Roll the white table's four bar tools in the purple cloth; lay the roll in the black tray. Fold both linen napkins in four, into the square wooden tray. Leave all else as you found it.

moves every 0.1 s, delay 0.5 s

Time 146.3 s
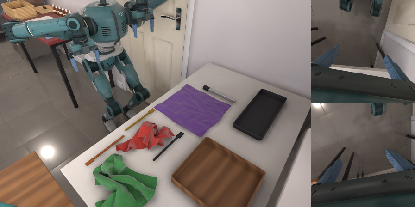C541 R412624464500600501576499565110e339580470 L484606523500600499576501565110e529562582

hold
B502499500
B509496501
B518491503
B528486505
B537482506
B544479507
B550476509
B555473510
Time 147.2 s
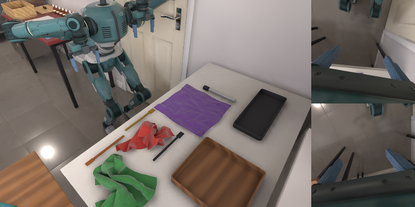C541 R413624462500600501576500565110e339580468 L485606521500600499575501566110e529562580

B560471510
B563470510
B564470511
B563470511
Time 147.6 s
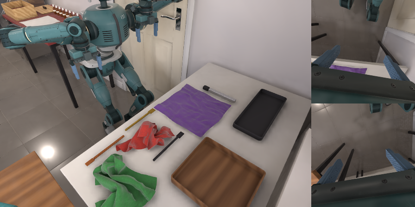C541 R420624444500600501575500567110e345580452 L490606505500600499574501567110e533562567

B561471510
B558472509
B554474509
B548477508
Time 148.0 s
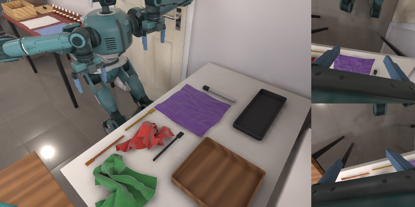C541 R432624417500600501573499569110e356580423 L500606480500600499572501569110e541562544

B541480507
B534484506
B526488505
B516492503
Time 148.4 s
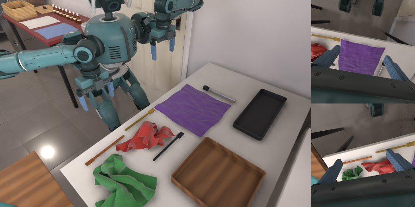C541 R444624390500600501571499571110e368580394 L511606455500600499570501571110e549562520

B507496501
hold
hold
hold
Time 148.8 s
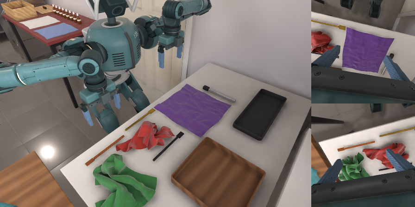C541 R453624373500600501569499572110e378580373 L518606439500600499569500573110e556562504

hold
R499505499500507500493 L510507502500500500495
R498509498500514500487 L521513504500500500489
R498511497500518500500 L527517506
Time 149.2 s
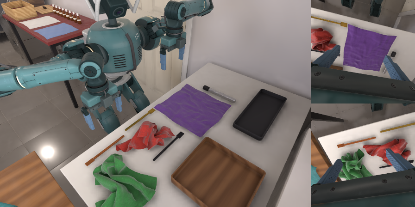C541 R454624370500600501569499573110e380580368 L519606437500600499568501573110e558562499

R497511497500518500491 L526516506500500500495
R497511497500518500500 L526516505
R497511498500518500493 L526516505500500500494
R498511498500518500500 L526516505
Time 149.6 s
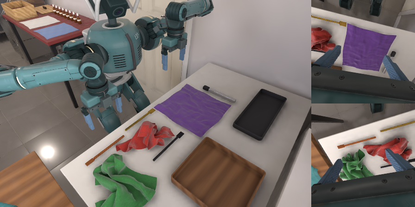C541 R454626370500600501573499568104e380580369 L522608437500600499568500573102e558563500

R498511497500518500493 L526516506500500500495
R497511497500517500500 L526516506e504508513
R497511497500517500494 L526517505500500500495
R497511498500518500500 L526516505
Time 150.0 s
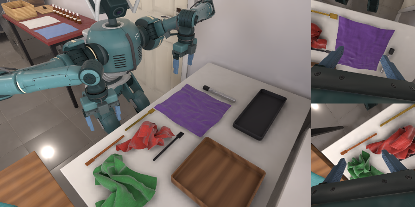C541 R452630369500600501589500546086e378583369 L533614439500600499568501573090e563569506

R498511498500518500493 L525516505500500500494
R498511497499517500500 L525516505
R497511497499517500493 L526516506500500499495
R497511497500518499500 L526516506
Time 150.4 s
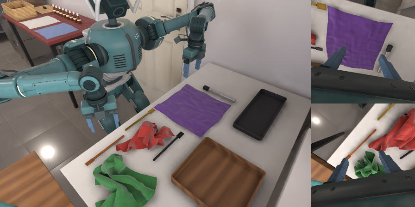C541 R451635368500600501598500522072e377585369 L544621442500600499568501573079e566575512

R497510497500518499494 L526516506500500500494
R497511497500518500500 L525516505
R497511498500518500493 L526516505500500500495
R498511497500517500500 L526516505
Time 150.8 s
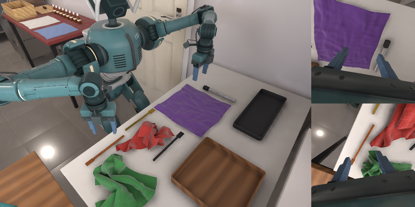C541 R450640367500600500600500496059e376588369 L555628444500600499569501573068e567579517

R498511497500517500493 L526517506500500500494
R498511497500518500500 L526517505
R497511497500518500494 L525516505500500500495
R497511498500518500500 L525516505
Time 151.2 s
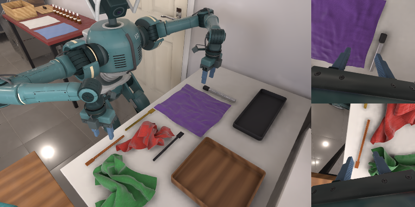C541 R449644366500600500595500470046e374590369 L565635446500600500569501573057e569584520

R497510498500516500500 L524515505e500502502
R498506499500510500500 L516510503
R499502499
hold
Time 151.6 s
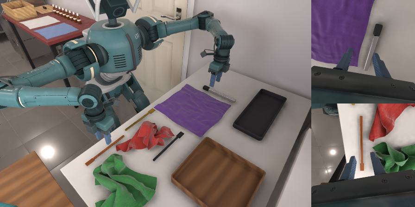C541 R448649364500600500585500447032e373592369 L577642448499600500569501573046e569588523

hold
hold
hold
R500509501 L501511501
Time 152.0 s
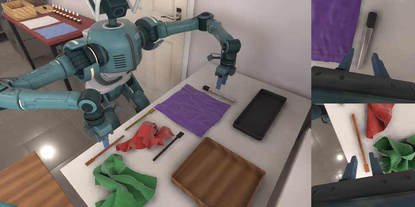C541 R447652364500600500573500432031e372594370 L585647450499600500569501573045e569590523

R501519501 L502523501
R501524502e500508498 L502530501
R500522502 L502528501
R500516501 L501521501
R501510500 L501512501
R500507500 L501507500
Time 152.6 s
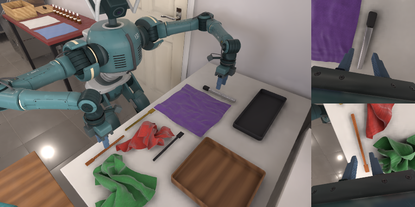C541 R447653364500600500573500432031e372594370 L585649450500600500569500573045e570590523

R500505500 L500506500
R500503500 L500504500
L500502500
hold
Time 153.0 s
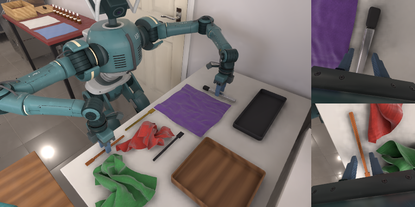C541 R447662364500600500573501432031e373597369 L585660451500600500569500573045e570595523

R500501500500500500470 L500500500500500500460
L500500500500500500460
L500500500500500500460
L500500499500500500465
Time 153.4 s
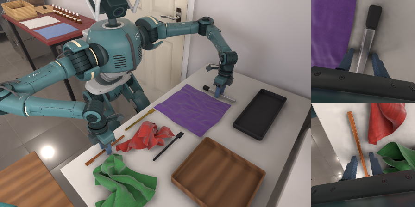C541 R447664364500600500573500432031e374597369 L586662451500600500569500573045e570596523

hold
hold
L500500500
hold
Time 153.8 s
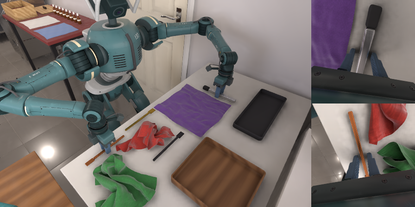C541 R447664365499600500573501432017e373597369 L586662451500600500569500573035e570596523

hold
R500490499 L500491500
R500480500 L500483500
R502473502 L500478500
R504473503 L500481501500499500500
R509473505 L500484502501494500500
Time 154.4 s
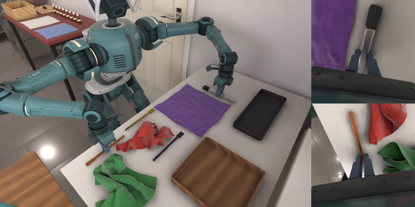C541 R447664365499600500573501432007e374597369 L586662451500600500569500573019e570596523

R513474509 L499487503501488500500
R519476512 L499490504500485500500
R523479515 L499492505500484500500
R529485517 L499492505500485500500
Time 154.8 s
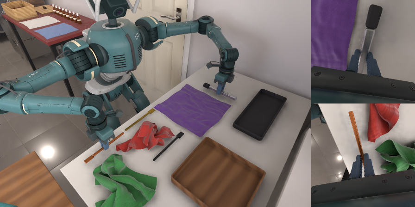C541 R447658365500600500573500432007e373596369 L586657451500600500569500573019e570594523

R534491519 L499492505500485500500
R539497521e544477491 L499492505500485500500
R542499522500500499500 L499493505500485500500
R542499522 L499492505500485500500
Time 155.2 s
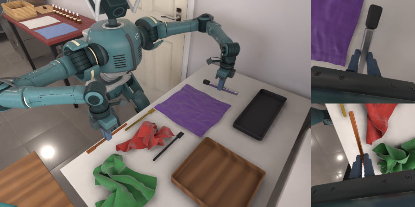C541 R453647368500600500573500432007e378591367 L585651452500600500557500582019e570592524

R542500523 L499492505500484500500
R542500522 L498492505500484500500
R542500522 L498492505500485500500
R542500522e547491508 L499492505500485500500e499493505
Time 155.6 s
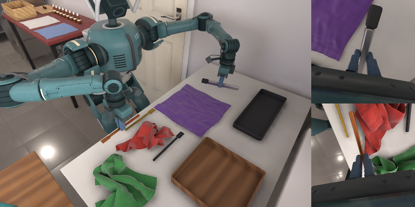C541 R467642375499600500573501432007e393583362 L585648454500600500538500593019e569591527

R542500523e547491511 L499492505501485500500
R541500523 L499492505501485500500
R542500523501500499500 L499492505500485500500
R542500522 L499492504500485500500
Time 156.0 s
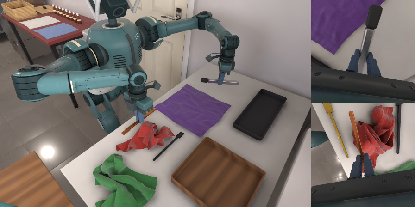C541 R485642384499600500573500432007e414577361 L584645456500600500516500599019e569590529

R542500522 L498492504500485500500
R541501522500500500500 L498492504500485500500
R540503523 L499492505500485500500
R540507523 L499492505500485500500
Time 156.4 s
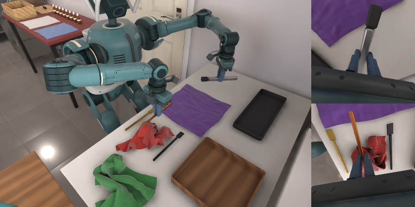C541 R502642393500600499573500432007e435574365 L584642458500600501494499600019e568588531

R540510524 L499492505500485500500
R539513524e536511531 L499492505500485500500
R538515524e533513532 L499492505500485500500
R534516521e530516531 L499492505500485500500
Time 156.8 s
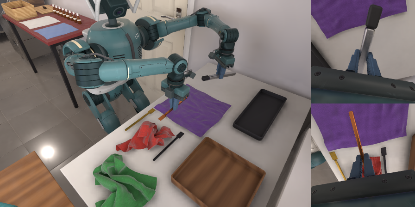C541 R520642402500600500573500431007e453575373 L583639460500600500472500596019e568587533

R530517519e525517529 L499492505500485500500
R521519513 L498493505500484500500
R513519507 L498493504500485500500
R506518502 L499495502501491500500
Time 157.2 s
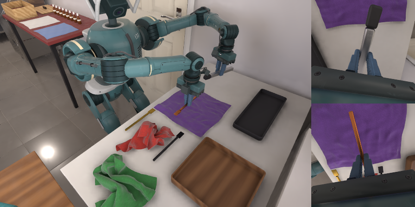C541 R537646412499600500573500431007e469580384 L583635462500600500451500587019e567586535

R502516501501500500500
R500514500 L500500500500500500500
R500510500
R500507500
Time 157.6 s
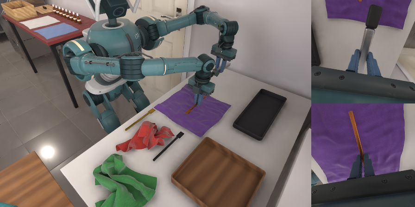C541 R550654420500600500573500432007e480587396 L582632464500600500433500574019e567585537

R500505500
hold
R500501500
hold
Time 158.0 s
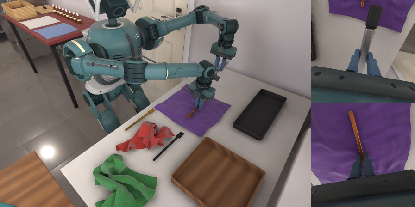C541 R551661421500600500573500432007e482591398 L582631465500600500427499568019e566585537

hold
R500500500500500500510
R500500500500500500508
hold
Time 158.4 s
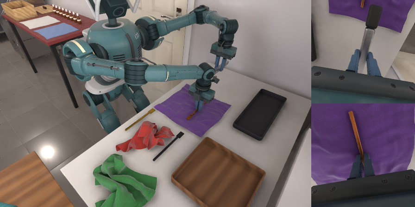C541 R552663421500600500573500432007e482592398 L582631465500600500427500568019e566585537

hold
hold
hold
R499492500
R499483500
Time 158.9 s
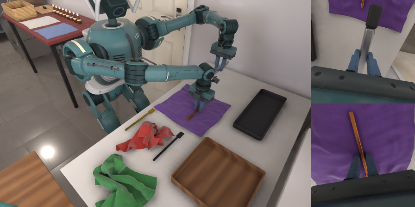C541 R552663421500600500573500432015e482592398 L582631465500600500427500568019e566585537

R496479499
R490480499500500500507
R480481499
R471482498500500500511
R464484497
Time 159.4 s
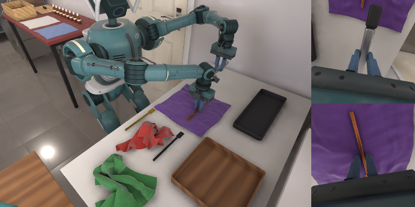C541 R551661421500600500573500432015e482592398 L582631465500600500427500568019e566585537

R459486496
R457490496e471480476
R457495495500500500500e471483478
R457499494e471488479
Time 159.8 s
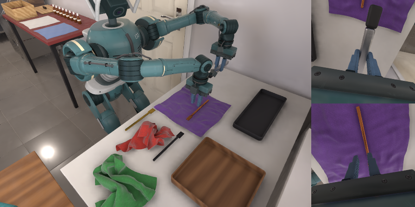C541 R546653421500600500573500432026e478586394 L582631465500600500427500568019e566585537

R457501493e471493479
R457501493
R458501493499500501500
R458502493
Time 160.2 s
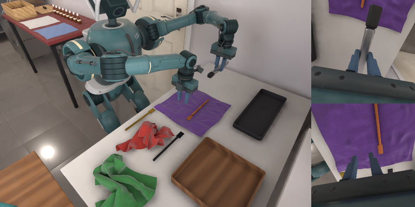C541 R529648419500600500573500432029e467578383 L582631465500600500427500568019e566585537

R458502493
R460503492
R464505491 L500499500
R469509490500500500500
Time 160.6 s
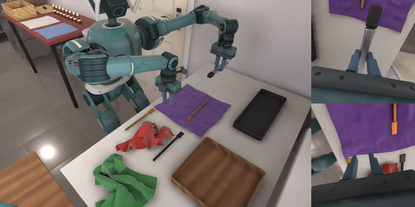C541 R510648417501600500573500432029e454573374 L582631465500600500427500568019e566585537

R475512488
R481515488e481506493
R486516489
R491516491
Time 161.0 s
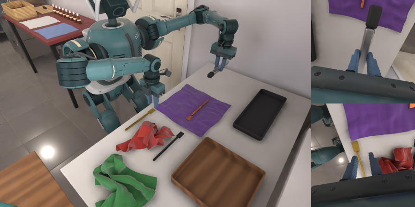C541 R493649414500600500573500432029e441572368 L582631465500600500427500568019e566585537

R495516494
R498514498
R499513500
R500510500
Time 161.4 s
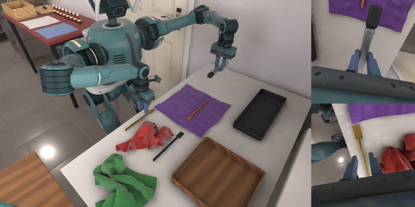C541 R483654410500600500573500432029e430575364 L582631465500600500427500568019e566585537

R500508500
R500506500
R500505500
hold
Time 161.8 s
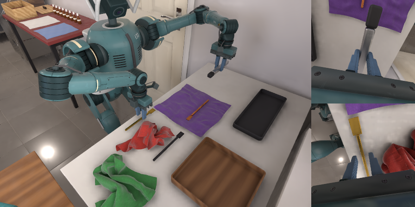C541 R481660408500600500573500432029e428578362 L582631465500600500427500568019e566585537

hold
R500501500500500500472
hold
hold
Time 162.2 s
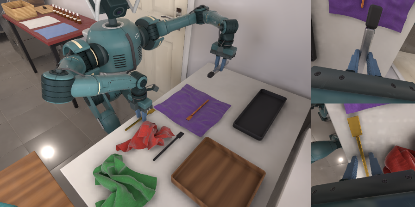C541 R481664408500600500573500432029e429580362 L582631465500600500427500568019e566585537

hold
hold
hold
hold
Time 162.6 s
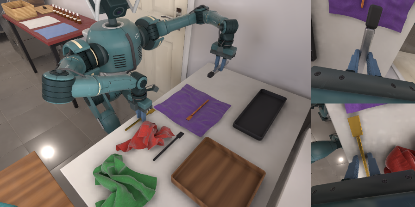C541 R481664408500600500573500432018e429581362 L582631465500600500427500568019e566585537

hold
R501492499
R502484500
R504480503
R507479505
R514478508e511485508
R521478512
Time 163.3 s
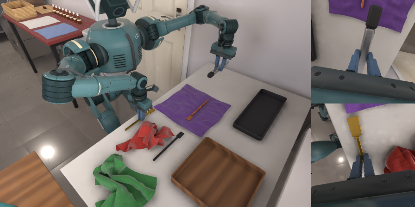C541 R481664408500600500573500432007e429581362 L582631465500600500427500568019e566585537

R528480514
R533482514
R538488512
R542494509
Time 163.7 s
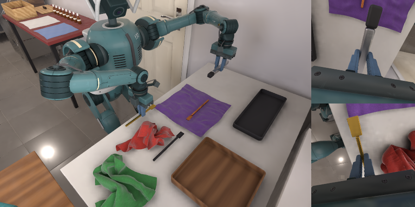C541 R483657409500600500573500432007e429577363 L582631465500600500427500568019e566585537

R545498506
R548500505
R548502505
R549503504e534508522
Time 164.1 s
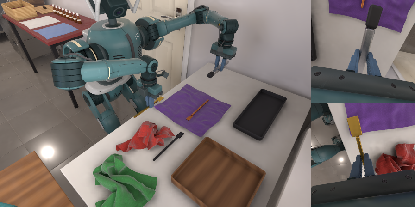C541 R494648414500600500573500432007e439572367 L582631465500600500427500568019e566585537

R549503504e533510524
R548503504500500500500e531511526
R545504503
R543505502500500499500
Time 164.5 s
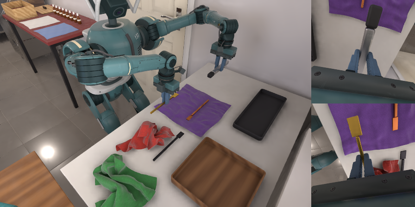C541 R513647416500600500573500432007e454574374 L582631465500600500427500568019e566585537

R538508501500500499500
R533511500
R526513498
R521515498
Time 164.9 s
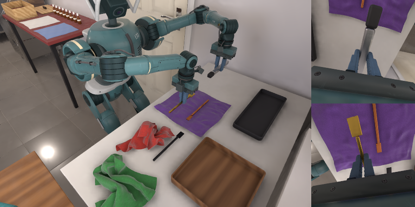C541 R533648418499600500573500432007e468578384 L582631465500600500427500568019e566585537

R514515498
R509515499
R504513499
R501513499
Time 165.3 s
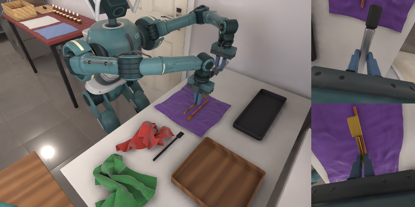C541 R549651418499600500573501432007e479585395 L582631465500600500427500568019e566585537

R500510500
R500508500
R500506500
R500505500
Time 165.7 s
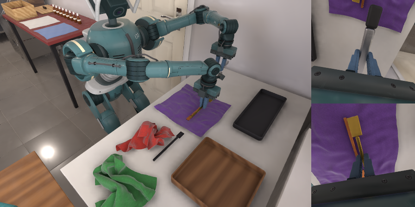C541 R556657418500600500573500432007e484591402 L582631465500600500427500568019e566585537

R500503500
hold
hold
hold
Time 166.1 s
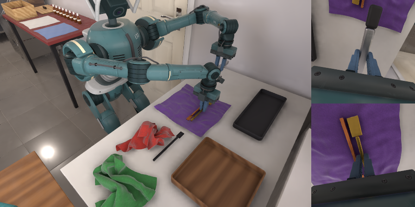C541 R556662418500600500573500432007e484594402 L582631465500600500427500568019e566585537

R500500500501500500510
R500500500501500500508
hold
hold
hold
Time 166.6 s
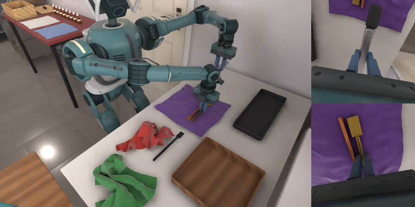C541 R556663418500600500573500432007e484595402 L582631465500600500427500568019e566585537

hold
R500492500
R499483499
R498479497
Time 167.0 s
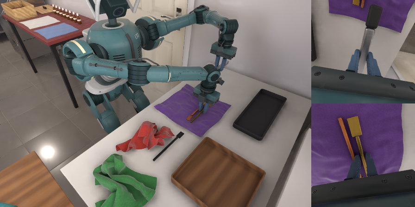C541 R556663418500600500573500432015e484595402 L582631465500600500427500568019e566585537

R495480494500500500506
R491480488
R486479482500500500509
R481481476
R478484473
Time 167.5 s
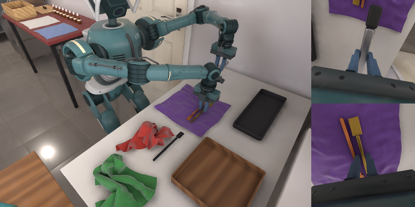C541 R556660417500600500573500432015e484593401 L582631465500600500427500568019e566585537

R475488469
R472491466
R469495463e468489470
R467498462
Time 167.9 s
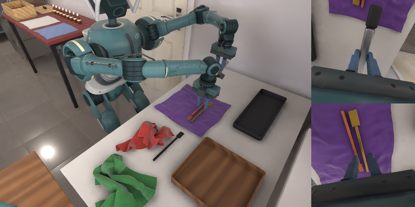C541 R553651413500600500573500432026e480587396 L582631465500600500427500568019e566585537

R467498461499500500500
R468499462
R469499464
R471500467
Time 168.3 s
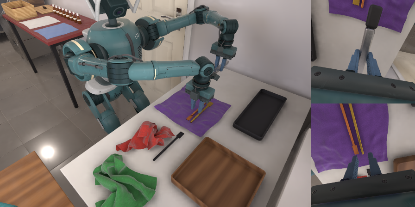C541 R542646400500600500573500432026e469582383 L582631465500600500427500568019e566585537

R476502472
R480504477
R483505481
R486505484
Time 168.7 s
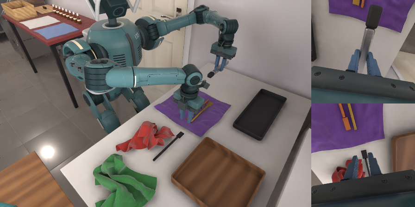C541 R528645385501600500573499432026e455580372 L582631465500600500427500568019e566585537

R492503491
hold
R500500500
hold
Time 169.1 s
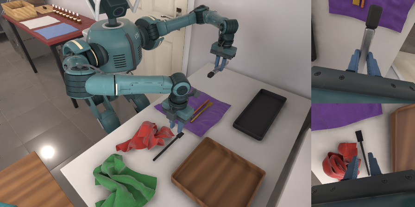C541 R517646373500600500573500432026e443581366 L582631465500600500427500568019e566585537

R500502500500500500497
R500510501
R501518502
R501523502e504507500
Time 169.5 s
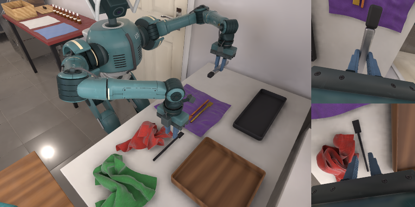C541 R513647369500600500573500432026e439581364 L582631465500600500427500568019e566585537

R501524501500500500496
R500523501
R500521501
R500516502
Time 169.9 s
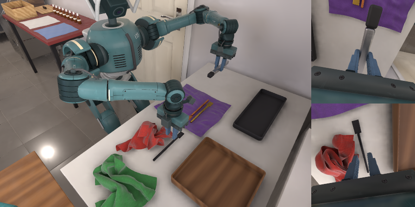C541 R513650369500600500573500432023e439582364 L582631465500600500427500568019e566585537

R501509501
R500506500
R500505500
hold
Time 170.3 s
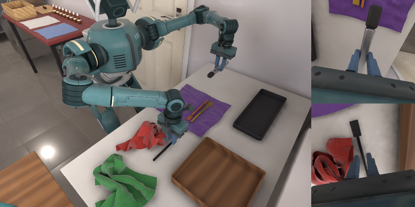C541 R513660369500600500573500432019e441586364 L582631465500600500427500568019e566585537

hold
R500500500500500500481
hold
hold
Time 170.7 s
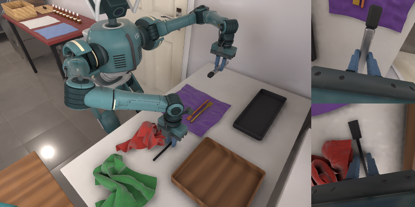C541 R513664369500600500573500432019e442588363 L582631465500600500427500568019e566585537

hold
hold
hold
R501492500
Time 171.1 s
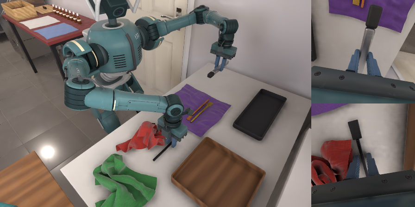C541 R513664370500600500573500432014e442589363 L582631465500600500427500568019e566585537

R503484500
R505479501
R507480504
R510481509
R514482514
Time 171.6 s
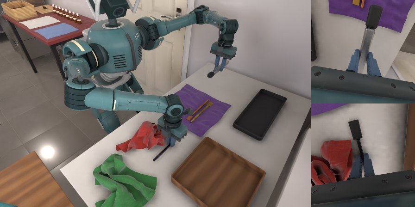C541 R513664370500600500573500432007e442589363 L582631465500600500427500568019e566585537

R517484519
R519486523
R522490528e523493515
R523495531e526495517
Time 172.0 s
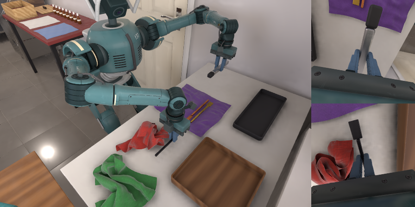C541 R516656371500600500573500432007e443586364 L582631465500600500427500568019e566585537

R524499533e526498518
R524500534
R525501535
R525501535
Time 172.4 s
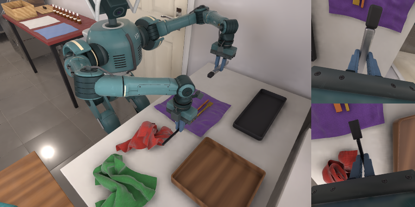C541 R524650379500600500573500432007e449583368 L582631465500600500427500568019e566585537

R525501535
R525502535
R524505535
R524508534
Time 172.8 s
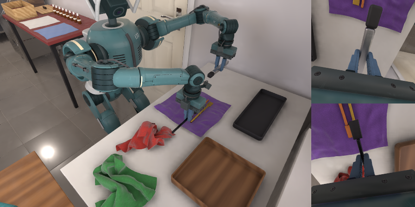C541 R534649393500600500573500432007e460582376 L582631465500600500427500568019e566585537

R522511530
R519515526501500500500
R514515518
R508514511
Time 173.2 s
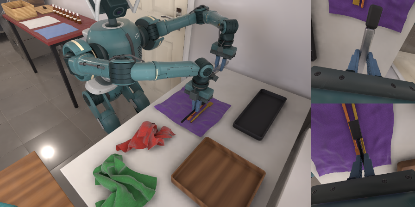C541 R545650407500600500573500432007e472584386 L582631465500600500427500568019e566585537

R504511504
R501510501
R500508500
R500507500
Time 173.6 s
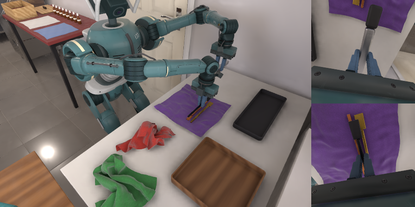C541 R554655419500600500573501432007e482589398 L582631465500600500427500568019e566585537

R500505500
hold
hold
hold
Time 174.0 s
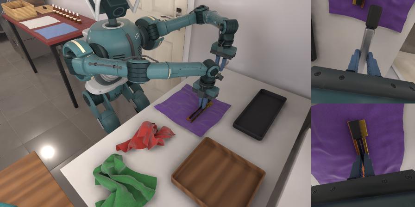C541 R556660421500600500573500432007e484593402 L582631465500600500427500568019e566585537

R500499500500500500510
R500499500500500500509
hold
hold
hold
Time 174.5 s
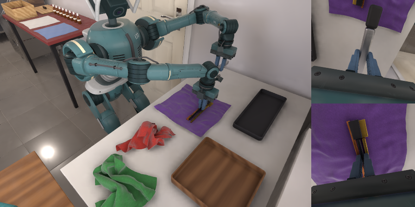C541 R556661421500600500573500432007e484594402 L582631465500600500427500568019e566585537

hold
R499493499
R498485498
R496481495
R494481490500500500512
R490481481
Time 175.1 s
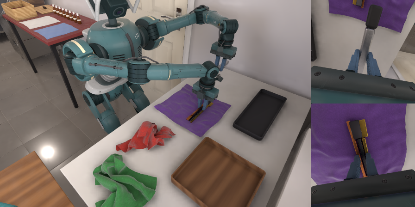C541 R556661421500600500573500432016e484594402 L582631465500600500427500568019e566585537

R487480474500500500523
R483481467 L498501497
R480484464500500500508e478486473 L496502493
R479488462e477487474 L491504486
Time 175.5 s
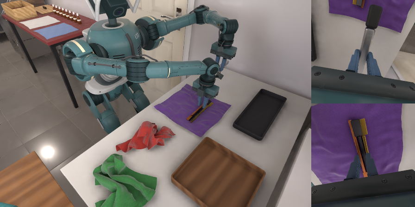C541 R555656420500600500573500432016e483591401 L582631465500600500427500568019e566585537

R479492462500500500504 L488506479
R479496462 L485508474
R478498461499500501504 L483509471
R478498461 L482510470e502495473
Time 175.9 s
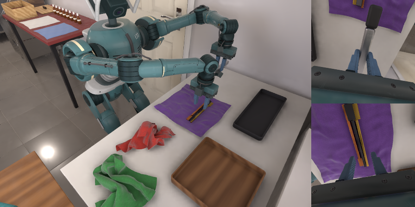C541 R549648410500600500573500432041e477585392 L582631464500600500427500568019e566585537

R479499462500500500504 L482510469
R479499462 L482509469
R479499462500500500504 L482509469
R479499462 L482509469
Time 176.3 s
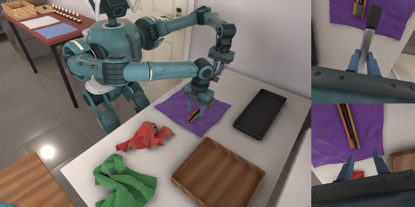C541 R540644394501600501573500432048e466581381 L577634456500600500427500568019e568584530

R480499464 L482510469
R487499477 L483511471
R495500492 L484511473
L485513475
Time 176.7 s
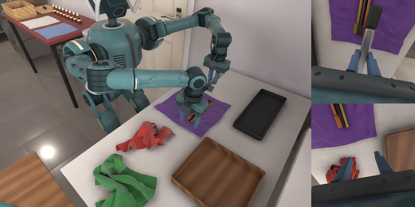C541 R531644378500600500573500432056e456581373 L570638444500600500427500568019e568583518

L486515478
L488515482
L491515486e496503484
L494513490
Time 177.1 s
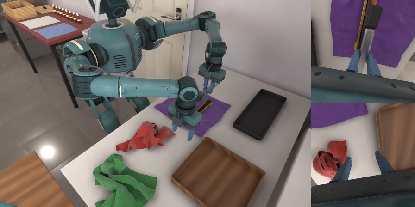C541 R523644365500600500573500432060e448582368 L562642431500600501427500568019e567584505

L496511494
L499510497
L500508499
L500505500
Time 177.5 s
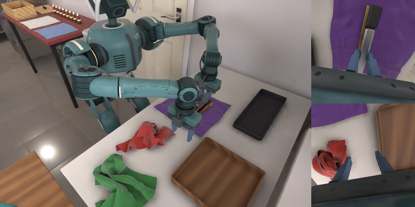C541 R523644365500600500573500432060e448582368 L556648421500600500427500568019e565586495

hold
hold
hold
L500502500
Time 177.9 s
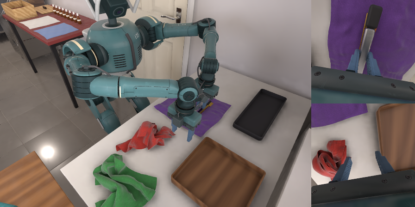C541 R523644365500600500573500432060e448582368 L555653418500600500427500568019e564588491

L500505500
L500507500
L500507500
L499507500
L499506500
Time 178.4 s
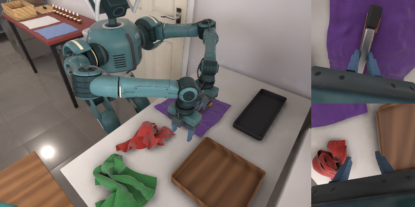C541 R523644365500600500573500432060e448582368 L555655418500600500427500568019e565589491

L500504500
hold
R500500500
hold
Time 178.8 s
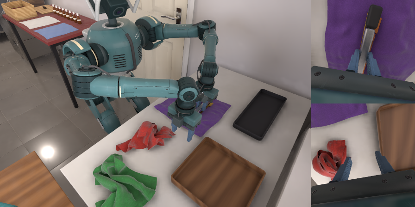C541 R523644365500600500573500432060e448582368 L555657418500600500427500568019e565590491

hold
L500502500499500501515
hold
hold
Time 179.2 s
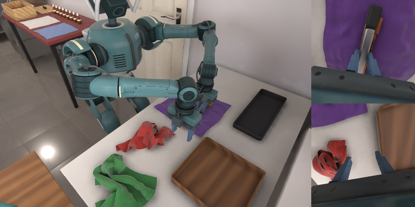C541 R523644365500600500573500432060e448582368 L555659418501600501427500568019e565591490

hold
hold
hold
L500490501
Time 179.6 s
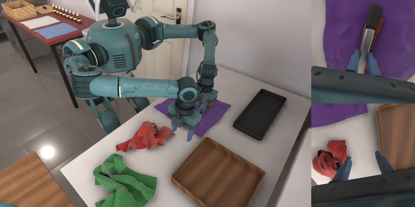C541 R523644365500600500573500432060e448582368 L555659418501600501427500568020e565591490

L501482501
R503500502 L505478501
R507501505 L511481502500500500510
R514501510 L520485505
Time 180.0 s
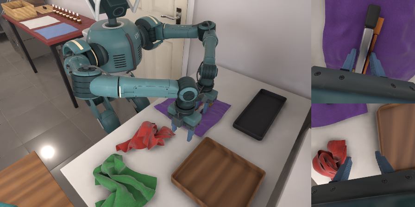C541 R523643365500600500573500432060e448582368 L555659418500600500427500568034e565591491

R520501515500500500497 L529489507500500500519
R525502518 L536493508
R528503520500500500496 L539496508
R528503520 L535501507
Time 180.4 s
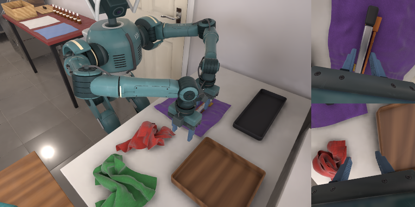C541 R523644365500600500573500432060e448582368 L556652419500600500427500568034e565588492

R526504520 L530504505
R522506517 L526506504
R518509515 L523507502
R515511513 L522508502
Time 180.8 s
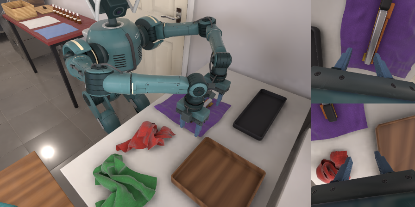C541 R532644371500600500573500432055e456583372 L568648422500600500427500568055e566587495

R513511513 L520508501
R512512513 L513505501
R512511512
R507507507
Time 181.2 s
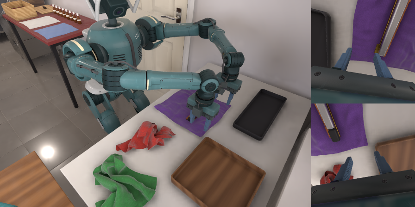C541 R543646379500600500573500432055e467586380 L581650424500600500427500568055e567589497

hold
L500500500
hold
R501502500500500500494 L500501500500500500494
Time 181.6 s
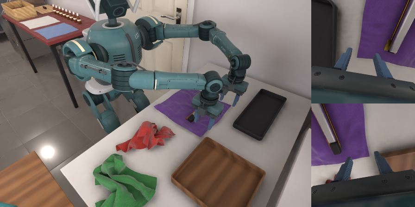C541 R548651384500600500573500432055e473589386 L588652424500600500427500568055e567592495

R502510498 L501508499
R503519497500500500488 L503517497500500500488
R504524496 L504521497
R504524497 L503520497
R502516498 L502514498
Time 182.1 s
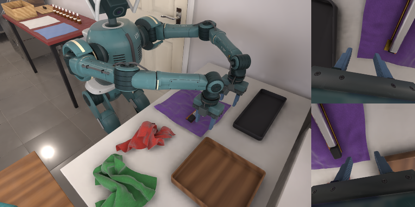C541 R550652385500600500573500432055e475591387 L588652424500600500427500568055e567592496

R501508499 L500508499
R501504500 L500504500
R500504500 L500503500
R500504500 L500504500
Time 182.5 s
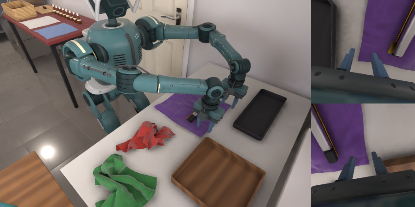C541 R551659384500600500573500432042e476595389 L589658423500600500427500568042e566595494

R500504500 L500504500
hold
hold
R499504500500500500496 L499503501500500500496
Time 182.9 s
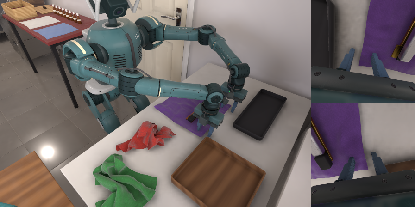C541 R551664384500600500573500432042e477598390 L589662423500600500427500568042e566597493

R498504501500500500492 L499503501500500500492
L498503502
R499503500500500500496 L499503501500500500496
R498503501 L499503502
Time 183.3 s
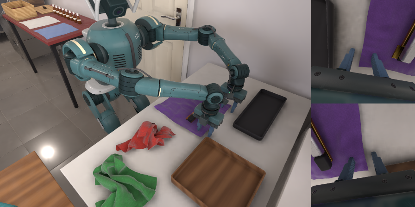C541 R551664384500600500573500432042e477598390 L589663423500600500427500568042e566597493

R499503501500500500496 L499503502500500500496
R498503502 L498503502
R499502501500500500493 L499502502500500500494
R498502501 L498502502
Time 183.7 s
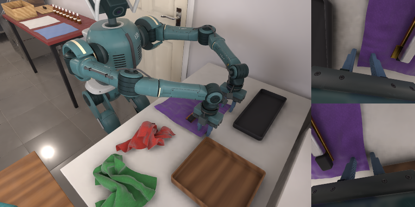C541 R551664384500600500573500432031e477598389 L588663423500600500427500568031e566597494

R498502501500500500497 L499502502500500500496e500496502
Re499496499 L498502502
R498502501500500500495 L499502502500500500496
R498502501 L499502502
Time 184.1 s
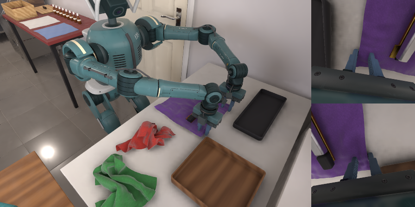C541 R550664385500600500573500432022e476597388 L588663424500600500427500568022e567597494

R497501502500500500493 L499502503501500500493
R496501503500500500493 L498502504501500500493
R496502503 L497502504
R497501502500500501495 L498502503500500500495
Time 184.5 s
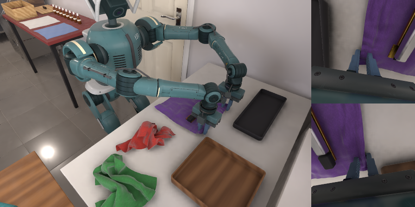C541 R550664386500600500573500432014e476597388 L587663424500600500427500569014e567596495

hold
L500502501
hold
hold
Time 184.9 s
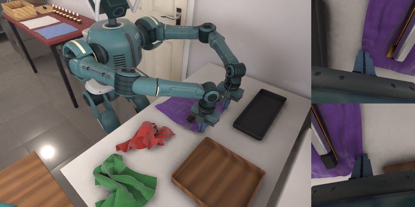C541 R548664387501600500573499432003e475595387 L586663425500600500427500568003e567595496

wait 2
R500498500 L500499501
R500495500 L499496502
R500492501 L499493501
R500492501 L499491501
R500492501 L499491501
R500492501 L499492501
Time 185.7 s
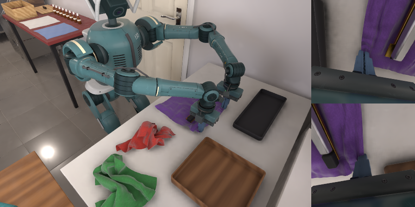C541 R548664387500600500573500432000e474595386 L586663426500600500427500568002e567595497

R500492501 L499492501
R500493501 L499493501
hold
R500498500 L500498500
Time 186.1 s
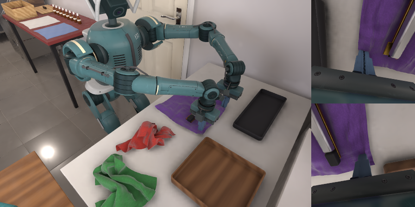C541 R548661387500600500573500432000e474594386 L585660426500600500427500568002e567594498

hold
hold
hold
R501501500500508500510
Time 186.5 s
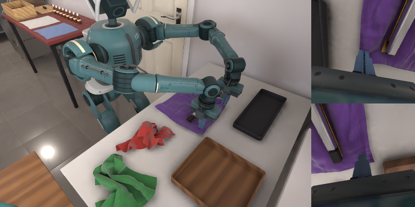C541 R548658388500600500573500432000e474592386 L585657427500600500427500568002e568592499

R501501500500516500500
R501501501500520500500
R502500501500520500504
R502500501500519500500
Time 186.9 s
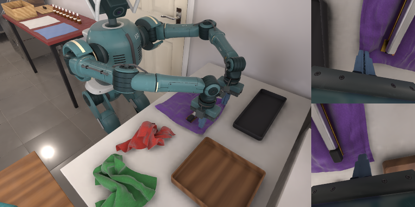C541 R548658388500600500573500432000e474592386 L585656427500600500427500568002e568592499

R501500500500519500505
R501501500500519500500
R501501501500520500505
R501501501500520500500
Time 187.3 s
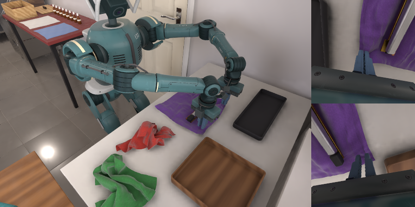C541 R548658388500600500559500419010e474592386 L585656427500600500427500568002e567592499

R501500500500519500504
R502500500500519500500
R502500501500519500505
R501501501500519500500
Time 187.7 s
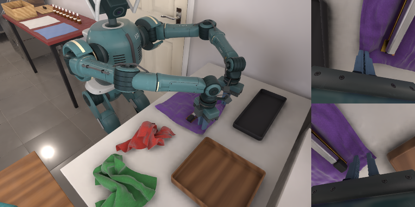C541 R549658388500600500534500406019e475591387 L585656427500600500427500568002e567592499

R501501500500519500505
R501500500500520500500
R502500501500520500505
R501500501500519500500
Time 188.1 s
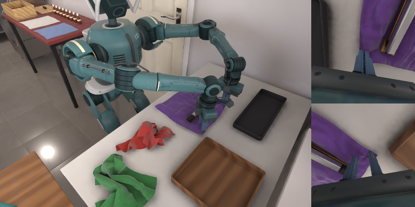C541 R549658388500600500506500400028e475591388 L585656427500600500427500568002e567592499

R501501501500519500504
R501501500500519500500
R502501500500519501505
R501500500500519501500
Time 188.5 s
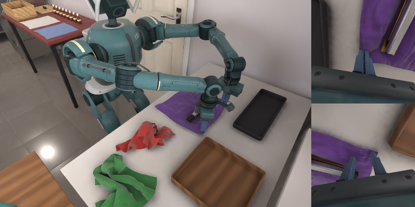C541 R550658388500600500478500402038e476591389 L585656427500600500427500568002e567592499

R501501501500518500500
R501503500500512500500
R500507500
R500509500
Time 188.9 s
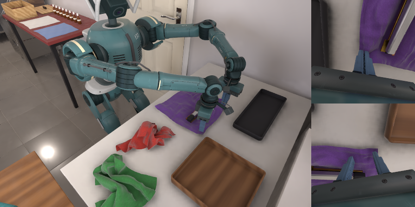C541 R550658388500600500451500413047e476591389 L585656427500600500427500568002e567592499

R500509500
R500507500
R500505500
R500504500
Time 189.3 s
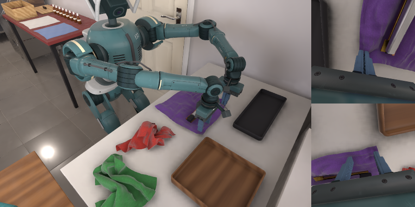C541 R551659389500600500432500427052e477591390 L585656427500600500427500568002e567592499

R500503500
R500503500
R500503500
hold
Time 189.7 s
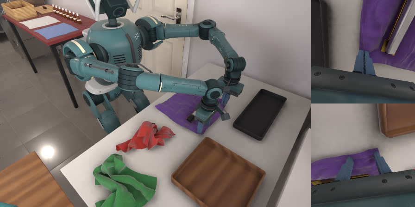C541 R551662389500600500432500427052e477593391 L585656427500600500427500568002e567592499

hold
R500502501500500500494 L500501499
R501502501500500500490
R501502501 L499500499
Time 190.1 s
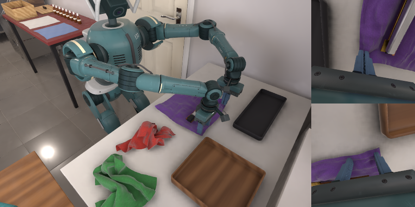C541 R551664389500600500432500427052e478594391 L585656427500600500427500568002e568592499

R501502501501500500496 L499500499
hold
R501502501500500500495 L499501499
L499501499
R501502502500500500496
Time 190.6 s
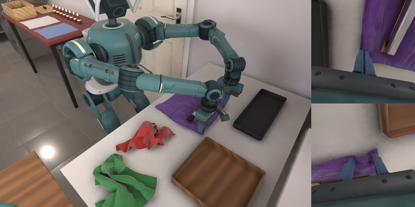C541 R551664389500600499432499427042e478594391 L585657427500600500427500568002e567592498

L500500499
R501502501501500500496 L499500498
R501502501
R501502501500500500495 L499500499
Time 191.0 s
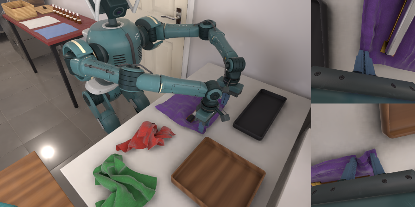C541 R551664389500600500432500427034e478594391 L584657426500600500427500568002e567592498

L499501499
R501502501500500500496
R501502502 L499501499
R501502502500500500495 L499500499
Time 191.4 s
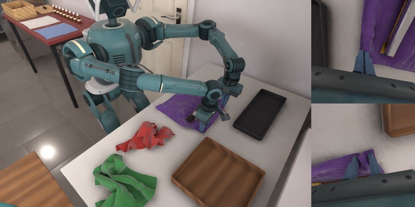C541 R552664389500600500432500427026e478595391 L584657426500600500427500568002e567592498

L499500498
R501502501501500500494
R501502501501500500494
R501502502 L499501499
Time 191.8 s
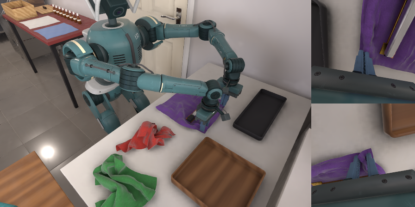C541 R552664390500600500431500427017e478595392 L583657425500600500427500568002e567592497

R501502502500500500495
hold
hold
R500502500
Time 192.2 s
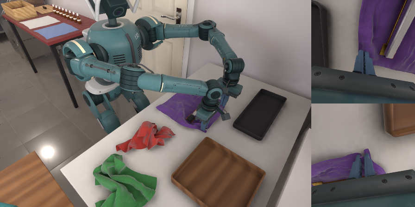C541 R552664390500600500431500427004e479595392 L583657425500600500427500568002e567592497

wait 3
R499497501499500499500 L500497500499500499500
R498493502498500498500 L499495501498500498500
R497489501498500497500 L498493501498500498500
R497488501498500498500e494485495 L498493502498500498500
R497488502498500498500 L498493502498500498500
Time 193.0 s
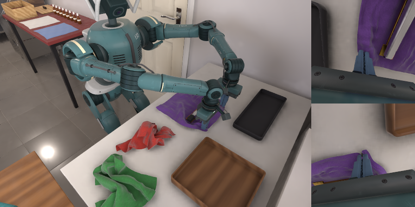C541 R553664390500600500431500427002e479595393 L583657425500600500427500568002e567592497

R496489503498500498500 L498493503498500497500
R495490503497500497500 L496493503497500497500
R495490504496500496500 L495493504496500496500
R494490506496500495500 L494493505496500495500
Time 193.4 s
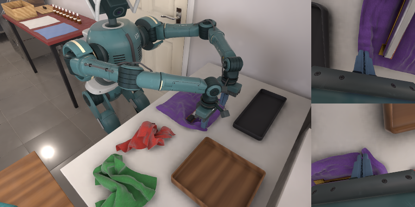C541 R552661391502600498431500427002e477592390 L582655425502600498427503568002e567591499

R493490506496500495500 L494492506496500495500
R492490506496500495500 L493493506496500496500
R492492507495500496500 L493494507496500496500
R492493507495500495500 L492496508495500495500
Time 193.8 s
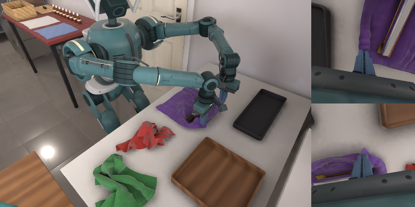C541 R550657392506600494431500427002e474586388 L581652426506600494427508568002e568589502

R492495507495500495500 L492497508495500494500
R491497507495500495500 L492499508495500494500
R491498508495500494500 L491499508494500494500
R491499509495500494500 L490501509494500494500
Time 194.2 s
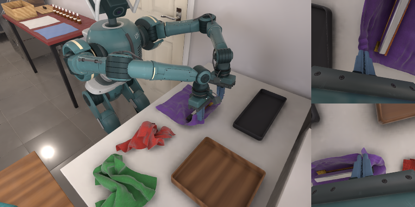C541 R547653394513598488431500427002e470579385 L578649428513599488428517567002e569587509

R490500509494500494500e495484506 L490501509494500494500
R489502509494500494500e496484508 L491503509495500494500
R489503509494500494500 L491505509494500494500
R490504510494500493500 L491506509494500493500
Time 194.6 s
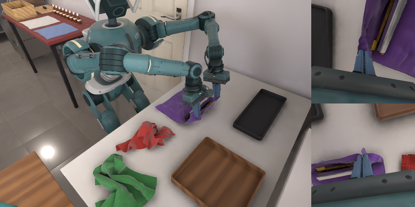C541 R544650398520596481431500427002e466572385 L575648431520596481430528566002e569586515

R491504509494500493500 L492507509494500493500
R494503506 L494504505496500496500
R497502502499500499500
R500501500
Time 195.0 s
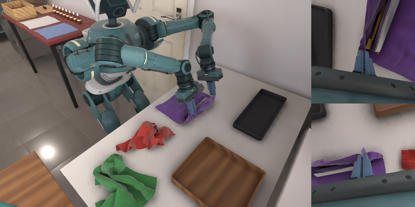C541 R540650401529592473431500427002e464566387 L571648435529592473433539563002e569587522

hold
hold
hold
hold
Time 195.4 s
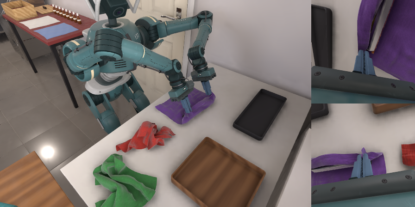C541 R536652405536587466432500427002e464562390 L568651438536587466437550559002e569589527

R496501503499500499500 L496501504499500499500
R492502506498500498500 L492502507498500498500
R490502508 L490503510498500498500
R491502508498500499500 L491502509499500498500e499499505
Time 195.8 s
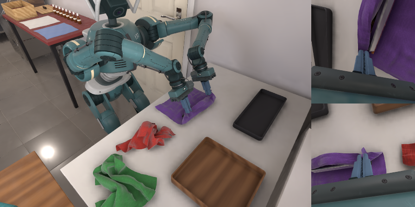C541 R536652405536587466432500427002e464562390 L568651438536587466437550559002e569589527

R491503507498500498500 L491503509499500498500e499499505
R491504507 L491503509498500498500
R491505507499500498500 L491506509
R492506507498500498500 L492507508499500498500
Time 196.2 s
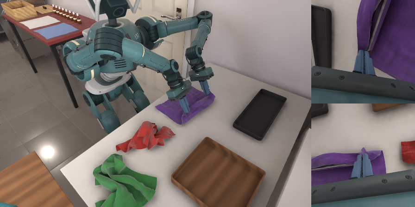C541 R534652407538586465432500427002e464561391 L565651440538586464438552559002e569590528

R493508506e505499507 L492507507498500498500
R493508506499500499500 L492507507498500498500
R494508505 L494508506
R495509504 L495508505
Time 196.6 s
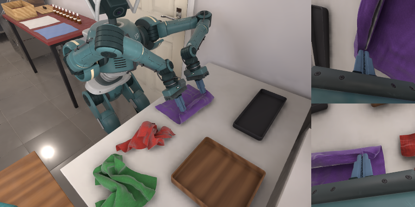C541 R531654410540584463432500427002e464560392 L562653444540584463439555557002e569590531

R496509503 L496508503
R497508502 L497507503
L498505501
hold
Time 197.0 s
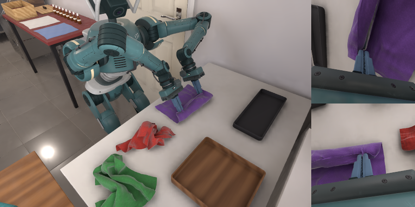C541 R528657412542582461432500427002e466560395 L558656447542582461440557556002e569592533

R500504499500500501500
L501500500
hold
R500503499501500501510
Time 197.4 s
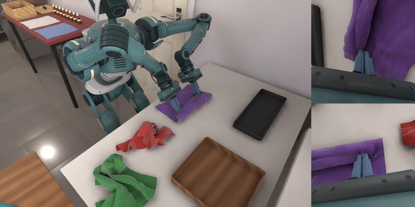C541 R526659414542582461432500427002e468562395 L557659449542582461440557556002e569594533

R500503499501500501508
R501502499501500500518
R501499499500500500500
hold
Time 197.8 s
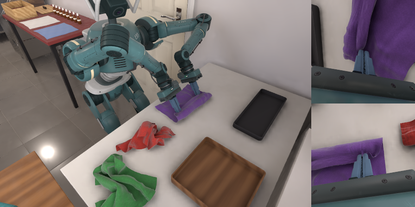C541 R526659414542581460432500427002e468562395 L556659449542582461440557556002e569594533

hold
hold
hold
R499493501501496504508
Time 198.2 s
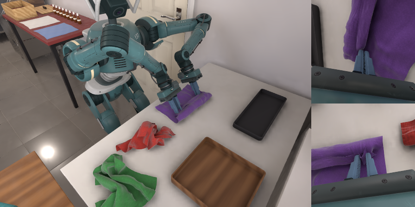C541 R526659414542582461432500427019e468562395 L557659449542582461440557556002e569594533

R498486502501492508515
R498484502501490510500
R498487503501489511508
R500489502501488510500
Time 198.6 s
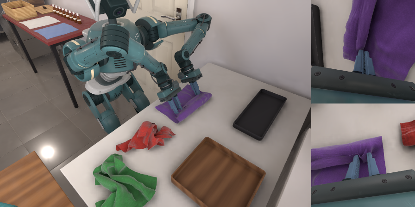C541 R526659414542582461432500427020e468562395 L557659449542582461440557556002e569594533

R501491501500486509505e493497495
R503494500500485509500e495500494
R504496500501485509506e497503493
R503497500501485509500
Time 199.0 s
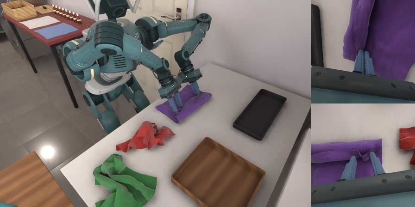C541 R525654415537587467441494420039e464559394 L557659449542582461440557556002e569594533

R503496501501484508506
R504496501501484508500
R503496499501485509506
R503496499500485509500
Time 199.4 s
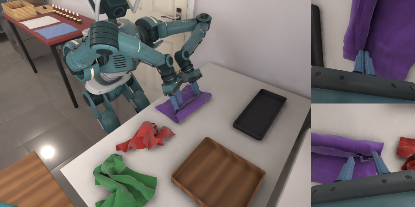C541 R526651415530592474459488409051e461558391 L557659449542582461440557556002e569594533

R503496500500485509506
R503497501501485508500
R504497501501485508503
R505498501501484507500
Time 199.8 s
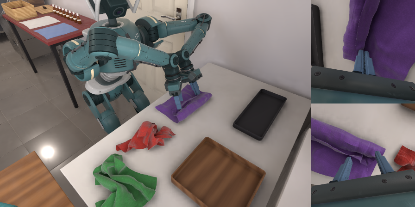C541 R528649415524595482482486403063e460560388 L557659449542582461440557556002e569594533

R505499502501484505503
R505501502501484504500
R506501502501484503504
R506501503502484503500
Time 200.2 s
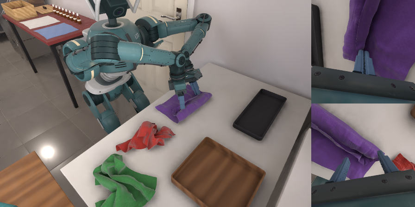C541 R529648415515598487505486401073e462564386 L557659449542582461440557556002e569594533

R506501503502484503503
R506501503502484504500
R506501503501484504503
R506501503501485504500
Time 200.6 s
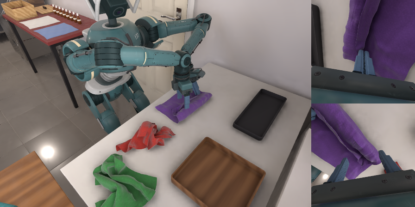C541 R531647416510599492529489405080e464568385 L557659449542582461440557556002e569594533

R505501503501485503504
R505501503502484503500
R505501502502485503500
R504501502501491503500
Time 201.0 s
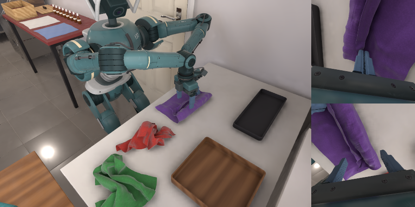C541 R534648417506600497551494414086e466572385 L557659449542582461440557556002e569594533

R501500501500497501500
hold
R500500499
R501501499500500500500
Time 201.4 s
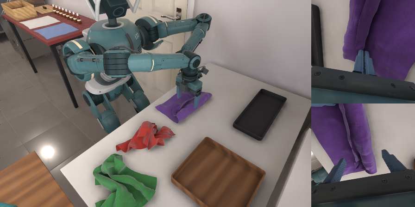C541 R536648418502600500569499428090e469576386 L557659449542582461440557556002e569594533

R502507501501500502500
R502513503503500503500
R503516504503500503500
R503516504503500503500
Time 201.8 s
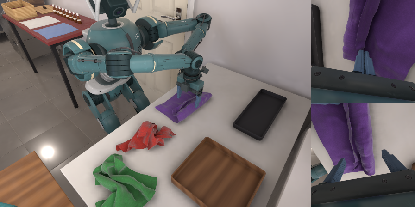C541 R536648419500600500573500432090e470577387 L557659449542582461440557556002e569594533

R504516504503500504500
R504515503503500504500
R502513503502500502500
R500511501
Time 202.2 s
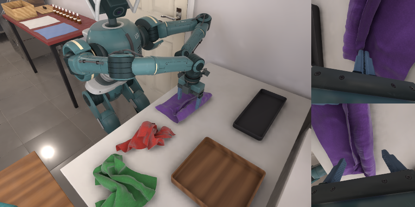C541 R537652419497600503573504432090e472580387 L557659449542582461440557556002e569594533

R500509500
R501508500
R500506500
hold
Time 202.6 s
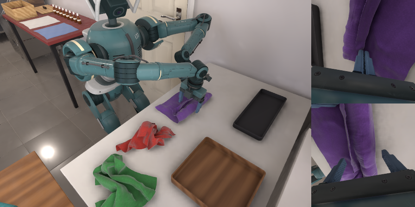C541 R539658421492599507573510432090e475586389 L557659449542582461440557556002e569594533

R500500500
hold
hold
R501501499500500500497
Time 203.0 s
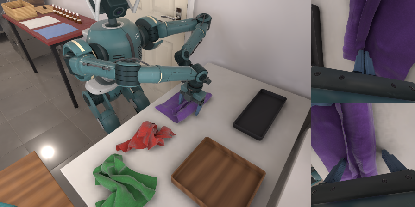C541 R539662421492599507573510432090e476588390 L557659449542582461440557556002e569594533

R502501498
R502501498500500500497
hold
R500500500500500500497
R500500500
R500500500500500500497
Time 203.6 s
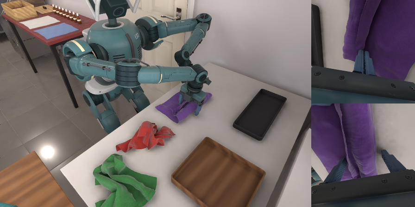C541 R539662421492599507573510432087e476589390 L557659449542582461440557556002e569594533

hold
R500500500500500500497
hold
R500500500500500500497
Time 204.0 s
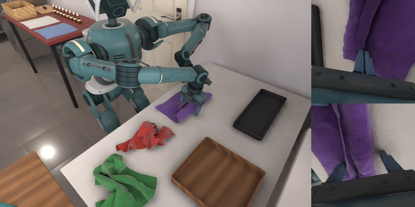C541 R539663420492599507573510432081e476589390 L557659449542582461440557556002e569594533

hold
R500500500500500500497
hold
R500500500500500500497
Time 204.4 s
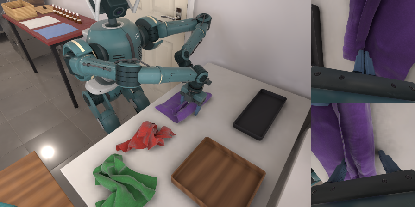C541 R539663420492599507573510432075e476589390 L557659449542582461440557556002e569594533

hold
R500500500500500500497
hold
R500500500500500500497
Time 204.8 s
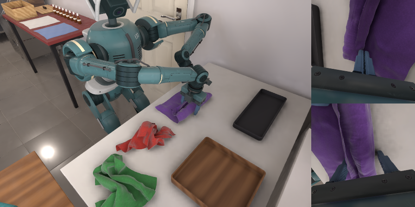C541 R539663420492599507573510432069e476589390 L557659449542582461440557556002e569594533

hold
R500500500500500500497
hold
R500500500500500500497
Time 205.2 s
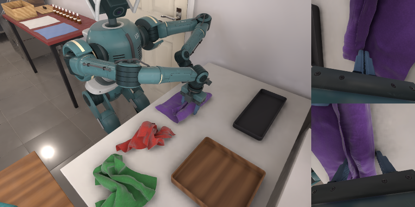C541 R539663420492599507573510432063e476589390 L557659449542582461440557556002e569594533

hold
R500500500500500500497
hold
R500500500500500500497
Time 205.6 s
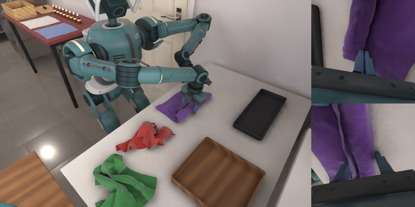C541 R539663420492599507573510432057e476589390 L557659449542582461440557556002e569594533

hold
R500500500500500500497
hold
R500500500500500500497
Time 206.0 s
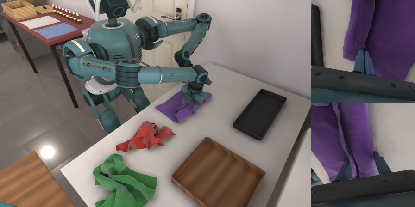C541 R539663420492599507573510432051e476589390 L557659449542582461440557556002e569594533

hold
R500500500500500500497
hold
R500500500500500500497
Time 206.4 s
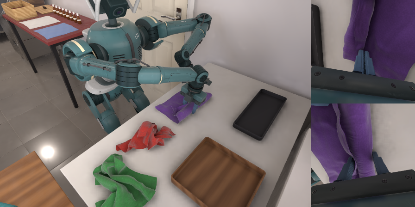C541 R540663420492599507573510432045e476589390 L557659449542582461440557556002e569594533

hold
R500500500500500500497
hold
R500500500500500500497
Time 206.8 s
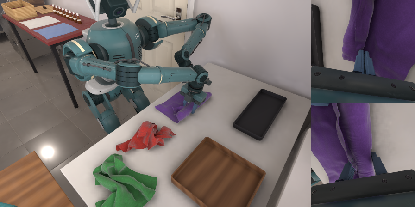C541 R540663420492599507573510432040e476589390 L557659449542582461440557556002e569594533

hold
hold
L500500500500500500510
hold
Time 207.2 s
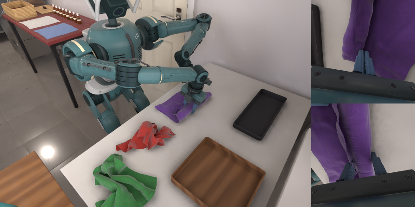C541 R540663420492599507572510432039e476589390 L557659449542582461440557556002e569594533

hold
hold
L500500500500500500510
hold
hold
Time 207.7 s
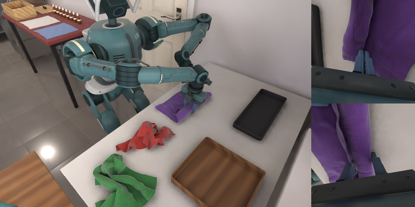C541 R540663420492599507572510432039e476589390 L557659449542582461440557556003e569594533

hold
L500498501
L500494504501500502500
L499491507502500503500
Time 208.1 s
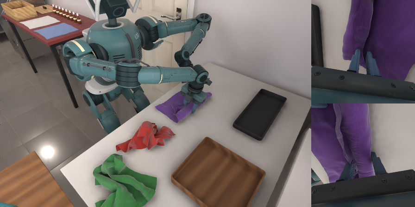C541 R540663420492599507572510432039e476589390 L557659449542582461440557556021e569594533

L499489508503500503500
L499489508503500503500
L498489507503500503500
L498492506502500502500
L499495504501500501500
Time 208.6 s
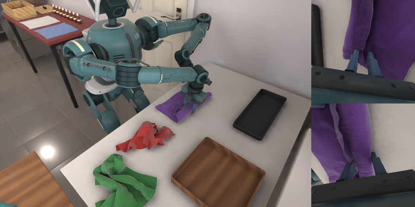C541 R540663420492599507572510432039e476589390 L557658449541583462440556557022e569594534

hold
hold
hold
R500499500498500498500 L507494505505500504510
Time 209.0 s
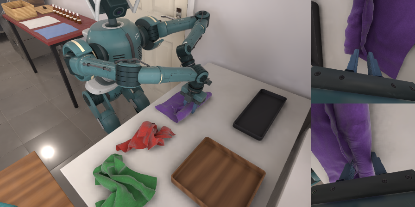C541 R540663420492599507572510432039e476589390 L556654453537586465437551559022e567591538

R500497500497500496500e497490499 L514486510510500509519
R500495500496500494500 L517481512511500512500
R500494500495500494500 L516482511511500512517
R500494500495500495497 L514484511511500512500e498490500
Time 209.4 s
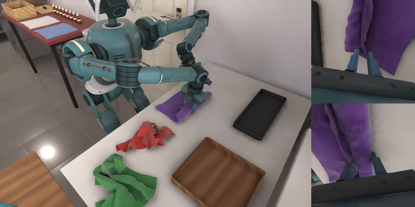C541 R540663420492599507572510432039e476589390 L556652454536587466437550559022e567591539

R501495499495500495497 L513486509511500511504
R500495499493500492500 L511489506509500509500
R500495499491500490497 L509492502507500508503
R500495500490500489500 L507495499507500507500
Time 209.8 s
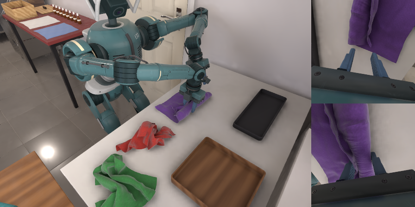C541 R540661420499600502573502431036e475586389 L561647458525594477431534565045e566589542

R501495500489500489497 L507497497507500507504
R501495500489500489500 L507498497507499507500
R500494500490500489497 L506498498506499507503
R500494500490500488500 L506498497506500507500
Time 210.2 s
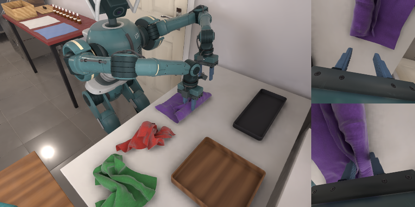C541 R540659420508599493572489432031e474581389 L566641461510599491428514568056e566585541

R500494500490500488497e500482515 L506497497506500506504
R500494500490500489500 L506497497507500506500
R500494500490500489497 L506497497507500507503
R500495500490500489500 L506497497506500507500
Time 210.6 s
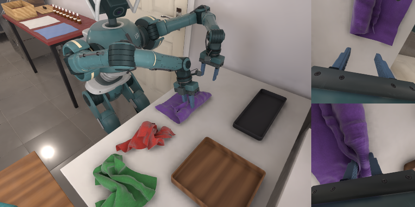C541 R540657420524594477569467435025e472573392 L569640460499600501427499568063e567584535

R500496500489500489497 L506497497506500507504
R500496500490500489500e506500511 L506497497506500506500
R500498500494500493497 L504498498504500504500
hold
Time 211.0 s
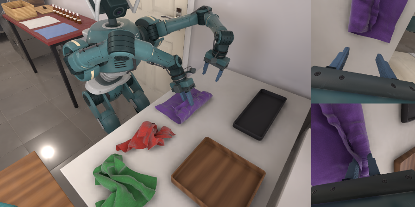C541 R540654420539585464562447442019e472566397 L572638459490599510428485567070e568583528

R500500500500500500497
R500500500500500500500 L500500500
R500500500500500500497
hold
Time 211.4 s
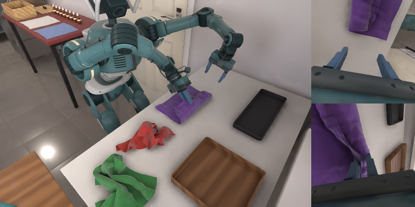C541 R540652420551572453553430451013e474563403 L574637457480596518430473566075e568583520

R500500500500500500497
hold
hold
R500500500500500500507
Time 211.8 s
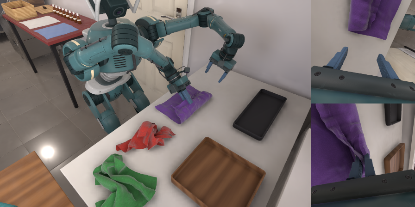C541 R540652420552571452552430451005e474564403 L574637457480596519430472566075e568583519

hold
hold
R498502503499500499490e502503500
R495504506498500498500e505507501
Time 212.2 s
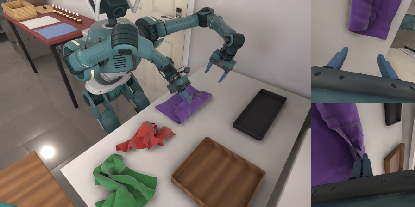C541 R540652420552571452552430451002e474564403 L574637457480596519430472566075e568583519

R494505508497500497500e506510501
R494505507497500497500e506511501
R495506506497500497500e507512502
R496507506497500496500e508513503
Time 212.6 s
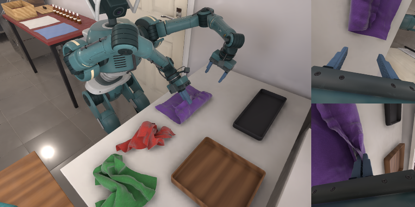C541 R540652420552571452552429452002e474564403 L574637457480596519430472566075e568583519

R497507505497500496500e508514503
R497507505497500497500e507514501
R498507503e505513498
R499506501e503512496
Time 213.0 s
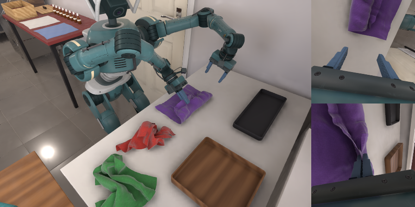C541 R538654423555567449549426455002e477567404 L574637457480596519430472566075e568583519

R500506499e501512493
R501506499e501511494
R501504498e501508497
hold
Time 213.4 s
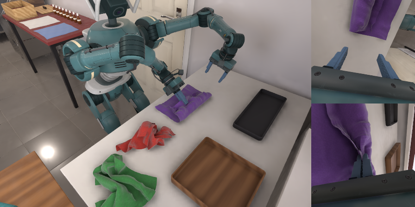C541 R536657425557562446545421458002e480573404 L574637457480596519430472566075e568583519

R500501499
hold
hold
hold
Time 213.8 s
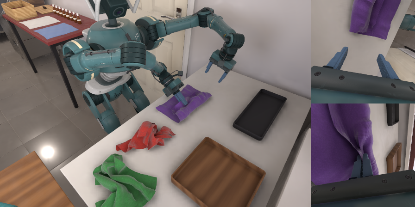C541 R536659425558562446545421458002e480577402 L574637457480596519430472566075e568583519

R500500500500501500510e500504498
R500499500500501500514e500506496
R500499500e499503495
R499498501
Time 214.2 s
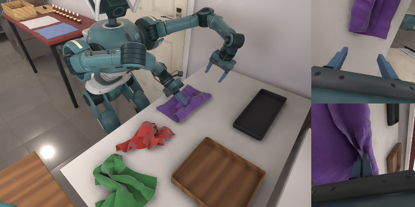C541 R536659425558562446545421458002e480578402 L574637457480596519430472566075e568583519

hold
hold
hold
hold
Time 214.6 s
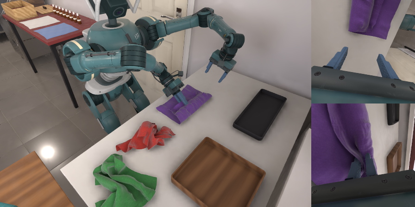C541 R536659425557562446545421458016e480579401 L574637457480596519430472566075e568583519

R494494504502499502500 L495501502499496499497
R488489509504499505500 L491502504499492497493
R486487510506500506500 L489501505498490495500
R486490508506501506504 L489502504498490495497
R486492504509504506500 L489502504499490496500
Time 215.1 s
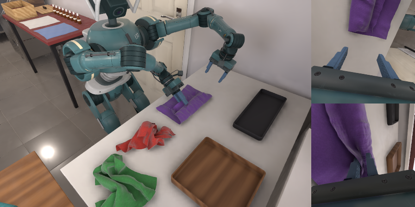C541 R536659425557562446545421458016e480579401 L574637457480596519430472566075e568583519

R486494501511508505508 L489502505499490496497
R486496498513510505500 L489502505498491495500
R486497497513510505503 L490502505498491495497
R486497496513510506500 L490502504498490496500
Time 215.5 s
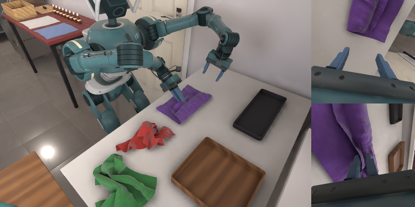C541 R531655429553569450550427453016e478576399 L571638459483597515422477558065e568583523

R486498496513511506504 L489502505499490496496
R486498497513511505500 L489503505499490496500
R486497497513510505504 L489504504498491496500
R486497497513510505500 L489506504498491497500
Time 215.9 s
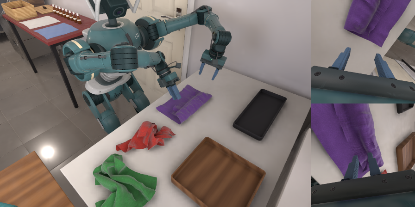C541 R525652429543580457549440436027e474575392 L566639461488599510413484547059e568583529

R487499498513510505503 L489507504499492498500
R488501498511511506500 L490509504499492498500
R488502498510511507500 L489510504499492498496
R489504498509512507500 L489511504499492499500
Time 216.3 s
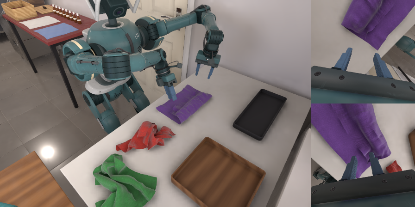C541 R519651428530590468541457420035e468577385 L562640463492599507406491534055e567583533

R490505498508512506505 L489511504499492499500
R490505499508512506500 L489511504499492498500e499500504
R489505499509512507503 L489511505499492498497e499500504
R490505499509512507500 L489510504499492498500e499500502
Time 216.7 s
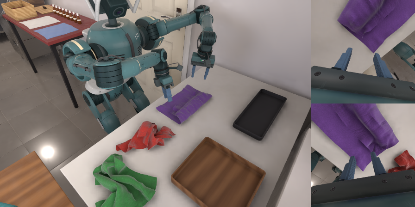C541 R514651427519596481531476408038e462580378 L557643464495600504403495522055e566584536

R491505499508511506500 L490511504499492499500
R494503500505506504500 L490511504499493499500
L490510504499493499500
L493506502
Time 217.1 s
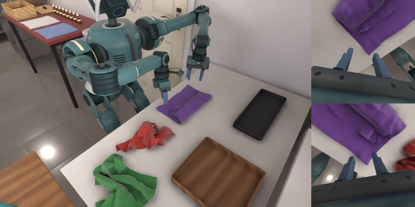C541 R509653427508599491515490402046e460584374 L552648466497600502401497511048e566585538

L498502501500498499500
hold
L500500500500500500500
R500501500 L500501500
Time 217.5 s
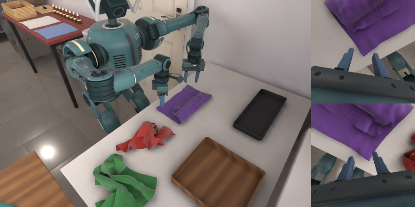C541 R506654426500600500503500400046e456587371 L548652468499600500400499500048e566586539

R500507498 L500507500
R500514496e500505499 L500514500
R501518495e500505499 L500518499
R501517495e500506499 L500517500
R500512497e500506499 L500512500
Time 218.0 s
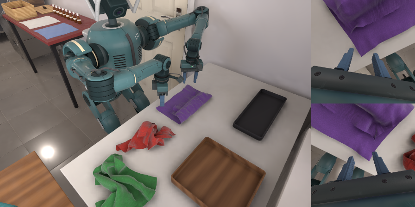C541 R506654426500600500504500400046e457587371 L547653468500600500400500497048e566586539

R500506499 L500506500
R500504500 L500504500
R500504500 L500504500
R500504500 L500503500
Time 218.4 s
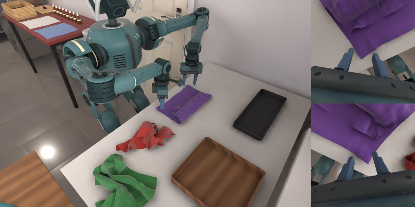C541 R506659425500600500504500400046e457589371 L547658468500600500400500497048e567588538

R500503500 L500503500
hold
hold
R500501500500501500494 L500501500500500500492
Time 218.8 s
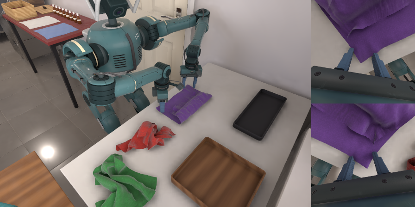C541 R506663424500600500504500400046e457591371 L547662468500600500400500497048e567589538

hold
R500501500500500500500
hold
hold
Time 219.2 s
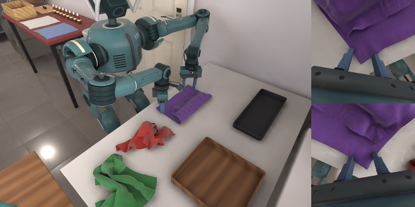C541 R506664424500600500504500400046e457591371 L547663468500600500400500497048e567590537

R500501500500500500497 L500501500500500500497
hold
R500501500500500500495 L500501501500500500496
hold
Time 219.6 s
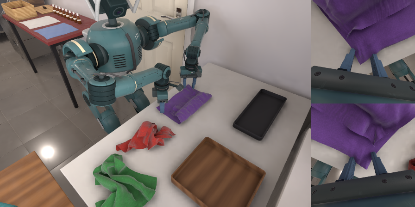C541 R506664424500600500503500400040e457591371 L547663468500600500400500497040e567590537

hold
hold
R500501500500500500497 L500501501501500500496
R500501500500500500497
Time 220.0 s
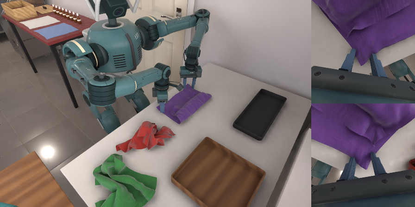C541 R506664424500600500503500400037e457591371 L547663468500600499400500497037e567590537

hold
R500501499500500501495 L501501500500500500495
hold
R500501500
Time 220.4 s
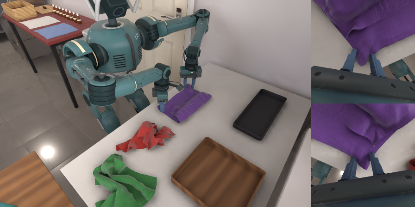C541 R506664424500600500503500400030e457591371 L547663468500600499400500497029e567590538

hold
R500501500500500500496 L500501501501500500497
hold
hold
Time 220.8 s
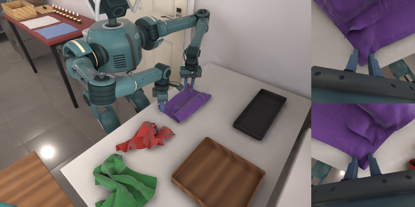C541 R506664424500600500503500400025e457591371 L547663468500600499400500497024e567590537

R499501500500500500496 L500501500500500500495
hold
hold
hold
R500501499500500500495 L500501501500500500496
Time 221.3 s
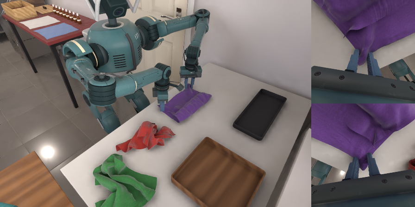C541 R506664424500600500503500400021e457592371 L547663468500600500400500497021e567590537

hold
hold
hold
R500501500500500500494 L501501501501500500494
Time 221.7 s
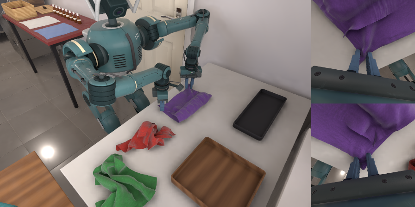C541 R506664425500600500503500400017e457592371 L547663468500600500400500497017e567590537

R500501500500500500494 L501501501501500500494
hold
R499501499499500501495 L500501500500500500495
hold
hold
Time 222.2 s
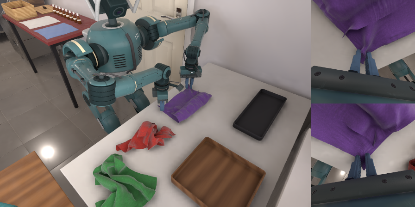C541 R506664424500600500503500400012e457592371 L547663468500600499400500497013e567590538

hold
hold
hold
hold
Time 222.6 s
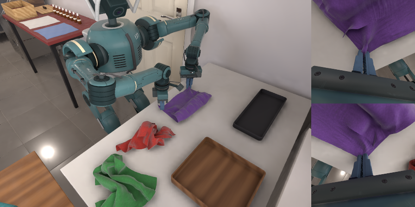C541 R506664425500600500503500400002e457592371 L547663468500600500400500497002e567590537

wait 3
R501495499 L501494498
R503489499 L502488496
R505484499 L502485494
R505484500 L502484494
R505484499 L502484494
R506484498 L502484494
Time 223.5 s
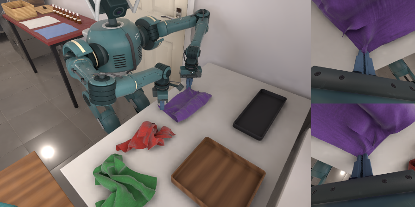C541 R506664425500600500503500400002e457592371 L546663468500600500400500497002e567590537

R507484497 L504484493
R507485496 L506485493
R507484494 L507484493
R508483493 L507484493
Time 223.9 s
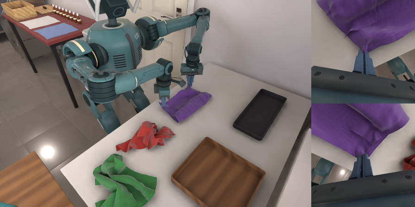C541 R508658424500600500503500400002e457589371 L547656466500600500400500497002e567588536

R508484492 L507485493
R507486493 L508485493e499492496
R507487494 L508486493e499492496
R507487494 L507488493e499492495
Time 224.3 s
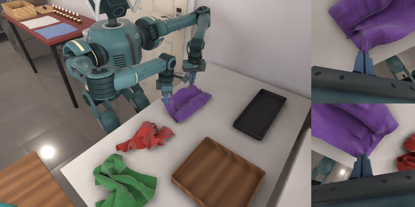C541 R511651423500600500503500400002e457586372 L549650463500600500400500497002e567585535

R507488494 L507489494
R506489494 L506489494
R506490494 L506489494
R506490495 L505490494
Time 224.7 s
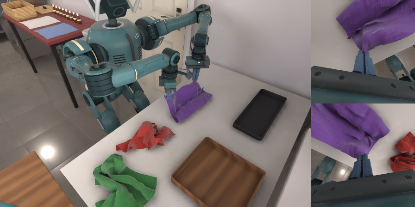C541 R514644420500600500503500400002e457583372 L552643460500600500400500497002e567582533

R505491496 L505491496
R504492497 L504491497
R503492497 L504492497
R502492497 L503492497
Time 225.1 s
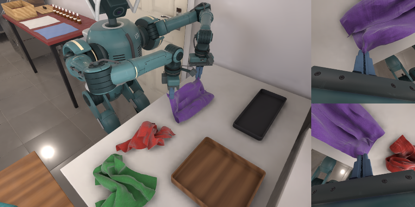C541 R517640417500600500503500400002e457581373 L555638457500600500400500497002e566580531

R502493498 L502493498
R503493498 L502493498
R502495499
hold
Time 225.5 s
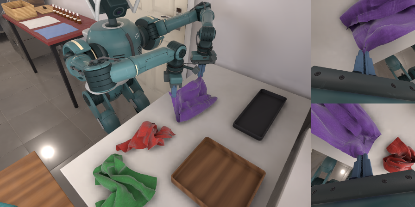C541 R519636415500600500503500400002e457580374 L557635455500600500400500497002e566578530

L500500500
hold
hold
R502499497 L503498497
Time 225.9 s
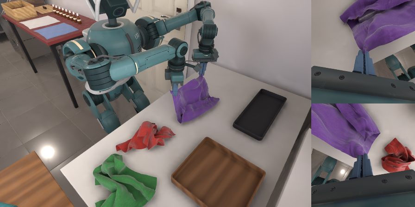C541 R520633414500600500503500400002e457579374 L558632454500600500400500497002e566577529

R505497495 L505496495
R507496494 L507496494
R507496494 L507496494
R507496494 L507496494
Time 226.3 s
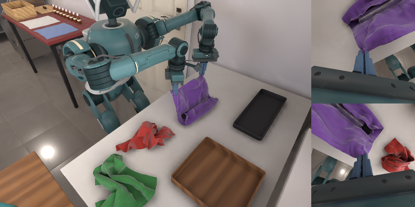C541 R520633414500600500503500400002e457579374 L558632454500600500400500497002e566577529

R507496494 L506496494
R507497494 L506497494
R506497494 L507498493
R506498494 L507498493
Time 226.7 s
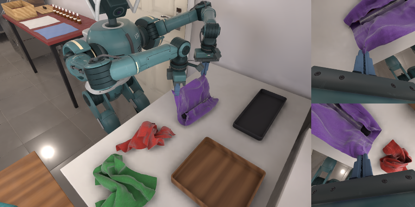C541 R522631412500600500503500400002e457579375 L560630452500600500400500497002e566577527

R507498494 L507497494
R507498494 L506497494
R506498494 L506498494
R504499496
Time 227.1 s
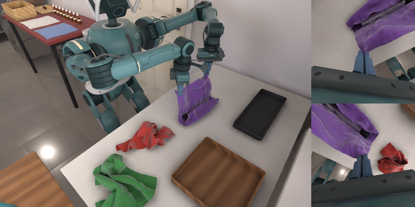C541 R525630410500600500503500400002e459578375 L563629450500600500400500497002e566576525

L502500499
hold
hold
hold
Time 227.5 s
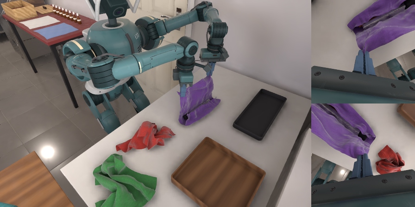C541 R528629407500600500503500400002e460579376 L566628447500600500400500497002e566576522

hold
hold
R491504507 L492504509
R482509515 L484509517
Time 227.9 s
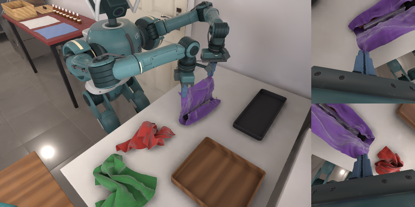C541 R529629406500600499503499400002e460579377 L567628446500600500400500497002e566576521

R477513519 L480512521e499503520
R478514518 L480514520e498502518
R479517517 L480517520
R480520517e495504495 L480519519
R481522517e497504496 L482521518
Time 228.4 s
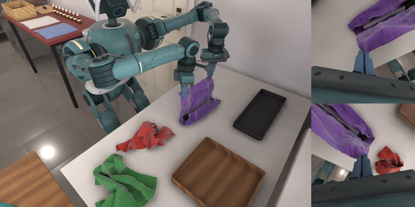C541 R527630407500600500503500400002e459579376 L565629448500600500400500497002e566576522

R482523516e499506497 L483523516
R484525514e500510497 L485525515
R487525512e501510498 L486525513
R489524510e502509499 L489524510
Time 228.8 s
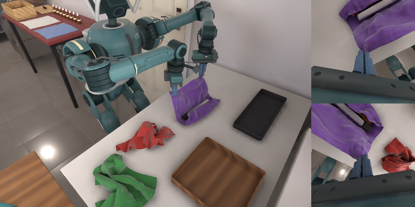C541 R518636415500600499503499400002e456580373 L557635456500600499400500497002e566578530

R492522508 L491523508
R494521506 L494521506
R496520505 L496519504
R497518503 L497518502
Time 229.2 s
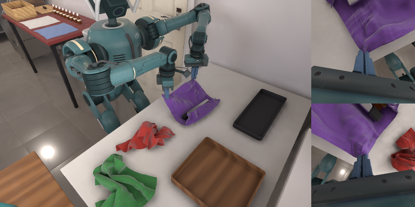C541 R511645422500600500503500400002e456583372 L550644463500600500400500497002e566582536

R498516502 L498516502
R499510500 L499510501
hold
hold
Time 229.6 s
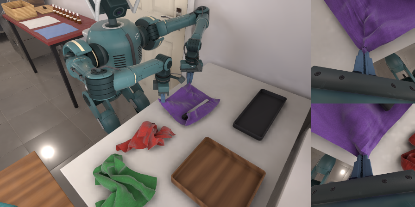C541 R507655425500600500503500400002e457587372 L546654467500600500400500497002e567586537

hold
R500500500500500500513
hold
hold
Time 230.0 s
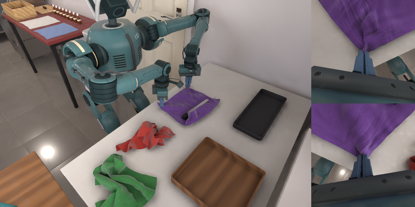C541 R506662426500600500503500400002e458590372 L545660468500600500400500497002e567589537

hold
R500500500500500500515
hold
hold
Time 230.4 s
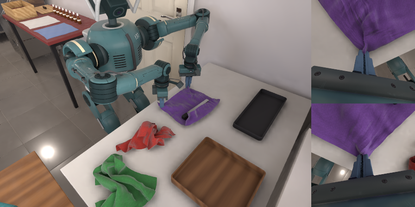C541 R506662426500600500503500400008e458590372 L545660468500600500400500497002e567589537

hold
hold
hold
R503490499
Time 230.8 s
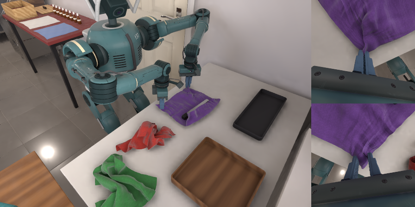C541 R506662426500600500503500400028e458590372 L545660468500600500400500497002e567589537

R507481498
R512478497
R515481496500499500503
R520485495500494500500
R526488495500489500500
R531490495500486500500
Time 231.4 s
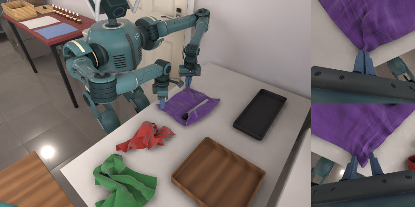C541 R507659426500600500503500400030e458590372 L545660468500600500400500497002e567589537

R534492494500485500503
R535493494500486500500
R535493494500486500500
R536493494500486500500
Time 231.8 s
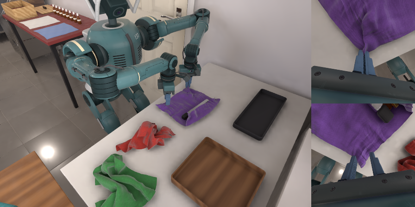C541 R514652424500600500509500400033e459586373 L545660468500600500400500497002e567589537

R536494493500485499504
R535494493500485499500
R533493494500487499500
R521495497500492500500
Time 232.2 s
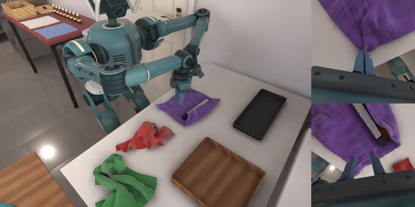C541 R528648421499600500529500404036e466587379 L545660468500600500400500497002e567589537

hold
L499500500
hold
R501501499500501499507
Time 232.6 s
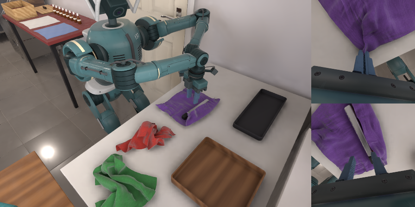C541 R543645418500600500549500413040e474589387 L545660468500600500400500497002e567589537

R504502497500508500500
R506503496500515500510
R508503496500518500500
R508504496500519500507
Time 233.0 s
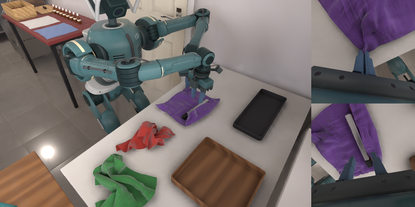C541 R547644418500600500553500415040e477589391 L545660468500600500400500497002e567589537

R508504496500519500500
R508504496500519500507
R508504496500519500500
R508504496500519500507
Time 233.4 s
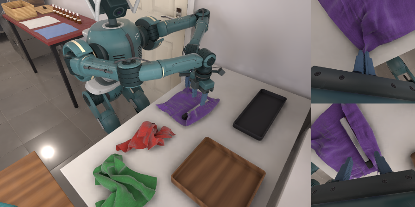C541 R548645416500600500540500408054e478589392 L545660468500600500400500497002e567589537

R508503495500519500500
R508503496500519500507
R508504496500519500500
R509504496500519500507
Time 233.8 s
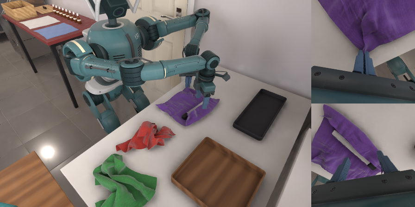C541 R552647415500600500513500401068e479590394 L545660468500600500400500497002e567589537

R508504496500519500500
R508504496500519500507
R508504496500519500500
R508503495500519500507
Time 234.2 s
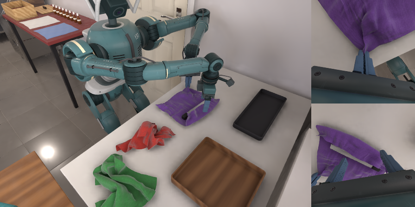C541 R555648413500600500485500401082e482592397 L545660468500600500400500497002e567589537

R508503496500519500500
R508504496500519500507
R508504496499518500500
R508505496499517500500
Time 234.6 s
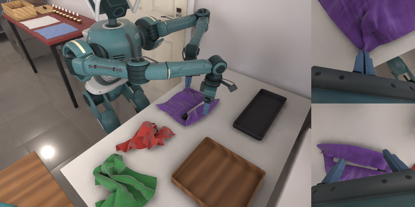C541 R559650411500600500458500409096e484593402 L545660468500600500400500497002e567589537

R505510497500511500500
R502515499
R500518499
R501518500
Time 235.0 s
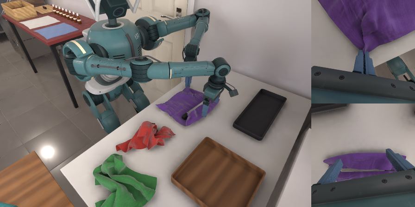C541 R562651409500600500435500424110e487595407 L545660468500600500400500497002e567589537

R500518500
R500516501e500514500 Le500500499
R498510502e499511493
R496504504500501500500e495506486
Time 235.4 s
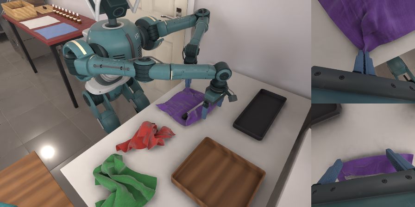C541 R564656408500600500426500433110e489599413 L545660468500600500400500497002e567589537

R494500505e494502482
R494499506
R494499506
R494500507
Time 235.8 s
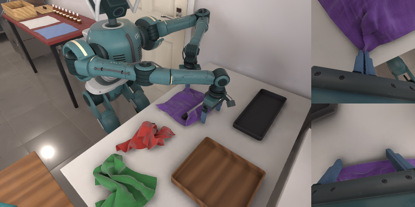C541 R564663408500600500426500433110e489603413 L545660468500600500400500497002e567589537

R493500507
R493500506
R493500506
R494500506
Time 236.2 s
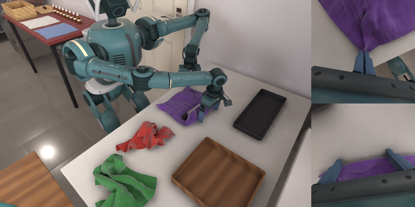C541 R561663411500600500425500433110e487605407 L545660468500600500400500497002e567589537

R496500505
hold
hold
hold
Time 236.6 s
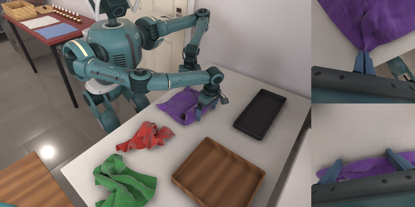C541 R559663413500600500425500433110e485605403 L545660468500600500400500497002e567589537

hold
R500499500500500500490
R501493499
R502486498500500500490
R502483499500500500490
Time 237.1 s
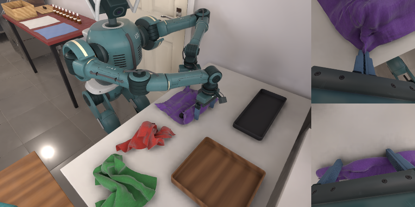C541 R557663415500600500425500433110e484605401 L545660468500600500400500497002e567589537

R500484500500500500490
R498487502500500500488
R496489503500500500478
R495490505
R493492506500500500484
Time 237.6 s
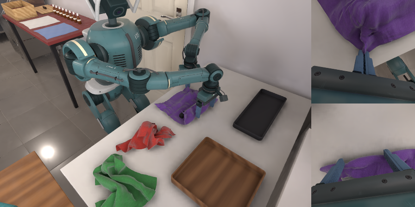C541 R558660414500600500425500433095e484604401 L545660468500600500400500497002e567589537

R493493508
R493493507500500500486
R493492507
R493493507
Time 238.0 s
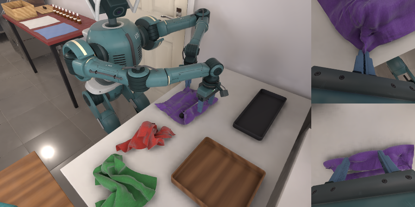C541 R557654415500600500425500433068e484601400 L545660468500600500400500497002e567589537

R496496505
hold
hold
R500508502
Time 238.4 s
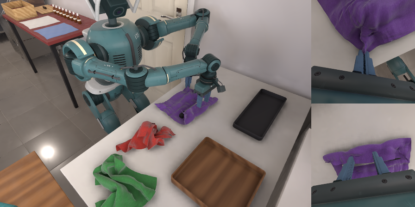C541 R554651418500600500425500434045e482599398 L545660468500600500400500497002e567589537

R501516504
R502520506
R503518506
R501514504
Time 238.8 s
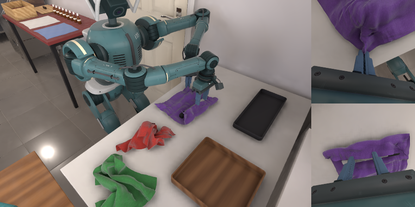C541 R553650420500600500425500433044e482598396 L545660468500600500400500497002e567589537

R501509501
R500505499
R500505500
R500505500
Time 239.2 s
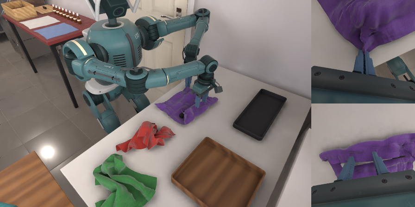C541 R553656422500600500425500433044e482601397 L545660468500600500400500497002e567589537

R500505500
R500503500
hold
hold
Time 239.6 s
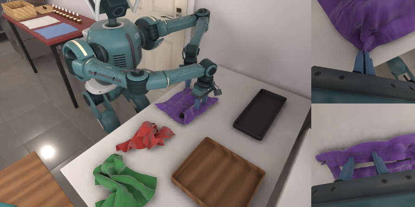C541 R553659422500600500425500433044e483603398 L545660468500600500400500497002e567589537

R500501500500500500493
hold
hold
hold
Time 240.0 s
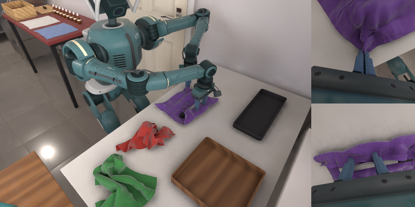C541 R553661422500600500425500433044e483604398 L545660468500600500400500497002e567589537

hold
R500501500500500500497
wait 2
R500501500500500500497
R500501500500500500495
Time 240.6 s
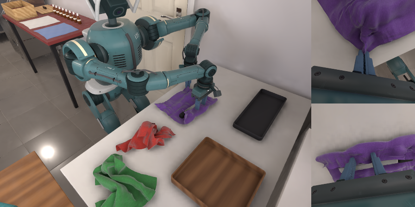C541 R553661422500600500425500433038e483604398 L545660468500600500400500497002e567589537

hold
hold
R500501500500500500497
R500501500500500500496
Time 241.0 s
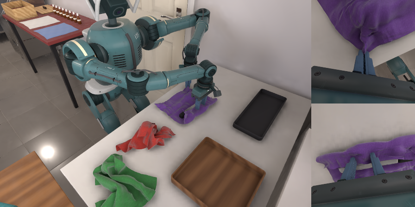C541 R553661422500600500425500433035e483604398 L545660468500600500400500497002e567589537

R500501500500500500496
R500501500500500500495
R500501500500500500490
hold
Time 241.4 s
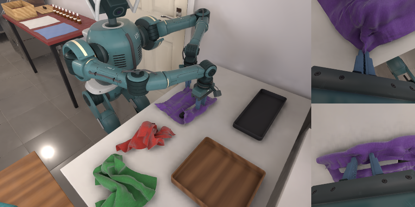C541 R553661422500600500425500433030e483604398 L545660468500600500400500497002e567589537

R500501500500500500509
hold
hold
hold
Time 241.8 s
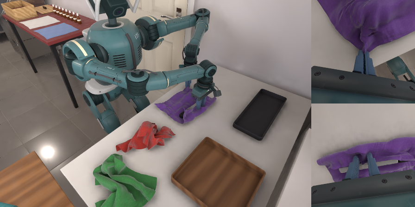C541 R553661422500600500425500433021e483604398 L545660468500600500400500497002e567589537

R500501499500500500496
hold
hold
R500501500
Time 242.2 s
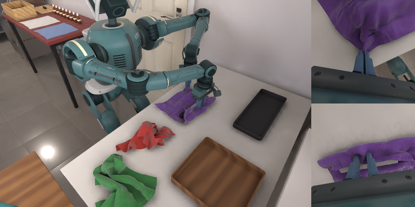C541 R553661422500600500425500433022e483604398 L545660468500600500400500497002e567589537

R500501500500500500496
hold
hold
hold
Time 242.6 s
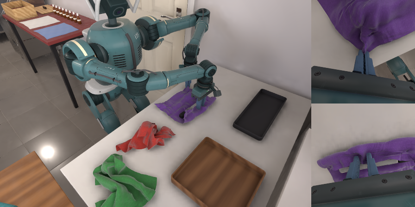C541 R553661422500600500425500433018e483604398 L545660468500600500400500497002e567589537

hold
hold
hold
hold
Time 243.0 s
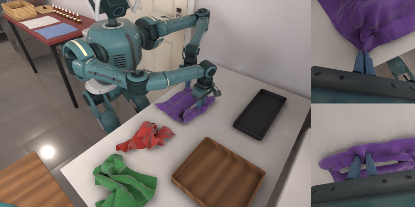C541 R553661422500600500426500433014e483604398 L545660468500600500400500497002e567589537

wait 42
R500501500500500500493
R500501500500500500493
R500501500500500500493
hold
R500501500500500500495
hold
hold
hold
hold
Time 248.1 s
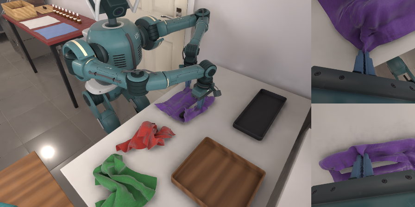C541 R553661422500600500426500433004e482604398 L545660468500600500400500497002e567589537

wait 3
R500495500
R499490501
R498487502
R497488503
R496491504
R495494506
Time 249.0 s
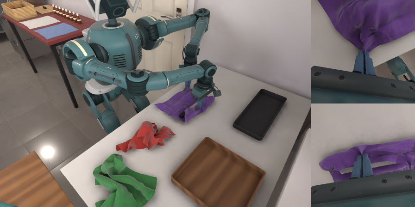C541 R553661422500600500425500433002e482604398 L545660468500600500400500497002e567589537

R493497507
R492498507
R492499508
R493499508
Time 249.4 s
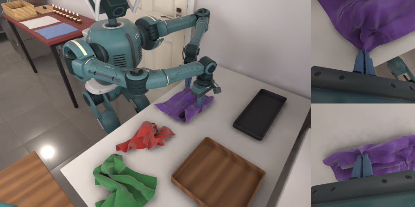C541 R553656423500600500425500433002e482602397 L545660468500600500400500497002e567589537

R493501508
R493503507
R493505507
R494505506
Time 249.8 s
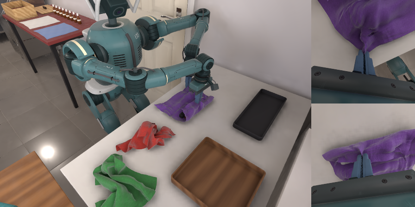C541 R550655426500600500425500433002e481601396 L545660468500600500400500497002e567589537

R496505504
R497507504
R498508503
R498508503
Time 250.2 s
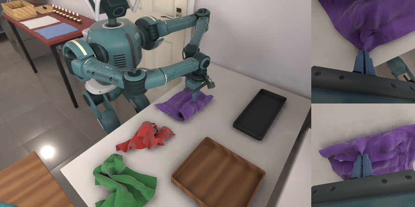C541 R547655429500600500425500433002e481601395 L545660468500600500400500497002e567589537

R499506502
hold
L501499499501499501500
hold
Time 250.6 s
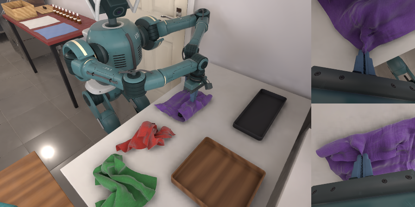C541 R545657431500600501425501434002e480602394 L545661468501600500400501497002e567589537

R499502502499499500510
R499502501
R500502500500499500516
R500502499
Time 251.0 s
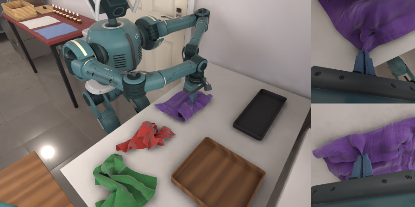C541 R545659431500600501425500434002e480603394 L545660468501600499400501497002e567589537

R500502498499499499514
hold
R500501498500499499515
R500501498
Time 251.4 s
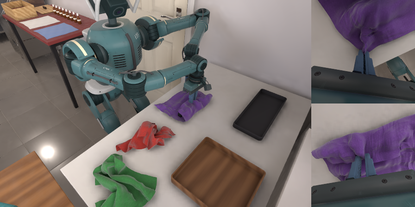C541 R545659431499600500425500434012e480603394 L545660468501600499400501497002e567589538

R500501497500499499515
hold
R500501498500500499514
R500501498
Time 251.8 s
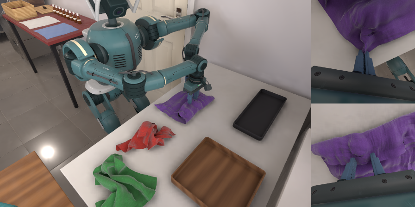C541 R545659431499600500425499434035e480603394 L545660468501600499400501497002e567589537

R500501498
R500501498
hold
hold
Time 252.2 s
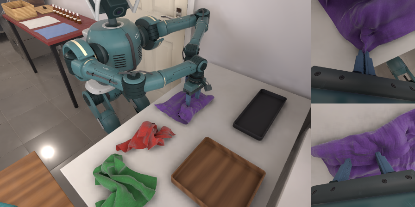C541 R545659430500600500425500433059e480603393 L545660468500600500400500497002e567589537

hold
R499495497
R498488494
R496484492
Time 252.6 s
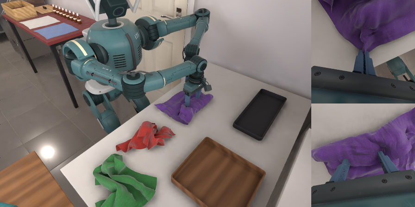C541 R545659429500600500425500434069e479603393 L545660468500600500400500497002e567589537

R493485491500499500497
R489488491500494500500
R485490490500488500496
R482492489500485500500
R480493489500485500496
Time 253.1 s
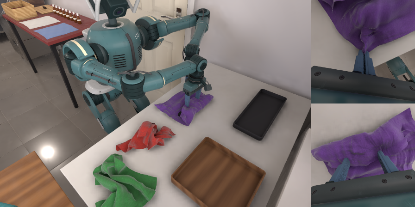C541 R544657428500600500425500433070e479602392 L545660468500600500400500497002e567589537

R480494489500485500500
R479495489500485500496
R479496491500485501500
R479497494500485501500
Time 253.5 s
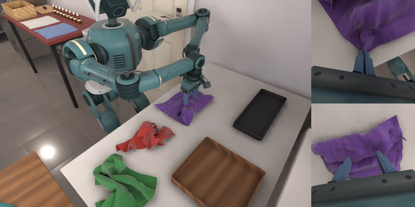C541 R540651424500600500431500427063e475599386 L545660468500600500400500497002e567589537

R478499498500485500500
R478502502500486500496
R477505506499486500500
R477506509499485500500
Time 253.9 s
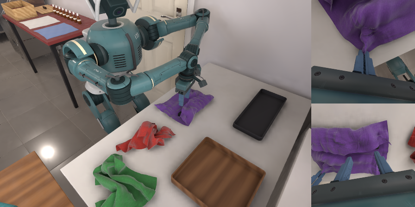C541 R531649420501600500449500414055e468598379 L545660468500600500400500497002e567589537

R477506510500485500500
R477506510500485501495
R477506510500485501500
R479506509500486501500
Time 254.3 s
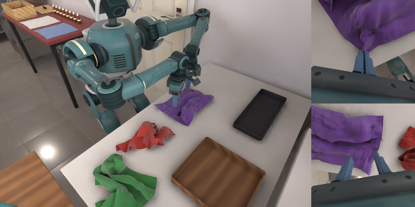C541 R522648419501600500469500405051e462598374 L545660468500600500400500497002e567589537

R487504505500492500500
R495501502500497500500
hold
hold
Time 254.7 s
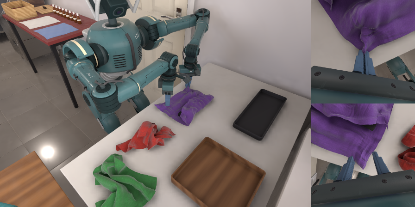C541 R512651423501600500490500400046e458600371 L545660468500600500400500497002e567589537

R500507501500502500500
R499513502500504500500
R498516502500505500500
R498515503500505500497
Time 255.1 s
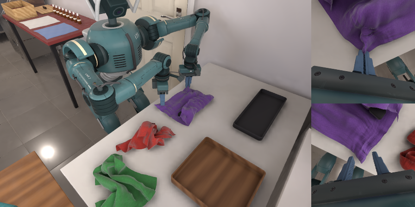C541 R506652425500600500503500400046e456600370 L545660468500600500400500497002e567589537

R498516503500505500500
R498516503500505500500
R499511501
R500507500
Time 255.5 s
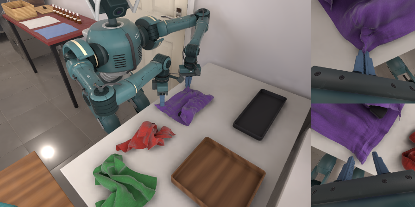C541 R506655426500600500501500400046e457602370 L545660468500600500400500497002e567589537

R500505500
R500505500
hold
hold
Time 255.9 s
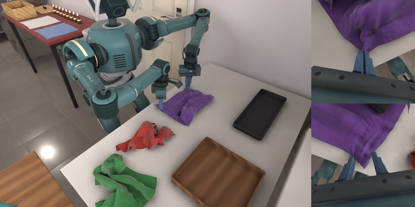C541 R505661427500600500494500400043e457605370 L545660468500600500400500497002e567589537

R500500500500500500494
hold
R500501500500500500490
hold
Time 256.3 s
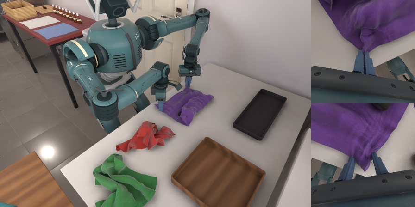C541 R505664427500600500493500400043e457607370 L545660468500600500400500497002e567589537

R500500500500500500510
hold
hold
hold
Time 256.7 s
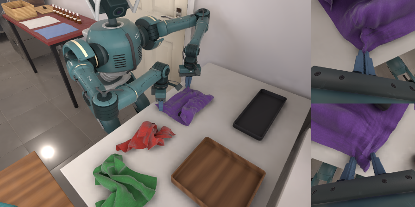C541 R505664427500600500493500400037e457607370 L545660468500600500400500497002e567589537

hold
hold
hold
hold
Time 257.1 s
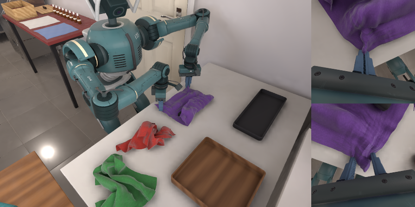C541 R505664427500600500493500400039e457607370 L545660468500600500400500497002e567589537

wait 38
R500501500500500500493
hold
hold
hold
R500501499500500500497
hold
hold
R500501500
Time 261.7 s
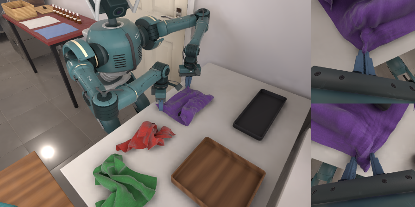C541 R505664427500600500493500400032e457607370 L545660468500600500400500497002e567589537

R500501500500500500496
hold
hold
hold
R500501500500500501495
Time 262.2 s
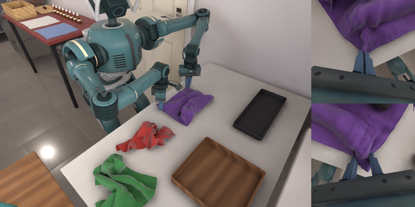C541 R505664427500600500493500400030e457607370 L545660468500600500400500497002e567589537

hold
R500501500500500500500
hold
hold
hold
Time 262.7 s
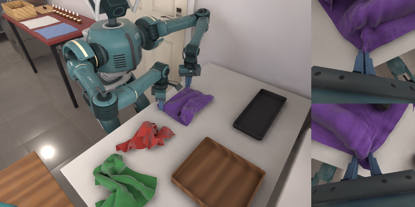C541 R505664427500600500493500400026e457607370 L545660468500600500400500497002e567589537

R500501500500500500496
hold
hold
hold
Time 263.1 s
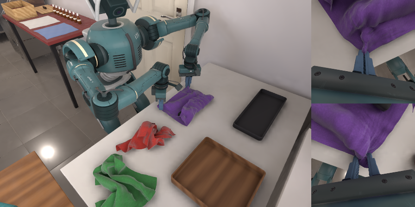C541 R505664427500600500493500400021e457607370 L545660468500600500400500497002e567589537

R500501500500500500496
hold
hold
hold
R500501500500500500493
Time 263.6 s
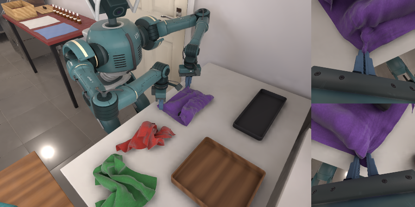C541 R505664427500600500493500400017e457607370 L545660468500600500400500497002e567589537

R499501500500500500493
hold
R499501499500500501495
hold
hold
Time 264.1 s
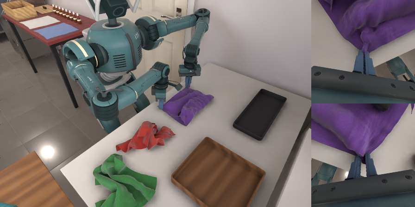C541 R505664427500600500493500400009e457607370 L545660468500600500400500497002e567589537

hold
hold
hold
hold
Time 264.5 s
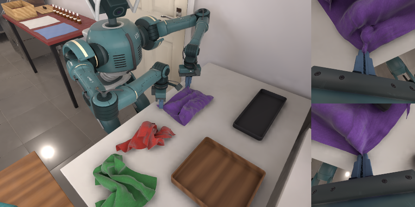C541 R505664427500600500493500400002e457607370 L545660467500600500400500497002e567589537

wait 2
R503490498500499500500 L503491497
R506479496500498500500 L506481494
R509473494500498500500 L509476491
R510473493500498500500 L510477489
R513474490 L513477487
R515475487 L516476485
R518476484 L518477483e499487488
R519479483500499501500 L520479481
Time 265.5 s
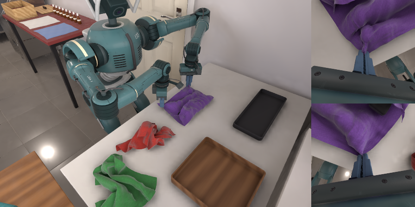C541 R507660426500600500494500400002e457605370 L546657466500600500400500497002e567587536

R520482482501499502500 L521481480501500501500
R521486482502500502500 L522484479502500502500
R520490481502500502500 L522488479502500502500
R519493482502500502500 L521492480502500502500
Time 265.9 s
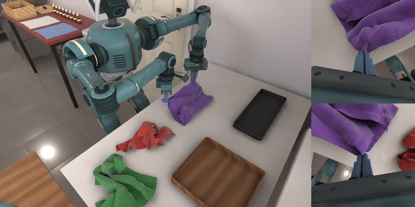C541 R512649422500600500496500400002e458599371 L551647461500600500400500497002e567584533

R518496484502500502500 L519496482502500502500
R517500485 L518499483502500502500
R516503486501500501500 L516501485
R515505487501500502500 L515503486501500501500
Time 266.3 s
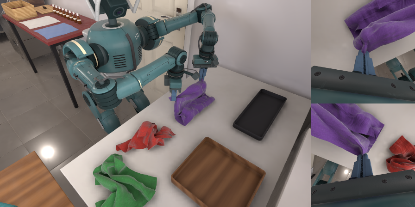C541 R520641415498600502496502400002e460596372 L560638453498600501400498496002e567580526

R514505488502500502500 L514504486501500502500
R513505488 L513504487501500502500
R508503492501500501500 L508502492501500501500
hold
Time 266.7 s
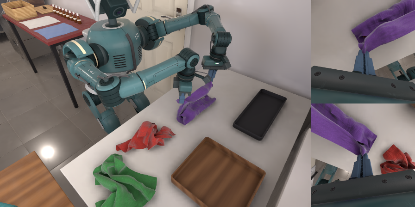C541 R528639407495600505496504400002e463595375 L568636445495600505400495496002e567579517

hold
hold
L501500500
hold
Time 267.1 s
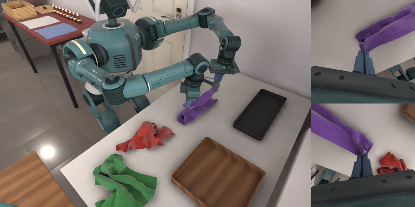C541 R534641402493599507496507400002e466596378 L574637439492599507400493496002e567581509

R501501499 L501502499
R505506496 L504507496e499499495
R508511493 L508512493501500501500
R510512492501500500500 L510514491
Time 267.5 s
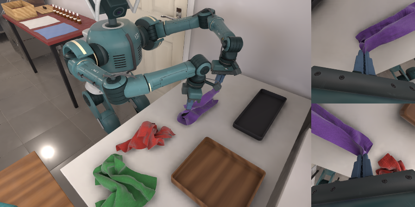C541 R534642401492599507496507400002e467596378 L575638438492599507400493496002e567581508

R510512491501500500500 L509515491501500501500
R510512491 L509515491501500501500
R509514492500500501500 L509516491
R509515492 L509517492501500501500
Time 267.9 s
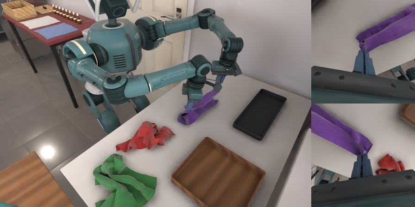C541 R535642400492599507496507400002e467596378 L576639438492599507400492496002e567581507

R510515492500500500500 L509518492
R509515492 L508518493500500501500
R508515493 L507518493500500501500
R506514494 L505515494
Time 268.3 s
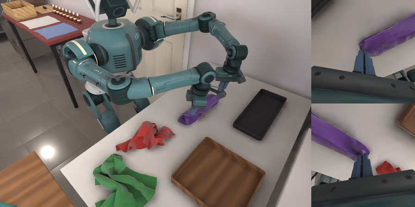C541 R539648397492599508496508400002e470599381 L580645434490599509400491496002e567584501

R505513495 L504514495
R504512497 L504511497
R503510498 L502510498
L501505499
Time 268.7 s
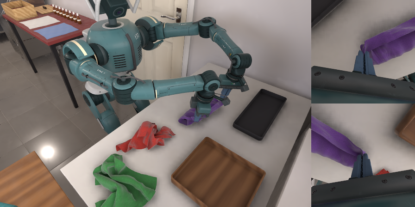C541 R543654393491599508496508400002e473601384 L583652431489599510401489496002e566589495

hold
hold
R500500500
hold
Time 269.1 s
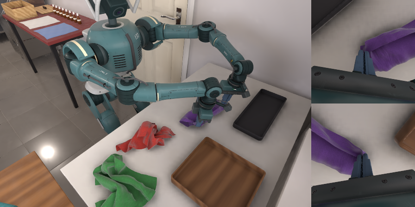C541 R545659391491599508496508400002e475604387 L585658429489599510401489496002e565592492

hold
R502500499500500500510 L502500498501500500510
R503499497500500500515 L504500497501500501515
R503499497 L504500497
R503498497500500499508 L504499497500500501510
R503496497 L504496497
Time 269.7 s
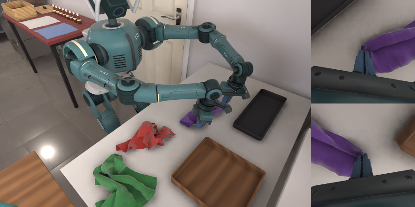C541 R545661391491599508496507400002e475605387 L586659429489599510401489496002e565593492

R503494496499499499508 L505494498500500500505
R503490497497496497500 L507489499499502498500
R502486497496492495508 L507485500497505497505
R501483498496490494500 L506482502496506496500
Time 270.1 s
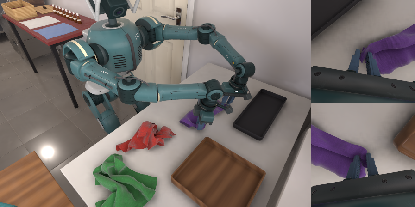C541 R546661390491599508496507400017e476604388 L587659428488599511401488496017e565594489

R501482501496489495508 L505482504496506497507
R501486506497488497500 L503485507497509500500
R500490510499487499509 L500487511499512504507
R500493513500486500500 L498490514501513505500
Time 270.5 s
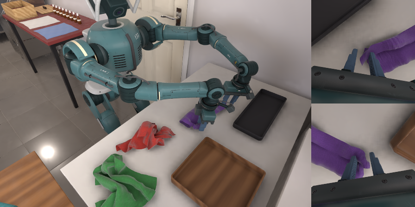C541 R547658389493600506499506400033e476603388 L589657427488599511401489497030e564593488

R499495515500486500509 L497491516502513506508
R499496516500487500500 L496491516502513506500
R499496516500487500509 L496491516501513506507
R500496516500486500500 L496491516501514506500
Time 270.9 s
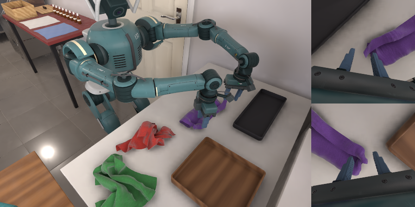C541 R548651389500600500515500401048e473599385 L591650428493600506401492508042e565589493

R500496516500486500508 L497492516501514506507
R500496516500487500500 L497492516501513505500
R499495516500487500509 L496492516501513505507
R499495516500487500500 L496491516501513506500
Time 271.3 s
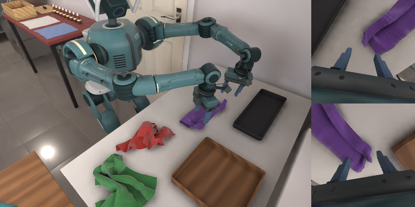C541 R548649395500600500534500406066e474598385 L590646435486598510405484526057e566588497

R500496515500486500509 L497491516502513506507
R500496516500486500500 L497491516502513506500
R499496515500487500500 L497492515501512505500e500494507
R499497510 L498495510501508503500
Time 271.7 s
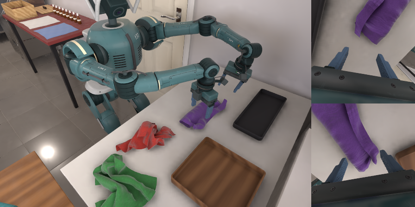C541 R548647402500600500552500415083e475597386 L588642441481597515414476544071e567587501

R500499504501497500500
L500500500
R500501499500500500500
R500501500500501500490
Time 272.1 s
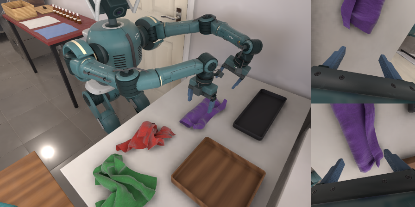C541 R548645409500600499568500427100e476596388 L587638448476595521426468559085e568587504

R500505502
R499509505500500500484
R499512507
R500512507500500500490
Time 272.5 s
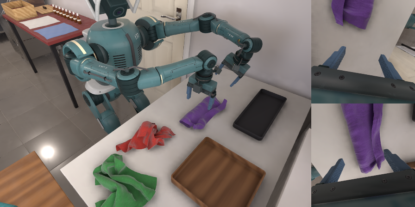C541 R548644411500600500573500432100e476596389 L586637451475594524431466564085e568585505

R500512507
R499512507500500500489
R499512507
R500512506
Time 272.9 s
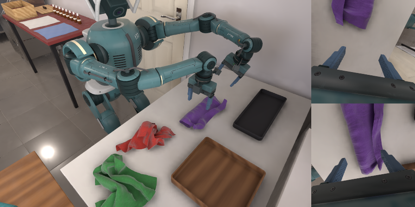C541 R548646412500600500573500432082e477597389 L587637451475594524431466564085e568585505

R500511504
R500511501
R500511500
R500511499500500500506
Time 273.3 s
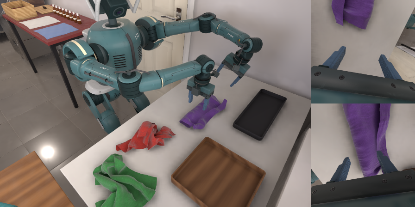C541 R547651415500600500573500432063e477599389 L587637451475594524431466564085e568585505

R502508498
R503505496500500500507
R504504496
R505504496500500500506
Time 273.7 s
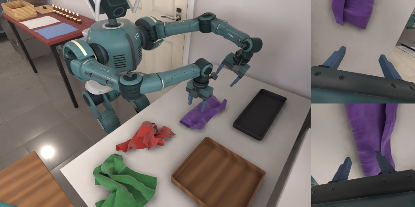C541 R547656417500600500573500432062e477602390 L587637451475594524431466564085e568585505

R505504497
R504504496500500500508
R504503496
R505502496500500500507
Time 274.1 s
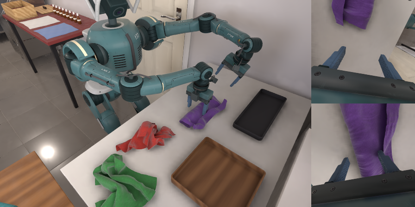C541 R548660416500600500573500432074e478604390 L587637451475594524431466564085e568585505

R505501496
R505501495500500500508
R505501495
R505501496500500500507
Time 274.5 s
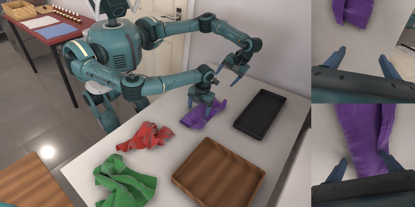C541 R550662414500600500573500432088e478604391 L587637451475594524431466564085e568585505

R505501496
R505501496
hold
hold
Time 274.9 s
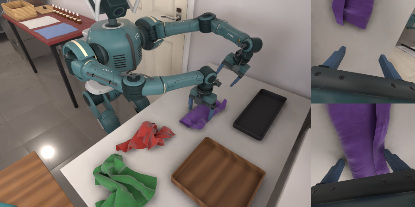C541 R552662412500600500573500432103e479605393 L587637451475594524431466564085e568585505

hold
R499486500
R497472500
R493466498
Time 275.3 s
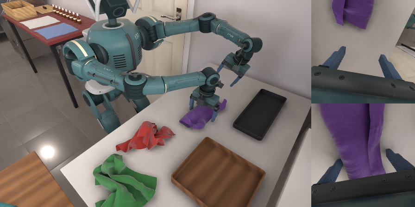C541 R554663410500600500573500432110e481605395 L587637451475594524431466564085e568585505

R489470494500500500490 L499500499
R481475488 L497501497
R474479483500500500486 L493501494499500500500
R468483478 L487503487497500497500
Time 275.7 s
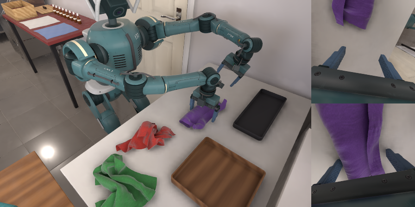C541 R554661410500600500573500432110e481604395 L587637451475594524431466564085e568585505

R464484476500500500489 L482504481495500495500
R462486475 L478505476494500493500
R462486474500500500488 L475505474493500493500
R463486474 L473506472493500493500
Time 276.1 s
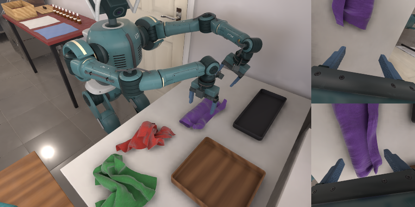C541 R549648408500600500573500432100e477597389 L586637450475594524431466564085e568585505

R463486475500500501489 L473506472493500493500
R463487476 L473506472494500493500
R463488477 L473506472494500494500
R464490480500503500500 L475507473493500493500e496496488
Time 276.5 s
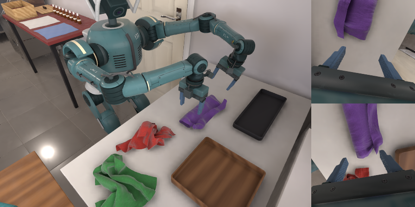C541 R534641399501600500573500432080e463595375 L579639443481597518429474566085e568585504

R466493483500507500500 L477507476493500494500e495494486
R467495485500508501500 L481508480496500496500e495497486
R467496487500508501500 L485510484e496503485
R467496487500508500500 L488512488
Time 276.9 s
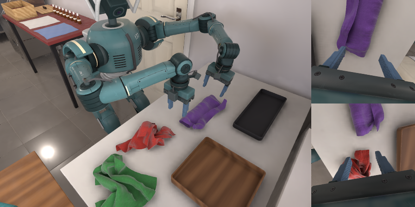C541 R519636389500600500573500432060e448593366 L568641431492599509428488568085e567584501

R469496488500508500500 L490511490
R481498492 L494507494
R493500498
hold
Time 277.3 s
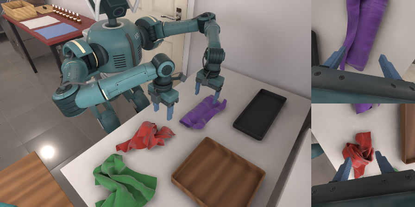C541 R504632381500600500568500426060e433592360 L558644421500600500427500568085e564582495

hold
L499503501500500500493
L499507502500500500488
L498510502
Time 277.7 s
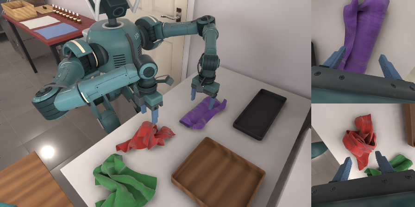C541 R492631377501600500560500420060e421593358 L554648417500600500427500568085e563584490

L498510502500500500494
L498510502
L498510502
L498511501
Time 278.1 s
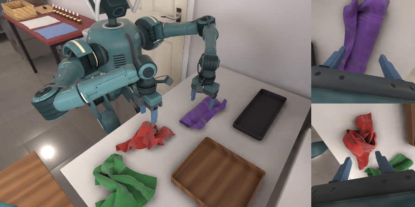C541 R492631377500600500560500420060e421593358 L554649417500600500427500568083e563585490

L499511501
L500510500
L501510500
L501509499
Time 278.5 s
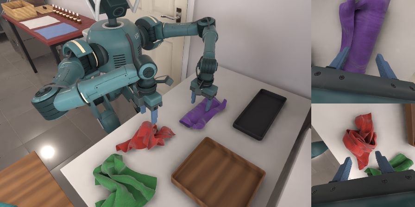C541 R492631377500600500560500420060e421593358 L553653418500600500427500568068e564586490

L501507499499500500503
L501506499499500500503
L501506499
hold
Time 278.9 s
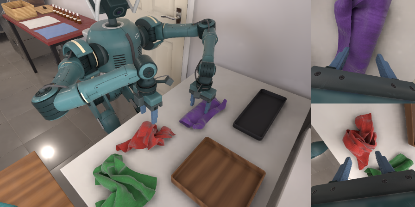C541 R492631377500600500560500420060e421593358 L553657418500600500427500568068e564588490

hold
hold
hold
hold
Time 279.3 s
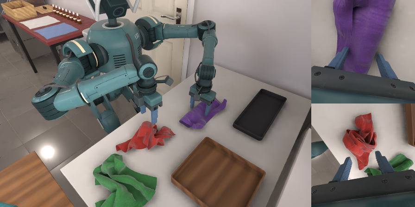C541 R492631377500600500560500420060e421593358 L553661418500600500427500568071e564590490

L500500500500500500492
L500500501500500500484
L499500501
L499500501500500500489
hold
L499501501501500500490
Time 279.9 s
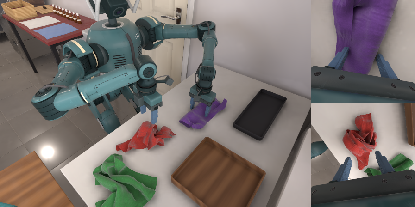C541 R492631377500600500560500420060e421593358 L553662418500600500427500568071e564591490

L498501502501500500490
L497502502500500501490
L498502502500500501490
L499502501501500500490
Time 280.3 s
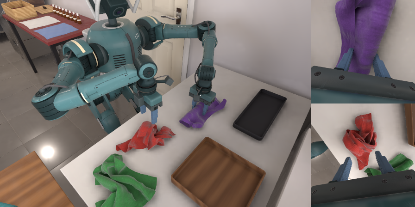C541 R492631377500600500560500420060e421593358 L553661418500600499427501568048e564591490

L500501501501500500490
L500503501501500500490
L500503501500500500490
L500503501500500500490
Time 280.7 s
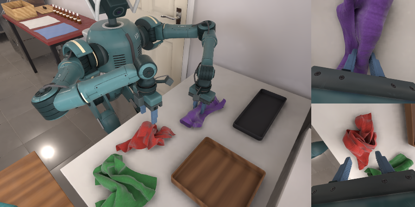C541 R492631377500600500560500420060e421593358 L552661418500600499427500568029e565590490

hold
hold
L500500501
L500497501
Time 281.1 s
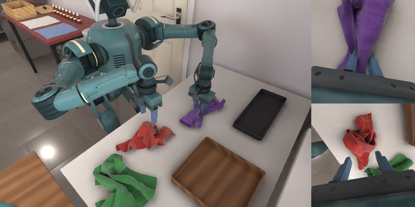C541 R492631377500600500560500420060e421593358 L552661418500600500427501569025e564590490

L500494501
L500492500
L500492500
L500492499500500500490
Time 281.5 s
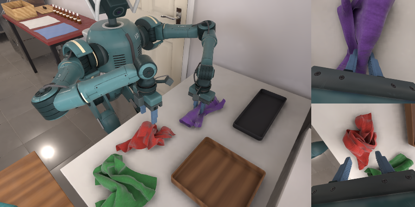C541 R492631377500600500560500420060e421593358 L552661418500600499427501569025e565590490

L500490500500500500490
L500488500500500500490
L500486500
L500485500
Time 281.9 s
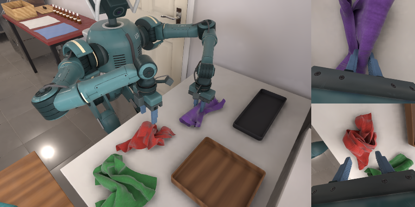C541 R492631377500600500560500420060e421593358 L552659419500600500427500569023e565589491

L501485499
L500487500
L500492500
hold
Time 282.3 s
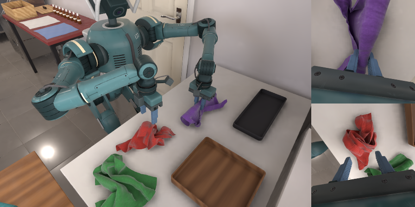C541 R492631377500600500560500420060e421593358 L552655419500600500427500569022e564588491

hold
L500499500
hold
L499498501501500501500
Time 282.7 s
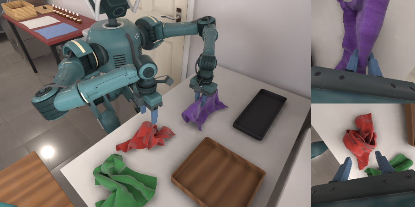C541 R492631377500600500560500420060e421593358 L552649418500600500427500569022e564585491

L495492504503500503500
L491486508504500504500
L489482510505500505500
L489482511506500506500e498491501
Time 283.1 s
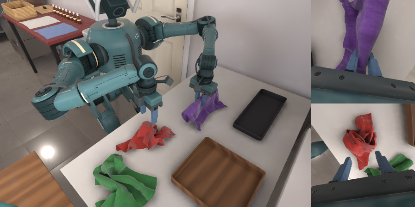C541 R492631377500600500560500420060e421593358 L552649418500600500427500569022e564585492

L489484511506500506500
L488486512506500506500
L485490514507500508500
L484493515509500509500
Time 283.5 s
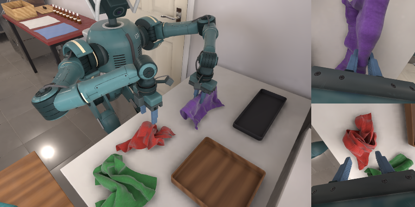C541 R492631377500600500560500420060e421593358 L550645421496600504427494568022e564584492

L482496516510500510500
L482498517510500511500
L483501516510500511500
L486503514510500510500
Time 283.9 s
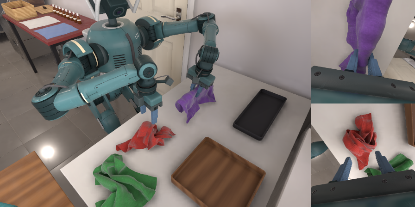C541 R492631377500600500560500420060e421593358 L545639425487598512428482567022e563581492

L491507508506500506500
L496510503
L502512498
L507511494
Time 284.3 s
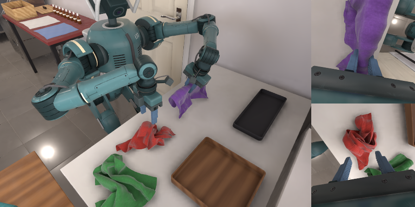C541 R492631377500600500560500420060e421593358 L537638432472593525433463564022e564583492

L510509490
L511508489
L512508489
L512508489
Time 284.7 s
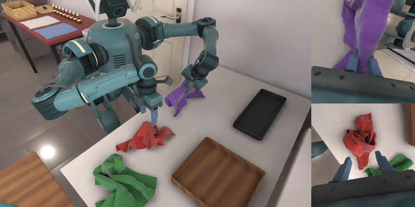C541 R492631377500600500560500420060e421593358 L534642435466588532436453561022e564587491

L512508489
L512507489
L511507489
L510507490e495503491
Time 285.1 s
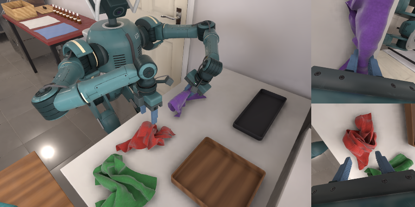C541 R492631377500600500560500420060e421593358 L538646431466588532436453560022e564590488

L510508491499500499500e495500490
L510507491e496503492
L510507491499500499500e496505491
L509508491499500499500
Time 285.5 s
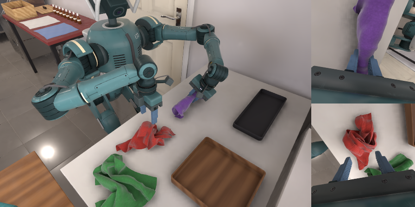C541 R492631377500600500560500420060e421593358 L543649427466588532436453561022e562592484

L509508491
L509507491499500499500
L506504494
hold
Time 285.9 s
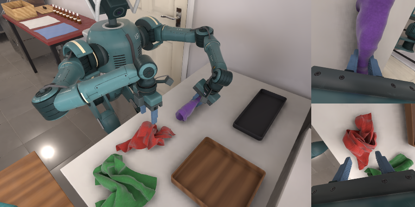C541 R492631377500600500560500420060e421593358 L548653423467589531435454561022e560594480

hold
hold
hold
hold
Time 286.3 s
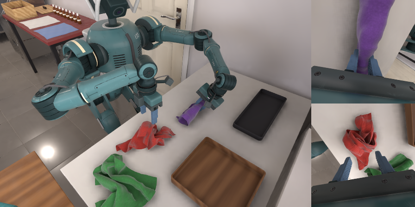C541 R492631377500600500560500420060e421593358 L551656419468590530435456561022e558596476

L503489499497500496500
L505478498494500493500
R500499500 L505471497492500492500
L505472497493500492500
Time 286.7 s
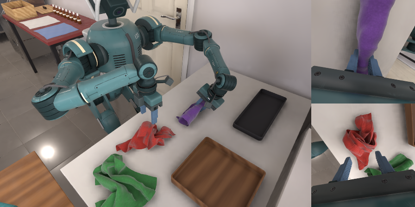C541 R492631377500600500560500420060e421593358 L552656419468590530434456562022e558596475

L506474497493500492500
L507476498493499492500
L508479499495494494500
L509482501497488495500
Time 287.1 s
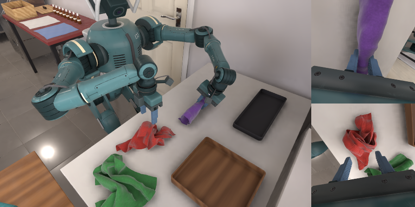C541 R492631377500600500560500420060e421593358 L553651418474593525432464564022e559593478

L510486502498484495500
L510488503499484495500
L511488503499484496500
L511488503498484496500
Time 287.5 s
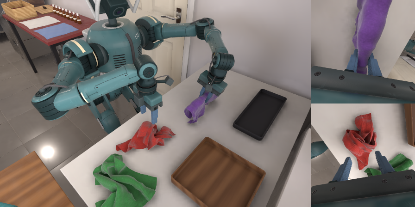C541 R492631377500600500560500420060e421593358 L555640417485598514428479566022e560585483

L511488504498484495500e500488510
L511488504498484495500
L511488503498484496500
L511489503499484496500
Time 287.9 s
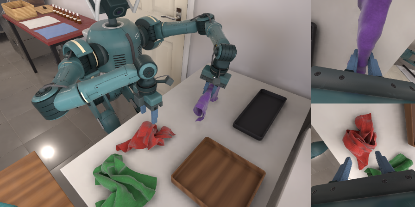C541 R492631377500600500560500420060e421593358 L560635418489599508414486549022e561581487

L511489503499485495500
L512490503498485495500
L513493503498483497500
L513495502498482499500
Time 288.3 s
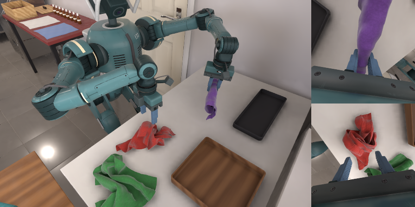C541 R492631377500600500560500420060e421593358 L564630420494600503404493528022e562577492

L514497501499482500500
L514497501498482500500
L514498501498482500500
L514498502498481499500
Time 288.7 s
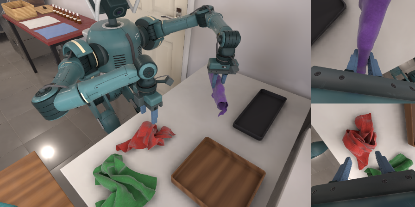C541 R492631377500600500560500420060e421593358 L569626421500600500400500505022e562574495

L514498501499481499500
L514498501498482500500
L514498501498482500500
L514498502498482500500
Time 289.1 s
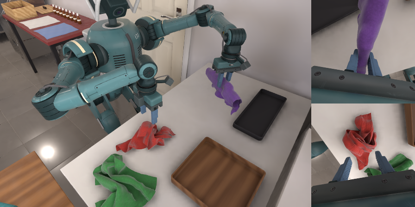C541 R492631377500600500560500420060e421593358 L575625421500600497402500479022e562574496

L514498501498482500500
L514498501498482500500e499497500
L514498501499481499500e498496499
L514497501498481499500e499498499
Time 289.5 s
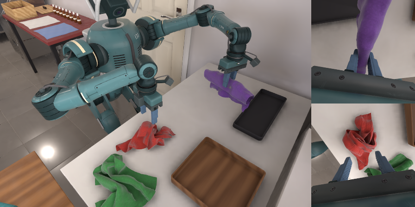C541 R492631377500600500560500420060e421593358 L581625422502600495412499453022e562574497

L515498501498482499500e499499500
L515498502498482500500
L514497501498482500500
L514498502498482500500
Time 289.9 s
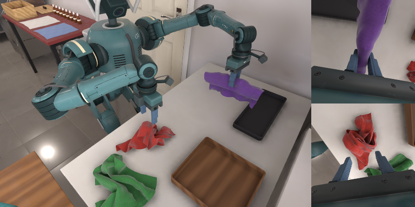C541 R492631377500600500560500420060e421593358 L587625422503600493427497431022e562574497

L514498502499482500500
L514498501499481500500
L514498500498481499500
L515499500497482499500
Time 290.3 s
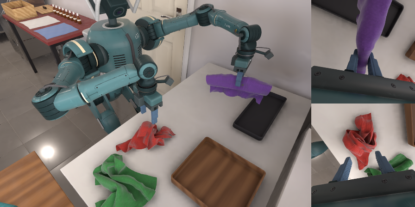C541 R492631377500600500560500420060e421593358 L593624423506599491448495415022e562573497

L516500498495483499500
L516501496493484499500
L516502494491485499500
L517502494490485499500
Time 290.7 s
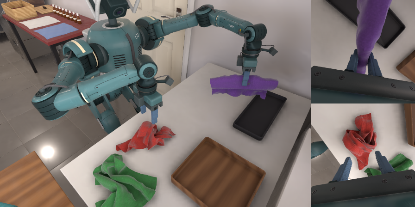C541 R492631377500600500560500420060e421593358 L599623423508599491473493404022e562574495

L517502493490485499500
L517502493491485499500
L517502493491484499500
L517502493491484498500
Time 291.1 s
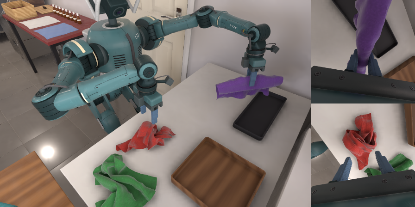C541 R492631377500600500560500420060e421593358 L606624422513598485497486401022e562575495

L517502494491485498500
L517501494491485499500
L517501494490485499500
L517502494490484498500
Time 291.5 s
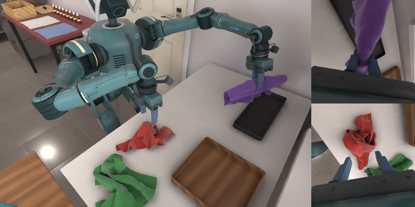C541 R492631377500600500560500420060e421593358 L613625419518595475518472406022e563577496

L517502494491484498500
L517502494491485499500
L517501494491485499500
L517501495491486499500
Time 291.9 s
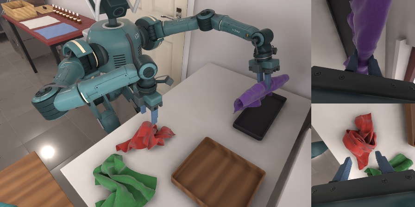C541 R492631377500600500560500420060e421593358 L621626417526591468538460417022e564579496

L510500496494491499500
hold
hold
hold
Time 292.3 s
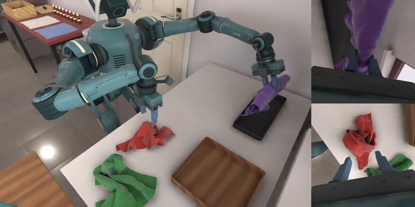C541 R492631377500600500560500420060e421593358 L628628414536586463554449433022e564581495

hold
hold
hold
L500499500
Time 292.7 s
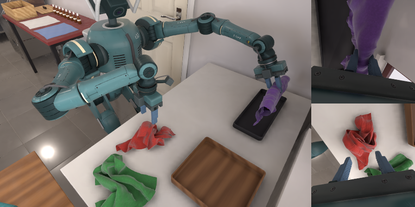C541 R492631377500600500560500420060e421593358 L632628413541583461560444443022e564582493

hold
hold
hold
hold
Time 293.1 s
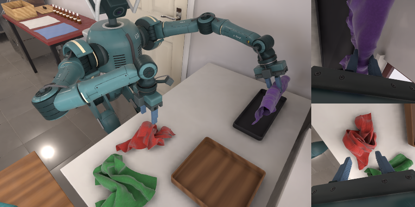C541 R492631377500600500560500420060e421593358 L631628413541583461560444443022e564582494

hold
hold
hold
hold
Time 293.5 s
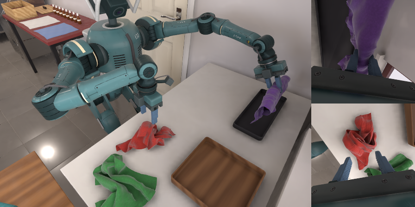C541 R492631377500600500560500420060e421593358 L632628413541583461560444443022e564582493

hold
hold
hold
L503502495498500498500
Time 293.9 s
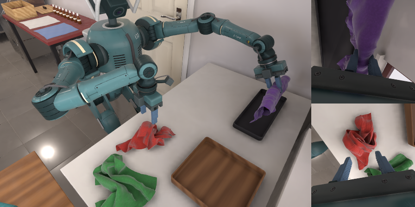C541 R492631377500600500560500420060e421593358 L632628413541583461560444443022e564582493

L506506489497499497500
L508508485497499497500
L508507485497500496500
L507508487496500496500
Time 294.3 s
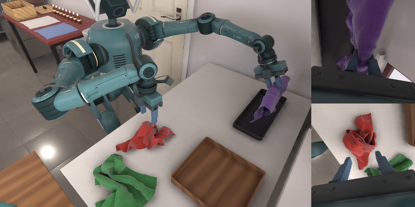C541 R492631377500600500560500420060e421593358 L632628413541583461560444443022e564582493

L506511489496500496500
L503514492
L500516495
L497515500501500501500
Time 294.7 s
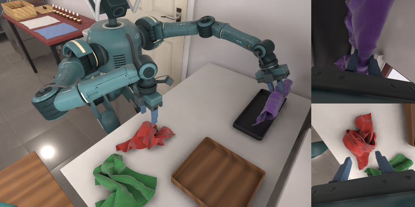C541 R492631377500600500560500420060e421593358 L634631408544580459559440445022e563585490

L496514503502500502500
L494511505502500503500
L493510506502500503500
L493509507502500503500
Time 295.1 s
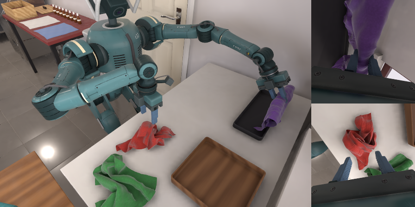C541 R492631377500600500560500420060e421593358 L636636404547577456556436448022e563589486

L493509507502500502500
L493509507502500502500
L493508506503500503500
L493508507503500503500
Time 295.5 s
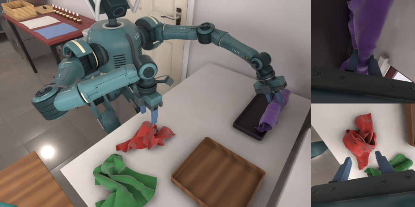C541 R492631377500600500560500420060e421593358 L634642405545579458558439446022e563592486

L493508507502500503500e501496504
L493508508502500502500
L492507507502500502500
L492508506502500503500
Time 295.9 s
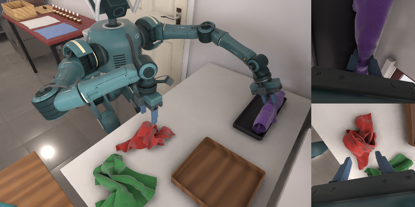C541 R492631377500600500560500420060e421593358 L631647408542582461560443444022e564591489

L492508507502500503500
L492509507502500503500
L493508507502500502500
L495505505502500501500
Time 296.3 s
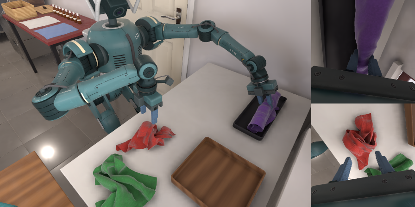C541 R492631377500600500560500420060e421593358 L628650411538585464562447442022e565590490

hold
hold
hold
hold
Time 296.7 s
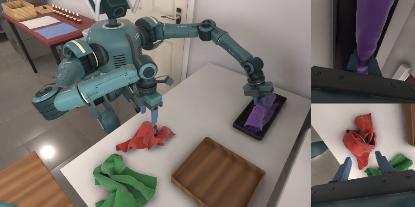C541 R492631377500600500560500420060e421593358 L625654414535588467564452441022e565590492

hold
hold
L500501500
L500502500
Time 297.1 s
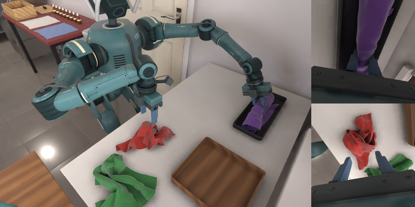C541 R492631377500600500560500420060e421593358 L624655414535588468564453440022e566590493

L502501498
L503500497500500500510
L504499496499500499500
L504497496499500499524
L504496496499500499500
L504497496499500499523
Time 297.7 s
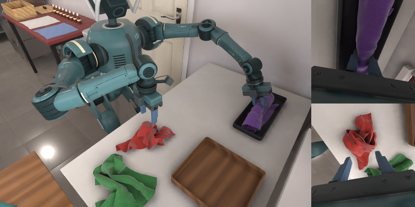C541 R492631377500600500560500420060e421593358 L624655414535588468564453440022e566590493

L504497497
L504497496499500499500
L504497496
L504498496499500499500
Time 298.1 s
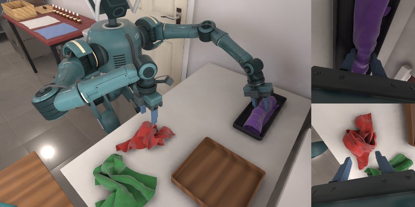C541 R492631377500600500560500420060e421593358 L626655413535588467564452440041e565591491

L504498496498500499500
L504498496498500498500
L504499496
L505499496499500498500
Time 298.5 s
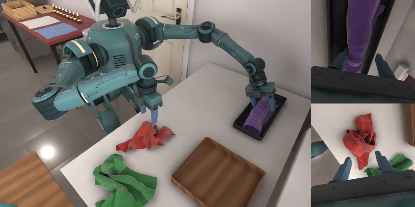C541 R492631377500600500560500420060e421593358 L628653412536587466563450441064e564592490

L505499496
L504497497499500499503
L501493499499500499500
L498490502
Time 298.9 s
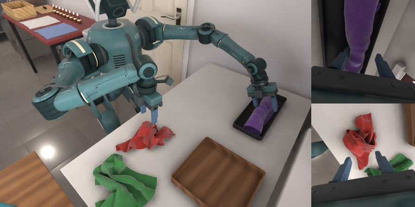C541 R492631377500600500560500420060e421593358 L629653410538585464563448442064e564593488

L497487504
L497487504500500500503
L496487503
L496486504
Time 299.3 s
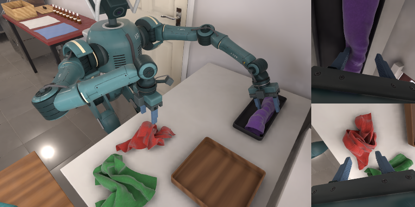C541 R492631377500600500560500420060e421593358 L631652408539584463562446442066e563594486

L492480508501500501500
L488473512502500502500
L485468514503500503500
L485470513503500503500
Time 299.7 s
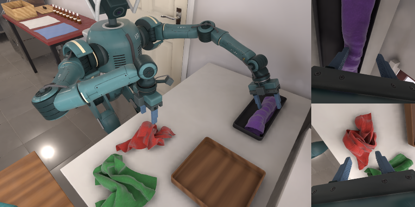C541 R492631377500600500560500420060e421593358 L630647409540584463561445443070e564590489

L491482508
L497494503
hold
hold
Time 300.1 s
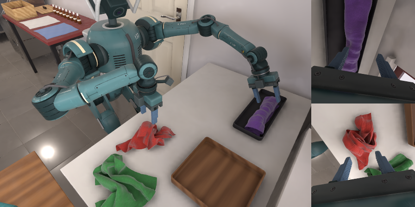C541 R492631377500600500560500420060e421593358 L627639413539585464562447442070e565584495

R497498498502499497500 L484502496499507500497
R494496496505499494500 L469504491499515500495
R492494495506498493500 L461504489499518500500
R493494495507498493500 L461504489499518500497
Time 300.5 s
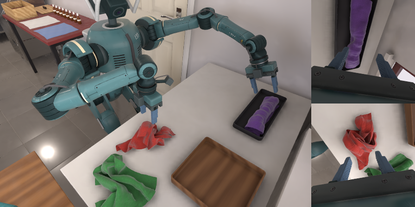C541 R492631377500600500560500420060e421593358 L623631416537587466563450441070e564578499

R494494495507498493500 L461506490499518500500
R494494495507498493500 L461506490499518500500e501499508
R493494495506498493500 L461505490499518501500e501500505
R493494495506498493500 L461505490499518501495e501502504
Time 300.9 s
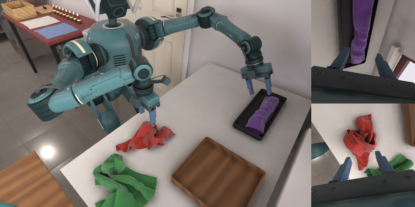C541 R490630376506600505561500421060e418594358 L614632414532586460555449433065e565578502

R493494495507498493500 L461506490499518500500
R493494495507498493500 L460506490499518500500
R493494495507498493500 L460505490498518500500
R493494495507497493500 L461505491498518501495
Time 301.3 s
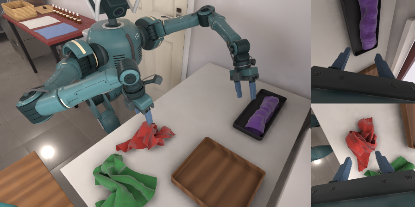C541 R487627374516598515563501423060e409596358 L598634409521585452535448422062e566577506

R493494495506497493500 L461505491499518501500
R493494495506498493500 L460505491499518500500
R493493495507498493500 L460505491499518500500
R493493495507498493500 L461505491499518500495
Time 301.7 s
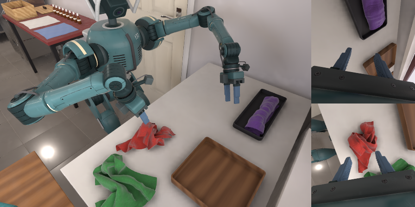C541 R484624372525594524566502425060e401598358 L581636405507585447514447416057e566578507

R493493495507498493500 L461505491499518500500
R492494495507498493500 L460506492499518500500
R492494495507498493500 L461505492499518501500
R493493495506498493500 L461505492499518501495
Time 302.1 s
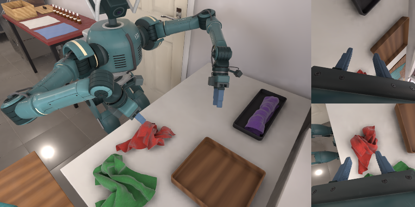C541 R481622370534588534569501427060e394600360 L565638402493584446492445417052e567581505

R493493495506498493500 L462505492498518500500e496504482
R493493495506498493500 L461505492498518500500e495505480
R495496498504498496500 L461505492499517500500
L464505493499516500500
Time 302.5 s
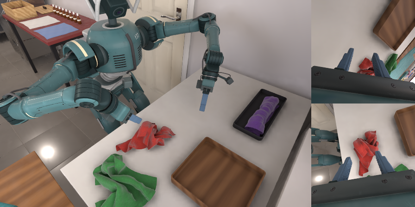C541 R478619368542580543571501429060e388601362 L548641398479583448471444422047e566584500

R500500500 L478503496499510500500
R500500500500500500500 L492501499500504501497
hold
L500500500500500500500
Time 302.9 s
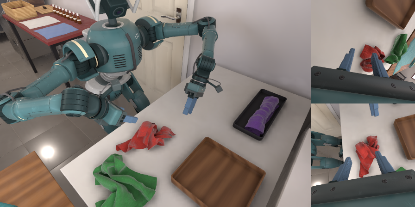C541 R475616366548571551573500431060e384602363 L532643394466582454452443434042e565587493

hold
hold
hold
L499501499500507497500
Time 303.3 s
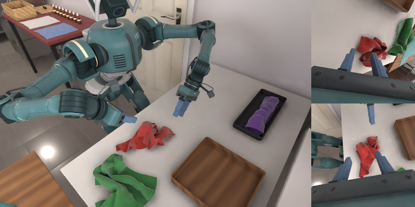C541 R475616365548571551573500432060e383602364 L524644393461582458444443440039e563589488

L497503498499514495500
L496504498499517494500
L497504499499517493500
L497504498499518493500
L497504498499518493500
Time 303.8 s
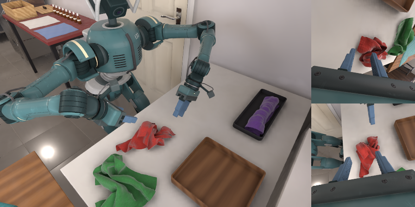C541 R475616366548571551573500432060e383602364 L524644393461582458444443440039e563589488

L497504498500517493500
L497504498500517493500
L497504498499517493500
L497504498499517493500
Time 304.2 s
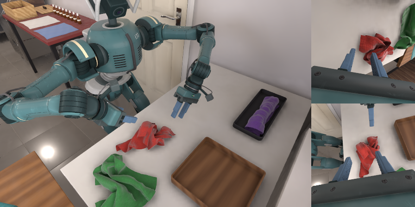C541 R475616366548571551573500432060e383602364 L522645392460585466427448455039e561591483

L497504498499517493500
L497504498499517494500
L498504498499517494500
L498504498499517493497
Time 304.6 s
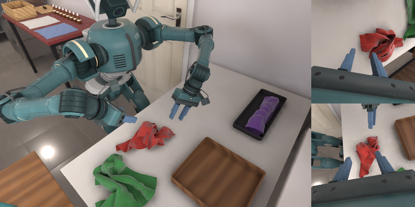C541 R475616366548571551573500432060e383602364 L521647391461589476414456476039e558592477

L498504497499517493500
L498503497499517493500
L498504497499517493500
L498504498499517493500
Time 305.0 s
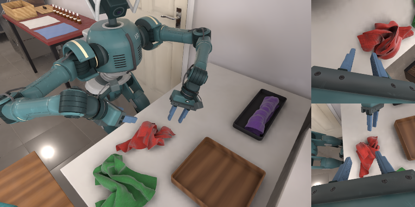C541 R475616366548571551573500432060e383602364 L520649391465592484407464500039e555593472

L498504498499517493500
L498503498500517493500
L499503497500517493500
L498504497499517493500
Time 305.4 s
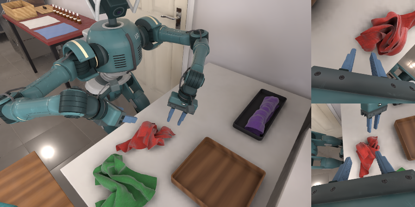C541 R475616366548571551573500432060e383602364 L519650390471595491406474524036e551593467

L498504497499517493500
L498504497499517493500
L499503496499517493500
L499503496499517494500
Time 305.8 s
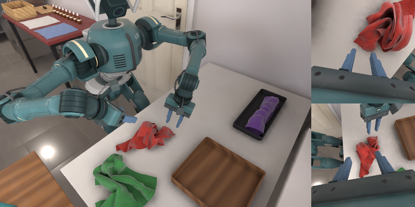C541 R475616366548571551573500432060e383602364 L518652389479598496413484547036e547592463

L498504497499517494500
L498504497499516494500
L499502498500510495500
hold
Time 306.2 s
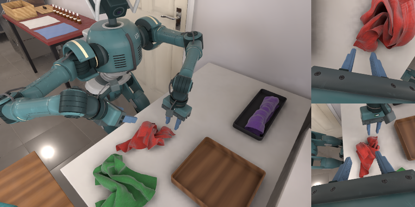C541 R475616366548571551573500432060e383602364 L518653387489599499426492567036e543592459

L501500500500500500500
hold
L500501500
L499506500
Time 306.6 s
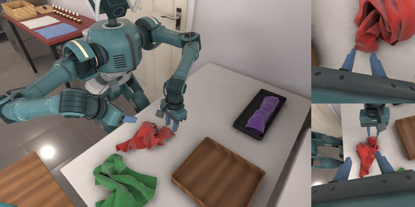C541 R475616366548571551573500432060e383602364 L517655386498600500445499583036e540592457

L500511501
L500514502
L500514502
L500511501
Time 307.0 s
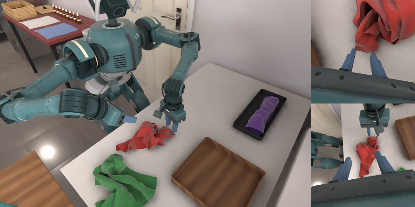C541 R475616366548571551573500432060e383602364 L517655386500600500447500585036e539591456

L500507500
L500504500500500500497
L500504500
hold
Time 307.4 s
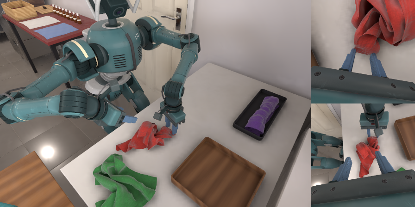C541 R475616366548571551573500432060e383602364 L517659386500600500447500585036e539593456

hold
hold
L500501500500500500490
hold
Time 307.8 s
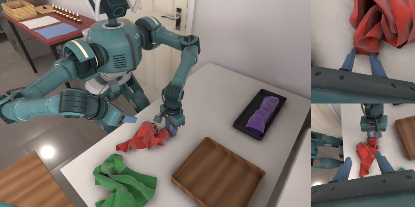C541 R475616366548571551573500432060e383602364 L517662386500600500447500585034e539595456

hold
hold
L500501500500500500490
hold
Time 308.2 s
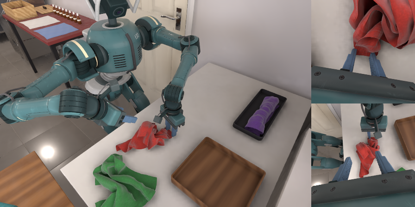C541 R475616366548571551573500432060e383602364 L517663386500600500447500585029e539595456

hold
hold
L500501501500500500493
L500501501500500500493
hold
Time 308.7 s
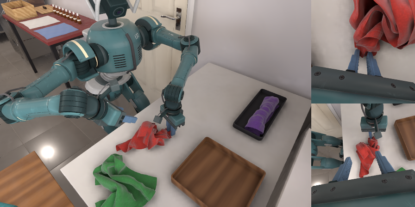C541 R475616366548571551573500432060e383602364 L517663386500600499447500585014e539595456

L500501500501500500495
hold
hold
hold
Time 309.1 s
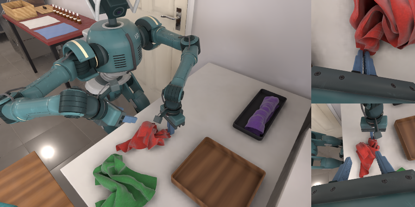C541 R475616366548571551573500432060e383602364 L517663386500600499447501585003e540595456

hold
hold
hold
hold
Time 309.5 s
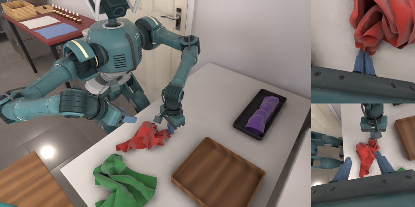C541 R475616366548571551573500432060e383602364 L517663386500600500447500585002e539595456

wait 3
L502491502499500499500
L504481504498499498500e506482508
L506474505497498497500
L506474505497498497500
L506473505498499497500
L505472506498499497500
L505469506496498496500
L506467506495497496500
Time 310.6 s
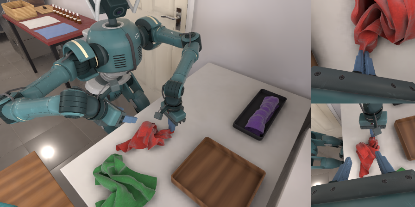C541 R475616366548571551573500432060e383602364 L518658387502600498446503584002e541592458

L506464506495497496500
L506463506495498496500
L505463506495498495500
L505463506495497495500
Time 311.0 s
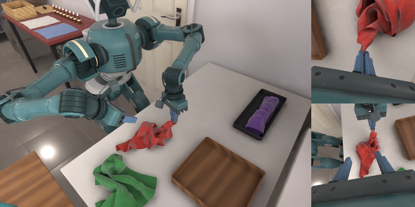C541 R475616366548571551573500432060e383602364 L520646390507600494445509583002e543584461

L506463506495497496500
L506462506494498496500
L506462507494498496500
L505463507495498495500
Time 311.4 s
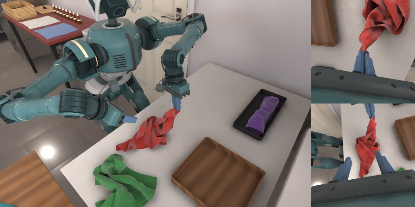C541 R475616366548571551573500432060e383602364 L523631392513598486443519580002e545575467

L506463506495497495500
L506463506495497495500
L506462506494498496500e494481514
L506462506495498496500
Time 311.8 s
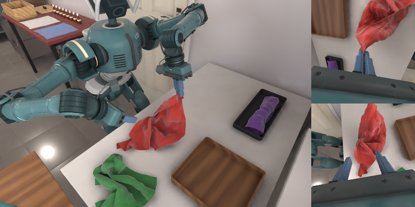C541 R475616366548571551573500432060e383602364 L525615395520596479442529576002e546566473

L505462506495497496500
L505462506494497495500
L506462507494498495500
L506462507495498495500
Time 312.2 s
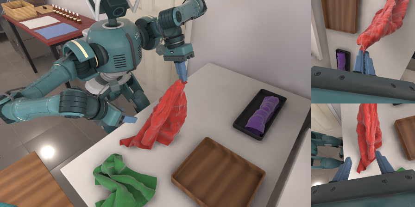C541 R475616366548571551573500432060e383602364 L527599398527592472441538571002e545559479

L505462506495497496500
L505462506495497496500
L505462506494498495500
L506462506494498495500
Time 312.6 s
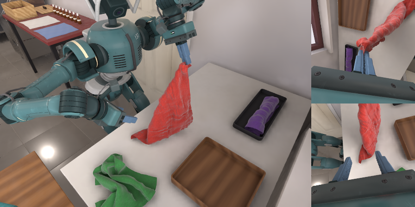C541 R475616365548571551573500432060e383602364 L529583400534588466441548565002e542552484

L506462506494497495500
L505465506495497496500
L502478504
L501491501499500499500
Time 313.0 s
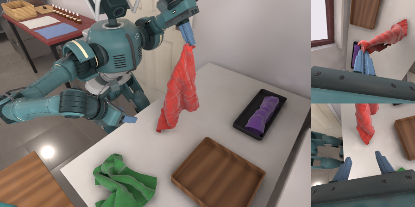C541 R475616366548571551573500432060e383602364 L532567403540583461442556559002e539546488

hold
hold
hold
hold
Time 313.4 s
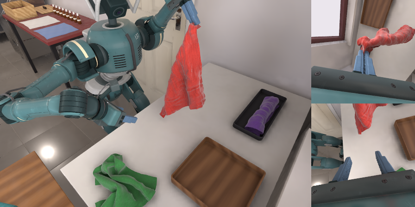C541 R475616366548571551573500432060e383602364 L534551406546577456444564553002e535542492

hold
hold
hold
hold
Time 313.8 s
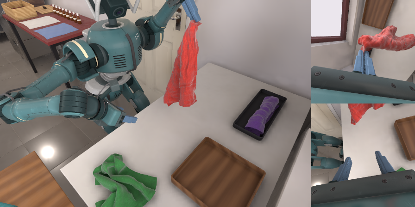C541 R475616366548571551573500432060e383602364 L534550406546577456444564553002e534541492

hold
hold
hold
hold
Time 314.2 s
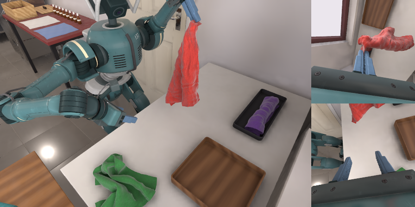C541 R475616366548571551573500432060e383602364 L534551406546577456444564553002e534541492

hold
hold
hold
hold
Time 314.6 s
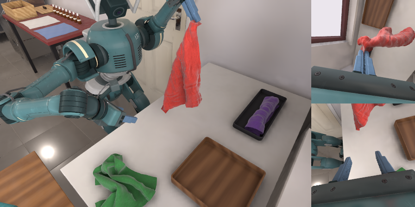C541 R475616366548571551573500432060e383602364 L534551406546577456444564553002e534541492

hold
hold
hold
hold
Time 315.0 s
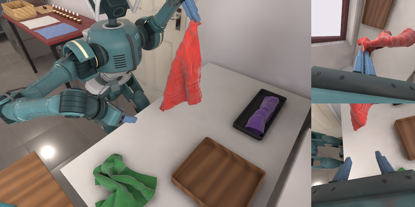C541 R475616366548571551573500432060e383602364 L534551406546577456444564553002e534541492

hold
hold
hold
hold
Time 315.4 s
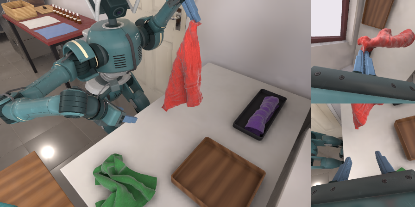C541 R475616366548571551573500432060e383602364 L534551406546577456444564553002e534541492

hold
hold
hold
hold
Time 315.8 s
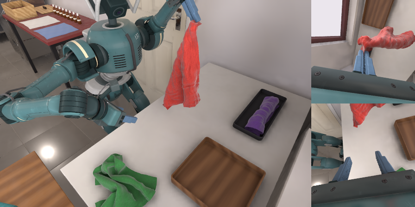C541 R475616366548571551573500432060e383602364 L534551406546577456444564553002e534541492

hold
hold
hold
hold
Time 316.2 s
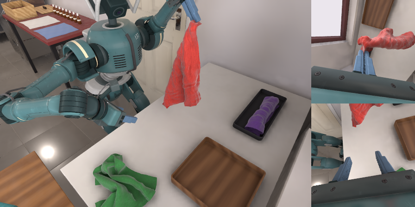C541 R475616366548571551573500432060e383602364 L534551406546577456444564553002e534541492

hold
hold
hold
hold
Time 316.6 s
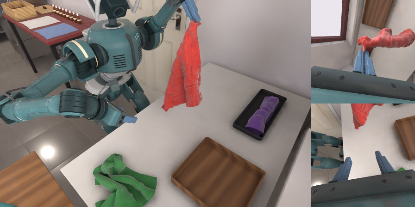C541 R475616366548571551573500432060e383602364 L534551406546577456444564553002e534541492

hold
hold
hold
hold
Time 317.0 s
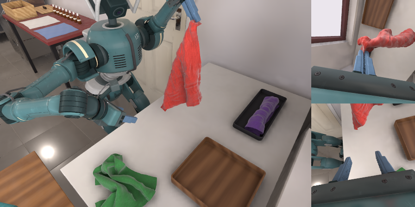C541 R475616366548571551573500432060e383602364 L534551406546577456444564553002e534541492

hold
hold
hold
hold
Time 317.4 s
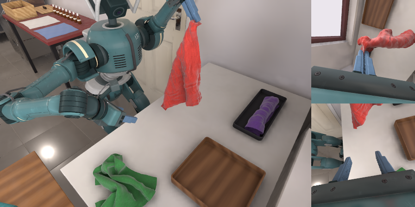C541 R475616366548571551573500432060e383602364 L534551406546577456444564553002e534541492

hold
R502501501501500499500
R504501503503500498500 L500500500500501500500
R505501504503500498500 L500500501500503500500
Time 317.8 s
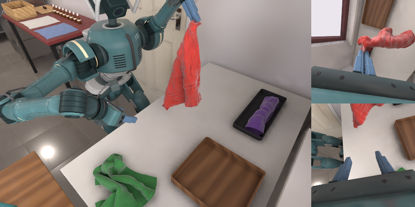C541 R475616366548571551573500432060e383602364 L534551406546577456444564553002e534541492

R505502503503500497500 L500500501499504500500
R505502503502500497500 L499500501499506500500
R504501503503500498500 L499500501500507500500
R504501503503500498500 L499500501500508500500
R505502503503500497500 L500500501500509500500
R505502503502500497500 L500500501500511500500e508502509
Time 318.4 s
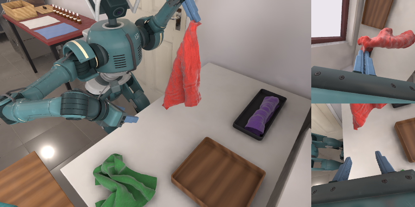C541 R477616366550568553573500432060e383603364 L534551406546577455445564554002e535541492

R504501503502500498500 L499500502500512500500
R504501503503500498500 L498499503500513500500
R505502503503500498500 L498500502500514500500
R505502503503500497500 L499500501500515500500
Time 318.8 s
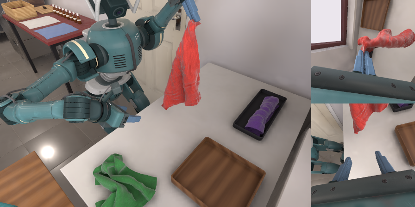C541 R478617368552564556573500432060e383604364 L534551406541577451450564558002e538543494

R505501503503500497500 L499500502500516500500
R504501503502500498500 L499500503500516500500
R504501503502500498500 L499500503500517500500
R504501503503500497500 L499500502500518500500
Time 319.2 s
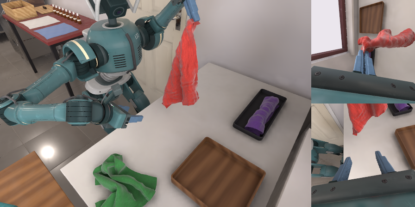C541 R480618369554560558573500432060e383604364 L533551407533577444461564566002e542544498

R505501503503500497500 L499499502500518501500
R505502503503500498500 L499499502500518501500
R505501503503500498500 L498500503500519500500
R504501503503500498500 L498500503500519500500
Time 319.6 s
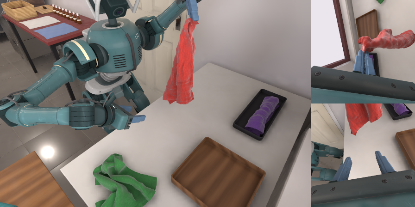C541 R482618370556556560573500432060e384605364 L533551408519576438477565573002e547548500

R504501503502500497500 L499500503500519500500
R504502503502500497500 L499500502500518500500
R504502503503500498500 L499500502500518500500
R504501503503500498500 L498500502500518500500
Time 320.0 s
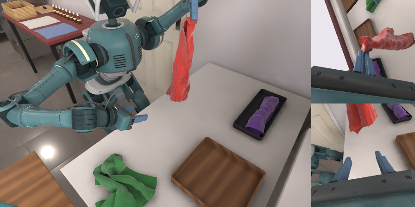C541 R484619372558552563573500432060e384606364 L532551409503577436496564576002e551553501

R505501503503500498500 L498500503500517500500
R505501503503500497500 L498500502500517500500
R505501503502500497500 L499500502500516500500
R504501502502500498500e499498500 L499500502500515500500
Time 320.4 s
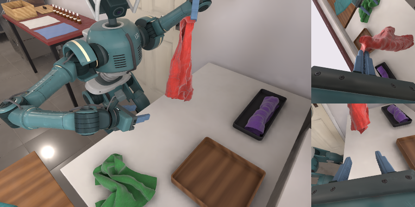C541 R486620373560547564573500432060e384607364 L532551410485576437517564574002e554557499

R504501503503500498500 L499500502500514500500
R504501503503500497500 L499500502500514500500
R505502503503500497500 L499500501500513500500
R504502503503500498500 L499500502500511500500
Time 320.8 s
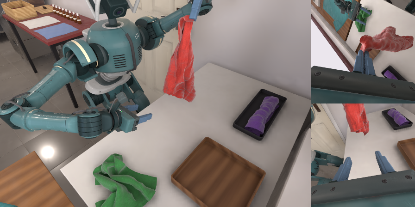C541 R488620374562542566573500432060e385608363 L531551411470576443536564568002e555560496

R504501503503500498500 L499500502500510500500
R504501502502500497500 L499500501500508500500
R505501502502500497500 L499500501500507500500
R504501503503500498500 L499500501500506500500
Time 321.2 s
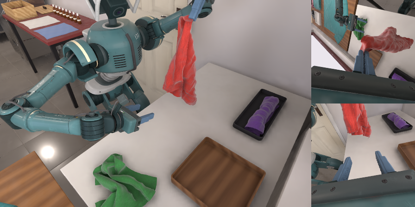C541 R490621375563537568573500432060e385608363 L531551412459577451549564559002e554562491

R504501503503500498500 L500500501500505500500
R504501503503500498500 L500500500500503500500
R504501503502500498500 L500500500500502500500
R503501502501500498500 L500500500
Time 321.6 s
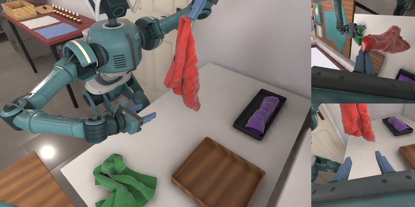C541 R492621376565533569573500432060e386610363 L530551413452576457557564551002e553562488

hold
hold
hold
hold
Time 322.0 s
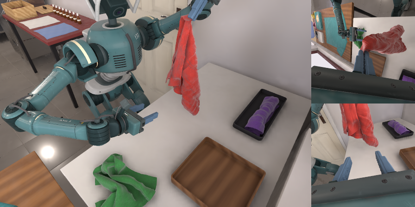C541 R494622377566528570573500432060e387611363 L530551413449576461561564546002e552562486

hold
hold
hold
hold
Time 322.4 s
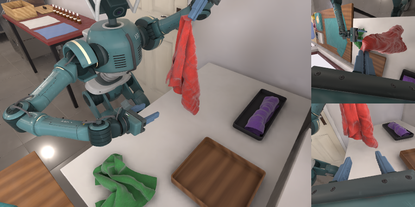C541 R494622378566526570573500432060e387612363 L530551413449576461561564546002e552562486

hold
hold
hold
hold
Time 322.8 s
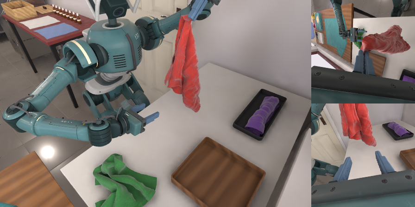C541 R494622378566526570573500432060e387612363 L530551413449576461561564546002e552562486

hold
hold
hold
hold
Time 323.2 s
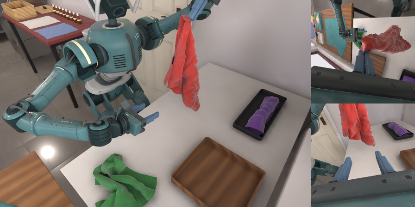C541 R494622378566526570573500432060e387612363 L530551413449576461561564546002e552562486

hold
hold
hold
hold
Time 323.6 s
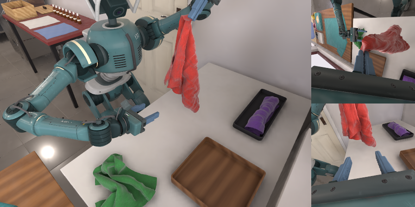C541 R494622378566526570573500432060e387612363 L530551413449576461561564546002e552562486

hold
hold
R503498508501494500497
R506497516501489500494
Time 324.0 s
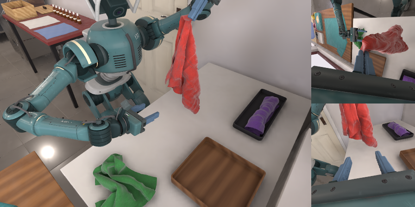C541 R494622378566526570573500432060e387612363 L530551413449576461561564546002e552562486

R508497520502487499500
R507497520502486499500
R506497520502486499500
R507497520501486500495
R507498520501487500500
R507497519501487499497
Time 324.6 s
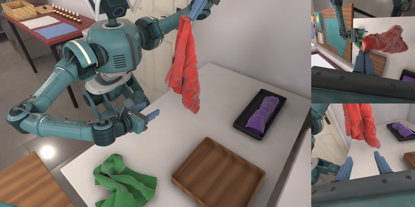C541 R496621381560525576578500437054e391613362 L530551413449576461561564546002e552562486

R506497519502486499500
R506497519502486499497
R506498519502487499500
R506497518501487499497
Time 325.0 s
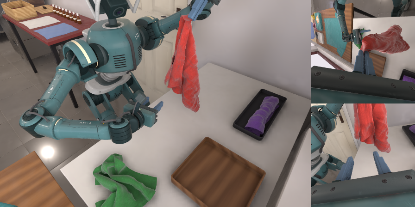C541 R499620390544522587589501454049e402615360 L530551413449577461561564546002e552562486

R506497518501486500500
R506497517501487500500
R504499511501492500500
hold
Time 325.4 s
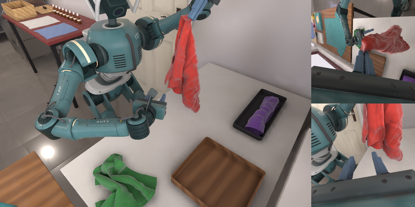C541 R502619398526520594596501473043e414617359 L530551413449577461561564546002e552562486

hold
hold
hold
R501502509e500500500
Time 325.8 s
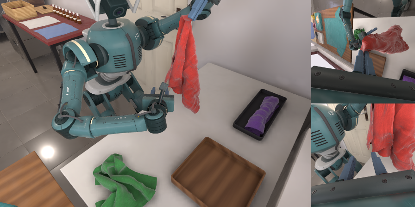C541 R504618405508518598600500492040e427618360 L530551413449576461561564546002e552562486

R502504519e500500500
R503506523
R503506522
R502504518
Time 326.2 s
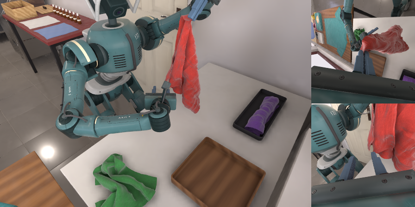C541 R505618406505518598600500495040e428618360 L530551413449576461561564546002e552562486

R501502514
R501501511
R501501510
R501500508
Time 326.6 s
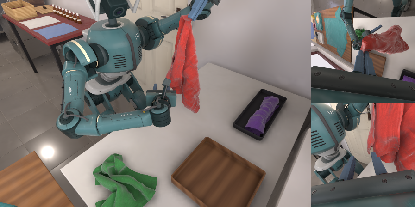C541 R506620413505518598600500495040e428619361 L530551413449576461561564546002e552562486

R500500507
R500499507
R500499506
R500499504
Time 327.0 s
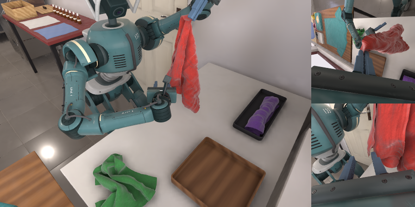C541 R506620419505518598600500495040e429620361 L530551413449576461561564546002e552562486

hold
hold
hold
hold
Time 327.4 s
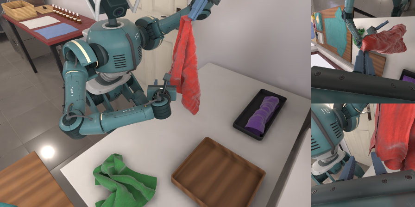C541 R506620423505518598600500495040e430621361 L530551413449576461561564546002e552562486

R500502499
R500504499
R499505499
R499505499
R499505499
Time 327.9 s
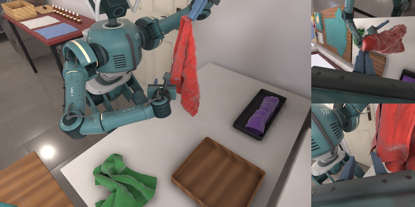C541 R506620423505518598600500495040e430621361 L530551413449576461561564546002e552562486

R500505499
R500503500
hold
hold
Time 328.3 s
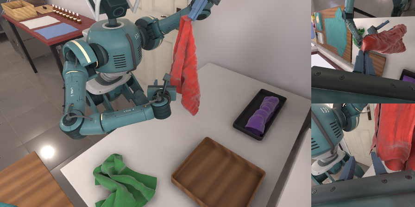C541 R506621423505518598600500494040e430621361 L530551413449576461561564546002e552562486

R500500500
hold
hold
hold
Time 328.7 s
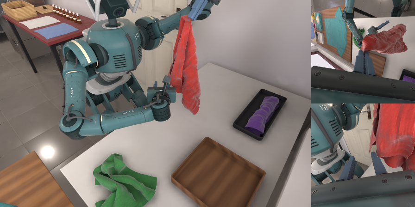C541 R506623423505518598600500495040e429622362 L530551413449576461561564546002e552562486

hold
hold
hold
R500501504
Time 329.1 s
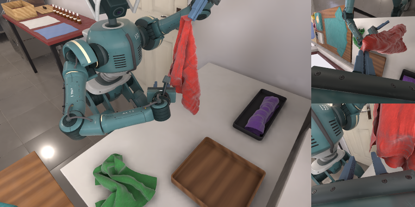C541 R506623423505518598600500495040e429622362 L530551413449576461561564546002e552562486

R500501507
R500502509
R501502509
R501502509
R501501509
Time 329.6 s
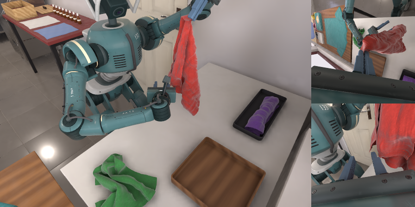C541 R506623423505518598600500495040e429622362 L530551413449576461561564546002e552562486

R500499506
R500496503
R500494501
R500494501
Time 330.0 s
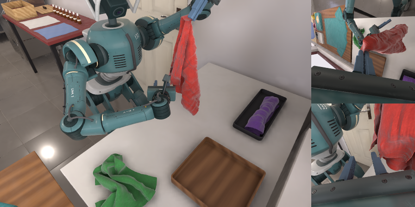C541 R506624426505518598600500495040e430623362 L530551413449576461561564546002e552562486

R500494501
R500495501
R500497501
hold
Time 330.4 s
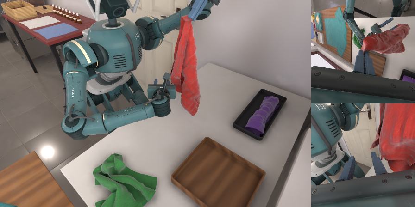C541 R506624429505518598600500495040e430623362 L530551413449576461561564546002e552562486

hold
hold
R500500500
hold
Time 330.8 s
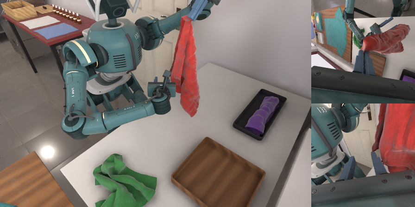C541 R507621429505518598600500494040e431622362 L530551413449576461561564546002e552562486

hold
hold
R499499488
R498498476e493494497
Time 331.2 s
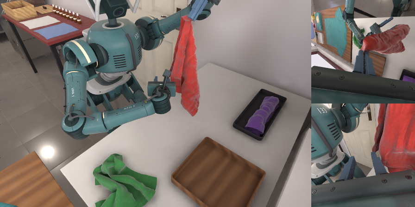C541 R507621429505518598600500495040e431622362 L530551413449576461561564546002e552562486

R497498471
R496498475500501500500
R497498479500504500500 L500500500496502501500
R498498482500507500500 L500500500491503502500
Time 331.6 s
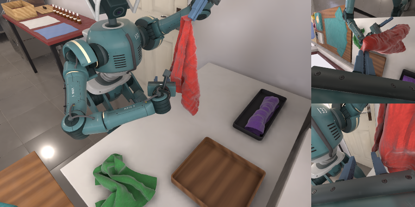C541 R507621429505518598600500495040e431622362 L530551413449576461561564546002e552562486

R498498486500508500500 L500500500489504502500
R497498488500509500500 L500499500489504502500e511511511
R496498489500509500500 L499499499489504502500
R497498489500509500500 L499499500489504502500
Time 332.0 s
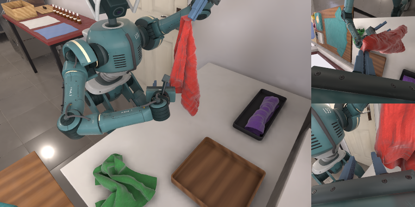C541 R505620419506518598600500494040e428620361 L530551413449576461561564546002e552562486

R498498489500509500500 L500500500489504502500
R497498488500509500500 L500500500489504502500
R497498488500508500500 L500499500489504502500
R497498488500508500500 L500499500490504502500
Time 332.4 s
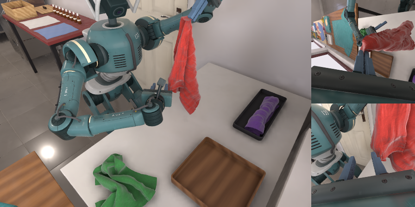C541 R504619412517518597599500483040e421619360 L530551413445569454562571533002e556567490

R497499488500509500500 L500499500490504502500
R497499488501509500500 L499499500489504502500
R497498488501509500500 L499499500489504502500
R497498488500509500500 L500500500489504502500
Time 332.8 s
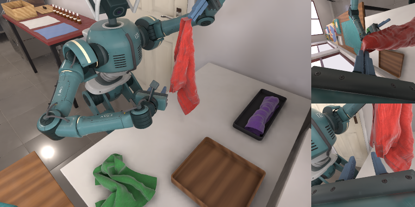C541 R503618407530518594595500470040e412619359 L530551413440560447561577518002e561572493

R497498488500509500500 L500499501489504502500
R497498489500508500500 L500499501489504502500
R498499493500505500500 L500499501489504502500
L499500500489504502500
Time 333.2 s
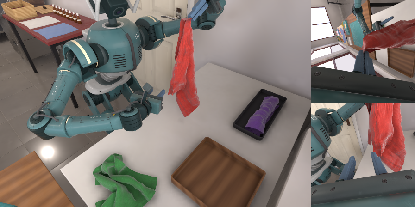C541 R501618402541517589591500458040e405618360 L530550413436550442560580502002e563578495

L500499500490504502500
L500499501490504502500
L500499501489504502500e502514502
Re501496499 L500500502489504502500
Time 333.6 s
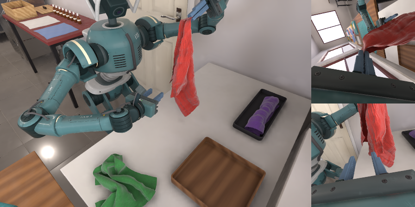C541 R500617397552517583585500447040e397616361 L530550413431538439557581486002e566585496

L500499501489504501500
L500499501489504502500
L499500501489504502500
L500499501490504502500
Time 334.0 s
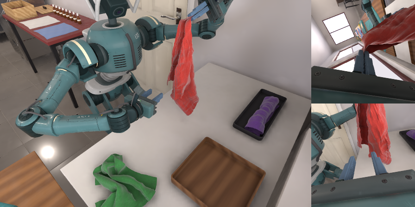C541 R500617397554517583584500445040e396616361 L529550413427527438554579471002e567591497

L500499501494502501500
hold
L500500501499500500500
hold
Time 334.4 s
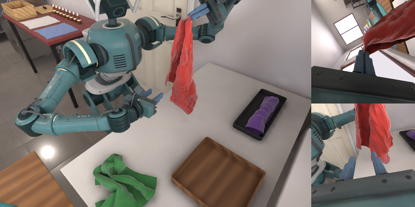C541 R500617397554517583584500445040e396615361 L529550413423515439550574455002e567597497

L500500500
hold
hold
hold
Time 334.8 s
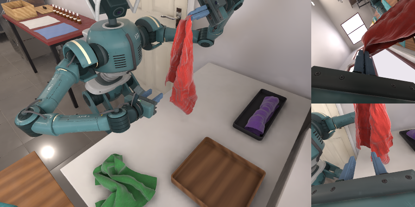C541 R500617397554517583584500445040e396615361 L529549414420508440547571447002e567601496

hold
hold
R503501508
R506502516
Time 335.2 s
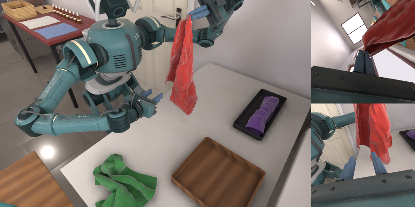C541 R500617397554517583584500445040e396615361 L529549414420508440547570447002e567601496

R507502521
R506502521
R506503521
R506503520
R506502520
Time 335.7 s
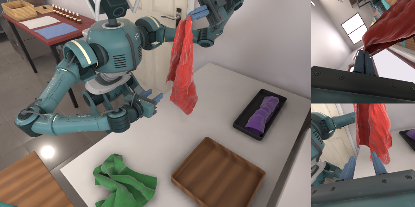C541 R500617398554517583584500445040e397615361 L529549414420508440547570447002e567601496

R506502520
R507503520
R506503519
R504501512
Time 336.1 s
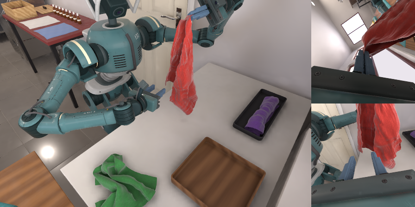C541 R503618406554518583584500445040e399616360 L529549414420508440547570447002e567601496

R501500505
hold
hold
hold
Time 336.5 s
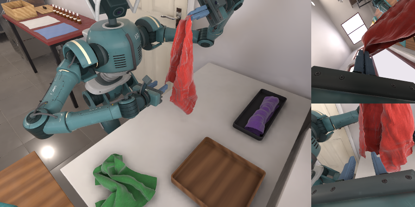C541 R506619415554517583584500446040e403618360 L529549414420508440547570447002e567601496

R502501503
R505502506
R506503509
R506502508
R506502508
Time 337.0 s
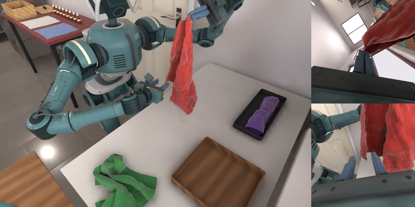C541 R507620418554517583584500446040e404618360 L529549414420508440547570447002e567601496

R506502508
R506503508
R505502508
R503501505
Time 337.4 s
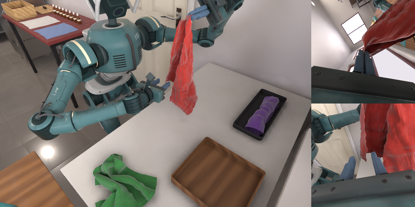C541 R509620420554517583584500446040e406619360 L529549414420508440547570447002e567601496

R501500502
hold
hold
hold
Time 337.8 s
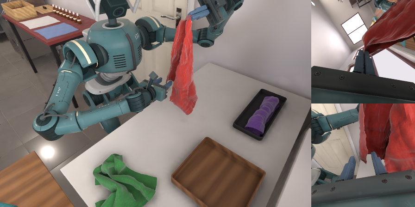C541 R511621424554517583584500446040e410619360 L529549414420508440547570447002e567601496

hold
hold
hold
hold
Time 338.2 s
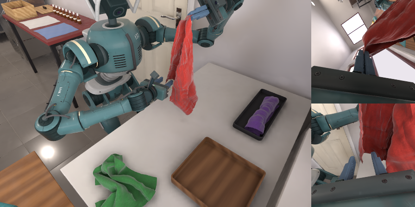C541 R512622425554518583584500446040e411620360 L529549414420508440547570447002e567601496

hold
hold
hold
hold
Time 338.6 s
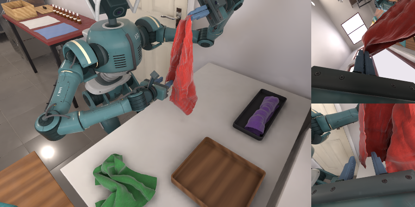C541 R512622425554518583584500446040e411620360 L529549414420508440547570447002e567601496

hold
hold
R500501501500500500460
R500501502
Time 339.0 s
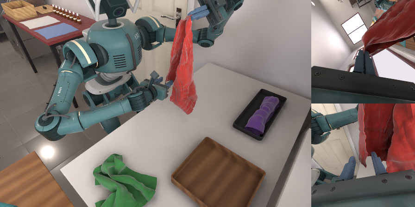C541 R512622425554518583584500446040e411620360 L529549414420508440547570447002e567601496

hold
hold
hold
hold
hold
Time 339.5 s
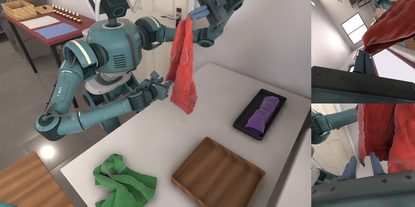C541 R512622425554518583584500445029e411620360 L529549414420508440547570447002e567601496

hold
hold
hold
hold
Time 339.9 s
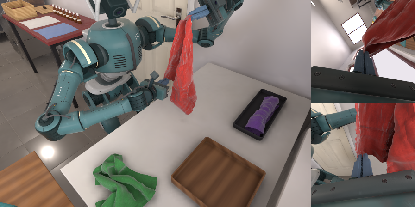C541 R512622426554518583584500446002e411620360 L529549414420508440547570447002e567601496

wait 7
R499500500
R497498497
R494496493
R493496490
R493496490
R493496490
R493495490
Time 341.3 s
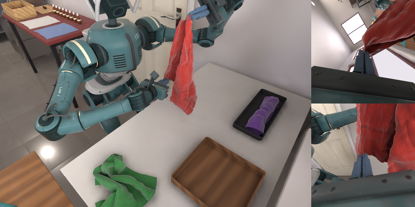C541 R512622426554518583584500446002e411620360 L529549414420508440547570447002e567601496

R493496490e491495500
R494496491e492495500
R496497495e495497500
Re499499500
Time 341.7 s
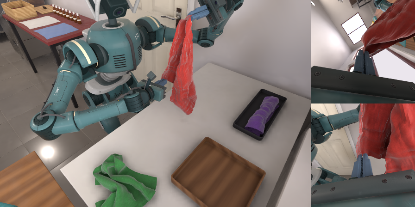C541 R509620422554518583584500445002e407619360 L529549414420508440547570447002e567601496

hold
hold
hold
hold
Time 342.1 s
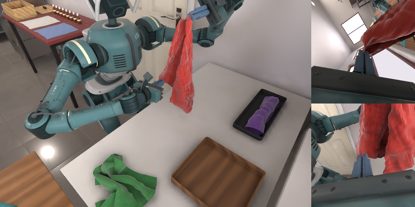C541 R506618418554517583584500445002e403617360 L529549414420508440547570447002e567601496

hold
hold
hold
hold
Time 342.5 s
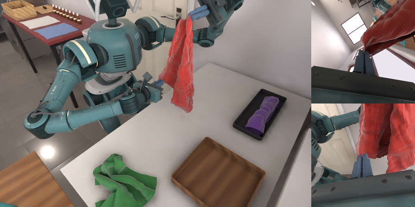C541 R506618418554517583584500446002e403617360 L529549414420508440547570447002e567601496

hold
hold
hold
hold
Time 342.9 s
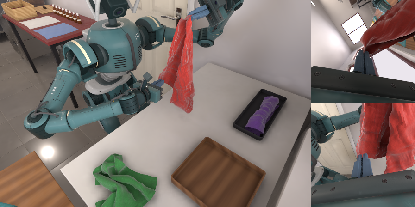C541 R506618418554517583584500446002e403617360 L529549414420508440547570447002e567601496

hold
R500499497498501500500 L502500501502498501500
R500497495496502501500 L505500502503495502500
R500496494495502502500 L507500504504493503500
R500496494495502502500 L507500504504493503500
R500495493495502502500 L508500504505492503500
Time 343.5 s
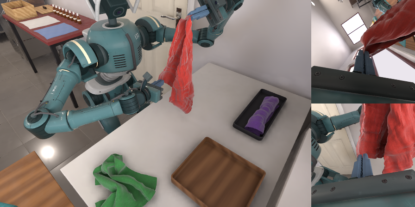C541 R506618418554517583584500446002e403617360 L529549414420508440547570447002e567601496

R500494493494502502500 L508500504505491503500
R500494493493503503500 L509501505505491504500
R501493492493503503500 L509501504506490504500
R501492492493503502500 L510501504507490504500
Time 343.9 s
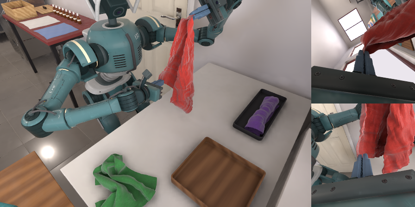C541 R506617416555523580583499444002e402615359 L531549415425509435549574454002e568601499

R502492491492503502500 L510500505507489504500
R502492492492503503500 L511501506507489504500
R502491492492503503500 L511501506507488504500
R502490491491503503500 L512502506507488505500
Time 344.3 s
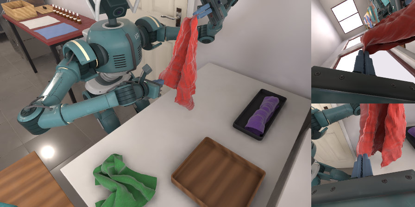C541 R506614413557532576581496441002e402610359 L535550417433510426550580466002e570600506

R503490491491504503500 L512502506507487505500
R504489491491504503500 L512502506508487505500
R504489491491504503500 L513503506508486505500
R504488491490504504500 L513503506508486505500
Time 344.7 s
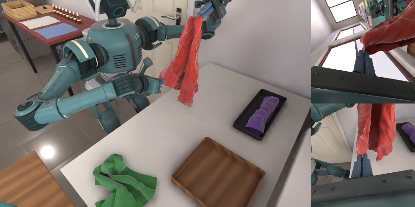C541 R506611409558542570578493438002e402605358 L540550419445514418549585482002e570598514

R505488492490504504500 L514503507508486506500e496486518
R506487492490504503500e510479501 L513503507509486506500e496487514
R506487492490504503500 L514503507509485506500e496487512
R507486492489504503500 L514504506509485505500
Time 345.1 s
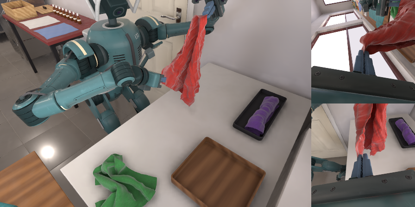C541 R508606405559553560576488436002e404599358 L545551421460520411544590500002e570594522

R507487492489504504500 L514505507509485505500
R508486493490504504500 L514504507509485506500
R508487493490504503500 L514504507509485506500
R508487493489504503500 L515505507509485506500
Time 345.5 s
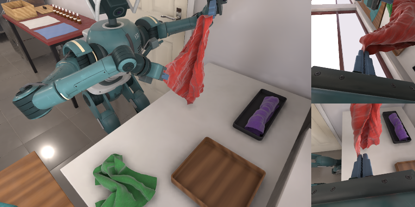C541 R510601402559564549573483434002e408592358 L550552424477528407534592519002e569589528

R508486494489504503500 L514506507508485506500
R509486495490504504500 L514505507508486506500
R510486495490504504500 L513506506509486505500
R511487495490504503500 L514506506509486505500
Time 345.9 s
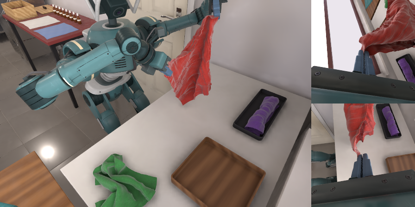C541 R513595398557574535570477433002e414583359 L556554427494539408521591537002e567584531

R510487495490504503500 L514506507509485505500
R510487496490504503500 L513505507508486506500
R511486496490504503500 L513505506508486505500
R511487497491504503500 L513507506508487505500
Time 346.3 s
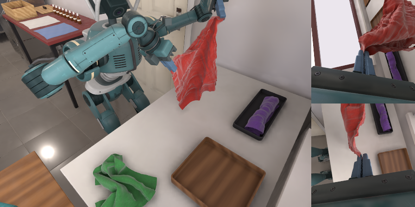C541 R516590396554581520568471433002e420575362 L562556430509550414503586551002e566580532

R511488497491503503500 L512506506508487505500
R511488498491503503500 L511506506507487505500
R511488498491503503500 L511506506507488505500
R511489498492503502500 L512507506507489504500
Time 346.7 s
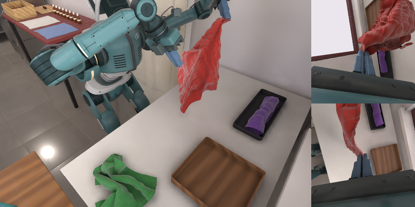C541 R521584394551586505566465434002e428567366 L568558433522561424485579560002e565575529

R511489499492503502500 L511506505507489504500
R510490499493503502500 L510505504506489504500
R510490500493503502500 L509505505506489504500
R510491499493503502500 L509505505505490504500
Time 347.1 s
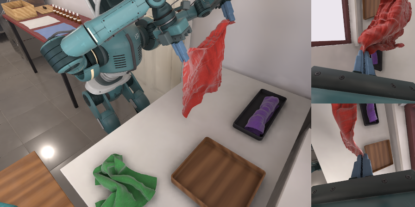C541 R525579392546588492565460435002e435561372 L573561435530571436468570563002e564572526

R510491500493502502500 L509505504505491503500
R509492500494502502500 L508505504505492503500
R509493500495502502500 L507505504505492503500
R508493500495502501500 L507504503504493503500
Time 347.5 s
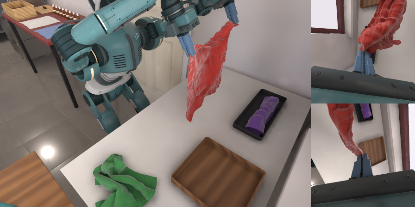C541 R530574392543588480564455437002e441555378 L578564437534579449454562563002e563569523

R507494501495501501500 L506503503503494502500
R504496501 L503502502502496501500
hold
hold
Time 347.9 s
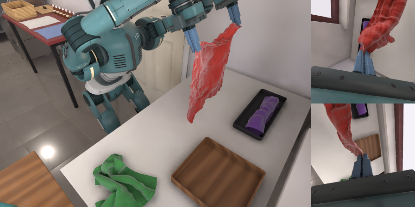C541 R534570391539587471563452439002e447552385 L581566439536584459443554561002e562567520

hold
hold
hold
hold
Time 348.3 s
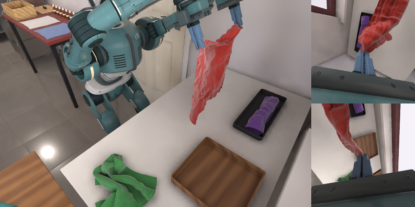C541 R536568392537586466563450441002e450550389 L583567440537586466437551559002e562566518

L500500500500500501500
hold
hold
hold
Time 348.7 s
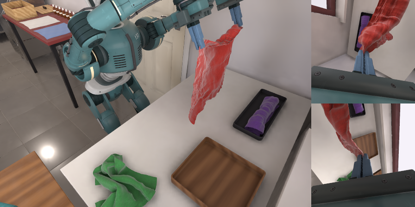C541 R536568392537586466563450441002e450550389 L583567440537586466437551559002e562566518

hold
hold
hold
hold
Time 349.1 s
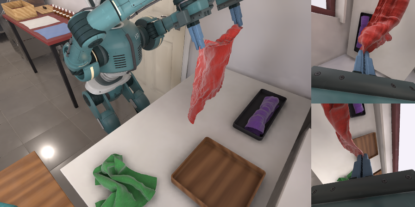C541 R536568392537586466563450441002e450550389 L583567440536587465437550559002e562566518

R504501496 L505501498500500499500
R507501493499501499500 L510502496499500499500
R509502491 L513502495499500499500
R509502492498500499500 L513502496499500499500
R508501492498500498500 L512501496499500498500
R508501492 L512502496
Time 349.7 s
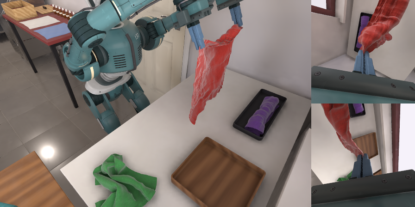C541 R536568392537586466563450441002e450550389 L583567440536587465437550559002e562566518

R508502491499500498500 L512502495498500499500
R509502491 L512502495498500499500
R509502491499500499500 L512501496
R508501492498500499500 L512501496499500499500
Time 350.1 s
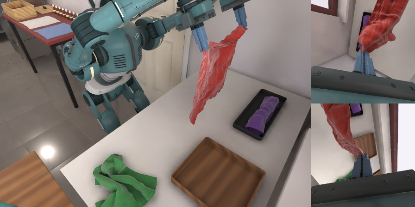C541 R539569388537586464562448441002e452551390 L588568439538586464437552558002e562567517

R508501492498500498500 L512502495498500498500
R508501492 L512502496
R508502491499500498500 L512502496499500499500
R508502492 L511502496499500499500
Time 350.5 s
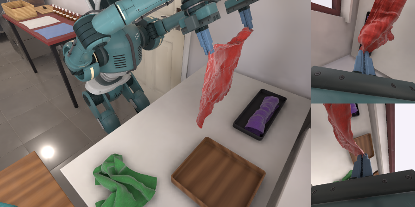C541 R543570385539584463561446442002e454552390 L593569437539584463438554557002e563568516

R505501494499500499500 L507501497
hold
hold
hold
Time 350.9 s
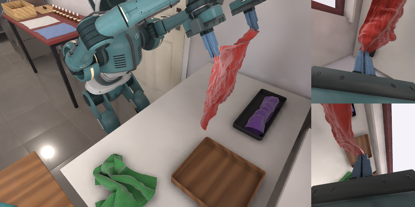C541 R546570381541583461560444443002e456554390 L598569435541583461440556556002e563569515

hold
hold
hold
hold
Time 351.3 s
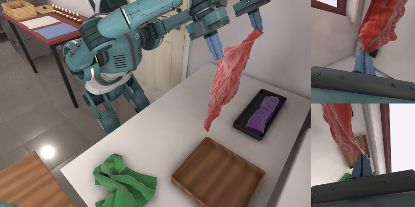C541 R548571379542582460560442444002e457554390 L601570434542582461440557556002e563569513

hold
hold
hold
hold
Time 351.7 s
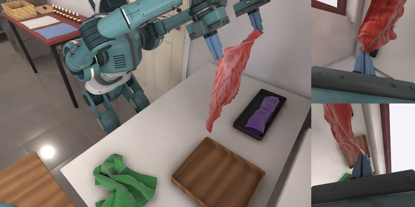C541 R548571379542582460560442444002e457554390 L601570434542582461440557556002e563569513

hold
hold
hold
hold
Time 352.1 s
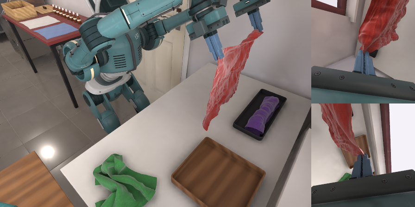C541 R548571379542582460560442444002e457554390 L601570434542582461440557556002e563569514

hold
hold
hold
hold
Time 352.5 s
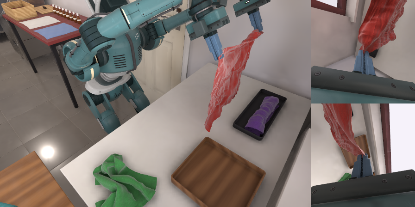C541 R548571379542582460560442444002e457554390 L601570434542582461440557556002e563569514

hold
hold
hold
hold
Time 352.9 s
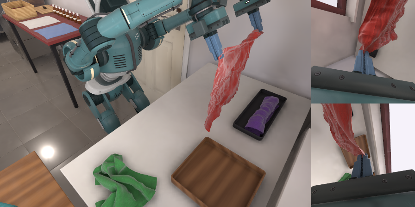C541 R548571379542582460560442444002e457554390 L601570434542582461440557556002e563569514

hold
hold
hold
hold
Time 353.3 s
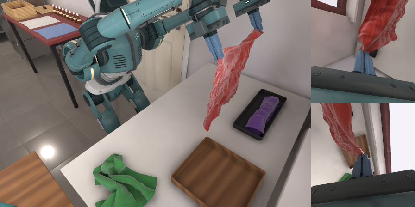C541 R548571379542582460560442444002e457554390 L601570434542582461440557556002e563569514

R500501501 L500501501
R500505503501500501500 L501505503
R500510505 L501510506501500501500
R500513506501500501500 L501513507
R500514506501500501500 L501514507502500502500
R500514506501500501500 L501514507e502504510
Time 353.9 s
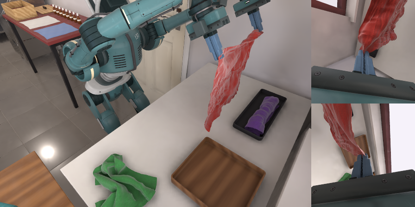C541 R548571379542582460560442444002e457554390 L601570434542582461440557556002e563569514

R500514506501500501500 L500514508501500502500
R499513507501500502500 L499512509501500502500
R497512508502500502500 L498513508
R494513509502500502500 L495513509502500502500
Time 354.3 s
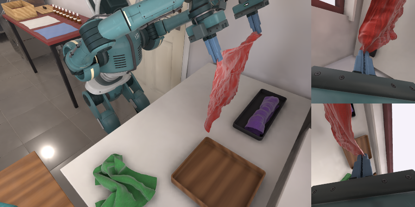C541 R548574380541583461560444443002e457555389 L601573436541583461440556556002e564571516

R491513509502500502500 L492514510503500502500
R490513510502500502500e494499495 L490513510503500503500
R489513510503500503500 L489513511503500503500
R488513511503500503500 L488513512502500503500
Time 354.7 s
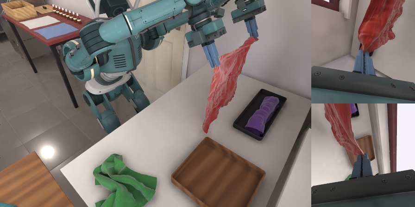C541 R548580383539584463561446442002e457557388 L601579439539584463438554558002e565573520

R487513510502500503500 L488513511502500503500
R488513511502500502500 L488514511503500503500
R488514511503500503500 L488514511503500503500
R488515511503500503500 L488515511503499503500
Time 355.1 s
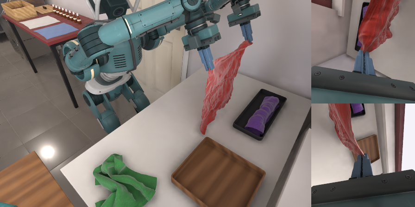C541 R545586387537586465563450441002e455557386 L599584443537586466437550559002e566576524

R488515511503500503500 L488515511503500503500
R488516511503500503500 L488516511503500504500
R488516510503500503500 L488516512503500504500
R488516510503500504500 L488517512503500503500
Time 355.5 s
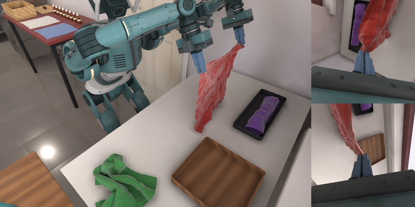C541 R540591392533589468565454439002e453558383 L594590448533589468435546561002e566578529

R488516511503500504500 L488517511503500503500
R488517511503500503500 L488516511503500503500
R487517511503500503500 L488516511503500504500
R487516511503500504500 L488516511503500504500
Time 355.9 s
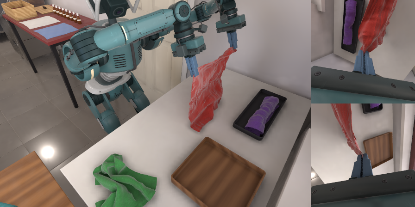C541 R535598396530591473567460437002e451560381 L588596452529591472433540563002e566581533

R488516511503500504500 L488517511503500503500
R488516511503500503500 L488516512503500503500
R488516511503500503500 L488516512503500503500
R488516511503500503500 L488516511503500504500
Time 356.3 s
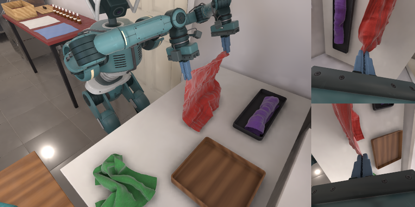C541 R530605401525594476568465436002e450562379 L583604457525594476432535564002e566584537

R488517511503500504500e499503498 L488517511503500504500
R488517511503500504500 L488516511503500503500
R488516511503500503500 L488516511503500503500
R488516511503500503500 L488516511503500503500
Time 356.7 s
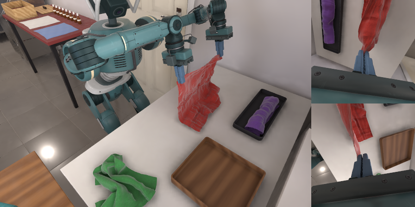C541 R525612406521596480570471434002e450564377 L578610462521596480430529565002e566587541

R489515510503500503500 L489515510503500503500e497503509
R493510506 L493510507502500502500e497499507
R497504502 Le499499502
hold
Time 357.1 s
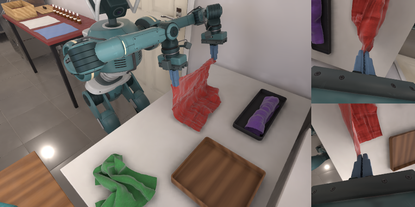C541 R520618411516597484571477433002e450565376 L573617466516597484429523566002e565590545

hold
hold
hold
hold
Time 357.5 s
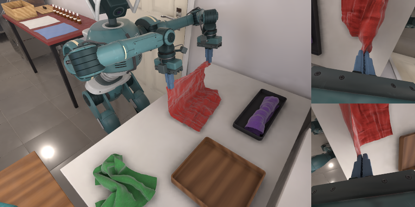C541 R515624415513598488572482433002e450568375 L569623470513598488428518567002e564591549

hold
hold
hold
hold
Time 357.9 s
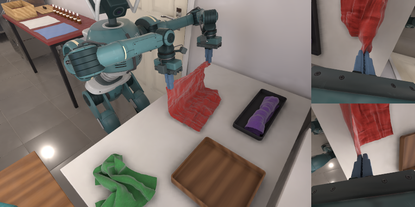C541 R515625415513598488572482432002e450568375 L569623471513598488428518567002e564591549

hold
R508487493498500498500 L508487493498500498500
R516474485496500496500 L516474485496500496500
R520467482496500495500 L520467481495500495500
R520468482495500495500 L520468481495500495500
R520468482495500495500 L520468481495500494500
R520468482495500495500 L520468481495500494500
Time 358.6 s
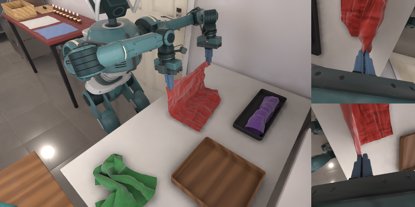C541 R515624414513598488572482433002e450568375 L569623470513598488428518567002e564591549

R520468481495500494500 L520468481495500494500
R521469482495500494500 L520469482495500495500
R520469483495500495500 L520469482495500495500e499484485
R519471484495500495500 L519470482495500494500e499485485
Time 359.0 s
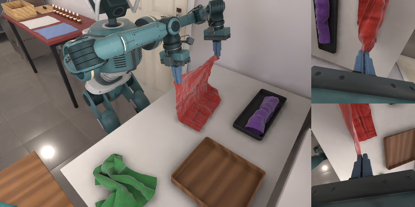C541 R524611407520596481570473434002e450564377 L577610463519596481430527566002e565587542

R517472485496500495500 L518472483495500494500e499488485
R516474486496500495500 L517475484496500495500
R514477488496500496500 L516477485496500495500
R514477489497500496500 L515477486495500495500
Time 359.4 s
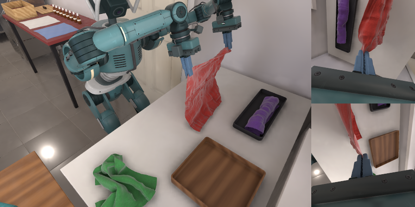C541 R532597399527593475568463436002e451560380 L586596455527593474432537563002e566582535

R514478489497500496500 L515477486495500495500
R514479488497500496500 L515478486496500496500
R513481489496500496500 L515481485496500496500
R512483490496500496500 L515483485496500495500
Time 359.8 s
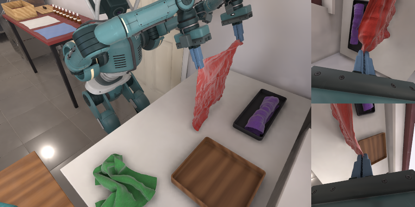C541 R539586392533589469565455439002e453557384 L593585448533589469435546561002e566576528

R510487493497500497500 L514488486496500496500
R508492494498500498500 L514492486497499497500
R507497495498500498500 L514497486498500498500
R507500495 L514500486498500498500
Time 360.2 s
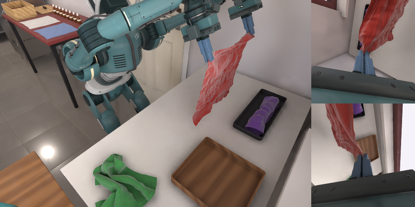C541 R545577387537586465563449441002e456555389 L600575442538585463438553558002e565573522

R506500495499500498500 L514501486498500498500
R506500496499500498500 L514500485498500497500
R505500496498500498500 L514500486498500497500
R506500496 L514500486498500498500
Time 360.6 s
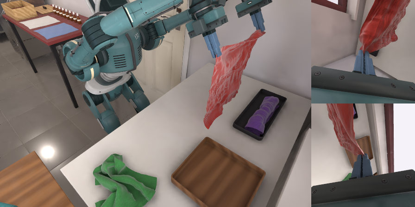C541 R549572385540583462561444443002e458554392 L606571436543581460441559555002e564570517

R506500497498500499500 L514500486498500498500
R506500496499500498500 L513500485498500498500
R506500496499500498500 L513500486498500497500
R505500496499500498500 L513500487498500498500
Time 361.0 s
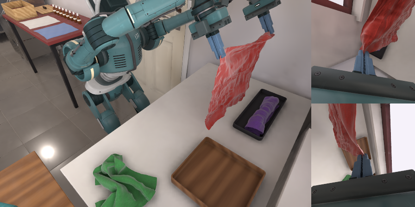C541 R551572382542582460559442444002e459555392 L612571430545578457443562554002e564570511

R503500498 L508500492498500499500
R501500499 L503499497
L500499500
hold
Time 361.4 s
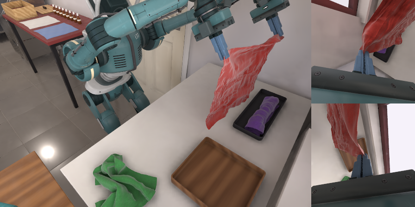C541 R554572381544580459558440445002e460555393 L617571424547576455445565552002e563570505

hold
hold
hold
hold
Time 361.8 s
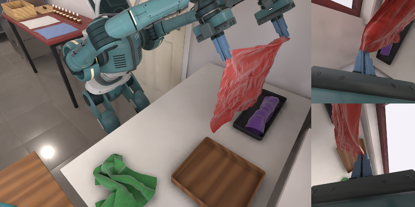C541 R555572380545579458557438446002e461556393 L620571421548574454446567551002e562570501

hold
hold
hold
hold
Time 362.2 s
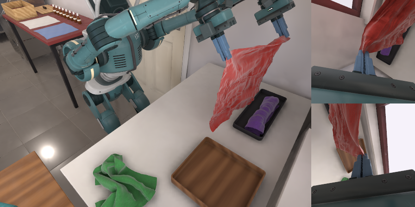C541 R555572380545579458557439446002e461556393 L620571421548574454446567551002e562570501

hold
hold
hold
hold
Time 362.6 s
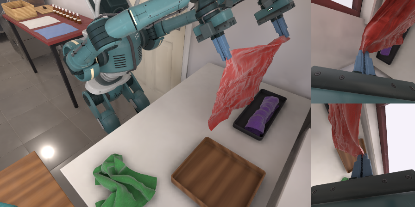C541 R555572380545579458557439446002e461556393 L620571421548574454446567551002e562570501

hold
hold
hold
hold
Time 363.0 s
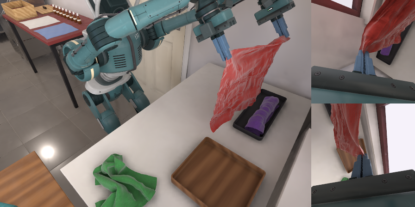C541 R555572380545579458557439446002e461556393 L620571421548574454446567551002e562570501

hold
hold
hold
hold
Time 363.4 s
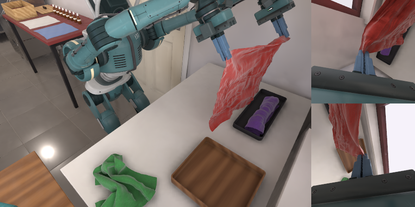C541 R555572380545579458557439446002e461556393 L620571421548574454446567551002e562570501

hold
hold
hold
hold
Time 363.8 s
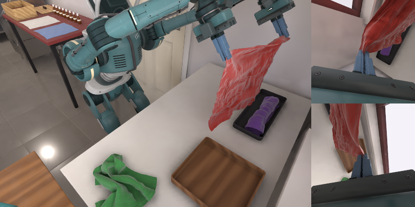C541 R555572380545579458557439446002e461556393 L620571421548574454446567551002e562570501

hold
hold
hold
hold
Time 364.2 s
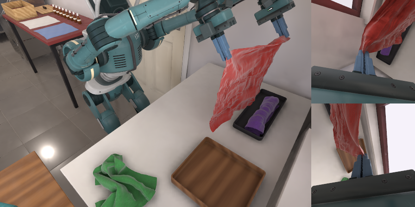C541 R555572380545579458557439446002e461556393 L620571421548574454446567551002e562570501

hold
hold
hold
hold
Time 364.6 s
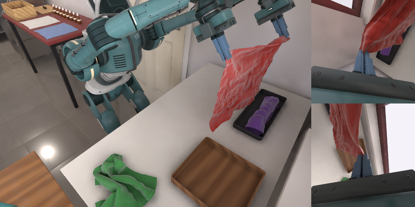C541 R555572380545579458557439446002e461556393 L620571421548574454446567551002e562570501

R501500500 L504500496499500498500
R503500501 L508500493498500497500
R504500502 L509500491497500497500
R504500502 L509500492497500497500
R503500502 L509500492497500496500
R503500501 L509500491497500496500
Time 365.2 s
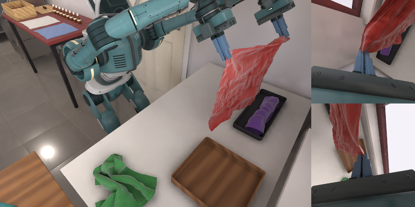C541 R555572380545579458557439446002e461556393 L620571421548574454446567551002e562570501

R503501501 L508502492497499497500
R502503501 L506503494497500497500
R501506501 L503507497498500499500
R499508501 L501511501
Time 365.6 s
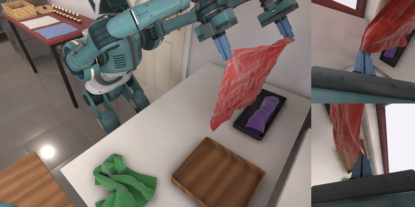C541 R556572381545579458557439446002e462556394 L624571418551571451448571548002e562571499

R498509501 L498514502501500501500
R497510501500500501500 L496515504502500501500
R497512502 L495516504502500502500
R497512502501500501500 L496517504
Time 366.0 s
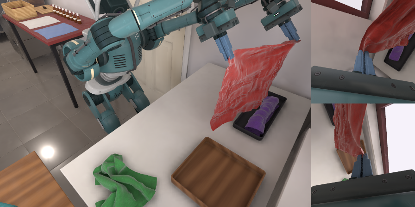C541 R557573381545579458557439446002e463556395 L627571415555566449452575545002e562572498

R497512501 L495516505501500502500
R495512502 L493515507
R493512503501500501500 L490513509502500502500
R492511503502500502500 L488513511503500503500
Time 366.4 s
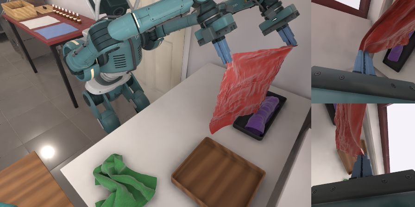C541 R556576382545579458558439446002e462557393 L626577415554567449451574546002e564575501

R491511503502500502500e494499495 L486511513504500504500
R490511504502500502500 L485511515504500504500
R490511504502500502500 L484509515503500504500
R490512504502500503500 L484510515503500504500
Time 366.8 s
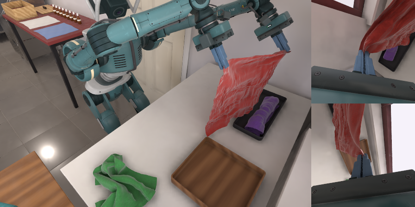C541 R555582382544580459558440445002e461558390 L624583417553569450449572547002e566578505

R489512504502500503500 L485511515503500504500
R489512505502500502500 L484511515504500504500
R488513507502500502500 L482511516504500504500e500500515
R488514508503500503500 L481512517504500504500
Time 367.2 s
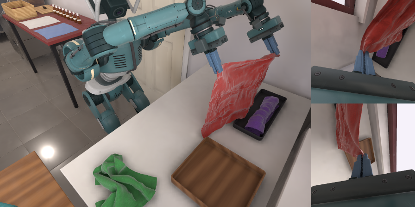C541 R551586384542582461560443444002e458558387 L618589423549574454446568550002e567580511

R487514508503500504500 L481513518505500505500
R487514509503500504500 L481514517505500505500
R486515509503500504500 L480514517505500505500
R486515510504500504500 L480513518505500505500
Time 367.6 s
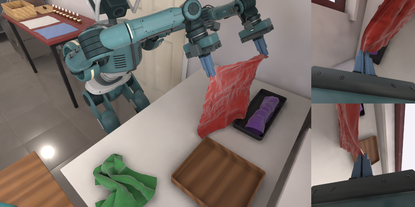C541 R547592386539585464562447442002e455559384 L612593429545578457443562553002e568581517

R487514509504500504500 L480513518505500506500
R487514509503500503500 L481513517505500506500
R487513510503500503500 L482512515504500505500
R486513510503500503500 L483511515503500504500
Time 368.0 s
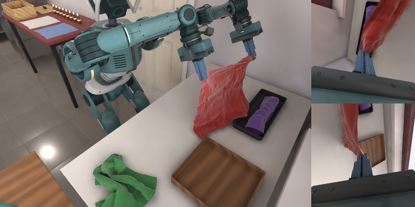C541 R542598389535588467564452440002e453561382 L604598436540583462439555557002e568582524

R486512509503500503500 L483511514503500504500
R487512509503500503500 L483511514504500503500
R487512510503500504500 L483511513504500503500
R486512510502500504500 L484511514504500504500
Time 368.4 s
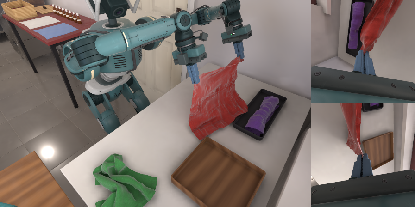C541 R536604394530591472566459438002e451562379 L595604444534589468435546560002e568584529

R486511510502500503500 L484510514503500504500
R486511509503500503500 L484510514503500504500
R487511509503500503500 L483510513504500504500e498501509
R487511509503500503500 L484510513504500504500e497498509
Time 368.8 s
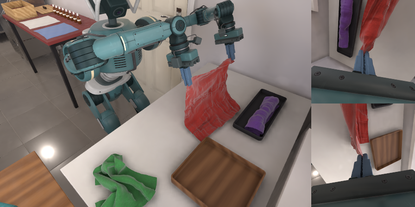C541 R530609398527593476568464436002e449564377 L588609450529592472433540562002e567586534

R486510510503500503500 L484509512503500504500e498502508
R486509510503500503500 L485508511503500503500e498502508
R487508510502500503500 L486508511503500503500e498501506
R487508509502500503500 L486507511503500503500e498501506
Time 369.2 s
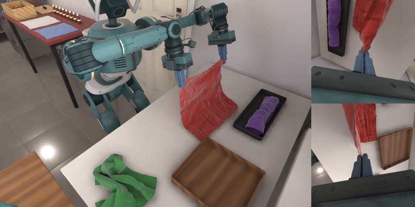C541 R525614402522595479569469435002e448565375 L581613455525594477431534564002e567588538

R486508509502500503500 L485508511503500504500e499505506
R486508509503500503500 L485508510503500503500e499504505
R487507509503500503500 L485507510503500503500e498501506
R488506509503500503500 L487506510503500503500e498500505
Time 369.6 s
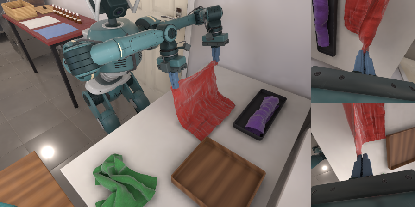C541 R519618406519597483571475434002e447566374 L574617461520596481430527566002e566588541

R492504506 L492504507e499502503
R497502502
hold
hold
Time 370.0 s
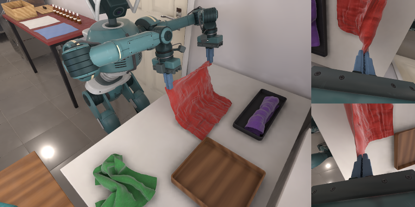C541 R513621410515598486571480433002e446567373 L568620465515598485428521567002e565589544

hold
hold
hold
R505505496501500501500 L503505497501500501500
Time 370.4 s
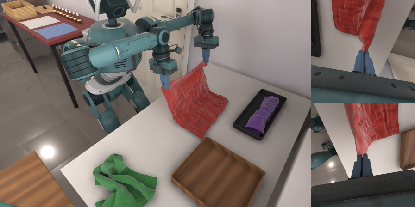C541 R510623413512599488572483433002e445568372 L565622468513598488428518567002e565590546

R510510491502500502500 L506510494502500502500
R513512489502500502500 L508513493503500503500
R512511490502500502500 L507512493502500503500
R512511490502500502500e507506501 L507511493502500502500
R514511488502500502500 L509511492502500502500
R515510487502500503500 L511510490502500502500
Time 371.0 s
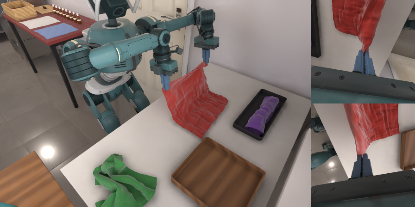C541 R511625412512599489572484432002e445568372 L565623467512599489428517567002e565590545

R516509486503500503500 L512509488502500502500
R516508485503500503500 L513508487502500502500
R517509485503500504500 L514508487502500502500
R518509485503500504500 L514509487502501502500
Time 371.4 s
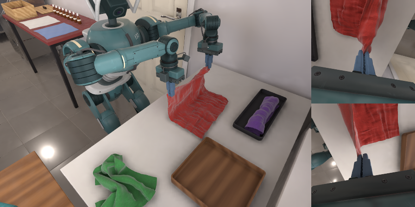C541 R516629407508599492572489432002e448572371 L569628464508599492427512568002e566591541

R518509486504500503500 L514509487502500502500
R517510485503500503500 L514511487501500502500
R516511486502500502500 L513512487501500502500
R516513487502500502500 L513513488
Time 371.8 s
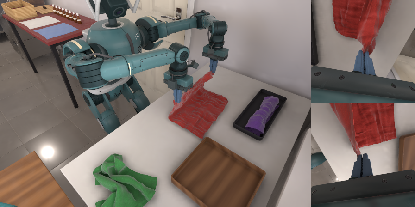C541 R523633401504600496573495432002e452576372 L574632459505600495427507568002e568592535

R516514486502500502500 L513513488501500501500
R515514487502500502500 L512513488501500501500
R514514488502500502500 L511514489501500501500
R512514490502500502500 L509514491e501502488
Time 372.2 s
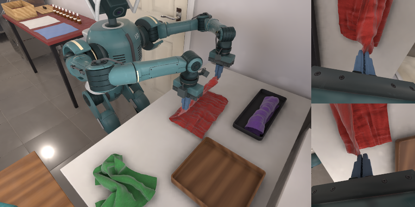C541 R530637394499600501573502432002e458581374 L580636454502600498427503568002e569593529

R510514491 L508514493e500500493
R508513493501500501500 L506513494e500502495
R508514494501500501500 L505513495
R508514495501500501500 L505513495
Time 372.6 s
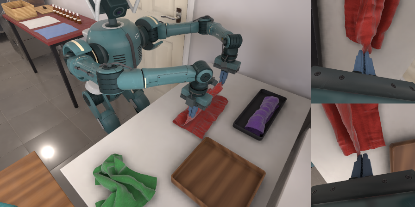C541 R537643389496600504573506432002e464586377 L585642448500600499427500568002e570594522

R507513494501500501500 L505514496
R504508496 L503508497
L501503499
hold
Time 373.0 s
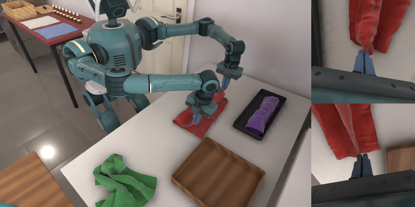C541 R541649385494600506573509432002e469590381 L588648446500600500427500568002e570596518

hold
hold
R503501498 L502501498
R506503495499500499500 L504501497
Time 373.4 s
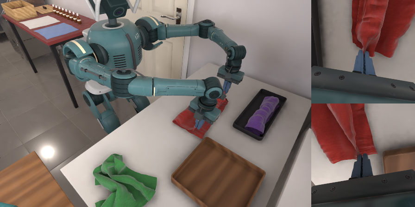C541 R543653383492599507573510432002e472594384 L590652444500600500427500568002e570598516

R508504493498500498500 L505502495
R508504493498500498500 L505502495
R507504494498500498500 L505503496
R506505494 L505505497
R505507495499500499500 L503507497
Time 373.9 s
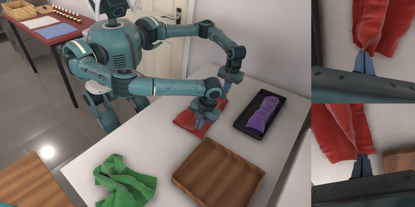C541 R544653382493599507573510432002e473594384 L590652444500600500427500568002e570598516

R504509496499500499500 L502509498
R503510497 L502511499
R502510498499500499500 L501512499
R501507499 L500508499
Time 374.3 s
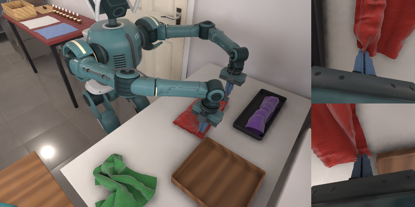C541 R547655380496600504573506432002e475596387 L593653442500600500427500568002e570598513

L500503500
hold
hold
hold
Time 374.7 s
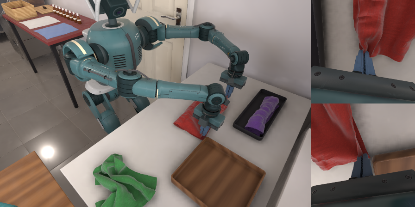C541 R548659378497600503573504432002e476598388 L593657441500600500427500568002e570600512

hold
R500500500500500500512 L500500500500500500520
R500499501 L501500499
L502501498
R500499501
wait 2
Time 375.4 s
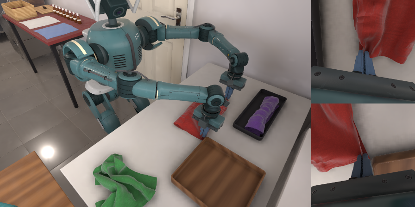C541 R548660378497600502573503432002e476599388 L593659441500600500427500568002e570601512

R501494500 L501493500499500500503
R501488499500500499503 L502487500499500499505
R501484499499500498500 L502483500498500498500
R501484498499500499504 L501483501498500498503
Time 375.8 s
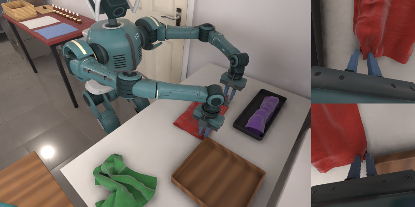C541 R548660378497600502573503432014e476598388 L594659440500600500427500568022e570601511

R500483499499500499500 L501482502499500498500
R498481502499501499512 L501480503499500498500
R495477504498505498500 L499477506498500498500
R492473507498509498510 L497474509497500498505
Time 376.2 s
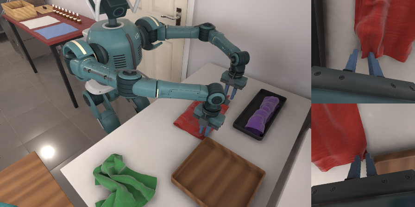C541 R549657378498600502573503432014e476597388 L594657440501600499427501568027e570600512

R490471509498511498500 L496470512497500497500
R488469511499512498509 L495469512497500497500
R487468512499512497500 L495468513498500497500
R487468512499512497508e485474494 L495469513498500497505
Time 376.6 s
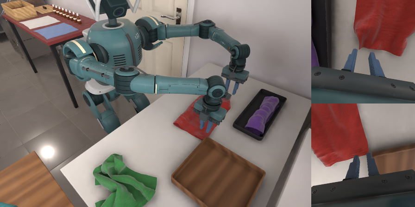C541 R549650378500600500573500431024e474593386 L595649441504600497427505568030e570597514

R487469511498512498500e487476497 L495468513497500497500
R489471510498511498500e489480499 L495471513497500497500
R493482507499507499500 L497481508
hold
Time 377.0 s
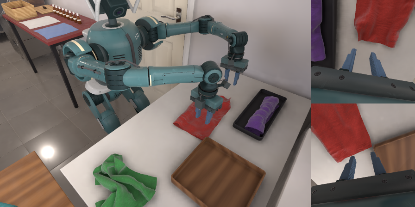C541 R545638382503600497562496421042e468585382 L593637446508599492428511568035e570593521

R500500500
hold
R501501501500501500500 L500500501
R505506507501508500500 L503500503500499500500
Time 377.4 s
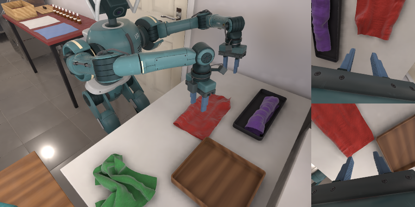C541 R540625386507600494547492412050e462575380 L591624451512599488428517568040e569589528

R509513514502515501503 L505499504500498500500
R511516519502518501500 L506498505500498500500
R511515519502518501500 L506498505500498500500
R511515518501519500500 L506498505500498500500
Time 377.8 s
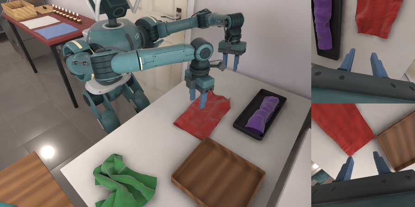C541 R539623387506600494545492411050e462574380 L591622452513598488428518567040e569588528

R511516518501519500500 L507498505499498501500
R511515518502519501500 L507498505499498501500
R511515519502518501504 L506498505500498500500
R511515519502518501500 L506498505500498500500
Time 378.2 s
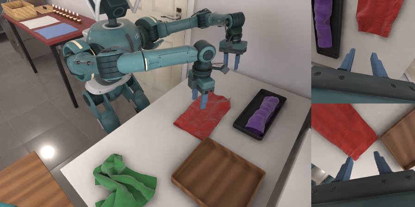C541 R542628392504600495529494404053e466576383 L592622453513598488427517566040e569588529

R511515518502519500503 L506498505500498500500
R511515518502519500500 L506498505500498500500
R511516518501518501500 L506498505500498500500
R510516517501518501500
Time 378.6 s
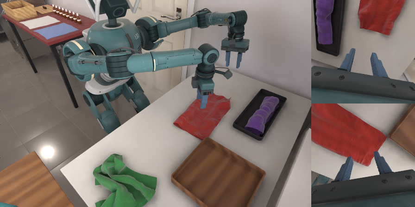C541 R547634400502600496502496400053e472579388 L595621455512598488425517564040e568588530

R509517516502518501500
R508519513501515500500
R507520511500511500500
R506521509500509500500 L500500500
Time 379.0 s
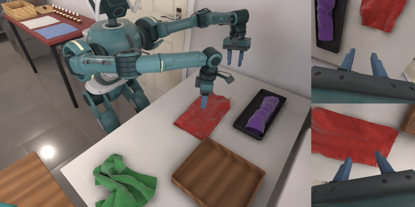C541 R552640407501600498474499403059e478582394 L598620457512598488423517562040e568588531

R505522507500509500500
R504521506500509500500
R503519505500509499500
R502515504
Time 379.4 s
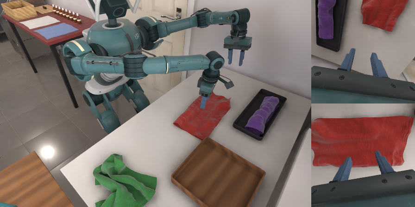C541 R556648414500600500451500413059e482587400 L599620458513598488422517561040e568588532

R501512503500502500500
R501509501
R500507500
R500506499
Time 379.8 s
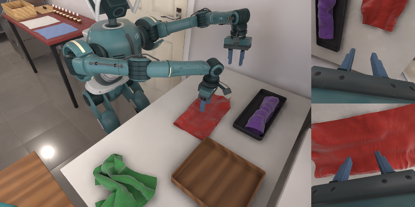C541 R558657417499600500440500420059e485593404 L599620458513598488422517561040e568588532

R500505500
R500503500
R500502500
hold
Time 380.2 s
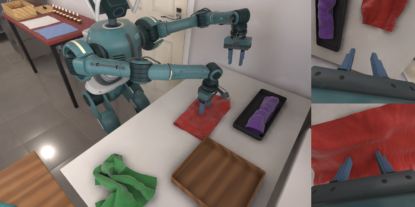C541 R559662418500600500436500423059e486596405 L599620458513598488422517561040e568588532

hold
R500502500500500500490
R500502500500500500490
R500502500500500500490
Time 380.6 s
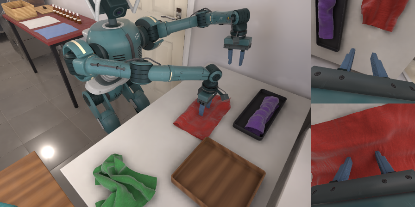C541 R559664418500600500436500423059e486596405 L598620458513598488422517561040e568588532

R500502501501500500493
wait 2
R500502500500499500490
R500502500500499500490
R500502501500500500494
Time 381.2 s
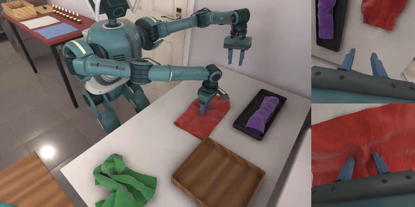C541 R559664418500600499436500423043e486596405 L598620458513598488422517561040e568588532

hold
hold
hold
R500502500501500500490
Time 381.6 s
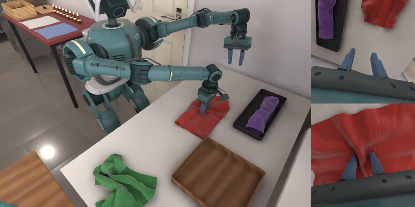C541 R559664418500600500436500423032e486596405 L598620458513598488422517561040e568588532

R500502500501500500490
R500502500500500500493
hold
hold
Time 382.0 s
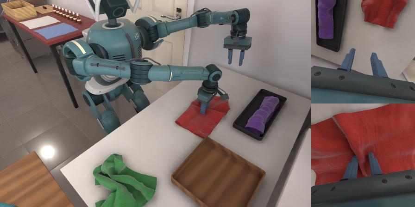C541 R559664418500600500436500423028e486596405 L598620458513598488422517561040e568588532

R500502500500499500494
R500502500500499500494
hold
hold
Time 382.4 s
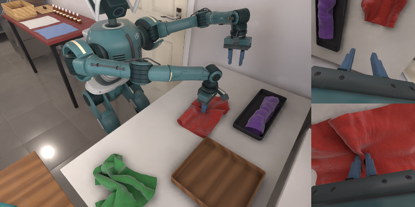C541 R559664418500600500436500423012e486596405 L598620458513598488422517561040e568588532

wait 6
R499495499
R499488499
R499483499500501500500
R499483499500501500495
R498482498
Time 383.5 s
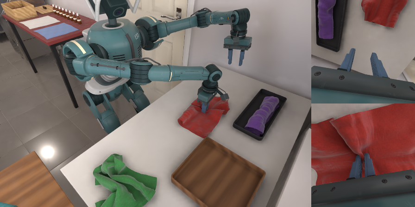C541 R559664418500600500436500423008e486596405 L599620458513598488422517561040e568588532

R498482498
R499481497500500499500
R499481495499501497500
R498479493499501496500
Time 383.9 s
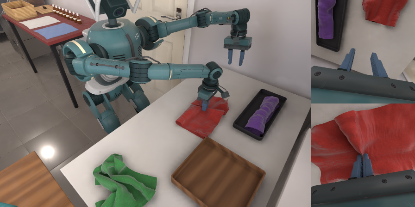C541 R558660418500600500436500423003e485594404 L599620458513598488422517561040e568588532

R498479494499501496500
R498479494499501496500
R498480494499500497500
R498480493499500497500
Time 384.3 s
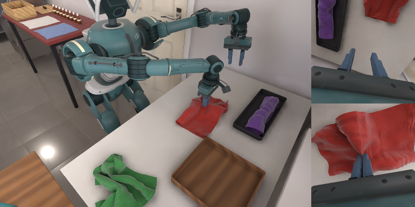C541 R558652417501600500436500423003e484590403 L599620458513598488422517561040e568588532

R499479493499501496500
R498479494500501496500
R498480494500501496500
R498481494500501496500
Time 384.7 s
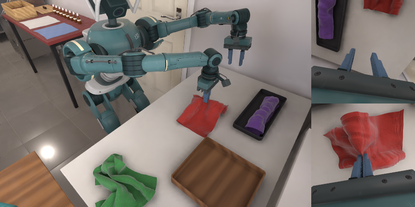C541 R557643414507600498434503425003e480583399 L599620458512598488422517561040e568588532

R499480493500501496500
R499480494500501497500
R498480494500501497500
R498480494500502496500e491486496
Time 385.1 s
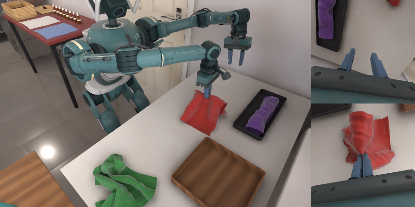C541 R556634412512599497434505425003e477578395 L599620458512598488422517561040e568588532

R498479493500502496500
R498479493500501496500
R498482494500501497500
R499489496500501498500
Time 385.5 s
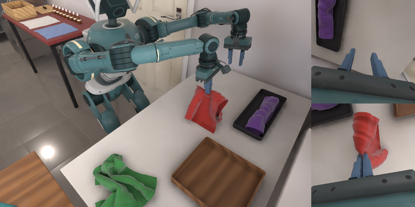C541 R556626409517598496433509426003e473574393 L599620458513598488422517561040e568588532

hold
hold
hold
R500500500
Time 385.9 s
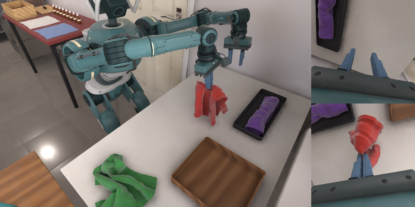C541 R555617406523597496432513427003e469569391 L599620458513598488422517561040e568588532

hold
hold
hold
hold
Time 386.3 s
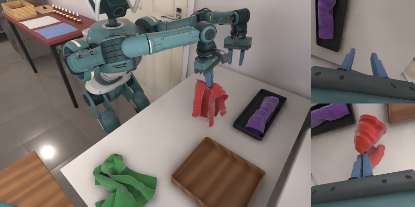C541 R554615405524597496432514428003e468567391 L599620458513598488422517561040e568588532

hold
hold
hold
hold
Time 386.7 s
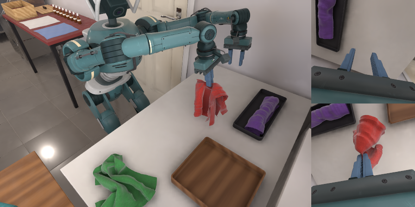C541 R554615405524597496432514428003e468568391 L599620458513598488422517561040e568588532

hold
hold
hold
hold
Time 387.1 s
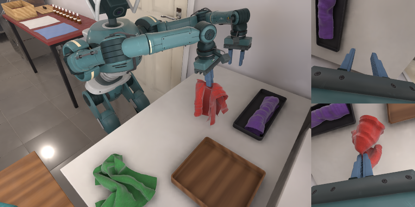C541 R554615405524597496432514428003e468568391 L599620458513598488422517561040e568588532

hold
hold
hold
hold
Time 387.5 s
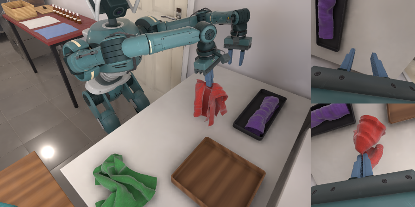C541 R554615405524597496432514428003e468568391 L599620458513598488422517561040e568588532

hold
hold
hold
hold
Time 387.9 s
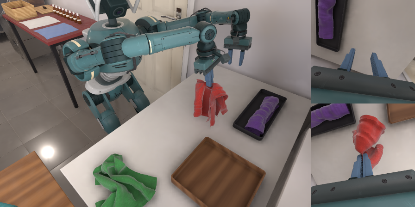C541 R554615405524597496432514428003e468568391 L599620458513598488422517561040e568588532

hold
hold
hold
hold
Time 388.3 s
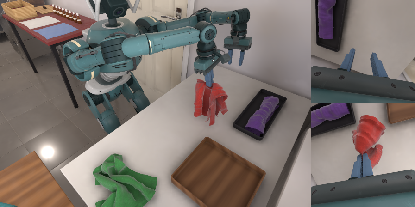C541 R554615405524597496432514428003e468568391 L599620458513598488422517561040e568588532

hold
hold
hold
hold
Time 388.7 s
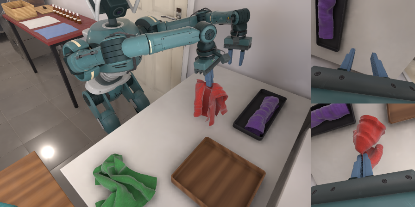C541 R554615405524597496432514428003e468568391 L599620458513598488422517561040e568588532

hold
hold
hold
R499493487498500500500
R497487475497500499500
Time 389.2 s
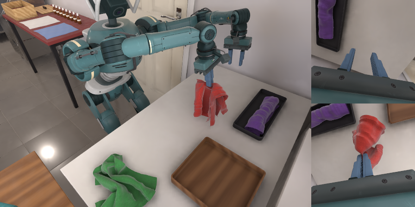C541 R554615405524597496432514428003e468568391 L599620458513598488422517561040e568588532

R496483468496500499500
R495485468495500500500
R495486468495501500500
R495488467495501500500
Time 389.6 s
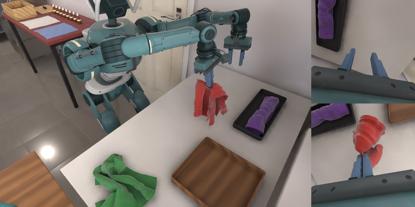C541 R554615405524597496432514428003e468568391 L599620458513598488422517561040e568588532

R493491463496500499500
R491495462497500499500
R489497460497500499500
R489499459497500499500
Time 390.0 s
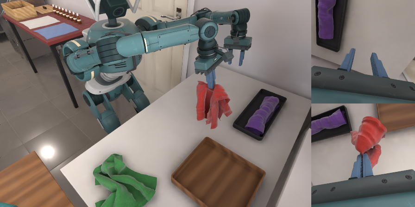C541 R553609394525596490432510427003e466566389 L599620458513598488422517561040e568588532

R489500458497500499500
R488500457497501499500
R488500458497501499500
R489500458497500498500
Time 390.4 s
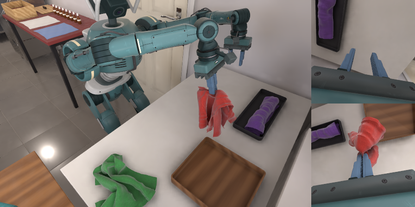C541 R549605379525595485432506427003e462565385 L599620458513598488422517561040e568588532

R489500458497500498500
R489500458497500499500
R489500459497500499500
R489500459497500499500
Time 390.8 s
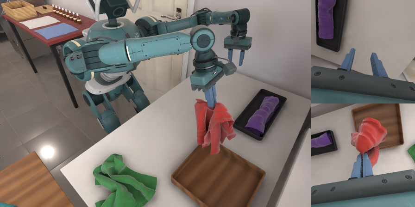C541 R544605361526594480432504427003e456567380 L599620458513598488422517561040e568588532

R488501460497501499500
R487501462497501499500
R486503465498500499500
R485506469
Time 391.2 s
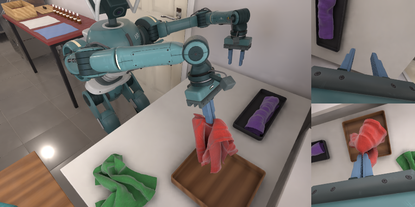C541 R539605344528593477432502427003e453569376 L599620458513598488422517561040e568588532

R484508473500500500500
R484508475
R483509475
R484509476501500501500
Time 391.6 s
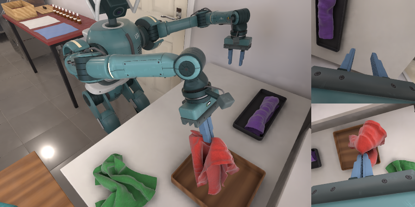C541 R534605327529592473431500427003e452572374 L599620458513598488422517561040e568588532

R485509478
R487510481
R490511485
R493512490
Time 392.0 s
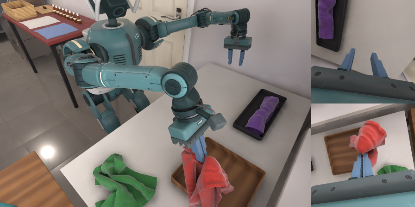C541 R526608315529592472432500427003e450575371 L599620458513598488422517561040e568588532

R496513495
R497512497501500501500
R498512498
R499513498
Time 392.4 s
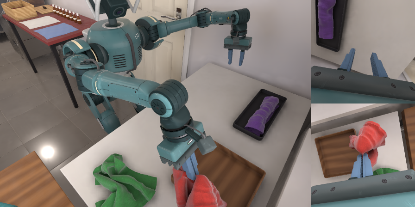C541 R520612306528592473432500427003e451579370 L599620458513598488422517561040e568588532

R498514498
R498512498
R498508499
hold
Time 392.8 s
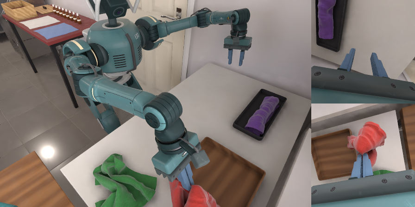C541 R517617303528592474432500427003e450581369 L598620458513598488422517561040e568588532

R500500500
hold
hold
hold
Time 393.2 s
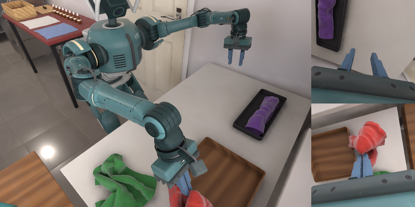C541 R517623302528593474432500427003e448583367 L599620458513598488422517561040e568588532

hold
hold
hold
hold
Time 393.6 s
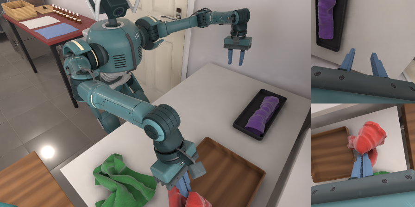C541 R517623302528593474432500427003e447584367 L599620458513598488422517561040e568588532

hold
R501504501
R502507502
R503509503
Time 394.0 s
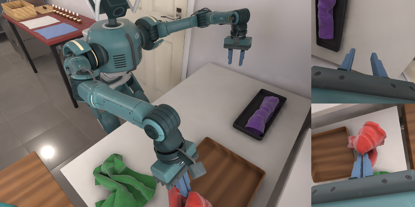C541 R517623302528593474432500427003e447584367 L599620458513598488422517561040e568588532

R504509504
R506509506500500501500
R508509508
R510508511499500501500
R510509512498500501500
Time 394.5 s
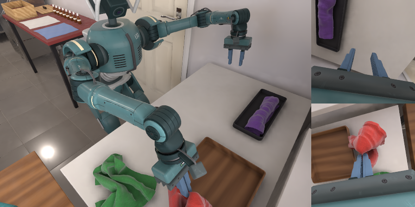C541 R517625302528593474432500427003e447584367 L599620458513598488422517561040e568588532

R510509512498500501500
R511509512499500501500
R512509513499500501500
R512509513499500502500e507499505
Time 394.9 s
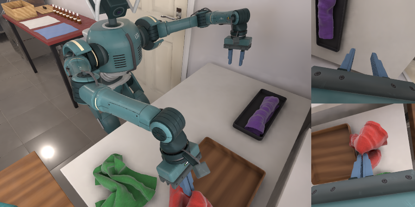C541 R520629305527593474432499427003e447586366 L599620458513598488422517561040e568588532

R511510513498500501500e506497503
R512509513497500501500
R512510514
R513510514498500500500
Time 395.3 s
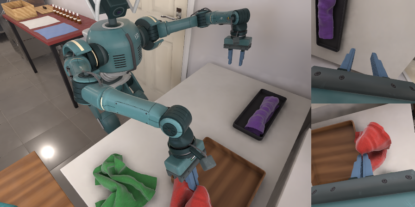C541 R525633310525593472432496427003e448586367 L599620458513598488422517561040e568588532

R513511514497500500500
R513511514497500501500
R513511514497500501500
R512511513497500501500
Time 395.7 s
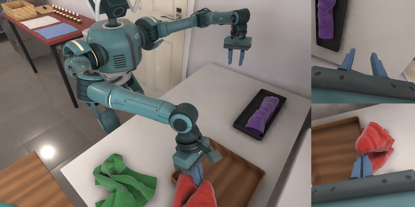C541 R530637316523592469432493427003e450586368 L599620458513598488422517561040e568588532

R512510514497500500500
R513510515497500500500
R514509515
R514509515498499500500
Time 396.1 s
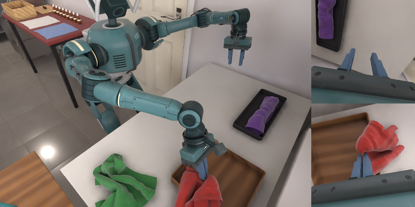C541 R535641322523591466432490427003e453586370 L599620458513598488422517561040e568588532

R513509515
R513509516498500500500
R514508515498500499500
R514508515497500499500
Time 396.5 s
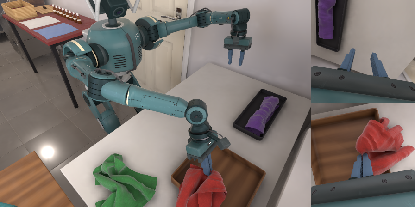C541 R541646328522590462432486428003e457588372 L599620458513598488422517561040e568588532

R514508515
R513507514498500500500
R512506513498500499500
R510506512
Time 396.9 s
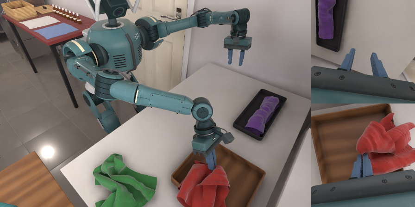C541 R547649334523589460433484428003e462589375 L599620458513598488422517561040e568588532

R510505511
R510504511499499499500
R510504511
R509504511
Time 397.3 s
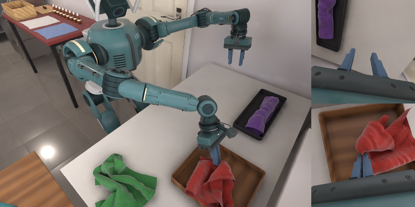C541 R553652340524587457432483428003e467591379 L599620458513598488422517561040e568588532

R509504511499500499500
R509504510
R506503506
hold
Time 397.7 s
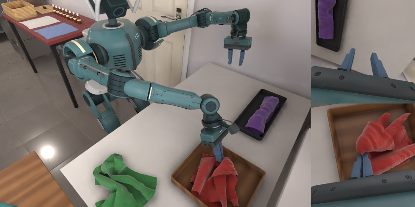C541 R557655345525586456433483428003e470593382 L599620458513598488422517561040e568588532

hold
hold
R499498500
R496490497501500500500
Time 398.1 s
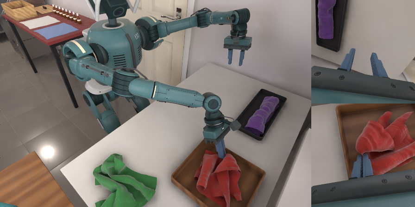C541 R561656349526585455433482428003e473594385 L599620458513598488422517561040e568588532

R493481494503500500500
R491476493504500500500
R490475493504501500500
R491475494504501500500
R491475494504500500500
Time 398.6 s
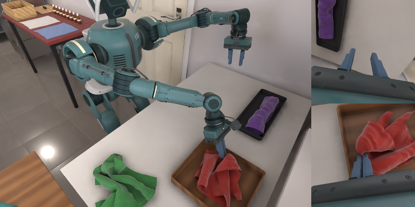C541 R561656349526585455433483428003e474594385 L599620458513598488422517561040e568588532

R491476494504500500500
R490474495503500500500
R491473498502497500500
R491471501500493501500
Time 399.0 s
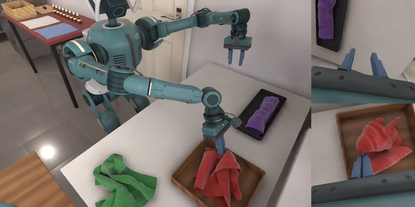C541 R557647346526587459432486428003e470589382 L599620458513598488422517561040e568588532

R491470503500491502500
R491469504500491503500
R491469504500492503500
R492470505499492502500
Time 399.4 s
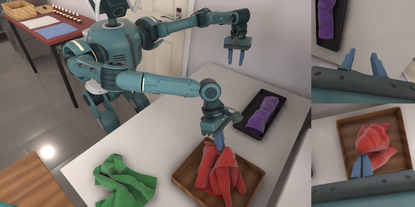C541 R553637344526589464432490427003e465584379 L599620458512598488422517561040e568588532

R492469505499491502500
R491470505500491502500
R491471506500491502500 L499500500
R492474506499491502500 L498500499499500500500
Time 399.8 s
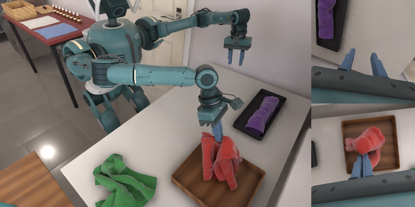C541 R550624345528590467441489420003e461578377 L599620458512598488422517561040e568588532

R493479508499488503500 L495500497497501503500
R494483510498485504500 L492500495494501506500
R495487511498483505500 L490500494493501508500
R496488512498483505500 L489501494492502508500
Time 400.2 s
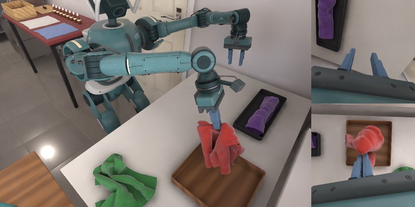C541 R546611347529591470452487413003e457572377 L599620458512598488422517561040e568588532

R496490512498483504500 L489501493492502508500
R495490512497483504500 L489500493492502508500e499501506
R495489512497483504500 L489500494493501508500
R495489513498483504500 L489499494493501508500
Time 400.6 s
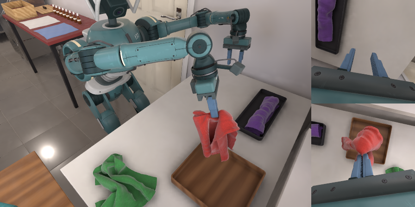C541 R543602350530592474468484407003e455568378 L597620457508598484422517561040e568589532

R495490513498483504500 L488500493492502509500
R495490512498483505500 L488499493492502508503
R495490512498483505500 L489499494493502508500
R495490513498483504500 L489499494493501508500
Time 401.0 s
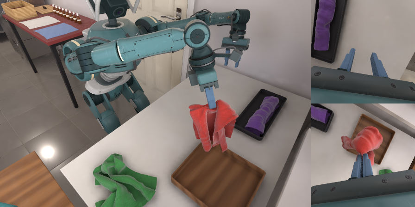C541 R541597355530593478493479402003e453566378 L592620454496596473422514561040e568591535

R495490513498483504500 L489500493492501508500
R495490512498483504500 L488500494492502508500
R496490512497483504500 L489499494492502508500
R495491512497484504500e500493506 L489499494493502508500
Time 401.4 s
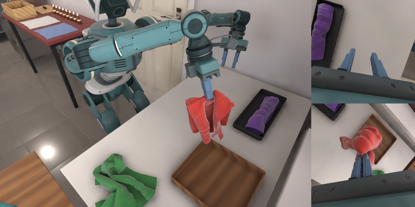C541 R539593361529594483518477404003e453564379 L587620451485592463422512561041e568593537

R495493512497483503500e498494504 L489499494493501508500
R496495511497482502500e497496501 L489498494493501508500
R497497511498482502500 L489498494492502508500
R497497512498482501500 L489499494492502508500
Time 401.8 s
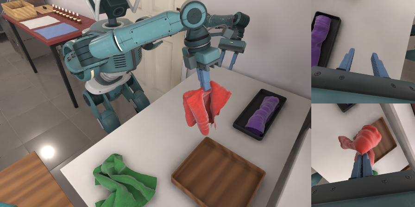C541 R537589366527595487543476413003e453562380 L582619449474585454422510562043e567595539

R497497512497482501500 L489499494493501508500
R496497512497482501500 L489498494493501508500
R496497512497482501500 L489498494492502508500
R497498512497482501500 L489498494492502508500
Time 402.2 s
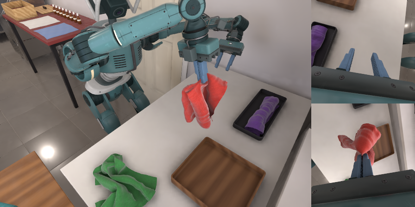C541 R536585371525596489564475428003e452560381 L578619446463576446422507563043e567598541

R497498512497482501500 L489498494492502508500
R496497512497482501500 L490498495493502508500
R496497512497482501500 L490498495493501508500
R496497512497482501500 L490498494492501508500
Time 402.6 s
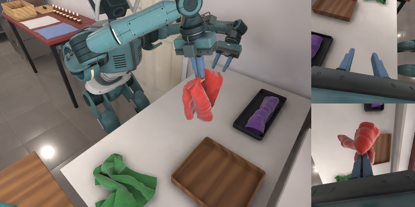C541 R534584376526596492581474448003e451560381 L573618444454565439423505564043e567601542

R497498512498482501500 L490498495492502508500
R497498511498482501500 L490498495493502508500e499503502
R496498511497482501500 L489498495493502508500
R496497512497482501500 L490498495492501508500
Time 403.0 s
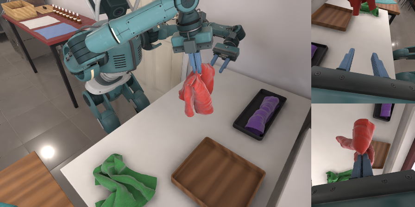C541 R533583381526596495592473472003e450560380 L569618441445552434424503565043e566604543

R496497512497482501500 L490498495492501509500
R497498512497483501500 L491498495493501508500
R498499507498489501500 L494499497496501505500
hold
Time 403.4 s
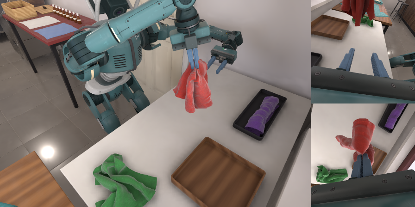C541 R532582386526597498597474498003e450560380 L564617439439538431426502567043e566606544

hold
hold
hold
hold
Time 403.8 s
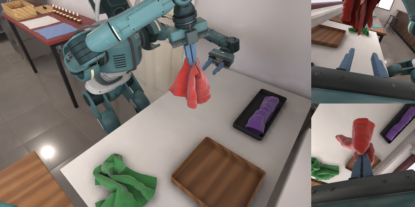C541 R530581391525597500594476524003e450560380 L560616437434522429427500568043e566609544

hold
hold
hold
hold
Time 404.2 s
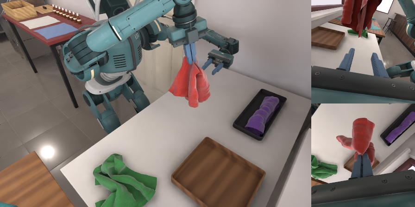C541 R530581392524597501593476528003e450560380 L560616437433520428427500568043e566610544

hold
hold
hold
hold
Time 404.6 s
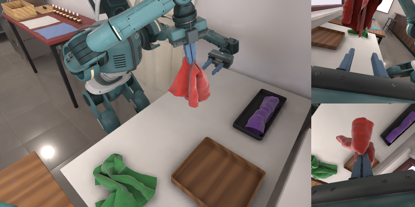C541 R530581392524597501593476528003e450560380 L560616437433521429427500568043e566610544

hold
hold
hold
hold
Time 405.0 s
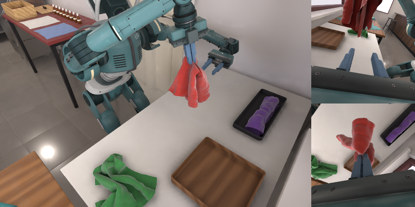C541 R530581392524597501593476528003e450560380 L560616437433521429427500568043e566610544

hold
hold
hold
L494502491499502500500
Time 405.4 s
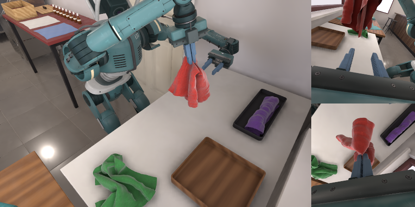C541 R530581392524597501593476528003e450560380 L560616437433521429427500568043e566610544

L487504482498504501500
R500500500 L484505478498504502500
L485505478499504502500
L486505478499504502500
L485505478498504502500
L485505479498503502500
L485505479498503502497
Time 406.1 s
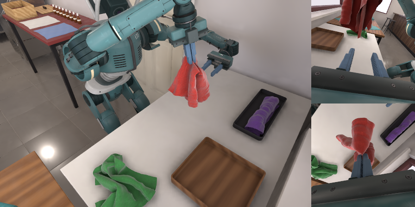C541 R530581392524597501593476528003e450560380 L557617433431519430429500570043e567611540

L485505478498504502500
L486505478498504501500e501504476
L485505479499504501500
L486504480499503502500
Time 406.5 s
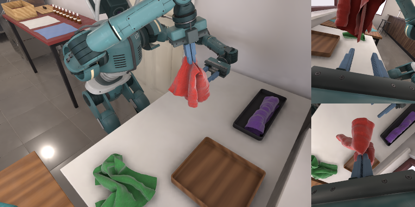C541 R530581392524597501593476528003e450560380 L551619424426516434433500574043e568615531

L491503487499502501500
hold
L501500500500500500500
hold
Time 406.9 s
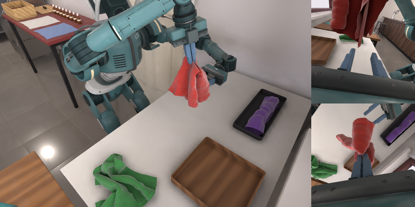C541 R530581392524597501593477528003e450560380 L544621415422512438438500578040e569618521

L500500500
hold
hold
hold
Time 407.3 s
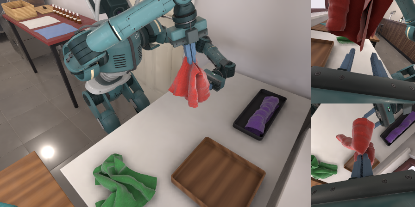C541 R530581392524597501593476528003e450560380 L540622409420510440440500580040e568619515

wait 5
L497500497
L493501494
L491501493
L491501493
L491501493
L491501492
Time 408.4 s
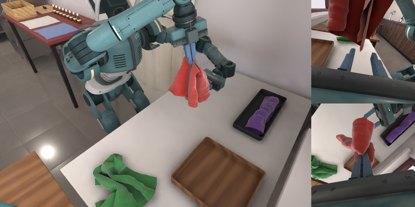C541 R530581392524597501593476528003e450560380 L541622409420510440440500580040e568619515

L492501493
L492501493
L492501493
L492501493
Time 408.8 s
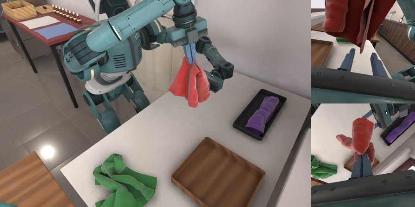C541 R530581392524597501593476528003e450560380 L537623407420510440440500580040e568620513

L495501496
hold
hold
hold
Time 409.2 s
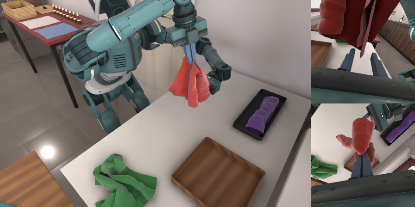C541 R530581392524597501593476528003e450560380 L534623403420510440440500580040e568620510

hold
L500500500500500500460
L499500499
hold
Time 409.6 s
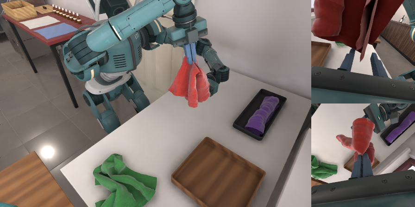C541 R530581392524597501593476528003e450560380 L532623402420510440440500580040e567621508

hold
hold
hold
hold
hold
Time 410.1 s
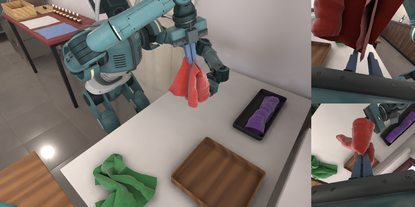C541 R530581392524597501593476528003e450560380 L531623401420510440440500580020e567621508

hold
hold
hold
hold
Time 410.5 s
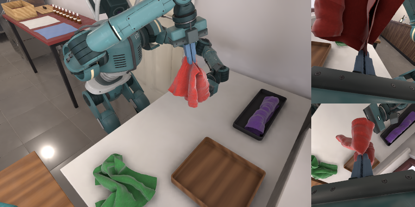C541 R530581392524597501593476528003e450560380 L531623401420510440440500580002e567621508

R498503499502503499500 L505490505503498496500
R496506498505506499500 L510481510506495493500
R494508498506507499500 L513475512507494491500
R495508498506507499500 L512476512507494491500e506464516
R495508498505507499500e489505491 L513475512508495490500e504465515
R495507498506507499500 L513475512508494490500e502470514
R495507498506507498500 L512475512507494491500e500471511
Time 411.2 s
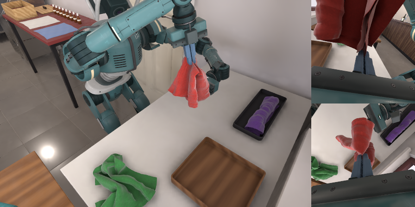C541 R530582392525597502594475524003e450560379 L533621403422514439438500579002e568619509

R495509497506507498500 L513477512507494491500e499472511
R495508497505507499500 L513475512507495491500e498473509
R495507498506508499500 L513475513508494491500e497474507
R496507498506508499500 L512477512508494491500e496475506
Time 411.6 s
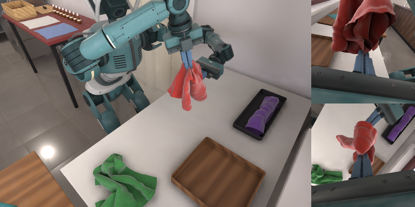C541 R527585391527596507595472512003e446563376 L538610408430531435432501573002e570605516

R497505498505507498511 L511479510507494491500e495476505
R497503498504506499500 L508481507505496492500
R497501498504504500521 L505484505504498494500
R498499498503503500500 L502486503504499495500
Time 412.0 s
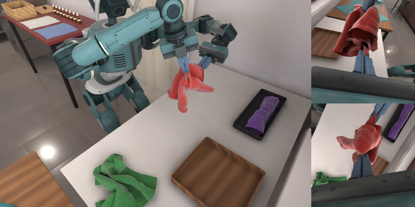C541 R525588390530595512595470500003e441565371 L544600413441546434426503568002e570593521

R498499498503503500518 L501488503504499496500
R496498498503503500500 L500488502503498496500
R494497497504504500500 L501488501503498495500
R490497495507505499500 L499488500503499494500
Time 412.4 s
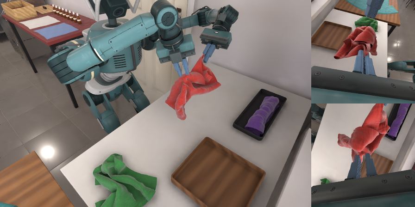C541 R524590389533593516594468488018e438568369 L548591417452558435422506563002e568584523

R487497492510506498500 L498488499504499493500
R484497489512506497500 L498488499504498492500
R483495488513506497500 L498487499504498492500
R482495489513507497500 L498487499503498492500
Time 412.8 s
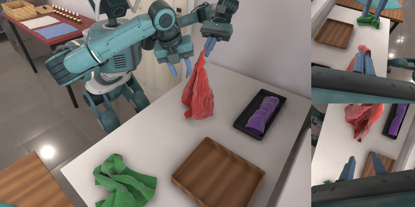C541 R523590388534592518593469482040e436569368 L548586418457565437421508561002e567579522

R483496489513507497500 L498488498503498492500
R483497489512506497500 L498488498503498493500
R485500490512506497500 L498487498504499493500
R487505494512505497500 L498487499504499492500
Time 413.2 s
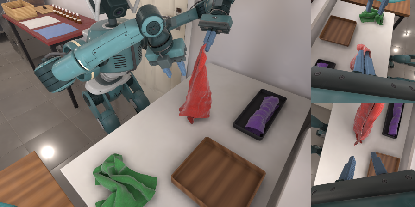C541 R517588385540587528590469469040e429572365 L548581418466572440421513560002e565573519

R489510496512503497500 L497487499504498492500
R491513498511502497500e479514497 L498487499503498492500
R492515499511501497500 L498487499503499493500
R493517500511501497500 L498487499503499492500
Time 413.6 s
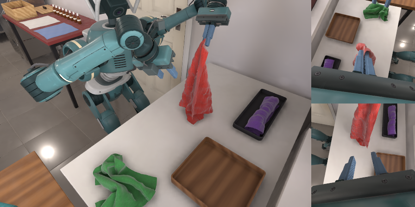C541 R510587380547579540585472456040e419578361 L547575417475578443421518559002e562567516

R493517500511502497500 L498487498504498492500
R493516500511502497500 L498487498504498492500
R492516500511502497500 L498487499504499492500
R493517500511502497500 L498487499503499492500
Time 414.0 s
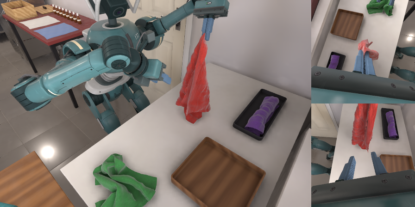C541 R505591379553569549581476447040e410584359 L546570417485583447422524559002e558560512

R493517500511501497500 L498487499503498493500
R493516499511501497500 L499487499503498493500
R492516499511502497500 L498487499504498492500e484485491
R492516499511502497500 L498486498504499492500e483485491
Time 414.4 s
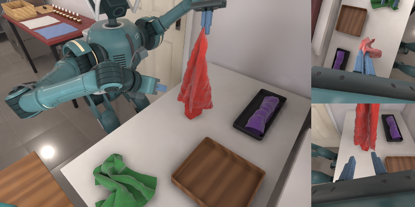C541 R502598379557558558579481441040e402591359 L545564416496587451424529558002e554554508

R492516499511501497500 L497486499504499492500
R493516499511501498500 L499487499503498492500
R493516499511502498500 L499487499503498492500
R493516499511502497500 L498486499503499492500
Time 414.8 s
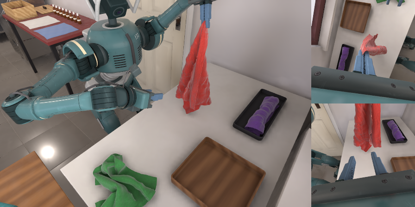C541 R499605379561545565577488437040e396598360 L544559416506589456426534558002e548549504

R493515499510502497500 L498487498503499493500
R496509499506501498500 L499491499502499496500
R498503500
hold
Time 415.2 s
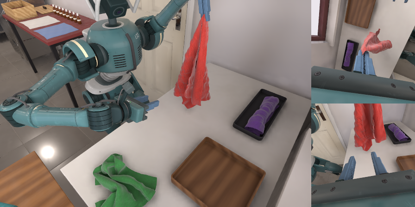C541 R496612379564532570575495434040e390603361 L543553416518590461429539559002e542543500

R500500500
hold
hold
hold
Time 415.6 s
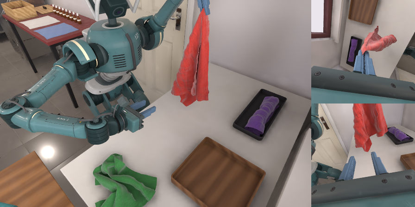C541 R493617378567521571573500431040e386607363 L542548415525590465431542559002e536540496

hold
hold
hold
hold
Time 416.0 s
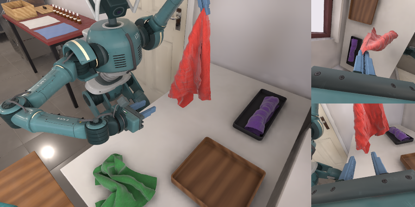C541 R493617378567521571573500432040e386607363 L543548415525590465431542559002e536540496

hold
hold
hold
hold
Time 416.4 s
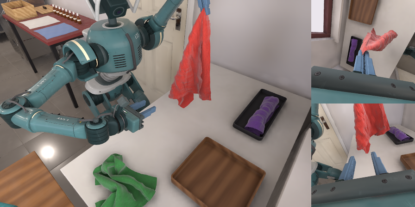C541 R493617378567521571573500432040e386607363 L543548415525590465431542559002e536540496

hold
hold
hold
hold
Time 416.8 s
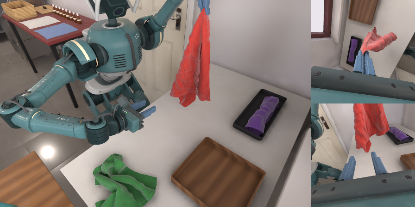C541 R493617378567521571573500432040e386607363 L543548415525590465431542559002e536540496

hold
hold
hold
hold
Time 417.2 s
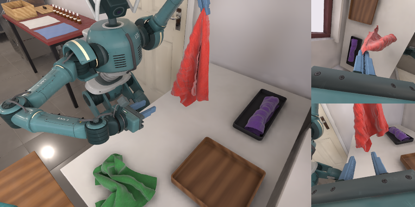C541 R493617378567521571573500432040e386607363 L543548415525590465431542559002e536540496

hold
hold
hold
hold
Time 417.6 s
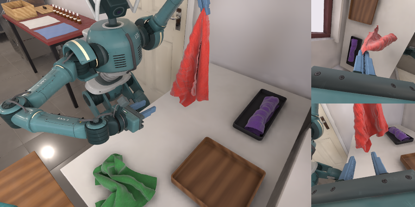C541 R493617378567521571573500432040e386607363 L543548415525590465431542559002e536540496

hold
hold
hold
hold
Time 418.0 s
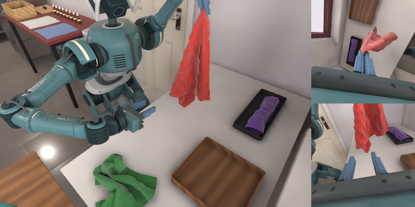C541 R493617378567521571573500432040e386607363 L543548415525590465431542559002e536540496

R511499503501497500500
R521498505501494500500
R527498506501493500500
R527497506500493500500 L500500500
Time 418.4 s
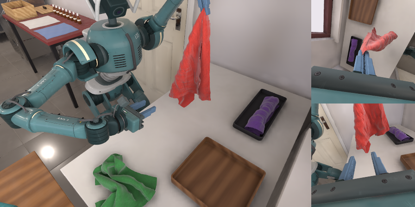C541 R493617378567521571573500432040e386607363 L543548415525590465431542559002e536540496

R527497506500494499500
R526497506500494499497e535499495
R526498505501493500500
R526497505501493500500
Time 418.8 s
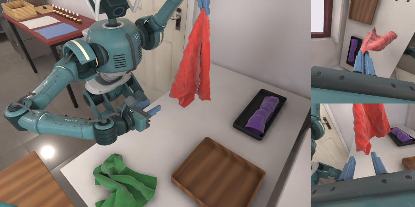C541 R499617379563520575577500436040e391608361 L543548415525590465431542559002e536540496

R526498506501494500500
R526498506500494499500
R526498505500493499500
R527497505501493500500
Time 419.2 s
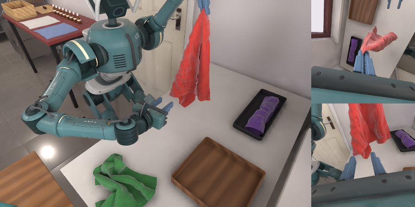C541 R510615382555520581583500444037e406609358 L543548415525590465431542559002e536540496

R526497505501494500500
R526498506500494500500
R526498505500494500500
R525498505501494500500
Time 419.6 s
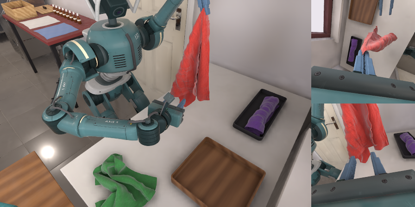C541 R521615384547519586588500452037e422609358 L542548415525590465431542559002e536540496

R516499503501496499500
hold
hold
R499500500
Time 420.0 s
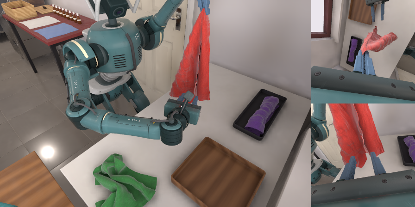C541 R532613386538518591592500461037e439608362 L542548415525590465431542559002e536540496

hold
hold
hold
R501501504
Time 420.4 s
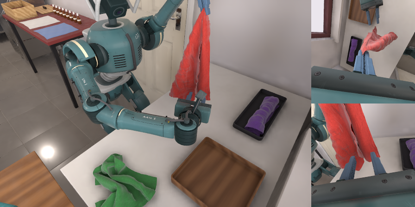C541 R538613387534517593594500466037e451607367 L543548415525590465431542559002e536540496

R502502508
R502503510
R502502509
R502502509
R502502509
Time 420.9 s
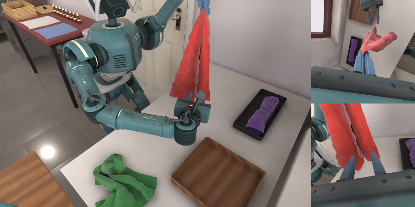C541 R538613387534517592594500465037e451607367 L543548415525590465431542559002e536540496

R502503509
R502503510
R502503510
R502502509e499496499
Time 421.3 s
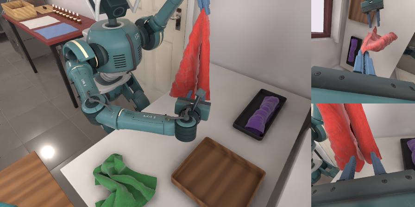C541 R539614391534517592594500465037e450608366 L543548415525590465431542559002e536540496

R501501505e500496499
Re499500500
hold
hold
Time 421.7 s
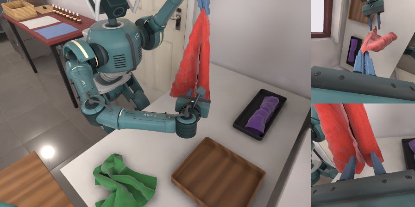C541 R540615395534517592594500465037e449609366 L543548415525590465431542559002e536540496

hold
hold
R500500501500500500463
R501500501
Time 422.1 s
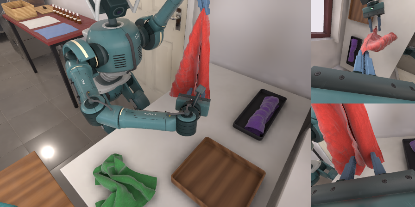C541 R540616397534517592594500465037e449609366 L542548415525590465431542559002e536540496

hold
hold
hold
hold
hold
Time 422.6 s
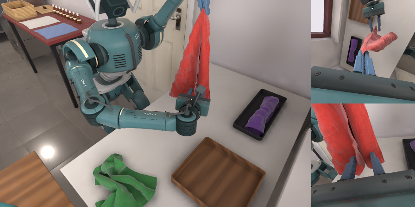C541 R540616397534517592594500465030e449609366 L543548415525590465431542559002e536540496

hold
hold
hold
hold
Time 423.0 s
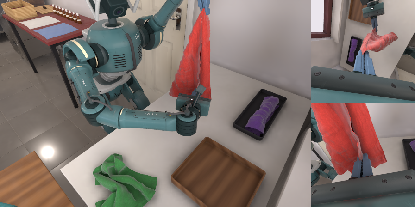C541 R540616397534517592594500465002e449609366 L543548415525590465431542559002e536540496

hold
hold
hold
hold
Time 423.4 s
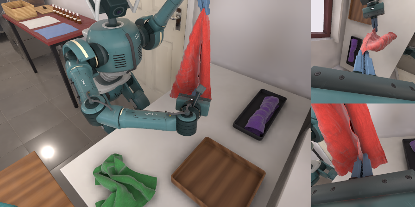C541 R540616397534517592594500465002e449609366 L543548415525590465431542559002e536540496

hold
hold
hold
hold
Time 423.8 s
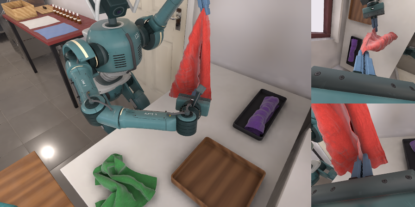C541 R540616397534517592594500465002e449609366 L543548415525590465431542559002e536540496

R498499497497501501500 L502500500
R497497494495502502500 L505500501500500499500
R496494491493503502500 L507500501
R496494490492504501500 L507501501500500499500
R495494489491504502500 L508501501
R495493489491504502500 L508501501500500499500
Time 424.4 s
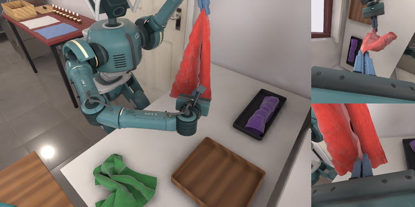C541 R540616397534517592594500465002e449609366 L543548415525590465431542559002e536540496

R495492489491505502500 L509501501500500499500
R495491488490505502500 L510501501
R495490487489505502500 L511501502500500499500
R495489487489506503500 L511501502
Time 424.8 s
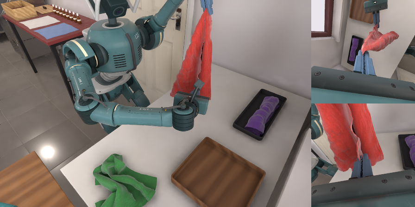C541 R538614393538528588592499461002e446605364 L545548416526590465432543559002e537540497

R495489487488506503500 L511502502500500498500
R495488487488506503500 L512503502
R495487487487506503500 L512503502
R495487487487507503500 L512503502500500499500
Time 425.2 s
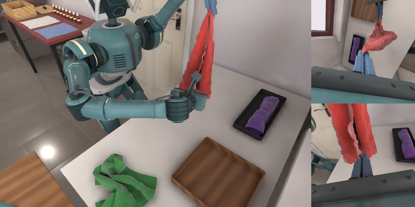C541 R536610388542541581589496455002e442599362 L549549416527590465432543559002e538541497

R495486488487507503500 L513504502
R495485488486507503500 L513505502500500498500
R496485488486507503500e493474506 L513505501
R496485488486507503500 L513505501
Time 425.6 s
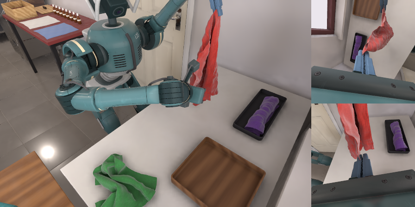C541 R534605383547556569586492449002e437590362 L554550417528589465433545559002e539542498

R496484489486507503500 L514505502500500499500
R496484490486507503500 L514506502500500498500
R497483491486507503500 L513507502
R497483491486507503500 L513507502500500499500
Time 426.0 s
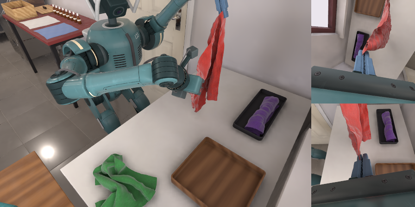C541 R532599377549570552581485443002e434582362 L560552418530589465434546559002e542544499

R498483491487506503500 L513507502499500499500
R498484492487506503500 L513507502499500498500
R498483493487506503500 L512507502
R498483494487507503500 L511507502
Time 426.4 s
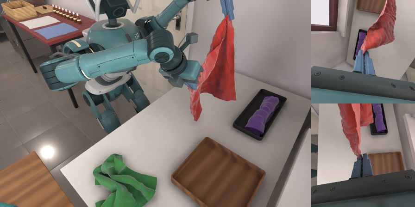C541 R530592373550581531576477439002e432572365 L565554418532588465435547559002e544545500

R499483494488506503500 L512507502500500499500
R500484495489506503500 L512508501
R500484496489506502500 L510508501500500499500
R500484497489505502500 L510507501
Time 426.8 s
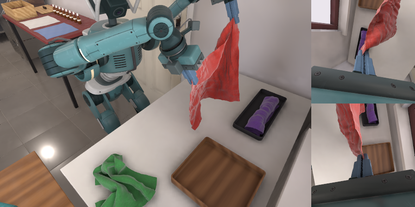C541 R529585369548587511572468438002e432564370 L571557419533588465436548559002e546547502

R500485497490505502500 L509507502500500499500
R501487498491505502500 L509507502500500499500
R502487499491504502500 L508507501500500499500
R501488499492504502500 L507506501500500499500
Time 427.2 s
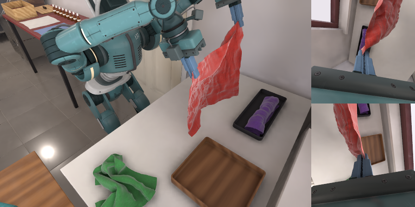C541 R529578367544590492568461438002e434557375 L576561420534587465436549559002e548549503

R501489499493503501500 L507505501e501500503
R501490500494503501500 L506504501500500499500
R501494500 L503502500
hold
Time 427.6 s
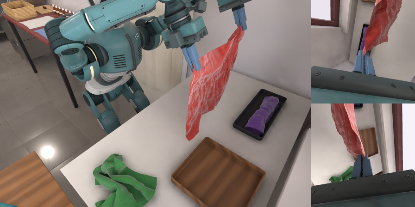C541 R529572366540589476565454439002e437551380 L579564420535587465437550559002e550551504

hold
L500500500
hold
hold
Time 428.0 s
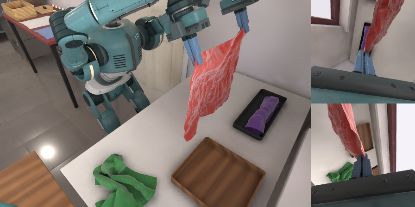C541 R529567366536587466563450441002e439548385 L582566421536587465437550559002e551552505

hold
hold
hold
hold
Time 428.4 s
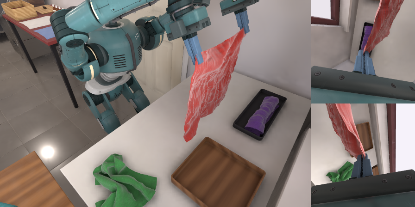C541 R529567366536587466563450441002e440548385 L582566421536587465437550559002e551552505

hold
hold
hold
hold
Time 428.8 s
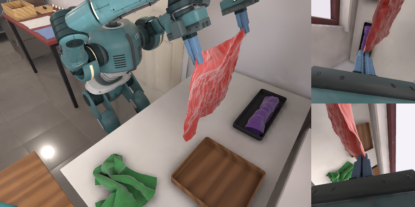C541 R529567366536587466563450441002e440548385 L582566421536587465437550559002e551552505

hold
hold
hold
hold
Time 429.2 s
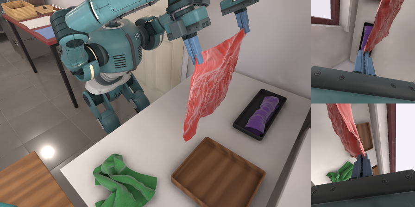C541 R529567366536587466563450441002e440548385 L582566421536587465437550559002e551552505

hold
hold
hold
R506501495498500499500 L507501493498500498500
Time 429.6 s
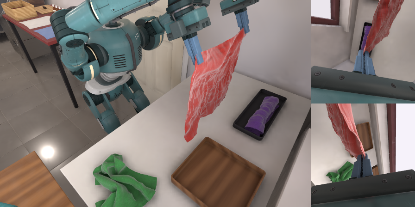C541 R529567366536587466563450441002e440548385 L582566421536587465437550559002e551552505

R511502490497500497500 L515502485496500496500
R515503487497500496500 L520503482495500495500
R514502486497500496500 L520502482495500495500
R514502487496500496500 L519501483495500495500
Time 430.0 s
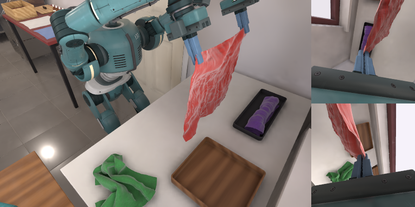C541 R529567366536587466563450441002e440548385 L582566421536587465437550559002e551552505

R514501488496500496500 L518502482496500495500
R515502488497500496500 L519502482496500495500
R514502487497500496500 L519502482495500495500
R514502487497500496500 L519502482495500495500
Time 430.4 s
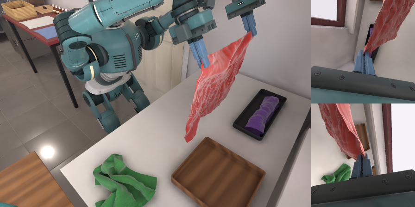C541 R534568361540584463561446442002e442549385 L588567415541583461440556557002e552553503

R514501488496500496500 L518502483495500495500
R513503489496500496500 L517503484495500495500
R510505490497500497500e503501500 L515505487496500496500
R506508493 L509508491
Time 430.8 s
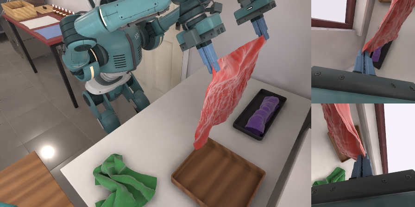C541 R540569356544580459558440445002e445551385 L596567408546577456444563553002e552556497

R504510497 L504512495
R501513500 L501515499
R499514501501500501500 L500516501
R498514501 L498516502501500501500
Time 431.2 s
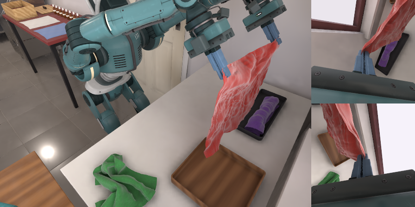C541 R545570351548575455555434449002e448553385 L604568401551571451448570548002e552558493

R498514501501500501500 L498516502
R497514502 L497517503501500501500
R496514503501500501500 L496516505501500501500
R494514506501500501500 L493515508502500502500
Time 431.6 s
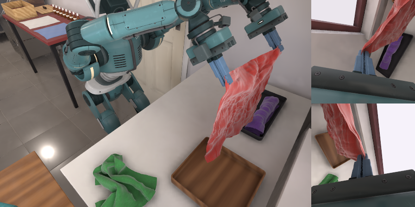C541 R546575350548575454555434449002e448554384 L605574399552570451449571548002e554561492

R492514508502500502500 L490514510502500503500
R489513509502500502500 L487513512503500503500e502497513
R488512509502500502500 L486512513503500503500
R488513509502500502500 L485512514503500503500
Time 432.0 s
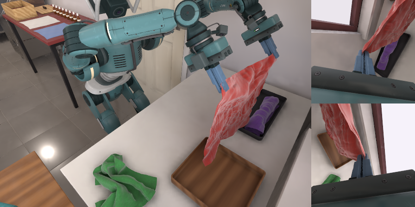C541 R545581350547576456556435448002e447555381 L604581400551571452448570549002e556563495

R488513510502500503500 L485513514503500503500
R487513511502500503500 L485513514503500503500
R486513511502500502500 L485512515503500504500
R485514512503500503500 L484512516503500504500
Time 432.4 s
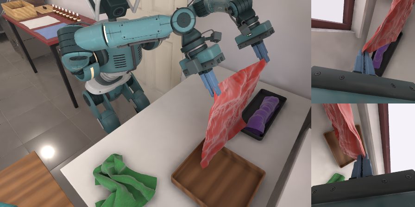C541 R542587354545579458558438446002e443555379 L600587404548575454446566551002e558563499

R484514514503500504500 L483513517504500504500
R483514515504500504500 L482514518505500504500
R483514515504500504500 L481513518504500505500
R483514515504500504500e491498499 L480513518504500505500
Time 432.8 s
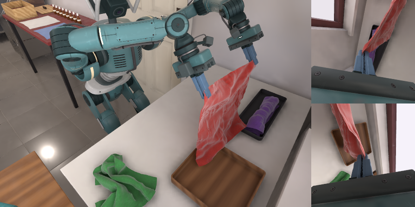C541 R536592358542581460560442445002e439555377 L594592410545579457443562554002e559563505

R482514516503500504500 L480513518504500505500
R482514516503500504500 L481513519505500504500e499498511
R483514515504500505500 L482513518505500504500
R483512514504500504500 L483512517504500504500
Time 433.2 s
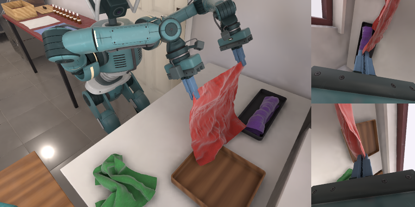C541 R530598364538585464562448442002e435556375 L586598417540583462440555557002e560563511

R484512514504500504500 L484512516504500504500
R485511514503500504500 L484511515504500504500
R485511513503500504500 L484511514503500504500
R485512513503500504500 L484510515503500504500
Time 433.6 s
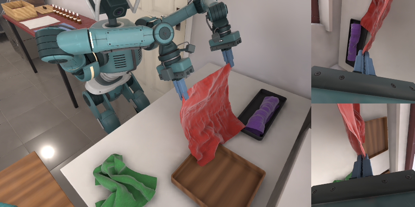C541 R522604371534589468565454440002e431555375 L578603425535588467436548560002e561564516

R485512513504500504500 L484510515504500504500
R485511513504500504500 L485510514504500504500
R485511513504500504500e495499500 L485511514504500504500
R485511514503500504500 L484511515503500504500
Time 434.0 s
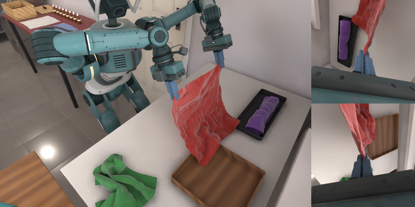C541 R516609377529592473567461438002e428556373 L571608431530591472434541563002e561564521

R485510514503500504500 L484511515503500503500
R485510514503500503500 L485510515503500503500e499500507
R485510513503500503500 L484509515504500504500e499499507
R485510513503500503500 L484509515503500504500
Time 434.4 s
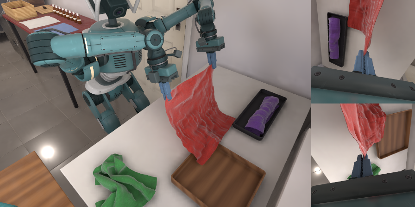C541 R509614383524595478569468436002e425557372 L565612438525594476432535564002e562566524

R485509514503500503500 L485509515503500503500
R484509514502500503500 L485509515503500503500
R484509514502500503500 L484509515504500503500
R485509514503500503500 L484509515504500504500
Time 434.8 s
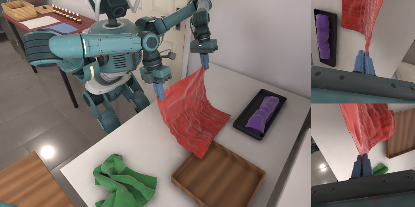C541 R503618389519596482571473434002e423557372 L558617444521596480430529566002e562567527

R486508512503500503500 L485508513503500504500
R491505508 L491505508
R496502503
hold
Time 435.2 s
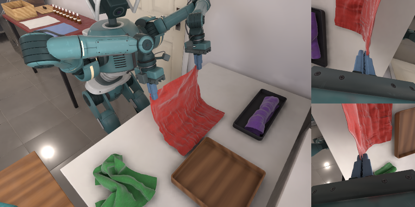C541 R497622395516598485572479434002e421557371 L551621450516597484429523567002e562568530

L500500500
hold
hold
hold
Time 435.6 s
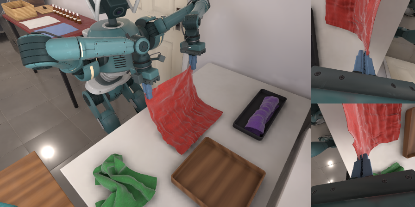C541 R492625399513598488572483433002e420558371 L546623455512598487428518568002e562569533

hold
R503504496501500501500 L502504496501500501500
R506509492502500502500 L505509492502500502500
R507512490502500503500 L507512489503500502500
R507511490502500503500 L507511489502500502500e502500487
R507510489502500502500 L507510489502500502500e501499488
R508509488502500502500e506505498 L509509488502500503500
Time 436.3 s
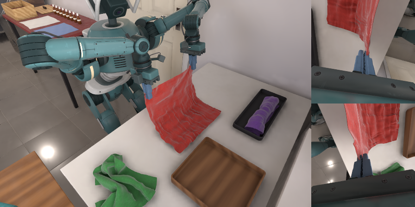C541 R492625399513598488572483433002e420558371 L546623455512598487428518568002e562569533

R510509487503500503500e509505499 L511509486502500503500
R513508485503500503500e512506498 L512509484503500503500
R514509483503500503500 L513509483503500503500
R515508482503500503500 L514508482503500504500
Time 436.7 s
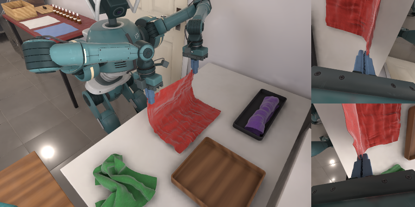C541 R495629395509599491573487432002e423561369 L549628451510599491428513568002e563570528

R515509483503500504500 L515509482503500504500
R515509483503500504500 L515509481503500503500
R515511483503500503500 L514510482502500503500
R515512482503500502500 L514512483502500502500
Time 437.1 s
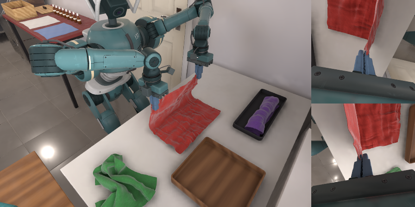C541 R499633390505600495573492432002e426563368 L553631445506600494427508568002e564570521

R515513483502500502500 L514513483502500502500
R514513483502500502500 L514514483502500502500
R513514484502500502500 L513514483502500502500
R513514485502500502500 L512514484502500502500
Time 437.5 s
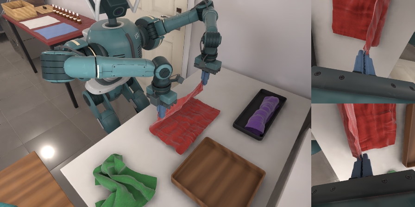C541 R505636382500600499573499432002e433568367 L559635437500600499427501569002e565573512

R512514487501500502500 L511514486502500502500
R511513488501500502500 L511513488
R511513489 L510513489501500501500
R510513490501501501500 L510513489
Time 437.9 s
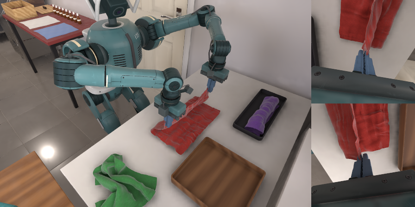C541 R511642374497600503573504432002e439573367 L565640430497600502427496569002e565577503

R509514491501500501500 L509514490501500501500
R508514491501500501500 L508514491501500501500
R508514492 L507514492
R507514493 L506513493
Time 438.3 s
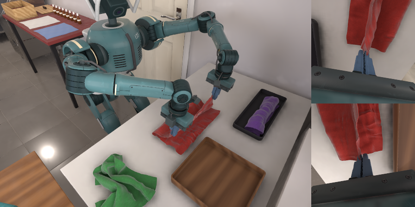C541 R516648369494600505573508432002e446578368 L570646424494600505427492568002e564581494

R506514495 L506514495
R505513496 L505513495
R503508497 L503509497
hold
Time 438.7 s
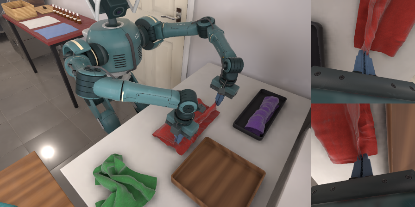C541 R520653364492599507573510432002e451583369 L574652420493600507428490568002e563586488

hold
R500500501
hold
R500500500501500500512 L500500500500500501512
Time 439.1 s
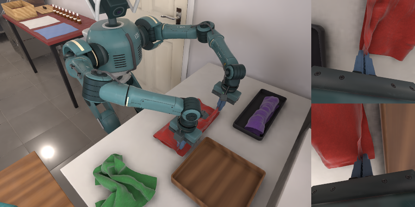C541 R522659362492599507573510432002e454588370 L577658417493599507428490568002e562590484

R503499498500500500500 L502499499499500500500
R505498495499500499500 L503498497499500499500
R504499496 L503498497499500499500
hold
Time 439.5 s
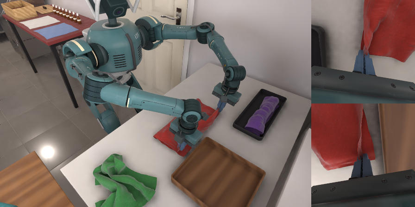C541 R523660362492600506573510432002e455588370 L577659417493600507428490568002e562590484

hold
hold
R502494499499500499500e500493502 L501495499499500499500
R503489498498500497503 L503490498498500497503e499489502
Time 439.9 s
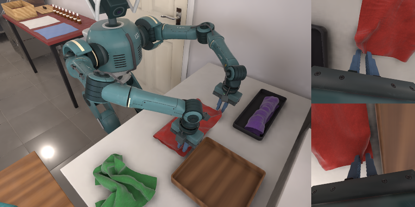C541 R524659360493600506573509432014e455588370 L578658416493600506428491568014e562590484

R504486497497500497500 L504486497497500497500e499488503
R503487496497500497500 L503486496497500497500
R503485497497500497500 L502486497497500497500
R502483498498502497508 L500484499497499497508
R501481499499508498500 L497480501497495497500
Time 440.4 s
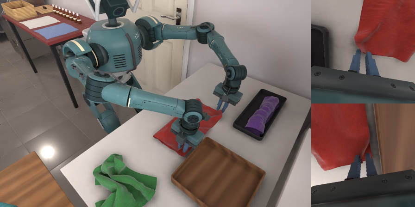C541 R524659360494600505573508432014e456588371 L578657416494600505428492568014e562590484

R500478500499514500507 L494478503496491497507
R499475501500517500500 L491475505495488496500
R499473501500518500507 L490474506495488496507
R498473500500518500500 L489473506496488497500
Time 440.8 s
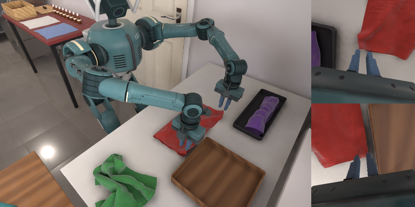C541 R526653359498600501573502432017e454584371 L579652415499600501427498569017e562586486

R499474501500517500506 L489474506496488497506
R499474502500517500500 L489473507496488496500
R498475502500517501500 L489475506496489497500
R499484501500511500500 L493484504497493498500
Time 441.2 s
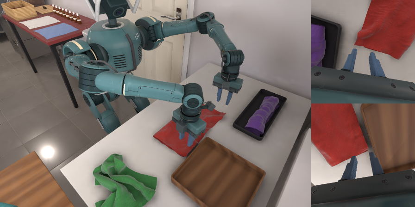C541 R526644359500600500561500420032e453579371 L577642416504600495420506560032e562579491

R500494500
hold
hold
hold
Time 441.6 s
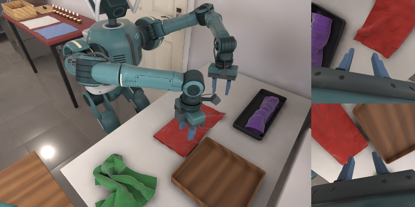C541 R525632359500600500538500408045e452573373 L572631418510599489412514544045e562572498

R500501501 B500499500
R501501502 B501497500
R502500504 B502495500
R502500507 B503494500
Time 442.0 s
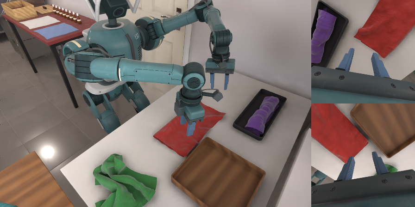C541 R525628359500600500529500404045e451571374 L571627419513598487409517538045e561569501

R502500509 B504492500
R503500510 B505491500
R504500512 B506489500
R504500513 B506488500
R504500514e504494505 B506487500
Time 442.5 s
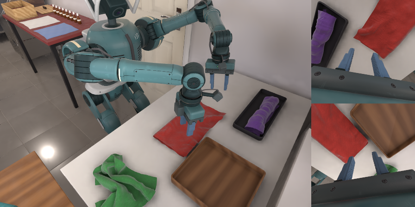C541 R525628359500600500529500404045e451571373 L570627418513598487409517539045e561569499

R504500515 B506486500
R504500516 L500500500 B507485500
R504500515 B507485500
R505500516 B507485500
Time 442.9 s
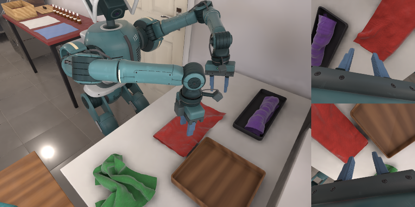C541 R525628359500600500529500404045e451571370 L569627414513598487409517539045e560569495

R505500516 B507485500
R504500515 B507486500
R504500514 B507487500
R504500514 B506488501
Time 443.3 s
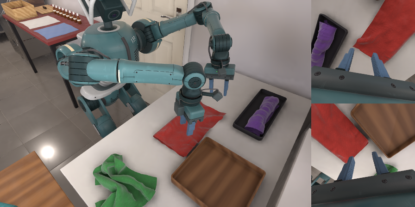C541 R525628359500600500529500404045e450569365 L567627408513598487409517539045e558569489

R504500512 B506488501
R503500510 B505490500
R503500509 B504491500
R502500508 B503493500
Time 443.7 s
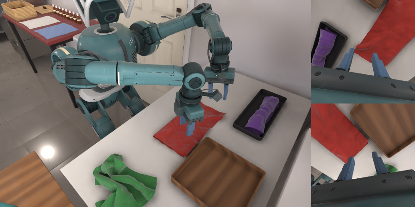C541 R525628359500600500529500404045e450568360 L565627401513598487409517539045e556569483

R502500506 B502495500
R501500503 B502497500
R501500502
hold
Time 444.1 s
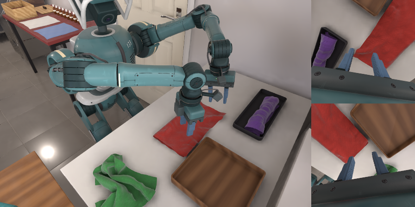C541 R525628359500600500529500404045e450567357 L563627396513598488409517538045e554569477

hold
R501505501500507500500 L491501505497494500500
R501510501500514500500 L482502509495488500500
R501512502500517500500 L479502511494485499500
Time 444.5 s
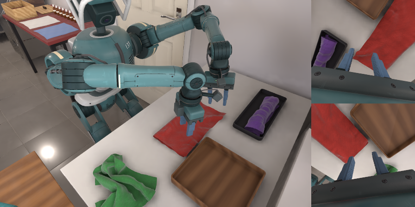C541 R525628359500600500529500404045e450567355 L562627394513598487409517538045e553569475

R501512502500517500500 L479501510494484499500
R502512502500517500500 L479502511494484500500
R502512502500517500500 L479502511494484500500
R502512502500517500500 L479502511494485500500
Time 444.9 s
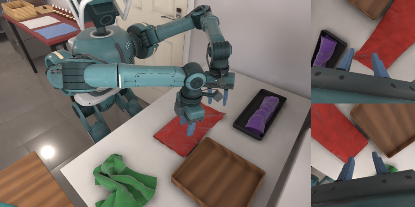C541 R525629359500600500526500403045e451567355 L561627394513598486408517535045e553569476

R502512502500517500500 L479502511494485500497
R502511502500517500500 L480502511494484500500e495490507
R502512501500517500497 L479502511494484500500
R501512501500517500500 L478503508494485500500
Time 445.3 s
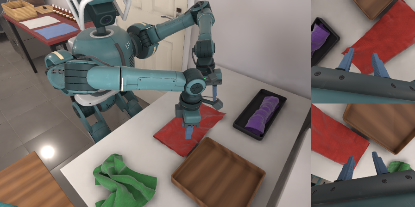C541 R526634360500600500501500400045e452568356 L552628399518597481403520512045e553566482

R501512502500517500500 L478505504494485500500
R501511502500517500500 L478508497495486501500
R501511502501516500500 L477510491496488502500
R502511501501511500500 L476513486496489502500
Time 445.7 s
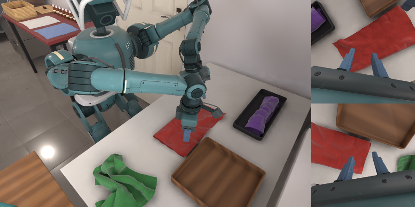C541 R527639361500600500476500403045e453570356 L544629404522595477403520488042e552563486

R501510501500506500500 L475514482495489502500
R500509501499504500500 L475514480495489502500e488497466
R500509501500503500500e503500503 L476514480495489503500e487498466
R500509501500503500500e503501502 L476514481496489503500
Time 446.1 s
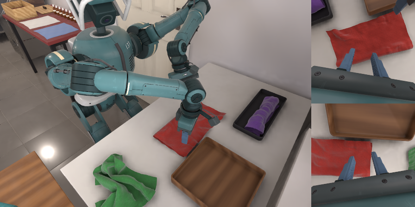C541 R527644362500600499453500412042e455571357 L534631405528593474408518466042e550559484

R501508500500503500500 L476514481496489502500
R500509501500503500500 L477514482495489502500
R500509501500503500500 L480514483495490502500
R500509501500503500500 L485515486497492502500
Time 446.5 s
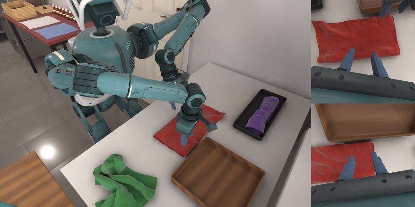C541 R528648362500600500442500418042e456572357 L524636398529592473414513451042e546558471

R501509501500504500500 L488516488498495502500
R501509500500504500500 L492516490498496501500
R500509500500503500500 L495515491498497501500
R500509500500503500500 L495515492499497501500
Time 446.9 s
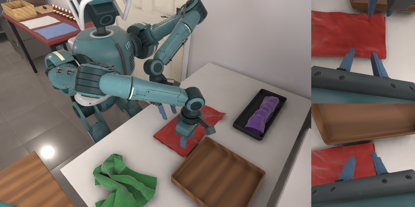C541 R528652362500600500439500421042e457573357 L514642390531591472423507437042e539559457

R500508501500503500500 L495515492499497502500
R500505501500502500500 L497510495499498501500
hold
hold
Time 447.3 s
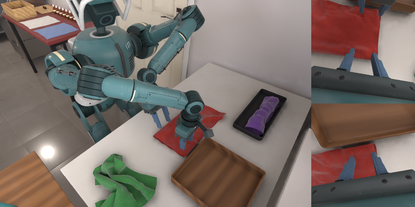C541 R528656363500600500435500424042e458575358 L509649385531591471429502430042e536563448

hold
R500503500 L500505500
R500506500 L500511500
R500509500 L500514500
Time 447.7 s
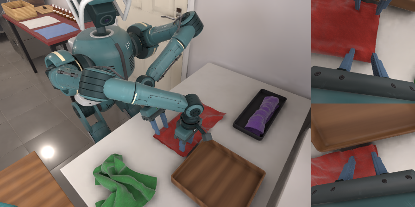C541 R528659363500600500432500427042e458576358 L507655382531591471431500427042e534567444

R500509500 L500513500e498504495
R500507500 L500509500
R500505500 L500505500
R501503500 L500504500
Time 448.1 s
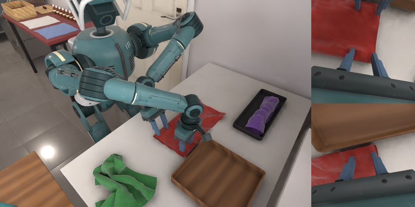C541 R528660363500600500432500427042e459576358 L507656382531591471432500427042e534567444

R500503500 L500504500
R500502500
hold
hold
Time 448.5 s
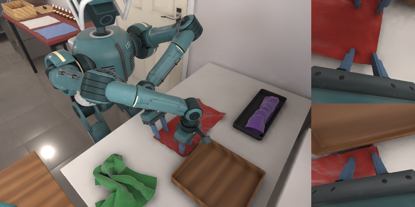C541 R528663363500600500432500427042e459578357 L507661382531591471432500427042e534569442

R500502500500500500490 L500502500501500500490
R500502500500500500490 L500502500501500500490
L500503500500500500490
R500502500500500500503 L500503501
L500502501500500500503
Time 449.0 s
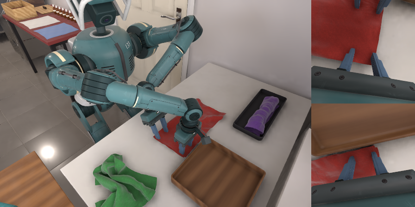C541 R528664363500600500432500427042e460579357 L507661382531590471432500427042e534570441

hold
hold
R500502500501500500490 L500503501501500500490
R500502500501500500490 L500503501501500501490
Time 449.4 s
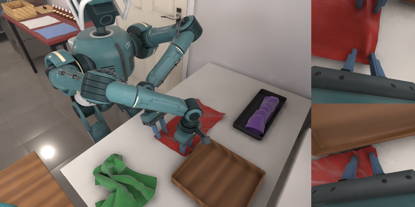C541 R528664363500600500432500427032e460579357 L507661382531590470432500427032e534570441

hold
R500502500500500500503 L500503501501500500503
hold
R500502500500500500492 L500503501500500500493
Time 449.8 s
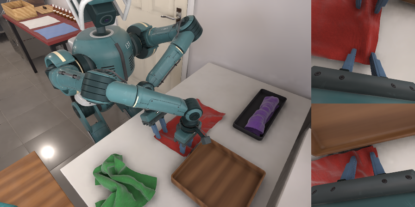C541 R528664363500600500432500427034e460579358 L507661382531590470432500427035e534570441

R499502500500500501490 L500503500500500500490
L500503500501500500490
R500502500500500500503
L501503501501500501504
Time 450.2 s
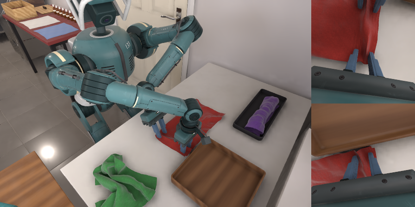C541 R528664363500600500432500427028e459579357 L507661382531590471431500427028e534570441

hold
L501503501500500500500
hold
R500502500500500500490 L500503500500500500490
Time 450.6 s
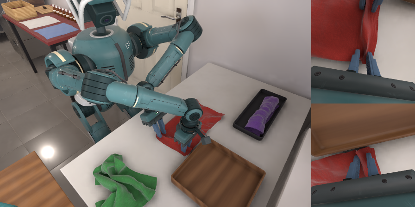C541 R528664363500600500432500427018e460579357 L507661382531590471431500427017e534570441

R500502500500500500490 L500503500501500500490
hold
R499502500501500501503 L500503501
hold
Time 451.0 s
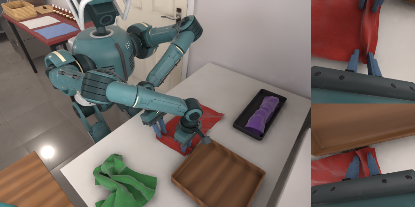C541 R528664363500600500432500427021e460579357 L507661382531590470431500427021e534570441

R500502500500500500494 L500503501500500501494
R500502499500500500493 L500503501500500501494
R500502500500500500494 L500503501501500500495
hold
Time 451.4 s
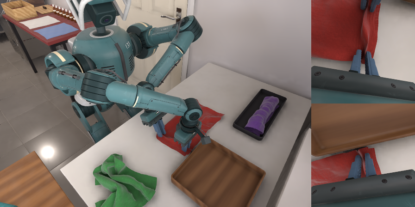C541 R528664363500600499431500427011e460579357 L507661382531590471431500427011e534570441

hold
R499502499
hold
hold
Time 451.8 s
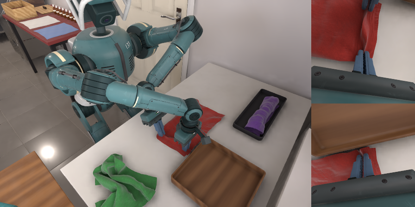C541 R528664363500600500431500427005e460579357 L507661382531590470431499427003e534570441

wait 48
R500496500 L501496502
R501490501 L502490502
R502485502 L502486502500500500495
R501486502 L502486502
R501491501 L501491501
hold
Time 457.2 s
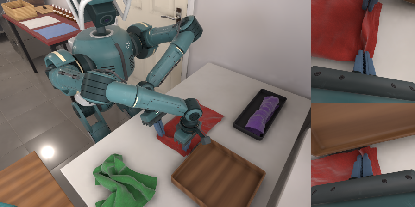C541 R528663363500600500431500427002e459579357 L507661382531590471431500427003e534570441

hold
hold
hold
hold
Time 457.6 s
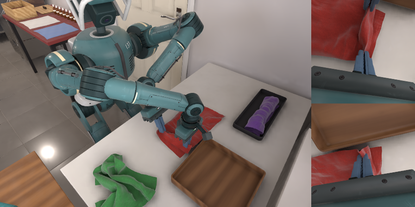C541 R529658364500600500431500427002e459576358 L508656383531591471431500427002e535567444

R500504500 L500505499
R500507501 L499509499
R501509501 L499512499
R501508501500500500512 L499511499
L499507499
R499500499500500500519
R497498498
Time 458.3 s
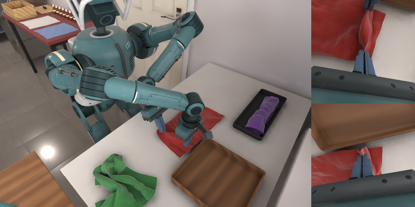C541 R529658364500600500431500427002e459576358 L507656383531591471431500427002e535567444

R496498497500500500511
R495499496
R495499496500500500511
R495498496
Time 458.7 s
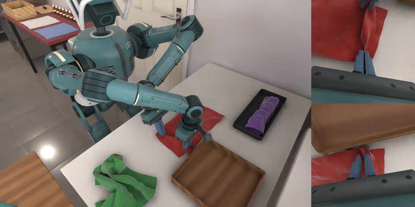C541 R529661364500600500431500427014e460578358 L507660382531591471431500427002e534570442

R496498497
R497499498
hold
hold
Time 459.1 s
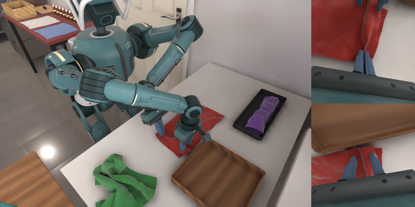C541 R528661363500600500431500427034e458577357 L507661382531591471431500427002e534570442

hold
R498503499500500500507
R495506498
R496507498
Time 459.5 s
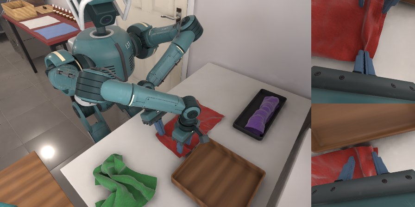C541 R526660362500600500431500427044e457576356 L507661382531591471431500427002e534570442

R498506499
R500507500
R500507501
hold
hold
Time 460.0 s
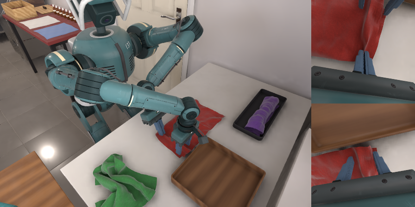C541 R525661361500600500431500427051e456576355 L507660382531591471431500427002e534570442

hold
R500502501500500500491
R501502501500500500490
R501502502500500501490
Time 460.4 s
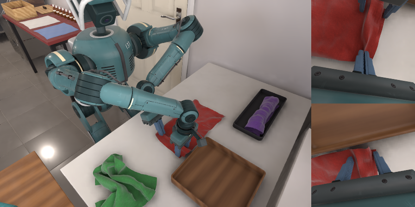C541 R524664361500600500431500427051e456578355 L507660382531591471431500427002e534570442

R501502502500500501490
hold
R500503501500500500493
R501503502
R501503502500500501494
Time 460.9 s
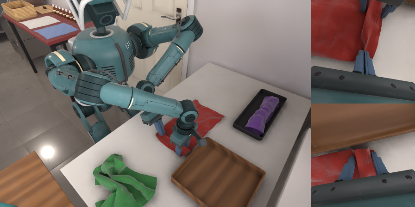C541 R525664361501600500431500427041e456578355 L507660382531591471431500427002e534570442

hold
R500503501500500501494
R501503502
hold
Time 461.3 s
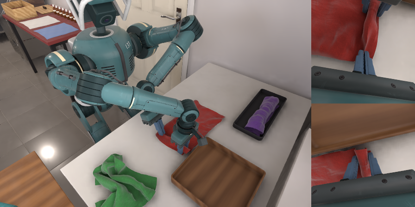C541 R525664362501600500431500427024e457578355 L507660382531591471431500427002e534570442

hold
R500503501500500500494
R500503501500500500494
hold
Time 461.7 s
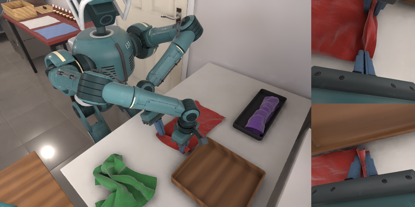C541 R526664362500600500431500427013e458578356 L507660382531591471431500427002e534570442

R500503501501500501495
hold
hold
hold
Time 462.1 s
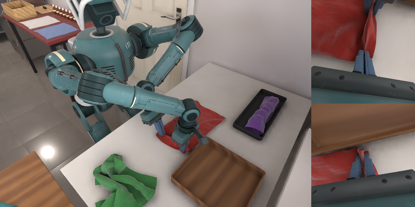C541 R526664363500600499431500427005e458578356 L507660382531591471431500427002e534570442

hold
hold
hold
hold
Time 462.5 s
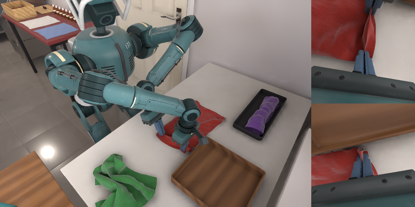C541 R526664363500600500431500427003e458578356 L507660382531591471431500427002e534570442

hold
R501493502 L501494501
R502484504 L502487501e500490507
R503477504 L502482502e499487508
R503478504 L502483502
R502485502 L501490501
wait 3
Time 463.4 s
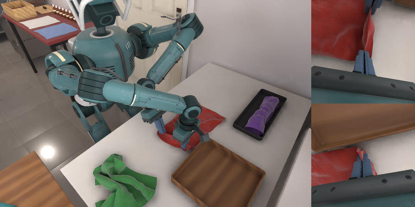C541 R527659364500600500431500427003e458577357 L507657382531591471431500427002e534568443

R502489502501500498500 L503489502501500499500
R505478505503500497500 L505478505503500497500
R506472507503500497500 L506473507504500497500
R505474506503500497500 L506474506504500497500
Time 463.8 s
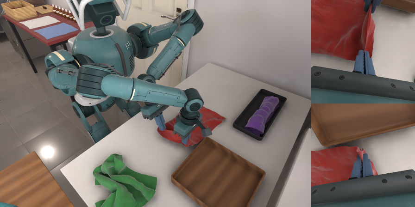C541 R527654364500600500431500427003e457574358 L508653383531591471431500427002e535565445

R505474506504500497500 L506474506504500497500
R505474506504500497500 L505473506504500496500
R506473506504500497500 L506473506503500496500
R506473506504500496500 L507473506503500497500
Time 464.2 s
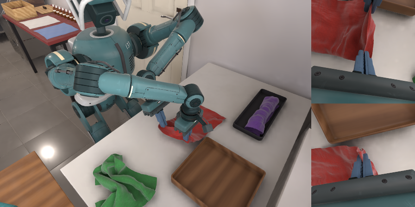C541 R529648366502600503431504427003e456572357 L509647384533590473431504427002e534563447

R504474505504501496500 L506474506504501497500
R503473504504502496500 L505474506505502496500
R503471503504503496500 L506471506505503495500e493486510
R502468503505504496500 L506468505504504495500e492485512
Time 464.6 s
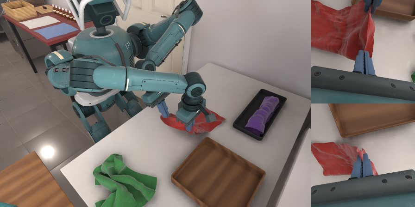C541 R531637368507599508432510428003e454569357 L511636387537590478432511428002e534557451

R500462501506507494500 L506462505505507494500
R498457499507511492500 L506457505507510492500
R495454497507513492500 L505454504507513491500
R493454496507514492500 L504454502506514492500
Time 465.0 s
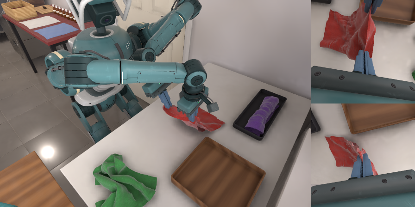C541 R533626370513598513431518430003e452565357 L514625389541589482431518430002e533553456

R491456493505515493500e474481499 L503457500505515493500
R490461491504516494500e474481500 L503461498504516493500
R489468491503516494500e473484499 L503468497504517493500
R488476491503517494500e472487498 L503475496503517493500
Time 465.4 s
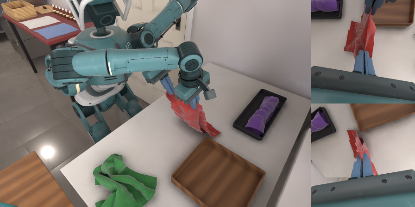C541 R533609370524595519426531441003e446561356 L516608392548586484426530440002e530547461

R487484491502517494500e472489499 L503484495502517494500
R487489491501517495500 L502490494500517496500
R487494492500516496500 L503495493500517496500
R488497493500516497500 L503497493500516496500
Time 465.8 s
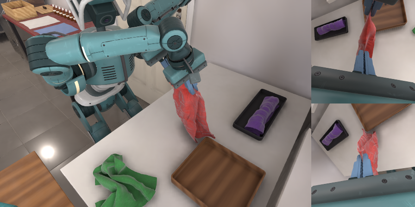C541 R529592367538591518418542461003e435553356 L517590392553582478418542460002e528542466

R488498493500517497500 L503498493500516496500
R487498492500517496500 L503498494500517497500
R487498492500517496500 L502498494500517497500
R486498493500517497500e482496502 L502497493500517496500
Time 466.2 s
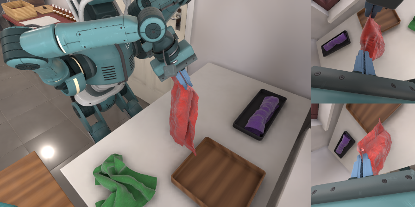C541 R523585364549587510415550482003e423548355 L518584389552578467415549482002e529542470

R487498493500517497500e485500499 L503498493500517496500
R488498493500516496500e487500499 L504499492500517497500
R490499494499516497500e490499501 L504499492500516497500
R491500496499517498500e495498502 L504500491499516498500
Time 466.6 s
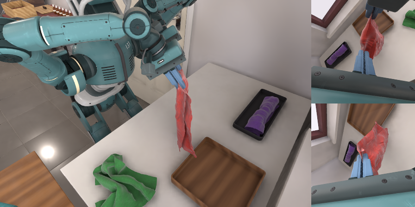C541 R518584361554584497416555503003e414544357 L520583387547576455416554503002e534544473

R492501496499517498500e498498502 L505501490499516498500
R493501496499516498500e499499501 L507502489498516498500
R493501497499516498500e501499501 L506501489498516498500
R493502497499516498500e502499502 L506501490499516498500
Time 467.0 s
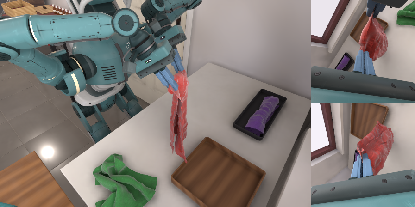C541 R512583358556581484422559522003e408543358 L521582384539573444422559523002e539548477

R492502497498517498500e502495506 L506501490499516498500
R493501497499515498500 L506502490499515498500
R496500499499510498500 L503501494499510499500
L501500498
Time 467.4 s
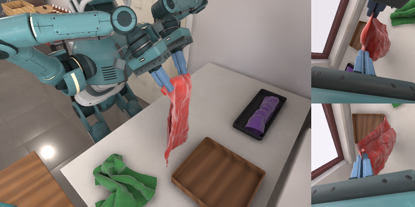C541 R509584356553579469431561539003e406542359 L523583379528571435432562539002e544553479

hold
hold
hold
hold
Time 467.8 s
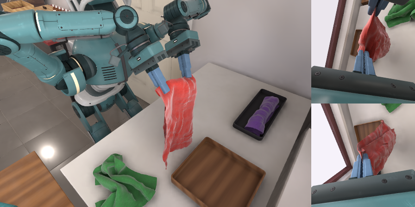C541 R506584355547577457443564552003e407541361 L526584375515570430443564552002e549559480

hold
hold
hold
hold
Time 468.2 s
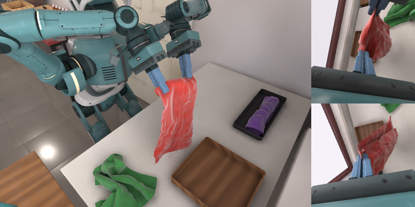C541 R506584355547576456444565552003e407540362 L526583375514569429444564552002e550561480

hold
hold
hold
hold
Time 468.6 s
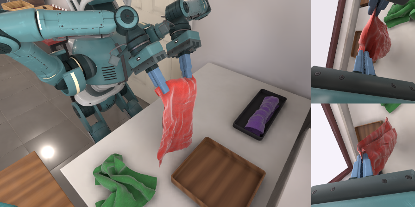C541 R506584355547576456444565552003e407540362 L526583375514569429444564552002e550561480

hold
R507500505501494501500 L503499509501494501500
R515499511501487502500 L505499517501488502500e495489511
R519499515501484502500 L506498522501485502500
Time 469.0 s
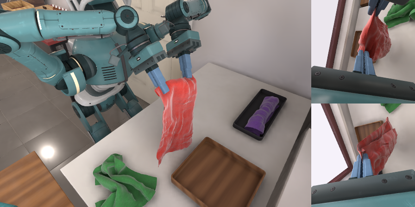C541 R506584355547576456444565552003e407540362 L526583375514569429444564552002e550560480

R520498516501484502500 L507499522501484502500
R519498515502485502500 L507499522502484502500
R519499515502485502500 L506499522502484502500
R520499516501484502500 L507498522502484502500
R522499517501484502500 L508499523501484502500
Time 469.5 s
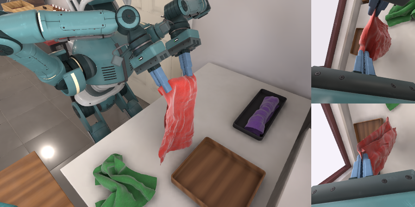C541 R509584357549578461439563548003e409541360 L527583378518570431439563548002e549559482

R525499520501484502500 L510499524501484502500
R527499523501483502500 L512499525501483502500
R529499526500482502500 L514499526501482502500
R531499527500482502500 L515499527500482502500
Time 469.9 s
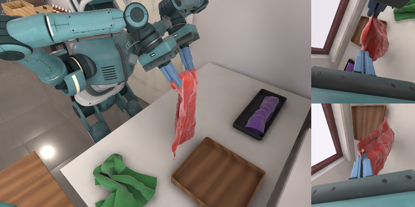C541 R517584364554580474428560534003e415544358 L530583388531572438428560533002e547555487

R531499527500482502500 L515499528500482502500e495495515
R531499527500482502500 L514499528500482502500
R530500527500482502500 L514500527501482502500
R530501528500482502500 L514501526501482502500
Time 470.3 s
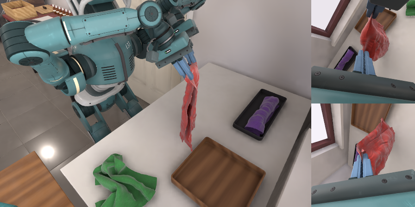C541 R528583372556582488420557516003e425547357 L534582398542574448420557516002e545552491

R530502528500483503500 L514502525500483503500
R528503527499484504500 L513502524498484504500
R523507524498484504500 L510507520498484504500
R516512519498485504500 L505512515499485505500
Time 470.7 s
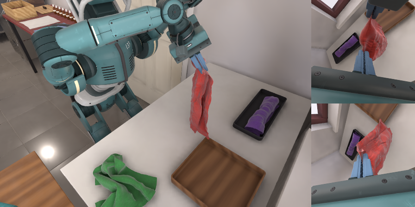C541 R541583383554584503416554495003e440551361 L540582409552575460416555494002e544551497

R503519509498490505500 L495519506498490506500
R492524500497495507500 L486524499497495507500e502503499
R483526492496498506500 L480526493497498507500e501501494
R478525489497500505500 L476526490497499506500e501499488
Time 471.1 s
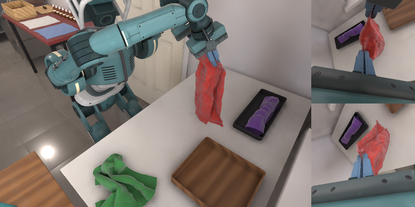C541 R553584394548587515418550474003e457557370 L545582420557578473418551474002e544552502

R476523487498500504500 L475525488498500505500
R475523487498500505500 L475523487498501504500
R475524487497500505500 L475523487497501505500
R475525486497500505500e484499483 L474525487497500506500
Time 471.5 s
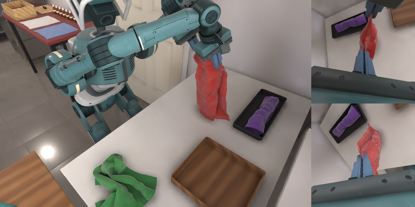C541 R556591399538591519419542459003e464562376 L544590423553582479419543459002e545553502

R474526486497500506500 L474526487497500506500
R474526486497500506500 L474527486497500505500
R474527486497500506500 L474528487497500505500
R474528486497500506500 L473529487497500506500e497501474
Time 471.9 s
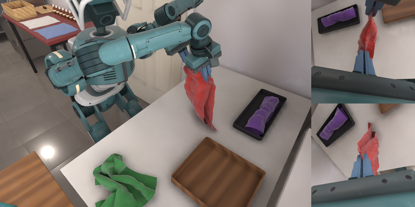C541 R546601394532594516417535458003e457562366 L534600419548585477417535458002e545552496

R474529486497500505500 L473529487497500506500
R475529486497500505500 L474529487497500506500
R475529486498500505500 L475529487498500505500
R476529487498500505500 L476529488498501505500
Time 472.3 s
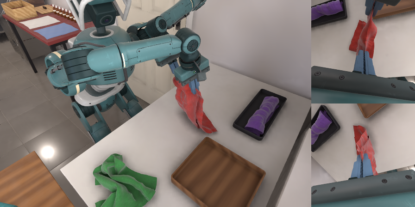C541 R535612389524596512414527457003e451562359 L523611413541587473414527456002e545553487

R476530487498500505500 L476530488498501505500
R478529488497500504500 L476530488497500505500
R478529488497500504500 L477529488497500504500
R478529488497500504500 L478529489498500504500e491511471
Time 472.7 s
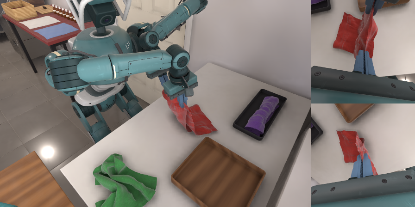C541 R524624383517598508412519456003e445565353 L512623408534589470412518455002e544554475

R478530488498500505500 L478530489498500505500
R478530489498500505500 L478530489497500505500
R480529489498500505500 L479529490497500504500
R482527490498500504500e497506496 L481527491498500504500
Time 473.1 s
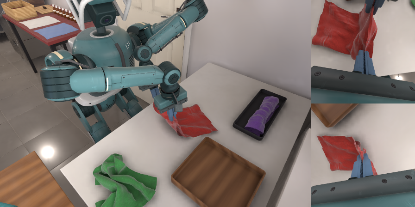C541 R514637378510599505411512455003e440568348 L502636402528590467411511455002e541558462

R487525493 L486524493499500503500
R492520495499500501500 L491519496
R496512498 L496511498
hold
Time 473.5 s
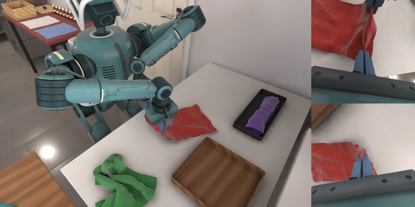C541 R504650373504600502411504455003e437572344 L493649398522591464411504455002e538564450

L500500500
hold
L500500500
R501503500
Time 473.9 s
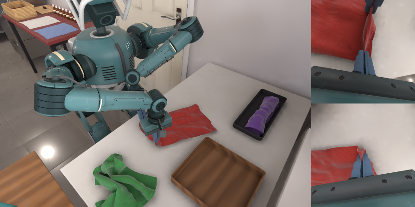C541 R498660370500600500411500455003e436575343 L486659395519591462411500455002e535571441

R502506501
R502507501
R502506501
R501504501
R501502501500500500510
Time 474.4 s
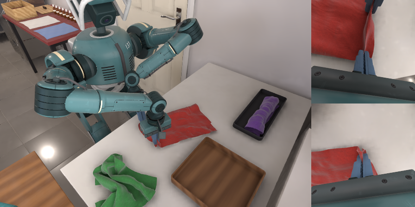C541 R498661370500600500411500455003e436575342 L486660394519591462411500455002e534572441

R502502502
R503502504500500500514
R503501504
R503501504500500500506
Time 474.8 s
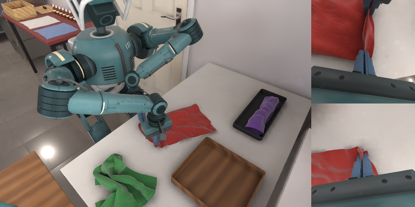C541 R499663371500600500411500455003e437577343 L486660394519591462411500455002e535572441

R503501503
R502501503500500500506
R502501503
R502501503
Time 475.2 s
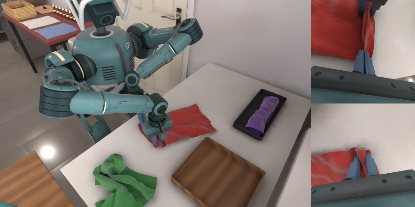C541 R500664371500600500411500455019e438577343 L486660394519591462411500455002e535572441

R502501502
hold
hold
hold
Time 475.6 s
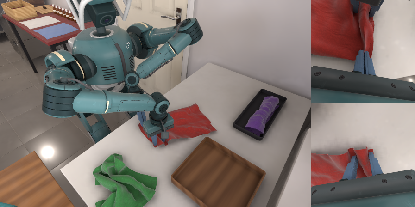C541 R501664373500600500411500455031e440577344 L486660394519591462411500455002e535572441

R501501501500500500494
R503501501500500500490
R504502502
R503502502500500501497
R503502502
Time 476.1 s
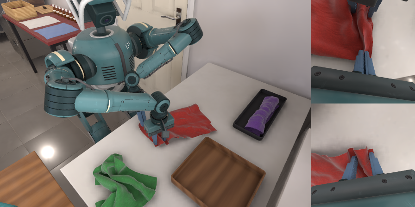C541 R502664373500600500411500455031e440577344 L486660394519591462411500455002e534572441

R503502502501500500495
R504502502
R503502502500500500494
R505502503500499500494
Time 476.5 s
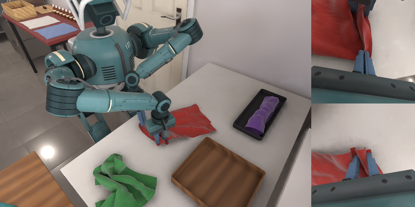C541 R503664374500600500411500455018e441577344 L486660394519591462411500455002e535572441

R505502503
R504502502500500501495
hold
hold
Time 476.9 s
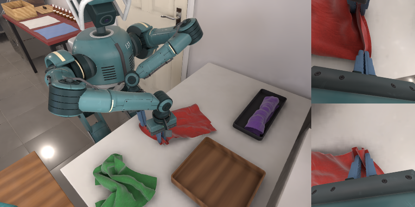C541 R504664375500600500411500455008e442577345 L486660394519591462411500455002e535572441

hold
hold
R500488499 L501489501
R500475499 L503477502e502483513
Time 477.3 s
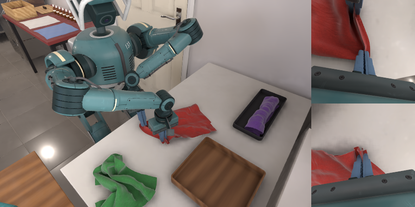C541 R506664375499600500411499455003e444578346 L486660394519591462411500455002e534572441

R502467499501500498500 L506471503501500498500
R504469500502500496500 L508472503502500497500
R506472499502500496500 L510473503502500496500
R507473501502500496500 L511473504502500496500
R507473501502501496500 L512473504502501496500
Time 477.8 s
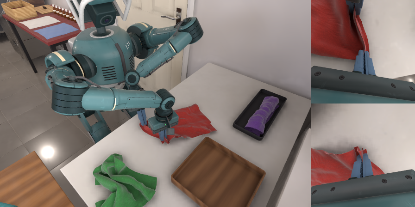C541 R506661375499600500411499455003e444577346 L487657394519591462411500455002e535571441

R507474501503501495500 L513474504503501495500
R508474500503501495500 L513474504503501495500
R507474500502501496500 L513473503502501495500e499485517
R507474500502502496500e493489502 L513473503502502495500e499486517
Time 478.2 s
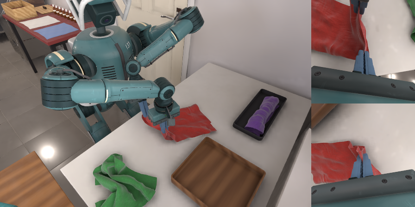C541 R508648375504600502411505455003e440572346 L490645396523590464411505455002e535563448

R506474500502503495500 L512473502502503495500e500488515
R505474499503504494500 L511473502503503495500e500490514
R505474498503504494500 L511473501503503495500e498491513
R504475497503504495500 L511473501502504494500
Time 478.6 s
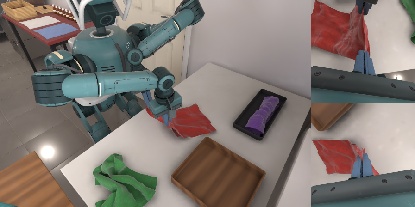C541 R511637375511599506411513456003e436569345 L495634398528590467411512457002e536558455

R504474497502504495500 L511473500502505494500
R503472497502505494500 L511471499502505494500
R502469495502506494500 L511469498502505494500
R500465492503509493500 L512464496502508493500
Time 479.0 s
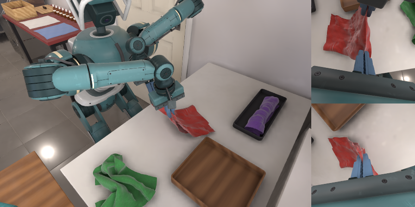C541 R513626375519598508410521461003e433565346 L500622399534589469410520461002e536552461

R499462490503512492500 L513461493503512492500
R498461488502515491500 L513460491502515492500
R496462487501516492500 L512462489501517492500
R495467486501516493500 L512467487501517492500e501497509
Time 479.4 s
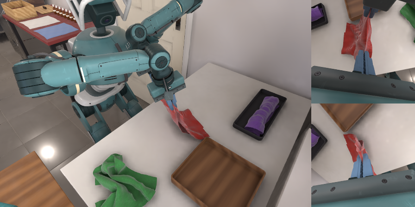C541 R515614374527596510410529468003e429562346 L505610399539587469410529468002e536549467

R494474486500516493500 L511474486501517493500e501498506
R495483487500516494500 L510482486499516494500
R495490489499516495500 L509489487498516495500
R495494491499516495500 L509495488499516495500
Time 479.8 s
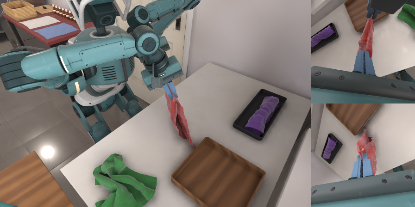C541 R514598369540592506410540486003e422558347 L510594396542583464409539485002e536547471

R495497492499516495500e488490507 L509497489499516495500
R495498493499516495500 L508498489498516495500
R495498493498515496500 L509498489498515496500
R495498493499515496500 L509498489499515496500
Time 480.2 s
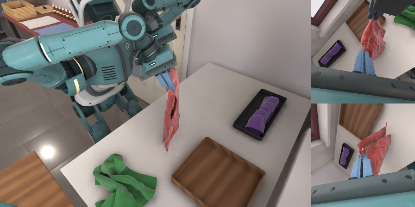C541 R512589364548587496413549507003e414554348 L514584390540579454413548506002e537546474

R496499493499515496500 L509498489499515496500
R497500494498515496500 L509500489498515496500
R498500495498514497500 L510501489498514497500
R500501496498513497500 L510502489498513497500
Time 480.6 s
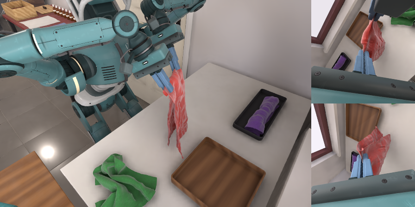C541 R509587360552584483420555525003e409550351 L518582385534575444420555525002e541551476

R500502496498512497500 L510501489498512497500
R500502496498513497500 L510501489498513498500
R500502496499512498500 L509502490498512498500
R500501497499507499500 L506501494499507499500
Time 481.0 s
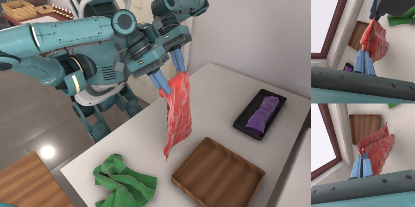C541 R508587358552580470431560540003e407547353 L522582381526573436430560540002e546556478

R500500499
hold
L500501500
hold
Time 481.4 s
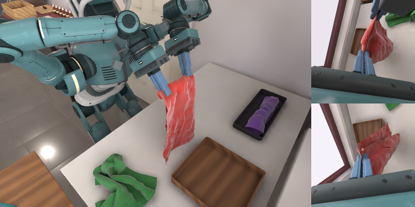C541 R508587356548577458441564550003e409544357 L526583376516570430441563550002e550562479

hold
hold
hold
hold
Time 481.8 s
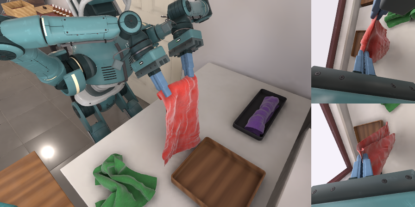C541 R508587355547577456444564552003e410543358 L527583375514570429444564552002e551564479

hold
hold
hold
hold
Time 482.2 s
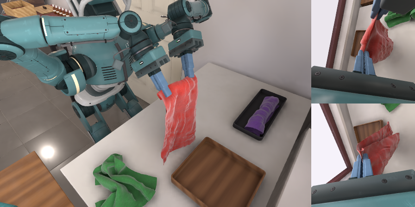C541 R508587356547577456444564552003e410543358 L528583375514570430444564552002e551564479

hold
hold
hold
hold
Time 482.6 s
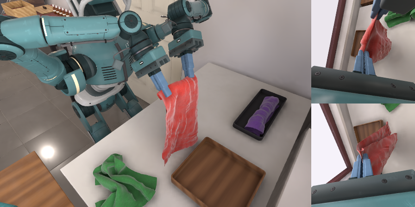C541 R508587356547577456444564552003e410543358 L528583375514570430443564552002e551564479

hold
hold
hold
hold
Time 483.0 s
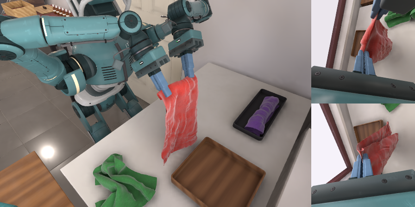C541 R508587356547577456444564552003e410543358 L528583375514570430443564552002e551564479

hold
hold
R510497505501495500500 L505497508500495500500
R520494511501489500500 L510494517500489500500
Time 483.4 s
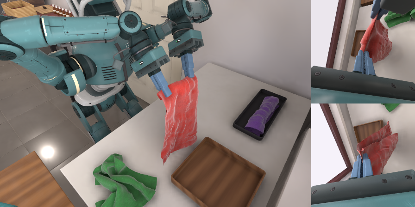C541 R508587356547577456444564552003e410543358 L528583375514570430443564552002e551564479

R525493514500486500500 L513492521500486500500
R524494515500486501500e515502501 L514492521501485500500e495489514
R526494515501486501500e517502501 L515493522501485500500e495490515
R529494517501485500500 L517494523501486501500e497493516
R534495520501484500500 L521496525501485501500
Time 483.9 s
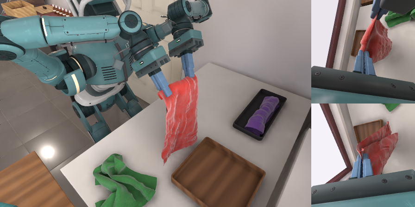C541 R509587356548577458442564551003e411543358 L528583376515570430442564551002e551563480

R538497523500484501500 L525497528501484501500
R542498526500483501500 L528498530500483501500
R544498528500483501500 L530498531500483501500
R544499527501483501500 L529499530501483502500
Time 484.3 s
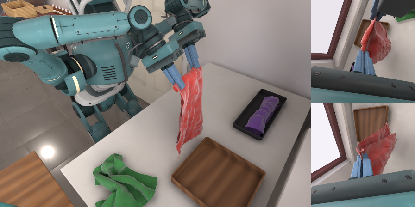C541 R520584362554578469432563538003e418544358 L534579385529570435433563538002e550559486

R542501525501484501500 L528500528501483502500
R539503522500486502500 L527503524501486503500e500503515
R535505520500489504500 L524505520500489504500
R527510517500490504500 L518510517500490504500
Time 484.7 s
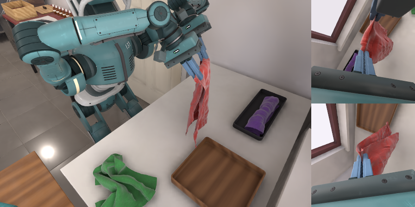C541 R535583371559579482424562522003e432547359 L544578397542571443425562522002e550559493

R518516513500491505500 L510516514500491505500
R504522507500495507500 L498523509500494507500
R491527505499498510500 L487528505500498510500
R481528502499500509500 L478529502500500509500
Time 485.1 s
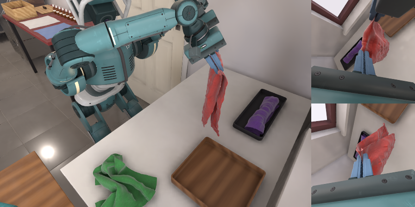C541 R553583381559581497419559504003e450554366 L556578408551573455419559505002e550560500

R475527499499500507500 L474528500499500507500
R473525497499500506500 L473526499499500507500
R474523498499500507500 L473525498500500507500e501500497
R474523498500500507500 L473525498500500507500
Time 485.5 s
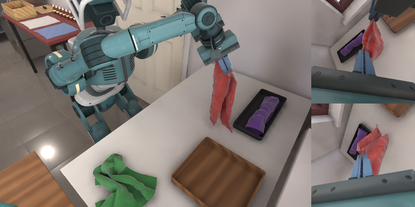C541 R561589387552585504415552495003e461560373 L560585414550577461415552494002e552564504

R473524497500500507500 L472525498500500507500
R473526497499500507500 L471527498499500507500
R474527498499500508500 L472527498499500507500
R473527498499500507500e490501490 L472528499500500507500
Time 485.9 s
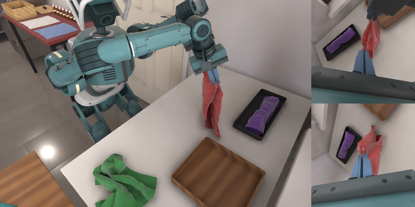C541 R552601387542591503410543494003e457561367 L550597414541582460410542494002e553567505

R473527497500500507500e489501490 L471529498500500507500
R473527497500500506500 L471530498500500507500
R474529498500500506500 L473530498499500506500
R475529498499500506500 L473530498499501506500
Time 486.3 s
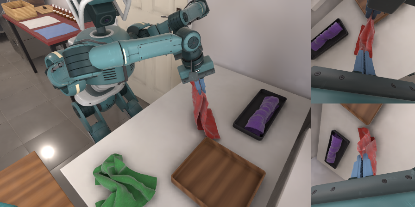C541 R541611387533594502406533494003e452561361 L539607414533585460406533493002e554568502

R476529497499500506500 L474530499499500506500e503505484
R477529498499500507500 L475530499500500506500
R478529498500500507500 L476529498500500506500
R479528498500500506500 L476529498500500506500
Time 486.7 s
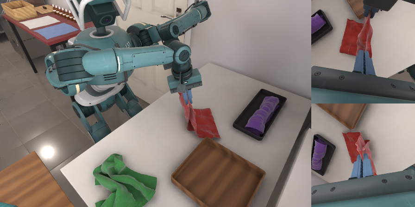C541 R530623386524597502403524494003e447562357 L527620413525588460403524493002e556570496

R479528498499500505500 L477529498499500506500
R479528498499500505500 L477530499499500505500
R479528498500499505500 L478530499499500505500
R480528498500500506500 L479529499500500506500e500517479
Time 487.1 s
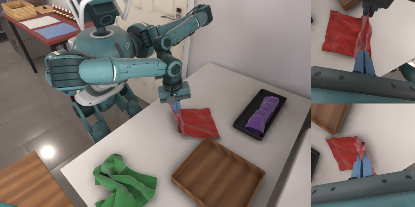C541 R519635385516599501401516494003e445564353 L516632412517589459401516493002e557572489

R483528499499500506500 L481527498500500507500e500517483
R488525500499500504500 L486525499
R493521499500500502500 L492522500
R497513499 L496513500
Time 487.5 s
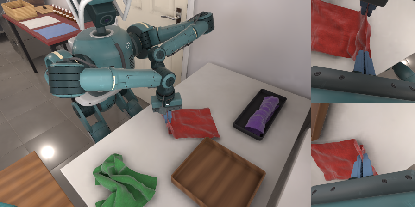C541 R510647385508600500401508494003e444568350 L506645411510590458401508493002e558578479

hold
hold
hold
R499501500500500500511
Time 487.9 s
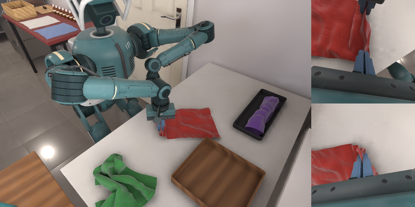C541 R503659384500600500400500493003e445572349 L498657411503591458400500493002e558586471

hold
hold
hold
R500498500500500500513
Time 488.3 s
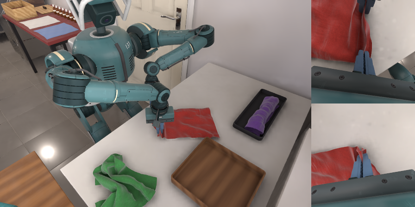C541 R502662384500600500400500493003e445573348 L497660411503591458400500493002e558588469

R498497500
R496497499500500500518
R495497499
R496497499
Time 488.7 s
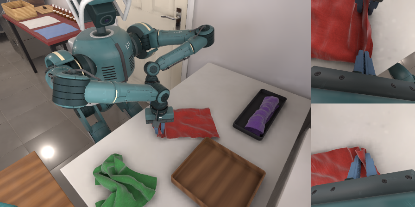C541 R502662384500600500400500493014e445573348 L497660411503591458400500493002e558588469

hold
hold
hold
hold
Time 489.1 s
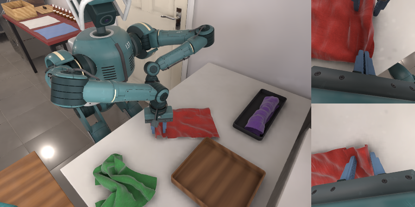C541 R501661384500600500400500493040e444573348 L497660411503591458400500493002e558588469

R499498492500500500504
R499497485
R499500481
R499504483500500500496
R499506489
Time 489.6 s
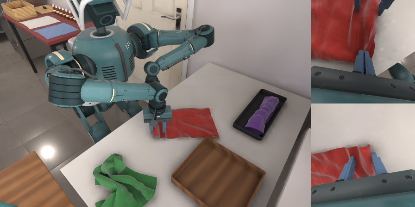C541 R500660384500600500400500493041e443572348 L497660411503591458400500493002e558588469

R500506496
R500505500
hold
hold
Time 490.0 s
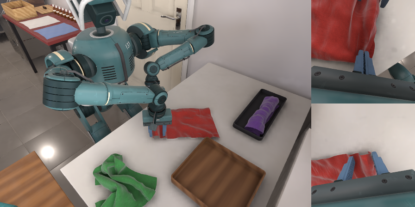C541 R500660378500600500400500493045e440573346 L497660411503591458400500493002e558588469

R500500500500500500487
hold
R501500500
R501500500500500500497
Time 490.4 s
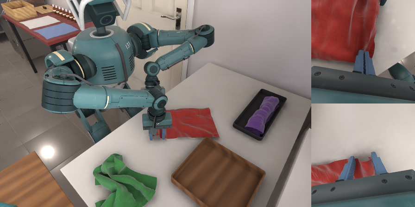C541 R499662376500600500400500493041e440574345 L497660411503591458400500493002e558588469

R501500500500500500490
hold
R500500500500500500509
hold
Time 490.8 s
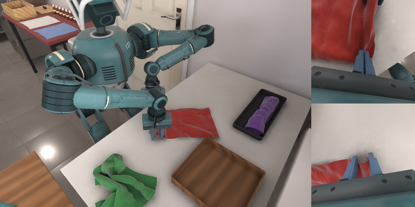C541 R499662376500600500400500493028e440574345 L497660411503591458400500493002e558588469

hold
hold
R500500500500500500488
hold
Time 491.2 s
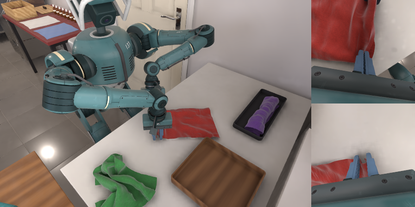C541 R500662376500600500400500493018e440574345 L497660411503591458400500493002e558588469

R501500500
R501500500500500500497
R500500500500500500493
hold
R500500500500500500509
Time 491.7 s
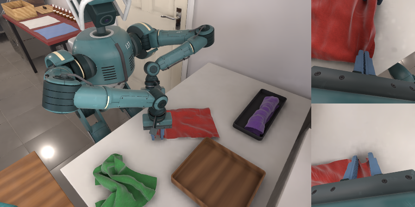C541 R500662376500600500400500493022e440574345 L497660411503591458400500493002e558588469

hold
hold
hold
R500500500500500500493
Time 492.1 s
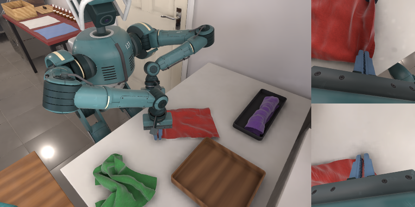C541 R500662376500600500400500493005e440574345 L497660411503591458400500493002e558588469

R500500500500500500493
R500500500500500500495
hold
hold
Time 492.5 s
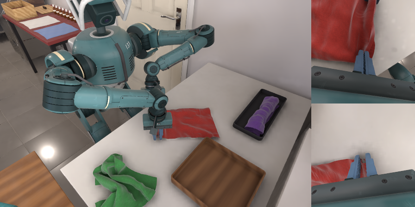C541 R500662376500600500400500493014e440574345 L497660411503591458400500493002e558588469

hold
hold
hold
hold
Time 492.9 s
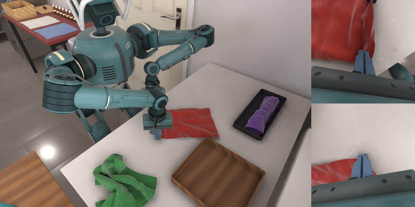C541 R500662376500600500400500493002e440574345 L497660411503591458400500493002e558588469

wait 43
R500499500
R501494501
R503489501
R504486501
R503487501e500491504
R502492501
hold
hold
hold
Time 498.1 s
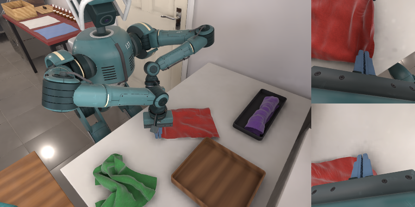C541 R501659376500600500400500493002e440573345 L497660411503591458400500493002e558588469

R504488505
R508477510
R511478512
R511488510
R508495505
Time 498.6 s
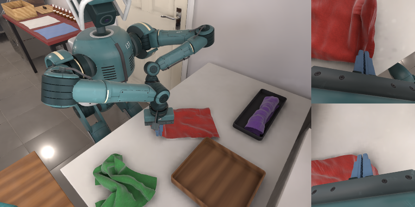C541 R501656377500600500400500493002e440571346 L497660411503591458400500493002e558588469

hold
hold
R500500500
R500502500
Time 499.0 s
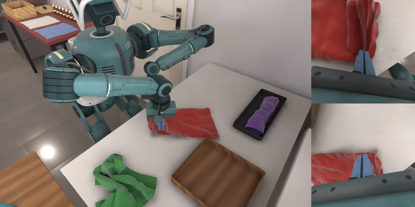C541 R504650380500600500400500493002e441568348 L497660411503591458400500493002e558588469

R499515501
R498528502
R498527503
R499518502
R500513501
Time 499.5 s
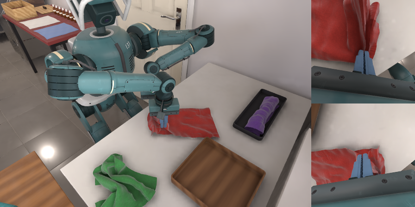C541 R506649381500600500400500493002e443568350 L497660411503591458400500493002e558588469

R499512500500500500514
R498507500
R497500500500500500514
R497492500
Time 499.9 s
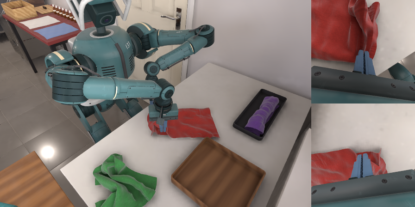C541 R506657382500600500400500493002e445572349 L497660411503591458400500493002e558588469

R497486500500500500514
R496482501
R493483503500500500516
R492489504
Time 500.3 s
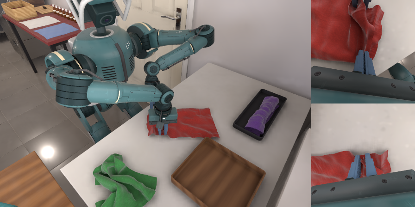C541 R505662382500600500400500493016e447574349 L497660411503591458400500493002e558588469

R492496503500500500513
R491500502
R492501502
R495500502
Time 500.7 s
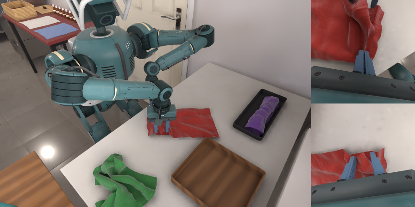C541 R504657382500600500400500493036e444571349 L497660411503591458400500493002e558588469

hold
R500500500
hold
R500501500500500500492
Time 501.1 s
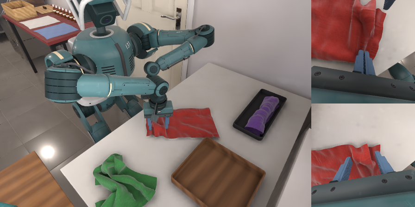C541 R500654384500600500400500493058e442569348 L497660411503591458400500493002e558588469

R498506500
R497511500500500500486
R496514500
R496514500
R498513500
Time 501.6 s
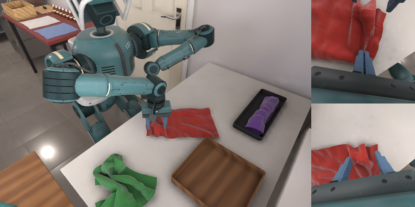C541 R499654384500600500400500493058e441569348 L497660411503591458400500493002e558588469

R500511499
R500510499
R500509500
hold
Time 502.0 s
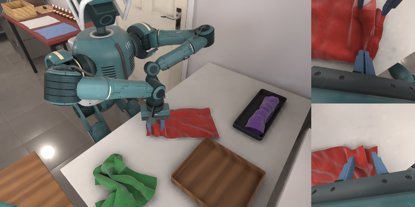C541 R498658384500600500400500493043e441570347 L497660411503591458400500493002e558588469

R500502500
hold
hold
R502501500500500501492
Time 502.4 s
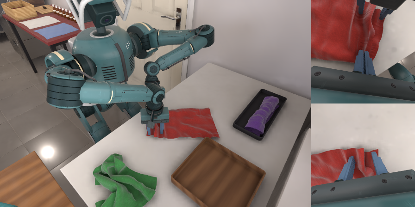C541 R497663384500600500400500493043e443573347 L497660411503591458400500493002e558588469

R503501500500500501490
R504502500500500500500
R503502501
R503502501
R503502501500500501490
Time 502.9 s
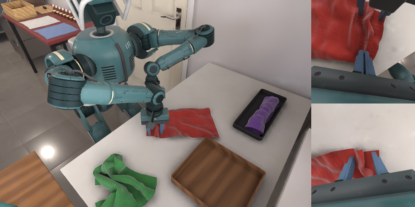C541 R497664384500600500400500493043e443573347 L497660411503591458400500493002e558588469

R503502500500500501490
R503502500500500500490
R503502500500500500490
R503502501500500500492
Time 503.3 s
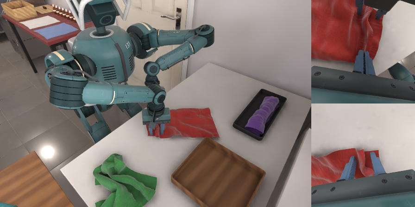C541 R499664384500600500400500493033e444573347 L497660411503591458400500493002e558588469

R504502501500500501494
R506502501
hold
hold
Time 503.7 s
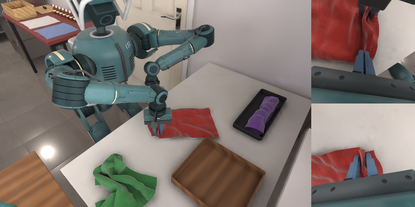C541 R501664384501600500400501494013e445574348 L497660411503591458400500493002e558588469

hold
hold
hold
R501488499e497492502 L502488500
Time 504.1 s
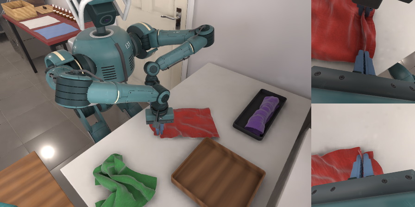C541 R502664385500600499400500494004e446574349 L497660411503591458400500493002e558588469

R503475499e493486502 L503477500
R505468499500500498495e490484501 L505471500500500498500
R505470499501500496500 L507472499500500496500
R506472499501500495500 L508473499500500495500
R506473499500500495500 L509474499500500496500
R507473499500500495500 L510474499501501495500
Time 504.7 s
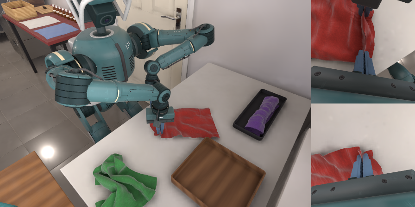C541 R503661384500600500400500494004e446573349 L498657411503591458400500493002e558587470

R506474498500500496500 L510473499501501495500e495480510
R506474497501501496500 L509473498500501495500e494481510
R506474498501502495500 L510474498500501495500e495484510
R506474498500502494500 L509474497500502495500
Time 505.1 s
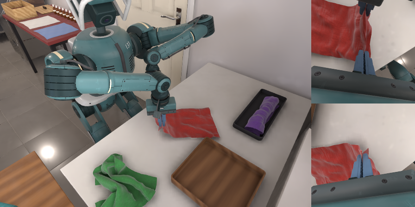C541 R505648384505600500400505494003e442567349 L500645411508590458400505493002e557579474

R505474497500502494500 L509473497501502494500
R504474496500502494500 L509473496501502494500
R504474496500502494500 L509474496500503494500
R503474495500503494500 L508474496500503494500
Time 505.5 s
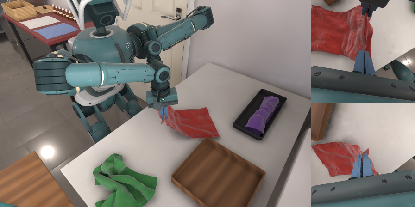C541 R508637383512599501401512495003e438563349 L504633410513590458401512494002e555571478

R503473495501504494500 L508473495500503494500
R502471494500504494500 L507471493500504494500
R501470492500504494500 L508469491500504493500e492486503
R499465489500507492500 L509465488499507491500
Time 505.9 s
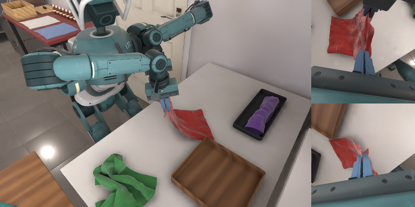C541 R510626382521598500402521497003e433560349 L508622409519589459402520498002e553565481

R498462486499510490500e475487503 L509462486499510489500
R497461485498512489500e475485505 L509462483499513489500
R496464484498513490500e477488505 L509464482498513490500
R496471485499512492500 L508471482498512493500
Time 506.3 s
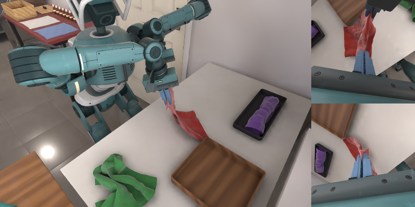C541 R511614379529596499404529503003e428557349 L511610406524587457404528503002e551561483

R496479486499510494500 L506478483498510494500
R497485487499509495500 L506485484498509495500
R497488487498509495500 L506488484498509495500
R497491487498511495500 L507491483498511495500
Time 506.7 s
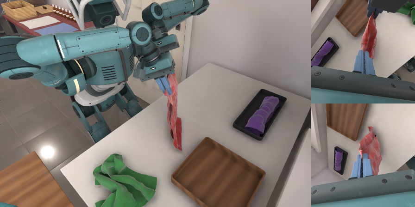C541 R510598374542591492411542516003e418552351 L515594400530582452411542516002e547556483

R497494487497514494500 L508494481497514494500
R498496486497516494500 L509496480497515494500
R499497487497515494500 L510497481496515494500
R499498488497512495500 L509499483497513496500
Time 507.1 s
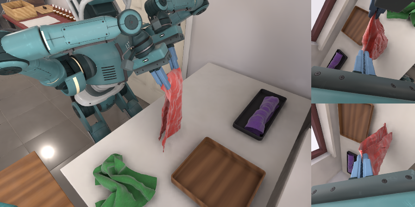C541 R508590368548586484418550528003e412549352 L518586393530578445418550528002e546555482

R500500490498510497500 L509500484498510497500
R501501491498509498500 L508501486498508498500
R502501492498508498500 L508502487498508498500
R502501493498508498500 L508501488498508498500
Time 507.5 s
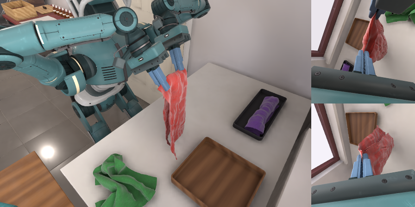C541 R507587362550581471429558541003e409547354 L521583385525574437429558541002e548559480

R502502493499507498500e503495506 L508501489499507499500e502505499
R502501495 L505501493499505499500
R501500498500502499500
L499500500
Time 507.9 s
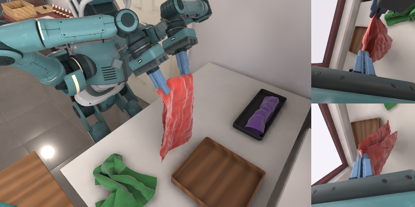C541 R507587358549578461439562548003e409545356 L525583379518571432439562548002e551563479

hold
hold
L500500500
hold
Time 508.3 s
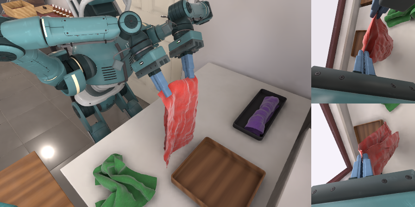C541 R508587355547577456444564552003e410543358 L528584375513569429444564552002e552565478

hold
hold
hold
hold
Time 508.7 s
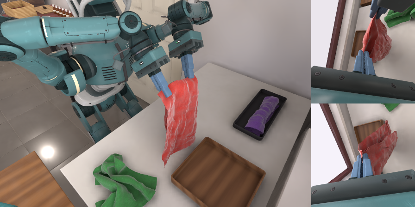C541 R508588355547576456445565552003e410543358 L528584375513569429444564552002e552566478

hold
hold
hold
hold
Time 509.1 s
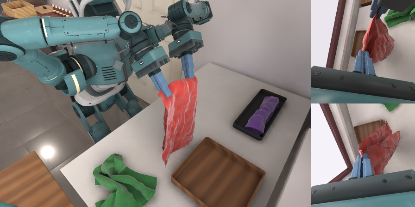C541 R508588355547576456444565552003e410543358 L528584375513569429444564552002e552565478

hold
hold
hold
hold
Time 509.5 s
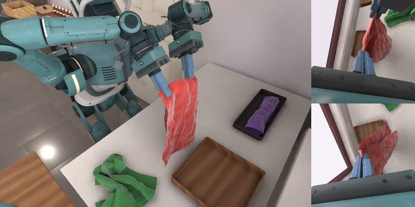C541 R508588355547576456444565552003e410543358 L528584375513569429444564552002e552566478

hold
hold
hold
hold
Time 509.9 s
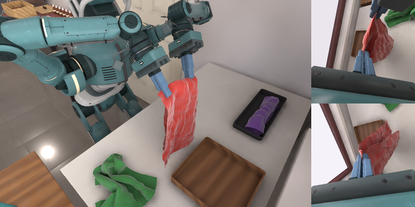C541 R508588355547576456444565552003e410543358 L528584375513569429444564552002e552566478

R501501500 L502501499
R508505496 L509505495
R518509490499500499500 L518509490499500499500
R528511483498500498500 L526511483498500498500
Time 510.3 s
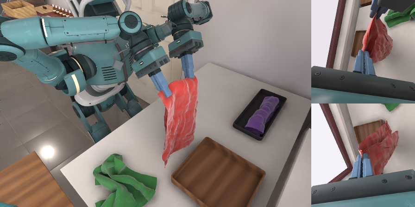C541 R508588355547576456444565552003e410543358 L528584375513569429444564552002e552566478

R533510479498500498500 L532510478498500498500
R535511475498500497500 L534512474497500497500
R534514473497500496500 L534514471497500497500
R533517472497500496500e524512497 L534517470496500496500
R533519471497500496500e525513497 L533520470496500496500
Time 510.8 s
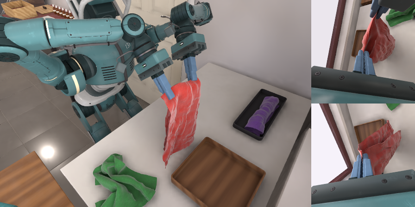C541 R511589353547576456445565552003e413544357 L531586373514569429445565552002e553567478

R532522472496500496500 L532523471496500497500
R531525472496500496500 L530525471496500497500
R531527473497500495500 L530528471496500496500
R530528472497500495500e524531491 L530529471497500496500
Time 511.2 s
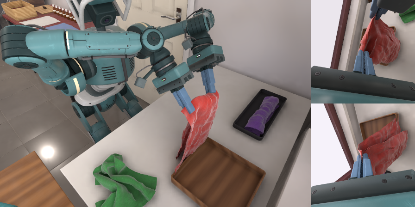C541 R525595343550573453447569550003e424548355 L545591363516566427447568550002e554573473

R529529473497500496500e524534491 L529529472497500496500
R528529474497500496500e523538491 L528529474496499496500
R527527477496500496500e521534496 L526527476496499496500
R524525479496500496500 L523524479496500497500
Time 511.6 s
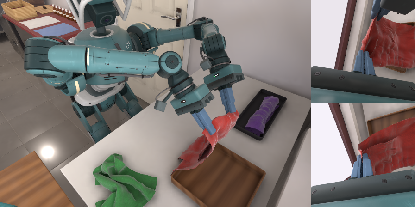C541 R538604331553568449450573546003e435555354 L559600350519561423450573546002e554580465

R520520482497500496500 L519519482497500498500
R515515486498500497500 L515515486497500498500
R508508492 L508509492
L503504497
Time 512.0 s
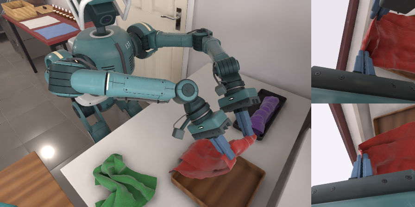C541 R550616319557563447454578543003e445569350 L571613338523557421455578543002e552589456

R500499500
hold
hold
R500500500
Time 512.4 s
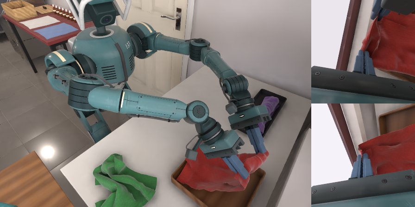C541 R559625312559558444458582540003e453579351 L579621331525553419457581540002e548596448

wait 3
R497511501504500504500 L495510502504500504500
R493521502508500509500 L490519505508500508500
R486524506510500511500 L481523509511500511500
R478520510511500512500 L475521513511500512500
R472518513511500512500 L470520516512500512500
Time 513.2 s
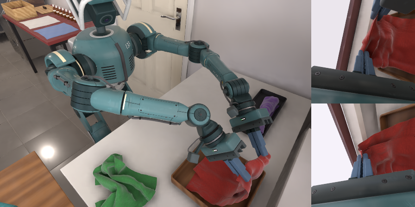C541 R559626311560557444458582539003e454580351 L580622330525552418458582539002e548597447

R471520514512499513500 L468522517512500513500
R472523514512499513500 L468525517512501513500
R473525513511500513500 L471528516512501512500
R477525511511500513500 L475528514512500512500
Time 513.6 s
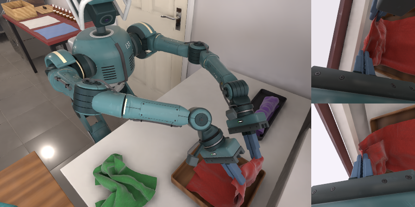C541 R557632312553568450450573547003e454583351 L576629332519562424450573546002e547598446

R481525509511500512500 L479526511511500512500
R488522505510500511500 L487523506510500511500
R495519501509500510500 L493520502509500510500
R500517498507500507500 L498517498506500507500
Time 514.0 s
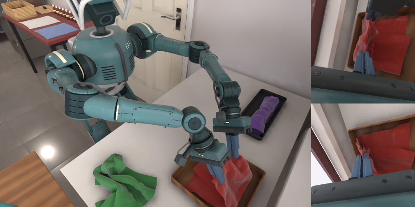C541 R545641318540584463439555557003e449583347 L563638339507576435439554557002e548599448

R502516498504500504500 L502516497504500504500
R502510498502500502500 L502509498502500502500
L501504499
hold
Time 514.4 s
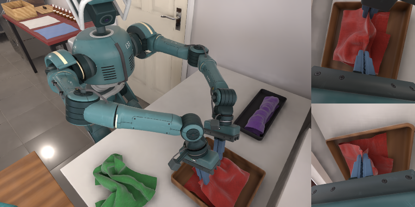C541 R537651322525594477431534564003e450588347 L555649343494585448431534564002e547602446

hold
hold
R500500500
L501499500
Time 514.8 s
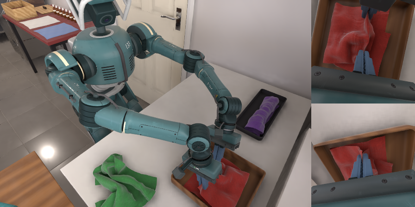C541 R537657321518597484429524566003e456593350 L555655343487588454429524566002e542606440

hold
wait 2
R494495504501500502500 L495497504501500501500
R490492508502500503500 L491494507503500503500
R492498506503500504500 L494498505504500504500
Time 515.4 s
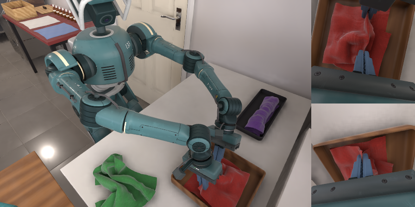C541 R537657321518597484429524566003e456594350 L555655343487588454429524566002e541606440

R498508502504500504513 L498504501503501504500
R499509501 L500506499
R498503503501500501522
R496497503
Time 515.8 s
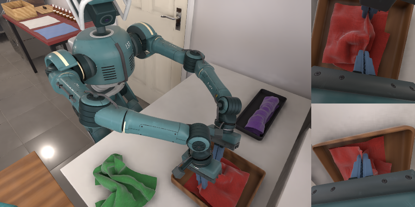C541 R536656322516597484429523567003e455593350 L554654343486588455429523566002e542605440

R495494503
R494484505501500501500
R494474506502500502500
R497479504502500502500
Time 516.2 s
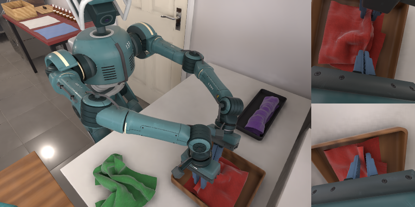C541 R534658323512599488428517567020e456594350 L553655344482589458428517568002e540605439

hold
R500500500
hold
hold
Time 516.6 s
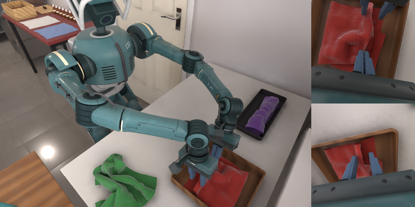C541 R532653325512599489428516568030e454591349 L553655344482589458428518568002e540605439

hold
R500500506505500498491
R500500513510499496482
R500500516513499494500
R501500516513499494487
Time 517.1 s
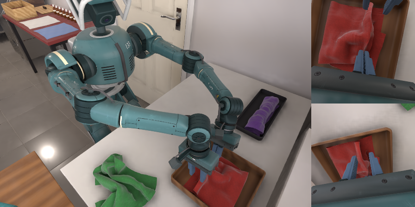C541 R532649326510599491428514568030e454589349 L553655344482589458428518568002e540605439

R503504517513499495500
R505507519513499495495
R507509519513499495500
R507510517512499495500
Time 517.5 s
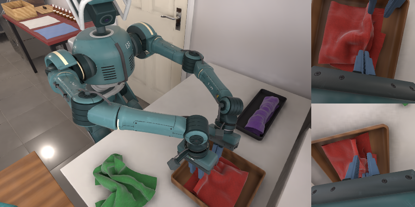C541 R532649329514599500428510568016e452589348 L553655344482589458428518568002e540605439

R506517512508499497500
R504522507
R502519503
R501511500
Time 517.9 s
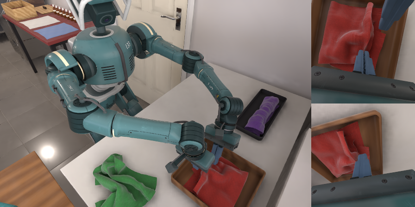C541 R533651337522596518428503569000e449593345 L553655344482589458428518568002e540605439

R500506500
R500505500
hold
hold
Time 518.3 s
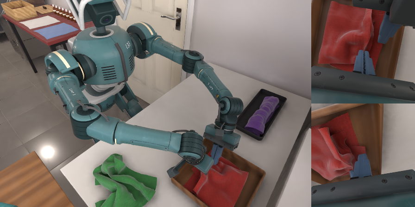C541 R536659341525593527427500568000e450599345 L553655344482589458428518568002e540605439

hold
R500501500
R500503500
hold
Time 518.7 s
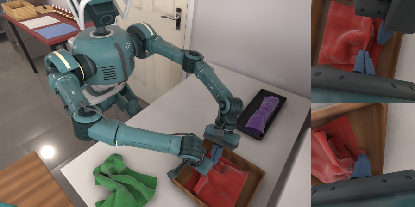C541 R536661341525593527427500568000e450601345 L553655344482589458428518568002e540605439

hold
hold
hold
R497501497
R494501493
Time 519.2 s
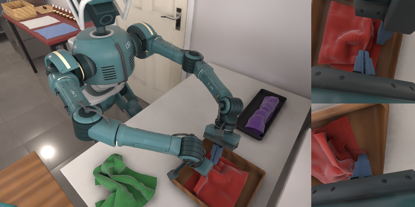C541 R536662341525593527427500568000e450601345 L553655344482589458428518568002e540605439

R491501490
R491501490
R492501491
R493501492
R495501494
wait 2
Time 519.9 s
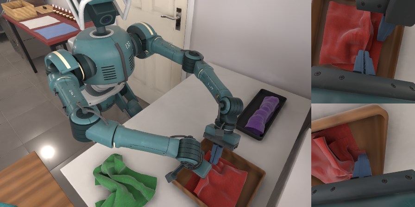C541 R534662339525593527427500568000e448601344 L553655344482589458428518568002e540605439

hold
R499489499498500502500
R498477498495500504515e502478503
R496472494491501504500e501475501
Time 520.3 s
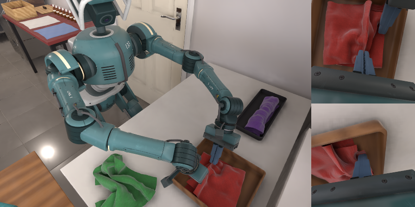C541 R531662336525593527427500568000e446601342 L553655344482589458428518568002e540605439

R494475490489501505527e500478502
R493479487488501505500e501479503 L500500500
R494481489488501505500e502480504
R496487493492501504500
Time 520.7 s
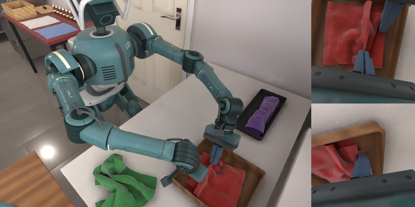C541 R530659335523594526427500568000e446601342 L553655344482589458428518568002e540605439

hold
hold
hold
L508492504
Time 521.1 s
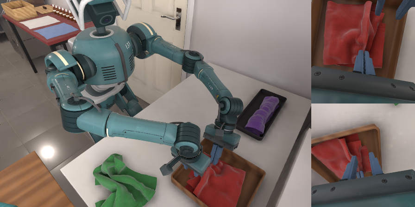C541 R528649331517598510428505569030e446591343 L553655344482589458428518568002e540605439

L516485508
L519486509499499499500
L514492507498500497500
L512495506497500496500
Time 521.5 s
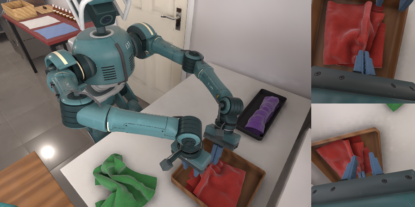C541 R527647330514599505428507569030e447587344 L553655344482589458428518568002e540605439

L511496506497500497500
L507498504
L503499502
hold
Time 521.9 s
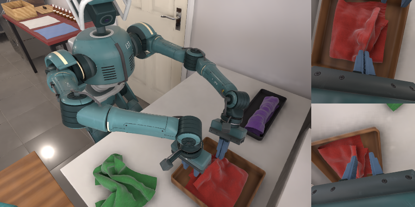C541 R527647330514599505428507569030e447587344 L559651347483589457428519567002e542603440

L500500500
hold
hold
hold
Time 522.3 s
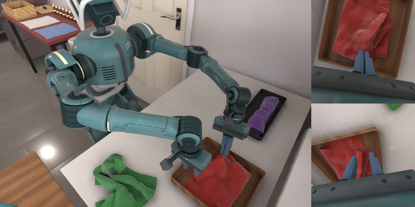C541 R527647330514599505428507569030e447588344 L562649349487588454429524566002e546603445

L499501500
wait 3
L500501500500500500518
R500500500500499500500 L500499502499500500534
R501501498499496501500 L500485512496499505500
R501501497497492502500 L500469524492498510500
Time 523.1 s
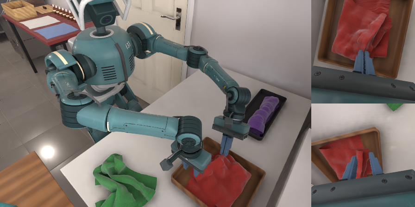C541 R527647330514599505428507569030e447588344 L562649349487588454429524566002e546603445

R501501496497491503500 L501470533491497511500e528496551
R500501495497491503497 L500481537492498510507
R501502494497491504497 L500487538492498510500
R502502493497491506500 L501487538492498511500
R503503492498491506500 L501488538492498511500
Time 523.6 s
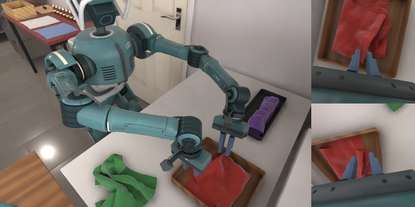C541 R527647329514599505426507567030e447588345 L562647351485587452428523566021e549603448

R503503492498489506500 L500488537492498510500
R501502495498475504500 L500487537492498510500
R501500499498459501500 L501487538493498510500
R500499500499450499500 L501488538493499510500
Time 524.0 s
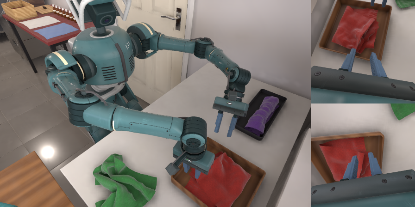C541 R527647327508600503418505557027e451589347 L562638365475577441423520560037e559603470

R500500500500448499500 L501487537492499510500
R500500500500447500500 L501487537492498510500
R500502500500449500500 L501487538492498510500
R500512500500462499500 L501487538492498510500
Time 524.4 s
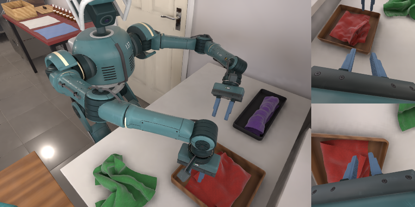C541 R528648325500600500407500537027e459592354 L562633381466565432418515555037e562607490

R500523499500476499500 L501487538492498510500
R500528500500486500500 L501487537493498510500
R501526500500491500500 L501488535493499509500
R500519500500495500500 L501493522495500506500
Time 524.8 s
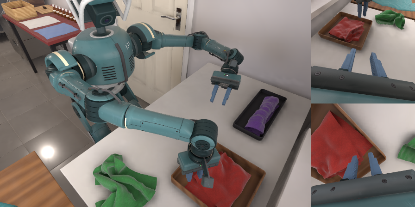C541 R528648325500600500406500465027e459592353 L563627397460551424415509551037e560611508

R500511500 L501498508498500502500
R500507500
R500507500
R500504500500501500497
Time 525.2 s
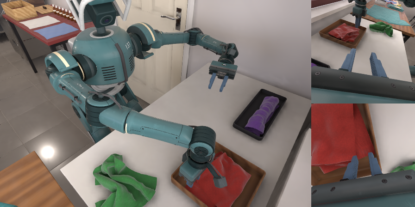C541 R528656325500600500429500430027e459596353 L563622413456537418412502548037e555611525

R500503500500500500496
R500503500500500500500
R500502499500500500503
hold
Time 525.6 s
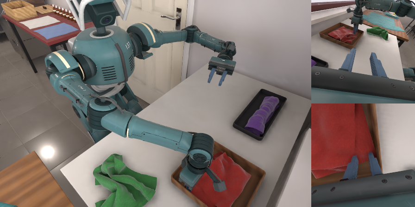C541 R528662325500600500432500427027e459599353 L564620419455531416412500547037e552610530

hold
hold
R499496500500500501494
R498491499
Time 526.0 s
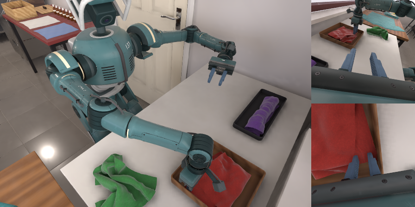C541 R529662325500600500432500427023e459600353 L564620419455531416412500547037e552610530

R498492497
R498497496
R499502498
R500505500
R500507500
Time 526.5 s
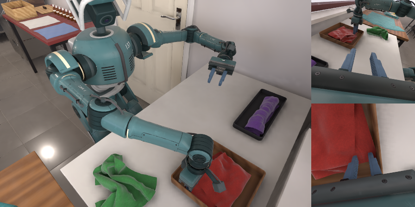C541 R528662324500600500432500427023e459599353 L564620419455531416412500547037e552610530

R500507500500500500503
R500505500
R500502500500500500497
L500500500
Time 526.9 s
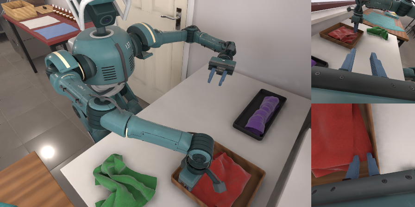C541 R528660323500600500432500427020e459599352 L564620419455531416412500547037e552610530

hold
hold
hold
R500502500500500500490
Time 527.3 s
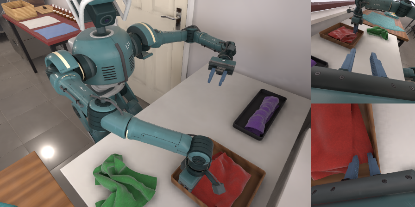C541 R528662323500600500432500427023e459600353 L564620419455531416412500547037e552610530

R500502500500500500490
hold
R500502500500500500504
R500502500500500500495
R500502500500500500493
R500502500500500500494
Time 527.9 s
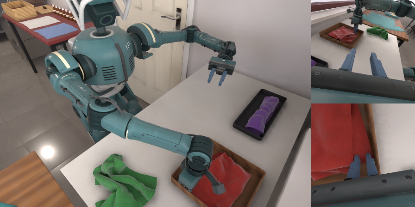C541 R528662323500600500432500427012e459600353 L564620419455531416412500547037e552610530

hold
hold
R500502500500500500495
hold
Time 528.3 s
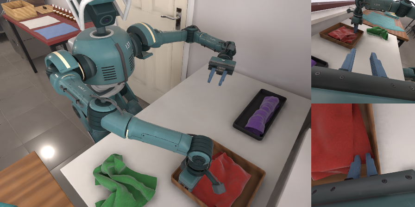C541 R528662323500600500432500427013e459600353 L564620419455531416412500547037e552610530

hold
hold
hold
hold
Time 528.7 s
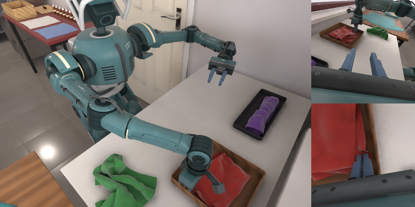C541 R528662323500600500432500427002e459600352 L564620419455531416412500547037e552610530

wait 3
R500493500
R499485501
R499479501
R499480500
R500488500
hold
hold
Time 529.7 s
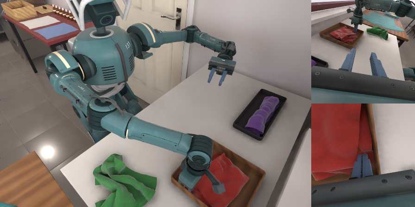C541 R528662323500600500432499427001e459599352 L564620419455531416412500547037e552610530

hold
hold
R500490501499496498500
R501480502497492496500
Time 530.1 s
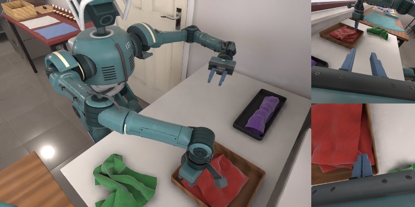C541 R528654324500600500432500427001e458595352 L564620419455531416412500547037e552610530

R501474503495489496500
R501474504495488496500
R501471505495487496500
R501469506494486495500
R501468508493486495500
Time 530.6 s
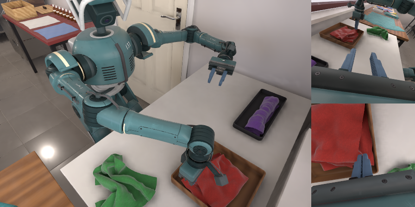C541 R528652324502600499434500424001e457595351 L564620419455531416412500547037e552610530

R501468508493485496500e486478498
R501466509492484496500
R500466510492485496500
R500472509493487497500
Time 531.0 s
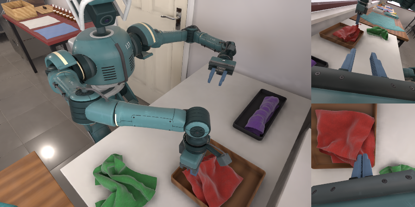C541 R528640326508599492449497414001e451587348 L564620419455531416412500547037e552610530

R500478507494490498500
R500482506495491498500
R500482506495492498500
R500481507495492499500
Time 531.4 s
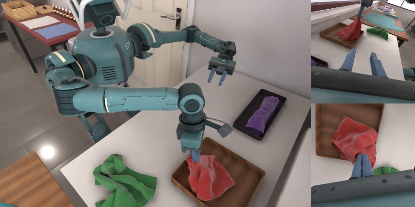C541 R529626329517597484469490406001e446578346 L564620419455531416412500547037e552610530

R501481507494491499500
R501481507494491498500
R500482507494491498500
R499481508494492499500
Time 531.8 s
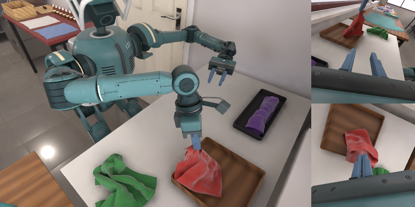C541 R529617332523595478483482403001e442573346 L564620419455531416412500547037e552610530

R500481508493492499500
R500481508493491499500
R500481508494491499500
R499481508494492499500
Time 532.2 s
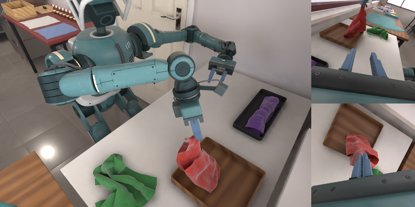C541 R529609335528592474494474404001e440569347 L564620419455531416412500547037e552610530

R499482508493492500500
R499482509492491500500
R500481509492491499500
R500482509493492499500
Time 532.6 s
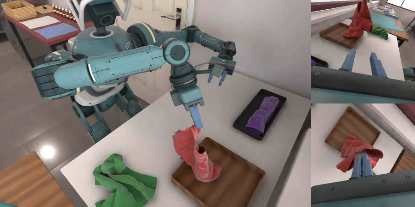C541 R529601339533589469506465407001e438565348 L564620419455531416412500547037e552610530

R500482509493492500500
R499482510492492500500
R499482510492492500500
R499483509492492500500
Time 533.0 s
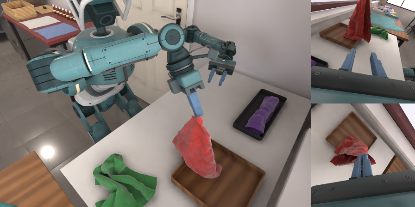C541 R529593342538585464517455412001e436562350 L564620419455531416412500547037e552610530

R499483509492493500500
R499483510492493500500
R499483510492493501500e497489507
R500483510492493501500e497489508
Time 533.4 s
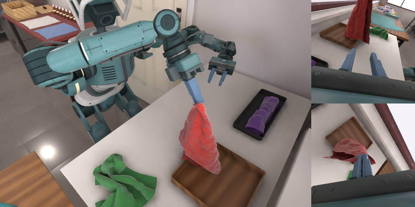C541 R529585346543581460527446420001e435558351 L564620419455531416412500547037e552610530

R500484510492493500500
R499485510492493500500
R499485510492493501500
R499484510492493501500
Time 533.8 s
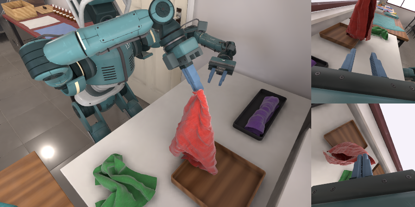C541 R528578350547576455535438430001e433555353 L564620419455531416412500547037e552610530

R499485510492494501500
R499486509492494501500
R499485510492494501500
R498482513489492501500
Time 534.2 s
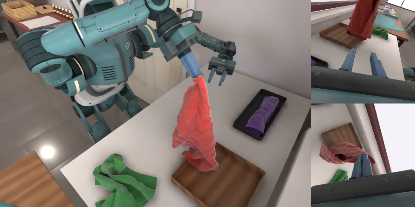C541 R528571354551571452542430442001e432551356 L564620419455531416412500547037e552610530

R498478517486491502500
R498477519485490502500
R498478519485491502500
R497480517485492502500
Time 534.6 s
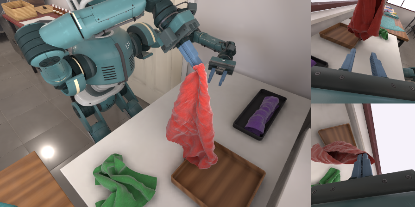C541 R528565358555566449548425454001e431548359 L564620419455531416412500547037e552610530

R497482517486493502500
R498484516487493503500
R498486515488494503500
R498489514488495502500
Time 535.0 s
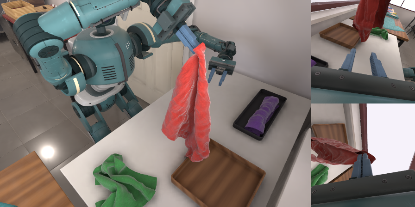C541 R527556366560557444555420476001e430544363 L564620419455531416412500547037e552610530

R498492513490495502500
R499495507494497501500
R500498502
hold
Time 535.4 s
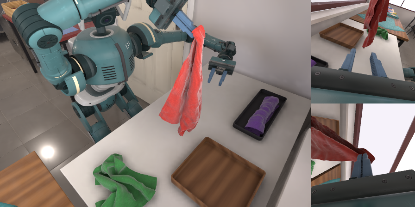C541 R526549372564548440559420499001e429540367 L564620419455531416412500547037e552610530

hold
hold
hold
hold
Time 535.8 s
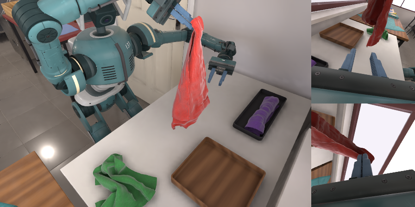C541 R526545377566542438561421511001e428538370 L564620419455531416412500547037e552610530

hold
hold
hold
hold
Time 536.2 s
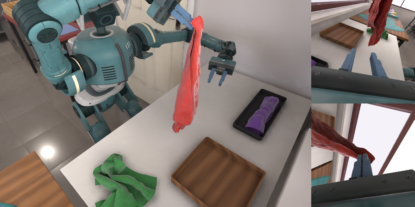C541 R526546377566542438561421511001e428538370 L564620419455531416412500547037e552610530

hold
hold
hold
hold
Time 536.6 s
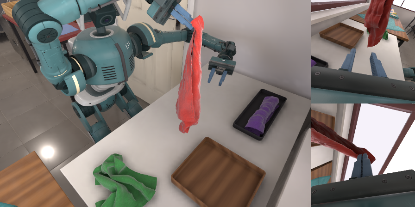C541 R526546377566543438561421511001e428538370 L564620419455531416412500547037e552610530

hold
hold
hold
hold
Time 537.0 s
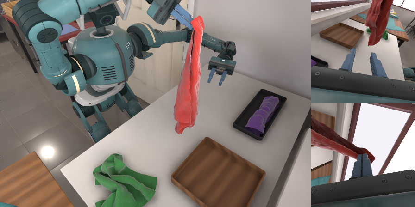C541 R526546377566543438561421511001e428538370 L564620419455531416412500547037e552610530

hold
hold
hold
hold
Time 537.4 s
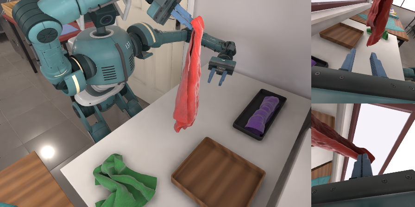C541 R526546377566543438561421511001e428538370 L564620419455531416412500547037e552610530

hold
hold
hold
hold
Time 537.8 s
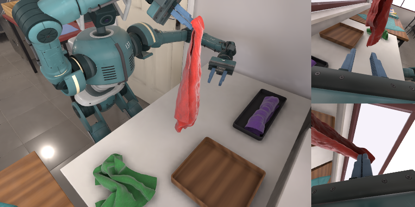C541 R526546377566543438561421511001e428538370 L564620419455531416412500547037e552610530

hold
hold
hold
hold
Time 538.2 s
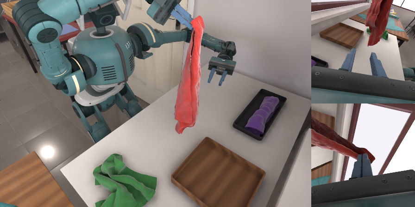C541 R526546377566543438561421511001e428538370 L564620419455531416412500547037e552610530

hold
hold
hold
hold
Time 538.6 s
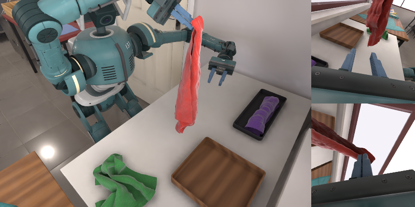C541 R526546377566543438561421511001e428538370 L564620419455531416412500547037e552610530

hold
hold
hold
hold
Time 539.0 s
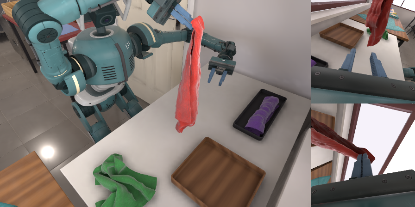C541 R526546377566543438561421511001e428538370 L564620419455531416412500547037e552610530

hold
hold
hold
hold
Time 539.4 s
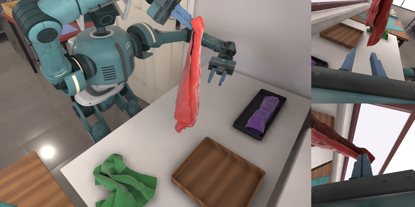C541 R526546377566543438561421511001e428538370 L564620419455531416412500547037e552610530

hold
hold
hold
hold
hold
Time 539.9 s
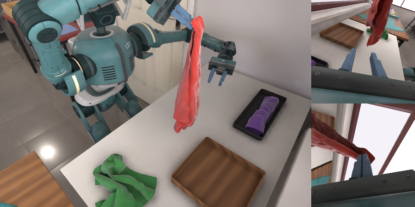C541 R526546377566543438561421511001e428538370 L564620419455531416412500547037e552610530

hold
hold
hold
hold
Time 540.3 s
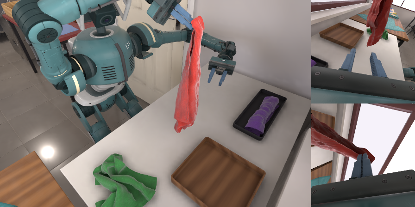C541 R526546377566543438561421511001e428538370 L564620419455531416412500547037e552610530

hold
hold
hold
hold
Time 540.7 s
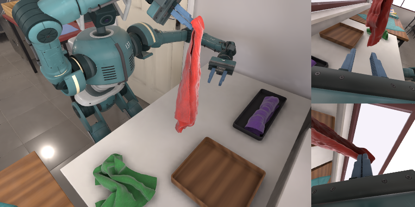C541 R526546377566543438561421511001e428538370 L564620419455531416412500547037e552610530

L499500500
R500500499499501500500 L497500498499498500500
R500500498499503500500 L494500495499497501500
R500499496500506500500 L490499493498495501500
R500499494500508500500 L488499491497494501500
R500500492500510500500 L486499490496492501500
R500499490500512500500 L484499488496491501500
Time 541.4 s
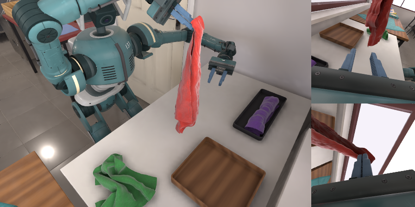C541 R526546377566543438561421511001e428538370 L563620419455531416412500547037e552610530

R500499489500513500500 L482499486496490501500
R500499488500514500500 L481499485496490501500
R500499488500515500500 L480499485495490501500
R501499488500515500500 L480499486495490501500
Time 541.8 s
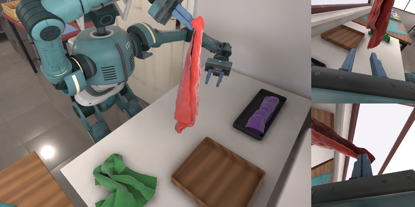C541 R526545375561542433562422507001e430537373 L560620416460528412409501541037e551610532

R501500491500513500500 L484499488496491501500
R500500493499509500500 L489498491497493501500
R500500494499507500500 L492500492499494500500
R500500494500507500500 L491500493499495500500e506480494
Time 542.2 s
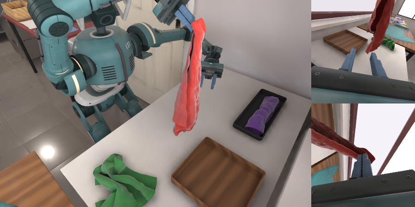C541 R526545370548542423562421495001e435537378 L552619410473522406404501528037e550609534

R500500495500506500500e505500503 L487497493497498501500e506475491
R500500496500505500500e504501507 L486497493497500502500e506473489
R500500496500504500500 L493500496499498501500e504471489
R501499497500504500500 L500502498500495499500
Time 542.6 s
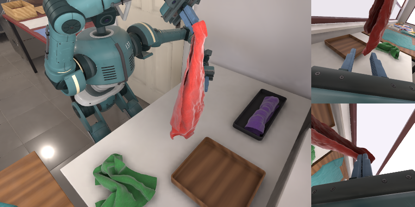C541 R526545366533542416560421484001e441537383 L546619405485516402401501516037e550608534

R500499497500504500500 L499501498500495499500
R500500497500504500500 L496502497500496500500
R500500496500505500500 L494501495499496501500
R500500494500507500500 L491500493498495501500e506492486
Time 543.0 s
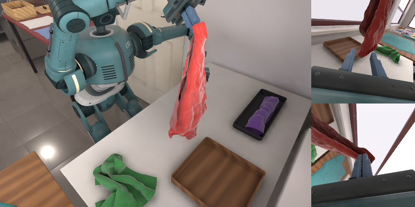C541 R526545364525542413558421479001e444537385 L541618402488511401401500512037e553599530

R501500494500507500500 L490500492497495500500e507495484
R501500495500505500500 L491500493498495500500e506497484
R500500498500503500500 L493500495499496500500
hold
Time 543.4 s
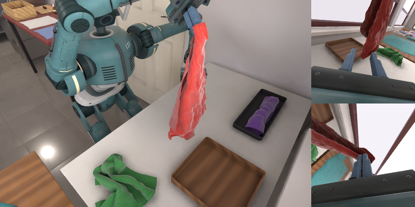C541 R526544363520542412557421476001e446538387 L540618401495511401400501505037e554589526

hold
hold
hold
hold
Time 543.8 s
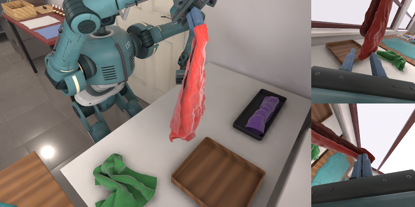C541 R526544360512542410554421470001e450540390 L536618398502508400400500498037e556587519

hold
hold
hold
hold
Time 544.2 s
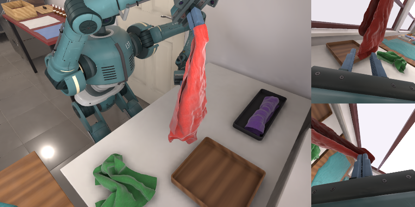C541 R526544360511542410554421470001e450540390 L535618398504507400400500496037e557586518

hold
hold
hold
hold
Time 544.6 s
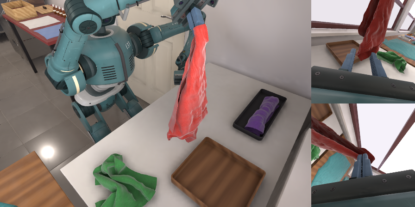C541 R526544360511542410554421470001e450540390 L535618398503507400400500497037e557586518

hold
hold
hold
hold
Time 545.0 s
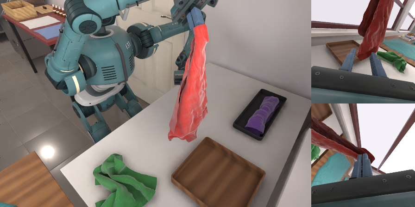C541 R526544360511542410554421470001e450540390 L535618398503507400400500497037e557586518

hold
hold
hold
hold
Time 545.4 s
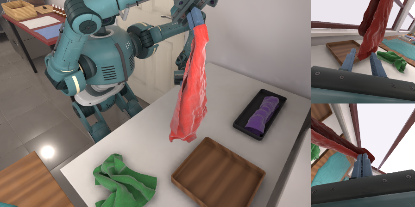C541 R526544360511542410554421470001e450540390 L535618398503507400400500497037e557586518

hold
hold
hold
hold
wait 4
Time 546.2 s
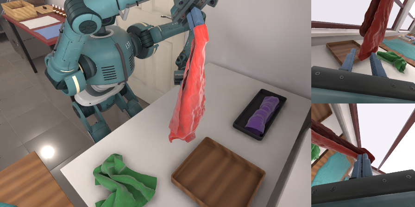C541 R526544360511542410554421470001e450540390 L535618398503507400400500497037e557586518

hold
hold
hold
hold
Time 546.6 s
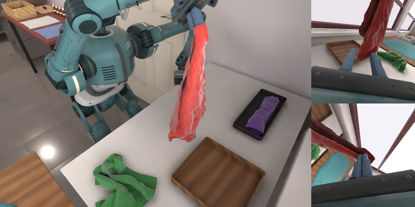C541 R526544360511542410554421470001e450540390 L535618398503507400400500497037e557586518

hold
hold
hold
Le500506502
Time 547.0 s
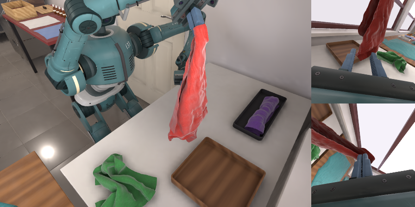C541 R526544360511542410554421470001e450540390 L535618398503507400400500497037e557586518

Le500513503
L500500500e501517507
Le500519505
L500500500499500500500e500518504
L499500500e500517505
Le500516506
L501499498500502500500
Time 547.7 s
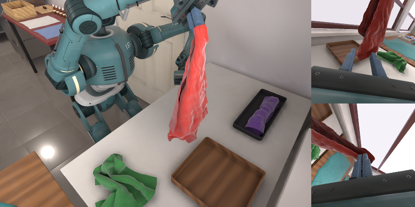C541 R526544360511542410554421470001e450540390 L535618398504507400400500496037e557589519

L505498495500506501500
L508497492500509500500
L511497490500511500500
L511496488499513500500
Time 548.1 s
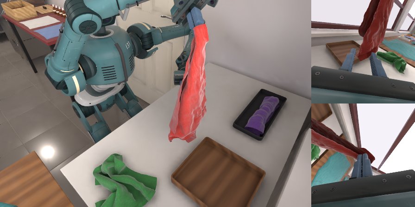C541 R526544360511542410554421470001e450540390 L535618398504507400400500496037e557596521

L512497487500514500500
L514498486500514500500e502535486
L514496484500515500500e503531479
L513494483499517500500e505523470
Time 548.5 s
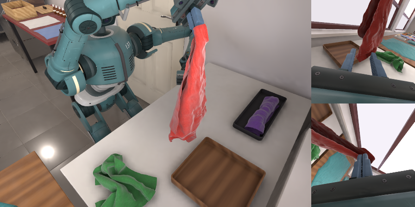C541 R526544360511542410554421470001e450540390 L537617396496507400400500504037e557599522

L512495482499516500500e505518467
L509494481499516500500e505512464
L507496481500515500500e505505462
L506496481500513500500
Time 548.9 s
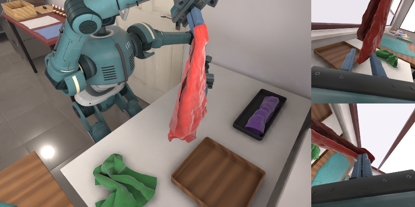C541 R526544360511542410554421470001e450540390 L542616390477508403403500523037e557612518

L504497483500511500500
L502498487500508500500
L501499493500504500500
hold
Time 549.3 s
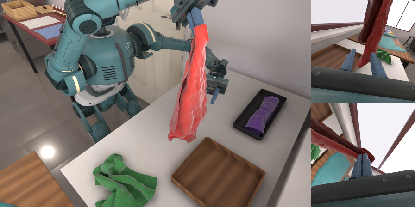C541 R526544360511542410554421470001e450540390 L547614383455507411411500545037e559620504

hold
hold
L492502488500500500497
L484504478
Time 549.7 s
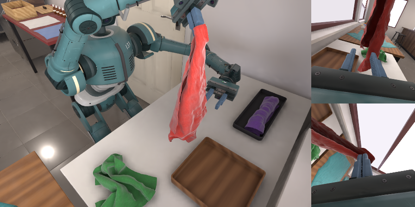C541 R526544360511542410554421470001e450540390 L549613376440507420420500560037e560620490

L483503476
L488502482
L490501486
L490501487
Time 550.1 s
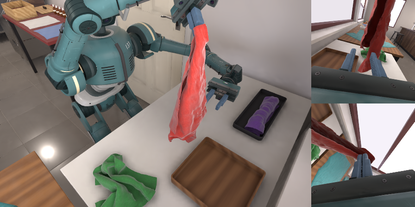C541 R526544360511542410554421470001e450540390 L549613375440507420420500560037e560620489

L493501492
L497501497
hold
L501500500500500500466
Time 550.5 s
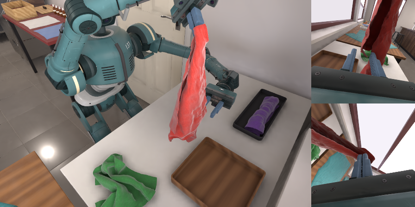C541 R526544360511542410554421470001e450540390 L542614366440507421420500561034e559621482

hold
hold
hold
hold
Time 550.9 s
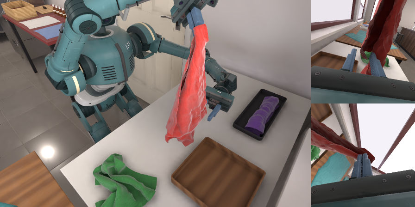C541 R526544360511542410554421470001e450540390 L540615363440507421420500561034e559621479

hold
hold
hold
hold
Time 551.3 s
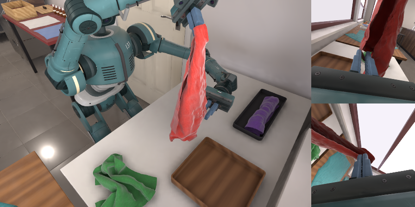C541 R526544360511542410554421470001e450540390 L540615363440507421420500561006e559621479

hold
hold
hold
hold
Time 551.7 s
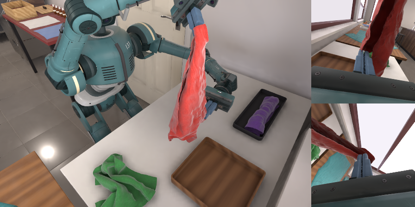C541 R526544360511542410554421470001e450540390 L540615363440507421420500561002e559621479

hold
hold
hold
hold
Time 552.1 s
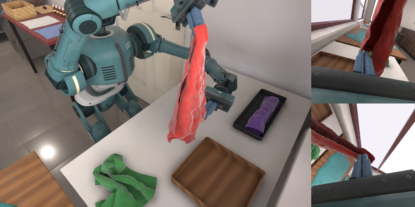C541 R526544360511542410554421470001e450540390 L540615363440507421420500561002e559621479

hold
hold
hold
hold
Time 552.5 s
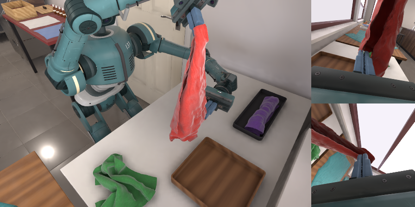C541 R526544360511542410554421470001e450540390 L540615363440507421420500561002e559621479

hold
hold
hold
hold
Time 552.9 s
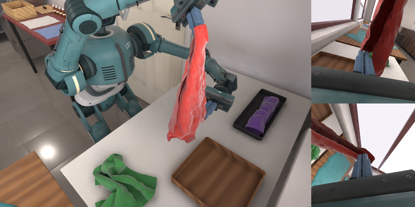C541 R526544360511542410554421470001e450540390 L540615363440507421420500561002e559621479

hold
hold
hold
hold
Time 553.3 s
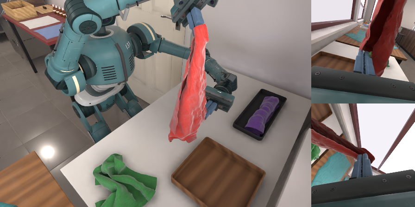C541 R526544360511542410554421470001e450540390 L540615363440507421420500561002e559621479

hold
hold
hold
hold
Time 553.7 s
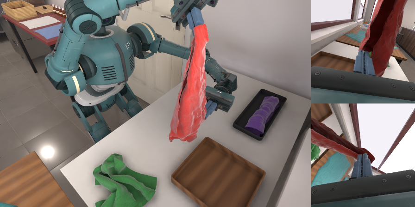C541 R526544360511542410554421470001e450540390 L540615363440507421420500561002e559621479

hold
R499498499501500500500 L504497504501499497500
R499497498502499500500 L508494509503498495500
R498496498503498499500 L511491511504497493500
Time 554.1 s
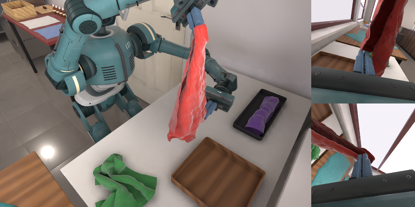C541 R526544360511542410554421470001e450540390 L540615363440507421420500561002e559621479

R498496499503498498500 L512490512504497492500
R498495499503498498500 L513488513504497491500
R499495498503498499500 L514488514505497491500
R499496497504497499500 L515487514505497490500
R499497497504497498500 L516486514505496489500
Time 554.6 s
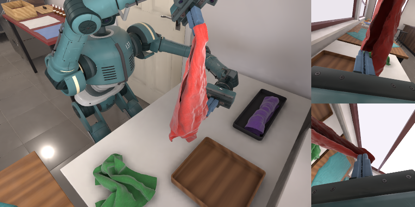C541 R526544360512544411554422469001e450540390 L542613365442512420419502559002e560619481

R500498497504497498500 L518484515505496488500
R501498498504497498500 L519484516506496488500
R501499497505496498500 L520483516506495488500
R501500496505496498500 L520482516507495487500e499474509
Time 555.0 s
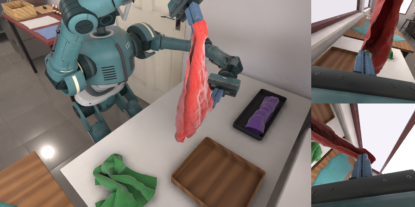C541 R525542359516547413553422467001e448539388 L548608371447524418417509556002e562611487

R502501496505497498500 L520481515507495486500e498474507
R503502496505497498500 L522482515507495486500e497475507
R505504496505496498500 L523482516507495486500
R505506496505496498500 L523481515507495486500
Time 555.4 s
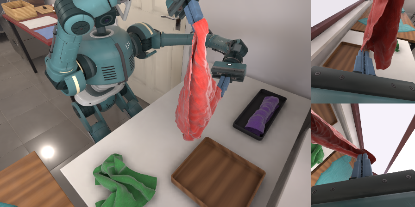C541 R525541358522552417552422465001e446539386 L556601377458538418416519552002e562601492

R506508496505496498500 L522482514507495485500
R507508496505496497500 L522482513507495485500
R508510496505496497500 L522482512507495486500
R508512495506496498500 L522482511507495486500
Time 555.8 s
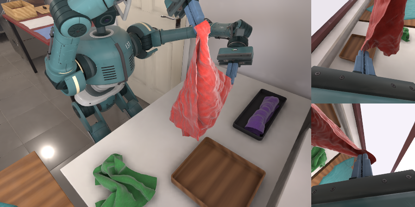C541 R526541356527557423552423462001e444539382 L565593384473553420418530548002e562591495

R509513495505496498500 L522484511507495486500
R510513496505496498500 L521485510507495486500
R511514497505496498500 L521485509506495486500
R511515497505497498500 L520485508506495486500
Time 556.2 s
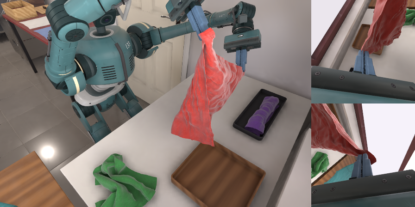C541 R529545354534561429551424460001e443540378 L574586390491565424422542546002e560583496

R511516496505497498500 L519486507506495487500
R512516497505497498500 L518487506506495488500
R512516497504497498500 L518488505506496488500
R512516497504497498500 L517489504505496488500
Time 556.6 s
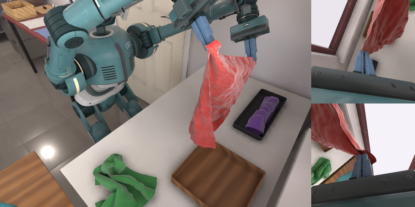C541 R533550353540565436552426457001e443543373 L583579394510572431428553545002e558576495

R512515497504497498500 L515490504505496489500
R511514498504497498500 L514490503504496490500
R511513498503497498500 L513491502504497491500
R510513498503498499500 L512491502504497492500
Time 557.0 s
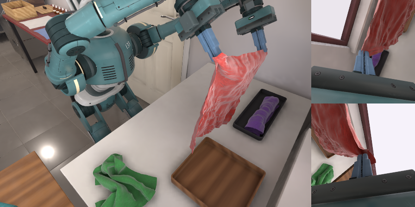C541 R538557351545568442551427454001e444546370 L591573397528574439435561545002e556570492

R510512499503498499500 L511492501504497493500
R509509500502498499500 L509493501503498493500
R506505499501499499500 L505496501
hold
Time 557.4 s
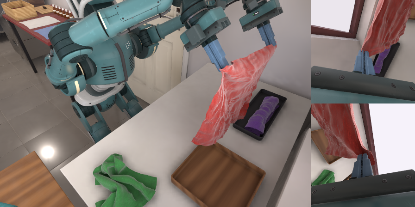C541 R542563350549570448551428453001e446550366 L598569399542573446443567547002e554566490

hold
hold
hold
hold
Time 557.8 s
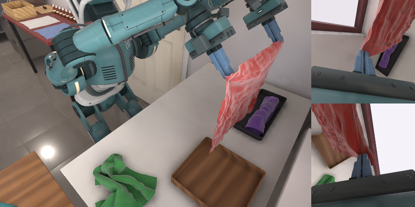C541 R546568349552571452552429452001e448553365 L602565399551571451448571548002e553564487

hold
hold
hold
hold
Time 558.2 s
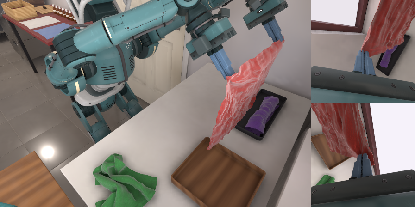C541 R547568349552571452551429452001e448553365 L602565400551571451448571548002e553564487

hold
hold
hold
R499511501 L502509499
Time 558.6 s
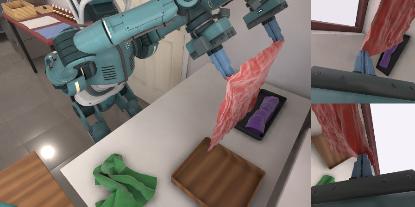C541 R547568349552571452551429452001e448553365 L602565400551571451448571548002e553564488

R498522501 L503519499
R499529501 L503525499e504508509
R498530501 L501526500
R496531504501500501500 L498526504501500501500
R493531506502500502500 L494529508502500502500
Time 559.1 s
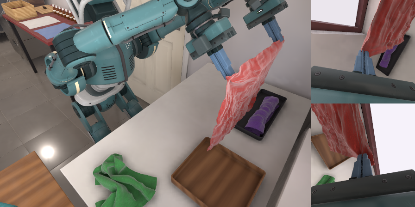C541 R547568349552571452551429452001e448553365 L602565400551571451448571548002e553564488

R489531510503500504500 L488530513503500503500
R484530514505500505500 L481529518505500505500
R480528517506500506500e493501494 L477527522506500506500
R478525519506500507500 L475525523506500506500
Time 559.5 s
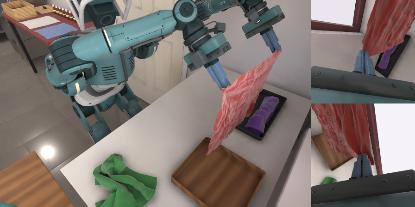C541 R546579350552571452552429452001e446556360 L603574399551571451448571548002e554567491

R478522520505500507500 L474522524506500506500
R479521520505500506500 L474520525506500506500
R478519519506500506500 L474519525506500506500
R478517519506500506500 L474518524506500506500e497503518
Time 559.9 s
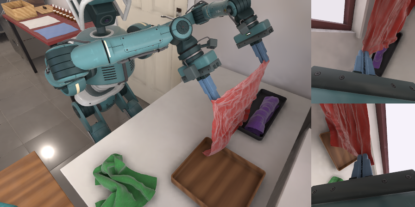C541 R542592354549575455555434449001e444559356 L598587404548575454445566551002e556571497

R478517520505500507500 L474518524506500507500
R478518520505501507500 L474518525506500507500
R478518520506501506500 L474518525506500506500
R477517520506500506500 L474517524506500506500
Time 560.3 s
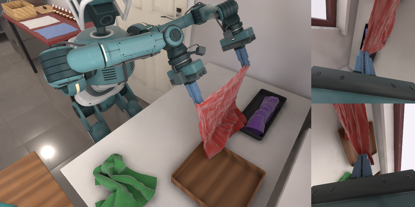C541 R533602362542582461560443444001e441559354 L587596414542582461440557556002e556575506

R476517521505500506500 L474517524506500506500
R476518521505500506500 L475517525506500506500
R476518521506500506500 L475517525506500506500
R476517521506500506500 L475516523506500506500
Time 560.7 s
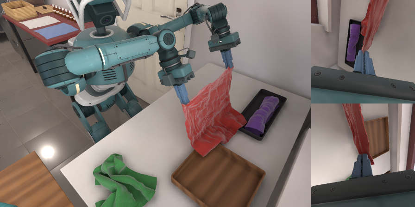C541 R524609371534588468565453440001e440560352 L576604425534588468435547560002e555577514

R477515521505500506500e499500500 L476515522505500506500e495504514
R478513520504500505500 L478514522505500505500
R478512520503500505500 L478513522504500504500
R478512519504500505500 L478512521504500504500
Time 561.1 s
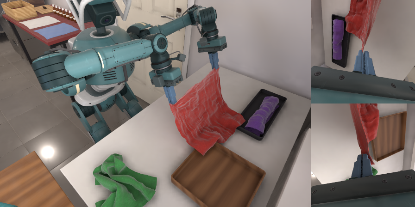C541 R514616380527593475568463436001e438562351 L565612435526593475432536564002e554581520

R478512519504500505500 L479512520504500504500
R480511517504500504500 L481511519504500504500
R487507511 L488507512503500503500
hold
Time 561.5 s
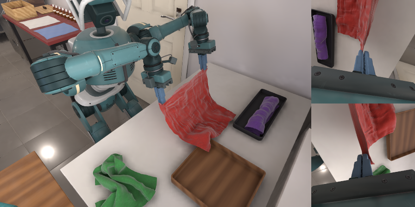C541 R504623389520596482570474434001e438563350 L555618444519596482430526566002e552583526

R499500500 L500500500
hold
hold
hold
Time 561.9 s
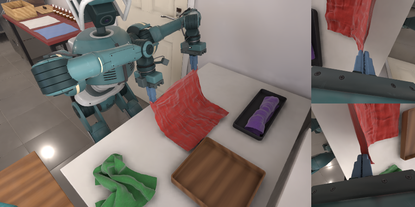C541 R495628397514598488572482433001e438564349 L546623453514598486428519567002e550587531

R504503496500500501500 L505503496501500501500
R508506492501500502500 L510506491502500502500
R510508490 L513508489503500502500
R510508490501500501500 L513507488502500502500
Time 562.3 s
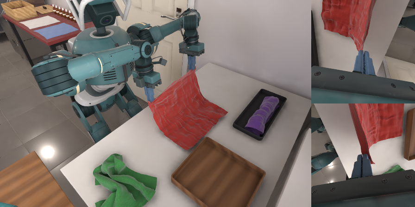C541 R494628399513598488572483433001e438564349 L545624454512598488428517567002e550587532

R510508491501500501500 L513507488502500502500
R511507490501500501500 L513507488502500502500
R512507489501500502500 L514507487503500503500e506493485
R512507489501500502500 L515507487503500503500
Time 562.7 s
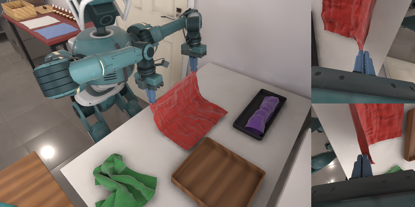C541 R496630397511599489572484432001e439565349 L547625451510599490428515568002e551587530

R513507488501500502500 L516508485503500503500
R513507488502500502500 L516509485503500503500
R513507488 L515508485503500503500
R513508488502500501500 L515508486503500503500
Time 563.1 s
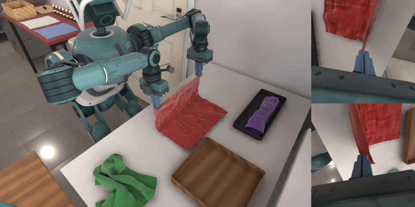C541 R501633392510599491572486432001e440569348 L553628446507599493427510568002e554586524

R513508489502500502500 L515510487504500504500
R513509489502500503500 L514511487504500504500
R512510489502500503500 L513512487504500504500
R512510489502500502500 L513512487503500504500
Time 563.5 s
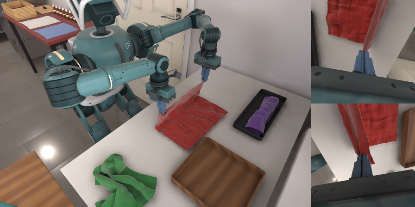C541 R506636387507600493573490432001e442572347 L560632440502600497427503568002e557584517

R511510490502500502500 L513512488503500504500
R511510490502500502500 L512512489504500504500
R510511491502500502500 L510513490504500503500
R509511492502500502500 L509513491503500503500
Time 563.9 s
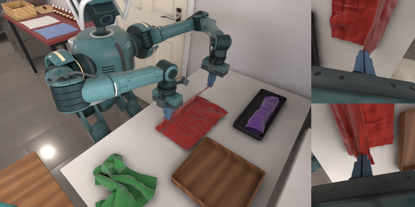C541 R511640382504600496573494432001e445576347 L566636434497600503427495568002e559584508

R508511493502500502500 L509513492503500503500e501503483
R508510493502500502500 L508513493503500504500e500501483
R507510494502500502500e507505504 L507513493503500503500e501504482
R506510495502500502500 L506512494503500503500
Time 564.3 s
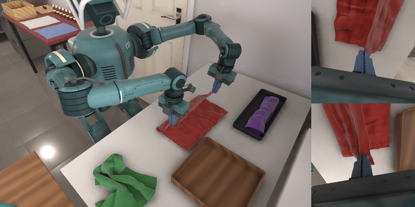C541 R516644378501600499573499432001e448580347 L571641429491599509428487568002e561585499

R505509495502500502500 L506511495502500503500
R504509496 L504511496502500502500
R503508497501500501500 L503510497502500502500
R503507498501500501500 L503509498
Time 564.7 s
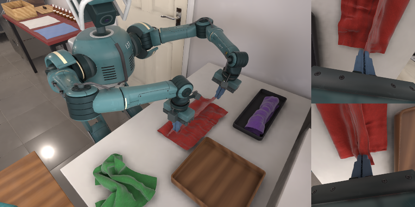C541 R519649375498600502573503432001e450584348 L574647426486598513428481567002e561587491

R502507498 L502508498501500502500
R502506498501500501500 L502508498502500502500
R501504499 L501505498
hold
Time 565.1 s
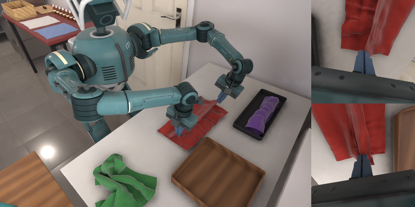C541 R521653373496600504573506432001e453586349 L576651424482597516429476566002e561589485

R500500500
hold
hold
hold
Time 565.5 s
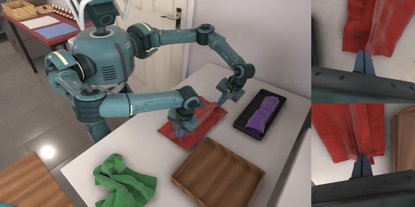C541 R522655372494600506573508432001e454588349 L578655423480596519430472566002e561592482

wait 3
R503500498500500501500 L503500498501500501500
R505501495501500501500 L505501496503500503500
R506502495501500501500 L506502494504500504500
R506503495501500501500 L506503495504500504500
R505505497 L505504496503500503500
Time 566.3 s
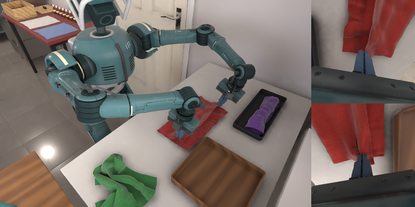C541 R522656372494600506573508432001e454589349 L577655423480596519430472566002e561592481

R503507497 L503506497503500503500
R502508498 L502507497503500503500
R502507498 L502507498503500503500
L502505499502500502500
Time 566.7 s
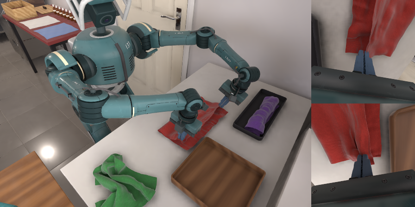C541 R524656370493600507573510432001e455590350 L580655421476594522431467564002e560593476

hold
R500500500
hold
hold
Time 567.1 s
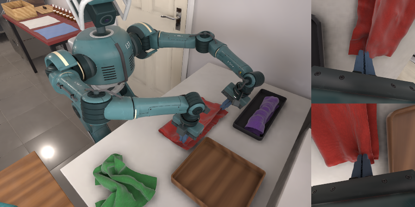C541 R526659369492599507573510432001e457592351 L581658420471592526433461563002e559596470

R500500500500500500510 L500500500500500500510
R500500500500500500506 L500500500500500500505
R499500500500500500506 L501500500500500500503
R499500499
L501500500
hold
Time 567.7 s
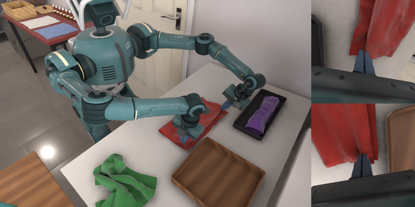C541 R526659369493599507573510432001e457592351 L581658420470591528433460562002e558597467

R500500500500501500503 L500500500500500500504
L500500500
R499500499500500500504 L501500500500500500503
hold
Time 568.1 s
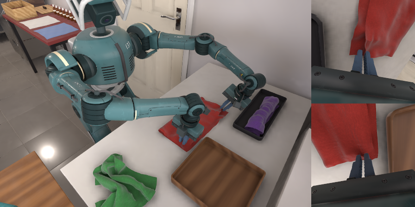C541 R526660369493599507573510432007e457592351 L582658420470591527433460562007e558597467

R499499499 L502499500
R500494499 L504495498
R500489498 L507491497499500499504
R499487498 L508488496498500498500
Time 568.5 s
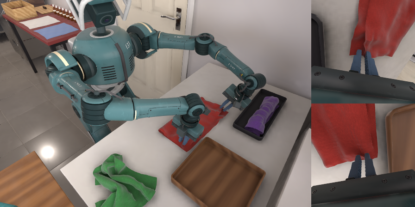C541 R526659369493599507572510432010e457592351 L582658420470591528433460562011e558597467

R499488498 L508489496498500498500
R500493499 L504493497
L501498499
hold
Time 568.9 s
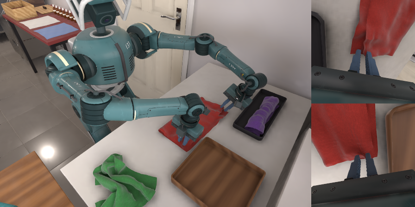C541 R525659368493599507573510432014e457592351 L583658420470591528433460562014e558597466

hold
R498491503498504499509 L499491497498504499506
R497482507496508497516 L498481494495507499512
R496477509496509496500 L497477492494509499500
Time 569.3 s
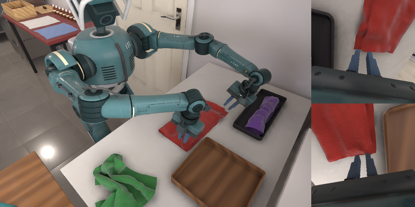C541 R525654367493599507573510432014e456590351 L585653418472593525432463563018e557595464

R497481510496510496500 L496480491494510499500
R497486512496512496500 L495485490495512500500
R497490515497514495500 L494489491496513501500
R498493517498515495500 L492493490496515502500
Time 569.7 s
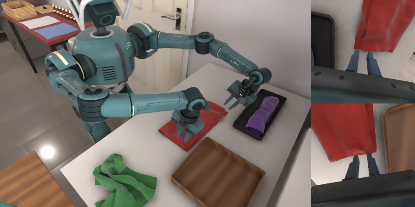C541 R525652368494600505570508429025e456589351 L585651417474593525434464566025e557595465

R498495517498516495503 L492495489496515503503
R498496518498516495500 L491496489496515503500
R497497518498516495500e500486506 L491497489496515502500
R498497519498516495500 L491497489496515502500
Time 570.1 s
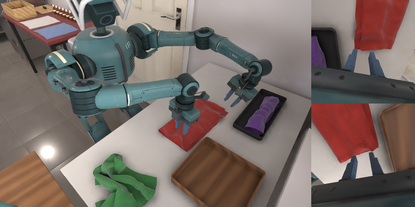C541 R523644373501600500558500418030e453582350 L583643414478595521446470579030e557590466

R498496519498516495500 L491496490496515502500
R498496518498516495500 L491496489495515502500
R497496518498516495500 L491496489495515503503
R498497517497516495500 L491497489496515503500
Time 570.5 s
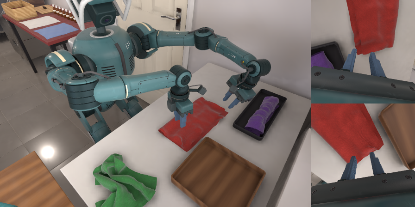C541 R523642380508600496537493408033e451578351 L580641409479596520465473590033e556589464

R499498517498516495500 L491498490496515502500
R502500518500516495500 L491500490496516502500
R504501518501516495500 L490501490497516503500e496498493
R505503518501516494500 L489503490497516503500
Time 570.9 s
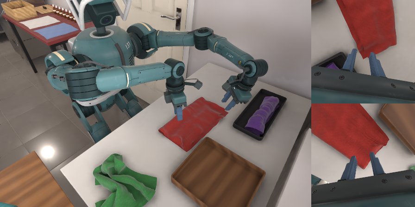C541 R522641388514599490514488402033e452572354 L576640405481596518487479597033e555589462

R506504518501516494500 L489503490497516503500
R507504518502516494500 L489504490497516503500
R507504517502516494500 L489504490497516503500
R506504517502516494500 L489504490496516503500
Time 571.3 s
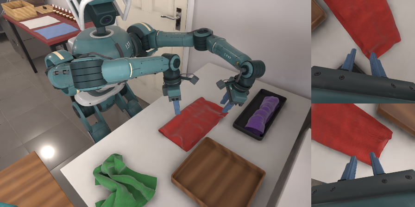C541 R522640396518597484490486401033e455568359 L572639400481597517510484598036e554589460

R506504518501516494500 L488504490496516503500
R507504518501516494500 L489504490497516503500
R507504518502516494500 L489504490497516503500
R506504517502516494500 L489504490497516503500
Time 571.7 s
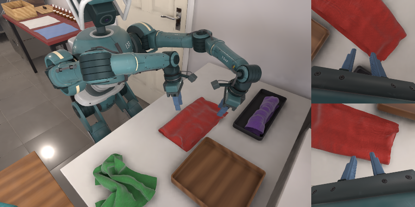C541 R525641403522596481466489406033e460566365 L568640396481597518534489594036e552589457

R505503516502514495500 L489504491497515503500
R503502510501509497500 L493502495498509502500
R502501504 L498501498
hold
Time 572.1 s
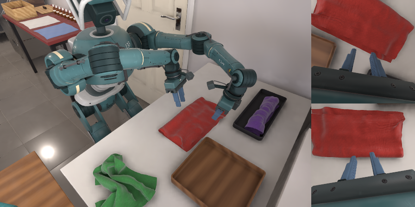C541 R528643410525594477445495417033e464566372 L563642392481597518555495583036e551590454

hold
R501509499500500500503 L499509501
R503517498500500500505 L499518503500500500503
R504522498 L499523503
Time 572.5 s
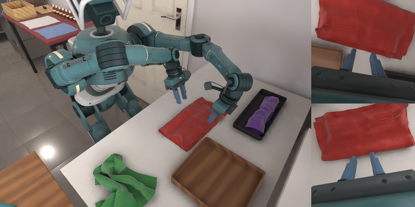C541 R530644416527593474431500427033e468566378 L559643389481597518569500573036e550591451

R504522498 L499522503500500500504
R503522498 L499522503
R503521498 L500521503
R503517498 L499517502
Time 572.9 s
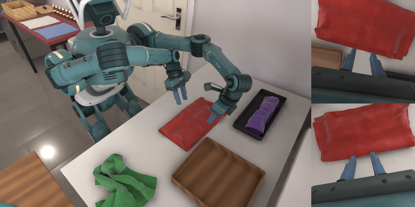C541 R530647416527593474432500427038e468566378 L559646389481597518568500573036e550592451

R502512498 L498512502
R501510498 L498510502
R501509499 L498510502
R501507500 L499508501
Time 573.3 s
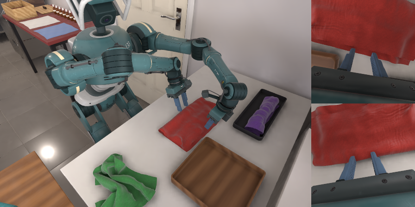C541 R532656415527593474432500427038e471571379 L559655390481597518569500573040e551597453

R501505500 L500504500
hold
L500501500
hold
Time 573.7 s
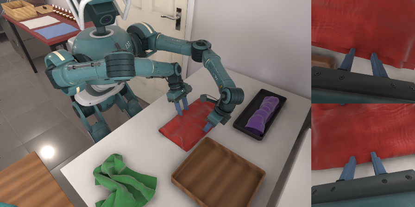C541 R532661414527593474432500427038e473575379 L558661391481597518569500573040e552599454

hold
R500501500500500500497 L500501500500500500494
hold
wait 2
R500502499500500500496 L500501500500500500497
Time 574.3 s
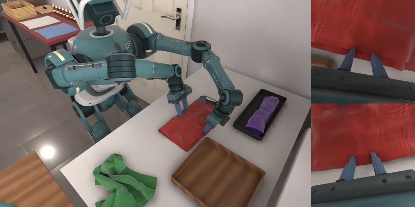C541 R533663414527593474432500427038e473576379 L558662391481597518569500573040e552600454

hold
hold
hold
R500502500500500500496 L501501500500500500496
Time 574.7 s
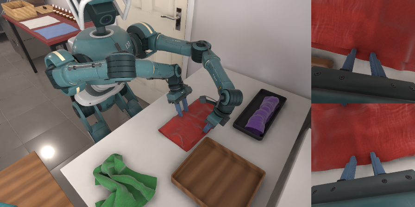C541 R533663414527593474432500427036e473576379 L558662391481597518569500573034e552600454

hold
hold
hold
R500502500500500500496 L500501500500500500497
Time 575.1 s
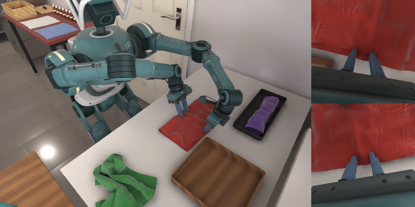C541 R533663414527593474432500427032e473576379 L558662391481597518569500573031e552600454

hold
hold
hold
R500502499500500501496 L500502500500500501496
hold
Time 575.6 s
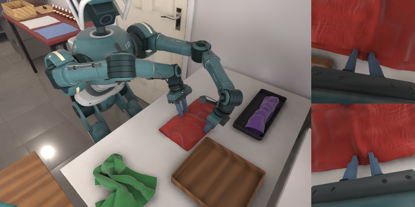C541 R533663414528593474432500427028e473576379 L558662391481597518569500573027e552600454

L500502500500500500500
hold
R500502500500500500497 L500502500500500500496
hold
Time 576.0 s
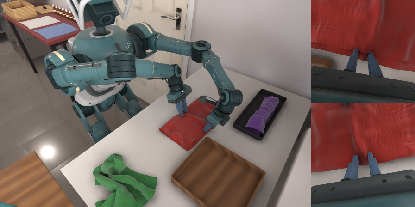C541 R533663414528593474432500427020e473576379 L558662391481597518569500573021e552600454

hold
hold
R499503500500500500495 L500502500500500500496
hold
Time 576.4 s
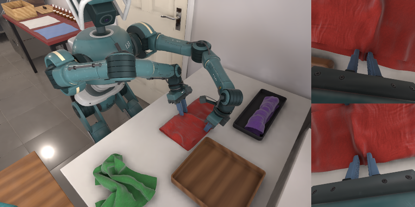C541 R533663414527593474432500427017e473576379 L558662391481597518569500573017e552601454

hold
hold
R500503499501500501494 L500502500500500500494
R500503499501500501494 L500502500500500500494
L500501500500500500495
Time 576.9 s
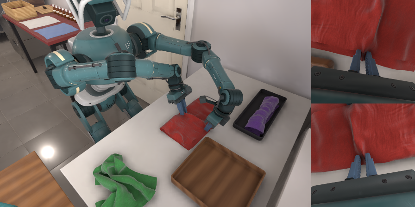C541 R533663414528593474432500427013e473576380 L558662391481597518569500573013e552601454

hold
hold
hold
hold
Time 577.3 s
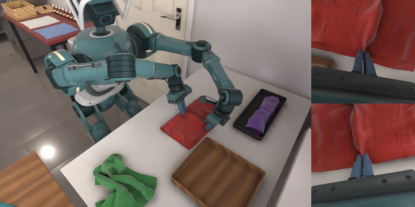C541 R533663414528593474432500427004e473576379 L558662391481597518569500573004e552600454

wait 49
R500497500 L500496500
R499492500 L500490500
R500486500 L501485500
R499483501500500500495 L500482500
R500482500 L500482500
R499482500e495488501 L499482501
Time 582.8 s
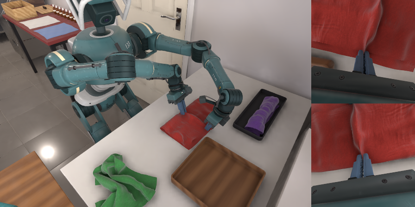C541 R533663414527593475432500427004e473576379 L558662391482597518569500573002e552600454

R499482500 L499482501e500489501
R500482501 L500482500e499489500
R500482500 L500482500e499490499
R500484500 L499485501e499491500
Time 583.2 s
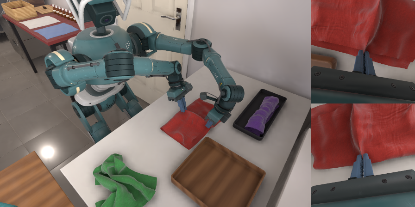C541 R533658414527593475432500427003e472574379 L558657391481597518569500573002e552598454

R499490500 L500490500
L500496500
hold
hold
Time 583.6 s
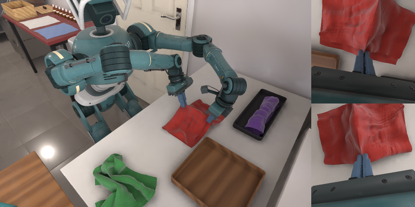C541 R532650414527593475431500427002e470569379 L558649392481597517568500573002e552593455

hold
R500490500 L500490500
R500478500 L501479500
R500472500 L500472500
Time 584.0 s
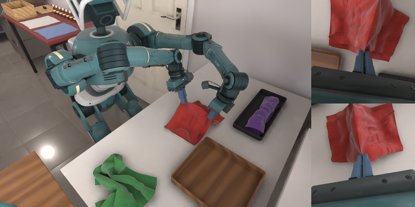C541 R532645414527593475431500427002e469567378 L558644392481597517569500573002e552591455

R500473500 L500473500
R500474500 L500474500
R500474500 L500474500
R500473499 L500473500
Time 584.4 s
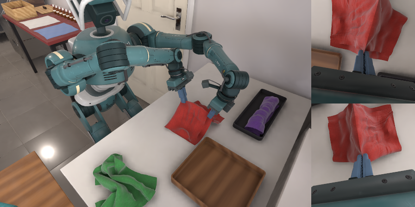C541 R532643414527593475431500427002e468566378 L558642392481597517568500573002e552590455

R500473498499499500500 L501473499
R500473496498497501500 L503473499499497501500
R500473494498495502500 L503473498498494502500
R500474490497493502500 L504474497498493502500
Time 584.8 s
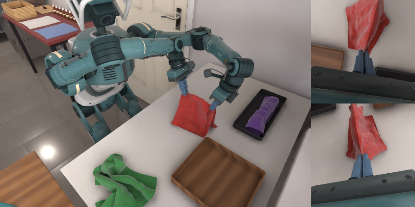C541 R532631414527593475431500427002e465562378 L558630392481597517568500573002e550585454

R499477487497492502500 L505477495498493502500
R499481484495490503500 L506481493496490503500
R499485480494488504500 L505486491494487504500
R500489477493486504500 L506490490493485504500
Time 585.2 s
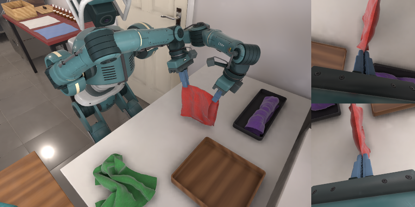C541 R532620413527593474434498425002e463558378 L558619391480597516566502575002e548580453

R499492473492485504500 L506492488492485504500
R499494471491485504500 L505493487491485504500
R500494470491485503500 L505494486491485504500
R500495469491485503500 L504495485491485503500
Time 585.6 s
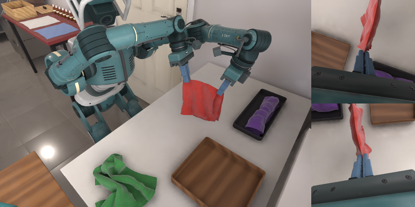C541 R532611407527592472444492418002e459555376 L560610389474596508556508582002e545577450

R500496468491485503500 L504496484491484503500
R502497467490485502500 L504497483490484502500
R503497465489484501500 L504498482489485502500
R503498464489484501500 L504499482489485501500
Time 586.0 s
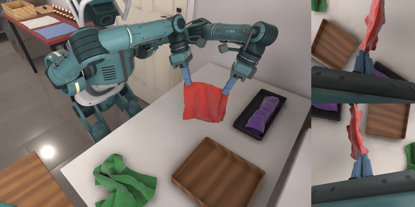C541 R531607396528590468464479409002e455555371 L562606384469594490536521591002e546577452

R503499464490485501500 L503498481489484501500
R505499463489485500500e484503484 L503499480489484500500e507501514
R506499462489485498500e482504484 L504500479490485499500
R506499462489484498500e482506483 L504500479489485499500
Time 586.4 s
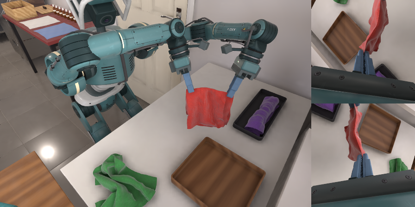C541 R532606382532587462485465407002e451556365 L564605377470591471514535593002e549578456

R507500462490484498500e483509482 L504500478489484498500
R509500462490485497500 L504500478489485498500
R510499461490486496500 L504500477490485497500
R510500461489486496500 L504501477490485496500
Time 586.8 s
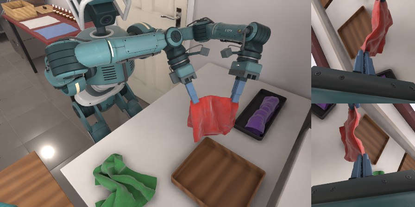C541 R533605366541581457506451413002e444557358 L566604369478584451494549587002e553580462

R511499462489486496500 L504500476490486496500
R512500464491487496500 L505500477490487496500
R514500464492488495500 L506501477491487495500
R514501466492488494500 L507501477492488495500
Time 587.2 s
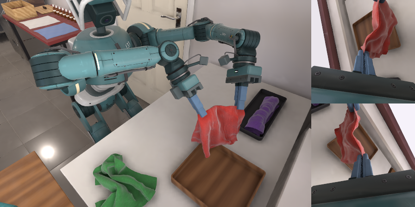C541 R536605350553573456523438425002e437561351 L567604360493576435477562575002e554580466

R514501467491488494500 L507501477492488495500
R515501468492490495500e499513494 L508502478492489495500
R516502470493491495500e503512496 L509503479493491495500
R517503473494492494500e505513497 L511503479493492495500
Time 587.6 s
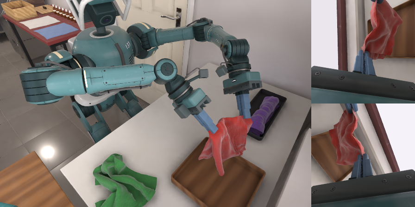C541 R540605334565564458533427440002e431567345 L569604350511566425467573560002e554580464

R517503474494492494500 L511504480493492495500
R517503476494494494500 L511504481494493494500
R516503478494495495500 L512503482495495494500
R516504480495496495500 L513503482495496495500
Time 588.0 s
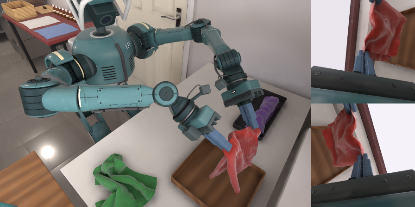C541 R546606320576554463535418454002e430573341 L572605340528556422465582546002e550578458

R516504481495497495500 L513504483495496496500
R515505483496498496500 L512505485495497496500
R513504485497498496500 L512505488496498496500
R512504488498498497500 L511504489497499497500
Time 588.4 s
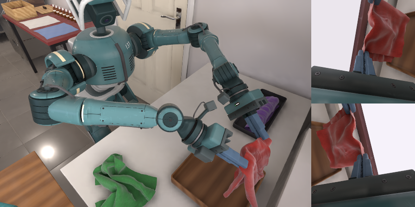C541 R553607310583544467533412465002e433579340 L577606332540546421467588535002e546580451

R510504490498499497500 L509504490498499498500
R508504492498500498500 L507504493498499498500
R506504494498500499500 L506504495
R505503496 L505503496499500499500
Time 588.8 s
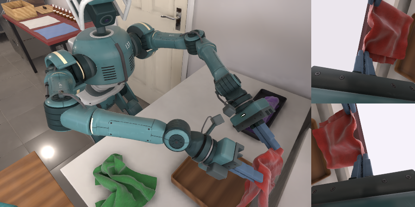C541 R560609302587537468529408473002e439586341 L582608325546538420471592527002e542584443

R504503496499500499500 L504502496
hold
hold
hold
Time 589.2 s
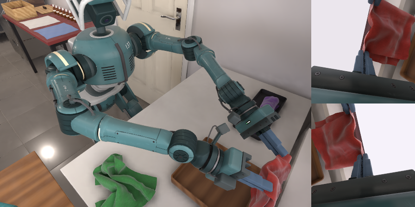C541 R563611298589533468526406476002e444591342 L586610322548534419474594524002e539589438

hold
hold
hold
hold
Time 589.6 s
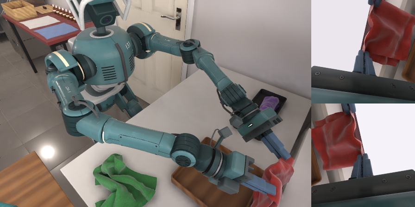C541 R565612297589532468525406477002e446594343 L587611320548534419475594524002e537591436

hold
hold
hold
hold
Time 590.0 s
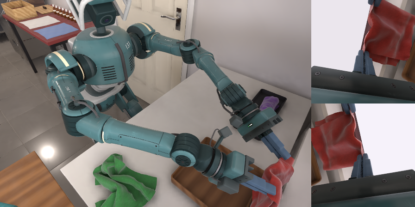C541 R565612297589532468525406477002e446594343 L587611320548534419475594524002e537591436

R494499506502500502500 L494499506501500502500
R487498513504500505500 L487498512504500504500
R481497518506500507500 L482497518506500506500
R478498520507500508500 L478498520508500508500
R476499521508499509500 L477499521508500509500e509479519
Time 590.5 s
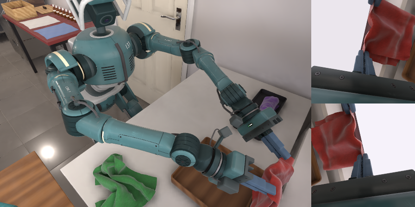C541 R565612297589532468525406477002e446594343 L587611320548534419475594524002e537591436

R475499522508499509500 L475499522508501509500
R475499523508500509500e480482497 L475499523509500509500
R475500523508500510500 L475500524509500509500
R475499524508499510500 L475500524509500509500
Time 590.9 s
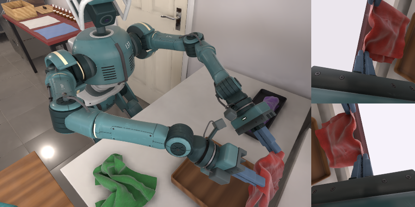C541 R559611302587540470531410470002e441588341 L581610326546541422469590529002e541586441

R475499524509499510500 L475499524509500510500
R474500524509500510500 L474500523509500510500
R474501524509500510500 L474500524509500510500
R474500524509500510500 L474500524509500510500
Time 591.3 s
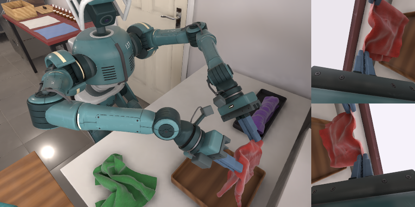C541 R549611312581554475542418460002e432581339 L571610335540556427457581539002e545578449

R474500524509500510500 L474499524510501510500
R474500524509500510500e488491501 L474500524510501510500
R474501523509499510500e489492501 L475501524509500509500
R474502523509499510500 L476501524509500509500
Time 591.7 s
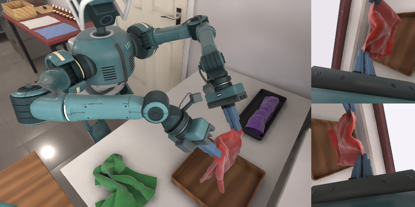C541 R538611322572567483553431450002e425577338 L560610345531570435447569549002e547573455

R475502522509500510500 L476502523509500510500
R478503520509500510500 L477503521510500510500e499495503
R480503519508500510500 L480503519509500509500
R483503515506499508500 L483503515507500507500
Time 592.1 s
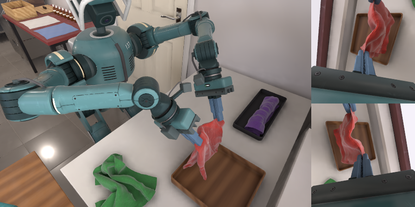C541 R527611332562578493561446442002e419573338 L549610356520581445439554558002e548571459

R487503512504500505500 L487503512505500505500
R490503509504500504500 L490503509504500504500
R492503507503500503500 L493503507503500504500
R496502504502500502500 L496502504
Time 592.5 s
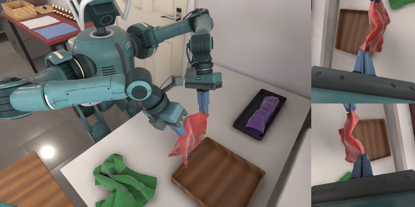C541 R517612341551586504568463436002e415572338 L540610365508590457432537564002e548569462

R499501501501500501500 L499501501501500501500
hold
hold
hold
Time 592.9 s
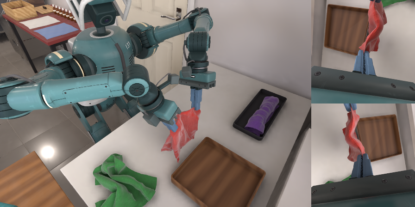C541 R512613346544589510570472434002e413571338 L534612370502593463430528566002e548568463

hold
hold
hold
hold
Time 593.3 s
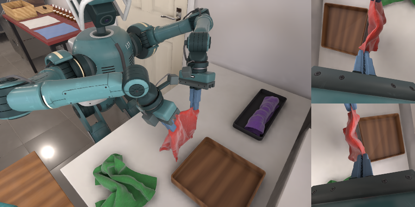C541 R511613347543590511570474434002e413572338 L534612370500593464430526566002e548569463

hold
hold
hold
hold
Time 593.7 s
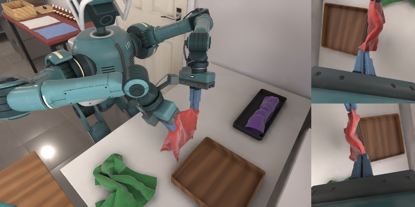C541 R512613347543590511570474434002e413572338 L534612370500593464430526566002e548569463

R497506502501500501500 L498506503501500501500
R495512503 L496512505
R495515503502500502500 L496515505501500502500
R496514502 L498513504502500502500
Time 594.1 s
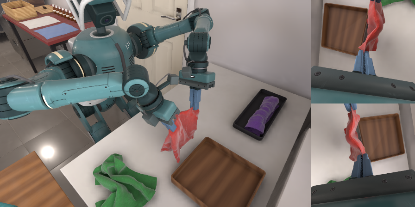C541 R512613347543590511570474434002e413572338 L534612370500593464430526566002e548569463

R498513500 L500512502
R500511498 L501511500500500500500
R503509497 L503510497499500499500
R506508495499500499500e503500500 L506509495499500499500
R509507492498500498500 L509507491498500498500
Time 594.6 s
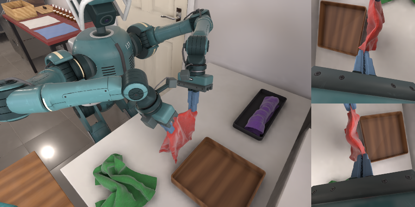C541 R510617348542590512571476433002e412573337 L533616372499594465429524567002e550570463

R512505489498500497500 L512505489498500498500
R514505487498500498500 L514504487498500498500
R517503486497500497500 L516503485497500497500
R518503485497500497500 L517503484497500497500
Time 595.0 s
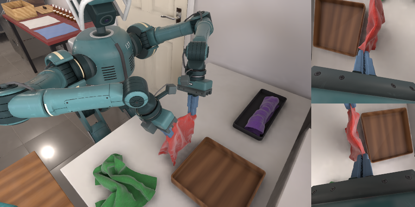C541 R510622347541590513571477433002e413575336 L533621372499594466429523567002e550572463

R518503483497500496500 L518503483497500497500
R519504482497500496500 L519505482496500496500
R520506482497500496500 L519507482496500496500
R520508483496500496500 L519508482496500496500
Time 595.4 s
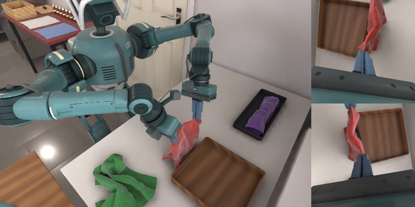C541 R515624343544589510570473434002e415576336 L538623368501593463430527566002e550574461

R520510482496500496500 L519510482496500496500
R519513483496500496500 L519514482496500496500
R519516483496501495500 L519516482495499496500
R518519484496501495500e511508502 L517518483495500495500
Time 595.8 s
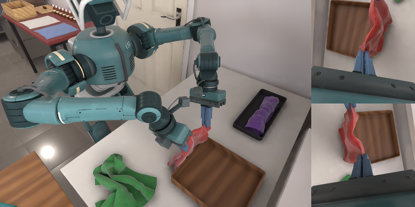C541 R522626336548587506569467436002e421578337 L545625360506591459431533565002e549577457

R517520484496500495500e511510502 L516519485496500495500e497510491
R516520486496500495500 L515521486496500495500
R515521487496500495500 L514521486496500496500
R513520488496500496500 L513521488496500497500
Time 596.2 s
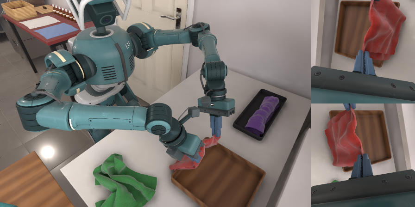C541 R530630328553585502567460438002e427582337 L554629353511588454434541563002e548581453

R512519488497500497500 L512519489497500497500
R511517490498500497500 L511517490497499497500
R511515491498500497500 L511515490497499497500
R510513491498500498500 L510513490498500498500
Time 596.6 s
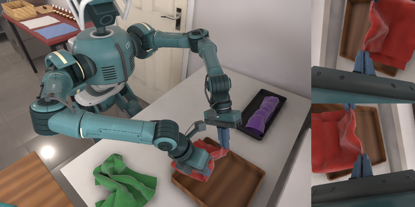C541 R537638322559581497564451440002e432587337 L560637346517584449437549560002e547586449

R510511491498500498500 L509511491498500498500
R509510491498501498500 L508509491498500498500
R508508493 L509508492498500498500
R505504495499500499500
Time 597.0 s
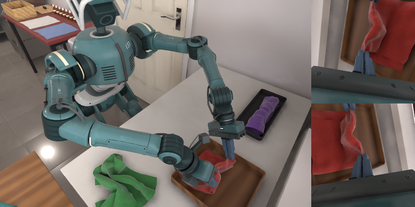C541 R543647317563578493561446443002e436593338 L566645341520581445439554558002e545592445

R502502498
L500499500
hold
hold
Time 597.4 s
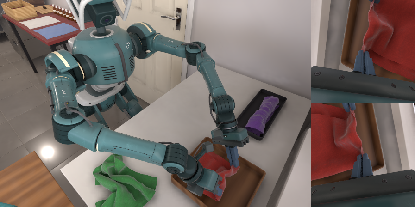C541 R547652313565576491560442444002e440598340 L570650337523579443440558556002e543597442

R502501498 L502501498
R504502497 L504502496
R505503496 L505503495
R504503496500500500510 L504503496500500500510
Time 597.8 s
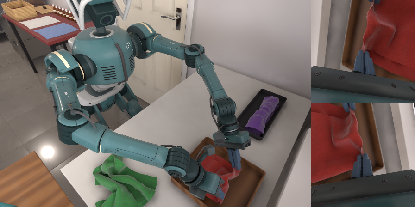C541 R548653312565575490559441445002e442599340 L571651336524578442441559555002e542599440

R503502497500500500505 L504502497500500499505
R503501498499500499504 L503501498499500499506
R502500498 L501500498
R502500498499500499506 L502500498499500499505
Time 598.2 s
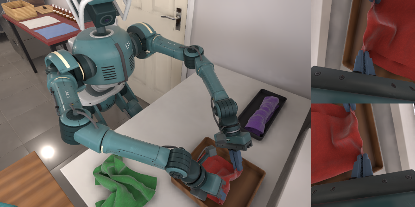C541 R549653311565575490559441445002e443600341 L572652335523578442441559555002e541600439

R502500498
R502500498500500499504 L502500499500500499503
L502500499
R502500498499500499500 L502500498499500500500
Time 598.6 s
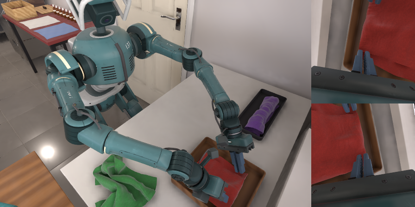C541 R550654310566575490559440445008e445601342 L573653334524578442441559555006e539601437

R504498497498500499500 L503498496498500499500
R505496495498500498500 L506496495497500497500
R506495495497500497500 L506496494497500497500
R505495494497501497500 L506495494497500497500
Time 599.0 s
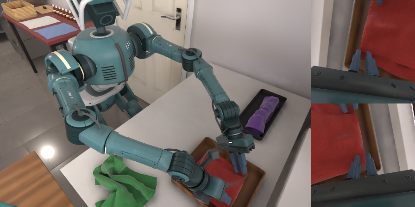C541 R551654309567574489558440445015e446602342 L574653333525577441442560555014e539602437

R505493495498500498500 L504492495
R504489496499500498500 L504489497499500498503
R503488498 L503488497
R502487498499500499503 L502488498
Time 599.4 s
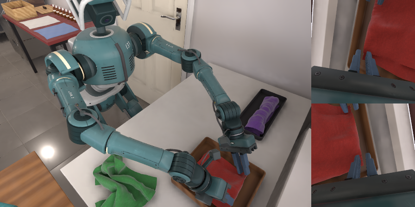C541 R553653307568572488557437447015e447602343 L576652332527575439444563553014e538602436

R500486501501500501500 L499486500501500501500
R496483504502500503500 L497483504502500502500
R494481506503500503500 L495482505503500503500
R494482505503500503503 L494482506503500504503
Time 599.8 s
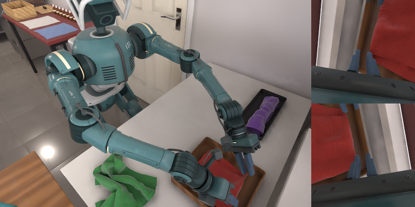C541 R555649305571569485555434449015e448602344 L578648330529572437446566551017e536602435

R494483505503500504500 L493482505503500504500
R494484505503500504500 L495484505503500503500
R496489503 L497490503502500502500
hold
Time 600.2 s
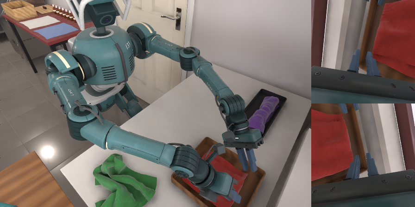C541 R554643306569571486556436448018e448599344 L577642331528574439444564553017e536599434

L500500500
hold
hold
hold
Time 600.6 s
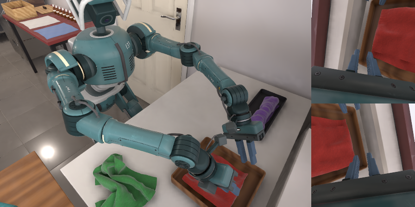C541 R551636308565575490559441445021e447594343 L575635333524578442441559555020e536594435

R487495501503506503500 L492495503500496504503
R474489501506512506504 L485491507500491508504
R467484500507514506500 L481487509500489510500
R467486501508514507500 L481488508500489510500
R467489500508515507500 L481490506500489510500
R466490500507515507500e478479497 L478492505501490510500
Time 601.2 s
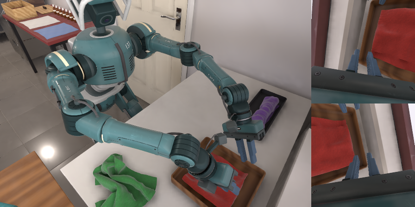C541 R551636308565575490559441445021e446593343 L575635333524578442441559555020e536594435

R466493498507514506500 L475495504502492508500
R465497497508514506500 L473498502502495507503
R464501495508515506500 L472501500502497506500
R464501495507515505500 L470502499502497506500
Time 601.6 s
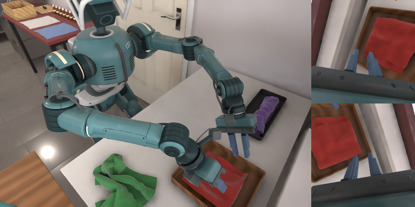C541 R539630309557581486551452429025e437585340 L568630336521581445427550546024e539588439

R464502495507514505500 L469503499503497506500
R464502495507514505500 L469503499503497506500
R464502495508514506500 L469503499502497506500
R464502495508514506500 L469503499502497506500
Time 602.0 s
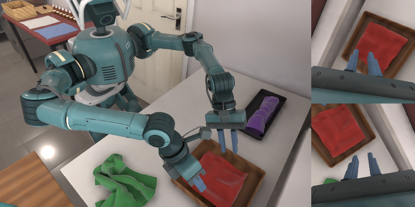C541 R525628308546587484538464415025e427578338 L557628337517584449416540537026e539585440

R464502496507514506500 L469503499503497507500
R465502496507514505500 L469503499503497507500
R465503497507514505500e481497500 L470503499502497506500
R465505498507515506500 L470505499502497506500e492497494
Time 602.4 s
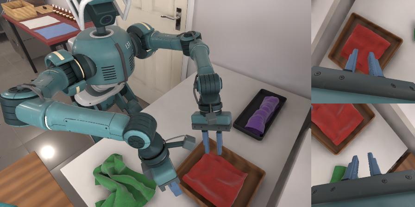C541 R510628307537592485521476405025e418576337 L545629337512587453412531535027e537583438

R467507499506516506500 L471507500501497506500
R469509500505517505500 L472510499500496505500
R470511502504517505500 L473512499500496505500
R471512503504517505500 L473513499499496505500
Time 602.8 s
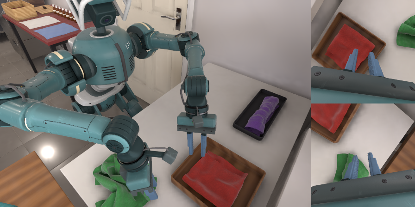C541 R494629305527596488502487401025e409576336 L532630337506590456407521531027e534583435

R471513504504518505500 L473513500499496504500
R472513504504518505500 L473513499499496504500
R471513504504518505500e484512499 L473512499499496505500
R471513504504517505500 L474513499499496505500
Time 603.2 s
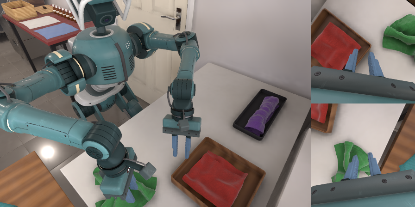C541 R480632305518598492479496402025e401575336 L519633336501590457405513527027e531582433

R471513504504517505500 L473513499500496505500
R474512504504517505500 L475512499500496504500
R484508503503511503500 L484508500
R494503502 L494503500499499501500
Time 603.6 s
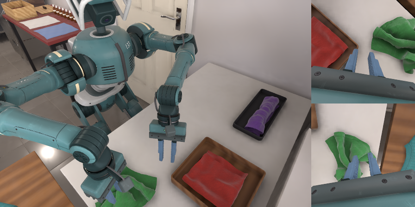C541 R468637307509599494455499411025e393577337 L508638336498590456403508521027e529584431

hold
hold
hold
hold
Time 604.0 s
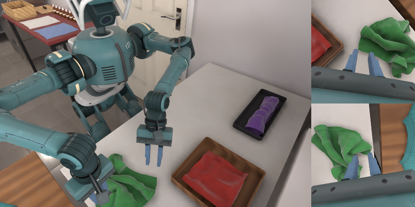C541 R456642309501600499434500425025e386582337 L497644335494589455401501515027e527586429

R497508502501504501500 L500508497
R494517504502508502496e498511498 L499516495500500500497
R493522505502509502500 L499521493
R493521506502509502500 L499521493
R493521506502510502500 L499520493
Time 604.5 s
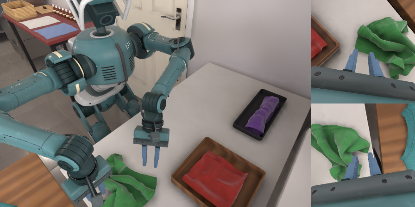C541 R455643309500600500431500427025e385582337 L495645335494589455401500514027e526586429

R494522506503509502500 L499519493
R497521503502506501500 L498515494
R500519500501502501497 L499511495
R503514497 L499508495500500500500
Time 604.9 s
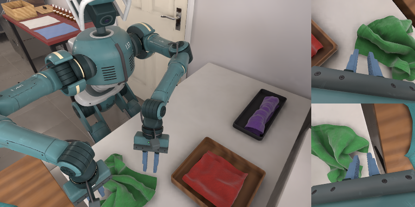C541 R453650311498600503424500434021e385585336 L495651333494589455401500514024e525589427

R505510496 L499508495
R504506497 L500506497
R501504499 L500503499
R500503500 L500502499
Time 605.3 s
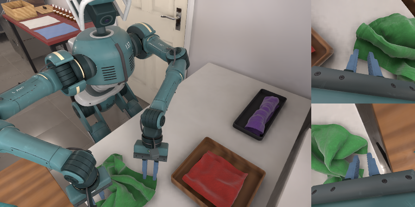C541 R451659313496600506418500443021e384588336 L495658331494589455401500514024e522595425

R500504500 L500502500
R500503500 L500502500
hold
hold
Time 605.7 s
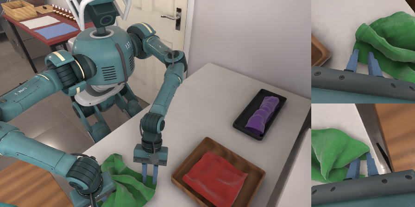C541 R452663312496600506418500443018e387589335 L495661329494589455401500514024e520597424

hold
R500501500
R500502500
hold
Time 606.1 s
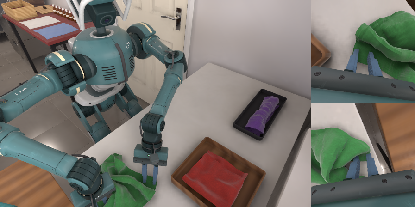C541 R452664312496600506418500443018e387590335 L495661329494589455401500514024e520598424

R500502500
hold
hold
R500502500500500500497 L500501500501500500496
hold
R500502500500500500492
hold
R499502500500500500507 L500502500500500500497
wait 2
R500502500
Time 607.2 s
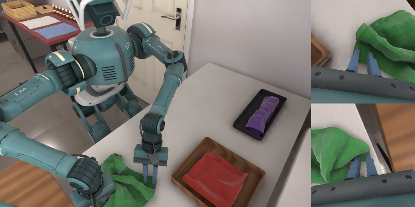C541 R452664312496600506418500443015e387590335 L495661329494589455401500514020e520598423

R500502500501500500497 L500502500500500501496
hold
hold
L499502500
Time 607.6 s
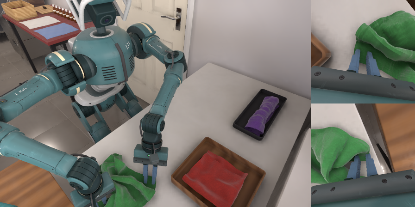C541 R452664312496600505418500443015e387590335 L495661329494589455401500514017e520598423

R500502500500500500494 L499502500500500500494
R500502500500500500494 L499502500500500500494
L500501500501500500495
R500502500500500500495
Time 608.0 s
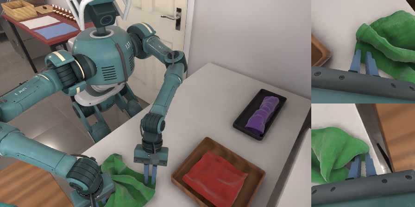C541 R452664312496600506418500443012e387590335 L495661329493589455401500514013e520598424

L500501499500500500500
hold
hold
hold
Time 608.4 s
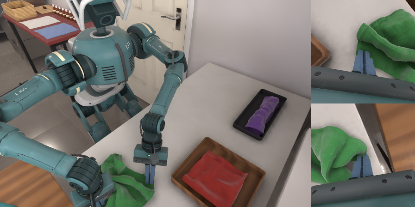C541 R452664312496600506418500443002e387590335 L495661329494589455401500514004e520598424

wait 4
R497502502 L500496500
R496502503 L500491500501500500514
R494502504 L498491501502502500500
R494502504 L495496503504503499526
R494502504 L494499504505504499500
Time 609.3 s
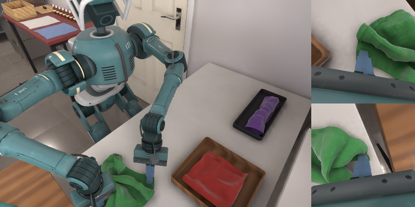C541 R452664312497600505418500443000e387590335 L495661329494589455401500514000e520598424

R494502504 L494499504506504499522
R494502504 L495500505506504499500
R494502504 L495500504505504499500
R494502505 L497502502
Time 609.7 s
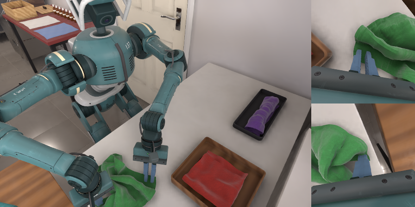C541 R451664313497600505418500443000e385590335 L494659329493590457401500516016e520597423

R494502505 L499503500501501500500
R494502504 L499504499
R494502504 L499504499
L499505499
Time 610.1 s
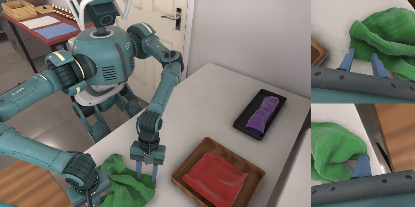C541 R449664315497600505418500443000e382591336 L492659331492593465402500522042e516597422

L500505499
L500505499
L500504500
L500503500
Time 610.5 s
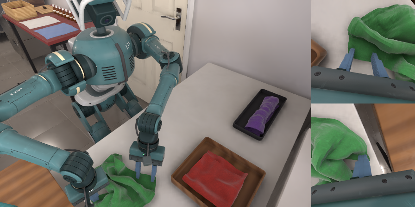C541 R447664316497600505418500443000e380591337 L491660331492594467403500523042e515598421

hold
hold
R499498501 L500502500500500500496
R499494501 L500502500500500500490
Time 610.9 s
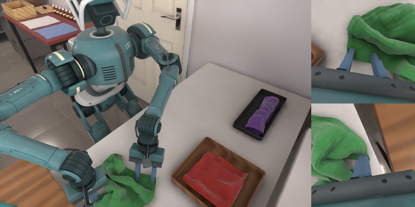C541 R446664317497600505418500443000e379591337 L491662331492594467403500523042e514599421

R499491500 L500502500500500500490
R499491500500500500510 L499502500501500501496
R500494500500500500509
R501497500500501500512 L499502500500500500496
R501498499 L499502500500500500500
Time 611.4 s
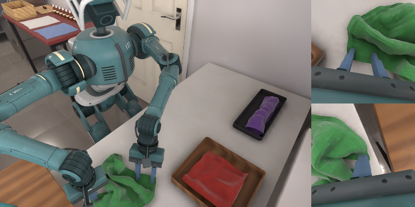C541 R446663317496600506418500443000e379591337 L491662331492594466403500523037e514599421

R501498499500501500511 L499502500500500500496
R501499500499501500500
R500499500499501500508 L499502500500500501496
R500499500
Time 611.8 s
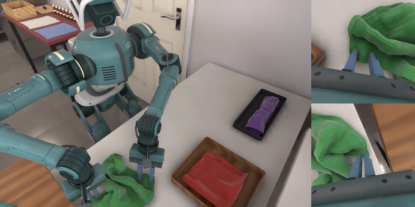C541 R446660317497600506418500443009e378591338 L491662331492594467403500523025e514599421

R500499499500501500508 L500502500501500500495
R501499499
R501499499500501500500
R500499500 L499502501500500501500
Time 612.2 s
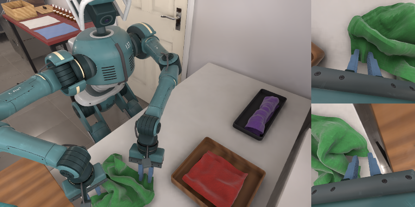C541 R446660317497600505417500444029e378591338 L491662331493594466403501523017e514599421

hold
hold
L499502500500500500494
L499502500500500500494
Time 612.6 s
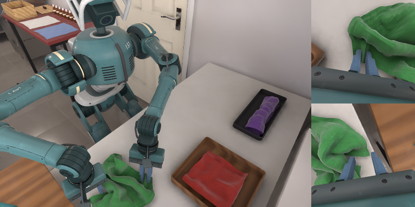C541 R446659317497600505416500445040e378591338 L491662331493594467403501523012e514599421

L499502500500500500494
hold
hold
hold
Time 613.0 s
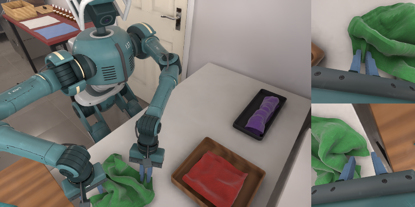C541 R446659317497600505416500446040e378591338 L491662331492594466403500523012e514599421

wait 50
R503507497
R505513496
R505513497
R503509498
R502506499
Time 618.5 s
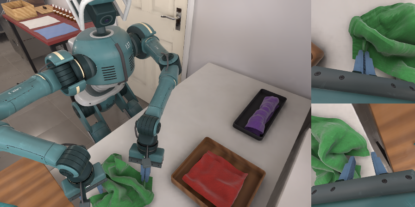C541 R446659317497600505416500446040e378591338 L491662331492594466403500523002e514599421

R501504500
hold
hold
R500502500500500500495
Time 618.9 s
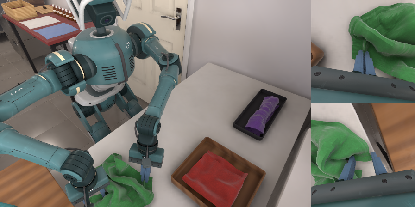C541 R448663316497600505416500446040e380591337 L491662331492594466403500523002e514599421

hold
hold
hold
R499502500500500500496
hold
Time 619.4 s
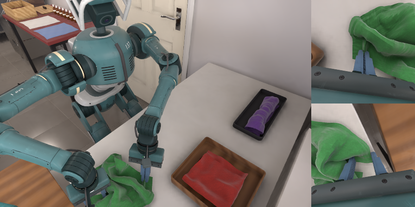C541 R448664315497600505416500446040e381591337 L491662331492594466403500523002e514599421

hold
hold
R499502499500500501497
R499502499500500501497
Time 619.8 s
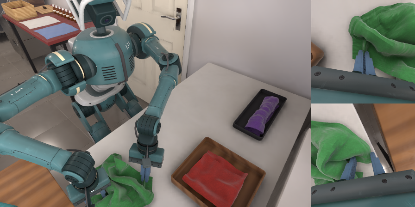C541 R448664316497600504416500446035e381591337 L491662331492594466403500523002e514599421

hold
R499502500500500500495
hold
hold
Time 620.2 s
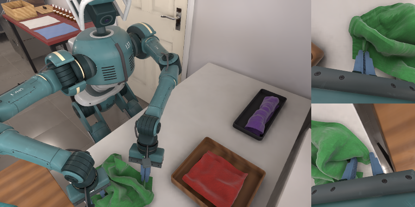C541 R448664316498600504416500446029e381592337 L491662331492594466403500523002e514599421

hold
R500502500500500501497
hold
hold
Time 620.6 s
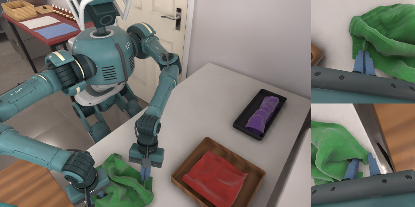C541 R448664315498600504416500446023e381591337 L491662331492594466403500523002e514599421

hold
R499502500500500500496
hold
hold
hold
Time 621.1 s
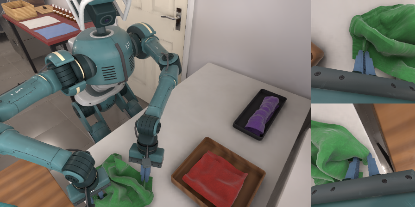C541 R448664316497600504416500445020e381591337 L491662331492594466403500523002e514599421

R499502499501501500496
hold
R499502500500500501500
hold
R499501500500500501494
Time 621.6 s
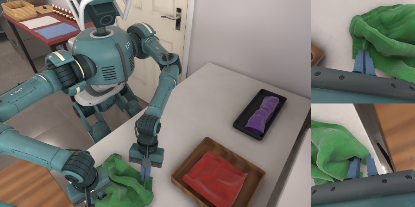C541 R448664316498600504416500445017e381592337 L491662331492594466403500523002e514599421

R499501500500500500494
R500502499500500500495
hold
hold
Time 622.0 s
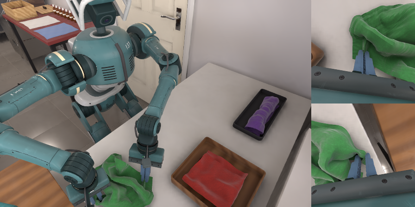C541 R448664315498600505416500446013e381592337 L491662331492594466403500523002e514599421

hold
hold
hold
hold
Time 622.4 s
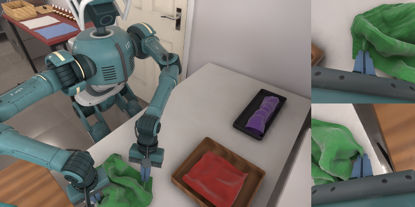C541 R448664315497600504416500446002e381592337 L491662331492594466403500523002e514599421

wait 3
R500493500499497499500 L501494502
R501484500498494498500 L502487505499501499500
R502478500497493498500 L502480506498501498500
R502477501497492498500 L501479507498500498500
R502476501497489498500 L503478508499501497500
R502475501497486498500 L503476510500502496500
R503473501497485498500 L504474511500502495495
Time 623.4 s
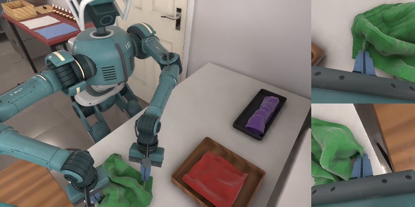C541 R448662315498600503418500443002e380591337 L491660332492594466403500523002e515598421

R503473501497484498500e496491503 L504473512500502495500
R505472502497484497500 L505473512500503495500
R505472503496484498500 L506472513500503496500
R506472504496484498500 L508472514500503496500
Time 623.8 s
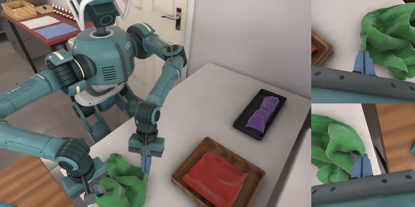C541 R449652316501600499426500432002e378590338 L492651335496593464403505524002e519591424

R508470504495483498500 L509471515500504495500e507476514
R509469505494482498500 L510471517500505494500
R510469506494482499500 L512471518501504495500
R511469507494482499500 L512471517501504495500
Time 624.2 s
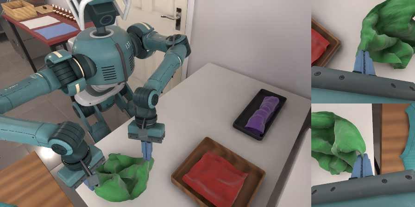C541 R451641316505600495444499417002e376587339 L493640340501593464405512528002e522582427

R511470506495483498500 L512471517501505495500
R511470507495482498500 L512471519500505495500
R513469509494482498500 L515471520500504495500
R516469512493483499500e509483502 L519471522501504494500
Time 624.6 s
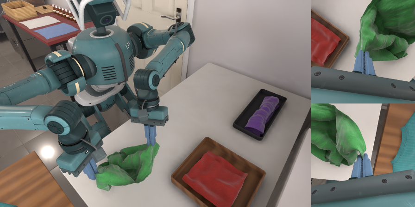C541 R454628318510599489466493406002e376585340 L497627347506593463407519533002e526573433

R519469514492483499500 L522471524501504493500
R522469517491483499500 L525471526500504493500
R523470518491483499500 L526470528500504493500
R524470519491483499500 L526470528501504493500
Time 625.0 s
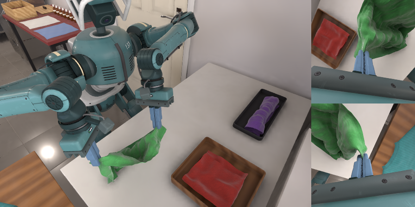C541 R459615321516598485491486401002e378581340 L503615354510592463411525539002e530566440

R524469519492483499500 L526471528501504492500
R524471519492484499500 L527473528501504492500
R525473520492484499500 L528474528501504493500
R527477521492487500500e521480508 L528478527501504494500e508494531
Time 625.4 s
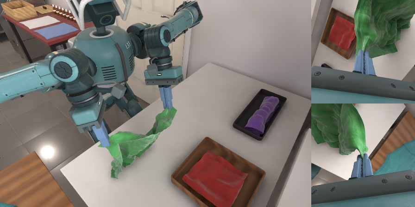C541 R468602327522595478515474405002e383573340 L512602365516591462416533544002e535559451

R528480522493490500500e523479510 L529481527500503494500
R528483522494492499500 L531484528500502495500
R529484523495493499500 L531486528501502495500
R529486523495493499500 L531487528501503495500
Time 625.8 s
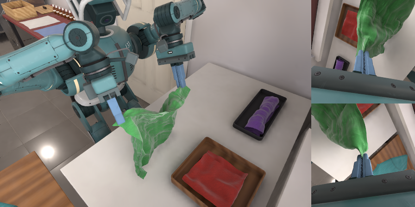C541 R478589335529592472537463415002e391566342 L523590377524589462423541549002e539554463

R529486524494493500500 L531487527500503495500
R529486524494492499500 L531487527500502495500
R529487523494493499500 L530489527501502494500
R528490522496494499500e524487515 L529491525501501495500
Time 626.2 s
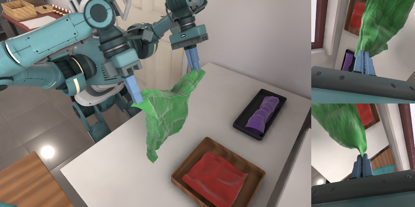C541 R490581344534589468548455425002e401558345 L536583388529587461429547552002e543553476

R527493522497496500500 L528493524501500496500
R526494522497497499500 L528494524500500497500
R526495522497497499500 L527495523500500496500e502507523
R524495521497497499500 L525496522500500496500e501506521
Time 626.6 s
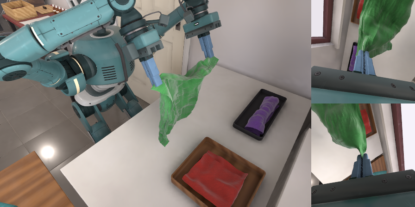C541 R502575353538586465555449434002e413552350 L549577400534585460434552555002e547556488

R521496518497498499500 L522497520500500497500e501506518
R518497514 L519498516500500498500
R514499512 L515498513
R511500509500499500500 L512499510
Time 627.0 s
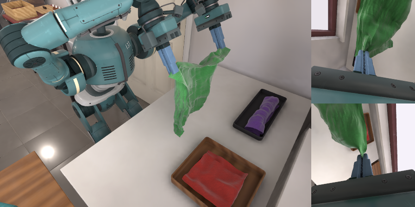C541 R514571362540584462559445440002e424547356 L561575410538584460438555556002e550559498

R508500507 L509500508
R505500504 L505500504
R501500502
L500500500
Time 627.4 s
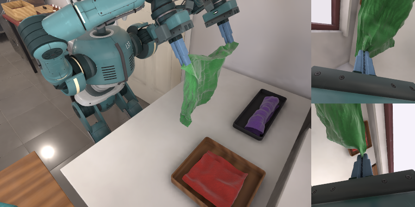C541 R523570369542582461559443444002e432545362 L570573418542582460440557556002e550561506

hold
hold
hold
hold
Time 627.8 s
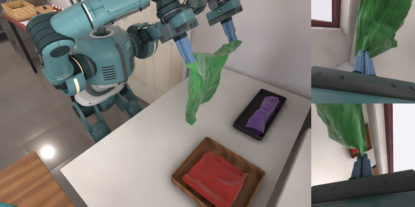C541 R526570372542582461560443444002e436545365 L573573421542582460440557556002e551563508

hold
hold
hold
hold
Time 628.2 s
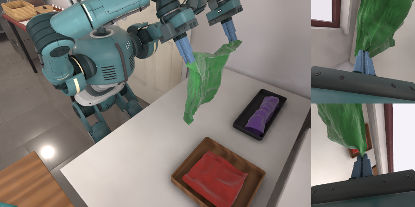C541 R525570372542582461560443444002e436545365 L573573421542582461440557556002e551563508

hold
hold
hold
hold
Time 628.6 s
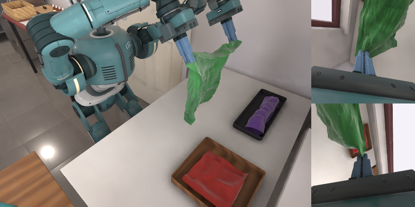C541 R525570372542582461560443444002e436545365 L573573421542582461440557556002e551563508

hold
hold
R505500496 L507500494499500499500
R510500491 L513500488
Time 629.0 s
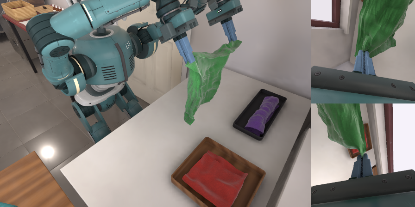C541 R525570372542582461560443444002e436545365 L573573421542582461440557556002e551563508

R513501489 L517501484499500498500
R513501488 L518501484498500498500
R512500489499500499500 L518501485498500498500
R512500489 L518501485498500498500
R512501489499500499500 L517501484498500498500
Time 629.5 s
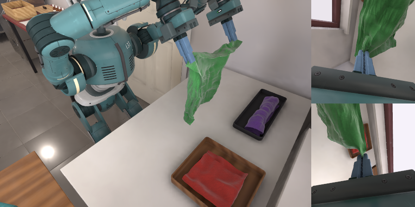C541 R526570371542582461560443444002e436545365 L574573420542581460441558556002e551563508

R513501489 L517501483498500498500
R513501489499500499500 L518501483498500497500
R513501489 L519502483498500497500
R513502488 L519503483497500497500
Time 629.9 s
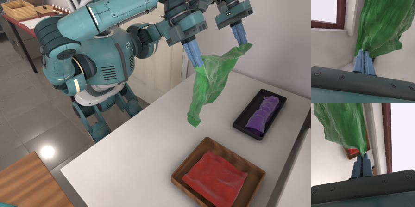C541 R531570367542582461560442444002e440547365 L581574414544580459442560554002e552563502

R514502488499500499500 L519504483497500498500e500500487
R513503489 L518504483497500498500
R511503490 L516503485498500497500
R509503492 L513504487498500498500
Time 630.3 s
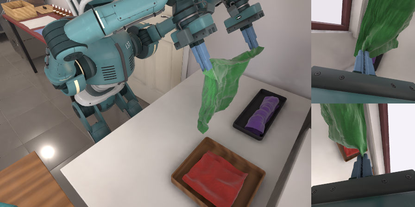C541 R536570362543581460559441445002e444549366 L588574407546578457443563553002e553564497

R508504493499500499500 L511505490498500498500
R507505495 L509505492
R506505496 L507506493499500499500
R505505496500500499500 L506507494499500499500
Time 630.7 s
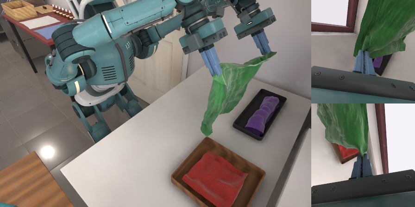C541 R542571357543580459558440445002e448551367 L597576399548574454445567551002e553564491

R504506496 L506507494499500498500
R503508497 L505508495499500499500
R503510498 L504510496
R503511498 L504511498
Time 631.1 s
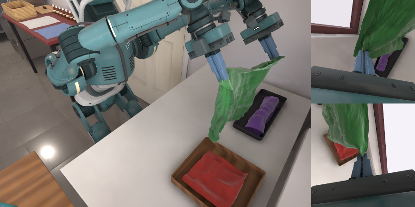C541 R545573354544580458558439446002e450553368 L601578395550572452447569549002e553566487

R502510498 L503511498
R500506499
hold
L500500500
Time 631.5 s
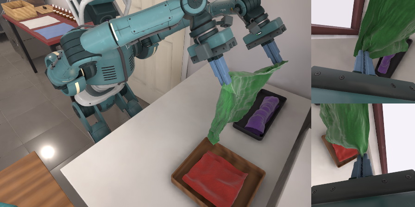C541 R547576352545579458557439445002e451555367 L604581392552571452448571548002e554567486

hold
hold
hold
hold
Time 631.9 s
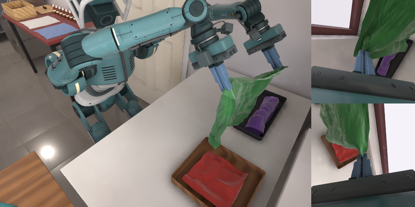C541 R548580352545579458557439446002e451556366 L605585391551571451448571548002e555569485

hold
hold
hold
hold
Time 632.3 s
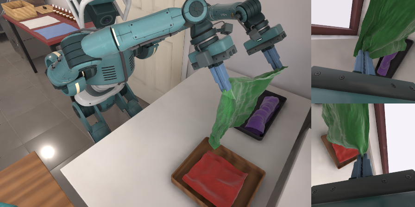C541 R548580352545579458557439445002e451556365 L605585391551571451448571548002e555569485

hold
hold
hold
R500502500 L500501501
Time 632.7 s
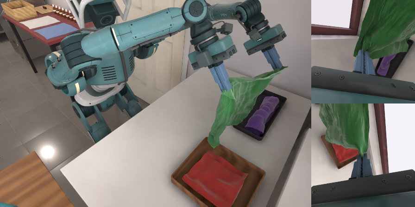C541 R548580352545579458557439445002e451556366 L605585391551571451448571548002e555569485

R500510501 L499510502
R499520501 L497519503
R496525503501499501500 L494524506501500501500
R492524507502499503500 L490522510503500503500
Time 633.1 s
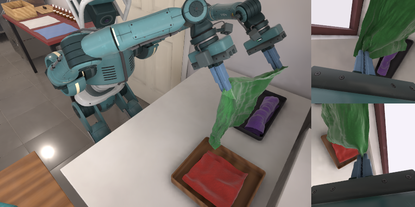C541 R548580352545579458557439445002e451556366 L605585391551571451448571548002e555569485

R488522510503500504500e494500494 L486521515504500504500
R485521513504500505500 L483520518505500505500
R483520515504500504500 L480519521505500506500
R482519516504500504500 L479517521505500506500
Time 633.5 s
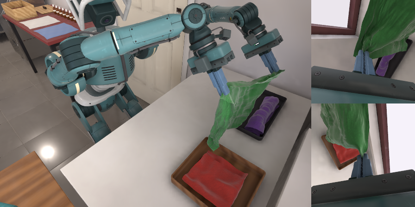C541 R547585352544579458558439446002e451557364 L604590392551571452448571548002e556571487

R482517516504500504500 L479516521505500505500
R482515515504500504500 L480516520505500505500e499501516
R483515514503500504500 L481515519504500504500e498500515
R484515514503500504500 L481513518504500504500
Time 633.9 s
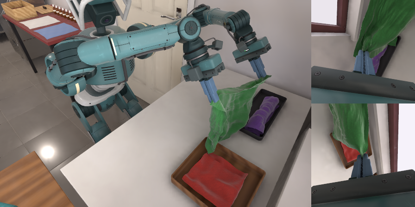C541 R542595357540583462561445443002e448558361 L598599399547576456444565552002e557573493

R484514515503500504500 L481513519505500505500
R483514515503500504500 L481513519505500505500
R483514514503500504500 L481513519504500505500
R483514514504500504500 L481513519504500504500
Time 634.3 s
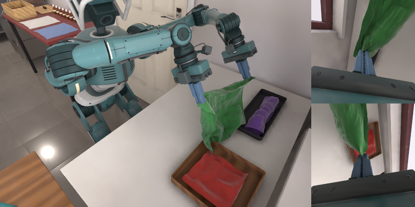C541 R535602363536587467564451440002e445558357 L589606407541582461440557556002e557575500

R483514515504500504500 L481513518504500504500
R483514515504500504500 L480513518505500505500
R483513515503500504500 L480513518505500505500
R483513516503500504500 L481513518504500505500
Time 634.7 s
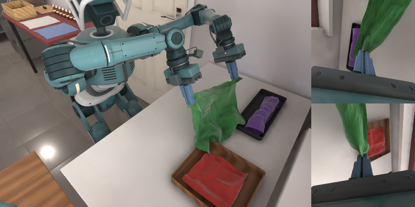C541 R528608370531590471566457438002e443559356 L581611415536587466436549559002e557576506

R482513516504500505500e498499499 L481512518504500505500
R482513516504500505500 L481512518504500505500
R483513515504500504500 L481512518505500504500
R483513515504499504500 L481512518505500504500
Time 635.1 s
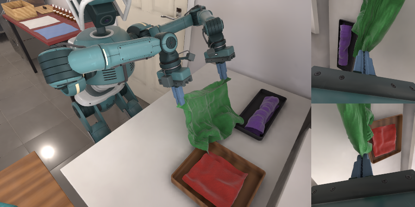C541 R521614376526593476568464436002e441560354 L573617423530591472433541562002e556578511

R484511515504499504500 L482511517504500504500e497502511
R484510515503500503500 L483511516503500504500
R485510514502500503500 L484510515503500503500
R485510513503500503500 L484510515503500503500
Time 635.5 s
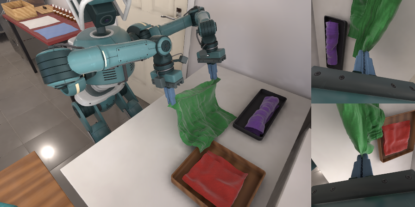C541 R513619383520596481570472434002e440560353 L565622430524594477431534564002e556580516

R486509513503500504500 L485509514503500503500
R487508512503500503500 L486509513503500503500
R489507510502500503500 L488507512502500503500
R490506508502500502500 L490506510502500503500
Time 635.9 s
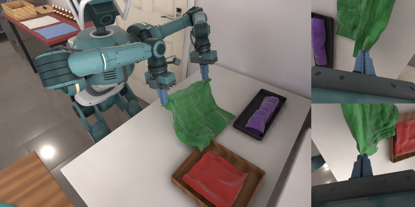C541 R507624389516598485571478433002e439561352 L557627437519596482429527566002e555582521

R492505508502500502500 L492505508502500502500
R493504506502500502500 L493504506502500502500
R496503504 L495502504
hold
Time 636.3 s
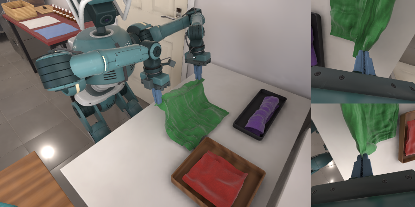C541 R501628395511599489572484432002e440562351 L551631443516598486429521567002e554584524

R500500500
hold
hold
hold
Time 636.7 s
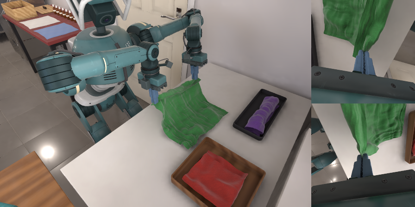C541 R498630398509599492572488432002e440562351 L548633446512598488428517567002e553586526

hold
R505502496501500501500 L505502496501500501500
R509505492503500503500 L509504492502500502500
R512507489504500504500 L511506490502500502500
R512506489503500503500 L511506490502500502500
R512506490503500503500 L511505490502500502500e504495488
R512506490503500504500 L511506490502500502500e503493487
R512507489503500504500 L511506490502500502500e504497487
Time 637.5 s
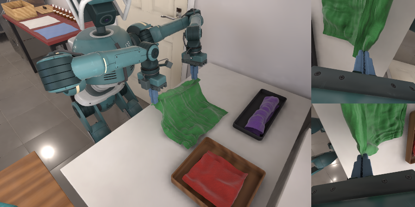C541 R498630397508599492572489432002e440563351 L548633446512599488428517567002e553586526

R512506489503500504500 L511506489502500502500e505499486
R513507488504500504500 L511506489502500503500e505500485
R513508488504500504500 L512507489502500503500e504499486
R513508489504500504500 L511507490502500502500
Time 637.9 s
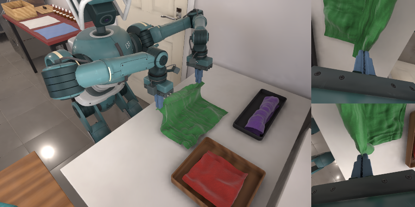C541 R503633393503600497573496432002e442568349 L553635442509599492427512568002e555585520

R512508489504500503500 L511507490502500502500
R512509489503500502500 L510508490
R512510490501500502500 L510509491501500501500
R511511491501500501500 L509509492501500501500
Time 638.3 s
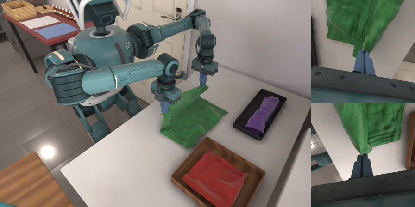C541 R508635388497600502573504431002e446572349 L558638437505600495427507568002e557584515

R510511491501500501500e507506503 L509510492501500501500
R509512491501500501500 L508510491501500501500
R509511492 L508510492501500501500
R509512493 L507511494
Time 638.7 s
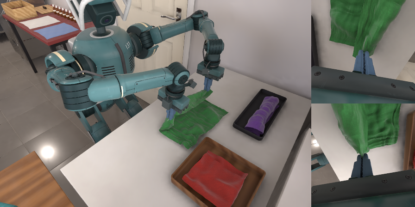C541 R514639383492599508572511432002e449577349 L562641433502600498427503568002e559584509

R508513493498500498500 L506511495
R507513494497500497500 L505511495
R506513495497500497500 L505511495
R506514495498500497500 L505511495
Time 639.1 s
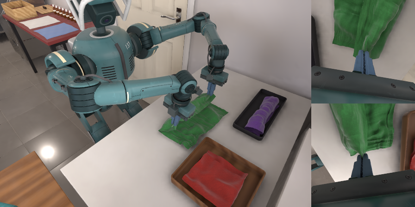C541 R518644379490599509572513432002e453580351 L566645430501600499427501568002e560585504

R505513495498500497500 L505511495
R503507496 L503507497
R501502499
hold
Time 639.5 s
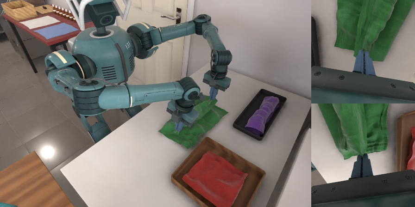C541 R521649376492599507572510432002e454583351 L569650427500600500427500568002e560586501

hold
hold
R502498497 L501499498
R504495494501500501500 L503498497
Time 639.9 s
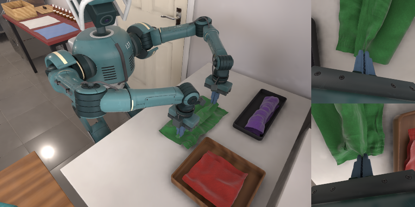C541 R523654374496600504573506432002e455585351 L571654425500600500427500568002e561588498

R506494493502500502500 L504497496
R505495493502500502500 L504498496
R505498493 L504500496
R505501493 L503502497
R505504494 L503503497
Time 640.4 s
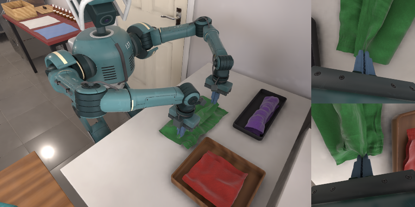C541 R524653373496600504573506432002e455585351 L571653425500600500427500568002e561588498

R505504495 L504504497
R503502496
hold
hold
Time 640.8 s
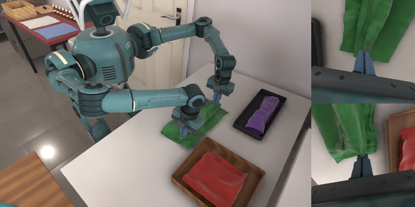C541 R526652370494600506572509432002e456586352 L573653423500600500427500568002e561588496

hold
R496491504 L497493503
R491483507499500500500 L494485507
R488478510 L491481509e497489511
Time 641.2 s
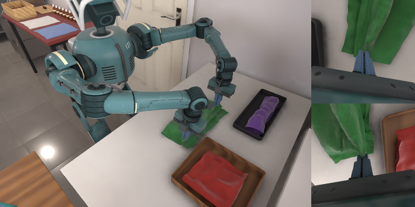C541 R527653368494600506573509432002e458587353 L574654422500600500427500568002e561588495

R486479512499500499500 L490481510
R484479514499500498500 L488481512500500500500
R481479515498500497500 L486480514499500499500
R480480517497500497500e484478497 L484481516498500498500
R479481518497500497500 L483483517498500497500
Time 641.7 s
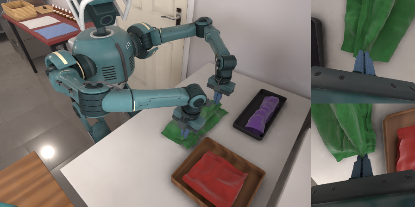C541 R526650370494600505572508432002e456585352 L573651424501600500427501568002e561587497

R479484518497500498500 L484486517498500497500
R480488517497499498500 L484488516498500498500
R481491517498499498500 L484491515498500498500
R481492516498500498500 L485493515498500498500
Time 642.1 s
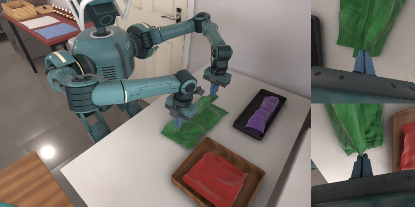C541 R519641375497600503573504431002e450578350 L568643429501600499427502568002e560584503

R482493515498501498500 L485494515498500498500
R483494515498500498500 L486494514498500498500
R484496514498500498500 L487496513
R486498512 L489498511499500499500
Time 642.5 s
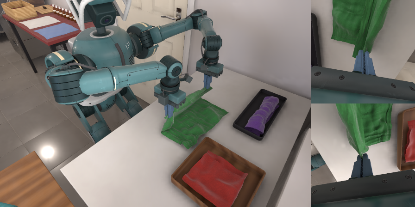C541 R511634383501600499573498432002e444570349 L561637436505600495427507568002e557583513

R487499511499500499500 L490499510499500498500
R488500510499500498500 L491500509499500498500
R493500506 L494500506
R498500502
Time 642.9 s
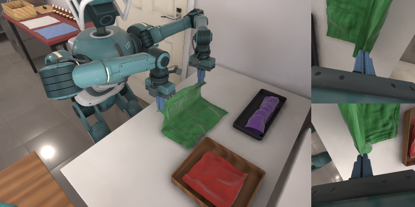C541 R503631390505600496573494432002e440566349 L554634442509599491428512568002e555584521

R500500500
hold
R500500499499499501500
R504501496497500505500 L504501496
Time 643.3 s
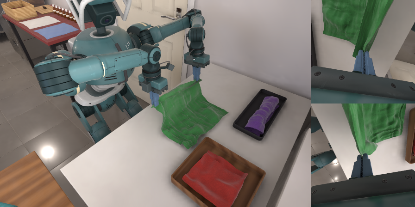C541 R498630395507600494572490432002e438564349 L550633446511599489428515568002e553586525

R509502493495500508500 L508502493501500501500e502493492
R511503490495501510500 L510503491502500502500e504494490
R510503489494500510500 L510503491502500502500e504495489
R510504489494500510500 L510503490502500502500
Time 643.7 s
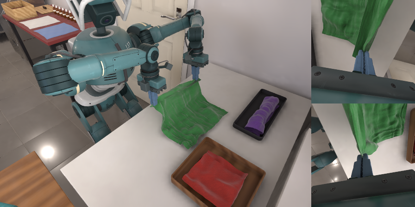C541 R497630396508600494572490432002e438564349 L549633447511599489428515568002e553586526

R511504490495500510500 L510503490
R512505489497501509500 L510504490501500502500
R513506489499502507500 L511506490502500502500
R513507488500502507500 L512506490502500502500
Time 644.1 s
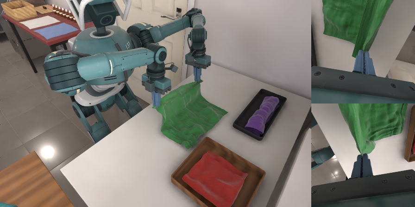C541 R500631393498599488573494432002e444564353 L552634444510599491428513568002e554585523

R513507488501501507500 L511507489502500502500
R513508488501501506500 L511507489502500502500
R513509489500501505500 L510507490502500502500
R513509489500501504500 L510508491501500502500
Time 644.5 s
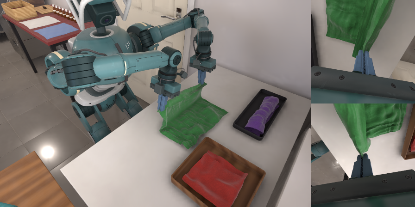C541 R505633388483597482573500432002e452566358 L556636440507600493427510568002e556583518

R512510490501501502500 L510509491501500502500
R511511490501501501500 L509509491
R510512490501501501500 L508509492501500501500
R510511491501500501500 L508510493501500501500
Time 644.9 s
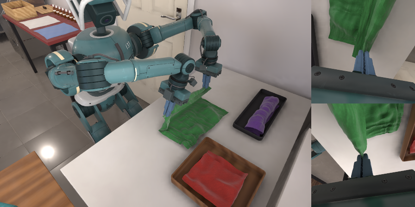C541 R510636383473595484571508430002e458571360 L561638436504600497427505568002e558583512

R510512492501500501500 L507511493501500501500
R508512493500500500500 L506511494
R507513494499499498500 L506511495
R506513495498499497500 L505511496
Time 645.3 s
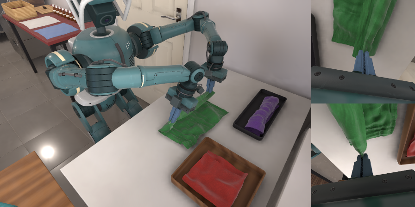C541 R515640379469594485570512429002e462575362 L565642432501600498427502568002e559584507

R506513495498499498500 L504511496
R506513496498499498500 L504511496
R505512496498499498500e502502502 L504511496
R503508497
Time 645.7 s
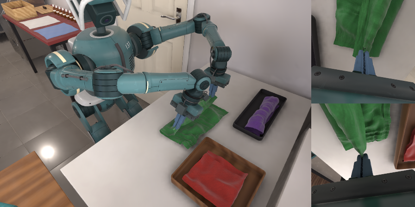C541 R519645375468594486569513429002e465580364 L568646429500600500427500569002e560585503

L501502499
R500500500500500499500
R500500500
hold
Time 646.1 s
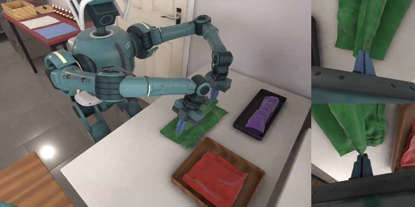C541 R521650373471594483571509430002e466583364 L570651427500600500427500568002e561587501

R500500500500500500510 L500500500500500500510
R500500499500500500505 L501500499500500500505
R501501498499500500503
L501501499
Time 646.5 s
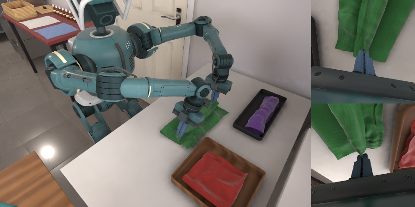C541 R522653372472594481571507430002e467583364 L571653426500600500427500568002e561588500

R501501499499499499503 L502501499500500500507
R501501499 L502501498
R501501498499500499503 L502500498500500500506
R502501498499500499500
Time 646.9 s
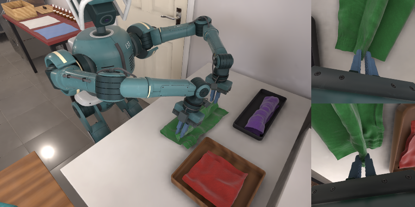C541 R522653372473594481571507430010e466583364 L571653426500600500427500568010e561588500

R502500498 L502500499
R504498497500499499500 L504498496501500501500
R506495495501500498500 L507496494502500502500
R507494494502500498500 L508494493503500503500e500496485
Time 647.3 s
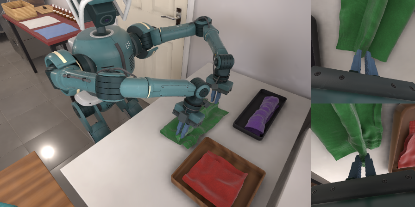C541 R522653371474594480572505431011e467583364 L572653426500600500427500568011e561588499

R506494494502500499503 L507495494503500503503e499494487
R504496496 L505496496e500498490
Le500499497
hold
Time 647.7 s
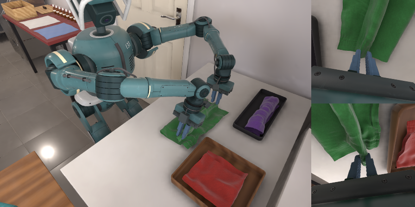C541 R523653370475595479572504431014e467583364 L573653425500600500427500568014e561588498

hold
hold
hold
R500491502501503495505 L503493493501504502505
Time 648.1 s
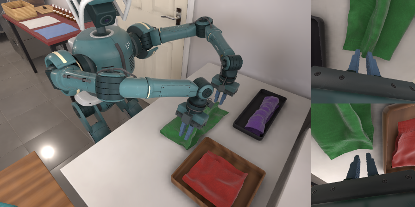C541 R526651368477595481572504431017e467583364 L575651422496600504427495568017e561586492

R499483505502507492512 L506485487503508504511
R499480507503509490500 L505482484503509505500
R499484509502509490500 L504485485503510505500
R498487512501511491500 L502489486502512505500
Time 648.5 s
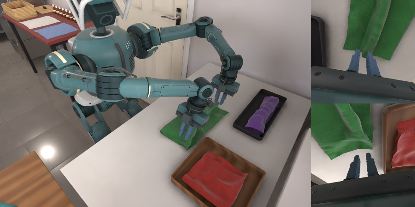C541 R526651368477595481572504431017e467583364 L576651422496600504427495568017e561586492

R497491515501514492503 L499491486500514504504
R496494517501515492500 L497494487499515503500
R496496518500515492500 L496496488499516503500
R496497518500516492500 L495497488499516504500
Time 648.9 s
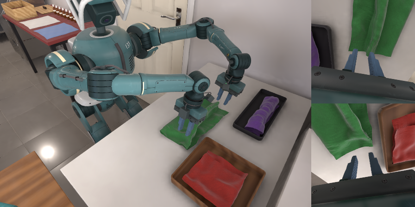C541 R526644370486598485565498424029e462578361 L577645417491599508435488575028e560585485

R496497518501516492504 L495497488499515504504
R496497518501515492500 L495497488499515504500
R496497518500515492500e494487503 L495496488499516503500
R496497518500516492500e495486505 L495497488499516503500
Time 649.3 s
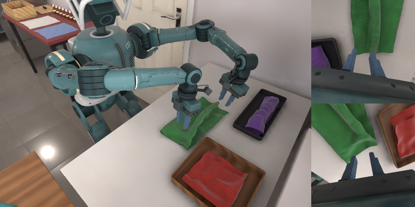C541 R525641377496599488549491413032e458574358 L577642412487599511453485587032e559585477

R496497518500516492504e496487505 L495497488500515504504
R497498518501515492500e498489506 L495498488500515504500
R498499518501515492500 L494499488499516504500
R501501518501516493500 L493500489498516503500
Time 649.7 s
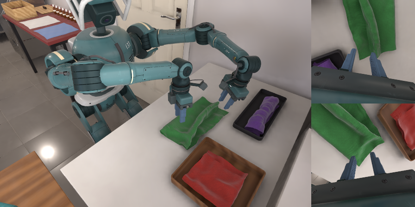C541 R523640384505599488527487404036e455570358 L575640407484598513475484595036e558586470

R503503518501516494500 L491501490497516503500
R505504518501516494500 L490503490497516503500
R506505518501516494500 L490504491497516503500
R507505517502516494500 L490504491497516503500
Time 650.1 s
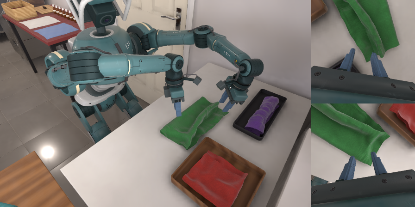C541 R522638392514598486503485401040e454564360 L573639402482597516498483599040e555587463

R507505517502516494500 L490504491497516503500
R506505517501516494500 L490504490497516503500
R506505518501516494500 L490503490497516503500
R507505518502516494500 L490504490497516503500
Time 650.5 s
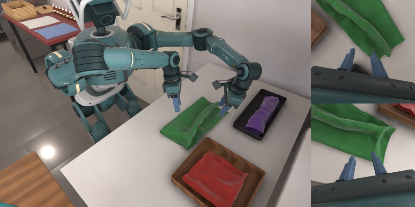C541 R523640400520597483478487403040e456561365 L569640397482597517522487597040e553588459

R506505517502516494500 L490504491497515503500
R506505517501516494500 L490504491497516503500
R506504516501515495500 L490503491497515503500
R504503511501509497500 L494502494499509502500
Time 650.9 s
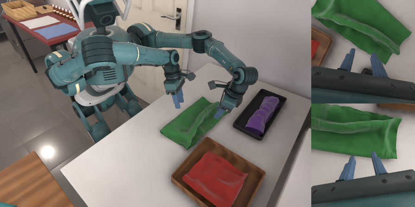C541 R526642407524595479456492411040e460560372 L565641393482597517545493589040e552589456

L498501498500503501500
hold
hold
R500502499 L503498506498493501496
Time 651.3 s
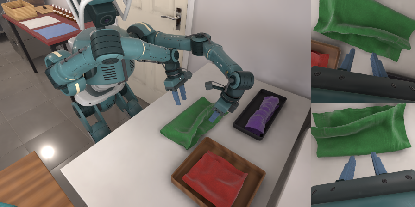C541 R529644414527593475436498424040e465559381 L560643390481597517564499576040e550591452

R501504498 L507496512497487503492e512496522
R502505499 L509495515497484504500
R502504499 L509495515497483503496
R501505499 L508495515497483503500
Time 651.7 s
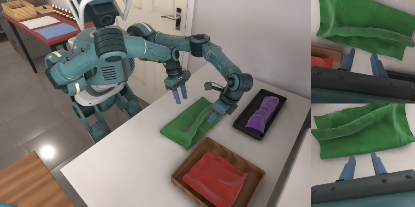C541 R530644416527593475432500427040e467560384 L559643389481597518568500573040e549591451

R502505499 L509495515497483504496
R502505499 L509495514497484504500
R502505498 L509495514497484503496
R501505498 L509496514497484503500
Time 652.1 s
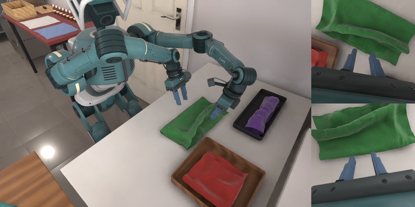C541 R530646415527593475432500427040e467560384 L562642393475596510554505584028e553590458

R501505499 L509497515497484504500
R501505499 L508499514497484506500
R501505499 L507500514498485508500
R501505499 L507502514499487509500
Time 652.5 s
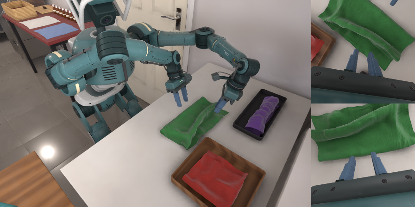C541 R531648415527593475432500427040e468561384 L566640399469595499532512594020e558591469

R501506499 L508502514499487509500
R501506499 L508502514498486510500
R501506499 L507502514498486510497
R502506499 L507503514498486509500
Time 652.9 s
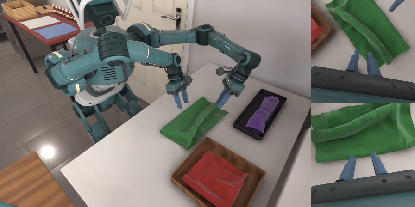C541 R531650414527593475432500427040e468563384 L569639405464592487508517598020e561592481

R502506499 L507503513499487509500
R501506499e502506497 L508502513499487509500
R500506499e502506497 L508502513498486509500e499503520
R501506499e502507496 L508503514498486509500
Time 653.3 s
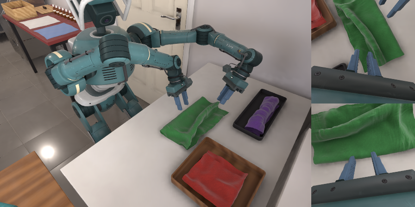C541 R532652414527593475432500427040e469564384 L572640411455586476486519597020e562595489

R501505499e503508496 L508503514498486509500
R501505499 L508504513499486509500
R501506499 L508505512499487510500
R501506500e502507498 L507508511498489510500
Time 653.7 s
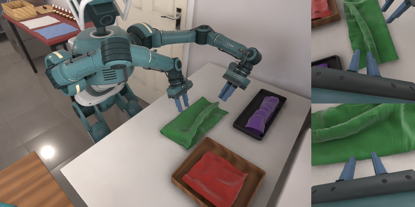C541 R532655413527593475432500427040e470566383 L576641417450579465464518592017e562598497

R501507499e502509495 L507511510497492511500
R502507499e502510494 L506513509497493511500
R502506499e502509495 L505514507498493511500
R501506499e502508497 L504513506498493511500
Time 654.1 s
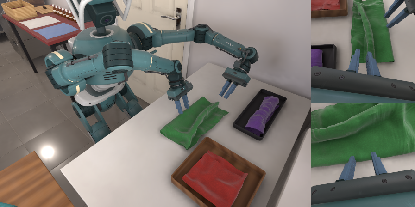C541 R533657413527593475432500427040e471569382 L579642423448571453444514582017e561600506

R501505499 L503512504498493510500
R501505499 L500511501499496507500
R500504500 L497510498
L494508495
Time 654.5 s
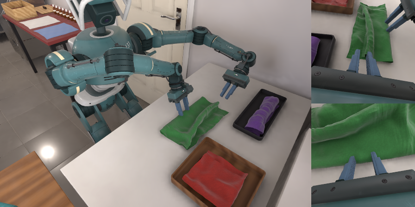C541 R533660413527593475432500427040e472572380 L582647427444561444433507574017e560604510

R500502500 L493506494
L496504496
L499502498
hold
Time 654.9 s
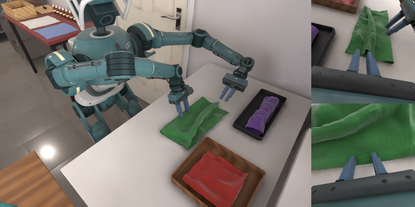C541 R534662412527593475432500427040e473575380 L582652428442553438427499568017e560608511

hold
L500504501
L501507503
L501509505
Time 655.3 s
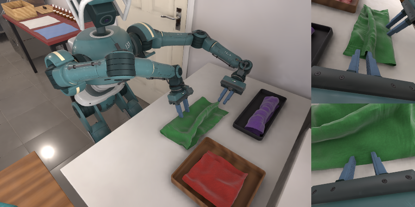C541 R534663412527593474432500427040e473575380 L580654426442553439427499569017e560609510

L500509503
L495507497
L491505490
L490503489
L492502491
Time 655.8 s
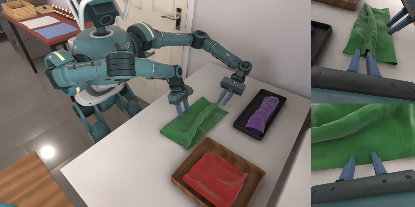C541 R534663412527593474432500427040e473575380 L581656427442553439427499569017e560610510

L493500493
L494500494
L497500496
hold
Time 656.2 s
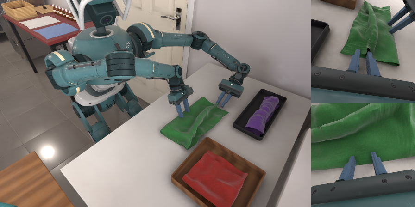C541 R534663412527593474432500427040e473575380 L578659425442553439427499569017e560611510

L500500500
L500500500499500500483
hold
hold
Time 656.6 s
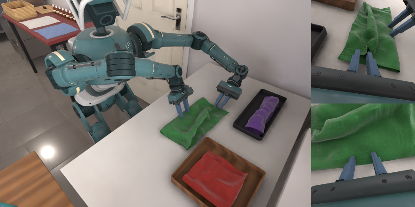C541 R534663412527593474432500427040e473575380 L575659422442553439427499569017e560611510

hold
hold
hold
hold
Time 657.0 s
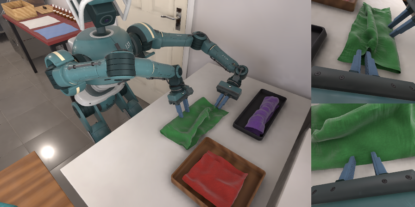C541 R534663412527593474432500427040e473575380 L575659422442553438427500569006e560611510

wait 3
L499501495
L499502491
L499504492
L499505497
L499504499
hold
hold
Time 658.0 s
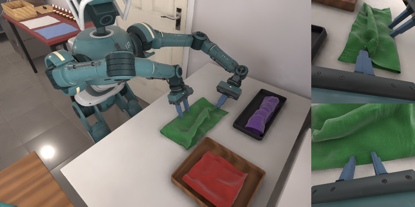C541 R534663412527593474432500427040e473575380 L575659421442553438427500569000e560611510

hold
L503495502503500498500
L505491503505500496500
L505489502508500493500
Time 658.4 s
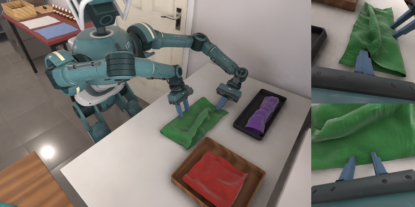C541 R534663412527593474432500427040e473575380 L575661419442553438427500569000e560612508

L502492500511501492500
L501492498512502491500e504481491
L500493497513503491500
L500492497513502491500
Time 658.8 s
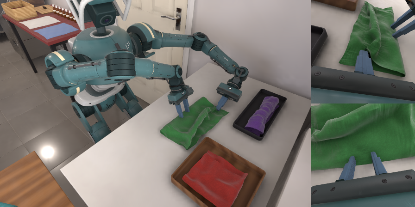C541 R534663412527593474432500427040e473575380 L575659420443555439427500569000e560612508

L499493497513502492500
L499493497512502492500
L498494497512502491500
L498496497512502491500
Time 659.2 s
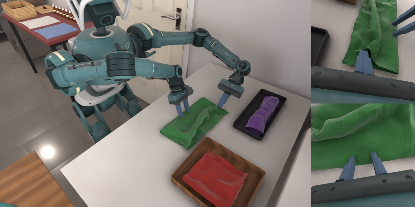C541 R534663412527593474432500427040e473575380 L576656419449570450428498570000e561606507

L497498497513502492500
L497499497512501492500
L496500497512501492500
L496500497512501492500
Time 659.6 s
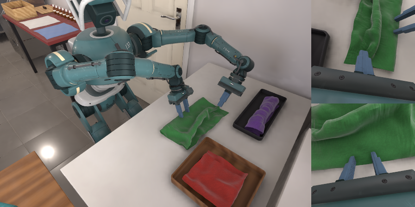C541 R534663412527593474432500427040e473575380 L576653418457583465430494571000e562599502

L497500497511501492500
L499500498507500495500
hold
L500500500
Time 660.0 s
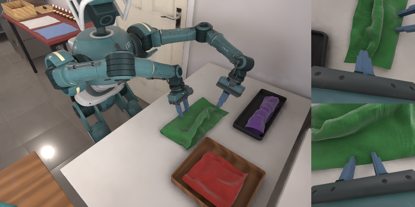C541 R534663412527593474432500427040e473575380 L575652417468593482430490571000e562594495

hold
L500501500500500499500
L503507500502500495500
L506514499503500490500
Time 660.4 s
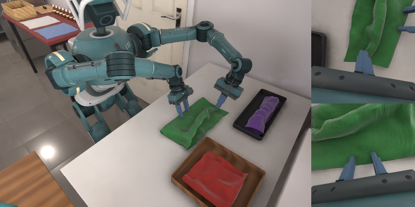C541 R534663412527593475432500427040e473575380 L573652416476597494430486570000e561590489

L508518498504500487500
L508517499503499487500
L505516501502499492500
L501514503
L500511503
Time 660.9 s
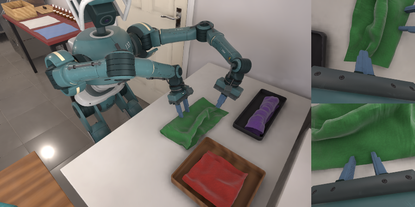C541 R534663412527593474432500427040e473575380 L574653416478598495429488569000e561590489

L500506501
L503503501
L505501501
L506501502
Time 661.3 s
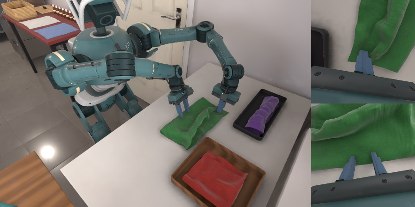C541 R534663412527593474432500427040e473575380 L577659416495600499427497568000e561590487

L506501501
L506501501
L506501501
L506501502
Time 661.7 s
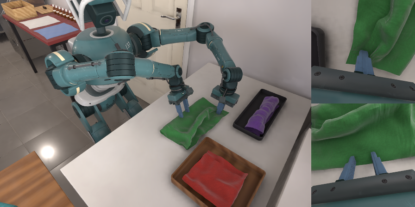C541 R534663412527593474432500427040e473575380 L577662416495600499427497568000e562592487

L506501502
L506501501
L507501501
L506501501e500497497
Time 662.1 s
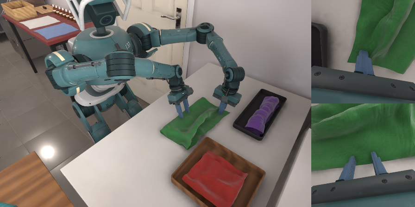C541 R534663412527593474432500427040e473575380 L579662417495600500427496568000e562592487

L506501501
hold
hold
hold
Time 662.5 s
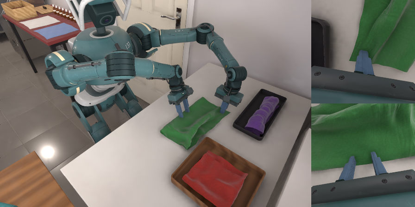C541 R534663412527593474432500427040e473575380 L582662418495600500427496568000e562592487

L500494499
L499486497500501500500
L497481494501507501500
L495481492502513503500
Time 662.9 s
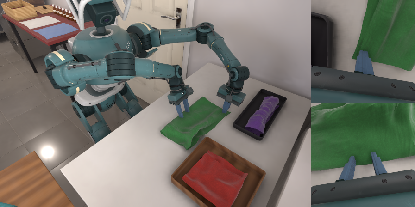C541 R534663412527593474432500427040e473575380 L584662418495600499427496568000e562592486

L493483490502517504500
L492485489502517504500
L491488488501517504500
L490491488500516503500
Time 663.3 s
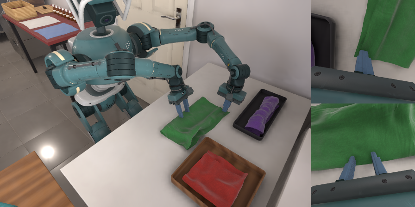C541 R534663412527593474432500427040e473575380 L583659417495600500428496569000e561591486

L490495488500516503500
L490496488500516503500
L490496487500516503500
L490496488500516503500
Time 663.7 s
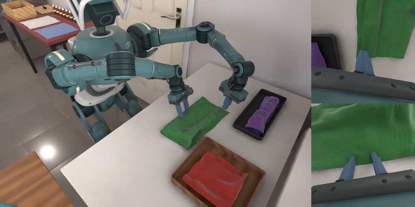C541 R534663412527593474432500427040e473575380 L580652413490599505447491584000e560589481

L490496488500516503500
L490497488500516503500
L490497488500516503500
L490497488501516503500
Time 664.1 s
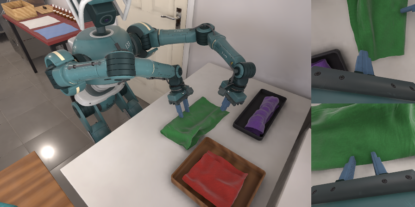C541 R534663412527593474432500427040e473575380 L576649408487599507468489594000e559588475

L491496488501516503500
L490497487500516504500
L490499487499516504500
L489500488498516504500
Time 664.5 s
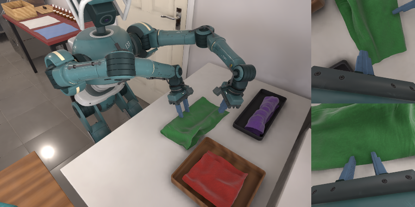C541 R534663412527593474432500427040e473575380 L572648403485598511492488599000e557589468

L489501488498516505500
L489501488498516505500
L489502488498516505500
L489501488498516505500
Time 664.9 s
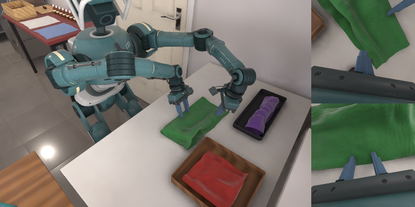C541 R534663412527593474432500427040e473575380 L568646398483597515516487598000e555589461

L488501488498516505500
L488501488498516504500
L489502488498516504500
L490502488499514504500
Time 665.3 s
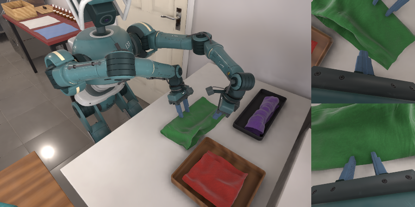C541 R534663412527593474432500427040e473575380 L563646393480597517539492592000e552591455

L494501493499509503500
L498500497
hold
hold
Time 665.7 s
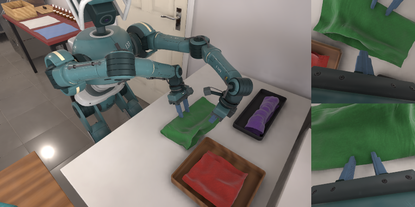C541 R534663412527593474432500427040e473575380 L558647388478596519560497580000e549593449

hold
hold
L501505503500500500513
L502510506500500500527
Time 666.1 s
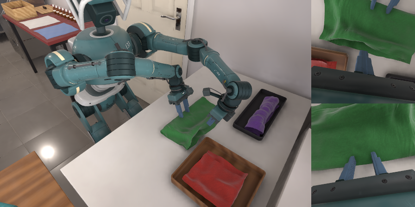C541 R534663412527593474432500427040e473575380 L556647385477595521569501573000e545594445

L503512507
L503511506500500500527
L502511506
L502512506e504500505
L502512505e503502504
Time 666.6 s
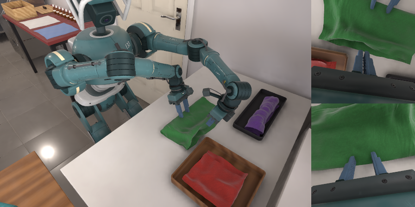C541 R534663412527593475432500427040e473575380 L556648386477595521569500573008e546594445

L501511504e503503503
L500512504
L500512503
L499512502
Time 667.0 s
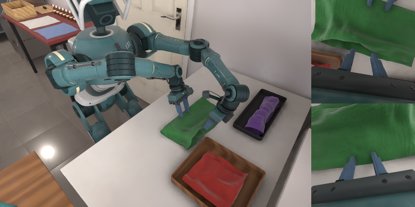C541 R534663412527593474432500427040e473575380 L557653388477595521569500573040e548596448

L498510502
L499508501
L500505500
hold
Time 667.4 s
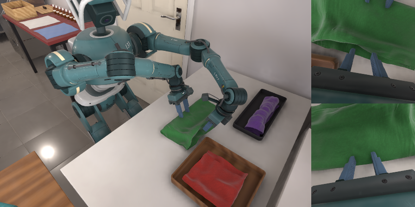C541 R534663412527593474432500427040e473575380 L557658390477595521569500573040e550597450

hold
R500501500500501500495 L500502500500500500495
hold
hold
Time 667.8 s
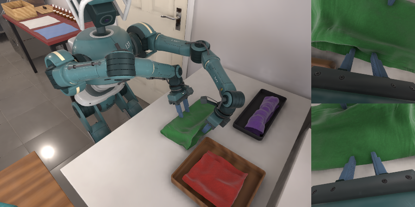C541 R534663412527593474432500427040e473575380 L557662391477595521569500573040e550599451

hold
R500502500500500500497 L500502500500500500496
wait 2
R500502500500500500496 L500502500500500501497
L500502500500500501497
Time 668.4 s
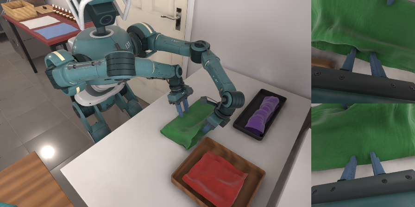C541 R534663412527593474431500427035e473575380 L557662391478595521568500573035e550599451

hold
hold
R500502500501500500496 L500502500500500500495
hold
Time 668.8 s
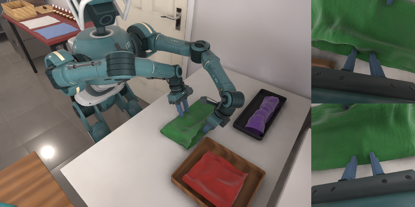C541 R534663412527593474431500427032e473575380 L557662391478595521568500573031e550599451

hold
hold
R500502499500500501496 L500502500500500500497
hold
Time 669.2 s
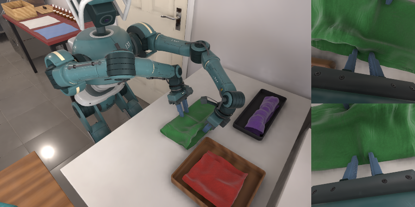C541 R534663412527593474431500427025e473575380 L557662391477595521568501573028e550599451

R500502500500500500500
hold
hold
R500502500500500500496 L500502500501500500496
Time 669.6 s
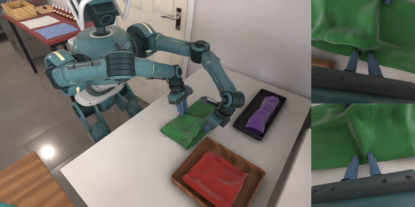C541 R534663412527593475431500427021e473575380 L557662391477595521568501573021e550599451

hold
hold
R500502500500500501496 L500502500500500500496
hold
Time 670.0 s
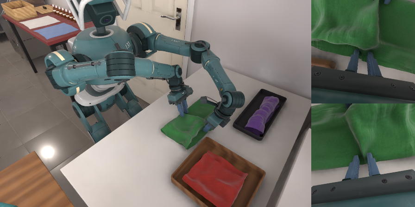C541 R534663412527593475431500427021e473575380 L557662391477595521568500573021e550599451

hold
R500502499500500500493 L500502501500500500494
R500502499500500500493 L500502501500500500494
L501502500500500500495
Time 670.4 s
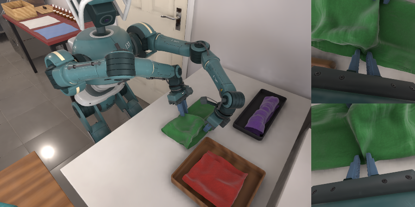C541 R534663412528593474432500427013e473575380 L557662391477595521568500573013e550599450

R500502500500500500495 L501502500
hold
hold
hold
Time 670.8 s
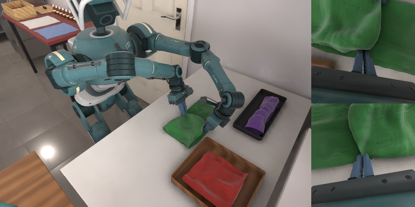C541 R534663412527593474432500427003e473575380 L557662391478595521568500573005e550599450

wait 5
R500497500 L501497501
R500491500 L501491501
R500485500 L500485500
R500483501 L499482500
R499483501 L499482500
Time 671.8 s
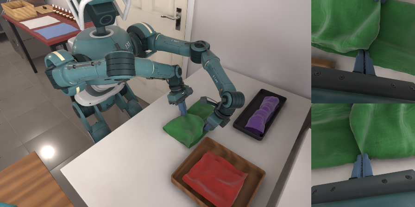C541 R534663412527593474432500427002e473575380 L557662391477595521568500573002e550599450

R499482500 L500482501
R499482500 L500482501
R500482501 L499482501
R500483501 L499483500
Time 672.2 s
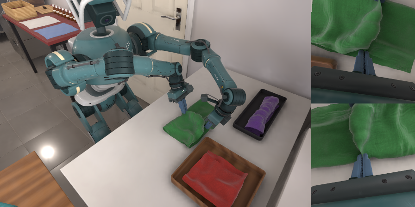C541 R534658412527593474432500427002e472573379 L557658391478595521568500573002e550598451

R500484500 L500483500
R499489500 L500490500
L500496500
hold
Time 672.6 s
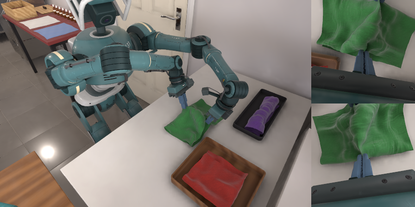C541 R533651413527593474432500427002e470569379 L557650391477595521568500573002e550594452

hold
hold
R500490500 L500490500
R499479501 L500479500
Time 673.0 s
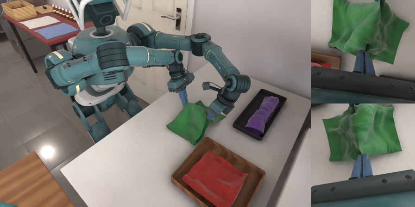C541 R533645413527593474431500427002e468566378 L556645391477595521568500573002e550591452

R498472501 L500472500
R498473501 L500473500
R499474501 L501474500
R499474501 L500474500
R498474500 L500473500
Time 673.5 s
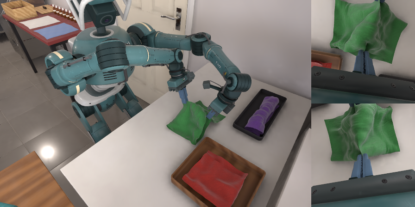C541 R533643413527593475432500427002e468566378 L557642391477595521568500573002e550590452

R497473499500499500500 L501473500
R497473497500496501500 L501474500500497501500
R497474494499493501500 L501475500500493501500
R495476492499491501500 L501476499499491501500
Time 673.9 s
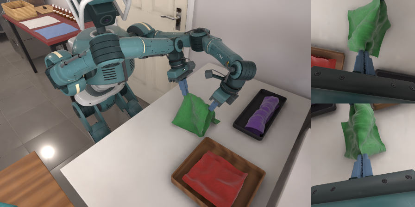C541 R533631413527593474431500427002e465561378 L557630391477595521568500573002e549585451

R494479489499490501500 L501478499499490500500
R493483487498488501500 L500483499499487500500
R492489484498485501500 L499489498498485501500
R491493482498484501500 L498493497498484502500
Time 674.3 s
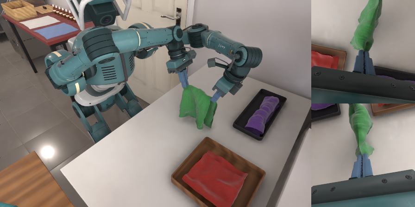C541 R531620413528593475434500425002e461557377 L557619391476595520566501575002e546580450

R491495481498484501500 L497495497498484501500
R491496481497484501500 L496496497498484501500e506495513
R491497481497484501500 L496497497497484501500
R491498480498485501500 L495498496498485501500
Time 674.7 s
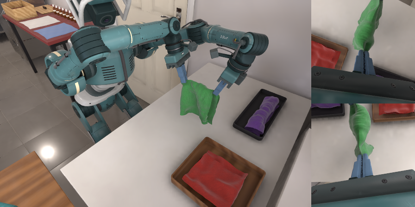C541 R529612408530593478447497415002e456555372 L557611391473595514552502585002e545577450

R491499479498486500500e480505481 L494499496498485501500
R492499479498486500500 L493499495498486500500
R492499479497486500500 L492499496497486500500
R492500479497486500500 L492500495497486500500
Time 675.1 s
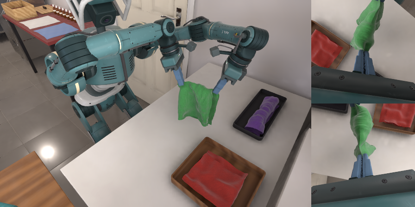C541 R525610400534593483469494405002e449556363 L556609390469595504531506595002e547576455

R492500479498486500500 L493500495498486500500
R492500478498486500500 L492500495498486500500
R492501477497485500500 L491501494498485500500
R493501477497485500500 L490501494497484500500
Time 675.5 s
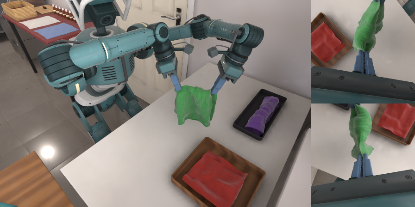C541 R521609391536592487489491401002e441558355 L553608388468595494511509599002e550575460

R493501476498484500500 L489501493497484500500
R493502475498483499500 L488501492498484500500e500492508
R494502474498483499500 L486502491498483499500
R494502474497483499500 L486502491498483499500
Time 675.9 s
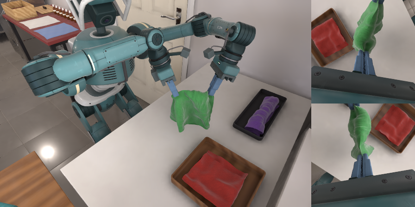C541 R517609382539592492510487401002e434563348 L549608386471594485490513599002e552574465

R494502474497484499500 L487502491498483499500
R494502474498484499500 L486503490498484499500
R495502474498484499500 L485503489498484499500
R496502476498484499500 L486503489498485499500
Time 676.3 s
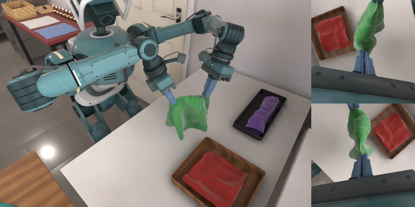C541 R514610372541591498533484407002e426569342 L545609382476594475467516593002e553573469

R496503478498485499500 L487503490498485499500
R496503482498489499500 L489502492499489498500
R497502485498493499500 L491501493499493499500
R498501489499495499500 L492502494499495499500
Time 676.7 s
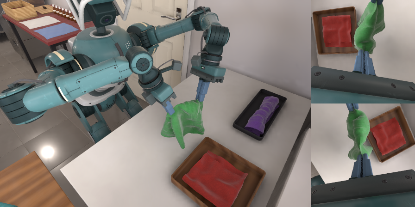C541 R511611361541591505553481418002e419575337 L539610378484593467446520582002e552569470

R498502491499495499500 L494502495499495499500
R498501495 L496501497
hold
hold
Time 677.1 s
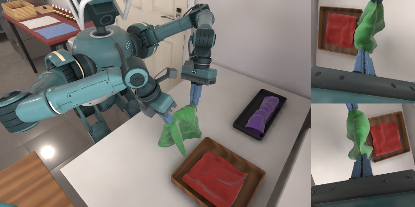C541 R509612353541590511567477430002e415580335 L533611374493593463433523570002e550566468

hold
hold
hold
hold
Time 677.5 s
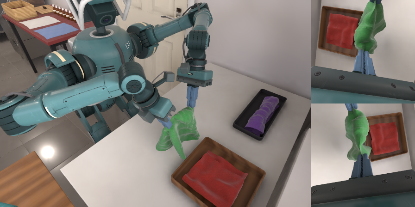C541 R509613349542590512571476434002e414581335 L531611373495592462429524567002e548564467

hold
hold
hold
hold
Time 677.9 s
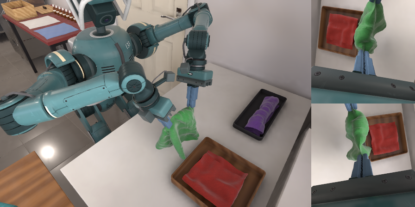C541 R509612349542590512571476433002e414581335 L531611373495592462429524567002e548564467

hold
hold
hold
hold
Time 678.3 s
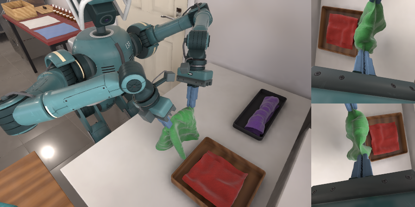C541 R509612350542590512571476433002e414581335 L531611373495592462429524567002e548564467

hold
R497504502501500501500 L497504502501499501500
R493509504502500501500 L494508505
R491511504502500502500e492502499 L493511506501500502500
R492511504 L493511505502500502500
R494512503501499501500 L495512504
R496513502 L495512502
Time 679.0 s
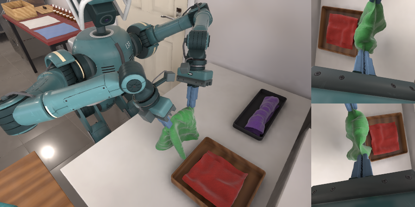C541 R509612350542590512571476433002e414581335 L531611373495592462429524567002e548564467

R498512500 L498512500
R501512499 L501512499e500501498
R503510496 L503511497
R506508495499500500500 L505507495499500499500
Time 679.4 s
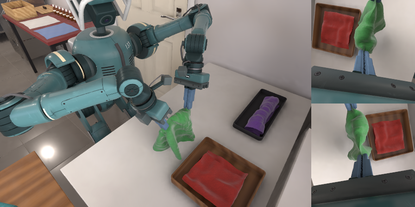C541 R506616351540591514571479433002e411582334 L529616375493593463429521567002e549566467

R508505493499500499500 L509505493
R510504492499500499500 L511504491498500499500
R512502490499500498500 L511503490498500499500
R513501490498500498500 L512502490498500498500
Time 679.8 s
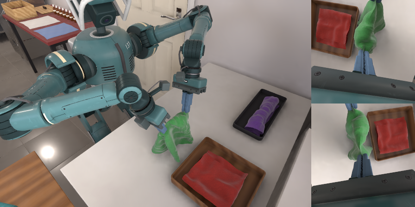C541 R505622352540591515572480433002e410585334 L528621375493593464428520567002e549567467

R513500489497501497500 L513500489498500497500
R514501489497500497500 L514500488498500497500
R515501489498500497500 L514501488497500498500
R516501488498500498500 L515501487497500498500
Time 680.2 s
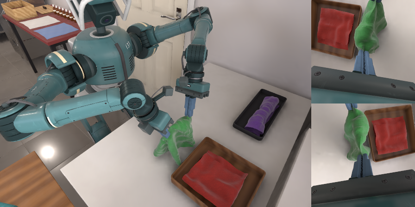C541 R508624349540590514571478433002e412586333 L531623372494593463429522567002e550568465

R517501486497500497500 L517501486497500497500
R518502485497500496500 L518502484497500496500
R519504484497500496500 L519504483497499496500
R520505483497500496500 L520505483496499497500
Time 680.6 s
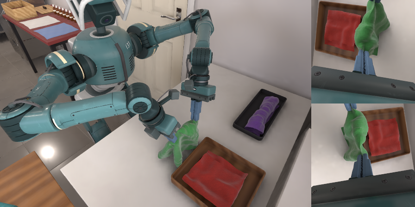C541 R513625344544589510570473434002e416586334 L536624368497592460430526566002e549570463

R520507482496500496500e513501503 L520507483496500496500
R520509483496500496500 L520509482496500496500
R520511483496500495500 L519512482496500495500
R519514483496500495500 L518514482495500495500
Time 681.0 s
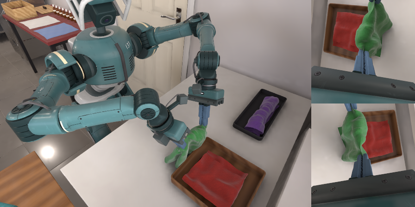C541 R520625338547588507569468435002e420587334 L543624362501590457431532565002e549573460

R518516484496500495500 L517516483495500495500e498510491
R517517485496501495500 L516517485495500496500e498510490
R516517486496501495500 L516517486496500496500
R514518487496500496500 L514518487496500496500
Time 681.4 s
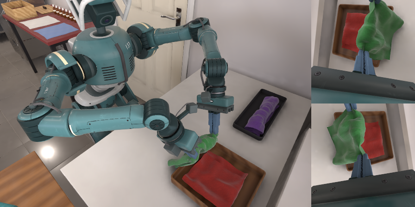C541 R529628331552586503567461437002e426589335 L551627354506588452433538563002e548577455

R513517488496500497500 L513517488496499496500
R512516490498500497500 L511516489
R510514491498500498500 L510514490498500498500
R508512491498500498500 L509512492498500498500
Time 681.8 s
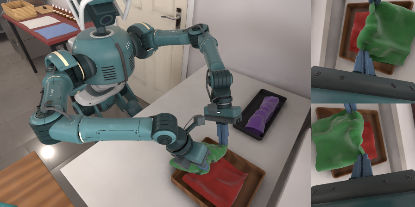C541 R536635324557582498564453439002e431593336 L559634347511584447436547560002e547581451

R508510493 L507510493
R507509494499500499500 L506509494499500499500
R507508495499500499500 L506508494499500499500
R505507495 L506506495
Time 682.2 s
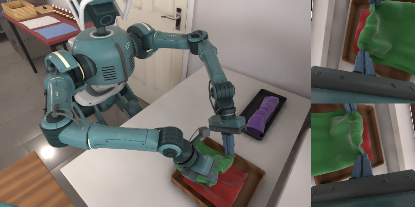C541 R542642319561579494562448442002e435598337 L564641342515581443438553558002e546587447

R503504497 L503503497
R501501499
hold
L500500500
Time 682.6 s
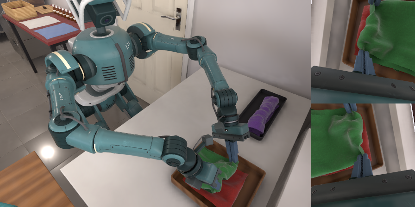C541 R545647316563578493561445443002e438601338 L568646339517580442439555557002e544592444

R500500499 L501500499
R503500497500500499500 L503501497499500499500
R506501495499500498500 L506501494
R508502494 L507501493498500499500
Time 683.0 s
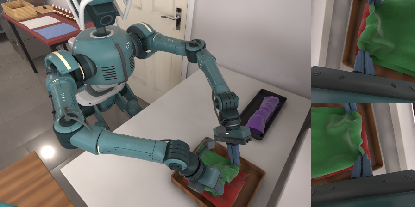C541 R546648314563577492561445443002e440602339 L569647338517579441439556557002e543594442

R508502493498500499500 L507501493498500499500
R507502494498500498500 L507502493498500498500
R506502494498501497500 L507503494498500497500
R506503494498500497500 L506503494498500497500
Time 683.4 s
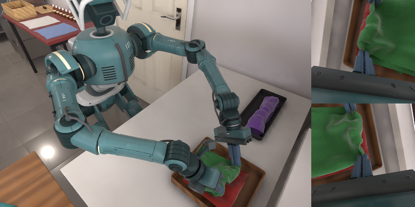C541 R547648314564577492560444443002e440602339 L570647337518579441440556556002e543594442

R507503494498500498500 L507503495498500498500
L504502496
hold
hold
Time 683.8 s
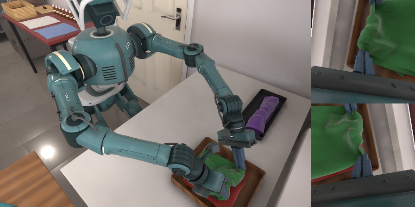C541 R550649311565575490559441445002e443604341 L573648334519577439441559555002e541597439

hold
hold
hold
hold
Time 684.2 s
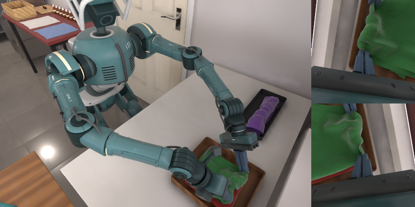C541 R552650309567573488558439446002e445605342 L575649332521575437442561554002e539600437

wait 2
R499494501501500501500 L498494501501500501500
R497487503502500502500 L497487503502500502500
R495482505502500502500 L495482505502500502500
R494482506502500503500 L494482506503500502500
R492481507504499504500 L492481507504500504500
R490478509505499506500 L491478508505500506500
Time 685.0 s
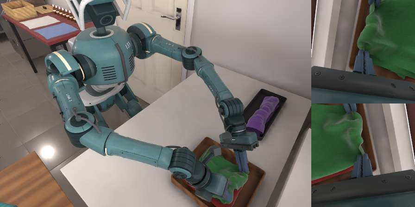C541 R552650309567573488558439446002e445605342 L575649332521575437442561554002e539600437

R489476510505500506500 L490476510505500506500
R489475511505500506500 L488475511506500506500
R488474511506500506500 L488474512506500506500
R487474512506500507500 L487474512506500506500
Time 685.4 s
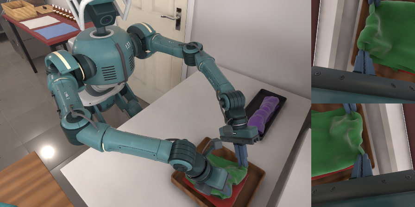C541 R550643311564576491560443444002e444601342 L573642334518578440440557556002e540595438

R487474512506500507500 L488474512506500506500
R488475511505499506500 L488475511506500506500
R489476510505499505500 L488476510505500505500
R489478510504500504500 L490478509504500504500
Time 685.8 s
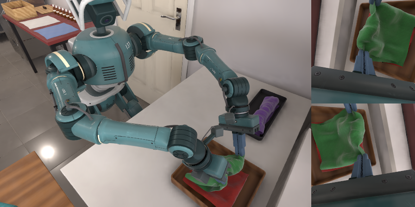C541 R545633315557582497564453440002e443595341 L568632339511584447435547560002e540589439

R491480509503500504500 L491481509503501504500
R491483507503500504500 L492483508503501504500
R492486507503500503500 L493486507503500503500
R492489506502500502500 L493489506502500502500
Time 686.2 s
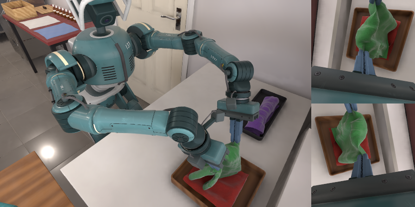C541 R540622320550586504568464436002e443589342 L563621344504589454432536564002e538583440

R493492506502500502500 L493492506502500502500
R494494506502500502500 L494494506502500502500
L496496504
R498499501
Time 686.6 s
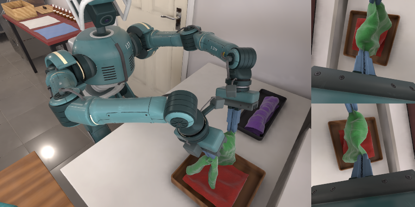C541 R536614324545589509570471435002e443584343 L559613347499591458430529566002e537579440

hold
hold
hold
hold
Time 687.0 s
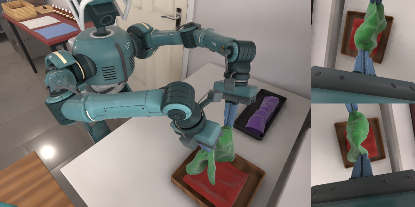C541 R534611326543590511570474434002e442582343 L557610350497592460430526566002e537576441

hold
hold
hold
hold
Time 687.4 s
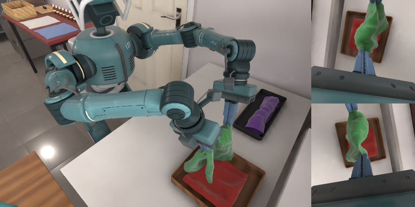C541 R533611326543589511570474434002e441582343 L557609350496592461430526566002e537576441

hold
hold
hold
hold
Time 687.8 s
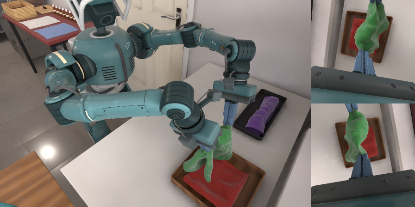C541 R533611326543589511570474434002e441582343 L557610350496592461430526566002e537576441

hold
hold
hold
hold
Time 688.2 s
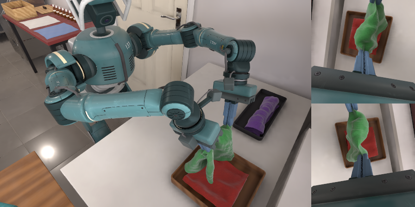C541 R534611326543589511570474434002e441582343 L557610350496592461430526566002e537576441

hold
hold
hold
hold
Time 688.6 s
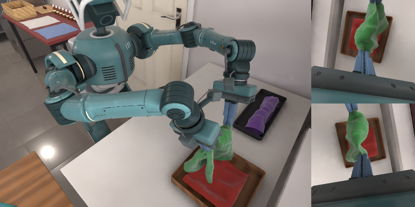C541 R534611326543589511570474434002e441582343 L557610350496592461430526566002e537576441

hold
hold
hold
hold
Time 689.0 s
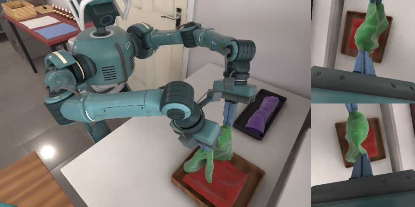C541 R534611326543589511570474434002e441582343 L557610350496592461430526566002e537576441

R506500495497500497500 L505500495497500497500
R511500490494500494500 L511501490494500494500
R514501488493500492500 L514501487493500492500
R514501488493500492500 L514500487492499492500
R513500488493500492500 L513500487492500492500
R513499488493500492500 L513500488493500492500
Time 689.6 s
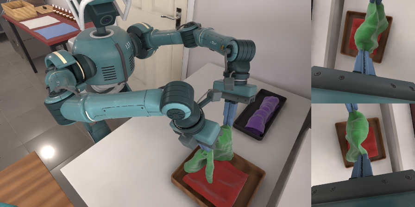C541 R534611326543589511570474434002e441582343 L557610350497592461430526566002e537576441

R513500488492500492500 L513500488493500492500
R513500488492500492500 L512500488492500492500
R513500488493500491500 L513500488492500492500
R513500487493501491500 L513500488492500492500
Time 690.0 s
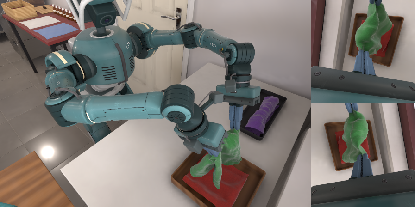C541 R539611322552586503567462437002e441583342 L561610345506588452433539563002e538577442

R513500488493501492500 L513500488492500492500
R513499489493500492500 L513500488493500492500
R513500490493500492500 L512500489493499493500
R511502489494500493500 L511501489493499493500
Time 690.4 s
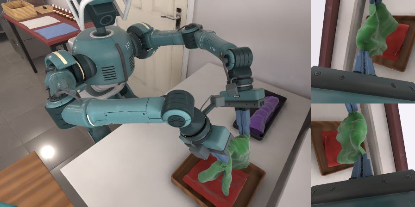C541 R544611317561579494563448442002e441585342 L567610340515581443438553558002e539578443

R511502490494500493500 L511502490494500494500
R511501490494500493500 L511502490494500494500
R511502489494500493500 L511502489494500493500
R511502489494500494500 L511502490494500493500
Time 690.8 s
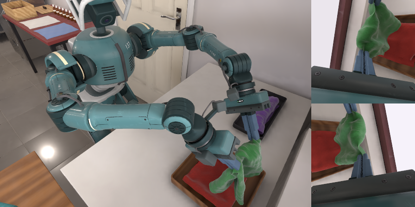C541 R549611312570570486555435448002e441587341 L572610335524572435445565552002e540580443

R511502490494500494500 L511502490494500493500
R511502491494501493500 L510501490493500494500
R511501491494500493500 L510501490493500494500
R510501490494500493500 L511502490494500493500
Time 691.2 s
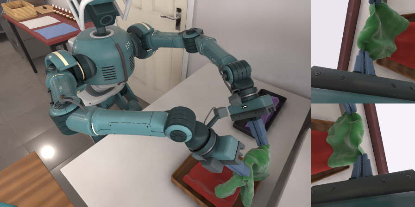C541 R554611307576562480548425455002e442590341 L577610331530563429451575545002e540582441

R510502490494500493500 L511502490494500493500
R510502490494500493500 L510501490494500493500
R511501491494500493500 L511501491493500494500
R510501491495501494500 L510501491494500494500
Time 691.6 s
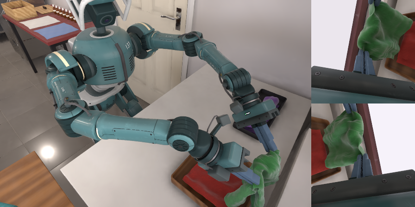C541 R559612303581552475541418461002e444593342 L581611326536553423459583538002e539585440

R506501494496501496500 L506502494496500496500
hold
hold
hold
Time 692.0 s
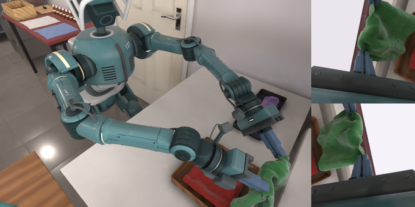C541 R563613299586542471533411469002e446597343 L586612322541543419467589531002e537589437

hold
hold
hold
hold
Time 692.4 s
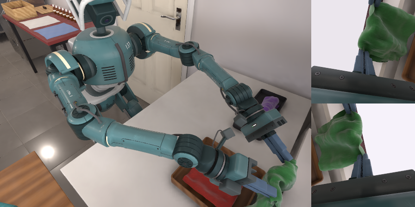C541 R566613296588535468528407474002e449599344 L588612320543535417473593525002e535593434

hold
hold
hold
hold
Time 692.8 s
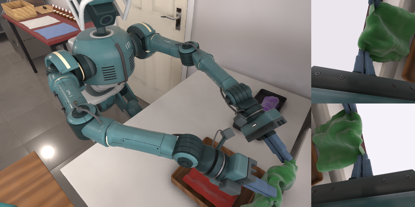C541 R565613296588535468528407474002e449599344 L588612320543536417473593526002e536593434

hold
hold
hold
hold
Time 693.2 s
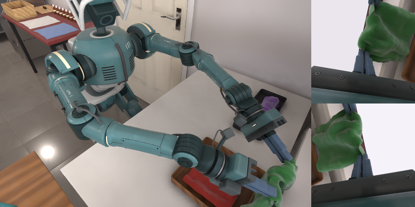C541 R565613296588535468528407474002e449599344 L588612320543536417473593526002e536593434

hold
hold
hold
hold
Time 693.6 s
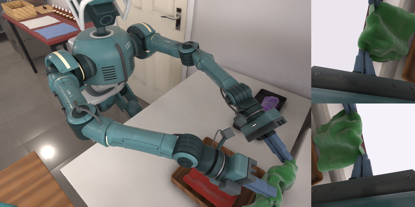C541 R565613296588535468528407474002e449599344 L588612320543536417473593526002e536593434

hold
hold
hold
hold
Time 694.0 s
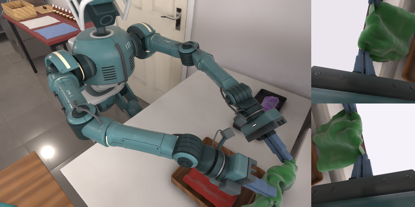C541 R565613296588535468528407474002e449599344 L588612320543536417473593526002e536593434

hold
B505500500
B515500500
B524500500
B524500500
B514500500
hold
L499497501
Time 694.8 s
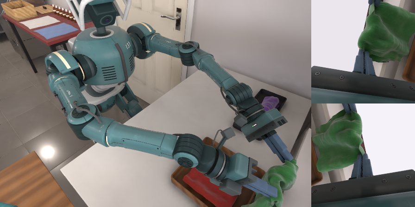C541 R566613296588535468528407474002e449599344 L589612319543535417473593525002e536593434

hold
hold
hold
hold
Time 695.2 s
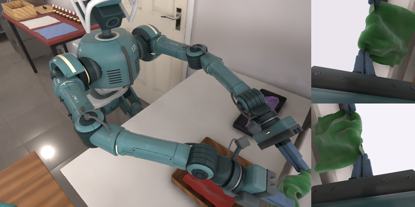C541 R572614290588535468528408474002e455599338 L595613313543536417472593526002e542593428

hold
hold
hold
hold
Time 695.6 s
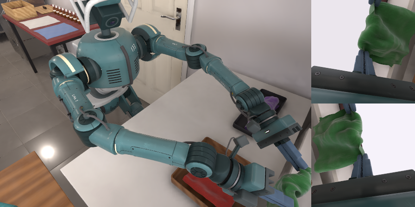C541 R572613290588535468528407474002e455599338 L595612314543536417473593526002e542593428

hold
R500501500 L500501500
R500504500 L500505500
R500509500 L500509500
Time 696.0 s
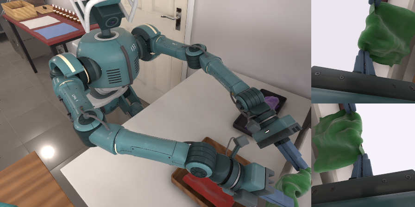C541 R572613290588535468528407474002e455599338 L595612314543536417473593526002e542593428

R500511500 L500511500
R499511501 L500510501
R498511502 L499510502
R497510503 L497509503
R495508505 L494508504
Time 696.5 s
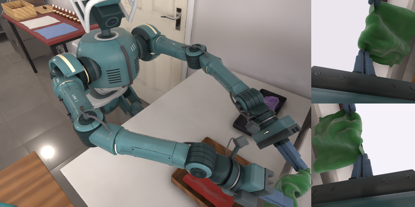C541 R572614290588535468528407474002e455599338 L595613314543536417472593526002e542593428

R493506507501500501500 L493507507501500501500
R491506509 L491507510
R489505510501500501500 L490506511501500501500
R489505510501500501500 L488505511501500501500
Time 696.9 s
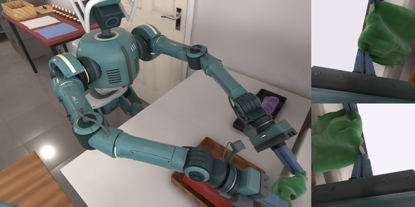C541 R571619291588535468528407474002e454601338 L594618314543536417473593526002e543594429

R489505509501500501500 L488505510501500502500
R489506509501500501500 L490505510501500502500
R489505510501500501500 L490505509502500501500
R490504509501500501500 L490505509
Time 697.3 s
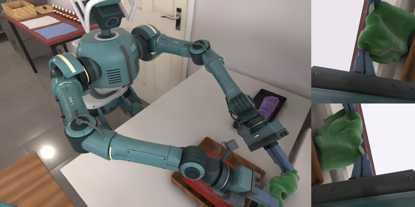C541 R568622294588536469529408473002e450601335 L591621317542537417472592526002e547591433

R491504509501500501500 L491504509501500501500
R491505509501500502500 L491505509e505496508
R490505509 L491505509501500501500
R490505509501500501500 L490505509501500501500
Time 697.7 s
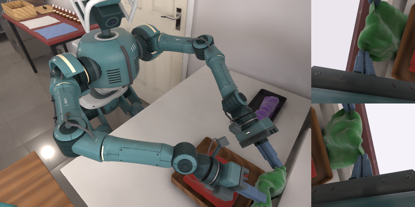C541 R563624298587538469530409472002e443601332 L587623322542539418470591528002e551588439

R491505508 L490505509501500501500
R491505508501500501500 L491505509501500501500
R490505508501500501500 L491505508501500501500
R490506509501499501500 L491506509501500501500
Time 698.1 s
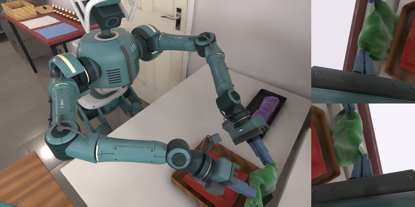C541 R559626302586541470532410470002e439602330 L583625326541541418469590529002e553587442

R491507509501500501500 L490506509501500501500
R491507509501500501500 L490507509501500501500
R491506509501500501500e492500498 L490507509501500501500
R490507508501500501500 L490507509501500501500
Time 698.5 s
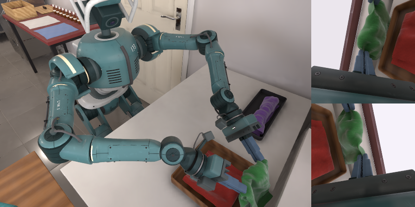C541 R555628306586542470533411469002e434603329 L579627329541543419467589531002e555586446

R490507509501500501500 L491507509501500501500
R490508509501500501500 L491508509501500501500
R491507509501500501500 L491507508501500501500
R491507508501500502500 L491507508501500501500
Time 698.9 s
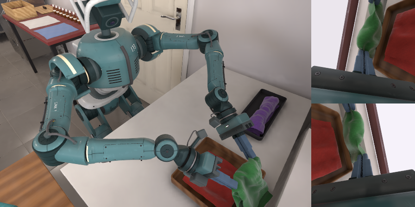C541 R551631310585544471534412468002e430605328 L574630333540544420466588532002e557586449

R491507508 L491507508501500501500
R491507508501500501500 L491506508501500501500e502499505
R492507508 L492506508501500501500e501498503
R492506507501500501500 L492506508501500501500
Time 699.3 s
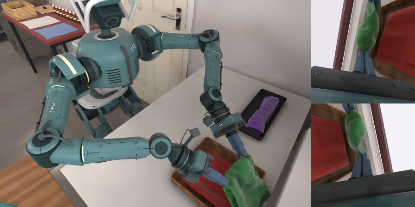C541 R547634313585545472535413466002e426606327 L570633337539546420465587533002e559587451

R492506507 L493507507501500501500
R492505507501500501500 L493506507
R492506506 L492506507501500501500
R493506507501500501500 L492506507
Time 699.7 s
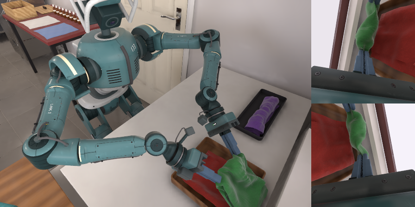C541 R544637317584547472537414465002e423607327 L567636340539548421463586534002e560588453

R493506506 L492506506501500501500
R496504504 L496504504
hold
hold
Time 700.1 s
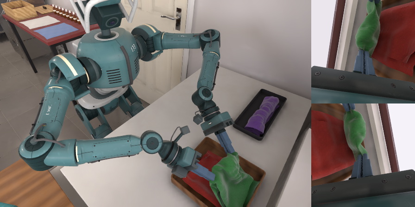C541 R540640320583549473538415464002e421609326 L564639343538549422462586535002e561588455

hold
hold
R497503503501500501500 L497503503
R493506506 L494507506501500501500
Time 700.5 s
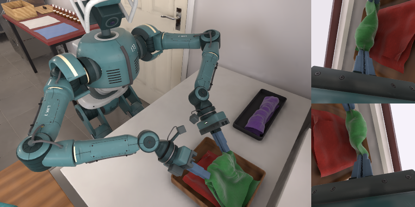C541 R538642322583549473539415464002e419610326 L561641346538550422461585536002e561589456

R492509507501500501500 L492509508
R492508507501500501500 L492508508501500502500
R493508507 L492508507
R493508507501500501500e496500500 L492507506501500501500
R493508506 L493507506501500501500
R494505505501500501500 L494506506
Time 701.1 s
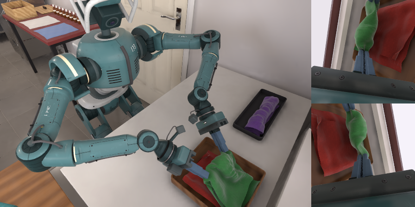C541 R537643323582550473539416463002e418610326 L560642347537551422461584537002e562590456

R494506505 L495506505
R495505505 L495505504501500500500
R495505504 L495505505
R495505504500500501500 L495505505501500501500e500498501
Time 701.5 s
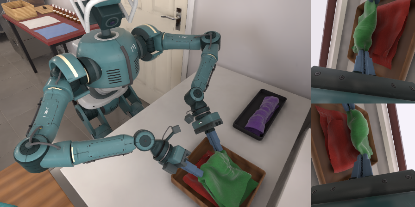C541 R534647326582552474541417462002e416612326 L557645350536552423459583538002e562592457

R495506505 L496506505
R496505505 L495505504
R497503503
L499501501
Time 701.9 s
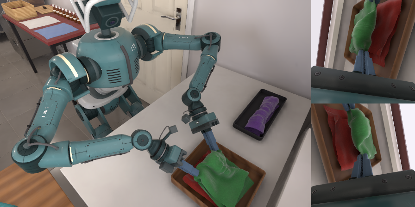C541 R531649329581553475541418461002e414613326 L554648352536553424459583538002e563593458

hold
hold
hold
R503494497503500503500 L503494497503500503500
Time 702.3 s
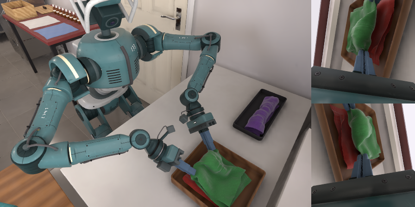C541 R529651331581553475542418461002e413614327 L552650354536554424458582539002e563593458

R506488494506500506500 L506488494506500506500
R508485493507499507500 L507484493507500507500
R507486494507499507500 L507486494507500507500
R507486495506500507500 L507486493506501507500
R507486494506500508500 L507486493506501507500
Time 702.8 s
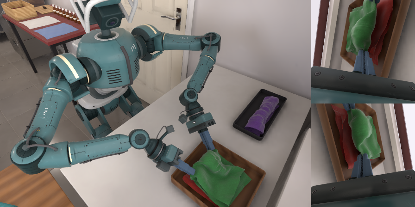C541 R529651331581553475542418461002e412614327 L552650354536554424458582539002e563593458

R507487494507500508500e515483501 L507487494507500507500e497492498
R507487494507500507500 L507487494507500507500e494489493
R507489495507500507500 L506489494507500508500e493489491
R506489495507500508500 L506489493507500508500
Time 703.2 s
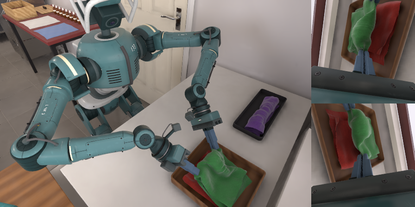C541 R532646328576562480549426454002e416607326 L555645352530564429451574546002e561586457

R506489494507500508500 L506490494507500507500
R507489494507500507500 L506490494507500507500
R507490494507500507500 L506490494507500507500
R507490495506500508500 L506490494507500508500
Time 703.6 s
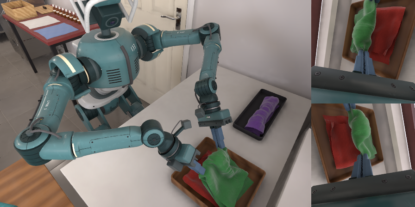C541 R535640325568572487556436447002e422601326 L558639349523573436444564553002e559581455

R506491494506500508500 L507490494507500507500
R506491494506500507500 L506491494507500507500
R506492494507500507500 L506492494506500507500
R507492495507500507500 L507492494506500507500
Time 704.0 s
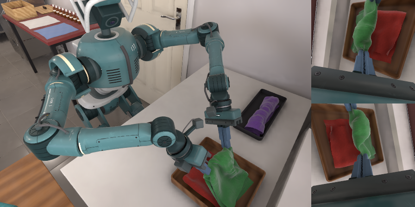C541 R537636323560580494562449441002e430597328 L561635346515581444438552559002e557580451

R507493494506500507500 L507492493506500506500
R506493495506500506500 L505493494506500506500
R503495498504500504500 L503495497504500504500
R501498499
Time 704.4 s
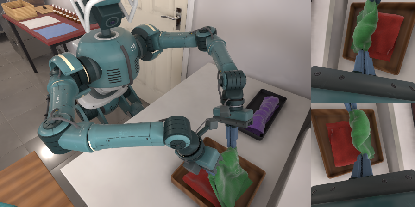C541 R540631320551586502567462437002e439594330 L563630344506588452433539564002e553582444

hold
L500500500500499500500
hold
hold
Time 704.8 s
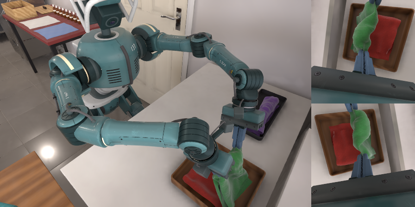C541 R543628318543590511570475434002e449592335 L566627341497592460430526567002e546584434

hold
R498503502 L498503502
R496507504 L496507504
R494508505499500499500 L495509505
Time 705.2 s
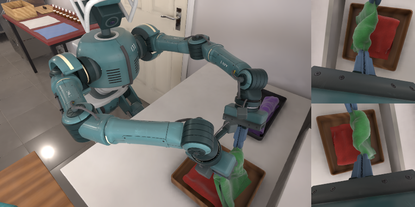C541 R543628317542590512571476433002e451591337 L566627341495592462430524567002e544585432

R494508505 L495509506499500499500
R494508505 L494508506
R495509505 L494508506
R494509505499500499500 L494509505499500499500
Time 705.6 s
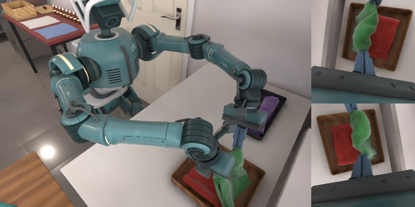C541 R542629318542590512571476433002e450592336 L566627341496592461429525566002e545585433

R494510505498500498500 L494510505498500498500
R494510505498500497500 L495510506498500498500
R494510506498500497500 L494510506498500498500
R494510506498500497500 L494510506498500497500
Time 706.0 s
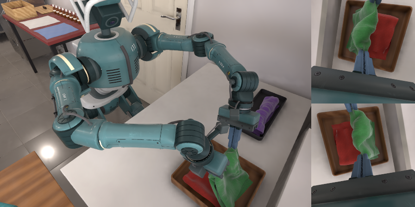C541 R540632320542590511570475434002e446594333 L563631344497592460430526566002e549585438

R494510506497500498500 L494510506497500497500
R494510505497500498500 L494510506497500498500
R494510505498500497500 L495511506498500498500
R494511504497500496500 L495511505497500497500
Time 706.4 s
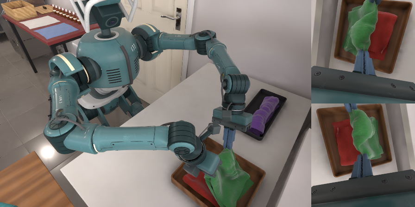C541 R538636322545589509570471434002e440596331 L561635346499591458430529565002e553585443

R494511505496500496500 L495511504496500495500
R495511505496500495500 L495511505496500495500e502493508
R495511504496500495500 L495510505496500495500e502494507
R495512504495500495500 L495511504495500495500e502496506
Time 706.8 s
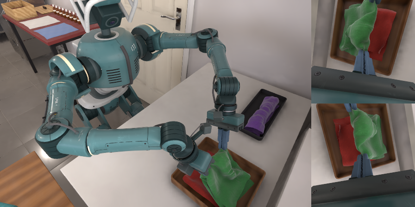C541 R535641325548587505568466436002e435598329 L558640348503589454432535564002e556584447

R496511504495500495500 L495511504495500495500
R496511504496500495500e488501498 L496511505496500496500
R495510504496500496500e490501498 L496510505496500496500e502500503
R497506503 L497507503e501499502
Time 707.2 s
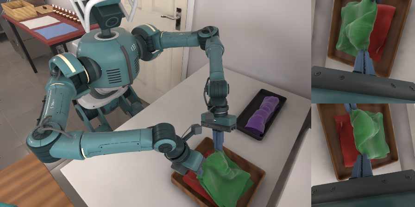C541 R533645327554584500566458438002e429601327 L556644351508586450434543562002e557583451

R499502501499500499500 L498503501499500499500
hold
hold
hold
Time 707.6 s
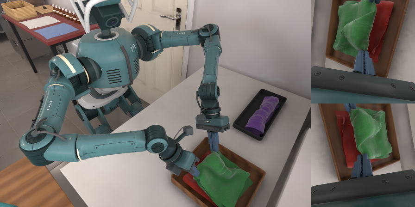C541 R531650329560580495563449441002e424602326 L554649352514582444437551559002e558582453

R500500500500500500510 L500500500500500500510
R499500501500500500507 L499500500499500499507
L499500501
R499500501499500499500 L499500501
R499500501499500499503 L499500501500500500503
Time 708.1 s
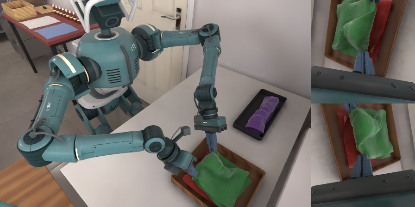C541 R530651329561579494562447442002e422603326 L554650353515581443438553558002e559582453

R498501501500500500507 L499500501500500500506
R498500501500500500500 L499499501
L499499501499500499500
R498498502 L498498502
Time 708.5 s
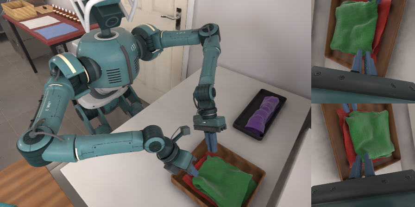C541 R530651330561579494562447442008e422603326 L553650353516580442439554558008e559582454

R496496503 L497497503500500500500
R496495504 L496495504
R496495503 L496495504500500500503
R496495504 L496495504
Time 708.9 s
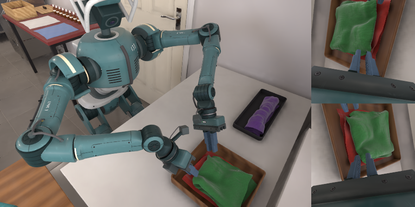C541 R530651330562578493562446442015e421603326 L553650353516580442439554558014e559581454

R496494504500500500503 L496495504
R496490503501500501500 L496491504501500501500
R496486503502500502500 L497486503502500502500
R497484503502500502500 L497483503503500503500
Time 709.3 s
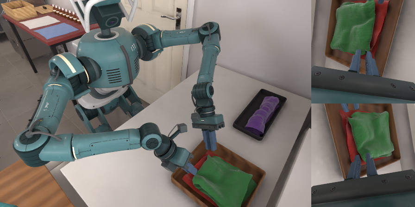C541 R528650331562578493562446442015e420603326 L552649355516580442439555557014e559580455

R497484503502500503500 L497483503503500503500
R499482502502500503500 L498482501502500503500
R500480501502500502500 L500480500502500502500
R501479499502500502500 L501480499503500502500
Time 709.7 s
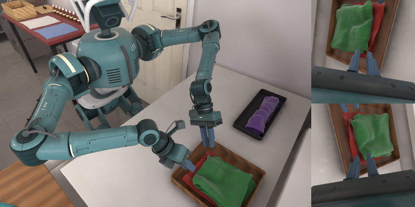C541 R527647333561579493562447442018e419601326 L550646356516580442439554558017e559579456

R501480499503500503500 L501480499502500502500
R502480499 L501480499502500502500
R501481499502500502500 L502480499502500502500
R500488500 L500488499
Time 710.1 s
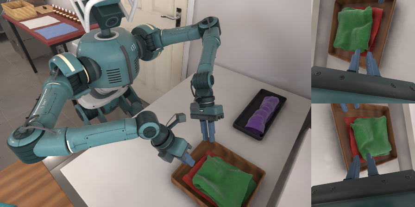C541 R526640334558581496563451440018e419598326 L549639357513582445437550559017e559576458

R500495500 L500496499
hold
hold
R492497503500500501511 L497497509501500501512e500494507
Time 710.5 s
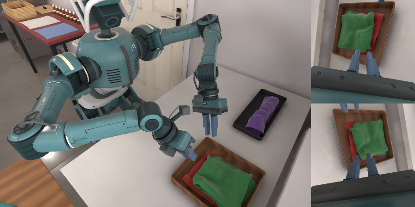C541 R526631333556583498565455439018e421594326 L549630357510585448435546561017e558573458

R484493505501500501521 L495493517501500501522
R479490507 L494490522
R479491506501500501520e482492500 L493491521501500501521
R480492507e483493500 L493491521
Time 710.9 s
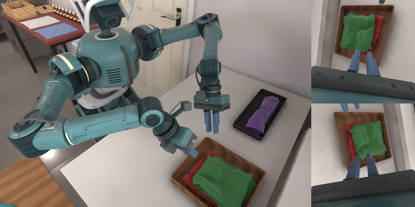C541 R526628333555584499565456438018e422593327 L549627357509585449435544561017e557573458

R480491507501500501512 L494491521501500501514
R480491507 L494491521501500501500
R480492506501500501511 L494492520501500501512
R480492506 L493491520501500501500
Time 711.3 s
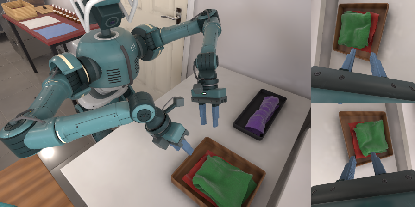C541 R520625336554584500566458438042e418592326 L547624364509586449434543562041e558570463

R480491507501500501512 L493491521501500501511
R480491507501500502500 L494491521501500501500
R480491507501500502512 L494491521501500501512
R480491507 L494491521501500501500
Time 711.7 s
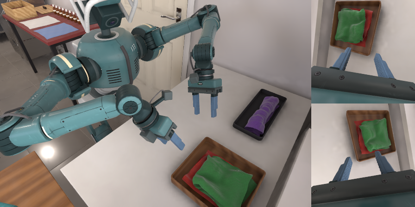C541 R511621339553584501566459437063e411590326 L545621372507586450434541562064e559568470

R480491506500500501511 L493491521501500501512e498495517
R480492507 L493492521502500501500e497494517
R481492506501499501500 L494492519
R488495504 L496495512
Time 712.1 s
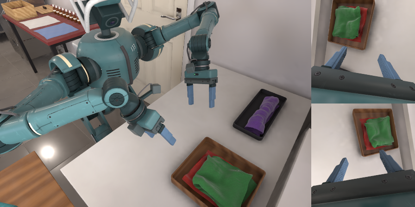C541 R503618342552585502567461436084e404590327 L542617381506587451433540563084e560566478

hold
hold
hold
hold
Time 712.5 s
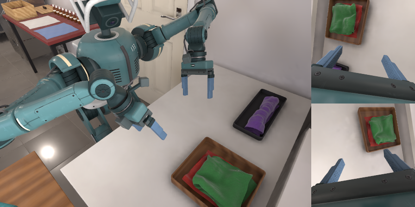C541 R495614345551586503567462436100e398589328 L539613390505588453432538563100e559564486

hold
hold
hold
hold
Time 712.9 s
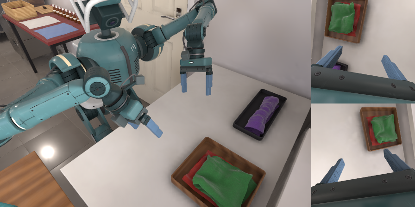C541 R493613345551586504568463437100e395589329 L538612392505588453433538563100e559564489

hold
hold
hold
hold
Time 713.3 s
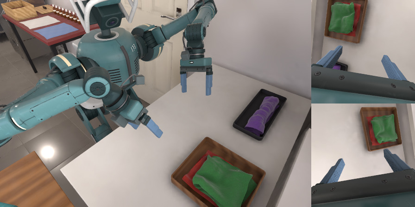C541 R493613345551586504568463437100e395589329 L538612392505588453433538563100e559564488

hold
hold
hold
hold
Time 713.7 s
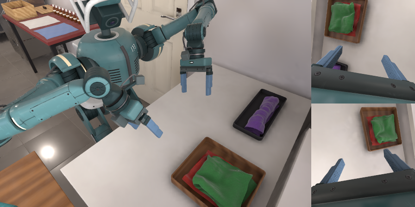C541 R493613345551586504568463437100e395589329 L538612392505588453433538563100e559564488

done
